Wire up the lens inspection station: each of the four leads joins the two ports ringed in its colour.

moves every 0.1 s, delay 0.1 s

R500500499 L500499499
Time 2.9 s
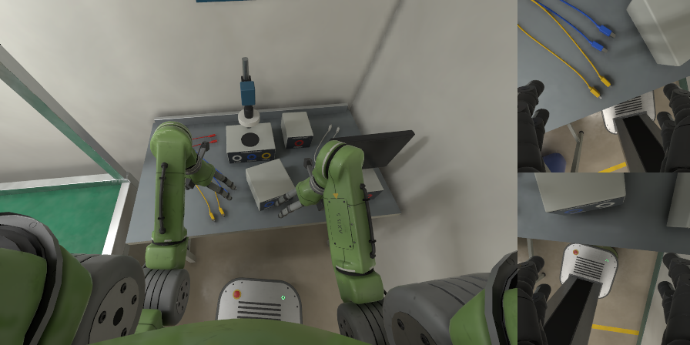C557 R532645316489599507597509523126t518426647i518574647m482574647r482426647e549613241 L458645331510599511596493473126t518574647i518426647m482426647r482574647e451615254

Rt500498499i500503499m500503499r500497499
R500499499t500490495i500510495m500510495r500490495
Rt500481488i500520489m500520489r500480489 L500500499
Rt500477483i500524484m500524484r500476484
Rt500483485i500519486m500519486r500481486
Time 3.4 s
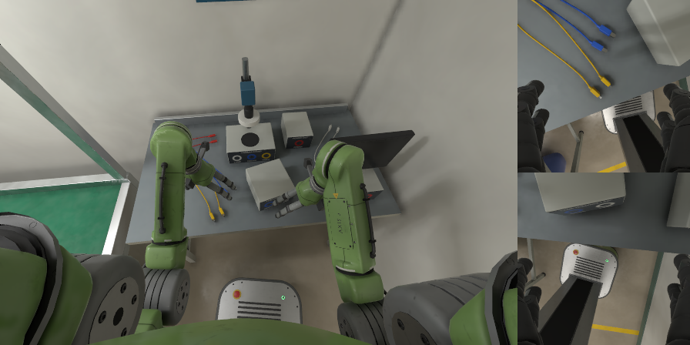C557 R532645316489599507597509523126t518408635i518592637m482592637r482408637e549612241 L458645331510599511596493473126t518574647i518426647m482426647r482574647e451615254

hold
Rt500497497
hold
Rt500501501i500499500m500499500r500501500 Lt500499500i500501500m500501500r500499500
R498499501501505501500t500505504i500494503m500494503r500506503 L506491498506500500500t500494500i500506500m500506500r500494500
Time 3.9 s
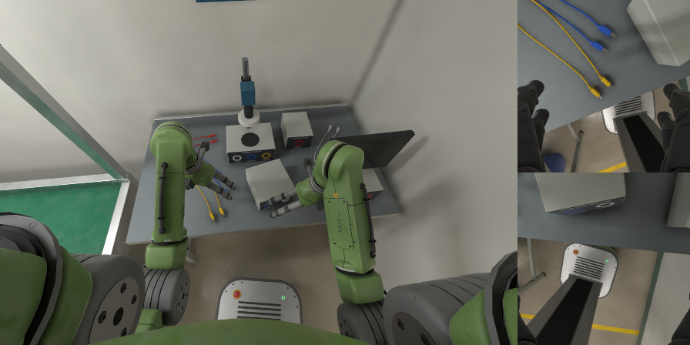C557 R532645316489599507597509522126t518400628i518599631m482599631r482401631e549612241 L458645331510599512596493473126t518573647i518427647m482427647r482573647e451615254

R496498503503513502500t500505504i500495503m500495503r500505503 L514477495514499500500t500488500i500512500m500512500r500488500
R494497504504519503500t500503502i500496503m500496503r500504503e500507499 L518463493520501500500t500489500i500512500m500512500r500489500e499506474
R493496505504522504500t500510506i500485508m500485508r500515508 L517454493524505501500t500491500i500511500m500511500r500489500
R492495505504524505500t500501502i500501500m500501500r500499500 L511451494524509503500t500494500i500511500m500511500r500489500
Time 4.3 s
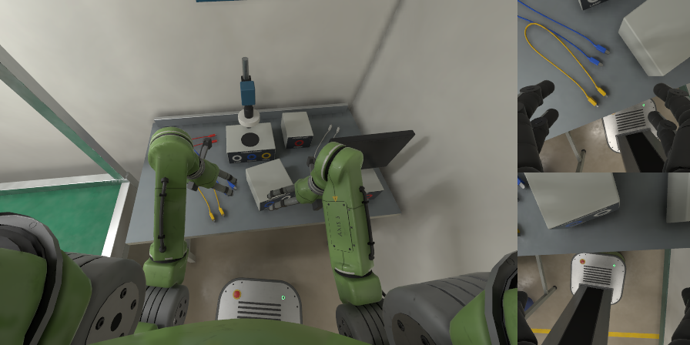C557 R529644318488598514599513499126t518406632i518591636m482591636r482409636e549615241 L464631330510593536595502470104t518560647i518440647m482440647r482560647e450618245

R492495506505525505500t500499500i500504497m500504497r500496497 L502451496522513506500t500495500i500511500m500511500r500489500
R492496507504525506500 L497452501521515510500t500495500i500511500m500511500r500489500
R492496507503524507500 L495453506521515512500t500493500i500511500m500511500r500489500
R493495506502524507500 L495455510520513513500t500492500i500511500m500511500r500489500
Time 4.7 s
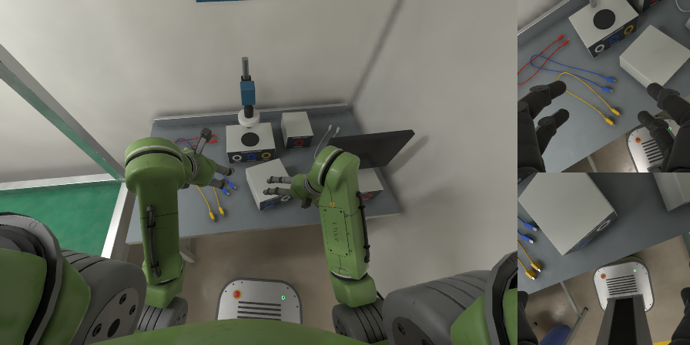C557 R526642321486596524591522465126t518405632i518595633m482595633r482405633e549621242 L464610331509578562586526455083t518553647i518454647m482454647r482547647e450621244

R493495505502525508500 L495457513520511514500t500491500i500512500m500512500r500489500
R494495505502525509500 L495460516520508513500t500491500i500512500m500512500r500488500
R494494505501524509500 L494466518520506511500t500491500i500512500m500512500r500488500
R494494505500524509500 L493472517517504508500t500492500i500512500m500512500r500488500
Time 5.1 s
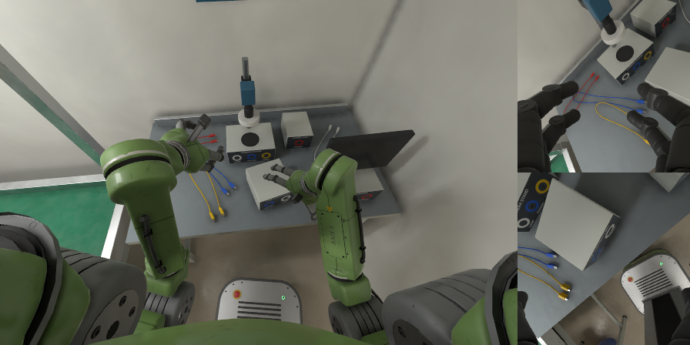C557 R523640324485594532570533437126t518405632i518595633m482595633r482405633e549625244 L462593338505559581572554456058t518542647i518468647m482468647r482533647e451625253

R493495505500524510500 L493478515514503506500t500489500i500513500m500513500r500487500
R494495505501523510500 L495485509510502504500t500488500i500513500m500513500r500487500
R494494504501523511500 L497493503t500487500i500506500m500506500r500494500
R494494504501523511500 Lt500487500i500505500m500505500r500494500
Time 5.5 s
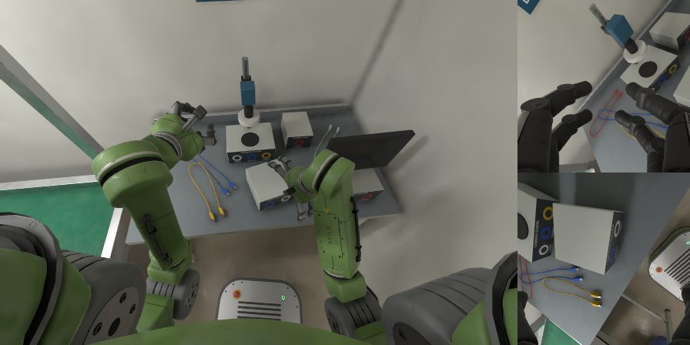C557 R521638326483591538539542418126t518405632i518595633m482595633r482405633e548629245 L459586342504547588567564463030t518527647i518481647m482481647r482519647e452627257

R494494504500523511500 Lt500493499i500503499m500503499r500498499
R494495504500523512500 Lt500490496i500518493m500518493r500481493
R494497504500523512500 Lt500497500i500501500m500501500r500498500
R495499505499523512500 Lt500495499i500506498m500506498r500493498
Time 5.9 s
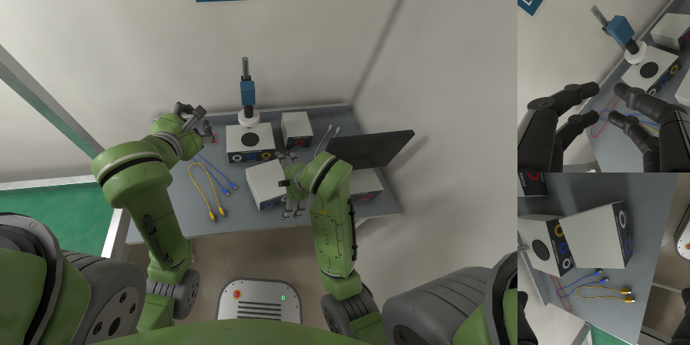C557 R518636329482588544502545411126t518405632i518595633m482595633r482405633e548632247 L459586343504547588567564463008t518516645i518492644m482492644r482508644e452627257

R497500506498523512500 Lt500486495i500516492m500516492r500484492
R498503506497522512500e499502503 Lt500501500i500496501m500496501r500504501e502505512
R499505506497522512500 Lt500504503i500490504m500491504r500509504
R499508508497522513500 Lr500509503
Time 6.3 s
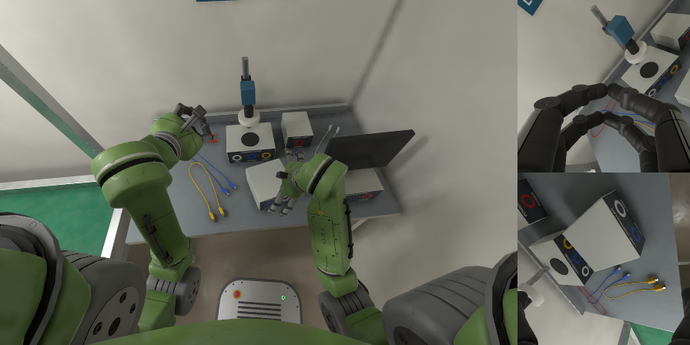C557 R517636332482587546465538415126t518405632i518595633m482595633r482405633e547634249 L459586343504547588567564463008t518514645i518490645m482489645r482510645e452628260

R498511511496523513500
R496516514495523512500 Lm500498500
R494520518495522511500
R492525523495522511500
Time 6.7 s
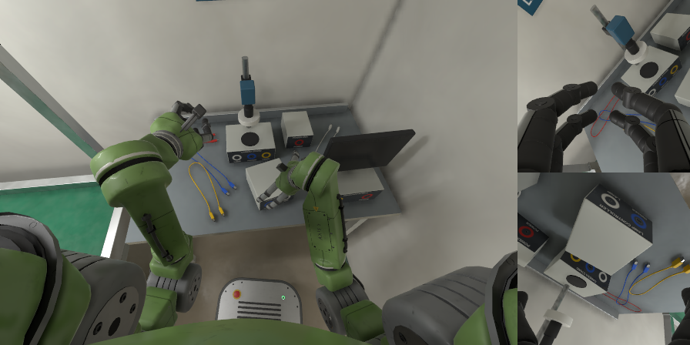C557 R515643338482587547433524429126t518405632i518595633m482595633r482405633e546637252 L459586342504547588567564463014t518516647i518485647m482485647r482515646e452628260

R491529527494522512500
R491530527494521511500
R491528525495519509500
R492523521496515508500
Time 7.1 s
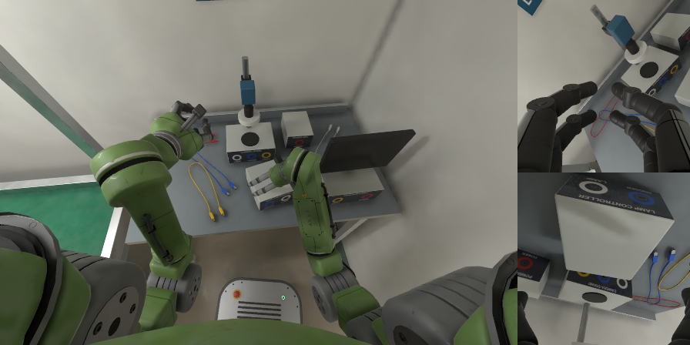C557 R511655349483588544413507452126t518405632i518595633m482595633r482405633e544639258 L459586342504547588567564463014t518516647i518485647m482484647r482515646e452628259

R493518517497512507500
R496512511498508504500
hold
R500501500
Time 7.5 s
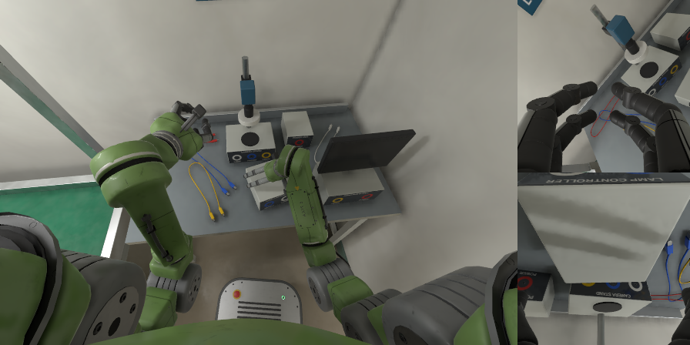C557 R509661354483589543407500463126t518405632i518595633m482595633r482405633e543639262 L459586342504547588567564463014t518516647i518485647m482484647r482515646e452628259

R500499499501500500500
hold
hold
hold
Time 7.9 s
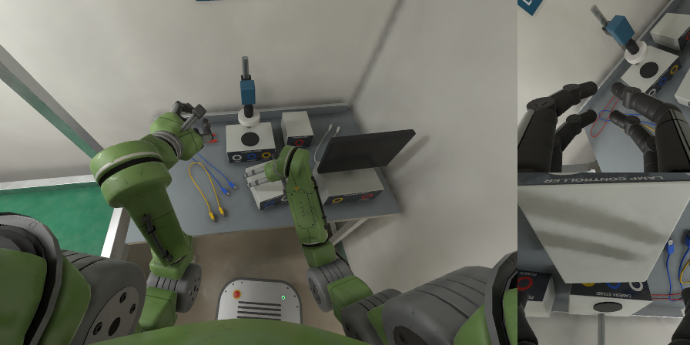C557 R509661355483588544407500463126t518405632i518595633m482595633r482405633e543639262 L459586342504547588567564463014t518516647i518485647m482484647r482515646e452628259

hold
R501499498 L501499499
L501499498
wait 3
R500510499
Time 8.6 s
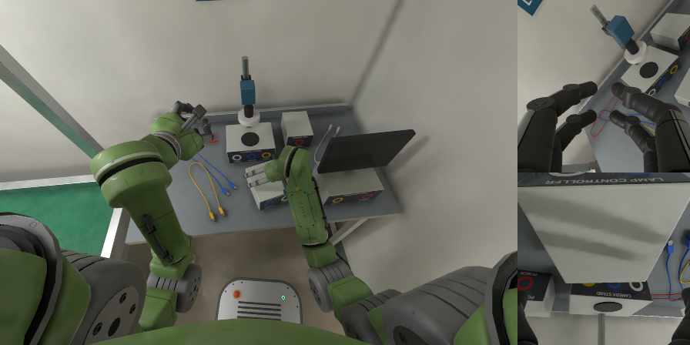C557 R509661354483588544407500463126t518405632i518595633m482595633r482405633e543639261 L460586342504547588567564463014t518516647i518485647m482484647r482515646e452628259

R499519499
R499523499
R499520499
R500519498
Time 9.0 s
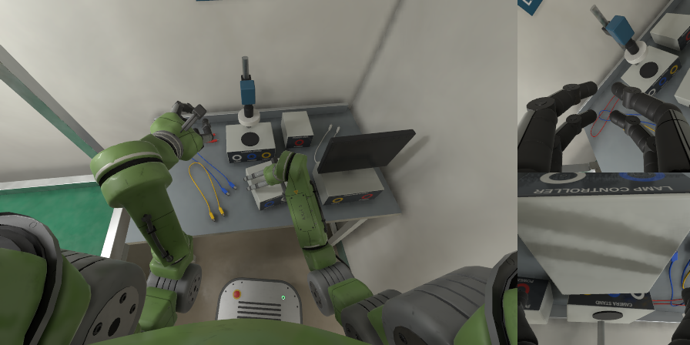C557 R509668354483588544407500463126t518405632i518595633m482595633r482405633e544640259 L460586342504547588567564463014t518516647i518485647m482484647r482515646e452628259

R501517498
R500511499
hold
hold
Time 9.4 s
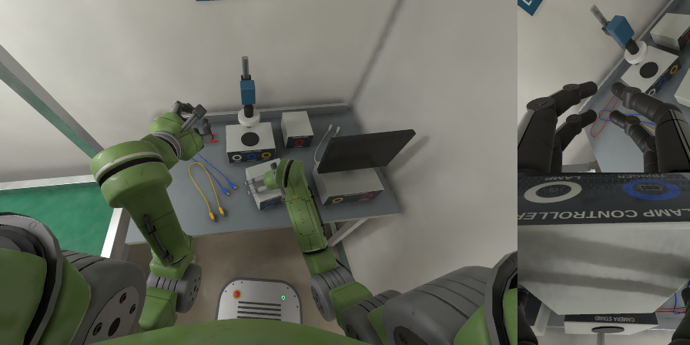C557 R509674354483588544407500463126t518405632i518595633m482595633r482405633e544641257 L460586342504547588567564463014t518516647i518485647m482484647r482515646e453628259

hold
Rt500505504i500500501m500495503r500505503
Ri500499500
Rt500505504i500499500m500495504r500505504
Rt500499499i500501500m500495504r500505504
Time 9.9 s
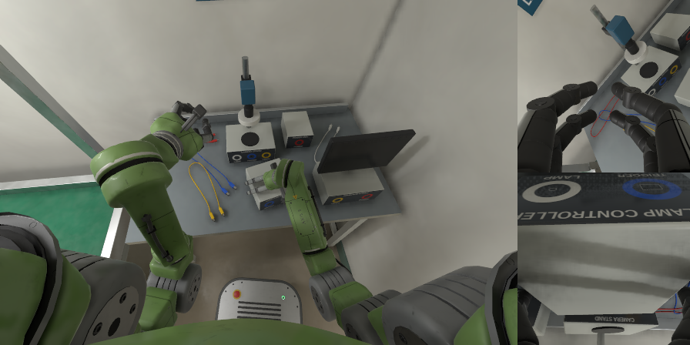C557 R509674354483588544407500463126t518408635i518594634m482590636r482410636e544641257 L460586342504547588567564463014t518516647i518485647m482484647r482515646e452628259

R500500499i500502499m500495504r500505504
Rm500494504r500506504
Rm500494504r500506504
Rm500494504r500506504
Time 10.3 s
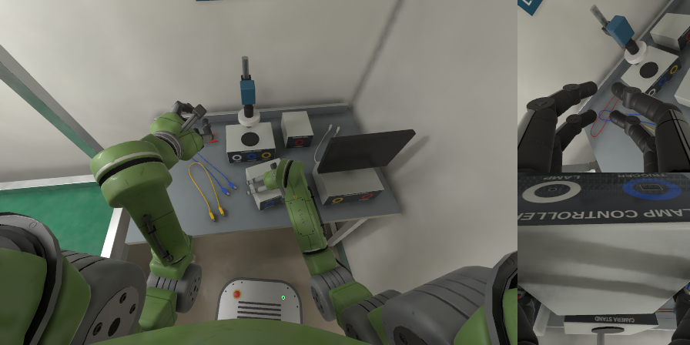C557 R509674354483588544407500463126t518407634i518596633m482585641r482415641e544641257 L460586342504547588567564463014t518516647i518485647m482484647r482515646e453628259

Rt500506504i500491506m500488505r500511505
Rt500521510i500469515m500464510r500536510
Rt500535512i500447516m500440508r500560508
Rt500536511i500443514m500432505r500568505
R501500498500501500500i500447512m500432504r500569504
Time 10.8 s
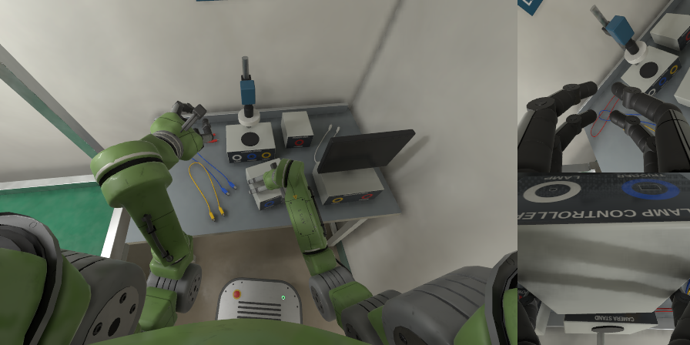C557 R509674354483589543407500463126t518418638i518585638m482581642r482419642e544641258 L460586342504547588567564463014t518516647i518485647m482484647r482515646e453628260

R501499494500502501500m500434505r500566505
R502498490501505501500i500451511
R503498485501507501500i500452511r500566504
R502498480501507501500
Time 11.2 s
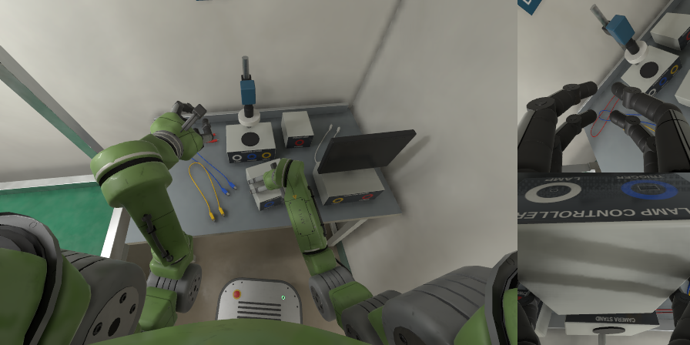C557 R510674352485589543406500467126t518418638i518583638m482580642r482419642e545641254 L460586342504547588567564462014t518516647i518485647m482484647r482515646e453628258

R501499477501507500500i500454511m500433504 L501498495
R500500476501507500500t500533509i500448510m500435504r500566505
R498501477500505500500
R496503478499504500500
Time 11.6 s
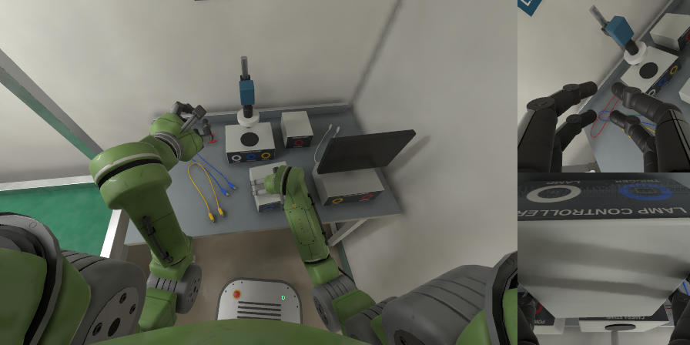C557 R511672347489588547403500477126t518416637i518580639m482578642r482418641e545642249 L459586341504547588567564463014t518516647i518485647m482484647r482515646e452628258

R496504479499503500500
R495504482498501499500
R495504484498500499500
R495506489
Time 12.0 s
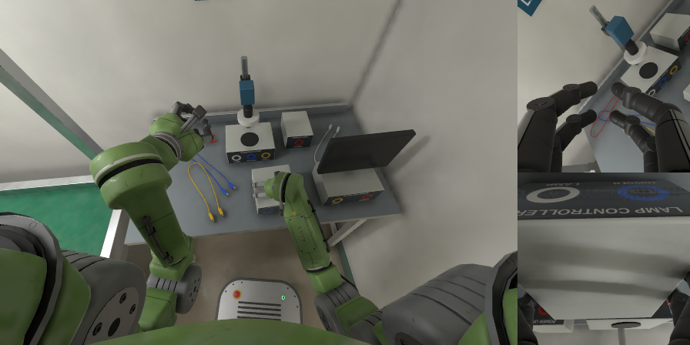C557 R511672344491588547402500482126t518417637i518579640m482577643r482417640e546642247 L459586341504547588567564463014t518516647i518485647m482484647r482515646e452628258

R495507496
R495507499
hold
hold
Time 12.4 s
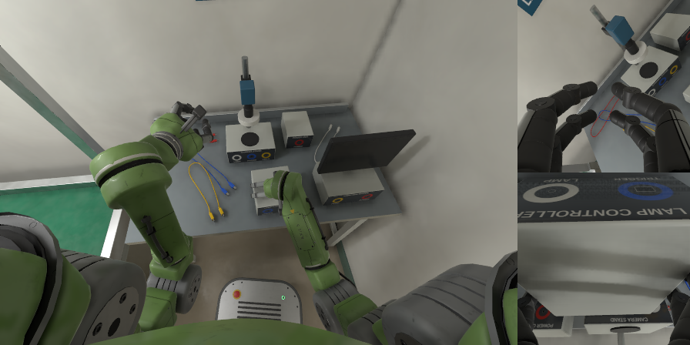C557 R511673346491589545402499482126t517416637i518579639m482577643r482417640e545642250 L460586342504547588567564463014t518516647i518485647m482484647r482515646e452628259

hold
hold
hold
hold
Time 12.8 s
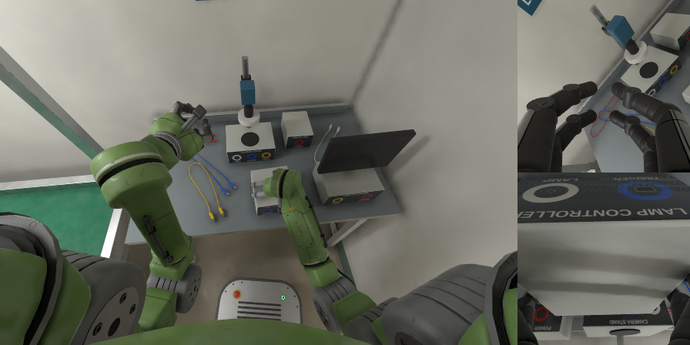C557 R510674346491589544402500481126t517417637i518579639m482577643r482417640e545641250 L460586342504547588567564463014t518516647i518485647m482484647r482515646e452628258

R499500489
R500498484
R500499482
R500498484
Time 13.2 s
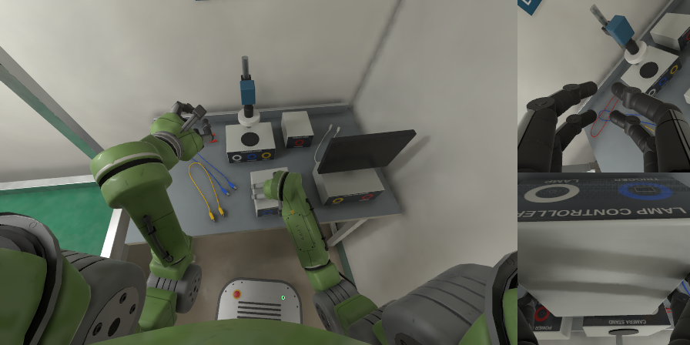C557 R511673342491589545402500481126t517416637i518579639m482578642r482417640e547642247 L460586342504547588567564463014t518516647i518485647m482484647r482515646e452628258

R500498488
R500500492
R499501502
R498502510
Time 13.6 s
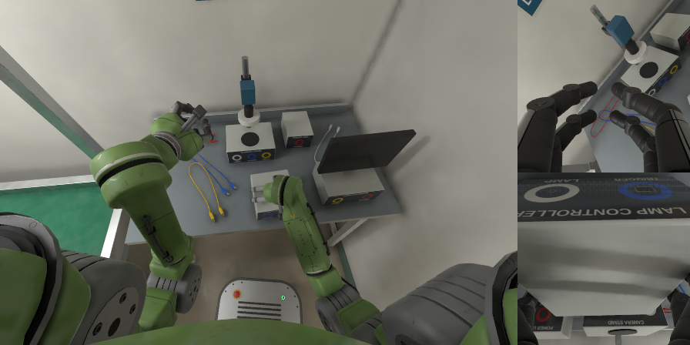C557 R511674342491589545402500481126t517417637i518579639m482578643r482417641e547642247 L460586342504547588567564463014t518516647i518485647m482484647r482515646e452628259

R499501509
hold
hold
R499500507
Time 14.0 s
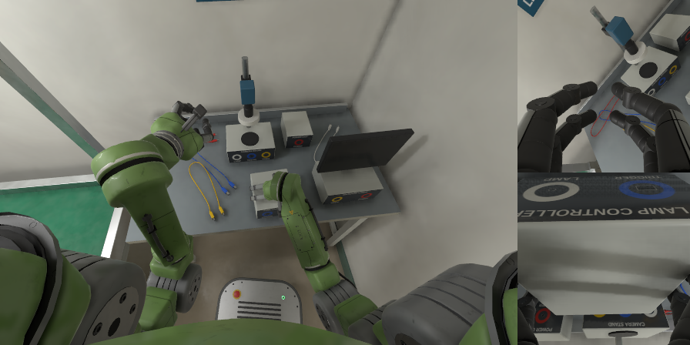C557 R511674344491589544402500481126t518417637i518580639m482578642r482417641e546642251 L460586343504547588567564463014t518516647i518485647m482484647r482515646e452628261

hold
hold
R499498507
R499496508
R499495508
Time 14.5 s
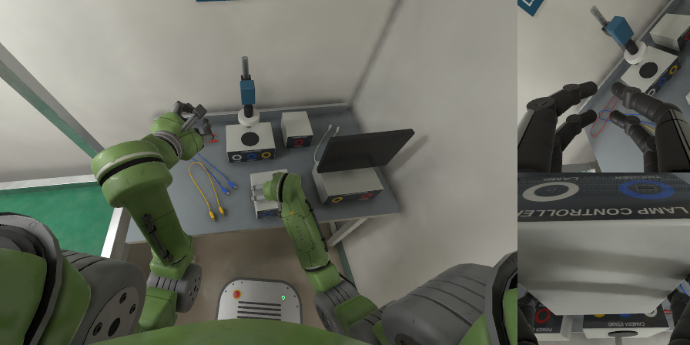C557 R510674344491589544402500481126t518417637i518580639m482578643r482417641e546642250 L460586343504547588567564463014t518516647i518485647m482484647r482515646e452628261

hold
hold
hold
Rt500525509i500462510m500452507r500550509
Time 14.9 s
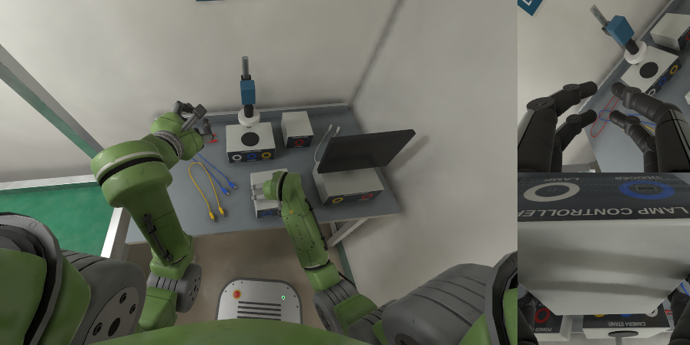C557 R510674344492590544402500481126t518417637i518580639m482578642r482417641e546642250 L460586342504547588567564463014t518516647i518485647m482484647r482515646e452628260

Rt500508504i500487506m500484506r500516507
Rt500500499i500500501m500500501r500499500
Rt500500499i500500501m500501500r500499499
Rt500499499i500499501r500499499
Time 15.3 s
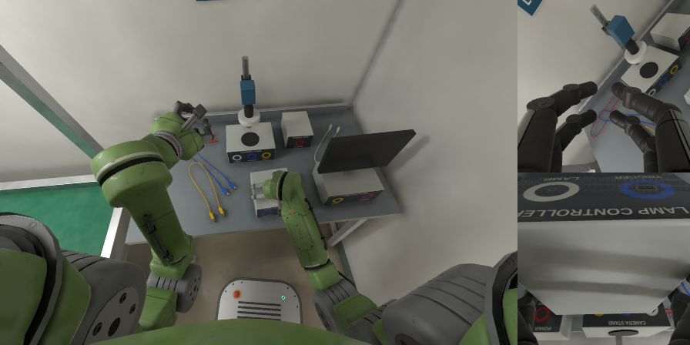C557 R510673345491589545402500481126t518415636i518584638m482581642r482415640e546642249 L460586342504547588567564463014t518516647i518485647m482484647r482515646e453628259

Rt500498498i500500501m500501500r500499498
Rt500493496i500503502m500505498r500494496
Rt501487493i500509497m500513491r500487492
Rt501488494i500512493m500515490
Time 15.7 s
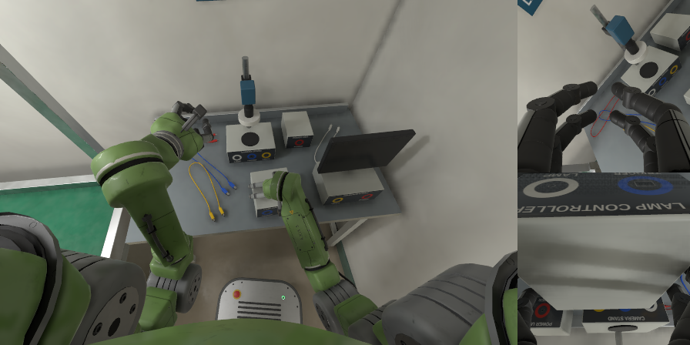C557 R510672345491588546402500481126t518407632i518589638m482586639r482409636e546642250 L460586342504547588567564463014t518516647i518485647m482484647r482515646e453628260

Ri500512491m500510493r500495497
R500498498t500498499i500506495r500501500
R500489498t500501501i500500499
R500480499t500503503i500498501
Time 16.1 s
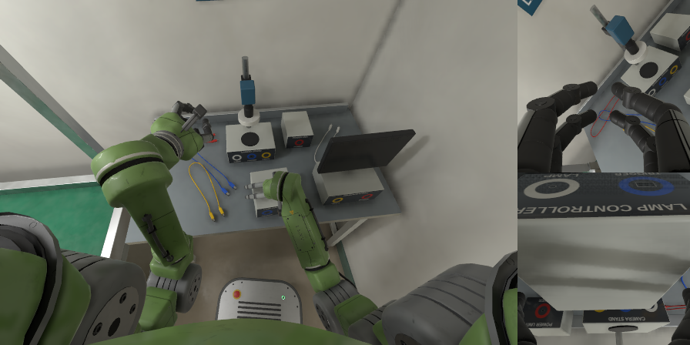C557 R510672345491588546402500481126t518400628i518597632m482596633r482404633e546642250 L460586342504547588567564463014t518516647i518485647m482484647r482515646e452628259

R500475499t500504504
R500476499
R500485499
hold
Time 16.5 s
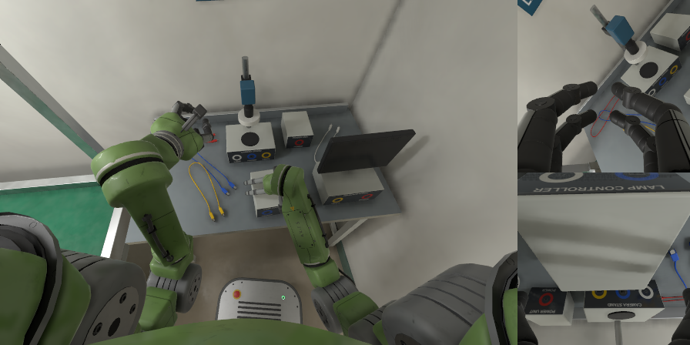C557 R510662345491588546402500481126t518404632i518595633m482596633r482406633e545640253 L460586342504547588567564463014t518516647i518485647m482484647r482515646e452628260

hold
hold
Rt500501501i500499501m500499501r500500501
Rt500506505i500494505m500494505r500505504
Rt500513510i500487510m500486510r500513509
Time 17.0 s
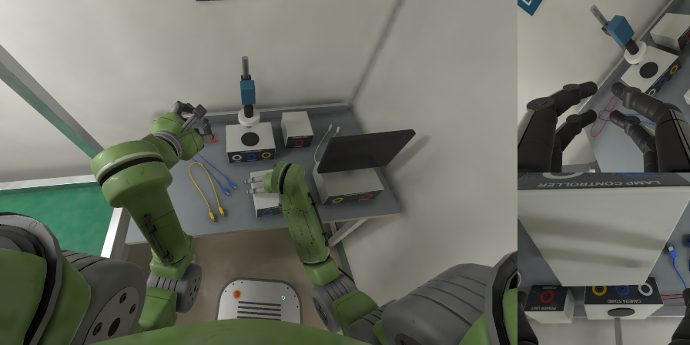C557 R510662345491588546402500481126t518408635i518592636m482593635r482408636e545640253 L460586342504547588567564463014t518516647i518485647m482484647r482515646e452628259

Rt500518512i500482512m500481512r500518512
Rt500515509i500484509m500484509r500516509
hold
Rr500505502
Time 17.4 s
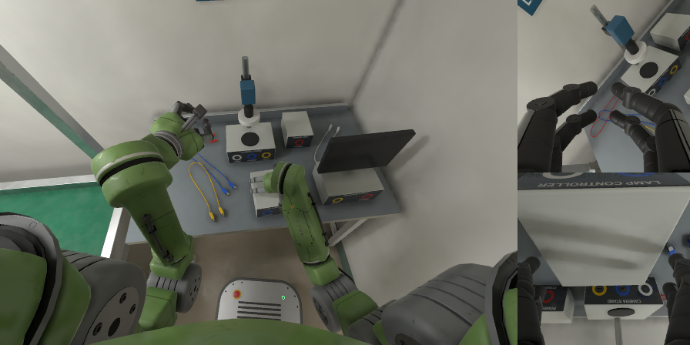C557 R510662345491588546402500481126t518425646i518576646m482576646r482424646e545640253 L460586342504547588567564463014t518516647i518485647m482484647r482515646e453628259

hold
hold
R499496497500494497500t500506500i500494500m500493500r500507500
R497493495500487493500t500511500i500488500m500488500r500512500
R495490494501483491500t500511500i500488500m500488500r500512500
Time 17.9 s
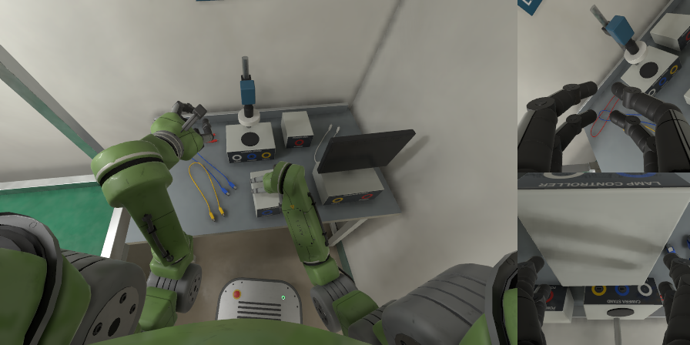C557 R510661344491589546403503476124t518430647i518570647m482570647r482431647e544640253 L460586342504547588567564463014t518516647i518485647m482484647r482515646e452628259

R494489493500481490500t500509500i500488500m500488500r500512500
R494489493500480490500t500506500i500488500m500488500r500512500
R494489493500480490500t500505500i500488500m500488500r500512500
R495489493500480490500t500505500i500488500m500488500r500512500
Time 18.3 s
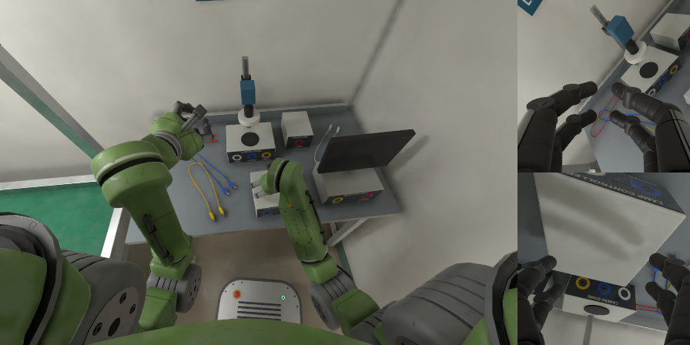C557 R508657342491590544415516450096t518442647i518554647m482554646r482446647e543638255 L460586342504547588567564463014t518516647i518485647m482484647r482515646e453628260

R495489493501481490500t500507500i500488496m500488495r500512495
R496491494501483492500t500508500i500488491m500488490r500512490
R497493495500486494500t500509500i500487485m500487485r500513485
R498496497500492496500t500510496i500489488m500489489r500511489
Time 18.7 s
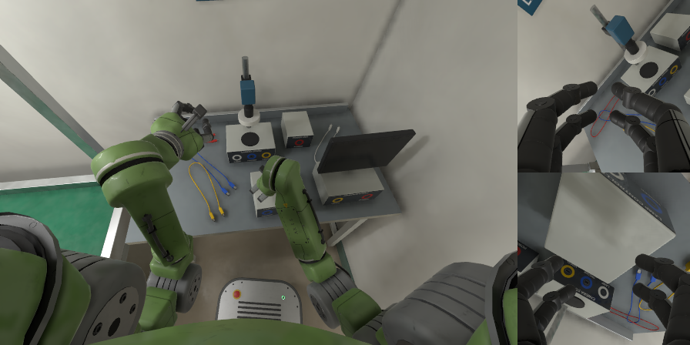C557 R506653339492590542435527429068t518452647i518536638m482535637r482465637e542637255 L460586342504547588567564463014t518516647i518485647m482484647r482515646e453628259

R499498498t500510493i500490493m500489494r500510494
Rt500509489i500490498m500490498r500510498
Rt500512487m500494499r500506499
Rt500510491i500495500m500495500r500506500
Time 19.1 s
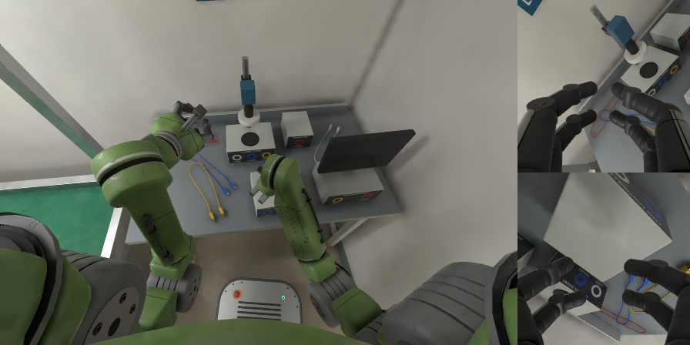C557 R505653339492590542437528427045t518464638i518525631m482524631r482476631e542637255 L460586342504547588567564463014t518516647i518485647m482484647r482515646e453628259

Rt500509495i500495500m500495500r500505500
Rt500508499 B500500502
Rt500506500 B500500511
Rt500504500 B501500528
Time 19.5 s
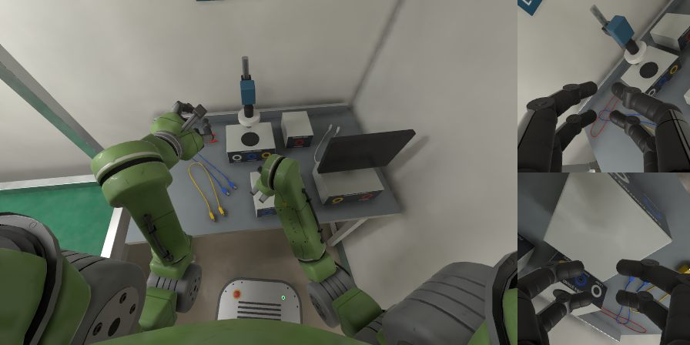C557 R505653339492590542437528427027t518476631i518519631m482519631r482481631e542637256 L460586342504547588567564463014t518516647i518485647m482484647r482515646e452628259

Rt500504500 B501501546
Rt500501499i500497499m500497499r500503499 B501501559
Rt500504497i500492496m500492496r500508496 B501501564
Rt500501500i500501500m500501500r500499500 B502500563
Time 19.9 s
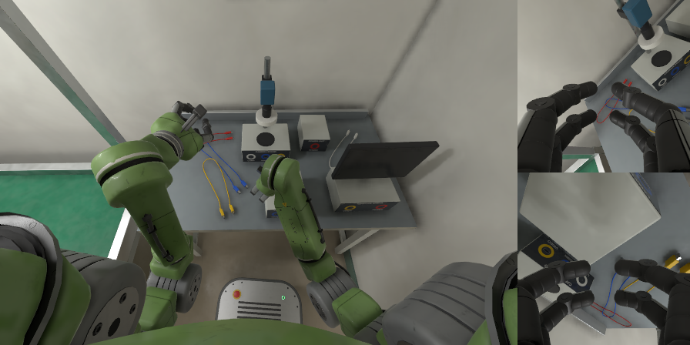C557 R505653339492590542437528427019t518481630i518516630m482516629r482484629e542637255 L460586342504547588567564463014t518516647i518485647m482484647r482515646e453628259

Rt500501501i500503501m500503501r500497501 B501500555
B501500542
B500501524
hold
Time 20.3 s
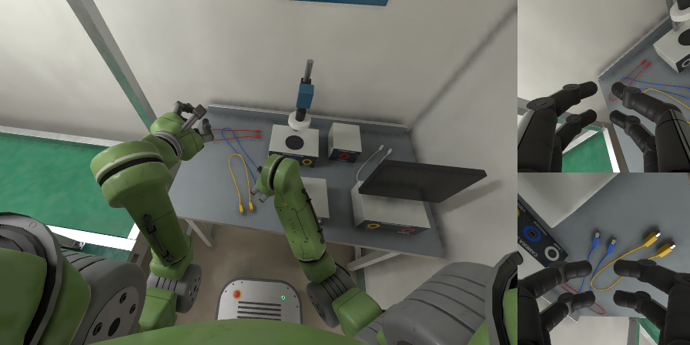C557 R505653339492590542437528427021t518481631i518518630m482518630r482482630e542637256 L460586342505547588567564463014t518516647i518485647m482484647r482515646e452628259

hold
hold
hold
hold
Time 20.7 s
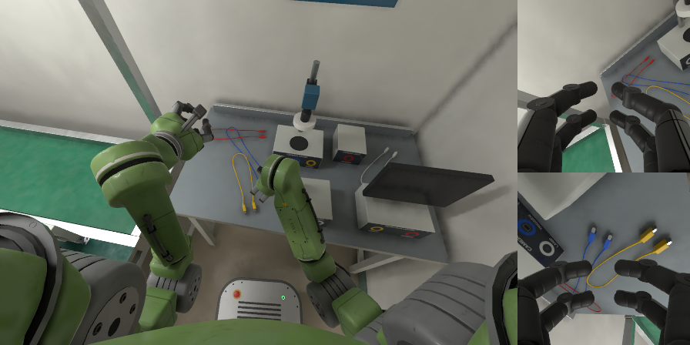C557 R505653339492590542437528427021t518481631i518519630m482519630r482482630e542637255 L460586342504547588567564463014t518516647i518485647m482484647r482515646e452628260

hold
R499501499501492497500
R498502499502484494500
R498503499502479492500
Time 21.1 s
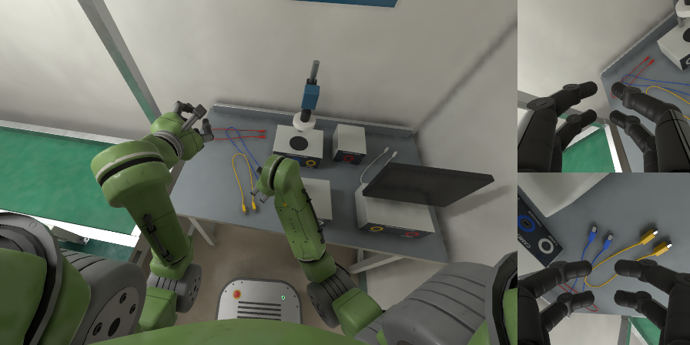C557 R505653339491590542447532421021t518481631i518519630m482519630r482482630e542637255 L460586342504547588567564463014t518516647i518485647m482484647r482515646e453628259

R498503499502477491500
R498504499502476491500
R498504500503476491500
R497504500503476492500
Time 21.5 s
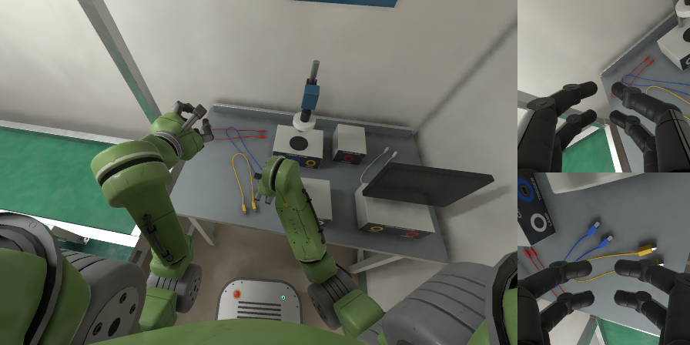C557 R504655339489590542481539410021t518481631i518519630m482519630r482482630e543637254 L460586342504547588567564463014t518516647i518485647m482484647r482515646e453628259

R497504499503475492500
R498504499504475491500
R498504499504476491500
R497503499504476491500
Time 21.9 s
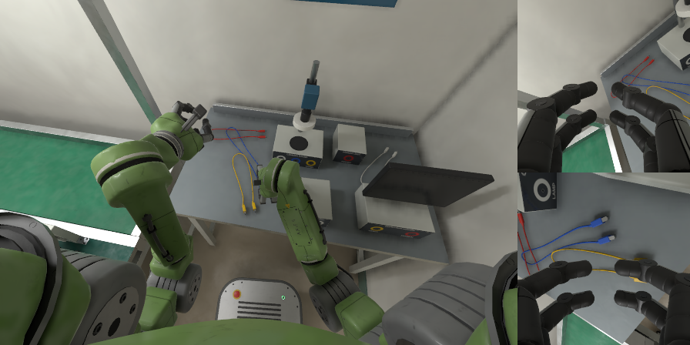C557 R502657339485590541524544413021t518481631i518519630m482519630r482482630e544637253 L460586342504547588567564463014t518516647i518485647m482484647r482515646e452628260

R496503500504476491500
R493502500502476491500
R491500501500476490500
R488499501499476489500
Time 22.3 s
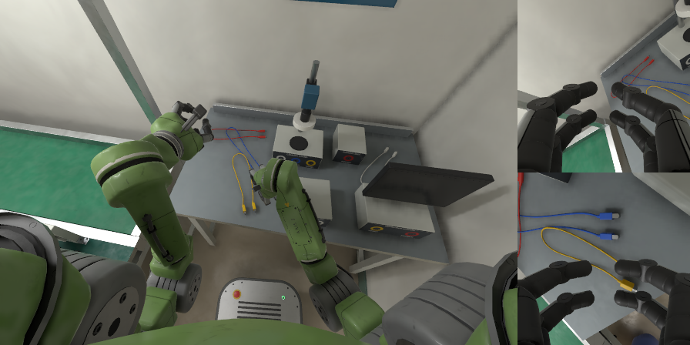C557 R499658340483591538554541426021t518481631i518519630m482519630r482482630e543635255 L460586342504547588567564463014t518516647i518485647m482484647r482515646e452628260

R486499501498476489500
R486499501497476490500
R486498501497476491500
R486498501497476491500
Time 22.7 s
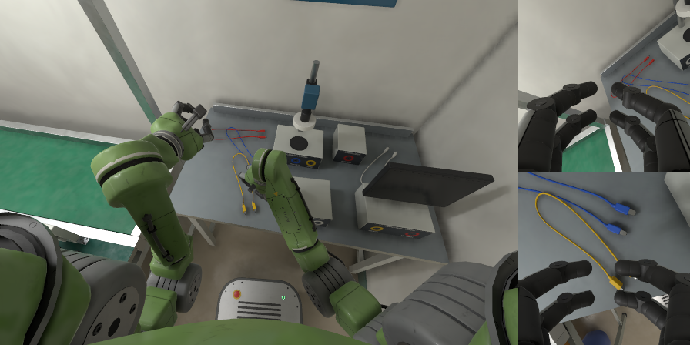C557 R494658340486594529582528449021t518481631i518519630m482519630r482482630e538632262 L460586342504547588567564463014t518516647i518485647m482484647r482515646e453628259

R487499501496475491500
R491500499495475491500
R495501498494476492500
R500502496494476492500
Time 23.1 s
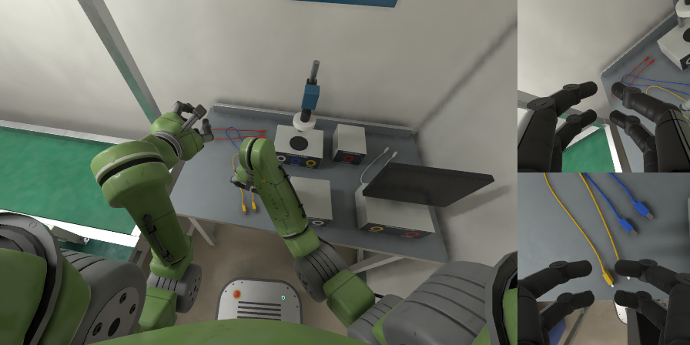C557 R490659340491598516598512484021t518481631i518519630m482519630r482482630e534627268 L460586342504547588567564463014t518516647i518485647m482484647r482515646e453628259

R502503496493476492500
R503504495492476492500
R502506495492477493500
R502516496493482495500
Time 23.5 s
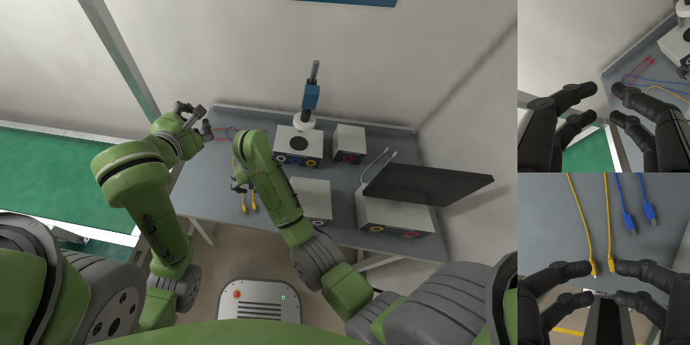C557 R491661338497600505599502514021t518481631i518519630m482519630r482482630e531621272 L460586342504547588567564463014t518516647i518485647m482484647r482515646e453628259

R501527497495487497500
R501535498
R501536499500498500500
R501532499
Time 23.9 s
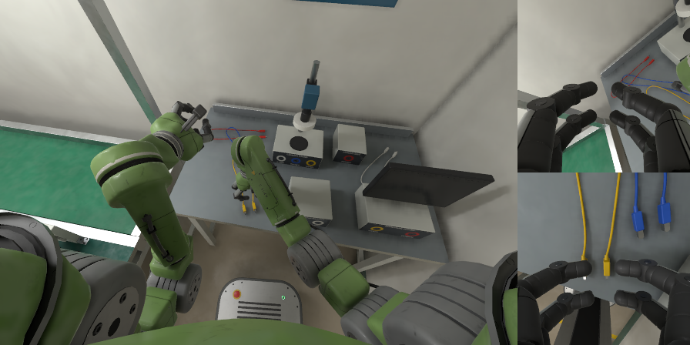C557 R491674337500600500597500526021t518481631i518519630m482519630r482482630e531624273 L460586342504547588567564463014t518516647i518485647m482484647r482515646e453628259

R501524499
R501514499
hold
hold
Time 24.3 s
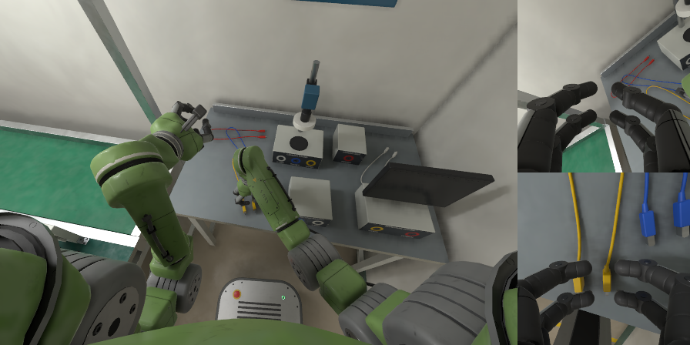C557 R491681337500600500597500526021t518481631i518519630m482519630r482482630e531627272 L460586342504547588567564463014t518516647i518485647m482484647r482515646e453628259

hold
R501507507
R502514515
R502516515
R502515510
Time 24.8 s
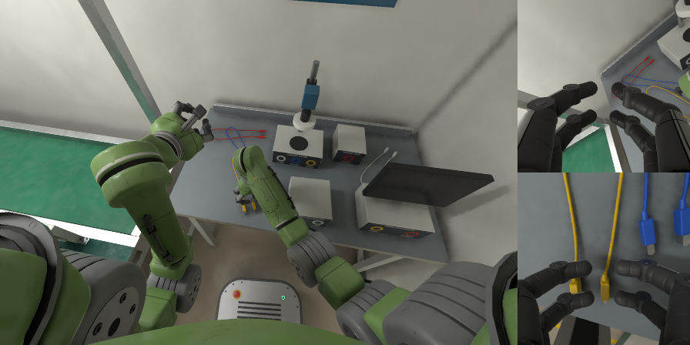C557 R491685342500600500597500526021t518481631i518519630m482519630r482482630e530627276 L460586342504547588567564463014t518516647i518485647m482484647r482515646e453628260

R501514504
R501513500
R500508499
hold
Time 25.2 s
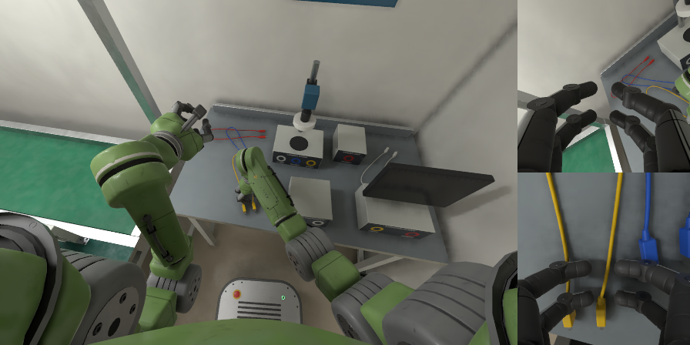C557 R491690344500600501597500526020t518481631i518518630m482519630r482482630e530628277 L460586342504547588567564463014t518516647i518485647m482484647r482515646e453628259

hold
Ri500502502
hold
Ri500501501
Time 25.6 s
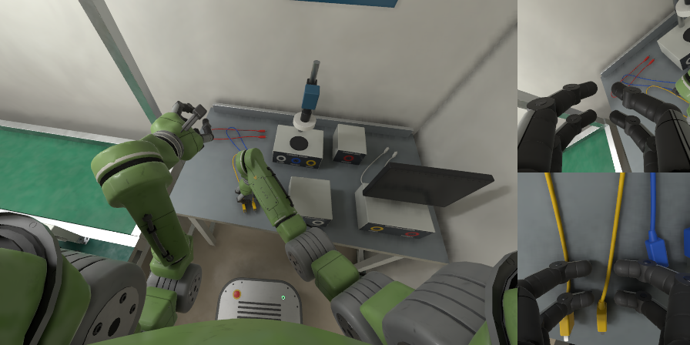C557 R491691344500600500597500525021t518481631i518518631m482519630r482482630e530628276 L460586342504547588567564463014t518516647i518485647m482484647r482515646e453628259

Rt500505500i500496500m500496500r500504500
Ri500494499
Rt500504500m500495500r500505500
Rt500503500i500495500m500495500r500505500
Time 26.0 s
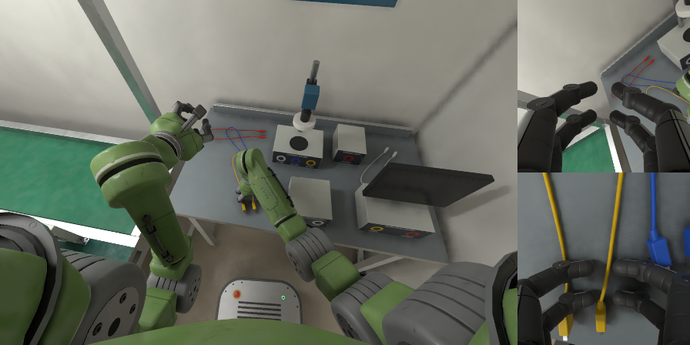C557 R491691343500600500597500526013t518486631i518515631m482515630r482485630e530628277 L460586342504547588567564463014t518516647i518485647m482484647r482515646e453628259

Rt500503500i500495500m500495500r500505500
Rt500503500i500495500m500495500r500505500
Rt500504500i500495500m500495500r500505500
Rt500504500i500495500m500495500r500505500
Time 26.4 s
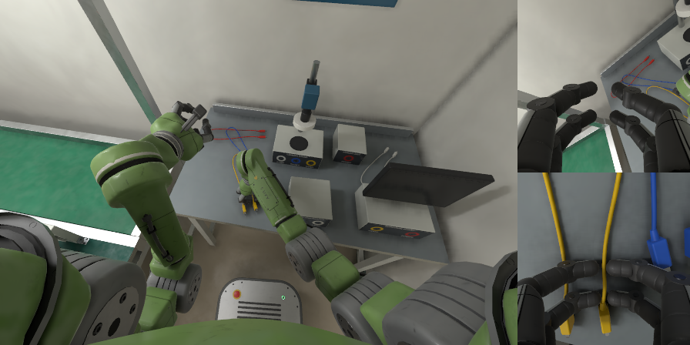C557 R491691343500600500597500526003t518490631i518509631m482509630r482491631e530628276 L460586342504547588567564463014t518516647i518485647m482484647r482515646e453628259

Rt500504500i500495500m500495500r500502500
Rt500505500i500494500m500495500r500500499
R501500499t500505499i500494499m500494499r500500499
Rt500501498i500498498m500494499
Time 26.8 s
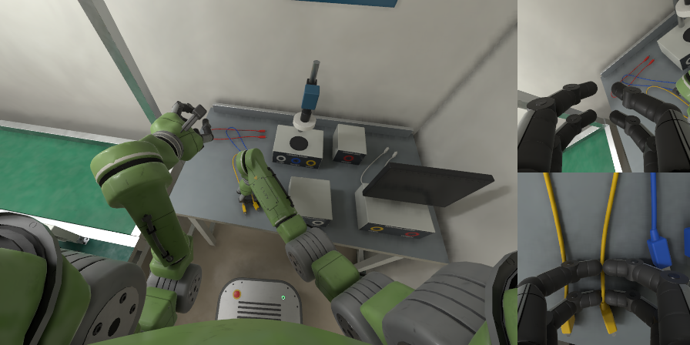C557 R491691343500600500597500526000t518492632i518507633m482507632r482490632e530628276 L460586342504547588567564463014t518516647i518485647m482484647r482515646e453628259

Rt500502498i500497498m500496499
Rt500505496i500493495m500495496r500506496
Rt500507496i500489494m500492494r500510495
Rt500505497i500492496m500495496r500507497
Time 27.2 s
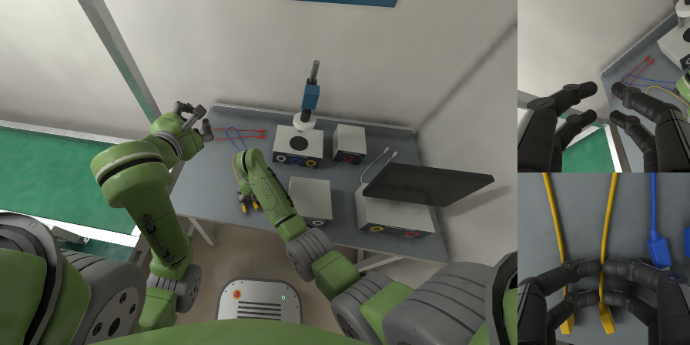C557 R492691343500600500597500526000t518492632i518507632m482505631r482489631e530628276 L460586342504547588567564463014t518516647i518485647m482484647r482515646e453628259

Rt500505497r500507497
hold
R501498499
R503496500
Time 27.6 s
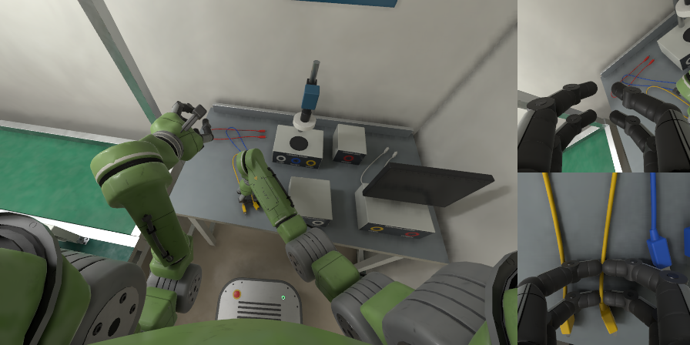C557 R492691343500600500597500526000t518492632i518506632m482506631r482489631e530628276 L460586342504547588567564463014t518516647i518485647m482484647r482515646e453628259

R505494500
R506495501
R507497501
R508500501
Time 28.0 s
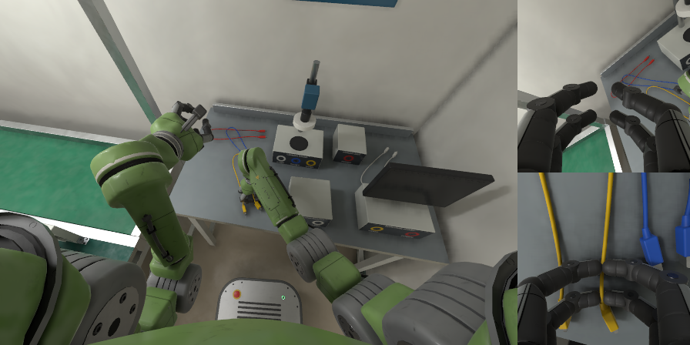C557 R493690344500600500597500526000t518492632i518506632m482506631r482489631e531628276 L460586342504547588567564463014t518516647i518485647m482484647r482515646e453628259

R506502501
R503504500
R501504500m500493497
Rt500506496i500491495m500492496r500508496
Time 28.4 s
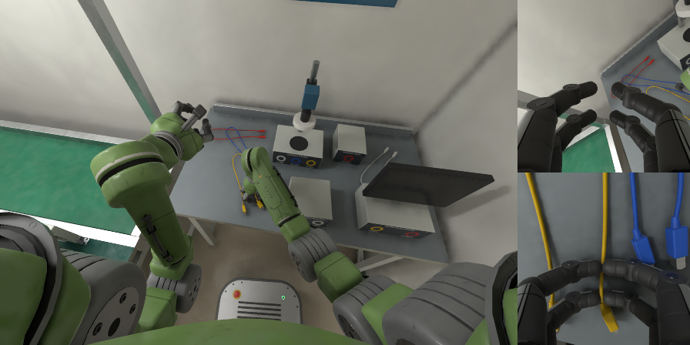C557 R495691344500600500597500526000t518492632i518506632m482506631r482489631e532628276 L460586342504547588567564463014t518516647i518485647m482484647r482515646e453628259

Rt500507496i500490494m500491495r500509495
R501499499
hold
Rt500506496i500491495m500493496r500507496
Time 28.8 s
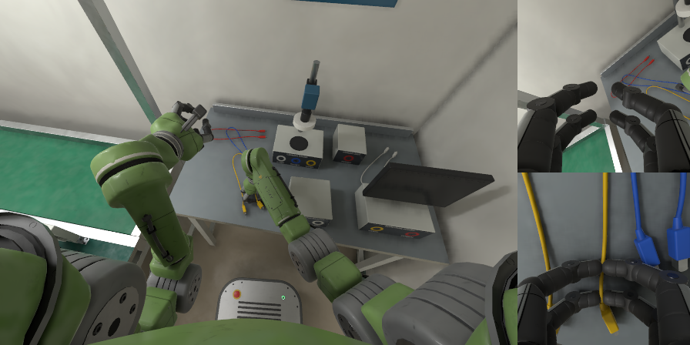C557 R495691344500600500597500526000t518492632i518506632m482506631r482489631e532628276 L460586342504547588567564463014t518516647i518485647m482484647r482515646e453628259

Rt500505497i500493496m500494497r500506497
hold
Rt500504497i500494496m500496497r500505497
Rt500498499i500501498m500503499r500500499
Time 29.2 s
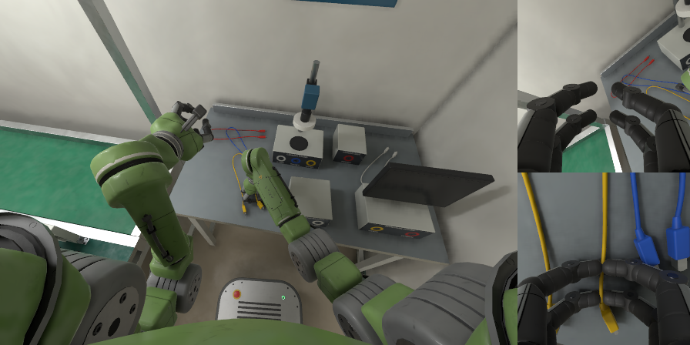C557 R495691344500600500597500526000t518492632i518506632m482506631r482489631e532628276 L460586342504547588567564463014t518516647i518485647m482484647r482515646e453628259

Rt500492499i500509499m500510500r500494500
Rt500490499i500512499m500512500r500492500
Rt500491500i500512500m500510500
Rt500496500i500506500
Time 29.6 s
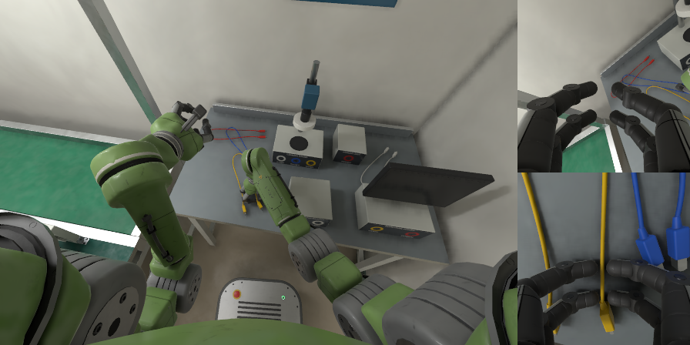C557 R495691344500600500597500526015t518483630i518515630m482515631r482484631e532628276 L460586342504547588567564463014t518516647i518485647m482484647r482515646e453628259

Rm500502500
hold
R500496499
R500489499
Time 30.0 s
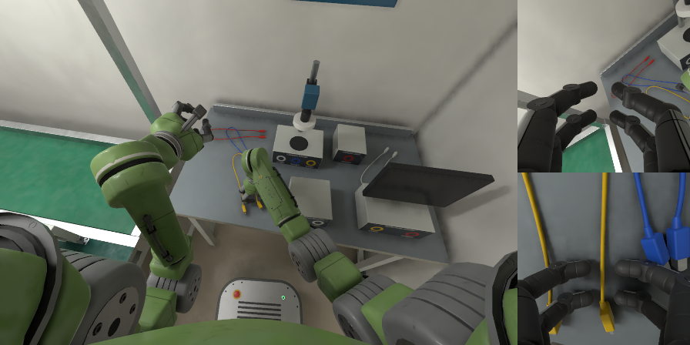C557 R495691344500600500597500526022t518481631i518519630m482519631r482482631e532628276 L460586342504547588567564463014t518516647i518485647m482484647r482515646e453628259

R501483497
R501482493
R500484487
R499486481
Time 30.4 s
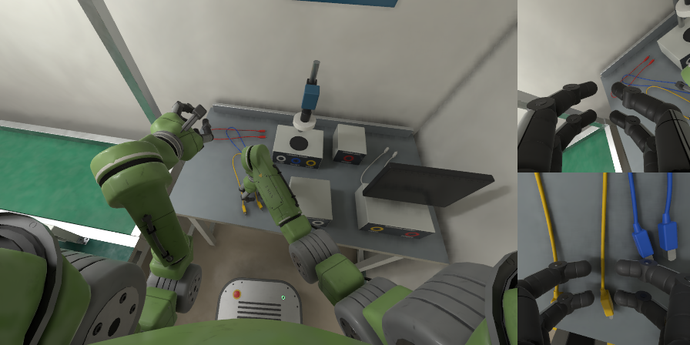C557 R495684343500600501597500525022t518481631i518519630m482519631r482482631e532627274 L460586342504547588567564463014t518516647i518485647m482484647r482515646e453628259

R499491482499500500500
R500496490
hold
hold
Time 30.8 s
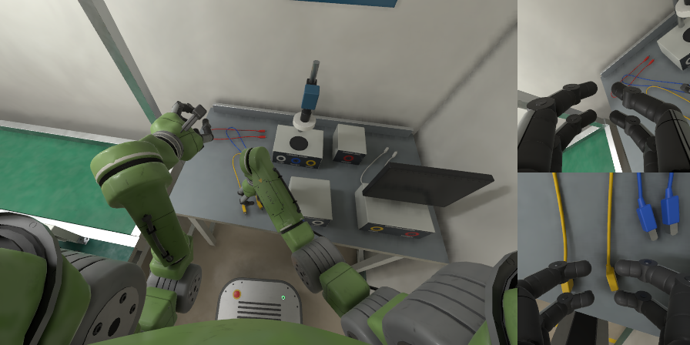C557 R495682338500600500597500526022t518481631i518519630m482519631r482482631e533628271 L460586342504547588567564463014t518516647i518485647m482484647r482515646e453628260

hold
R499502499500494500500
R497504497500488500500
R496505497500487500500
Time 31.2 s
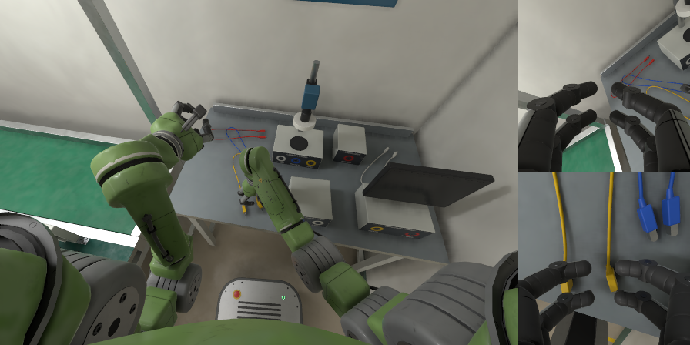C557 R495682337500600500595500531022t518481631i518519630m482519631r482482631e533628271 L460586342504547588567564463014t518516647i518485647m482484647r482515646e453628259

R497504497500488500500
R498504498501490500500
R499505499501492500500
R500507499500495500500
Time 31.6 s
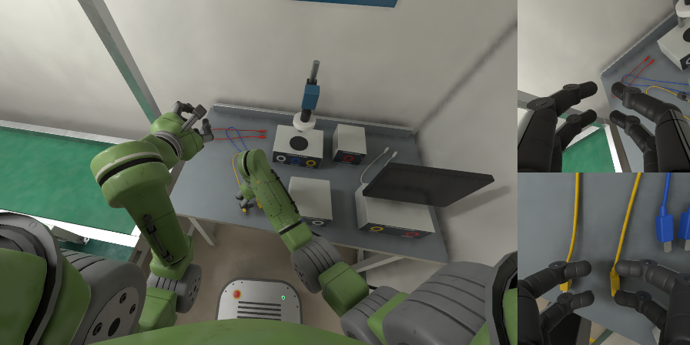C557 R493685337500600500588500547022t518481631i518519630m482519631r482482631e533628271 L460586342504547588567564463014t518516647i518485647m482484647r482515646e453628259

R502508500
R505506501
R507503503
R508504503
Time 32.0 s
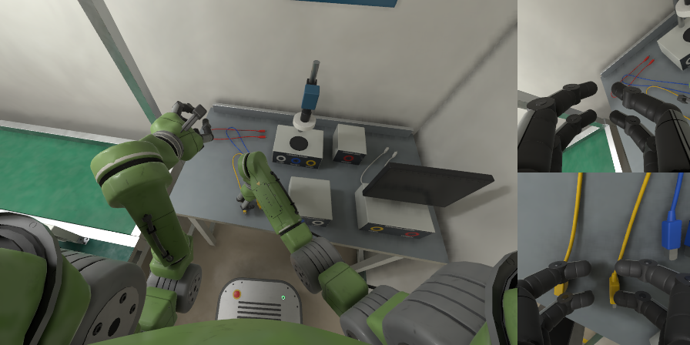C557 R494687337500600500587500549022t518481631i518519630m482517629r482482631e533628271 L460586342504547588567564463014t518516647i518485647m482484647r482515646e453628259

R508506503
R507507502m500504504
R506509501m500505505
R504511500m500504505
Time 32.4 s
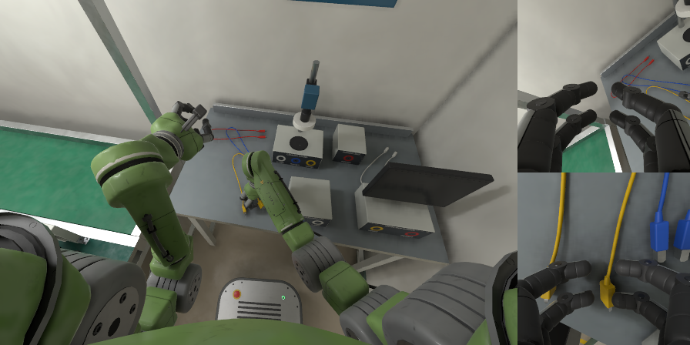C557 R497688339501600500587500549022t518481631i518519630m482518629r482482631e534629272 L460586342504547588567564463014t518516647i518485647m482484647r482515646e452628260

R503509501
Rm500499499
R501501499m500499499
Rm500499499
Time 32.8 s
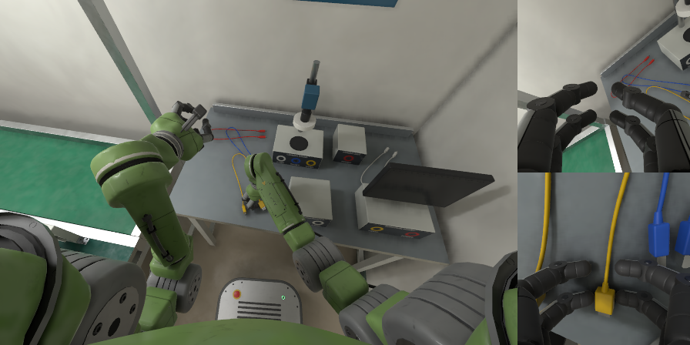C557 R498692339500600500587500549022t518481631i518519630m482519631r482482631e534629271 L460586342504547588567564463014t518516647i518485647m482484647r482515646e453628259

R501500499m500499500
Rm500499500
hold
Rm500499500
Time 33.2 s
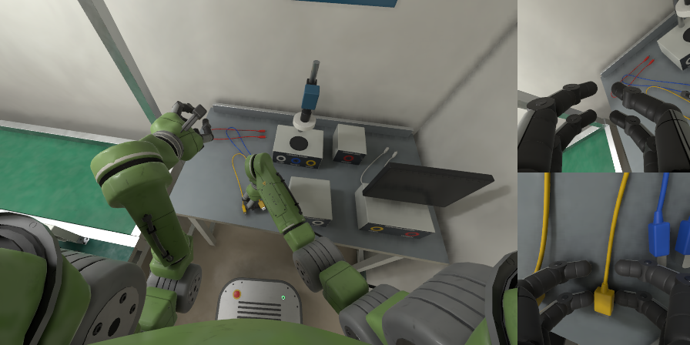C557 R498692339500600500587500549022t518481630i518519630m482519631r482481631e534629271 L460586342504547588567564463014t518516647i518485647m482484647r482515646e453628259

Rt500505500i500495500m500495500r500505500
hold
Ri500495500m500501500r500501500
Rt500503500i500495500m500501499r500499499
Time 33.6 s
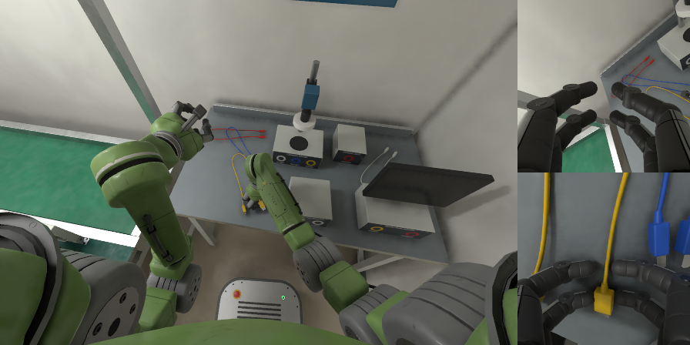C557 R498691340500600500587500549013t518486630i518514630m482518631r482483631e534629272 L460586342504547588567564463014t518516647i518485647m482484647r482515646e453628259

Rt500503500i500495500
Rt500503500i500495500
Rt500503500i500495500
Rt500503500i500495500
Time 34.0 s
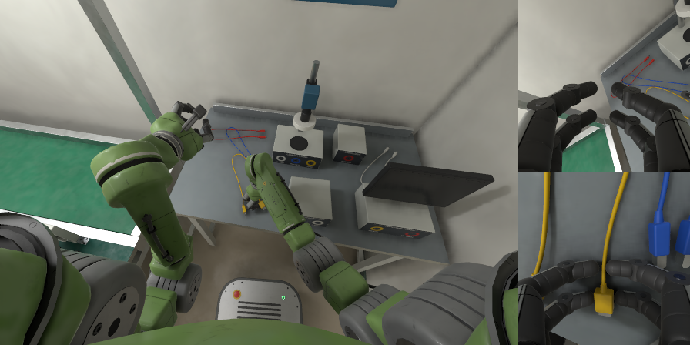C557 R498692339500600500587500549004t518489630i518509630m482518630r482482630e534629271 L460586342504547588567564463014t518516647i518485647m482484647r482515646e453628259

Rt500503500i500495500
Rt500503500i500495500
Rt500503500i500495500
Rt500504500i500494500
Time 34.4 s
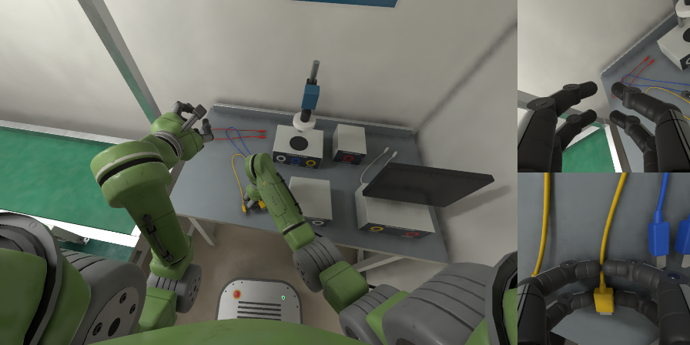C557 R498691340500600500587500549000t518491631i518506632m482518630r482482630e534629271 L460586342504547588567564463014t518516647i518485647m482484647r482515646e453628259

Rt500501499i500497498m500498500r500502500
Rt500504497i500492495m500493498r500507498
Rt500507495i500488492m500490496r500510496
Rt500507495i500488492m500490495r500510495
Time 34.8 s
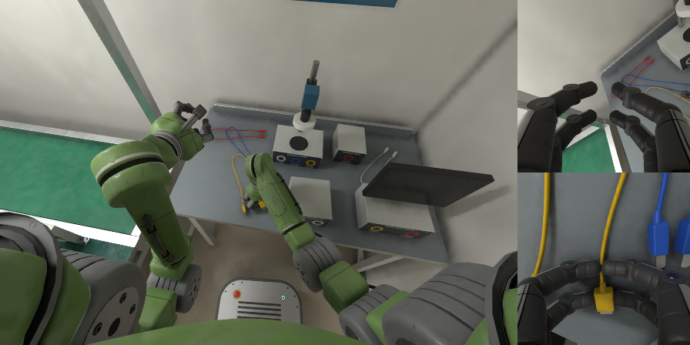C557 R498691340500600500587500549000t518491631i518506631m482516630r482484630e534629271 L460586342504547588567564463014t518516647i518485647m482484647r482515646e453628259

hold
hold
R500498499
R500495499r500509496
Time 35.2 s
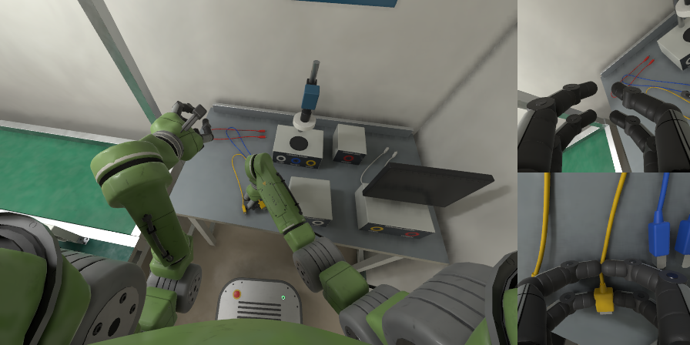C557 R498691339500600500587500549000t518491631i518505631m482516630r482484629e534629271 L460586342504547588567564463014t518516647i518485647m482484647r482515646e453628259

R500491499
R500488499
R500486500
R501485500
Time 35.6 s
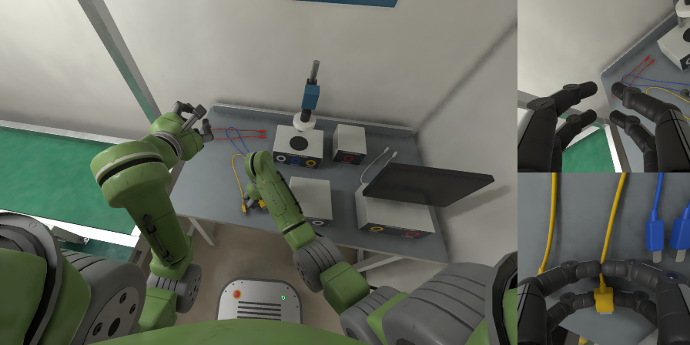C557 R498687339500600500587500549000t518491631i518505631m482516630r482484629e534628271 L460586342504547588567564463014t518516647i518485647m482484647r482515646e453628259

R501488500
R501494499
R500498499
hold
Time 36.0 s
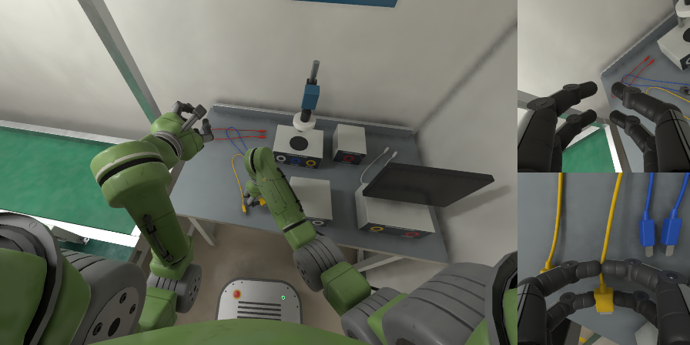C557 R498684339500600500587500549000t518491631i518505631m482516630r482484629e534628271 L460586342504547588567564463014t518516647i518485647m482484647r482515646e453628259

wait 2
R500487501501504500500t500512492i500481487m500483491r500517491
R500476503503510501500t500518485i500472476m500474481r500526481
R501476507504517502500t500521483i500470472m500470477r500530478
R501483509505523503500i500470472r500530477
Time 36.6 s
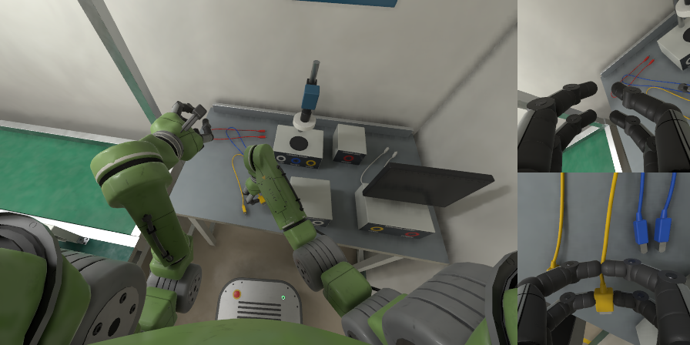C557 R498678340499600502592500540000t518492630i518504630m482515629r482484629e534626271 L460586342504547588567564463014t518516647i518485647m482484647r482515646e453628259

R500485510506526504500
R500486510506526505500
R501486510505526506500
R501486511505526506500
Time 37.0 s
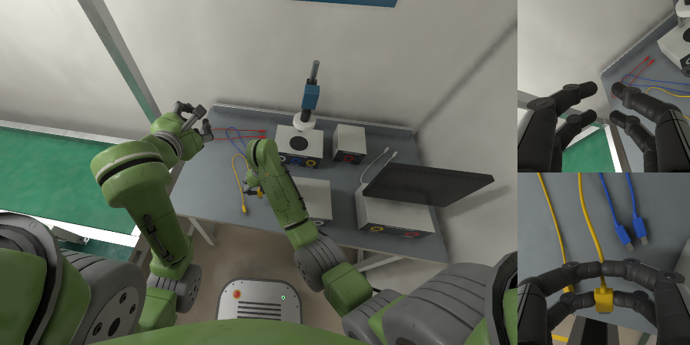C557 R498672345495599511600504504000t518493630i518504630m482516629r482485629e535627271 L460586342504547588567564463014t518516647i518485647m482484647r482515646e453628259

R500486510505526507500
R500486510505525507500
R500486510505525508500
R500486510504525509500
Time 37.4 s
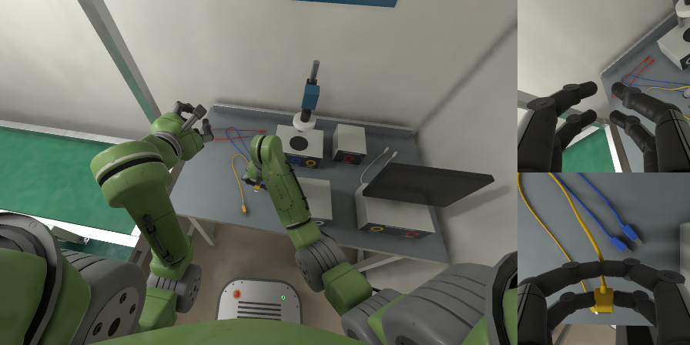C557 R498666350491597521594515468000t518493630i518504630m482516629r482485629e536629271 L460586342504547588567564463014t518516647i518485647m482484647r482515646e453628259

R501486510504525509500
R501486510504525509500i500472474
R501486510503525510500
R501487510503525511500
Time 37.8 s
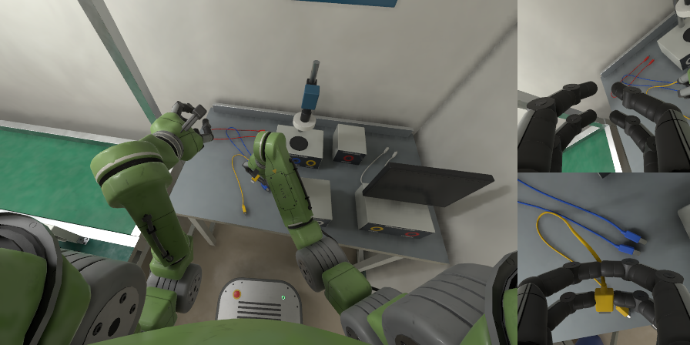C557 R498661355488595530573529438000t518494629i518503629m482516630r482485629e536629272 L460586342504547588567564463014t518516647i518485647m482484647r482515646e453628259

R504488511504524511500
R509492510504524511500
R514495511504524511500
R518497511503524511500
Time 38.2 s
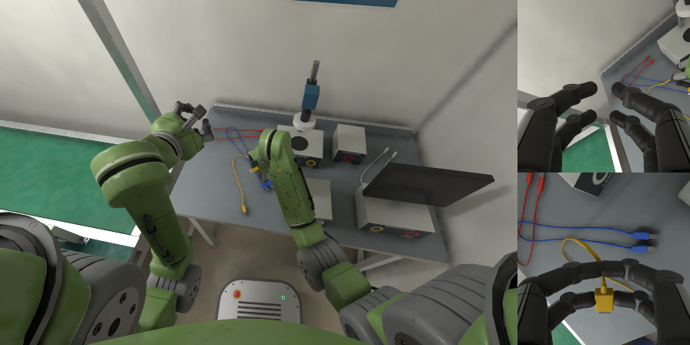C557 R500656360485591540541542419000t518494629i518503629m482516630r482485629e538631271 L460586342504547588567564463014t518516647i518485647m482484647r482515646e453628259

R519498512504524512500
R519499512504523512500
R519499511504523512500
R520498511504523513500
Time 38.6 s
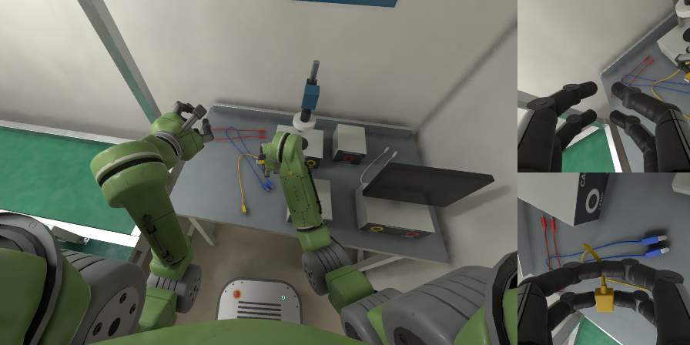C557 R509656367485585550499551414000t518494629i518503629m482516630r482485629e541634269 L460586342504547588567564463014t518516647i518485647m482484647r482515646e452628259

R520499511504522514500
R520499510503522514500
R520499506499522513500
R520498502495522511500
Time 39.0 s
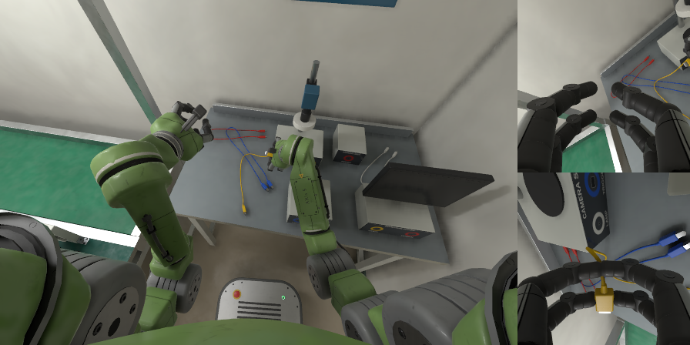C557 R517655372486581557462549421000t518494629i518503629m482516630r482485629e543635267 L460586342504547588567564463014t518516647i518485647m482484647r482515646e452628259

R520498498491522510500
R519499496489522509500
R519499496489523508500
R519499495489523507500
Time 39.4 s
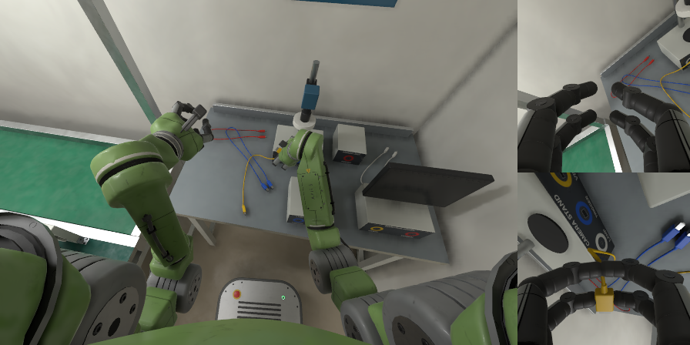C557 R524655371491586550436533431000t518494629i518503629m482516630r482485629e544633271 L460586342504547588567564463014t518516647i518485647m482484647r482515646e452628259

R519499495490523506500
R520501496490523505500
R520508497490524505500
R520514498491524506500
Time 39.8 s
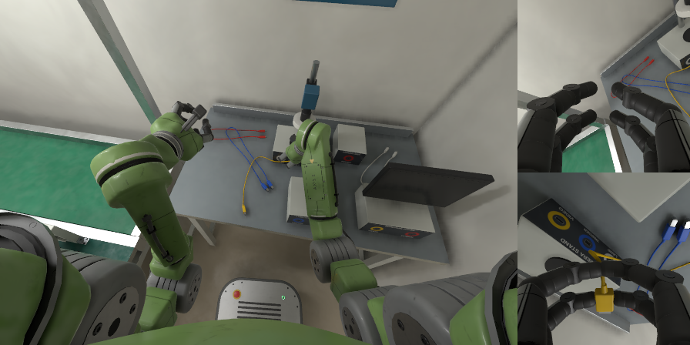C557 R533656369498592539413518453000t518494629i518503629m482516630r482485629e545631276 L460586342504547588567564463014t518516647i518485647m482484647r482515646e452628259

R520520498491524506500
R521522499491524505500
R520523500492525504500
R520523500492525503500
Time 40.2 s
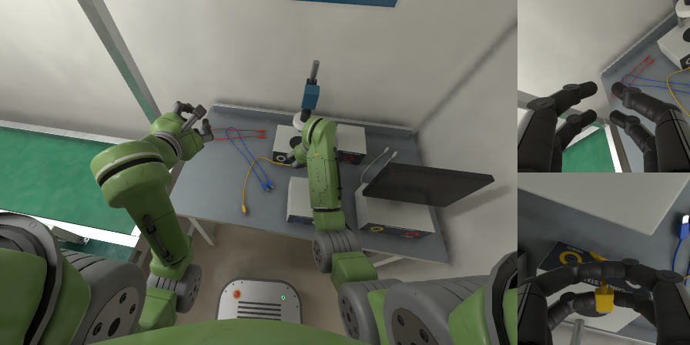C557 R541665369502597526401506485000t518494629i518503629m482516630r482485629e546630280 L460586342504547588567564463014t518516647i518485647m482484647r482515646e452628259

R519521499493523502500
R517519499494520502500
R513519499495516501500
R510520499497512501500
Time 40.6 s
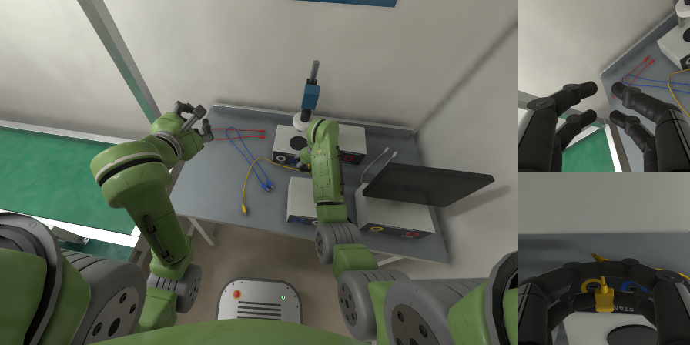C557 R549674369505599515401503517000t518494629i518503629m482516630r482485629e548629284 L460586342504547588567564463014t518516647i518485647m482484647r482515646e452628259

R506522499499507500500
R502521499
R500512499500500500500
R499504499
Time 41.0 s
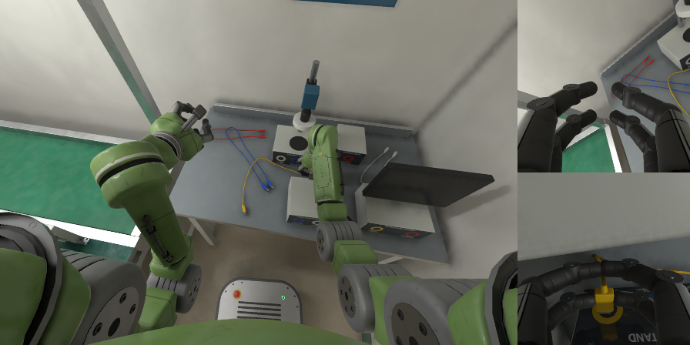C557 R551683369506599512403503525000t518494629i518503629m482516630r482485629e549630284 L460586342504547588567564463014t518516647i518485647m482484647r482515646e452628259

hold
hold
hold
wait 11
R501500498501496500500
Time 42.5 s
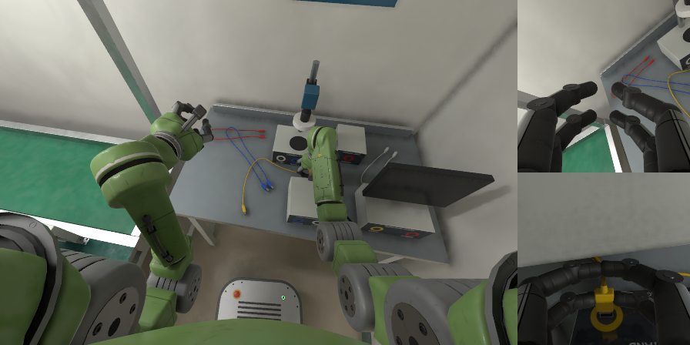C557 R551684369506599512403503525000t518494629i518503629m482516630r482485629e549630284 L460586342504547588567564463014t518516647i518485647m482484647r482515646e452628259

R502500497501493501500
hold
R501499500500498500500
R501500502
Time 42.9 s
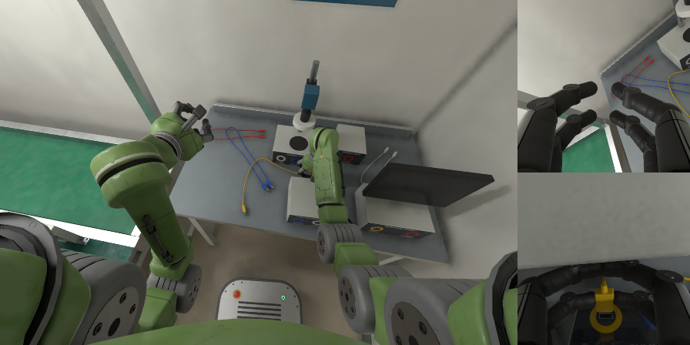C557 R551684368505599513402502519000t518494629i518503629m482516630r482485629e549631284 L460586342504547588567564463014t518516647i518485647m482484647r482515646e452628259

R500500503
R500499503
R501499503
R501499504
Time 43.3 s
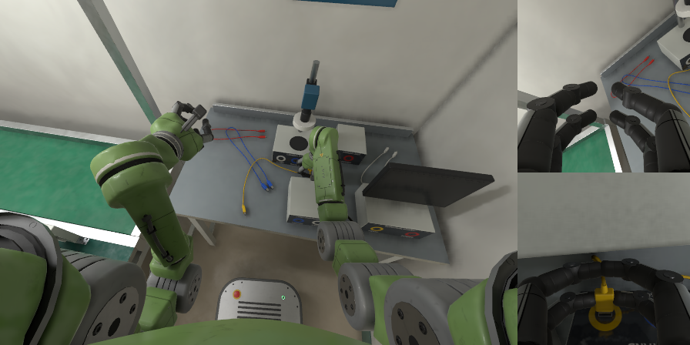C557 R552684370505599513402502518000t518494629i518503629m482516630r482485629e549630285 L460586342504547588567564463014t518516647i518485647m482484647r482515646e452628259

R501499504
R501498505499500500500
R502498507498500501500
R503498509498500501500
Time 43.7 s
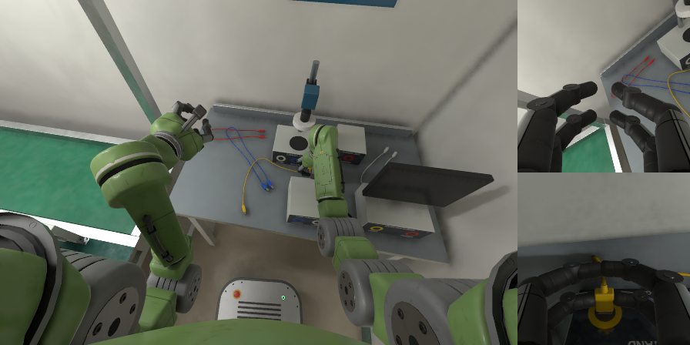C557 R552684372504599510402502519000t518494629i518503629m482516629r482485629e550628289 L460586342504547588567564463014t518516647i518485647m482484647r482515646e453628260

R503498509498500500500
R503498509498500500500r500530478
R503497510m500471479
R503497510499500500500
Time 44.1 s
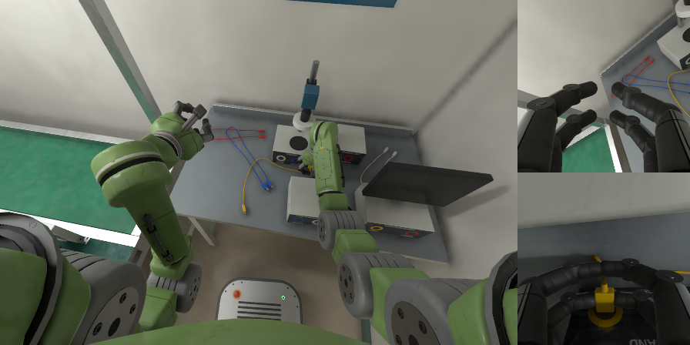C557 R552684373504600508402502519000t518494629i518503629m482515628r482485629e550626292 L460586343504547588567564463014t518516647i518485647m482484647r482515646e453628261

hold
hold
R502497507501500501500
R502498506504500500500
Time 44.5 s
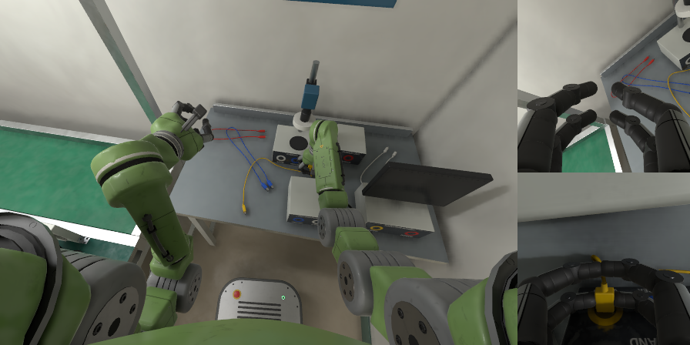C557 R552684374504600507402502519000t518494629i518503629m482515628r482485629e550626293 L460586343504547588567564463014t518516647i518485647m482484647r482515646e453628260

R501499504506500499500
hold
R501498504
hold
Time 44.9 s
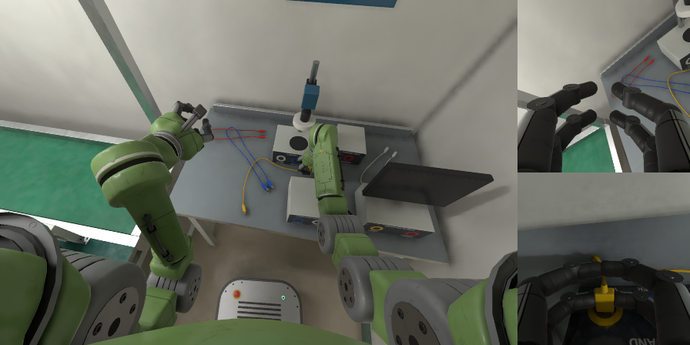C557 R552684373505599512402503519000t518494629i518503629m482515628r482485629e549628289 L460586342504547588567564463014t518516647i518485647m482484647r482515646e453628260

hold
Rt501516487i500475478m500473482r500527481
Rt501504495i500491491m500486492r500514492
Rt500489501i500513500m500503500r500497500
Rt500482503i500522502m500510502r500490502
Rt500481504i500524503m500511502r500489502
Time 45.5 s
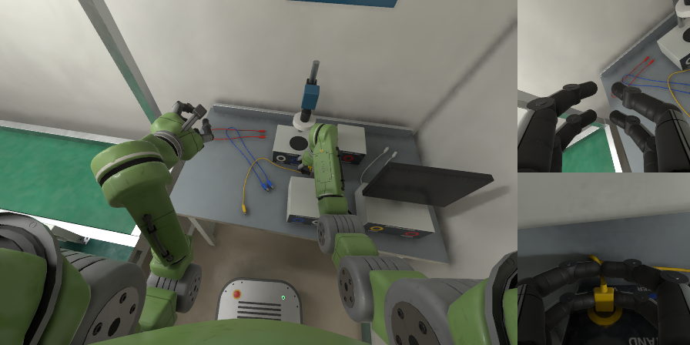C557 R552684374505599513402503519013t518484630i518512629m482518629r482482629e549628289 L460586342504547588567564463014t518516647i518485647m482484647r482515646e453628260

Rt500490502i500514502m500509502
Rt500498499i500504500m500503500r500497500
Rt500502498
Rm500499500r500501500
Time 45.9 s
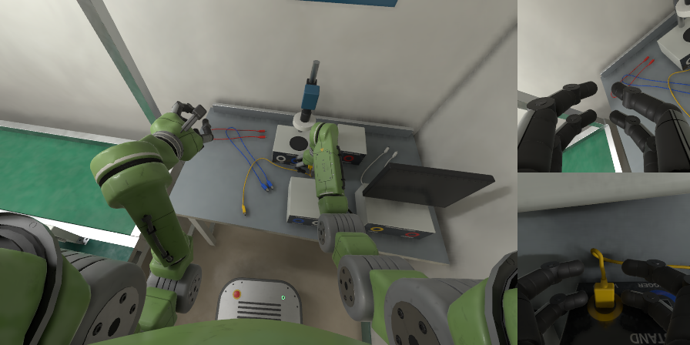C557 R552684374505599512402502519034t518475631i518525631m482526630r482475630e549628289 L460586342504547588567564463014t518516647i518485647m482484647r482515646e452628259

Rt500501500
R500496498
R499489497
R499481495501499500500
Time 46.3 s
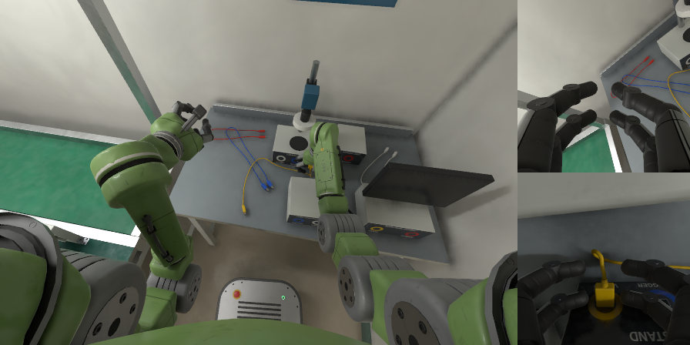C557 R552682373505599513402502519033t518475631i518525631m482525631r482475631e549628288 L460586342504547588567564463014t518516647i518485647m482484647r482515646e452628259

R498475495
R492471494502494500500
R481468490505486499500
R473468487508480498500
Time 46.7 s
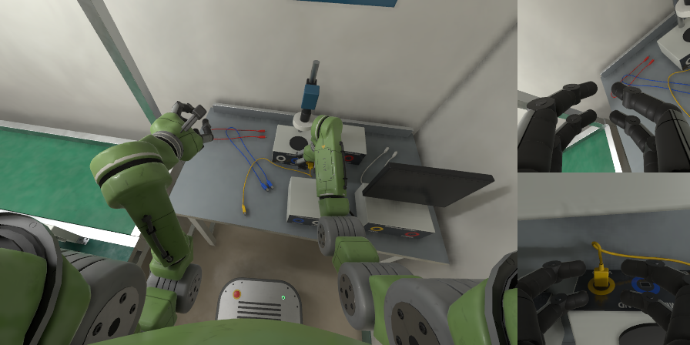C557 R548670371504598517400502509033t518475631i518525631m482525631r482475631e548628285 L460586342504547588567564463014t518516647i518485647m482484647r482515646e452628259

R469469486510477497500
R469474488510476497500
R469482490509476497500
R469491493509476497500
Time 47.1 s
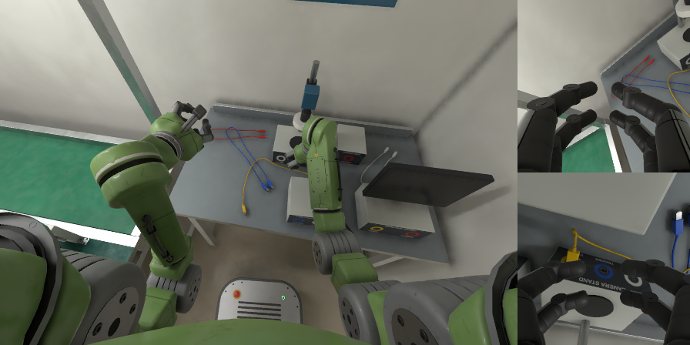C557 R536660366499595532403507476033t518475631i518525631m482525631r482475631e545631276 L460586342504547588567564463014t518516647i518485647m482484647r482515646e453628259

R469500496509477497500
R469507498509477496500
R469511499509477496500
R469513500509477496500
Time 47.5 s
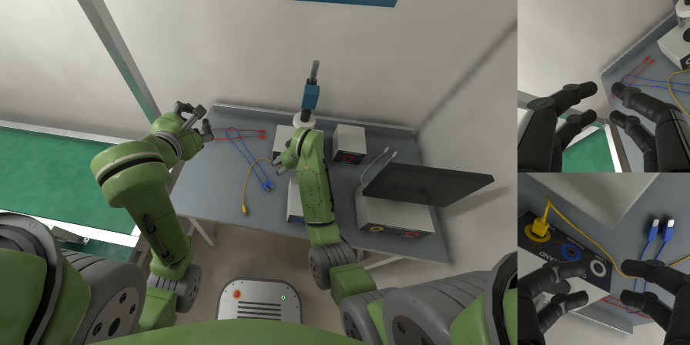C557 R522661366492590542417518446033t518475631i518525631m482525631r482475631e543634270 L460586342504547588567564463014t518516647i518485647m482484647r482515646e452628259

R469514500510477495500
R469514500511477495500
R469513499511478494500
R472513499511478493500
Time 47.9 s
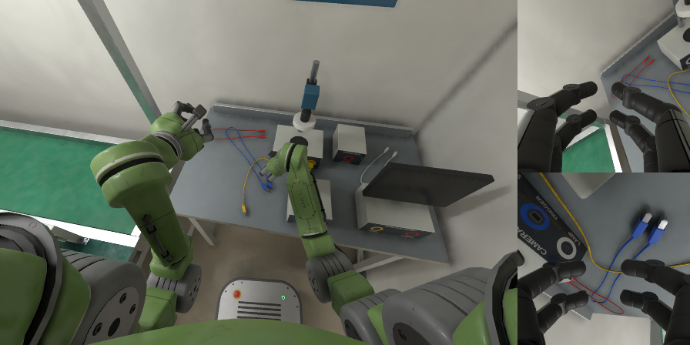C557 R507668366483584552444535425033t518475631i518525631m482525631r482475631e542637264 L460586342504547588567564463014t518516647i518485647m482484647r482515646e452628259

R475512498510478492500
R479509496508478490500
R484507494505478488500
R489504493503478487500
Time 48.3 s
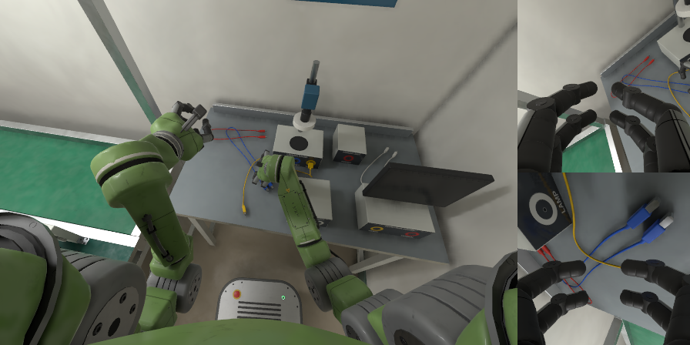C557 R499672365479582554478549416033t518475631i518525631m482525631r482475631e541638262 L460586342504547588567564463014t518516647i518485647m482484647r482515646e453628259

R493502493502478486500
R495501492501479486500
R495501491501479486500
R495501491500478486500
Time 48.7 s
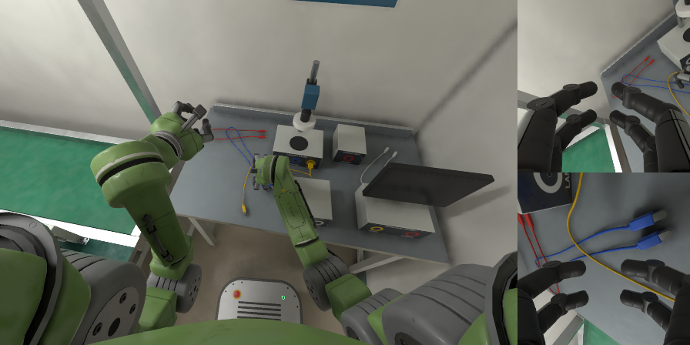C557 R497672362479584549510552415033t518475631i518525631m482525631r482475631e540637262 L460586342504547588567564463014t518516647i518485647m482484647r482515646e453628259

R495501491500477486500
R496501492500477487500
R496501492500477487500
R495501492500477488500
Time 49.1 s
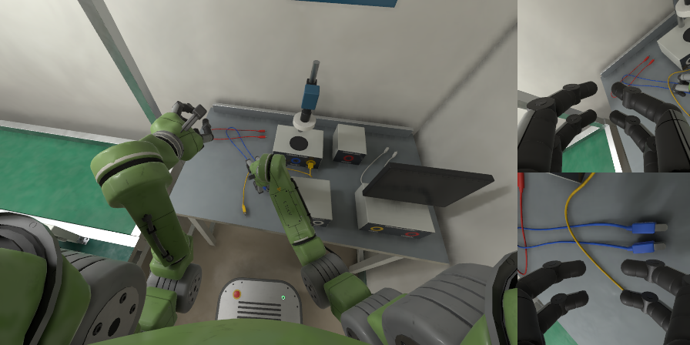C557 R495673358481588543547546425033t518475631i518525631m482525631r482475631e539636264 L460586342504547588567564463014t518516647i518485647m482484647r482515646e453628259

R495501491500477488500
R495500491500477489500
R495501491499476489500
R495501491499476489500
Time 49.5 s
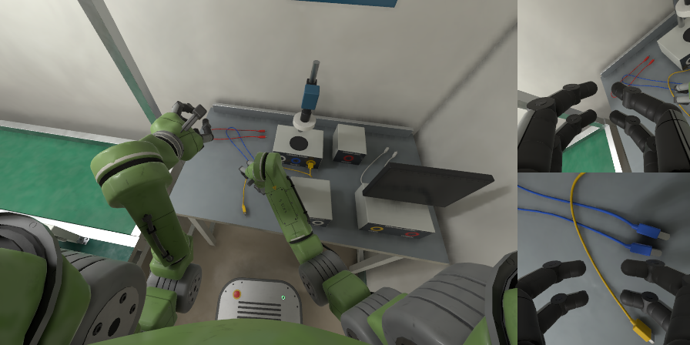C557 R493674355483592536577536447033t518475631i518525631m482525631r482475631e538635265 L460586342504547588567564463014t518516647i518485647m482484647r482515646e453628259

R495500491499476489500
R493501488497476490500
R491500485496477490500
R489500482494477490500
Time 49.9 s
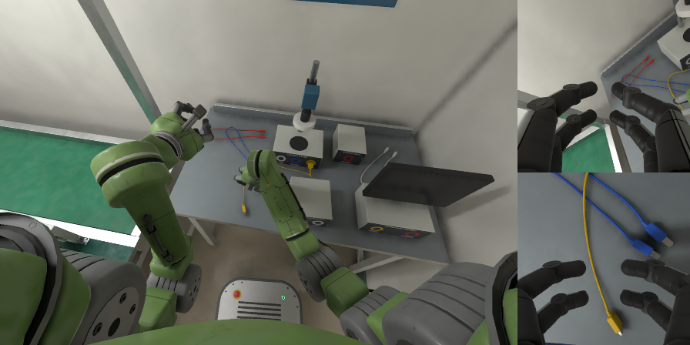C557 R490675350486595528595521476033t518475631i518525631m482525631r482475631e535633267 L460586342504547588567564463014t518516647i518485647m482484647r482515646e453628259

R487499479492477489500
R486498477490478490500
R485498475489479491500
R486500477489480492500
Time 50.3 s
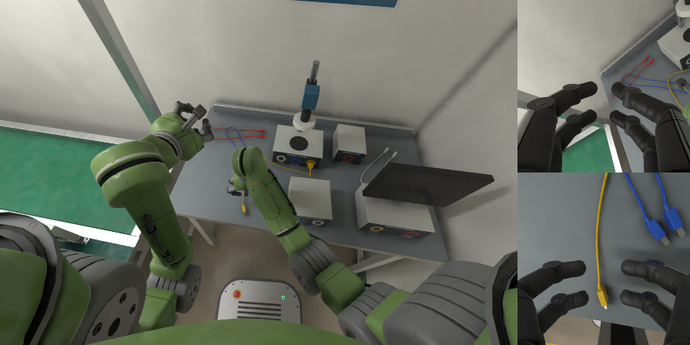C557 R484675340494599511600505506033t518475631i518525631m482525631r482475631e530629271 L460586342504547588567564463014t518516647i518485647m482484647r482515646e453628259

R488502479490481493500
R491508484492486496500
R495516492496493498500
R499517497
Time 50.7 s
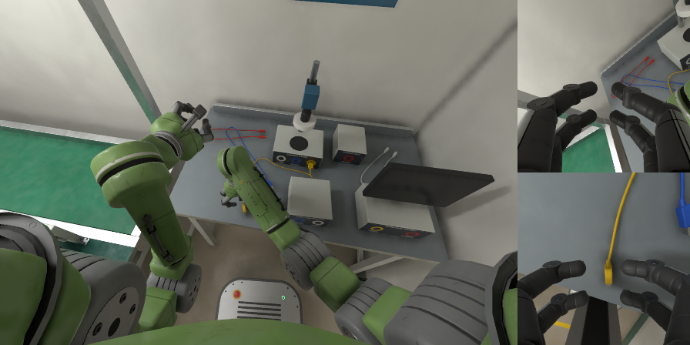C557 R480678333500600500597500526033t518475631i518525631m482525631r482475631e527627273 L460586342504547588567564463014t518516647i518485647m482484647r482515646e453628259

R501509499
hold
hold
Rt500502500i500497500m500497500r500503500
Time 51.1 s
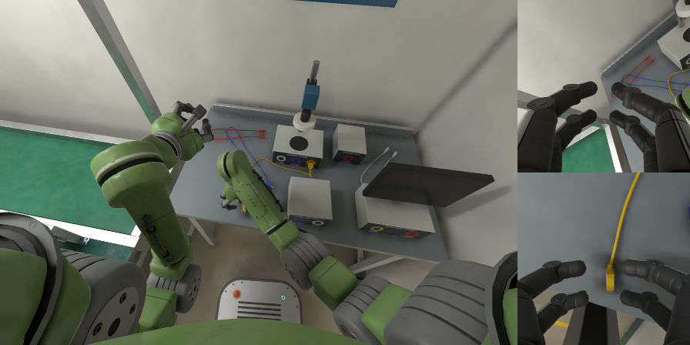C557 R480681333501600500597499526033t518476631i518525631m482525631r482475631e527627273 L460586342504547588567564463014t518516647i518485647m482484647r482515646e453628259

Rt500504500i500495500m500495500r500505500
Rt500504500i500495500m500495500r500505500
Rt500503500i500496500m500496500r500504500
Rt500498500i500499500m500499500r500501500
Rt500503498i500493497m500493497r500507497
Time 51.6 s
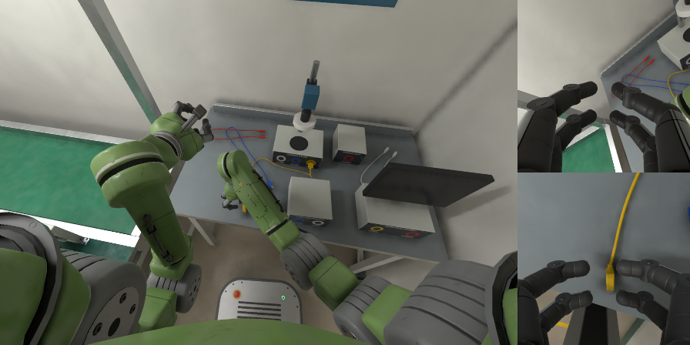C557 R480681333500600500597500526024t518479631i518519630m482520631r482481630e527627272 L460586342504547588567564463014t518516647i518485647m482484647r482515646e453628259

Rt500501500i500499500m500499500r500501500
Rt500503498i500495498m500495498r500505498
Rt500501501i500502502m500502502r500497502
Ri500502501m500502501
Rt500500501r500497501
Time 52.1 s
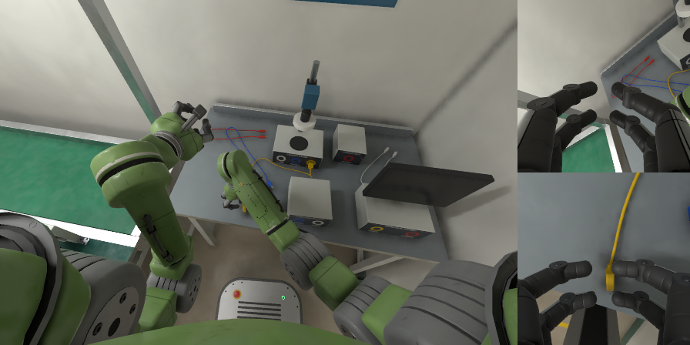C557 R480681333500600500597500526019t518482630i518517630m482517630r482483630e527627273 L460586342504547588567564463014t518516647i518485647m482484647r482515646e453628259

hold
hold
R498507498500500497500
R496513498501501494500
R497515499501501495500
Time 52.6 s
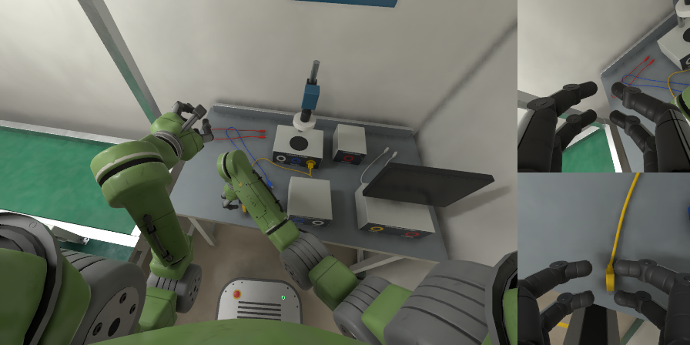C557 R480683333503600500597497525020t518482631i518518630m482518630r482482630e525627273 L460586342504547588567564463014t518516647i518485647m482484647r482515646e453628259

R499512499501500498500
R504508500
R508504501500500502500
R510504501500500503500
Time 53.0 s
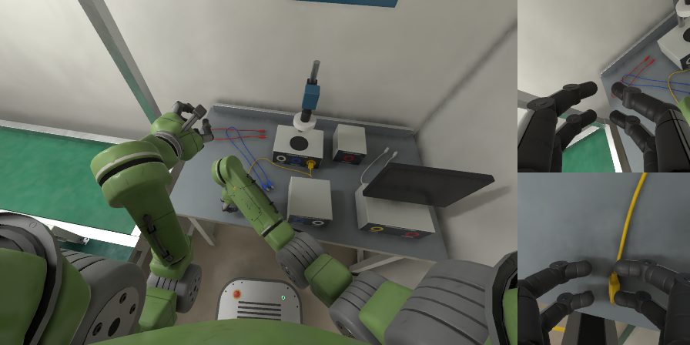C557 R481687334506600501597494525020t518482631i518518630m482517629r482482630e525628273 L460586342504547588567564463014t518516647i518485647m482484647r482515646e453628259

R510505501500500503500
R508507500499500502500m500503503
R507509500499500502500m500504505
R505510499499500503500m500504505
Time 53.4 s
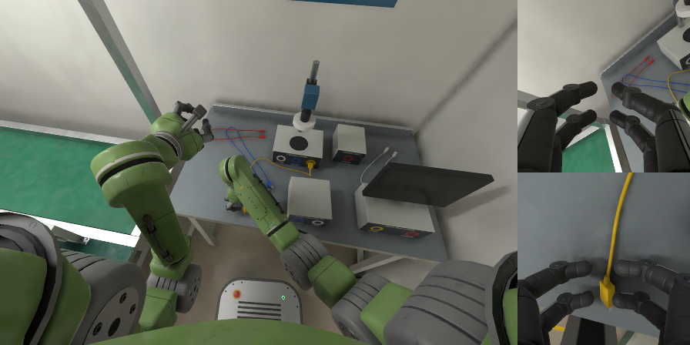C557 R483689335503600500597497525020t518482631i518518630m482519628r482482630e527629273 L460586342504547588567564463014t518516647i518485647m482484647r482515646e452628260

R504508500500500503500m500501502
R503503500m500499499
hold
Rm500499499
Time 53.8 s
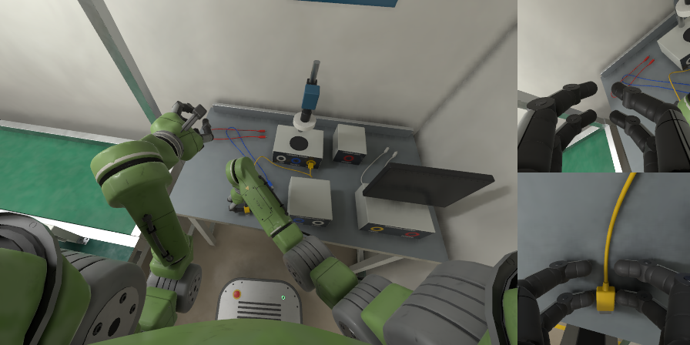C557 R485691335500600499597500525021t518481631i518518630m482519631r482482630e529630272 L460586342504547588567564463014t518516647i518485647m482484647r482515646e453628259

Rm500499500
R500500499t500503500i500497500m500497500r500502500
Rt500505500i500495500m500495500r500505500
Rm500495500
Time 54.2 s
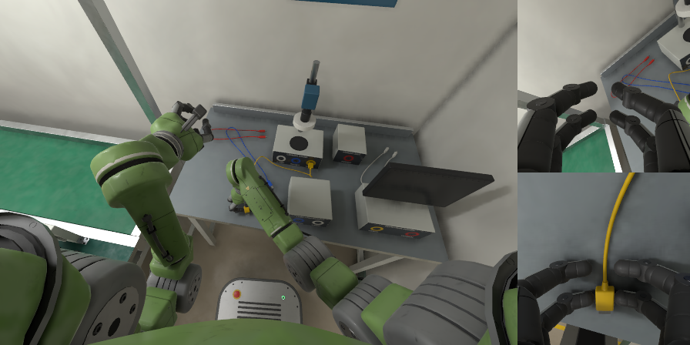C557 R485692335500600500597500525018t518483630i518517630m482518631r482482630e529630272 L460586342504547588567564463014t518516647i518485647m482484647r482515646e453628259

Rt500503500i500495500m500501500r500499500
Rt500503500i500495500m500501500r500499500
Rt500503500i500495500
Rt500503500i500495500
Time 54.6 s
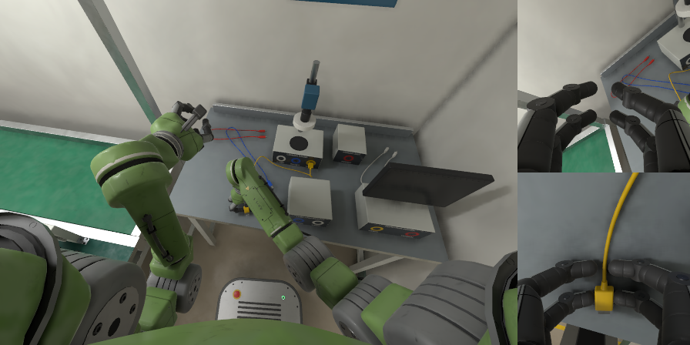C557 R485692335500600499597500525007t518488630i518511630m482517631r482483631e529630272 L460586342504547588567564463014t518516647i518485647m482484647r482515646e453628259

Rt500503500i500495500
Rt500503500i500495500
Rt500503500i500495500
Rt500503500i500495500
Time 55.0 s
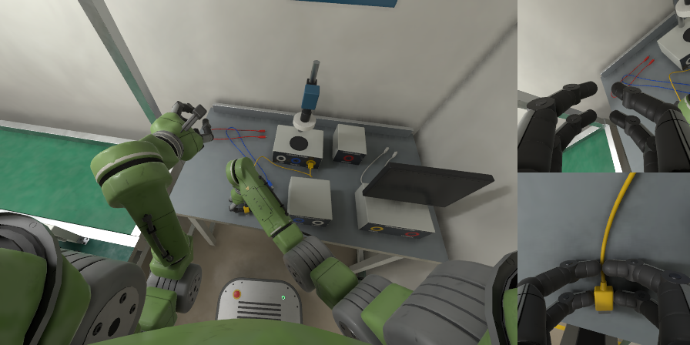C557 R485691335500600500597500525000t519491631i518506631m482517631r482482631e529630272 L460586342504547588567564463014t518516647i518485647m482484647r482515646e453628259

Rt500504500i500494500
Rt500500499i500498499m500499500r500502500
Rt500503497i500494496m500494498r500506498
Rt500506495i500490493m500490495r500510495
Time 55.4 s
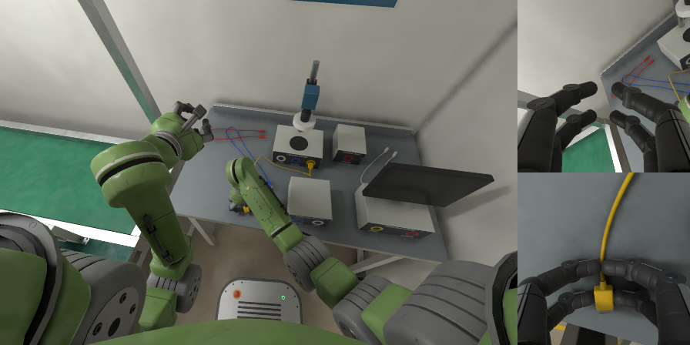C557 R485691335500600500597500525000t519491632i518506632m482517631r482483631e529630272 L460586342504547588567564463014t518516647i518485647m482484647r482515646e453628260

Rt500508495i500488492m500489494r500511494
hold
hold
hold
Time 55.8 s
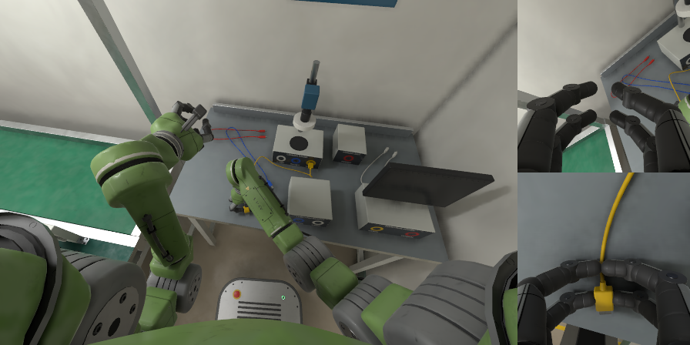C557 R485691335500600500597500525000t519491631i518505631m482515630r482484630e529630272 L460586342504547588567564463014t518516647i518485647m482484647r482515646e453628259

R501497499
R501493499
R500489500
R500487500
R500485499
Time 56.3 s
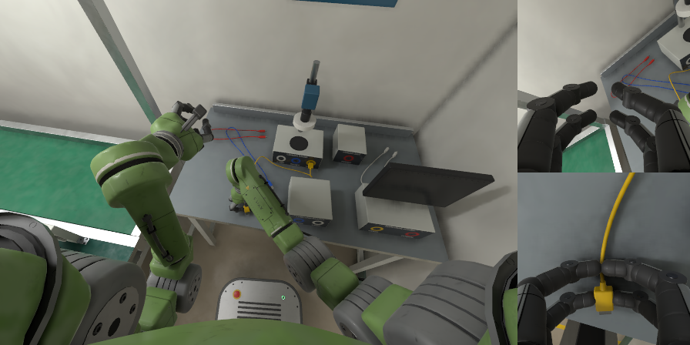C557 R485688335500600500597500525000t519491631i518505631m482515630r482484630e529630272 L460586342504547588567564463014t518516647i518485647m482484647r482515646e453628259

R501486499
R501490499
hold
hold
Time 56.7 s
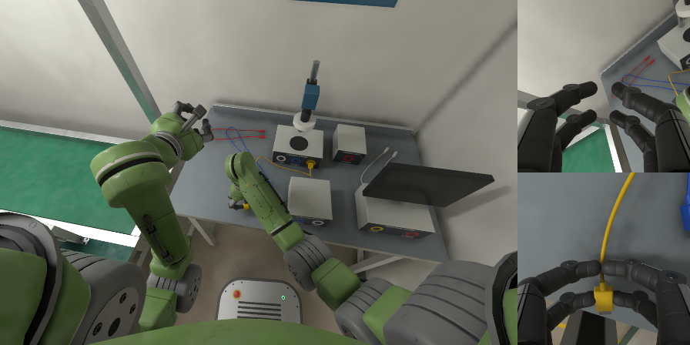C557 R485684334500600500597500525000t519491631i518505631m482515630r482484630e529629272 L460586342504547588567564463014t518516647i518485647m482484647r482515646e453628259

R500500500
R501497500t500509494i500485490m500487493r500514493
R504484504502498500500t500516488i500476481m500477485r500523485
R508470509504495499500t500521482i500470471m500470477r500530476
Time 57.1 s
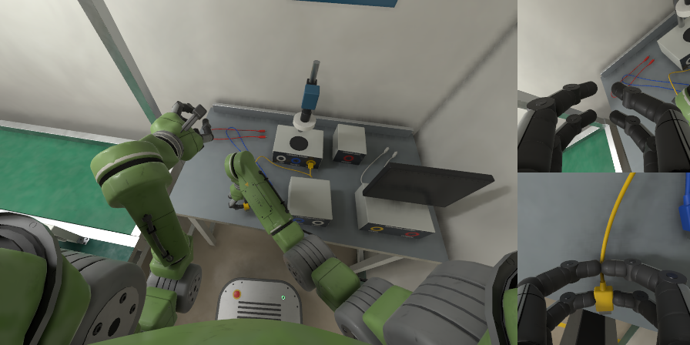C557 R486680336500600501596499527000t519492630i518505631m482515630r482484630e529628272 L460586342504547588567564463014t518516647i518485647m482484647r482515646e453628259

R514462516506490498500t500521482i500470471r500531476e501492505
R520460523508487497500m500470477e503492507
R524460528510486497500t500521483
R524461528511488497500
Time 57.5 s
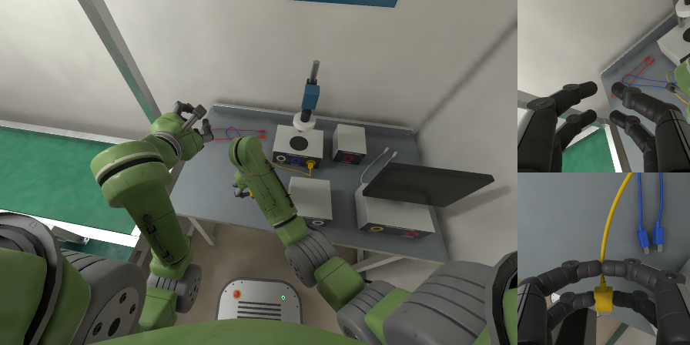C557 R494664347502599514590492543000t519493630i518505630m482515629r482484630e530625274 L460586342504547588567564463014t518516647i518485647m482484647r482515646e453628259

R522465525511497500500
R519469521512508503500i500469471
R512481512510517507500
R505492504507522510500
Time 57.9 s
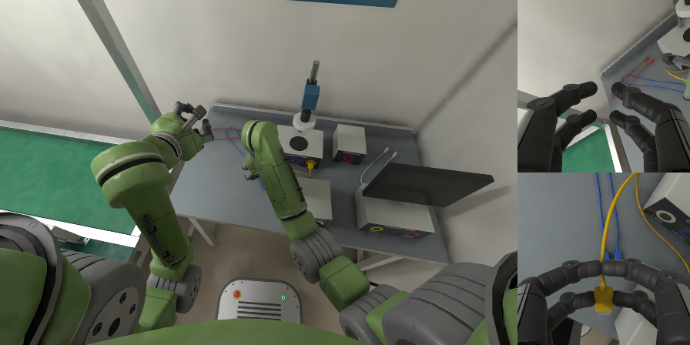C557 R500653354500596527594491533000t519493630i518505631m482515629r482484630e533624275 L460586342504547588567564463014t518516647i518485647m482484647r482515646e452628259

R501498499505524512500m500469477
R501500499504523512500
R501500499503521511500
R501500498503517509500m500469476
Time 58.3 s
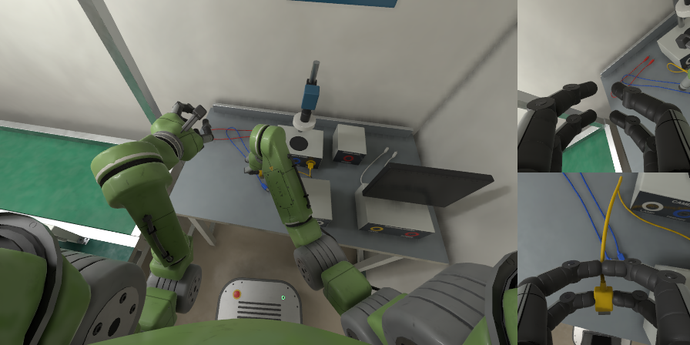C557 R500653355494594534600507501000t519493630i518505631m482515630r482484630e535628272 L460586342504547588567564463014t518516647i518485647m482484647r482515646e453628259

R500500498502510505500
R500500499
hold
hold
hold
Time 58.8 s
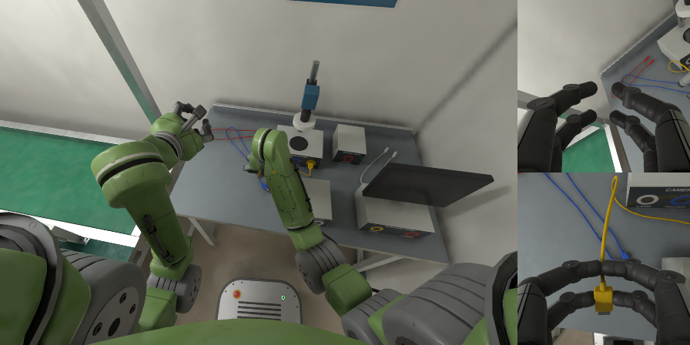C557 R500653355493593536599511492000t519493630i518505631m482515630r482484630e536629270 L460586342504547588567564463014t518516647i518485647m482484647r482515646e453628259

R501495499e500496500 L501495499e500496501
R501487499e500489500 L501488499e500489501
R500479499e500481501 L500480498e500481501
R500474498e500477501 L500474498e500475502
R500472498e500475502 L501471498e501473503
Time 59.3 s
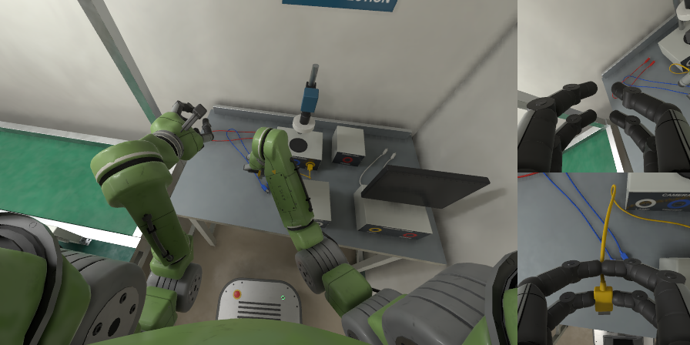C557 R500652355492593536599511492000t519493630i518505631m482515630r482484630e535628271 L460585342504547588567564463014t518516647i518485647m482484647r482515646e453626260

R500474499e500475501 L501473499e500474502
R501475499e500476501 L500475499e500476501
R501477499e500477500 L500477499e500478500
R500477499e500477500 L501477499e500478500
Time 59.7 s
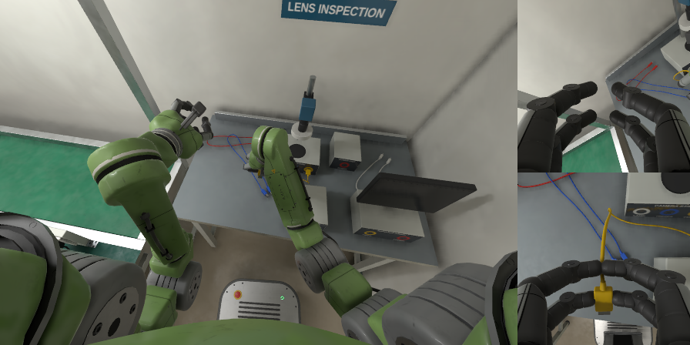C557 R500651355492593536599511492000t519493630i518505631m482515630r482484630e535627271 L460584342504547588567564463014t518516647i518485647m482484647r482515646e453626260

R500479499e500478500 L501478499e500479499
R500483499e501480499 L500483498e499482496
R501491499e501488499 L500491498e499490496
hold
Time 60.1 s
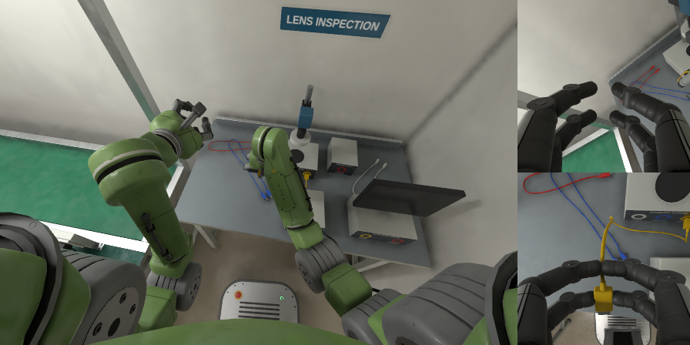C557 R500652355492593536599511492000t519493630i518505631m482515630r482484630e536628270 L460585342504547588567564463014t518516647i518485647m482484647r482515646e452627259

hold
hold
hold
hold
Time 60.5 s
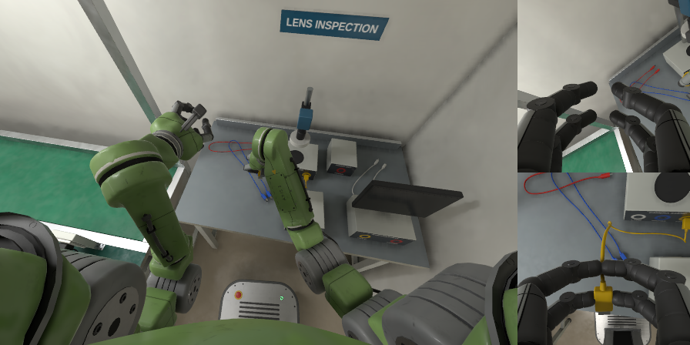C557 R500653355493593536599511492000t519493630i518505631m482515630r482484630e536629270 L460586342504547588567564463015t518516647i518485647m482484647r482515646e453628259

hold
B499499494
B497496480
B495493463
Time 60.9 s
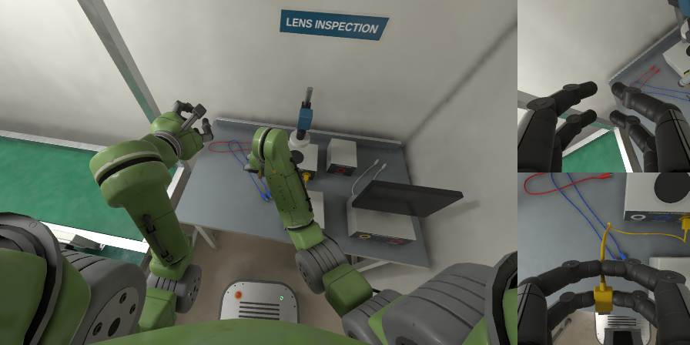C557 R500653355493593536599511492000t519493630i518505631m482515630r482484630e537629270 L460586342505547588567564463014t518516647i518485647m482484647r482515646e454628259

R503499498500500501500 B493490447
B492488437
R503499498 B491487432
B491487434
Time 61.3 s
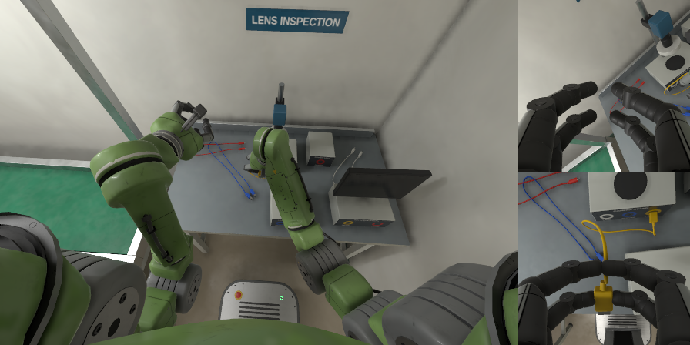C557 R500653355492593536599512492000t519493630i518505631m482515630r482484630e538629268 L460586342505547588567564463015t518516647i518485647m482484647r482515646e455628260

B491489440
B493491451
B495494467
B498497485
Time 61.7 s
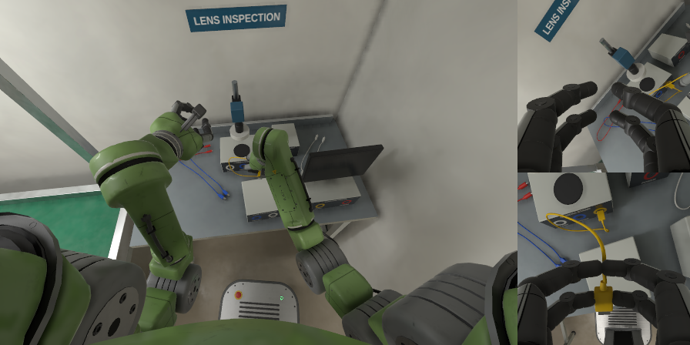C557 R500652355492593536599512492000t519493630i518505631m482515630r482484630e535629271 L459585342504547588567564463015t518516647i518485647m482484647r482515646e452628260

hold
hold
hold
hold
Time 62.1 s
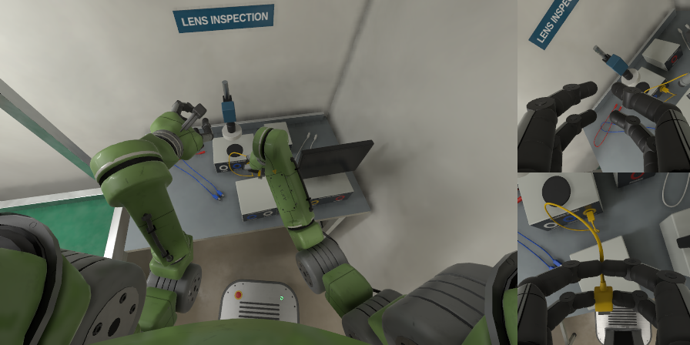C557 R500653355492593536599512492000t519493630i518505631m482515630r482484630e536629270 L460586342504547588567564463015t518516647i518485647m482484647r482515646e453628259

hold
hold
hold
hold
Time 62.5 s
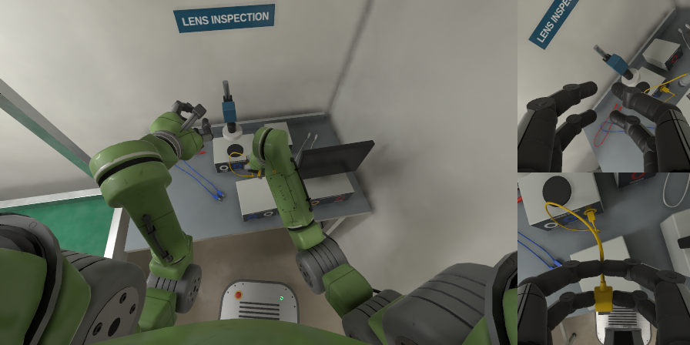C557 R500652355492593536599512492000t519493630i518505631m482515630r482484630e535629270 L460585342504547588567564463015t518516647i518485647m482484647r482515646e452628259

hold
R506503495502507504500
R512505490504514508500
R517508485505519511500
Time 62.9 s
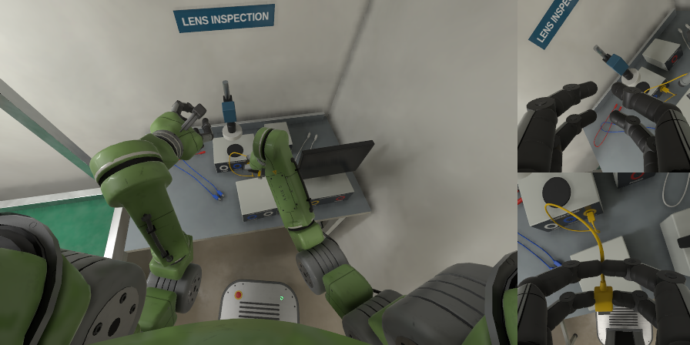C557 R502654354491592538598515486000t519493630i518505631m482515630r482484630e538631266 L460586342504547588567564463015t518516647i518485647m482484647r482515646e453628259

R519508484505521513500
R520509485505522514500
R519509486504521515500
R518510486504521515500
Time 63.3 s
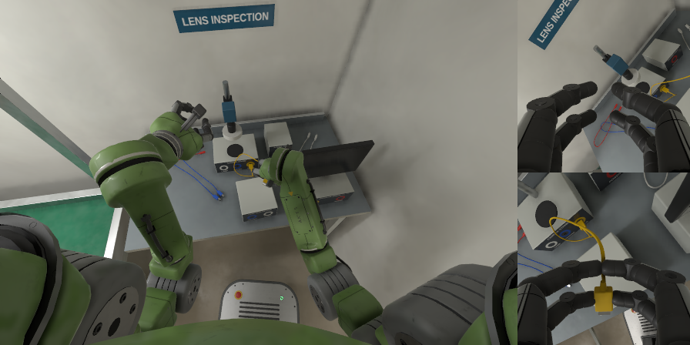C557 R509657349487587548585535460000t519493630i518505631m482515630r482484630e545637253 L460585342504547588567564463015t518516647i518485647m482484647r482515646e452628260

R518511486503521515500
R519512485501521515500
R520512485500521514500
R520513485498522513500
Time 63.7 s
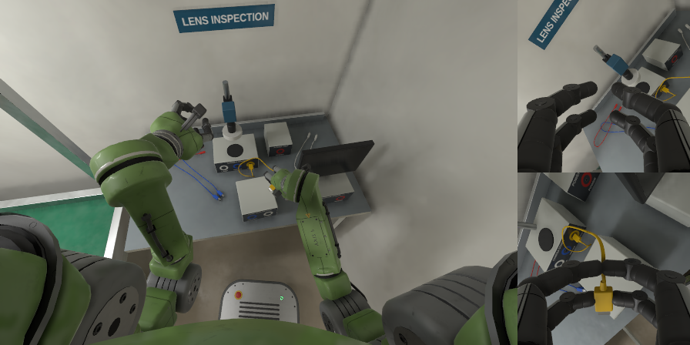C557 R518662343484582555555554436000t519493630i518505631m482515630r482484630e550639240 L460586342504547588567564463015t518516647i518485647m482484647r482515646e452628259

R520513485496522513500
R519514486494522512500
R519515487493522510500
R519515487492522509500
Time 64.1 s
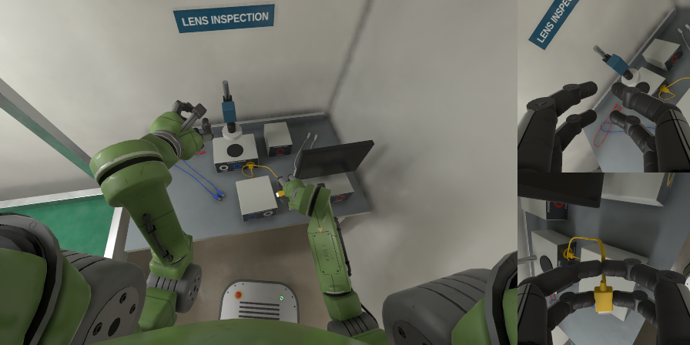C557 R525668338486583554526556421000t519493630i518505631m482515630r482484630e552640233 L460585342504547588567564463015t518516647i518485647m482484647r482515646e452628260

R519515487492522509500
R519515487492522509500
R519515487493522508500
R519515487493523507500
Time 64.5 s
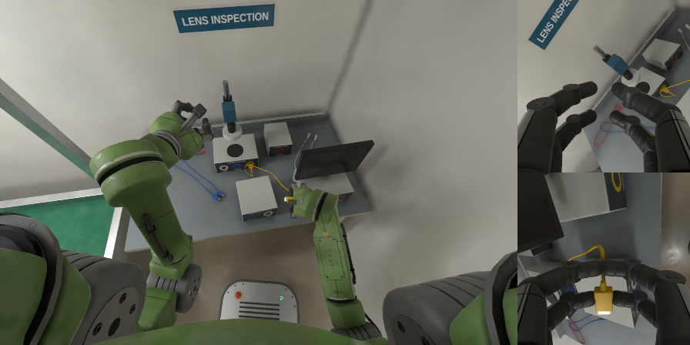C557 R535675332492588547488546412000t519493630i518505631m482515630r482484630e551639229 L460585342504547588567564463015t518516647i518485647m482484647r482515646e452628260

R519516488493523507500
R518516489493523507500
R518516491492523507500
R518516493492523507500
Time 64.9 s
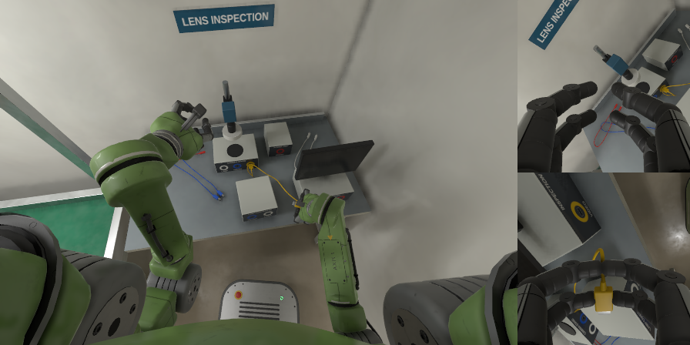C557 R542681328497591540458535416000t518493630i518505631m482515630r482484630e550640228 L460585342504547588567564463015t518516647i518485647m482484647r482515646e452628260

R518517495492524507500
R518518496491524506500
R517517498491523506500
R517517499491523505500
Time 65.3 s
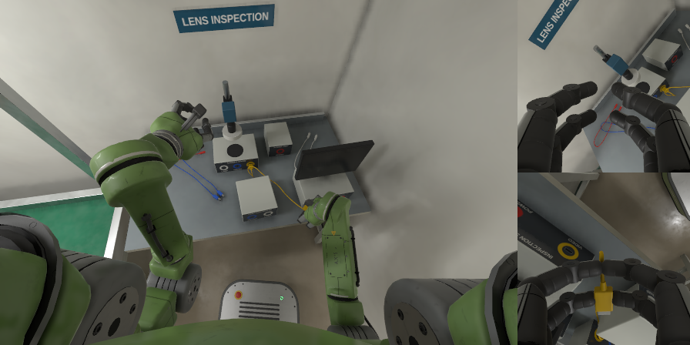C557 R549689326499596529429520433000t518493630i518505631m482515630r482484630e549641232 L460585342504547588567564463015t518516647i518485647m482484647r482515646e452628260

R517517500491523505500
R516517500491523504500
R516517500491523503500
R515516500491522502500
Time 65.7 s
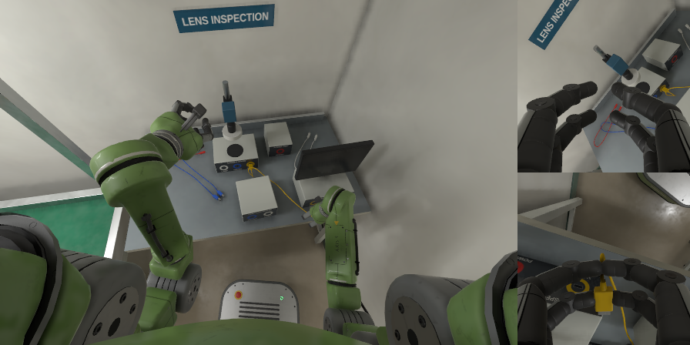C557 R556697326500599516409507459000t518493630i518505631m482515630r482484630e549641240 L460585342504547588567564463015t518516647i518485647m482484647r482515646e452628259

R513515500492519501500
R509514504495515501500
R506515509497510500500
R501515513498505500500
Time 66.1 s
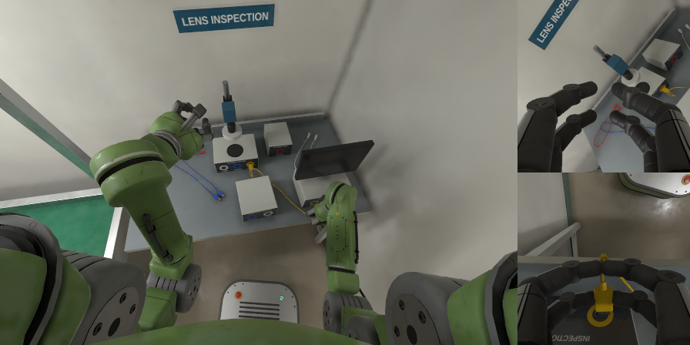C557 R561703327501600506402502483000t518493630i518505631m482515630r482484630e550642247 L460585342504547588567564463015t518516647i518485647m482484647r482515646e452628259

R498513514
R498507509
hold
hold
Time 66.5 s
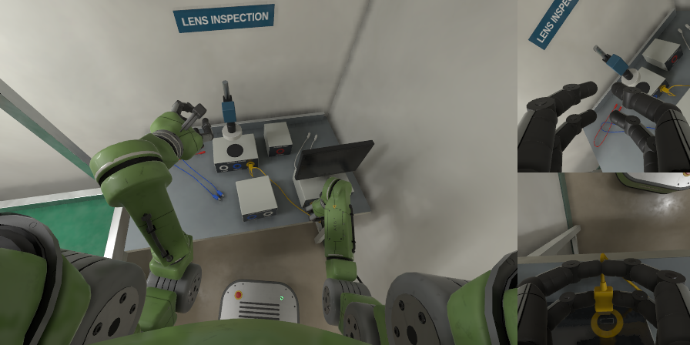C557 R561708331501600505401502485000t518493630i518505631m482515630r482484630e550642252 L460586342504547588567564463015t518516647i518485647m482484647r482515646e452628259

hold
hold
hold
R499499503496496502500
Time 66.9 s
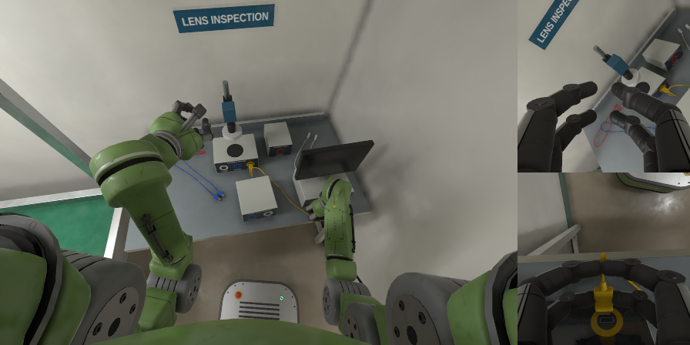C557 R561708332501600505401502485000t518493630i518505631m482515630r482484630e550642252 L460585342504547588567564463015t518516647i518485647m482484647r482515646e452628260

R499499505493493504500
R500499505495495503500
R500500503498498501500
R499499503
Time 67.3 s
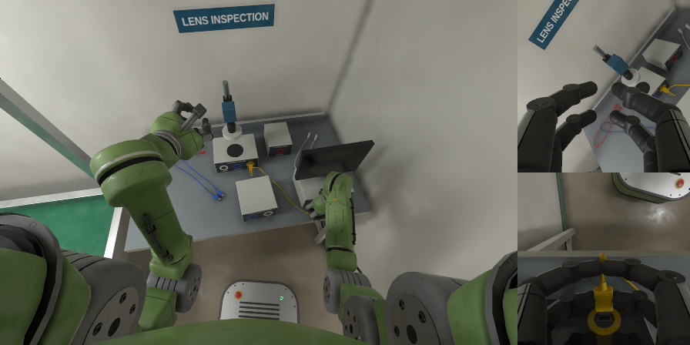C557 R561708333498600498402497479000t518493630i518505631m482515630r482484630e551641258 L460586342504547588567564463015t518516647i518485647m482484647r482515646e452628259

R498499503
R498499503
R499499503
hold
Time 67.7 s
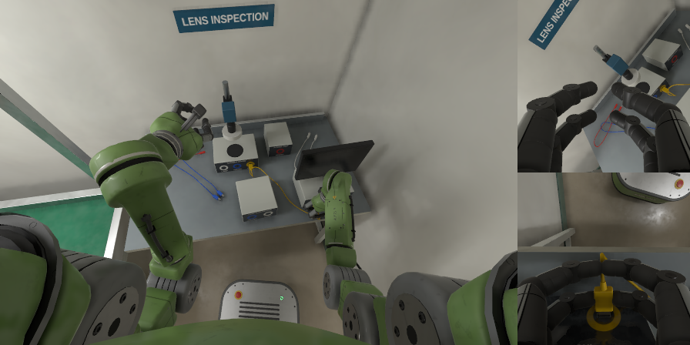C557 R560708335498600498402497479000t518493630i518505631m482515630r482484630e551640260 L460585342504547588567564463015t518516647i518485647m482484647r482515646e452628259

hold
hold
R499500503501500501500
R499500505502501501500
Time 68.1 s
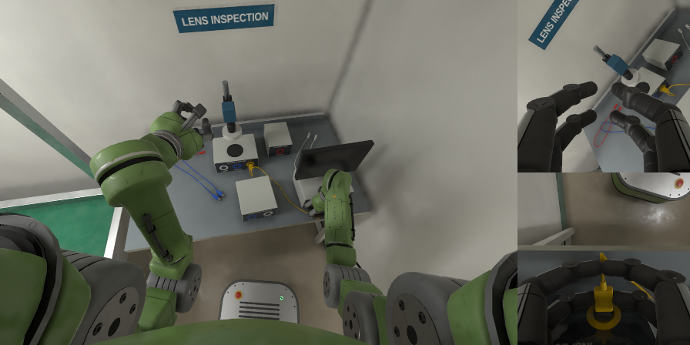C557 R560708335497600498402497479000t518493630i518505631m482515630r482484630e551640260 L460585342504547588567564463015t518516647i518485647m482484647r482515646e452628260

R499500506501501501500
R498498507499500500500
R498498509
R498498511498500499500
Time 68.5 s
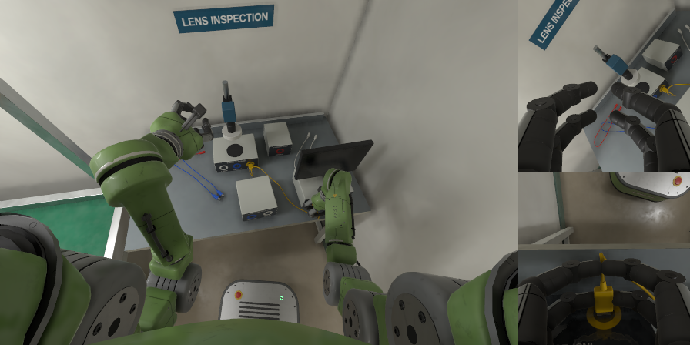C557 R560708337496600498402496479000t518493630i518505631m482514630r482485629e551640263 L460585343504547588567564463015t518516647i518485647m482484647r482515646e452628261

R498498513498500499500r500531478
R498497514498500499500
hold
hold
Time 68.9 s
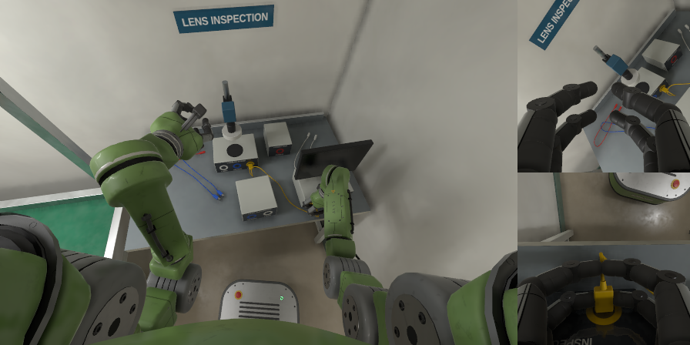C557 R559708339496600495402496480000t518493630i518505631m482515630r482485629e552639266 L460585343504547588567564463015t518516647i518485647m482484647r482515646e452628261

R499498509
R499498507
R500499504503499500500
R501499501506499501500
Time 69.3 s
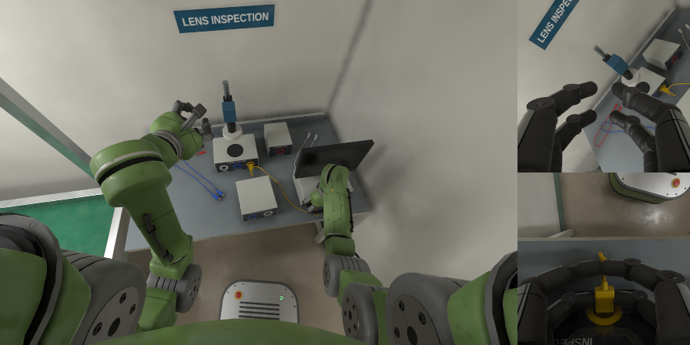C557 R559708339497600497402496480000t518493630i518505631m482515630r482486629e552639265 L460585342504547588567564463015t518516647i518485647m482484647r482515646e452628260

R501499500
R501499500502500500500
hold
hold
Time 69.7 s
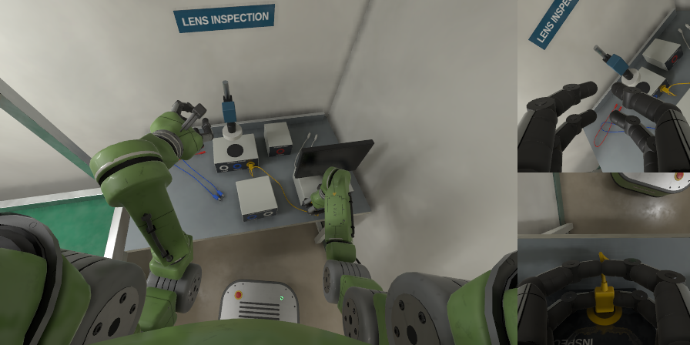C557 R559708339496600501402496480000t518493630i518505631m482515630r482486629e552640262 L460585342504547588567564463015t518516647i518485647m482484647r482515646e452628259

Li500499500r500501500
Lt500508503i500491503m500492503r500509503
Lt500527505i500473505m500473505r500527505
Lt500543503i500454503m500454503r500546503
Lt500547496i500452497m500452497r500548497
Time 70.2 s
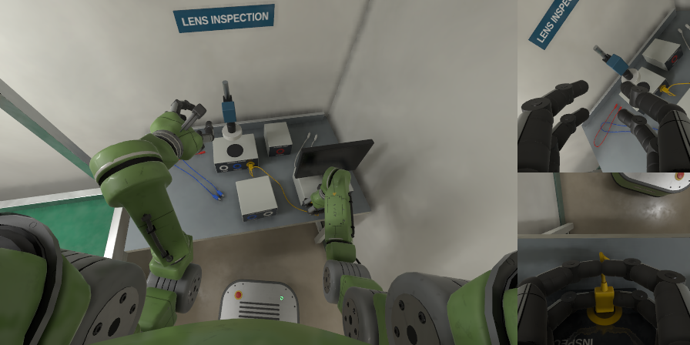C557 R559708339496600500402496480000t518493630i518505631m482515630r482486629e552640262 L460585342504547588567564463084t518551652i518450652m482450652r482550652e452628259

Li500467495m500467495r500533495
Lt500517495i500484495
Lm500494498r500506498
hold
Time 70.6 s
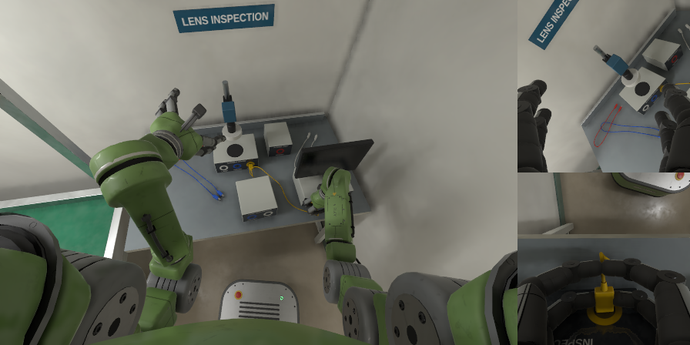C557 R559708339496600500402496480000t518493630i518505631m482515630r482486629e552640262 L460585342504547588567564463126t518574646i518427647m482427647r482573647e452628259

Lt500499500
Ri500469471m500470477r500530478 L500499499499500500500t500493501i500503500m500502500r500498500
Rt500513489i500479481m500477485r500522486 L500499502495502503500t500486501i500508500m500508500r500492500
R500498499t500497498i500500495m500494496r500505497 L500499506491504505500t500488500i500512500m500511500r500488500
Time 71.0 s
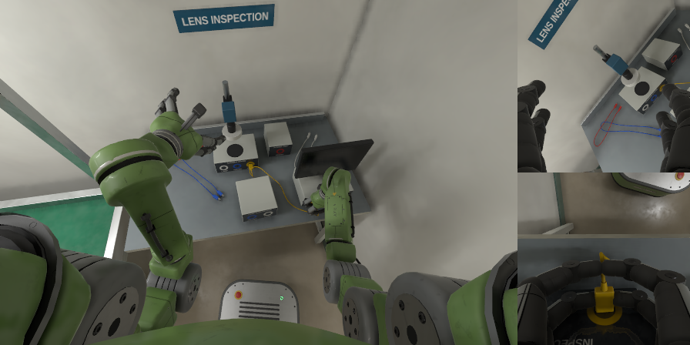C557 R559708339496600501402496480000t518492630i518505631m482515630r482486629e552640262 L460585343505550587566564460121t518567647i518431647m482430647r482570647e452626261

R500492497t500485500i500517500m500508501r500492502 L500499508487505507500t500491499i500511499m500510499r500489499
R500484495t500483501i500520501m500510501r500490502 L500498509486505507500t500495499i500511499m500510499r500490499
R500477495501499500500i500519502m500510500r500490501 L500497508487505507500t500496500i500512500m500510500r500489500
R499472496502499500500t500495500i500508500m500505500r500495500 L500498505490505505500t500496500i500513500m500511500r500488500
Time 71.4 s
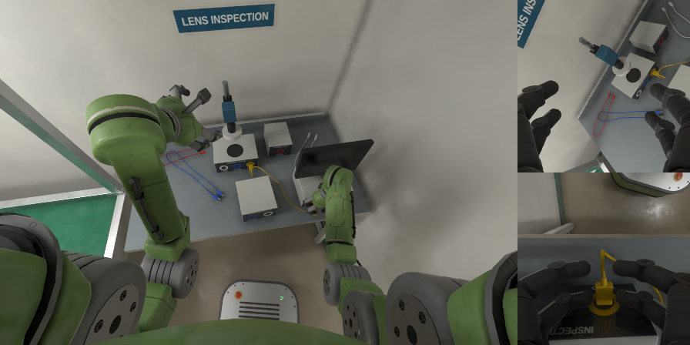C557 R559701337496600502402497479032t518475631i518524631m482525631r482476631e551640260 L460585347505567574555560442093t518557647i518448646m482445647r482554647e453613266

R497463497505496499500i500502500m500501500r500499500 L500499502494503503500t500494500i500513497m500512500r500487499
R494455496509492498500t500501500m500499500 Lt500492500i500512492m500511497r500488494
R492450496512490498500 Lt500492500i500513486m500512491r500487488
R491448497513490497500 Lt500492499i500512488m500513486r500488486
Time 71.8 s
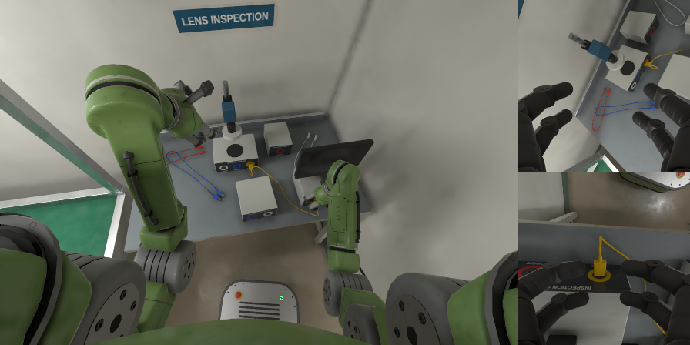C557 R558685337498599513405502470033t518476631i518524631m482524630r482476631e550639254 L460586347505570571553558439069t518549647i518463638m482459643r482538641e453610267

R491448498513490497500 Lt500491495i500511492m500511487r500489490
R491448499513490496500 Lt500491491i500510497m500510492r500490495
R492448501514491496500 Lt500490488i500506499m500510497r500490499
R492449502514492496500 Lt500489489i500505500m500506499r500495500
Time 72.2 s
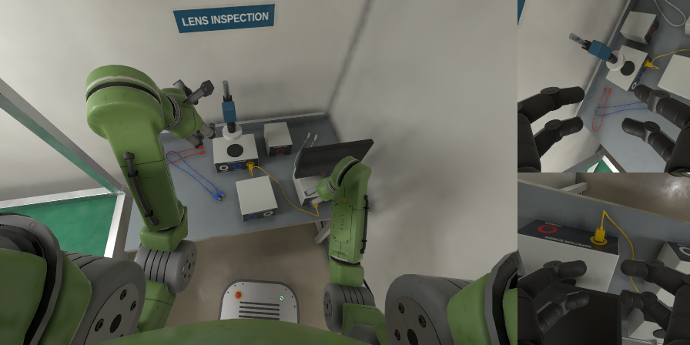C557 R554663337500595533410514459032t518476631i518524631m482524630r482476631e549638248 L460585347505570571553558439045t518536637i518476631m482473631r482525631e453610268

R492449504513493497500 Lt500491493i500504500m500505500r500495500
R492448505513494497500 Lt500492497m500505500
R493449506513495497500 Lt500493499i500502500m500504500
R493449507513496497500 Lt500494500
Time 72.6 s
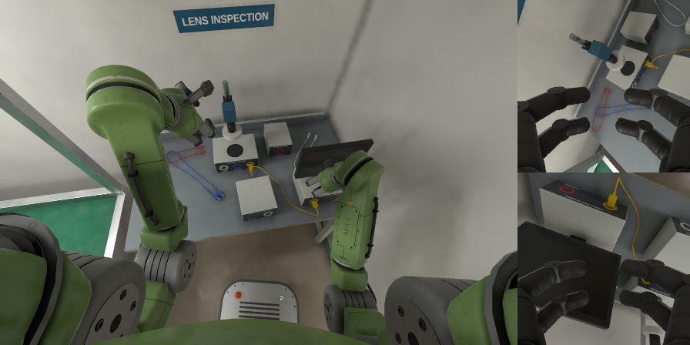C557 R551641340500586550415526455032t518476631i518524631m482524630r482476631e549636249 L460585348505570571553558439029t518525631i518479631m482479631r482520631e453610268

R494448505513496496500 Lt500496500
R495448502514494495500 Lt500500499i500503499m500503499r500497499
R496449497514494494500 Lt500497498i500508497m500508497r500492497
R497449493514494493500 Lt500499500i500499500m500499500r500501500
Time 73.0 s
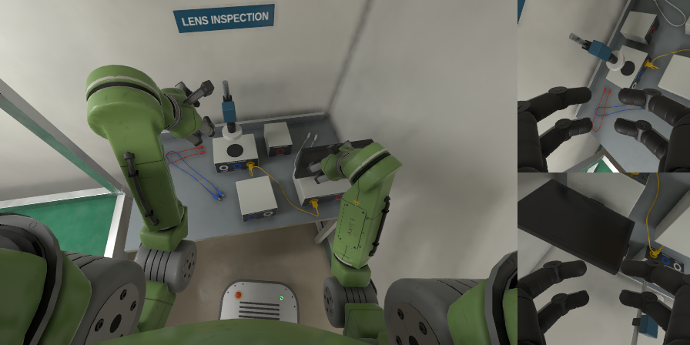C557 R549619342501575566421541455032t518476631i518524631m482524630r482476631e549633253 L460586347505570571553558439023t518521630i518482630m482483629r482517630e453610267

R498449491514494491500 Li500498501m500497501r500503501
R499450491515494490500 Lt500500501
R500455492515494490500
R501461494514494490500 Li500499500
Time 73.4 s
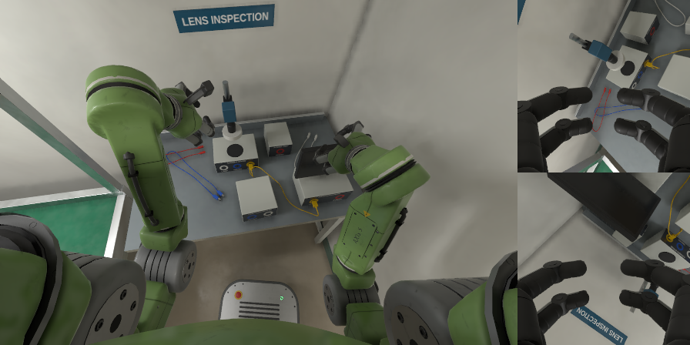C557 R548598339504559581431560459032t518476631i518524631m482524630r482476631e548630255 L460585348505570571553558439023t518520630i518481631m482480630r482520631e453610268

R502468496512495491500
R502475497509497493500
R502485498505499496500
hold
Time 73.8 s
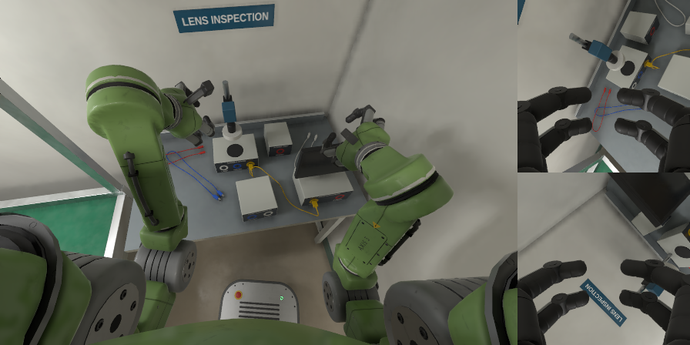C557 R549587338505548588440572465032t518476631i518524631m482524630r482476631e548629256 L460585348505570571553558439024t518520630i518480630m482480630r482520631e453610268

R500499498501500500500
hold
hold
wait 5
B502500502
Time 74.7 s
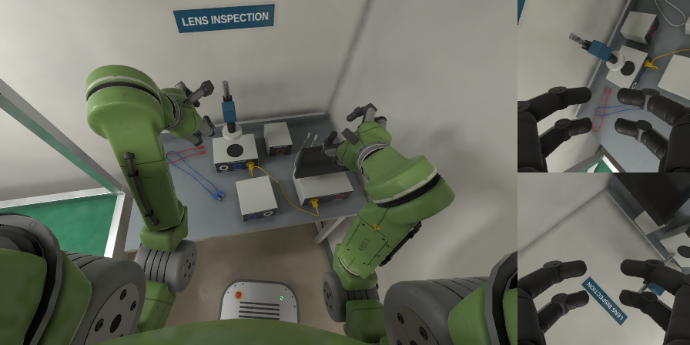C557 R549587338505547588440572465032t518476631i518524631m482524630r482476631e548629256 L460585348505570571553558439024t518520630i518480630m482480630r482520631e453610268

B508502508
B516504517
B525506526
B533508534
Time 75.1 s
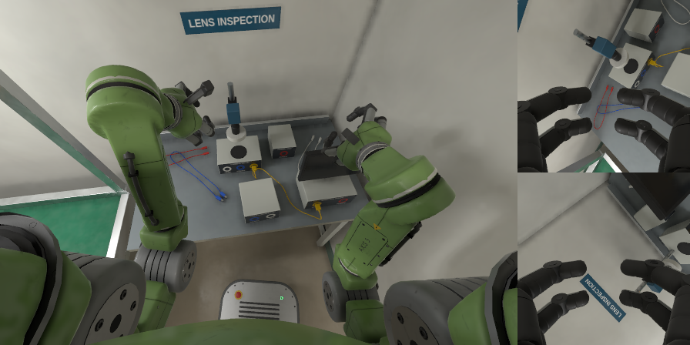C557 R549587339505546589440572465032t518476631i518524631m482524630r482476631e548630258 L460585348505570572553559439024t518520630i518480630m482480630r482520631e452610270

B541510541
B547512548
B551514553
B554516557
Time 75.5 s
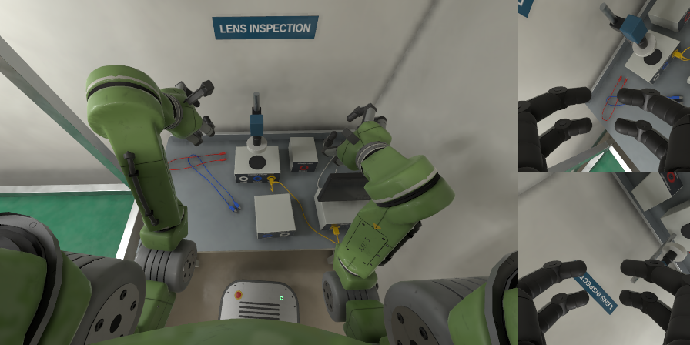C557 R549587338505547588440572465032t518476631i518524631m482524630r482476631e547629256 L460585348505570571553559439024t518520630i518480630m482480630r482520631e452610268

R497499499 B557516560
B559516562
B559516562
B557516560
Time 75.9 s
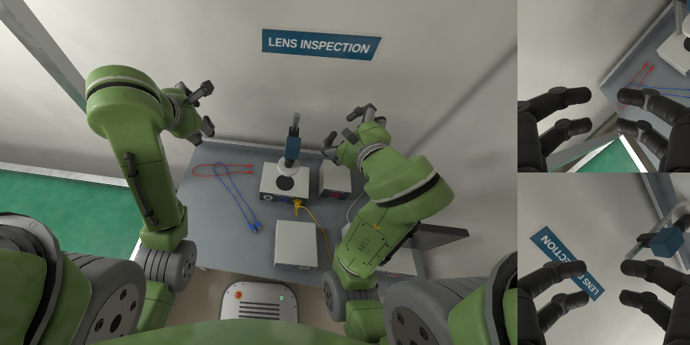C557 R549587338505547588440572465032t518476631i518524631m482524630r482476631e548629256 L460585348505570571553559439024t518520630i518480630m482480630r482520631e452610268

B555515557
B551514553
B546513548
B539511542
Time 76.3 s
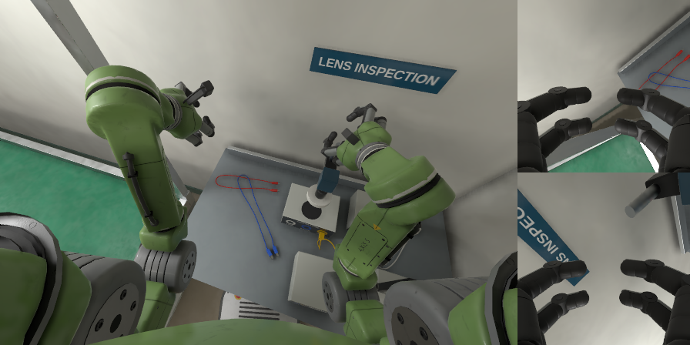C557 R549587338505547588440572465032t518476631i518524631m482524630r482476631e548629254 L460586347505570571553558439024t518520630i518480630m482480630r482520631e452610266

B532508534
B524506526
B517504517
B508502508
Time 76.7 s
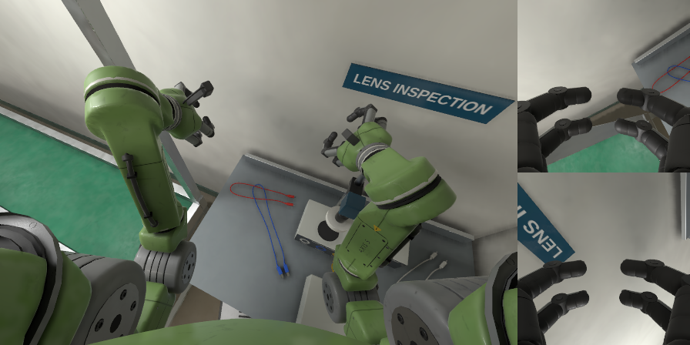C557 R549587337505547588440572465032t518476631i518524631m482524630r482476631e549629254 L460586347505570571553558439024t518520630i518480630m482480630r482520631e453610266

hold
hold
hold
hold
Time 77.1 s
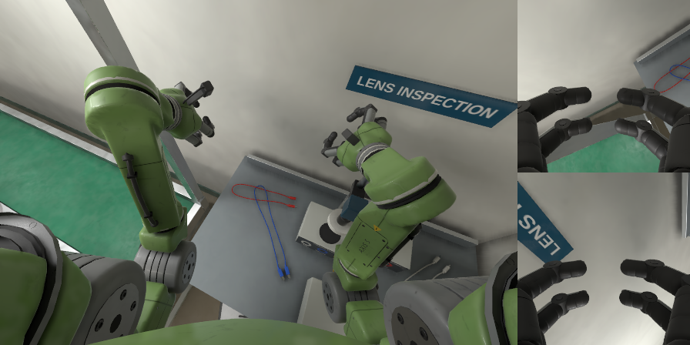C557 R549587338505547588440572465032t518476631i518524631m482524630r482476631e548629256 L460585347505570571553559439024t518520630i518480630m482480630r482520631e452610268

hold
L507513510499502500500
L515525516498504501500
L520533520497505502500e505515504
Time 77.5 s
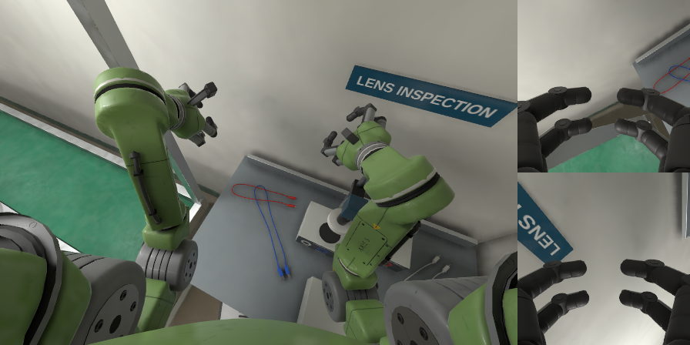C557 R549587338505547588440572465032t518476631i518524631m482524630r482476631e548629256 L463591351507571570551558437024t518520630i518480630m482480630r482520631e454613269

L523535521497505502500
L524537522497506502500
L524537523498506501500
L524538524498506501500
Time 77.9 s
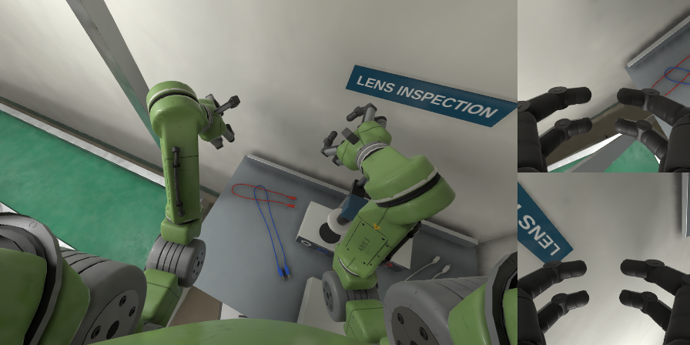C557 R549587338505547588440572465032t518476631i518524631m482524630r482476631e548629256 L473606361510575566545556430024t518520630i518480630m482480630r482520631e456619272

L523539524498506501500
L523538524498506501500
L523538523498507501500
L522539521497507502500
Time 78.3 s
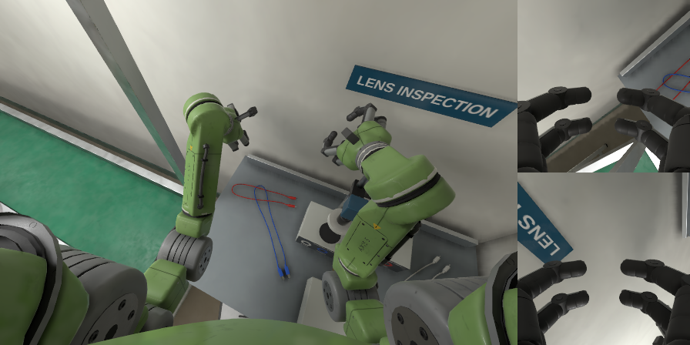C557 R549587338505547588440572465032t518476631i518524631m482524630r482476631e548629256 L482622371514577562537554424024t518520630i518480630m482480630r482520631e458623275

L519542519496508503500
L513545514495510506500
L507548508494511508500
L501549502492513510500
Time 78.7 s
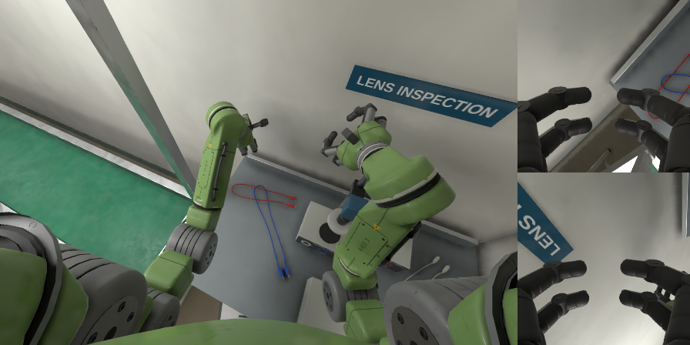C557 R549587338505547588440572465032t518476631i518524631m482524630r482476631e548629256 L488642378515583553522550416024t518520630i518480630m482480630r482520631e459625279

L496549498490514512500
L493549495487514512500
Re500500500 L493549494484513511500e504501517
L493548493482513510500
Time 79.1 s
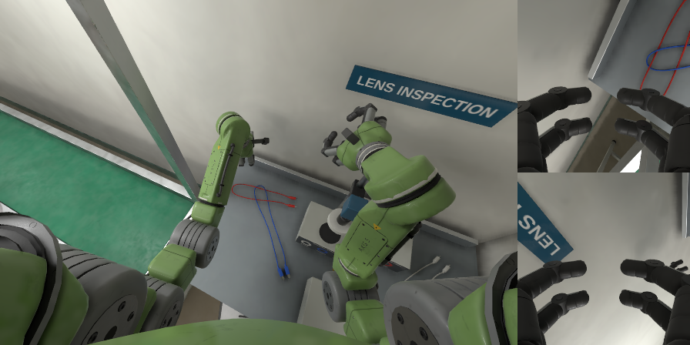C557 R549586338505547588440572465032t518476631i518524631m482524630r482476631e548629256 L486663376509594534497534406024t518520630i518480630m482480630r482520631e461626284

L493547493480512509500
L494545493480511508500
L495544493483510506500
L496541495489507504500
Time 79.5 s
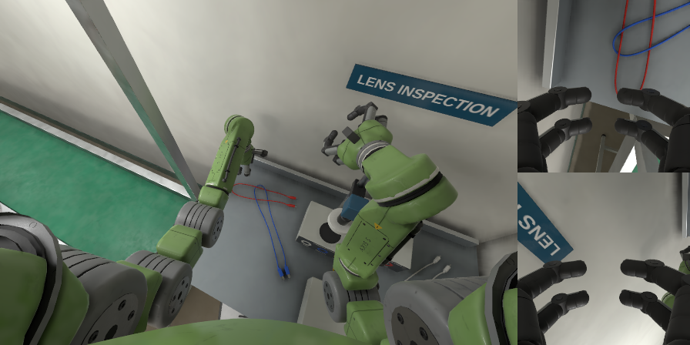C557 R549586338505547588440572465032t518476631i518524631m482524630r482476631e548629255 L484683373502600506478506403024t518520630i518480630m482480630r482520631e463622294

L497539497494503502500
L499537498
L500535498500500500500
L500530499
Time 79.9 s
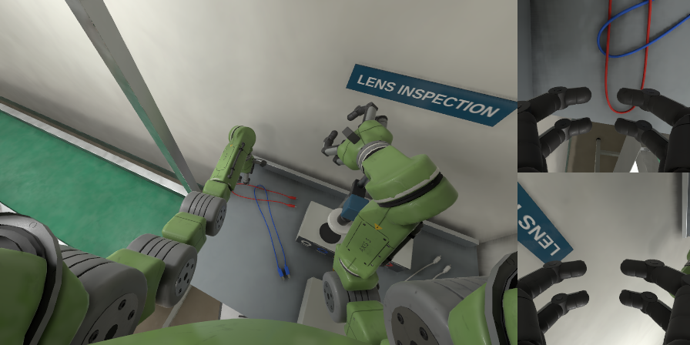C557 R549586338505547588440572465032t518476631i518524631m482524630r482476631e548629255 L483699372500600499476499403024t518520630i518480630m482480630r482520631e464621299

L500524499
L500513499
hold
hold
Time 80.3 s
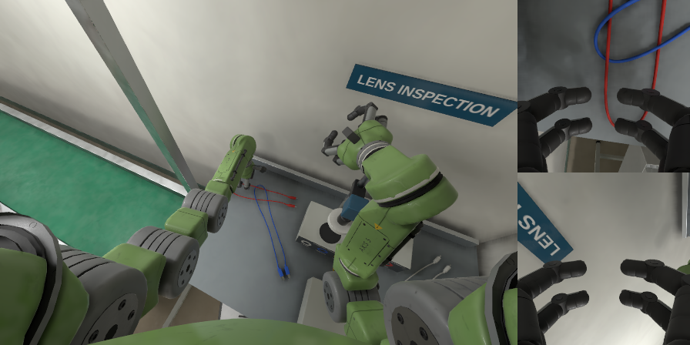C557 R549586338505547588440572465032t518476631i518524631m482524630r482476631e548629255 L483706372500600500476500403024t518520630i518480630m482480630r482520631e464621300

hold
hold
hold
L499509499500498500500
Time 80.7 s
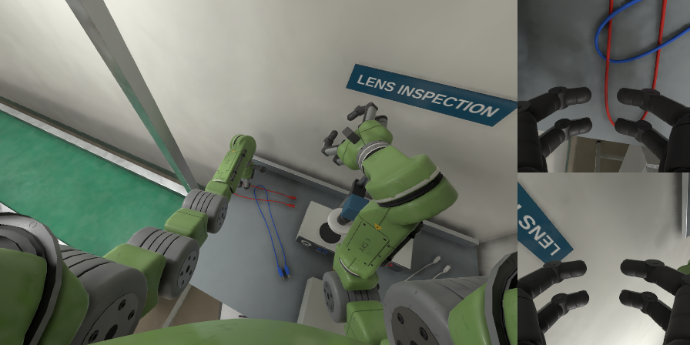C557 R549586338505547588440572465032t518476631i518524631m482524630r482476631e548629255 L483706372500600500476500403024t518520630i518480630m482480630r482520631e464621300

L499517498500497500500
L500518497500497500500
L500515498
L500513498500499500500
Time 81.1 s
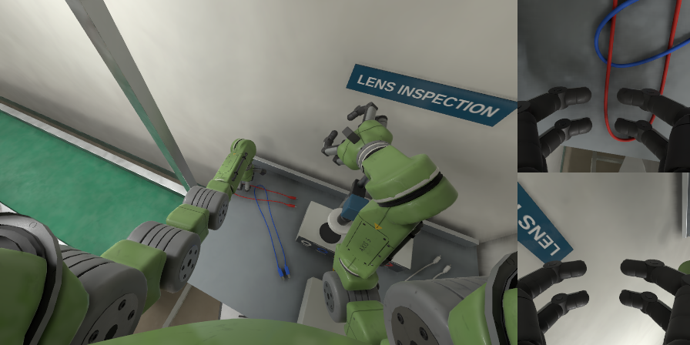C557 R549586338505547588440572465032t518476631i518524631m482524630r482476631e548629255 L483713371500600499479499402024t518520630i518480630m482480630r482520631e465620302

L499511499
hold
L499502499
hold
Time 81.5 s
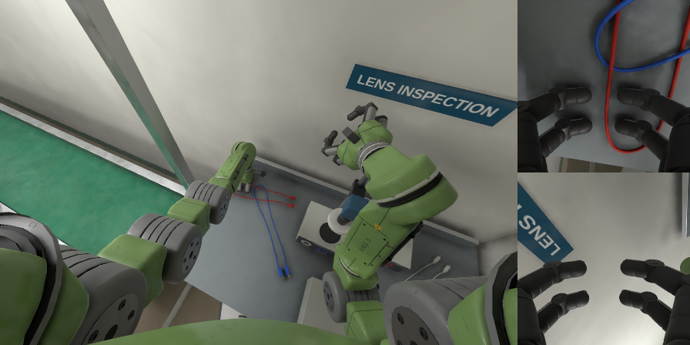C557 R549586338505547588440572465032t518476631i518524631m482524630r482476631e548629255 L483715372500600500480500402023t518520630i518480630m482480630r482520630e465619305

hold
Lt500497501i500502501m500502501r500498501
Lt500495501i500504501m500504501r500495501
hold
L499502497t500497500i500505500m500505500r500495500
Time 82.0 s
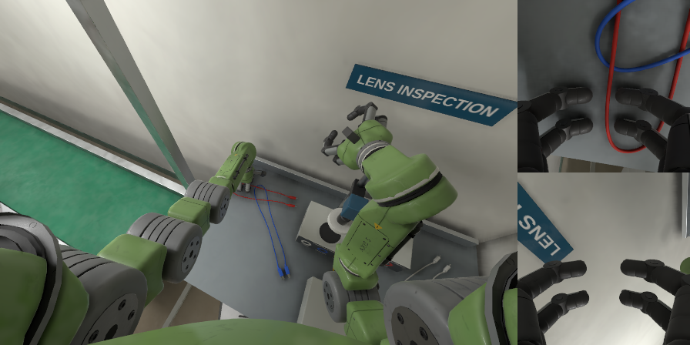C557 R549586338505547588440572465032t518476631i518524631m482524630r482476631e548629256 L483715372500600500480500402017t518516631i518483631m482483631r482517631e465618305

L499502497500500500500t500497500i500505500m500505500r500495500
Li500505500m500505500r500495500
Lt500497500i500505500m500505500r500495500
Lt500497500i500505500m500505500r500495500
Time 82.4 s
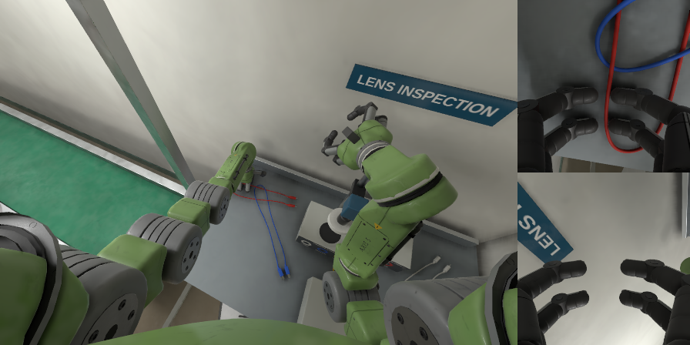C557 R549586338505547588440572465032t518476631i518524631m482524630r482476631e548629256 L483715372500600500480500402009t518513630i518488630m482488630r482512630e465619305

Lt500497500i500504500m500505500r500495500
Lt500497501i500504501m500504501r500496501
Lt500496500i500504500m500505500r500495500
Lt500496500i500505500m500505500r500495500
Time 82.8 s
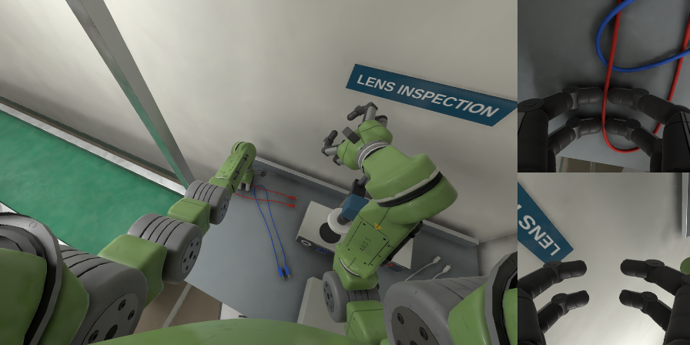C557 R549586338505547588440572465032t518476631i518524631m482524630r482476631e548629256 L483715372500600500480500402002t518510631i518492631m482492631r482509631e465619305

Lt500495499i500506499m500506499r500494499
Lt500497499i500503499m500501499r500499499
Lt500497498i500505497m500506497r500494497
Lt500494496i500509494m500510494r500490494
L499502496t500492495i500512493m500513493r500487493
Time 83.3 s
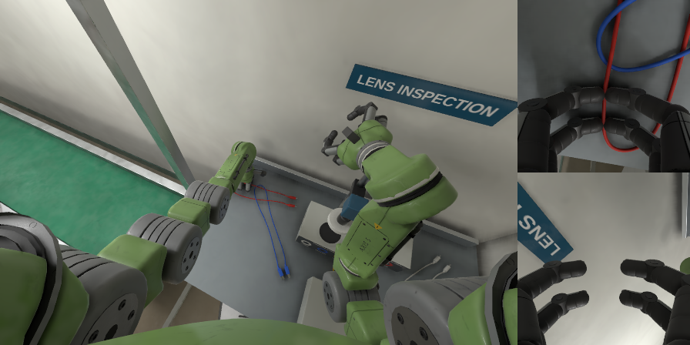C557 R549586338505547588440572465032t518476631i518524631m482524630r482476631e548629256 L483715372500600500480500402000t518508631i518493631m482493631r482508631e465619305

L499499496i500512493m500512493r500488493
L499494497
L499489498t500494496
L499486499
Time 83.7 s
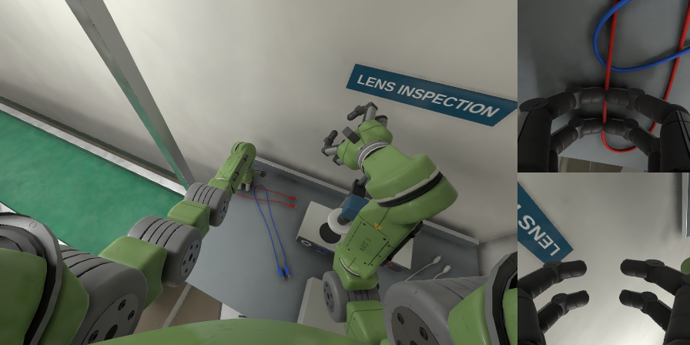C557 R549586338505547588440572465032t518476631i518524631m482524630r482476631e548628255 L483713371500600500480500402000t518507630i518494630m482494631r482507631e465620302

L500490498
L500495499
hold
hold
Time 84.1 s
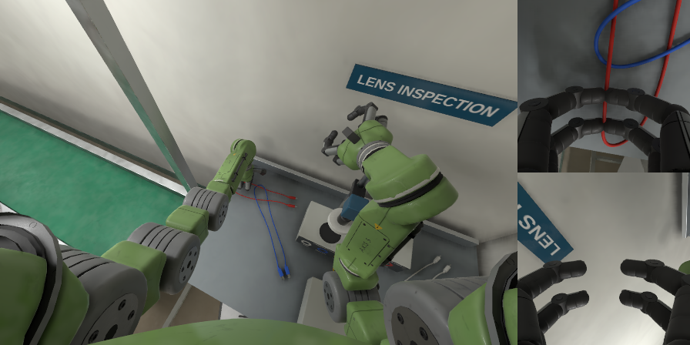C557 R549586338505547588440572465032t518476631i518524631m482524630r482476631e548629255 L483711371500600500480500402000t518507630i518495630m482494631r482507631e465621302

hold
hold
hold
L498484499503500500500
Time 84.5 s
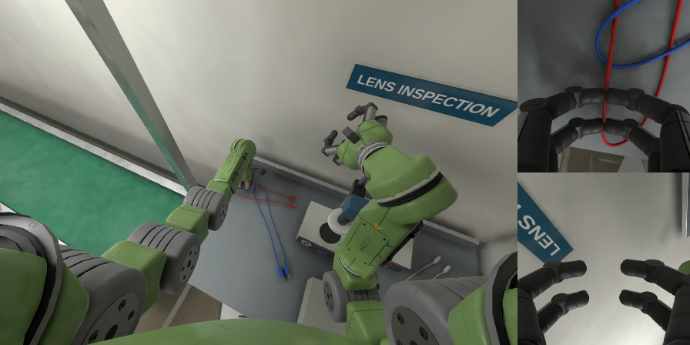C557 R549586338505547588440572465032t518476631i518524631m482524630r482476631e548629255 L483711371500600500480500402000t518507630i518495630m482494631r482507631e465621301

L496470498506500499500
L495463497507500499500
L494462496507500499500
L494462497507500500500
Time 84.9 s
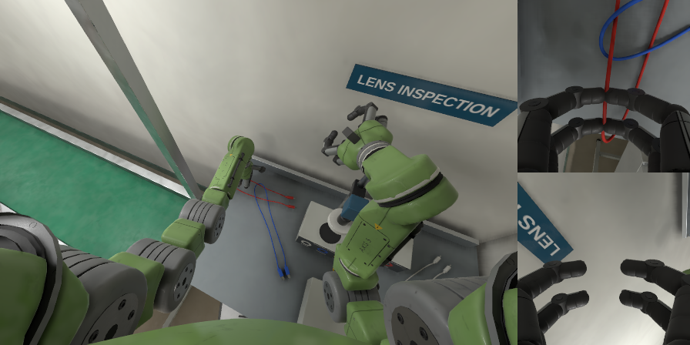C557 R549586338505547588440572465032t518476631i518524631m482524630r482476631e548629255 L482699371501600508480508402000t518507630i518495630m482494631r482507631e462626291

L494463497507500500500
L494464497507500499500
L494465496507500499500
L493466495507500500500
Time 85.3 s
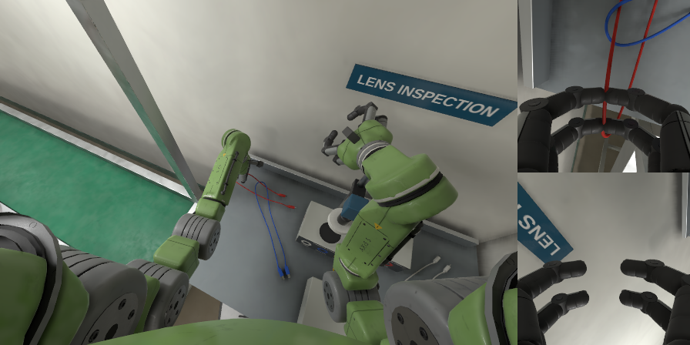C557 R549586338505547588440572465032t518476631i518524631m482524630r482476631e548629255 L479682370502598520480520404000t518507630i518495630m482494631r482507631e459628283

L493466494508500500500
L493466493508500499500
L493466493507500499500
L493466493507500499500
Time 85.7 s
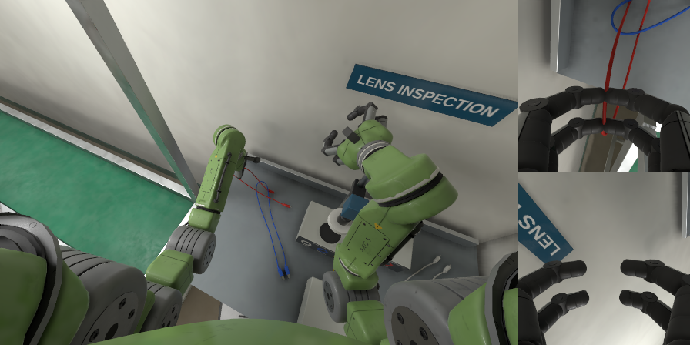C557 R549586338505547588440572465032t518476631i518524631m482524630r482476631e548629256 L477669368503595530480530407000t518507630i518495630m482494631r482507631e457628276

L493466493507500500500
L493466492507500500500
L494467490506500499500
L493468489506500499500
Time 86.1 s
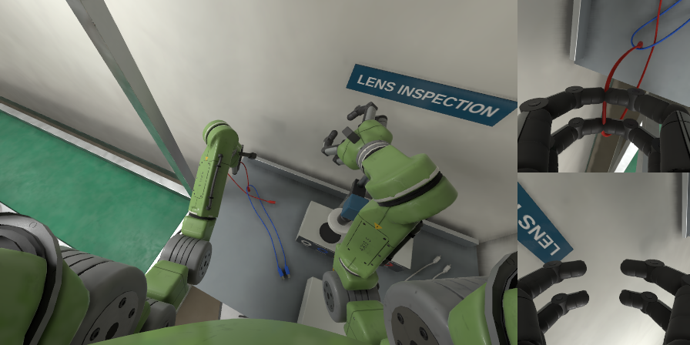C557 R549586338505547588440572465032t518476631i518524631m482524630r482476631e548629256 L474653365504591541480540411000t518507630i518495630m482494631r482507631e456627271

L493467488506500500500
L493467488507500500500
L493468487507499500500
L492468488506499499500
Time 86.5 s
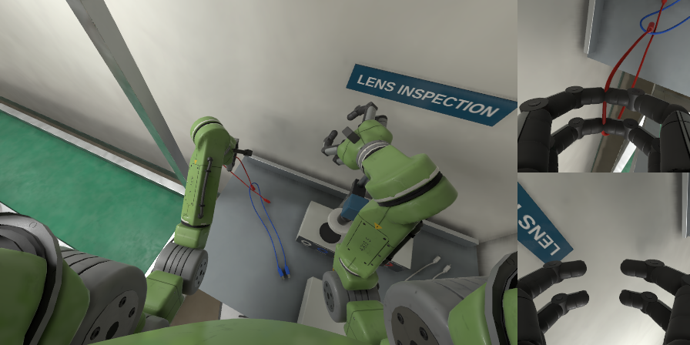C557 R549586338505547588440572465032t518476631i518524631m482524630r482476631e548629256 L471641361504587548480548415000t518507630i518495630m482494631r482507631e454626266

L493467488505500499500
L493467488505500500500
L493468488505500500500
L494467489505500500500
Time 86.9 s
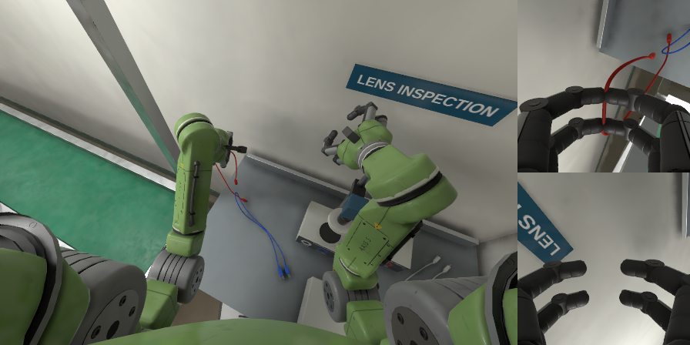C557 R549586338505547588440572465032t518476631i518524631m482524630r482476631e548629256 L468628357504583555481555419000t518507630i518495630m482494631r482507631e453624263

L494467489505500500500
L494467489504500500500
L494468489504500499500
L494471490504500499500
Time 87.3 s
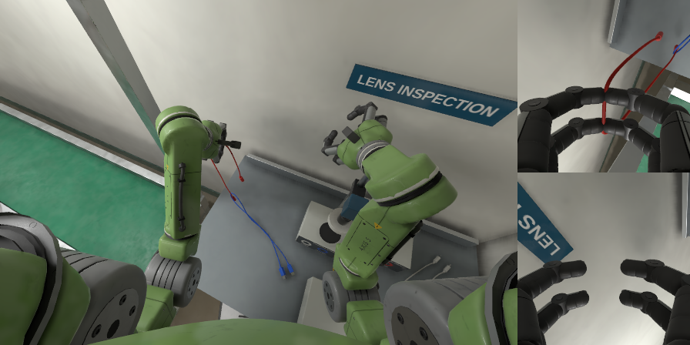C557 R549586338505547588440572465032t518476631i518524631m482524630r482476631e548629256 L466614353504579561481561423000t518507630i518495630m482494631r482507631e453619262

L495475492503500500500
L497485495
hold
hold
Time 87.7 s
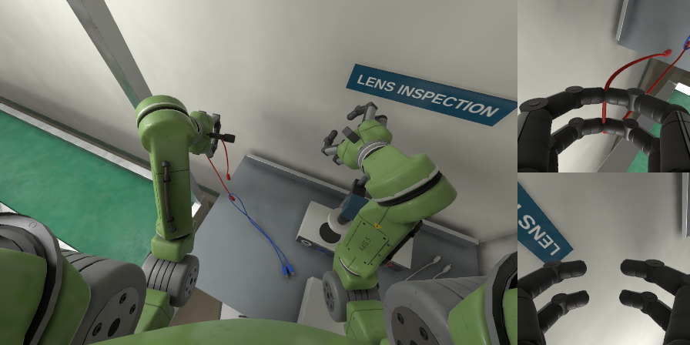C557 R549586338505547588440572465032t518476631i518524631m482524630r482476631e548629256 L464605350505577564481563425000t518507630i518495630m482494631r482507631e453617262

hold
hold
hold
hold
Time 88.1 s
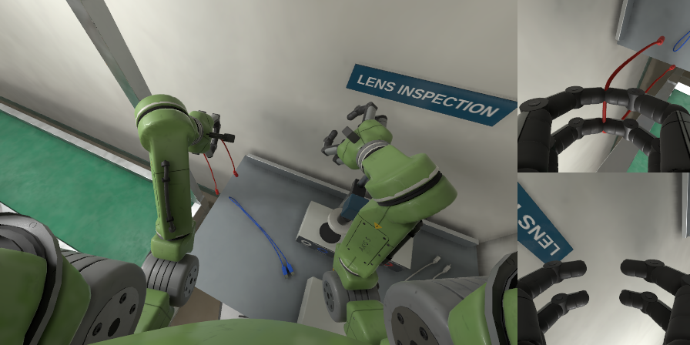C557 R549586338505547588440572465032t518476631i518524631m482524630r482476631e548629256 L464606350505577564481563425000t518507630i518495630m482494631r482507631e453617262

hold
hold
hold
hold
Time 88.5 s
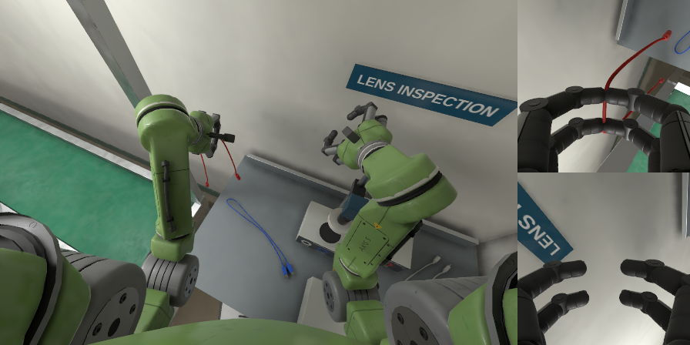C557 R549586338505547588440572465032t518476631i518524631m482524630r482476631e548629256 L464606350505577564481563425000t518507630i518495630m482494631r482507631e453617262

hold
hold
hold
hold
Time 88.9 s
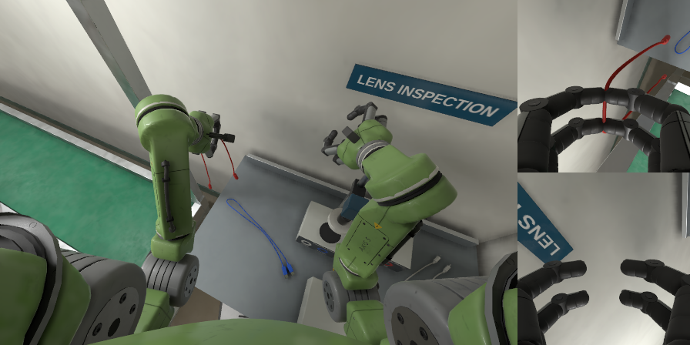C557 R549586338505547588440572465032t518476631i518524631m482524630r482476631e548629256 L464606350505577564481563425000t518507630i518495630m482494631r482507631e453617262

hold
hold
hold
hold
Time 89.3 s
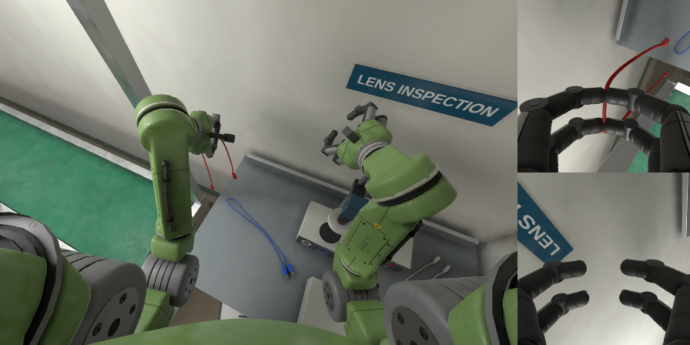C557 R549586338505547588440572465032t518476631i518524631m482524630r482476631e548629256 L464606350505577564481563425000t518507630i518495630m482494631r482507631e453617262

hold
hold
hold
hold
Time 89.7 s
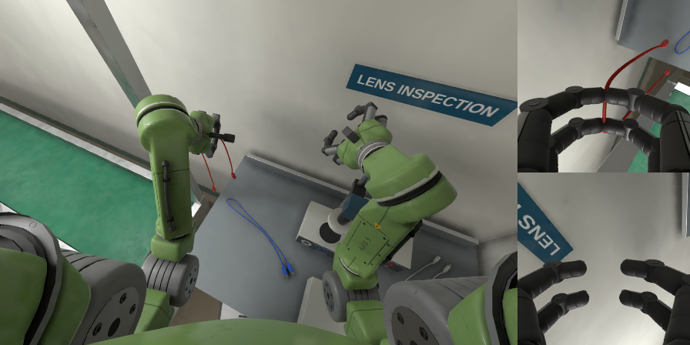C557 R549586338505547588440572465032t518476631i518524631m482524630r482476631e548629256 L464606350505577564481563425000t518507630i518495630m482494631r482507631e453617262

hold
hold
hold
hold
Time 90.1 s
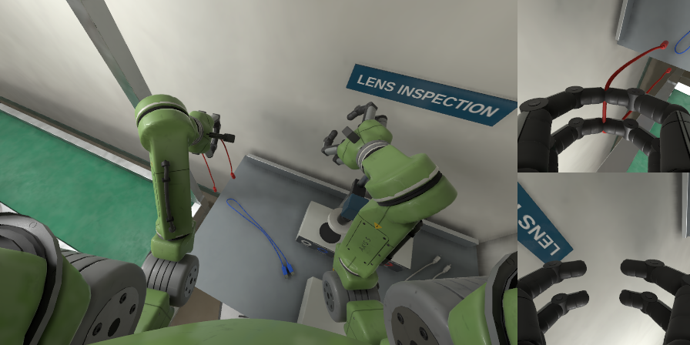C557 R549586338505547588440572465032t518476631i518524631m482524630r482476631e548629256 L464606350505577564481563425000t518507630i518495630m482494631r482507631e453617262

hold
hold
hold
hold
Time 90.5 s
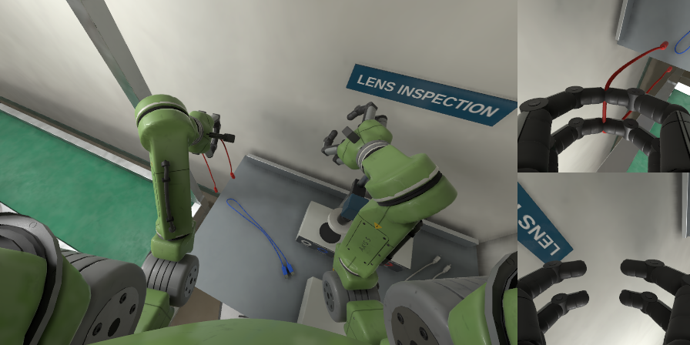C557 R549586338505547588440572465032t518476631i518524631m482524630r482476631e548629256 L464606350505577564481563425000t518507630i518495630m482494631r482507631e453617262

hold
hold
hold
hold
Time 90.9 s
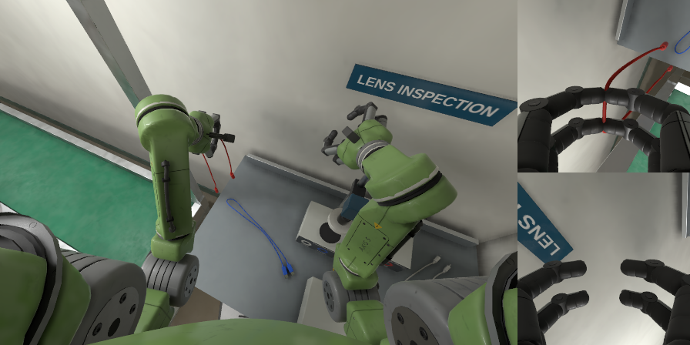C557 R549586338505547588440572465032t518476631i518524631m482524630r482476631e548629256 L464606350505577564481563425000t518507630i518495630m482494631r482507631e453617262

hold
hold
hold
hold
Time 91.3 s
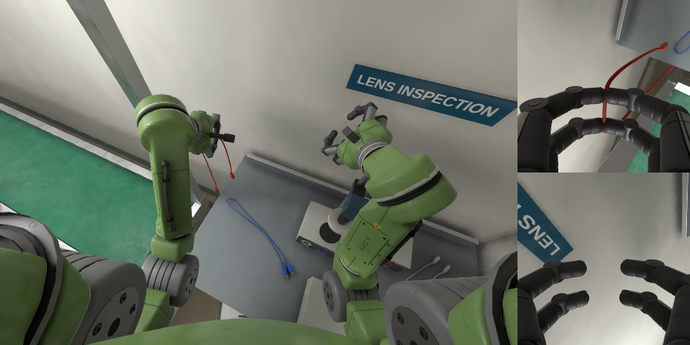C557 R549586338505547588440572465032t518476631i518524631m482524630r482476631e548629256 L464606350505577564481563425000t518507630i518495630m482494631r482507631e453617262

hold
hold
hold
L507504513501506503500
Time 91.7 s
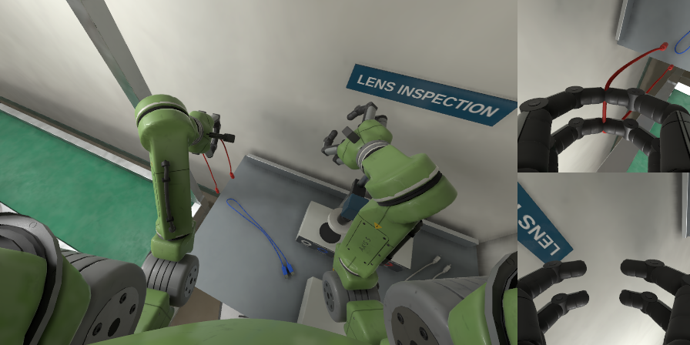C557 R549586338505547588440572465032t518476631i518524631m482524630r482476631e548629256 L464606350505577564481563425000t518507630i518495630m482494631r482507631e453617262

L513509528501513506500
L518513538501517508500
L519515541502518508500
L520518540502519509500
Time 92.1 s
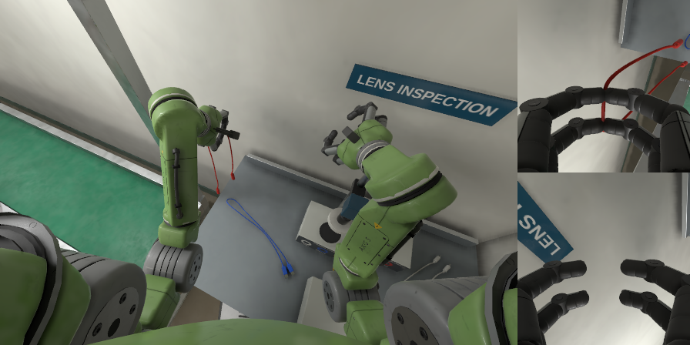C557 R549586338505547588440572465032t518476631i518524631m482524630r482476631e548629256 L470610363510577563463561430000t518507630i518495630m482494631r482506631e455618273

L520520533502518509500
L519525517502515508500
L518530502501512507500
L515532491500509506500
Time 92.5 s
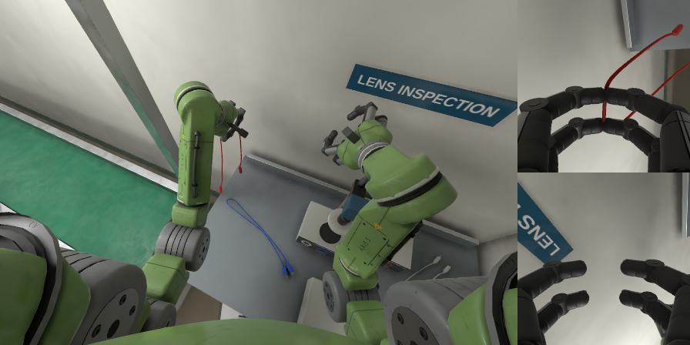C557 R549586338505547588440572465032t518476631i518524631m482524630r482476631e548629255 L478620373515578561440556443000t518507630i518495630m482494631r482506631e457621276

L513531485499507505500
L513532483499506505500
L513533483498506505500
L512533484498506505500
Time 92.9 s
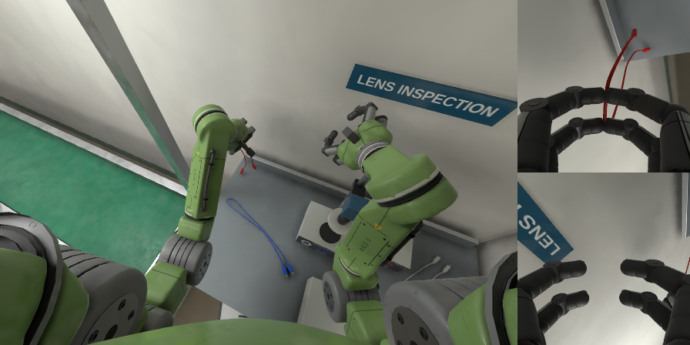C557 R549586338505547588440572465032t518476631i518524631m482524630r482476631e548629256 L485636368514581557429549449000t518507630i518495630m482494631r482506631e457627270

L512533484498506505500
L512532483498506505500e498512484
Re500501501 L513532482498506504500e498512486
L513532483498506504500
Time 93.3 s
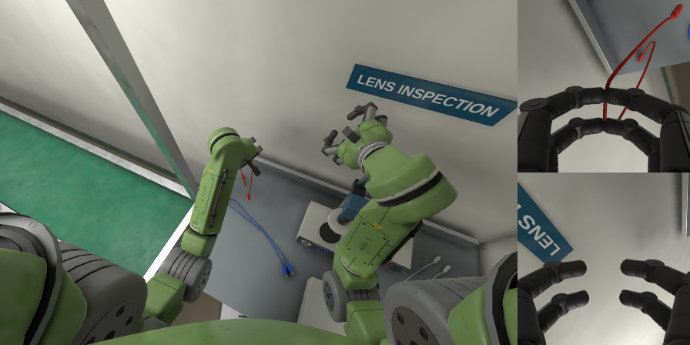C557 R549586338505547588440572465032t518476631i518524631m482524630r482476631e548628256 L489647362513583554423543453000t518507630i518495630m482494631r482506631e456631263

L514532485498506504500
L516533486497505504500
L517533487496504503500
L519533489495503502500
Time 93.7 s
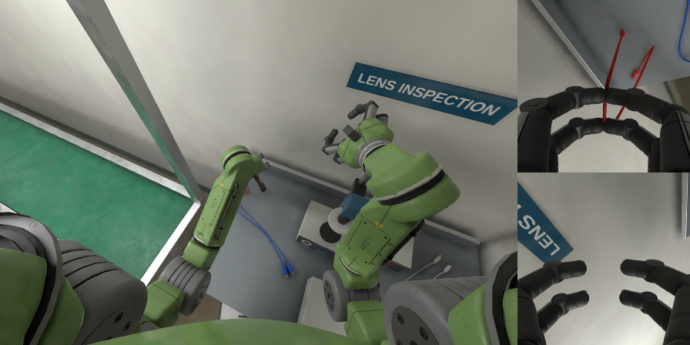C557 R549585338505547588440572465032t518476631i518524631m482524630r482476631e548628256 L497663355512586549416536458000t518507630i518495630m482494631r482506631e456633259

L520533490495502502500
L521533491495502503500
L521533491495502503500
L521532491494502502500
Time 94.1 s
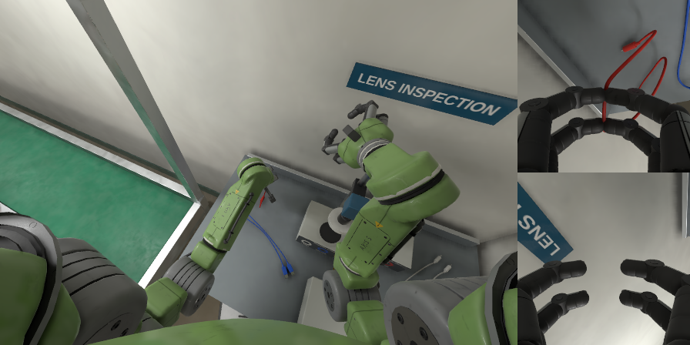C557 R549585338505547588440572465032t518476631i518524631m482524630r482476631e548628256 L504676352510590543414530458000t518507630i518495630m482494631r482506631e459634261

L520531492494502501500
L519528494495502501500
L517526495495501501500
L516524497495501501500
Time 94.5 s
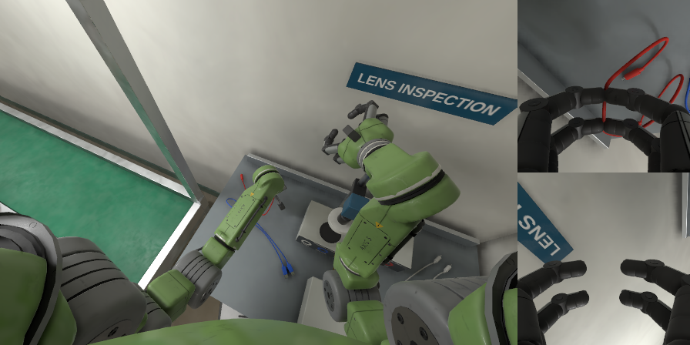C557 R549585338505547588440572465032t518476631i518524631m482524630r482476631e548628256 L513689349509593535412524458000t518507630i518495630m482494631r482506631e463634265

L516524497495501502500
L516524497495501502500
L516523498495501501500
L515523498495501501500
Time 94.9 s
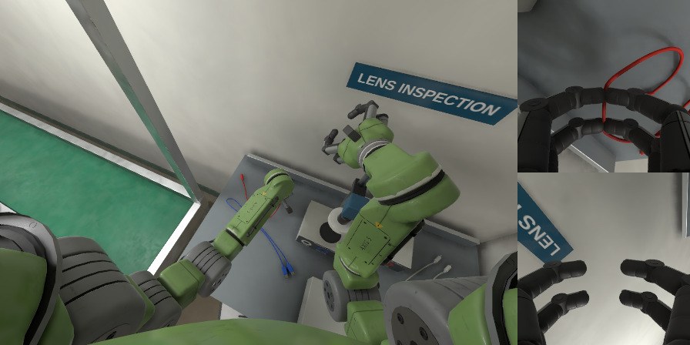C557 R549585338505547588440572465032t518476631i518524631m482524630r482476631e548628256 L519700348506596528411518457000t518507630i518495630m482494631r482506631e469633271

L516523497496501501500
L515522497496501501500
L512518498496501501500
L507510499
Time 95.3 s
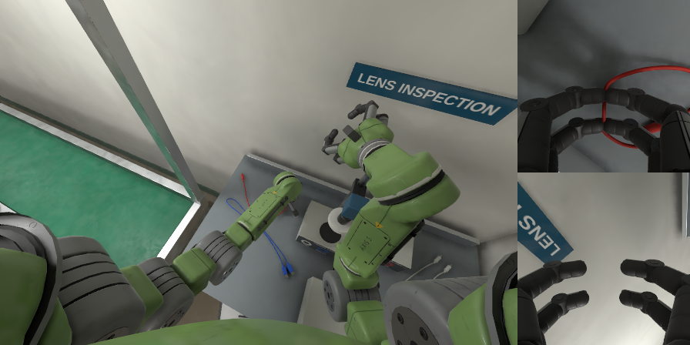C557 R549585338505547588440572465032t518476631i518524631m482524630r482476631e548628256 L527710347505598521410513457000t518507630i518495630m482494631r482506631e475631277

L502503499
hold
hold
hold
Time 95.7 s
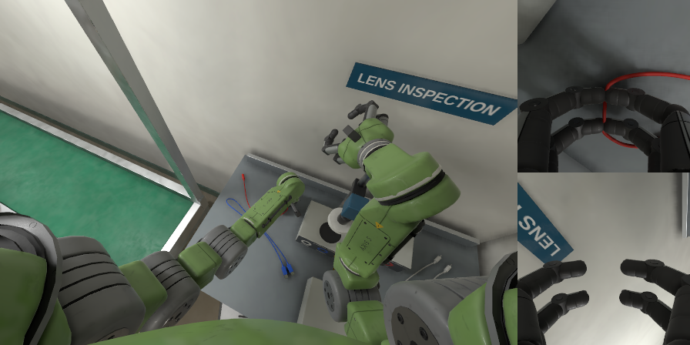C557 R549585338505547588440572465032t518476631i518524631m482524630r482476631e548628256 L527711347505598520410513458000t518507630i518495630m482494631r482506631e476630278

hold
L499499499
hold
hold
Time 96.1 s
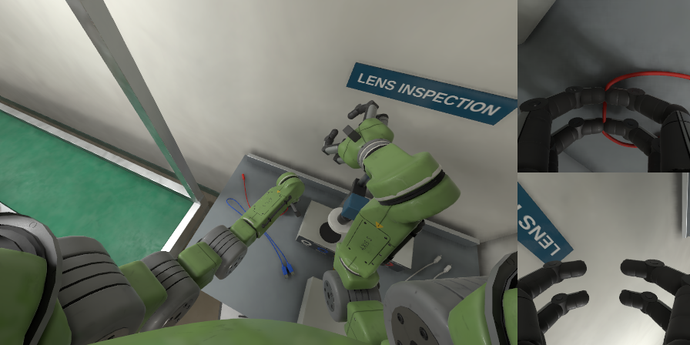C557 R549585338505547588440572465032t518476631i518524631m482524630r482476631e548628256 L527711347505598520410513458000t518507630i518495630m482494631r482506631e476630278

hold
Lt500496497i500508495m500508495r500492495
Lt500506500i500495499m500496499r500504499
Lt500517501i500481500m500482500r500517500
Lt500521501i500477501m500478501r500522501
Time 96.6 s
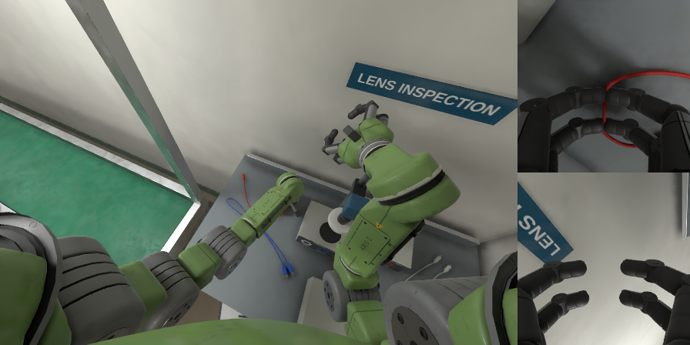C557 R549585338505547588440572465032t518476631i518524631m482524630r482476631e548628256 L527711347505598520410513458002t518510630i518492630m482492630r482509630e476630278

Lt500516500i500481500m500481500r500519500
Lt500507500i500491500m500490500r500510500
Lt500502500m500497500
hold
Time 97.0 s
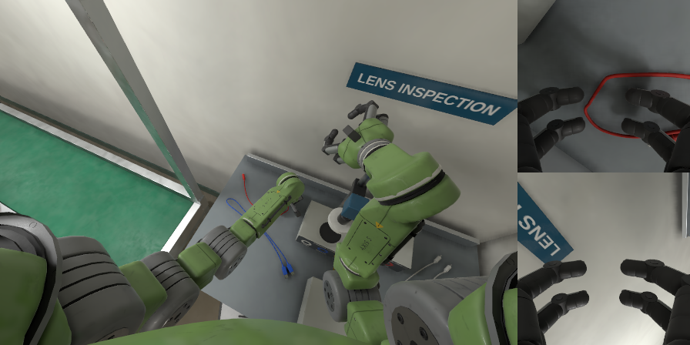C557 R549585338505547588440572465032t518476631i518524631m482524630r482476631e548628256 L527711347505598520410513458041t518529631i518471630m482471631r482529631e476630278

hold
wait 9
L499498500
L499495500
L499491499
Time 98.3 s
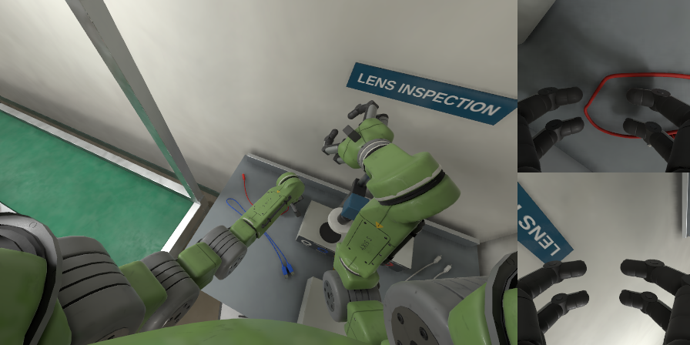C557 R549585338505547588440572465032t518476631i518524631m482524630r482476631e548628256 L527711347505598520410513458042t518529631i518471630m482471631r482529631e476630278

L499488499
L499484499
L499481499
L500477499
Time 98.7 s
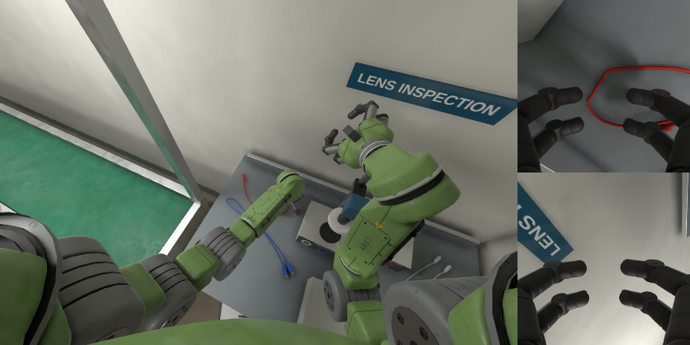C557 R549585338505547588440572465032t518476631i518524631m482524630r482476631e548628256 L527705347505598520410513458042t518529631i518471630m482471631r482529631e475630276

L499475499
L499478499
L499489499
hold
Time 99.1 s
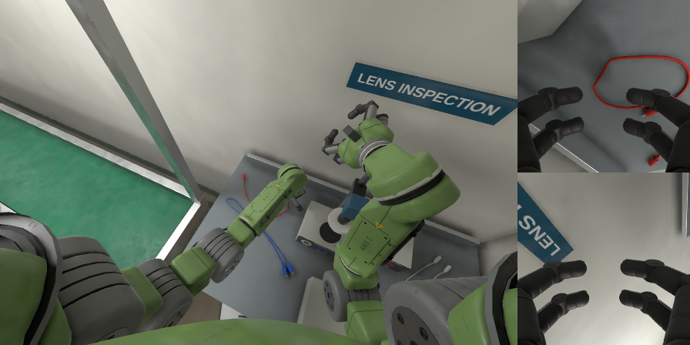C557 R549585338505547588440572465032t518476631i518524631m482524630r482476631e548628256 L527696347505598520410513458042t518529631i518471630m482471631r482529631e474629276

hold
L493487499502501498500t500492500i500505500m500505500r500495500
L487475497504501496500
L482468496505501495500i500505500m500505500r500495500
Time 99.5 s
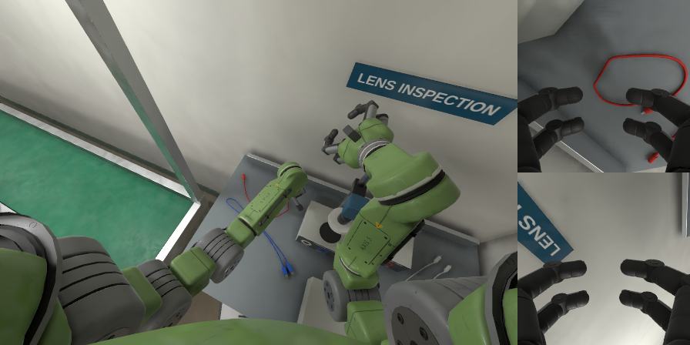C557 R549585338505547588440572465032t518476631i518524631m482524630r482476631e548628256 L525693347507597522410516459035t518525631i518474630m482473631r482527631e470630272

L481467495505501495500i500505500m500505500r500495500
L482469496505501495500i500504500m500505500r500495500
L485474497504501496500t500499500
L491485498502500498500t500502500r500499500
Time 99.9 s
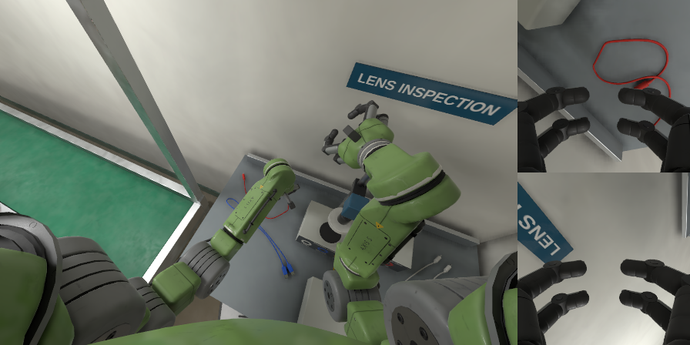C557 R549585338505547588440572465032t518476631i518524631m482524630r482476631e548628256 L519680346514595529411525462026t518521631i518479630m482479631r482521631e464631266

Lt500499498i500505498m500505498r500495498
L500500500500500500500t500500499i500501500m500501500r500499500
Lt500497499i500504499m500504499r500496499
Lt500499501i500498501m500498501r500501501
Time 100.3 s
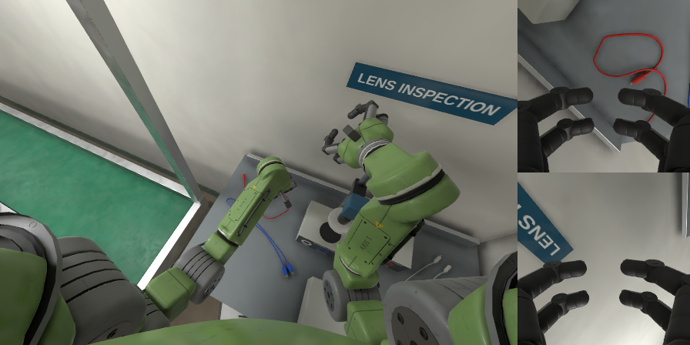C557 R549585338505547588440572465032t518476631i518524631m482524630r482476631e548628256 L517678346516594530411527462023t518521630i518482630m482483630r482518630e463631265

B500500499
Lr500502501 B500500489
B501501472
L500499499m500499500 B502502457
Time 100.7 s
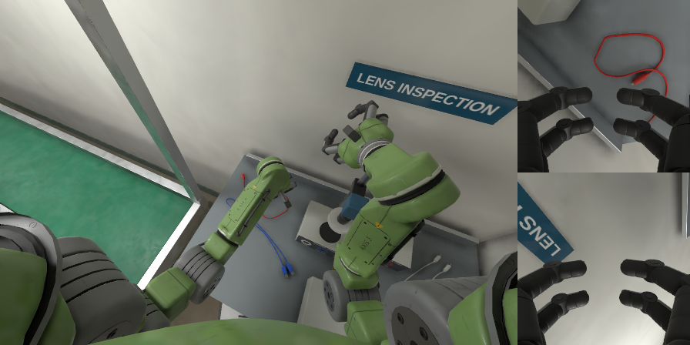C557 R549585338505547588440572465032t518476631i518524631m482524630r482476631e549628255 L517678346516594530411527462023t518520631i518481630m482481631r482519631e464631266

B502502455
B501501466
B501501484
hold
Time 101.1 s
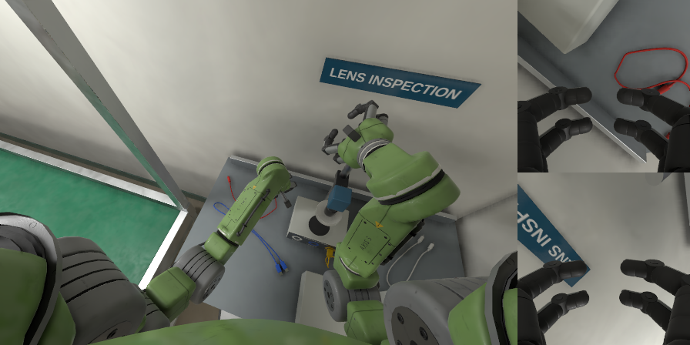C557 R549585338505547588440572465032t518476631i518524631m482524630r482476631e548628256 L517678346515594530411527462023t518520631i518480630m482480631r482519631e463631265

hold
hold
hold
hold
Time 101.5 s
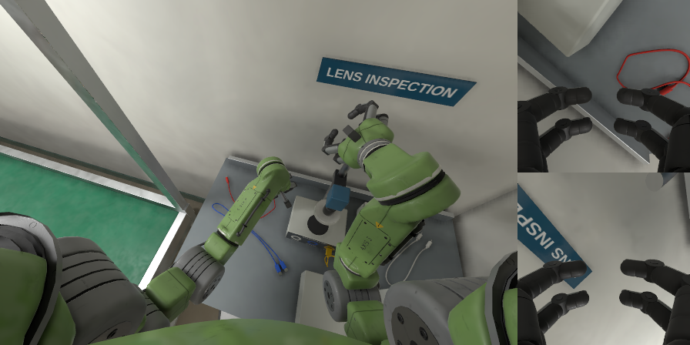C557 R549585338505547588440572465032t518476631i518524631m482524630r482476631e548628256 L517678346516594530411527462023t518520631i518480630m482480631r482519631e463631265

L498499500
L485500501502500501500
L469500504504501501500
L457500505505502501500
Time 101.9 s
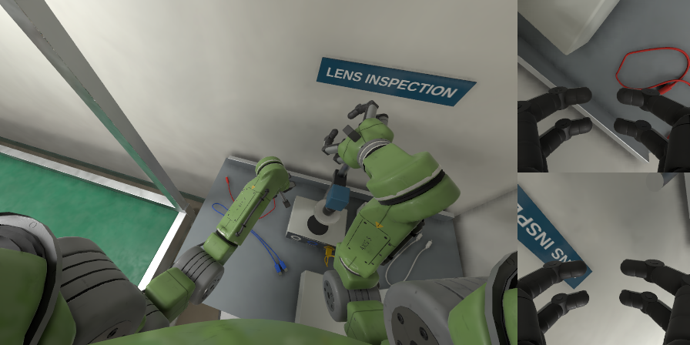C557 R549585338505547588440572465032t518476631i518524631m482524630r482476631e548628256 L511678347515594532411527463023t518520631i518480630m482480631r482519631e460632263

L452499507505501502500
L451500507506501502500
L451500508506501502500
L452500511503501503500
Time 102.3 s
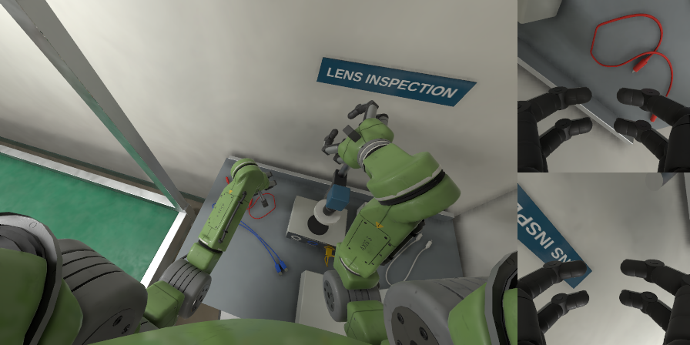C557 R549585338505547588440572465032t518476631i518524631m482524630r482476631e548628256 L494678350514591538410528467023t518520631i518480630m482480631r482519631e454634256

L454499515499501505500
L458498523494502506500
L463500529489502507500
L468511531485501507500
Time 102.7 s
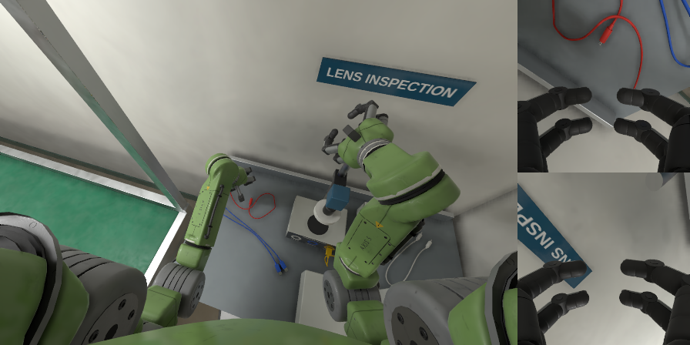C557 R549585338505547588440572465032t518476631i518524631m482524630r482476631e548628256 L475678358509594534407521468023t518520631i518480630m482480631r482519631e454632265

L473524528484501506500
L478533523485501505500
L482537518486500504500
L486536513488500503500
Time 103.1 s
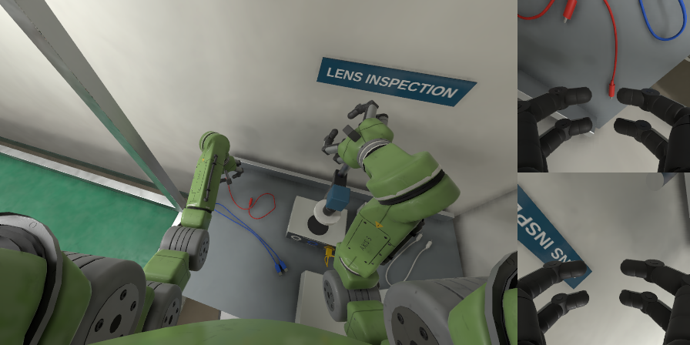C557 R549585338505547588440572465032t518476631i518524631m482524630r482476631e548628255 L463689368502599511406506467023t518520631i518480630m482480631r482519631e454627286

L490532509491500502500
L494528505
L498523501499500501500
L500513498
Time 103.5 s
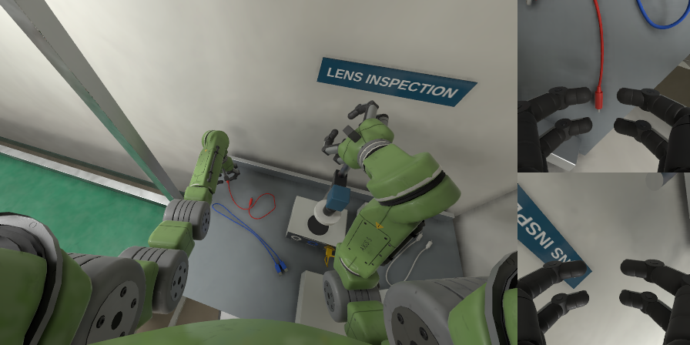C557 R549585338505547588440572465032t518476631i518524631m482524630r482476631e548628255 L459702371500600500406500467023t518520631i518480630m482480631r482519631e454623296

hold
hold
hold
hold
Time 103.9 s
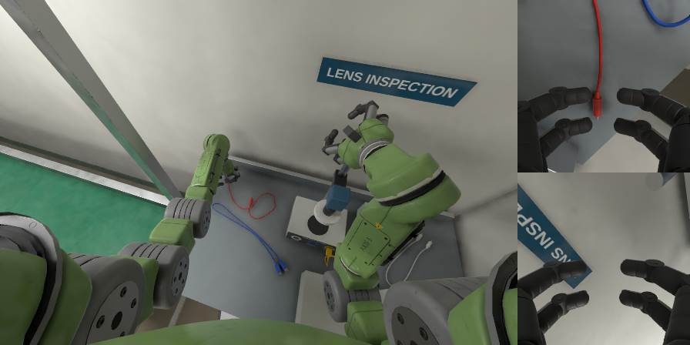C557 R549585338505547588440572465032t518476631i518524631m482524630r482476631e548628256 L459704371500600500406500467023t518520631i518480630m482480631r482519631e454624296

L500500500
L502504500
L504512501
L505517501500500499500
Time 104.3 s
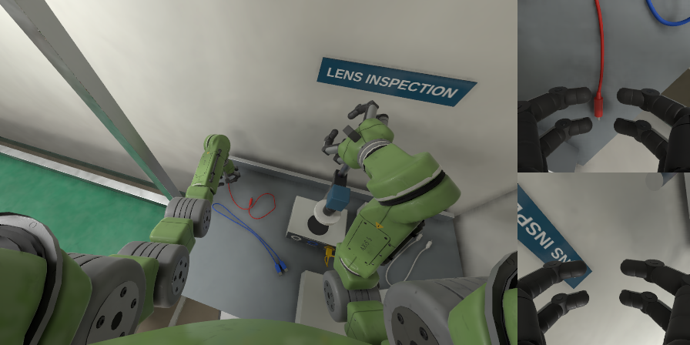C557 R549585338505547588440572465032t518476631i518524631m482524630r482476631e548628256 L460707372500600500406500467023t518520631i518480630m482480631r482519631e454623297

L504517501
L502515500
L501512499
L500508499
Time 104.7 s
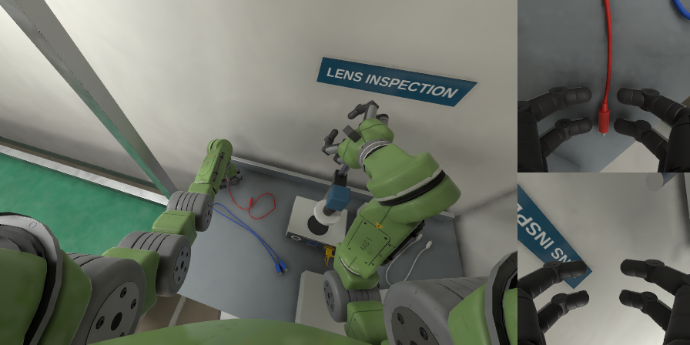C557 R549585338505547588440572465032t518476631i518524631m482524630r482476631e548628255 L461714372501600499406500466023t518520631i518480630m482480631r482519631e455622300

L500503499
hold
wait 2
Lt500495500i500505500m500505500r500495500
hold
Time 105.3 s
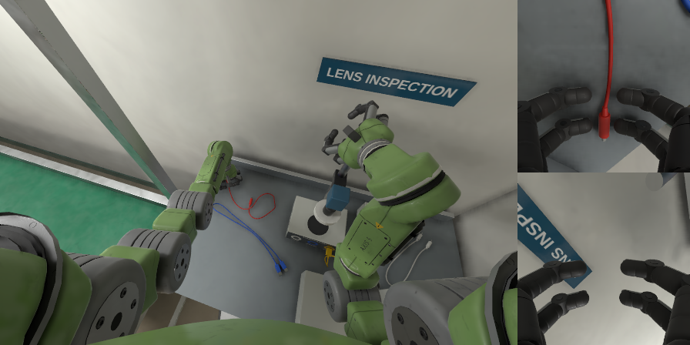C557 R549585338505547588440572465032t518476631i518524631m482524630r482476631e548628256 L461714372501600500406501467023t518520630i518480630m482481630r482519630e455622301

Lm500505500
Lt500497500i500505500m500505500r500495500
Lm500505500
Lt500497500i500505500m500505500r500496500
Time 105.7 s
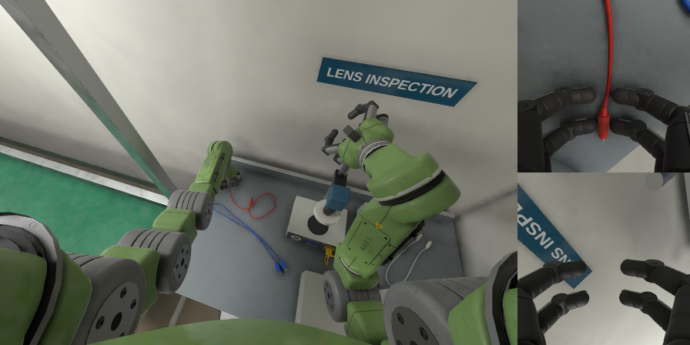C557 R549585338505547588440572465032t518476631i518524631m482524630r482476631e548628256 L461714372501600500406501467011t518514630i518486630m482487630r482513630e455622301

Lt500497500i500505500m500499500r500501500
Lt500496500i500505500m500499500
Lt500496500i500505500
Lt500496500i500505500
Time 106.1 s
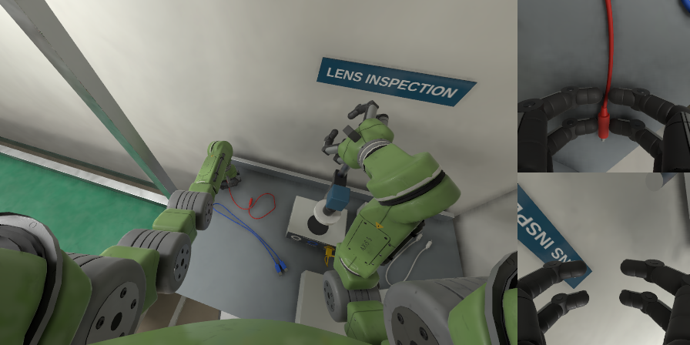C557 R549585338505547588440572465032t518476631i518524631m482524630r482476631e548628256 L461714372501600500406501467002t518510630i518492630m482487630r482514630e455622301

Lt500496500i500505500
Lt500496500i500505500
Lt500500499i500501499m500501500
Lt500497497i500506496m500505497r500495498
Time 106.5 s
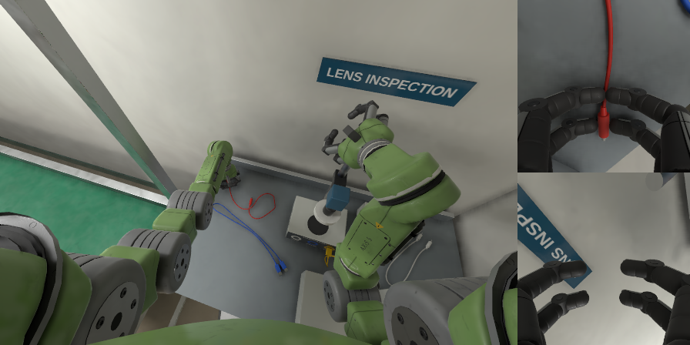C557 R549585338505547588440572465032t518476631i518524631m482524630r482476631e548628256 L461714372501600500406501467000t518509632i518494632m482487631r482514630e455622301

Lt500494496i500509494m500509496r500491496
Lt500493496i500512493m500510495r500489495
L500499499
L500496499
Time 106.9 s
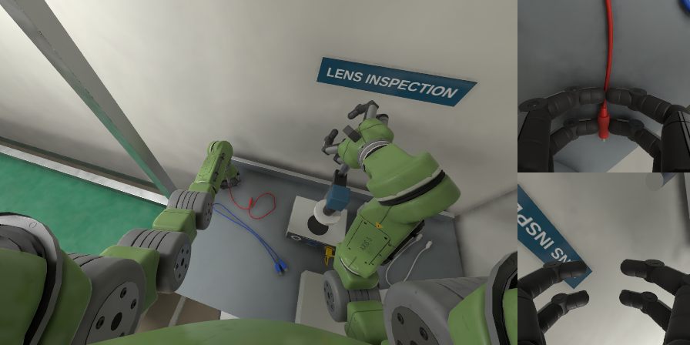C557 R549585338505547588440572465032t518476631i518524631m482524630r482476631e548628256 L462714372501600500406501466000t518509631i518494631m482489629r482512630e455622301

L500492499
L499488499
L500486499
L500485499
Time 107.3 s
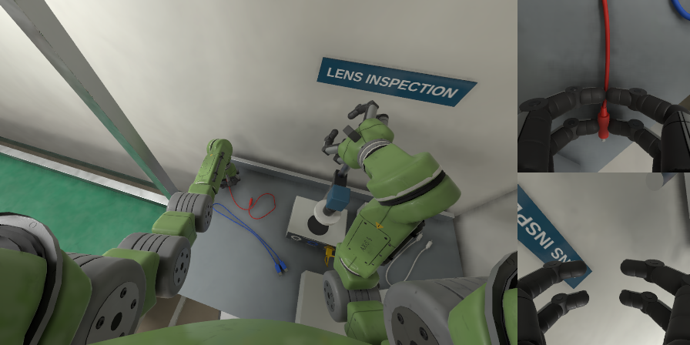C557 R549585338505547588440572465032t518476631i518524631m482524630r482476631e548628255 L461710372501600500406501466000t518509631i518494631m482489630r482512630e455623299

L500487499
hold
hold
hold
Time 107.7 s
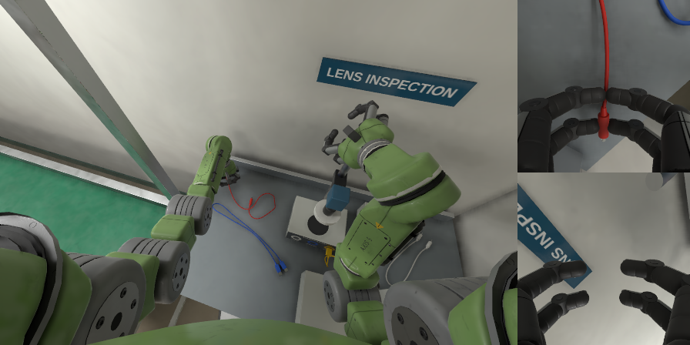C557 R549585338505547588440572465032t518476631i518524631m482524630r482476631e548628256 L461707372501600500406501466000t518509631i518494631m482489630r482512630e455623298

L502485493503501500500t500487491i500519486m500517489r500483489
L505471485506501500500t500481485i500528476m500526480r500474480
L510466471510503499500t500478482i500531471m500529476r500471476e498523446
L514468461514504498500
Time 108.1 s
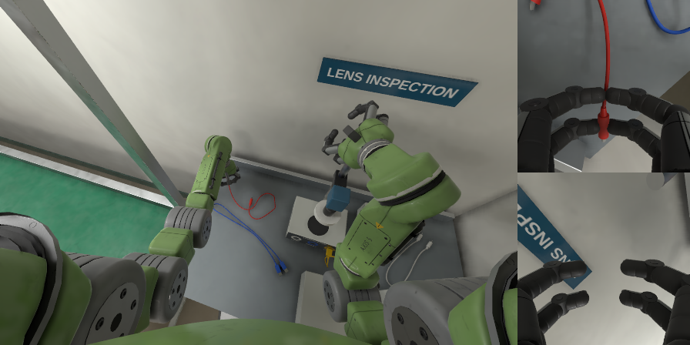C557 R549585338505547588440572465032t518476631i518524631m482524630r482476631e548627255 L464696364502599511405505470000t519508630i518494631m482490629r482511629e455628284

L516469455516505498500m500529477
L515469455516505499500
L515470456516504499500
L516471457516504499500
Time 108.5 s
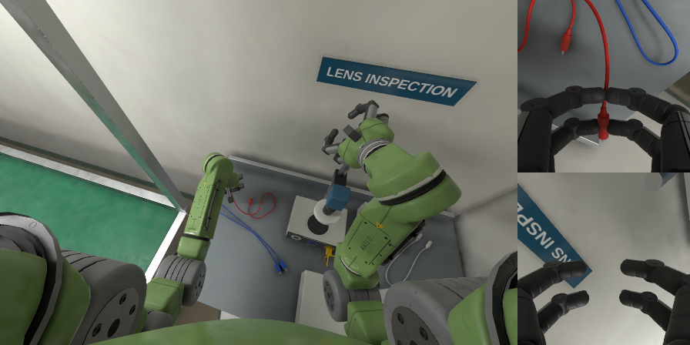C557 R549585338505547588440572465032t518476631i518524631m482524630r482476631e548628256 L470685350504595531403512477000t519508630i518494631m482490629r482511629e452635256

L516472457516505499500
L515477457515505498500
L513491461512505495500
L510505467509506493500
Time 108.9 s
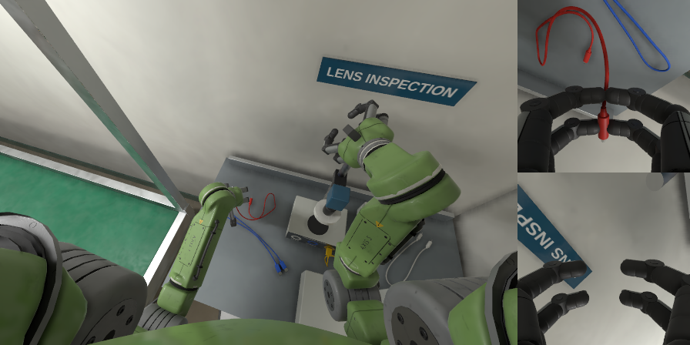C557 R549585338505547588440572465032t518476631i518524631m482524630r482476631e548628256 L477676334509586550403518486000t519508630i518494631m482490629r482511629e444633231

L506507480505504495500
L502503492
L501501499500501499500
hold
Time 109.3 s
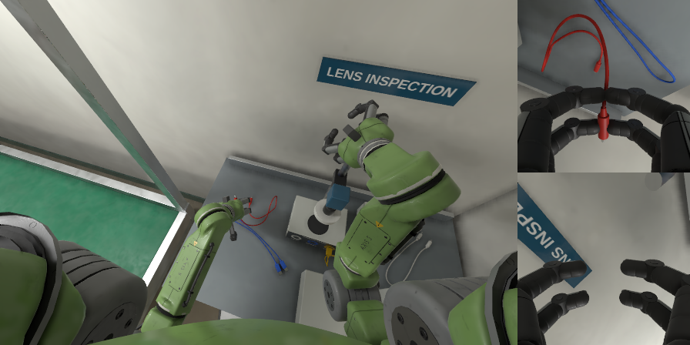C557 R549585338505547588440572465032t518476631i518524631m482524630r482476631e548628256 L479678329515583553403524491000t519508630i518494631m482490629r482511629e441632224

hold
hold
hold
B497494495
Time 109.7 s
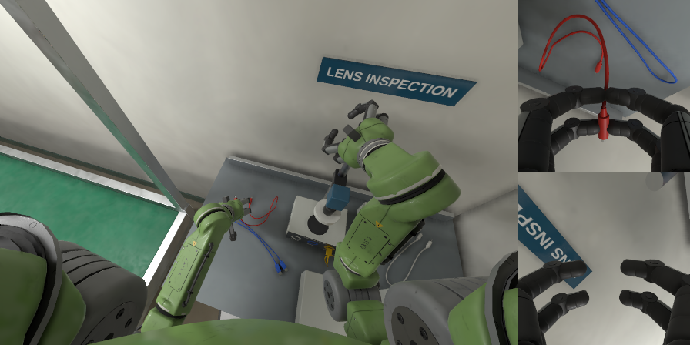C557 R549585338505547588440572465032t518476631i518524631m482524630r482476631e548628256 L479678329515583553403524491000t519508630i518494631m482490629r482511629e441632224

B492483486
B485471475
B479461467
B474452460
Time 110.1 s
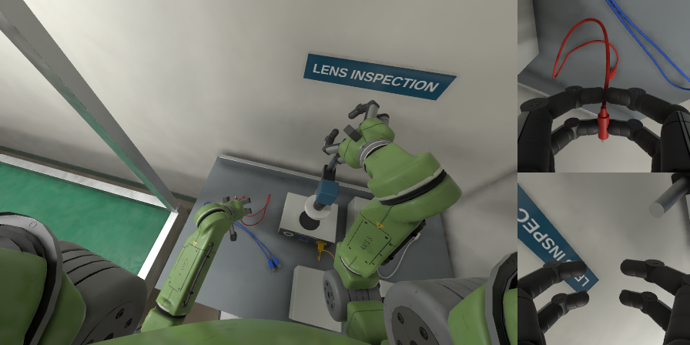C557 R550585338505547588440572465032t518476631i518524631m482524630r482476631e551627254 L480678327516583553403524491000t519508630i518494631m482490629r482511629e444632222

B471446455
B469443451
B469443451
L497500500 B471446453
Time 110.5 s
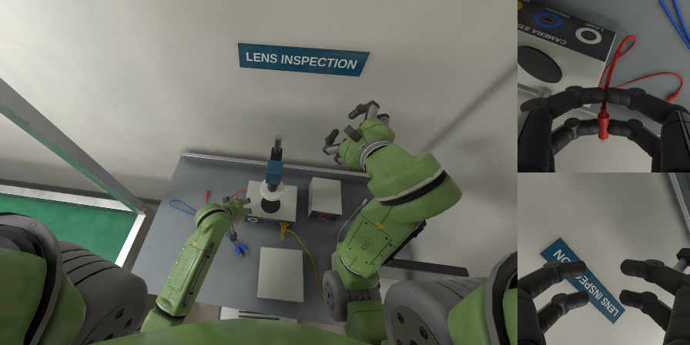C557 R549585338505547588440572465032t518476631i518524631m482524630r482476631e547628256 L478678328515583553403523491000t519508630i518494631m482490629r482511629e440632224

B473451458
B477458464
B483467472
B489479481
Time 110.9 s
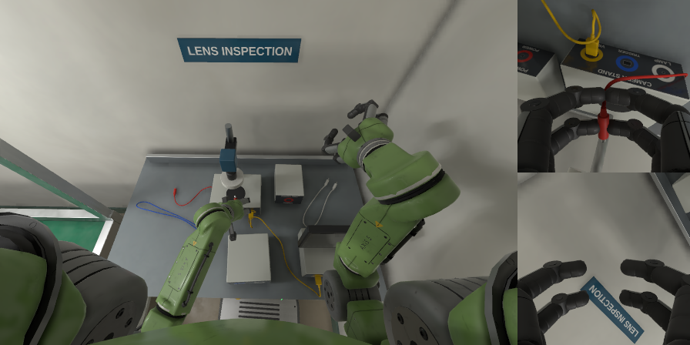C557 R548585339504547588440572465032t518476631i518524631m482524630r482476631e546628257 L477678329515583553403523491000t519508630i518494631m482490629r482511629e439632225

B495490491
hold
hold
hold
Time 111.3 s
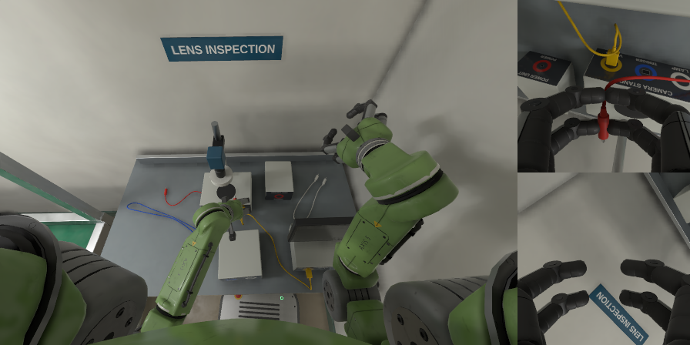C557 R548585339505547588440572465032t518476631i518524631m482524630r482476631e548627257 L478678329515583553403524491000t519508630i518494631m482490629r482511629e441632224

hold
hold
hold
hold
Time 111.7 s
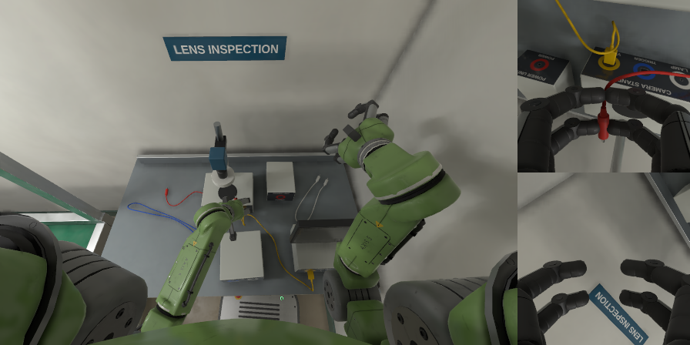C557 R549585338505547588440572465032t518476631i518524631m482524630r482476631e548628256 L479678329515583553403524491000t519508630i518494631m482490629r482511629e441632224

hold
hold
L513502502501504497500
L529505504500507496500
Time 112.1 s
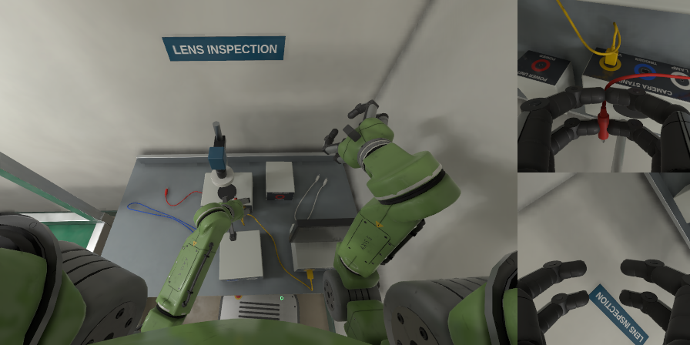C557 R549585338505547588440572465032t518476631i518524631m482524630r482476631e548628256 L481678329518583553403525493000t519508630i518494631m482490629r482511629e441632224

L541509505493508500500
L546512506485507506500
L548516506481507509500
L547519505480506509500
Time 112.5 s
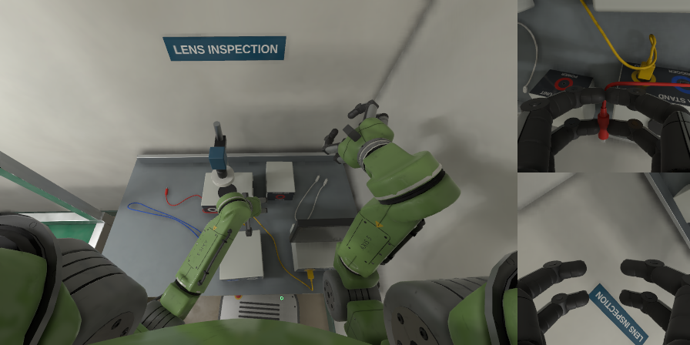C557 R549585338505547588440572465032t518476631i518524631m482524630r482476631e548628257 L499684331517592536402519499000t519508630i518494631m482490629r482511629e448635243

L544523503481504509500
L539526502483503509500
L533527500485502509500
L528525500488502507500
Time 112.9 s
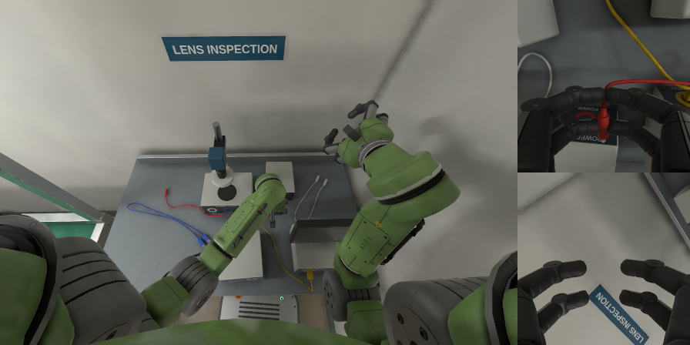C557 R549585338505547588440572465032t518476631i518524631m482524630r482476631e548627256 L516697332504599509400504501000t519508630i518494631m482490629r482511629e463632264

L520521504491501505500
L511518509494500503500
L505516513
L501513514
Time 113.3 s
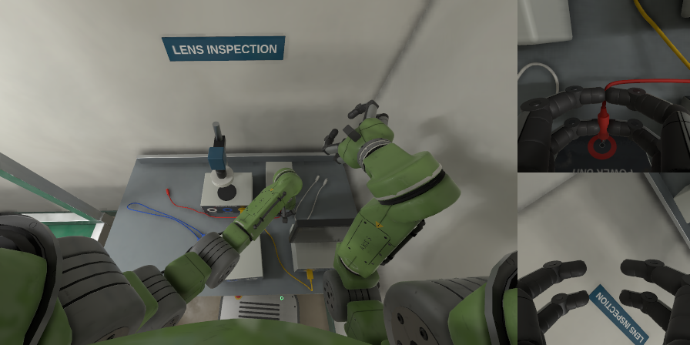C557 R549585338505547588440572465032t518476631i518524631m482524630r482476631e548628256 L521704335500600501400500501000t519508630i518494631m482490629r482511629e473629275

L499507509
L499502503
hold
hold
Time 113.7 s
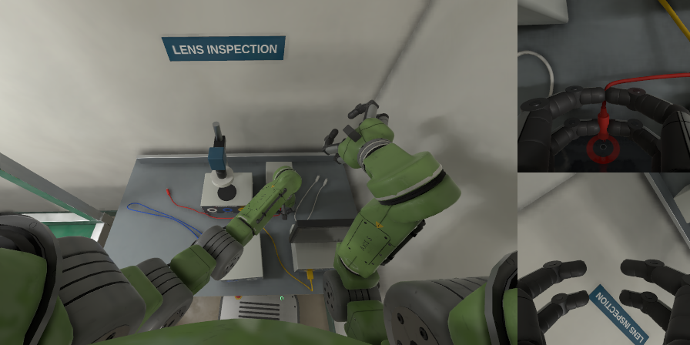C557 R549585338505547588440572465032t518476631i518524631m482524630r482476631e548628256 L521706338500600502400500501000t519508630i518494631m482490629r482511629e474629277

L500500501501500500500
L500501504502499500500
L500500505
L499500503
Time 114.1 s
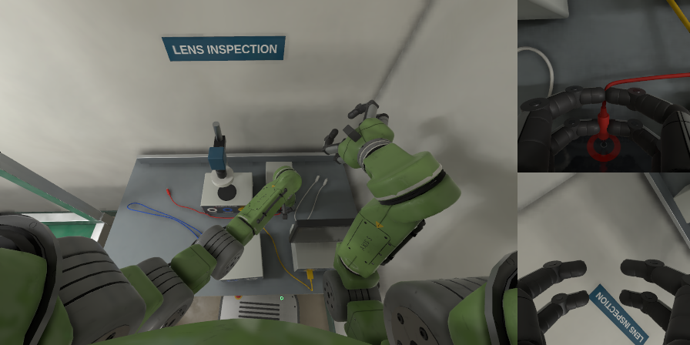C557 R549585338505547588440572465032t518476631i518524631m482524630r482476631e548628256 L521706339500600503400500500000t519508630i518494631m482490629r482511629e474629278

L499499503
L499499504
L500499505
L500499505
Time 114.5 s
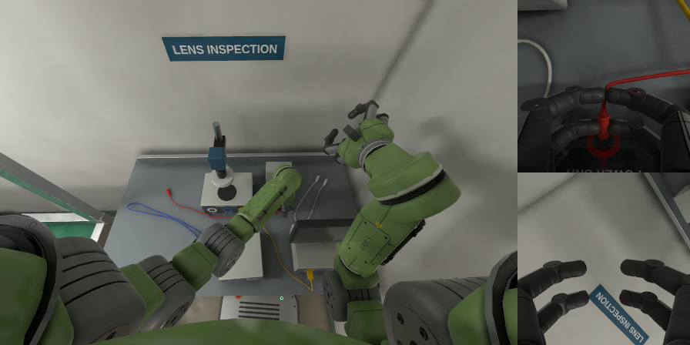C557 R549585338505547588440572465032t518476631i518524631m482524630r482476631e548628256 L521706341500600503400500500000t519508630i518494631m482490629r482511629e475628279

L499499506499500500500
L499498508498500500500
L499498509497500500500
L500498509
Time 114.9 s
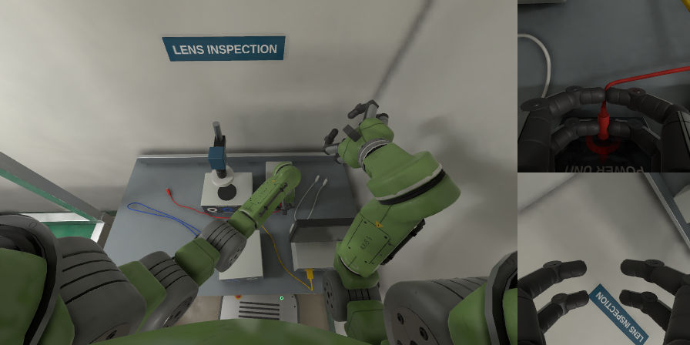C557 R549585339505547588440572465032t518476631i518524631m482524630r482476631e548628257 L521706343500600501400500501000t519508630i518494631m482490629r482510628e476627283

Lr500472478
hold
hold
hold
L500499504502500500500
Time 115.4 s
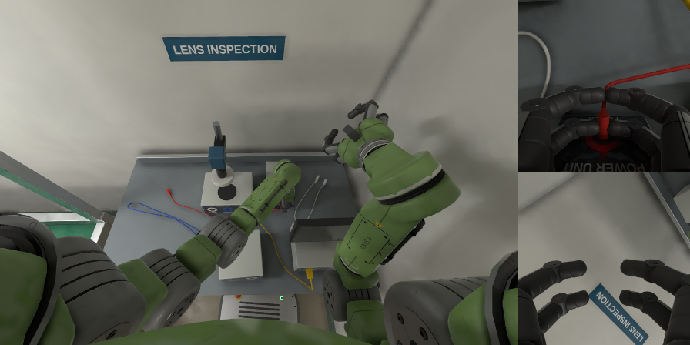C557 R549585339505547588440572465032t518476631i518524631m482524630r482476631e548628257 L521706344500600500400500501000t519508630i518494631m482490628r482510628e476626284

L500499503504500500500
hold
L499499503
hold
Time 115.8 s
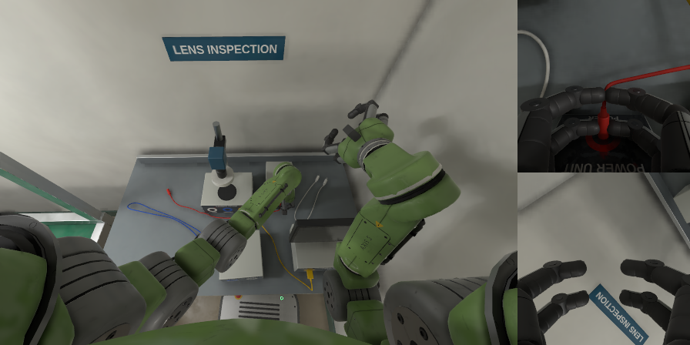C557 R549585339505547588440572465032t518476631i518524631m482524630r482476631e548628257 L521706343500600504400500501000t519508630i518494631m482490628r482510628e475627282

hold
Lt500481485i500528475m500526481r500474481
Lt500492493i500514488m500514492r500486492
Lt500507499i500494498m500497500r500503500
Lt500512501i500486500m500491502r500509502
Lt500513501i500484501m500490502r500510502
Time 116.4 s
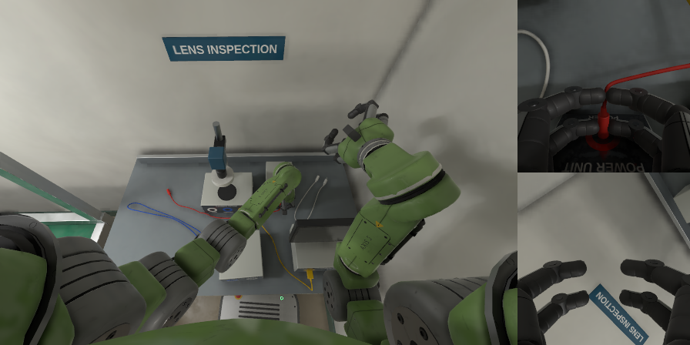C557 R549585339505547588440572465032t518476631i518524631m482524630r482476631e548628257 L521706344500600504400500501007t519513630i518490629m482486629r482514629e476627282

Lt500507501i500489502m500492502r500508502
Li500496500m500497501r500503501
Lt500499500
Li500501500m500501500
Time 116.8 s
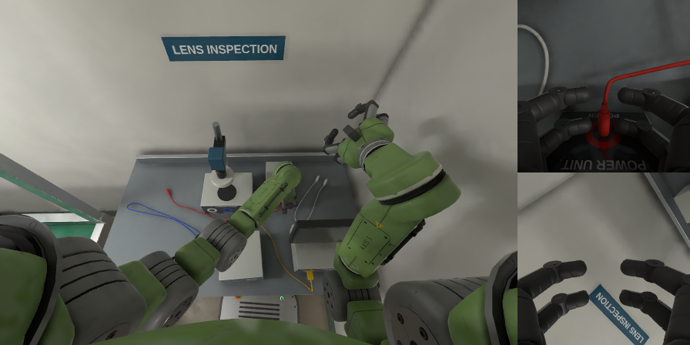C557 R549585338505547588440572465032t518476631i518524631m482524630r482476631e548628256 L521706344500600504400500501024t519520631i518480631m482480631r482520631e476627281

hold
hold
L500497499r500499500
L500490496
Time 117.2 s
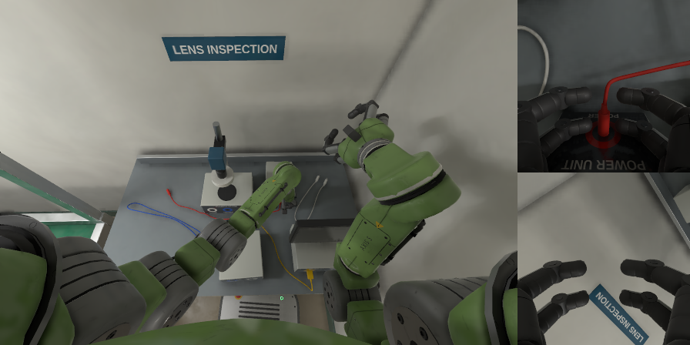C557 R549585338505547588440572465032t518476631i518524631m482524630r482476631e548628256 L521706344500600503400500501023t519520631i518480631m482480631r482520631e476627281

L500482494
L499476494
L497471492
L493466485501499499500
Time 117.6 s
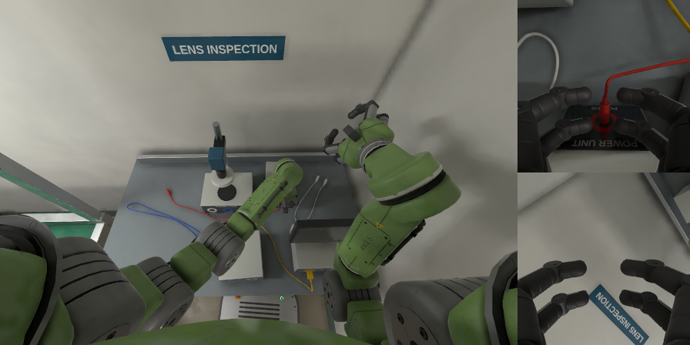C557 R549585338505547588440572465032t518476631i518524631m482524630r482476631e548628256 L521697341500600504400500501023t519520631i518480631m482480631r482519631e474627278

L485467478503497498500
L471475473506495496500
L460484471508494495500
L453488472509493496500
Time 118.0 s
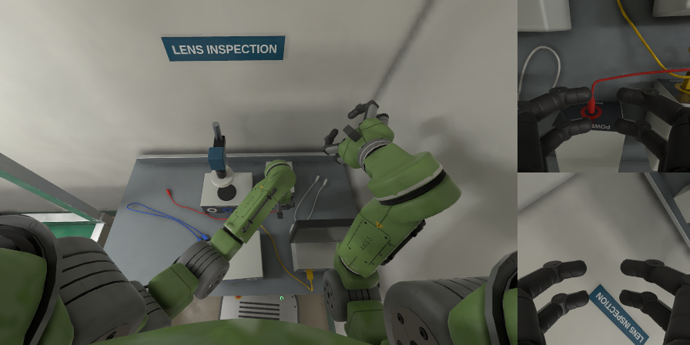C557 R549585338504547588440572465032t518476631i518524631m482524630r482476631e548628256 L511686331505599512400506495023t519520631i518480631m482480631r482519631e461630262

L451490477508493497500
L449493484507493499500
L448495489507492501500
L448496492507492502500
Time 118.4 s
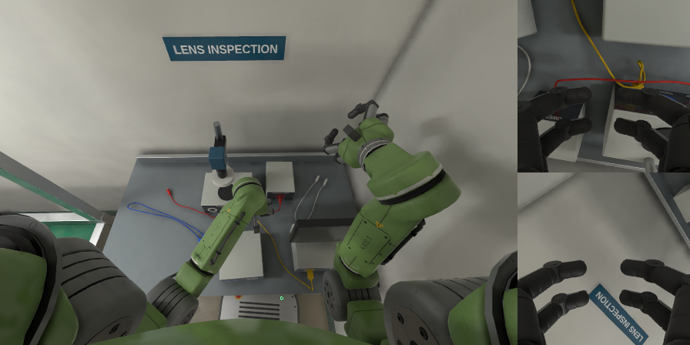C557 R549585338505547588440572465032t518476631i518524631m482524630r482476631e548628257 L490682325506597524402509485023t519520631i518480631m482480631r482519631e448631244

L447497495506492502500
L447498497504492502500
L448498500503492502500
L448499503503493502500
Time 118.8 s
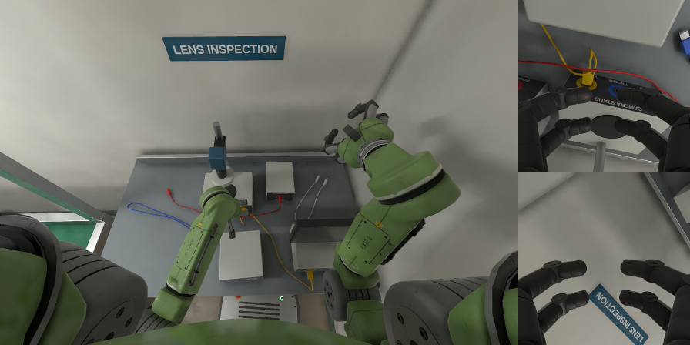C557 R549585338505547588440572465032t518476631i518524631m482524630r482476631e548628256 L468681324501595531404509475023t519520631i518480631m482480631r482519631e445630231

L447501506502493502500
L448502509500492502500
L449502512498492501500
L449503514498493501500
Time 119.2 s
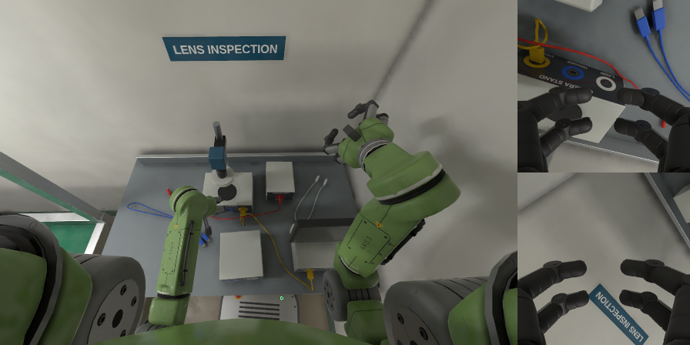C557 R549585338505547588440572465032t518476631i518524631m482524630r482476631e548628257 L446681327497595531407508465023t519520631i518480631m482480631r482519631e451630231

L449505516497493501500
L500500499500500500500
hold
hold
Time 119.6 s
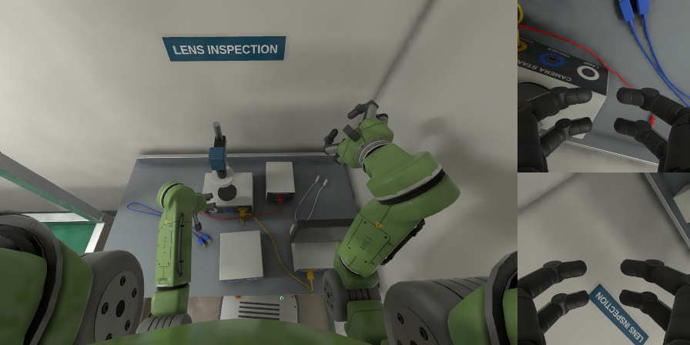C557 R549585338505547588440572465032t518476631i518524631m482524630r482476631e548628256 L442682328497595530407508464023t519520631i518480631m482480631r482519631e452631233

L499501498
hold
L500500500500500500500
L500499500
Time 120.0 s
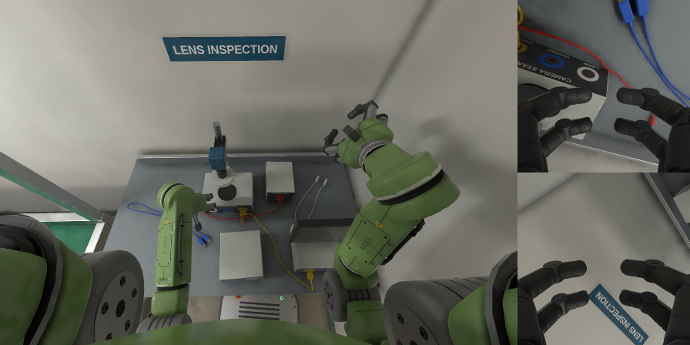C557 R549585338505547588440572465032t518476631i518524631m482524630r482476631e548628256 L442682328497595530407508464023t519520631i518480631m482480631r482519631e452631233

R500499499
hold
L492499505497498504500
L479498515492496509500
L468496525487495513500
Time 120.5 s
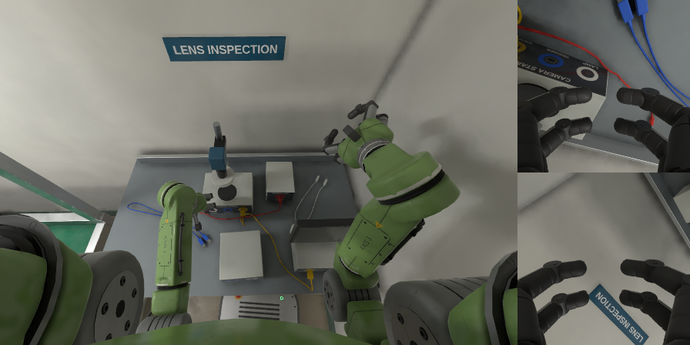C557 R549585338505547588440572465032t518476631i518524631m482524630r482476631e548628257 L440682330493596527407503463023t519520631i518480631m482480631r482519631e451631240

L462496531485493516500
L458500532486493514500
L457504530489493509500
L457511526493494501500
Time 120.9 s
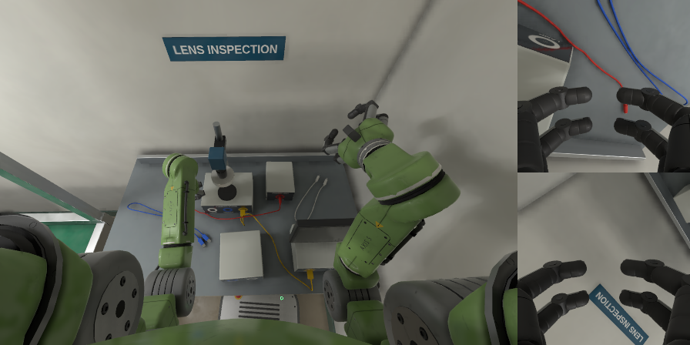C557 R549585338505547588440572465032t518476631i518524631m482524630r482476631e548628256 L423682341473596505413478456023t519520631i518480631m482480631r482519631e448629264

L458518523497494494500
L458524521500494488500
L458526520502494485500
L462526518502495485500
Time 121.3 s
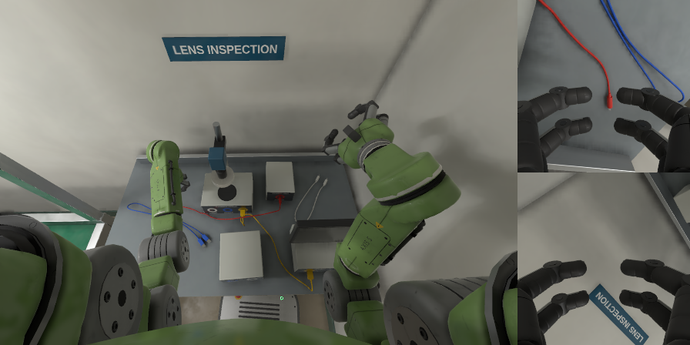C557 R549585338505547588440572465032t518476631i518524631m482524630r482476631e548628256 L405690351484599498415485450023t519520631i518480631m482480631r482519631e438626281

L468526515502496487500
L479525510502497491500
L491524504
L499518500
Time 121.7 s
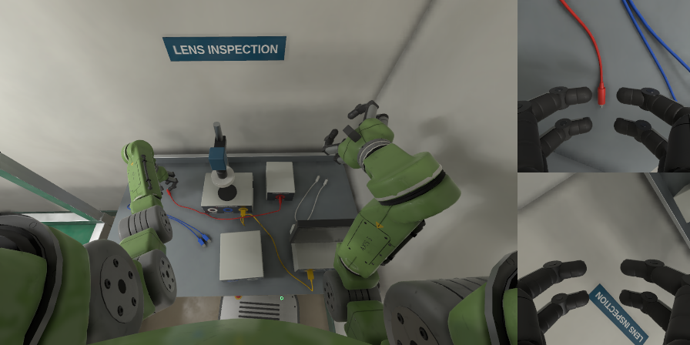C557 R549585338505547588440572465032t518476631i518524631m482524630r482476631e549628255 L394701356500600499417500445023t519520631i518480631m482480631r482519631e429623289

hold
hold
L501499499
hold
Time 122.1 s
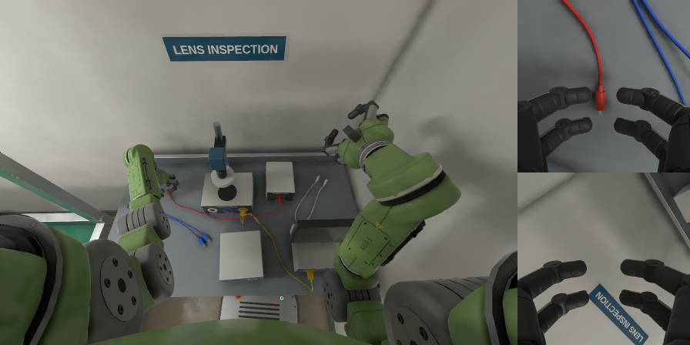C557 R549585338505547588440572465032t518476631i518524631m482524630r482476631e548628256 L394704357500600500417500445023t519520631i518480631m482480631r482519631e429623290

hold
hold
L502499499
L502499499
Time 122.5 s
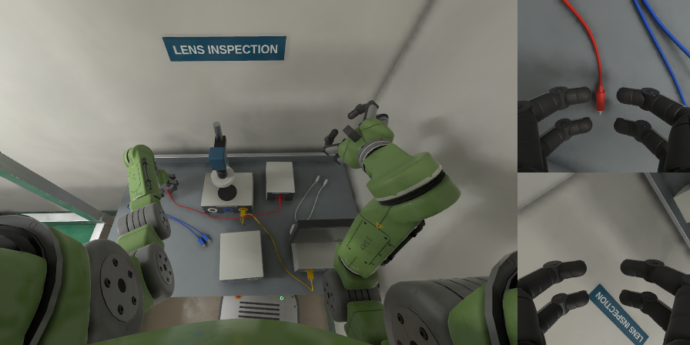C557 R549585338505547588440572465032t518476631i518524631m482524630r482476631e549628256 L394704357500600500417500445023t519520631i518480631m482480631r482519631e429623290

hold
hold
L501501499
L503508497
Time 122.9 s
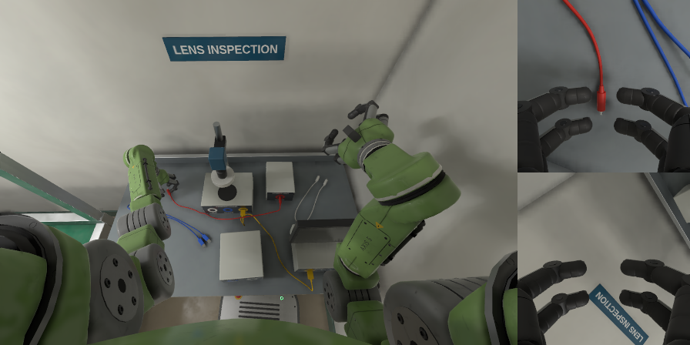C557 R549585338505547588440572465032t518476631i518524631m482524630r482476631e548628256 L394705357500600500417500445023t519520631i518480631m482480631r482519631e429623290

L506515495
L506517495500499500500
L504515497
L502512498500500500500
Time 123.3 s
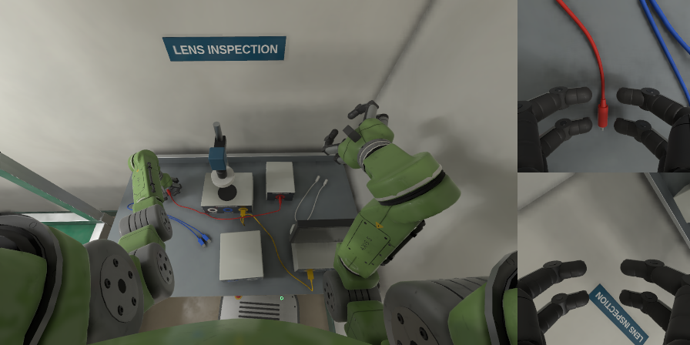C557 R549585338505547588440572465032t518476631i518524631m482524630r482476631e548628256 L396712355500600500417500444023t519520631i518480631m482480631r482519631e429625290

L501511498
L500507499
hold
Lr500501500
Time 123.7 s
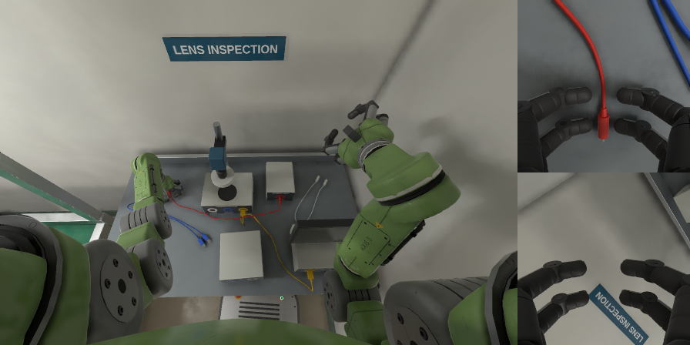C557 R549585338505547588440572465032t518476631i518524631m482524630r482476631e548628256 L396714356500600500417500444023t519520631i518481631m482481631r482519630e429625291

hold
Lt500498500i500503500m500503500r500497500
Lt500495500i500505500m500505500r500495500
hold
Lt500496500i500505500m500505500r500495500
Lt500497500i500505500m500505500r500495500
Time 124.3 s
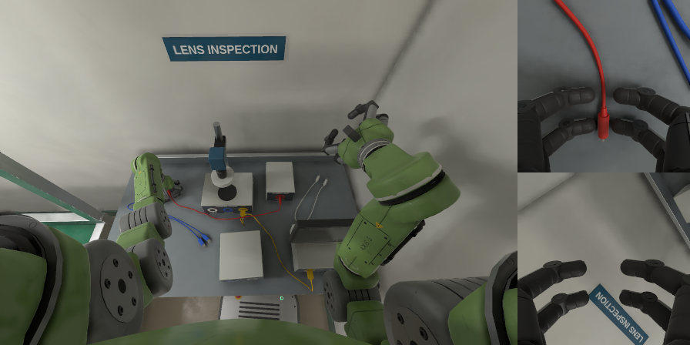C557 R549585338505547588440572465032t518476631i518524631m482524630r482476631e548628256 L396714356500600500417500444014t519515630i518485630m482485630r482515630e429625291

Li500505500m500505500r500495500
Lt500497500i500505500m500500501r500500501
Lt500497500i500505500m500499500r500501500
Lt500496500i500505500
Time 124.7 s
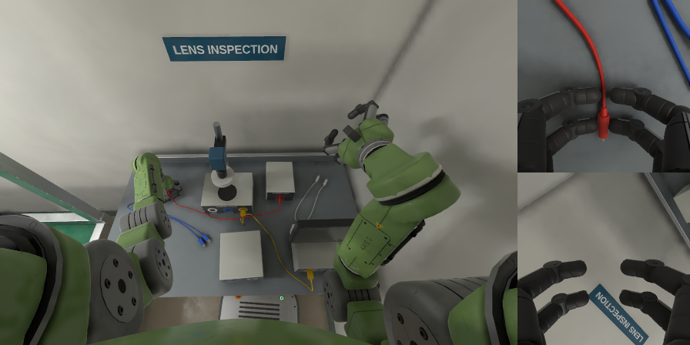C557 R549585338505547588440572465032t518476631i518524631m482524630r482476631e548628256 L396714356500600500417500444005t519512630i518491630m482487631r482513631e429625291

Lt500496500i500505500
Lt500496500i500505500
Lt500496500i500505500
Lt500495500i500501500
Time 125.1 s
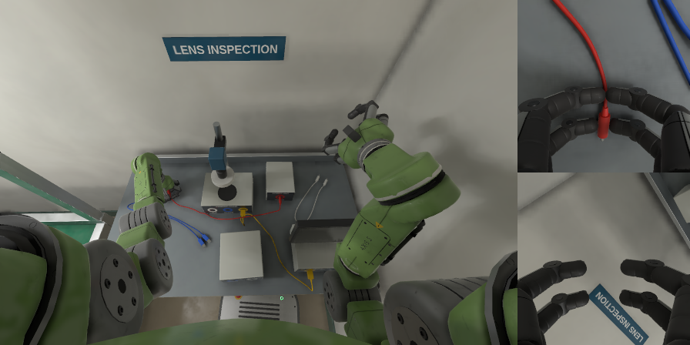C557 R549585338505547588440572465032t518476631i518524631m482524630r482476631e548628256 L396714356500600500417500444000t519509631i518494631m482486631r482514631e429625291

Lt500498498i500505497m500504498r500496498
Lt500495496i500509494m500509496r500491496
Lt500493494i500513492m500511494r500489494
L502500498
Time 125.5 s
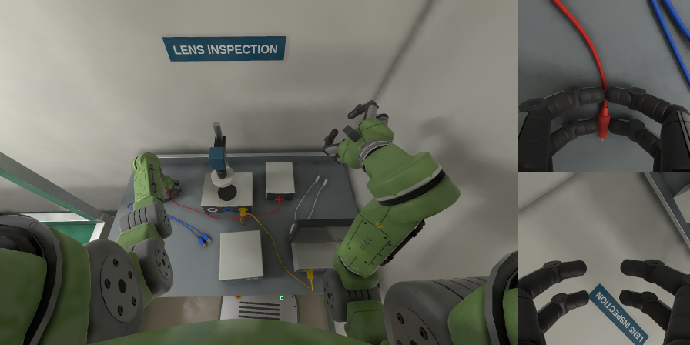C557 R549585338505547588440572465032t518476631i518524631m482524630r482476631e548628256 L396714356500600500417500444000t519508631i518494631m482488630r482512630e429624291

L502497498
L501494498
L500490499
L500487499
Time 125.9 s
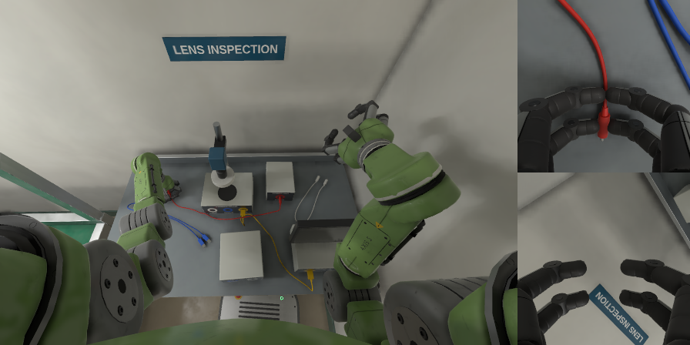C557 R549585338505547588440572465032t518476631i518524631m482524630r482476631e549628256 L396712355500600500417500444000t519508631i518494631m482489630r482511629e429625290

L500485499
L500485500
L501490499
hold
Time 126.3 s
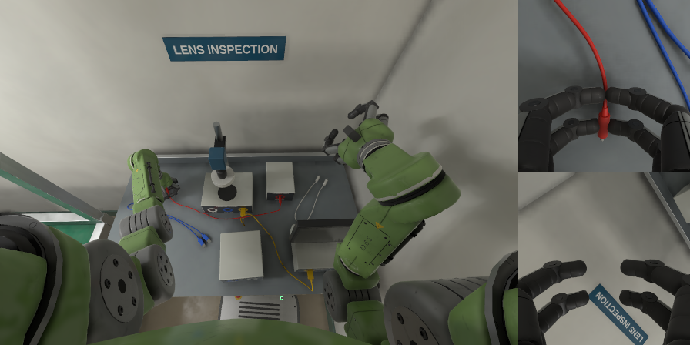C557 R549585338505547588440572465032t518476631i518524631m482524630r482476631e548628256 L396707355500600500417500444000t519508631i518494631m482489630r482511629e430625289

hold
hold
L502485499500500501500t500487491i500520486m500517490r500483490
L505471499500501502500t500481484i500528475m500526480r500474480
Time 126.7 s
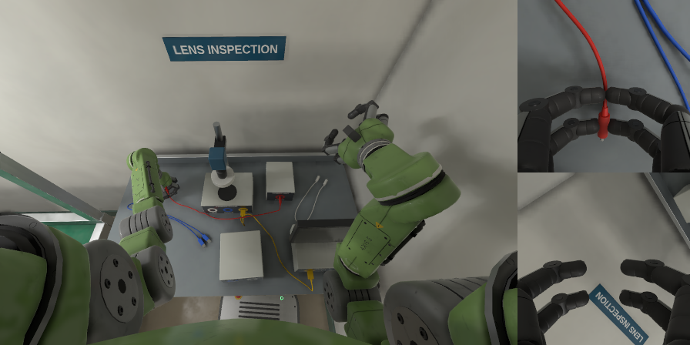C557 R549585338505547588440572465032t518476631i518524631m482524630r482476631e549628256 L397705355500600500417500444000t519508631i518494631m482489629r482511629e431625288

L511461499499502505500t499478481i500531470m500529476r500471476
L516459498498503509500
L519456498498503510500t500479482i500531471r500471477
L519456498498503510500e516498493
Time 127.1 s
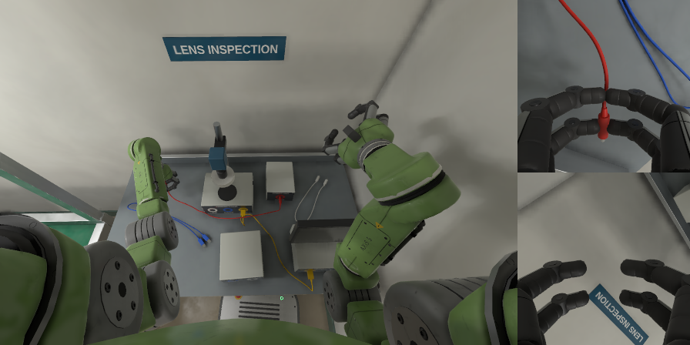C557 R549585338505547588440572465032t518476631i518524631m482524630r482476631e548628256 L402689355489599499416490447000t518508630i518495630m482490629r482511629e437624284

L518457498498504510500e515498496
L518458498498504510500
L518458498497503510500
L517461499497503509500
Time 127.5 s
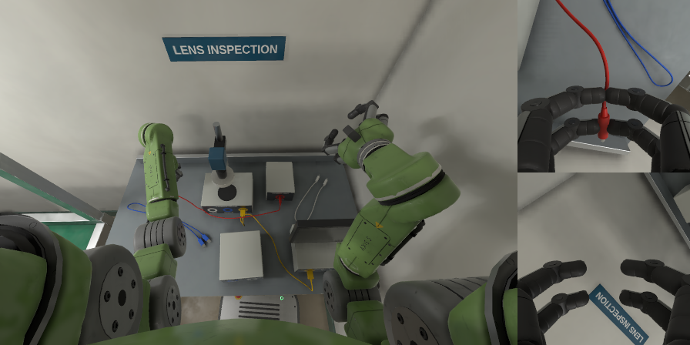C557 R549585338505547588440572465032t518476631i518524631m482524630r482476631e548628256 L409671354474597497415476452000t518507630i518495631m482490629r482511629e442622282

L516472503499503506500
L514483506
L508492505
hold
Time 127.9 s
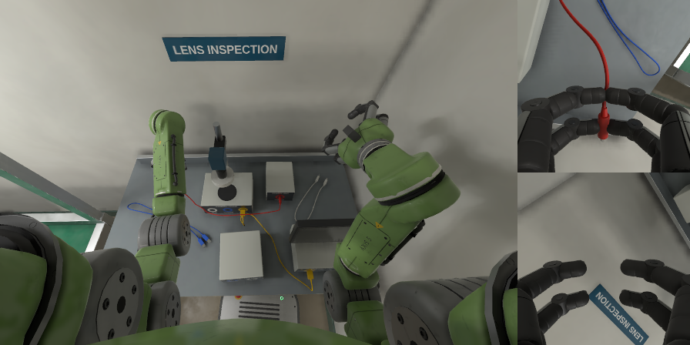C557 R549585338505547588440572465032t518476631i518524631m482524630r482476631e548628256 L414662357469595497416471455000t519507630i518495631m482490629r482511629e445619284

hold
hold
hold
hold
L501499498
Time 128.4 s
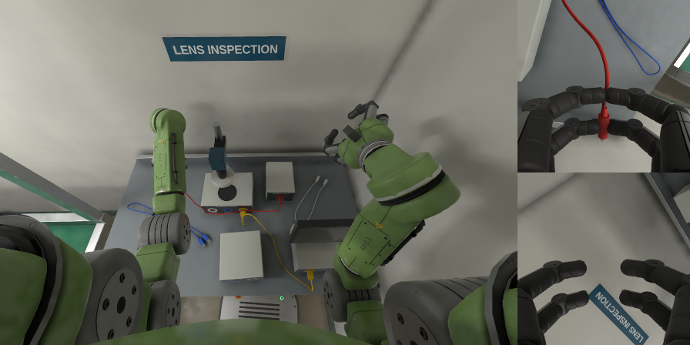C557 R549585338505547588440572465032t518476631i518524631m482524630r482476631e548628256 L414663357469595497416471455000t519507630i518495631m482490629r482511629e445619284

hold
hold
hold
B498499499
B491495497
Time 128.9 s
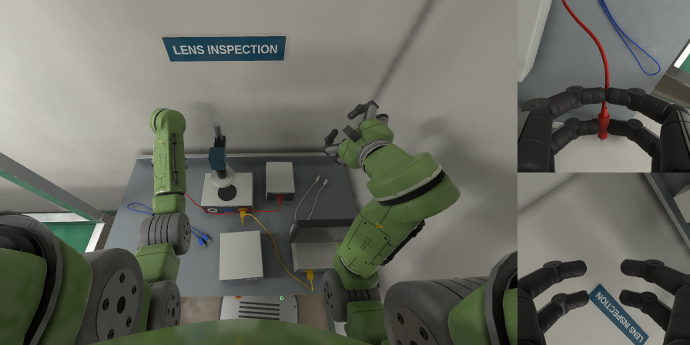C557 R549585338505547588440572465032t518476631i518524631m482524630r482476631e548628255 L414663356469595497416471455000t519507630i518495631m482490629r482511629e445619283

B480489495
B469484492
B460479489
B452475486
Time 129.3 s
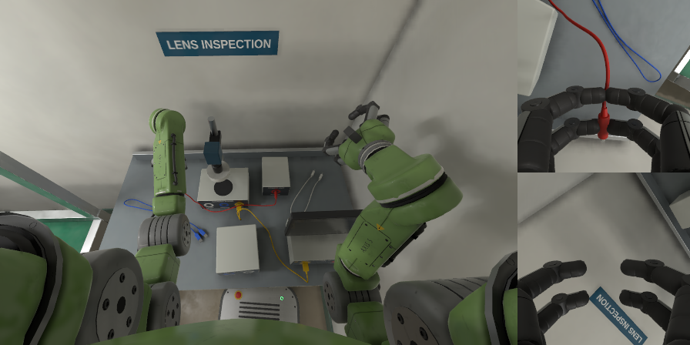C557 R550585337505547588440572465032t518476631i518524631m482524630r482476631e549628253 L415663355470595496415471455000t519507630i518495631m482490629r482511629e446619280

B446471485
B442470484
B440469483
B440469483
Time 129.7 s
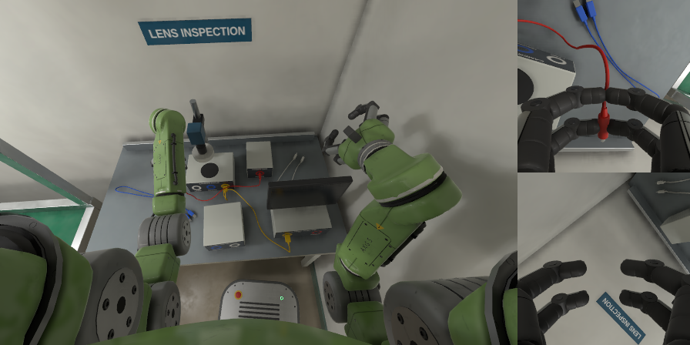C557 R549585338505547588440572465032t518476631i518524631m482524630r482476631e548628256 L414662356469595497416471455000t519507630i518495631m482490629r482511629e444619284

B442470484
B446473485
B452476486
B460479488
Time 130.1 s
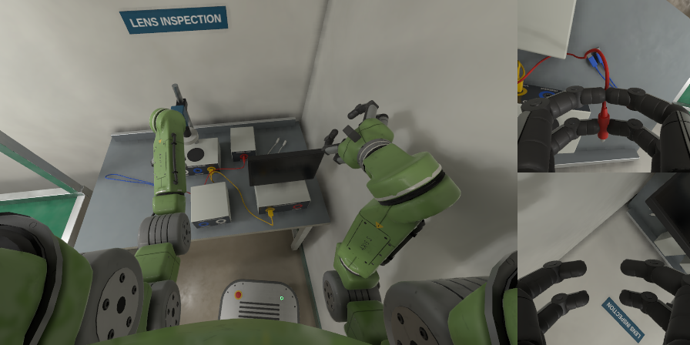C557 R549585339505547588440572465032t518476631i518524631m482524630r482476631e546628260 L414662357469595497416471455000t519507630i518495631m482490629r482511629e443619287

B469483491
B479488494
B490494497
hold
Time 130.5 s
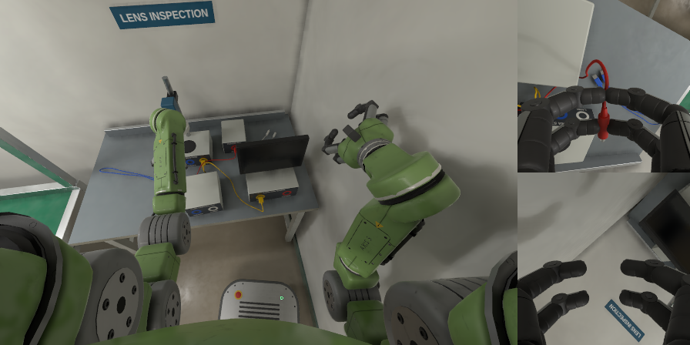C557 R549585339505546588440572465032t518476631i518524631m482524630r482476631e547628258 L414662357469595497416471455000t519507630i518495631m482490629r482511629e444619286

hold
hold
hold
hold
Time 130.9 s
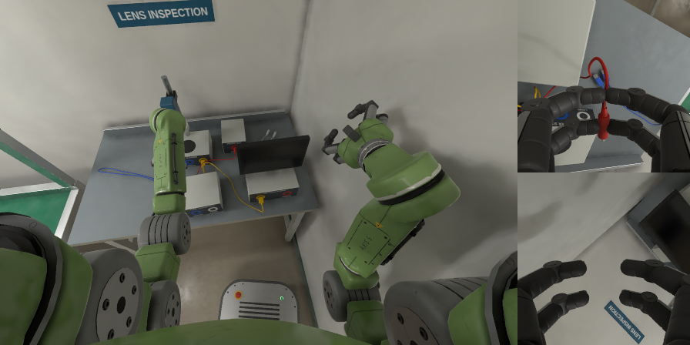C557 R549585338505547588440572465032t518476631i518524631m482524630r482476631e549628255 L414663356469595496416471455000t519507630i518495631m482490629r482511629e446619283

hold
hold
hold
hold
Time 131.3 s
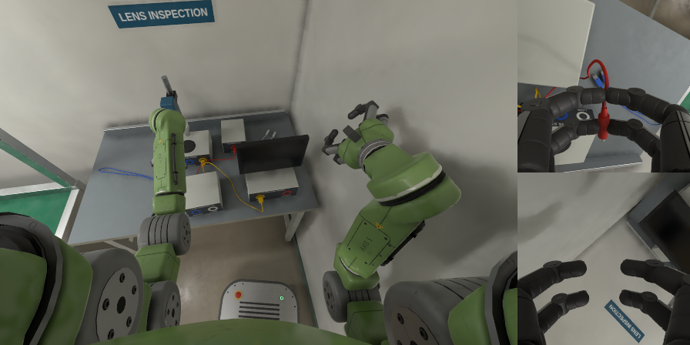C557 R549585338505547588440572465032t518476631i518524631m482524630r482476631e548628256 L414662357469595497416471455000t519507630i518495631m482490629r482511629e445619284

hold
hold
hold
hold
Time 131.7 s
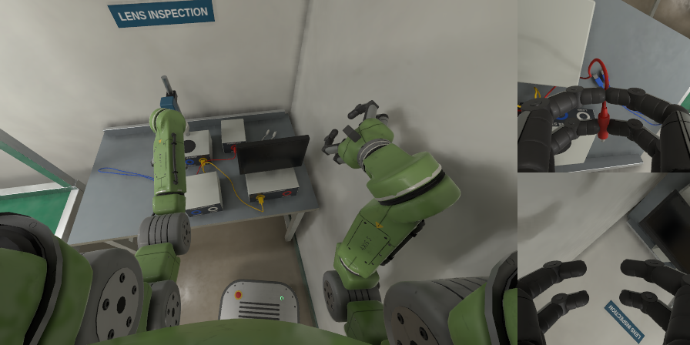C557 R549585338505547588440572465032t518476631i518524631m482524630r482476631e548628255 L414663356469595497416471455000t519507630i518495631m482490629r482511629e445619283

L516502497505502497500
L533506497510504493500
L544508496513506491500
L548509497515506491500
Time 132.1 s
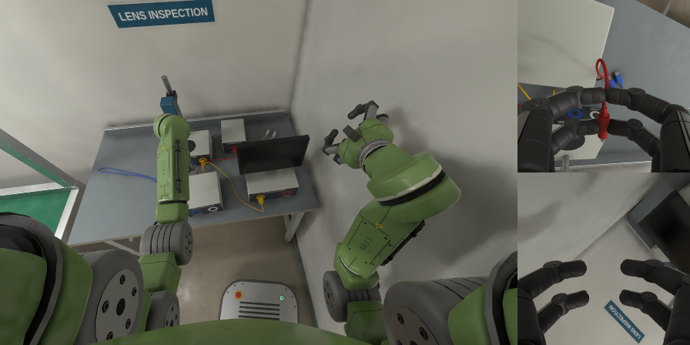C557 R549585338505547588440572465032t518476631i518524631m482524630r482476631e548628256 L425665356477597510412483456000t519507630i518495631m482490629r482511629e448623275

L551510496516506490500
L551510496516506490500
L550510496516506491500
L550512496514506491500t500479482
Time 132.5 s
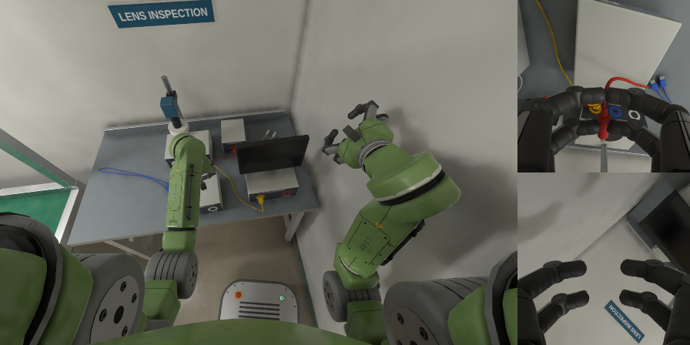C557 R549585338505547588440572465032t518476631i518524631m482524630r482476631e548628256 L450670356492593536407506464000t519507631i518495631m482490629r482511629e451629261

L550512494511506492500
L550513492508504494500i500531471m500529477
L550514490503503496500
L550513488499502497500t500478481i500531470r500471477
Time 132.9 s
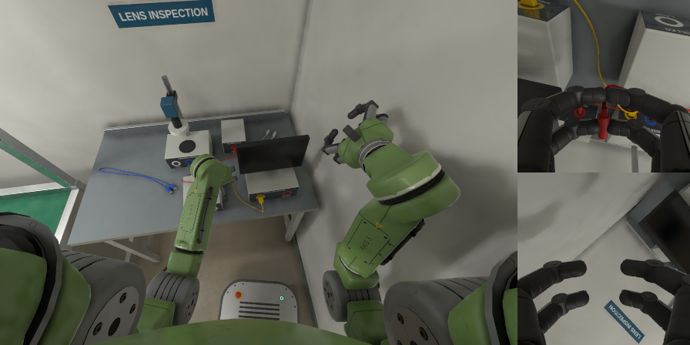C557 R549585338505547588440572465032t518476631i518524631m482524630r482476631e549628256 L468675354500590544406515470000t518508632i518496632m482490629r482511629e452631252

L552513486495501498500t500477480i500531469r500470477
L554513484493500499500m500530476r500470476
L554514484492500499500
L553515483492500499500t500476479i500531468
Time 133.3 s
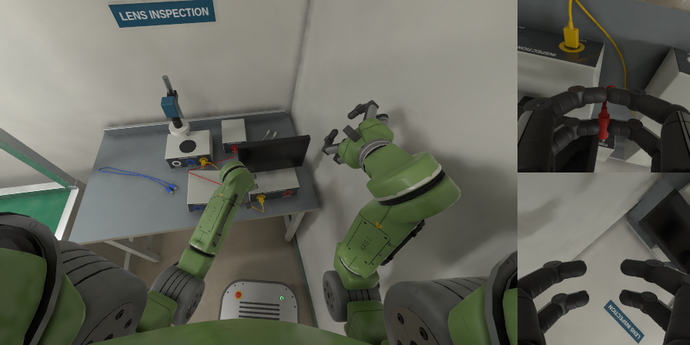C557 R549585338505547588440572465032t518476631i518524631m482524630r482476631e549628256 L491683348501594535405513470000t518508632i518496632m482490629r482511629e455631256

L552515483491499499500
L552515484491499499500
L551516484491500500500
L550516484491500500500
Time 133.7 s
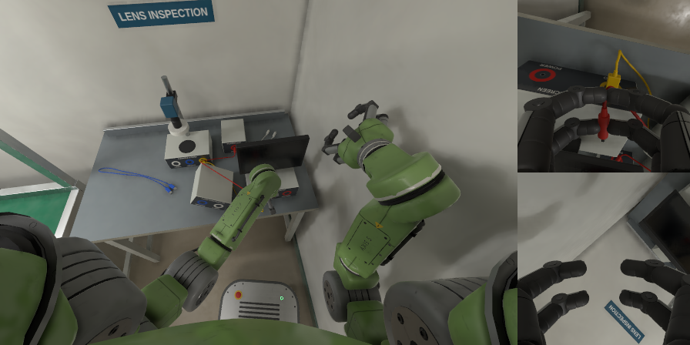C557 R549585338505547588440572465032t518476631i518524631m482524630r482476631e548628256 L511690341501597524405508469000t518508632i518496632m482490629r482511629e463629264

L549515484492499500500e527496520
L546515485492500500500
L539518489492503501500
L530519496493506502500
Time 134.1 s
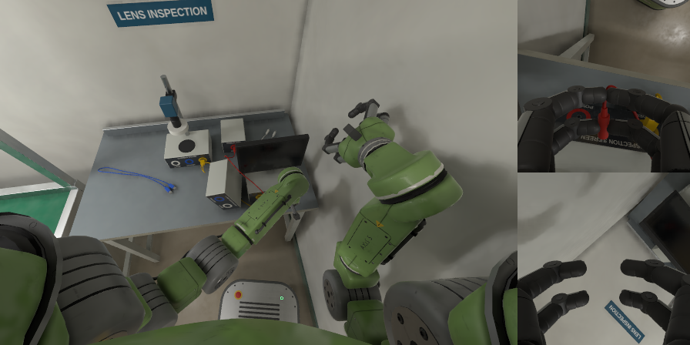C557 R549584338505547588440572465032t518476631i518524631m482524630r482476631e548627257 L529696337499599512405503470000t518508632i518496632m482490629r482511629e474626273

L517520504495508502500
L506520511497507501500
L499518515499504500500
L497514515
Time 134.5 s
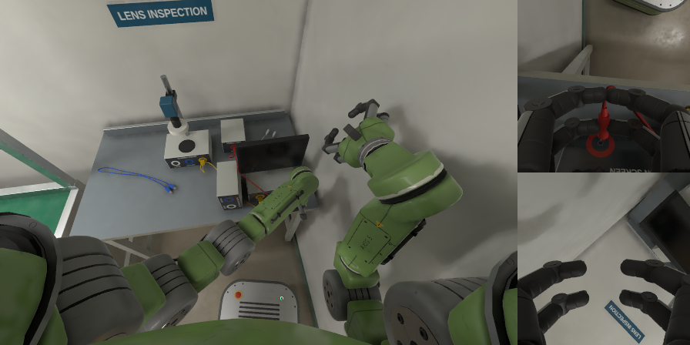C557 R549584338505547588440572465032t518476631i518524631m482524630r482476631e548627256 L532705341498600508403500478000t518508632i518496632m482490629r482511629e481623280

L497507509
hold
hold
hold
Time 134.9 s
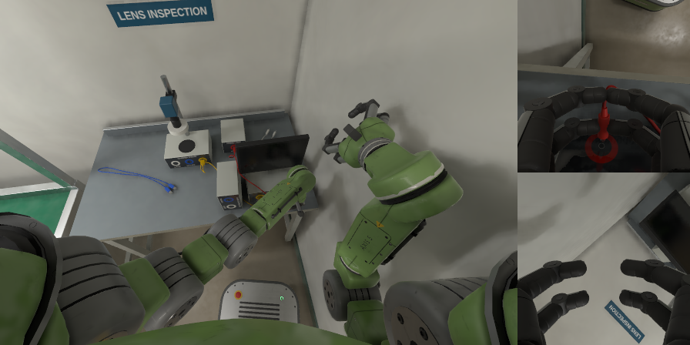C557 R549584338505547588440572465032t518476631i518524631m482524630r482476631e548627256 L531706343498600509403500478000t518508632i518496632m482490629r482511629e482623282

hold
hold
L499500500
hold
L499499500
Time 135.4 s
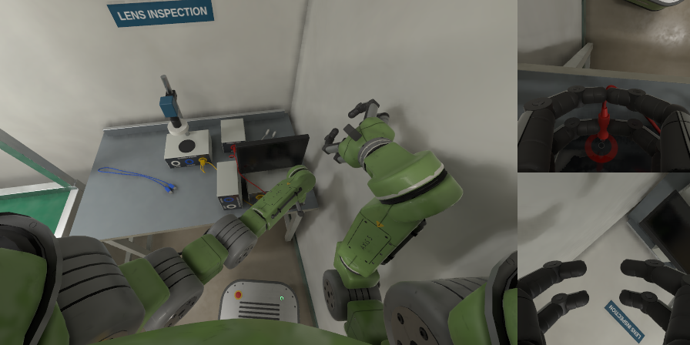C557 R549584338505547588440572465032t518476631i518524631m482524630r482476631e548627256 L531706343498600509403500478000t518508632i518496632m482490629r482511629e482623282

hold
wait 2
L499498501495502499500
L498498504492504499500
L498498505494503499500
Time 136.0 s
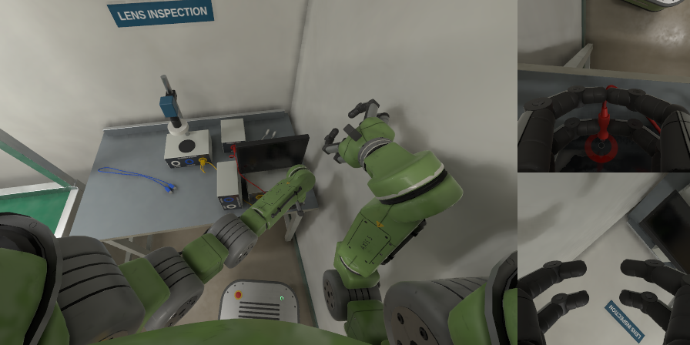C557 R549584338505547588440572465032t518476631i518524631m482524630r482476631e548627256 L531705344499600505402500479000t518508632i518496632m482490629r482511629e483621286

L498500503
L498499503
L498499503
L498499504500500500500
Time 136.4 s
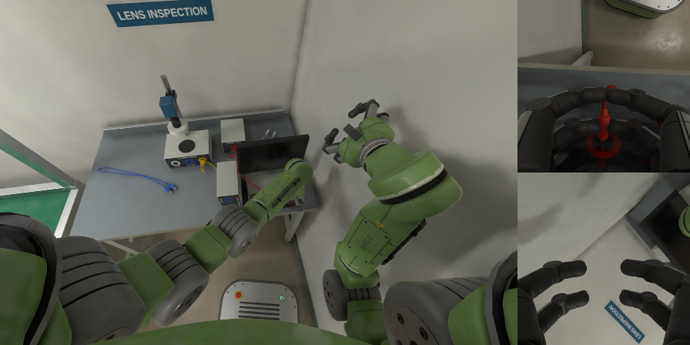C557 R549584338505547588440572465032t518476631i518524631m482524630r482476631e548627256 L531706345500600501402500481000t518508632i518496632m482490629r482511629e484620288

L498499505
L498498507499500500500
L498498509497500499500
L497499509
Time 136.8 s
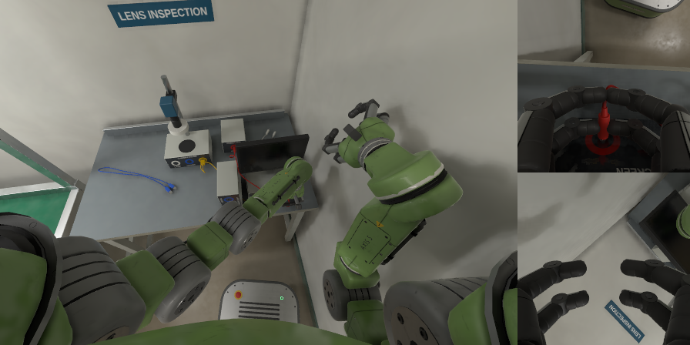C557 R549584339505547588440572465032t518476631i518524631m482524630r482476631e548627257 L530706348500600499402500481000t518508632i518496632m482490629r482511629e485618292

L498499509498499499500
L497499510498499500500
L497498511497500499500m500530477r500470477
L497498512
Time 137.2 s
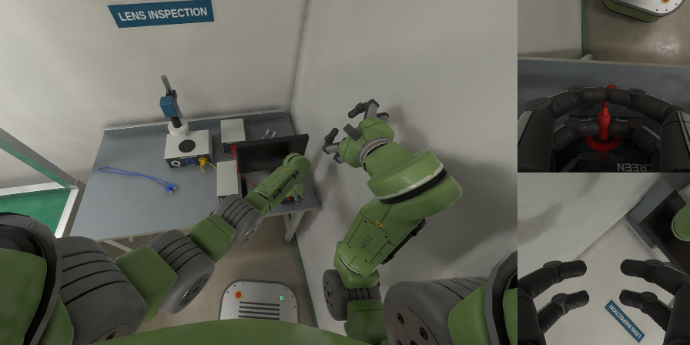C557 R549584339505547588440572465032t518476631i518524631m482524630r482476631e548627258 L530706350500600496402499481000t518508632i518496632m482490629r482511629e486616296

hold
hold
L497499510500500500500
L498500507503500500500
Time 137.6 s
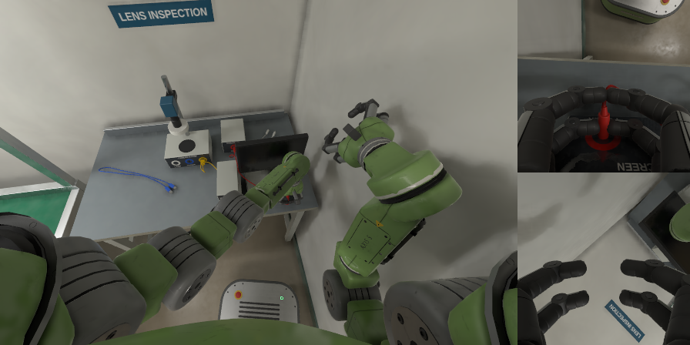C557 R549584339505547588440572465032t518476631i518524631m482524630r482476631e547627258 L530705350501600495402500481000t518508632i518496632m482490629r482511629e485616296

L498500504505499501500
L498500503504499500500
L498499503501500500500
hold
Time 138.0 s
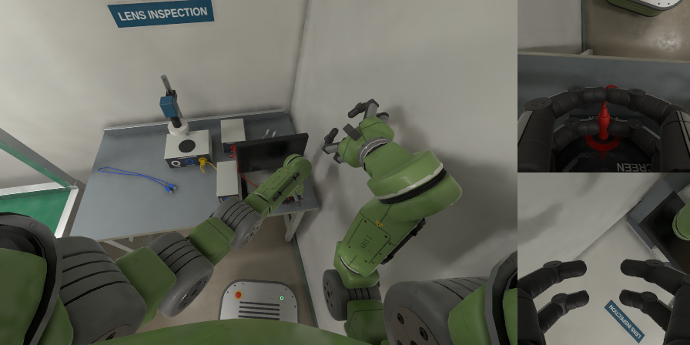C557 R549584339505547588440572465032t518476631i518524631m482524630r482476631e548627257 L530706350500600501402500481000t518508632i518496632m482490629r482510629e485618292

hold
Lt501477480i500531469
Lt501484486i500522479m500522485r500478485
Lt500499494i500502492m500505496r500494496
Lt500511499i500486498m500492501r500508501
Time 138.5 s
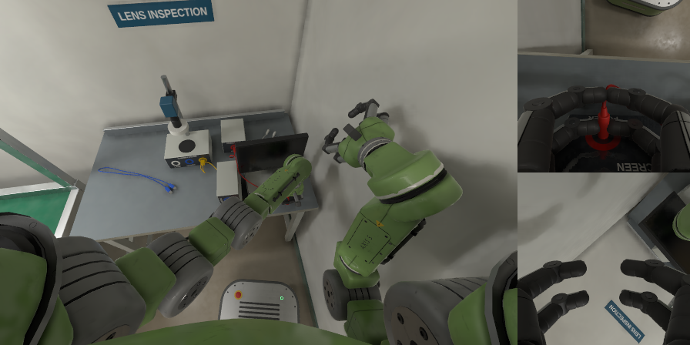C557 R549584338505547588440572465032t518476631i518524631m482524630r482476631e548627257 L530705350500600501402500481000t518508631i518496631m482489629r482511629e485618292

L498500503t500513500i500483500m500490502r500510502
Li500483502m500490502r500511502
Lt500504500i500493501m500495501r500505501
hold
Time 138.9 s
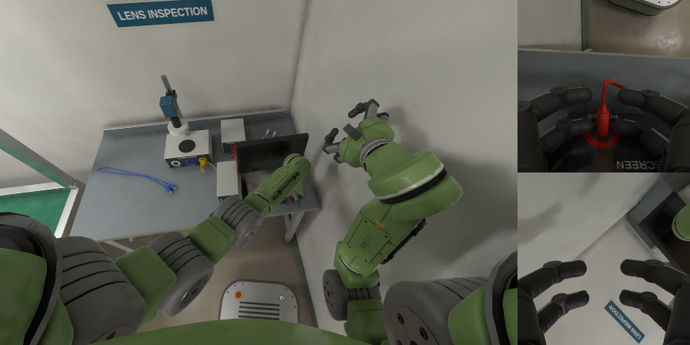C557 R549585338505547588440572465032t518476631i518524631m482524630r482476631e548627256 L530706350500600501402500481026t518521631i518479630m482479631r482521630e485617292

L499497498t500499500i500501500
L499491497
L499485495
L499478495m500501500
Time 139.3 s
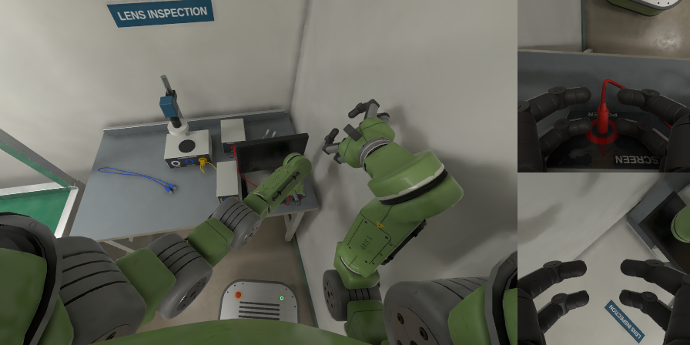C557 R549584338505547588440572465032t518476631i518524631m482524630r482476631e548627256 L530702349500600501402500481024t518520631i518480630m482479631r482521630e484618290

L498473495501502500500r500499500
L492467492505510499500
L484464488509517497500
L476462486510521497500
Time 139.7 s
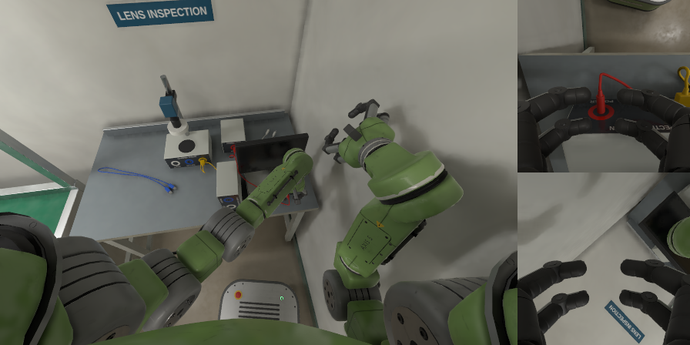C557 R549585338504547588440572465032t518476631i518524631m482524630r482476631e547627256 L527689346503600508400503494024t518520631i518480630m482480630r482520630e477621281

L472463488510523498500
L466466493509525499500
L460470499507525500500
L456474504504525501500
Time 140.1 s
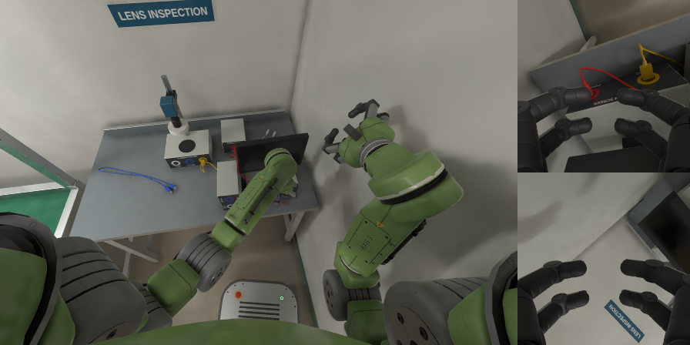C557 R549584338505547588440572465032t518476631i518524631m482524630r482476631e548627257 L514675344510598519404504528024t518520631i518480630m482480630r482520630e465625269

L453477507503525501500
L452479508503524501500
L452479508503524501500
L452479508503524500500
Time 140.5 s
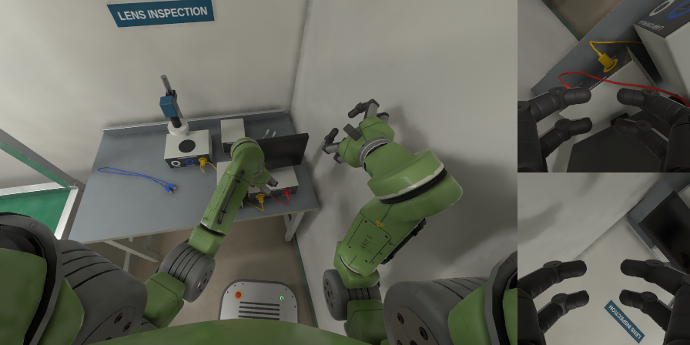C557 R549584338505547588440572465032t518476631i518524631m482524630r482476631e548627256 L494666347516597519420502560024t518520631i518480630m482480630r482520630e457625265

L453481509503524500500
L459486510503522499500
L466492512503521498500
L474498514502519497500
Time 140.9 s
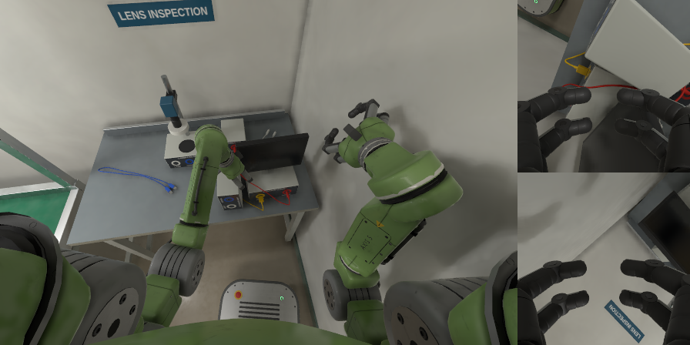C557 R549584338505547588440572465032t518476631i518524631m482524630r482476631e548627257 L476659352525595516447500585024t518520631i518480630m482480630r482520630e453624268

L479502515502518496500
L483506515502517495500
L486508514502516494500
L488507512502514495500
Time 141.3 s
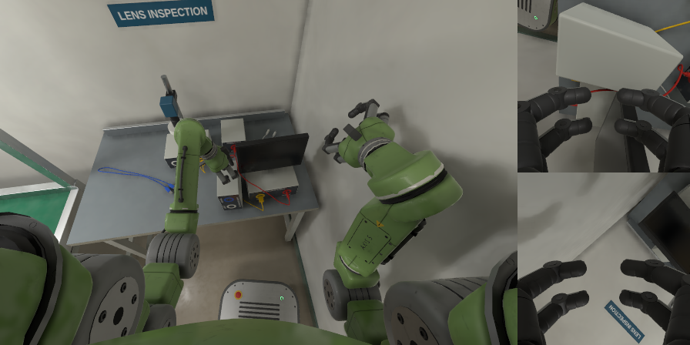C557 R549584338505547588440572465032t518476631i518524631m482524630r482476631e548627256 L469662358536593510470501595024t518520631i518480630m482480630r482520630e450623276

L491506510502511496500
L495503505502506498500
L498500501501502499500
hold
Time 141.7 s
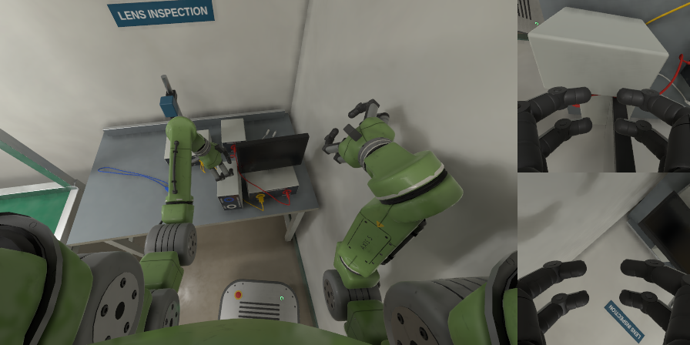C557 R549584338505547588440572465032t518476631i518524631m482524630r482476631e548627256 L468663360540591509478500597024t518520631i518480630m482480630r482520630e448623279

hold
hold
hold
L501500499
hold
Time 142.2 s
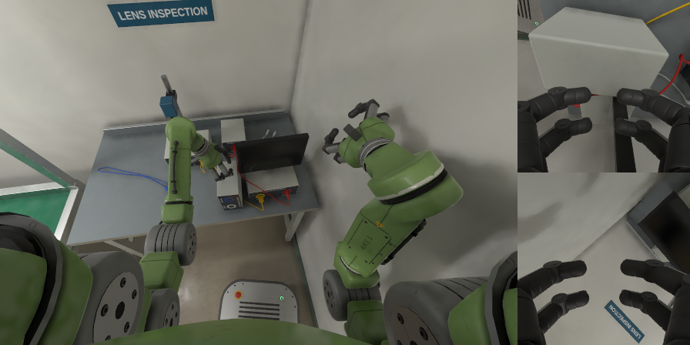C557 R549584338505547588440572465032t518476631i518524631m482524630r482476631e548627256 L468663360540591509477500597024t518520631i518480630m482480630r482520630e448623279

hold
hold
Lt500504502i500497503m500496503r500504503e500505500
Lt500522510i500478511m500478511r500522511
Lt500552509i500448511m500447511r500553511
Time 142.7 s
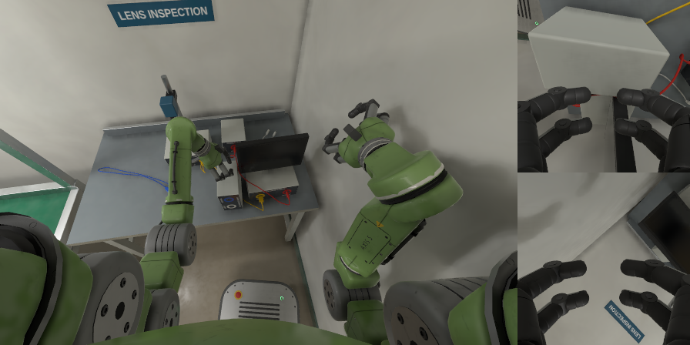C557 R549584338505547588440572465032t518476631i518524631m482524630r482476631e548627256 L468664360540591509477500597029t518523632i518478632m482478633r482522632e448624279

Lt500565498i500430497m500430497r500571497
Lt501554487i500441486m500441486r500559486
Li500466485m500466485r500533485
Lt500513492
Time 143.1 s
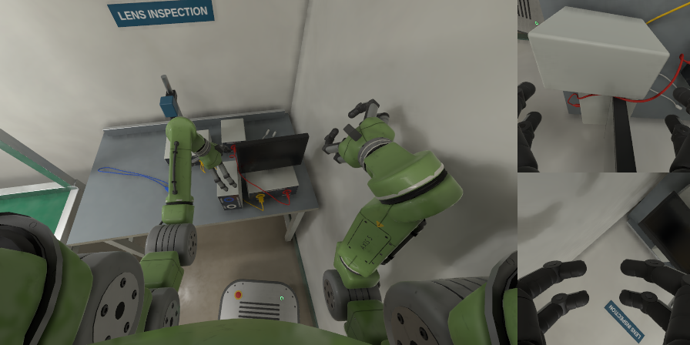C557 R549584338505547588440572465032t518476631i518524631m482524630r482476631e548627256 L468664360540591509477500597126t518593632i518405633m482405634r482595633e448624279

Lr500504497
hold
L501505498500502500500
L502515497500507500500
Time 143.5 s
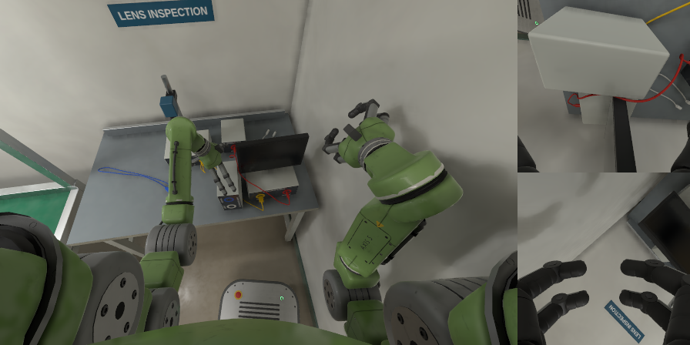C557 R549584338505547588440572465032t518476631i518524631m482524630r482476631e548627256 L468664360540591509478500597126t518601627i518398628m482397628r482601630e448624279

L502522497500509500500
L501523497501508500500
L501522497501505500500
L500520498500503500500
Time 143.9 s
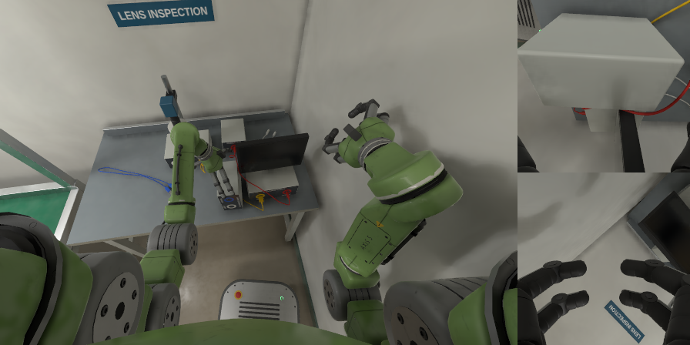C557 R549584338505547588440572465032t518476631i518524631m482524630r482476631e548627256 L468673359541591505489500599126t518601627i518397628m482397628r482601630e448627280

L500519498
L500518499
L500514499
L500507499
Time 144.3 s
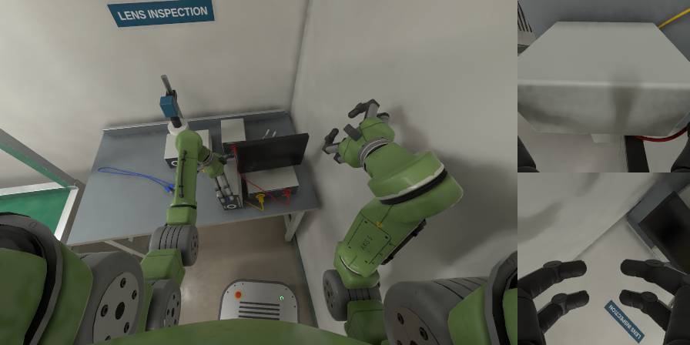C557 R549584338505547588440572465032t518476631i518524631m482524630r482476631e548627256 L468680359541591503491501600126t518601627i518396627m482397628r482601630e448628281

Li500502502
Li500503502
hold
Li500504503m500511509r500489509
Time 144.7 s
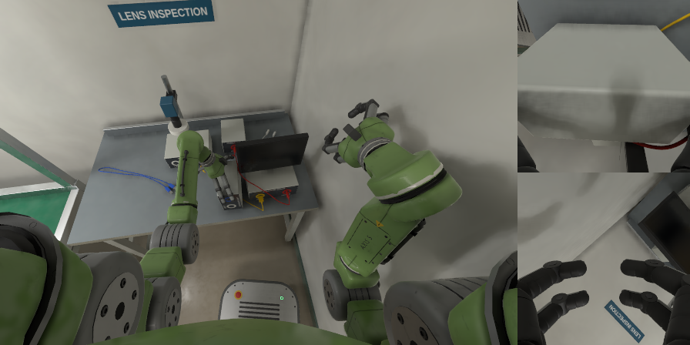C557 R549584338505547588440572465032t518476631i518524631m482524630r482476631e548627257 L468681359540592502490502599126t518601627i518396627m482397628r482601630e448628282

Lm500519513r500484511
Lm500520513r500480513
Lm500521511r500479511
Lm500521511r500479511
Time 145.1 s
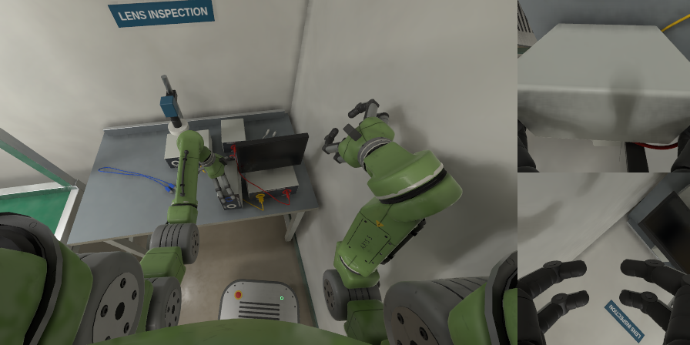C557 R549584339505547588440572465032t518476631i518524631m482524630r482476631e548627257 L468681359540592502490502599126t518601627i518397628m482407636r482591637e448628282

Lr500479510
Lr500479511
Lr500479510
hold
hold
L500502500
L500499500
L501499500
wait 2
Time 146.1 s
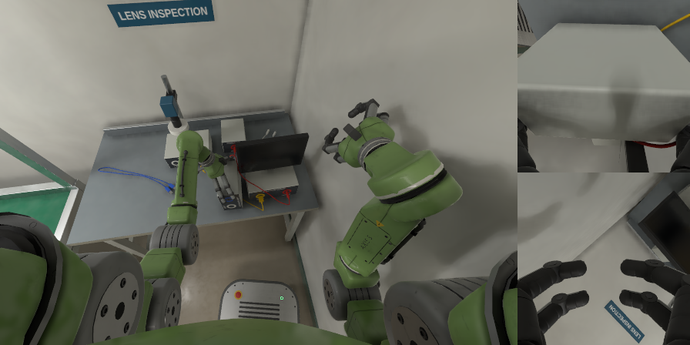C557 R549584338505547588440572465032t518476631i518524631m482524630r482476631e548627257 L468681359540592502490502599126t518601627i518398628m482407636r482589638e448628281

hold
L501499500
R500503499e500500499 Le500506498
R500507499e500505497
R500510499e500510498 L500498500e500509499
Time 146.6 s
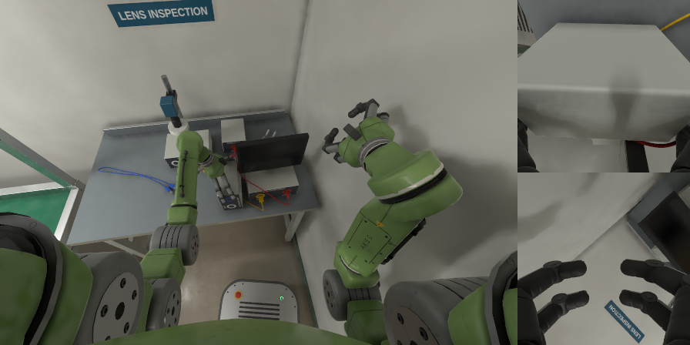C557 R549585338505547588440572465032t518476631i518524631m482524630r482476631e548627256 L468679359540591503490502599126t518601627i518398628m482407636r482589638e448628281

R500512499e500513501 Le500511499
R500515499e500516502 Le500513500
R500517499e500518501 Le500514501
R501519499e500519500 Le500514501
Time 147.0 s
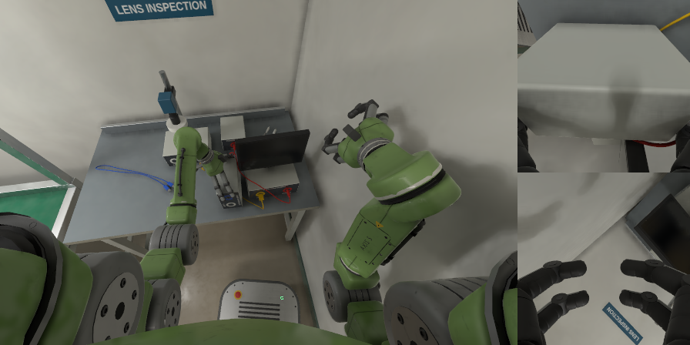C557 R549585338505547588440572465032t518476631i518524631m482524630r482476631e548627256 L468673359540591503490501600126t518601627i518398629m482408636r482588638e448627281

R500520499e500521500 L501499500e500514502
R500521499e500521499 Li500502501e500513502
R500521499e500521498 Le500512502
R500520499e500520498 Li500501501e500511502
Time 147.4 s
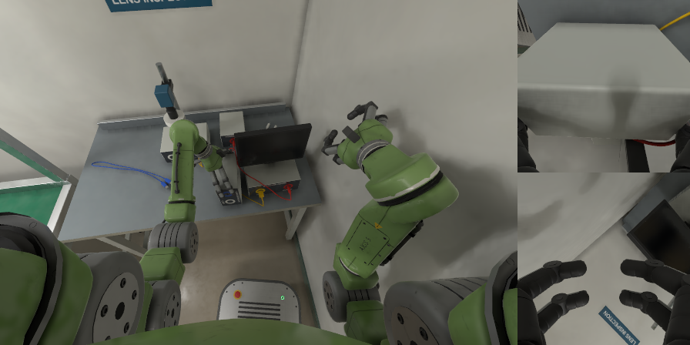C557 R549586338505547588440572465032t518476631i518524631m482524630r482476631e548629256 L468666359540591503490501600126t518601627i518399629m482408637r482588638e448625282

R500519500e500518498 Le499511503
R500516500e500516499 Le499510502
R501514499e500514500 Li500502502e499508502
R501512499e500513500 L501500500e499507502
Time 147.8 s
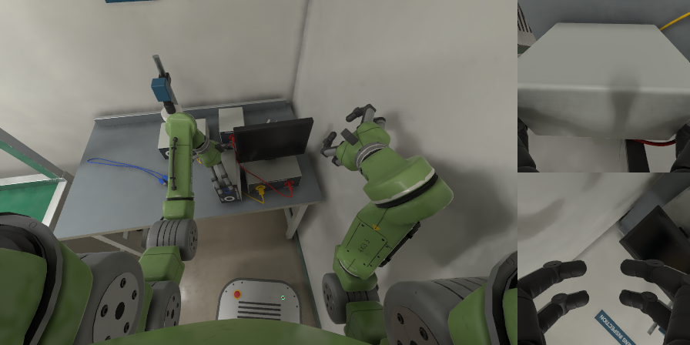C557 R549588338505547588440572465032t518476631i518524631m482524630r482476631e548631255 L468660359540591503490501600126t518601627i518397628m482408636r482588638e448624283

R500510499e500511500 Le499506502
R500508499e499509501 Le499505502
R500505499e499506502 Le499504501
Re499503502 Le499503501
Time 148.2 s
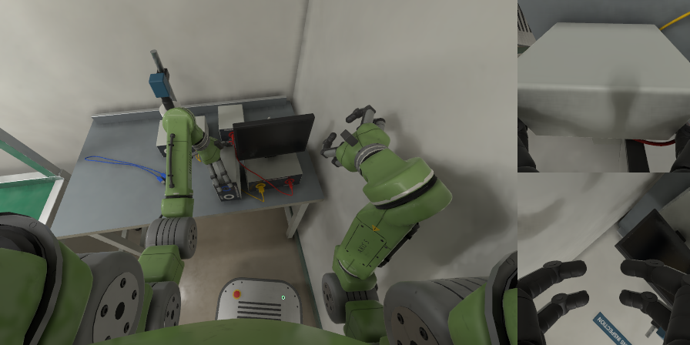C557 R549588338505547588440572465032t518476631i518524631m482524630r482476631e548631256 L468657359541591503490501600126t518601627i518397628m482408636r482588638e448622284

Re499501502 Le500502501
Re500501501 Le500502501
hold
hold
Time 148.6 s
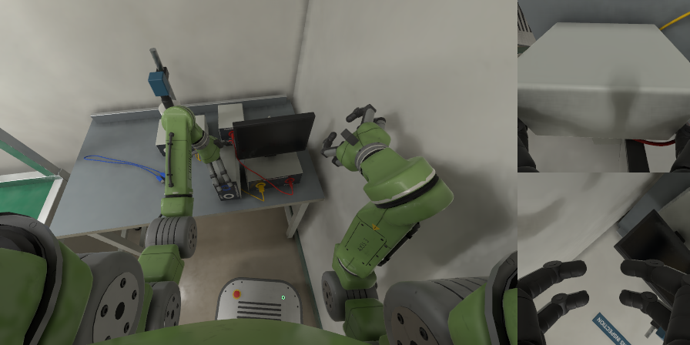C557 R549587338505547588440572465032t518476631i518524631m482524630r482476631e548630256 L468656359541591503490501600126t518601627i518397628m482408636r482588638e448622284

L496499500501501500500
L491498500
L487498499501501500500
L484497498
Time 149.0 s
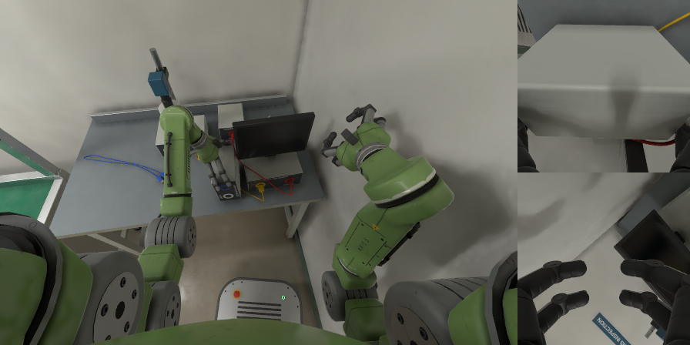C557 R549587338505547588440572465032t518476631i518524631m482524630r482476631e548630256 L465655359541591503491501600126t518601627i518397628m482408636r482588639e447621284

L482497498
L481498497502501499500i500501501
L481499496502501498500i500501501
L481500495502501497500m500519510
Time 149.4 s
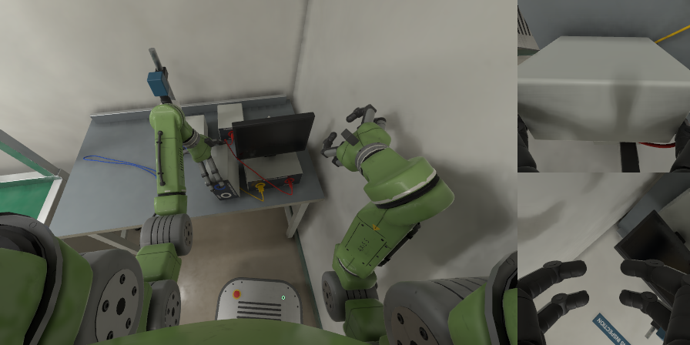C557 R549588338505547588440572465032t518476631i518524631m482524630r482476631e548630255 L460654358542591503491501600126t518601627i518399630m482408637r482588638e444620283

L482501495502501497500m500517509r500479510
L484503495502500497500
L486503495502500497500
L488504494502500498500
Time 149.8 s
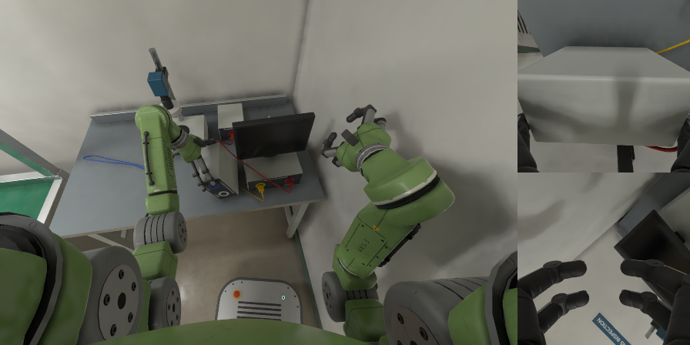C557 R549588338505547588440572465032t518476631i518524631m482524630r482476631e548630255 L453654358547588503491501600126t518601627i518399630m482411638r482591637e441619284

L493504494
L496504494501500500500
hold
hold
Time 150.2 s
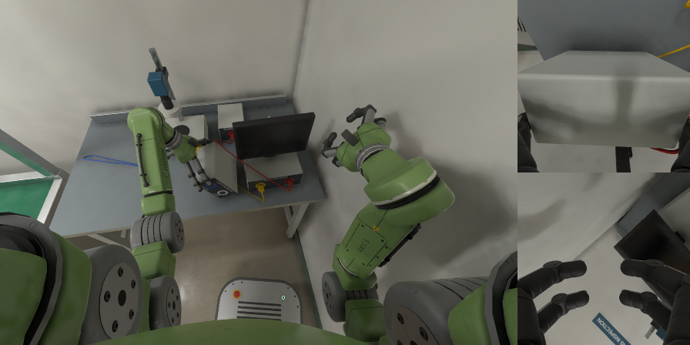C557 R549588338505547588440572465032t518476631i518524631m482524630r482476631e548630255 L451654358549587504491500600126t518601627i518399630m482412639r482593636e440619283

hold
hold
hold
hold
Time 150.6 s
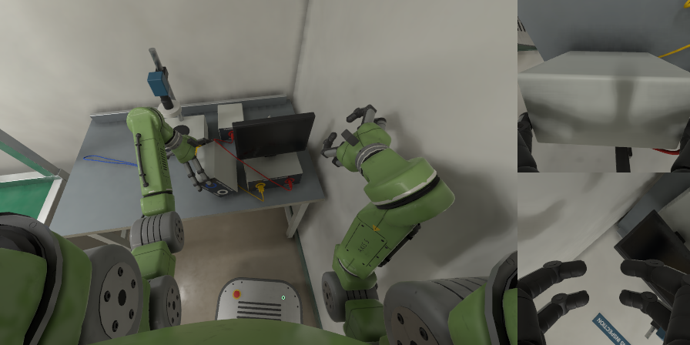C557 R549588338505547588440572465032t518476631i518524631m482524630r482476631e548630255 L451654358549587504492500600126t518601627i518399630m482413640r482594635e440619283

hold
hold
hold
hold
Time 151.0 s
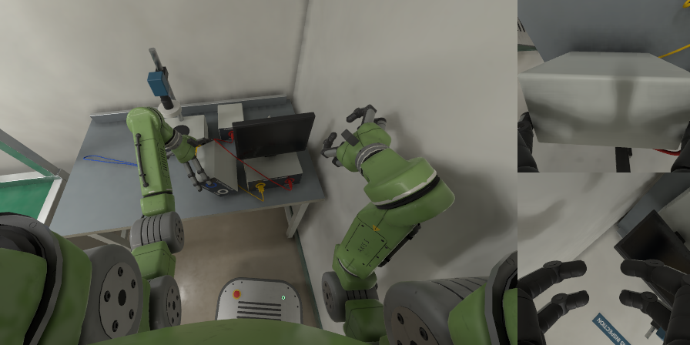C557 R549588338505547588440572465032t518476631i518524631m482524630r482476631e548630255 L451653358548587505492499600126t518601627i518399630m482414640r482595634e440619283

hold
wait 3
Lm500512506
L501505495m500515507
L505504497m500516507
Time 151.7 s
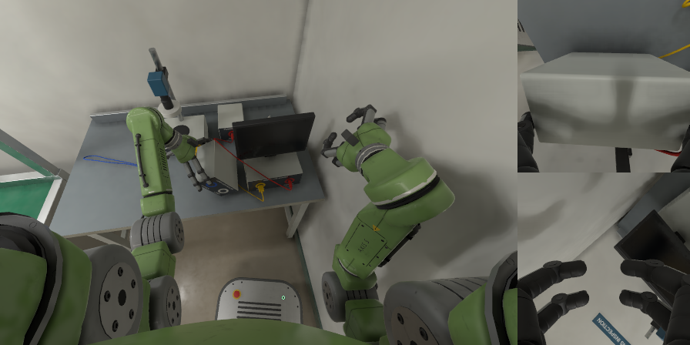C557 R549588338505547588440572465032t518476631i518524631m482524630r482476631e548630255 L451653358548587505492499600126t518601627i518399630m482415641r482596633e440619283

L509504498499500502500m500517507
L513503498500499503500
L516503498500500503500
L517504497500500503500
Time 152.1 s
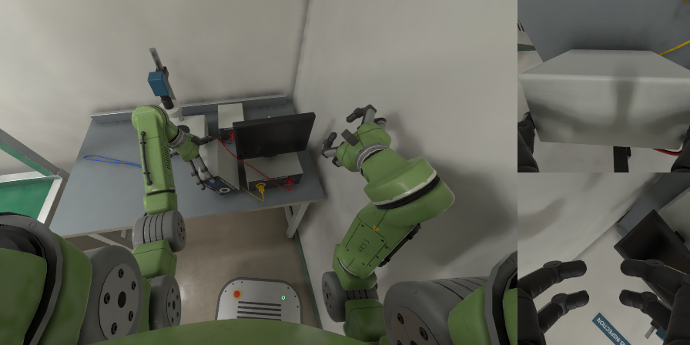C557 R549587338505547588440572465032t518476631i518524631m482524630r482476631e548630255 L455653360547588505490499600126t518601627i518399630m482416641r482596633e443619284

L517505496500500503500
L516506495500501503500
L514506495500501503500
L512507495
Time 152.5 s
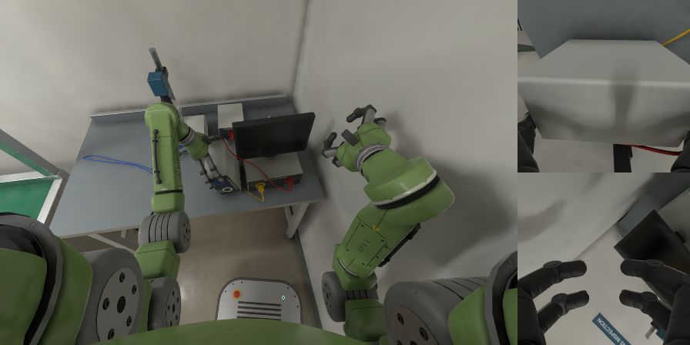C557 R549588338505547588440572465032t518476631i518524631m482524630r482476631e548630255 L462653361543590505491499600126t518601627i518399630m482418642r482597632e445620284

L510507494500500502500
L508507494499500502500
L505508494
hold
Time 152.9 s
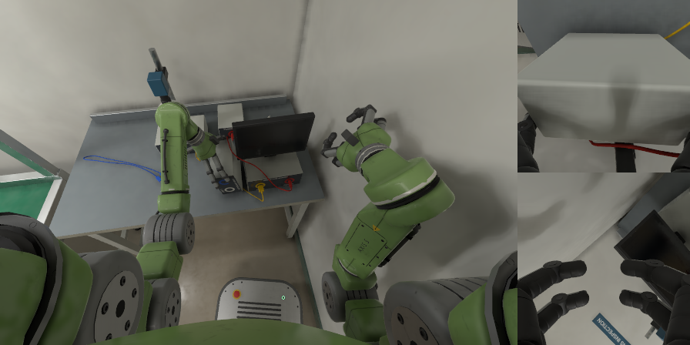C557 R549588338505547588440572465032t518476631i518524631m482524630r482476631e548630255 L466654361541591505491499600126t518602627i518399630m482418642r482597632e447620285

hold
hold
hold
hold
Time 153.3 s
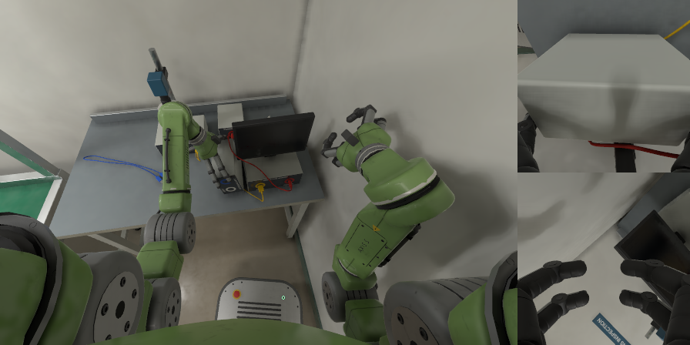C557 R549588338505547588440572465032t518476631i518524631m482524630r482476631e548630255 L466654361541591505491499600126t518602627i518399630m482418642r482598632e447620285

hold
hold
hold
L500508493499500501500
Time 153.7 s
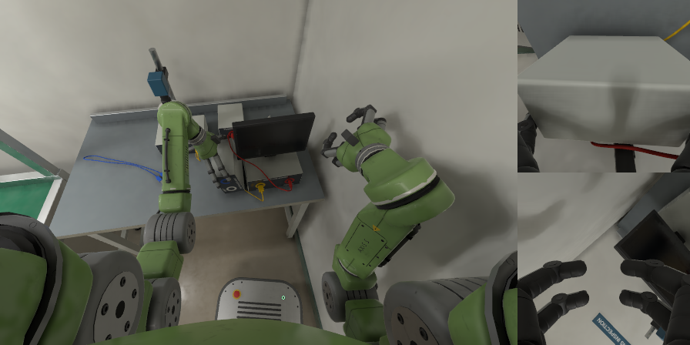C557 R549588338505547588440572465032t518476631i518524631m482524630r482476631e548630255 L466654362541591505490498600126t518602627i518399630m482419642r482598631e447620285

L500508494499500502500
L500508494
L500507495498501502500
L500507495498501503500
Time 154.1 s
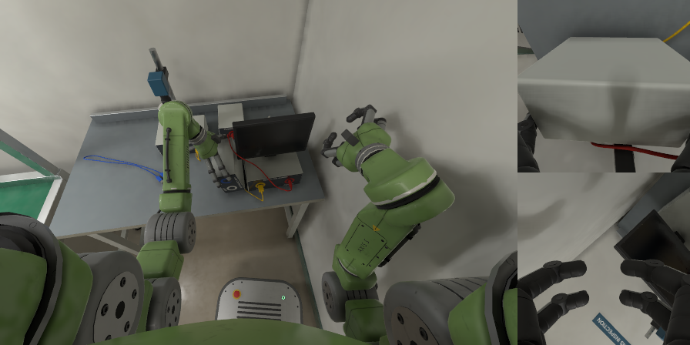C557 R549587338505547588440572465032t518476631i518524631m482524630r482476631e548630255 L466653362539592505490498599126t518602627i518399630m482419642r482598631e447620286

L500507495
L500507495499500502500
L500507495499500502500
L499506495499500503500
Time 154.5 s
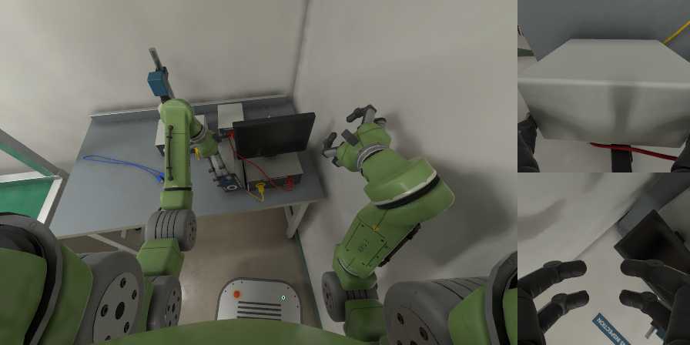C557 R549588338505547588440572465032t518476631i518524631m482524630r482476631e548630255 L466654363537593505489499599126t518602627i518399630m482419642r482598631e448619286

L499506495
L499506495499501502500
L499506496499501502500
L500506496499501503500
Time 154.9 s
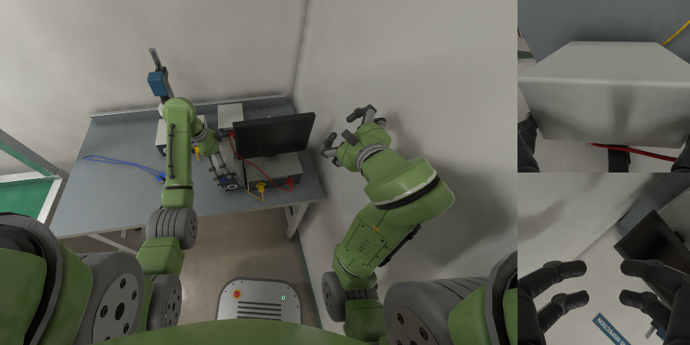C557 R549587338505547588440572465032t518476631i518524631m482524630r482476631e548630255 L466653364535594505489499599126t518601627i518399630m482419642r482598631e448619288

L500505496499500503500
L500505496
L500505496500500502500
L500505496500500503500
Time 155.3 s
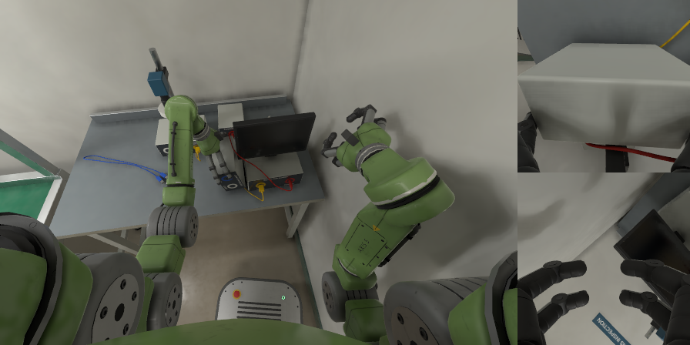C557 R549587338505547588440572465032t518476631i518524631m482524630r482476631e548630255 L466653365533594504488499599126t518601627i518399630m482419642r482598631e449618288

L500504496
L499504497499501503500
L499504497
L499504496500500502500
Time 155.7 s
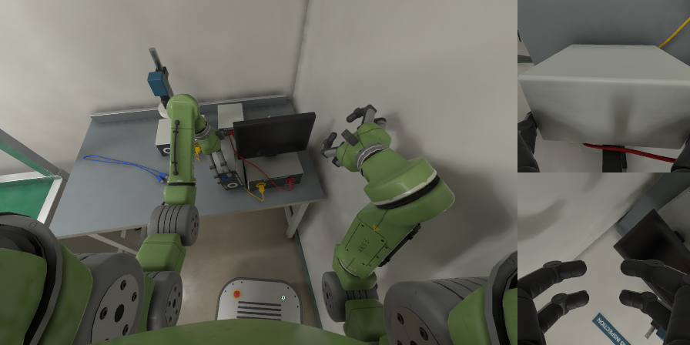C557 R549587338505547588440572465032t518476631i518524631m482524630r482476631e548630255 L466653366530595504488500599126t518601627i518399630m482419642r482598631e449617290

L499504496500500502500
L499503497500500503500
hold
L500503497500501503500
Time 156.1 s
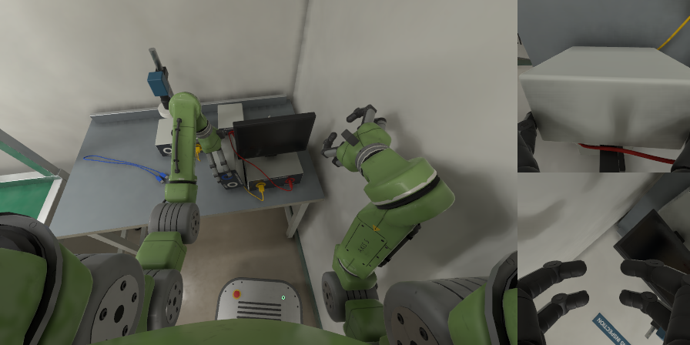C557 R549587338505547588440572465032t518476631i518524631m482524630r482476631e548630255 L466653366528596504487500599126t518601627i518399630m482419642r482598631e450617290

L500503497
L500503497500500502500
L500503497500500502500
hold
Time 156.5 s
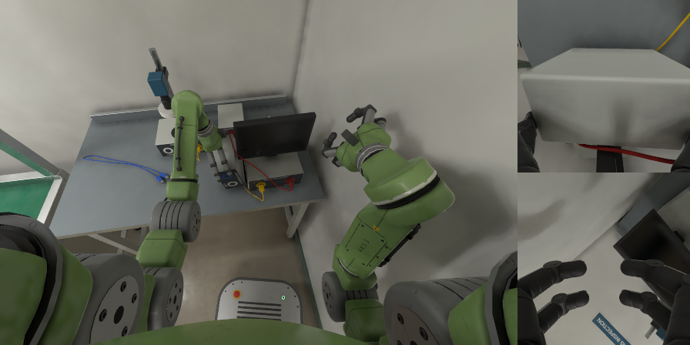C557 R549587338505547588440572465032t518476631i518524631m482524630r482476631e548630255 L466653367526597504487500599126t518601627i518399630m482419642r482598631e450617291

hold
L499503495
hold
R500499498
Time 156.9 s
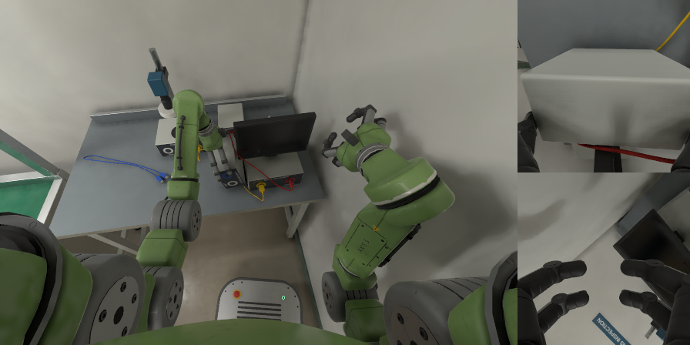C557 R549587338505547588440572465032t518476631i518524631m482524630r482476631e548630255 L466653367525597504487499599126t518601627i518399630m482419642r482598631e450617291

Lt500497502i500502500m500499500r500495504
Lt500491507i500508504r500501499
Lt500488510i500511507
Lt500501499i500513508m500501500r500499500
Lt500494504i500507504m500512505r500492506
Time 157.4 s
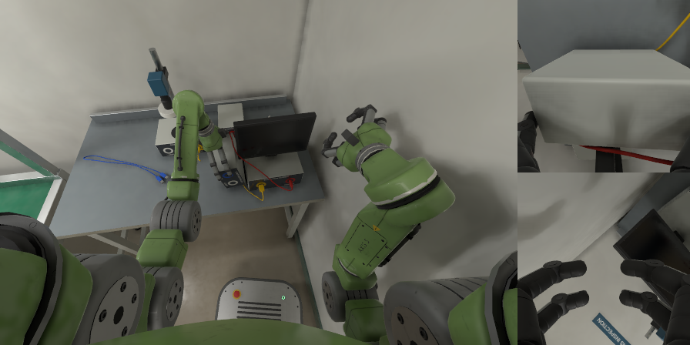C557 R549587338505547588440572465032t518476631i518524631m482524630r482476631e548630255 L465653367525597504488499599126t518597631i518408635m482417642r482601629e450617291

Lt500492505i500506503m500514506r500490507
hold
hold
hold
hold
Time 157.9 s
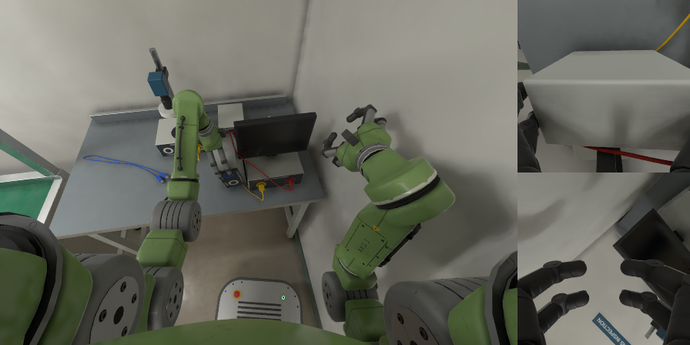C557 R549587338505547588440572465032t518476631i518524631m482524630r482476631e548630255 L465653367525597504487499599126t518596631i518416640m482420643r482601629e450617291

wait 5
L500502494
L500501493
L499500493
L498499493
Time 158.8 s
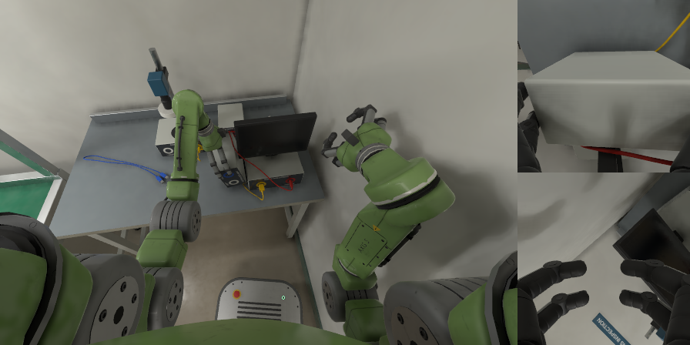C557 R549587338505547588440572465032t518476631i518524631m482524630r482476631e548630255 L465653367525597504487499599126t518596631i518416640m482421644r482601629e450617291

L498498493
L498497494t500492505i500503501m500513505r500488508
L498498495t500492506i500504502m500515506r500487509
Lt500491505i500505502m500517506r500486509
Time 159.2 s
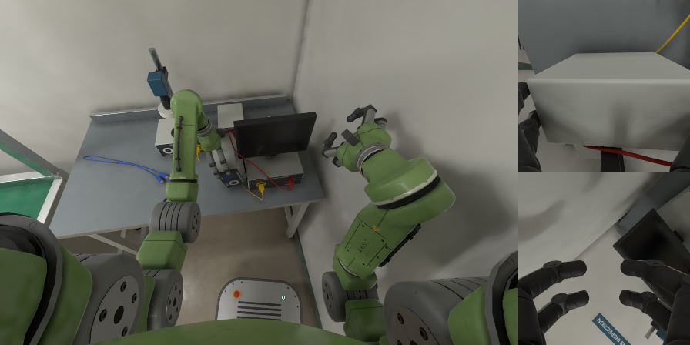C557 R549587338505547588440572465032t518476631i518524631m482524630r482476631e548630255 L465652366524597504488499599126t518594632i518417640m482421644r482600630e450616290

L499499496t500491505i500505502m500518506r500486509
hold
Lt500491506i500506503m500521507r500485510
L498499496499501500500t500490506i500508503m500522507r500483511
L497498496498501500500t500489507i500509504m500524508r500482512
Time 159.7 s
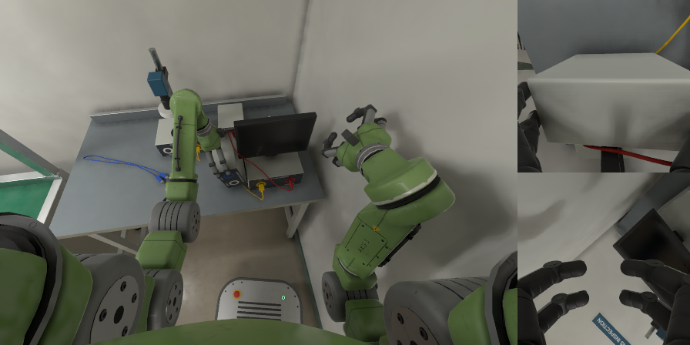C557 R549587338505547588440572465032t518476631i518524631m482524630r482476631e548630255 L464652366525597503488500599126t518594633i518419641m482421644r482600630e450616290

L496498497497501500500t500488507i500510504m500525507r500481512
L496497497497501500500t500487508i500511504m500527508r500479513
L496496497497501500500t500485509i500514505m500529508r500476514
L496496497497501500500t500484509i500516505m500530508r500475514
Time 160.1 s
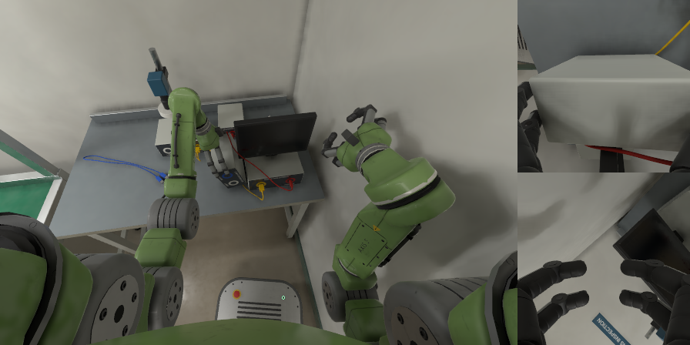C557 R549587337505547588440572465032t518476631i518524631m482524630r482476631e548630255 L463652366525597500488503599126t518594633i518420641m482422644r482600630e449614292

L496495497497501500500t500482509i500518506m500532508r500473515e498489507
Re500499500 L496494497497501500500t500482509i500519506m500534508r500472515e498487506
L496493498498502499500t500481509i500521506m500536508r500471515
L496492499498501499500t500480510i500523507m500538509r500470516
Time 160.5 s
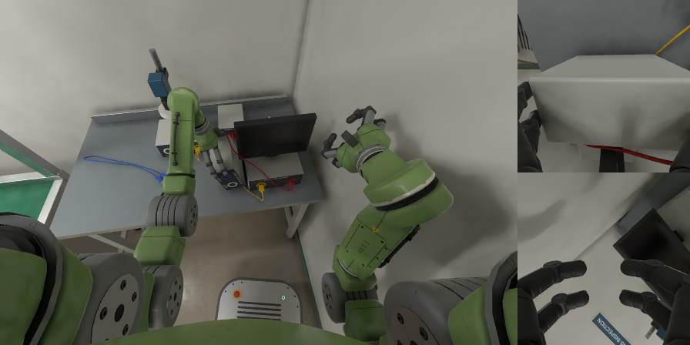C557 R549588337505547588440572465032t518476631i518524631m482524630r482476631e548631254 L462654366526596496489507599126t518592634i518420641m482421644r482598631e449613293

L497491499499501500500t500480510i500525507m500540508r500469515
Lt500479510i500526508m500542509r500468516
Lt500478511i500528508m500543509r500466516
Lt500477510i500530508m500545508r500465516
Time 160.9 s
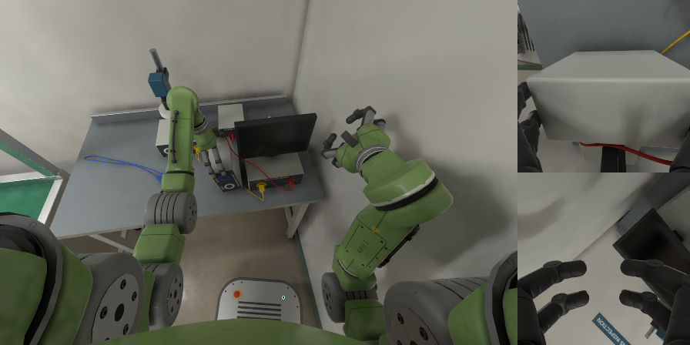C557 R549588337505547588440572465032t518476631i518524631m482524630r482476631e549631254 L461653366525597494490508599126t519591634i518419641m482421644r482596632e449612294

Lt500476511i500532508m500547508r500464516
Lt500475511i500534508m500549508r500462516
L499493496t499474511i500535508m500551508r500461516
L498493493501501499500i500537509m500552508r500459517
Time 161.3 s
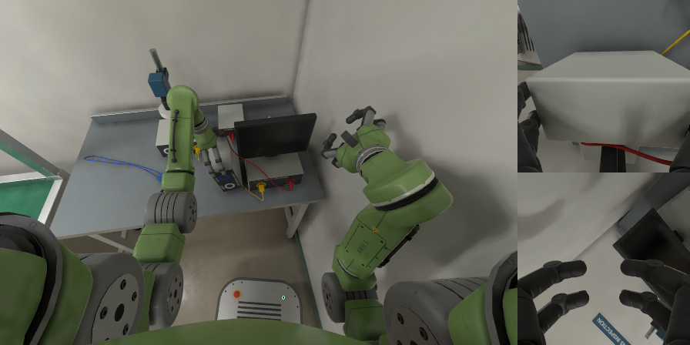C557 R549588337505547588440572465032t518476631i518524631m482524630r482476631e548631254 L461653365525597495490508599126t519591635i518419640m482420644r482595633e449612293

L498493490t500472512i500539509m500554508r500458517
L498492490501501499500t500471512i500541509m500556508r500456517
L497487489501501498500t500470512i500543509m500558507r500454517
L497487490501502498500t500468512i500545509m500560507r500453517
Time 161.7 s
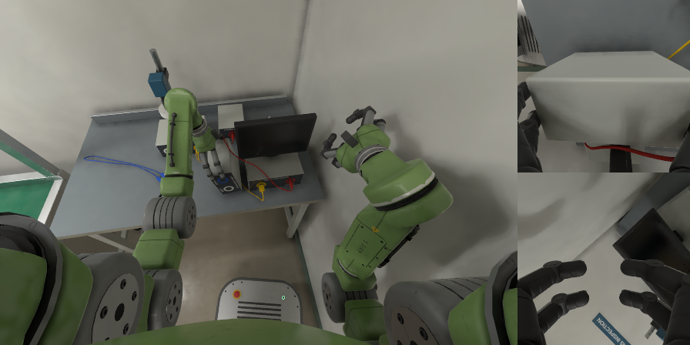C557 R549588337505547588440572465032t518476631i518524631m482524630r482476631e548631254 L460652361526596495492508599126t519590635i518419640m482420644r482595633e448612290

L498490490t500467512i500546508m500562506r500451516
L498495489500501499500t499466512i500548508m500563506r500450516
L497494490501501499500t499465512i500550508m500565505r500448516
L497493490t500464513i500552508m500567505r500447516
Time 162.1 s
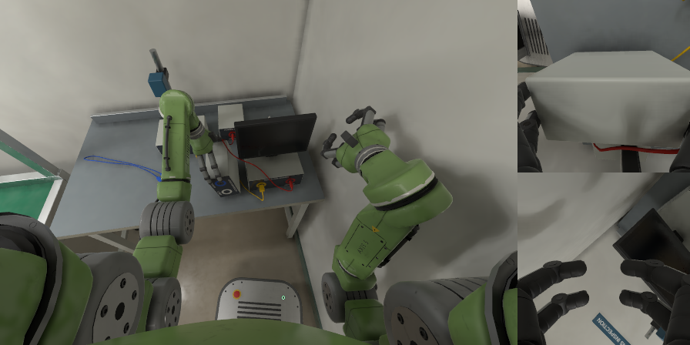C557 R549588338505547588440572465032t518476631i518524631m482524630r482476631e548631254 L459652358526596494494508600126t519590635i518418640m482420643r482594633e448612287

L498493491501501498500t500463513i500554508m500569505r500445516
L499493492t500461513i500555508m500571504r500443516
L499494494500501499500t500460513i500557507m500572503r500442515
Lt500459513i500559507m500574503r500440515
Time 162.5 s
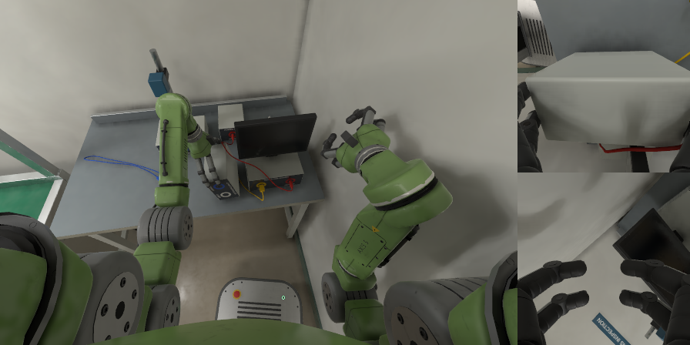C557 R549588338505547588440572465032t518476631i518524631m482524630r482476631e548631255 L459651355527596494495508600126t519590635i518418640m482420643r482593634e448612285

Lt500458513i500560507m500576502r500439515
Li500561507m500577502r500438515e500483496
L500493499501500498500
Le500483496
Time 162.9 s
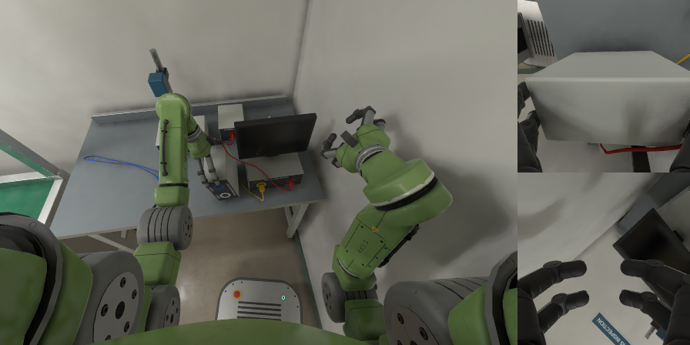C557 R549588338505547588440572465032t518476631i518524631m482524630r482476631e548631254 L459652355527596494495508600126t519590636i518418640m482420643r482593634e448612285

hold
hold
L501494499501500501500
L502495499501500502500
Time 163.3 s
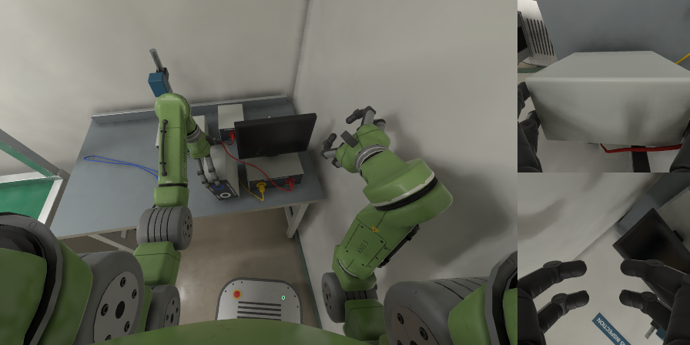C557 R549588338505547588440572465032t518476631i518524631m482524630r482476631e549631255 L459652355527596494495508600126t519590636i518418640m482420643r482593634e448612285

L502495499501500503500
L502495499501500504500e504497501
L502495499500500504500e504496502
L503496499500500503500e504496502
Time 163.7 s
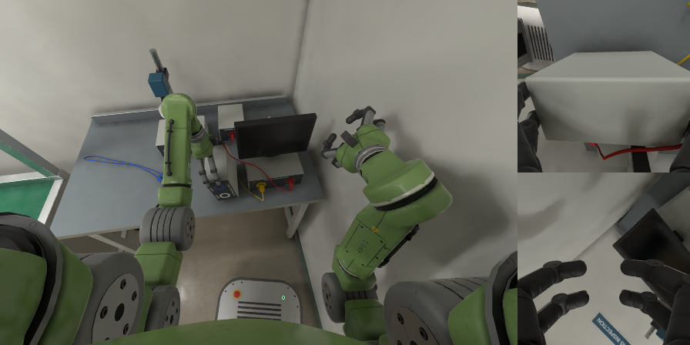C557 R549589338505547588440572465032t518476631i518524631m482524630r482476631e548631254 L459653356520598493495508600126t519590636i518418640m482420643r482593634e449612285

L502496499500500503500e503495501
L503495499501500503500e503495501
L503494499501500503500e504495501
Re500500502 L504495499500500502500e503494501
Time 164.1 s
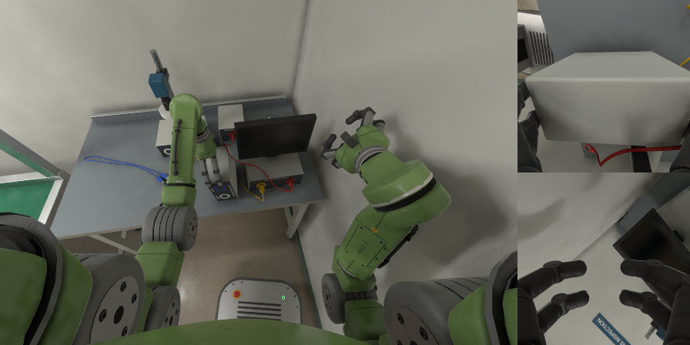C557 R549589338505547588440572465032t518476631i518524631m482524630r482476631e549631254 L460654356515599493494508600126t519590636i518418640m482420643r482593634e451612285

L504495499500500502500e503494502
Re500500503 L504495499500500503500e504494501
L503495500501500503500
L504495499501500502500
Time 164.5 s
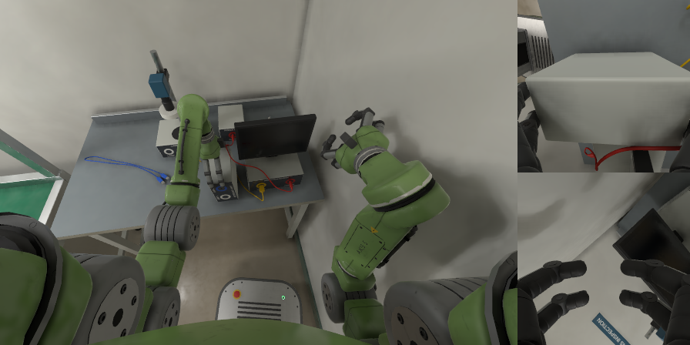C557 R549589338505547588440572465032t518476631i518524631m482524630r482476631e548632254 L461655356511599492494509599126t519590636i518418640m482420643r482593634e452611285

L504495499501500502500
L504495499500500502500
L502494499500500502500
hold
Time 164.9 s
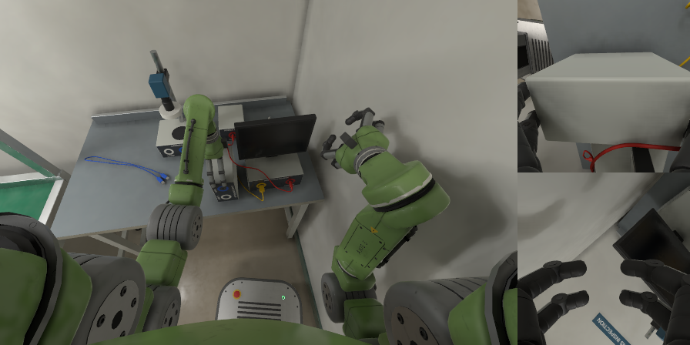C557 R549589338505547588440572465032t518476631i518524631m482524630r482476631e548632255 L463656356507599492493509599126t519590636i518418640m482420643r482593634e453611286

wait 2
Lm500576503
L500500498t500463512i500554508m500568505r500445515
Lt500482508i500525509m500532509r500471514
Lt500502498i500494498m500494496r500498503
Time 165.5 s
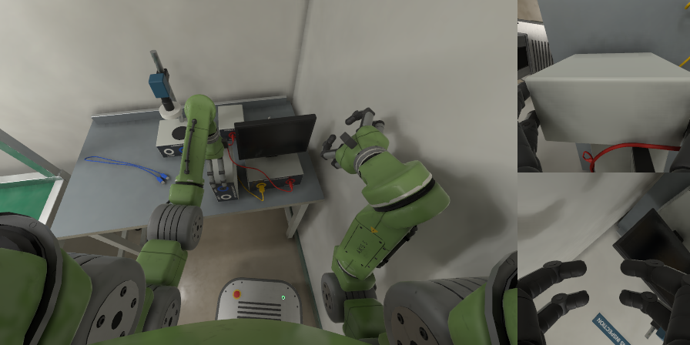C557 R549589338505547588440572465032t518476631i518524631m482524630r482476631e548632255 L463656357507599492494508599126t519590636i518417640m482419643r482593634e453611286

Lt500508494i500484491m500482488r500506497
Lt500509493i500483489m500481486r500506497
Lr500505496
L500501497t500502498i500496497m500495496r500502498
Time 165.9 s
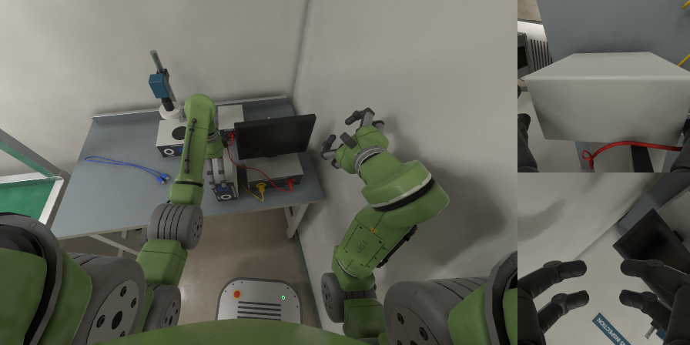C557 R549589338505547588440572465032t518476631i518524631m482524630r482476631e548632255 L463655357507599493493508599126t519598629i518401631m482401631r482600631e453611287

Lm500499500
Lt500500501m500499500r500501500
Li500501501m500501501r500501500
hold
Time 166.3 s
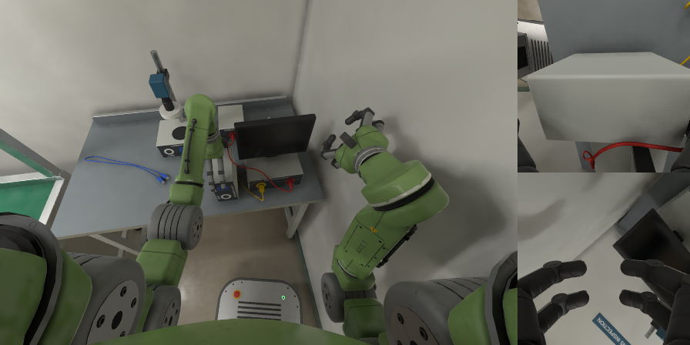C557 R549589338505547588440572465032t518476631i518524631m482524630r482476631e548632255 L463656357507599492494508599126t519598629i518400630m482400631r482600630e453611287

L501500499501499500500i500501500m500501500r500498501
L502500500502498499500
L503501500503498499500
L503500500503499499500
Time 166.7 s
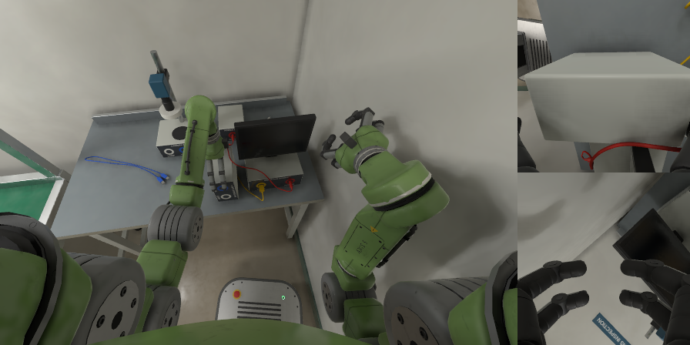C557 R549589338505547588440572465032t518476631i518524631m482524630r482476631e548632255 L463656357508599494492506599126t519598630i518403632m482401631r482599631e453613286

L503500500503499499500
L503500500503499499500
L502501499503498499500
L502500500
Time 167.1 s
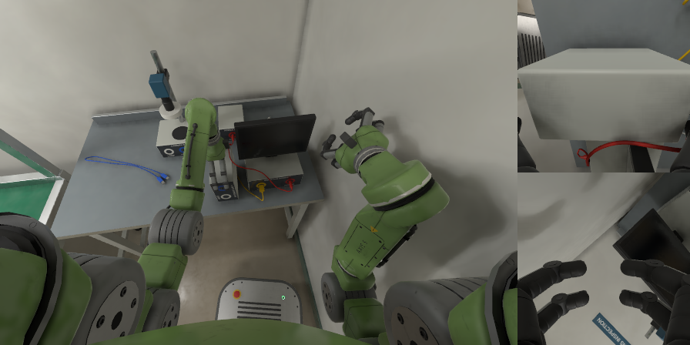C557 R549589338505547588440572465032t518476631i518524631m482524630r482476631e548632255 L464656358510600499490502599126t519598630i518403632m482402631r482599631e453615284

L503500500502499499500
L504500500502499498500
L504500499502499496500
L504500498501500496500
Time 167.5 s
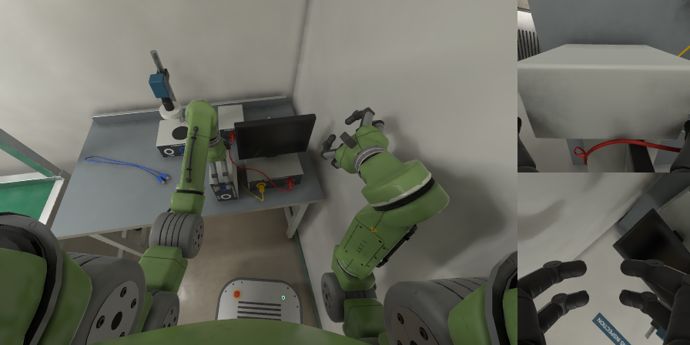C557 R549589338505547588440572465032t518476631i518524631m482524630r482476631e548632255 L466657358513599502488499599126t519598630i518403632m482402631r482599631e453616283

L504501498500500496500
L504501498500500496500
L504500499501500496500
L505500499501500496500
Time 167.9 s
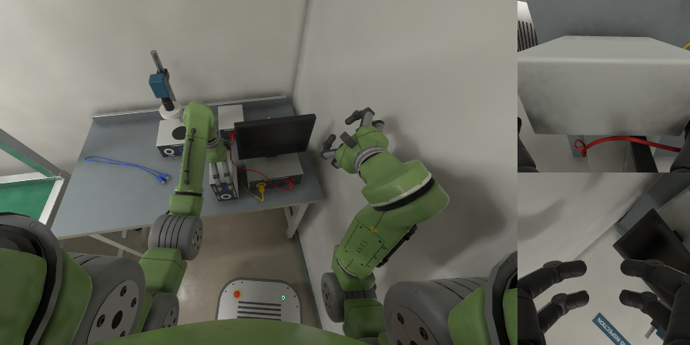C557 R549589338505547588440572465032t518476631i518524631m482524630r482476631e548632255 L468657358518598503488499599126t519598630i518403632m482402631r482599631e452617282

L506500499500500497500
L506499499500500497500
L507499500
L507500500501500498500
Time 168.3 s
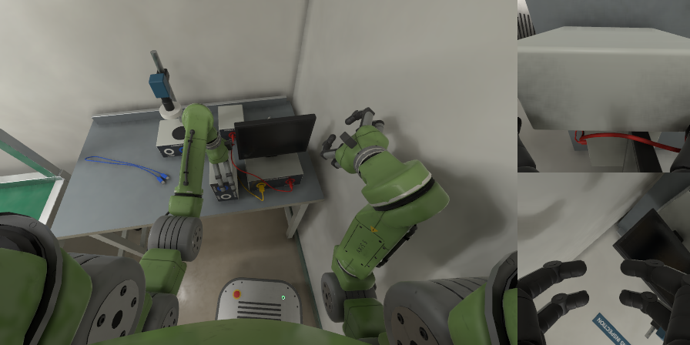C557 R549589338505547588440572465032t518476631i518524631m482524630r482476631e548632255 L470657358522597503488500599126t519598630i518403632m482402631r482599631e452617282

L508500500
L506499499500500499500
hold
hold
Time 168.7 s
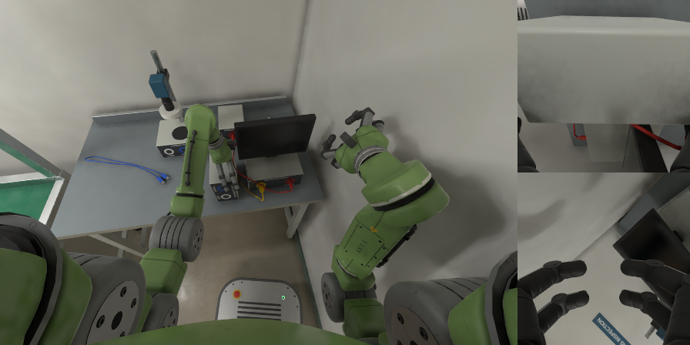C557 R549589338505547588440572465032t518476631i518524631m482524630r482476631e548632255 L473658358524597503488500599126t519599629i518403632m482402631r482599631e453617282

Lt499499500
hold
L500500501t500503497i500494496m500496497r500504497
L499501505500501502500
L497501507500500504500r500503498
L495501506500500505500
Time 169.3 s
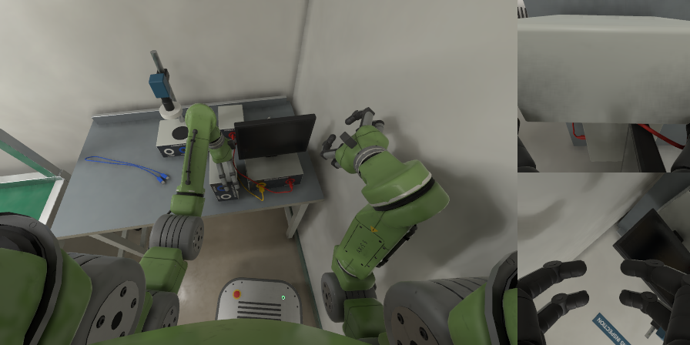C557 R549589338505547588440572465032t518476631i518524631m482524630r482476631e548632255 L473658360521598503488500599126t519600627i518398629m482399630r482601629e453616284

L493500503500500505500
L491499500500500504500
L489499498500500504500
L488499497500500504500
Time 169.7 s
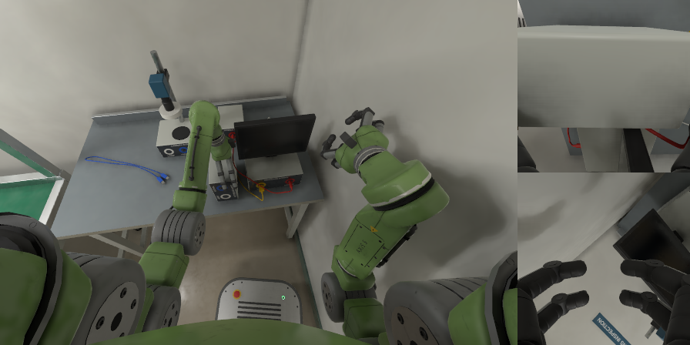C557 R549589338505547588440572465032t518476631i518524631m482524630r482476631e548632256 L469658361515599503488499599126t519600627i518397628m482399630r482602629e453616285

L491498498500501503500
hold
hold
L500499498500500500500
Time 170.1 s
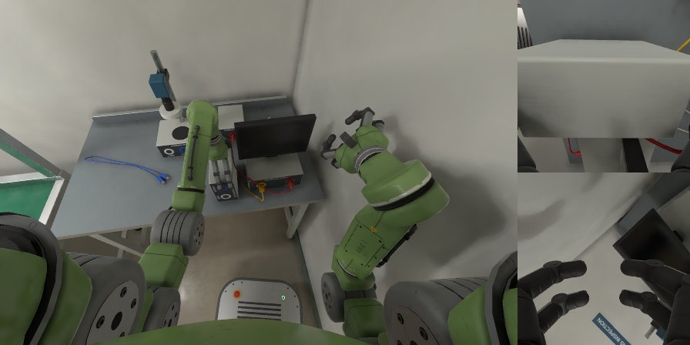C557 R549589338505547588440572465032t518476631i518524631m482524630r482476631e548632255 L467658360512599502488499599126t519600627i518398629m482399630r482602629e453616285

hold
L500500499
L500500501 B499500500
L500499504 B496499500
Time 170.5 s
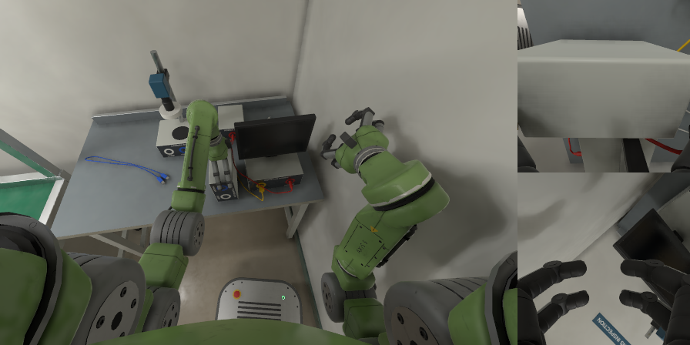C557 R549589338505547588440572465032t518476631i518524631m482524630r482476631e548632255 L467658360512599502488499599126t519600627i518398629m482399630r482602629e453616285

L499499507 B492498500
L498499508 B490498500
L499498507 B490498500
L499499506 B492498500
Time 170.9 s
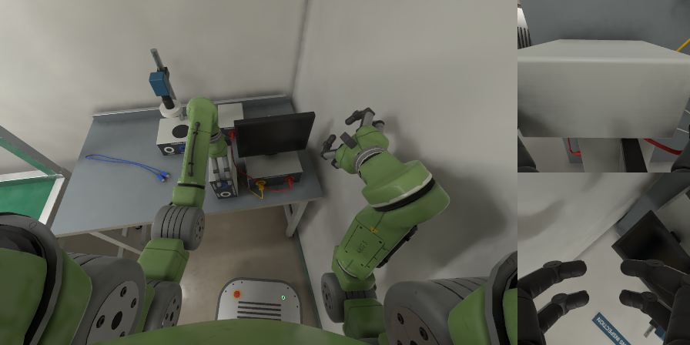C557 R549589338505547588440572465032t518476631i518524631m482524630r482476631e548632255 L466658364512599502488500599126t519600627i518398629m482399630r482602629e453615288

hold
hold
hold
hold
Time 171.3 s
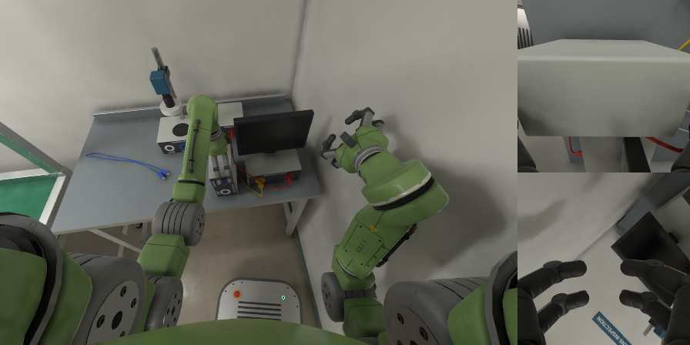C557 R549589338505547588440572465032t518476631i518524631m482524630r482476631e548632255 L466658365512599502488500599126t519600627i518398629m482399630r482602629e453614289

L500499499
hold
hold
hold
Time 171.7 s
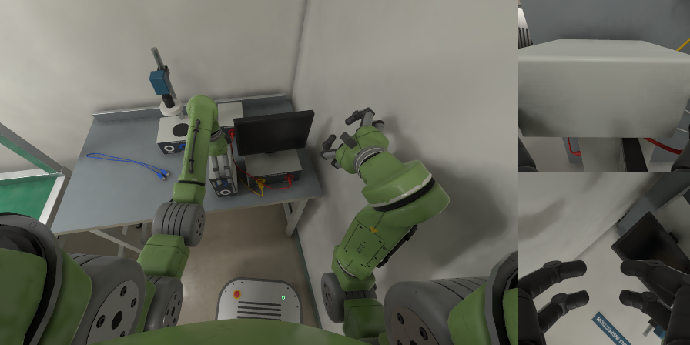C557 R549589338505547588440572465032t518476631i518524631m482524630r482476631e548632255 L466658365512599502488499599126t519600627i518398629m482399630r482602629e453614289

hold
L501500498
L501500495499499500500
L501499495
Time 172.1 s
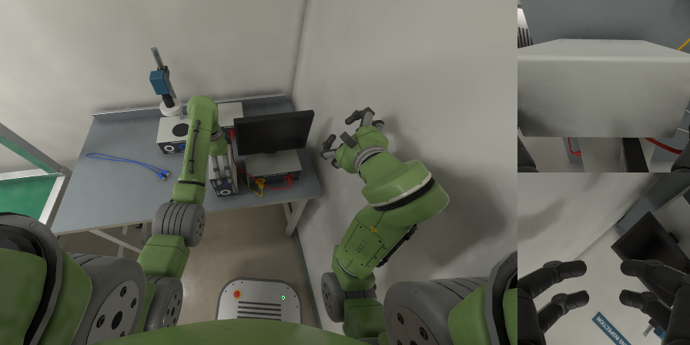C557 R549589338505547588440572465032t518476631i518524631m482524630r482476631e548632255 L466658364512599502488500599126t519600627i518398629m482399630r482602629e453614288

hold
hold
hold
Lt500497502i500503502m500503502r500497502
Lt500491508i500510506m500510506r500490506
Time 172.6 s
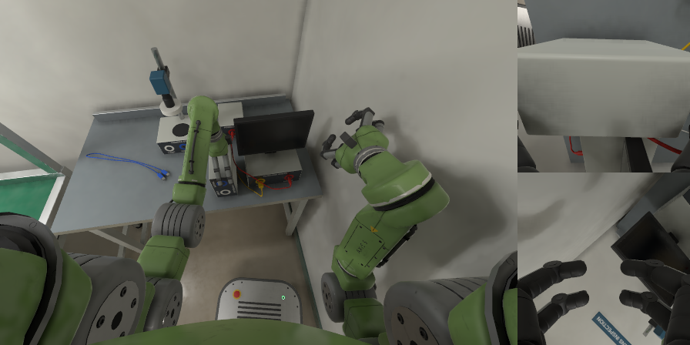C557 R549589338505547588440572465032t518476631i518524631m482524630r482476631e548632255 L466658364512599501487500599126t519600628i518399629m482400630r482602629e453614289

Lt500488510i500513508m500513508r500487508
Lt500488510i500513508m500512508r500487508
Lt500496503i500501500m500501500r500495503
Lt500494503i500509505m500509504r500492504
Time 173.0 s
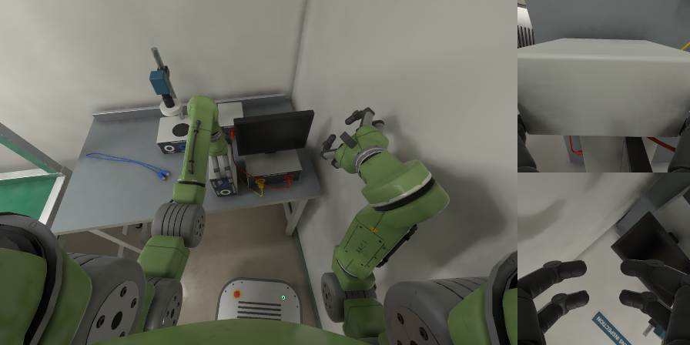C557 R549589338505547588440572465032t518476631i518524631m482524630r482476631e548632255 L466658364512599501487500599126t519590636i518407634m482408635r482591636e453614289

Lt500493503i500510505m500510505r500491504
Li500510506r500492504
Lt500495503
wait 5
L500500499500500499500
L498500499500500498500
L496499499501501497500
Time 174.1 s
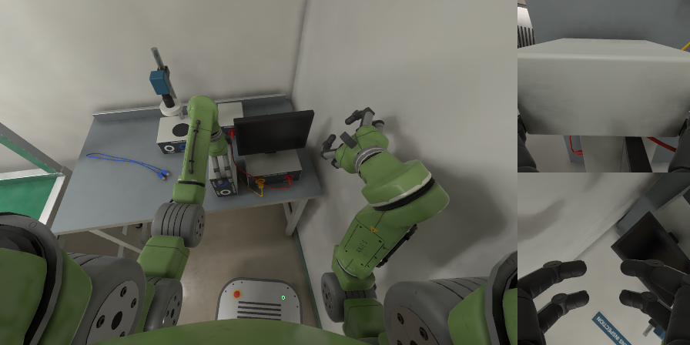C557 R549589338505547588440572465032t518476631i518524631m482524630r482476631e548632256 L466657364513599501487500599126t519589637i518409635m482410636r482589636e453614289

L494499499501501496500
L493499498500500495500
L490499498501500493500
L487499498501500492500
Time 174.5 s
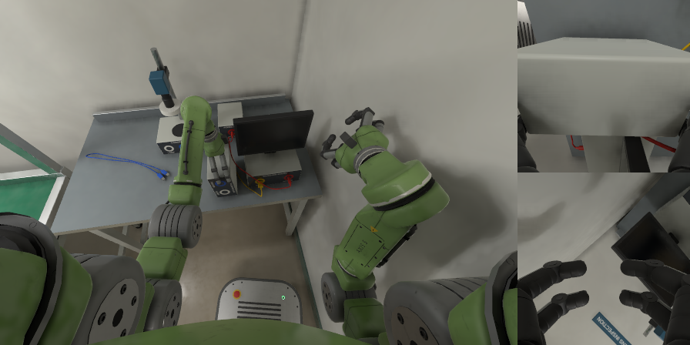C557 R549589338505547588440572465032t518476631i518524631m482524630r482476631e548632255 L464657364520598502488500599126t518589637i518409635m482410636r482589636e451614288

L485499498501500491500
L485500498501500490500
L486500498501500490500
L487501498501500491500
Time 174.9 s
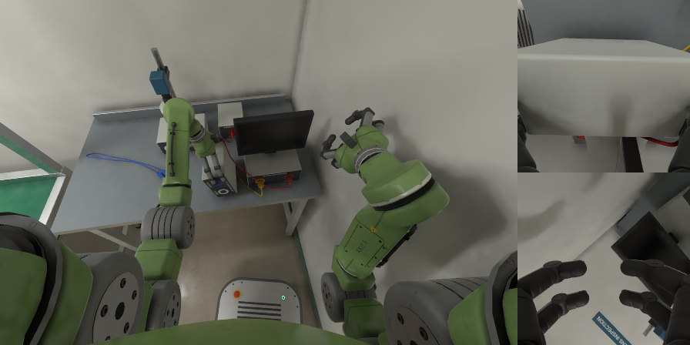C557 R549589338505547588440572465032t518476631i518524631m482524630r482476631e548632256 L459656364532595504488500599126t518589637i518409635m482410636r482589636e446615287

L488501498501500492500
L490502498501500493500
L492502498501500494500
L495502499
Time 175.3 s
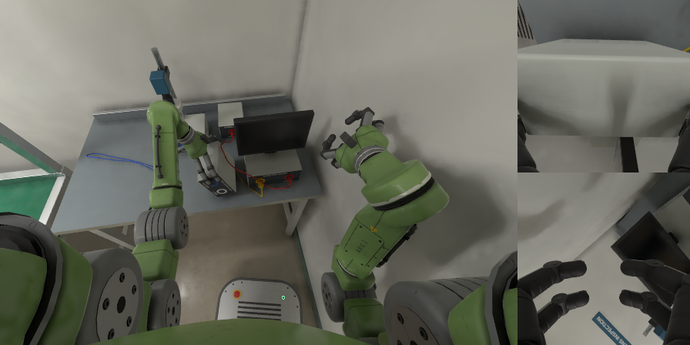C557 R549589338505547588440572465032t518476631i518524631m482524630r482476631e548632256 L456655363541591505488500599126t518589637i518409635m482410636r482589636e444615286

L497503499500500498500
hold
hold
hold
L497503499500500498500
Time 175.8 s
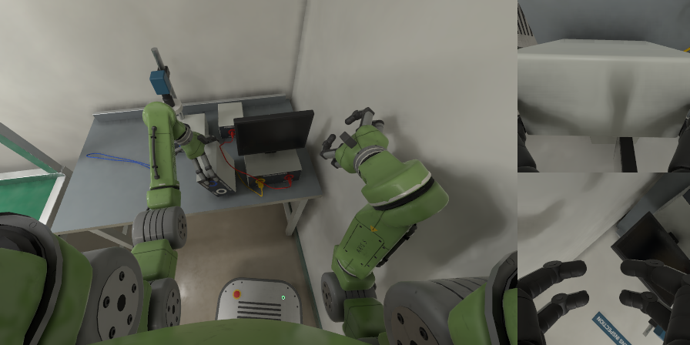C557 R549589338505547588440572465032t518476631i518524631m482524630r482476631e548632256 L455655363542591505488500599126t518588637i518409635m482410636r482589636e443615286

L494503498500500495500
L490503498501500493500
L488503498501500491500
L486504497501500489500
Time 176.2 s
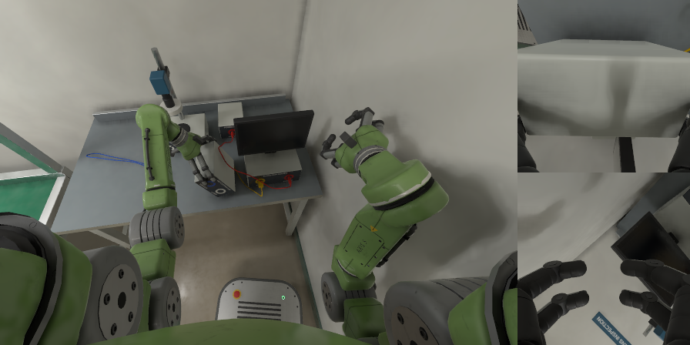C557 R549589338505547588440572465032t518476631i518524631m482524630r482476631e548632256 L452655363549587506488500599126t518588637i518409635m482410636r482589636e440615286

L485504497501500488500
L484505497501500488500
L485506498501500488500
L486506498501500488500
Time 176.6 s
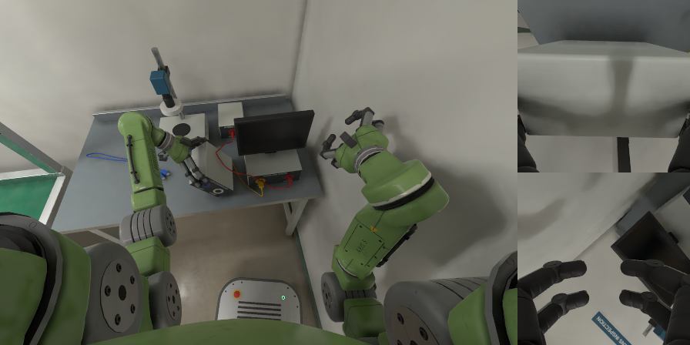C557 R549589338505547588440572465032t518476631i518524631m482524630r482476631e548632256 L446656362565576508488500599126t518588637i518409635m482410636r482589636e435615286

L486506497501500489500
L486507498501500491500
L487507498501500492500
L487507497501500493500
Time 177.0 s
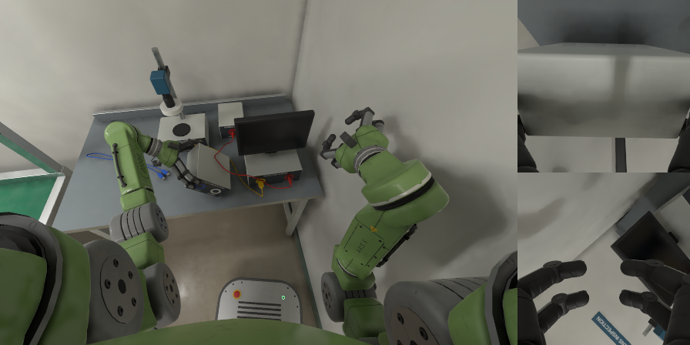C557 R549589338505547588440572465032t518476631i518524631m482524630r482476631e549632256 L440658361573567509488500599126t519588637i518409635m482410635r482589636e430615287

L487507498500500495500
L489506498500500497500m500510506r500491505
L490505498500500498500
L492505498500500499500i500509505m500511507r500490506
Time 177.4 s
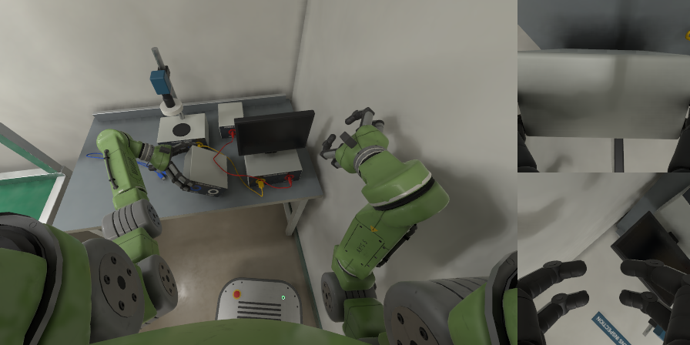C557 R549589338505547588440572465032t518476631i518524631m482524630r482476631e549632256 L435660360578562509488500599126t519588638i518410636m482410636r482589636e426615289

L493504499500500500500t500494503i500509505m500513507r500489506
L495503499500500500500i500510505m500515507r500487507
L496502499t500493504i500511506m500516508r500485508
L498501499t500492504i500512506m500517508r500484508
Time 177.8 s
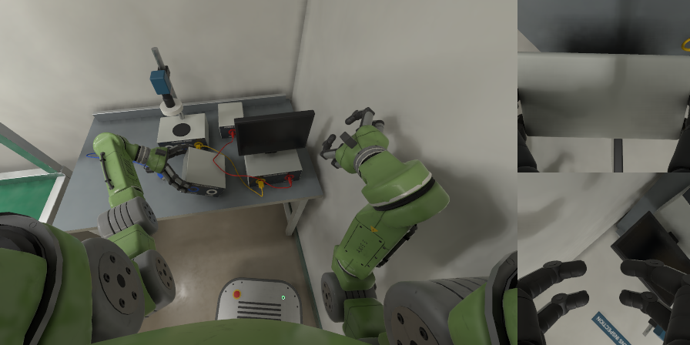C557 R549589338505547588440572465032t518476631i518524631m482524630r482476631e549632255 L432662360579560509488500599126t519587638i518411637m482411636r482589636e424614289

Lt500491504i500513506m500518508r500482508
Li500514506m500519509r500480509
Lt500490505i500516507m500520510r500480510
Lt500489505i500517508m500522510r500479510
L499500499t500488505i500518508m500524510r500477510
L497502499t500487506i500519508m500525511r500475511
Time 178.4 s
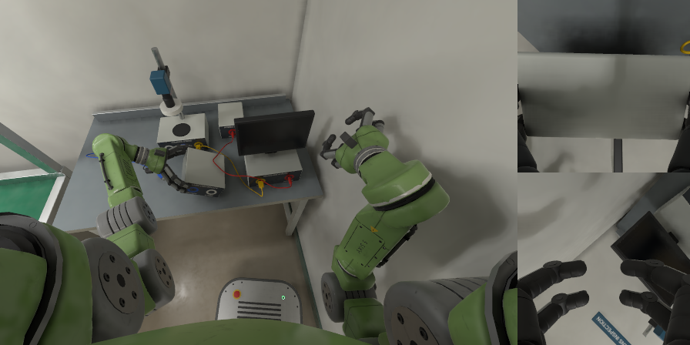C557 R549589338505547588440572465032t518476631i518524631m482524630r482476631e549632255 L431663360579560509488500599126t519586638i518412637m482412636r482588636e423614290

L494503499t500486506i500520509m500526511r500473511
L492504499t500486506i500522509m500528511r500472511
L491505498t500485506i500523509m500530511r500470511
L490506498t500484507i500524509m500532512r500469512
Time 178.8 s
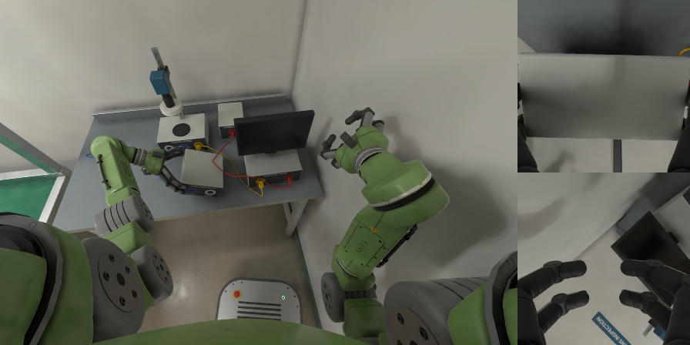C557 R549589338505547588440572465032t518476631i518524631m482524630r482476631e549632255 L428665359580560509488500599126t518586639i518413638m482412636r482587637e421614290

L490506498t500483507i500525509m500533512r500468512
L490507498t500482507i500526509m500534512r500467512
L491507498i500527510m500536513r500465512
L491507498t501481507i500528510m500538513r500463512
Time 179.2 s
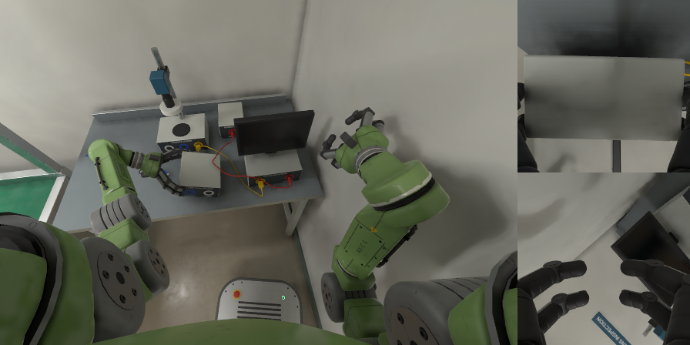C557 R549589338505547588440572465032t518476631i518524631m482524630r482476631e549632255 L424669359580559509488500599126t518585639i518414638m482412636r482587637e418614292

L491506498t501480508i500529510m500540513r500461513
L492506498t501479508i500530510m500541513r500460513
L492505499t501478508i500531510m500543513r500458513
L493505498t501477508i500532510m500545513r500457513
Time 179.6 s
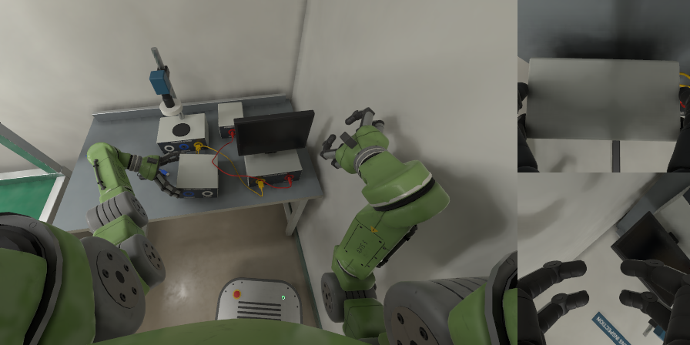C557 R549589338505547588440572465032t518476631i518524631m482524630r482476631e548632255 L421672358580559509488500599126t517585640i518415639m482413636r482586637e416614293

L493505498i500533510m500546513r500455513
L494505499t501476508i500534510m500548513r500454513
L496504499t501475507i500535509m500550512r500452512
L497503499t501474507i500536509m500552512r500450512
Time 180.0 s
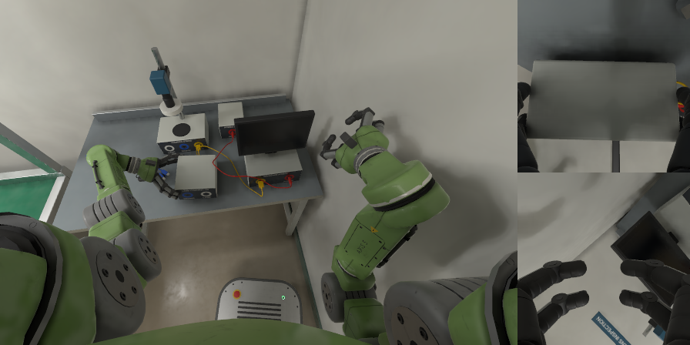C557 R549589338505547588440572465032t518476631i518524631m482524630r482476631e549632255 L419675358580560509488500599126t518584640i518417640m482413637r482585637e415614294

L499502499t501473508m500554512r500448512
L501500499t500471507i500542507m500550512r500452511
L502499500t499480506i500535507m500544513r500458512
L502499500t499490503i500522506m500533512r500469511
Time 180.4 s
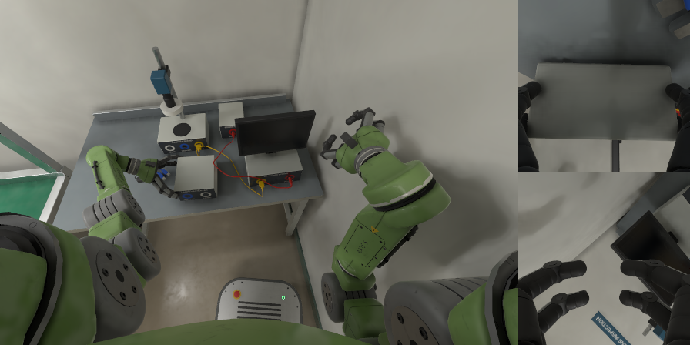C557 R550589338505547588440572465032t518476631i518524631m482524630r482476631e549632255 L418677358578562509488500599126t520574644i518425643m482413637r482585637e415614294

Lt499498501i500510504m500522510r500481509
Lt499502499i500502501m500515508r500486507
Lt499505498i500498499m500511506r500491505
Lt499507497i500495498m500508505r500493504
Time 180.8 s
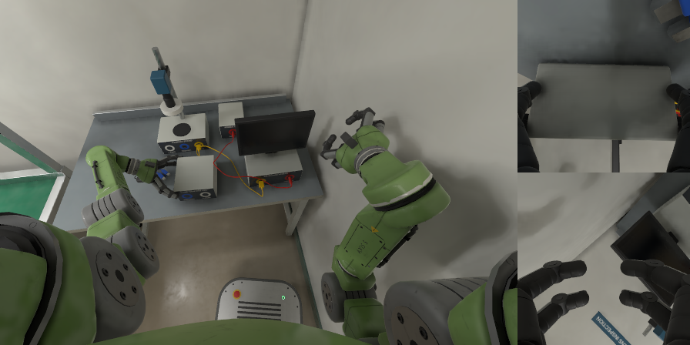C557 R550589338505547588440572465032t518476631i518524631m482524630r482476631e549632255 L417677358578562509488500599126t519576643i518424643m482411636r482588637e414614294

L505498500t499507497i500494497m500507504r500495503
Lt499510495i500489496m500502502r500499501
Lt500514491i500481491m500494497r500508496
Lt500517488i500479488m500489494r500513493
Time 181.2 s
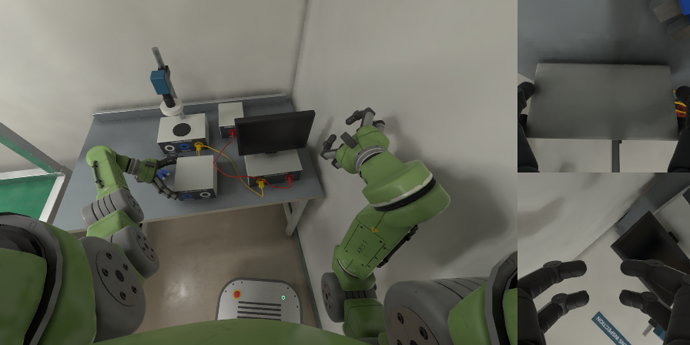C557 R550589338505547588440572465032t518476631i518524631m482524630r482476631e549632255 L417677358578561509488500599126t518589637i518413638m482406634r482592635e414614294

Li500485490m500490494r500511493
Lm500494495
Lt500502498m500498498
hold
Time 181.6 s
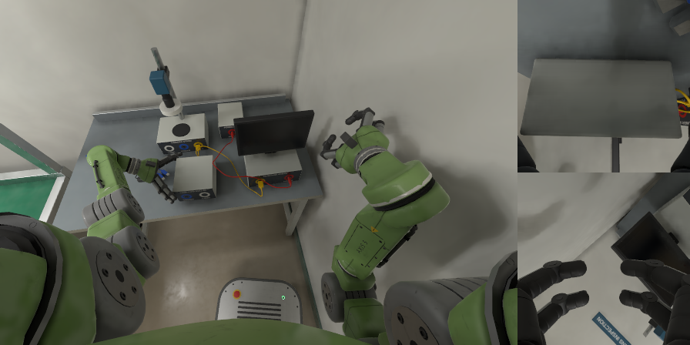C557 R549589338505547588440572465032t518476631i518524631m482524630r482476631e548632255 L418677358578561509488500599126t519601627i518399630m482396627r482603628e414614295

Lm500501500
Lm500501501
L500498498
L496494498
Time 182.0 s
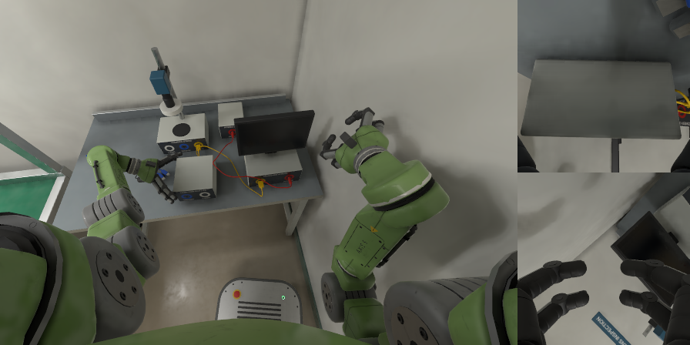C557 R549589338505547588440572465032t518476631i518524631m482524630r482476631e549632255 L418677358578561509488500599126t519601627i518399630m482397628r482603628e414614294

L491489497
L488485497500500502500
L489482498500501504500
L489474499500504509500
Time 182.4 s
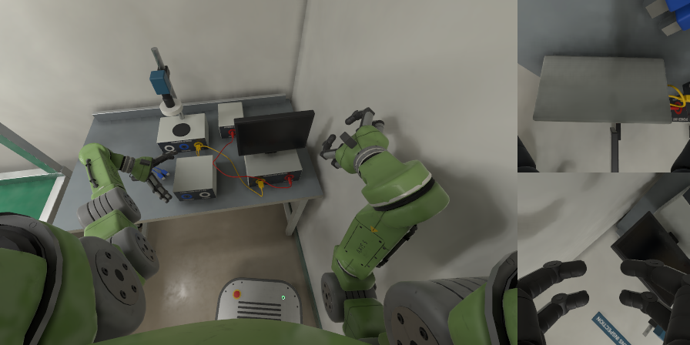C557 R549589338505547588440572465032t518476631i518524631m482524630r482476631e549632255 L413672357577564509488500599126t519601627i518399630m482397628r482603628e412612294

L488467501500506515500
L486468504501510519500
L485475507501513520500
L484481509501514520500
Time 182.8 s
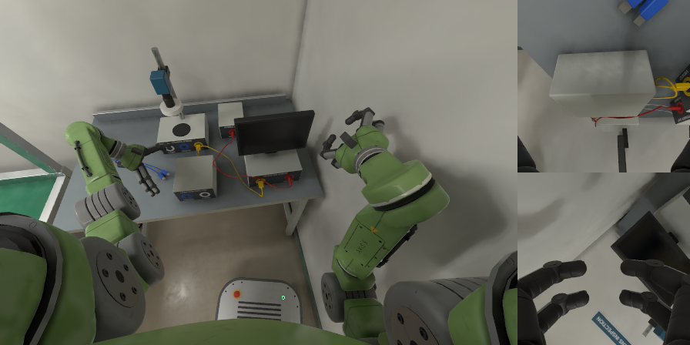C557 R549589338505547588440572465032t518476631i518524631m482524630r482476631e548632256 L406660359559581501502498600126t519601627i518399630m482397628r482603628e415606296

L485486509501514518500
L488489508501512515500
L490490506500510512500
L495494503500506507500
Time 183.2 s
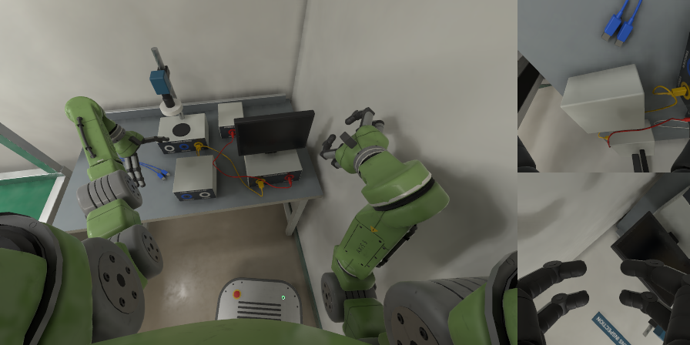C557 R549589338505547588440572465032t518476631i518524631m482524630r482476631e549632255 L400656362539592493519500598126t519601627i518399630m482397628r482603628e417602301

hold
hold
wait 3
L502498499
hold
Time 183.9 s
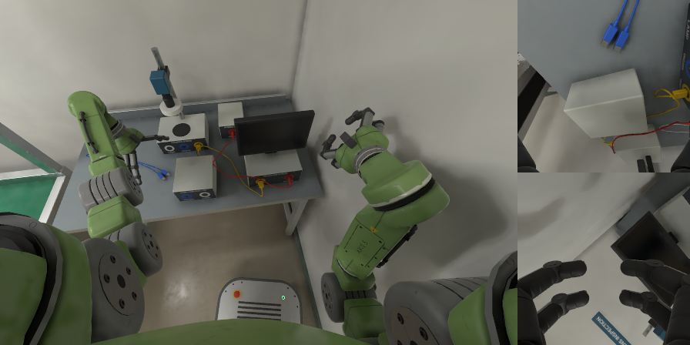C557 R549589338505547588440572465032t518476631i518524631m482524630r482476631e549632255 L399656363537593492521500598126t519601627i518399630m482397628r482603628e417602302

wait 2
Lt500499501i500499500m500502501r500498501
Lt500493507i500506506m500508507r500492507
Lt500483514i500517513m500518513r500483513
Lt500477516i500525515m500524515r500476515
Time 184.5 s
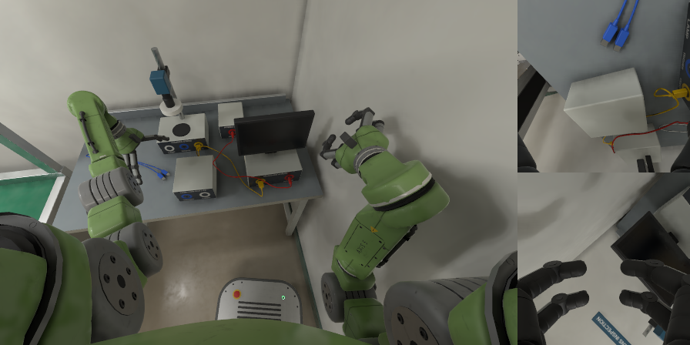C557 R549589338505547588440572465032t518476631i518524631m482524630r482476631e549632255 L399656363537593492521500598126t519593634i518404635m482405635r482595635e417602302

Lt500481512i500522512m500521512r500479512
Lt500489506i500513506
Lm500506503
hold
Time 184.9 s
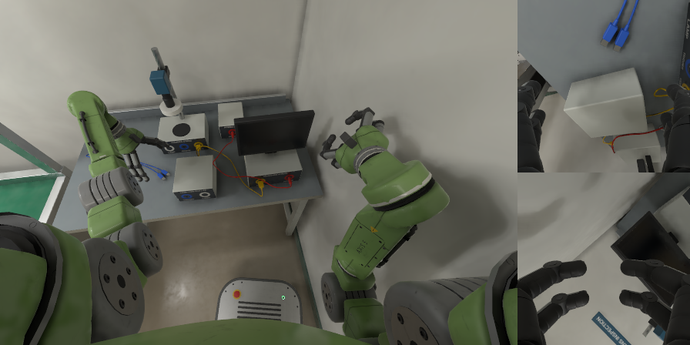C557 R549589338505547588440572465032t518476631i518524631m482524630r482476631e549632255 L399656363537593492521500598126t519575646i518425646m482424646r482576646e417602302

hold
L508499500500503499500t500495500i500506500m500506500r500494500
L516499501499505498500t500489500i500512500m500511500r500488500
L519499502499506498500t500489500i500512500m500511500r500488500
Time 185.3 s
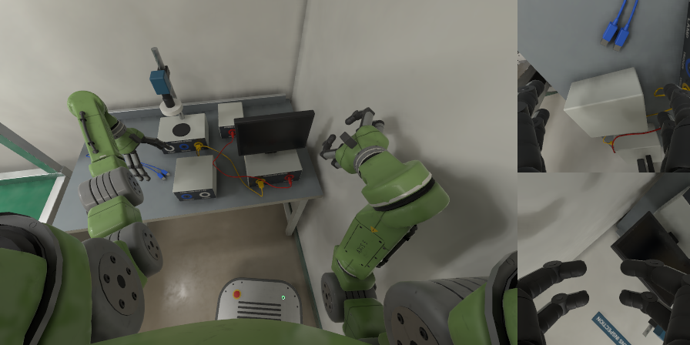C557 R549589338505547588440572465032t518476631i518524631m482524630r482476631e549632255 L401656363538592491524500597125t519571647i518430647m482430647r482570647e418602303

L517498501500505498500t500491500i500511500m500511500r500489500
L511499500500503499500t500494500i500512500m500511500r500489500
Lt500495500i500512500m500511500r500489500
L501499499t500494500i500512500m500511500r500489500
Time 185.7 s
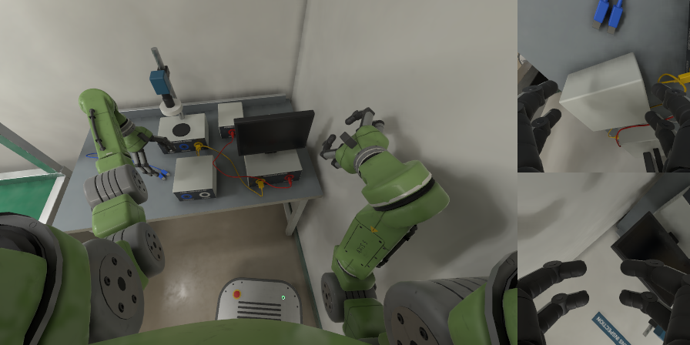C557 R549589338505547588440572465032t518476631i518524631m482524630r482476631e548632255 L407656364539591488530500596097t519558647i518445647m482444647r482555647e419601304

Lt500493500i500512496m500511499r500489498
Lt500492500i500512491m500511494r500489493
Lt500492500i500513486m500512489r500488488
Lt500491497i500511488m500512485r500488486
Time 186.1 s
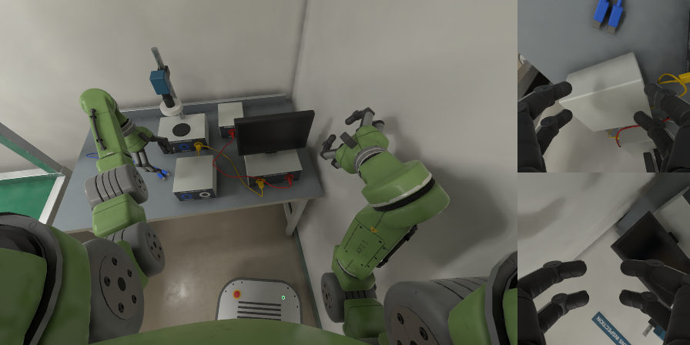C557 R549589338505547588440572465032t518476631i518524631m482524630r482476631e549632255 L407656364539591488529500596071t519550647i518462640m482459643r482540642e420601304

Lt500491493i500510492m500511489r500489490 B501505499
Lt500491490i500510497m500510494r500489495 B502513498
Lt500489488i500510500m500510499r500490499 B503522497
Lt500489490i500512500m500512500r500488500 B504530496
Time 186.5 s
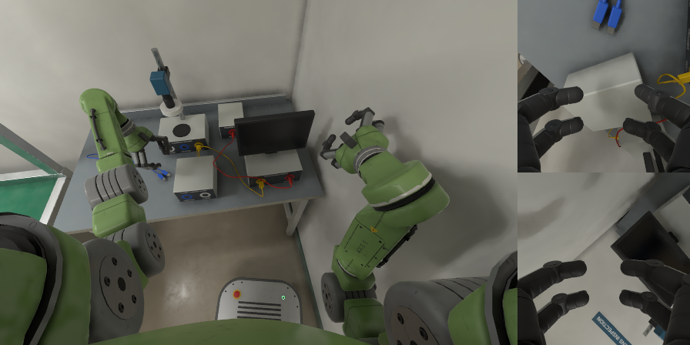C557 R549590338504547588440572465032t518476631i518524631m482524630r482476631e546632256 L406655364539591488529500596042t518535636i518477631m482475631r482524631e418601304

Lt500491494i500505500m500510500r500495500 B505538495
Lt500494498i500505500m500505500r500495500 B506545494
Lt500495500m500503500r500496500 B506551493
Lt500494500i500502500 B507556492
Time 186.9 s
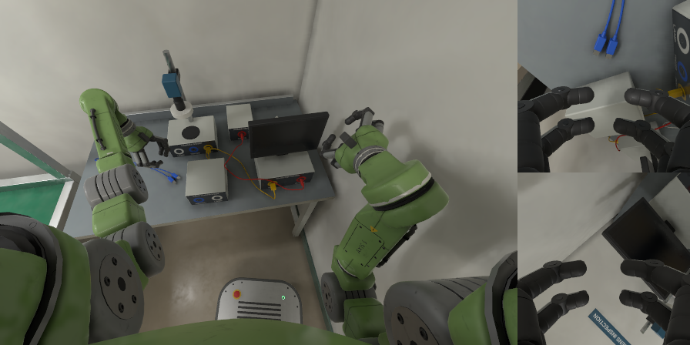C557 R549589338505547588440572465032t518476631i518524631m482524630r482476631e545632256 L406655364539591488529500596026t518526631i518483631m482483631r482518631e416601304

Lt500493500r500498500 B508559492
Lt500494500 B508561492
Lt500494500 B508562492
Lt500499499i500503499m500503499r500497499 B508563491
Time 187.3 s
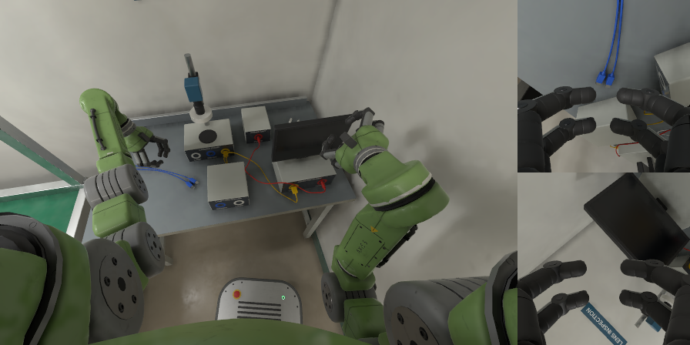C557 R549589338505547588440572465032t518476631i518524631m482524630r482476631e545632256 L407656364539591488529500596017t518518631i518485631m482485631r482515631e416601305

Lt500497498i500507497m500507497r500494497 B509561491
Lt500499500i500500499m500499500r500501500 B508558492
Li500498501m500498501r500502501 B507555493
B506550493
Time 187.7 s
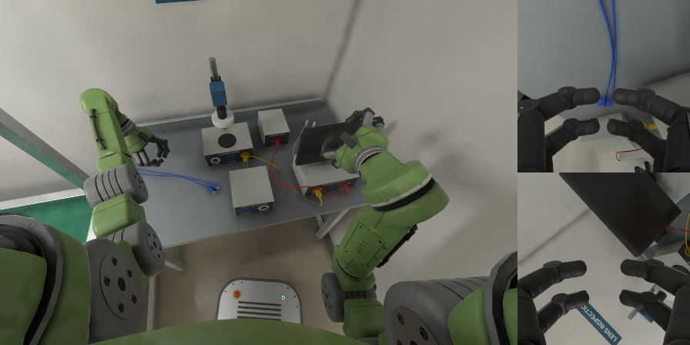C557 R549589338505547588440572465032t518476631i518524631m482524630r482476631e547632255 L407656364539591488529500596012t518515630i518488629m482487630r482513629e418601304

B506544494
Li500499500 B505536495
B504529496
B503520497
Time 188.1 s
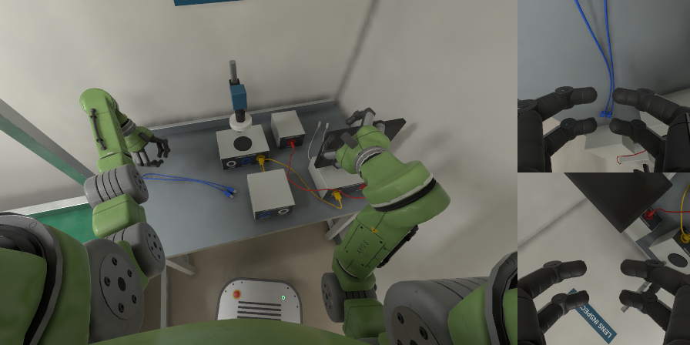C557 R550589338505547588440572465032t518476631i518524631m482524630r482476631e550632255 L408656364539591488529500596014t518515630i518485631m482486631r482514630e421601303

B502512498
hold
hold
hold
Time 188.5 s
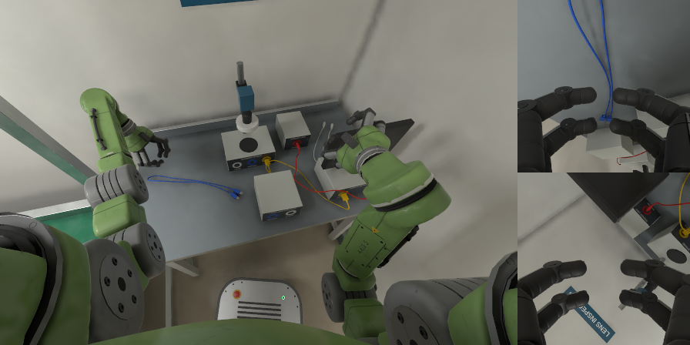C557 R550589338505547588440572465032t518476631i518524631m482524630r482476631e550632255 L408656364539591488529500596014t518515630i518485631m482486631r482514630e421601303

hold
hold
hold
hold
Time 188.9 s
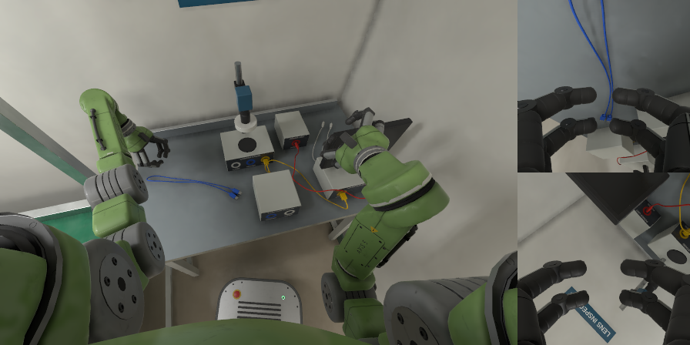C557 R549589338505547588440572465032t518476631i518524631m482524630r482476631e548632255 L407656364539591488529500596014t518515630i518485631m482486631r482514630e419601304

hold
hold
L517506498504507502500
L532514497508514504500
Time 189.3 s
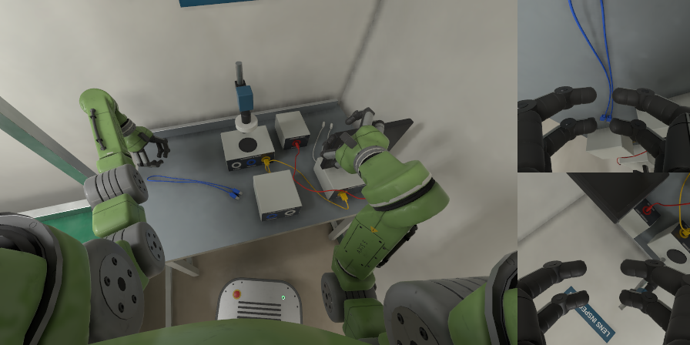C557 R549589338505547588440572465032t518476631i518524631m482524630r482476631e549632255 L407656364539591488530500595014t518515630i518485631m482486631r482514630e421603303

L545518494509516509500
L551514492510512514500
L555513489511507516500
L555512487513504514500
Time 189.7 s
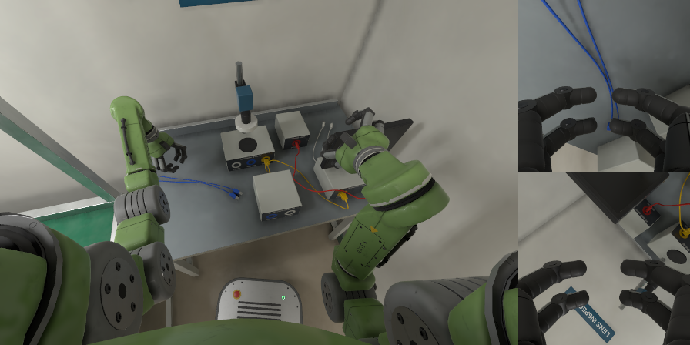C557 R549589338505547588440572465032t518476631i518524631m482524630r482476631e548632255 L428664361519598497549493587014t518515630i518485631m482486631r482514630e438619291

L554511486513502512500
L553511486511502510500
L550511484503502508500
L547511481496503505500
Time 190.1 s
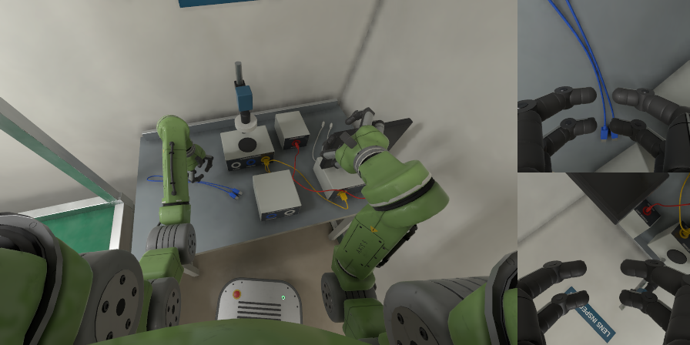C557 R549589338505547588440572465032t518476631i518524631m482524630r482476631e548632256 L447668357504599510553489584014t518515630i518485631m482486631r482514630e450629277

L538516483493503503500
L527522487493502502500
L514524493495501500500
L505523496
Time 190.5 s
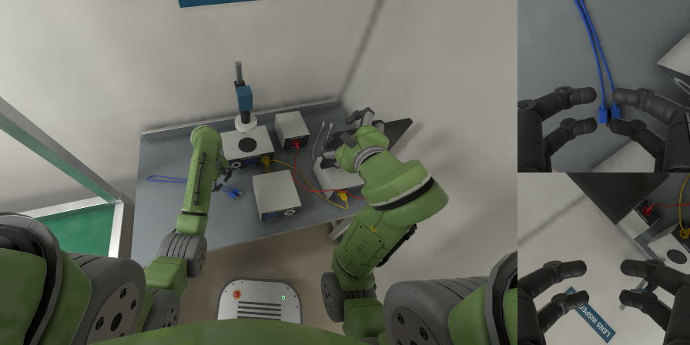C557 R549589338505547588440572465032t518476631i518524631m482524630r482476631e548632255 L462676351499600501556499583014t518515630i518485631m482486631r482514630e454630275

L500514499
hold
hold
hold
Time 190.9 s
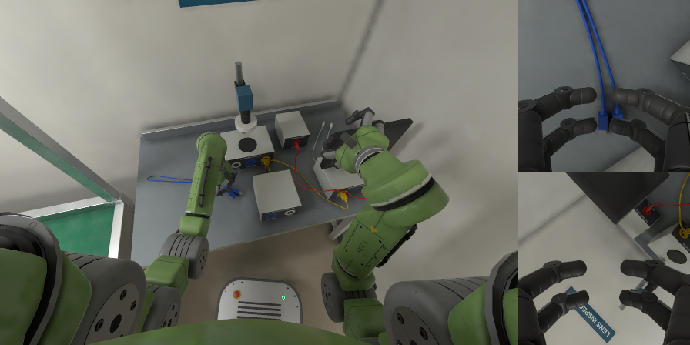C557 R549589338505547588440572465032t518476631i518524631m482524630r482476631e548632255 L462681351500600500557500582014t518515630i518485631m482486631r482514630e454631275

hold
hold
L499500499
hold
L499499499
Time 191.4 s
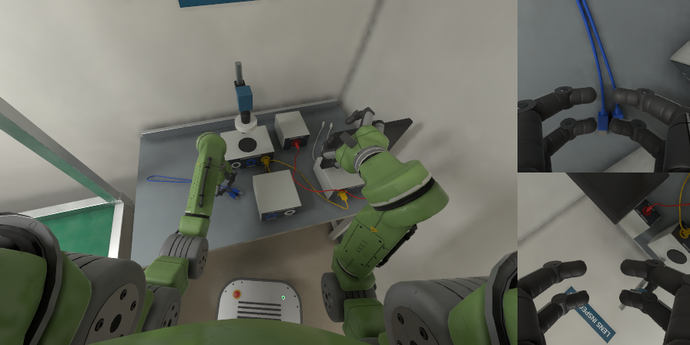C557 R549589338505547588440572465032t518476631i518524631m482524630r482476631e548632255 L462681351500600500557500582014t518515630i518485631m482486631r482514630e453632275

hold
hold
hold
L499505498500496501500
L498509496500492501500
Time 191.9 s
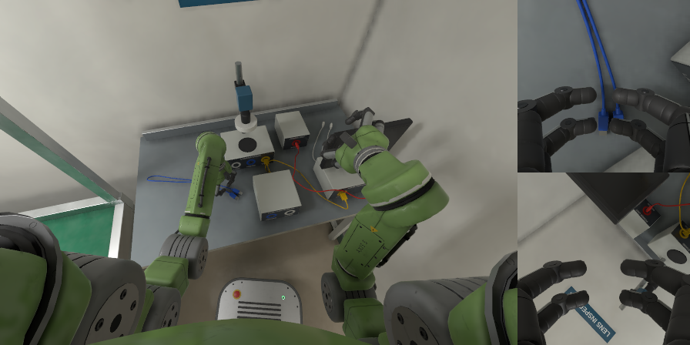C557 R549589338505547588440572465032t518476631i518524631m482524630r482476631e548632255 L462681351500600500556500583014t518515630i518485631m482486631r482514630e453632275

L498511496500491500500
L498510496500492500500
L498510497500494500500
L499511498
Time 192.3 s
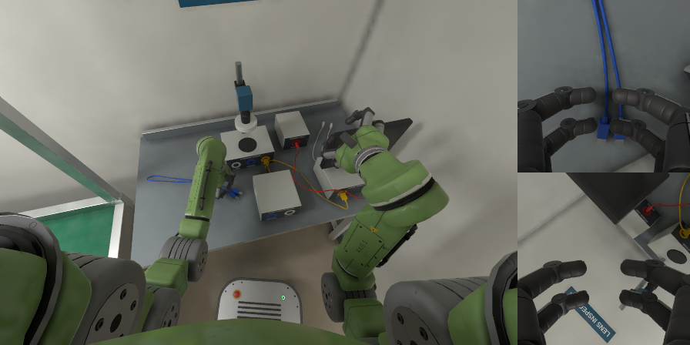C557 R549589338505547588440572465032t518476631i518524631m482524630r482476631e548632255 L461686349499600500546500589014t518515630i518485631m482486631r482514630e453633273

L500511499500499500500
L500511499
hold
L500502499
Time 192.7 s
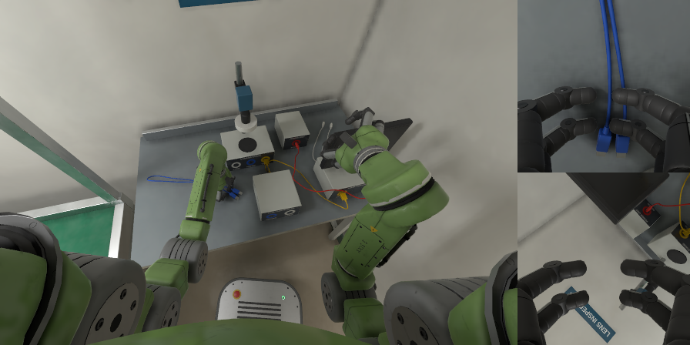C557 R549589338505547588440572465032t518476631i518524631m482524630r482476631e548632255 L461690349499600500544501590014t518515630i518485631m482486631r482514630e453634273

Lr500501500
hold
hold
Lr500501501
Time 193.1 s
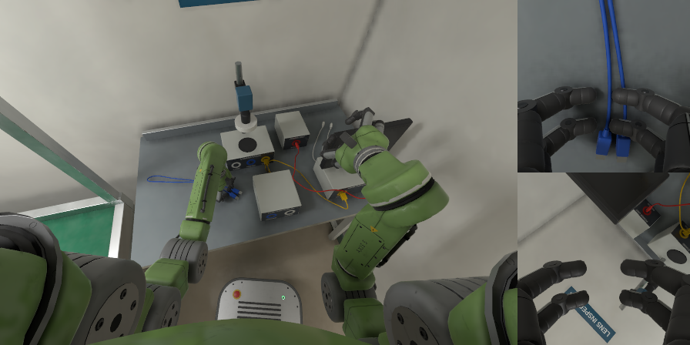C557 R549589338505547588440572465032t518476631i518524631m482524630r482476631e548632256 L461691349500600500544500590014t518515630i518485631m482486631r482515630e453634273

Lt500495500i500504500m500505500r500496501
Li500505500
Lt500495500i500505500m500505500r500495500
Lt500496500i500505500m500505500r500495500
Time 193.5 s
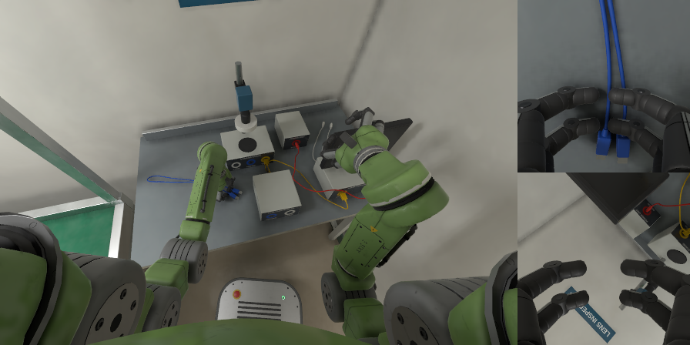C557 R549589338505547588440572465032t518476631i518524631m482524630r482476631e548632255 L461691349500600500544500590005t518511630i518489631m482490631r482512631e453634273

Li500505500m500505500r500494500
Lt500497500i500505500m500505500
Lt500496500i500505500m500506499r500494499
Lt500496500i500505500m500506499r500493499
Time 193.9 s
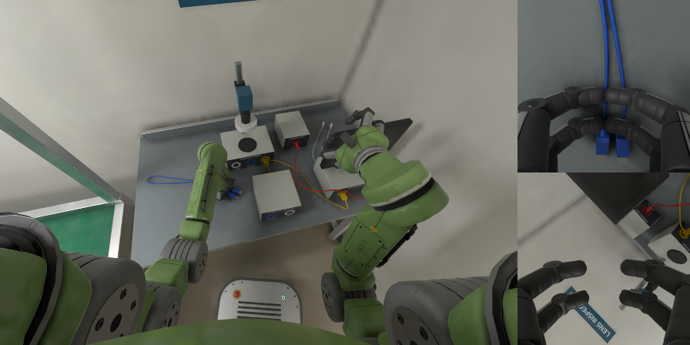C557 R549589338505547588440572465032t518476631i518524631m482524630r482476631e548632255 L461690349500600500544500590000t519508631i518494631m482493632r482509632e453634273

Lt500495500i500506500m500507499r500498499
Lt500497499m500502498r500498498
Lt500497497i500506496m500507495r500492495
Lt500494495i500510493m500511493r500487493
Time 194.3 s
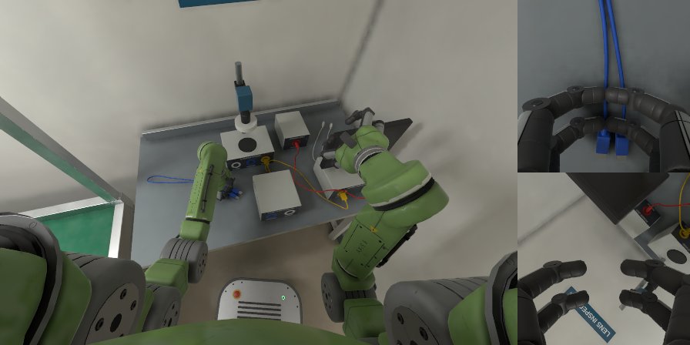C557 R549589338505547588440572465032t518476631i518524631m482524630r482476631e548632256 L461690350499600500544500590000t519508632i518495632m482494632r482509632e453634273

Lt500491494i500513491m500514491r500484491
hold
hold
hold
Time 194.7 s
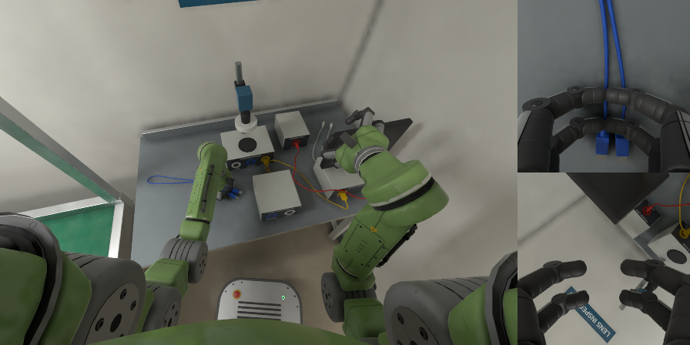C557 R549589338505547588440572465032t518476631i518524631m482524630r482476631e548632256 L461690350499600500544500590000t518508632i518495632m482494632r482508632e453634273

L499500498
L498498497
L497497494500499500500
L495496491500498499500t500492495i500511492m500513492r500487492
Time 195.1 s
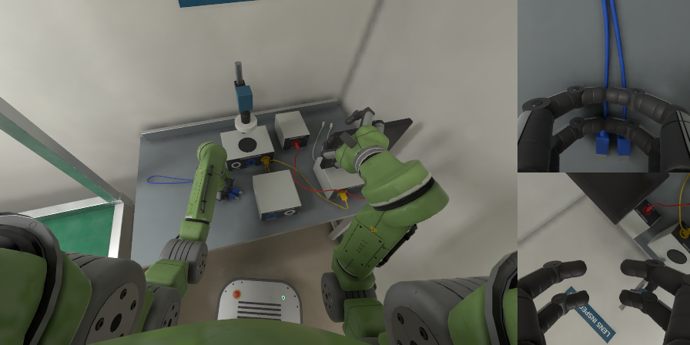C557 R549589338505547588440572465032t518476631i518524631m482524630r482476631e548632255 L460690348499600500544501590000t518508632i518495632m482494632r482508632e453634272

L492496488500497499500t500494496i500508494m500509494r500490494
L489498485500497500500t500495496i500507495m500508495r500491495
L489500484500497501500t500495497
L491502486500497500500
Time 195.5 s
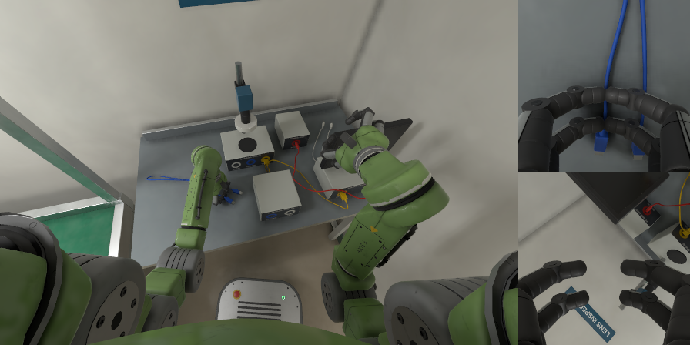C557 R549589338505547588440572465032t518476631i518524631m482524630r482476631e548632256 L456689343500600500540500592000t518507632i518495632m482494632r482508632e452635266

L493503489500497500500
L496504493
L498503497
L499503498m500509495
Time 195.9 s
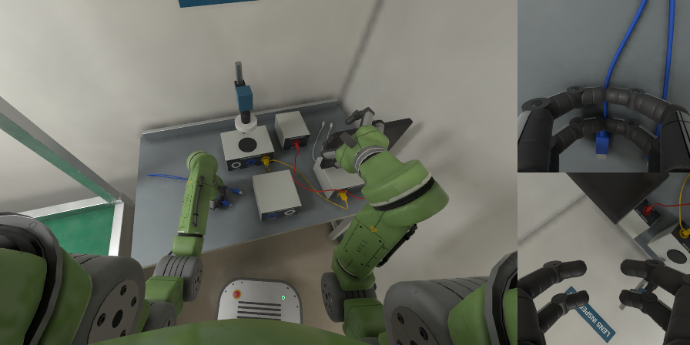C557 R549589338505547588440572465032t518476631i518524631m482524630r482476631e548632256 L455690340500600500538500593000t518508632i518495632m482494632r482508632e451636263

Lt500494496i500509494m500510494r500490494
Lt500493496i500510494m500511493r500489493
Lm500512493r500488493
Lt500492495i500512493m500513492r500487492
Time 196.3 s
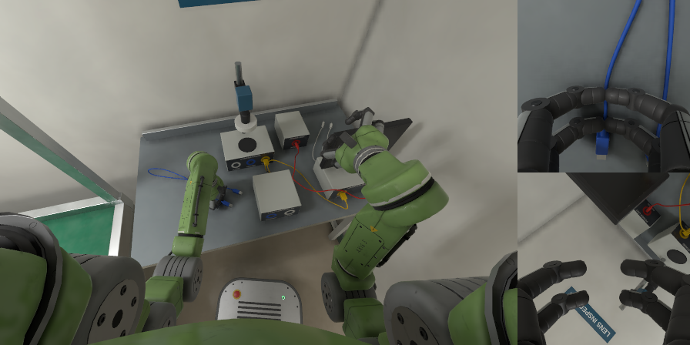C557 R549589338505547588440572465032t518476631i518524631m482524630r482476631e548632256 L454690340499600500538500593000t518508631i518495632m482494632r482508632e451636264

Lt500491495i500513492m500514491r500486491
hold
hold
hold
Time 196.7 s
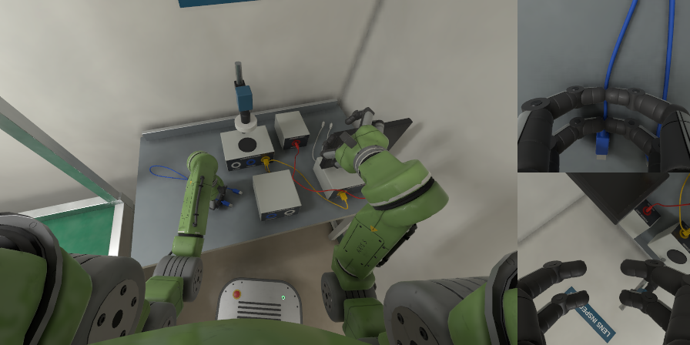C557 R549589338505547588440572465032t518476631i518524631m482524630r482476631e548632256 L454690340499600500538500593000t518507631i518495632m482494632r482508632e451636264

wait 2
Lt500496496i500507494m500508493r500491493
Lt500505498i500495497m500496497r500503497
Lt500513500i500485499m500486498r500512498
Lt500514502i500483501m500485500r500514500
Lt500509501m500487501
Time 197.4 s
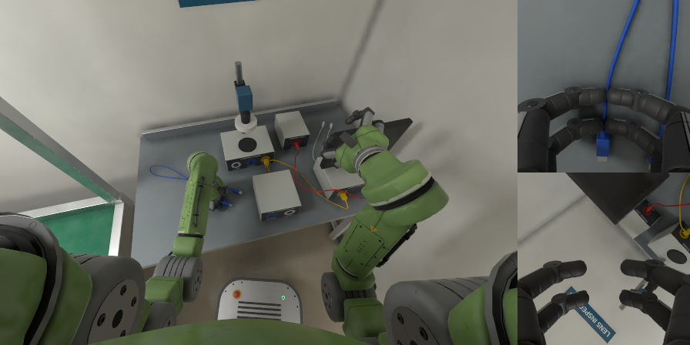C557 R549589338505547588440572465032t518476631i518524631m482524630r482476631e548632256 L454691340499600500538501593012t518516630i518487630m482487630r482514630e451636263

Lt500505501m500495500r500505500
Lt500503501m500499500
Lt500502500
hold
hold
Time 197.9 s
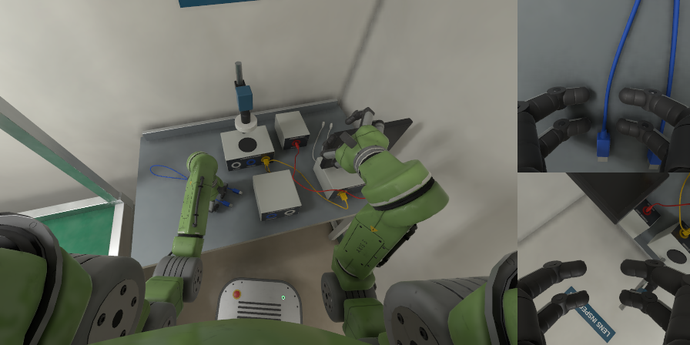C557 R549589338505547588440572465032t518476631i518524631m482524630r482476631e548632256 L454691340500600500538500593028t518523630i518479630m482479630r482521630e451636263

hold
L500498499t500499500
L500493499
L500486499
L503483499500501500500t500499500
L507482498500502500500
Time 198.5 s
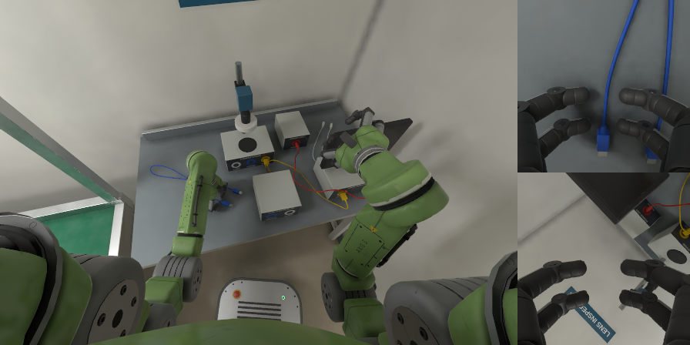C557 R549589338505547588440572465032t518476631i518524631m482524630r482476631e548632256 L455687340500600500538500593027t518522630i518479630m482479630r482521630e451635263

L513484496500504500500e502499501
L517487495500506500500e503499500
L514492496e502499501
Le501499501
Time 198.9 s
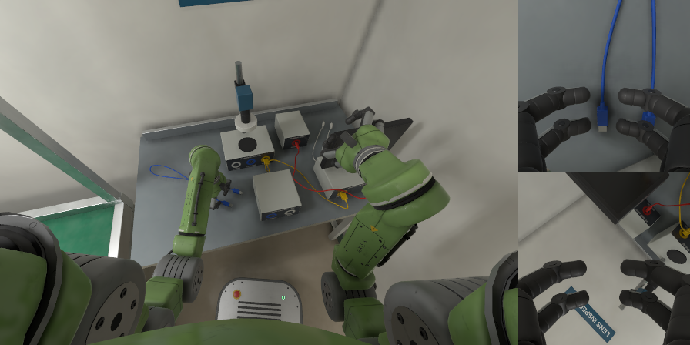C557 R549589338505547588440572465032t518476631i518524631m482524630r482476631e548632256 L460681339499600500544500590026t518521630i518479630m482479630r482521630e452634263

hold
hold
hold
L507500509500501500500
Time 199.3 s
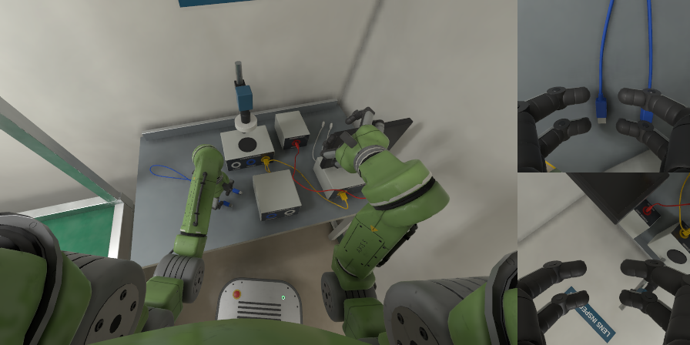C557 R549589338505547588440572465032t518476631i518524631m482524630r482476631e548632256 L461681338500600500544500590026t518521630i518479630m482479630r482521630e452634263

L514499519500503500500
L518499524500503500500
L518499522500503500500
L515499518
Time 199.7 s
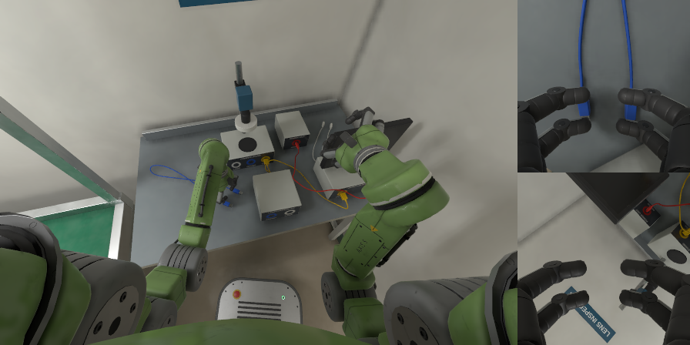C557 R549589338505547588440572465032t518476631i518524631m482524630r482476631e548632256 L467681347499600499547501588026t518521630i518479630m482479630r482521630e455632273

L511498514
L506499508501501499500
hold
hold
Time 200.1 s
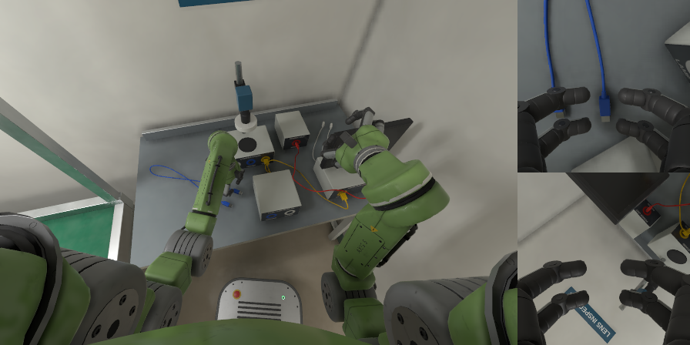C557 R549589338505547588440572465032t518476631i518524631m482524630r482476631e548632255 L470681352500600500548500587026t518521630i518479630m482479630r482521630e456631277

L499499499500500500500
hold
L500500499
L500501499500499500500
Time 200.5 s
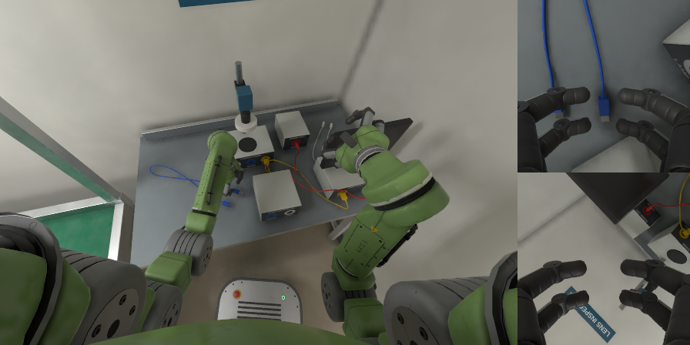C557 R549589338505547588440572465032t518476631i518524631m482524630r482476631e548632256 L470681352500600500549500587026t518521630i518479630m482479630r482521630e456631277

L500507498500496500500
L499514498500493500500
L499517498500493500500
L499516499501494500500
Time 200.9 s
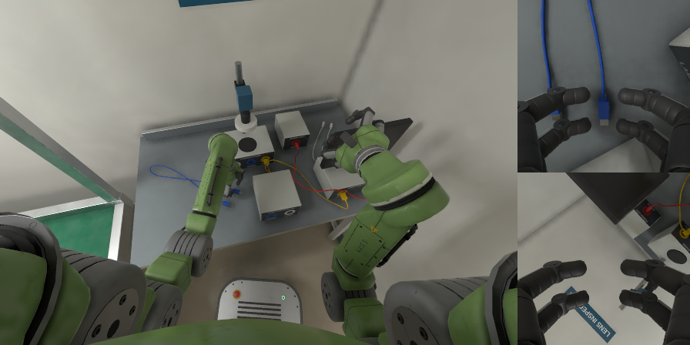C557 R549589338505547588440572465032t518476631i518524631m482524630r482476631e548632256 L470686351500600499542501591026t518521630i518479630m482479630r482521630e456632276

L499515499
L500513499
L500507499
hold
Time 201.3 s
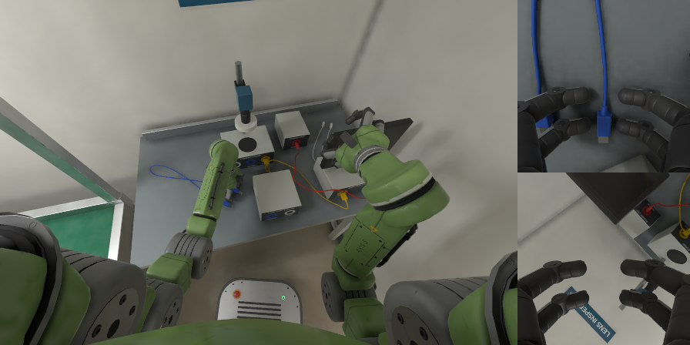C557 R549589338505547588440572465032t518476631i518524631m482524630r482476631e548632256 L470691351500600500539500592026t518521630i518479630m482479630r482521630e456633276

L500501499
hold
Lt500498501i500502501m500502501r500498501
Lt500496500i500505500m500504500r500496500
Lt500496500m500505500
Lt500496500i500505500m500505500r500495500
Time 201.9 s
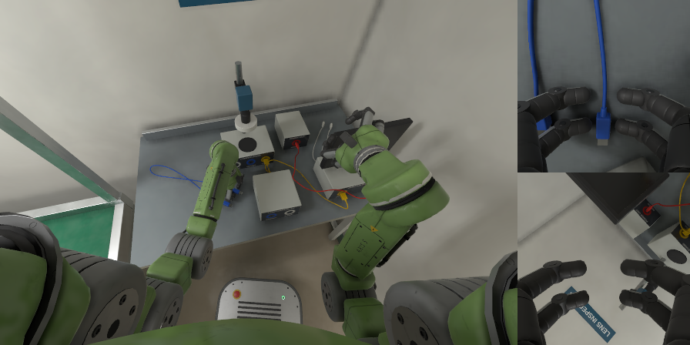C557 R549589338505547588440572465032t518476631i518524631m482524630r482476631e548632256 L470691352500600500539500592021t518518630i518482630m482482630r482519630e456633276

Li500505500m500504500r500496500
Lt500498500m500504500r500496500
Lt500497500i500505500m500504500r500496500
Lt500497500i500504500m500500501r500500501
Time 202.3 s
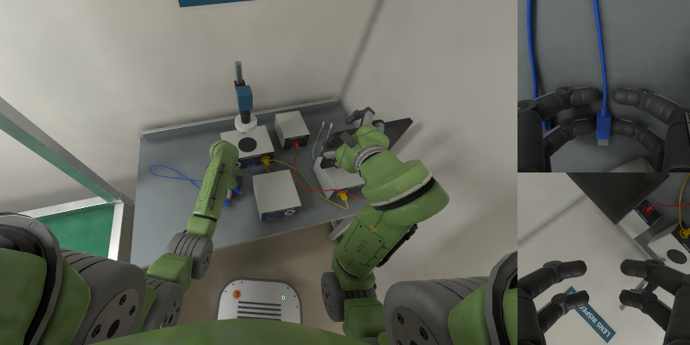C557 R549589338505547588440572465032t518476631i518524631m482524630r482476631e548632256 L470691351500600500539500592012t518515630i518487630m482486630r482515630e456633276

Lt500496500i500504500
Lt500496500i500505500m500499500r500501500
Lt500496500
Lt500496500i500505500
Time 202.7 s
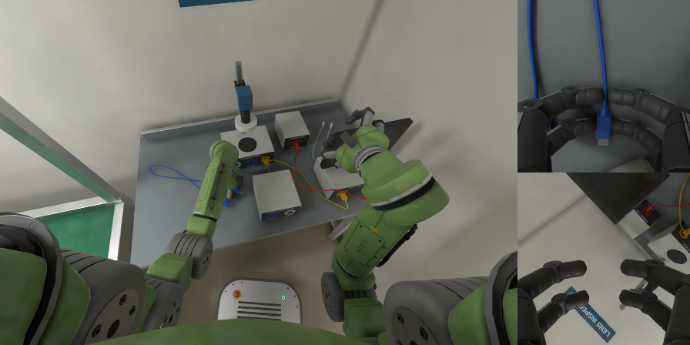C557 R549589338505547588440572465032t518476631i518524631m482524630r482476631e548632256 L470691351500600500539500592000t518509630i518493630m482486630r482515630e456633276

Lt500497500i500505500
Lt500496500i500505500
Lt500498500i500503500
Lt500498498i500504497m500504498r500496498
Lt500495496i500509494m500508496r500492496
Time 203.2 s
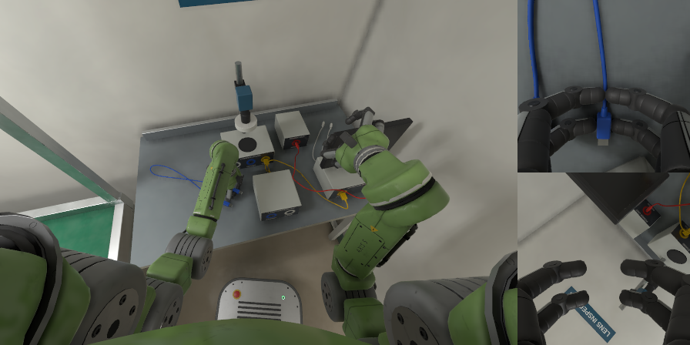C557 R549589338505547588440572465032t518476631i518524631m482524630r482476631e548632256 L470691352500600500539500592000t518509631i518494631m482485630r482516630e456633276

Lt500493495i500511493m500511495r500489495
hold
L499497499
L499494499
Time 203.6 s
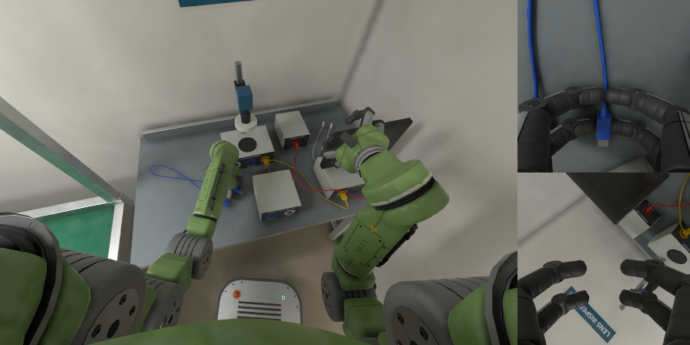C557 R549589338505547588440572465032t518476631i518524631m482524630r482476631e548632256 L470691351499600500539500592000t518509631i518494631m482487630r482514630e456633276

L500490499
L500488499i500511493
L500485499
L500485499
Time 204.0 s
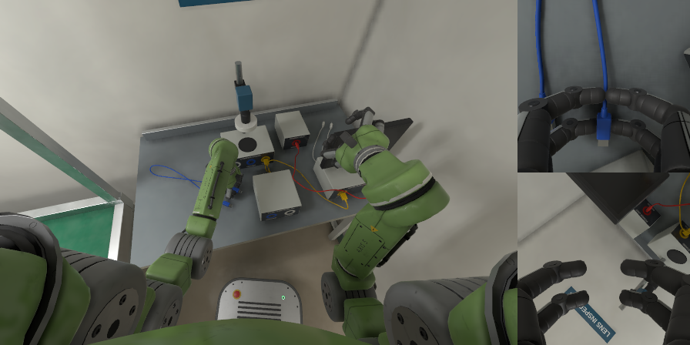C557 R549589338505547588440572465032t518476631i518524631m482524630r482476631e548632256 L470687351500600500539500592000t518509631i518494631m482487630r482514630e456632276

L500490499
hold
hold
hold
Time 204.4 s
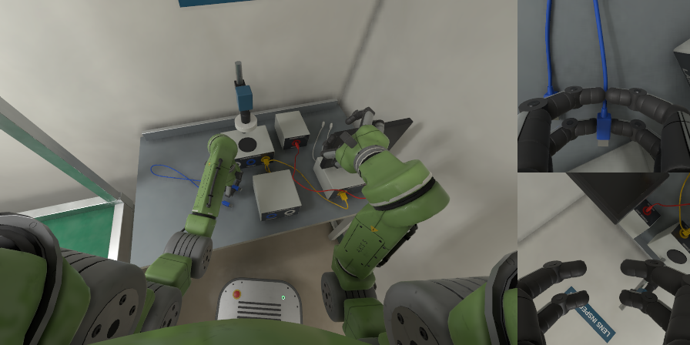C557 R549589338505547588440572465032t518476631i518524631m482524630r482476631e548632256 L470684351500600500539500592000t518509631i518494631m482487630r482514630e456631276

L501487501501495499500t500491494i500514491m500512493r500488493
L502476504502490499500t500484489i500523482m500522486r500478486
L504475508504483499500t500479483i500530472m500529477r500471477
L505481510504477498500t500479482i500531471m500530476r500470476
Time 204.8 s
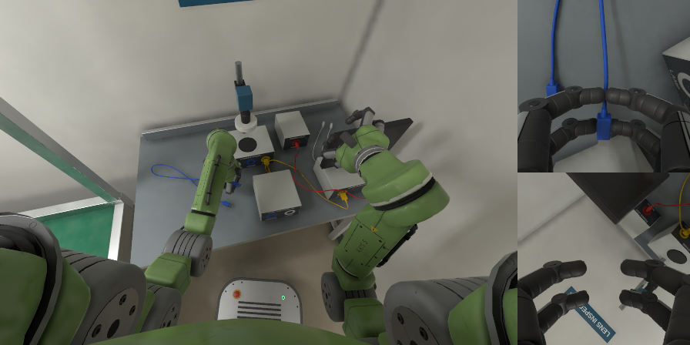C557 R549589338505547588440572465032t518476631i518524631m482524630r482476631e548632256 L471677353501600503526497597000t518508630i518494630m482487630r482513629e456629277

L505484511505474497500
L505484511505474496500i500531472
L506484511505475496500
L506484511505475496500
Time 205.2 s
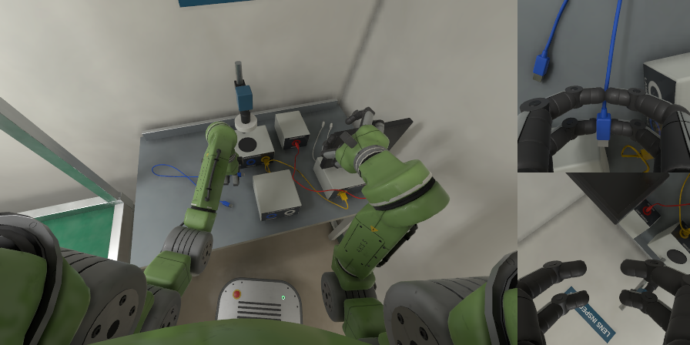C557 R549589338505547588440572465032t518476631i518524631m482524630r482476631e548632256 L473670359503599511488490599000t518508630i518494630m482487630r482514629e457627278

L507485511504474495500
L508486510503474495500
L510488509502474495500
L511489508501474495500e505495507
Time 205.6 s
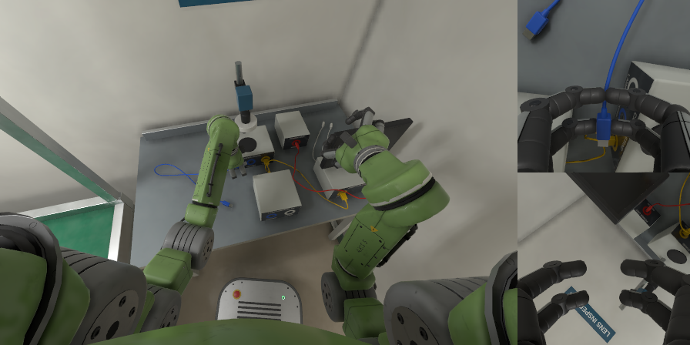C557 R549589338505547588440572465032t518476631i518524631m482524630r482476631e548632256 L477664364504598517448488584000t518508630i518494630m482487630r482514629e458624281

L512490507500474494500e505494509
L512489507499474494500e505493510
L511490507499474494500
L510492506498474494500
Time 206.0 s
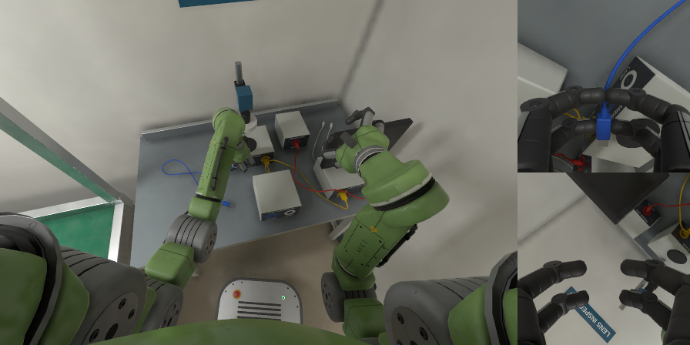C557 R549589338505547588440572465032t518476631i518524631m482524630r482476631e548632255 L481661367506598518422493562000t518508630i518494630m482487630r482514629e460622284

L509494504497474495500
L507497501496474496500
L506500499495474496500
L505504498494474496500
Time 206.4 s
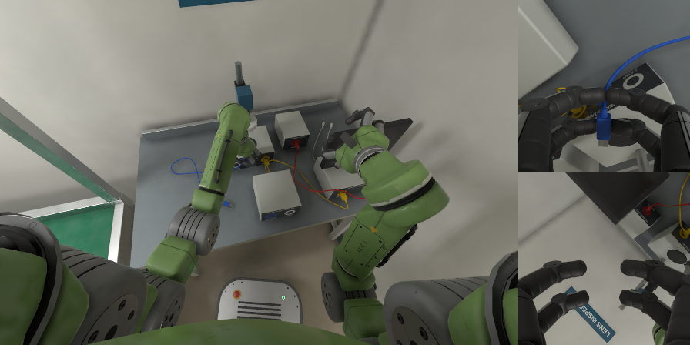C557 R549589338505547588440572465032t518476631i518524631m482524630r482476631e548632255 L485659368506599514404502529000t518508630i518494630m482487630r482514629e461618287

L508512499492474498500
L511521499491475499500
L513527498491478500500
L512529498492481501500
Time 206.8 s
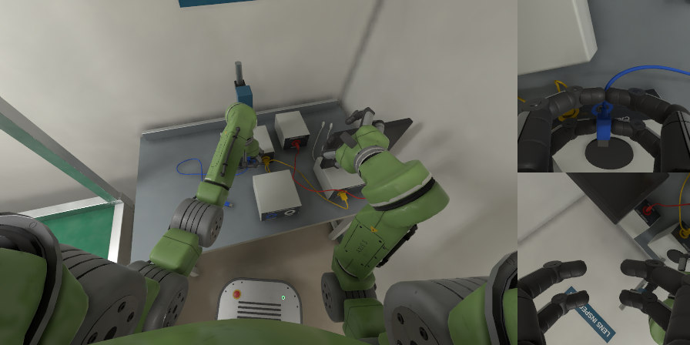C557 R549589338505547588440572465032t518476631i518524631m482524630r482476631e548632255 L489668368504600504400505493000t518508630i518494630m482487630r482514629e464615292

L510528498494485501500
L507526498496489501500
L503524498
L501521499499498500500
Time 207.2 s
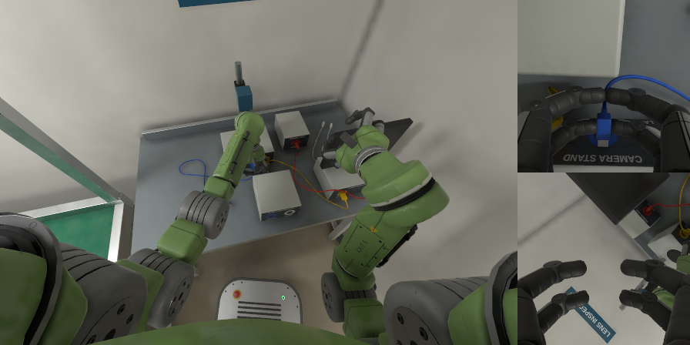C557 R549589338505547588440572465032t518476631i518524631m482524630r482476631e548632255 L492679367503600497403502476000t518508630i518494630m482487630r482514629e466615295

L500513499
hold
hold
hold
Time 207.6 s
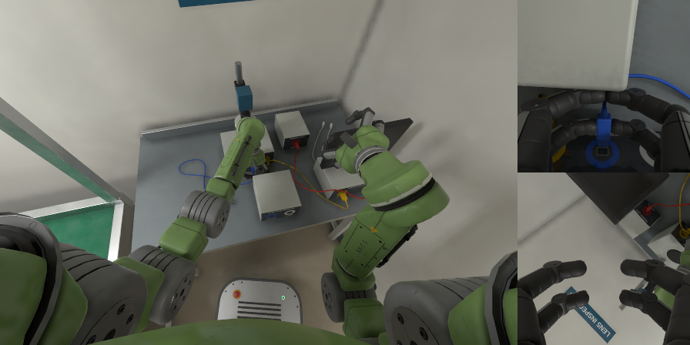C557 R549589338505547588440572465032t518476631i518524631m482524630r482476631e548632255 L492683367503600496403502476000t518508630i518494630m482487630r482514629e466616296

hold
L500499500500500501500
L500499501500499503500
L499499502
L499499503t500479482
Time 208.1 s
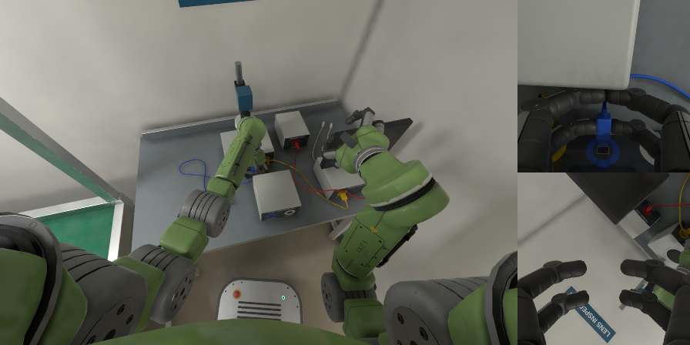C557 R549589338505547588440572465032t518476631i518524631m482524630r482476631e548632255 L492683368500600496403499475000t518508630i518494630m482487630r482514629e467615297

L499499503
L498499503
L498500503
L498499504
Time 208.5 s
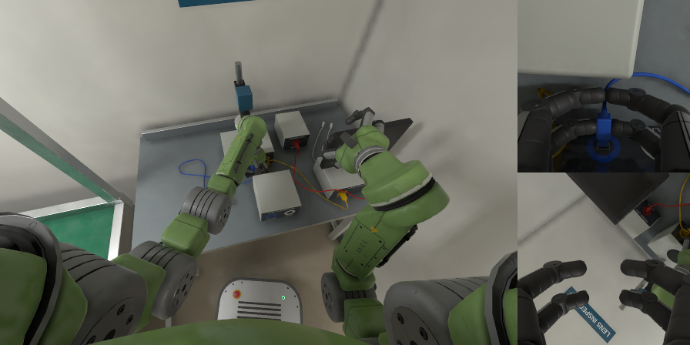C557 R549589338505547588440572465032t518476631i518524631m482524630r482476631e548632255 L492683369500600496403499475000t518508630i518494630m482487630r482514629e467614298

L498499505
L498499505
L498498506499500500500
L498498507498500500500
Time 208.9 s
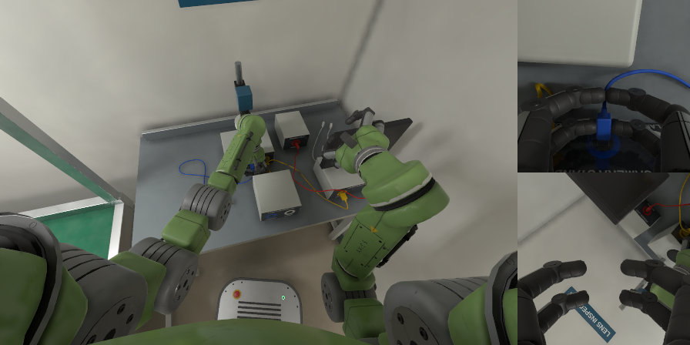C557 R549589338505547588440572465032t518476631i518524631m482524630r482476631e548632256 L491683371500600495403499475000t518508630i518494630m482487630r482514629e467613301

L497498508498499499500
L497497509498499499500
L497497509498500499500
L497498509498500499500i500531471
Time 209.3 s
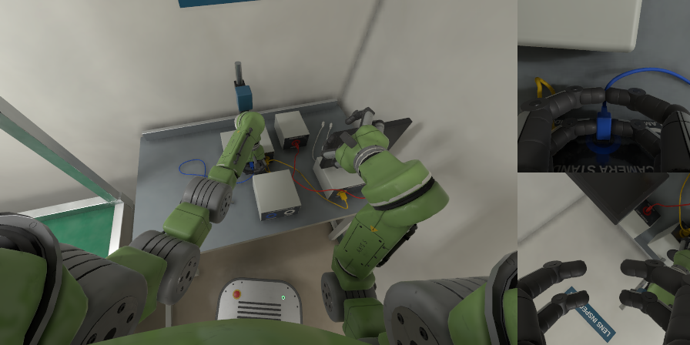C557 R549589338505547588440572465032t518476631i518524631m482524630r482476631e548632256 L491683373501600492403499475000t518508631i518494631m482487630r482514629e468610306

hold
Lr500469476
L497499506
L497499505500500500500
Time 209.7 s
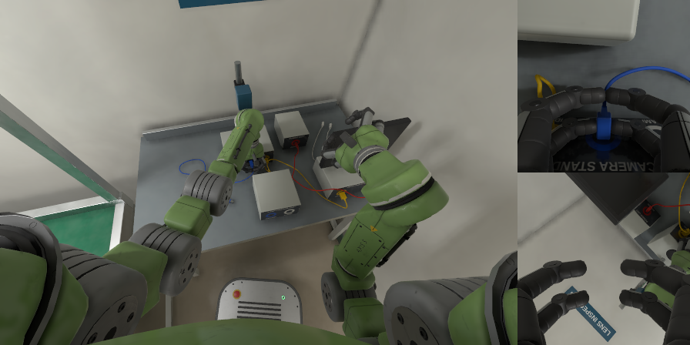C557 R549589339505546588440572465032t518476631i518524631m482524630r482476631e548632257 L490682375501600491403499475000t518508631i518494631m482487630r482513630e468609308

L498500503503500501500m500531475
L499501500505500501500
L499499500504500501500t500478482
hold
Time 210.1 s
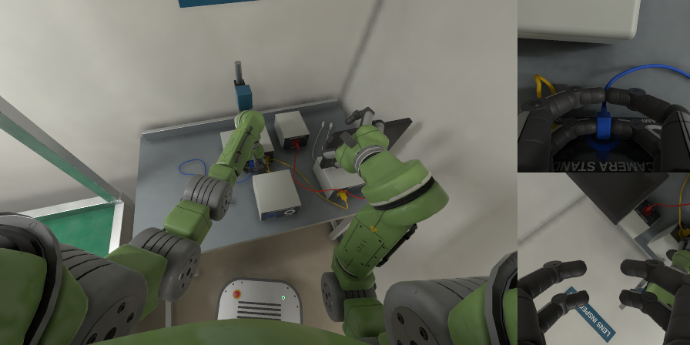C557 R549589338505547588440572465032t518476631i518524631m482524630r482476631e548632256 L491683374500600496403499475000t518508631i518494631m482487630r482513630e468612303

hold
Lt500479482i500531472
L499499501t500486488i500522481m500524483r500477484
Lt500501496i500503494m500507495r500493495
Lt500512500i500487499m500493500r500506500
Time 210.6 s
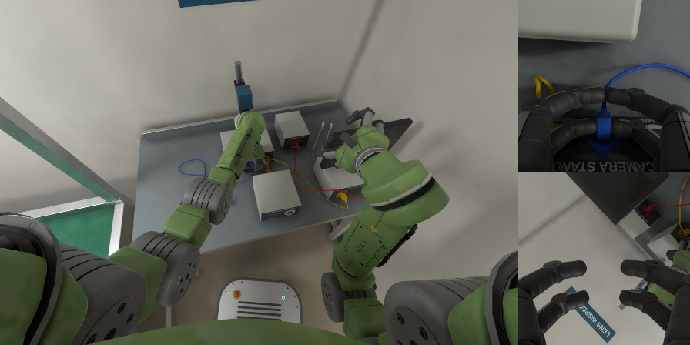C557 R549589338505547588440572465032t518476631i518524631m482524630r482476631e548632256 L491683374499600496403499475000t518508631i518494631m482487630r482513630e468612303

Lt500514501i500483501m500491501r500508501
Lt500512502i500484502m500490501r500509501
Lt500504500i500493501m500495501r500505501
Lm500499500r500501500
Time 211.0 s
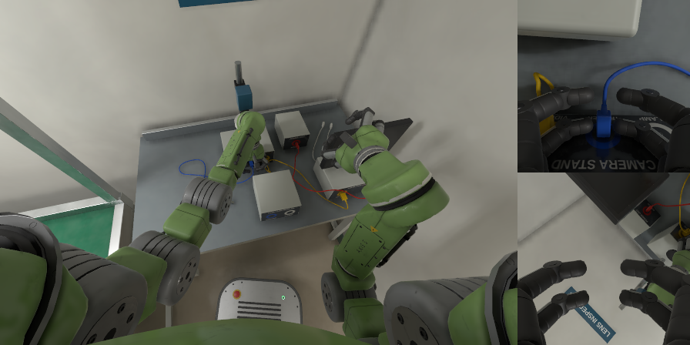C557 R549589338505547588440572465032t518476631i518524631m482524630r482476631e548632255 L491683374500600496403499475027t518522631i518479630m482478631r482522631e468612303

Lt500499500
hold
L500498498
L500492497
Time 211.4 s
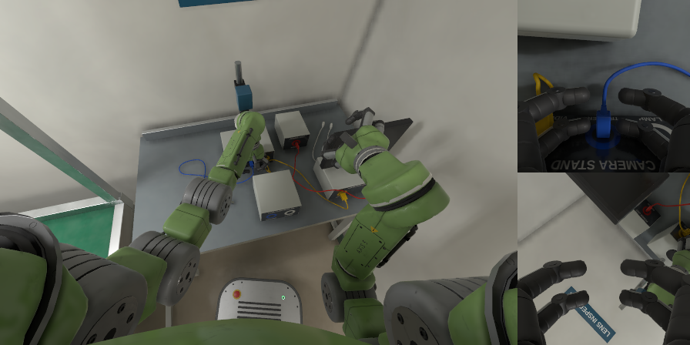C557 R549589338505547588440572465032t518476631i518524631m482524630r482476631e548632255 L491683374500600496403499475027t518521631i518478630m482478631r482521631e468612303

L500485495
L500477495
L499475495501503500500
L496478492503511499500
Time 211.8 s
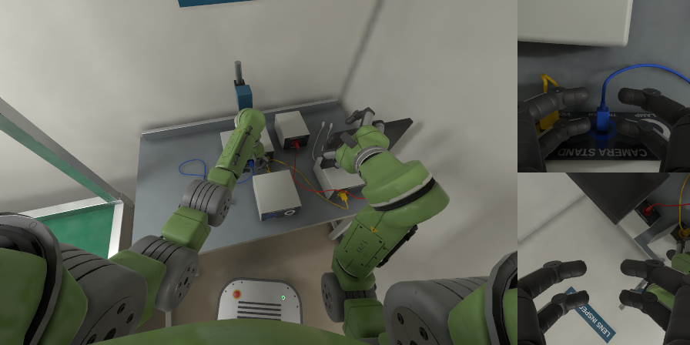C557 R549589338505547588440572465032t518476631i518524631m482524630r482476631e548632255 L491676372500600497403499475026t518521631i518478630m482478631r482521631e467611300

L493485487505519498500e492514480
L491489484506524498500e491518476
L491490484506525499500e491516476
L491490484507525500500e491514476
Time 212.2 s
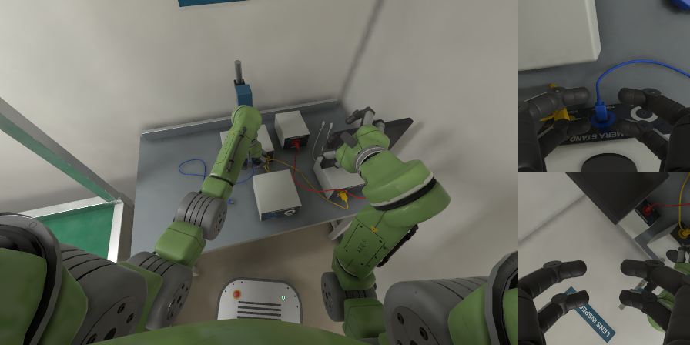C557 R549589338505547588440572465032t518476631i518524631m482524630r482476631e548631256 L488669368502600504400502503026t518521631i518478630m482478631r482521631e464616290

L491491484507525500500e491514476
L491493482507525501500
L491495480507525502500
L490499477506525503500
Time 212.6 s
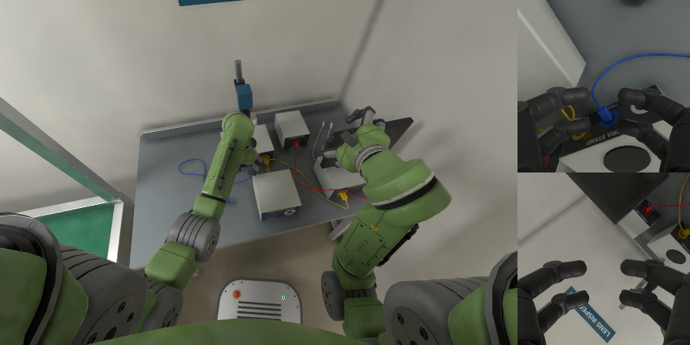C557 R549588338505547588440572465032t518476631i518524631m482524630r482476631e548631256 L485665361505599514408499539026t518521631i518478630m482478631r482521631e460622279

L489501475505526503500
L490503479504526504500
L491504485502525505500
L492504491500525506500
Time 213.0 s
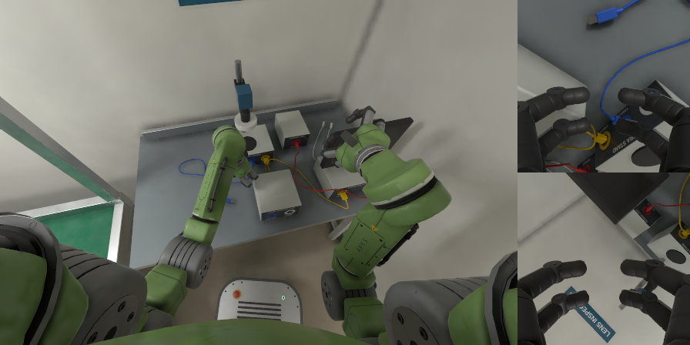C557 R549588338505547588440572465032t518476631i518524631m482524630r482476631e548631256 L481666352506598519429491570026t518521631i518478630m482478631r482521631e456627269

L493503494498526506500
L493503495498526506500
L494503495498525505500
L493503494498525505500
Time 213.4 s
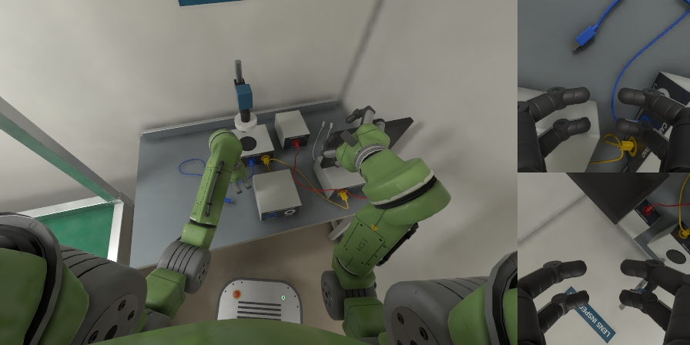C557 R549589338505547588440572465032t518476631i518524631m482524630r482476631e548631256 L478668350504599515461488591026t518521631i518478630m482478631r482521631e456628269

L491503493497526505500
L486505490497526504500
L481508486496525504500
L477509482495525504500
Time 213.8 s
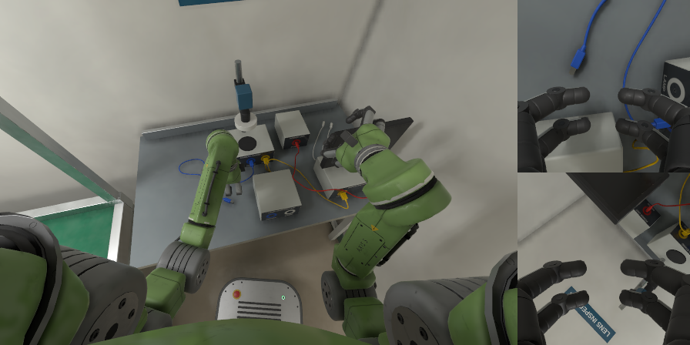C557 R549588338505547588440572465032t518476631i518524631m482524630r482476631e548631256 L473670346503599510498490600026t518521631i518478630m482478631r482521631e455629267

L476509480494524503500
L478511481495522502500
L481513484496518502500
L488517490497511502500
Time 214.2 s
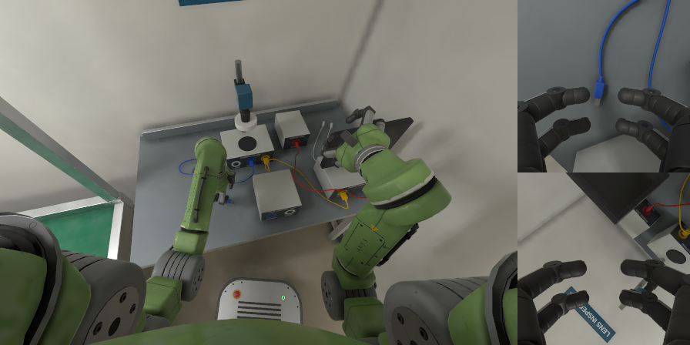C557 R549588338505547588440572465032t518476631i518524631m482524630r482476631e548631256 L464674338501600502531498595026t518521631i518478630m482478631r482521631e452631263

L495520496
L499514499500501500500
hold
hold
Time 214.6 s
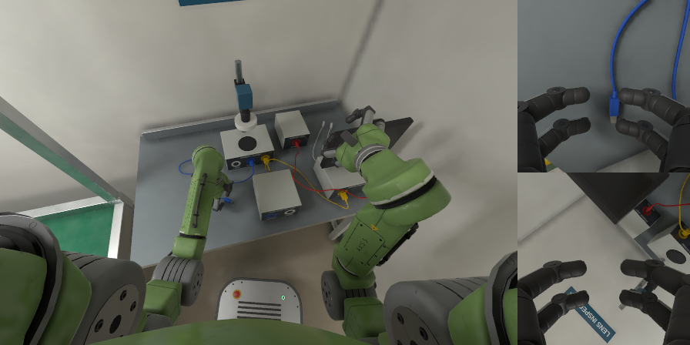C557 R549589338505547588440572465032t518476631i518524631m482524630r482476631e548631256 L461681337500600500538500593026t518521631i518478630m482478631r482521631e452633262

hold
Lt500495500i500505500m500505500r500495500
hold
Lt500499500i500502500m500502500r500499500
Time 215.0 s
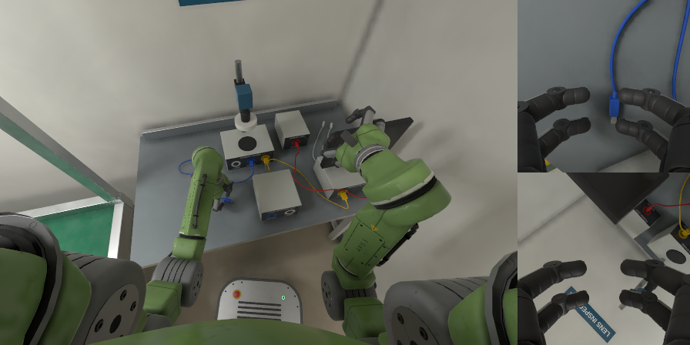C557 R549588338505547588440572465032t518476631i518524631m482524630r482476631e548631256 L461680337500600500538500593022t518518631i518481630m482481631r482519631e452633262

Lt500497498i500507497m500507497r500493497
Lt500500499i500501500m500501500r500499500
Lt500498499i500505498m500505498r500495498
Lt500493497i500511495m500511495r500489495
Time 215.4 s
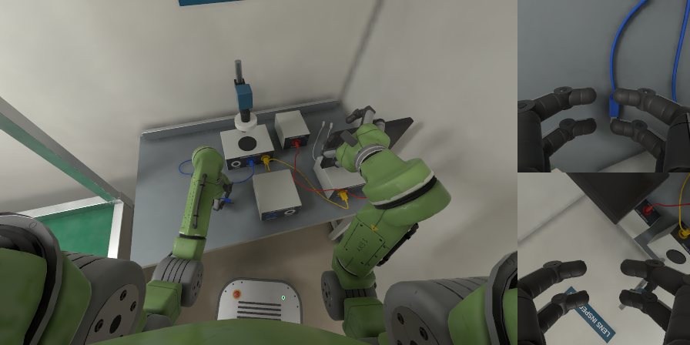C557 R549588338505547588440572465032t518476631i518524631m482524630r482476631e548631256 L461681337500600500538500593015t518516630i518485629m482485630r482515629e452633262

Lt500500501i500499501m500499501r500502501
Li500495503
hold
hold
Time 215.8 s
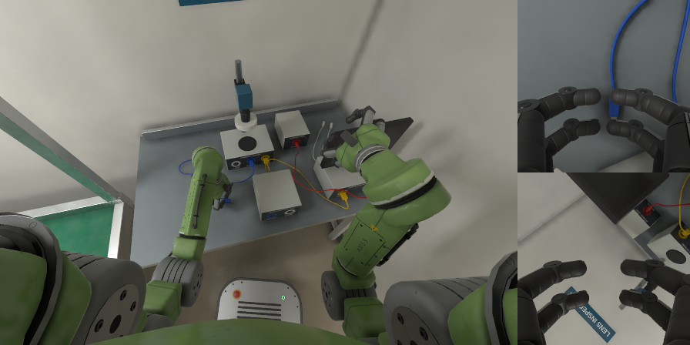C557 R549588338505547588440572465032t518476631i518524631m482524630r482476631e548631256 L461680337500600500538500593015t518516630i518485630m482486630r482515630e452633262

L500505502503499499500
L500511504505499498500m500499500
L500513503505499498500
L500511502
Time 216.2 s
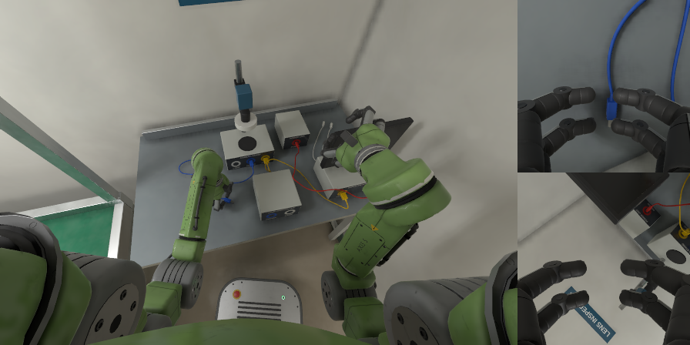C557 R549588338505547588440572465032t518476631i518524631m482524630r482476631e548631256 L461684338502600504537495593016t518516631i518484631m482484630r482516630e452635260

L501508502
L502506503
L503504505499500501500
L502503505498500501500
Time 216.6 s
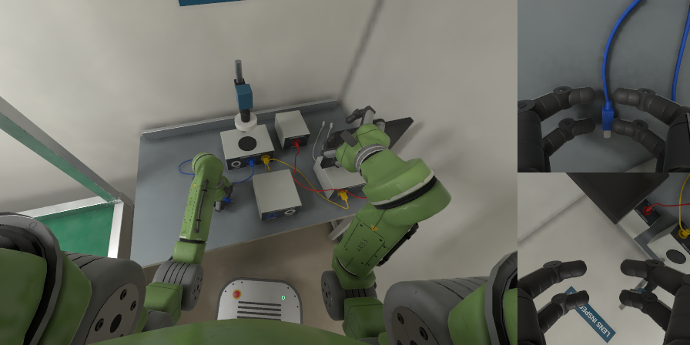C557 R549588338505547588440572465032t518476631i518524631m482524630r482476631e548631256 L462687340502600506536494593016t518516631i518484631m482484630r482516630e452635261

L502504505497500501500
L502506504497500501500r500501502
L501507503497500501500
L501505502498500501500
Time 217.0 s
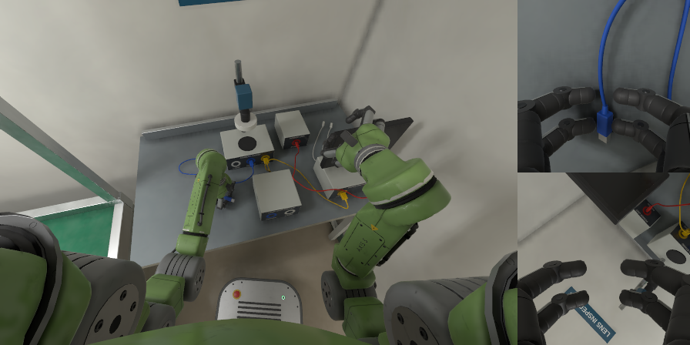C557 R549589338505547588440572465032t518476631i518524631m482524630r482476631e548631256 L463689342501600500536499593016t518516631i518484631m482484630r482517631e453635265

L501502501r500499500
hold
hold
hold
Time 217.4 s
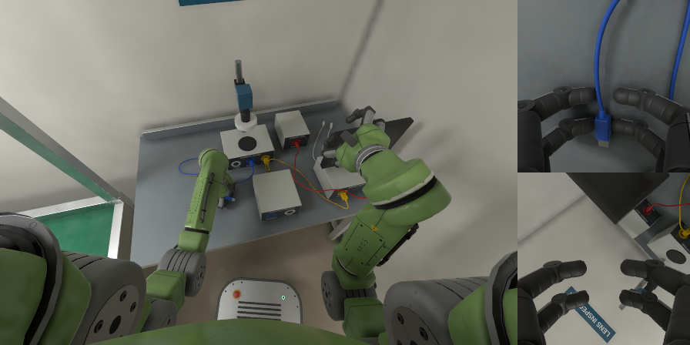C557 R549588338505547588440572465032t518476631i518524631m482524630r482476631e548631256 L463690342500600500536500593016t518516631i518484631m482484630r482516631e453635267

Lt500498500i500502500m500502500r500497500
Lt500495500i500505500m500505500r500495500
Li500505500r500495500
Lt500496500i500505500m500499500r500500499
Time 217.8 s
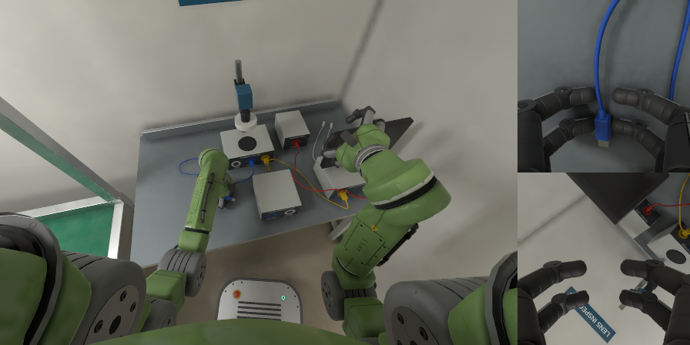C557 R549588338505547588440572465032t518476631i518524631m482524630r482476631e548631256 L463690343500600500536500593010t518513631i518487631m482485631r482515631e453635266

Lt500497500i500505500m500499499r500500499
Lt500497500i500505500
Lt500497500i500505500
Lt500496500i500505500
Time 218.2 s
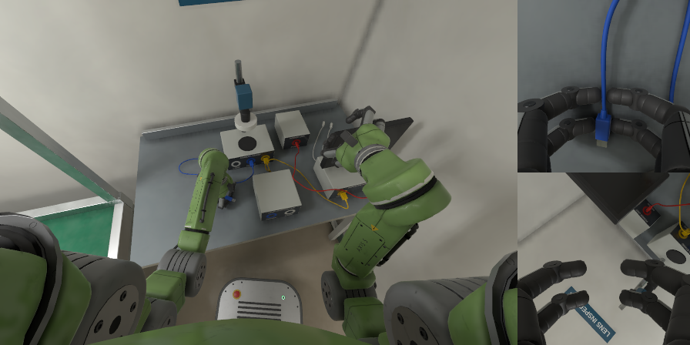C557 R549588338505547588440572465032t518476631i518524631m482524630r482476631e548631256 L463690342500600500536500593001t518509631i518492631m482485631r482515631e453635266

Li500505500
Lt500500499i500502499
Lt500498497i500506496m500505498r500495498
Lt500495496i500510494m500509496r500491496
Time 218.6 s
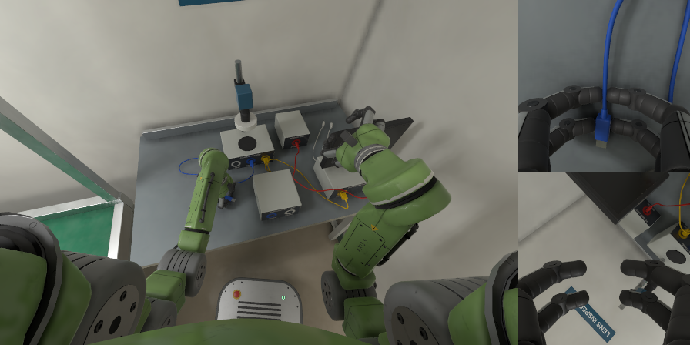C557 R549588338505547588440572465032t518476631i518524631m482524630r482476631e548631256 L463690343500600500536500593000t518509631i518493631m482485630r482515631e453635267

Lt500493496i500512493m500511495r500489495
Lt500493496
hold
L500496499r500490495
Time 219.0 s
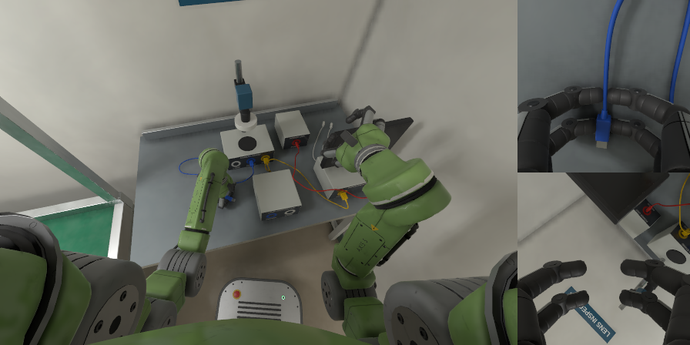C557 R549588338505547588440572465032t518476631i518524631m482524630r482476631e548631256 L463690342500600500536500593000t518509630i518493631m482487629r482513630e453635266

L500493499
L500490499
L500488499
L500486499
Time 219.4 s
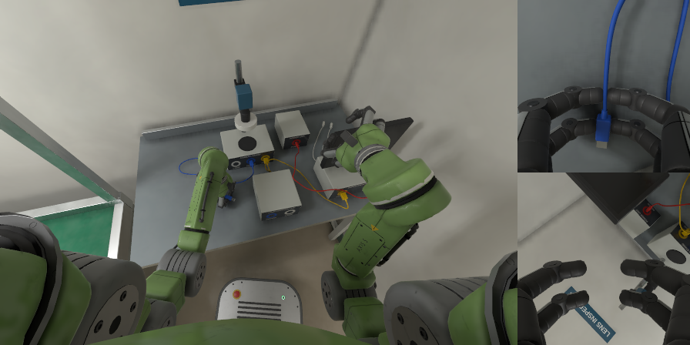C557 R549588338505547588440572465032t518476631i518524631m482524630r482476631e548631256 L463687342500600500536500593000t518509630i518493631m482487629r482513630e453634267

L500486500
L500490500
hold
hold
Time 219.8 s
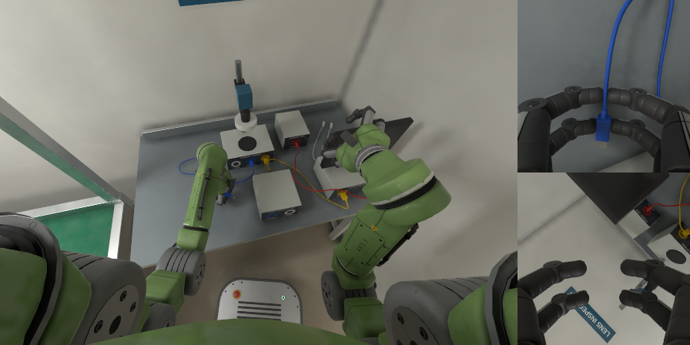C557 R549588338505547588440572465032t518476631i518524631m482524630r482476631e548631256 L463683343500600500536500593000t518509630i518493631m482487629r482513630e453633267

hold
L500490499503496499500
L500481498506492499500t500488492i500519487m500516490r500483489
L501485495509486497500t500481486i500527477m500526481r500473480
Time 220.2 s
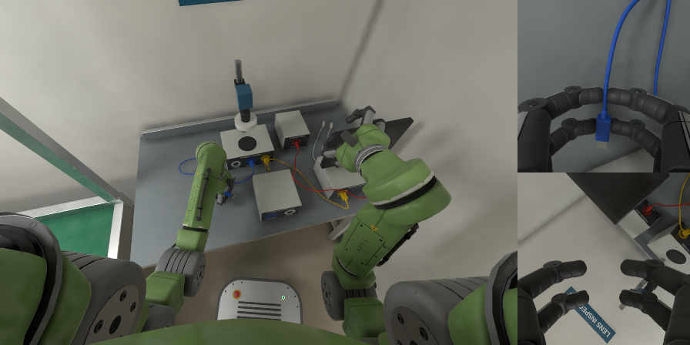C557 R549588338505547588440572465032t518476631i518524631m482524630r482476631e548631256 L463678342501600506529494596000t518508630i518493630m482487629r482513630e453632265

L503495491511481495500t500479483i500530472m500529477r500470475
L506500483510478493500t500480485i500530474r500471477
L510501477508477492500
L513502473507476491500t500481487i500530476r500472479
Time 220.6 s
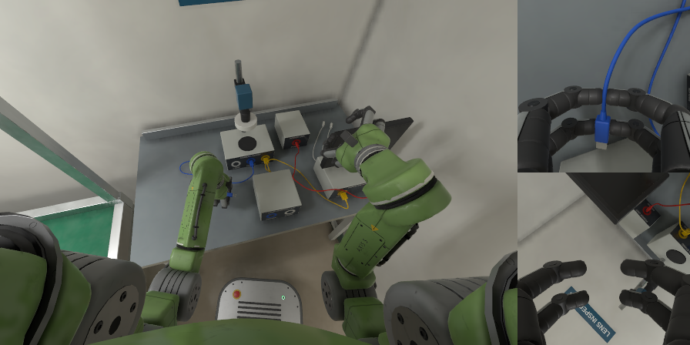C557 R549588338505547588440572465032t518476631i518524631m482524630r482476631e548631256 L467678336507598521496480598000t518507628i518493628m482487629r482512628e451634251

L514503471506476490500
L514503470505477488500
L513502471505478488500
L514502471504478487500
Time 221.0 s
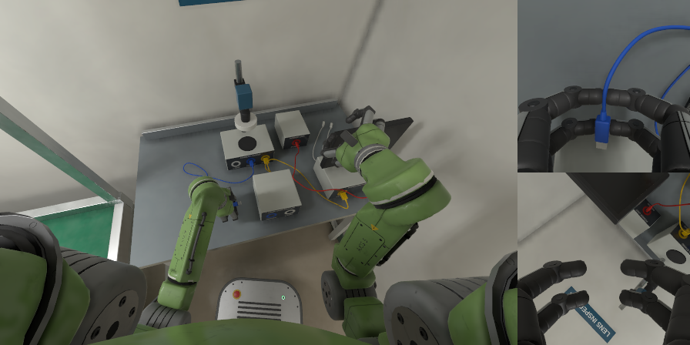C557 R549588338505547588440572465032t518476631i518524631m482524630r482476631e548631257 L472679326513594531464476590000t519507628i518493628m482487629r482512628e447634233

L514503471503478487500
L514502473500477488500
L515501474497477489500
L515500478492478491500
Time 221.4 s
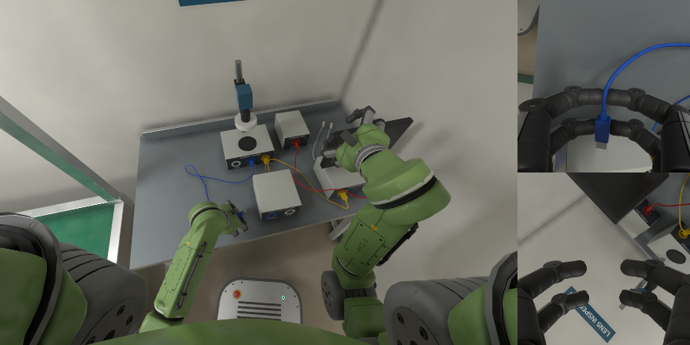C557 R549588338505547588440572465032t518476631i518524631m482524630r482476631e548631257 L480680313517592536430486570000t519507628i518493628m482487629r482512628e440630221

L515499482487479493500
L514498486484479496500
L514497489482480498500
L514497490481481500500
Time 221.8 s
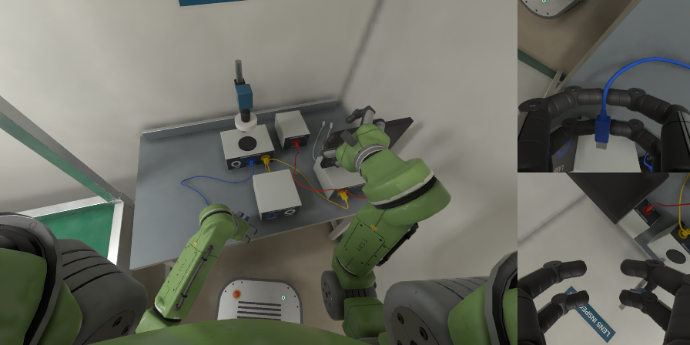C557 R549588338505547588440572465032t518476631i518524631m482524630r482476631e548631257 L485679307514597519412504547000t519507628i518493628m482487629r482512628e439629227

L515497490482480501500
L519497490484479501500
L524497491486478501500
L532497491489476501500
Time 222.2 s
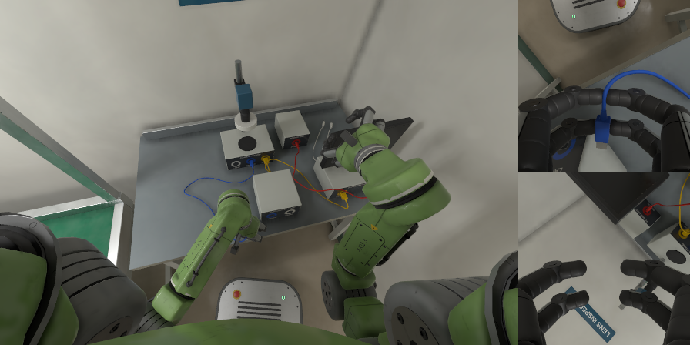C557 R549588338505547588440572465032t518476631i518524631m482524630r482476631e548631257 L493678303510599503403509521000t519507628i518493628m482487629r482512628e444627238

L538496492492475500500
L540496494495476500500
L537497496497479499500
L529501501498483499500
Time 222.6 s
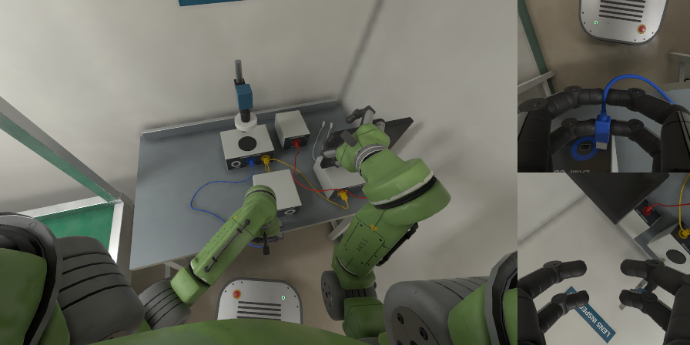C557 R549588338505547588440572465032t518476631i518524631m482524630r482476631e548631256 L509677301509600497401509486000t519507628i518493628m482487629r482512628e450625247

L520505507499488499500
L509510512500494499500
L501511514500498499500
L497508509
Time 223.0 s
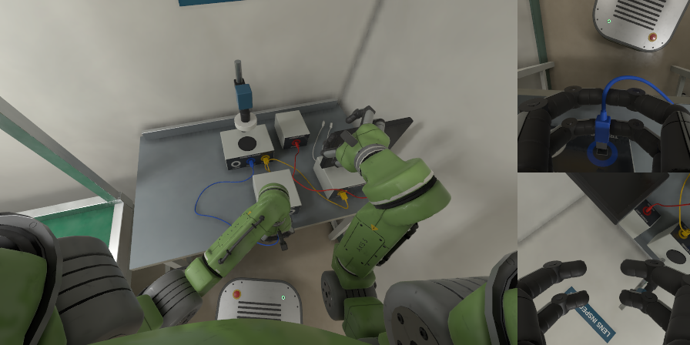C557 R549588338505547588440572465032t518476631i518524631m482524630r482476631e548631256 L514681306510599497404509475000t519506628i518494628m482487629r482512628e454625252

L498502503
hold
hold
hold
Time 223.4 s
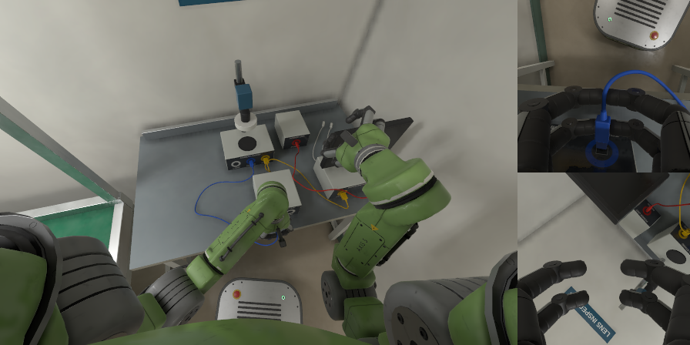C557 R549588338505547588440572465032t518476631i518524631m482524630r482476631e548631257 L513681306510599497404509475000t519506628i518494628m482487629r482512628e454626252

L499502500503501497500
L498504501506501494500
L497503502505501495500
L498500503
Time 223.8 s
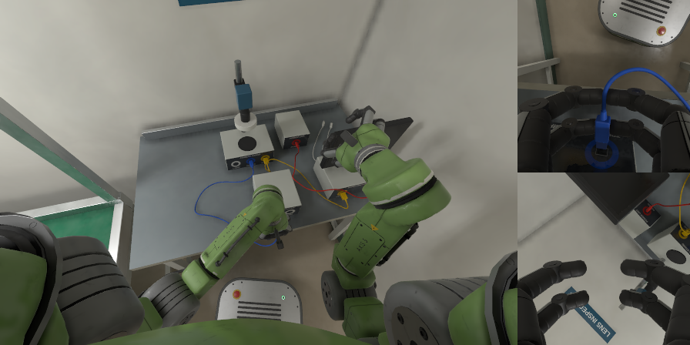C557 R549588338505547588440572465032t518476631i518524631m482524630r482476631e548631256 L513683307516599503404516477000t519506628i518494628m482487629r482512628e451627249

L499499503
L500500503
L499500504
L498500505
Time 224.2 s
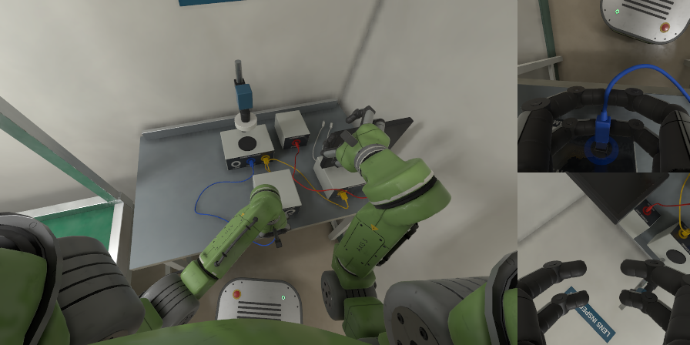C557 R549588338505547588440572465032t518476631i518524631m482524630r482476631e548631256 L513683309516599503404516477000t519505628i518496628m482488628r482512628e452627249

L498499505t500483487i500528476
L498499505
L498499507498500500500
L498499510497499499500t500482486m500529478r500471478
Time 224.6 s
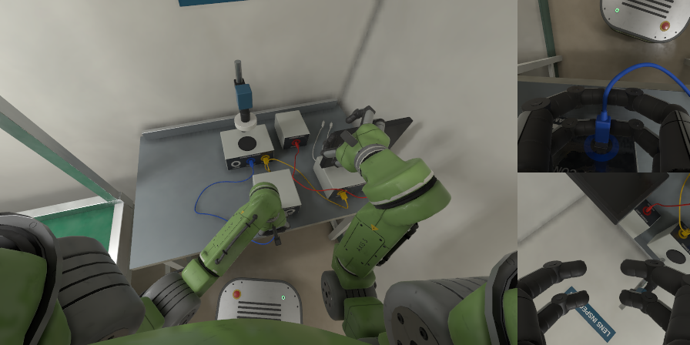C557 R549588339505547588440572465032t518476631i518524631m482524630r482476631e548631257 L512683311516599501404516477000t519505628i518496629m482488628r482512628e453627252

L498498510497499499500
L497498511498500499500i500529475
hold
hold
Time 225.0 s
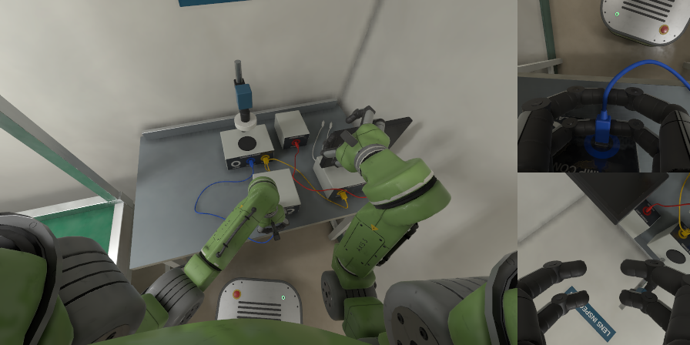C557 R549588339505547588440572465032t518476631i518524631m482524630r482476631e548631258 L512683313517599499404516477000t519505628i518496629m482488628r482512628e454627253

hold
hold
L500499502502500501500
L501500499504500501500
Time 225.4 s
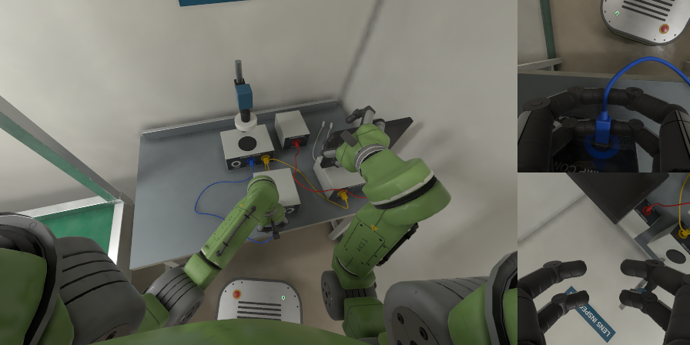C557 R549588338505547588440572465032t518476631i518524631m482524630r482476631e548631257 L511683313516599500404516477000t519505629i518496629m482488628r482512628e454627253

hold
L501500498501500500500i500529474
L500499499
hold
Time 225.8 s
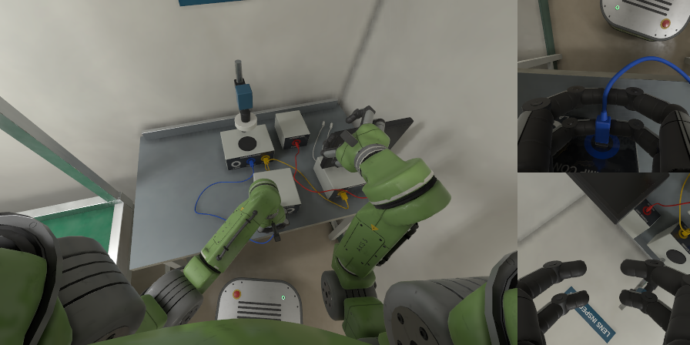C557 R549588338505547588440572465032t518476631i518524631m482524630r482476631e548631256 L512683313516599503404516477000t519505629i518496629m482488628r482512628e453627251

R498500497499499499500t500502500i500497500m500497500r500503500
R489505492495496496500t500504500i500495500m500495500r500505500
R479511485490492492500t500504500i500495500m500495500r500505500
R472515480486488490500t500503500i500495500m500495500r500505500
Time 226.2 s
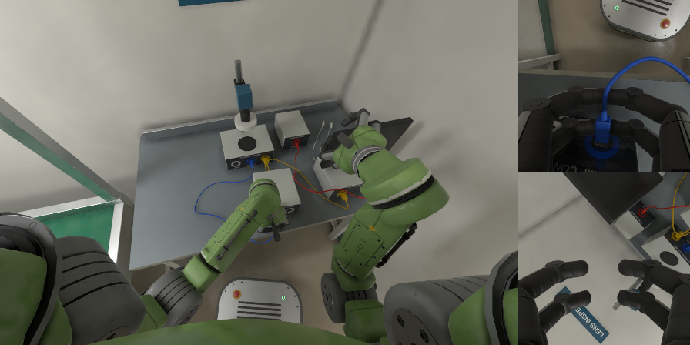C557 R543592334502555583449572454024t519480631i518520631m482520630r482480631e547629254 L512683313516599503404516477000t519505629i518496629m482488628r482512628e453627251

R470517478484486489500t500503500i500495500m500495500r500505500
R472516480485484489500i500495500m500495500r500505500
R476514483487482490500t500503500i500495500m500495500r500505500
R482511489488481491500t500504500i500495500m500495500r500505500
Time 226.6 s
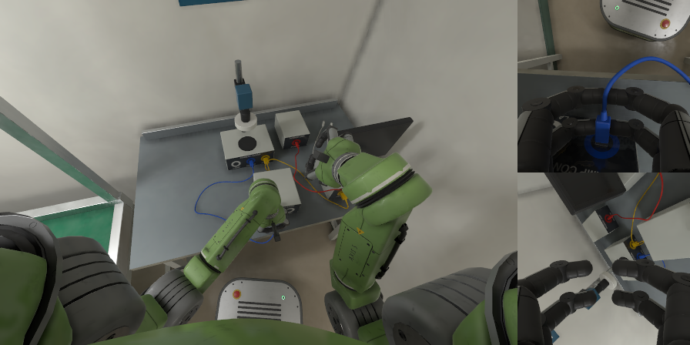C557 R532599326494571570474566430015t519483631i518514631m482514631r482486631e548622246 L512683313516599503404516477000t519505629i518496629m482488628r482512628e453627252

R486510495490480491500t500504500i500495500m500495500r500505500
R486512502491479491500t500504500i500495500m500495500r500505500
R483517509490479492500t500504500i500495500m500495500r500505500
R479524516489479492500t500504500i500495500m500495500r500505500
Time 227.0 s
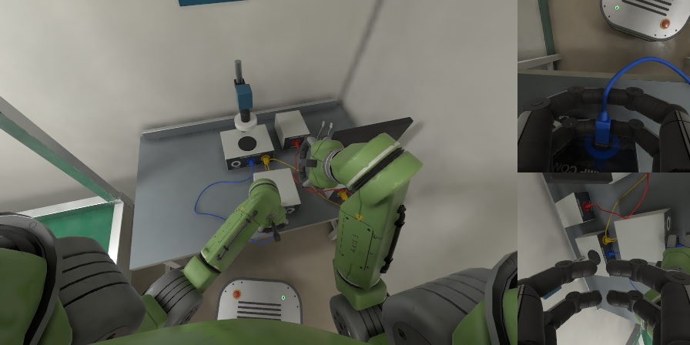C557 R527604327486581557502558418005t519488631i518509631m482509631r482491631e548615247 L512683313516599503404516477000t519505629i518496629m482488628r482512628e453627252

R475529522489479493500t500505500i500495500m500495500r500505500
R471532526489479494500t500505500
R471533527490479494500t500505500
R473533526489478495500t500502498i500496498m500495497r500505497
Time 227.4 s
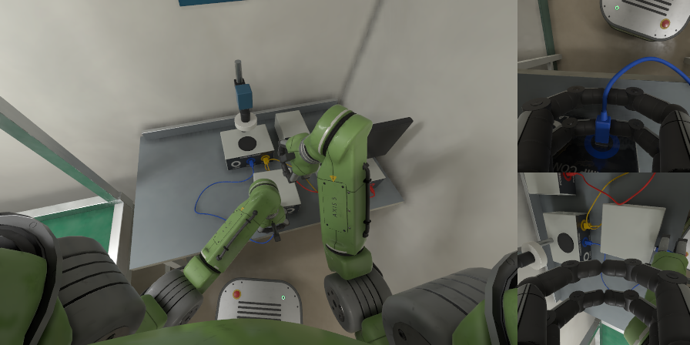C557 R515618336481591537533542415000t519493632i518506631m482506632r482494632e544612258 L512683313516599503404516477000t519505629i518496629m482488628r482512628e453627251

R475534525488478497500t500502498i500495497m500494497r500506497
R480533522487479499500
R485532520486480500500e493486532 Le500501500
R490531516485482501500m500495497r500505497
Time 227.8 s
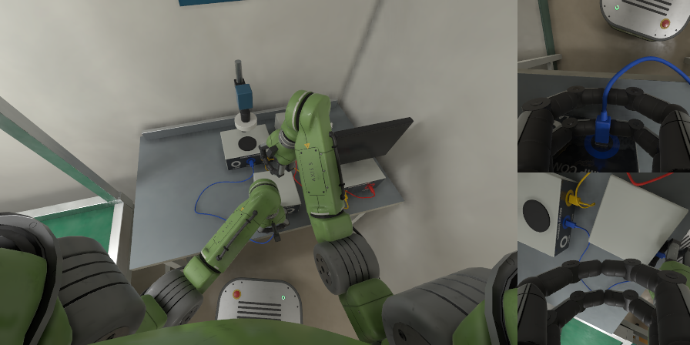C557 R506633345476597511560523423000t519492631i518505631m482506631r482494632e541607272 L512683312516599503404516477000t519505629i518496629m482488628r482512628e453628251

R495531513484483501500
R500531510482484502500m500496497r500504497
R503529509482484503500i500497498
R505527507482486504500
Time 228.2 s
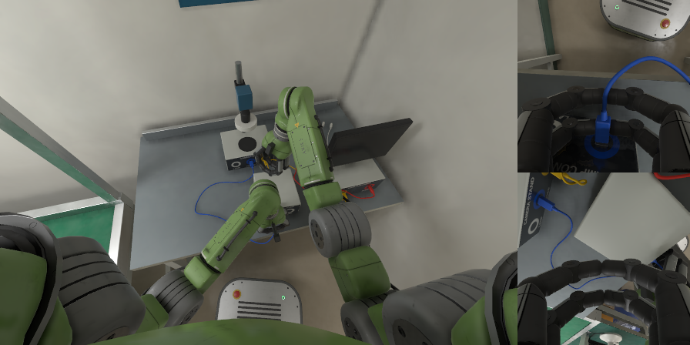C557 R506646349475595479577506437000t519492631i518505631m482506631r482494631e539600288 L512684312516599503404516477000t519505629i518496629m482488628r482512628e453628251

R504526505483487505500t500501499
R504523504485489505500
R504521503488491504500m500497498r500503498e498494533
R502519502492494503500e498504523 Le500499500
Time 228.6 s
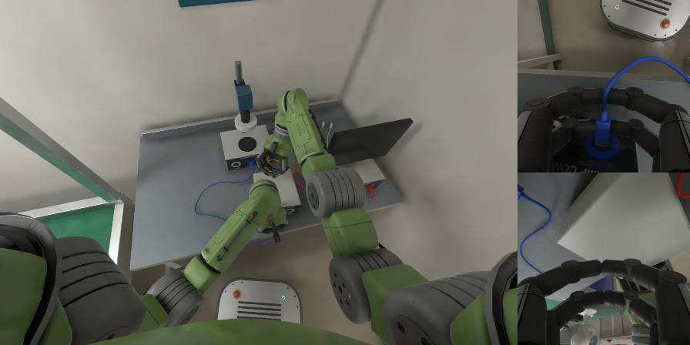C557 R507656350475585453587498450000t519492631i518505631m482506631r482494631e537594304 L512683312516599503404516477000t519505629i518496629m482488628r482512628e453628251

R501520500496497502500e499511514 Le500496500
R501519500499499501500
R501520499m500497498
R500515500
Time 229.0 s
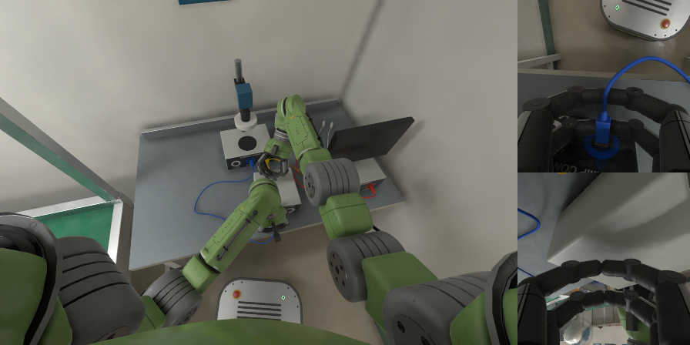C557 R507663350475582449588497453000t519492631i518505631m482506631r482494631e537597308 L512682312516599503404516477000t519505629i518496629m482488628r482512628e453626251

R500512499r500503498
R500510499t500501499
R501512499t500508495i500485491m500486490r500514490
R501513499t500515489i500475481m500475479r500525478
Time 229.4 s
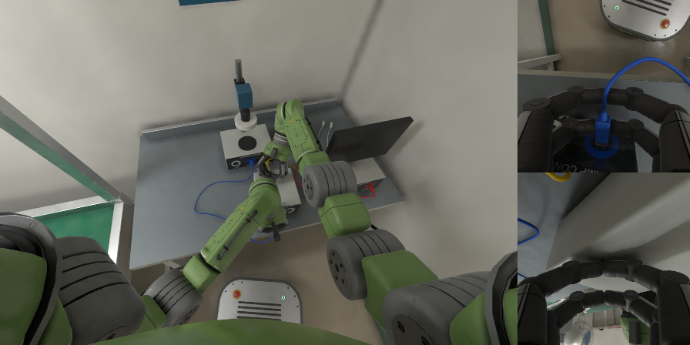C557 R507666352475583450588498452000t518494628i518506629m482506630r482494630e537600310 L512682313516599503404516477000t519505629i518496629m482487629r482511628e454627253

R502512499t500519485i500469474m500470472r500530471
R502511499498499500500t500518487i500470477r500529473 L500500500
Rm500471474r500530473
hold
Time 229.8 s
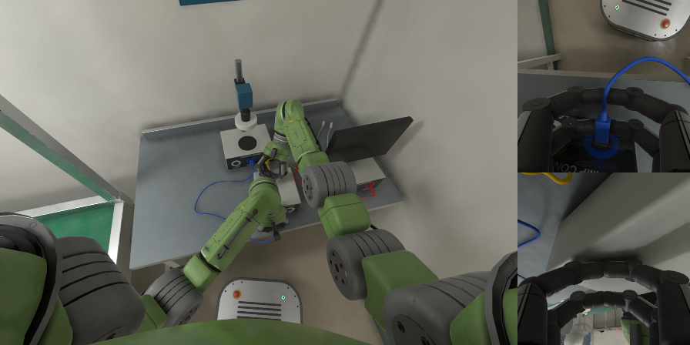C557 R507666352475583451588498452000t518495627i518506627m482505629r482495629e537600309 L512682314516599503404516477000t519505629i518496629m482487629r482511628e454627253

Rm500470474 L500500500
Rt500518487r500530473 L499500503500501500500
L498500507500502501500
Rm500470473 L498500510
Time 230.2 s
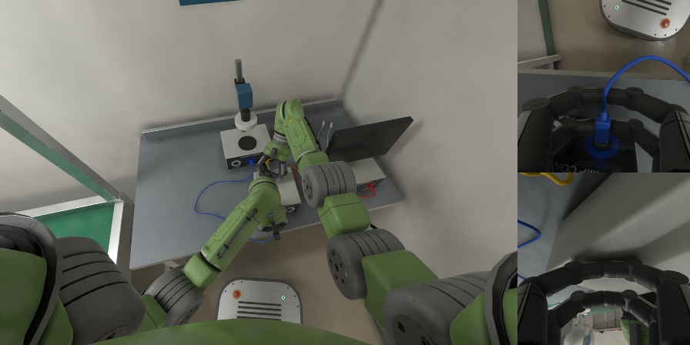C557 R507666353476584451588498452000t518495627i518505628m482505630r482495630e537600310 L512682314515599502404516479000t519505629i518496629m482487629r482511628e454626254

Ri500470476r500531472 L498499511499501500500
L498498513497500499500
L498498514497500499500
L499498513498500500500
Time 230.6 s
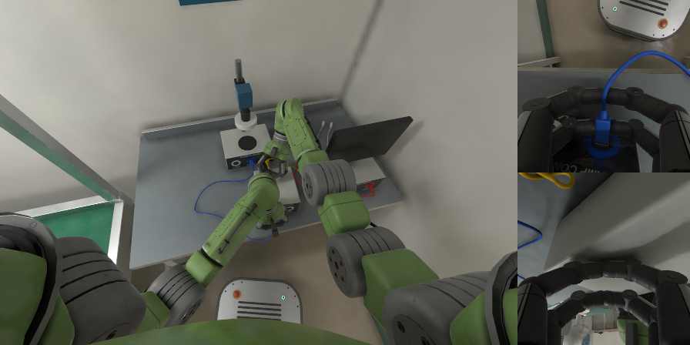C557 R507666353476584451588498453000t518495628i518505628m482505630r482495630e537599310 L511682316516599499403515479000t519505629i518496629m482488629r482512628e455626256

hold
Lm500529478
L501498506
L502499501504499500500
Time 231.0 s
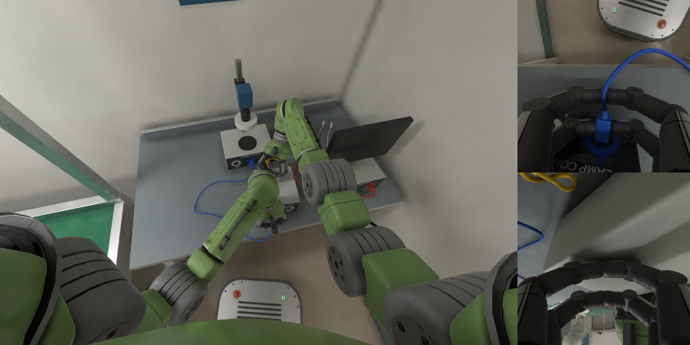C557 R507666353476584451588498453000t518495628i518505628m482505630r482495630e537599310 L511682317515599499403515479000t519505629i518496629m482488629r482512628e456626256

L502500496507500501500
L502500495505500501500
L502500496502500500500
hold
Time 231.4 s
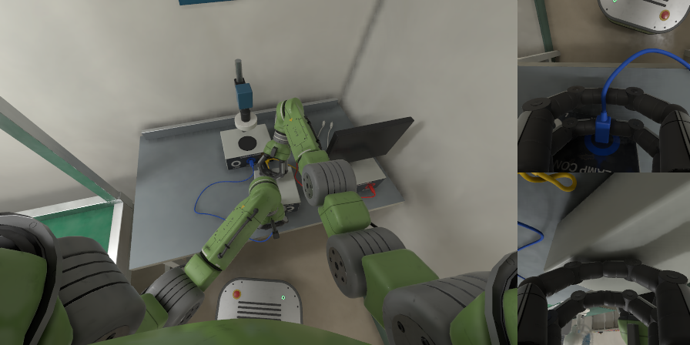C557 R507666353476584451588498453000t518495628i518505628m482505630r482495630e537599309 L511682316514599506403515479000t519505629i518496629m482488629r482512628e454627252

L501499498
R501509493 Li500528474r500471479
R501495493 Lt499490491i500519484m500521486r500480487
R501479493499500500500 Lt500506500i500497497m500503497r500498498
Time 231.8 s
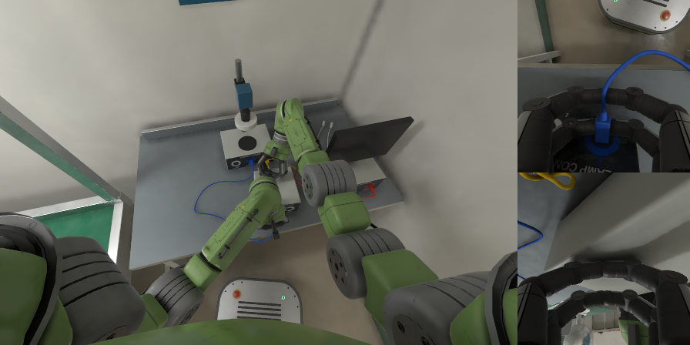C557 R508665351476583450588497453000t518495629i518504629m482505630r482495630e537599308 L511682315514599505403515480000t519505629i518496629m482488629r482512628e454627252

R503464493506502500500t500519485e504493478 Lt500519503i500480501m500488501r500513502e500501500
R507459490514503499500i500471473e507497462 Lt500520504i500476502m500486502r500515502e500502500
R510462486520504498500 Li500479502m500485502r500515502
R510467485523505497500t501519484 Li500491501m500494501r500506501
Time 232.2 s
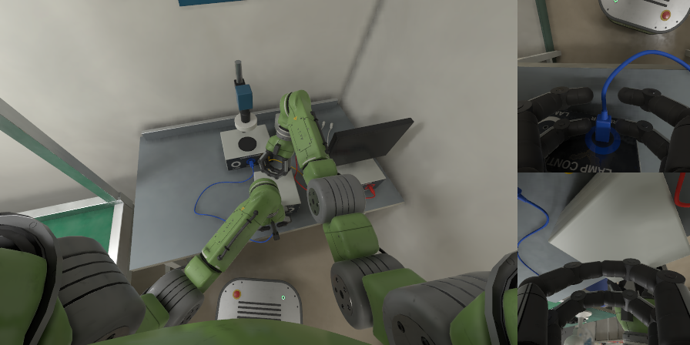C557 R510652348476591467586505450000t518494629i518504629m482505630r482495630e540600293 L511684314515599506403515480034t519525632i518475630m482475630r482525630e454629251

R510470485524505497500e508513447 Lt500501500i500498500e501501501
R510470486524505497500e507513449 Lt500500499i500501500m500501500r500499500
R511470487524506497500t500516487i500475478m500473477r500527477e507519454 Le500498500
R513469487524506498500t500512491i500480484m500478483r500522483e507524459 L499499499e500495500
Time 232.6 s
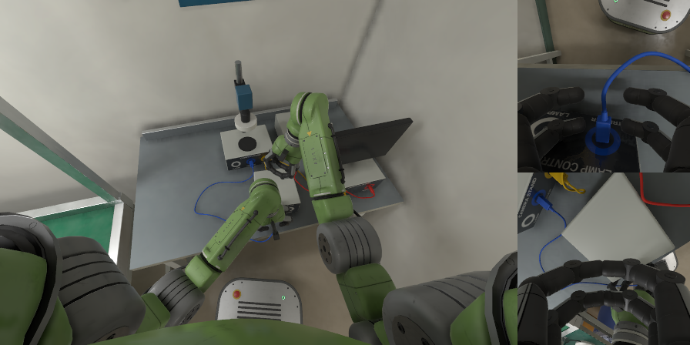C557 R514639344478597503582521447000t519494629i518504629m482505630r482495630e543606272 L511683315515599506403515480037t519527631i518473631m482473631r482527631e454628252

R515465487524507498500t500508494i500485489m500484488r500516488 L499493497
R517464488524508497500t500503497i500491494m500490493r500510493 L499487494
R519462489524508498500t500499499i500498498m500496497r500504497 L499479495
R521461489523508498500t500498500i500501500m500500499r500501499 L498474498
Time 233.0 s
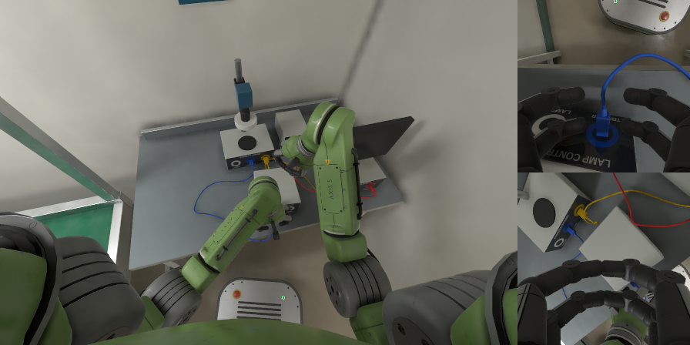C557 R523621340483588544577540450000t519492629i518504629m482506630r482494631e546613256 L511675314515599506403515480037t519527631i518474631m482474631r482526631e453625251

R522460492523509497500t500498500r500501499 L498467508502501500500
R521459495523509496500r500501498 L498462519505502499500
R520458498522508494500t500504497i500495496m500493495r500506495 L499460527507503498500
R518458499521508492500t500512491i500483486m500482485r500518485 L499460530508504498500
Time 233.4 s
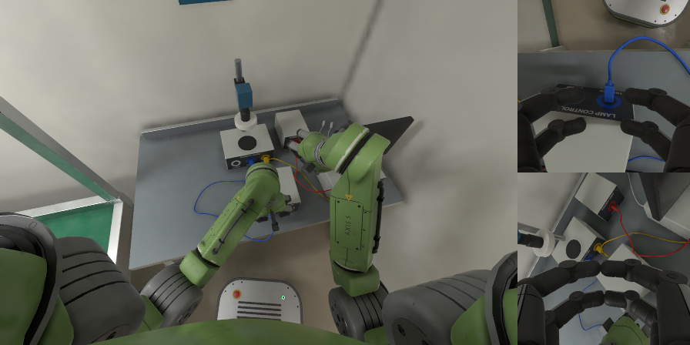C557 R531605340493572569574550455000t519491629i518504629m482506629r482494630e548617247 L510662321516598512403518483037t519527631i518474631m482474631r482526631e455621254

R516461498520507493500t499518485i500475476m500474475r500526475 L499460532508504498500
R514465495518505496500t499514489i500480482m500478481r500522480 L499460532508503498500
R512471495515503498500t500510493i500485488m500483487r500517487 L499461531509503498500
R510477496512502498500t501506496i500490492m500489491r500512491 L499462529509503498500
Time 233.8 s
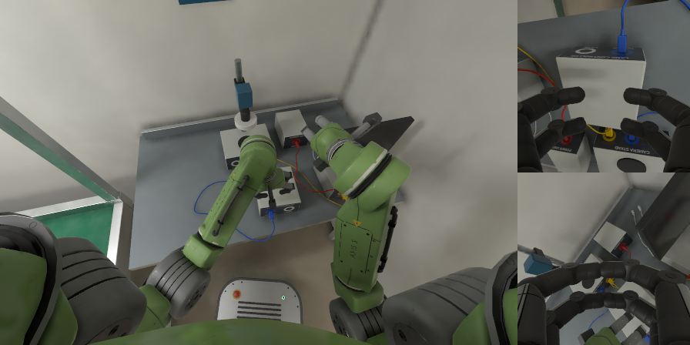C557 R538590339502552585574556463000t518493627i518503627m482505628r482495628e549620244 L510645335520595522403523491037t519527631i518474631m482474631r482526631e459616262

R506487497507502499500t501494503i500507504m500505503r500495503 L499467526508503498500
R501495498t500495503m500506503 L499472522506502498500
R499499499r500495502 L500483512504501499500
Rt500500501i500502501m500502501r500498501
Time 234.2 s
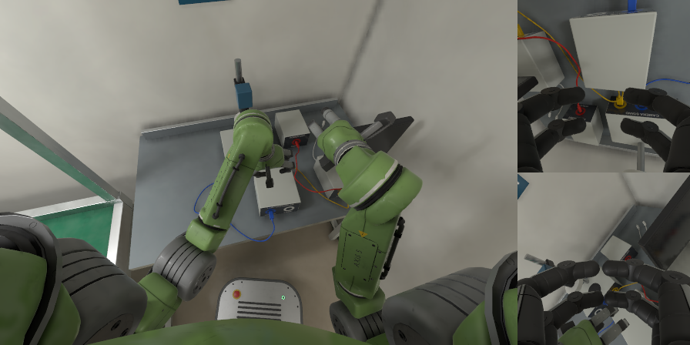C557 R539586338504547588574558465005t518488630i518509631m482510630r482490630e549621243 L509633344523593529403526496037t519527631i518474631m482474631r482526631e462613267

Rt500502500i500499500
Ri500498500m500499500r500501500
Rt500503500i500502500m500503500r500497500 L499500499
Rt500502498i500496497m500497497r500504497
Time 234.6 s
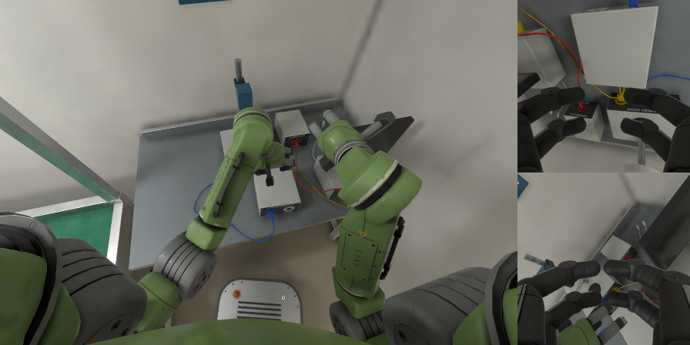C557 R539586339504547588574558465002t518490630i518508631m482511630r482490631e549621243 L509633344523593530403525496037t519527631i518474631m482474631r482526631e462613267

Rt500510492i500484487m500484488r500517488 B502499500
Rt500516486i500474477m500474478r500527478 B508496500
Rt500515488i500477480m500477482 B517490500
Rt500511492i500482486m500482487r500517487 B527485500
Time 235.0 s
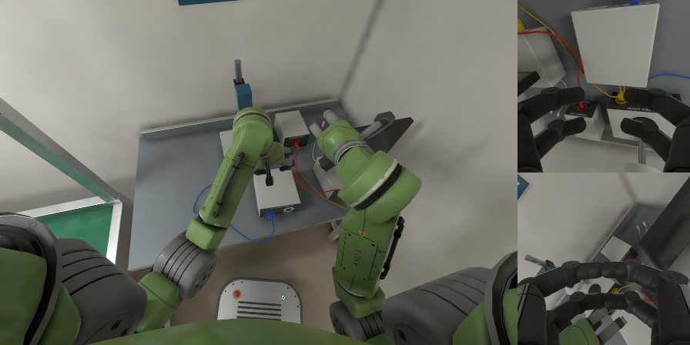C557 R540586339505547588574558466000t519494627i518504627m482506626r482495627e550621245 L510633345523592530403526496037t519527631i518474631m482474631r482526631e463613269

Rt500507495i500487491m500487492r500513491 B536480500
Rt500498504i500503504m500502504r500498504 B543477500
B549473500
Ri500503503 B554471500
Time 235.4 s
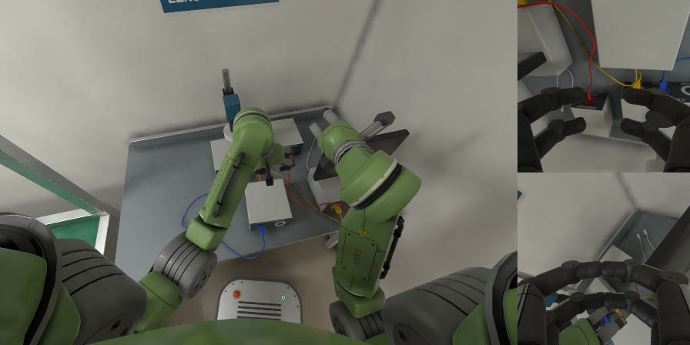C557 R539586339504547588574558465000t519492630i518506630m482507629r482493630e549621243 L509633344523593530403525496037t519527631i518474631m482474631r482526631e462613267

Rt500497500i500503500m500504501r500497500 B558468500
Rt500506494i500490492m500490493r500510492 B560467500
Rt500515488i500478482m500478483r500522482 B561467500
Rt500519484i500473475m500473475r500527475 B560468500
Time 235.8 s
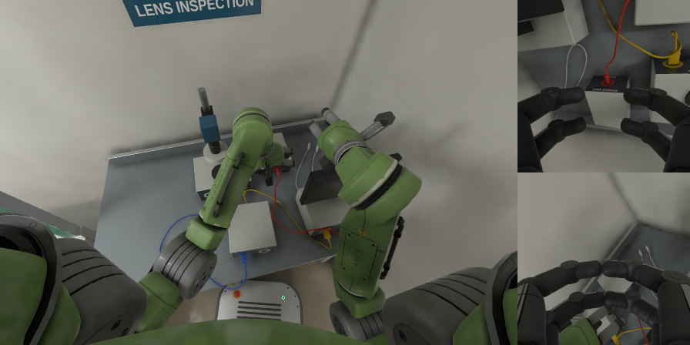C557 R539586339504547588574558465000t519494627i518504627m482506628r482495627e549621243 L509633344523593530403525496037t519527631i518474631m482474631r482526631e462613267

Rt500514489i500479482m500478482r500521482 B558469500
Rt499509494i500484488m500483488r500517488 B554470500
Rt499505496i500489492m500489492r500511492 B548473500
Rt500501498i500495496m500495496r500505496 B542477500
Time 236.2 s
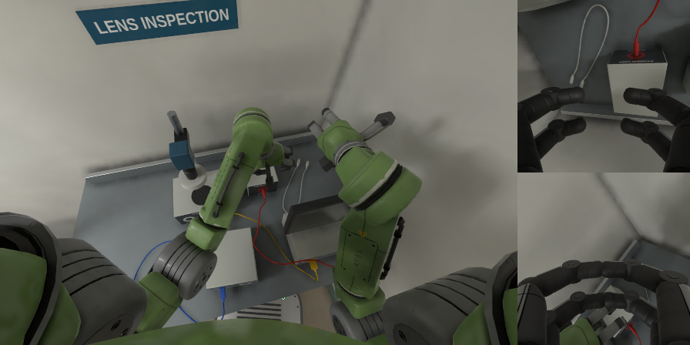C557 R539587338504547588574558465000t518494627i518504627m482506628r482495627e548621242 L509634343523593530403525496037t519527631i518474631m482474631r482526631e461613266

Rt500497503i500504503m500502503r500497503 B535481500
Rt500497503i500505504m500503503 B527486500
Rr500497503 L498499498500500500500 B517490500
Rt500500501i500501501m500500501 B508496500
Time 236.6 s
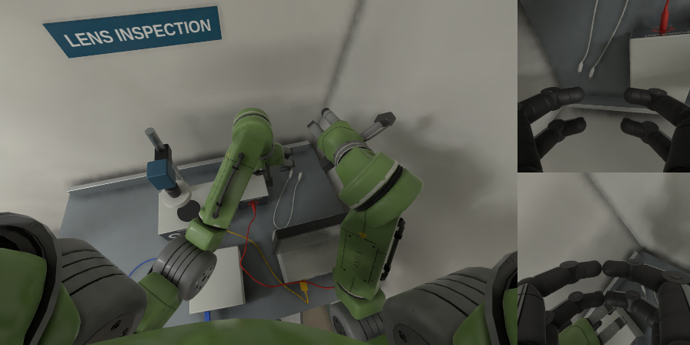C557 R539587338504547588574558465002t518490630i518508630m482509630r482492630e548621241 L509634343523593529403525496037t519527631i518474631m482474631r482526631e461613265

Rt500502500i500499500m500499500r500500501
Rt500502500i500498500m500498500r500501500
Rt500503500i500502500m500498500r500502500
Rt500504497i500493495m500492495r500508495
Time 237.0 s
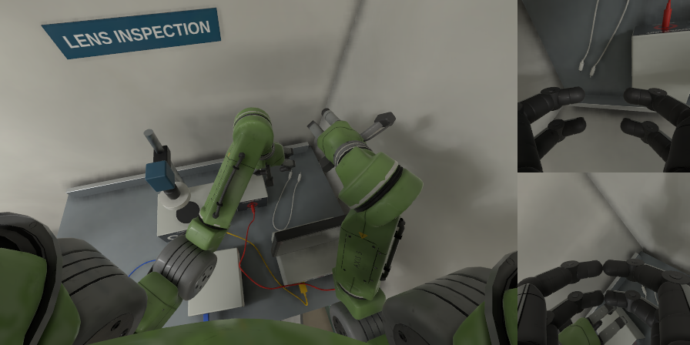C557 R539586338504547588574558465000t518492630i518508631m482507631r482492631e549621244 L510633344523593530403525496037t519527631i518474631m482474631r482526631e462613268

Rt500512490i500480484m500481484r500520484
Rt500518484i500471474m500473474r500527474
Rt500515488i500476480m500477479r500524479
Rt500511492i500482486m500482486r500519485
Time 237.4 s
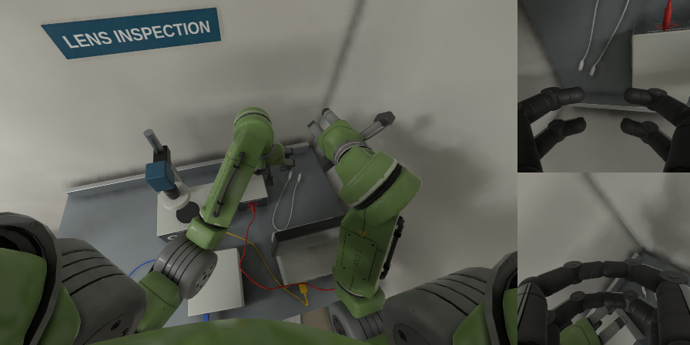C557 R539587338504547588574558465000t518495628i518505628m482505628r482495628e549621243 L509634344523593529403525496037t519527631i518474631m482474631r482526631e461613267

Rt500506495i500487491m500487491r500513490
Rt500502498i500493495m500493495r500508495
Rt500498500i500499499m500499499r500501499 L502504502500503501500t500496500i500504500m500504500r500495500
Rt500496501i500504501m500503501r500497500 L510517509501509504500t500495500i500505500m500505500
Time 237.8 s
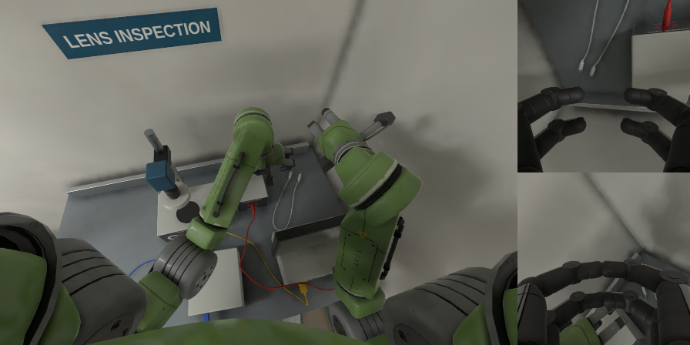C557 R539586339504547588574558465000t518493628i518505628m482506628r482494629e549621243 L510634345523593529403525497035t519526631i518474631m482474631r482526631e462613268

Rm500503501r500497500 L517529516502514507500i500505500m500505500r500495500
Rt500500499i500500499m500499499r500501499 L521537520502517509500t500497499i500504500m500504500r500496500
Rt500510494i500486490m500486490r500515490 L522540521499516509500r500498500
Rt500518487i500475479m500475479r500525479 L522541522495512509500t500501499i500502499m500502499r500498499
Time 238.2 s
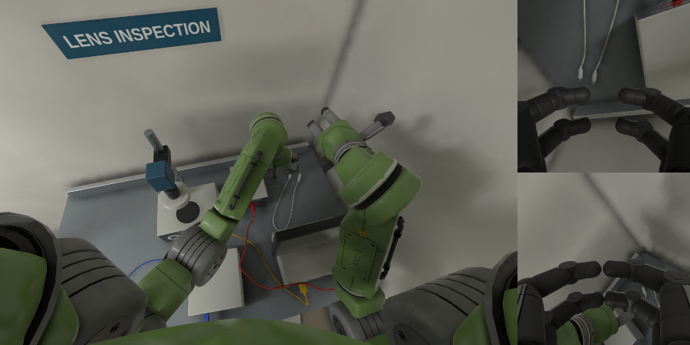C557 R539587338504547588574558465000t518493627i518505627m482506628r482494628e549621243 L518649352518595525403513519025t519521630i518480630m482480630r482520631e468616276

Rt500517487i500477480m500475478r500525478 L522541522492508508500t500497498i500509496m500509496r500491496
Rt500511492i500481486m500480485r500519485 L522541522490505508500t500501500i500501500m500501500r500499500
Rt500507495i500486490m500485490r500514490 L521540521490504509500t500499501i500498501m500498501r500502501
Rt500503497i500491494m500491494r500509494 L518536518489504509500
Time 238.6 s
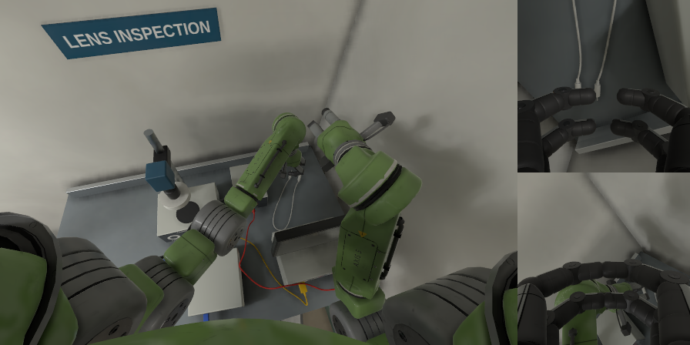C557 R539586338505547588574558465000t518494627i518505627m482506627r482495627e549621243 L526666361507599509404504526022t519521630i518483630m482483630r482517630e480611292

Rt500499500i500497498m500497498r500503498 L512532513491503507500
Rt500495502i500504502m500503501r500497502 L506527507495502503500
Ri500505502m500504501r500496502 L501520501499501501500
Ri500504502m500503501 L498510499
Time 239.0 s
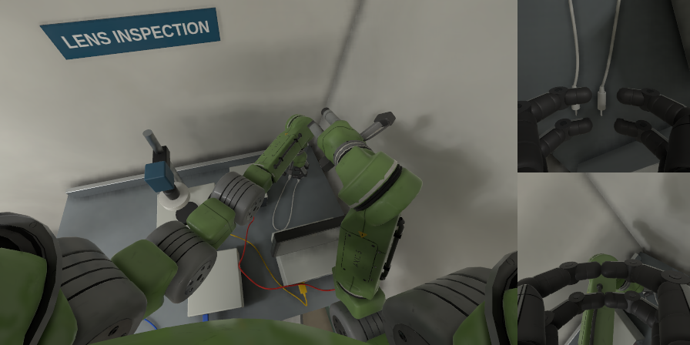C557 R539587338504547588574558465001t518490628i518507628m482508628r482493628e548621242 L529678365500600499404500529023t519520630i518481630m482481630r482519630e486605301

Rt500506497i500493496m500492495r500508495
Rt500515491i500480485m500479485r500520485
Rt500520486i500473477m500473477r500526477
Rt500514491i500479484m500479484r500521483 L500503499
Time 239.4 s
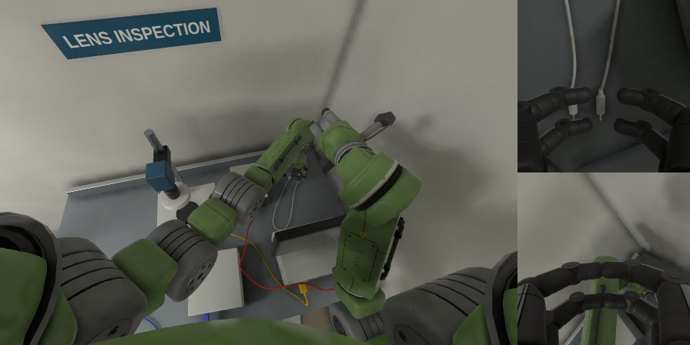C557 R539586338504547588574558465000t518494627i518505627m482505626r482494627e549621243 L529679365500600500404500529023t519520630i518480630m482480630r482519630e487605302

Rt501509494i500484489m500484489r500516488 L499512497
Rt501505496i500489492m500489493r500511492 L498519496500499499500
Rt500501498i500495496m500495497r500506496 L498519497
Rt500497501i500501500m500501501r500500501 L497513499
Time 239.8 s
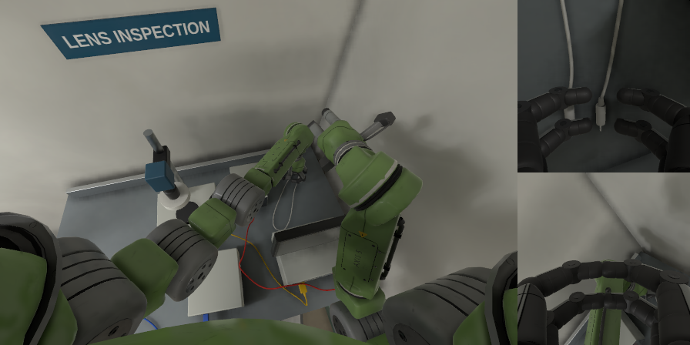C557 R539586338504547588574558465000t519493627i518504627m482505626r482494627e549621243 L529686364501600500404501528023t519520630i518480630m482480630r482519630e486607301

Rt500495502i500505502m500504502r500496502 L493507501
Rm500504502 L491503502
Rt500501500i500499500m500500499r500500499 L492504501
Rt500511494i500485491m500486491r500514490 L495505500
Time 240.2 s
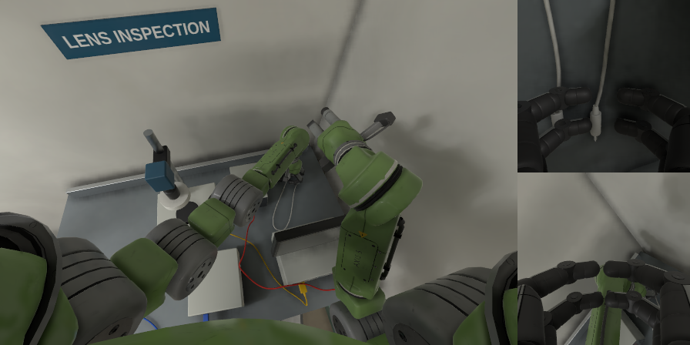C557 R539586338504547588574558465003t519489629i518508628m482509628r482491628e549621243 L527688365501600500404501528023t519520630i518480630m482480630r482519630e485608302

Rt500519487i500475480m500475480r500525479 L496505499m500501501
Rt500517487i500477480m500476480r500524480 L497503499
Rt500512492i500481485m500481486r500519486
Rt500508495i500486490m500486491r500514491
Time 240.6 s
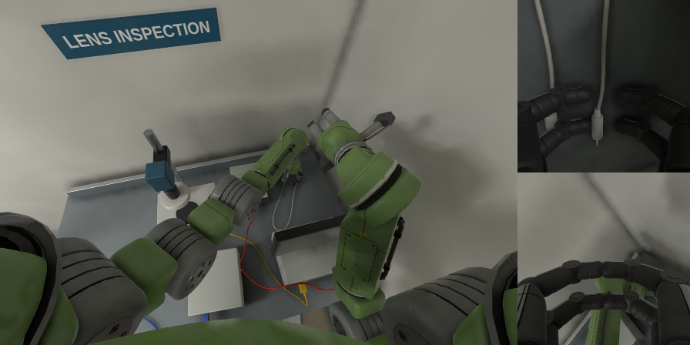C557 R539587338504547588574558465000t519494627i518504627m482505626r482494626e549621243 L526689365501600500404501528023t519519630i518480630m482480630r482519630e485608302

Rt500504497i500492494m500491495r500509495
Rt499500500i500498499m500497499r500503499 Lt500496501i500504501m500505501r500496501
Rt500495502i500504502m500503502r500497502 Lm500505500
Rt500495502i500505502m500504502r500496502 Lt500496500i500505500m500505500r500495500
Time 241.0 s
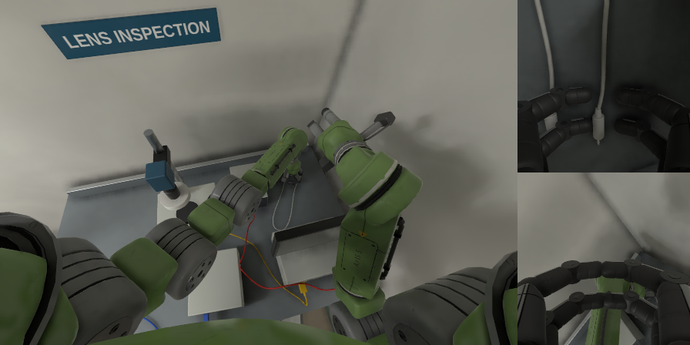C557 R539586338504547588574558465000t518492628i518505627m482506627r482493628e549621243 L526689365501600500404501528017t519516631i518483631m482483631r482517631e485608302

Lt500497500i500505500m500505500r500495500
Rt500506497i500492495m500492495r500508495 Lt500497500i500505500m500505500r500495500
Rt500515490i500479485m500480485r500521485 Lt500497500i500505500m500505500r500495500
Rt500520485i500473477m500474477r500527476 Lt500497500i500505500m500499500r500501500
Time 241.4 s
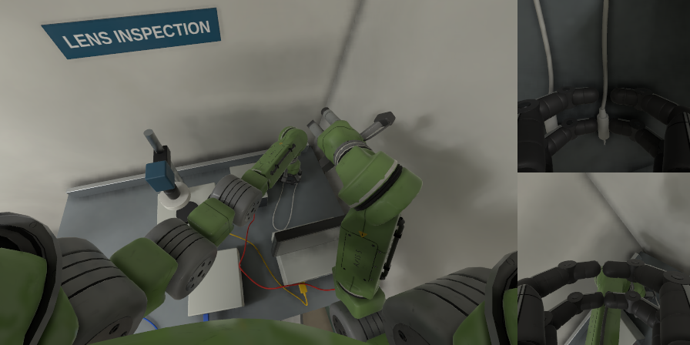C557 R539586338504547588574558465000t519493626i518504626m482506626r482494627e549621243 L526689365501600500404501528007t519512630i518489631m482487631r482513631e485608302

Rt500514490i500479483m500479483r500522482 Lt500497500i500505500m500499500r500501500
Rt499510493i500484488m500483488r500517487 Lt500496500i500505500
Rt499506497i500489493m500488493r500512493 Lt500496500i500505500
Rt500502499i500495497m500494497r500506497 Lt500496500i500505500
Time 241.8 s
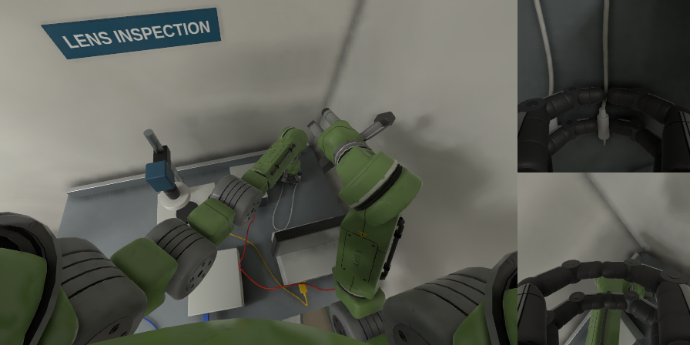C557 R539586338504547588574558465000t518494627i518504627m482506626r482494627e549621243 L526689365501600500404501528000t519509631i518493631m482487631r482514631e485608302

Rt500498501i500501500m500500501r500501500 Lt500496500i500505500
Rt500495502i500505502m500504502r500496502 Lt500500499i500501500m500501500
Rm500504502 Lt500498498i500505497m500505498r500495498
Rt500501500i500499500m500500499r500500499 Lt500495496i500509494m500509495r500491495
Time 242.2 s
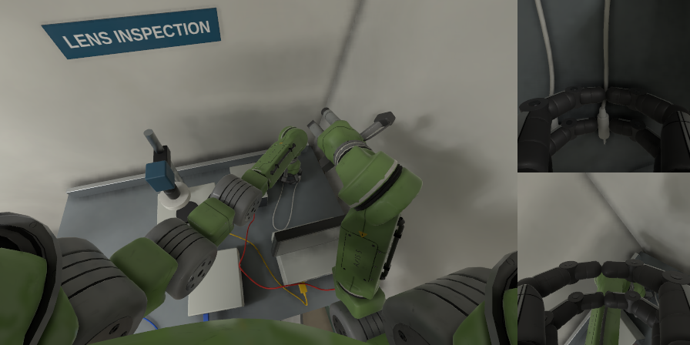C557 R539587338504547588574558465003t518489629i518508628m482509628r482491629e549621243 L526689365501600500404501528000t519509631i518494631m482488631r482513630e485608302

Rt500511494i500485490m500486490r500514490 Lt500493495i500511493m500511494r500489494
Rt500519487i500475480m500475480r500525480 L499500498t500493496
Rt500517487i500477480m500476480r500524480 L499496498
Rt500511492i500481485m500481486r500519486 L499492499
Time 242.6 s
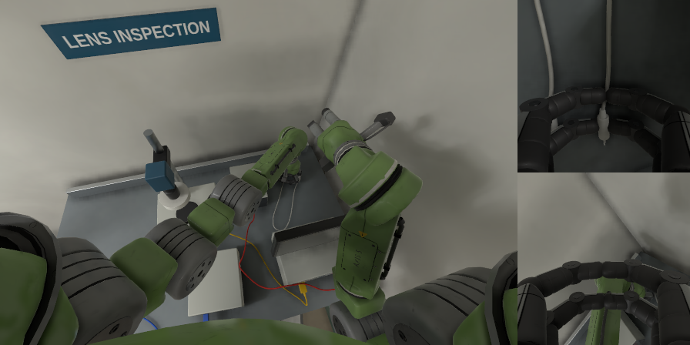C557 R539586338504547588574558465000t518494627i518505627m482506626r482494626e549621243 L526689365501600500404501528000t519508630i518495630m482489630r482512630e485609302

Rt500507495i500486490m500486491r500514491 L500489499
Rt500503497i500491494m500491495r500509494 L500487499
Rt500499500i500497498m500497499r500503498 L499485499
Rt500495502i500504502m500503502r500497502 L499486499
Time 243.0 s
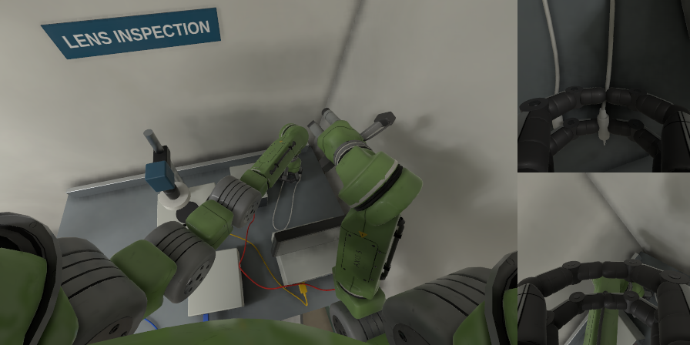C557 R539586338504547588574558465000t518493627i518505627m482506626r482494627e549621243 L526684365501600500404501528000t519508630i518495630m482489630r482512630e484608301

Rt500495502i500505502m500504502r500496502 L499492499
Rt500497502i500504502
Rt500506497i500492495m500492495r500508495
Rt500515490i500479485m500480485r500521485
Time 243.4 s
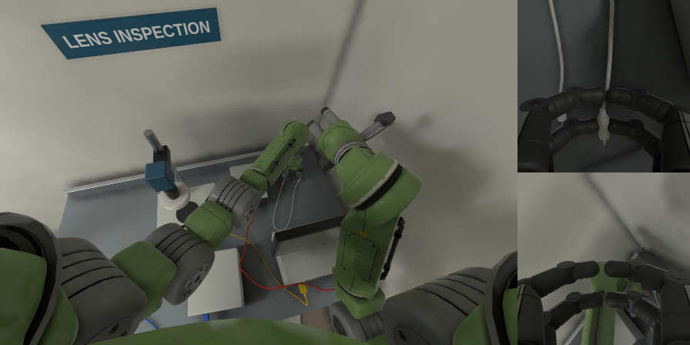C557 R539586338504547588574558465001t518490629i518507628m482507627r482492628e549621243 L526682365501600500404501528000t519508630i518495630m482489630r482512630e484607301

Rt500520485i500473477m500474478r500527477
Rt500514490i500480484m500479484r500521483 L499494498501500499500t500489493i500516489m500515491r500485491
Rt500510494i500484489m500484489r500516489 L498481495503499497500t500483487i500525479m500524482r500475482
Rt500505497i500489493m500489494r500511493 L496470490507498494500t500479483i500530472m500529476r500471476e484517475
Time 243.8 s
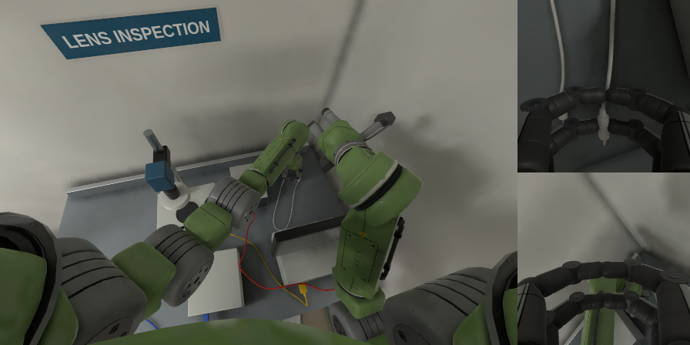C557 R539587338504547588574558465000t519494627i518505627m482506626r482494627e549621242 L526679364503600502404502528000t519507630i518495630m482489629r482511629e482609298

Rt500501499i500495497m500494497r500506497 L494467484512497490500m500529476r500471476
Rt500497501i500501500m500500501r500499500 L491469477515496486500m500529477
Rt500495502i500505502m500504502r500496502 L487470470515495484500r500471477
Rm500504502 L484470465513495484500i500529473
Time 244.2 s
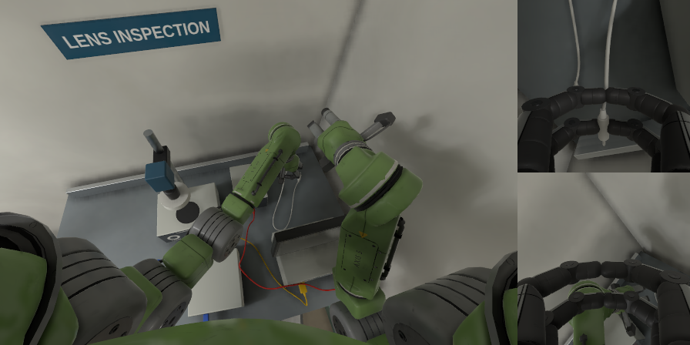C557 R539587338504547588574558465000t519490628i518506627m482507628r482492628e549621243 L523665357520596522404514524000t519507629i518496630m482490629r482511629e470620279

Rt500504498i500495497m500495496r500506496 L483472463510495485500
Rt500514491i500481486m500482486r500519486 L484476464507495486500
Rt500520485i500473477m500474477r500527477 L485482468503496489500
Rt500515490i500479483m500478483r500522483 L487488474501497493500
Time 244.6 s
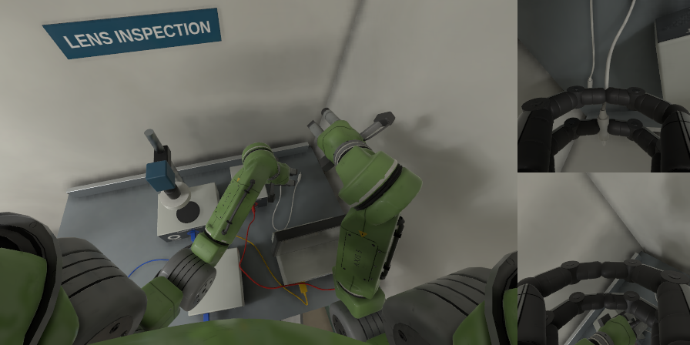C557 R539587339504547588574558465000t519494626i518505626m482506626r482495626e549621243 L517655343535587535407530520000t519507629i518496630m482490629r482510629e457626259

Rt500510493i500483488m500483488r500517488 L493494485
Rt500506496i500488492m500488493r500512492 L498499495500500499500
Rt500502498i500494496m500493496r500506496 L500500500
Rt499498501i500499500m500499500r500501500
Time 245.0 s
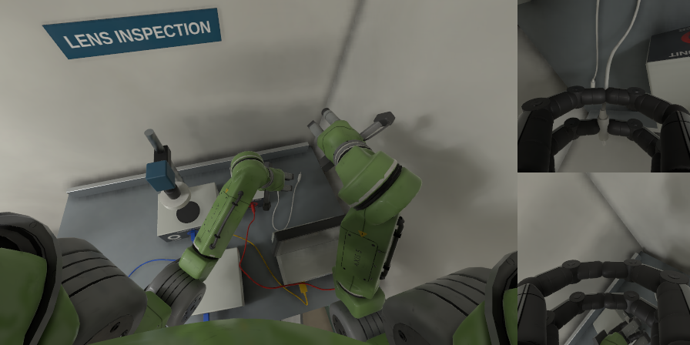C557 R539587339504547588574558465000t519493627i518504627m482506626r482495627e549621243 L516654339538586535407533519000t519507629i518496630m482490629r482510629e455626255

Rt499495502i500505502m500504502r500496502
Rm500504502r500496502
Rt500499500i500501500m500501500r500500499
Rt500510494i500486491m500486491r500514490 B496503504
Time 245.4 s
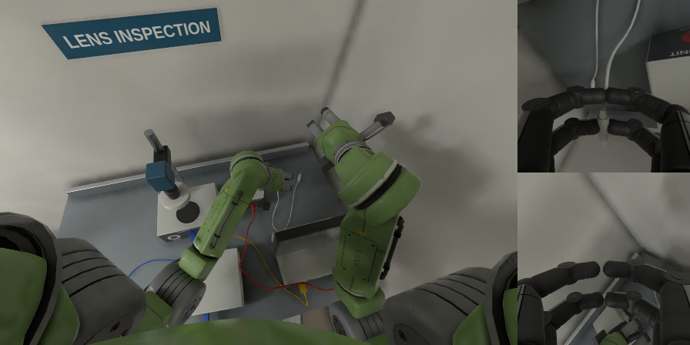C557 R539587339504547588574558465003t518489629i518508628m482509628r482491628e549621243 L516654339538586535407533519000t519507629i518496630m482490629r482511629e455626255

Rt500518487i500475480m500475480r500525480 B488510514
Rt500517487i500477480m500475479r500524480 B476519528
Rt501512492i500482486m500480485r500519486 B466527539
Rt501508495i500486491m500485490r500514491 B457533548
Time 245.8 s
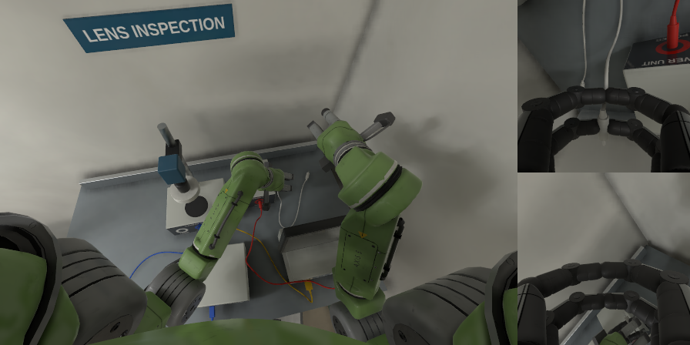C557 R538587337504548588573558465000t518493626i518504626m482506626r482495626e547621240 L514654338537586535407532519000t519507629i518496629m482490629r482511629e452626252

Rt501504498i500492495m500491495r500509495 B452537554
Rt499500500i500497498m500496498r500504498 B450538556
Rt500496502i500504502m500502502r500497502 B453536553
Rt500495502i500505502m500504502r500496502 B458533548
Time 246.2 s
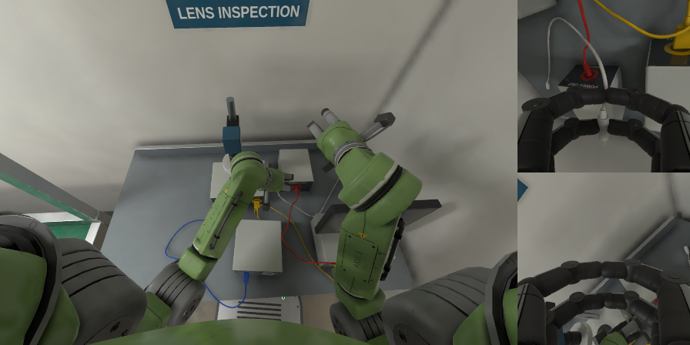C557 R540586339505547588574558465000t518491628i518506627m482507628r482493628e553621245 L516653339538585535408533519000t519507629i518496629m482490629r482511629e459626258

B465527540
Rt500505498i500494497m500494496r500507497 B475519530
Rt500515491i500481486m500480486r500519486 B487510516
Rt500521485i500473476m500473476r500527476
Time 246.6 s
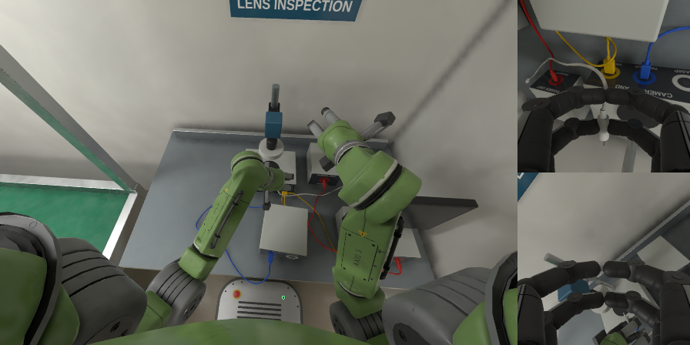C557 R540586339505547588574558465000t519493627i518505626m482506627r482494627e551621245 L517653340538585536408533519000t519507629i518496629m482490629r482511629e457626257

Rt500515488i500478481m500476480r500524480
Rt500510492i500482486m500482486r500519486
Rt500506496i500487491m500487491r500514491
Rt499503498i500493495m500492495r500508495
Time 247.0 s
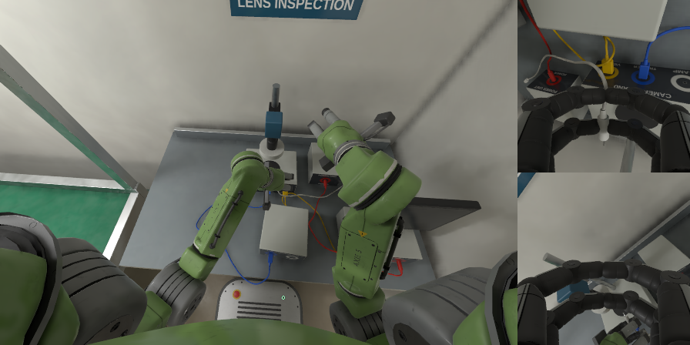C557 R539587338504547588574558465000t519494627i518505626m482505627r482494627e548621242 L515654339537586535407533519000t519507629i518496629m482490629r482511629e454626254

Rt499499501i500499500m500498499r500502499
Rt500495503i500505503m500504502r500496502
Rt500495502
Rt500497501
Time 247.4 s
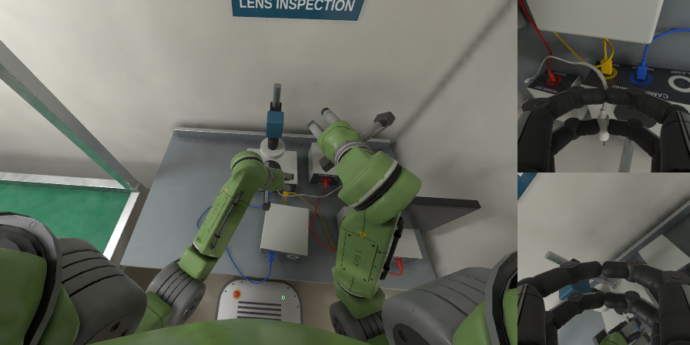C557 R539587339504547588574558465004t518489629i518509629m482509628r482491629e549621243 L516653339538586535407533519000t519507629i518496629m482490629r482511629e455626255

Rt500508495i500489493m500489493r500511493
Rt500517489i500477482m500477483r500523483
Rt500519486i500473477m500474478r500526477
Rt500515489i500477481m500477481r500524480
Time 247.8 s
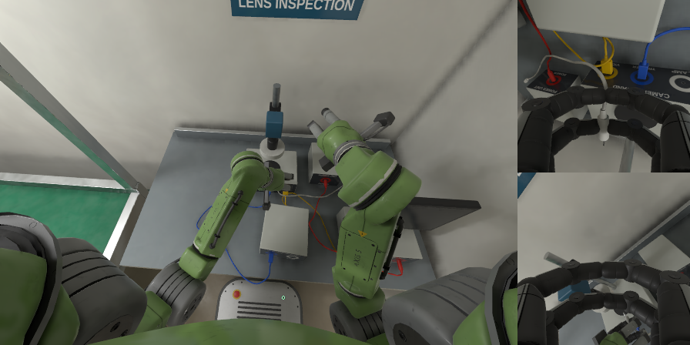C557 R539587339504547588574558465000t518494626i518505626m482505626r482494627e549621243 L516654339538586535407533519000t519507629i518496629m482490629r482511629e455626255

Rt500511492i500481486m500481486r500519485 L496500497
Rt500507495i500487490m500486491r500514490 L485504494500500501500
Rt500504497i500492494m500491494r500509494 L473509491498501502500
Rt501499499i500498498m500497498r500503498 L464515490493502503500
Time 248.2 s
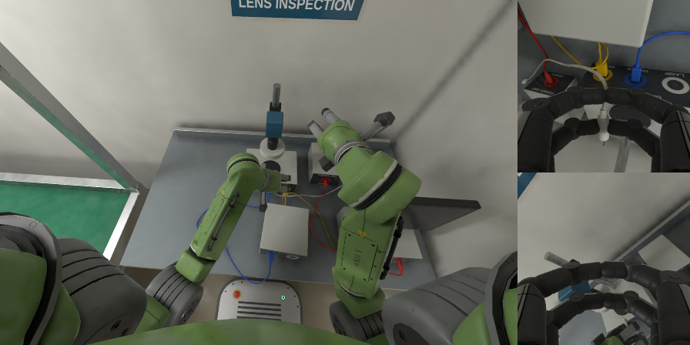C557 R539587339504547588574558465000t518493627i518504627m482505626r482494627e549621243 L510656337537587534407532519000t519507629i518496629m482490629r482511629e452626251

Rt501495502i500504502m500503502r500497502 L463519491488503502500
Ri500505502m500504502r500496502 L468526495484503501500
Rt500498502i500503502m500502502r500498501 L475530500482503500500
Rt500509495i500488492m500488492r500513491 L480530502484503500500
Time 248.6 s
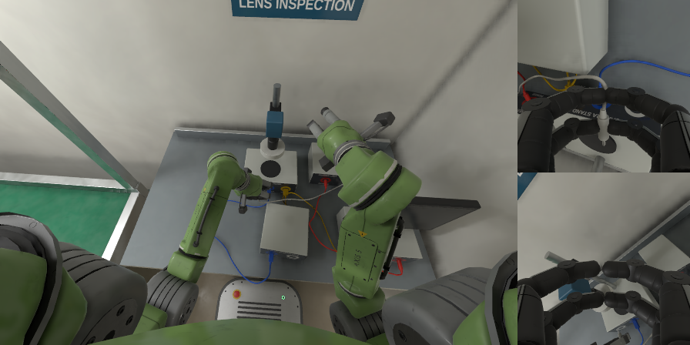C557 R539587339504547588574558465002t519489629i518508628m482508628r482492628e549621243 L496668335537592511408535516000t519507629i518496629m482490629r482511629e452625254

Rt500518488i500477481m500476481r500524481 L485527502487503500500
Rt500518486i500476478m500475478r500525478 L491524501492502500500
Rt499513490i500479483m500479482r500521483 L495521501496501500500
Rt499510493i500484488m500483487r500517488 L498519501
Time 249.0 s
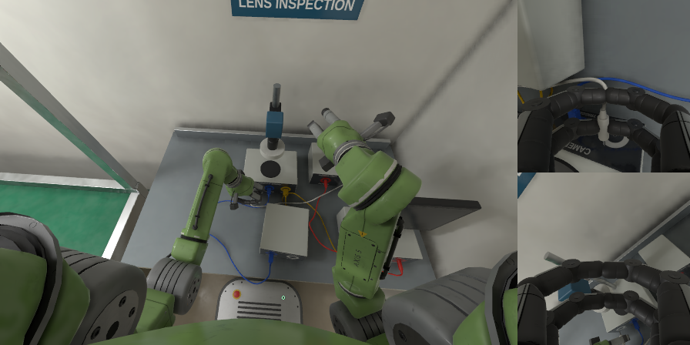C557 R539587338504547588574558465000t519494626i518505626m482506627r482494626e549621243 L492677335538593500408538514000t519507629i518496629m482490629r482511629e453626260

Rt499506496i500489492m500488492r500512492 L499516501
Rt500502499i500495497m500494496r500506497 L500510500
Rt500497501i500501500m500499500r500501500
Rt500495503i500505503m500504503r500496503
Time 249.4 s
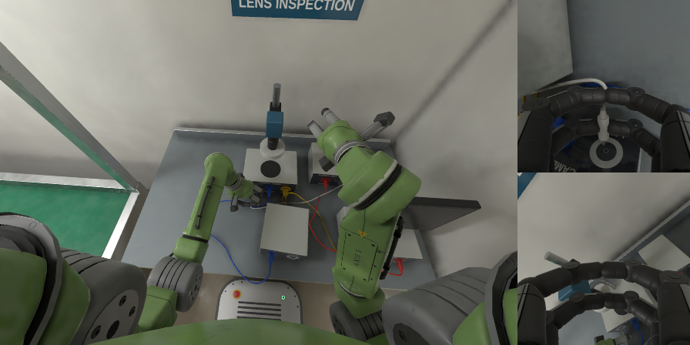C557 R539587339504547588574558465000t518492627i518505627m482506627r482494627e549621243 L492681335538593500408538514000t519507629i518496629m482490629r482511629e453627260

Rm500504502r500495502
Rt500504498i500495497m500495496r500504496 L500499500
Rt500514491i500481486m500482486r500518486 L499499501499498500500
Rt500520485i500473476m500474476r500527477 L498499502499497500500
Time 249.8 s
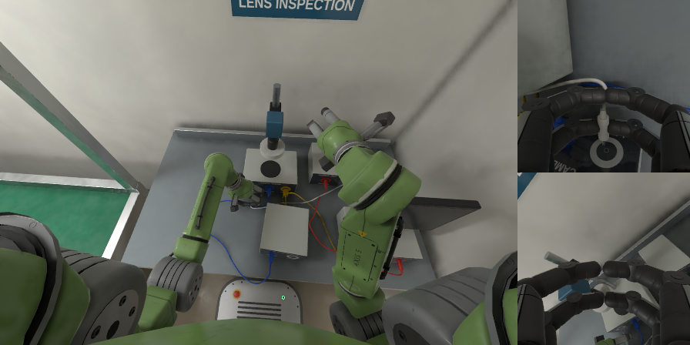C557 R539587339504547588574558465000t518493627i518504626m482506626r482494626e549621243 L492681336538593500408537513000t519507629i518496629m482490629r482511629e453627261

Rt500514490i500479483m500479483r500522484 L499499502
Rt501510493i500483488m500483488r500517489 L500499503
Rt501506496i500488492m500488492r500512493 L500499503
Rt500502498i500494496m500493496r500506496 L500499504
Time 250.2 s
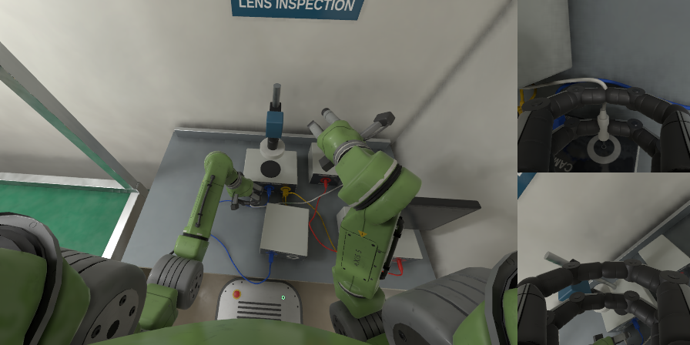C557 R539587339504547588574558465000t519494627i518504627m482506627r482495626e549621243 L492681337538593500408538511000t519507629i518496629m482490629r482511629e453627262

Rt500498501i500501500m500499500r500500501 L501499504
Rt500495502i500505502m500504502r500496502 L501499504
Rt500496502m500504502r500496502 L500499505
Rt500499501i500501501m500501501r500498501 L500499506499500500500
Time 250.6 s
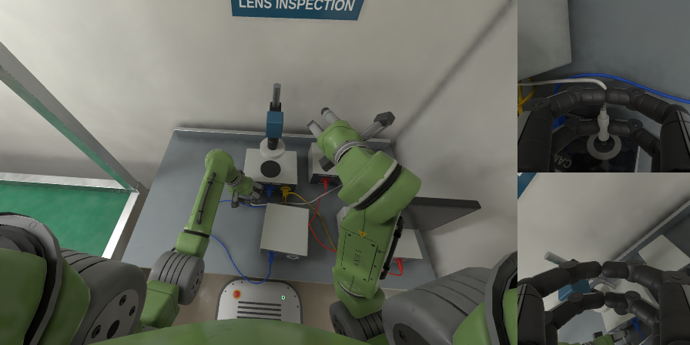C557 R539587339504547588574558465003t518489629i518508628m482509628r482491628e549621243 L492681340538593500408538511000t519506629i518496630m482490629r482511629e454627264

Rt500510494i500486491m500487491r500513491 L501498508
Rt500518487i500476481m500476480r500524481 L501498508498500500500t499480484
Rt500518486i500476479m500475478r500525479 L501498509498499500500
Rt500512492i500481485m500480485r500519486 L501498510498499500500i500530473
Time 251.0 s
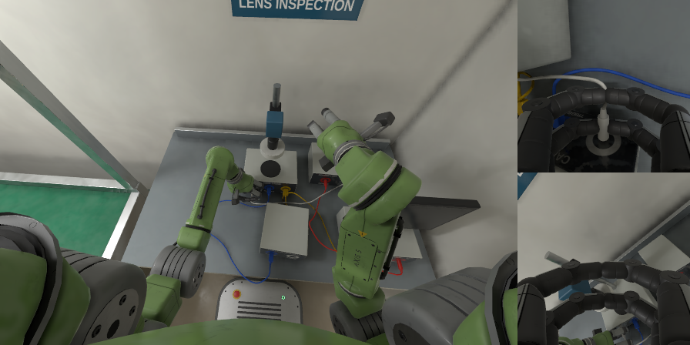C557 R539586339504547588574558465000t518494626i518505626m482506626r482495626e549621244 L492681342538593497408538510000t519507630i518496630m482490629r482510629e454626268

Rt500508495i500486490m500485490r500514491 L501498510498500500500
Rt500504497i500491494m500490494r500509494 L501498510498500500500
Rt501500500i500497498m500496498r500503498 Li500530472
Rt500496502i500503502m500502502r500497502
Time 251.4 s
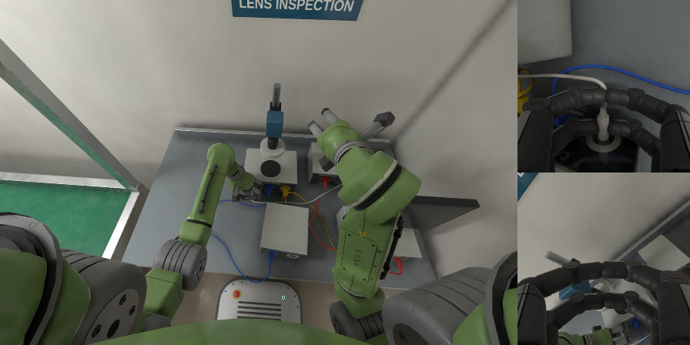C557 R539586339504547588574558466000t518493627i518504627m482506627r482494626e549621245 L492681343537593495408537509000t518507630i518496630m482490629r482510629e455625271

Rt500495502i500505502m500504502r500496502
Ri500504502r500497502
Rt500505498i500494497m500494496r500507497 L500499507503500500500
Rt500515491i500481486m500481486r500520486 L500500505505500499500
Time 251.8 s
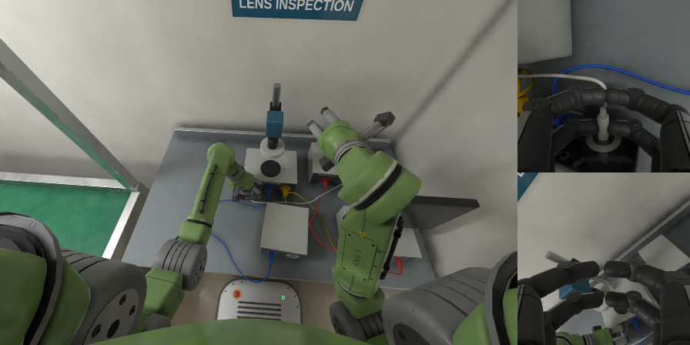C557 R539586339504547588574558465000t518492628i518505627m482506627r482494627e549621244 L492681342537593498408537511000t518507630i518496630m482490629r482510629e454626270

Rt500520485i500473476m500473476r500527476 L500500505504500499500
Rt500515489i500479482m500478482r500522481
Rt500510493i500483487m500482487r500517487
Rt500506496i500488492m500487492r500512492
Rt500502498i500494496m500493496r500507496 Lt500481484i500529473m500528478r500472478
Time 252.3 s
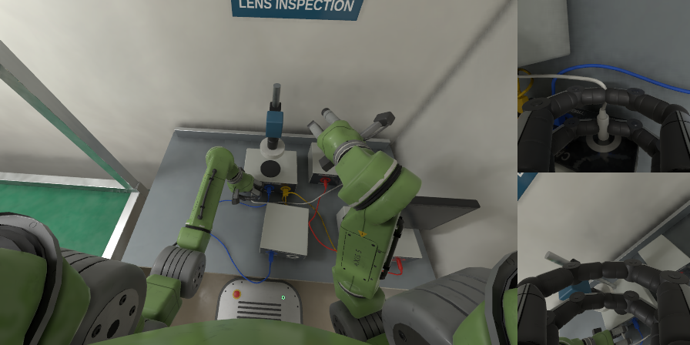C557 R539586339504547588574558465000t518493627i518504627m482506627r482494627e549621244 L492681342538593500408537511000t519507630i518496630m482489629r482510629e454626267

Rt500498501i500499500m500499500r500501500 Lt500490491i500517485m500519488r500482488
Rt500495502i500505502m500504502r500496502 Lt500505498i500497497m500501498r500499498
Lt500514502i500484501m500490502r500510502
Rt500499501i500502501m500501501r500499500 Lt500514502i500483501m500489502r500511502
Rt501509495i500487492m500487492r500513491 Li500484502m500489502r500511502
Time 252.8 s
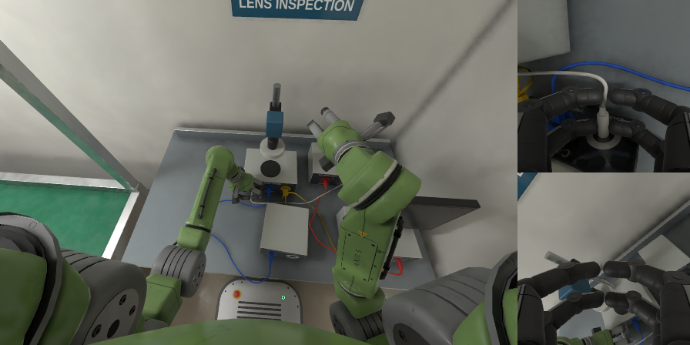C557 R539587338504547588574558465002t518490629i518508628m482508628r482492628e549621243 L492681343538593500408538511023t519520631i518482631m482481630r482518630e454626267

Rt501518488i500476481m500476481r500524481 Lt500503500i500494500m500496501
Rt500518486i500476479m500475478r500525479 L500499499i500499500
Rt499512491i500481485m500480484r500519485 Lm500501500
Rt500508495i500486490m500485490r500515490 Lt500499500i500501500
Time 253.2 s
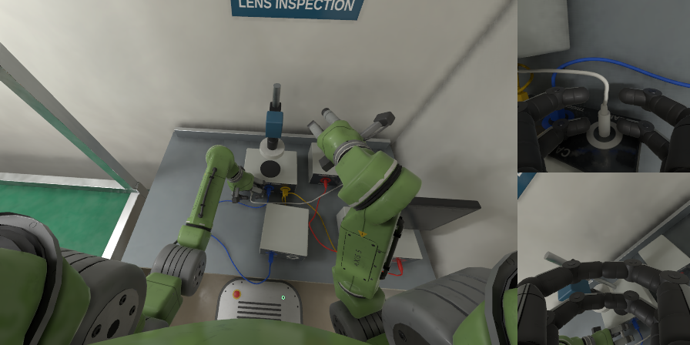C557 R539587338504547588574558465000t518494626i518505626m482506627r482495626e549621243 L492681343538593500408538511027t519522631i518478631m482478631r482523631e454626267

Rt501504498i500491495m500490494r500509495 L499497499r500499500
Rt501500500i500497498m500496498r500504498 L496491497r500498500
Rt500496502i500503502m500502501r500497502 L494485495
Rt500495502i500505502m500504502r500496502 L492479495
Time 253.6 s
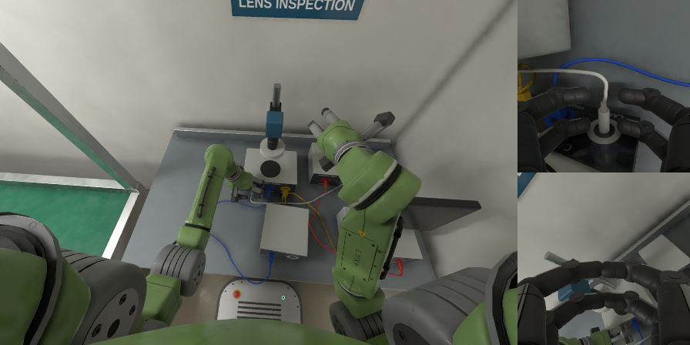C557 R539587338504547588574558465000t519492628i518505627m482507628r482494627e549621243 L491678342538593500408538511026t519521631i518479631m482479631r482522631e454625266

L493474494502502501500r500499500
Rt500504497i500494496m500493496r500507496 L502469488509506502500
Rt500514491i500481486m500480486r500519486 L511468481514511504500
Rt500520485i500473476m500473476r500527476 L515470479516512505500
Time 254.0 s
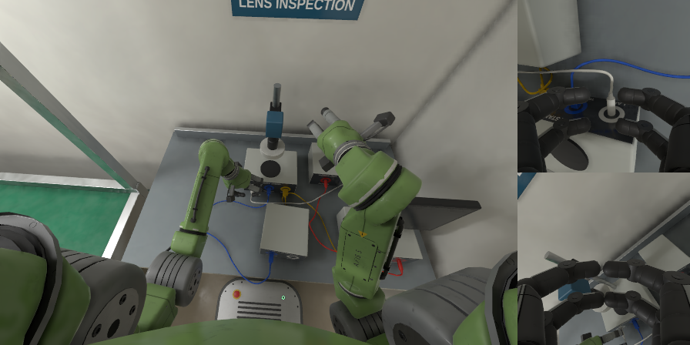C557 R539587338504547588574558465000t519493627i518504626m482506627r482494627e549621243 L491666337535593508408533523026t519521631i518479631m482479631r482521631e453624259

Rt500515490i500479483m500478481r500522482 L514477482514511504500
Rt499510494i500483488m500482487r500518487 L509488490
Rt499506496i500488492m500487491r500512492 L503496497502502500500
Rt499502498i500494496m500493496r500507496
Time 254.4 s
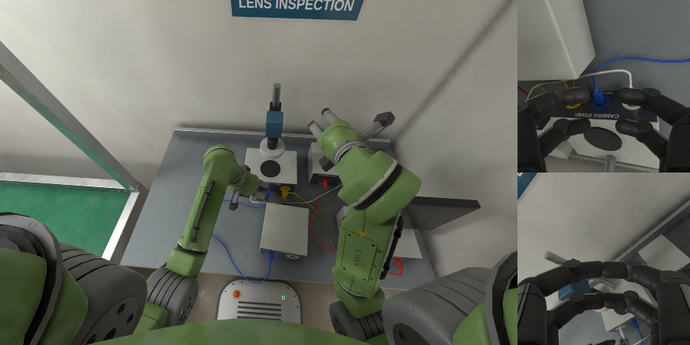C557 R539587339504547588574558465000t518494627i518505627m482506627r482495627e549621244 L495660334533593517410525535026t519521631i518479631m482479631r482521631e452624254

Rt500498501i500499500m500499500r500501500
Rt500495502i500505502m500504502r500496502
Rt500496502
Rt500499501i500502501m500501500r500499501 B502497494
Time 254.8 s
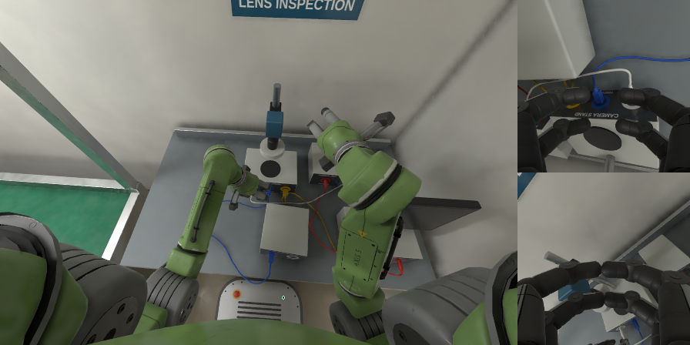C557 R539587339504547588574558465002t518489629i518508628m482508629r482492628e549621243 L495660334533593516410526535026t519521631i518479631m482479631r482521631e452624253

Rt500510495i500487492m500487491r500513492 B508490480
Rt500518487i500476480m500476480r500524480 B516481462
Rt500518486i500476479m500475479r500525478 B522473447
Rt500512491i500481485m500480485r500520484 B525467437
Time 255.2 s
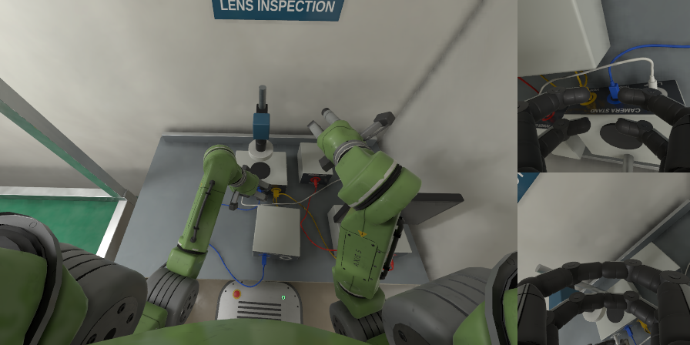C557 R540586339505547588574558465000t518494626i518505626m482506626r482494627e551621245 L496659334534593517410526536026t519521631i518479631m482479631r482521631e454624255

Rt501508495i500486490m500485490r500515490 B527464433
Rt501504497i500491494m500491494r500510493 B526466435
Rt501500500i500497498m500496498r500504498 B522471444
Rt500496502i500503502m500503502r500498501 B516478457
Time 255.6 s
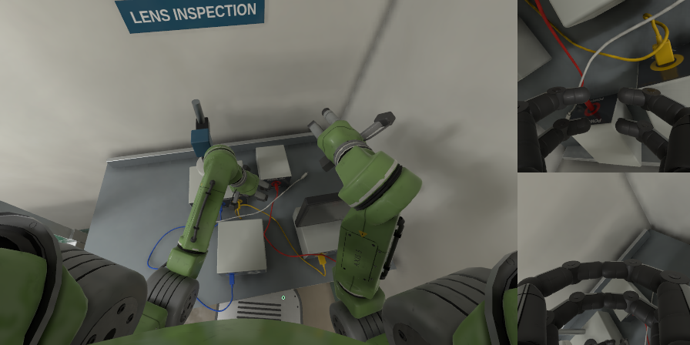C557 R539587338504548588573558465000t519493627i518505627m482506627r482494627e547621241 L494660333532593516410525535026t519521631i518479631m482479631r482521631e450624251

Rt500495502i500505502m500504502r500496502 L496498495 B510487474
Ri500504502
Rt500505497i500493495m500492495r500508495
Rt500515490i500480485m500480485r500521485
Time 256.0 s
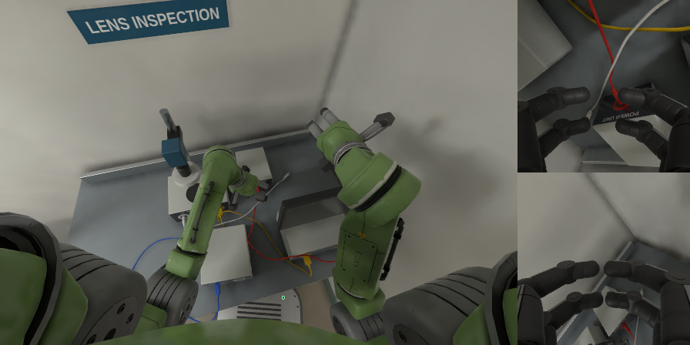C557 R539587338504547588574558465001t519490628i518507628m482507627r482493628e548621243 L494660333533593516410525535026t519521631i518479631m482479631r482521631e451624252

Rt500520485i500473477m500474477r500526476
Rt500514491i500479484m500479483r500521483
Rt499510494i500484489m500483488r500517488
Rt499506497i500489493m500489493r500512493
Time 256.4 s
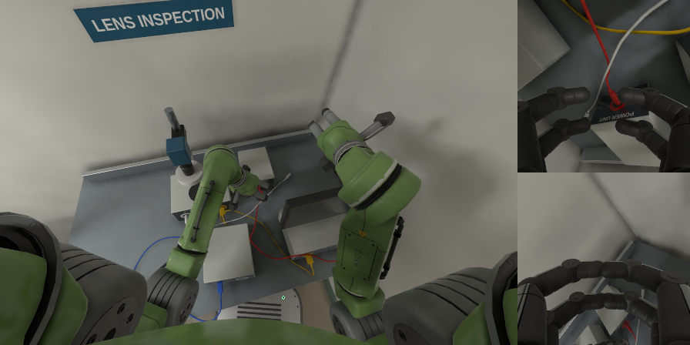C557 R539587339504547588574558465000t519494627i518504627m482506626r482494627e549621243 L495660333533593516410526535026t519521631i518479631m482479631r482521631e452624253

Rt499502498i500494496m500494497r500506496
Rt500498501i500501500m500500501r500501500
Rt500495502i500505502m500504502r500496502
Rm500504502 L500499500t500499500i500502500m500502500r500498500
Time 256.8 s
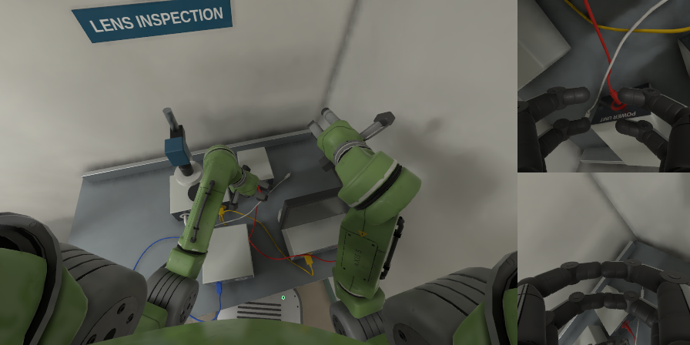C557 R539587339504547588574558465000t518491628i518506627m482507628r482493628e549621243 L495660333533593516410526535026t519521631i518479631m482479631r482521631e452624253

Rt500501500i500499500m500500499r500500499 L510498505503502503500t500498499i500504499m500504499r500496499
Rt500511493i500485490m500486490r500514490 L523497512506504507500t500499500i500501500m500501500r500499500
Rt500519487i500475480m500475480r500525480 L531495522507509509500t500498498i500504498m500504498r500496498
Rt500517487i500477480m500476480r500524480 L532493531505513510500t500499500i500500501m500500501r500501500
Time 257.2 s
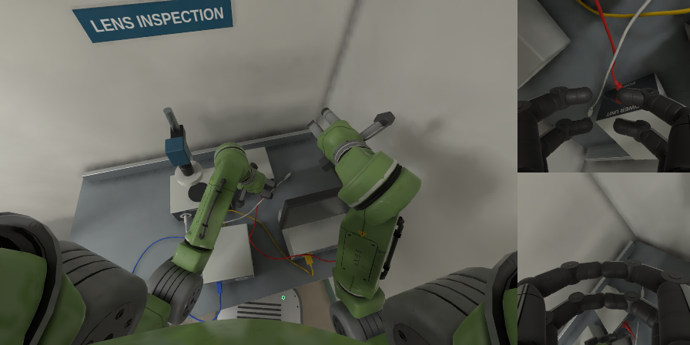C557 R539587339504547588574558465000t518494627i518505627m482506626r482494626e549621243 L503659339526594520411516543022t519519630i518481630m482481630r482518630e456624260

Rt500512492i500481485m500481486r500519486 L532494535502516511500i500500501m500500501
Rt500508495i500486490m500486491r500514491 L532497536500517512500m500499501
Rt501504497i500491494m500491495r500509494 L532502536497518513500
Rt500499500i500497499m500497499r500503499 L531509534494517513500
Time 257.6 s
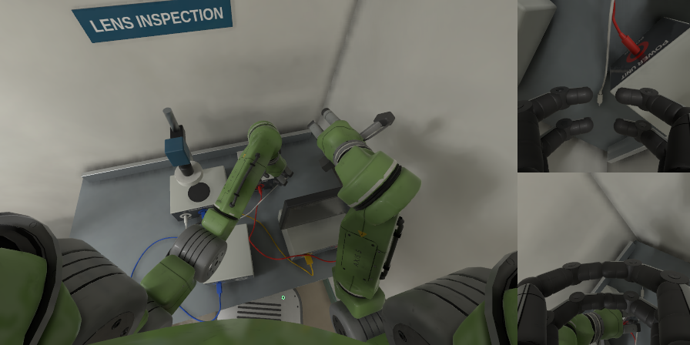C557 R539587338505547588574558465000t518494627i518505627m482506626r482494627e549621243 L517659356512599512425501566021t519518630i518481631m482481631r482519630e470616281

Rt500495502i500504502m500503502r500497502 L527518527492515511500
Rt500495502i500505502m500504502r500496502 L521526520492512509500
L513530511494508506500
Rt500506497i500492495m500492495r500508495 L507530505497504503500
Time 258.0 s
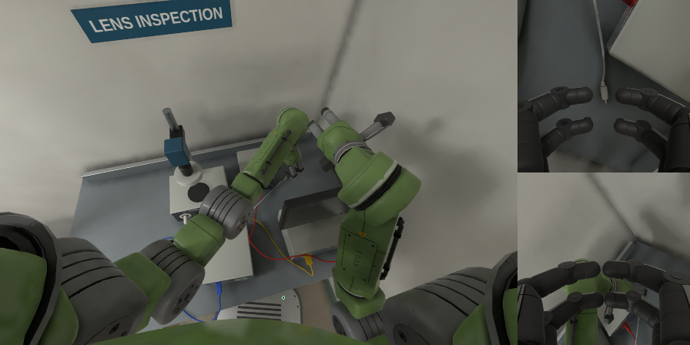C557 R539587338504547588574558465004t518489629i518508628m482509628r482491628e548621242 L524668363501600501435500576021t519518630i518481631m482481631r482519630e482607297

Rt500515490i500480485m500480485r500521485 L502528501499502501500
Rt500520485i500473477m500474477r500527477 L499523499
Rt500514490i500479483m500479483r500522482 L498515499
Rt500510494i500484489m500483489r500517488
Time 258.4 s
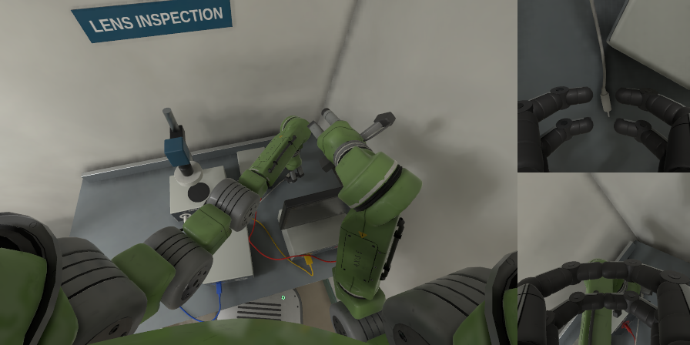C557 R539587338504547588574558465000t518494626i518504627m482506626r482495626e549621243 L525678364500600500436500577021t519518630i518481631m482481631r482519630e484609299

Rt500506497i500489493m500488493r500512493
Rt500502499i500495497m500494497r500506497
Rt500498501i500501500m500500501r500501500 L499500499
Rt500495502i500505502m500504502r500496502 L499507499500498500500
Rm500504502 L499517498500496500500
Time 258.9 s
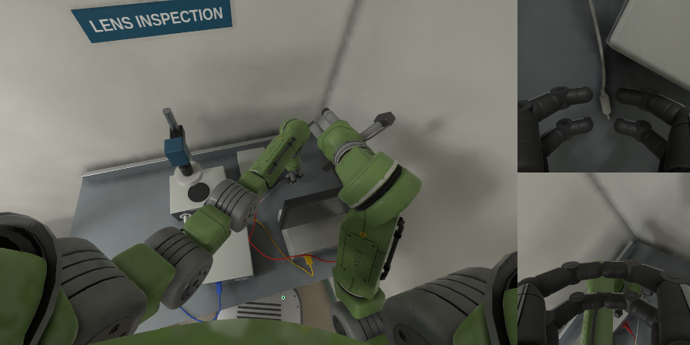C557 R539587338504547588574558465000t518492628i518505627m482507627r482494628e549621243 L525679364500600500436500577021t519518630i518481631m482481631r482519630e483609299

Rt500501500i500499500m500500499r500500499 L500520498500496500500
Rt500511494i500485490m500486490r500514490 L500518499501497499500
Rt500518487i500475480m500475480r500525480 L500515499
Rt500517487i500477480m500476480r500524480 L499513499
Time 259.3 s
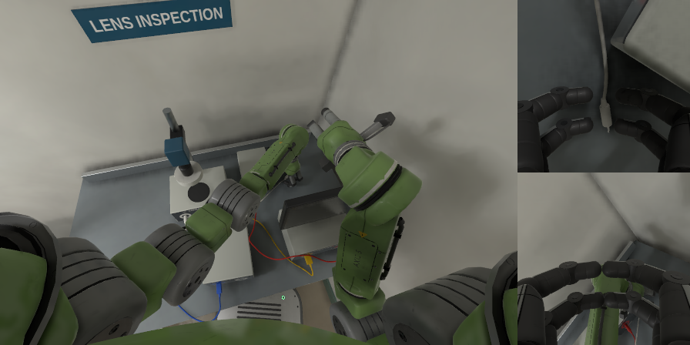C557 R539587338504547588574558465000t518493627i518505627m482506626r482494626e549621243 L525687363500600500432500573021t519518630i518481631m482481631r482519630e484611299

Rt500512492i500481486m500481487r500519486 L499507500500500500500
Rt501508495i500486490m500486491r500514490
Rt501504497i500491494m500491495r500509494 Lt500501500i500499500
Rt500499499i500497498m500497498r500503498
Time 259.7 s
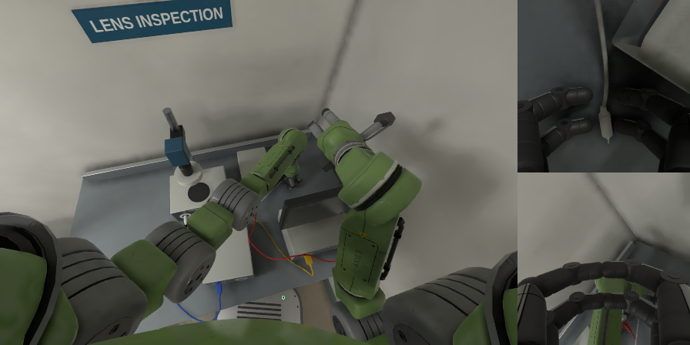C557 R539587338504547588574558465000t519494627i518505627m482506626r482494627e549621243 L525689364500600500432500573021t519518630i518482630m482481630r482519630e484611300

Rt500495502i500504502m500503502r500497502 Lt500499500i500501500m500501500r500499500
Ri500505502m500504502r500496502 Lt500495500i500504500m500505500r500496500
hold
Rt500506497i500492495m500492495r500508495 L499501498i500504500m500505500r500496500
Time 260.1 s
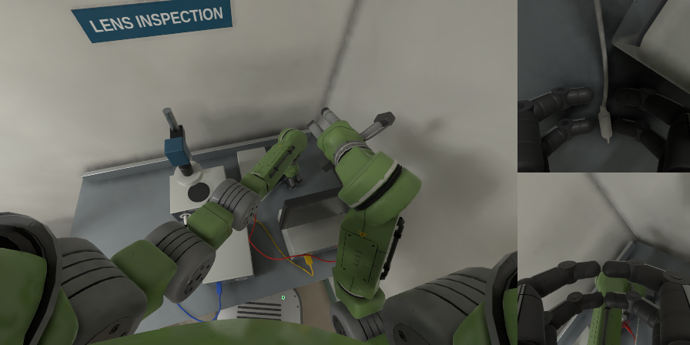C557 R539587338504547588574558465003t519489629i518508628m482509628r482491628e549621243 L525689364500600500432500573014t519514630i518485630m482485630r482516630e484611300

Rt500515490i500480485m500480485r500521485 Lt500498501i500504501m500504501r500496501
Rt500520486i500473477m500474478r500527477 Lt500498501i500504501m500504501r500496501
Rt500514490i500479483m500479483r500522482 Lt500497500i500504500m500505500r500495500
Rt499510494i500483489m500483489r500517488 Lt500496500i500505500m500500499r500501500
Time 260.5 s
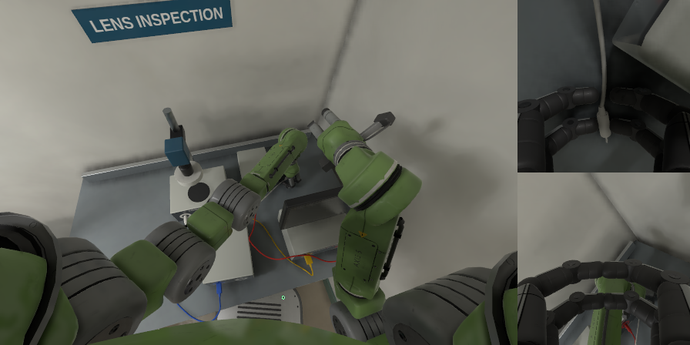C557 R539587338504547588574558465000t519494627i518505627m482506626r482495626e549621243 L526689364500600500432500573007t519512631i518488631m482488631r482514631e484611300

Rt499506496i500488492m500488493r500512492 Lt500496500i500505500
Rt500502499i500494497m500494497r500506497 Lt500496500i500505500m500499500
Rt500497501i500501500m500500501r500501500 Lt500496500i500505500
Rt500495502i500505502m500504502r500496502 Li500505500
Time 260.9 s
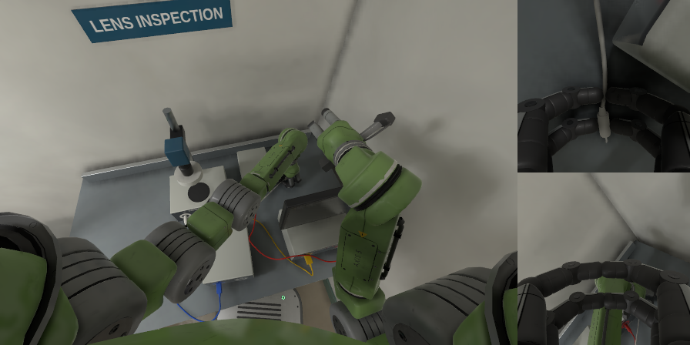C557 R539587338504547588574558465000t518492628i518505627m482506627r482494627e549621243 L525689364500600500432500573000t519508631i518492631m482487631r482515631e484611300

Rm500504502 Lt500496500i500506500
Rt500501500i500499500m500500499r500500499 Lt500499498i500504497m500504498r500496498
Rt500511494i500485490m500486490r500514490 Lt500496496i500508495m500508496r500492496
Rt500518487i500475480m500475480r500525480 Lt500493495i500512492m500511494r500488494
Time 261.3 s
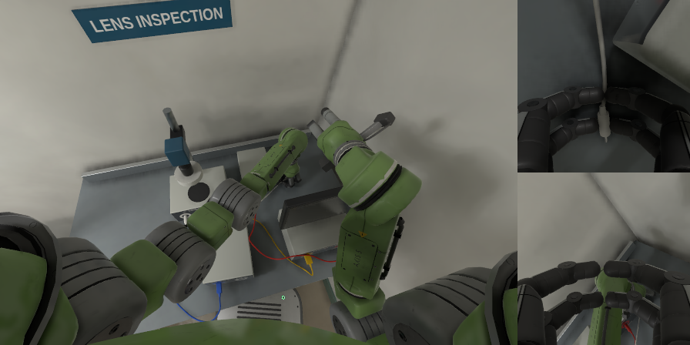C557 R539587338504547588574558465000t518492628i518505627m482507626r482494627e549621243 L525689364500600500432500573000t519508630i518493630m482489630r482513630e484610300

Rt500517487i500477480m500476480r500524480 Li500511494r500490495
Rt500512492i500481485m500481486r500519486 L498498499
Rt501508495i500486490m500486491r500514491 L498495499
Rt501504497i500491494m500491495r500509494 L499491499
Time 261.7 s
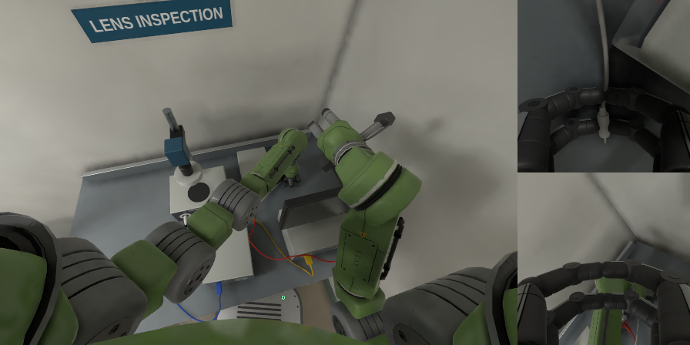C557 R539587338504547588574558465000t518494627i518505627m482506626r482495627e549621243 L525689364500600500432500573000t519507630i518494630m482489630r482512629e484611300

Rt500499500i500497499m500497499r500503499 L499488499
Rt500495502i500504502m500503502r500497502 L500485499
Ri500505502m500504502r500496502 L500484499
L499489498
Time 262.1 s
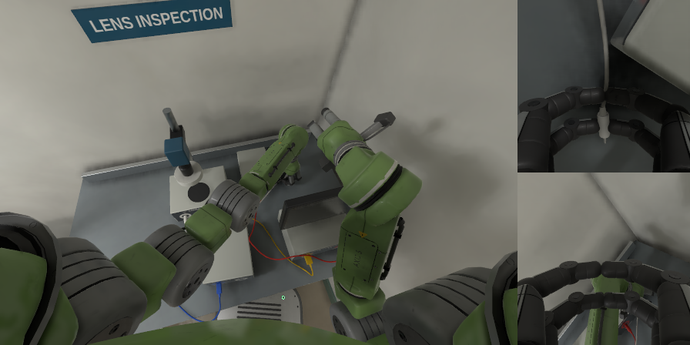C557 R539587338504547588574558465002t519489629i518508628m482508628r482492628e549621243 L525683364500600500432500573000t519507630i518494630m482489630r482512629e484610299

Rt500506497i500492495m500492495r500508495 L499495499
Rt500515490i500479485m500480485r500521485
Rt500520485i500473476m500474477r500526476
Rt500514490i500479483m500479483r500521482 L499498499t500493496i500512493m500511494r500489495
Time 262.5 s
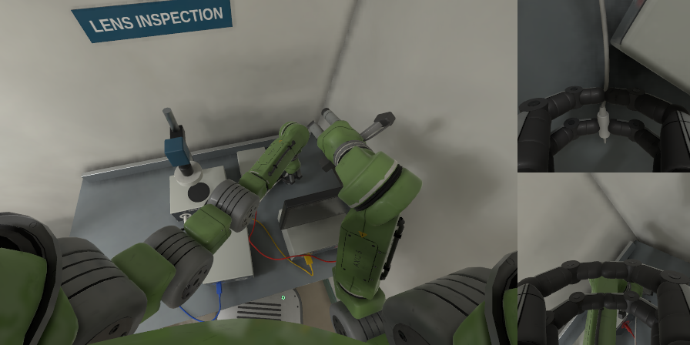C557 R539587338504547588574558465000t519494626i518505626m482506626r482495626e549621243 L525682363500600500432500573000t519507630i518494630m482489630r482512629e483610299

Rt499510493i500484488m500483488r500517488 L497487497502500499500t500487491i500520485m500520487r500480488
Rt499506496i500489492m500488493r500512492 L495472493504499497500t500480484i500528474m500529477r500472478
Rt500502499i500494497m500494497r500506497 L490462486507498493500i500528474m500530476r500471477
Rt500498501i500501500m500500501r500501500 L484458480510497490500t499481485e472522462
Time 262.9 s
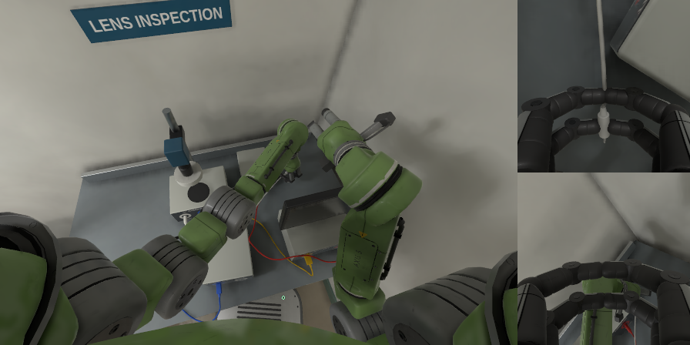C557 R539587338504547588574558465000t518494627i518505627m482506626r482494627e548621242 L523673361505600506431499573000t519505629i518496629m482490629r482511629e478613292

Rt500495502i500505502m500504502r500496502 L480458476512497489500i500528475
Rt500496502m500504502 L478458475512497490500
Rt500500501i500499500m500500499r500500499 L475460476509497492500
Rt500511493i500485490m500486490r500514490 L472463477506496494500
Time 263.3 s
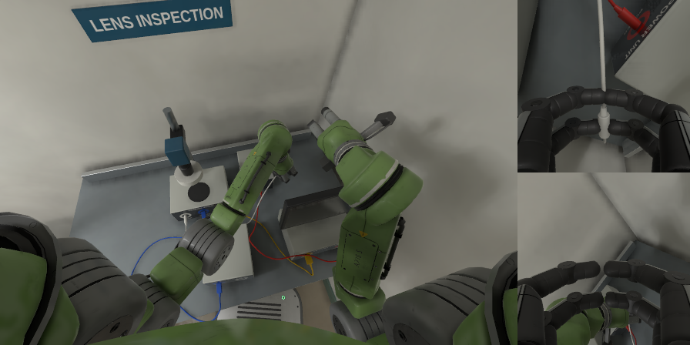C557 R539586338504547588574558465003t518489629i518508628m482509628r482492628e549621243 L516655352519595523428497569000t518505629i518496629m482491629r482511629e467620275

Rt500519487i500475480m500475480r500525480 L470466477505496495500
Rt500517487i500477480m500476480r500524480 L469466476505496495500
Rt500512492i500481486m500481487r500519486 L469466476505496495500
Rt500507495i500486490m500486491r500514491 L469465476505496496500
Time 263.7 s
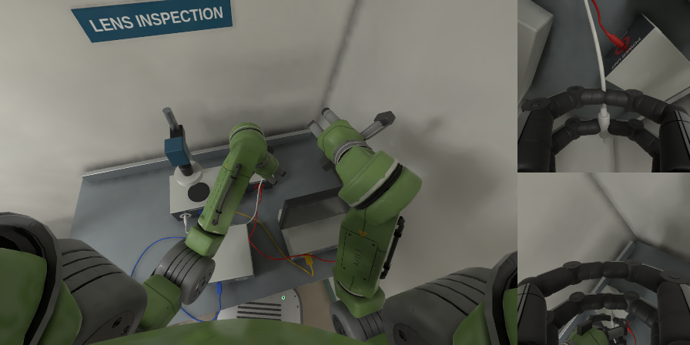C557 R539586338504547588574558465000t518494627i518505627m482506626r482494627e549621243 L502639341525591534423497564000t518505629i518496629m482491629r482511629e458620262

Rt500503497i500491494m500491495r500509494 L469466476504496496500
Rt500499500i500497498m500497499r500503498 L471468477504496496500
Rt500495502i500504502m500503502r500497502 L478478479502497497500
Ri500505502m500504502r500496502 L487489482499497500500
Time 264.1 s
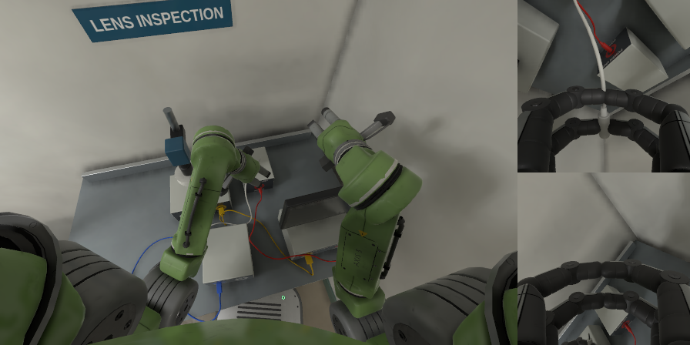C557 R539586339504547588574558465000t518491628i518505627m482506627r482493627e549621244 L492628333528588539420498560000t518505629i518496629m482491629r482511629e452618251

Ri500504502 L494497488
Rt500506497i500492495m500492495r500508495 L498500495
Rt500515490i500480485m500480485r500521485
Rt500520486i500473477m500474478r500527477 L500500500499500500500
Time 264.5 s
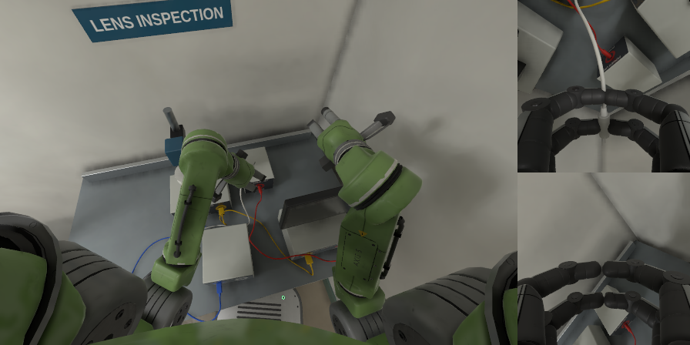C557 R539586339504547588574558465000t518493627i518505626m482506626r482494627e549621243 L490627330526589538419498559000t518505629i518496629m482491629r482511629e451617249

Rt500514490i500479483m500479483r500522482
Rt500510494i500483488m500483488r500517488
Rt500505496i500489492m500488493r500512492
Rt500501499i500494497m500494497r500506497
Rt500497501i500501500m500500501r500501500
Rt500495502i500505502m500504502r500496502
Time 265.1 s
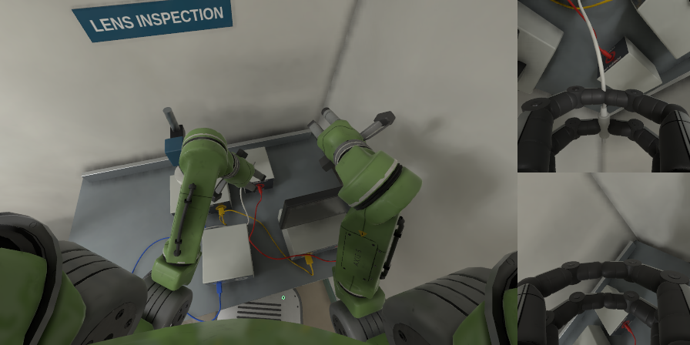C557 R539586339504547588574558465000t518492627i518505627m482506627r482494627e549621243 L491627331526589538419499559000t518505629i518496629m482491629r482511629e451617249

Rt500496502m500504502
Rt500503499i500496498m500496497r500504497
Rt500513492i500482488m500483487r500517487
Rt500520485i500473477m500474477r500526477
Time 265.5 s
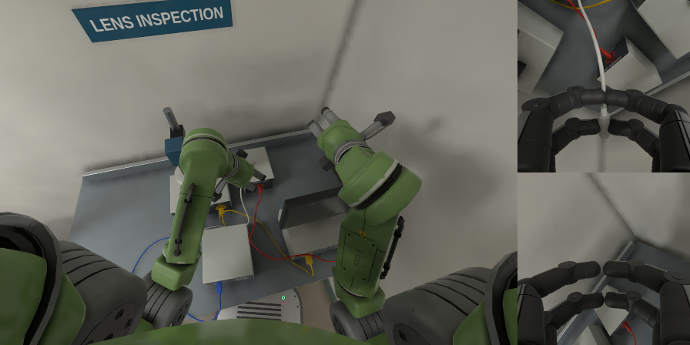C557 R539586339504547588574558465000t518493627i518504626m482506626r482494626e549621243 L491627331526589538419499559000t518505629i518496629m482491629r482511629e451617249

Rt500515489i500478482m500478482r500522482
Rt500511493i500483487m500483488r500517488
Rt500507496i500488492m500488493r500513492
Rt500503498i500493495m500493496r500507496
Rt500498501i500499500m500499500r500501500
Rt500495502i500505502m500504502r500496502
Rm500504503r500496502
Rm500503502 B499501500
Rt500508495i500490493m500489493r500511493 B493506502
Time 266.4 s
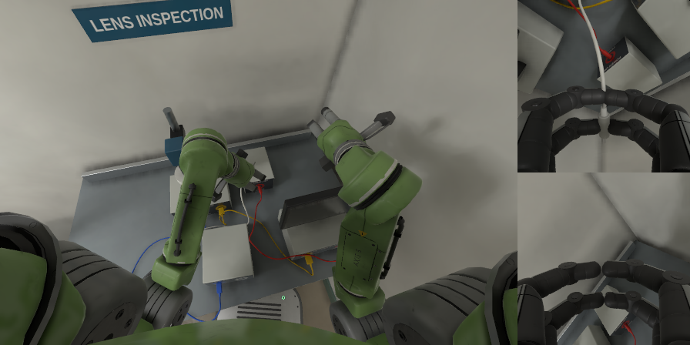C557 R539586339504547588574558465004t518489629i518509629m482509629r482491628e549621243 L491627331526589538419499559000t518505629i518496629m482491629r482511629e451617249

Rt500516489i500477483m500477482r500523483 B481515506
Rt500519486i500474477m500474477r500526477 B469525511
Rt501513491i500480485m500479484r500520484 B462530513
Rt501510494i500485489m500484489r500516489 B463530512
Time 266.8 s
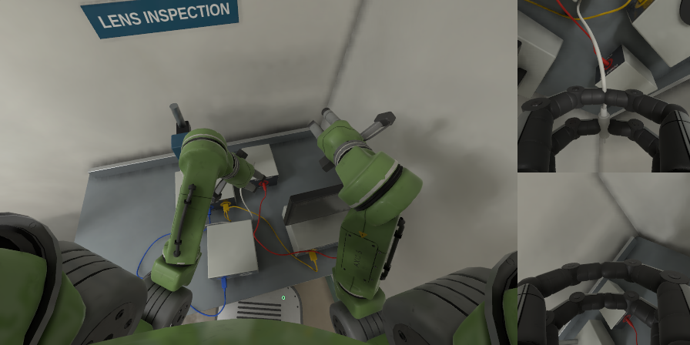C557 R538587337504548588573558465000t517494626i518505626m482506626r482495626e545621239 L489627329526589537419498559000t518505629i518496629m482491629r482511629e446617244

Rt501506497i500490494m500489494r500510494 B470524509
Rt500501499i500495497m500495497r500505497 L503501503 B483514506
Rt500497501i500501501m500501501r500499501 B491503502
Rt500495502i500505502m500504502r500496502 B487497501
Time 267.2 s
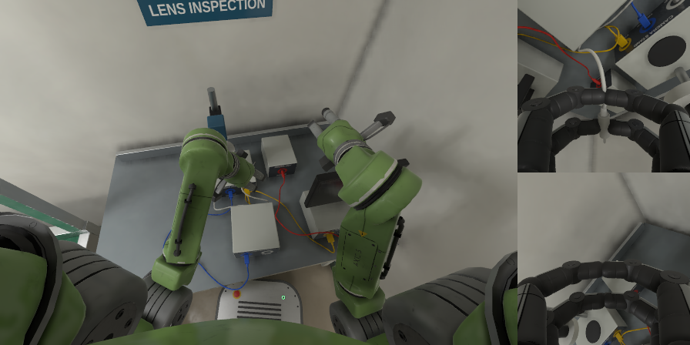C556 R540585339505546588574558466000t519493627i518504627m482506627r482494627e552621247 L492626332527588539419499559000t518505629i518496629m482491629r482511629e455617253

Rr500496502 B473495502
Rt500503498i500496497m500496497r500504497 B459494503
Rt500513491i500482487m500482487r500517487 B448494504
Rt500520485i500473477m500474477r500526477 B441494504
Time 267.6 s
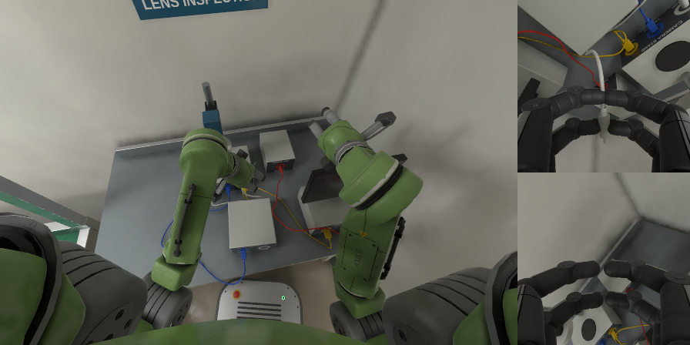C558 R539587337504548588574558465000t519492627i518505627m482507627r482493627e548621235 L490628328526589537419499559000t518505629i518496629m482491629r482511629e449616241

Rt500515490i500478483m500478482r500522483 B439494505
Rt500511494i500483488m500483488r500518488 B444493504
Rt500507496i500488492m500487492r500513493 B452494504
Rt500503498i500493495m500493496r500507496 B464495503
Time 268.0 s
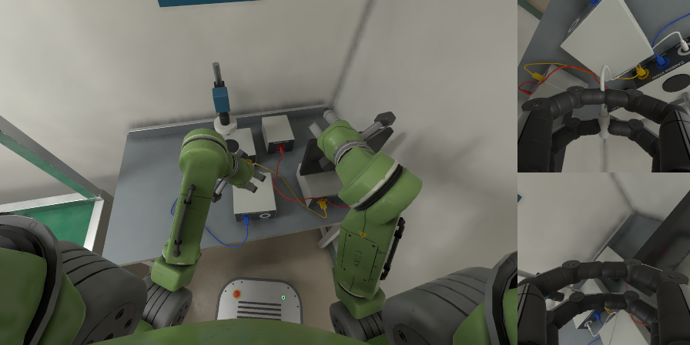C557 R539586339505547588574558466000t519494627i518504627m482506627r482495626e550621244 L491626331526588538419498559000t518505629i518496629m482491629r482511629e452617249

Rt500499500i500499499m500499499r500501499 B477497502
Rt499495502i500505502m500504502r500496502
hold
Rr500497502
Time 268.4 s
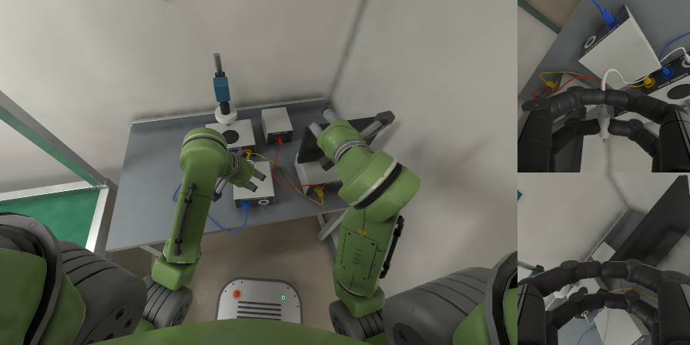C557 R539586339504547588574558466000t518490628i518507628m482508628r482493627e549621246 L490627331526589538419498559000t518505629i518496629m482490629r482511629e451617252

Rt500508495i500488492m500488492r500512493
Rt500517488i500477481m500476481r500523482
Rt500519486i500474478m500474478r500526478
Rt501515490i500478483m500478482r500522482
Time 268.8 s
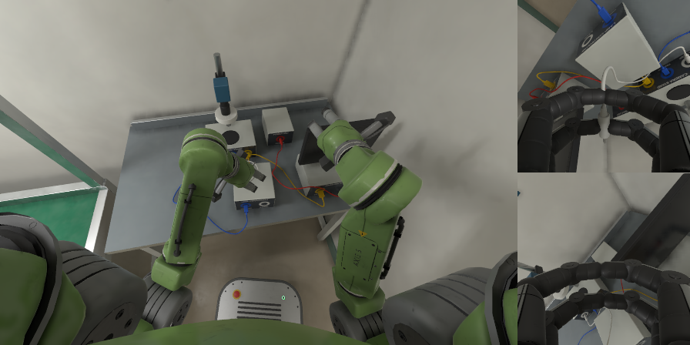C557 R539587338504547588574558465000t518493626i518505626m482506626r482494626e549621242 L490627330526589538419499559000t518505629i518496629m482490629r482511629e451617248

Rt501511494i500483488m500483488r500517487
Rt501507496i500488492m500488492r500513492
Rt500502498i500493495m500493496r500507496
Rt500498500i500499499m500499500r500501499
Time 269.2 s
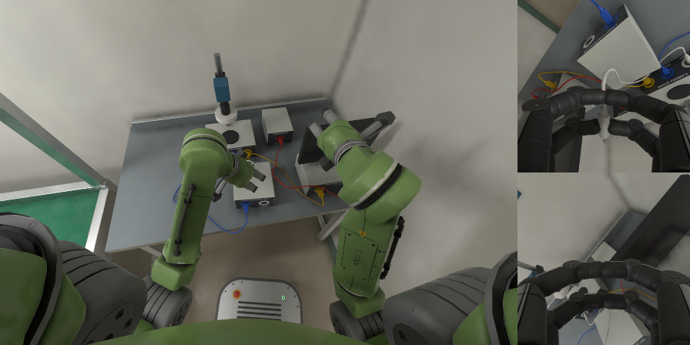C557 R539586339504547588574558465000t519494627i518505627m482506626r482495627e549621244 L490627331526589538419499559000t518505629i518496629m482490629r482511629e451617249

Rt500495502i500505502m500504502r500496502
Rm500504502r500496502
Rt500499500i500501500m500501500r500499500
Rt500510493i500486490m500486490r500514490 L502510496499498502500
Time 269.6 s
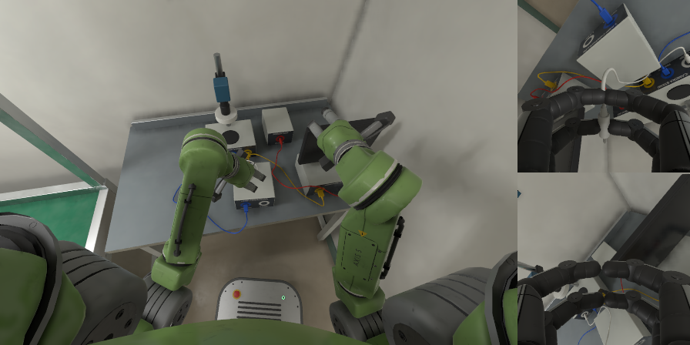C557 R539586339504547588574558465003t519489629i518508629m482509628r482491629e549621243 L490627330526589538419499559000t518505629i518496629m482490629r482511629e451617249

Rt500518487i500475479m500475480r500525479 L506524492498495504500
Rt500517488i500477480m500476480r500524479 L509536488498493506500
Rt499512492i500482486m500481486r500519485 L510542486498491506500
Rt499508495i500486491m500486491r500515490 L511543486496490506500
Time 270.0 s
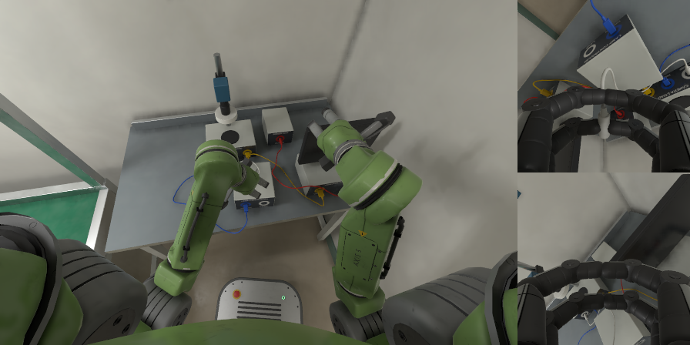C557 R539586339504547588574558465000t519494626i518505626m482505626r482494626e549621243 L493638327518591537415495553000t518505629i518496629m482490629r482511629e449621246

Rt500504498i500491495m500491495r500510495 L511540487494489505500
Rt501500500i500497498m500497499r500504498 L512536489492488503500
Rt500496502i500503502m500503502r500498502 L512533491491486501500
Rt500495502i500505502m500504502r500496502 L512530491490485500500
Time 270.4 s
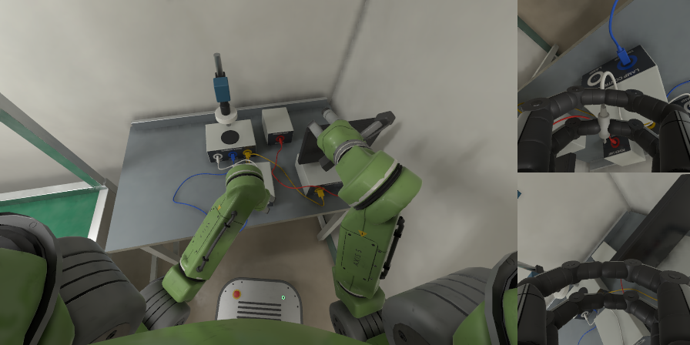C557 R539586339504547588574558465000t519492627i518505627m482506627r482494627e549621243 L498655322506595530408494538000t518505629i518496629m482490629r482511629e450622247

Rm500504502 L512528492490485500500
Rt500504498i500494497m500493497r500507496 L510525493491486500500
Rt500514491i500481486m500481486r500520486 L508522494492487500500
Rt500520485i500473476m500473476r500527476 L506519495492488499500
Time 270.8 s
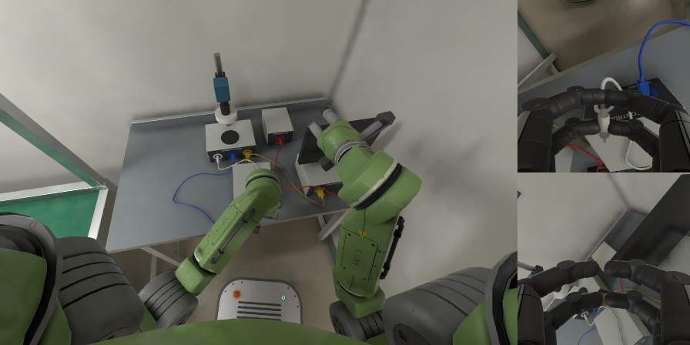C557 R539586339504547588574558465000t519492628i518505627m482506627r482494627e549621243 L502667319500598517402497518000t518505629i518496629m482490629r482511629e453622251

Rt500515490i500479483m500478482r500522482 L505518496492488499500
Rt499510493i500483488m500482487r500517487 L504517498493489499500
Rt499506496i500488492m500487491r500512492 L503518499495491499500
Rt500502498i500494496m500493496r500507496 L502518500497495499500
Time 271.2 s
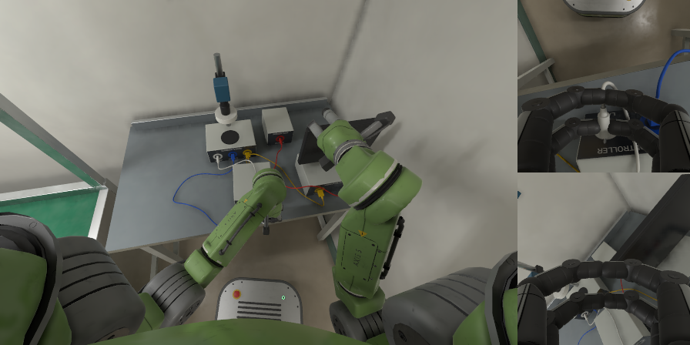C557 R539586339504547588574558465000t519494627i518504627m482506627r482495626e549621243 L504675318499600507400499502000t518505629i518496629m482490629r482511629e456622255

Rt500498501i500500499m500499500r500501500 L501518502499498499500r500471477
Rt500495502i500505502m500504502r500496502 L499513502
Rt500496502r500496502 L499506501
Rt500499501i500502502m500501501r500499501
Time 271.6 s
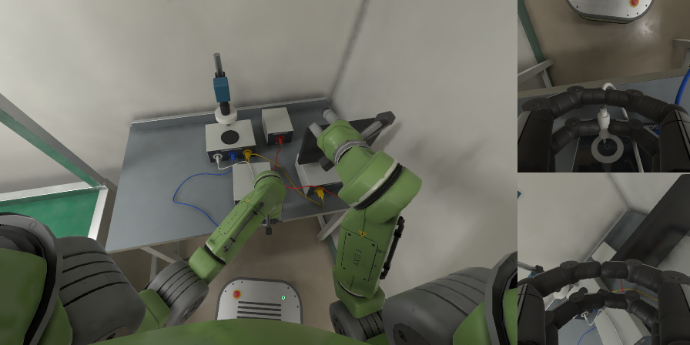C557 R539586339504547588574558465001t518490628i518507628m482508628r482493628e549621243 L504681318500600505400500498000t518505629i518496629m482490629r482511629e457623256

Rt500510494i500487492m500486491r500513491
Rt500518487i500476480m500475480r500524480
Rt500518486i500476478m500475477r500525478
Rt500512492i500481485m500480484r500520485 L499500500500499500500
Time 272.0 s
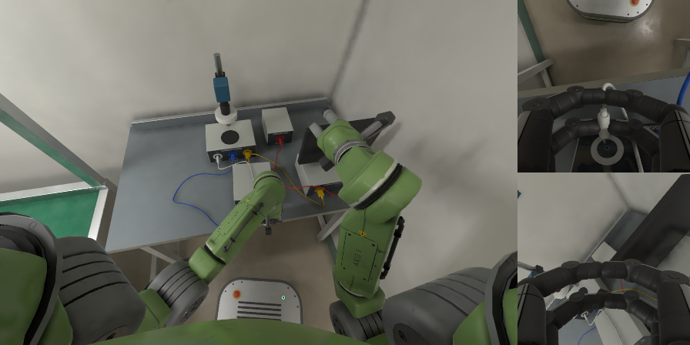C557 R539586339504547588574558465000t519494626i518504626m482506627r482494626e549621243 L505681318500600505400500498000t518505629i518496629m482490629r482511629e457623255

Rt500508495i500486490m500485489r500515490 L499500502499498500500
Rt500504497i500491494m500490494r500509494 L499500503499497500500
Rt499500500i500497498m500496498r500504498 L499499503
Rt499496502i500504502m500502501r500498502 L499499504
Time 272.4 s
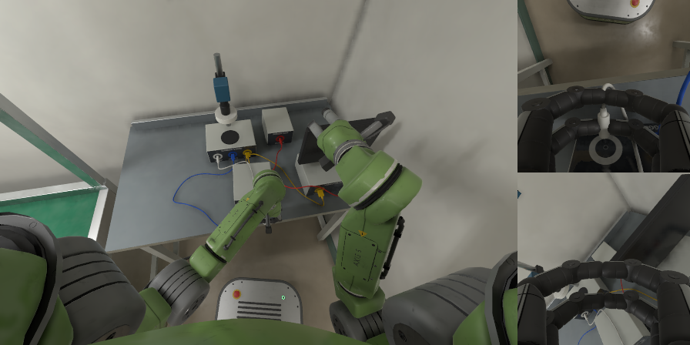C557 R539586339504547588574558465000t519493627i518504627m482506627r482494627e549621243 L504681319499600504400500495000t518505629i518496629m482490629r482511629e457623257

Rt500495502i500505502m500504502r500496502 L499499504
Ri500504502 L499500504
Rt500504498i500494497m500493496r500506496 L499500504
Rt500514491i500481486m500481486r500519486 L499499505
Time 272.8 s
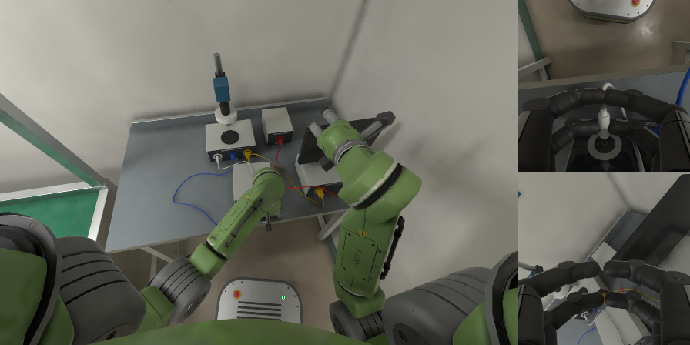C557 R539586339504547588574558465004t519489629i518508628m482509629r482491628e549621243 L504681321499600504400500495000t518505629i518496629m482490629r482511629e458623258

Rt500521485i500473476m500473476r500527476 L499499505
Rt500515490i500479483m500478482r500522483 L499499507
Rt500510494i500483488m500482487r500518488 L499499509499500500500
Rt500506496i500488492m500488492r500513492 L499499510497500499500
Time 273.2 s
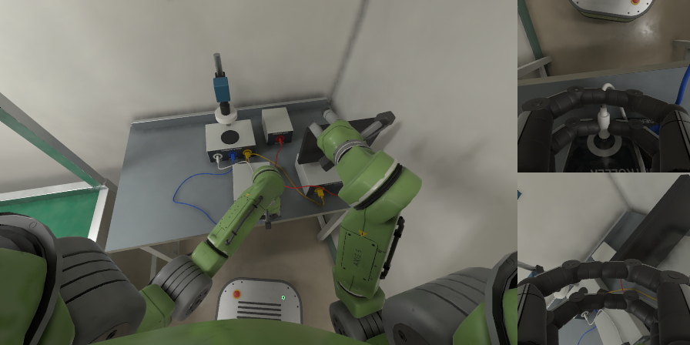C557 R539586339504547588574558465000t519494627i518505627m482506627r482494626e549621244 L504681324499600504400500495000t518505629i518496629m482490629r482511629e459623260

Rt500502498i500494496m500493496r500507496 L499498511497500499500
Rt500498501i500500499m500499500r500501500 L499498511
Rt499495502i500505502m500504502r500496502 L498499508498500500500
hold
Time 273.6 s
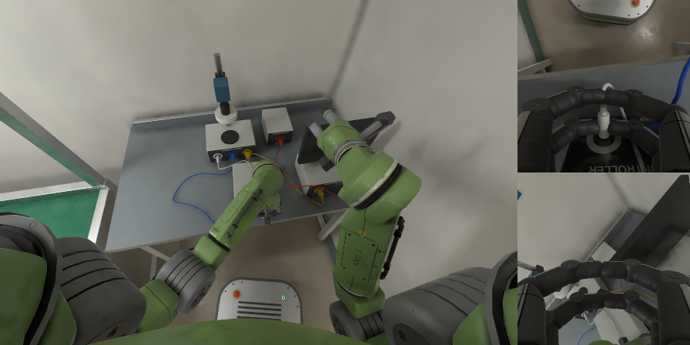C557 R539586339504547588574558465000t519492628i518505627m482506628r482494627e549621244 L504681326500600501400500496000t518505629i518496629m482490629r482511628e460622263

Rt500498500i500502501m500501500r500499500
Rt500509495i500487492m500487491r500513492 L499500504501499500500
Rt500518488i500476481m500476480r500524481 L499501501503499500500
Rt500518487i500475479m500475478r500525478 L499501498504500500500
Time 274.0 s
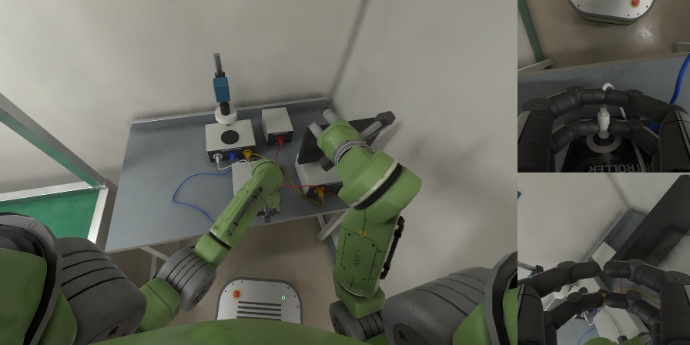C557 R539586339504547588574558465000t518493627i518504626m482506627r482495626e549621244 L504681326500600501400500495000t518505629i518496629m482490629r482511629e460623262

Rt500514490i500479483m500478482r500521483 L499500498503500500500
Rt500509494i500484488m500483488r500517488
Rt500506496i500489492m500488492r500512492
Rt500502498i500495496m500493496r500506496
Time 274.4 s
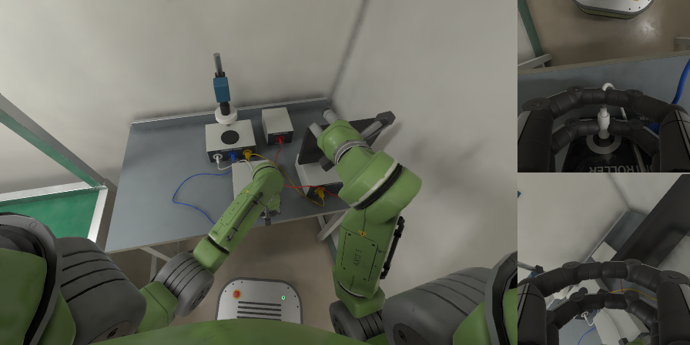C557 R539586339504547588574558465000t518493627i518504627m482506627r482495626e549621243 L504681326500600505400500495000t518505629i518496629m482490629r482511629e459623260

Rt500497501i500501500m500499500r500501500
Rt500494502i500506502m500504502r500496502 L498500498 B500499500
Ri500505503r500496502 L497500496 B502498500
Rt500504499i500495498m500495497r500504497 L495500495 B504497500
Rt500514491i500481486m500482486r500518486 L494500494 B505495500
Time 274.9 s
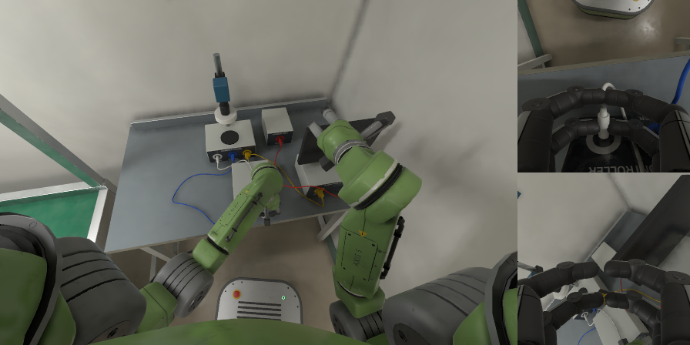C557 R539586339504547588574558465002t518489628i518508628m482508628r482492628e549621243 L503681325500600505400500495000t518505629i518496629m482490629r482511629e458623259

Rt500520485i500473476m500473476r500526477 L493500493 B506494500
Rt500514490i500479483m500478483r500522483 L492500492 B507493500
Rt500510493i500484488m500483488r500517488 L491500491 B508493500
Rt501506496i500489492m500488492r500512492 L489500490 B509491500
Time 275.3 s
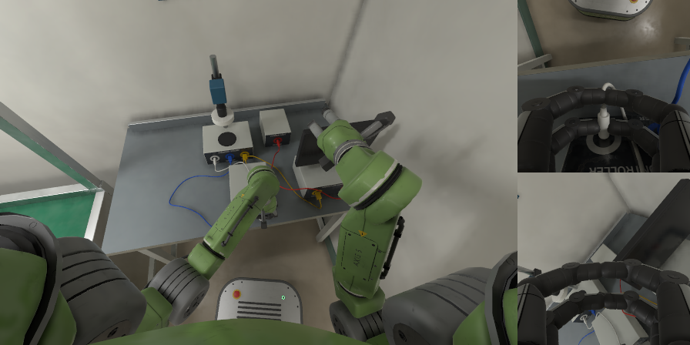C557 R539586339504547588574558465000t518493626i518504626m482506627r482494626e549621243 L500681322500600505400500495000t518505629i518496629m482490629r482511629e456623256

Rt501502498i500495496m500493496r500506496 L489500489 B510490501
Rt500498501i500501500m500499500r500501500 L488500488 B511490501
Rt500495503i500505503m500504503r500496503 L488500488 B512490500
Ri500505503m500504502 L486500488e491502487 B512489500
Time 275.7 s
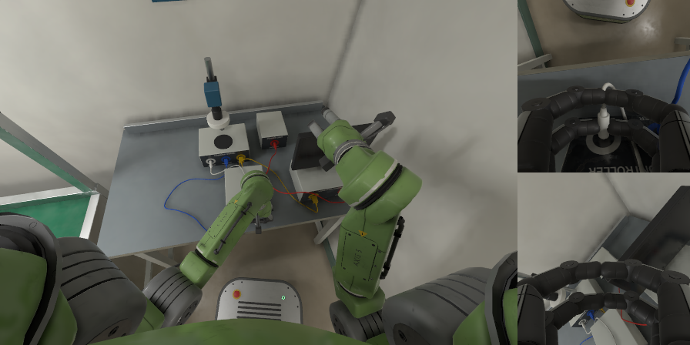C557 R539586339504547588574558465000t518491628i518506627m482507628r482493627e549621243 L495681318500600505400500495000t518505629i518496629m482490629r482511629e452623251

Rt500500501i500501501m500502500r500499501 L486500488e491502487 B512488500
Rt500511494i500486491m500487491r500513491 L486500488e491501487 B512488500
Rt500518487i500475480m500476480r500524480 L486500488e491499487 B512489500
Rt500518486i500476479m500475479r500524478 L486500488e492499487 B512489501
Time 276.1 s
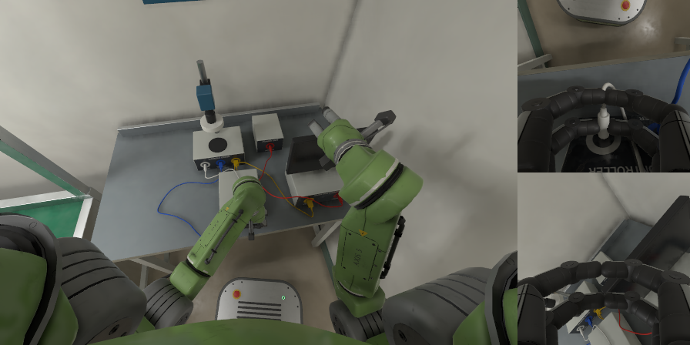C557 R539586339504547588574558465000t519494627i518504627m482506626r482494626e548621244 L490681313500600505400500495000t518505629i518496629m482490629r482511629e448623245

Rt500512492i500481485m500481486r500519485 L486500488e492499487 B512489501
Rt500508495i500486490m500486491r500515490 L487500489e492499488 B512489500
Rt500504497i500491494m500491495r500510494 L487500489e493498488 B511490500
Rt500500499i500497498m500497499r500504498 L488499490e494498489 B510491500
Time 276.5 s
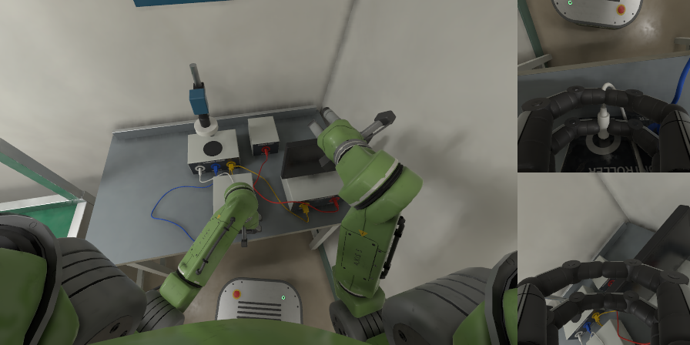C557 R539586339504547588574558465000t519494627i518505627m482505626r482494627e549621244 L485681308500600505400500496000t518505629i518496629m482490629r482511629e445623240

Rt500496502i500503502m500503502r500498502 L489500491e495499490 B509491500
Rt500495502i500505502m500504502r500496502 L490500492 B508492500
L491499493 B507493500
Rt500505497i500494496m500493496r500506495 L493500495 B506495500
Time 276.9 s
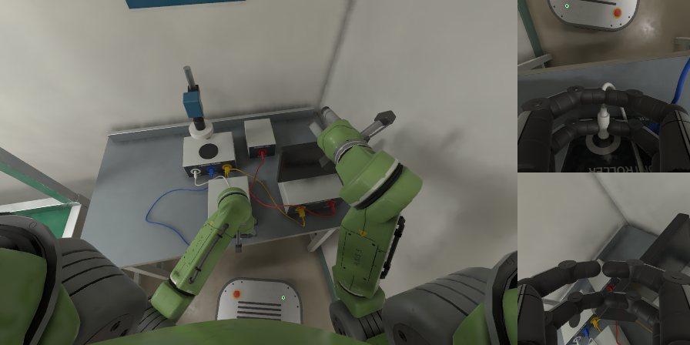C557 R539586339504547588574558465003t519489629i518508629m482509628r482491629e548621244 L482681305500600505400500496000t518505629i518496629m482490629r482511629e443622236

Rt500515491i500481486m500481486r500520486 L494500496 B505496500
Rt500520485i500473477m500473477r500527477 L495499497 B504497500
Rt499514490i500479483m500477482r500523482 B502498500
Rt499510494i500483488m500482488r500517488 L497500500
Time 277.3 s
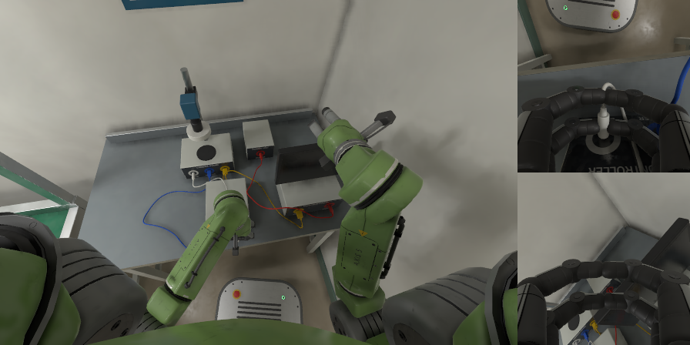C557 R539586339504547588574558465000t519494627i518505626m482506627r482495626e549621244 L480681303500600504400500496000t518505629i518496629m482490629r482511629e442622234

Rt499507496i500488492m500487492r500512492
Rt500502498i500494496m500493496r500507496
Rt500498501i500500499m500499500r500501500
Rt500495502i500505502m500504502r500496502
hold
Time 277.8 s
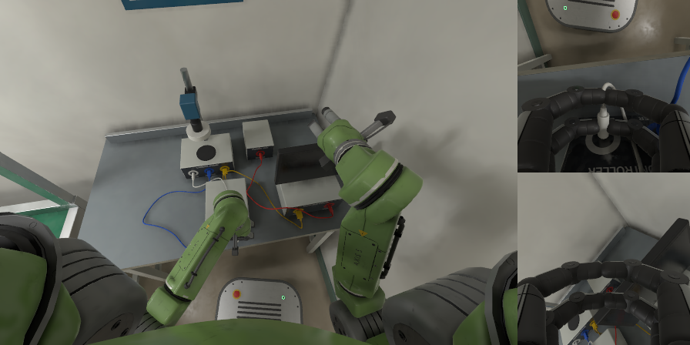C557 R539586339504547588574558465000t518492628i518505627m482506628r482494627e549621244 L480681304500600505400500496000t518505629i518496629m482490629r482511629e442622234

Ri500503502
Rt500508495i500488492m500488492r500512492
Rt500517488i500476481m500476481r500524481
Rt500519486i500474478m500474477r500526478
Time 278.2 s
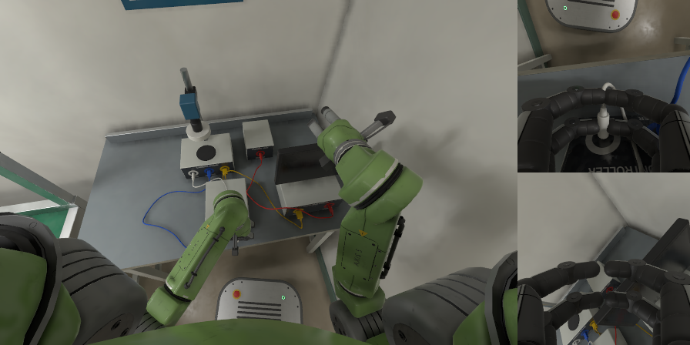C557 R539586339504547588574558465000t518493627i518504626m482506627r482494626e549621244 L480681304500600505400500496000t518505629i518496629m482490629r482511629e442622234

Rt500515490i500478482m500478481r500522482 L499500500500500500500
R491504499495498500500t501511493i500483487m500482486r500518487
R478511497488495500500t501507496i500488492m500487492r500513492
R468517495483493500500t500502498i500493496m500493496r500507496
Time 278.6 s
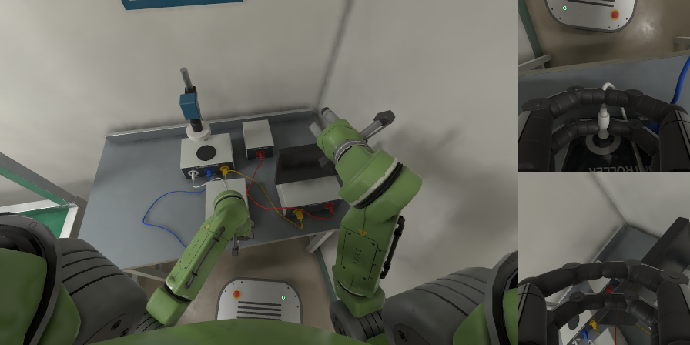C557 R537587338503551586574556464000t518494627i518505627m482506627r482495626e548618245 L480681304500600505400500496000t518505629i518496629m482490629r482511629e442622234

R463522493480490501500t500498501i500499500m500498500r500501500e493486516
R462526489481487502500t500495502i500505502m500504502r500496502e493494516
R463529486484484503500t500496502r500496502e497500507
R464531485486482502500
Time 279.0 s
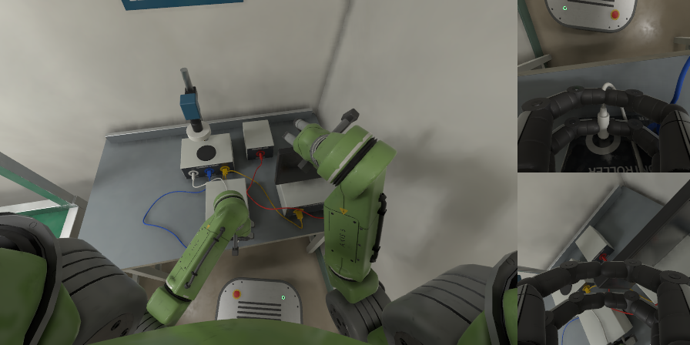C557 R522598334490572569580547462000t519490628i518507628m482508628r482492628e546615249 L481681303500600505400500496000t518505629i518496629m482490629r482511629e442622234

R464532488487481500500t500509495i500488492m500488492r500512492
R463530494488480496500t500517487i500476481m500476481r500524481
R462527501488480492500t500519485i500474477m500474477r500526477
R461525506488480491500t500514490i500478483m500478482r500522482e484491526
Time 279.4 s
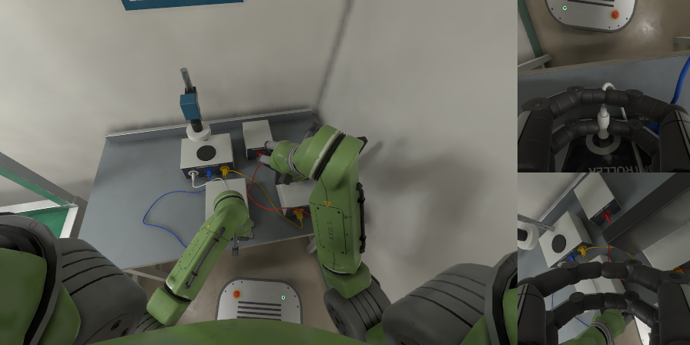C557 R506612330477584549590538477000t518494626i518504626m482506626r482495626e544613253 L480681304500600505400500496000t518505629i518496629m482490629r482511629e442622234

R461525508488480491500t500510494i500483488m500482487r500517488
R464527510487481492500t500506496i500488492m500487492r500512492
R467529510485482493500t500503498i500494496m500493496r500507496
R472532511483484493500t500498501i500500499m500499500r500501500 Lt501481484
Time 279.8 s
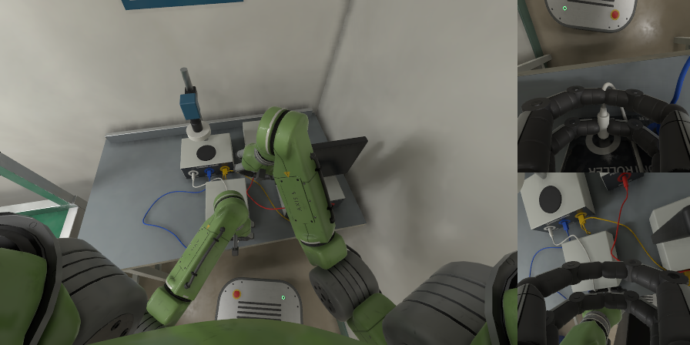C557 R491623332478594525597523498000t518494627i518504627m482506627r482495626e536608265 L481681303500600505400500496000t518505629i518496629m482490629r482511629e442622234

R476535512481486494500t500495502i500505502m500504502r500496502
R481537512479488494500t500496502r500496502
R486538512478490494500e479477541 Le500501500
R489537512478492494500t500509495i500489493m500488492r500512493
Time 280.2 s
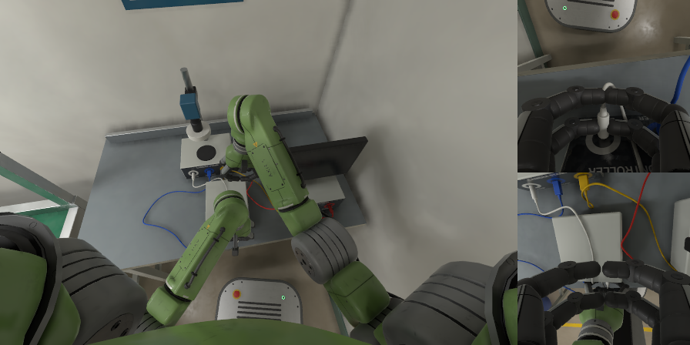C557 R481639336487599493598514512003t518489629i518508628m482509628r482491628e527599280 L481681303500600505400500496000t519505629i518496629m482490629r482511629e442622234

R490536511479493495500t500517488i500477482m500476482r500524482
R492533510482495495500t500519486i500474478m500474478r500526478
R494528509485496496500t500514490i500478483m500478482r500522482
R496524506490497498500t500510493i500483487m500483487r500517487
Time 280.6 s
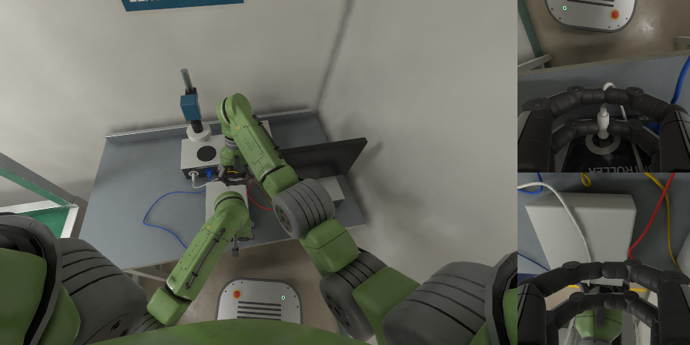C557 R477655339498592460598510518000t518494627i518505627m482505626r482494627e517593298 L481682303500600505400500496000t519505629i518496629m482490629r482510629e442623234

R499522503495498500500t500506495i500488491m500488491r500512491
R500520501t500502498i500494496m500493496r500507496
R500519500500500500500t500498501i500500499m500499500r500501500
R500516500t500495503i500505503m500505503r500496503
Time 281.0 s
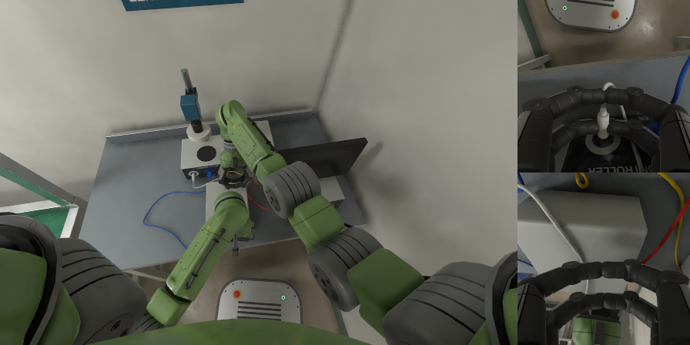C557 R477663340500589455598510519000t518493627i518504627m482505627r482494627e515596302 L481682303500600505400500496000t519505629i518496629m482490629r482510629e442623233

R500513500t500496502r500496502
R500510500m500503501
R501511499t500509495i500489494m500488492r500512492
R501511499500500500500t500517489i500479485m500476481r500524481
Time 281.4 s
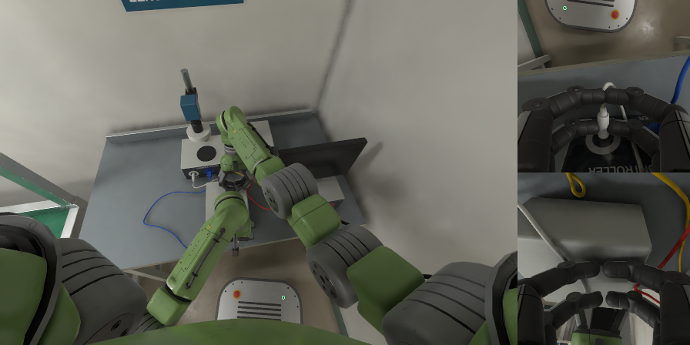C557 R476667341499590456598510519002t518489628i518507626m482509629r482491629e515598303 L481682304500600505400500496000t519505629i518496629m482490629r482511629e442623234

R501511499t500520486i500474480m500474477r500526477
R500510499t500516489i500475481m500475480r500525479
Rt500516490m500474480r500526479
Rt500516489i500474480
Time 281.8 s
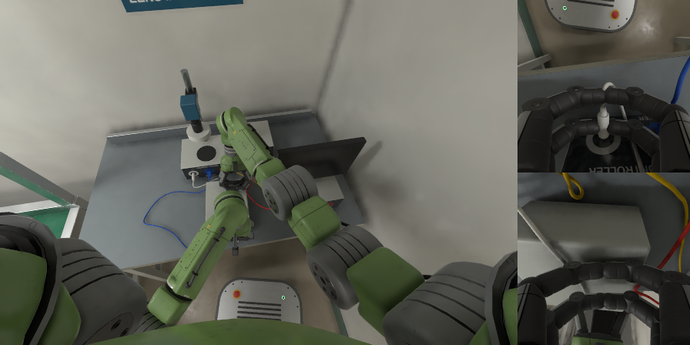C557 R476667342500591458598509518000t518495626i518506626m482505627r482494627e514598303 L480682304500600505400500496000t519505629i518496629m482490629r482511629e442624235

Ri500473480m500474479r500527478 L500500502499498500500
Rm500474478r500527477 L501500504499495499500
Rt500516489m500473478 L501500507498495499500
Rt500514490i500475482m500475480r500525479 L500500509498497499500
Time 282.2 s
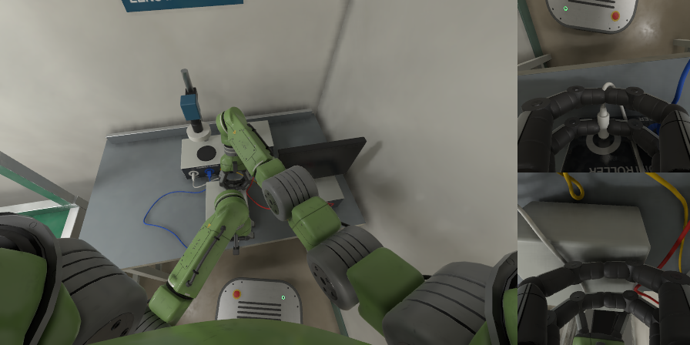C557 R476667342500591458598509518000t518495626i518506626m482505628r482495628e514598304 L481682305500600504400500492000t519505629i518496629m482490629r482511629e443623237

Rt500511493i500480487m500480485r500520484 L499499511497498500500
Rt500507496i500485491m500485489r500515489 L498499513497499500500
Rt500503499i500490496m500491494r500510494 L498499516497500499500
Rt500499501i500496500m500497498r500503498 L498499516496500499500
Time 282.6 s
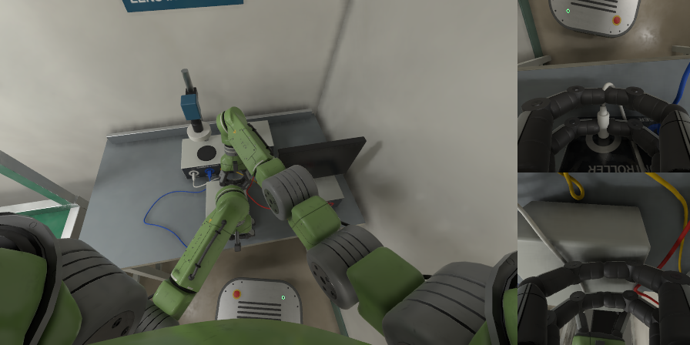C557 R476667342499591458598509518000t518495627i518506626m482505628r482495629e514598304 L481682307500600500400500491000t519505629i518496629m482490629r482510628e445623240

Rt500495503i500502503m500503501r500498501 L498499516r500472478
Rr500498500
Rt500502500i500496500m500495497r500506496
Rt500511494i500484491m500482486r500518486
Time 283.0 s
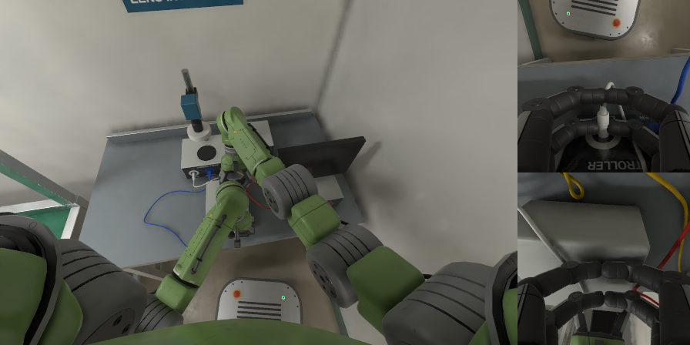C557 R476667343499591458598510519000t518492627i518505626m482508629r482493629e514598306 L481682308500600498400500490000t519505629i518496629m482490629r482510628e445623242

Rt500518488i500475481m500473476r500527476 L498500511501500499500
Rt500518487i500475480m500473476 L499501505505500500500
Rt500517488i500474479m500473477r500526478 L500501502505501500500
hold
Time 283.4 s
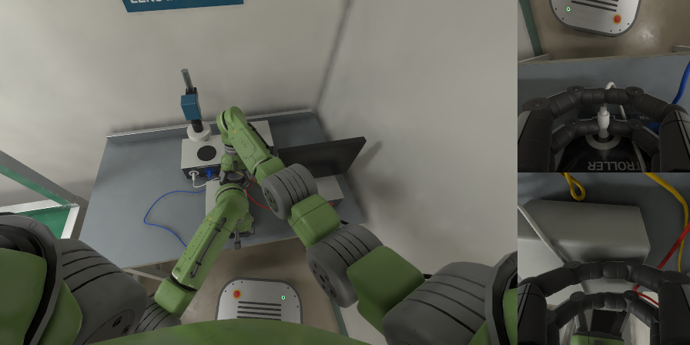C557 R476667342499591458598509519000t518495626i518505626m482506628r482495627e514598304 L481682307499600504401500490000t519505629i518496629m482490629r482511629e444624238

Ri500473479m500473477
Rr500527477
L500500504500500500500
R501500498t500517488i500472479m500472476r500528477 Lt499484487i500525479m500526480r500474481
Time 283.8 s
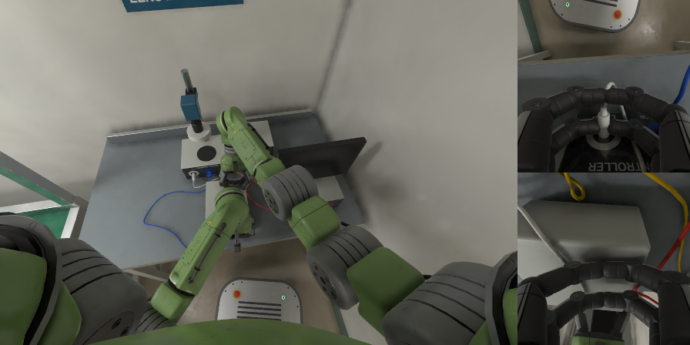C557 R476667342500591458598509519000t518495627i518505627m482505628r482495628e515598304 L481682306500600504400500490000t519505629i518496629m482490629r482511629e444624237

R501484498t500515490i500475482m500475479r500525480 Lt499496495i500509492m500512492r500488492
R502466497502502501500t500512492i500480485m500479484r500520484 Lt500511501i500490500m500495500r500504500
R504453495510505502500t500508494i500485489m500484489r500515489 L500500503t500515503i500484502m500490502r500509502
R507452489516508503500t500504496i500491493m500490493r500510493 Lt500515502i500482503m500489502r500511503
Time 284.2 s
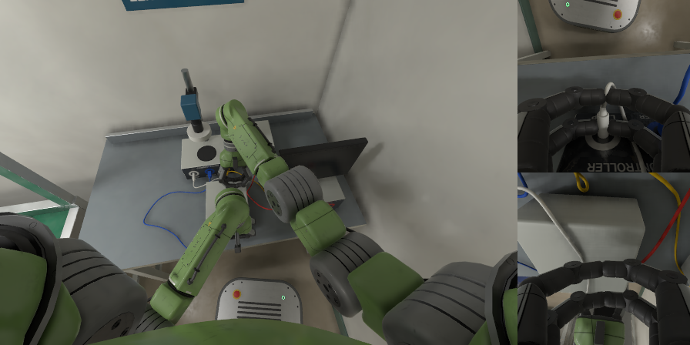C557 R477653339496594466598510515000t518494628i518504628m482505629r482495629e518595296 L481682305500600504400500490015t519517631i518486629m482484630r482512628e444623235

R508452487520511504500t500500499i500497498m500496497r500504497 Lt500507501i500485503m500492502r500512504
R509454487521512505500t500497501i500503501m500502500r500498500 L500495500t500501500i500495501m500497501r500512504
R510456488522512505500t500497501 L500488498i500501500m500501500r500512503
R513457488522511506500 L500479498r500509502e500498500
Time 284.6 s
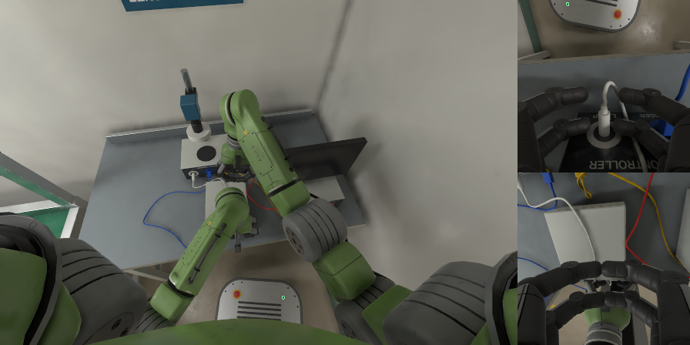C557 R480636336486599494599515503000t518491629i518506629m482507629r482493629e528600278 L481680305500600504400500490027t519521631i518478631m482479631r482522631e443623236

R520458489523510506500t500504497i500494496m500494496r500506496 L500473498m500501500e500498500
R529461489523508506500t500513491i500482486m500482486r500518486 L497465501505498498500r500502500
R537463490524506506500t500519485i500474476m500474476r500526476 L494457507511496496500r500499500
R542466491523506505500t500516488i500478481m500477480r500522480 L491452510514495494500r500498499
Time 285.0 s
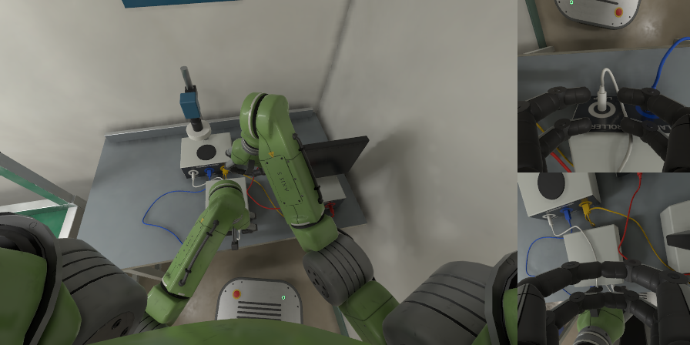C557 R493616333476591534597526499000t518494627i518504627m482506627r482495627e538606262 L479661307504599514401506487025t519520631i518479631m482480631r482526632e443619233

R543468493522507503500t500511492i500482486m500482486r500518486 L489451512516494494500r500496499
R543469497520509501500t500507495i500487491m500487490r500513491 L488451513517494493500r500495499
R543469499517512499500t500503498i500493495m500493495r500507495 L488451514516495493500
R542468501515514499500t501499500i500499499m500499499r500501499 L489452516516496494500r500497499
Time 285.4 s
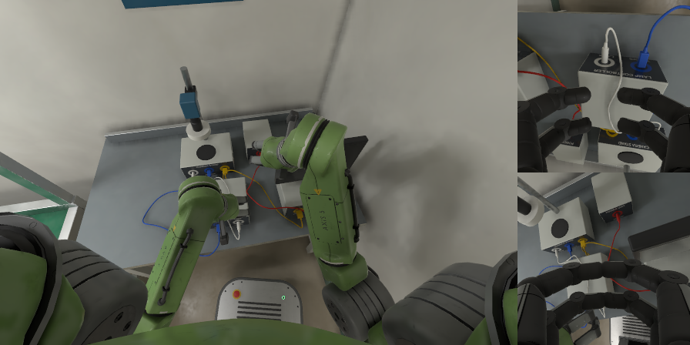C557 R511603333481578560595529493000t518493627i518504627m482506627r482495627e546611251 L474640314512592538404520482025t519520631i518479631m482480631r482522631e442616226

R541467503513517499500t501495502i500504502m500504502r500496502 L490452518516497495500
R541467504512518499500i500504502r500496502 L490453519516496495500
R541467504513519499500 L491453520515495496500
R537474504514517500500t500509495i500489492m500488492r500512492 L490453520512492496500
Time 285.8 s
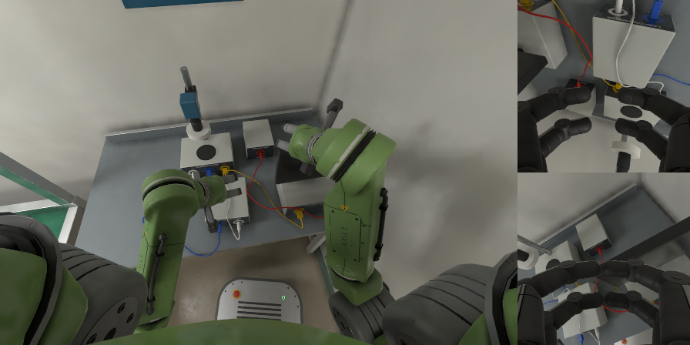C557 R526590335495567574592532477003t519489629i518508629m482509629r482491629e547611248 L471622321515582556406529482025t519520631i518479631m482480631r482520630e444616227

R532483505515513502500t500518488i500477481m500476481r500524481 L489452519510488496500
R527491506515509503500t500519485i500475477m500474476r500526477 L488452518509485495500
R521496505513506503500t499513491i500480484m500480484r500520484 L488453516509484494500
R513499503509503502500t499509494i500485489m500484489r500515489 L486456513509484492500
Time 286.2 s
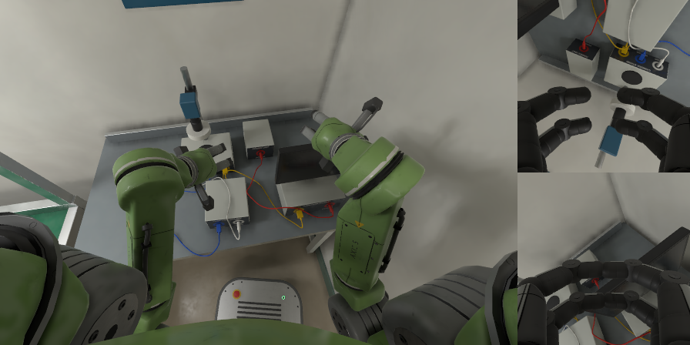C557 R539585338504549587586542472000t519494627i518505627m482506627r482495626e548619246 L465600330507571570415540467025t519520631i518479631m482480631r482520630e447612235

R505500501505501501500t499505497i500490494m500490494r500510494 L485460508509487491500
Rt500500499i500496498m500495498r500504498 L485466504509489492500
Rt500496502i500502501m500501501r500498501 L487472501508492493500
Rt500495502i500504502m500504502r500496502 L492482500505495495500
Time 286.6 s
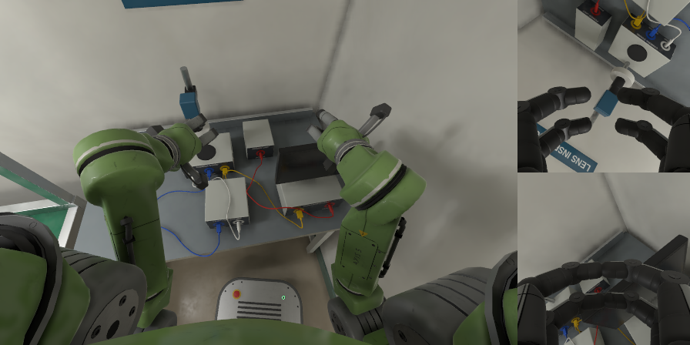C557 R539585338504547588586543473000t518492628i518505627m482506628r482494627e548622245 L460587332504563577424553461025t519520631i518479631m482480631r482520630e449609238

Ri500504502
Rt500504498i500495497m500496497r500505497 L500499500
Rt500514491i500482487m500482486r500518487
Rt500520485i500473477m500473476r500526477
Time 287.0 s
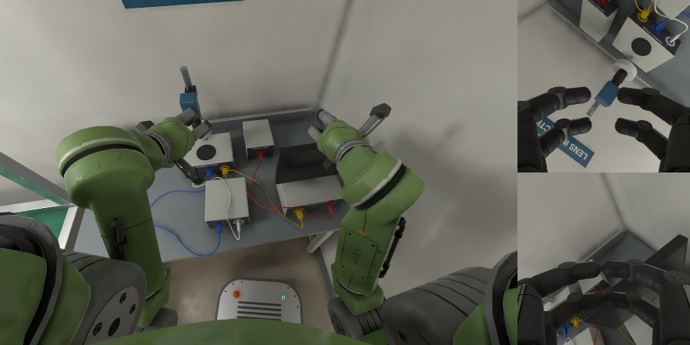C557 R539585338504547588586543473000t518494627i518505626m482506626r482495626e548622245 L459585332504562579426555461025t519520631i518479631m482480631r482520630e449609238

Rt500515489i500478482m500477481r500522482
Rt501511493i500482487m500482487r500518487
Rt501507496i500488492m500487492r500513492
Rt501503498i500493495m500492496r500507496
Rt500499500i500499499m500498499r500501500
Rt500495502i500504502m500504502r500496502
Ri500505502r500496502
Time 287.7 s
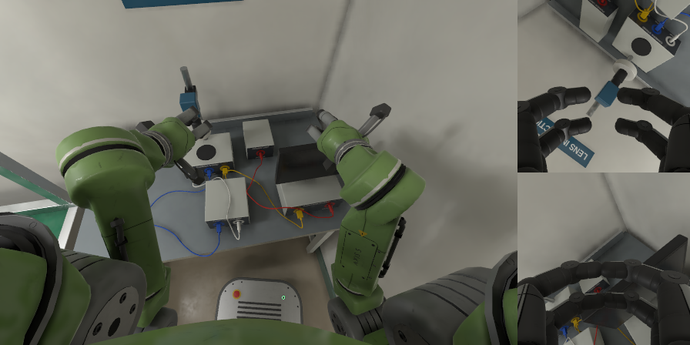C557 R539585338504547588586543473000t519490628i518506628m482508628r482492628e548622245 L459585332504562579426555461025t519520631i518479631m482480631r482520630e449609238

Ri500503502
Rt500501501i500501501m500500501r500500501
Ri500499500m500498500r500502500
Rt500503500i500498500m500497500r500503500
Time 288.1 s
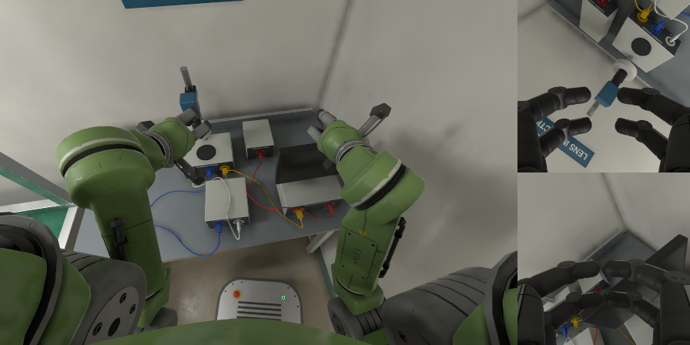C557 R539585338504547588586543473002t519490630i518508629m482509629r482491629e548622245 L459585332504562579426555461025t519520631i518479631m482480631r482520630e449609238

Ri500497500m500497500r500503500
Rt500502500
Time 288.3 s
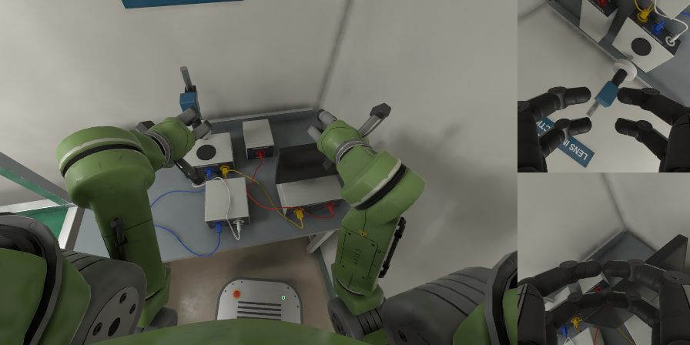C557 R539585338504547588586543473000t519492629i518507629m482507629r482493629e548622245 L459585332504562579426555461025t519520631i518479631m482480631r482520630e449609238

Ri500498500m500498500r500502500
hold
Rt500501500
Ri500498499m500498499
Rt500502499r500502499
hold
hold
Ri500498499r500503499
Rm500497499
hold
hold
Rt500502500r500502499
Ri500497499
Rm500498499
done
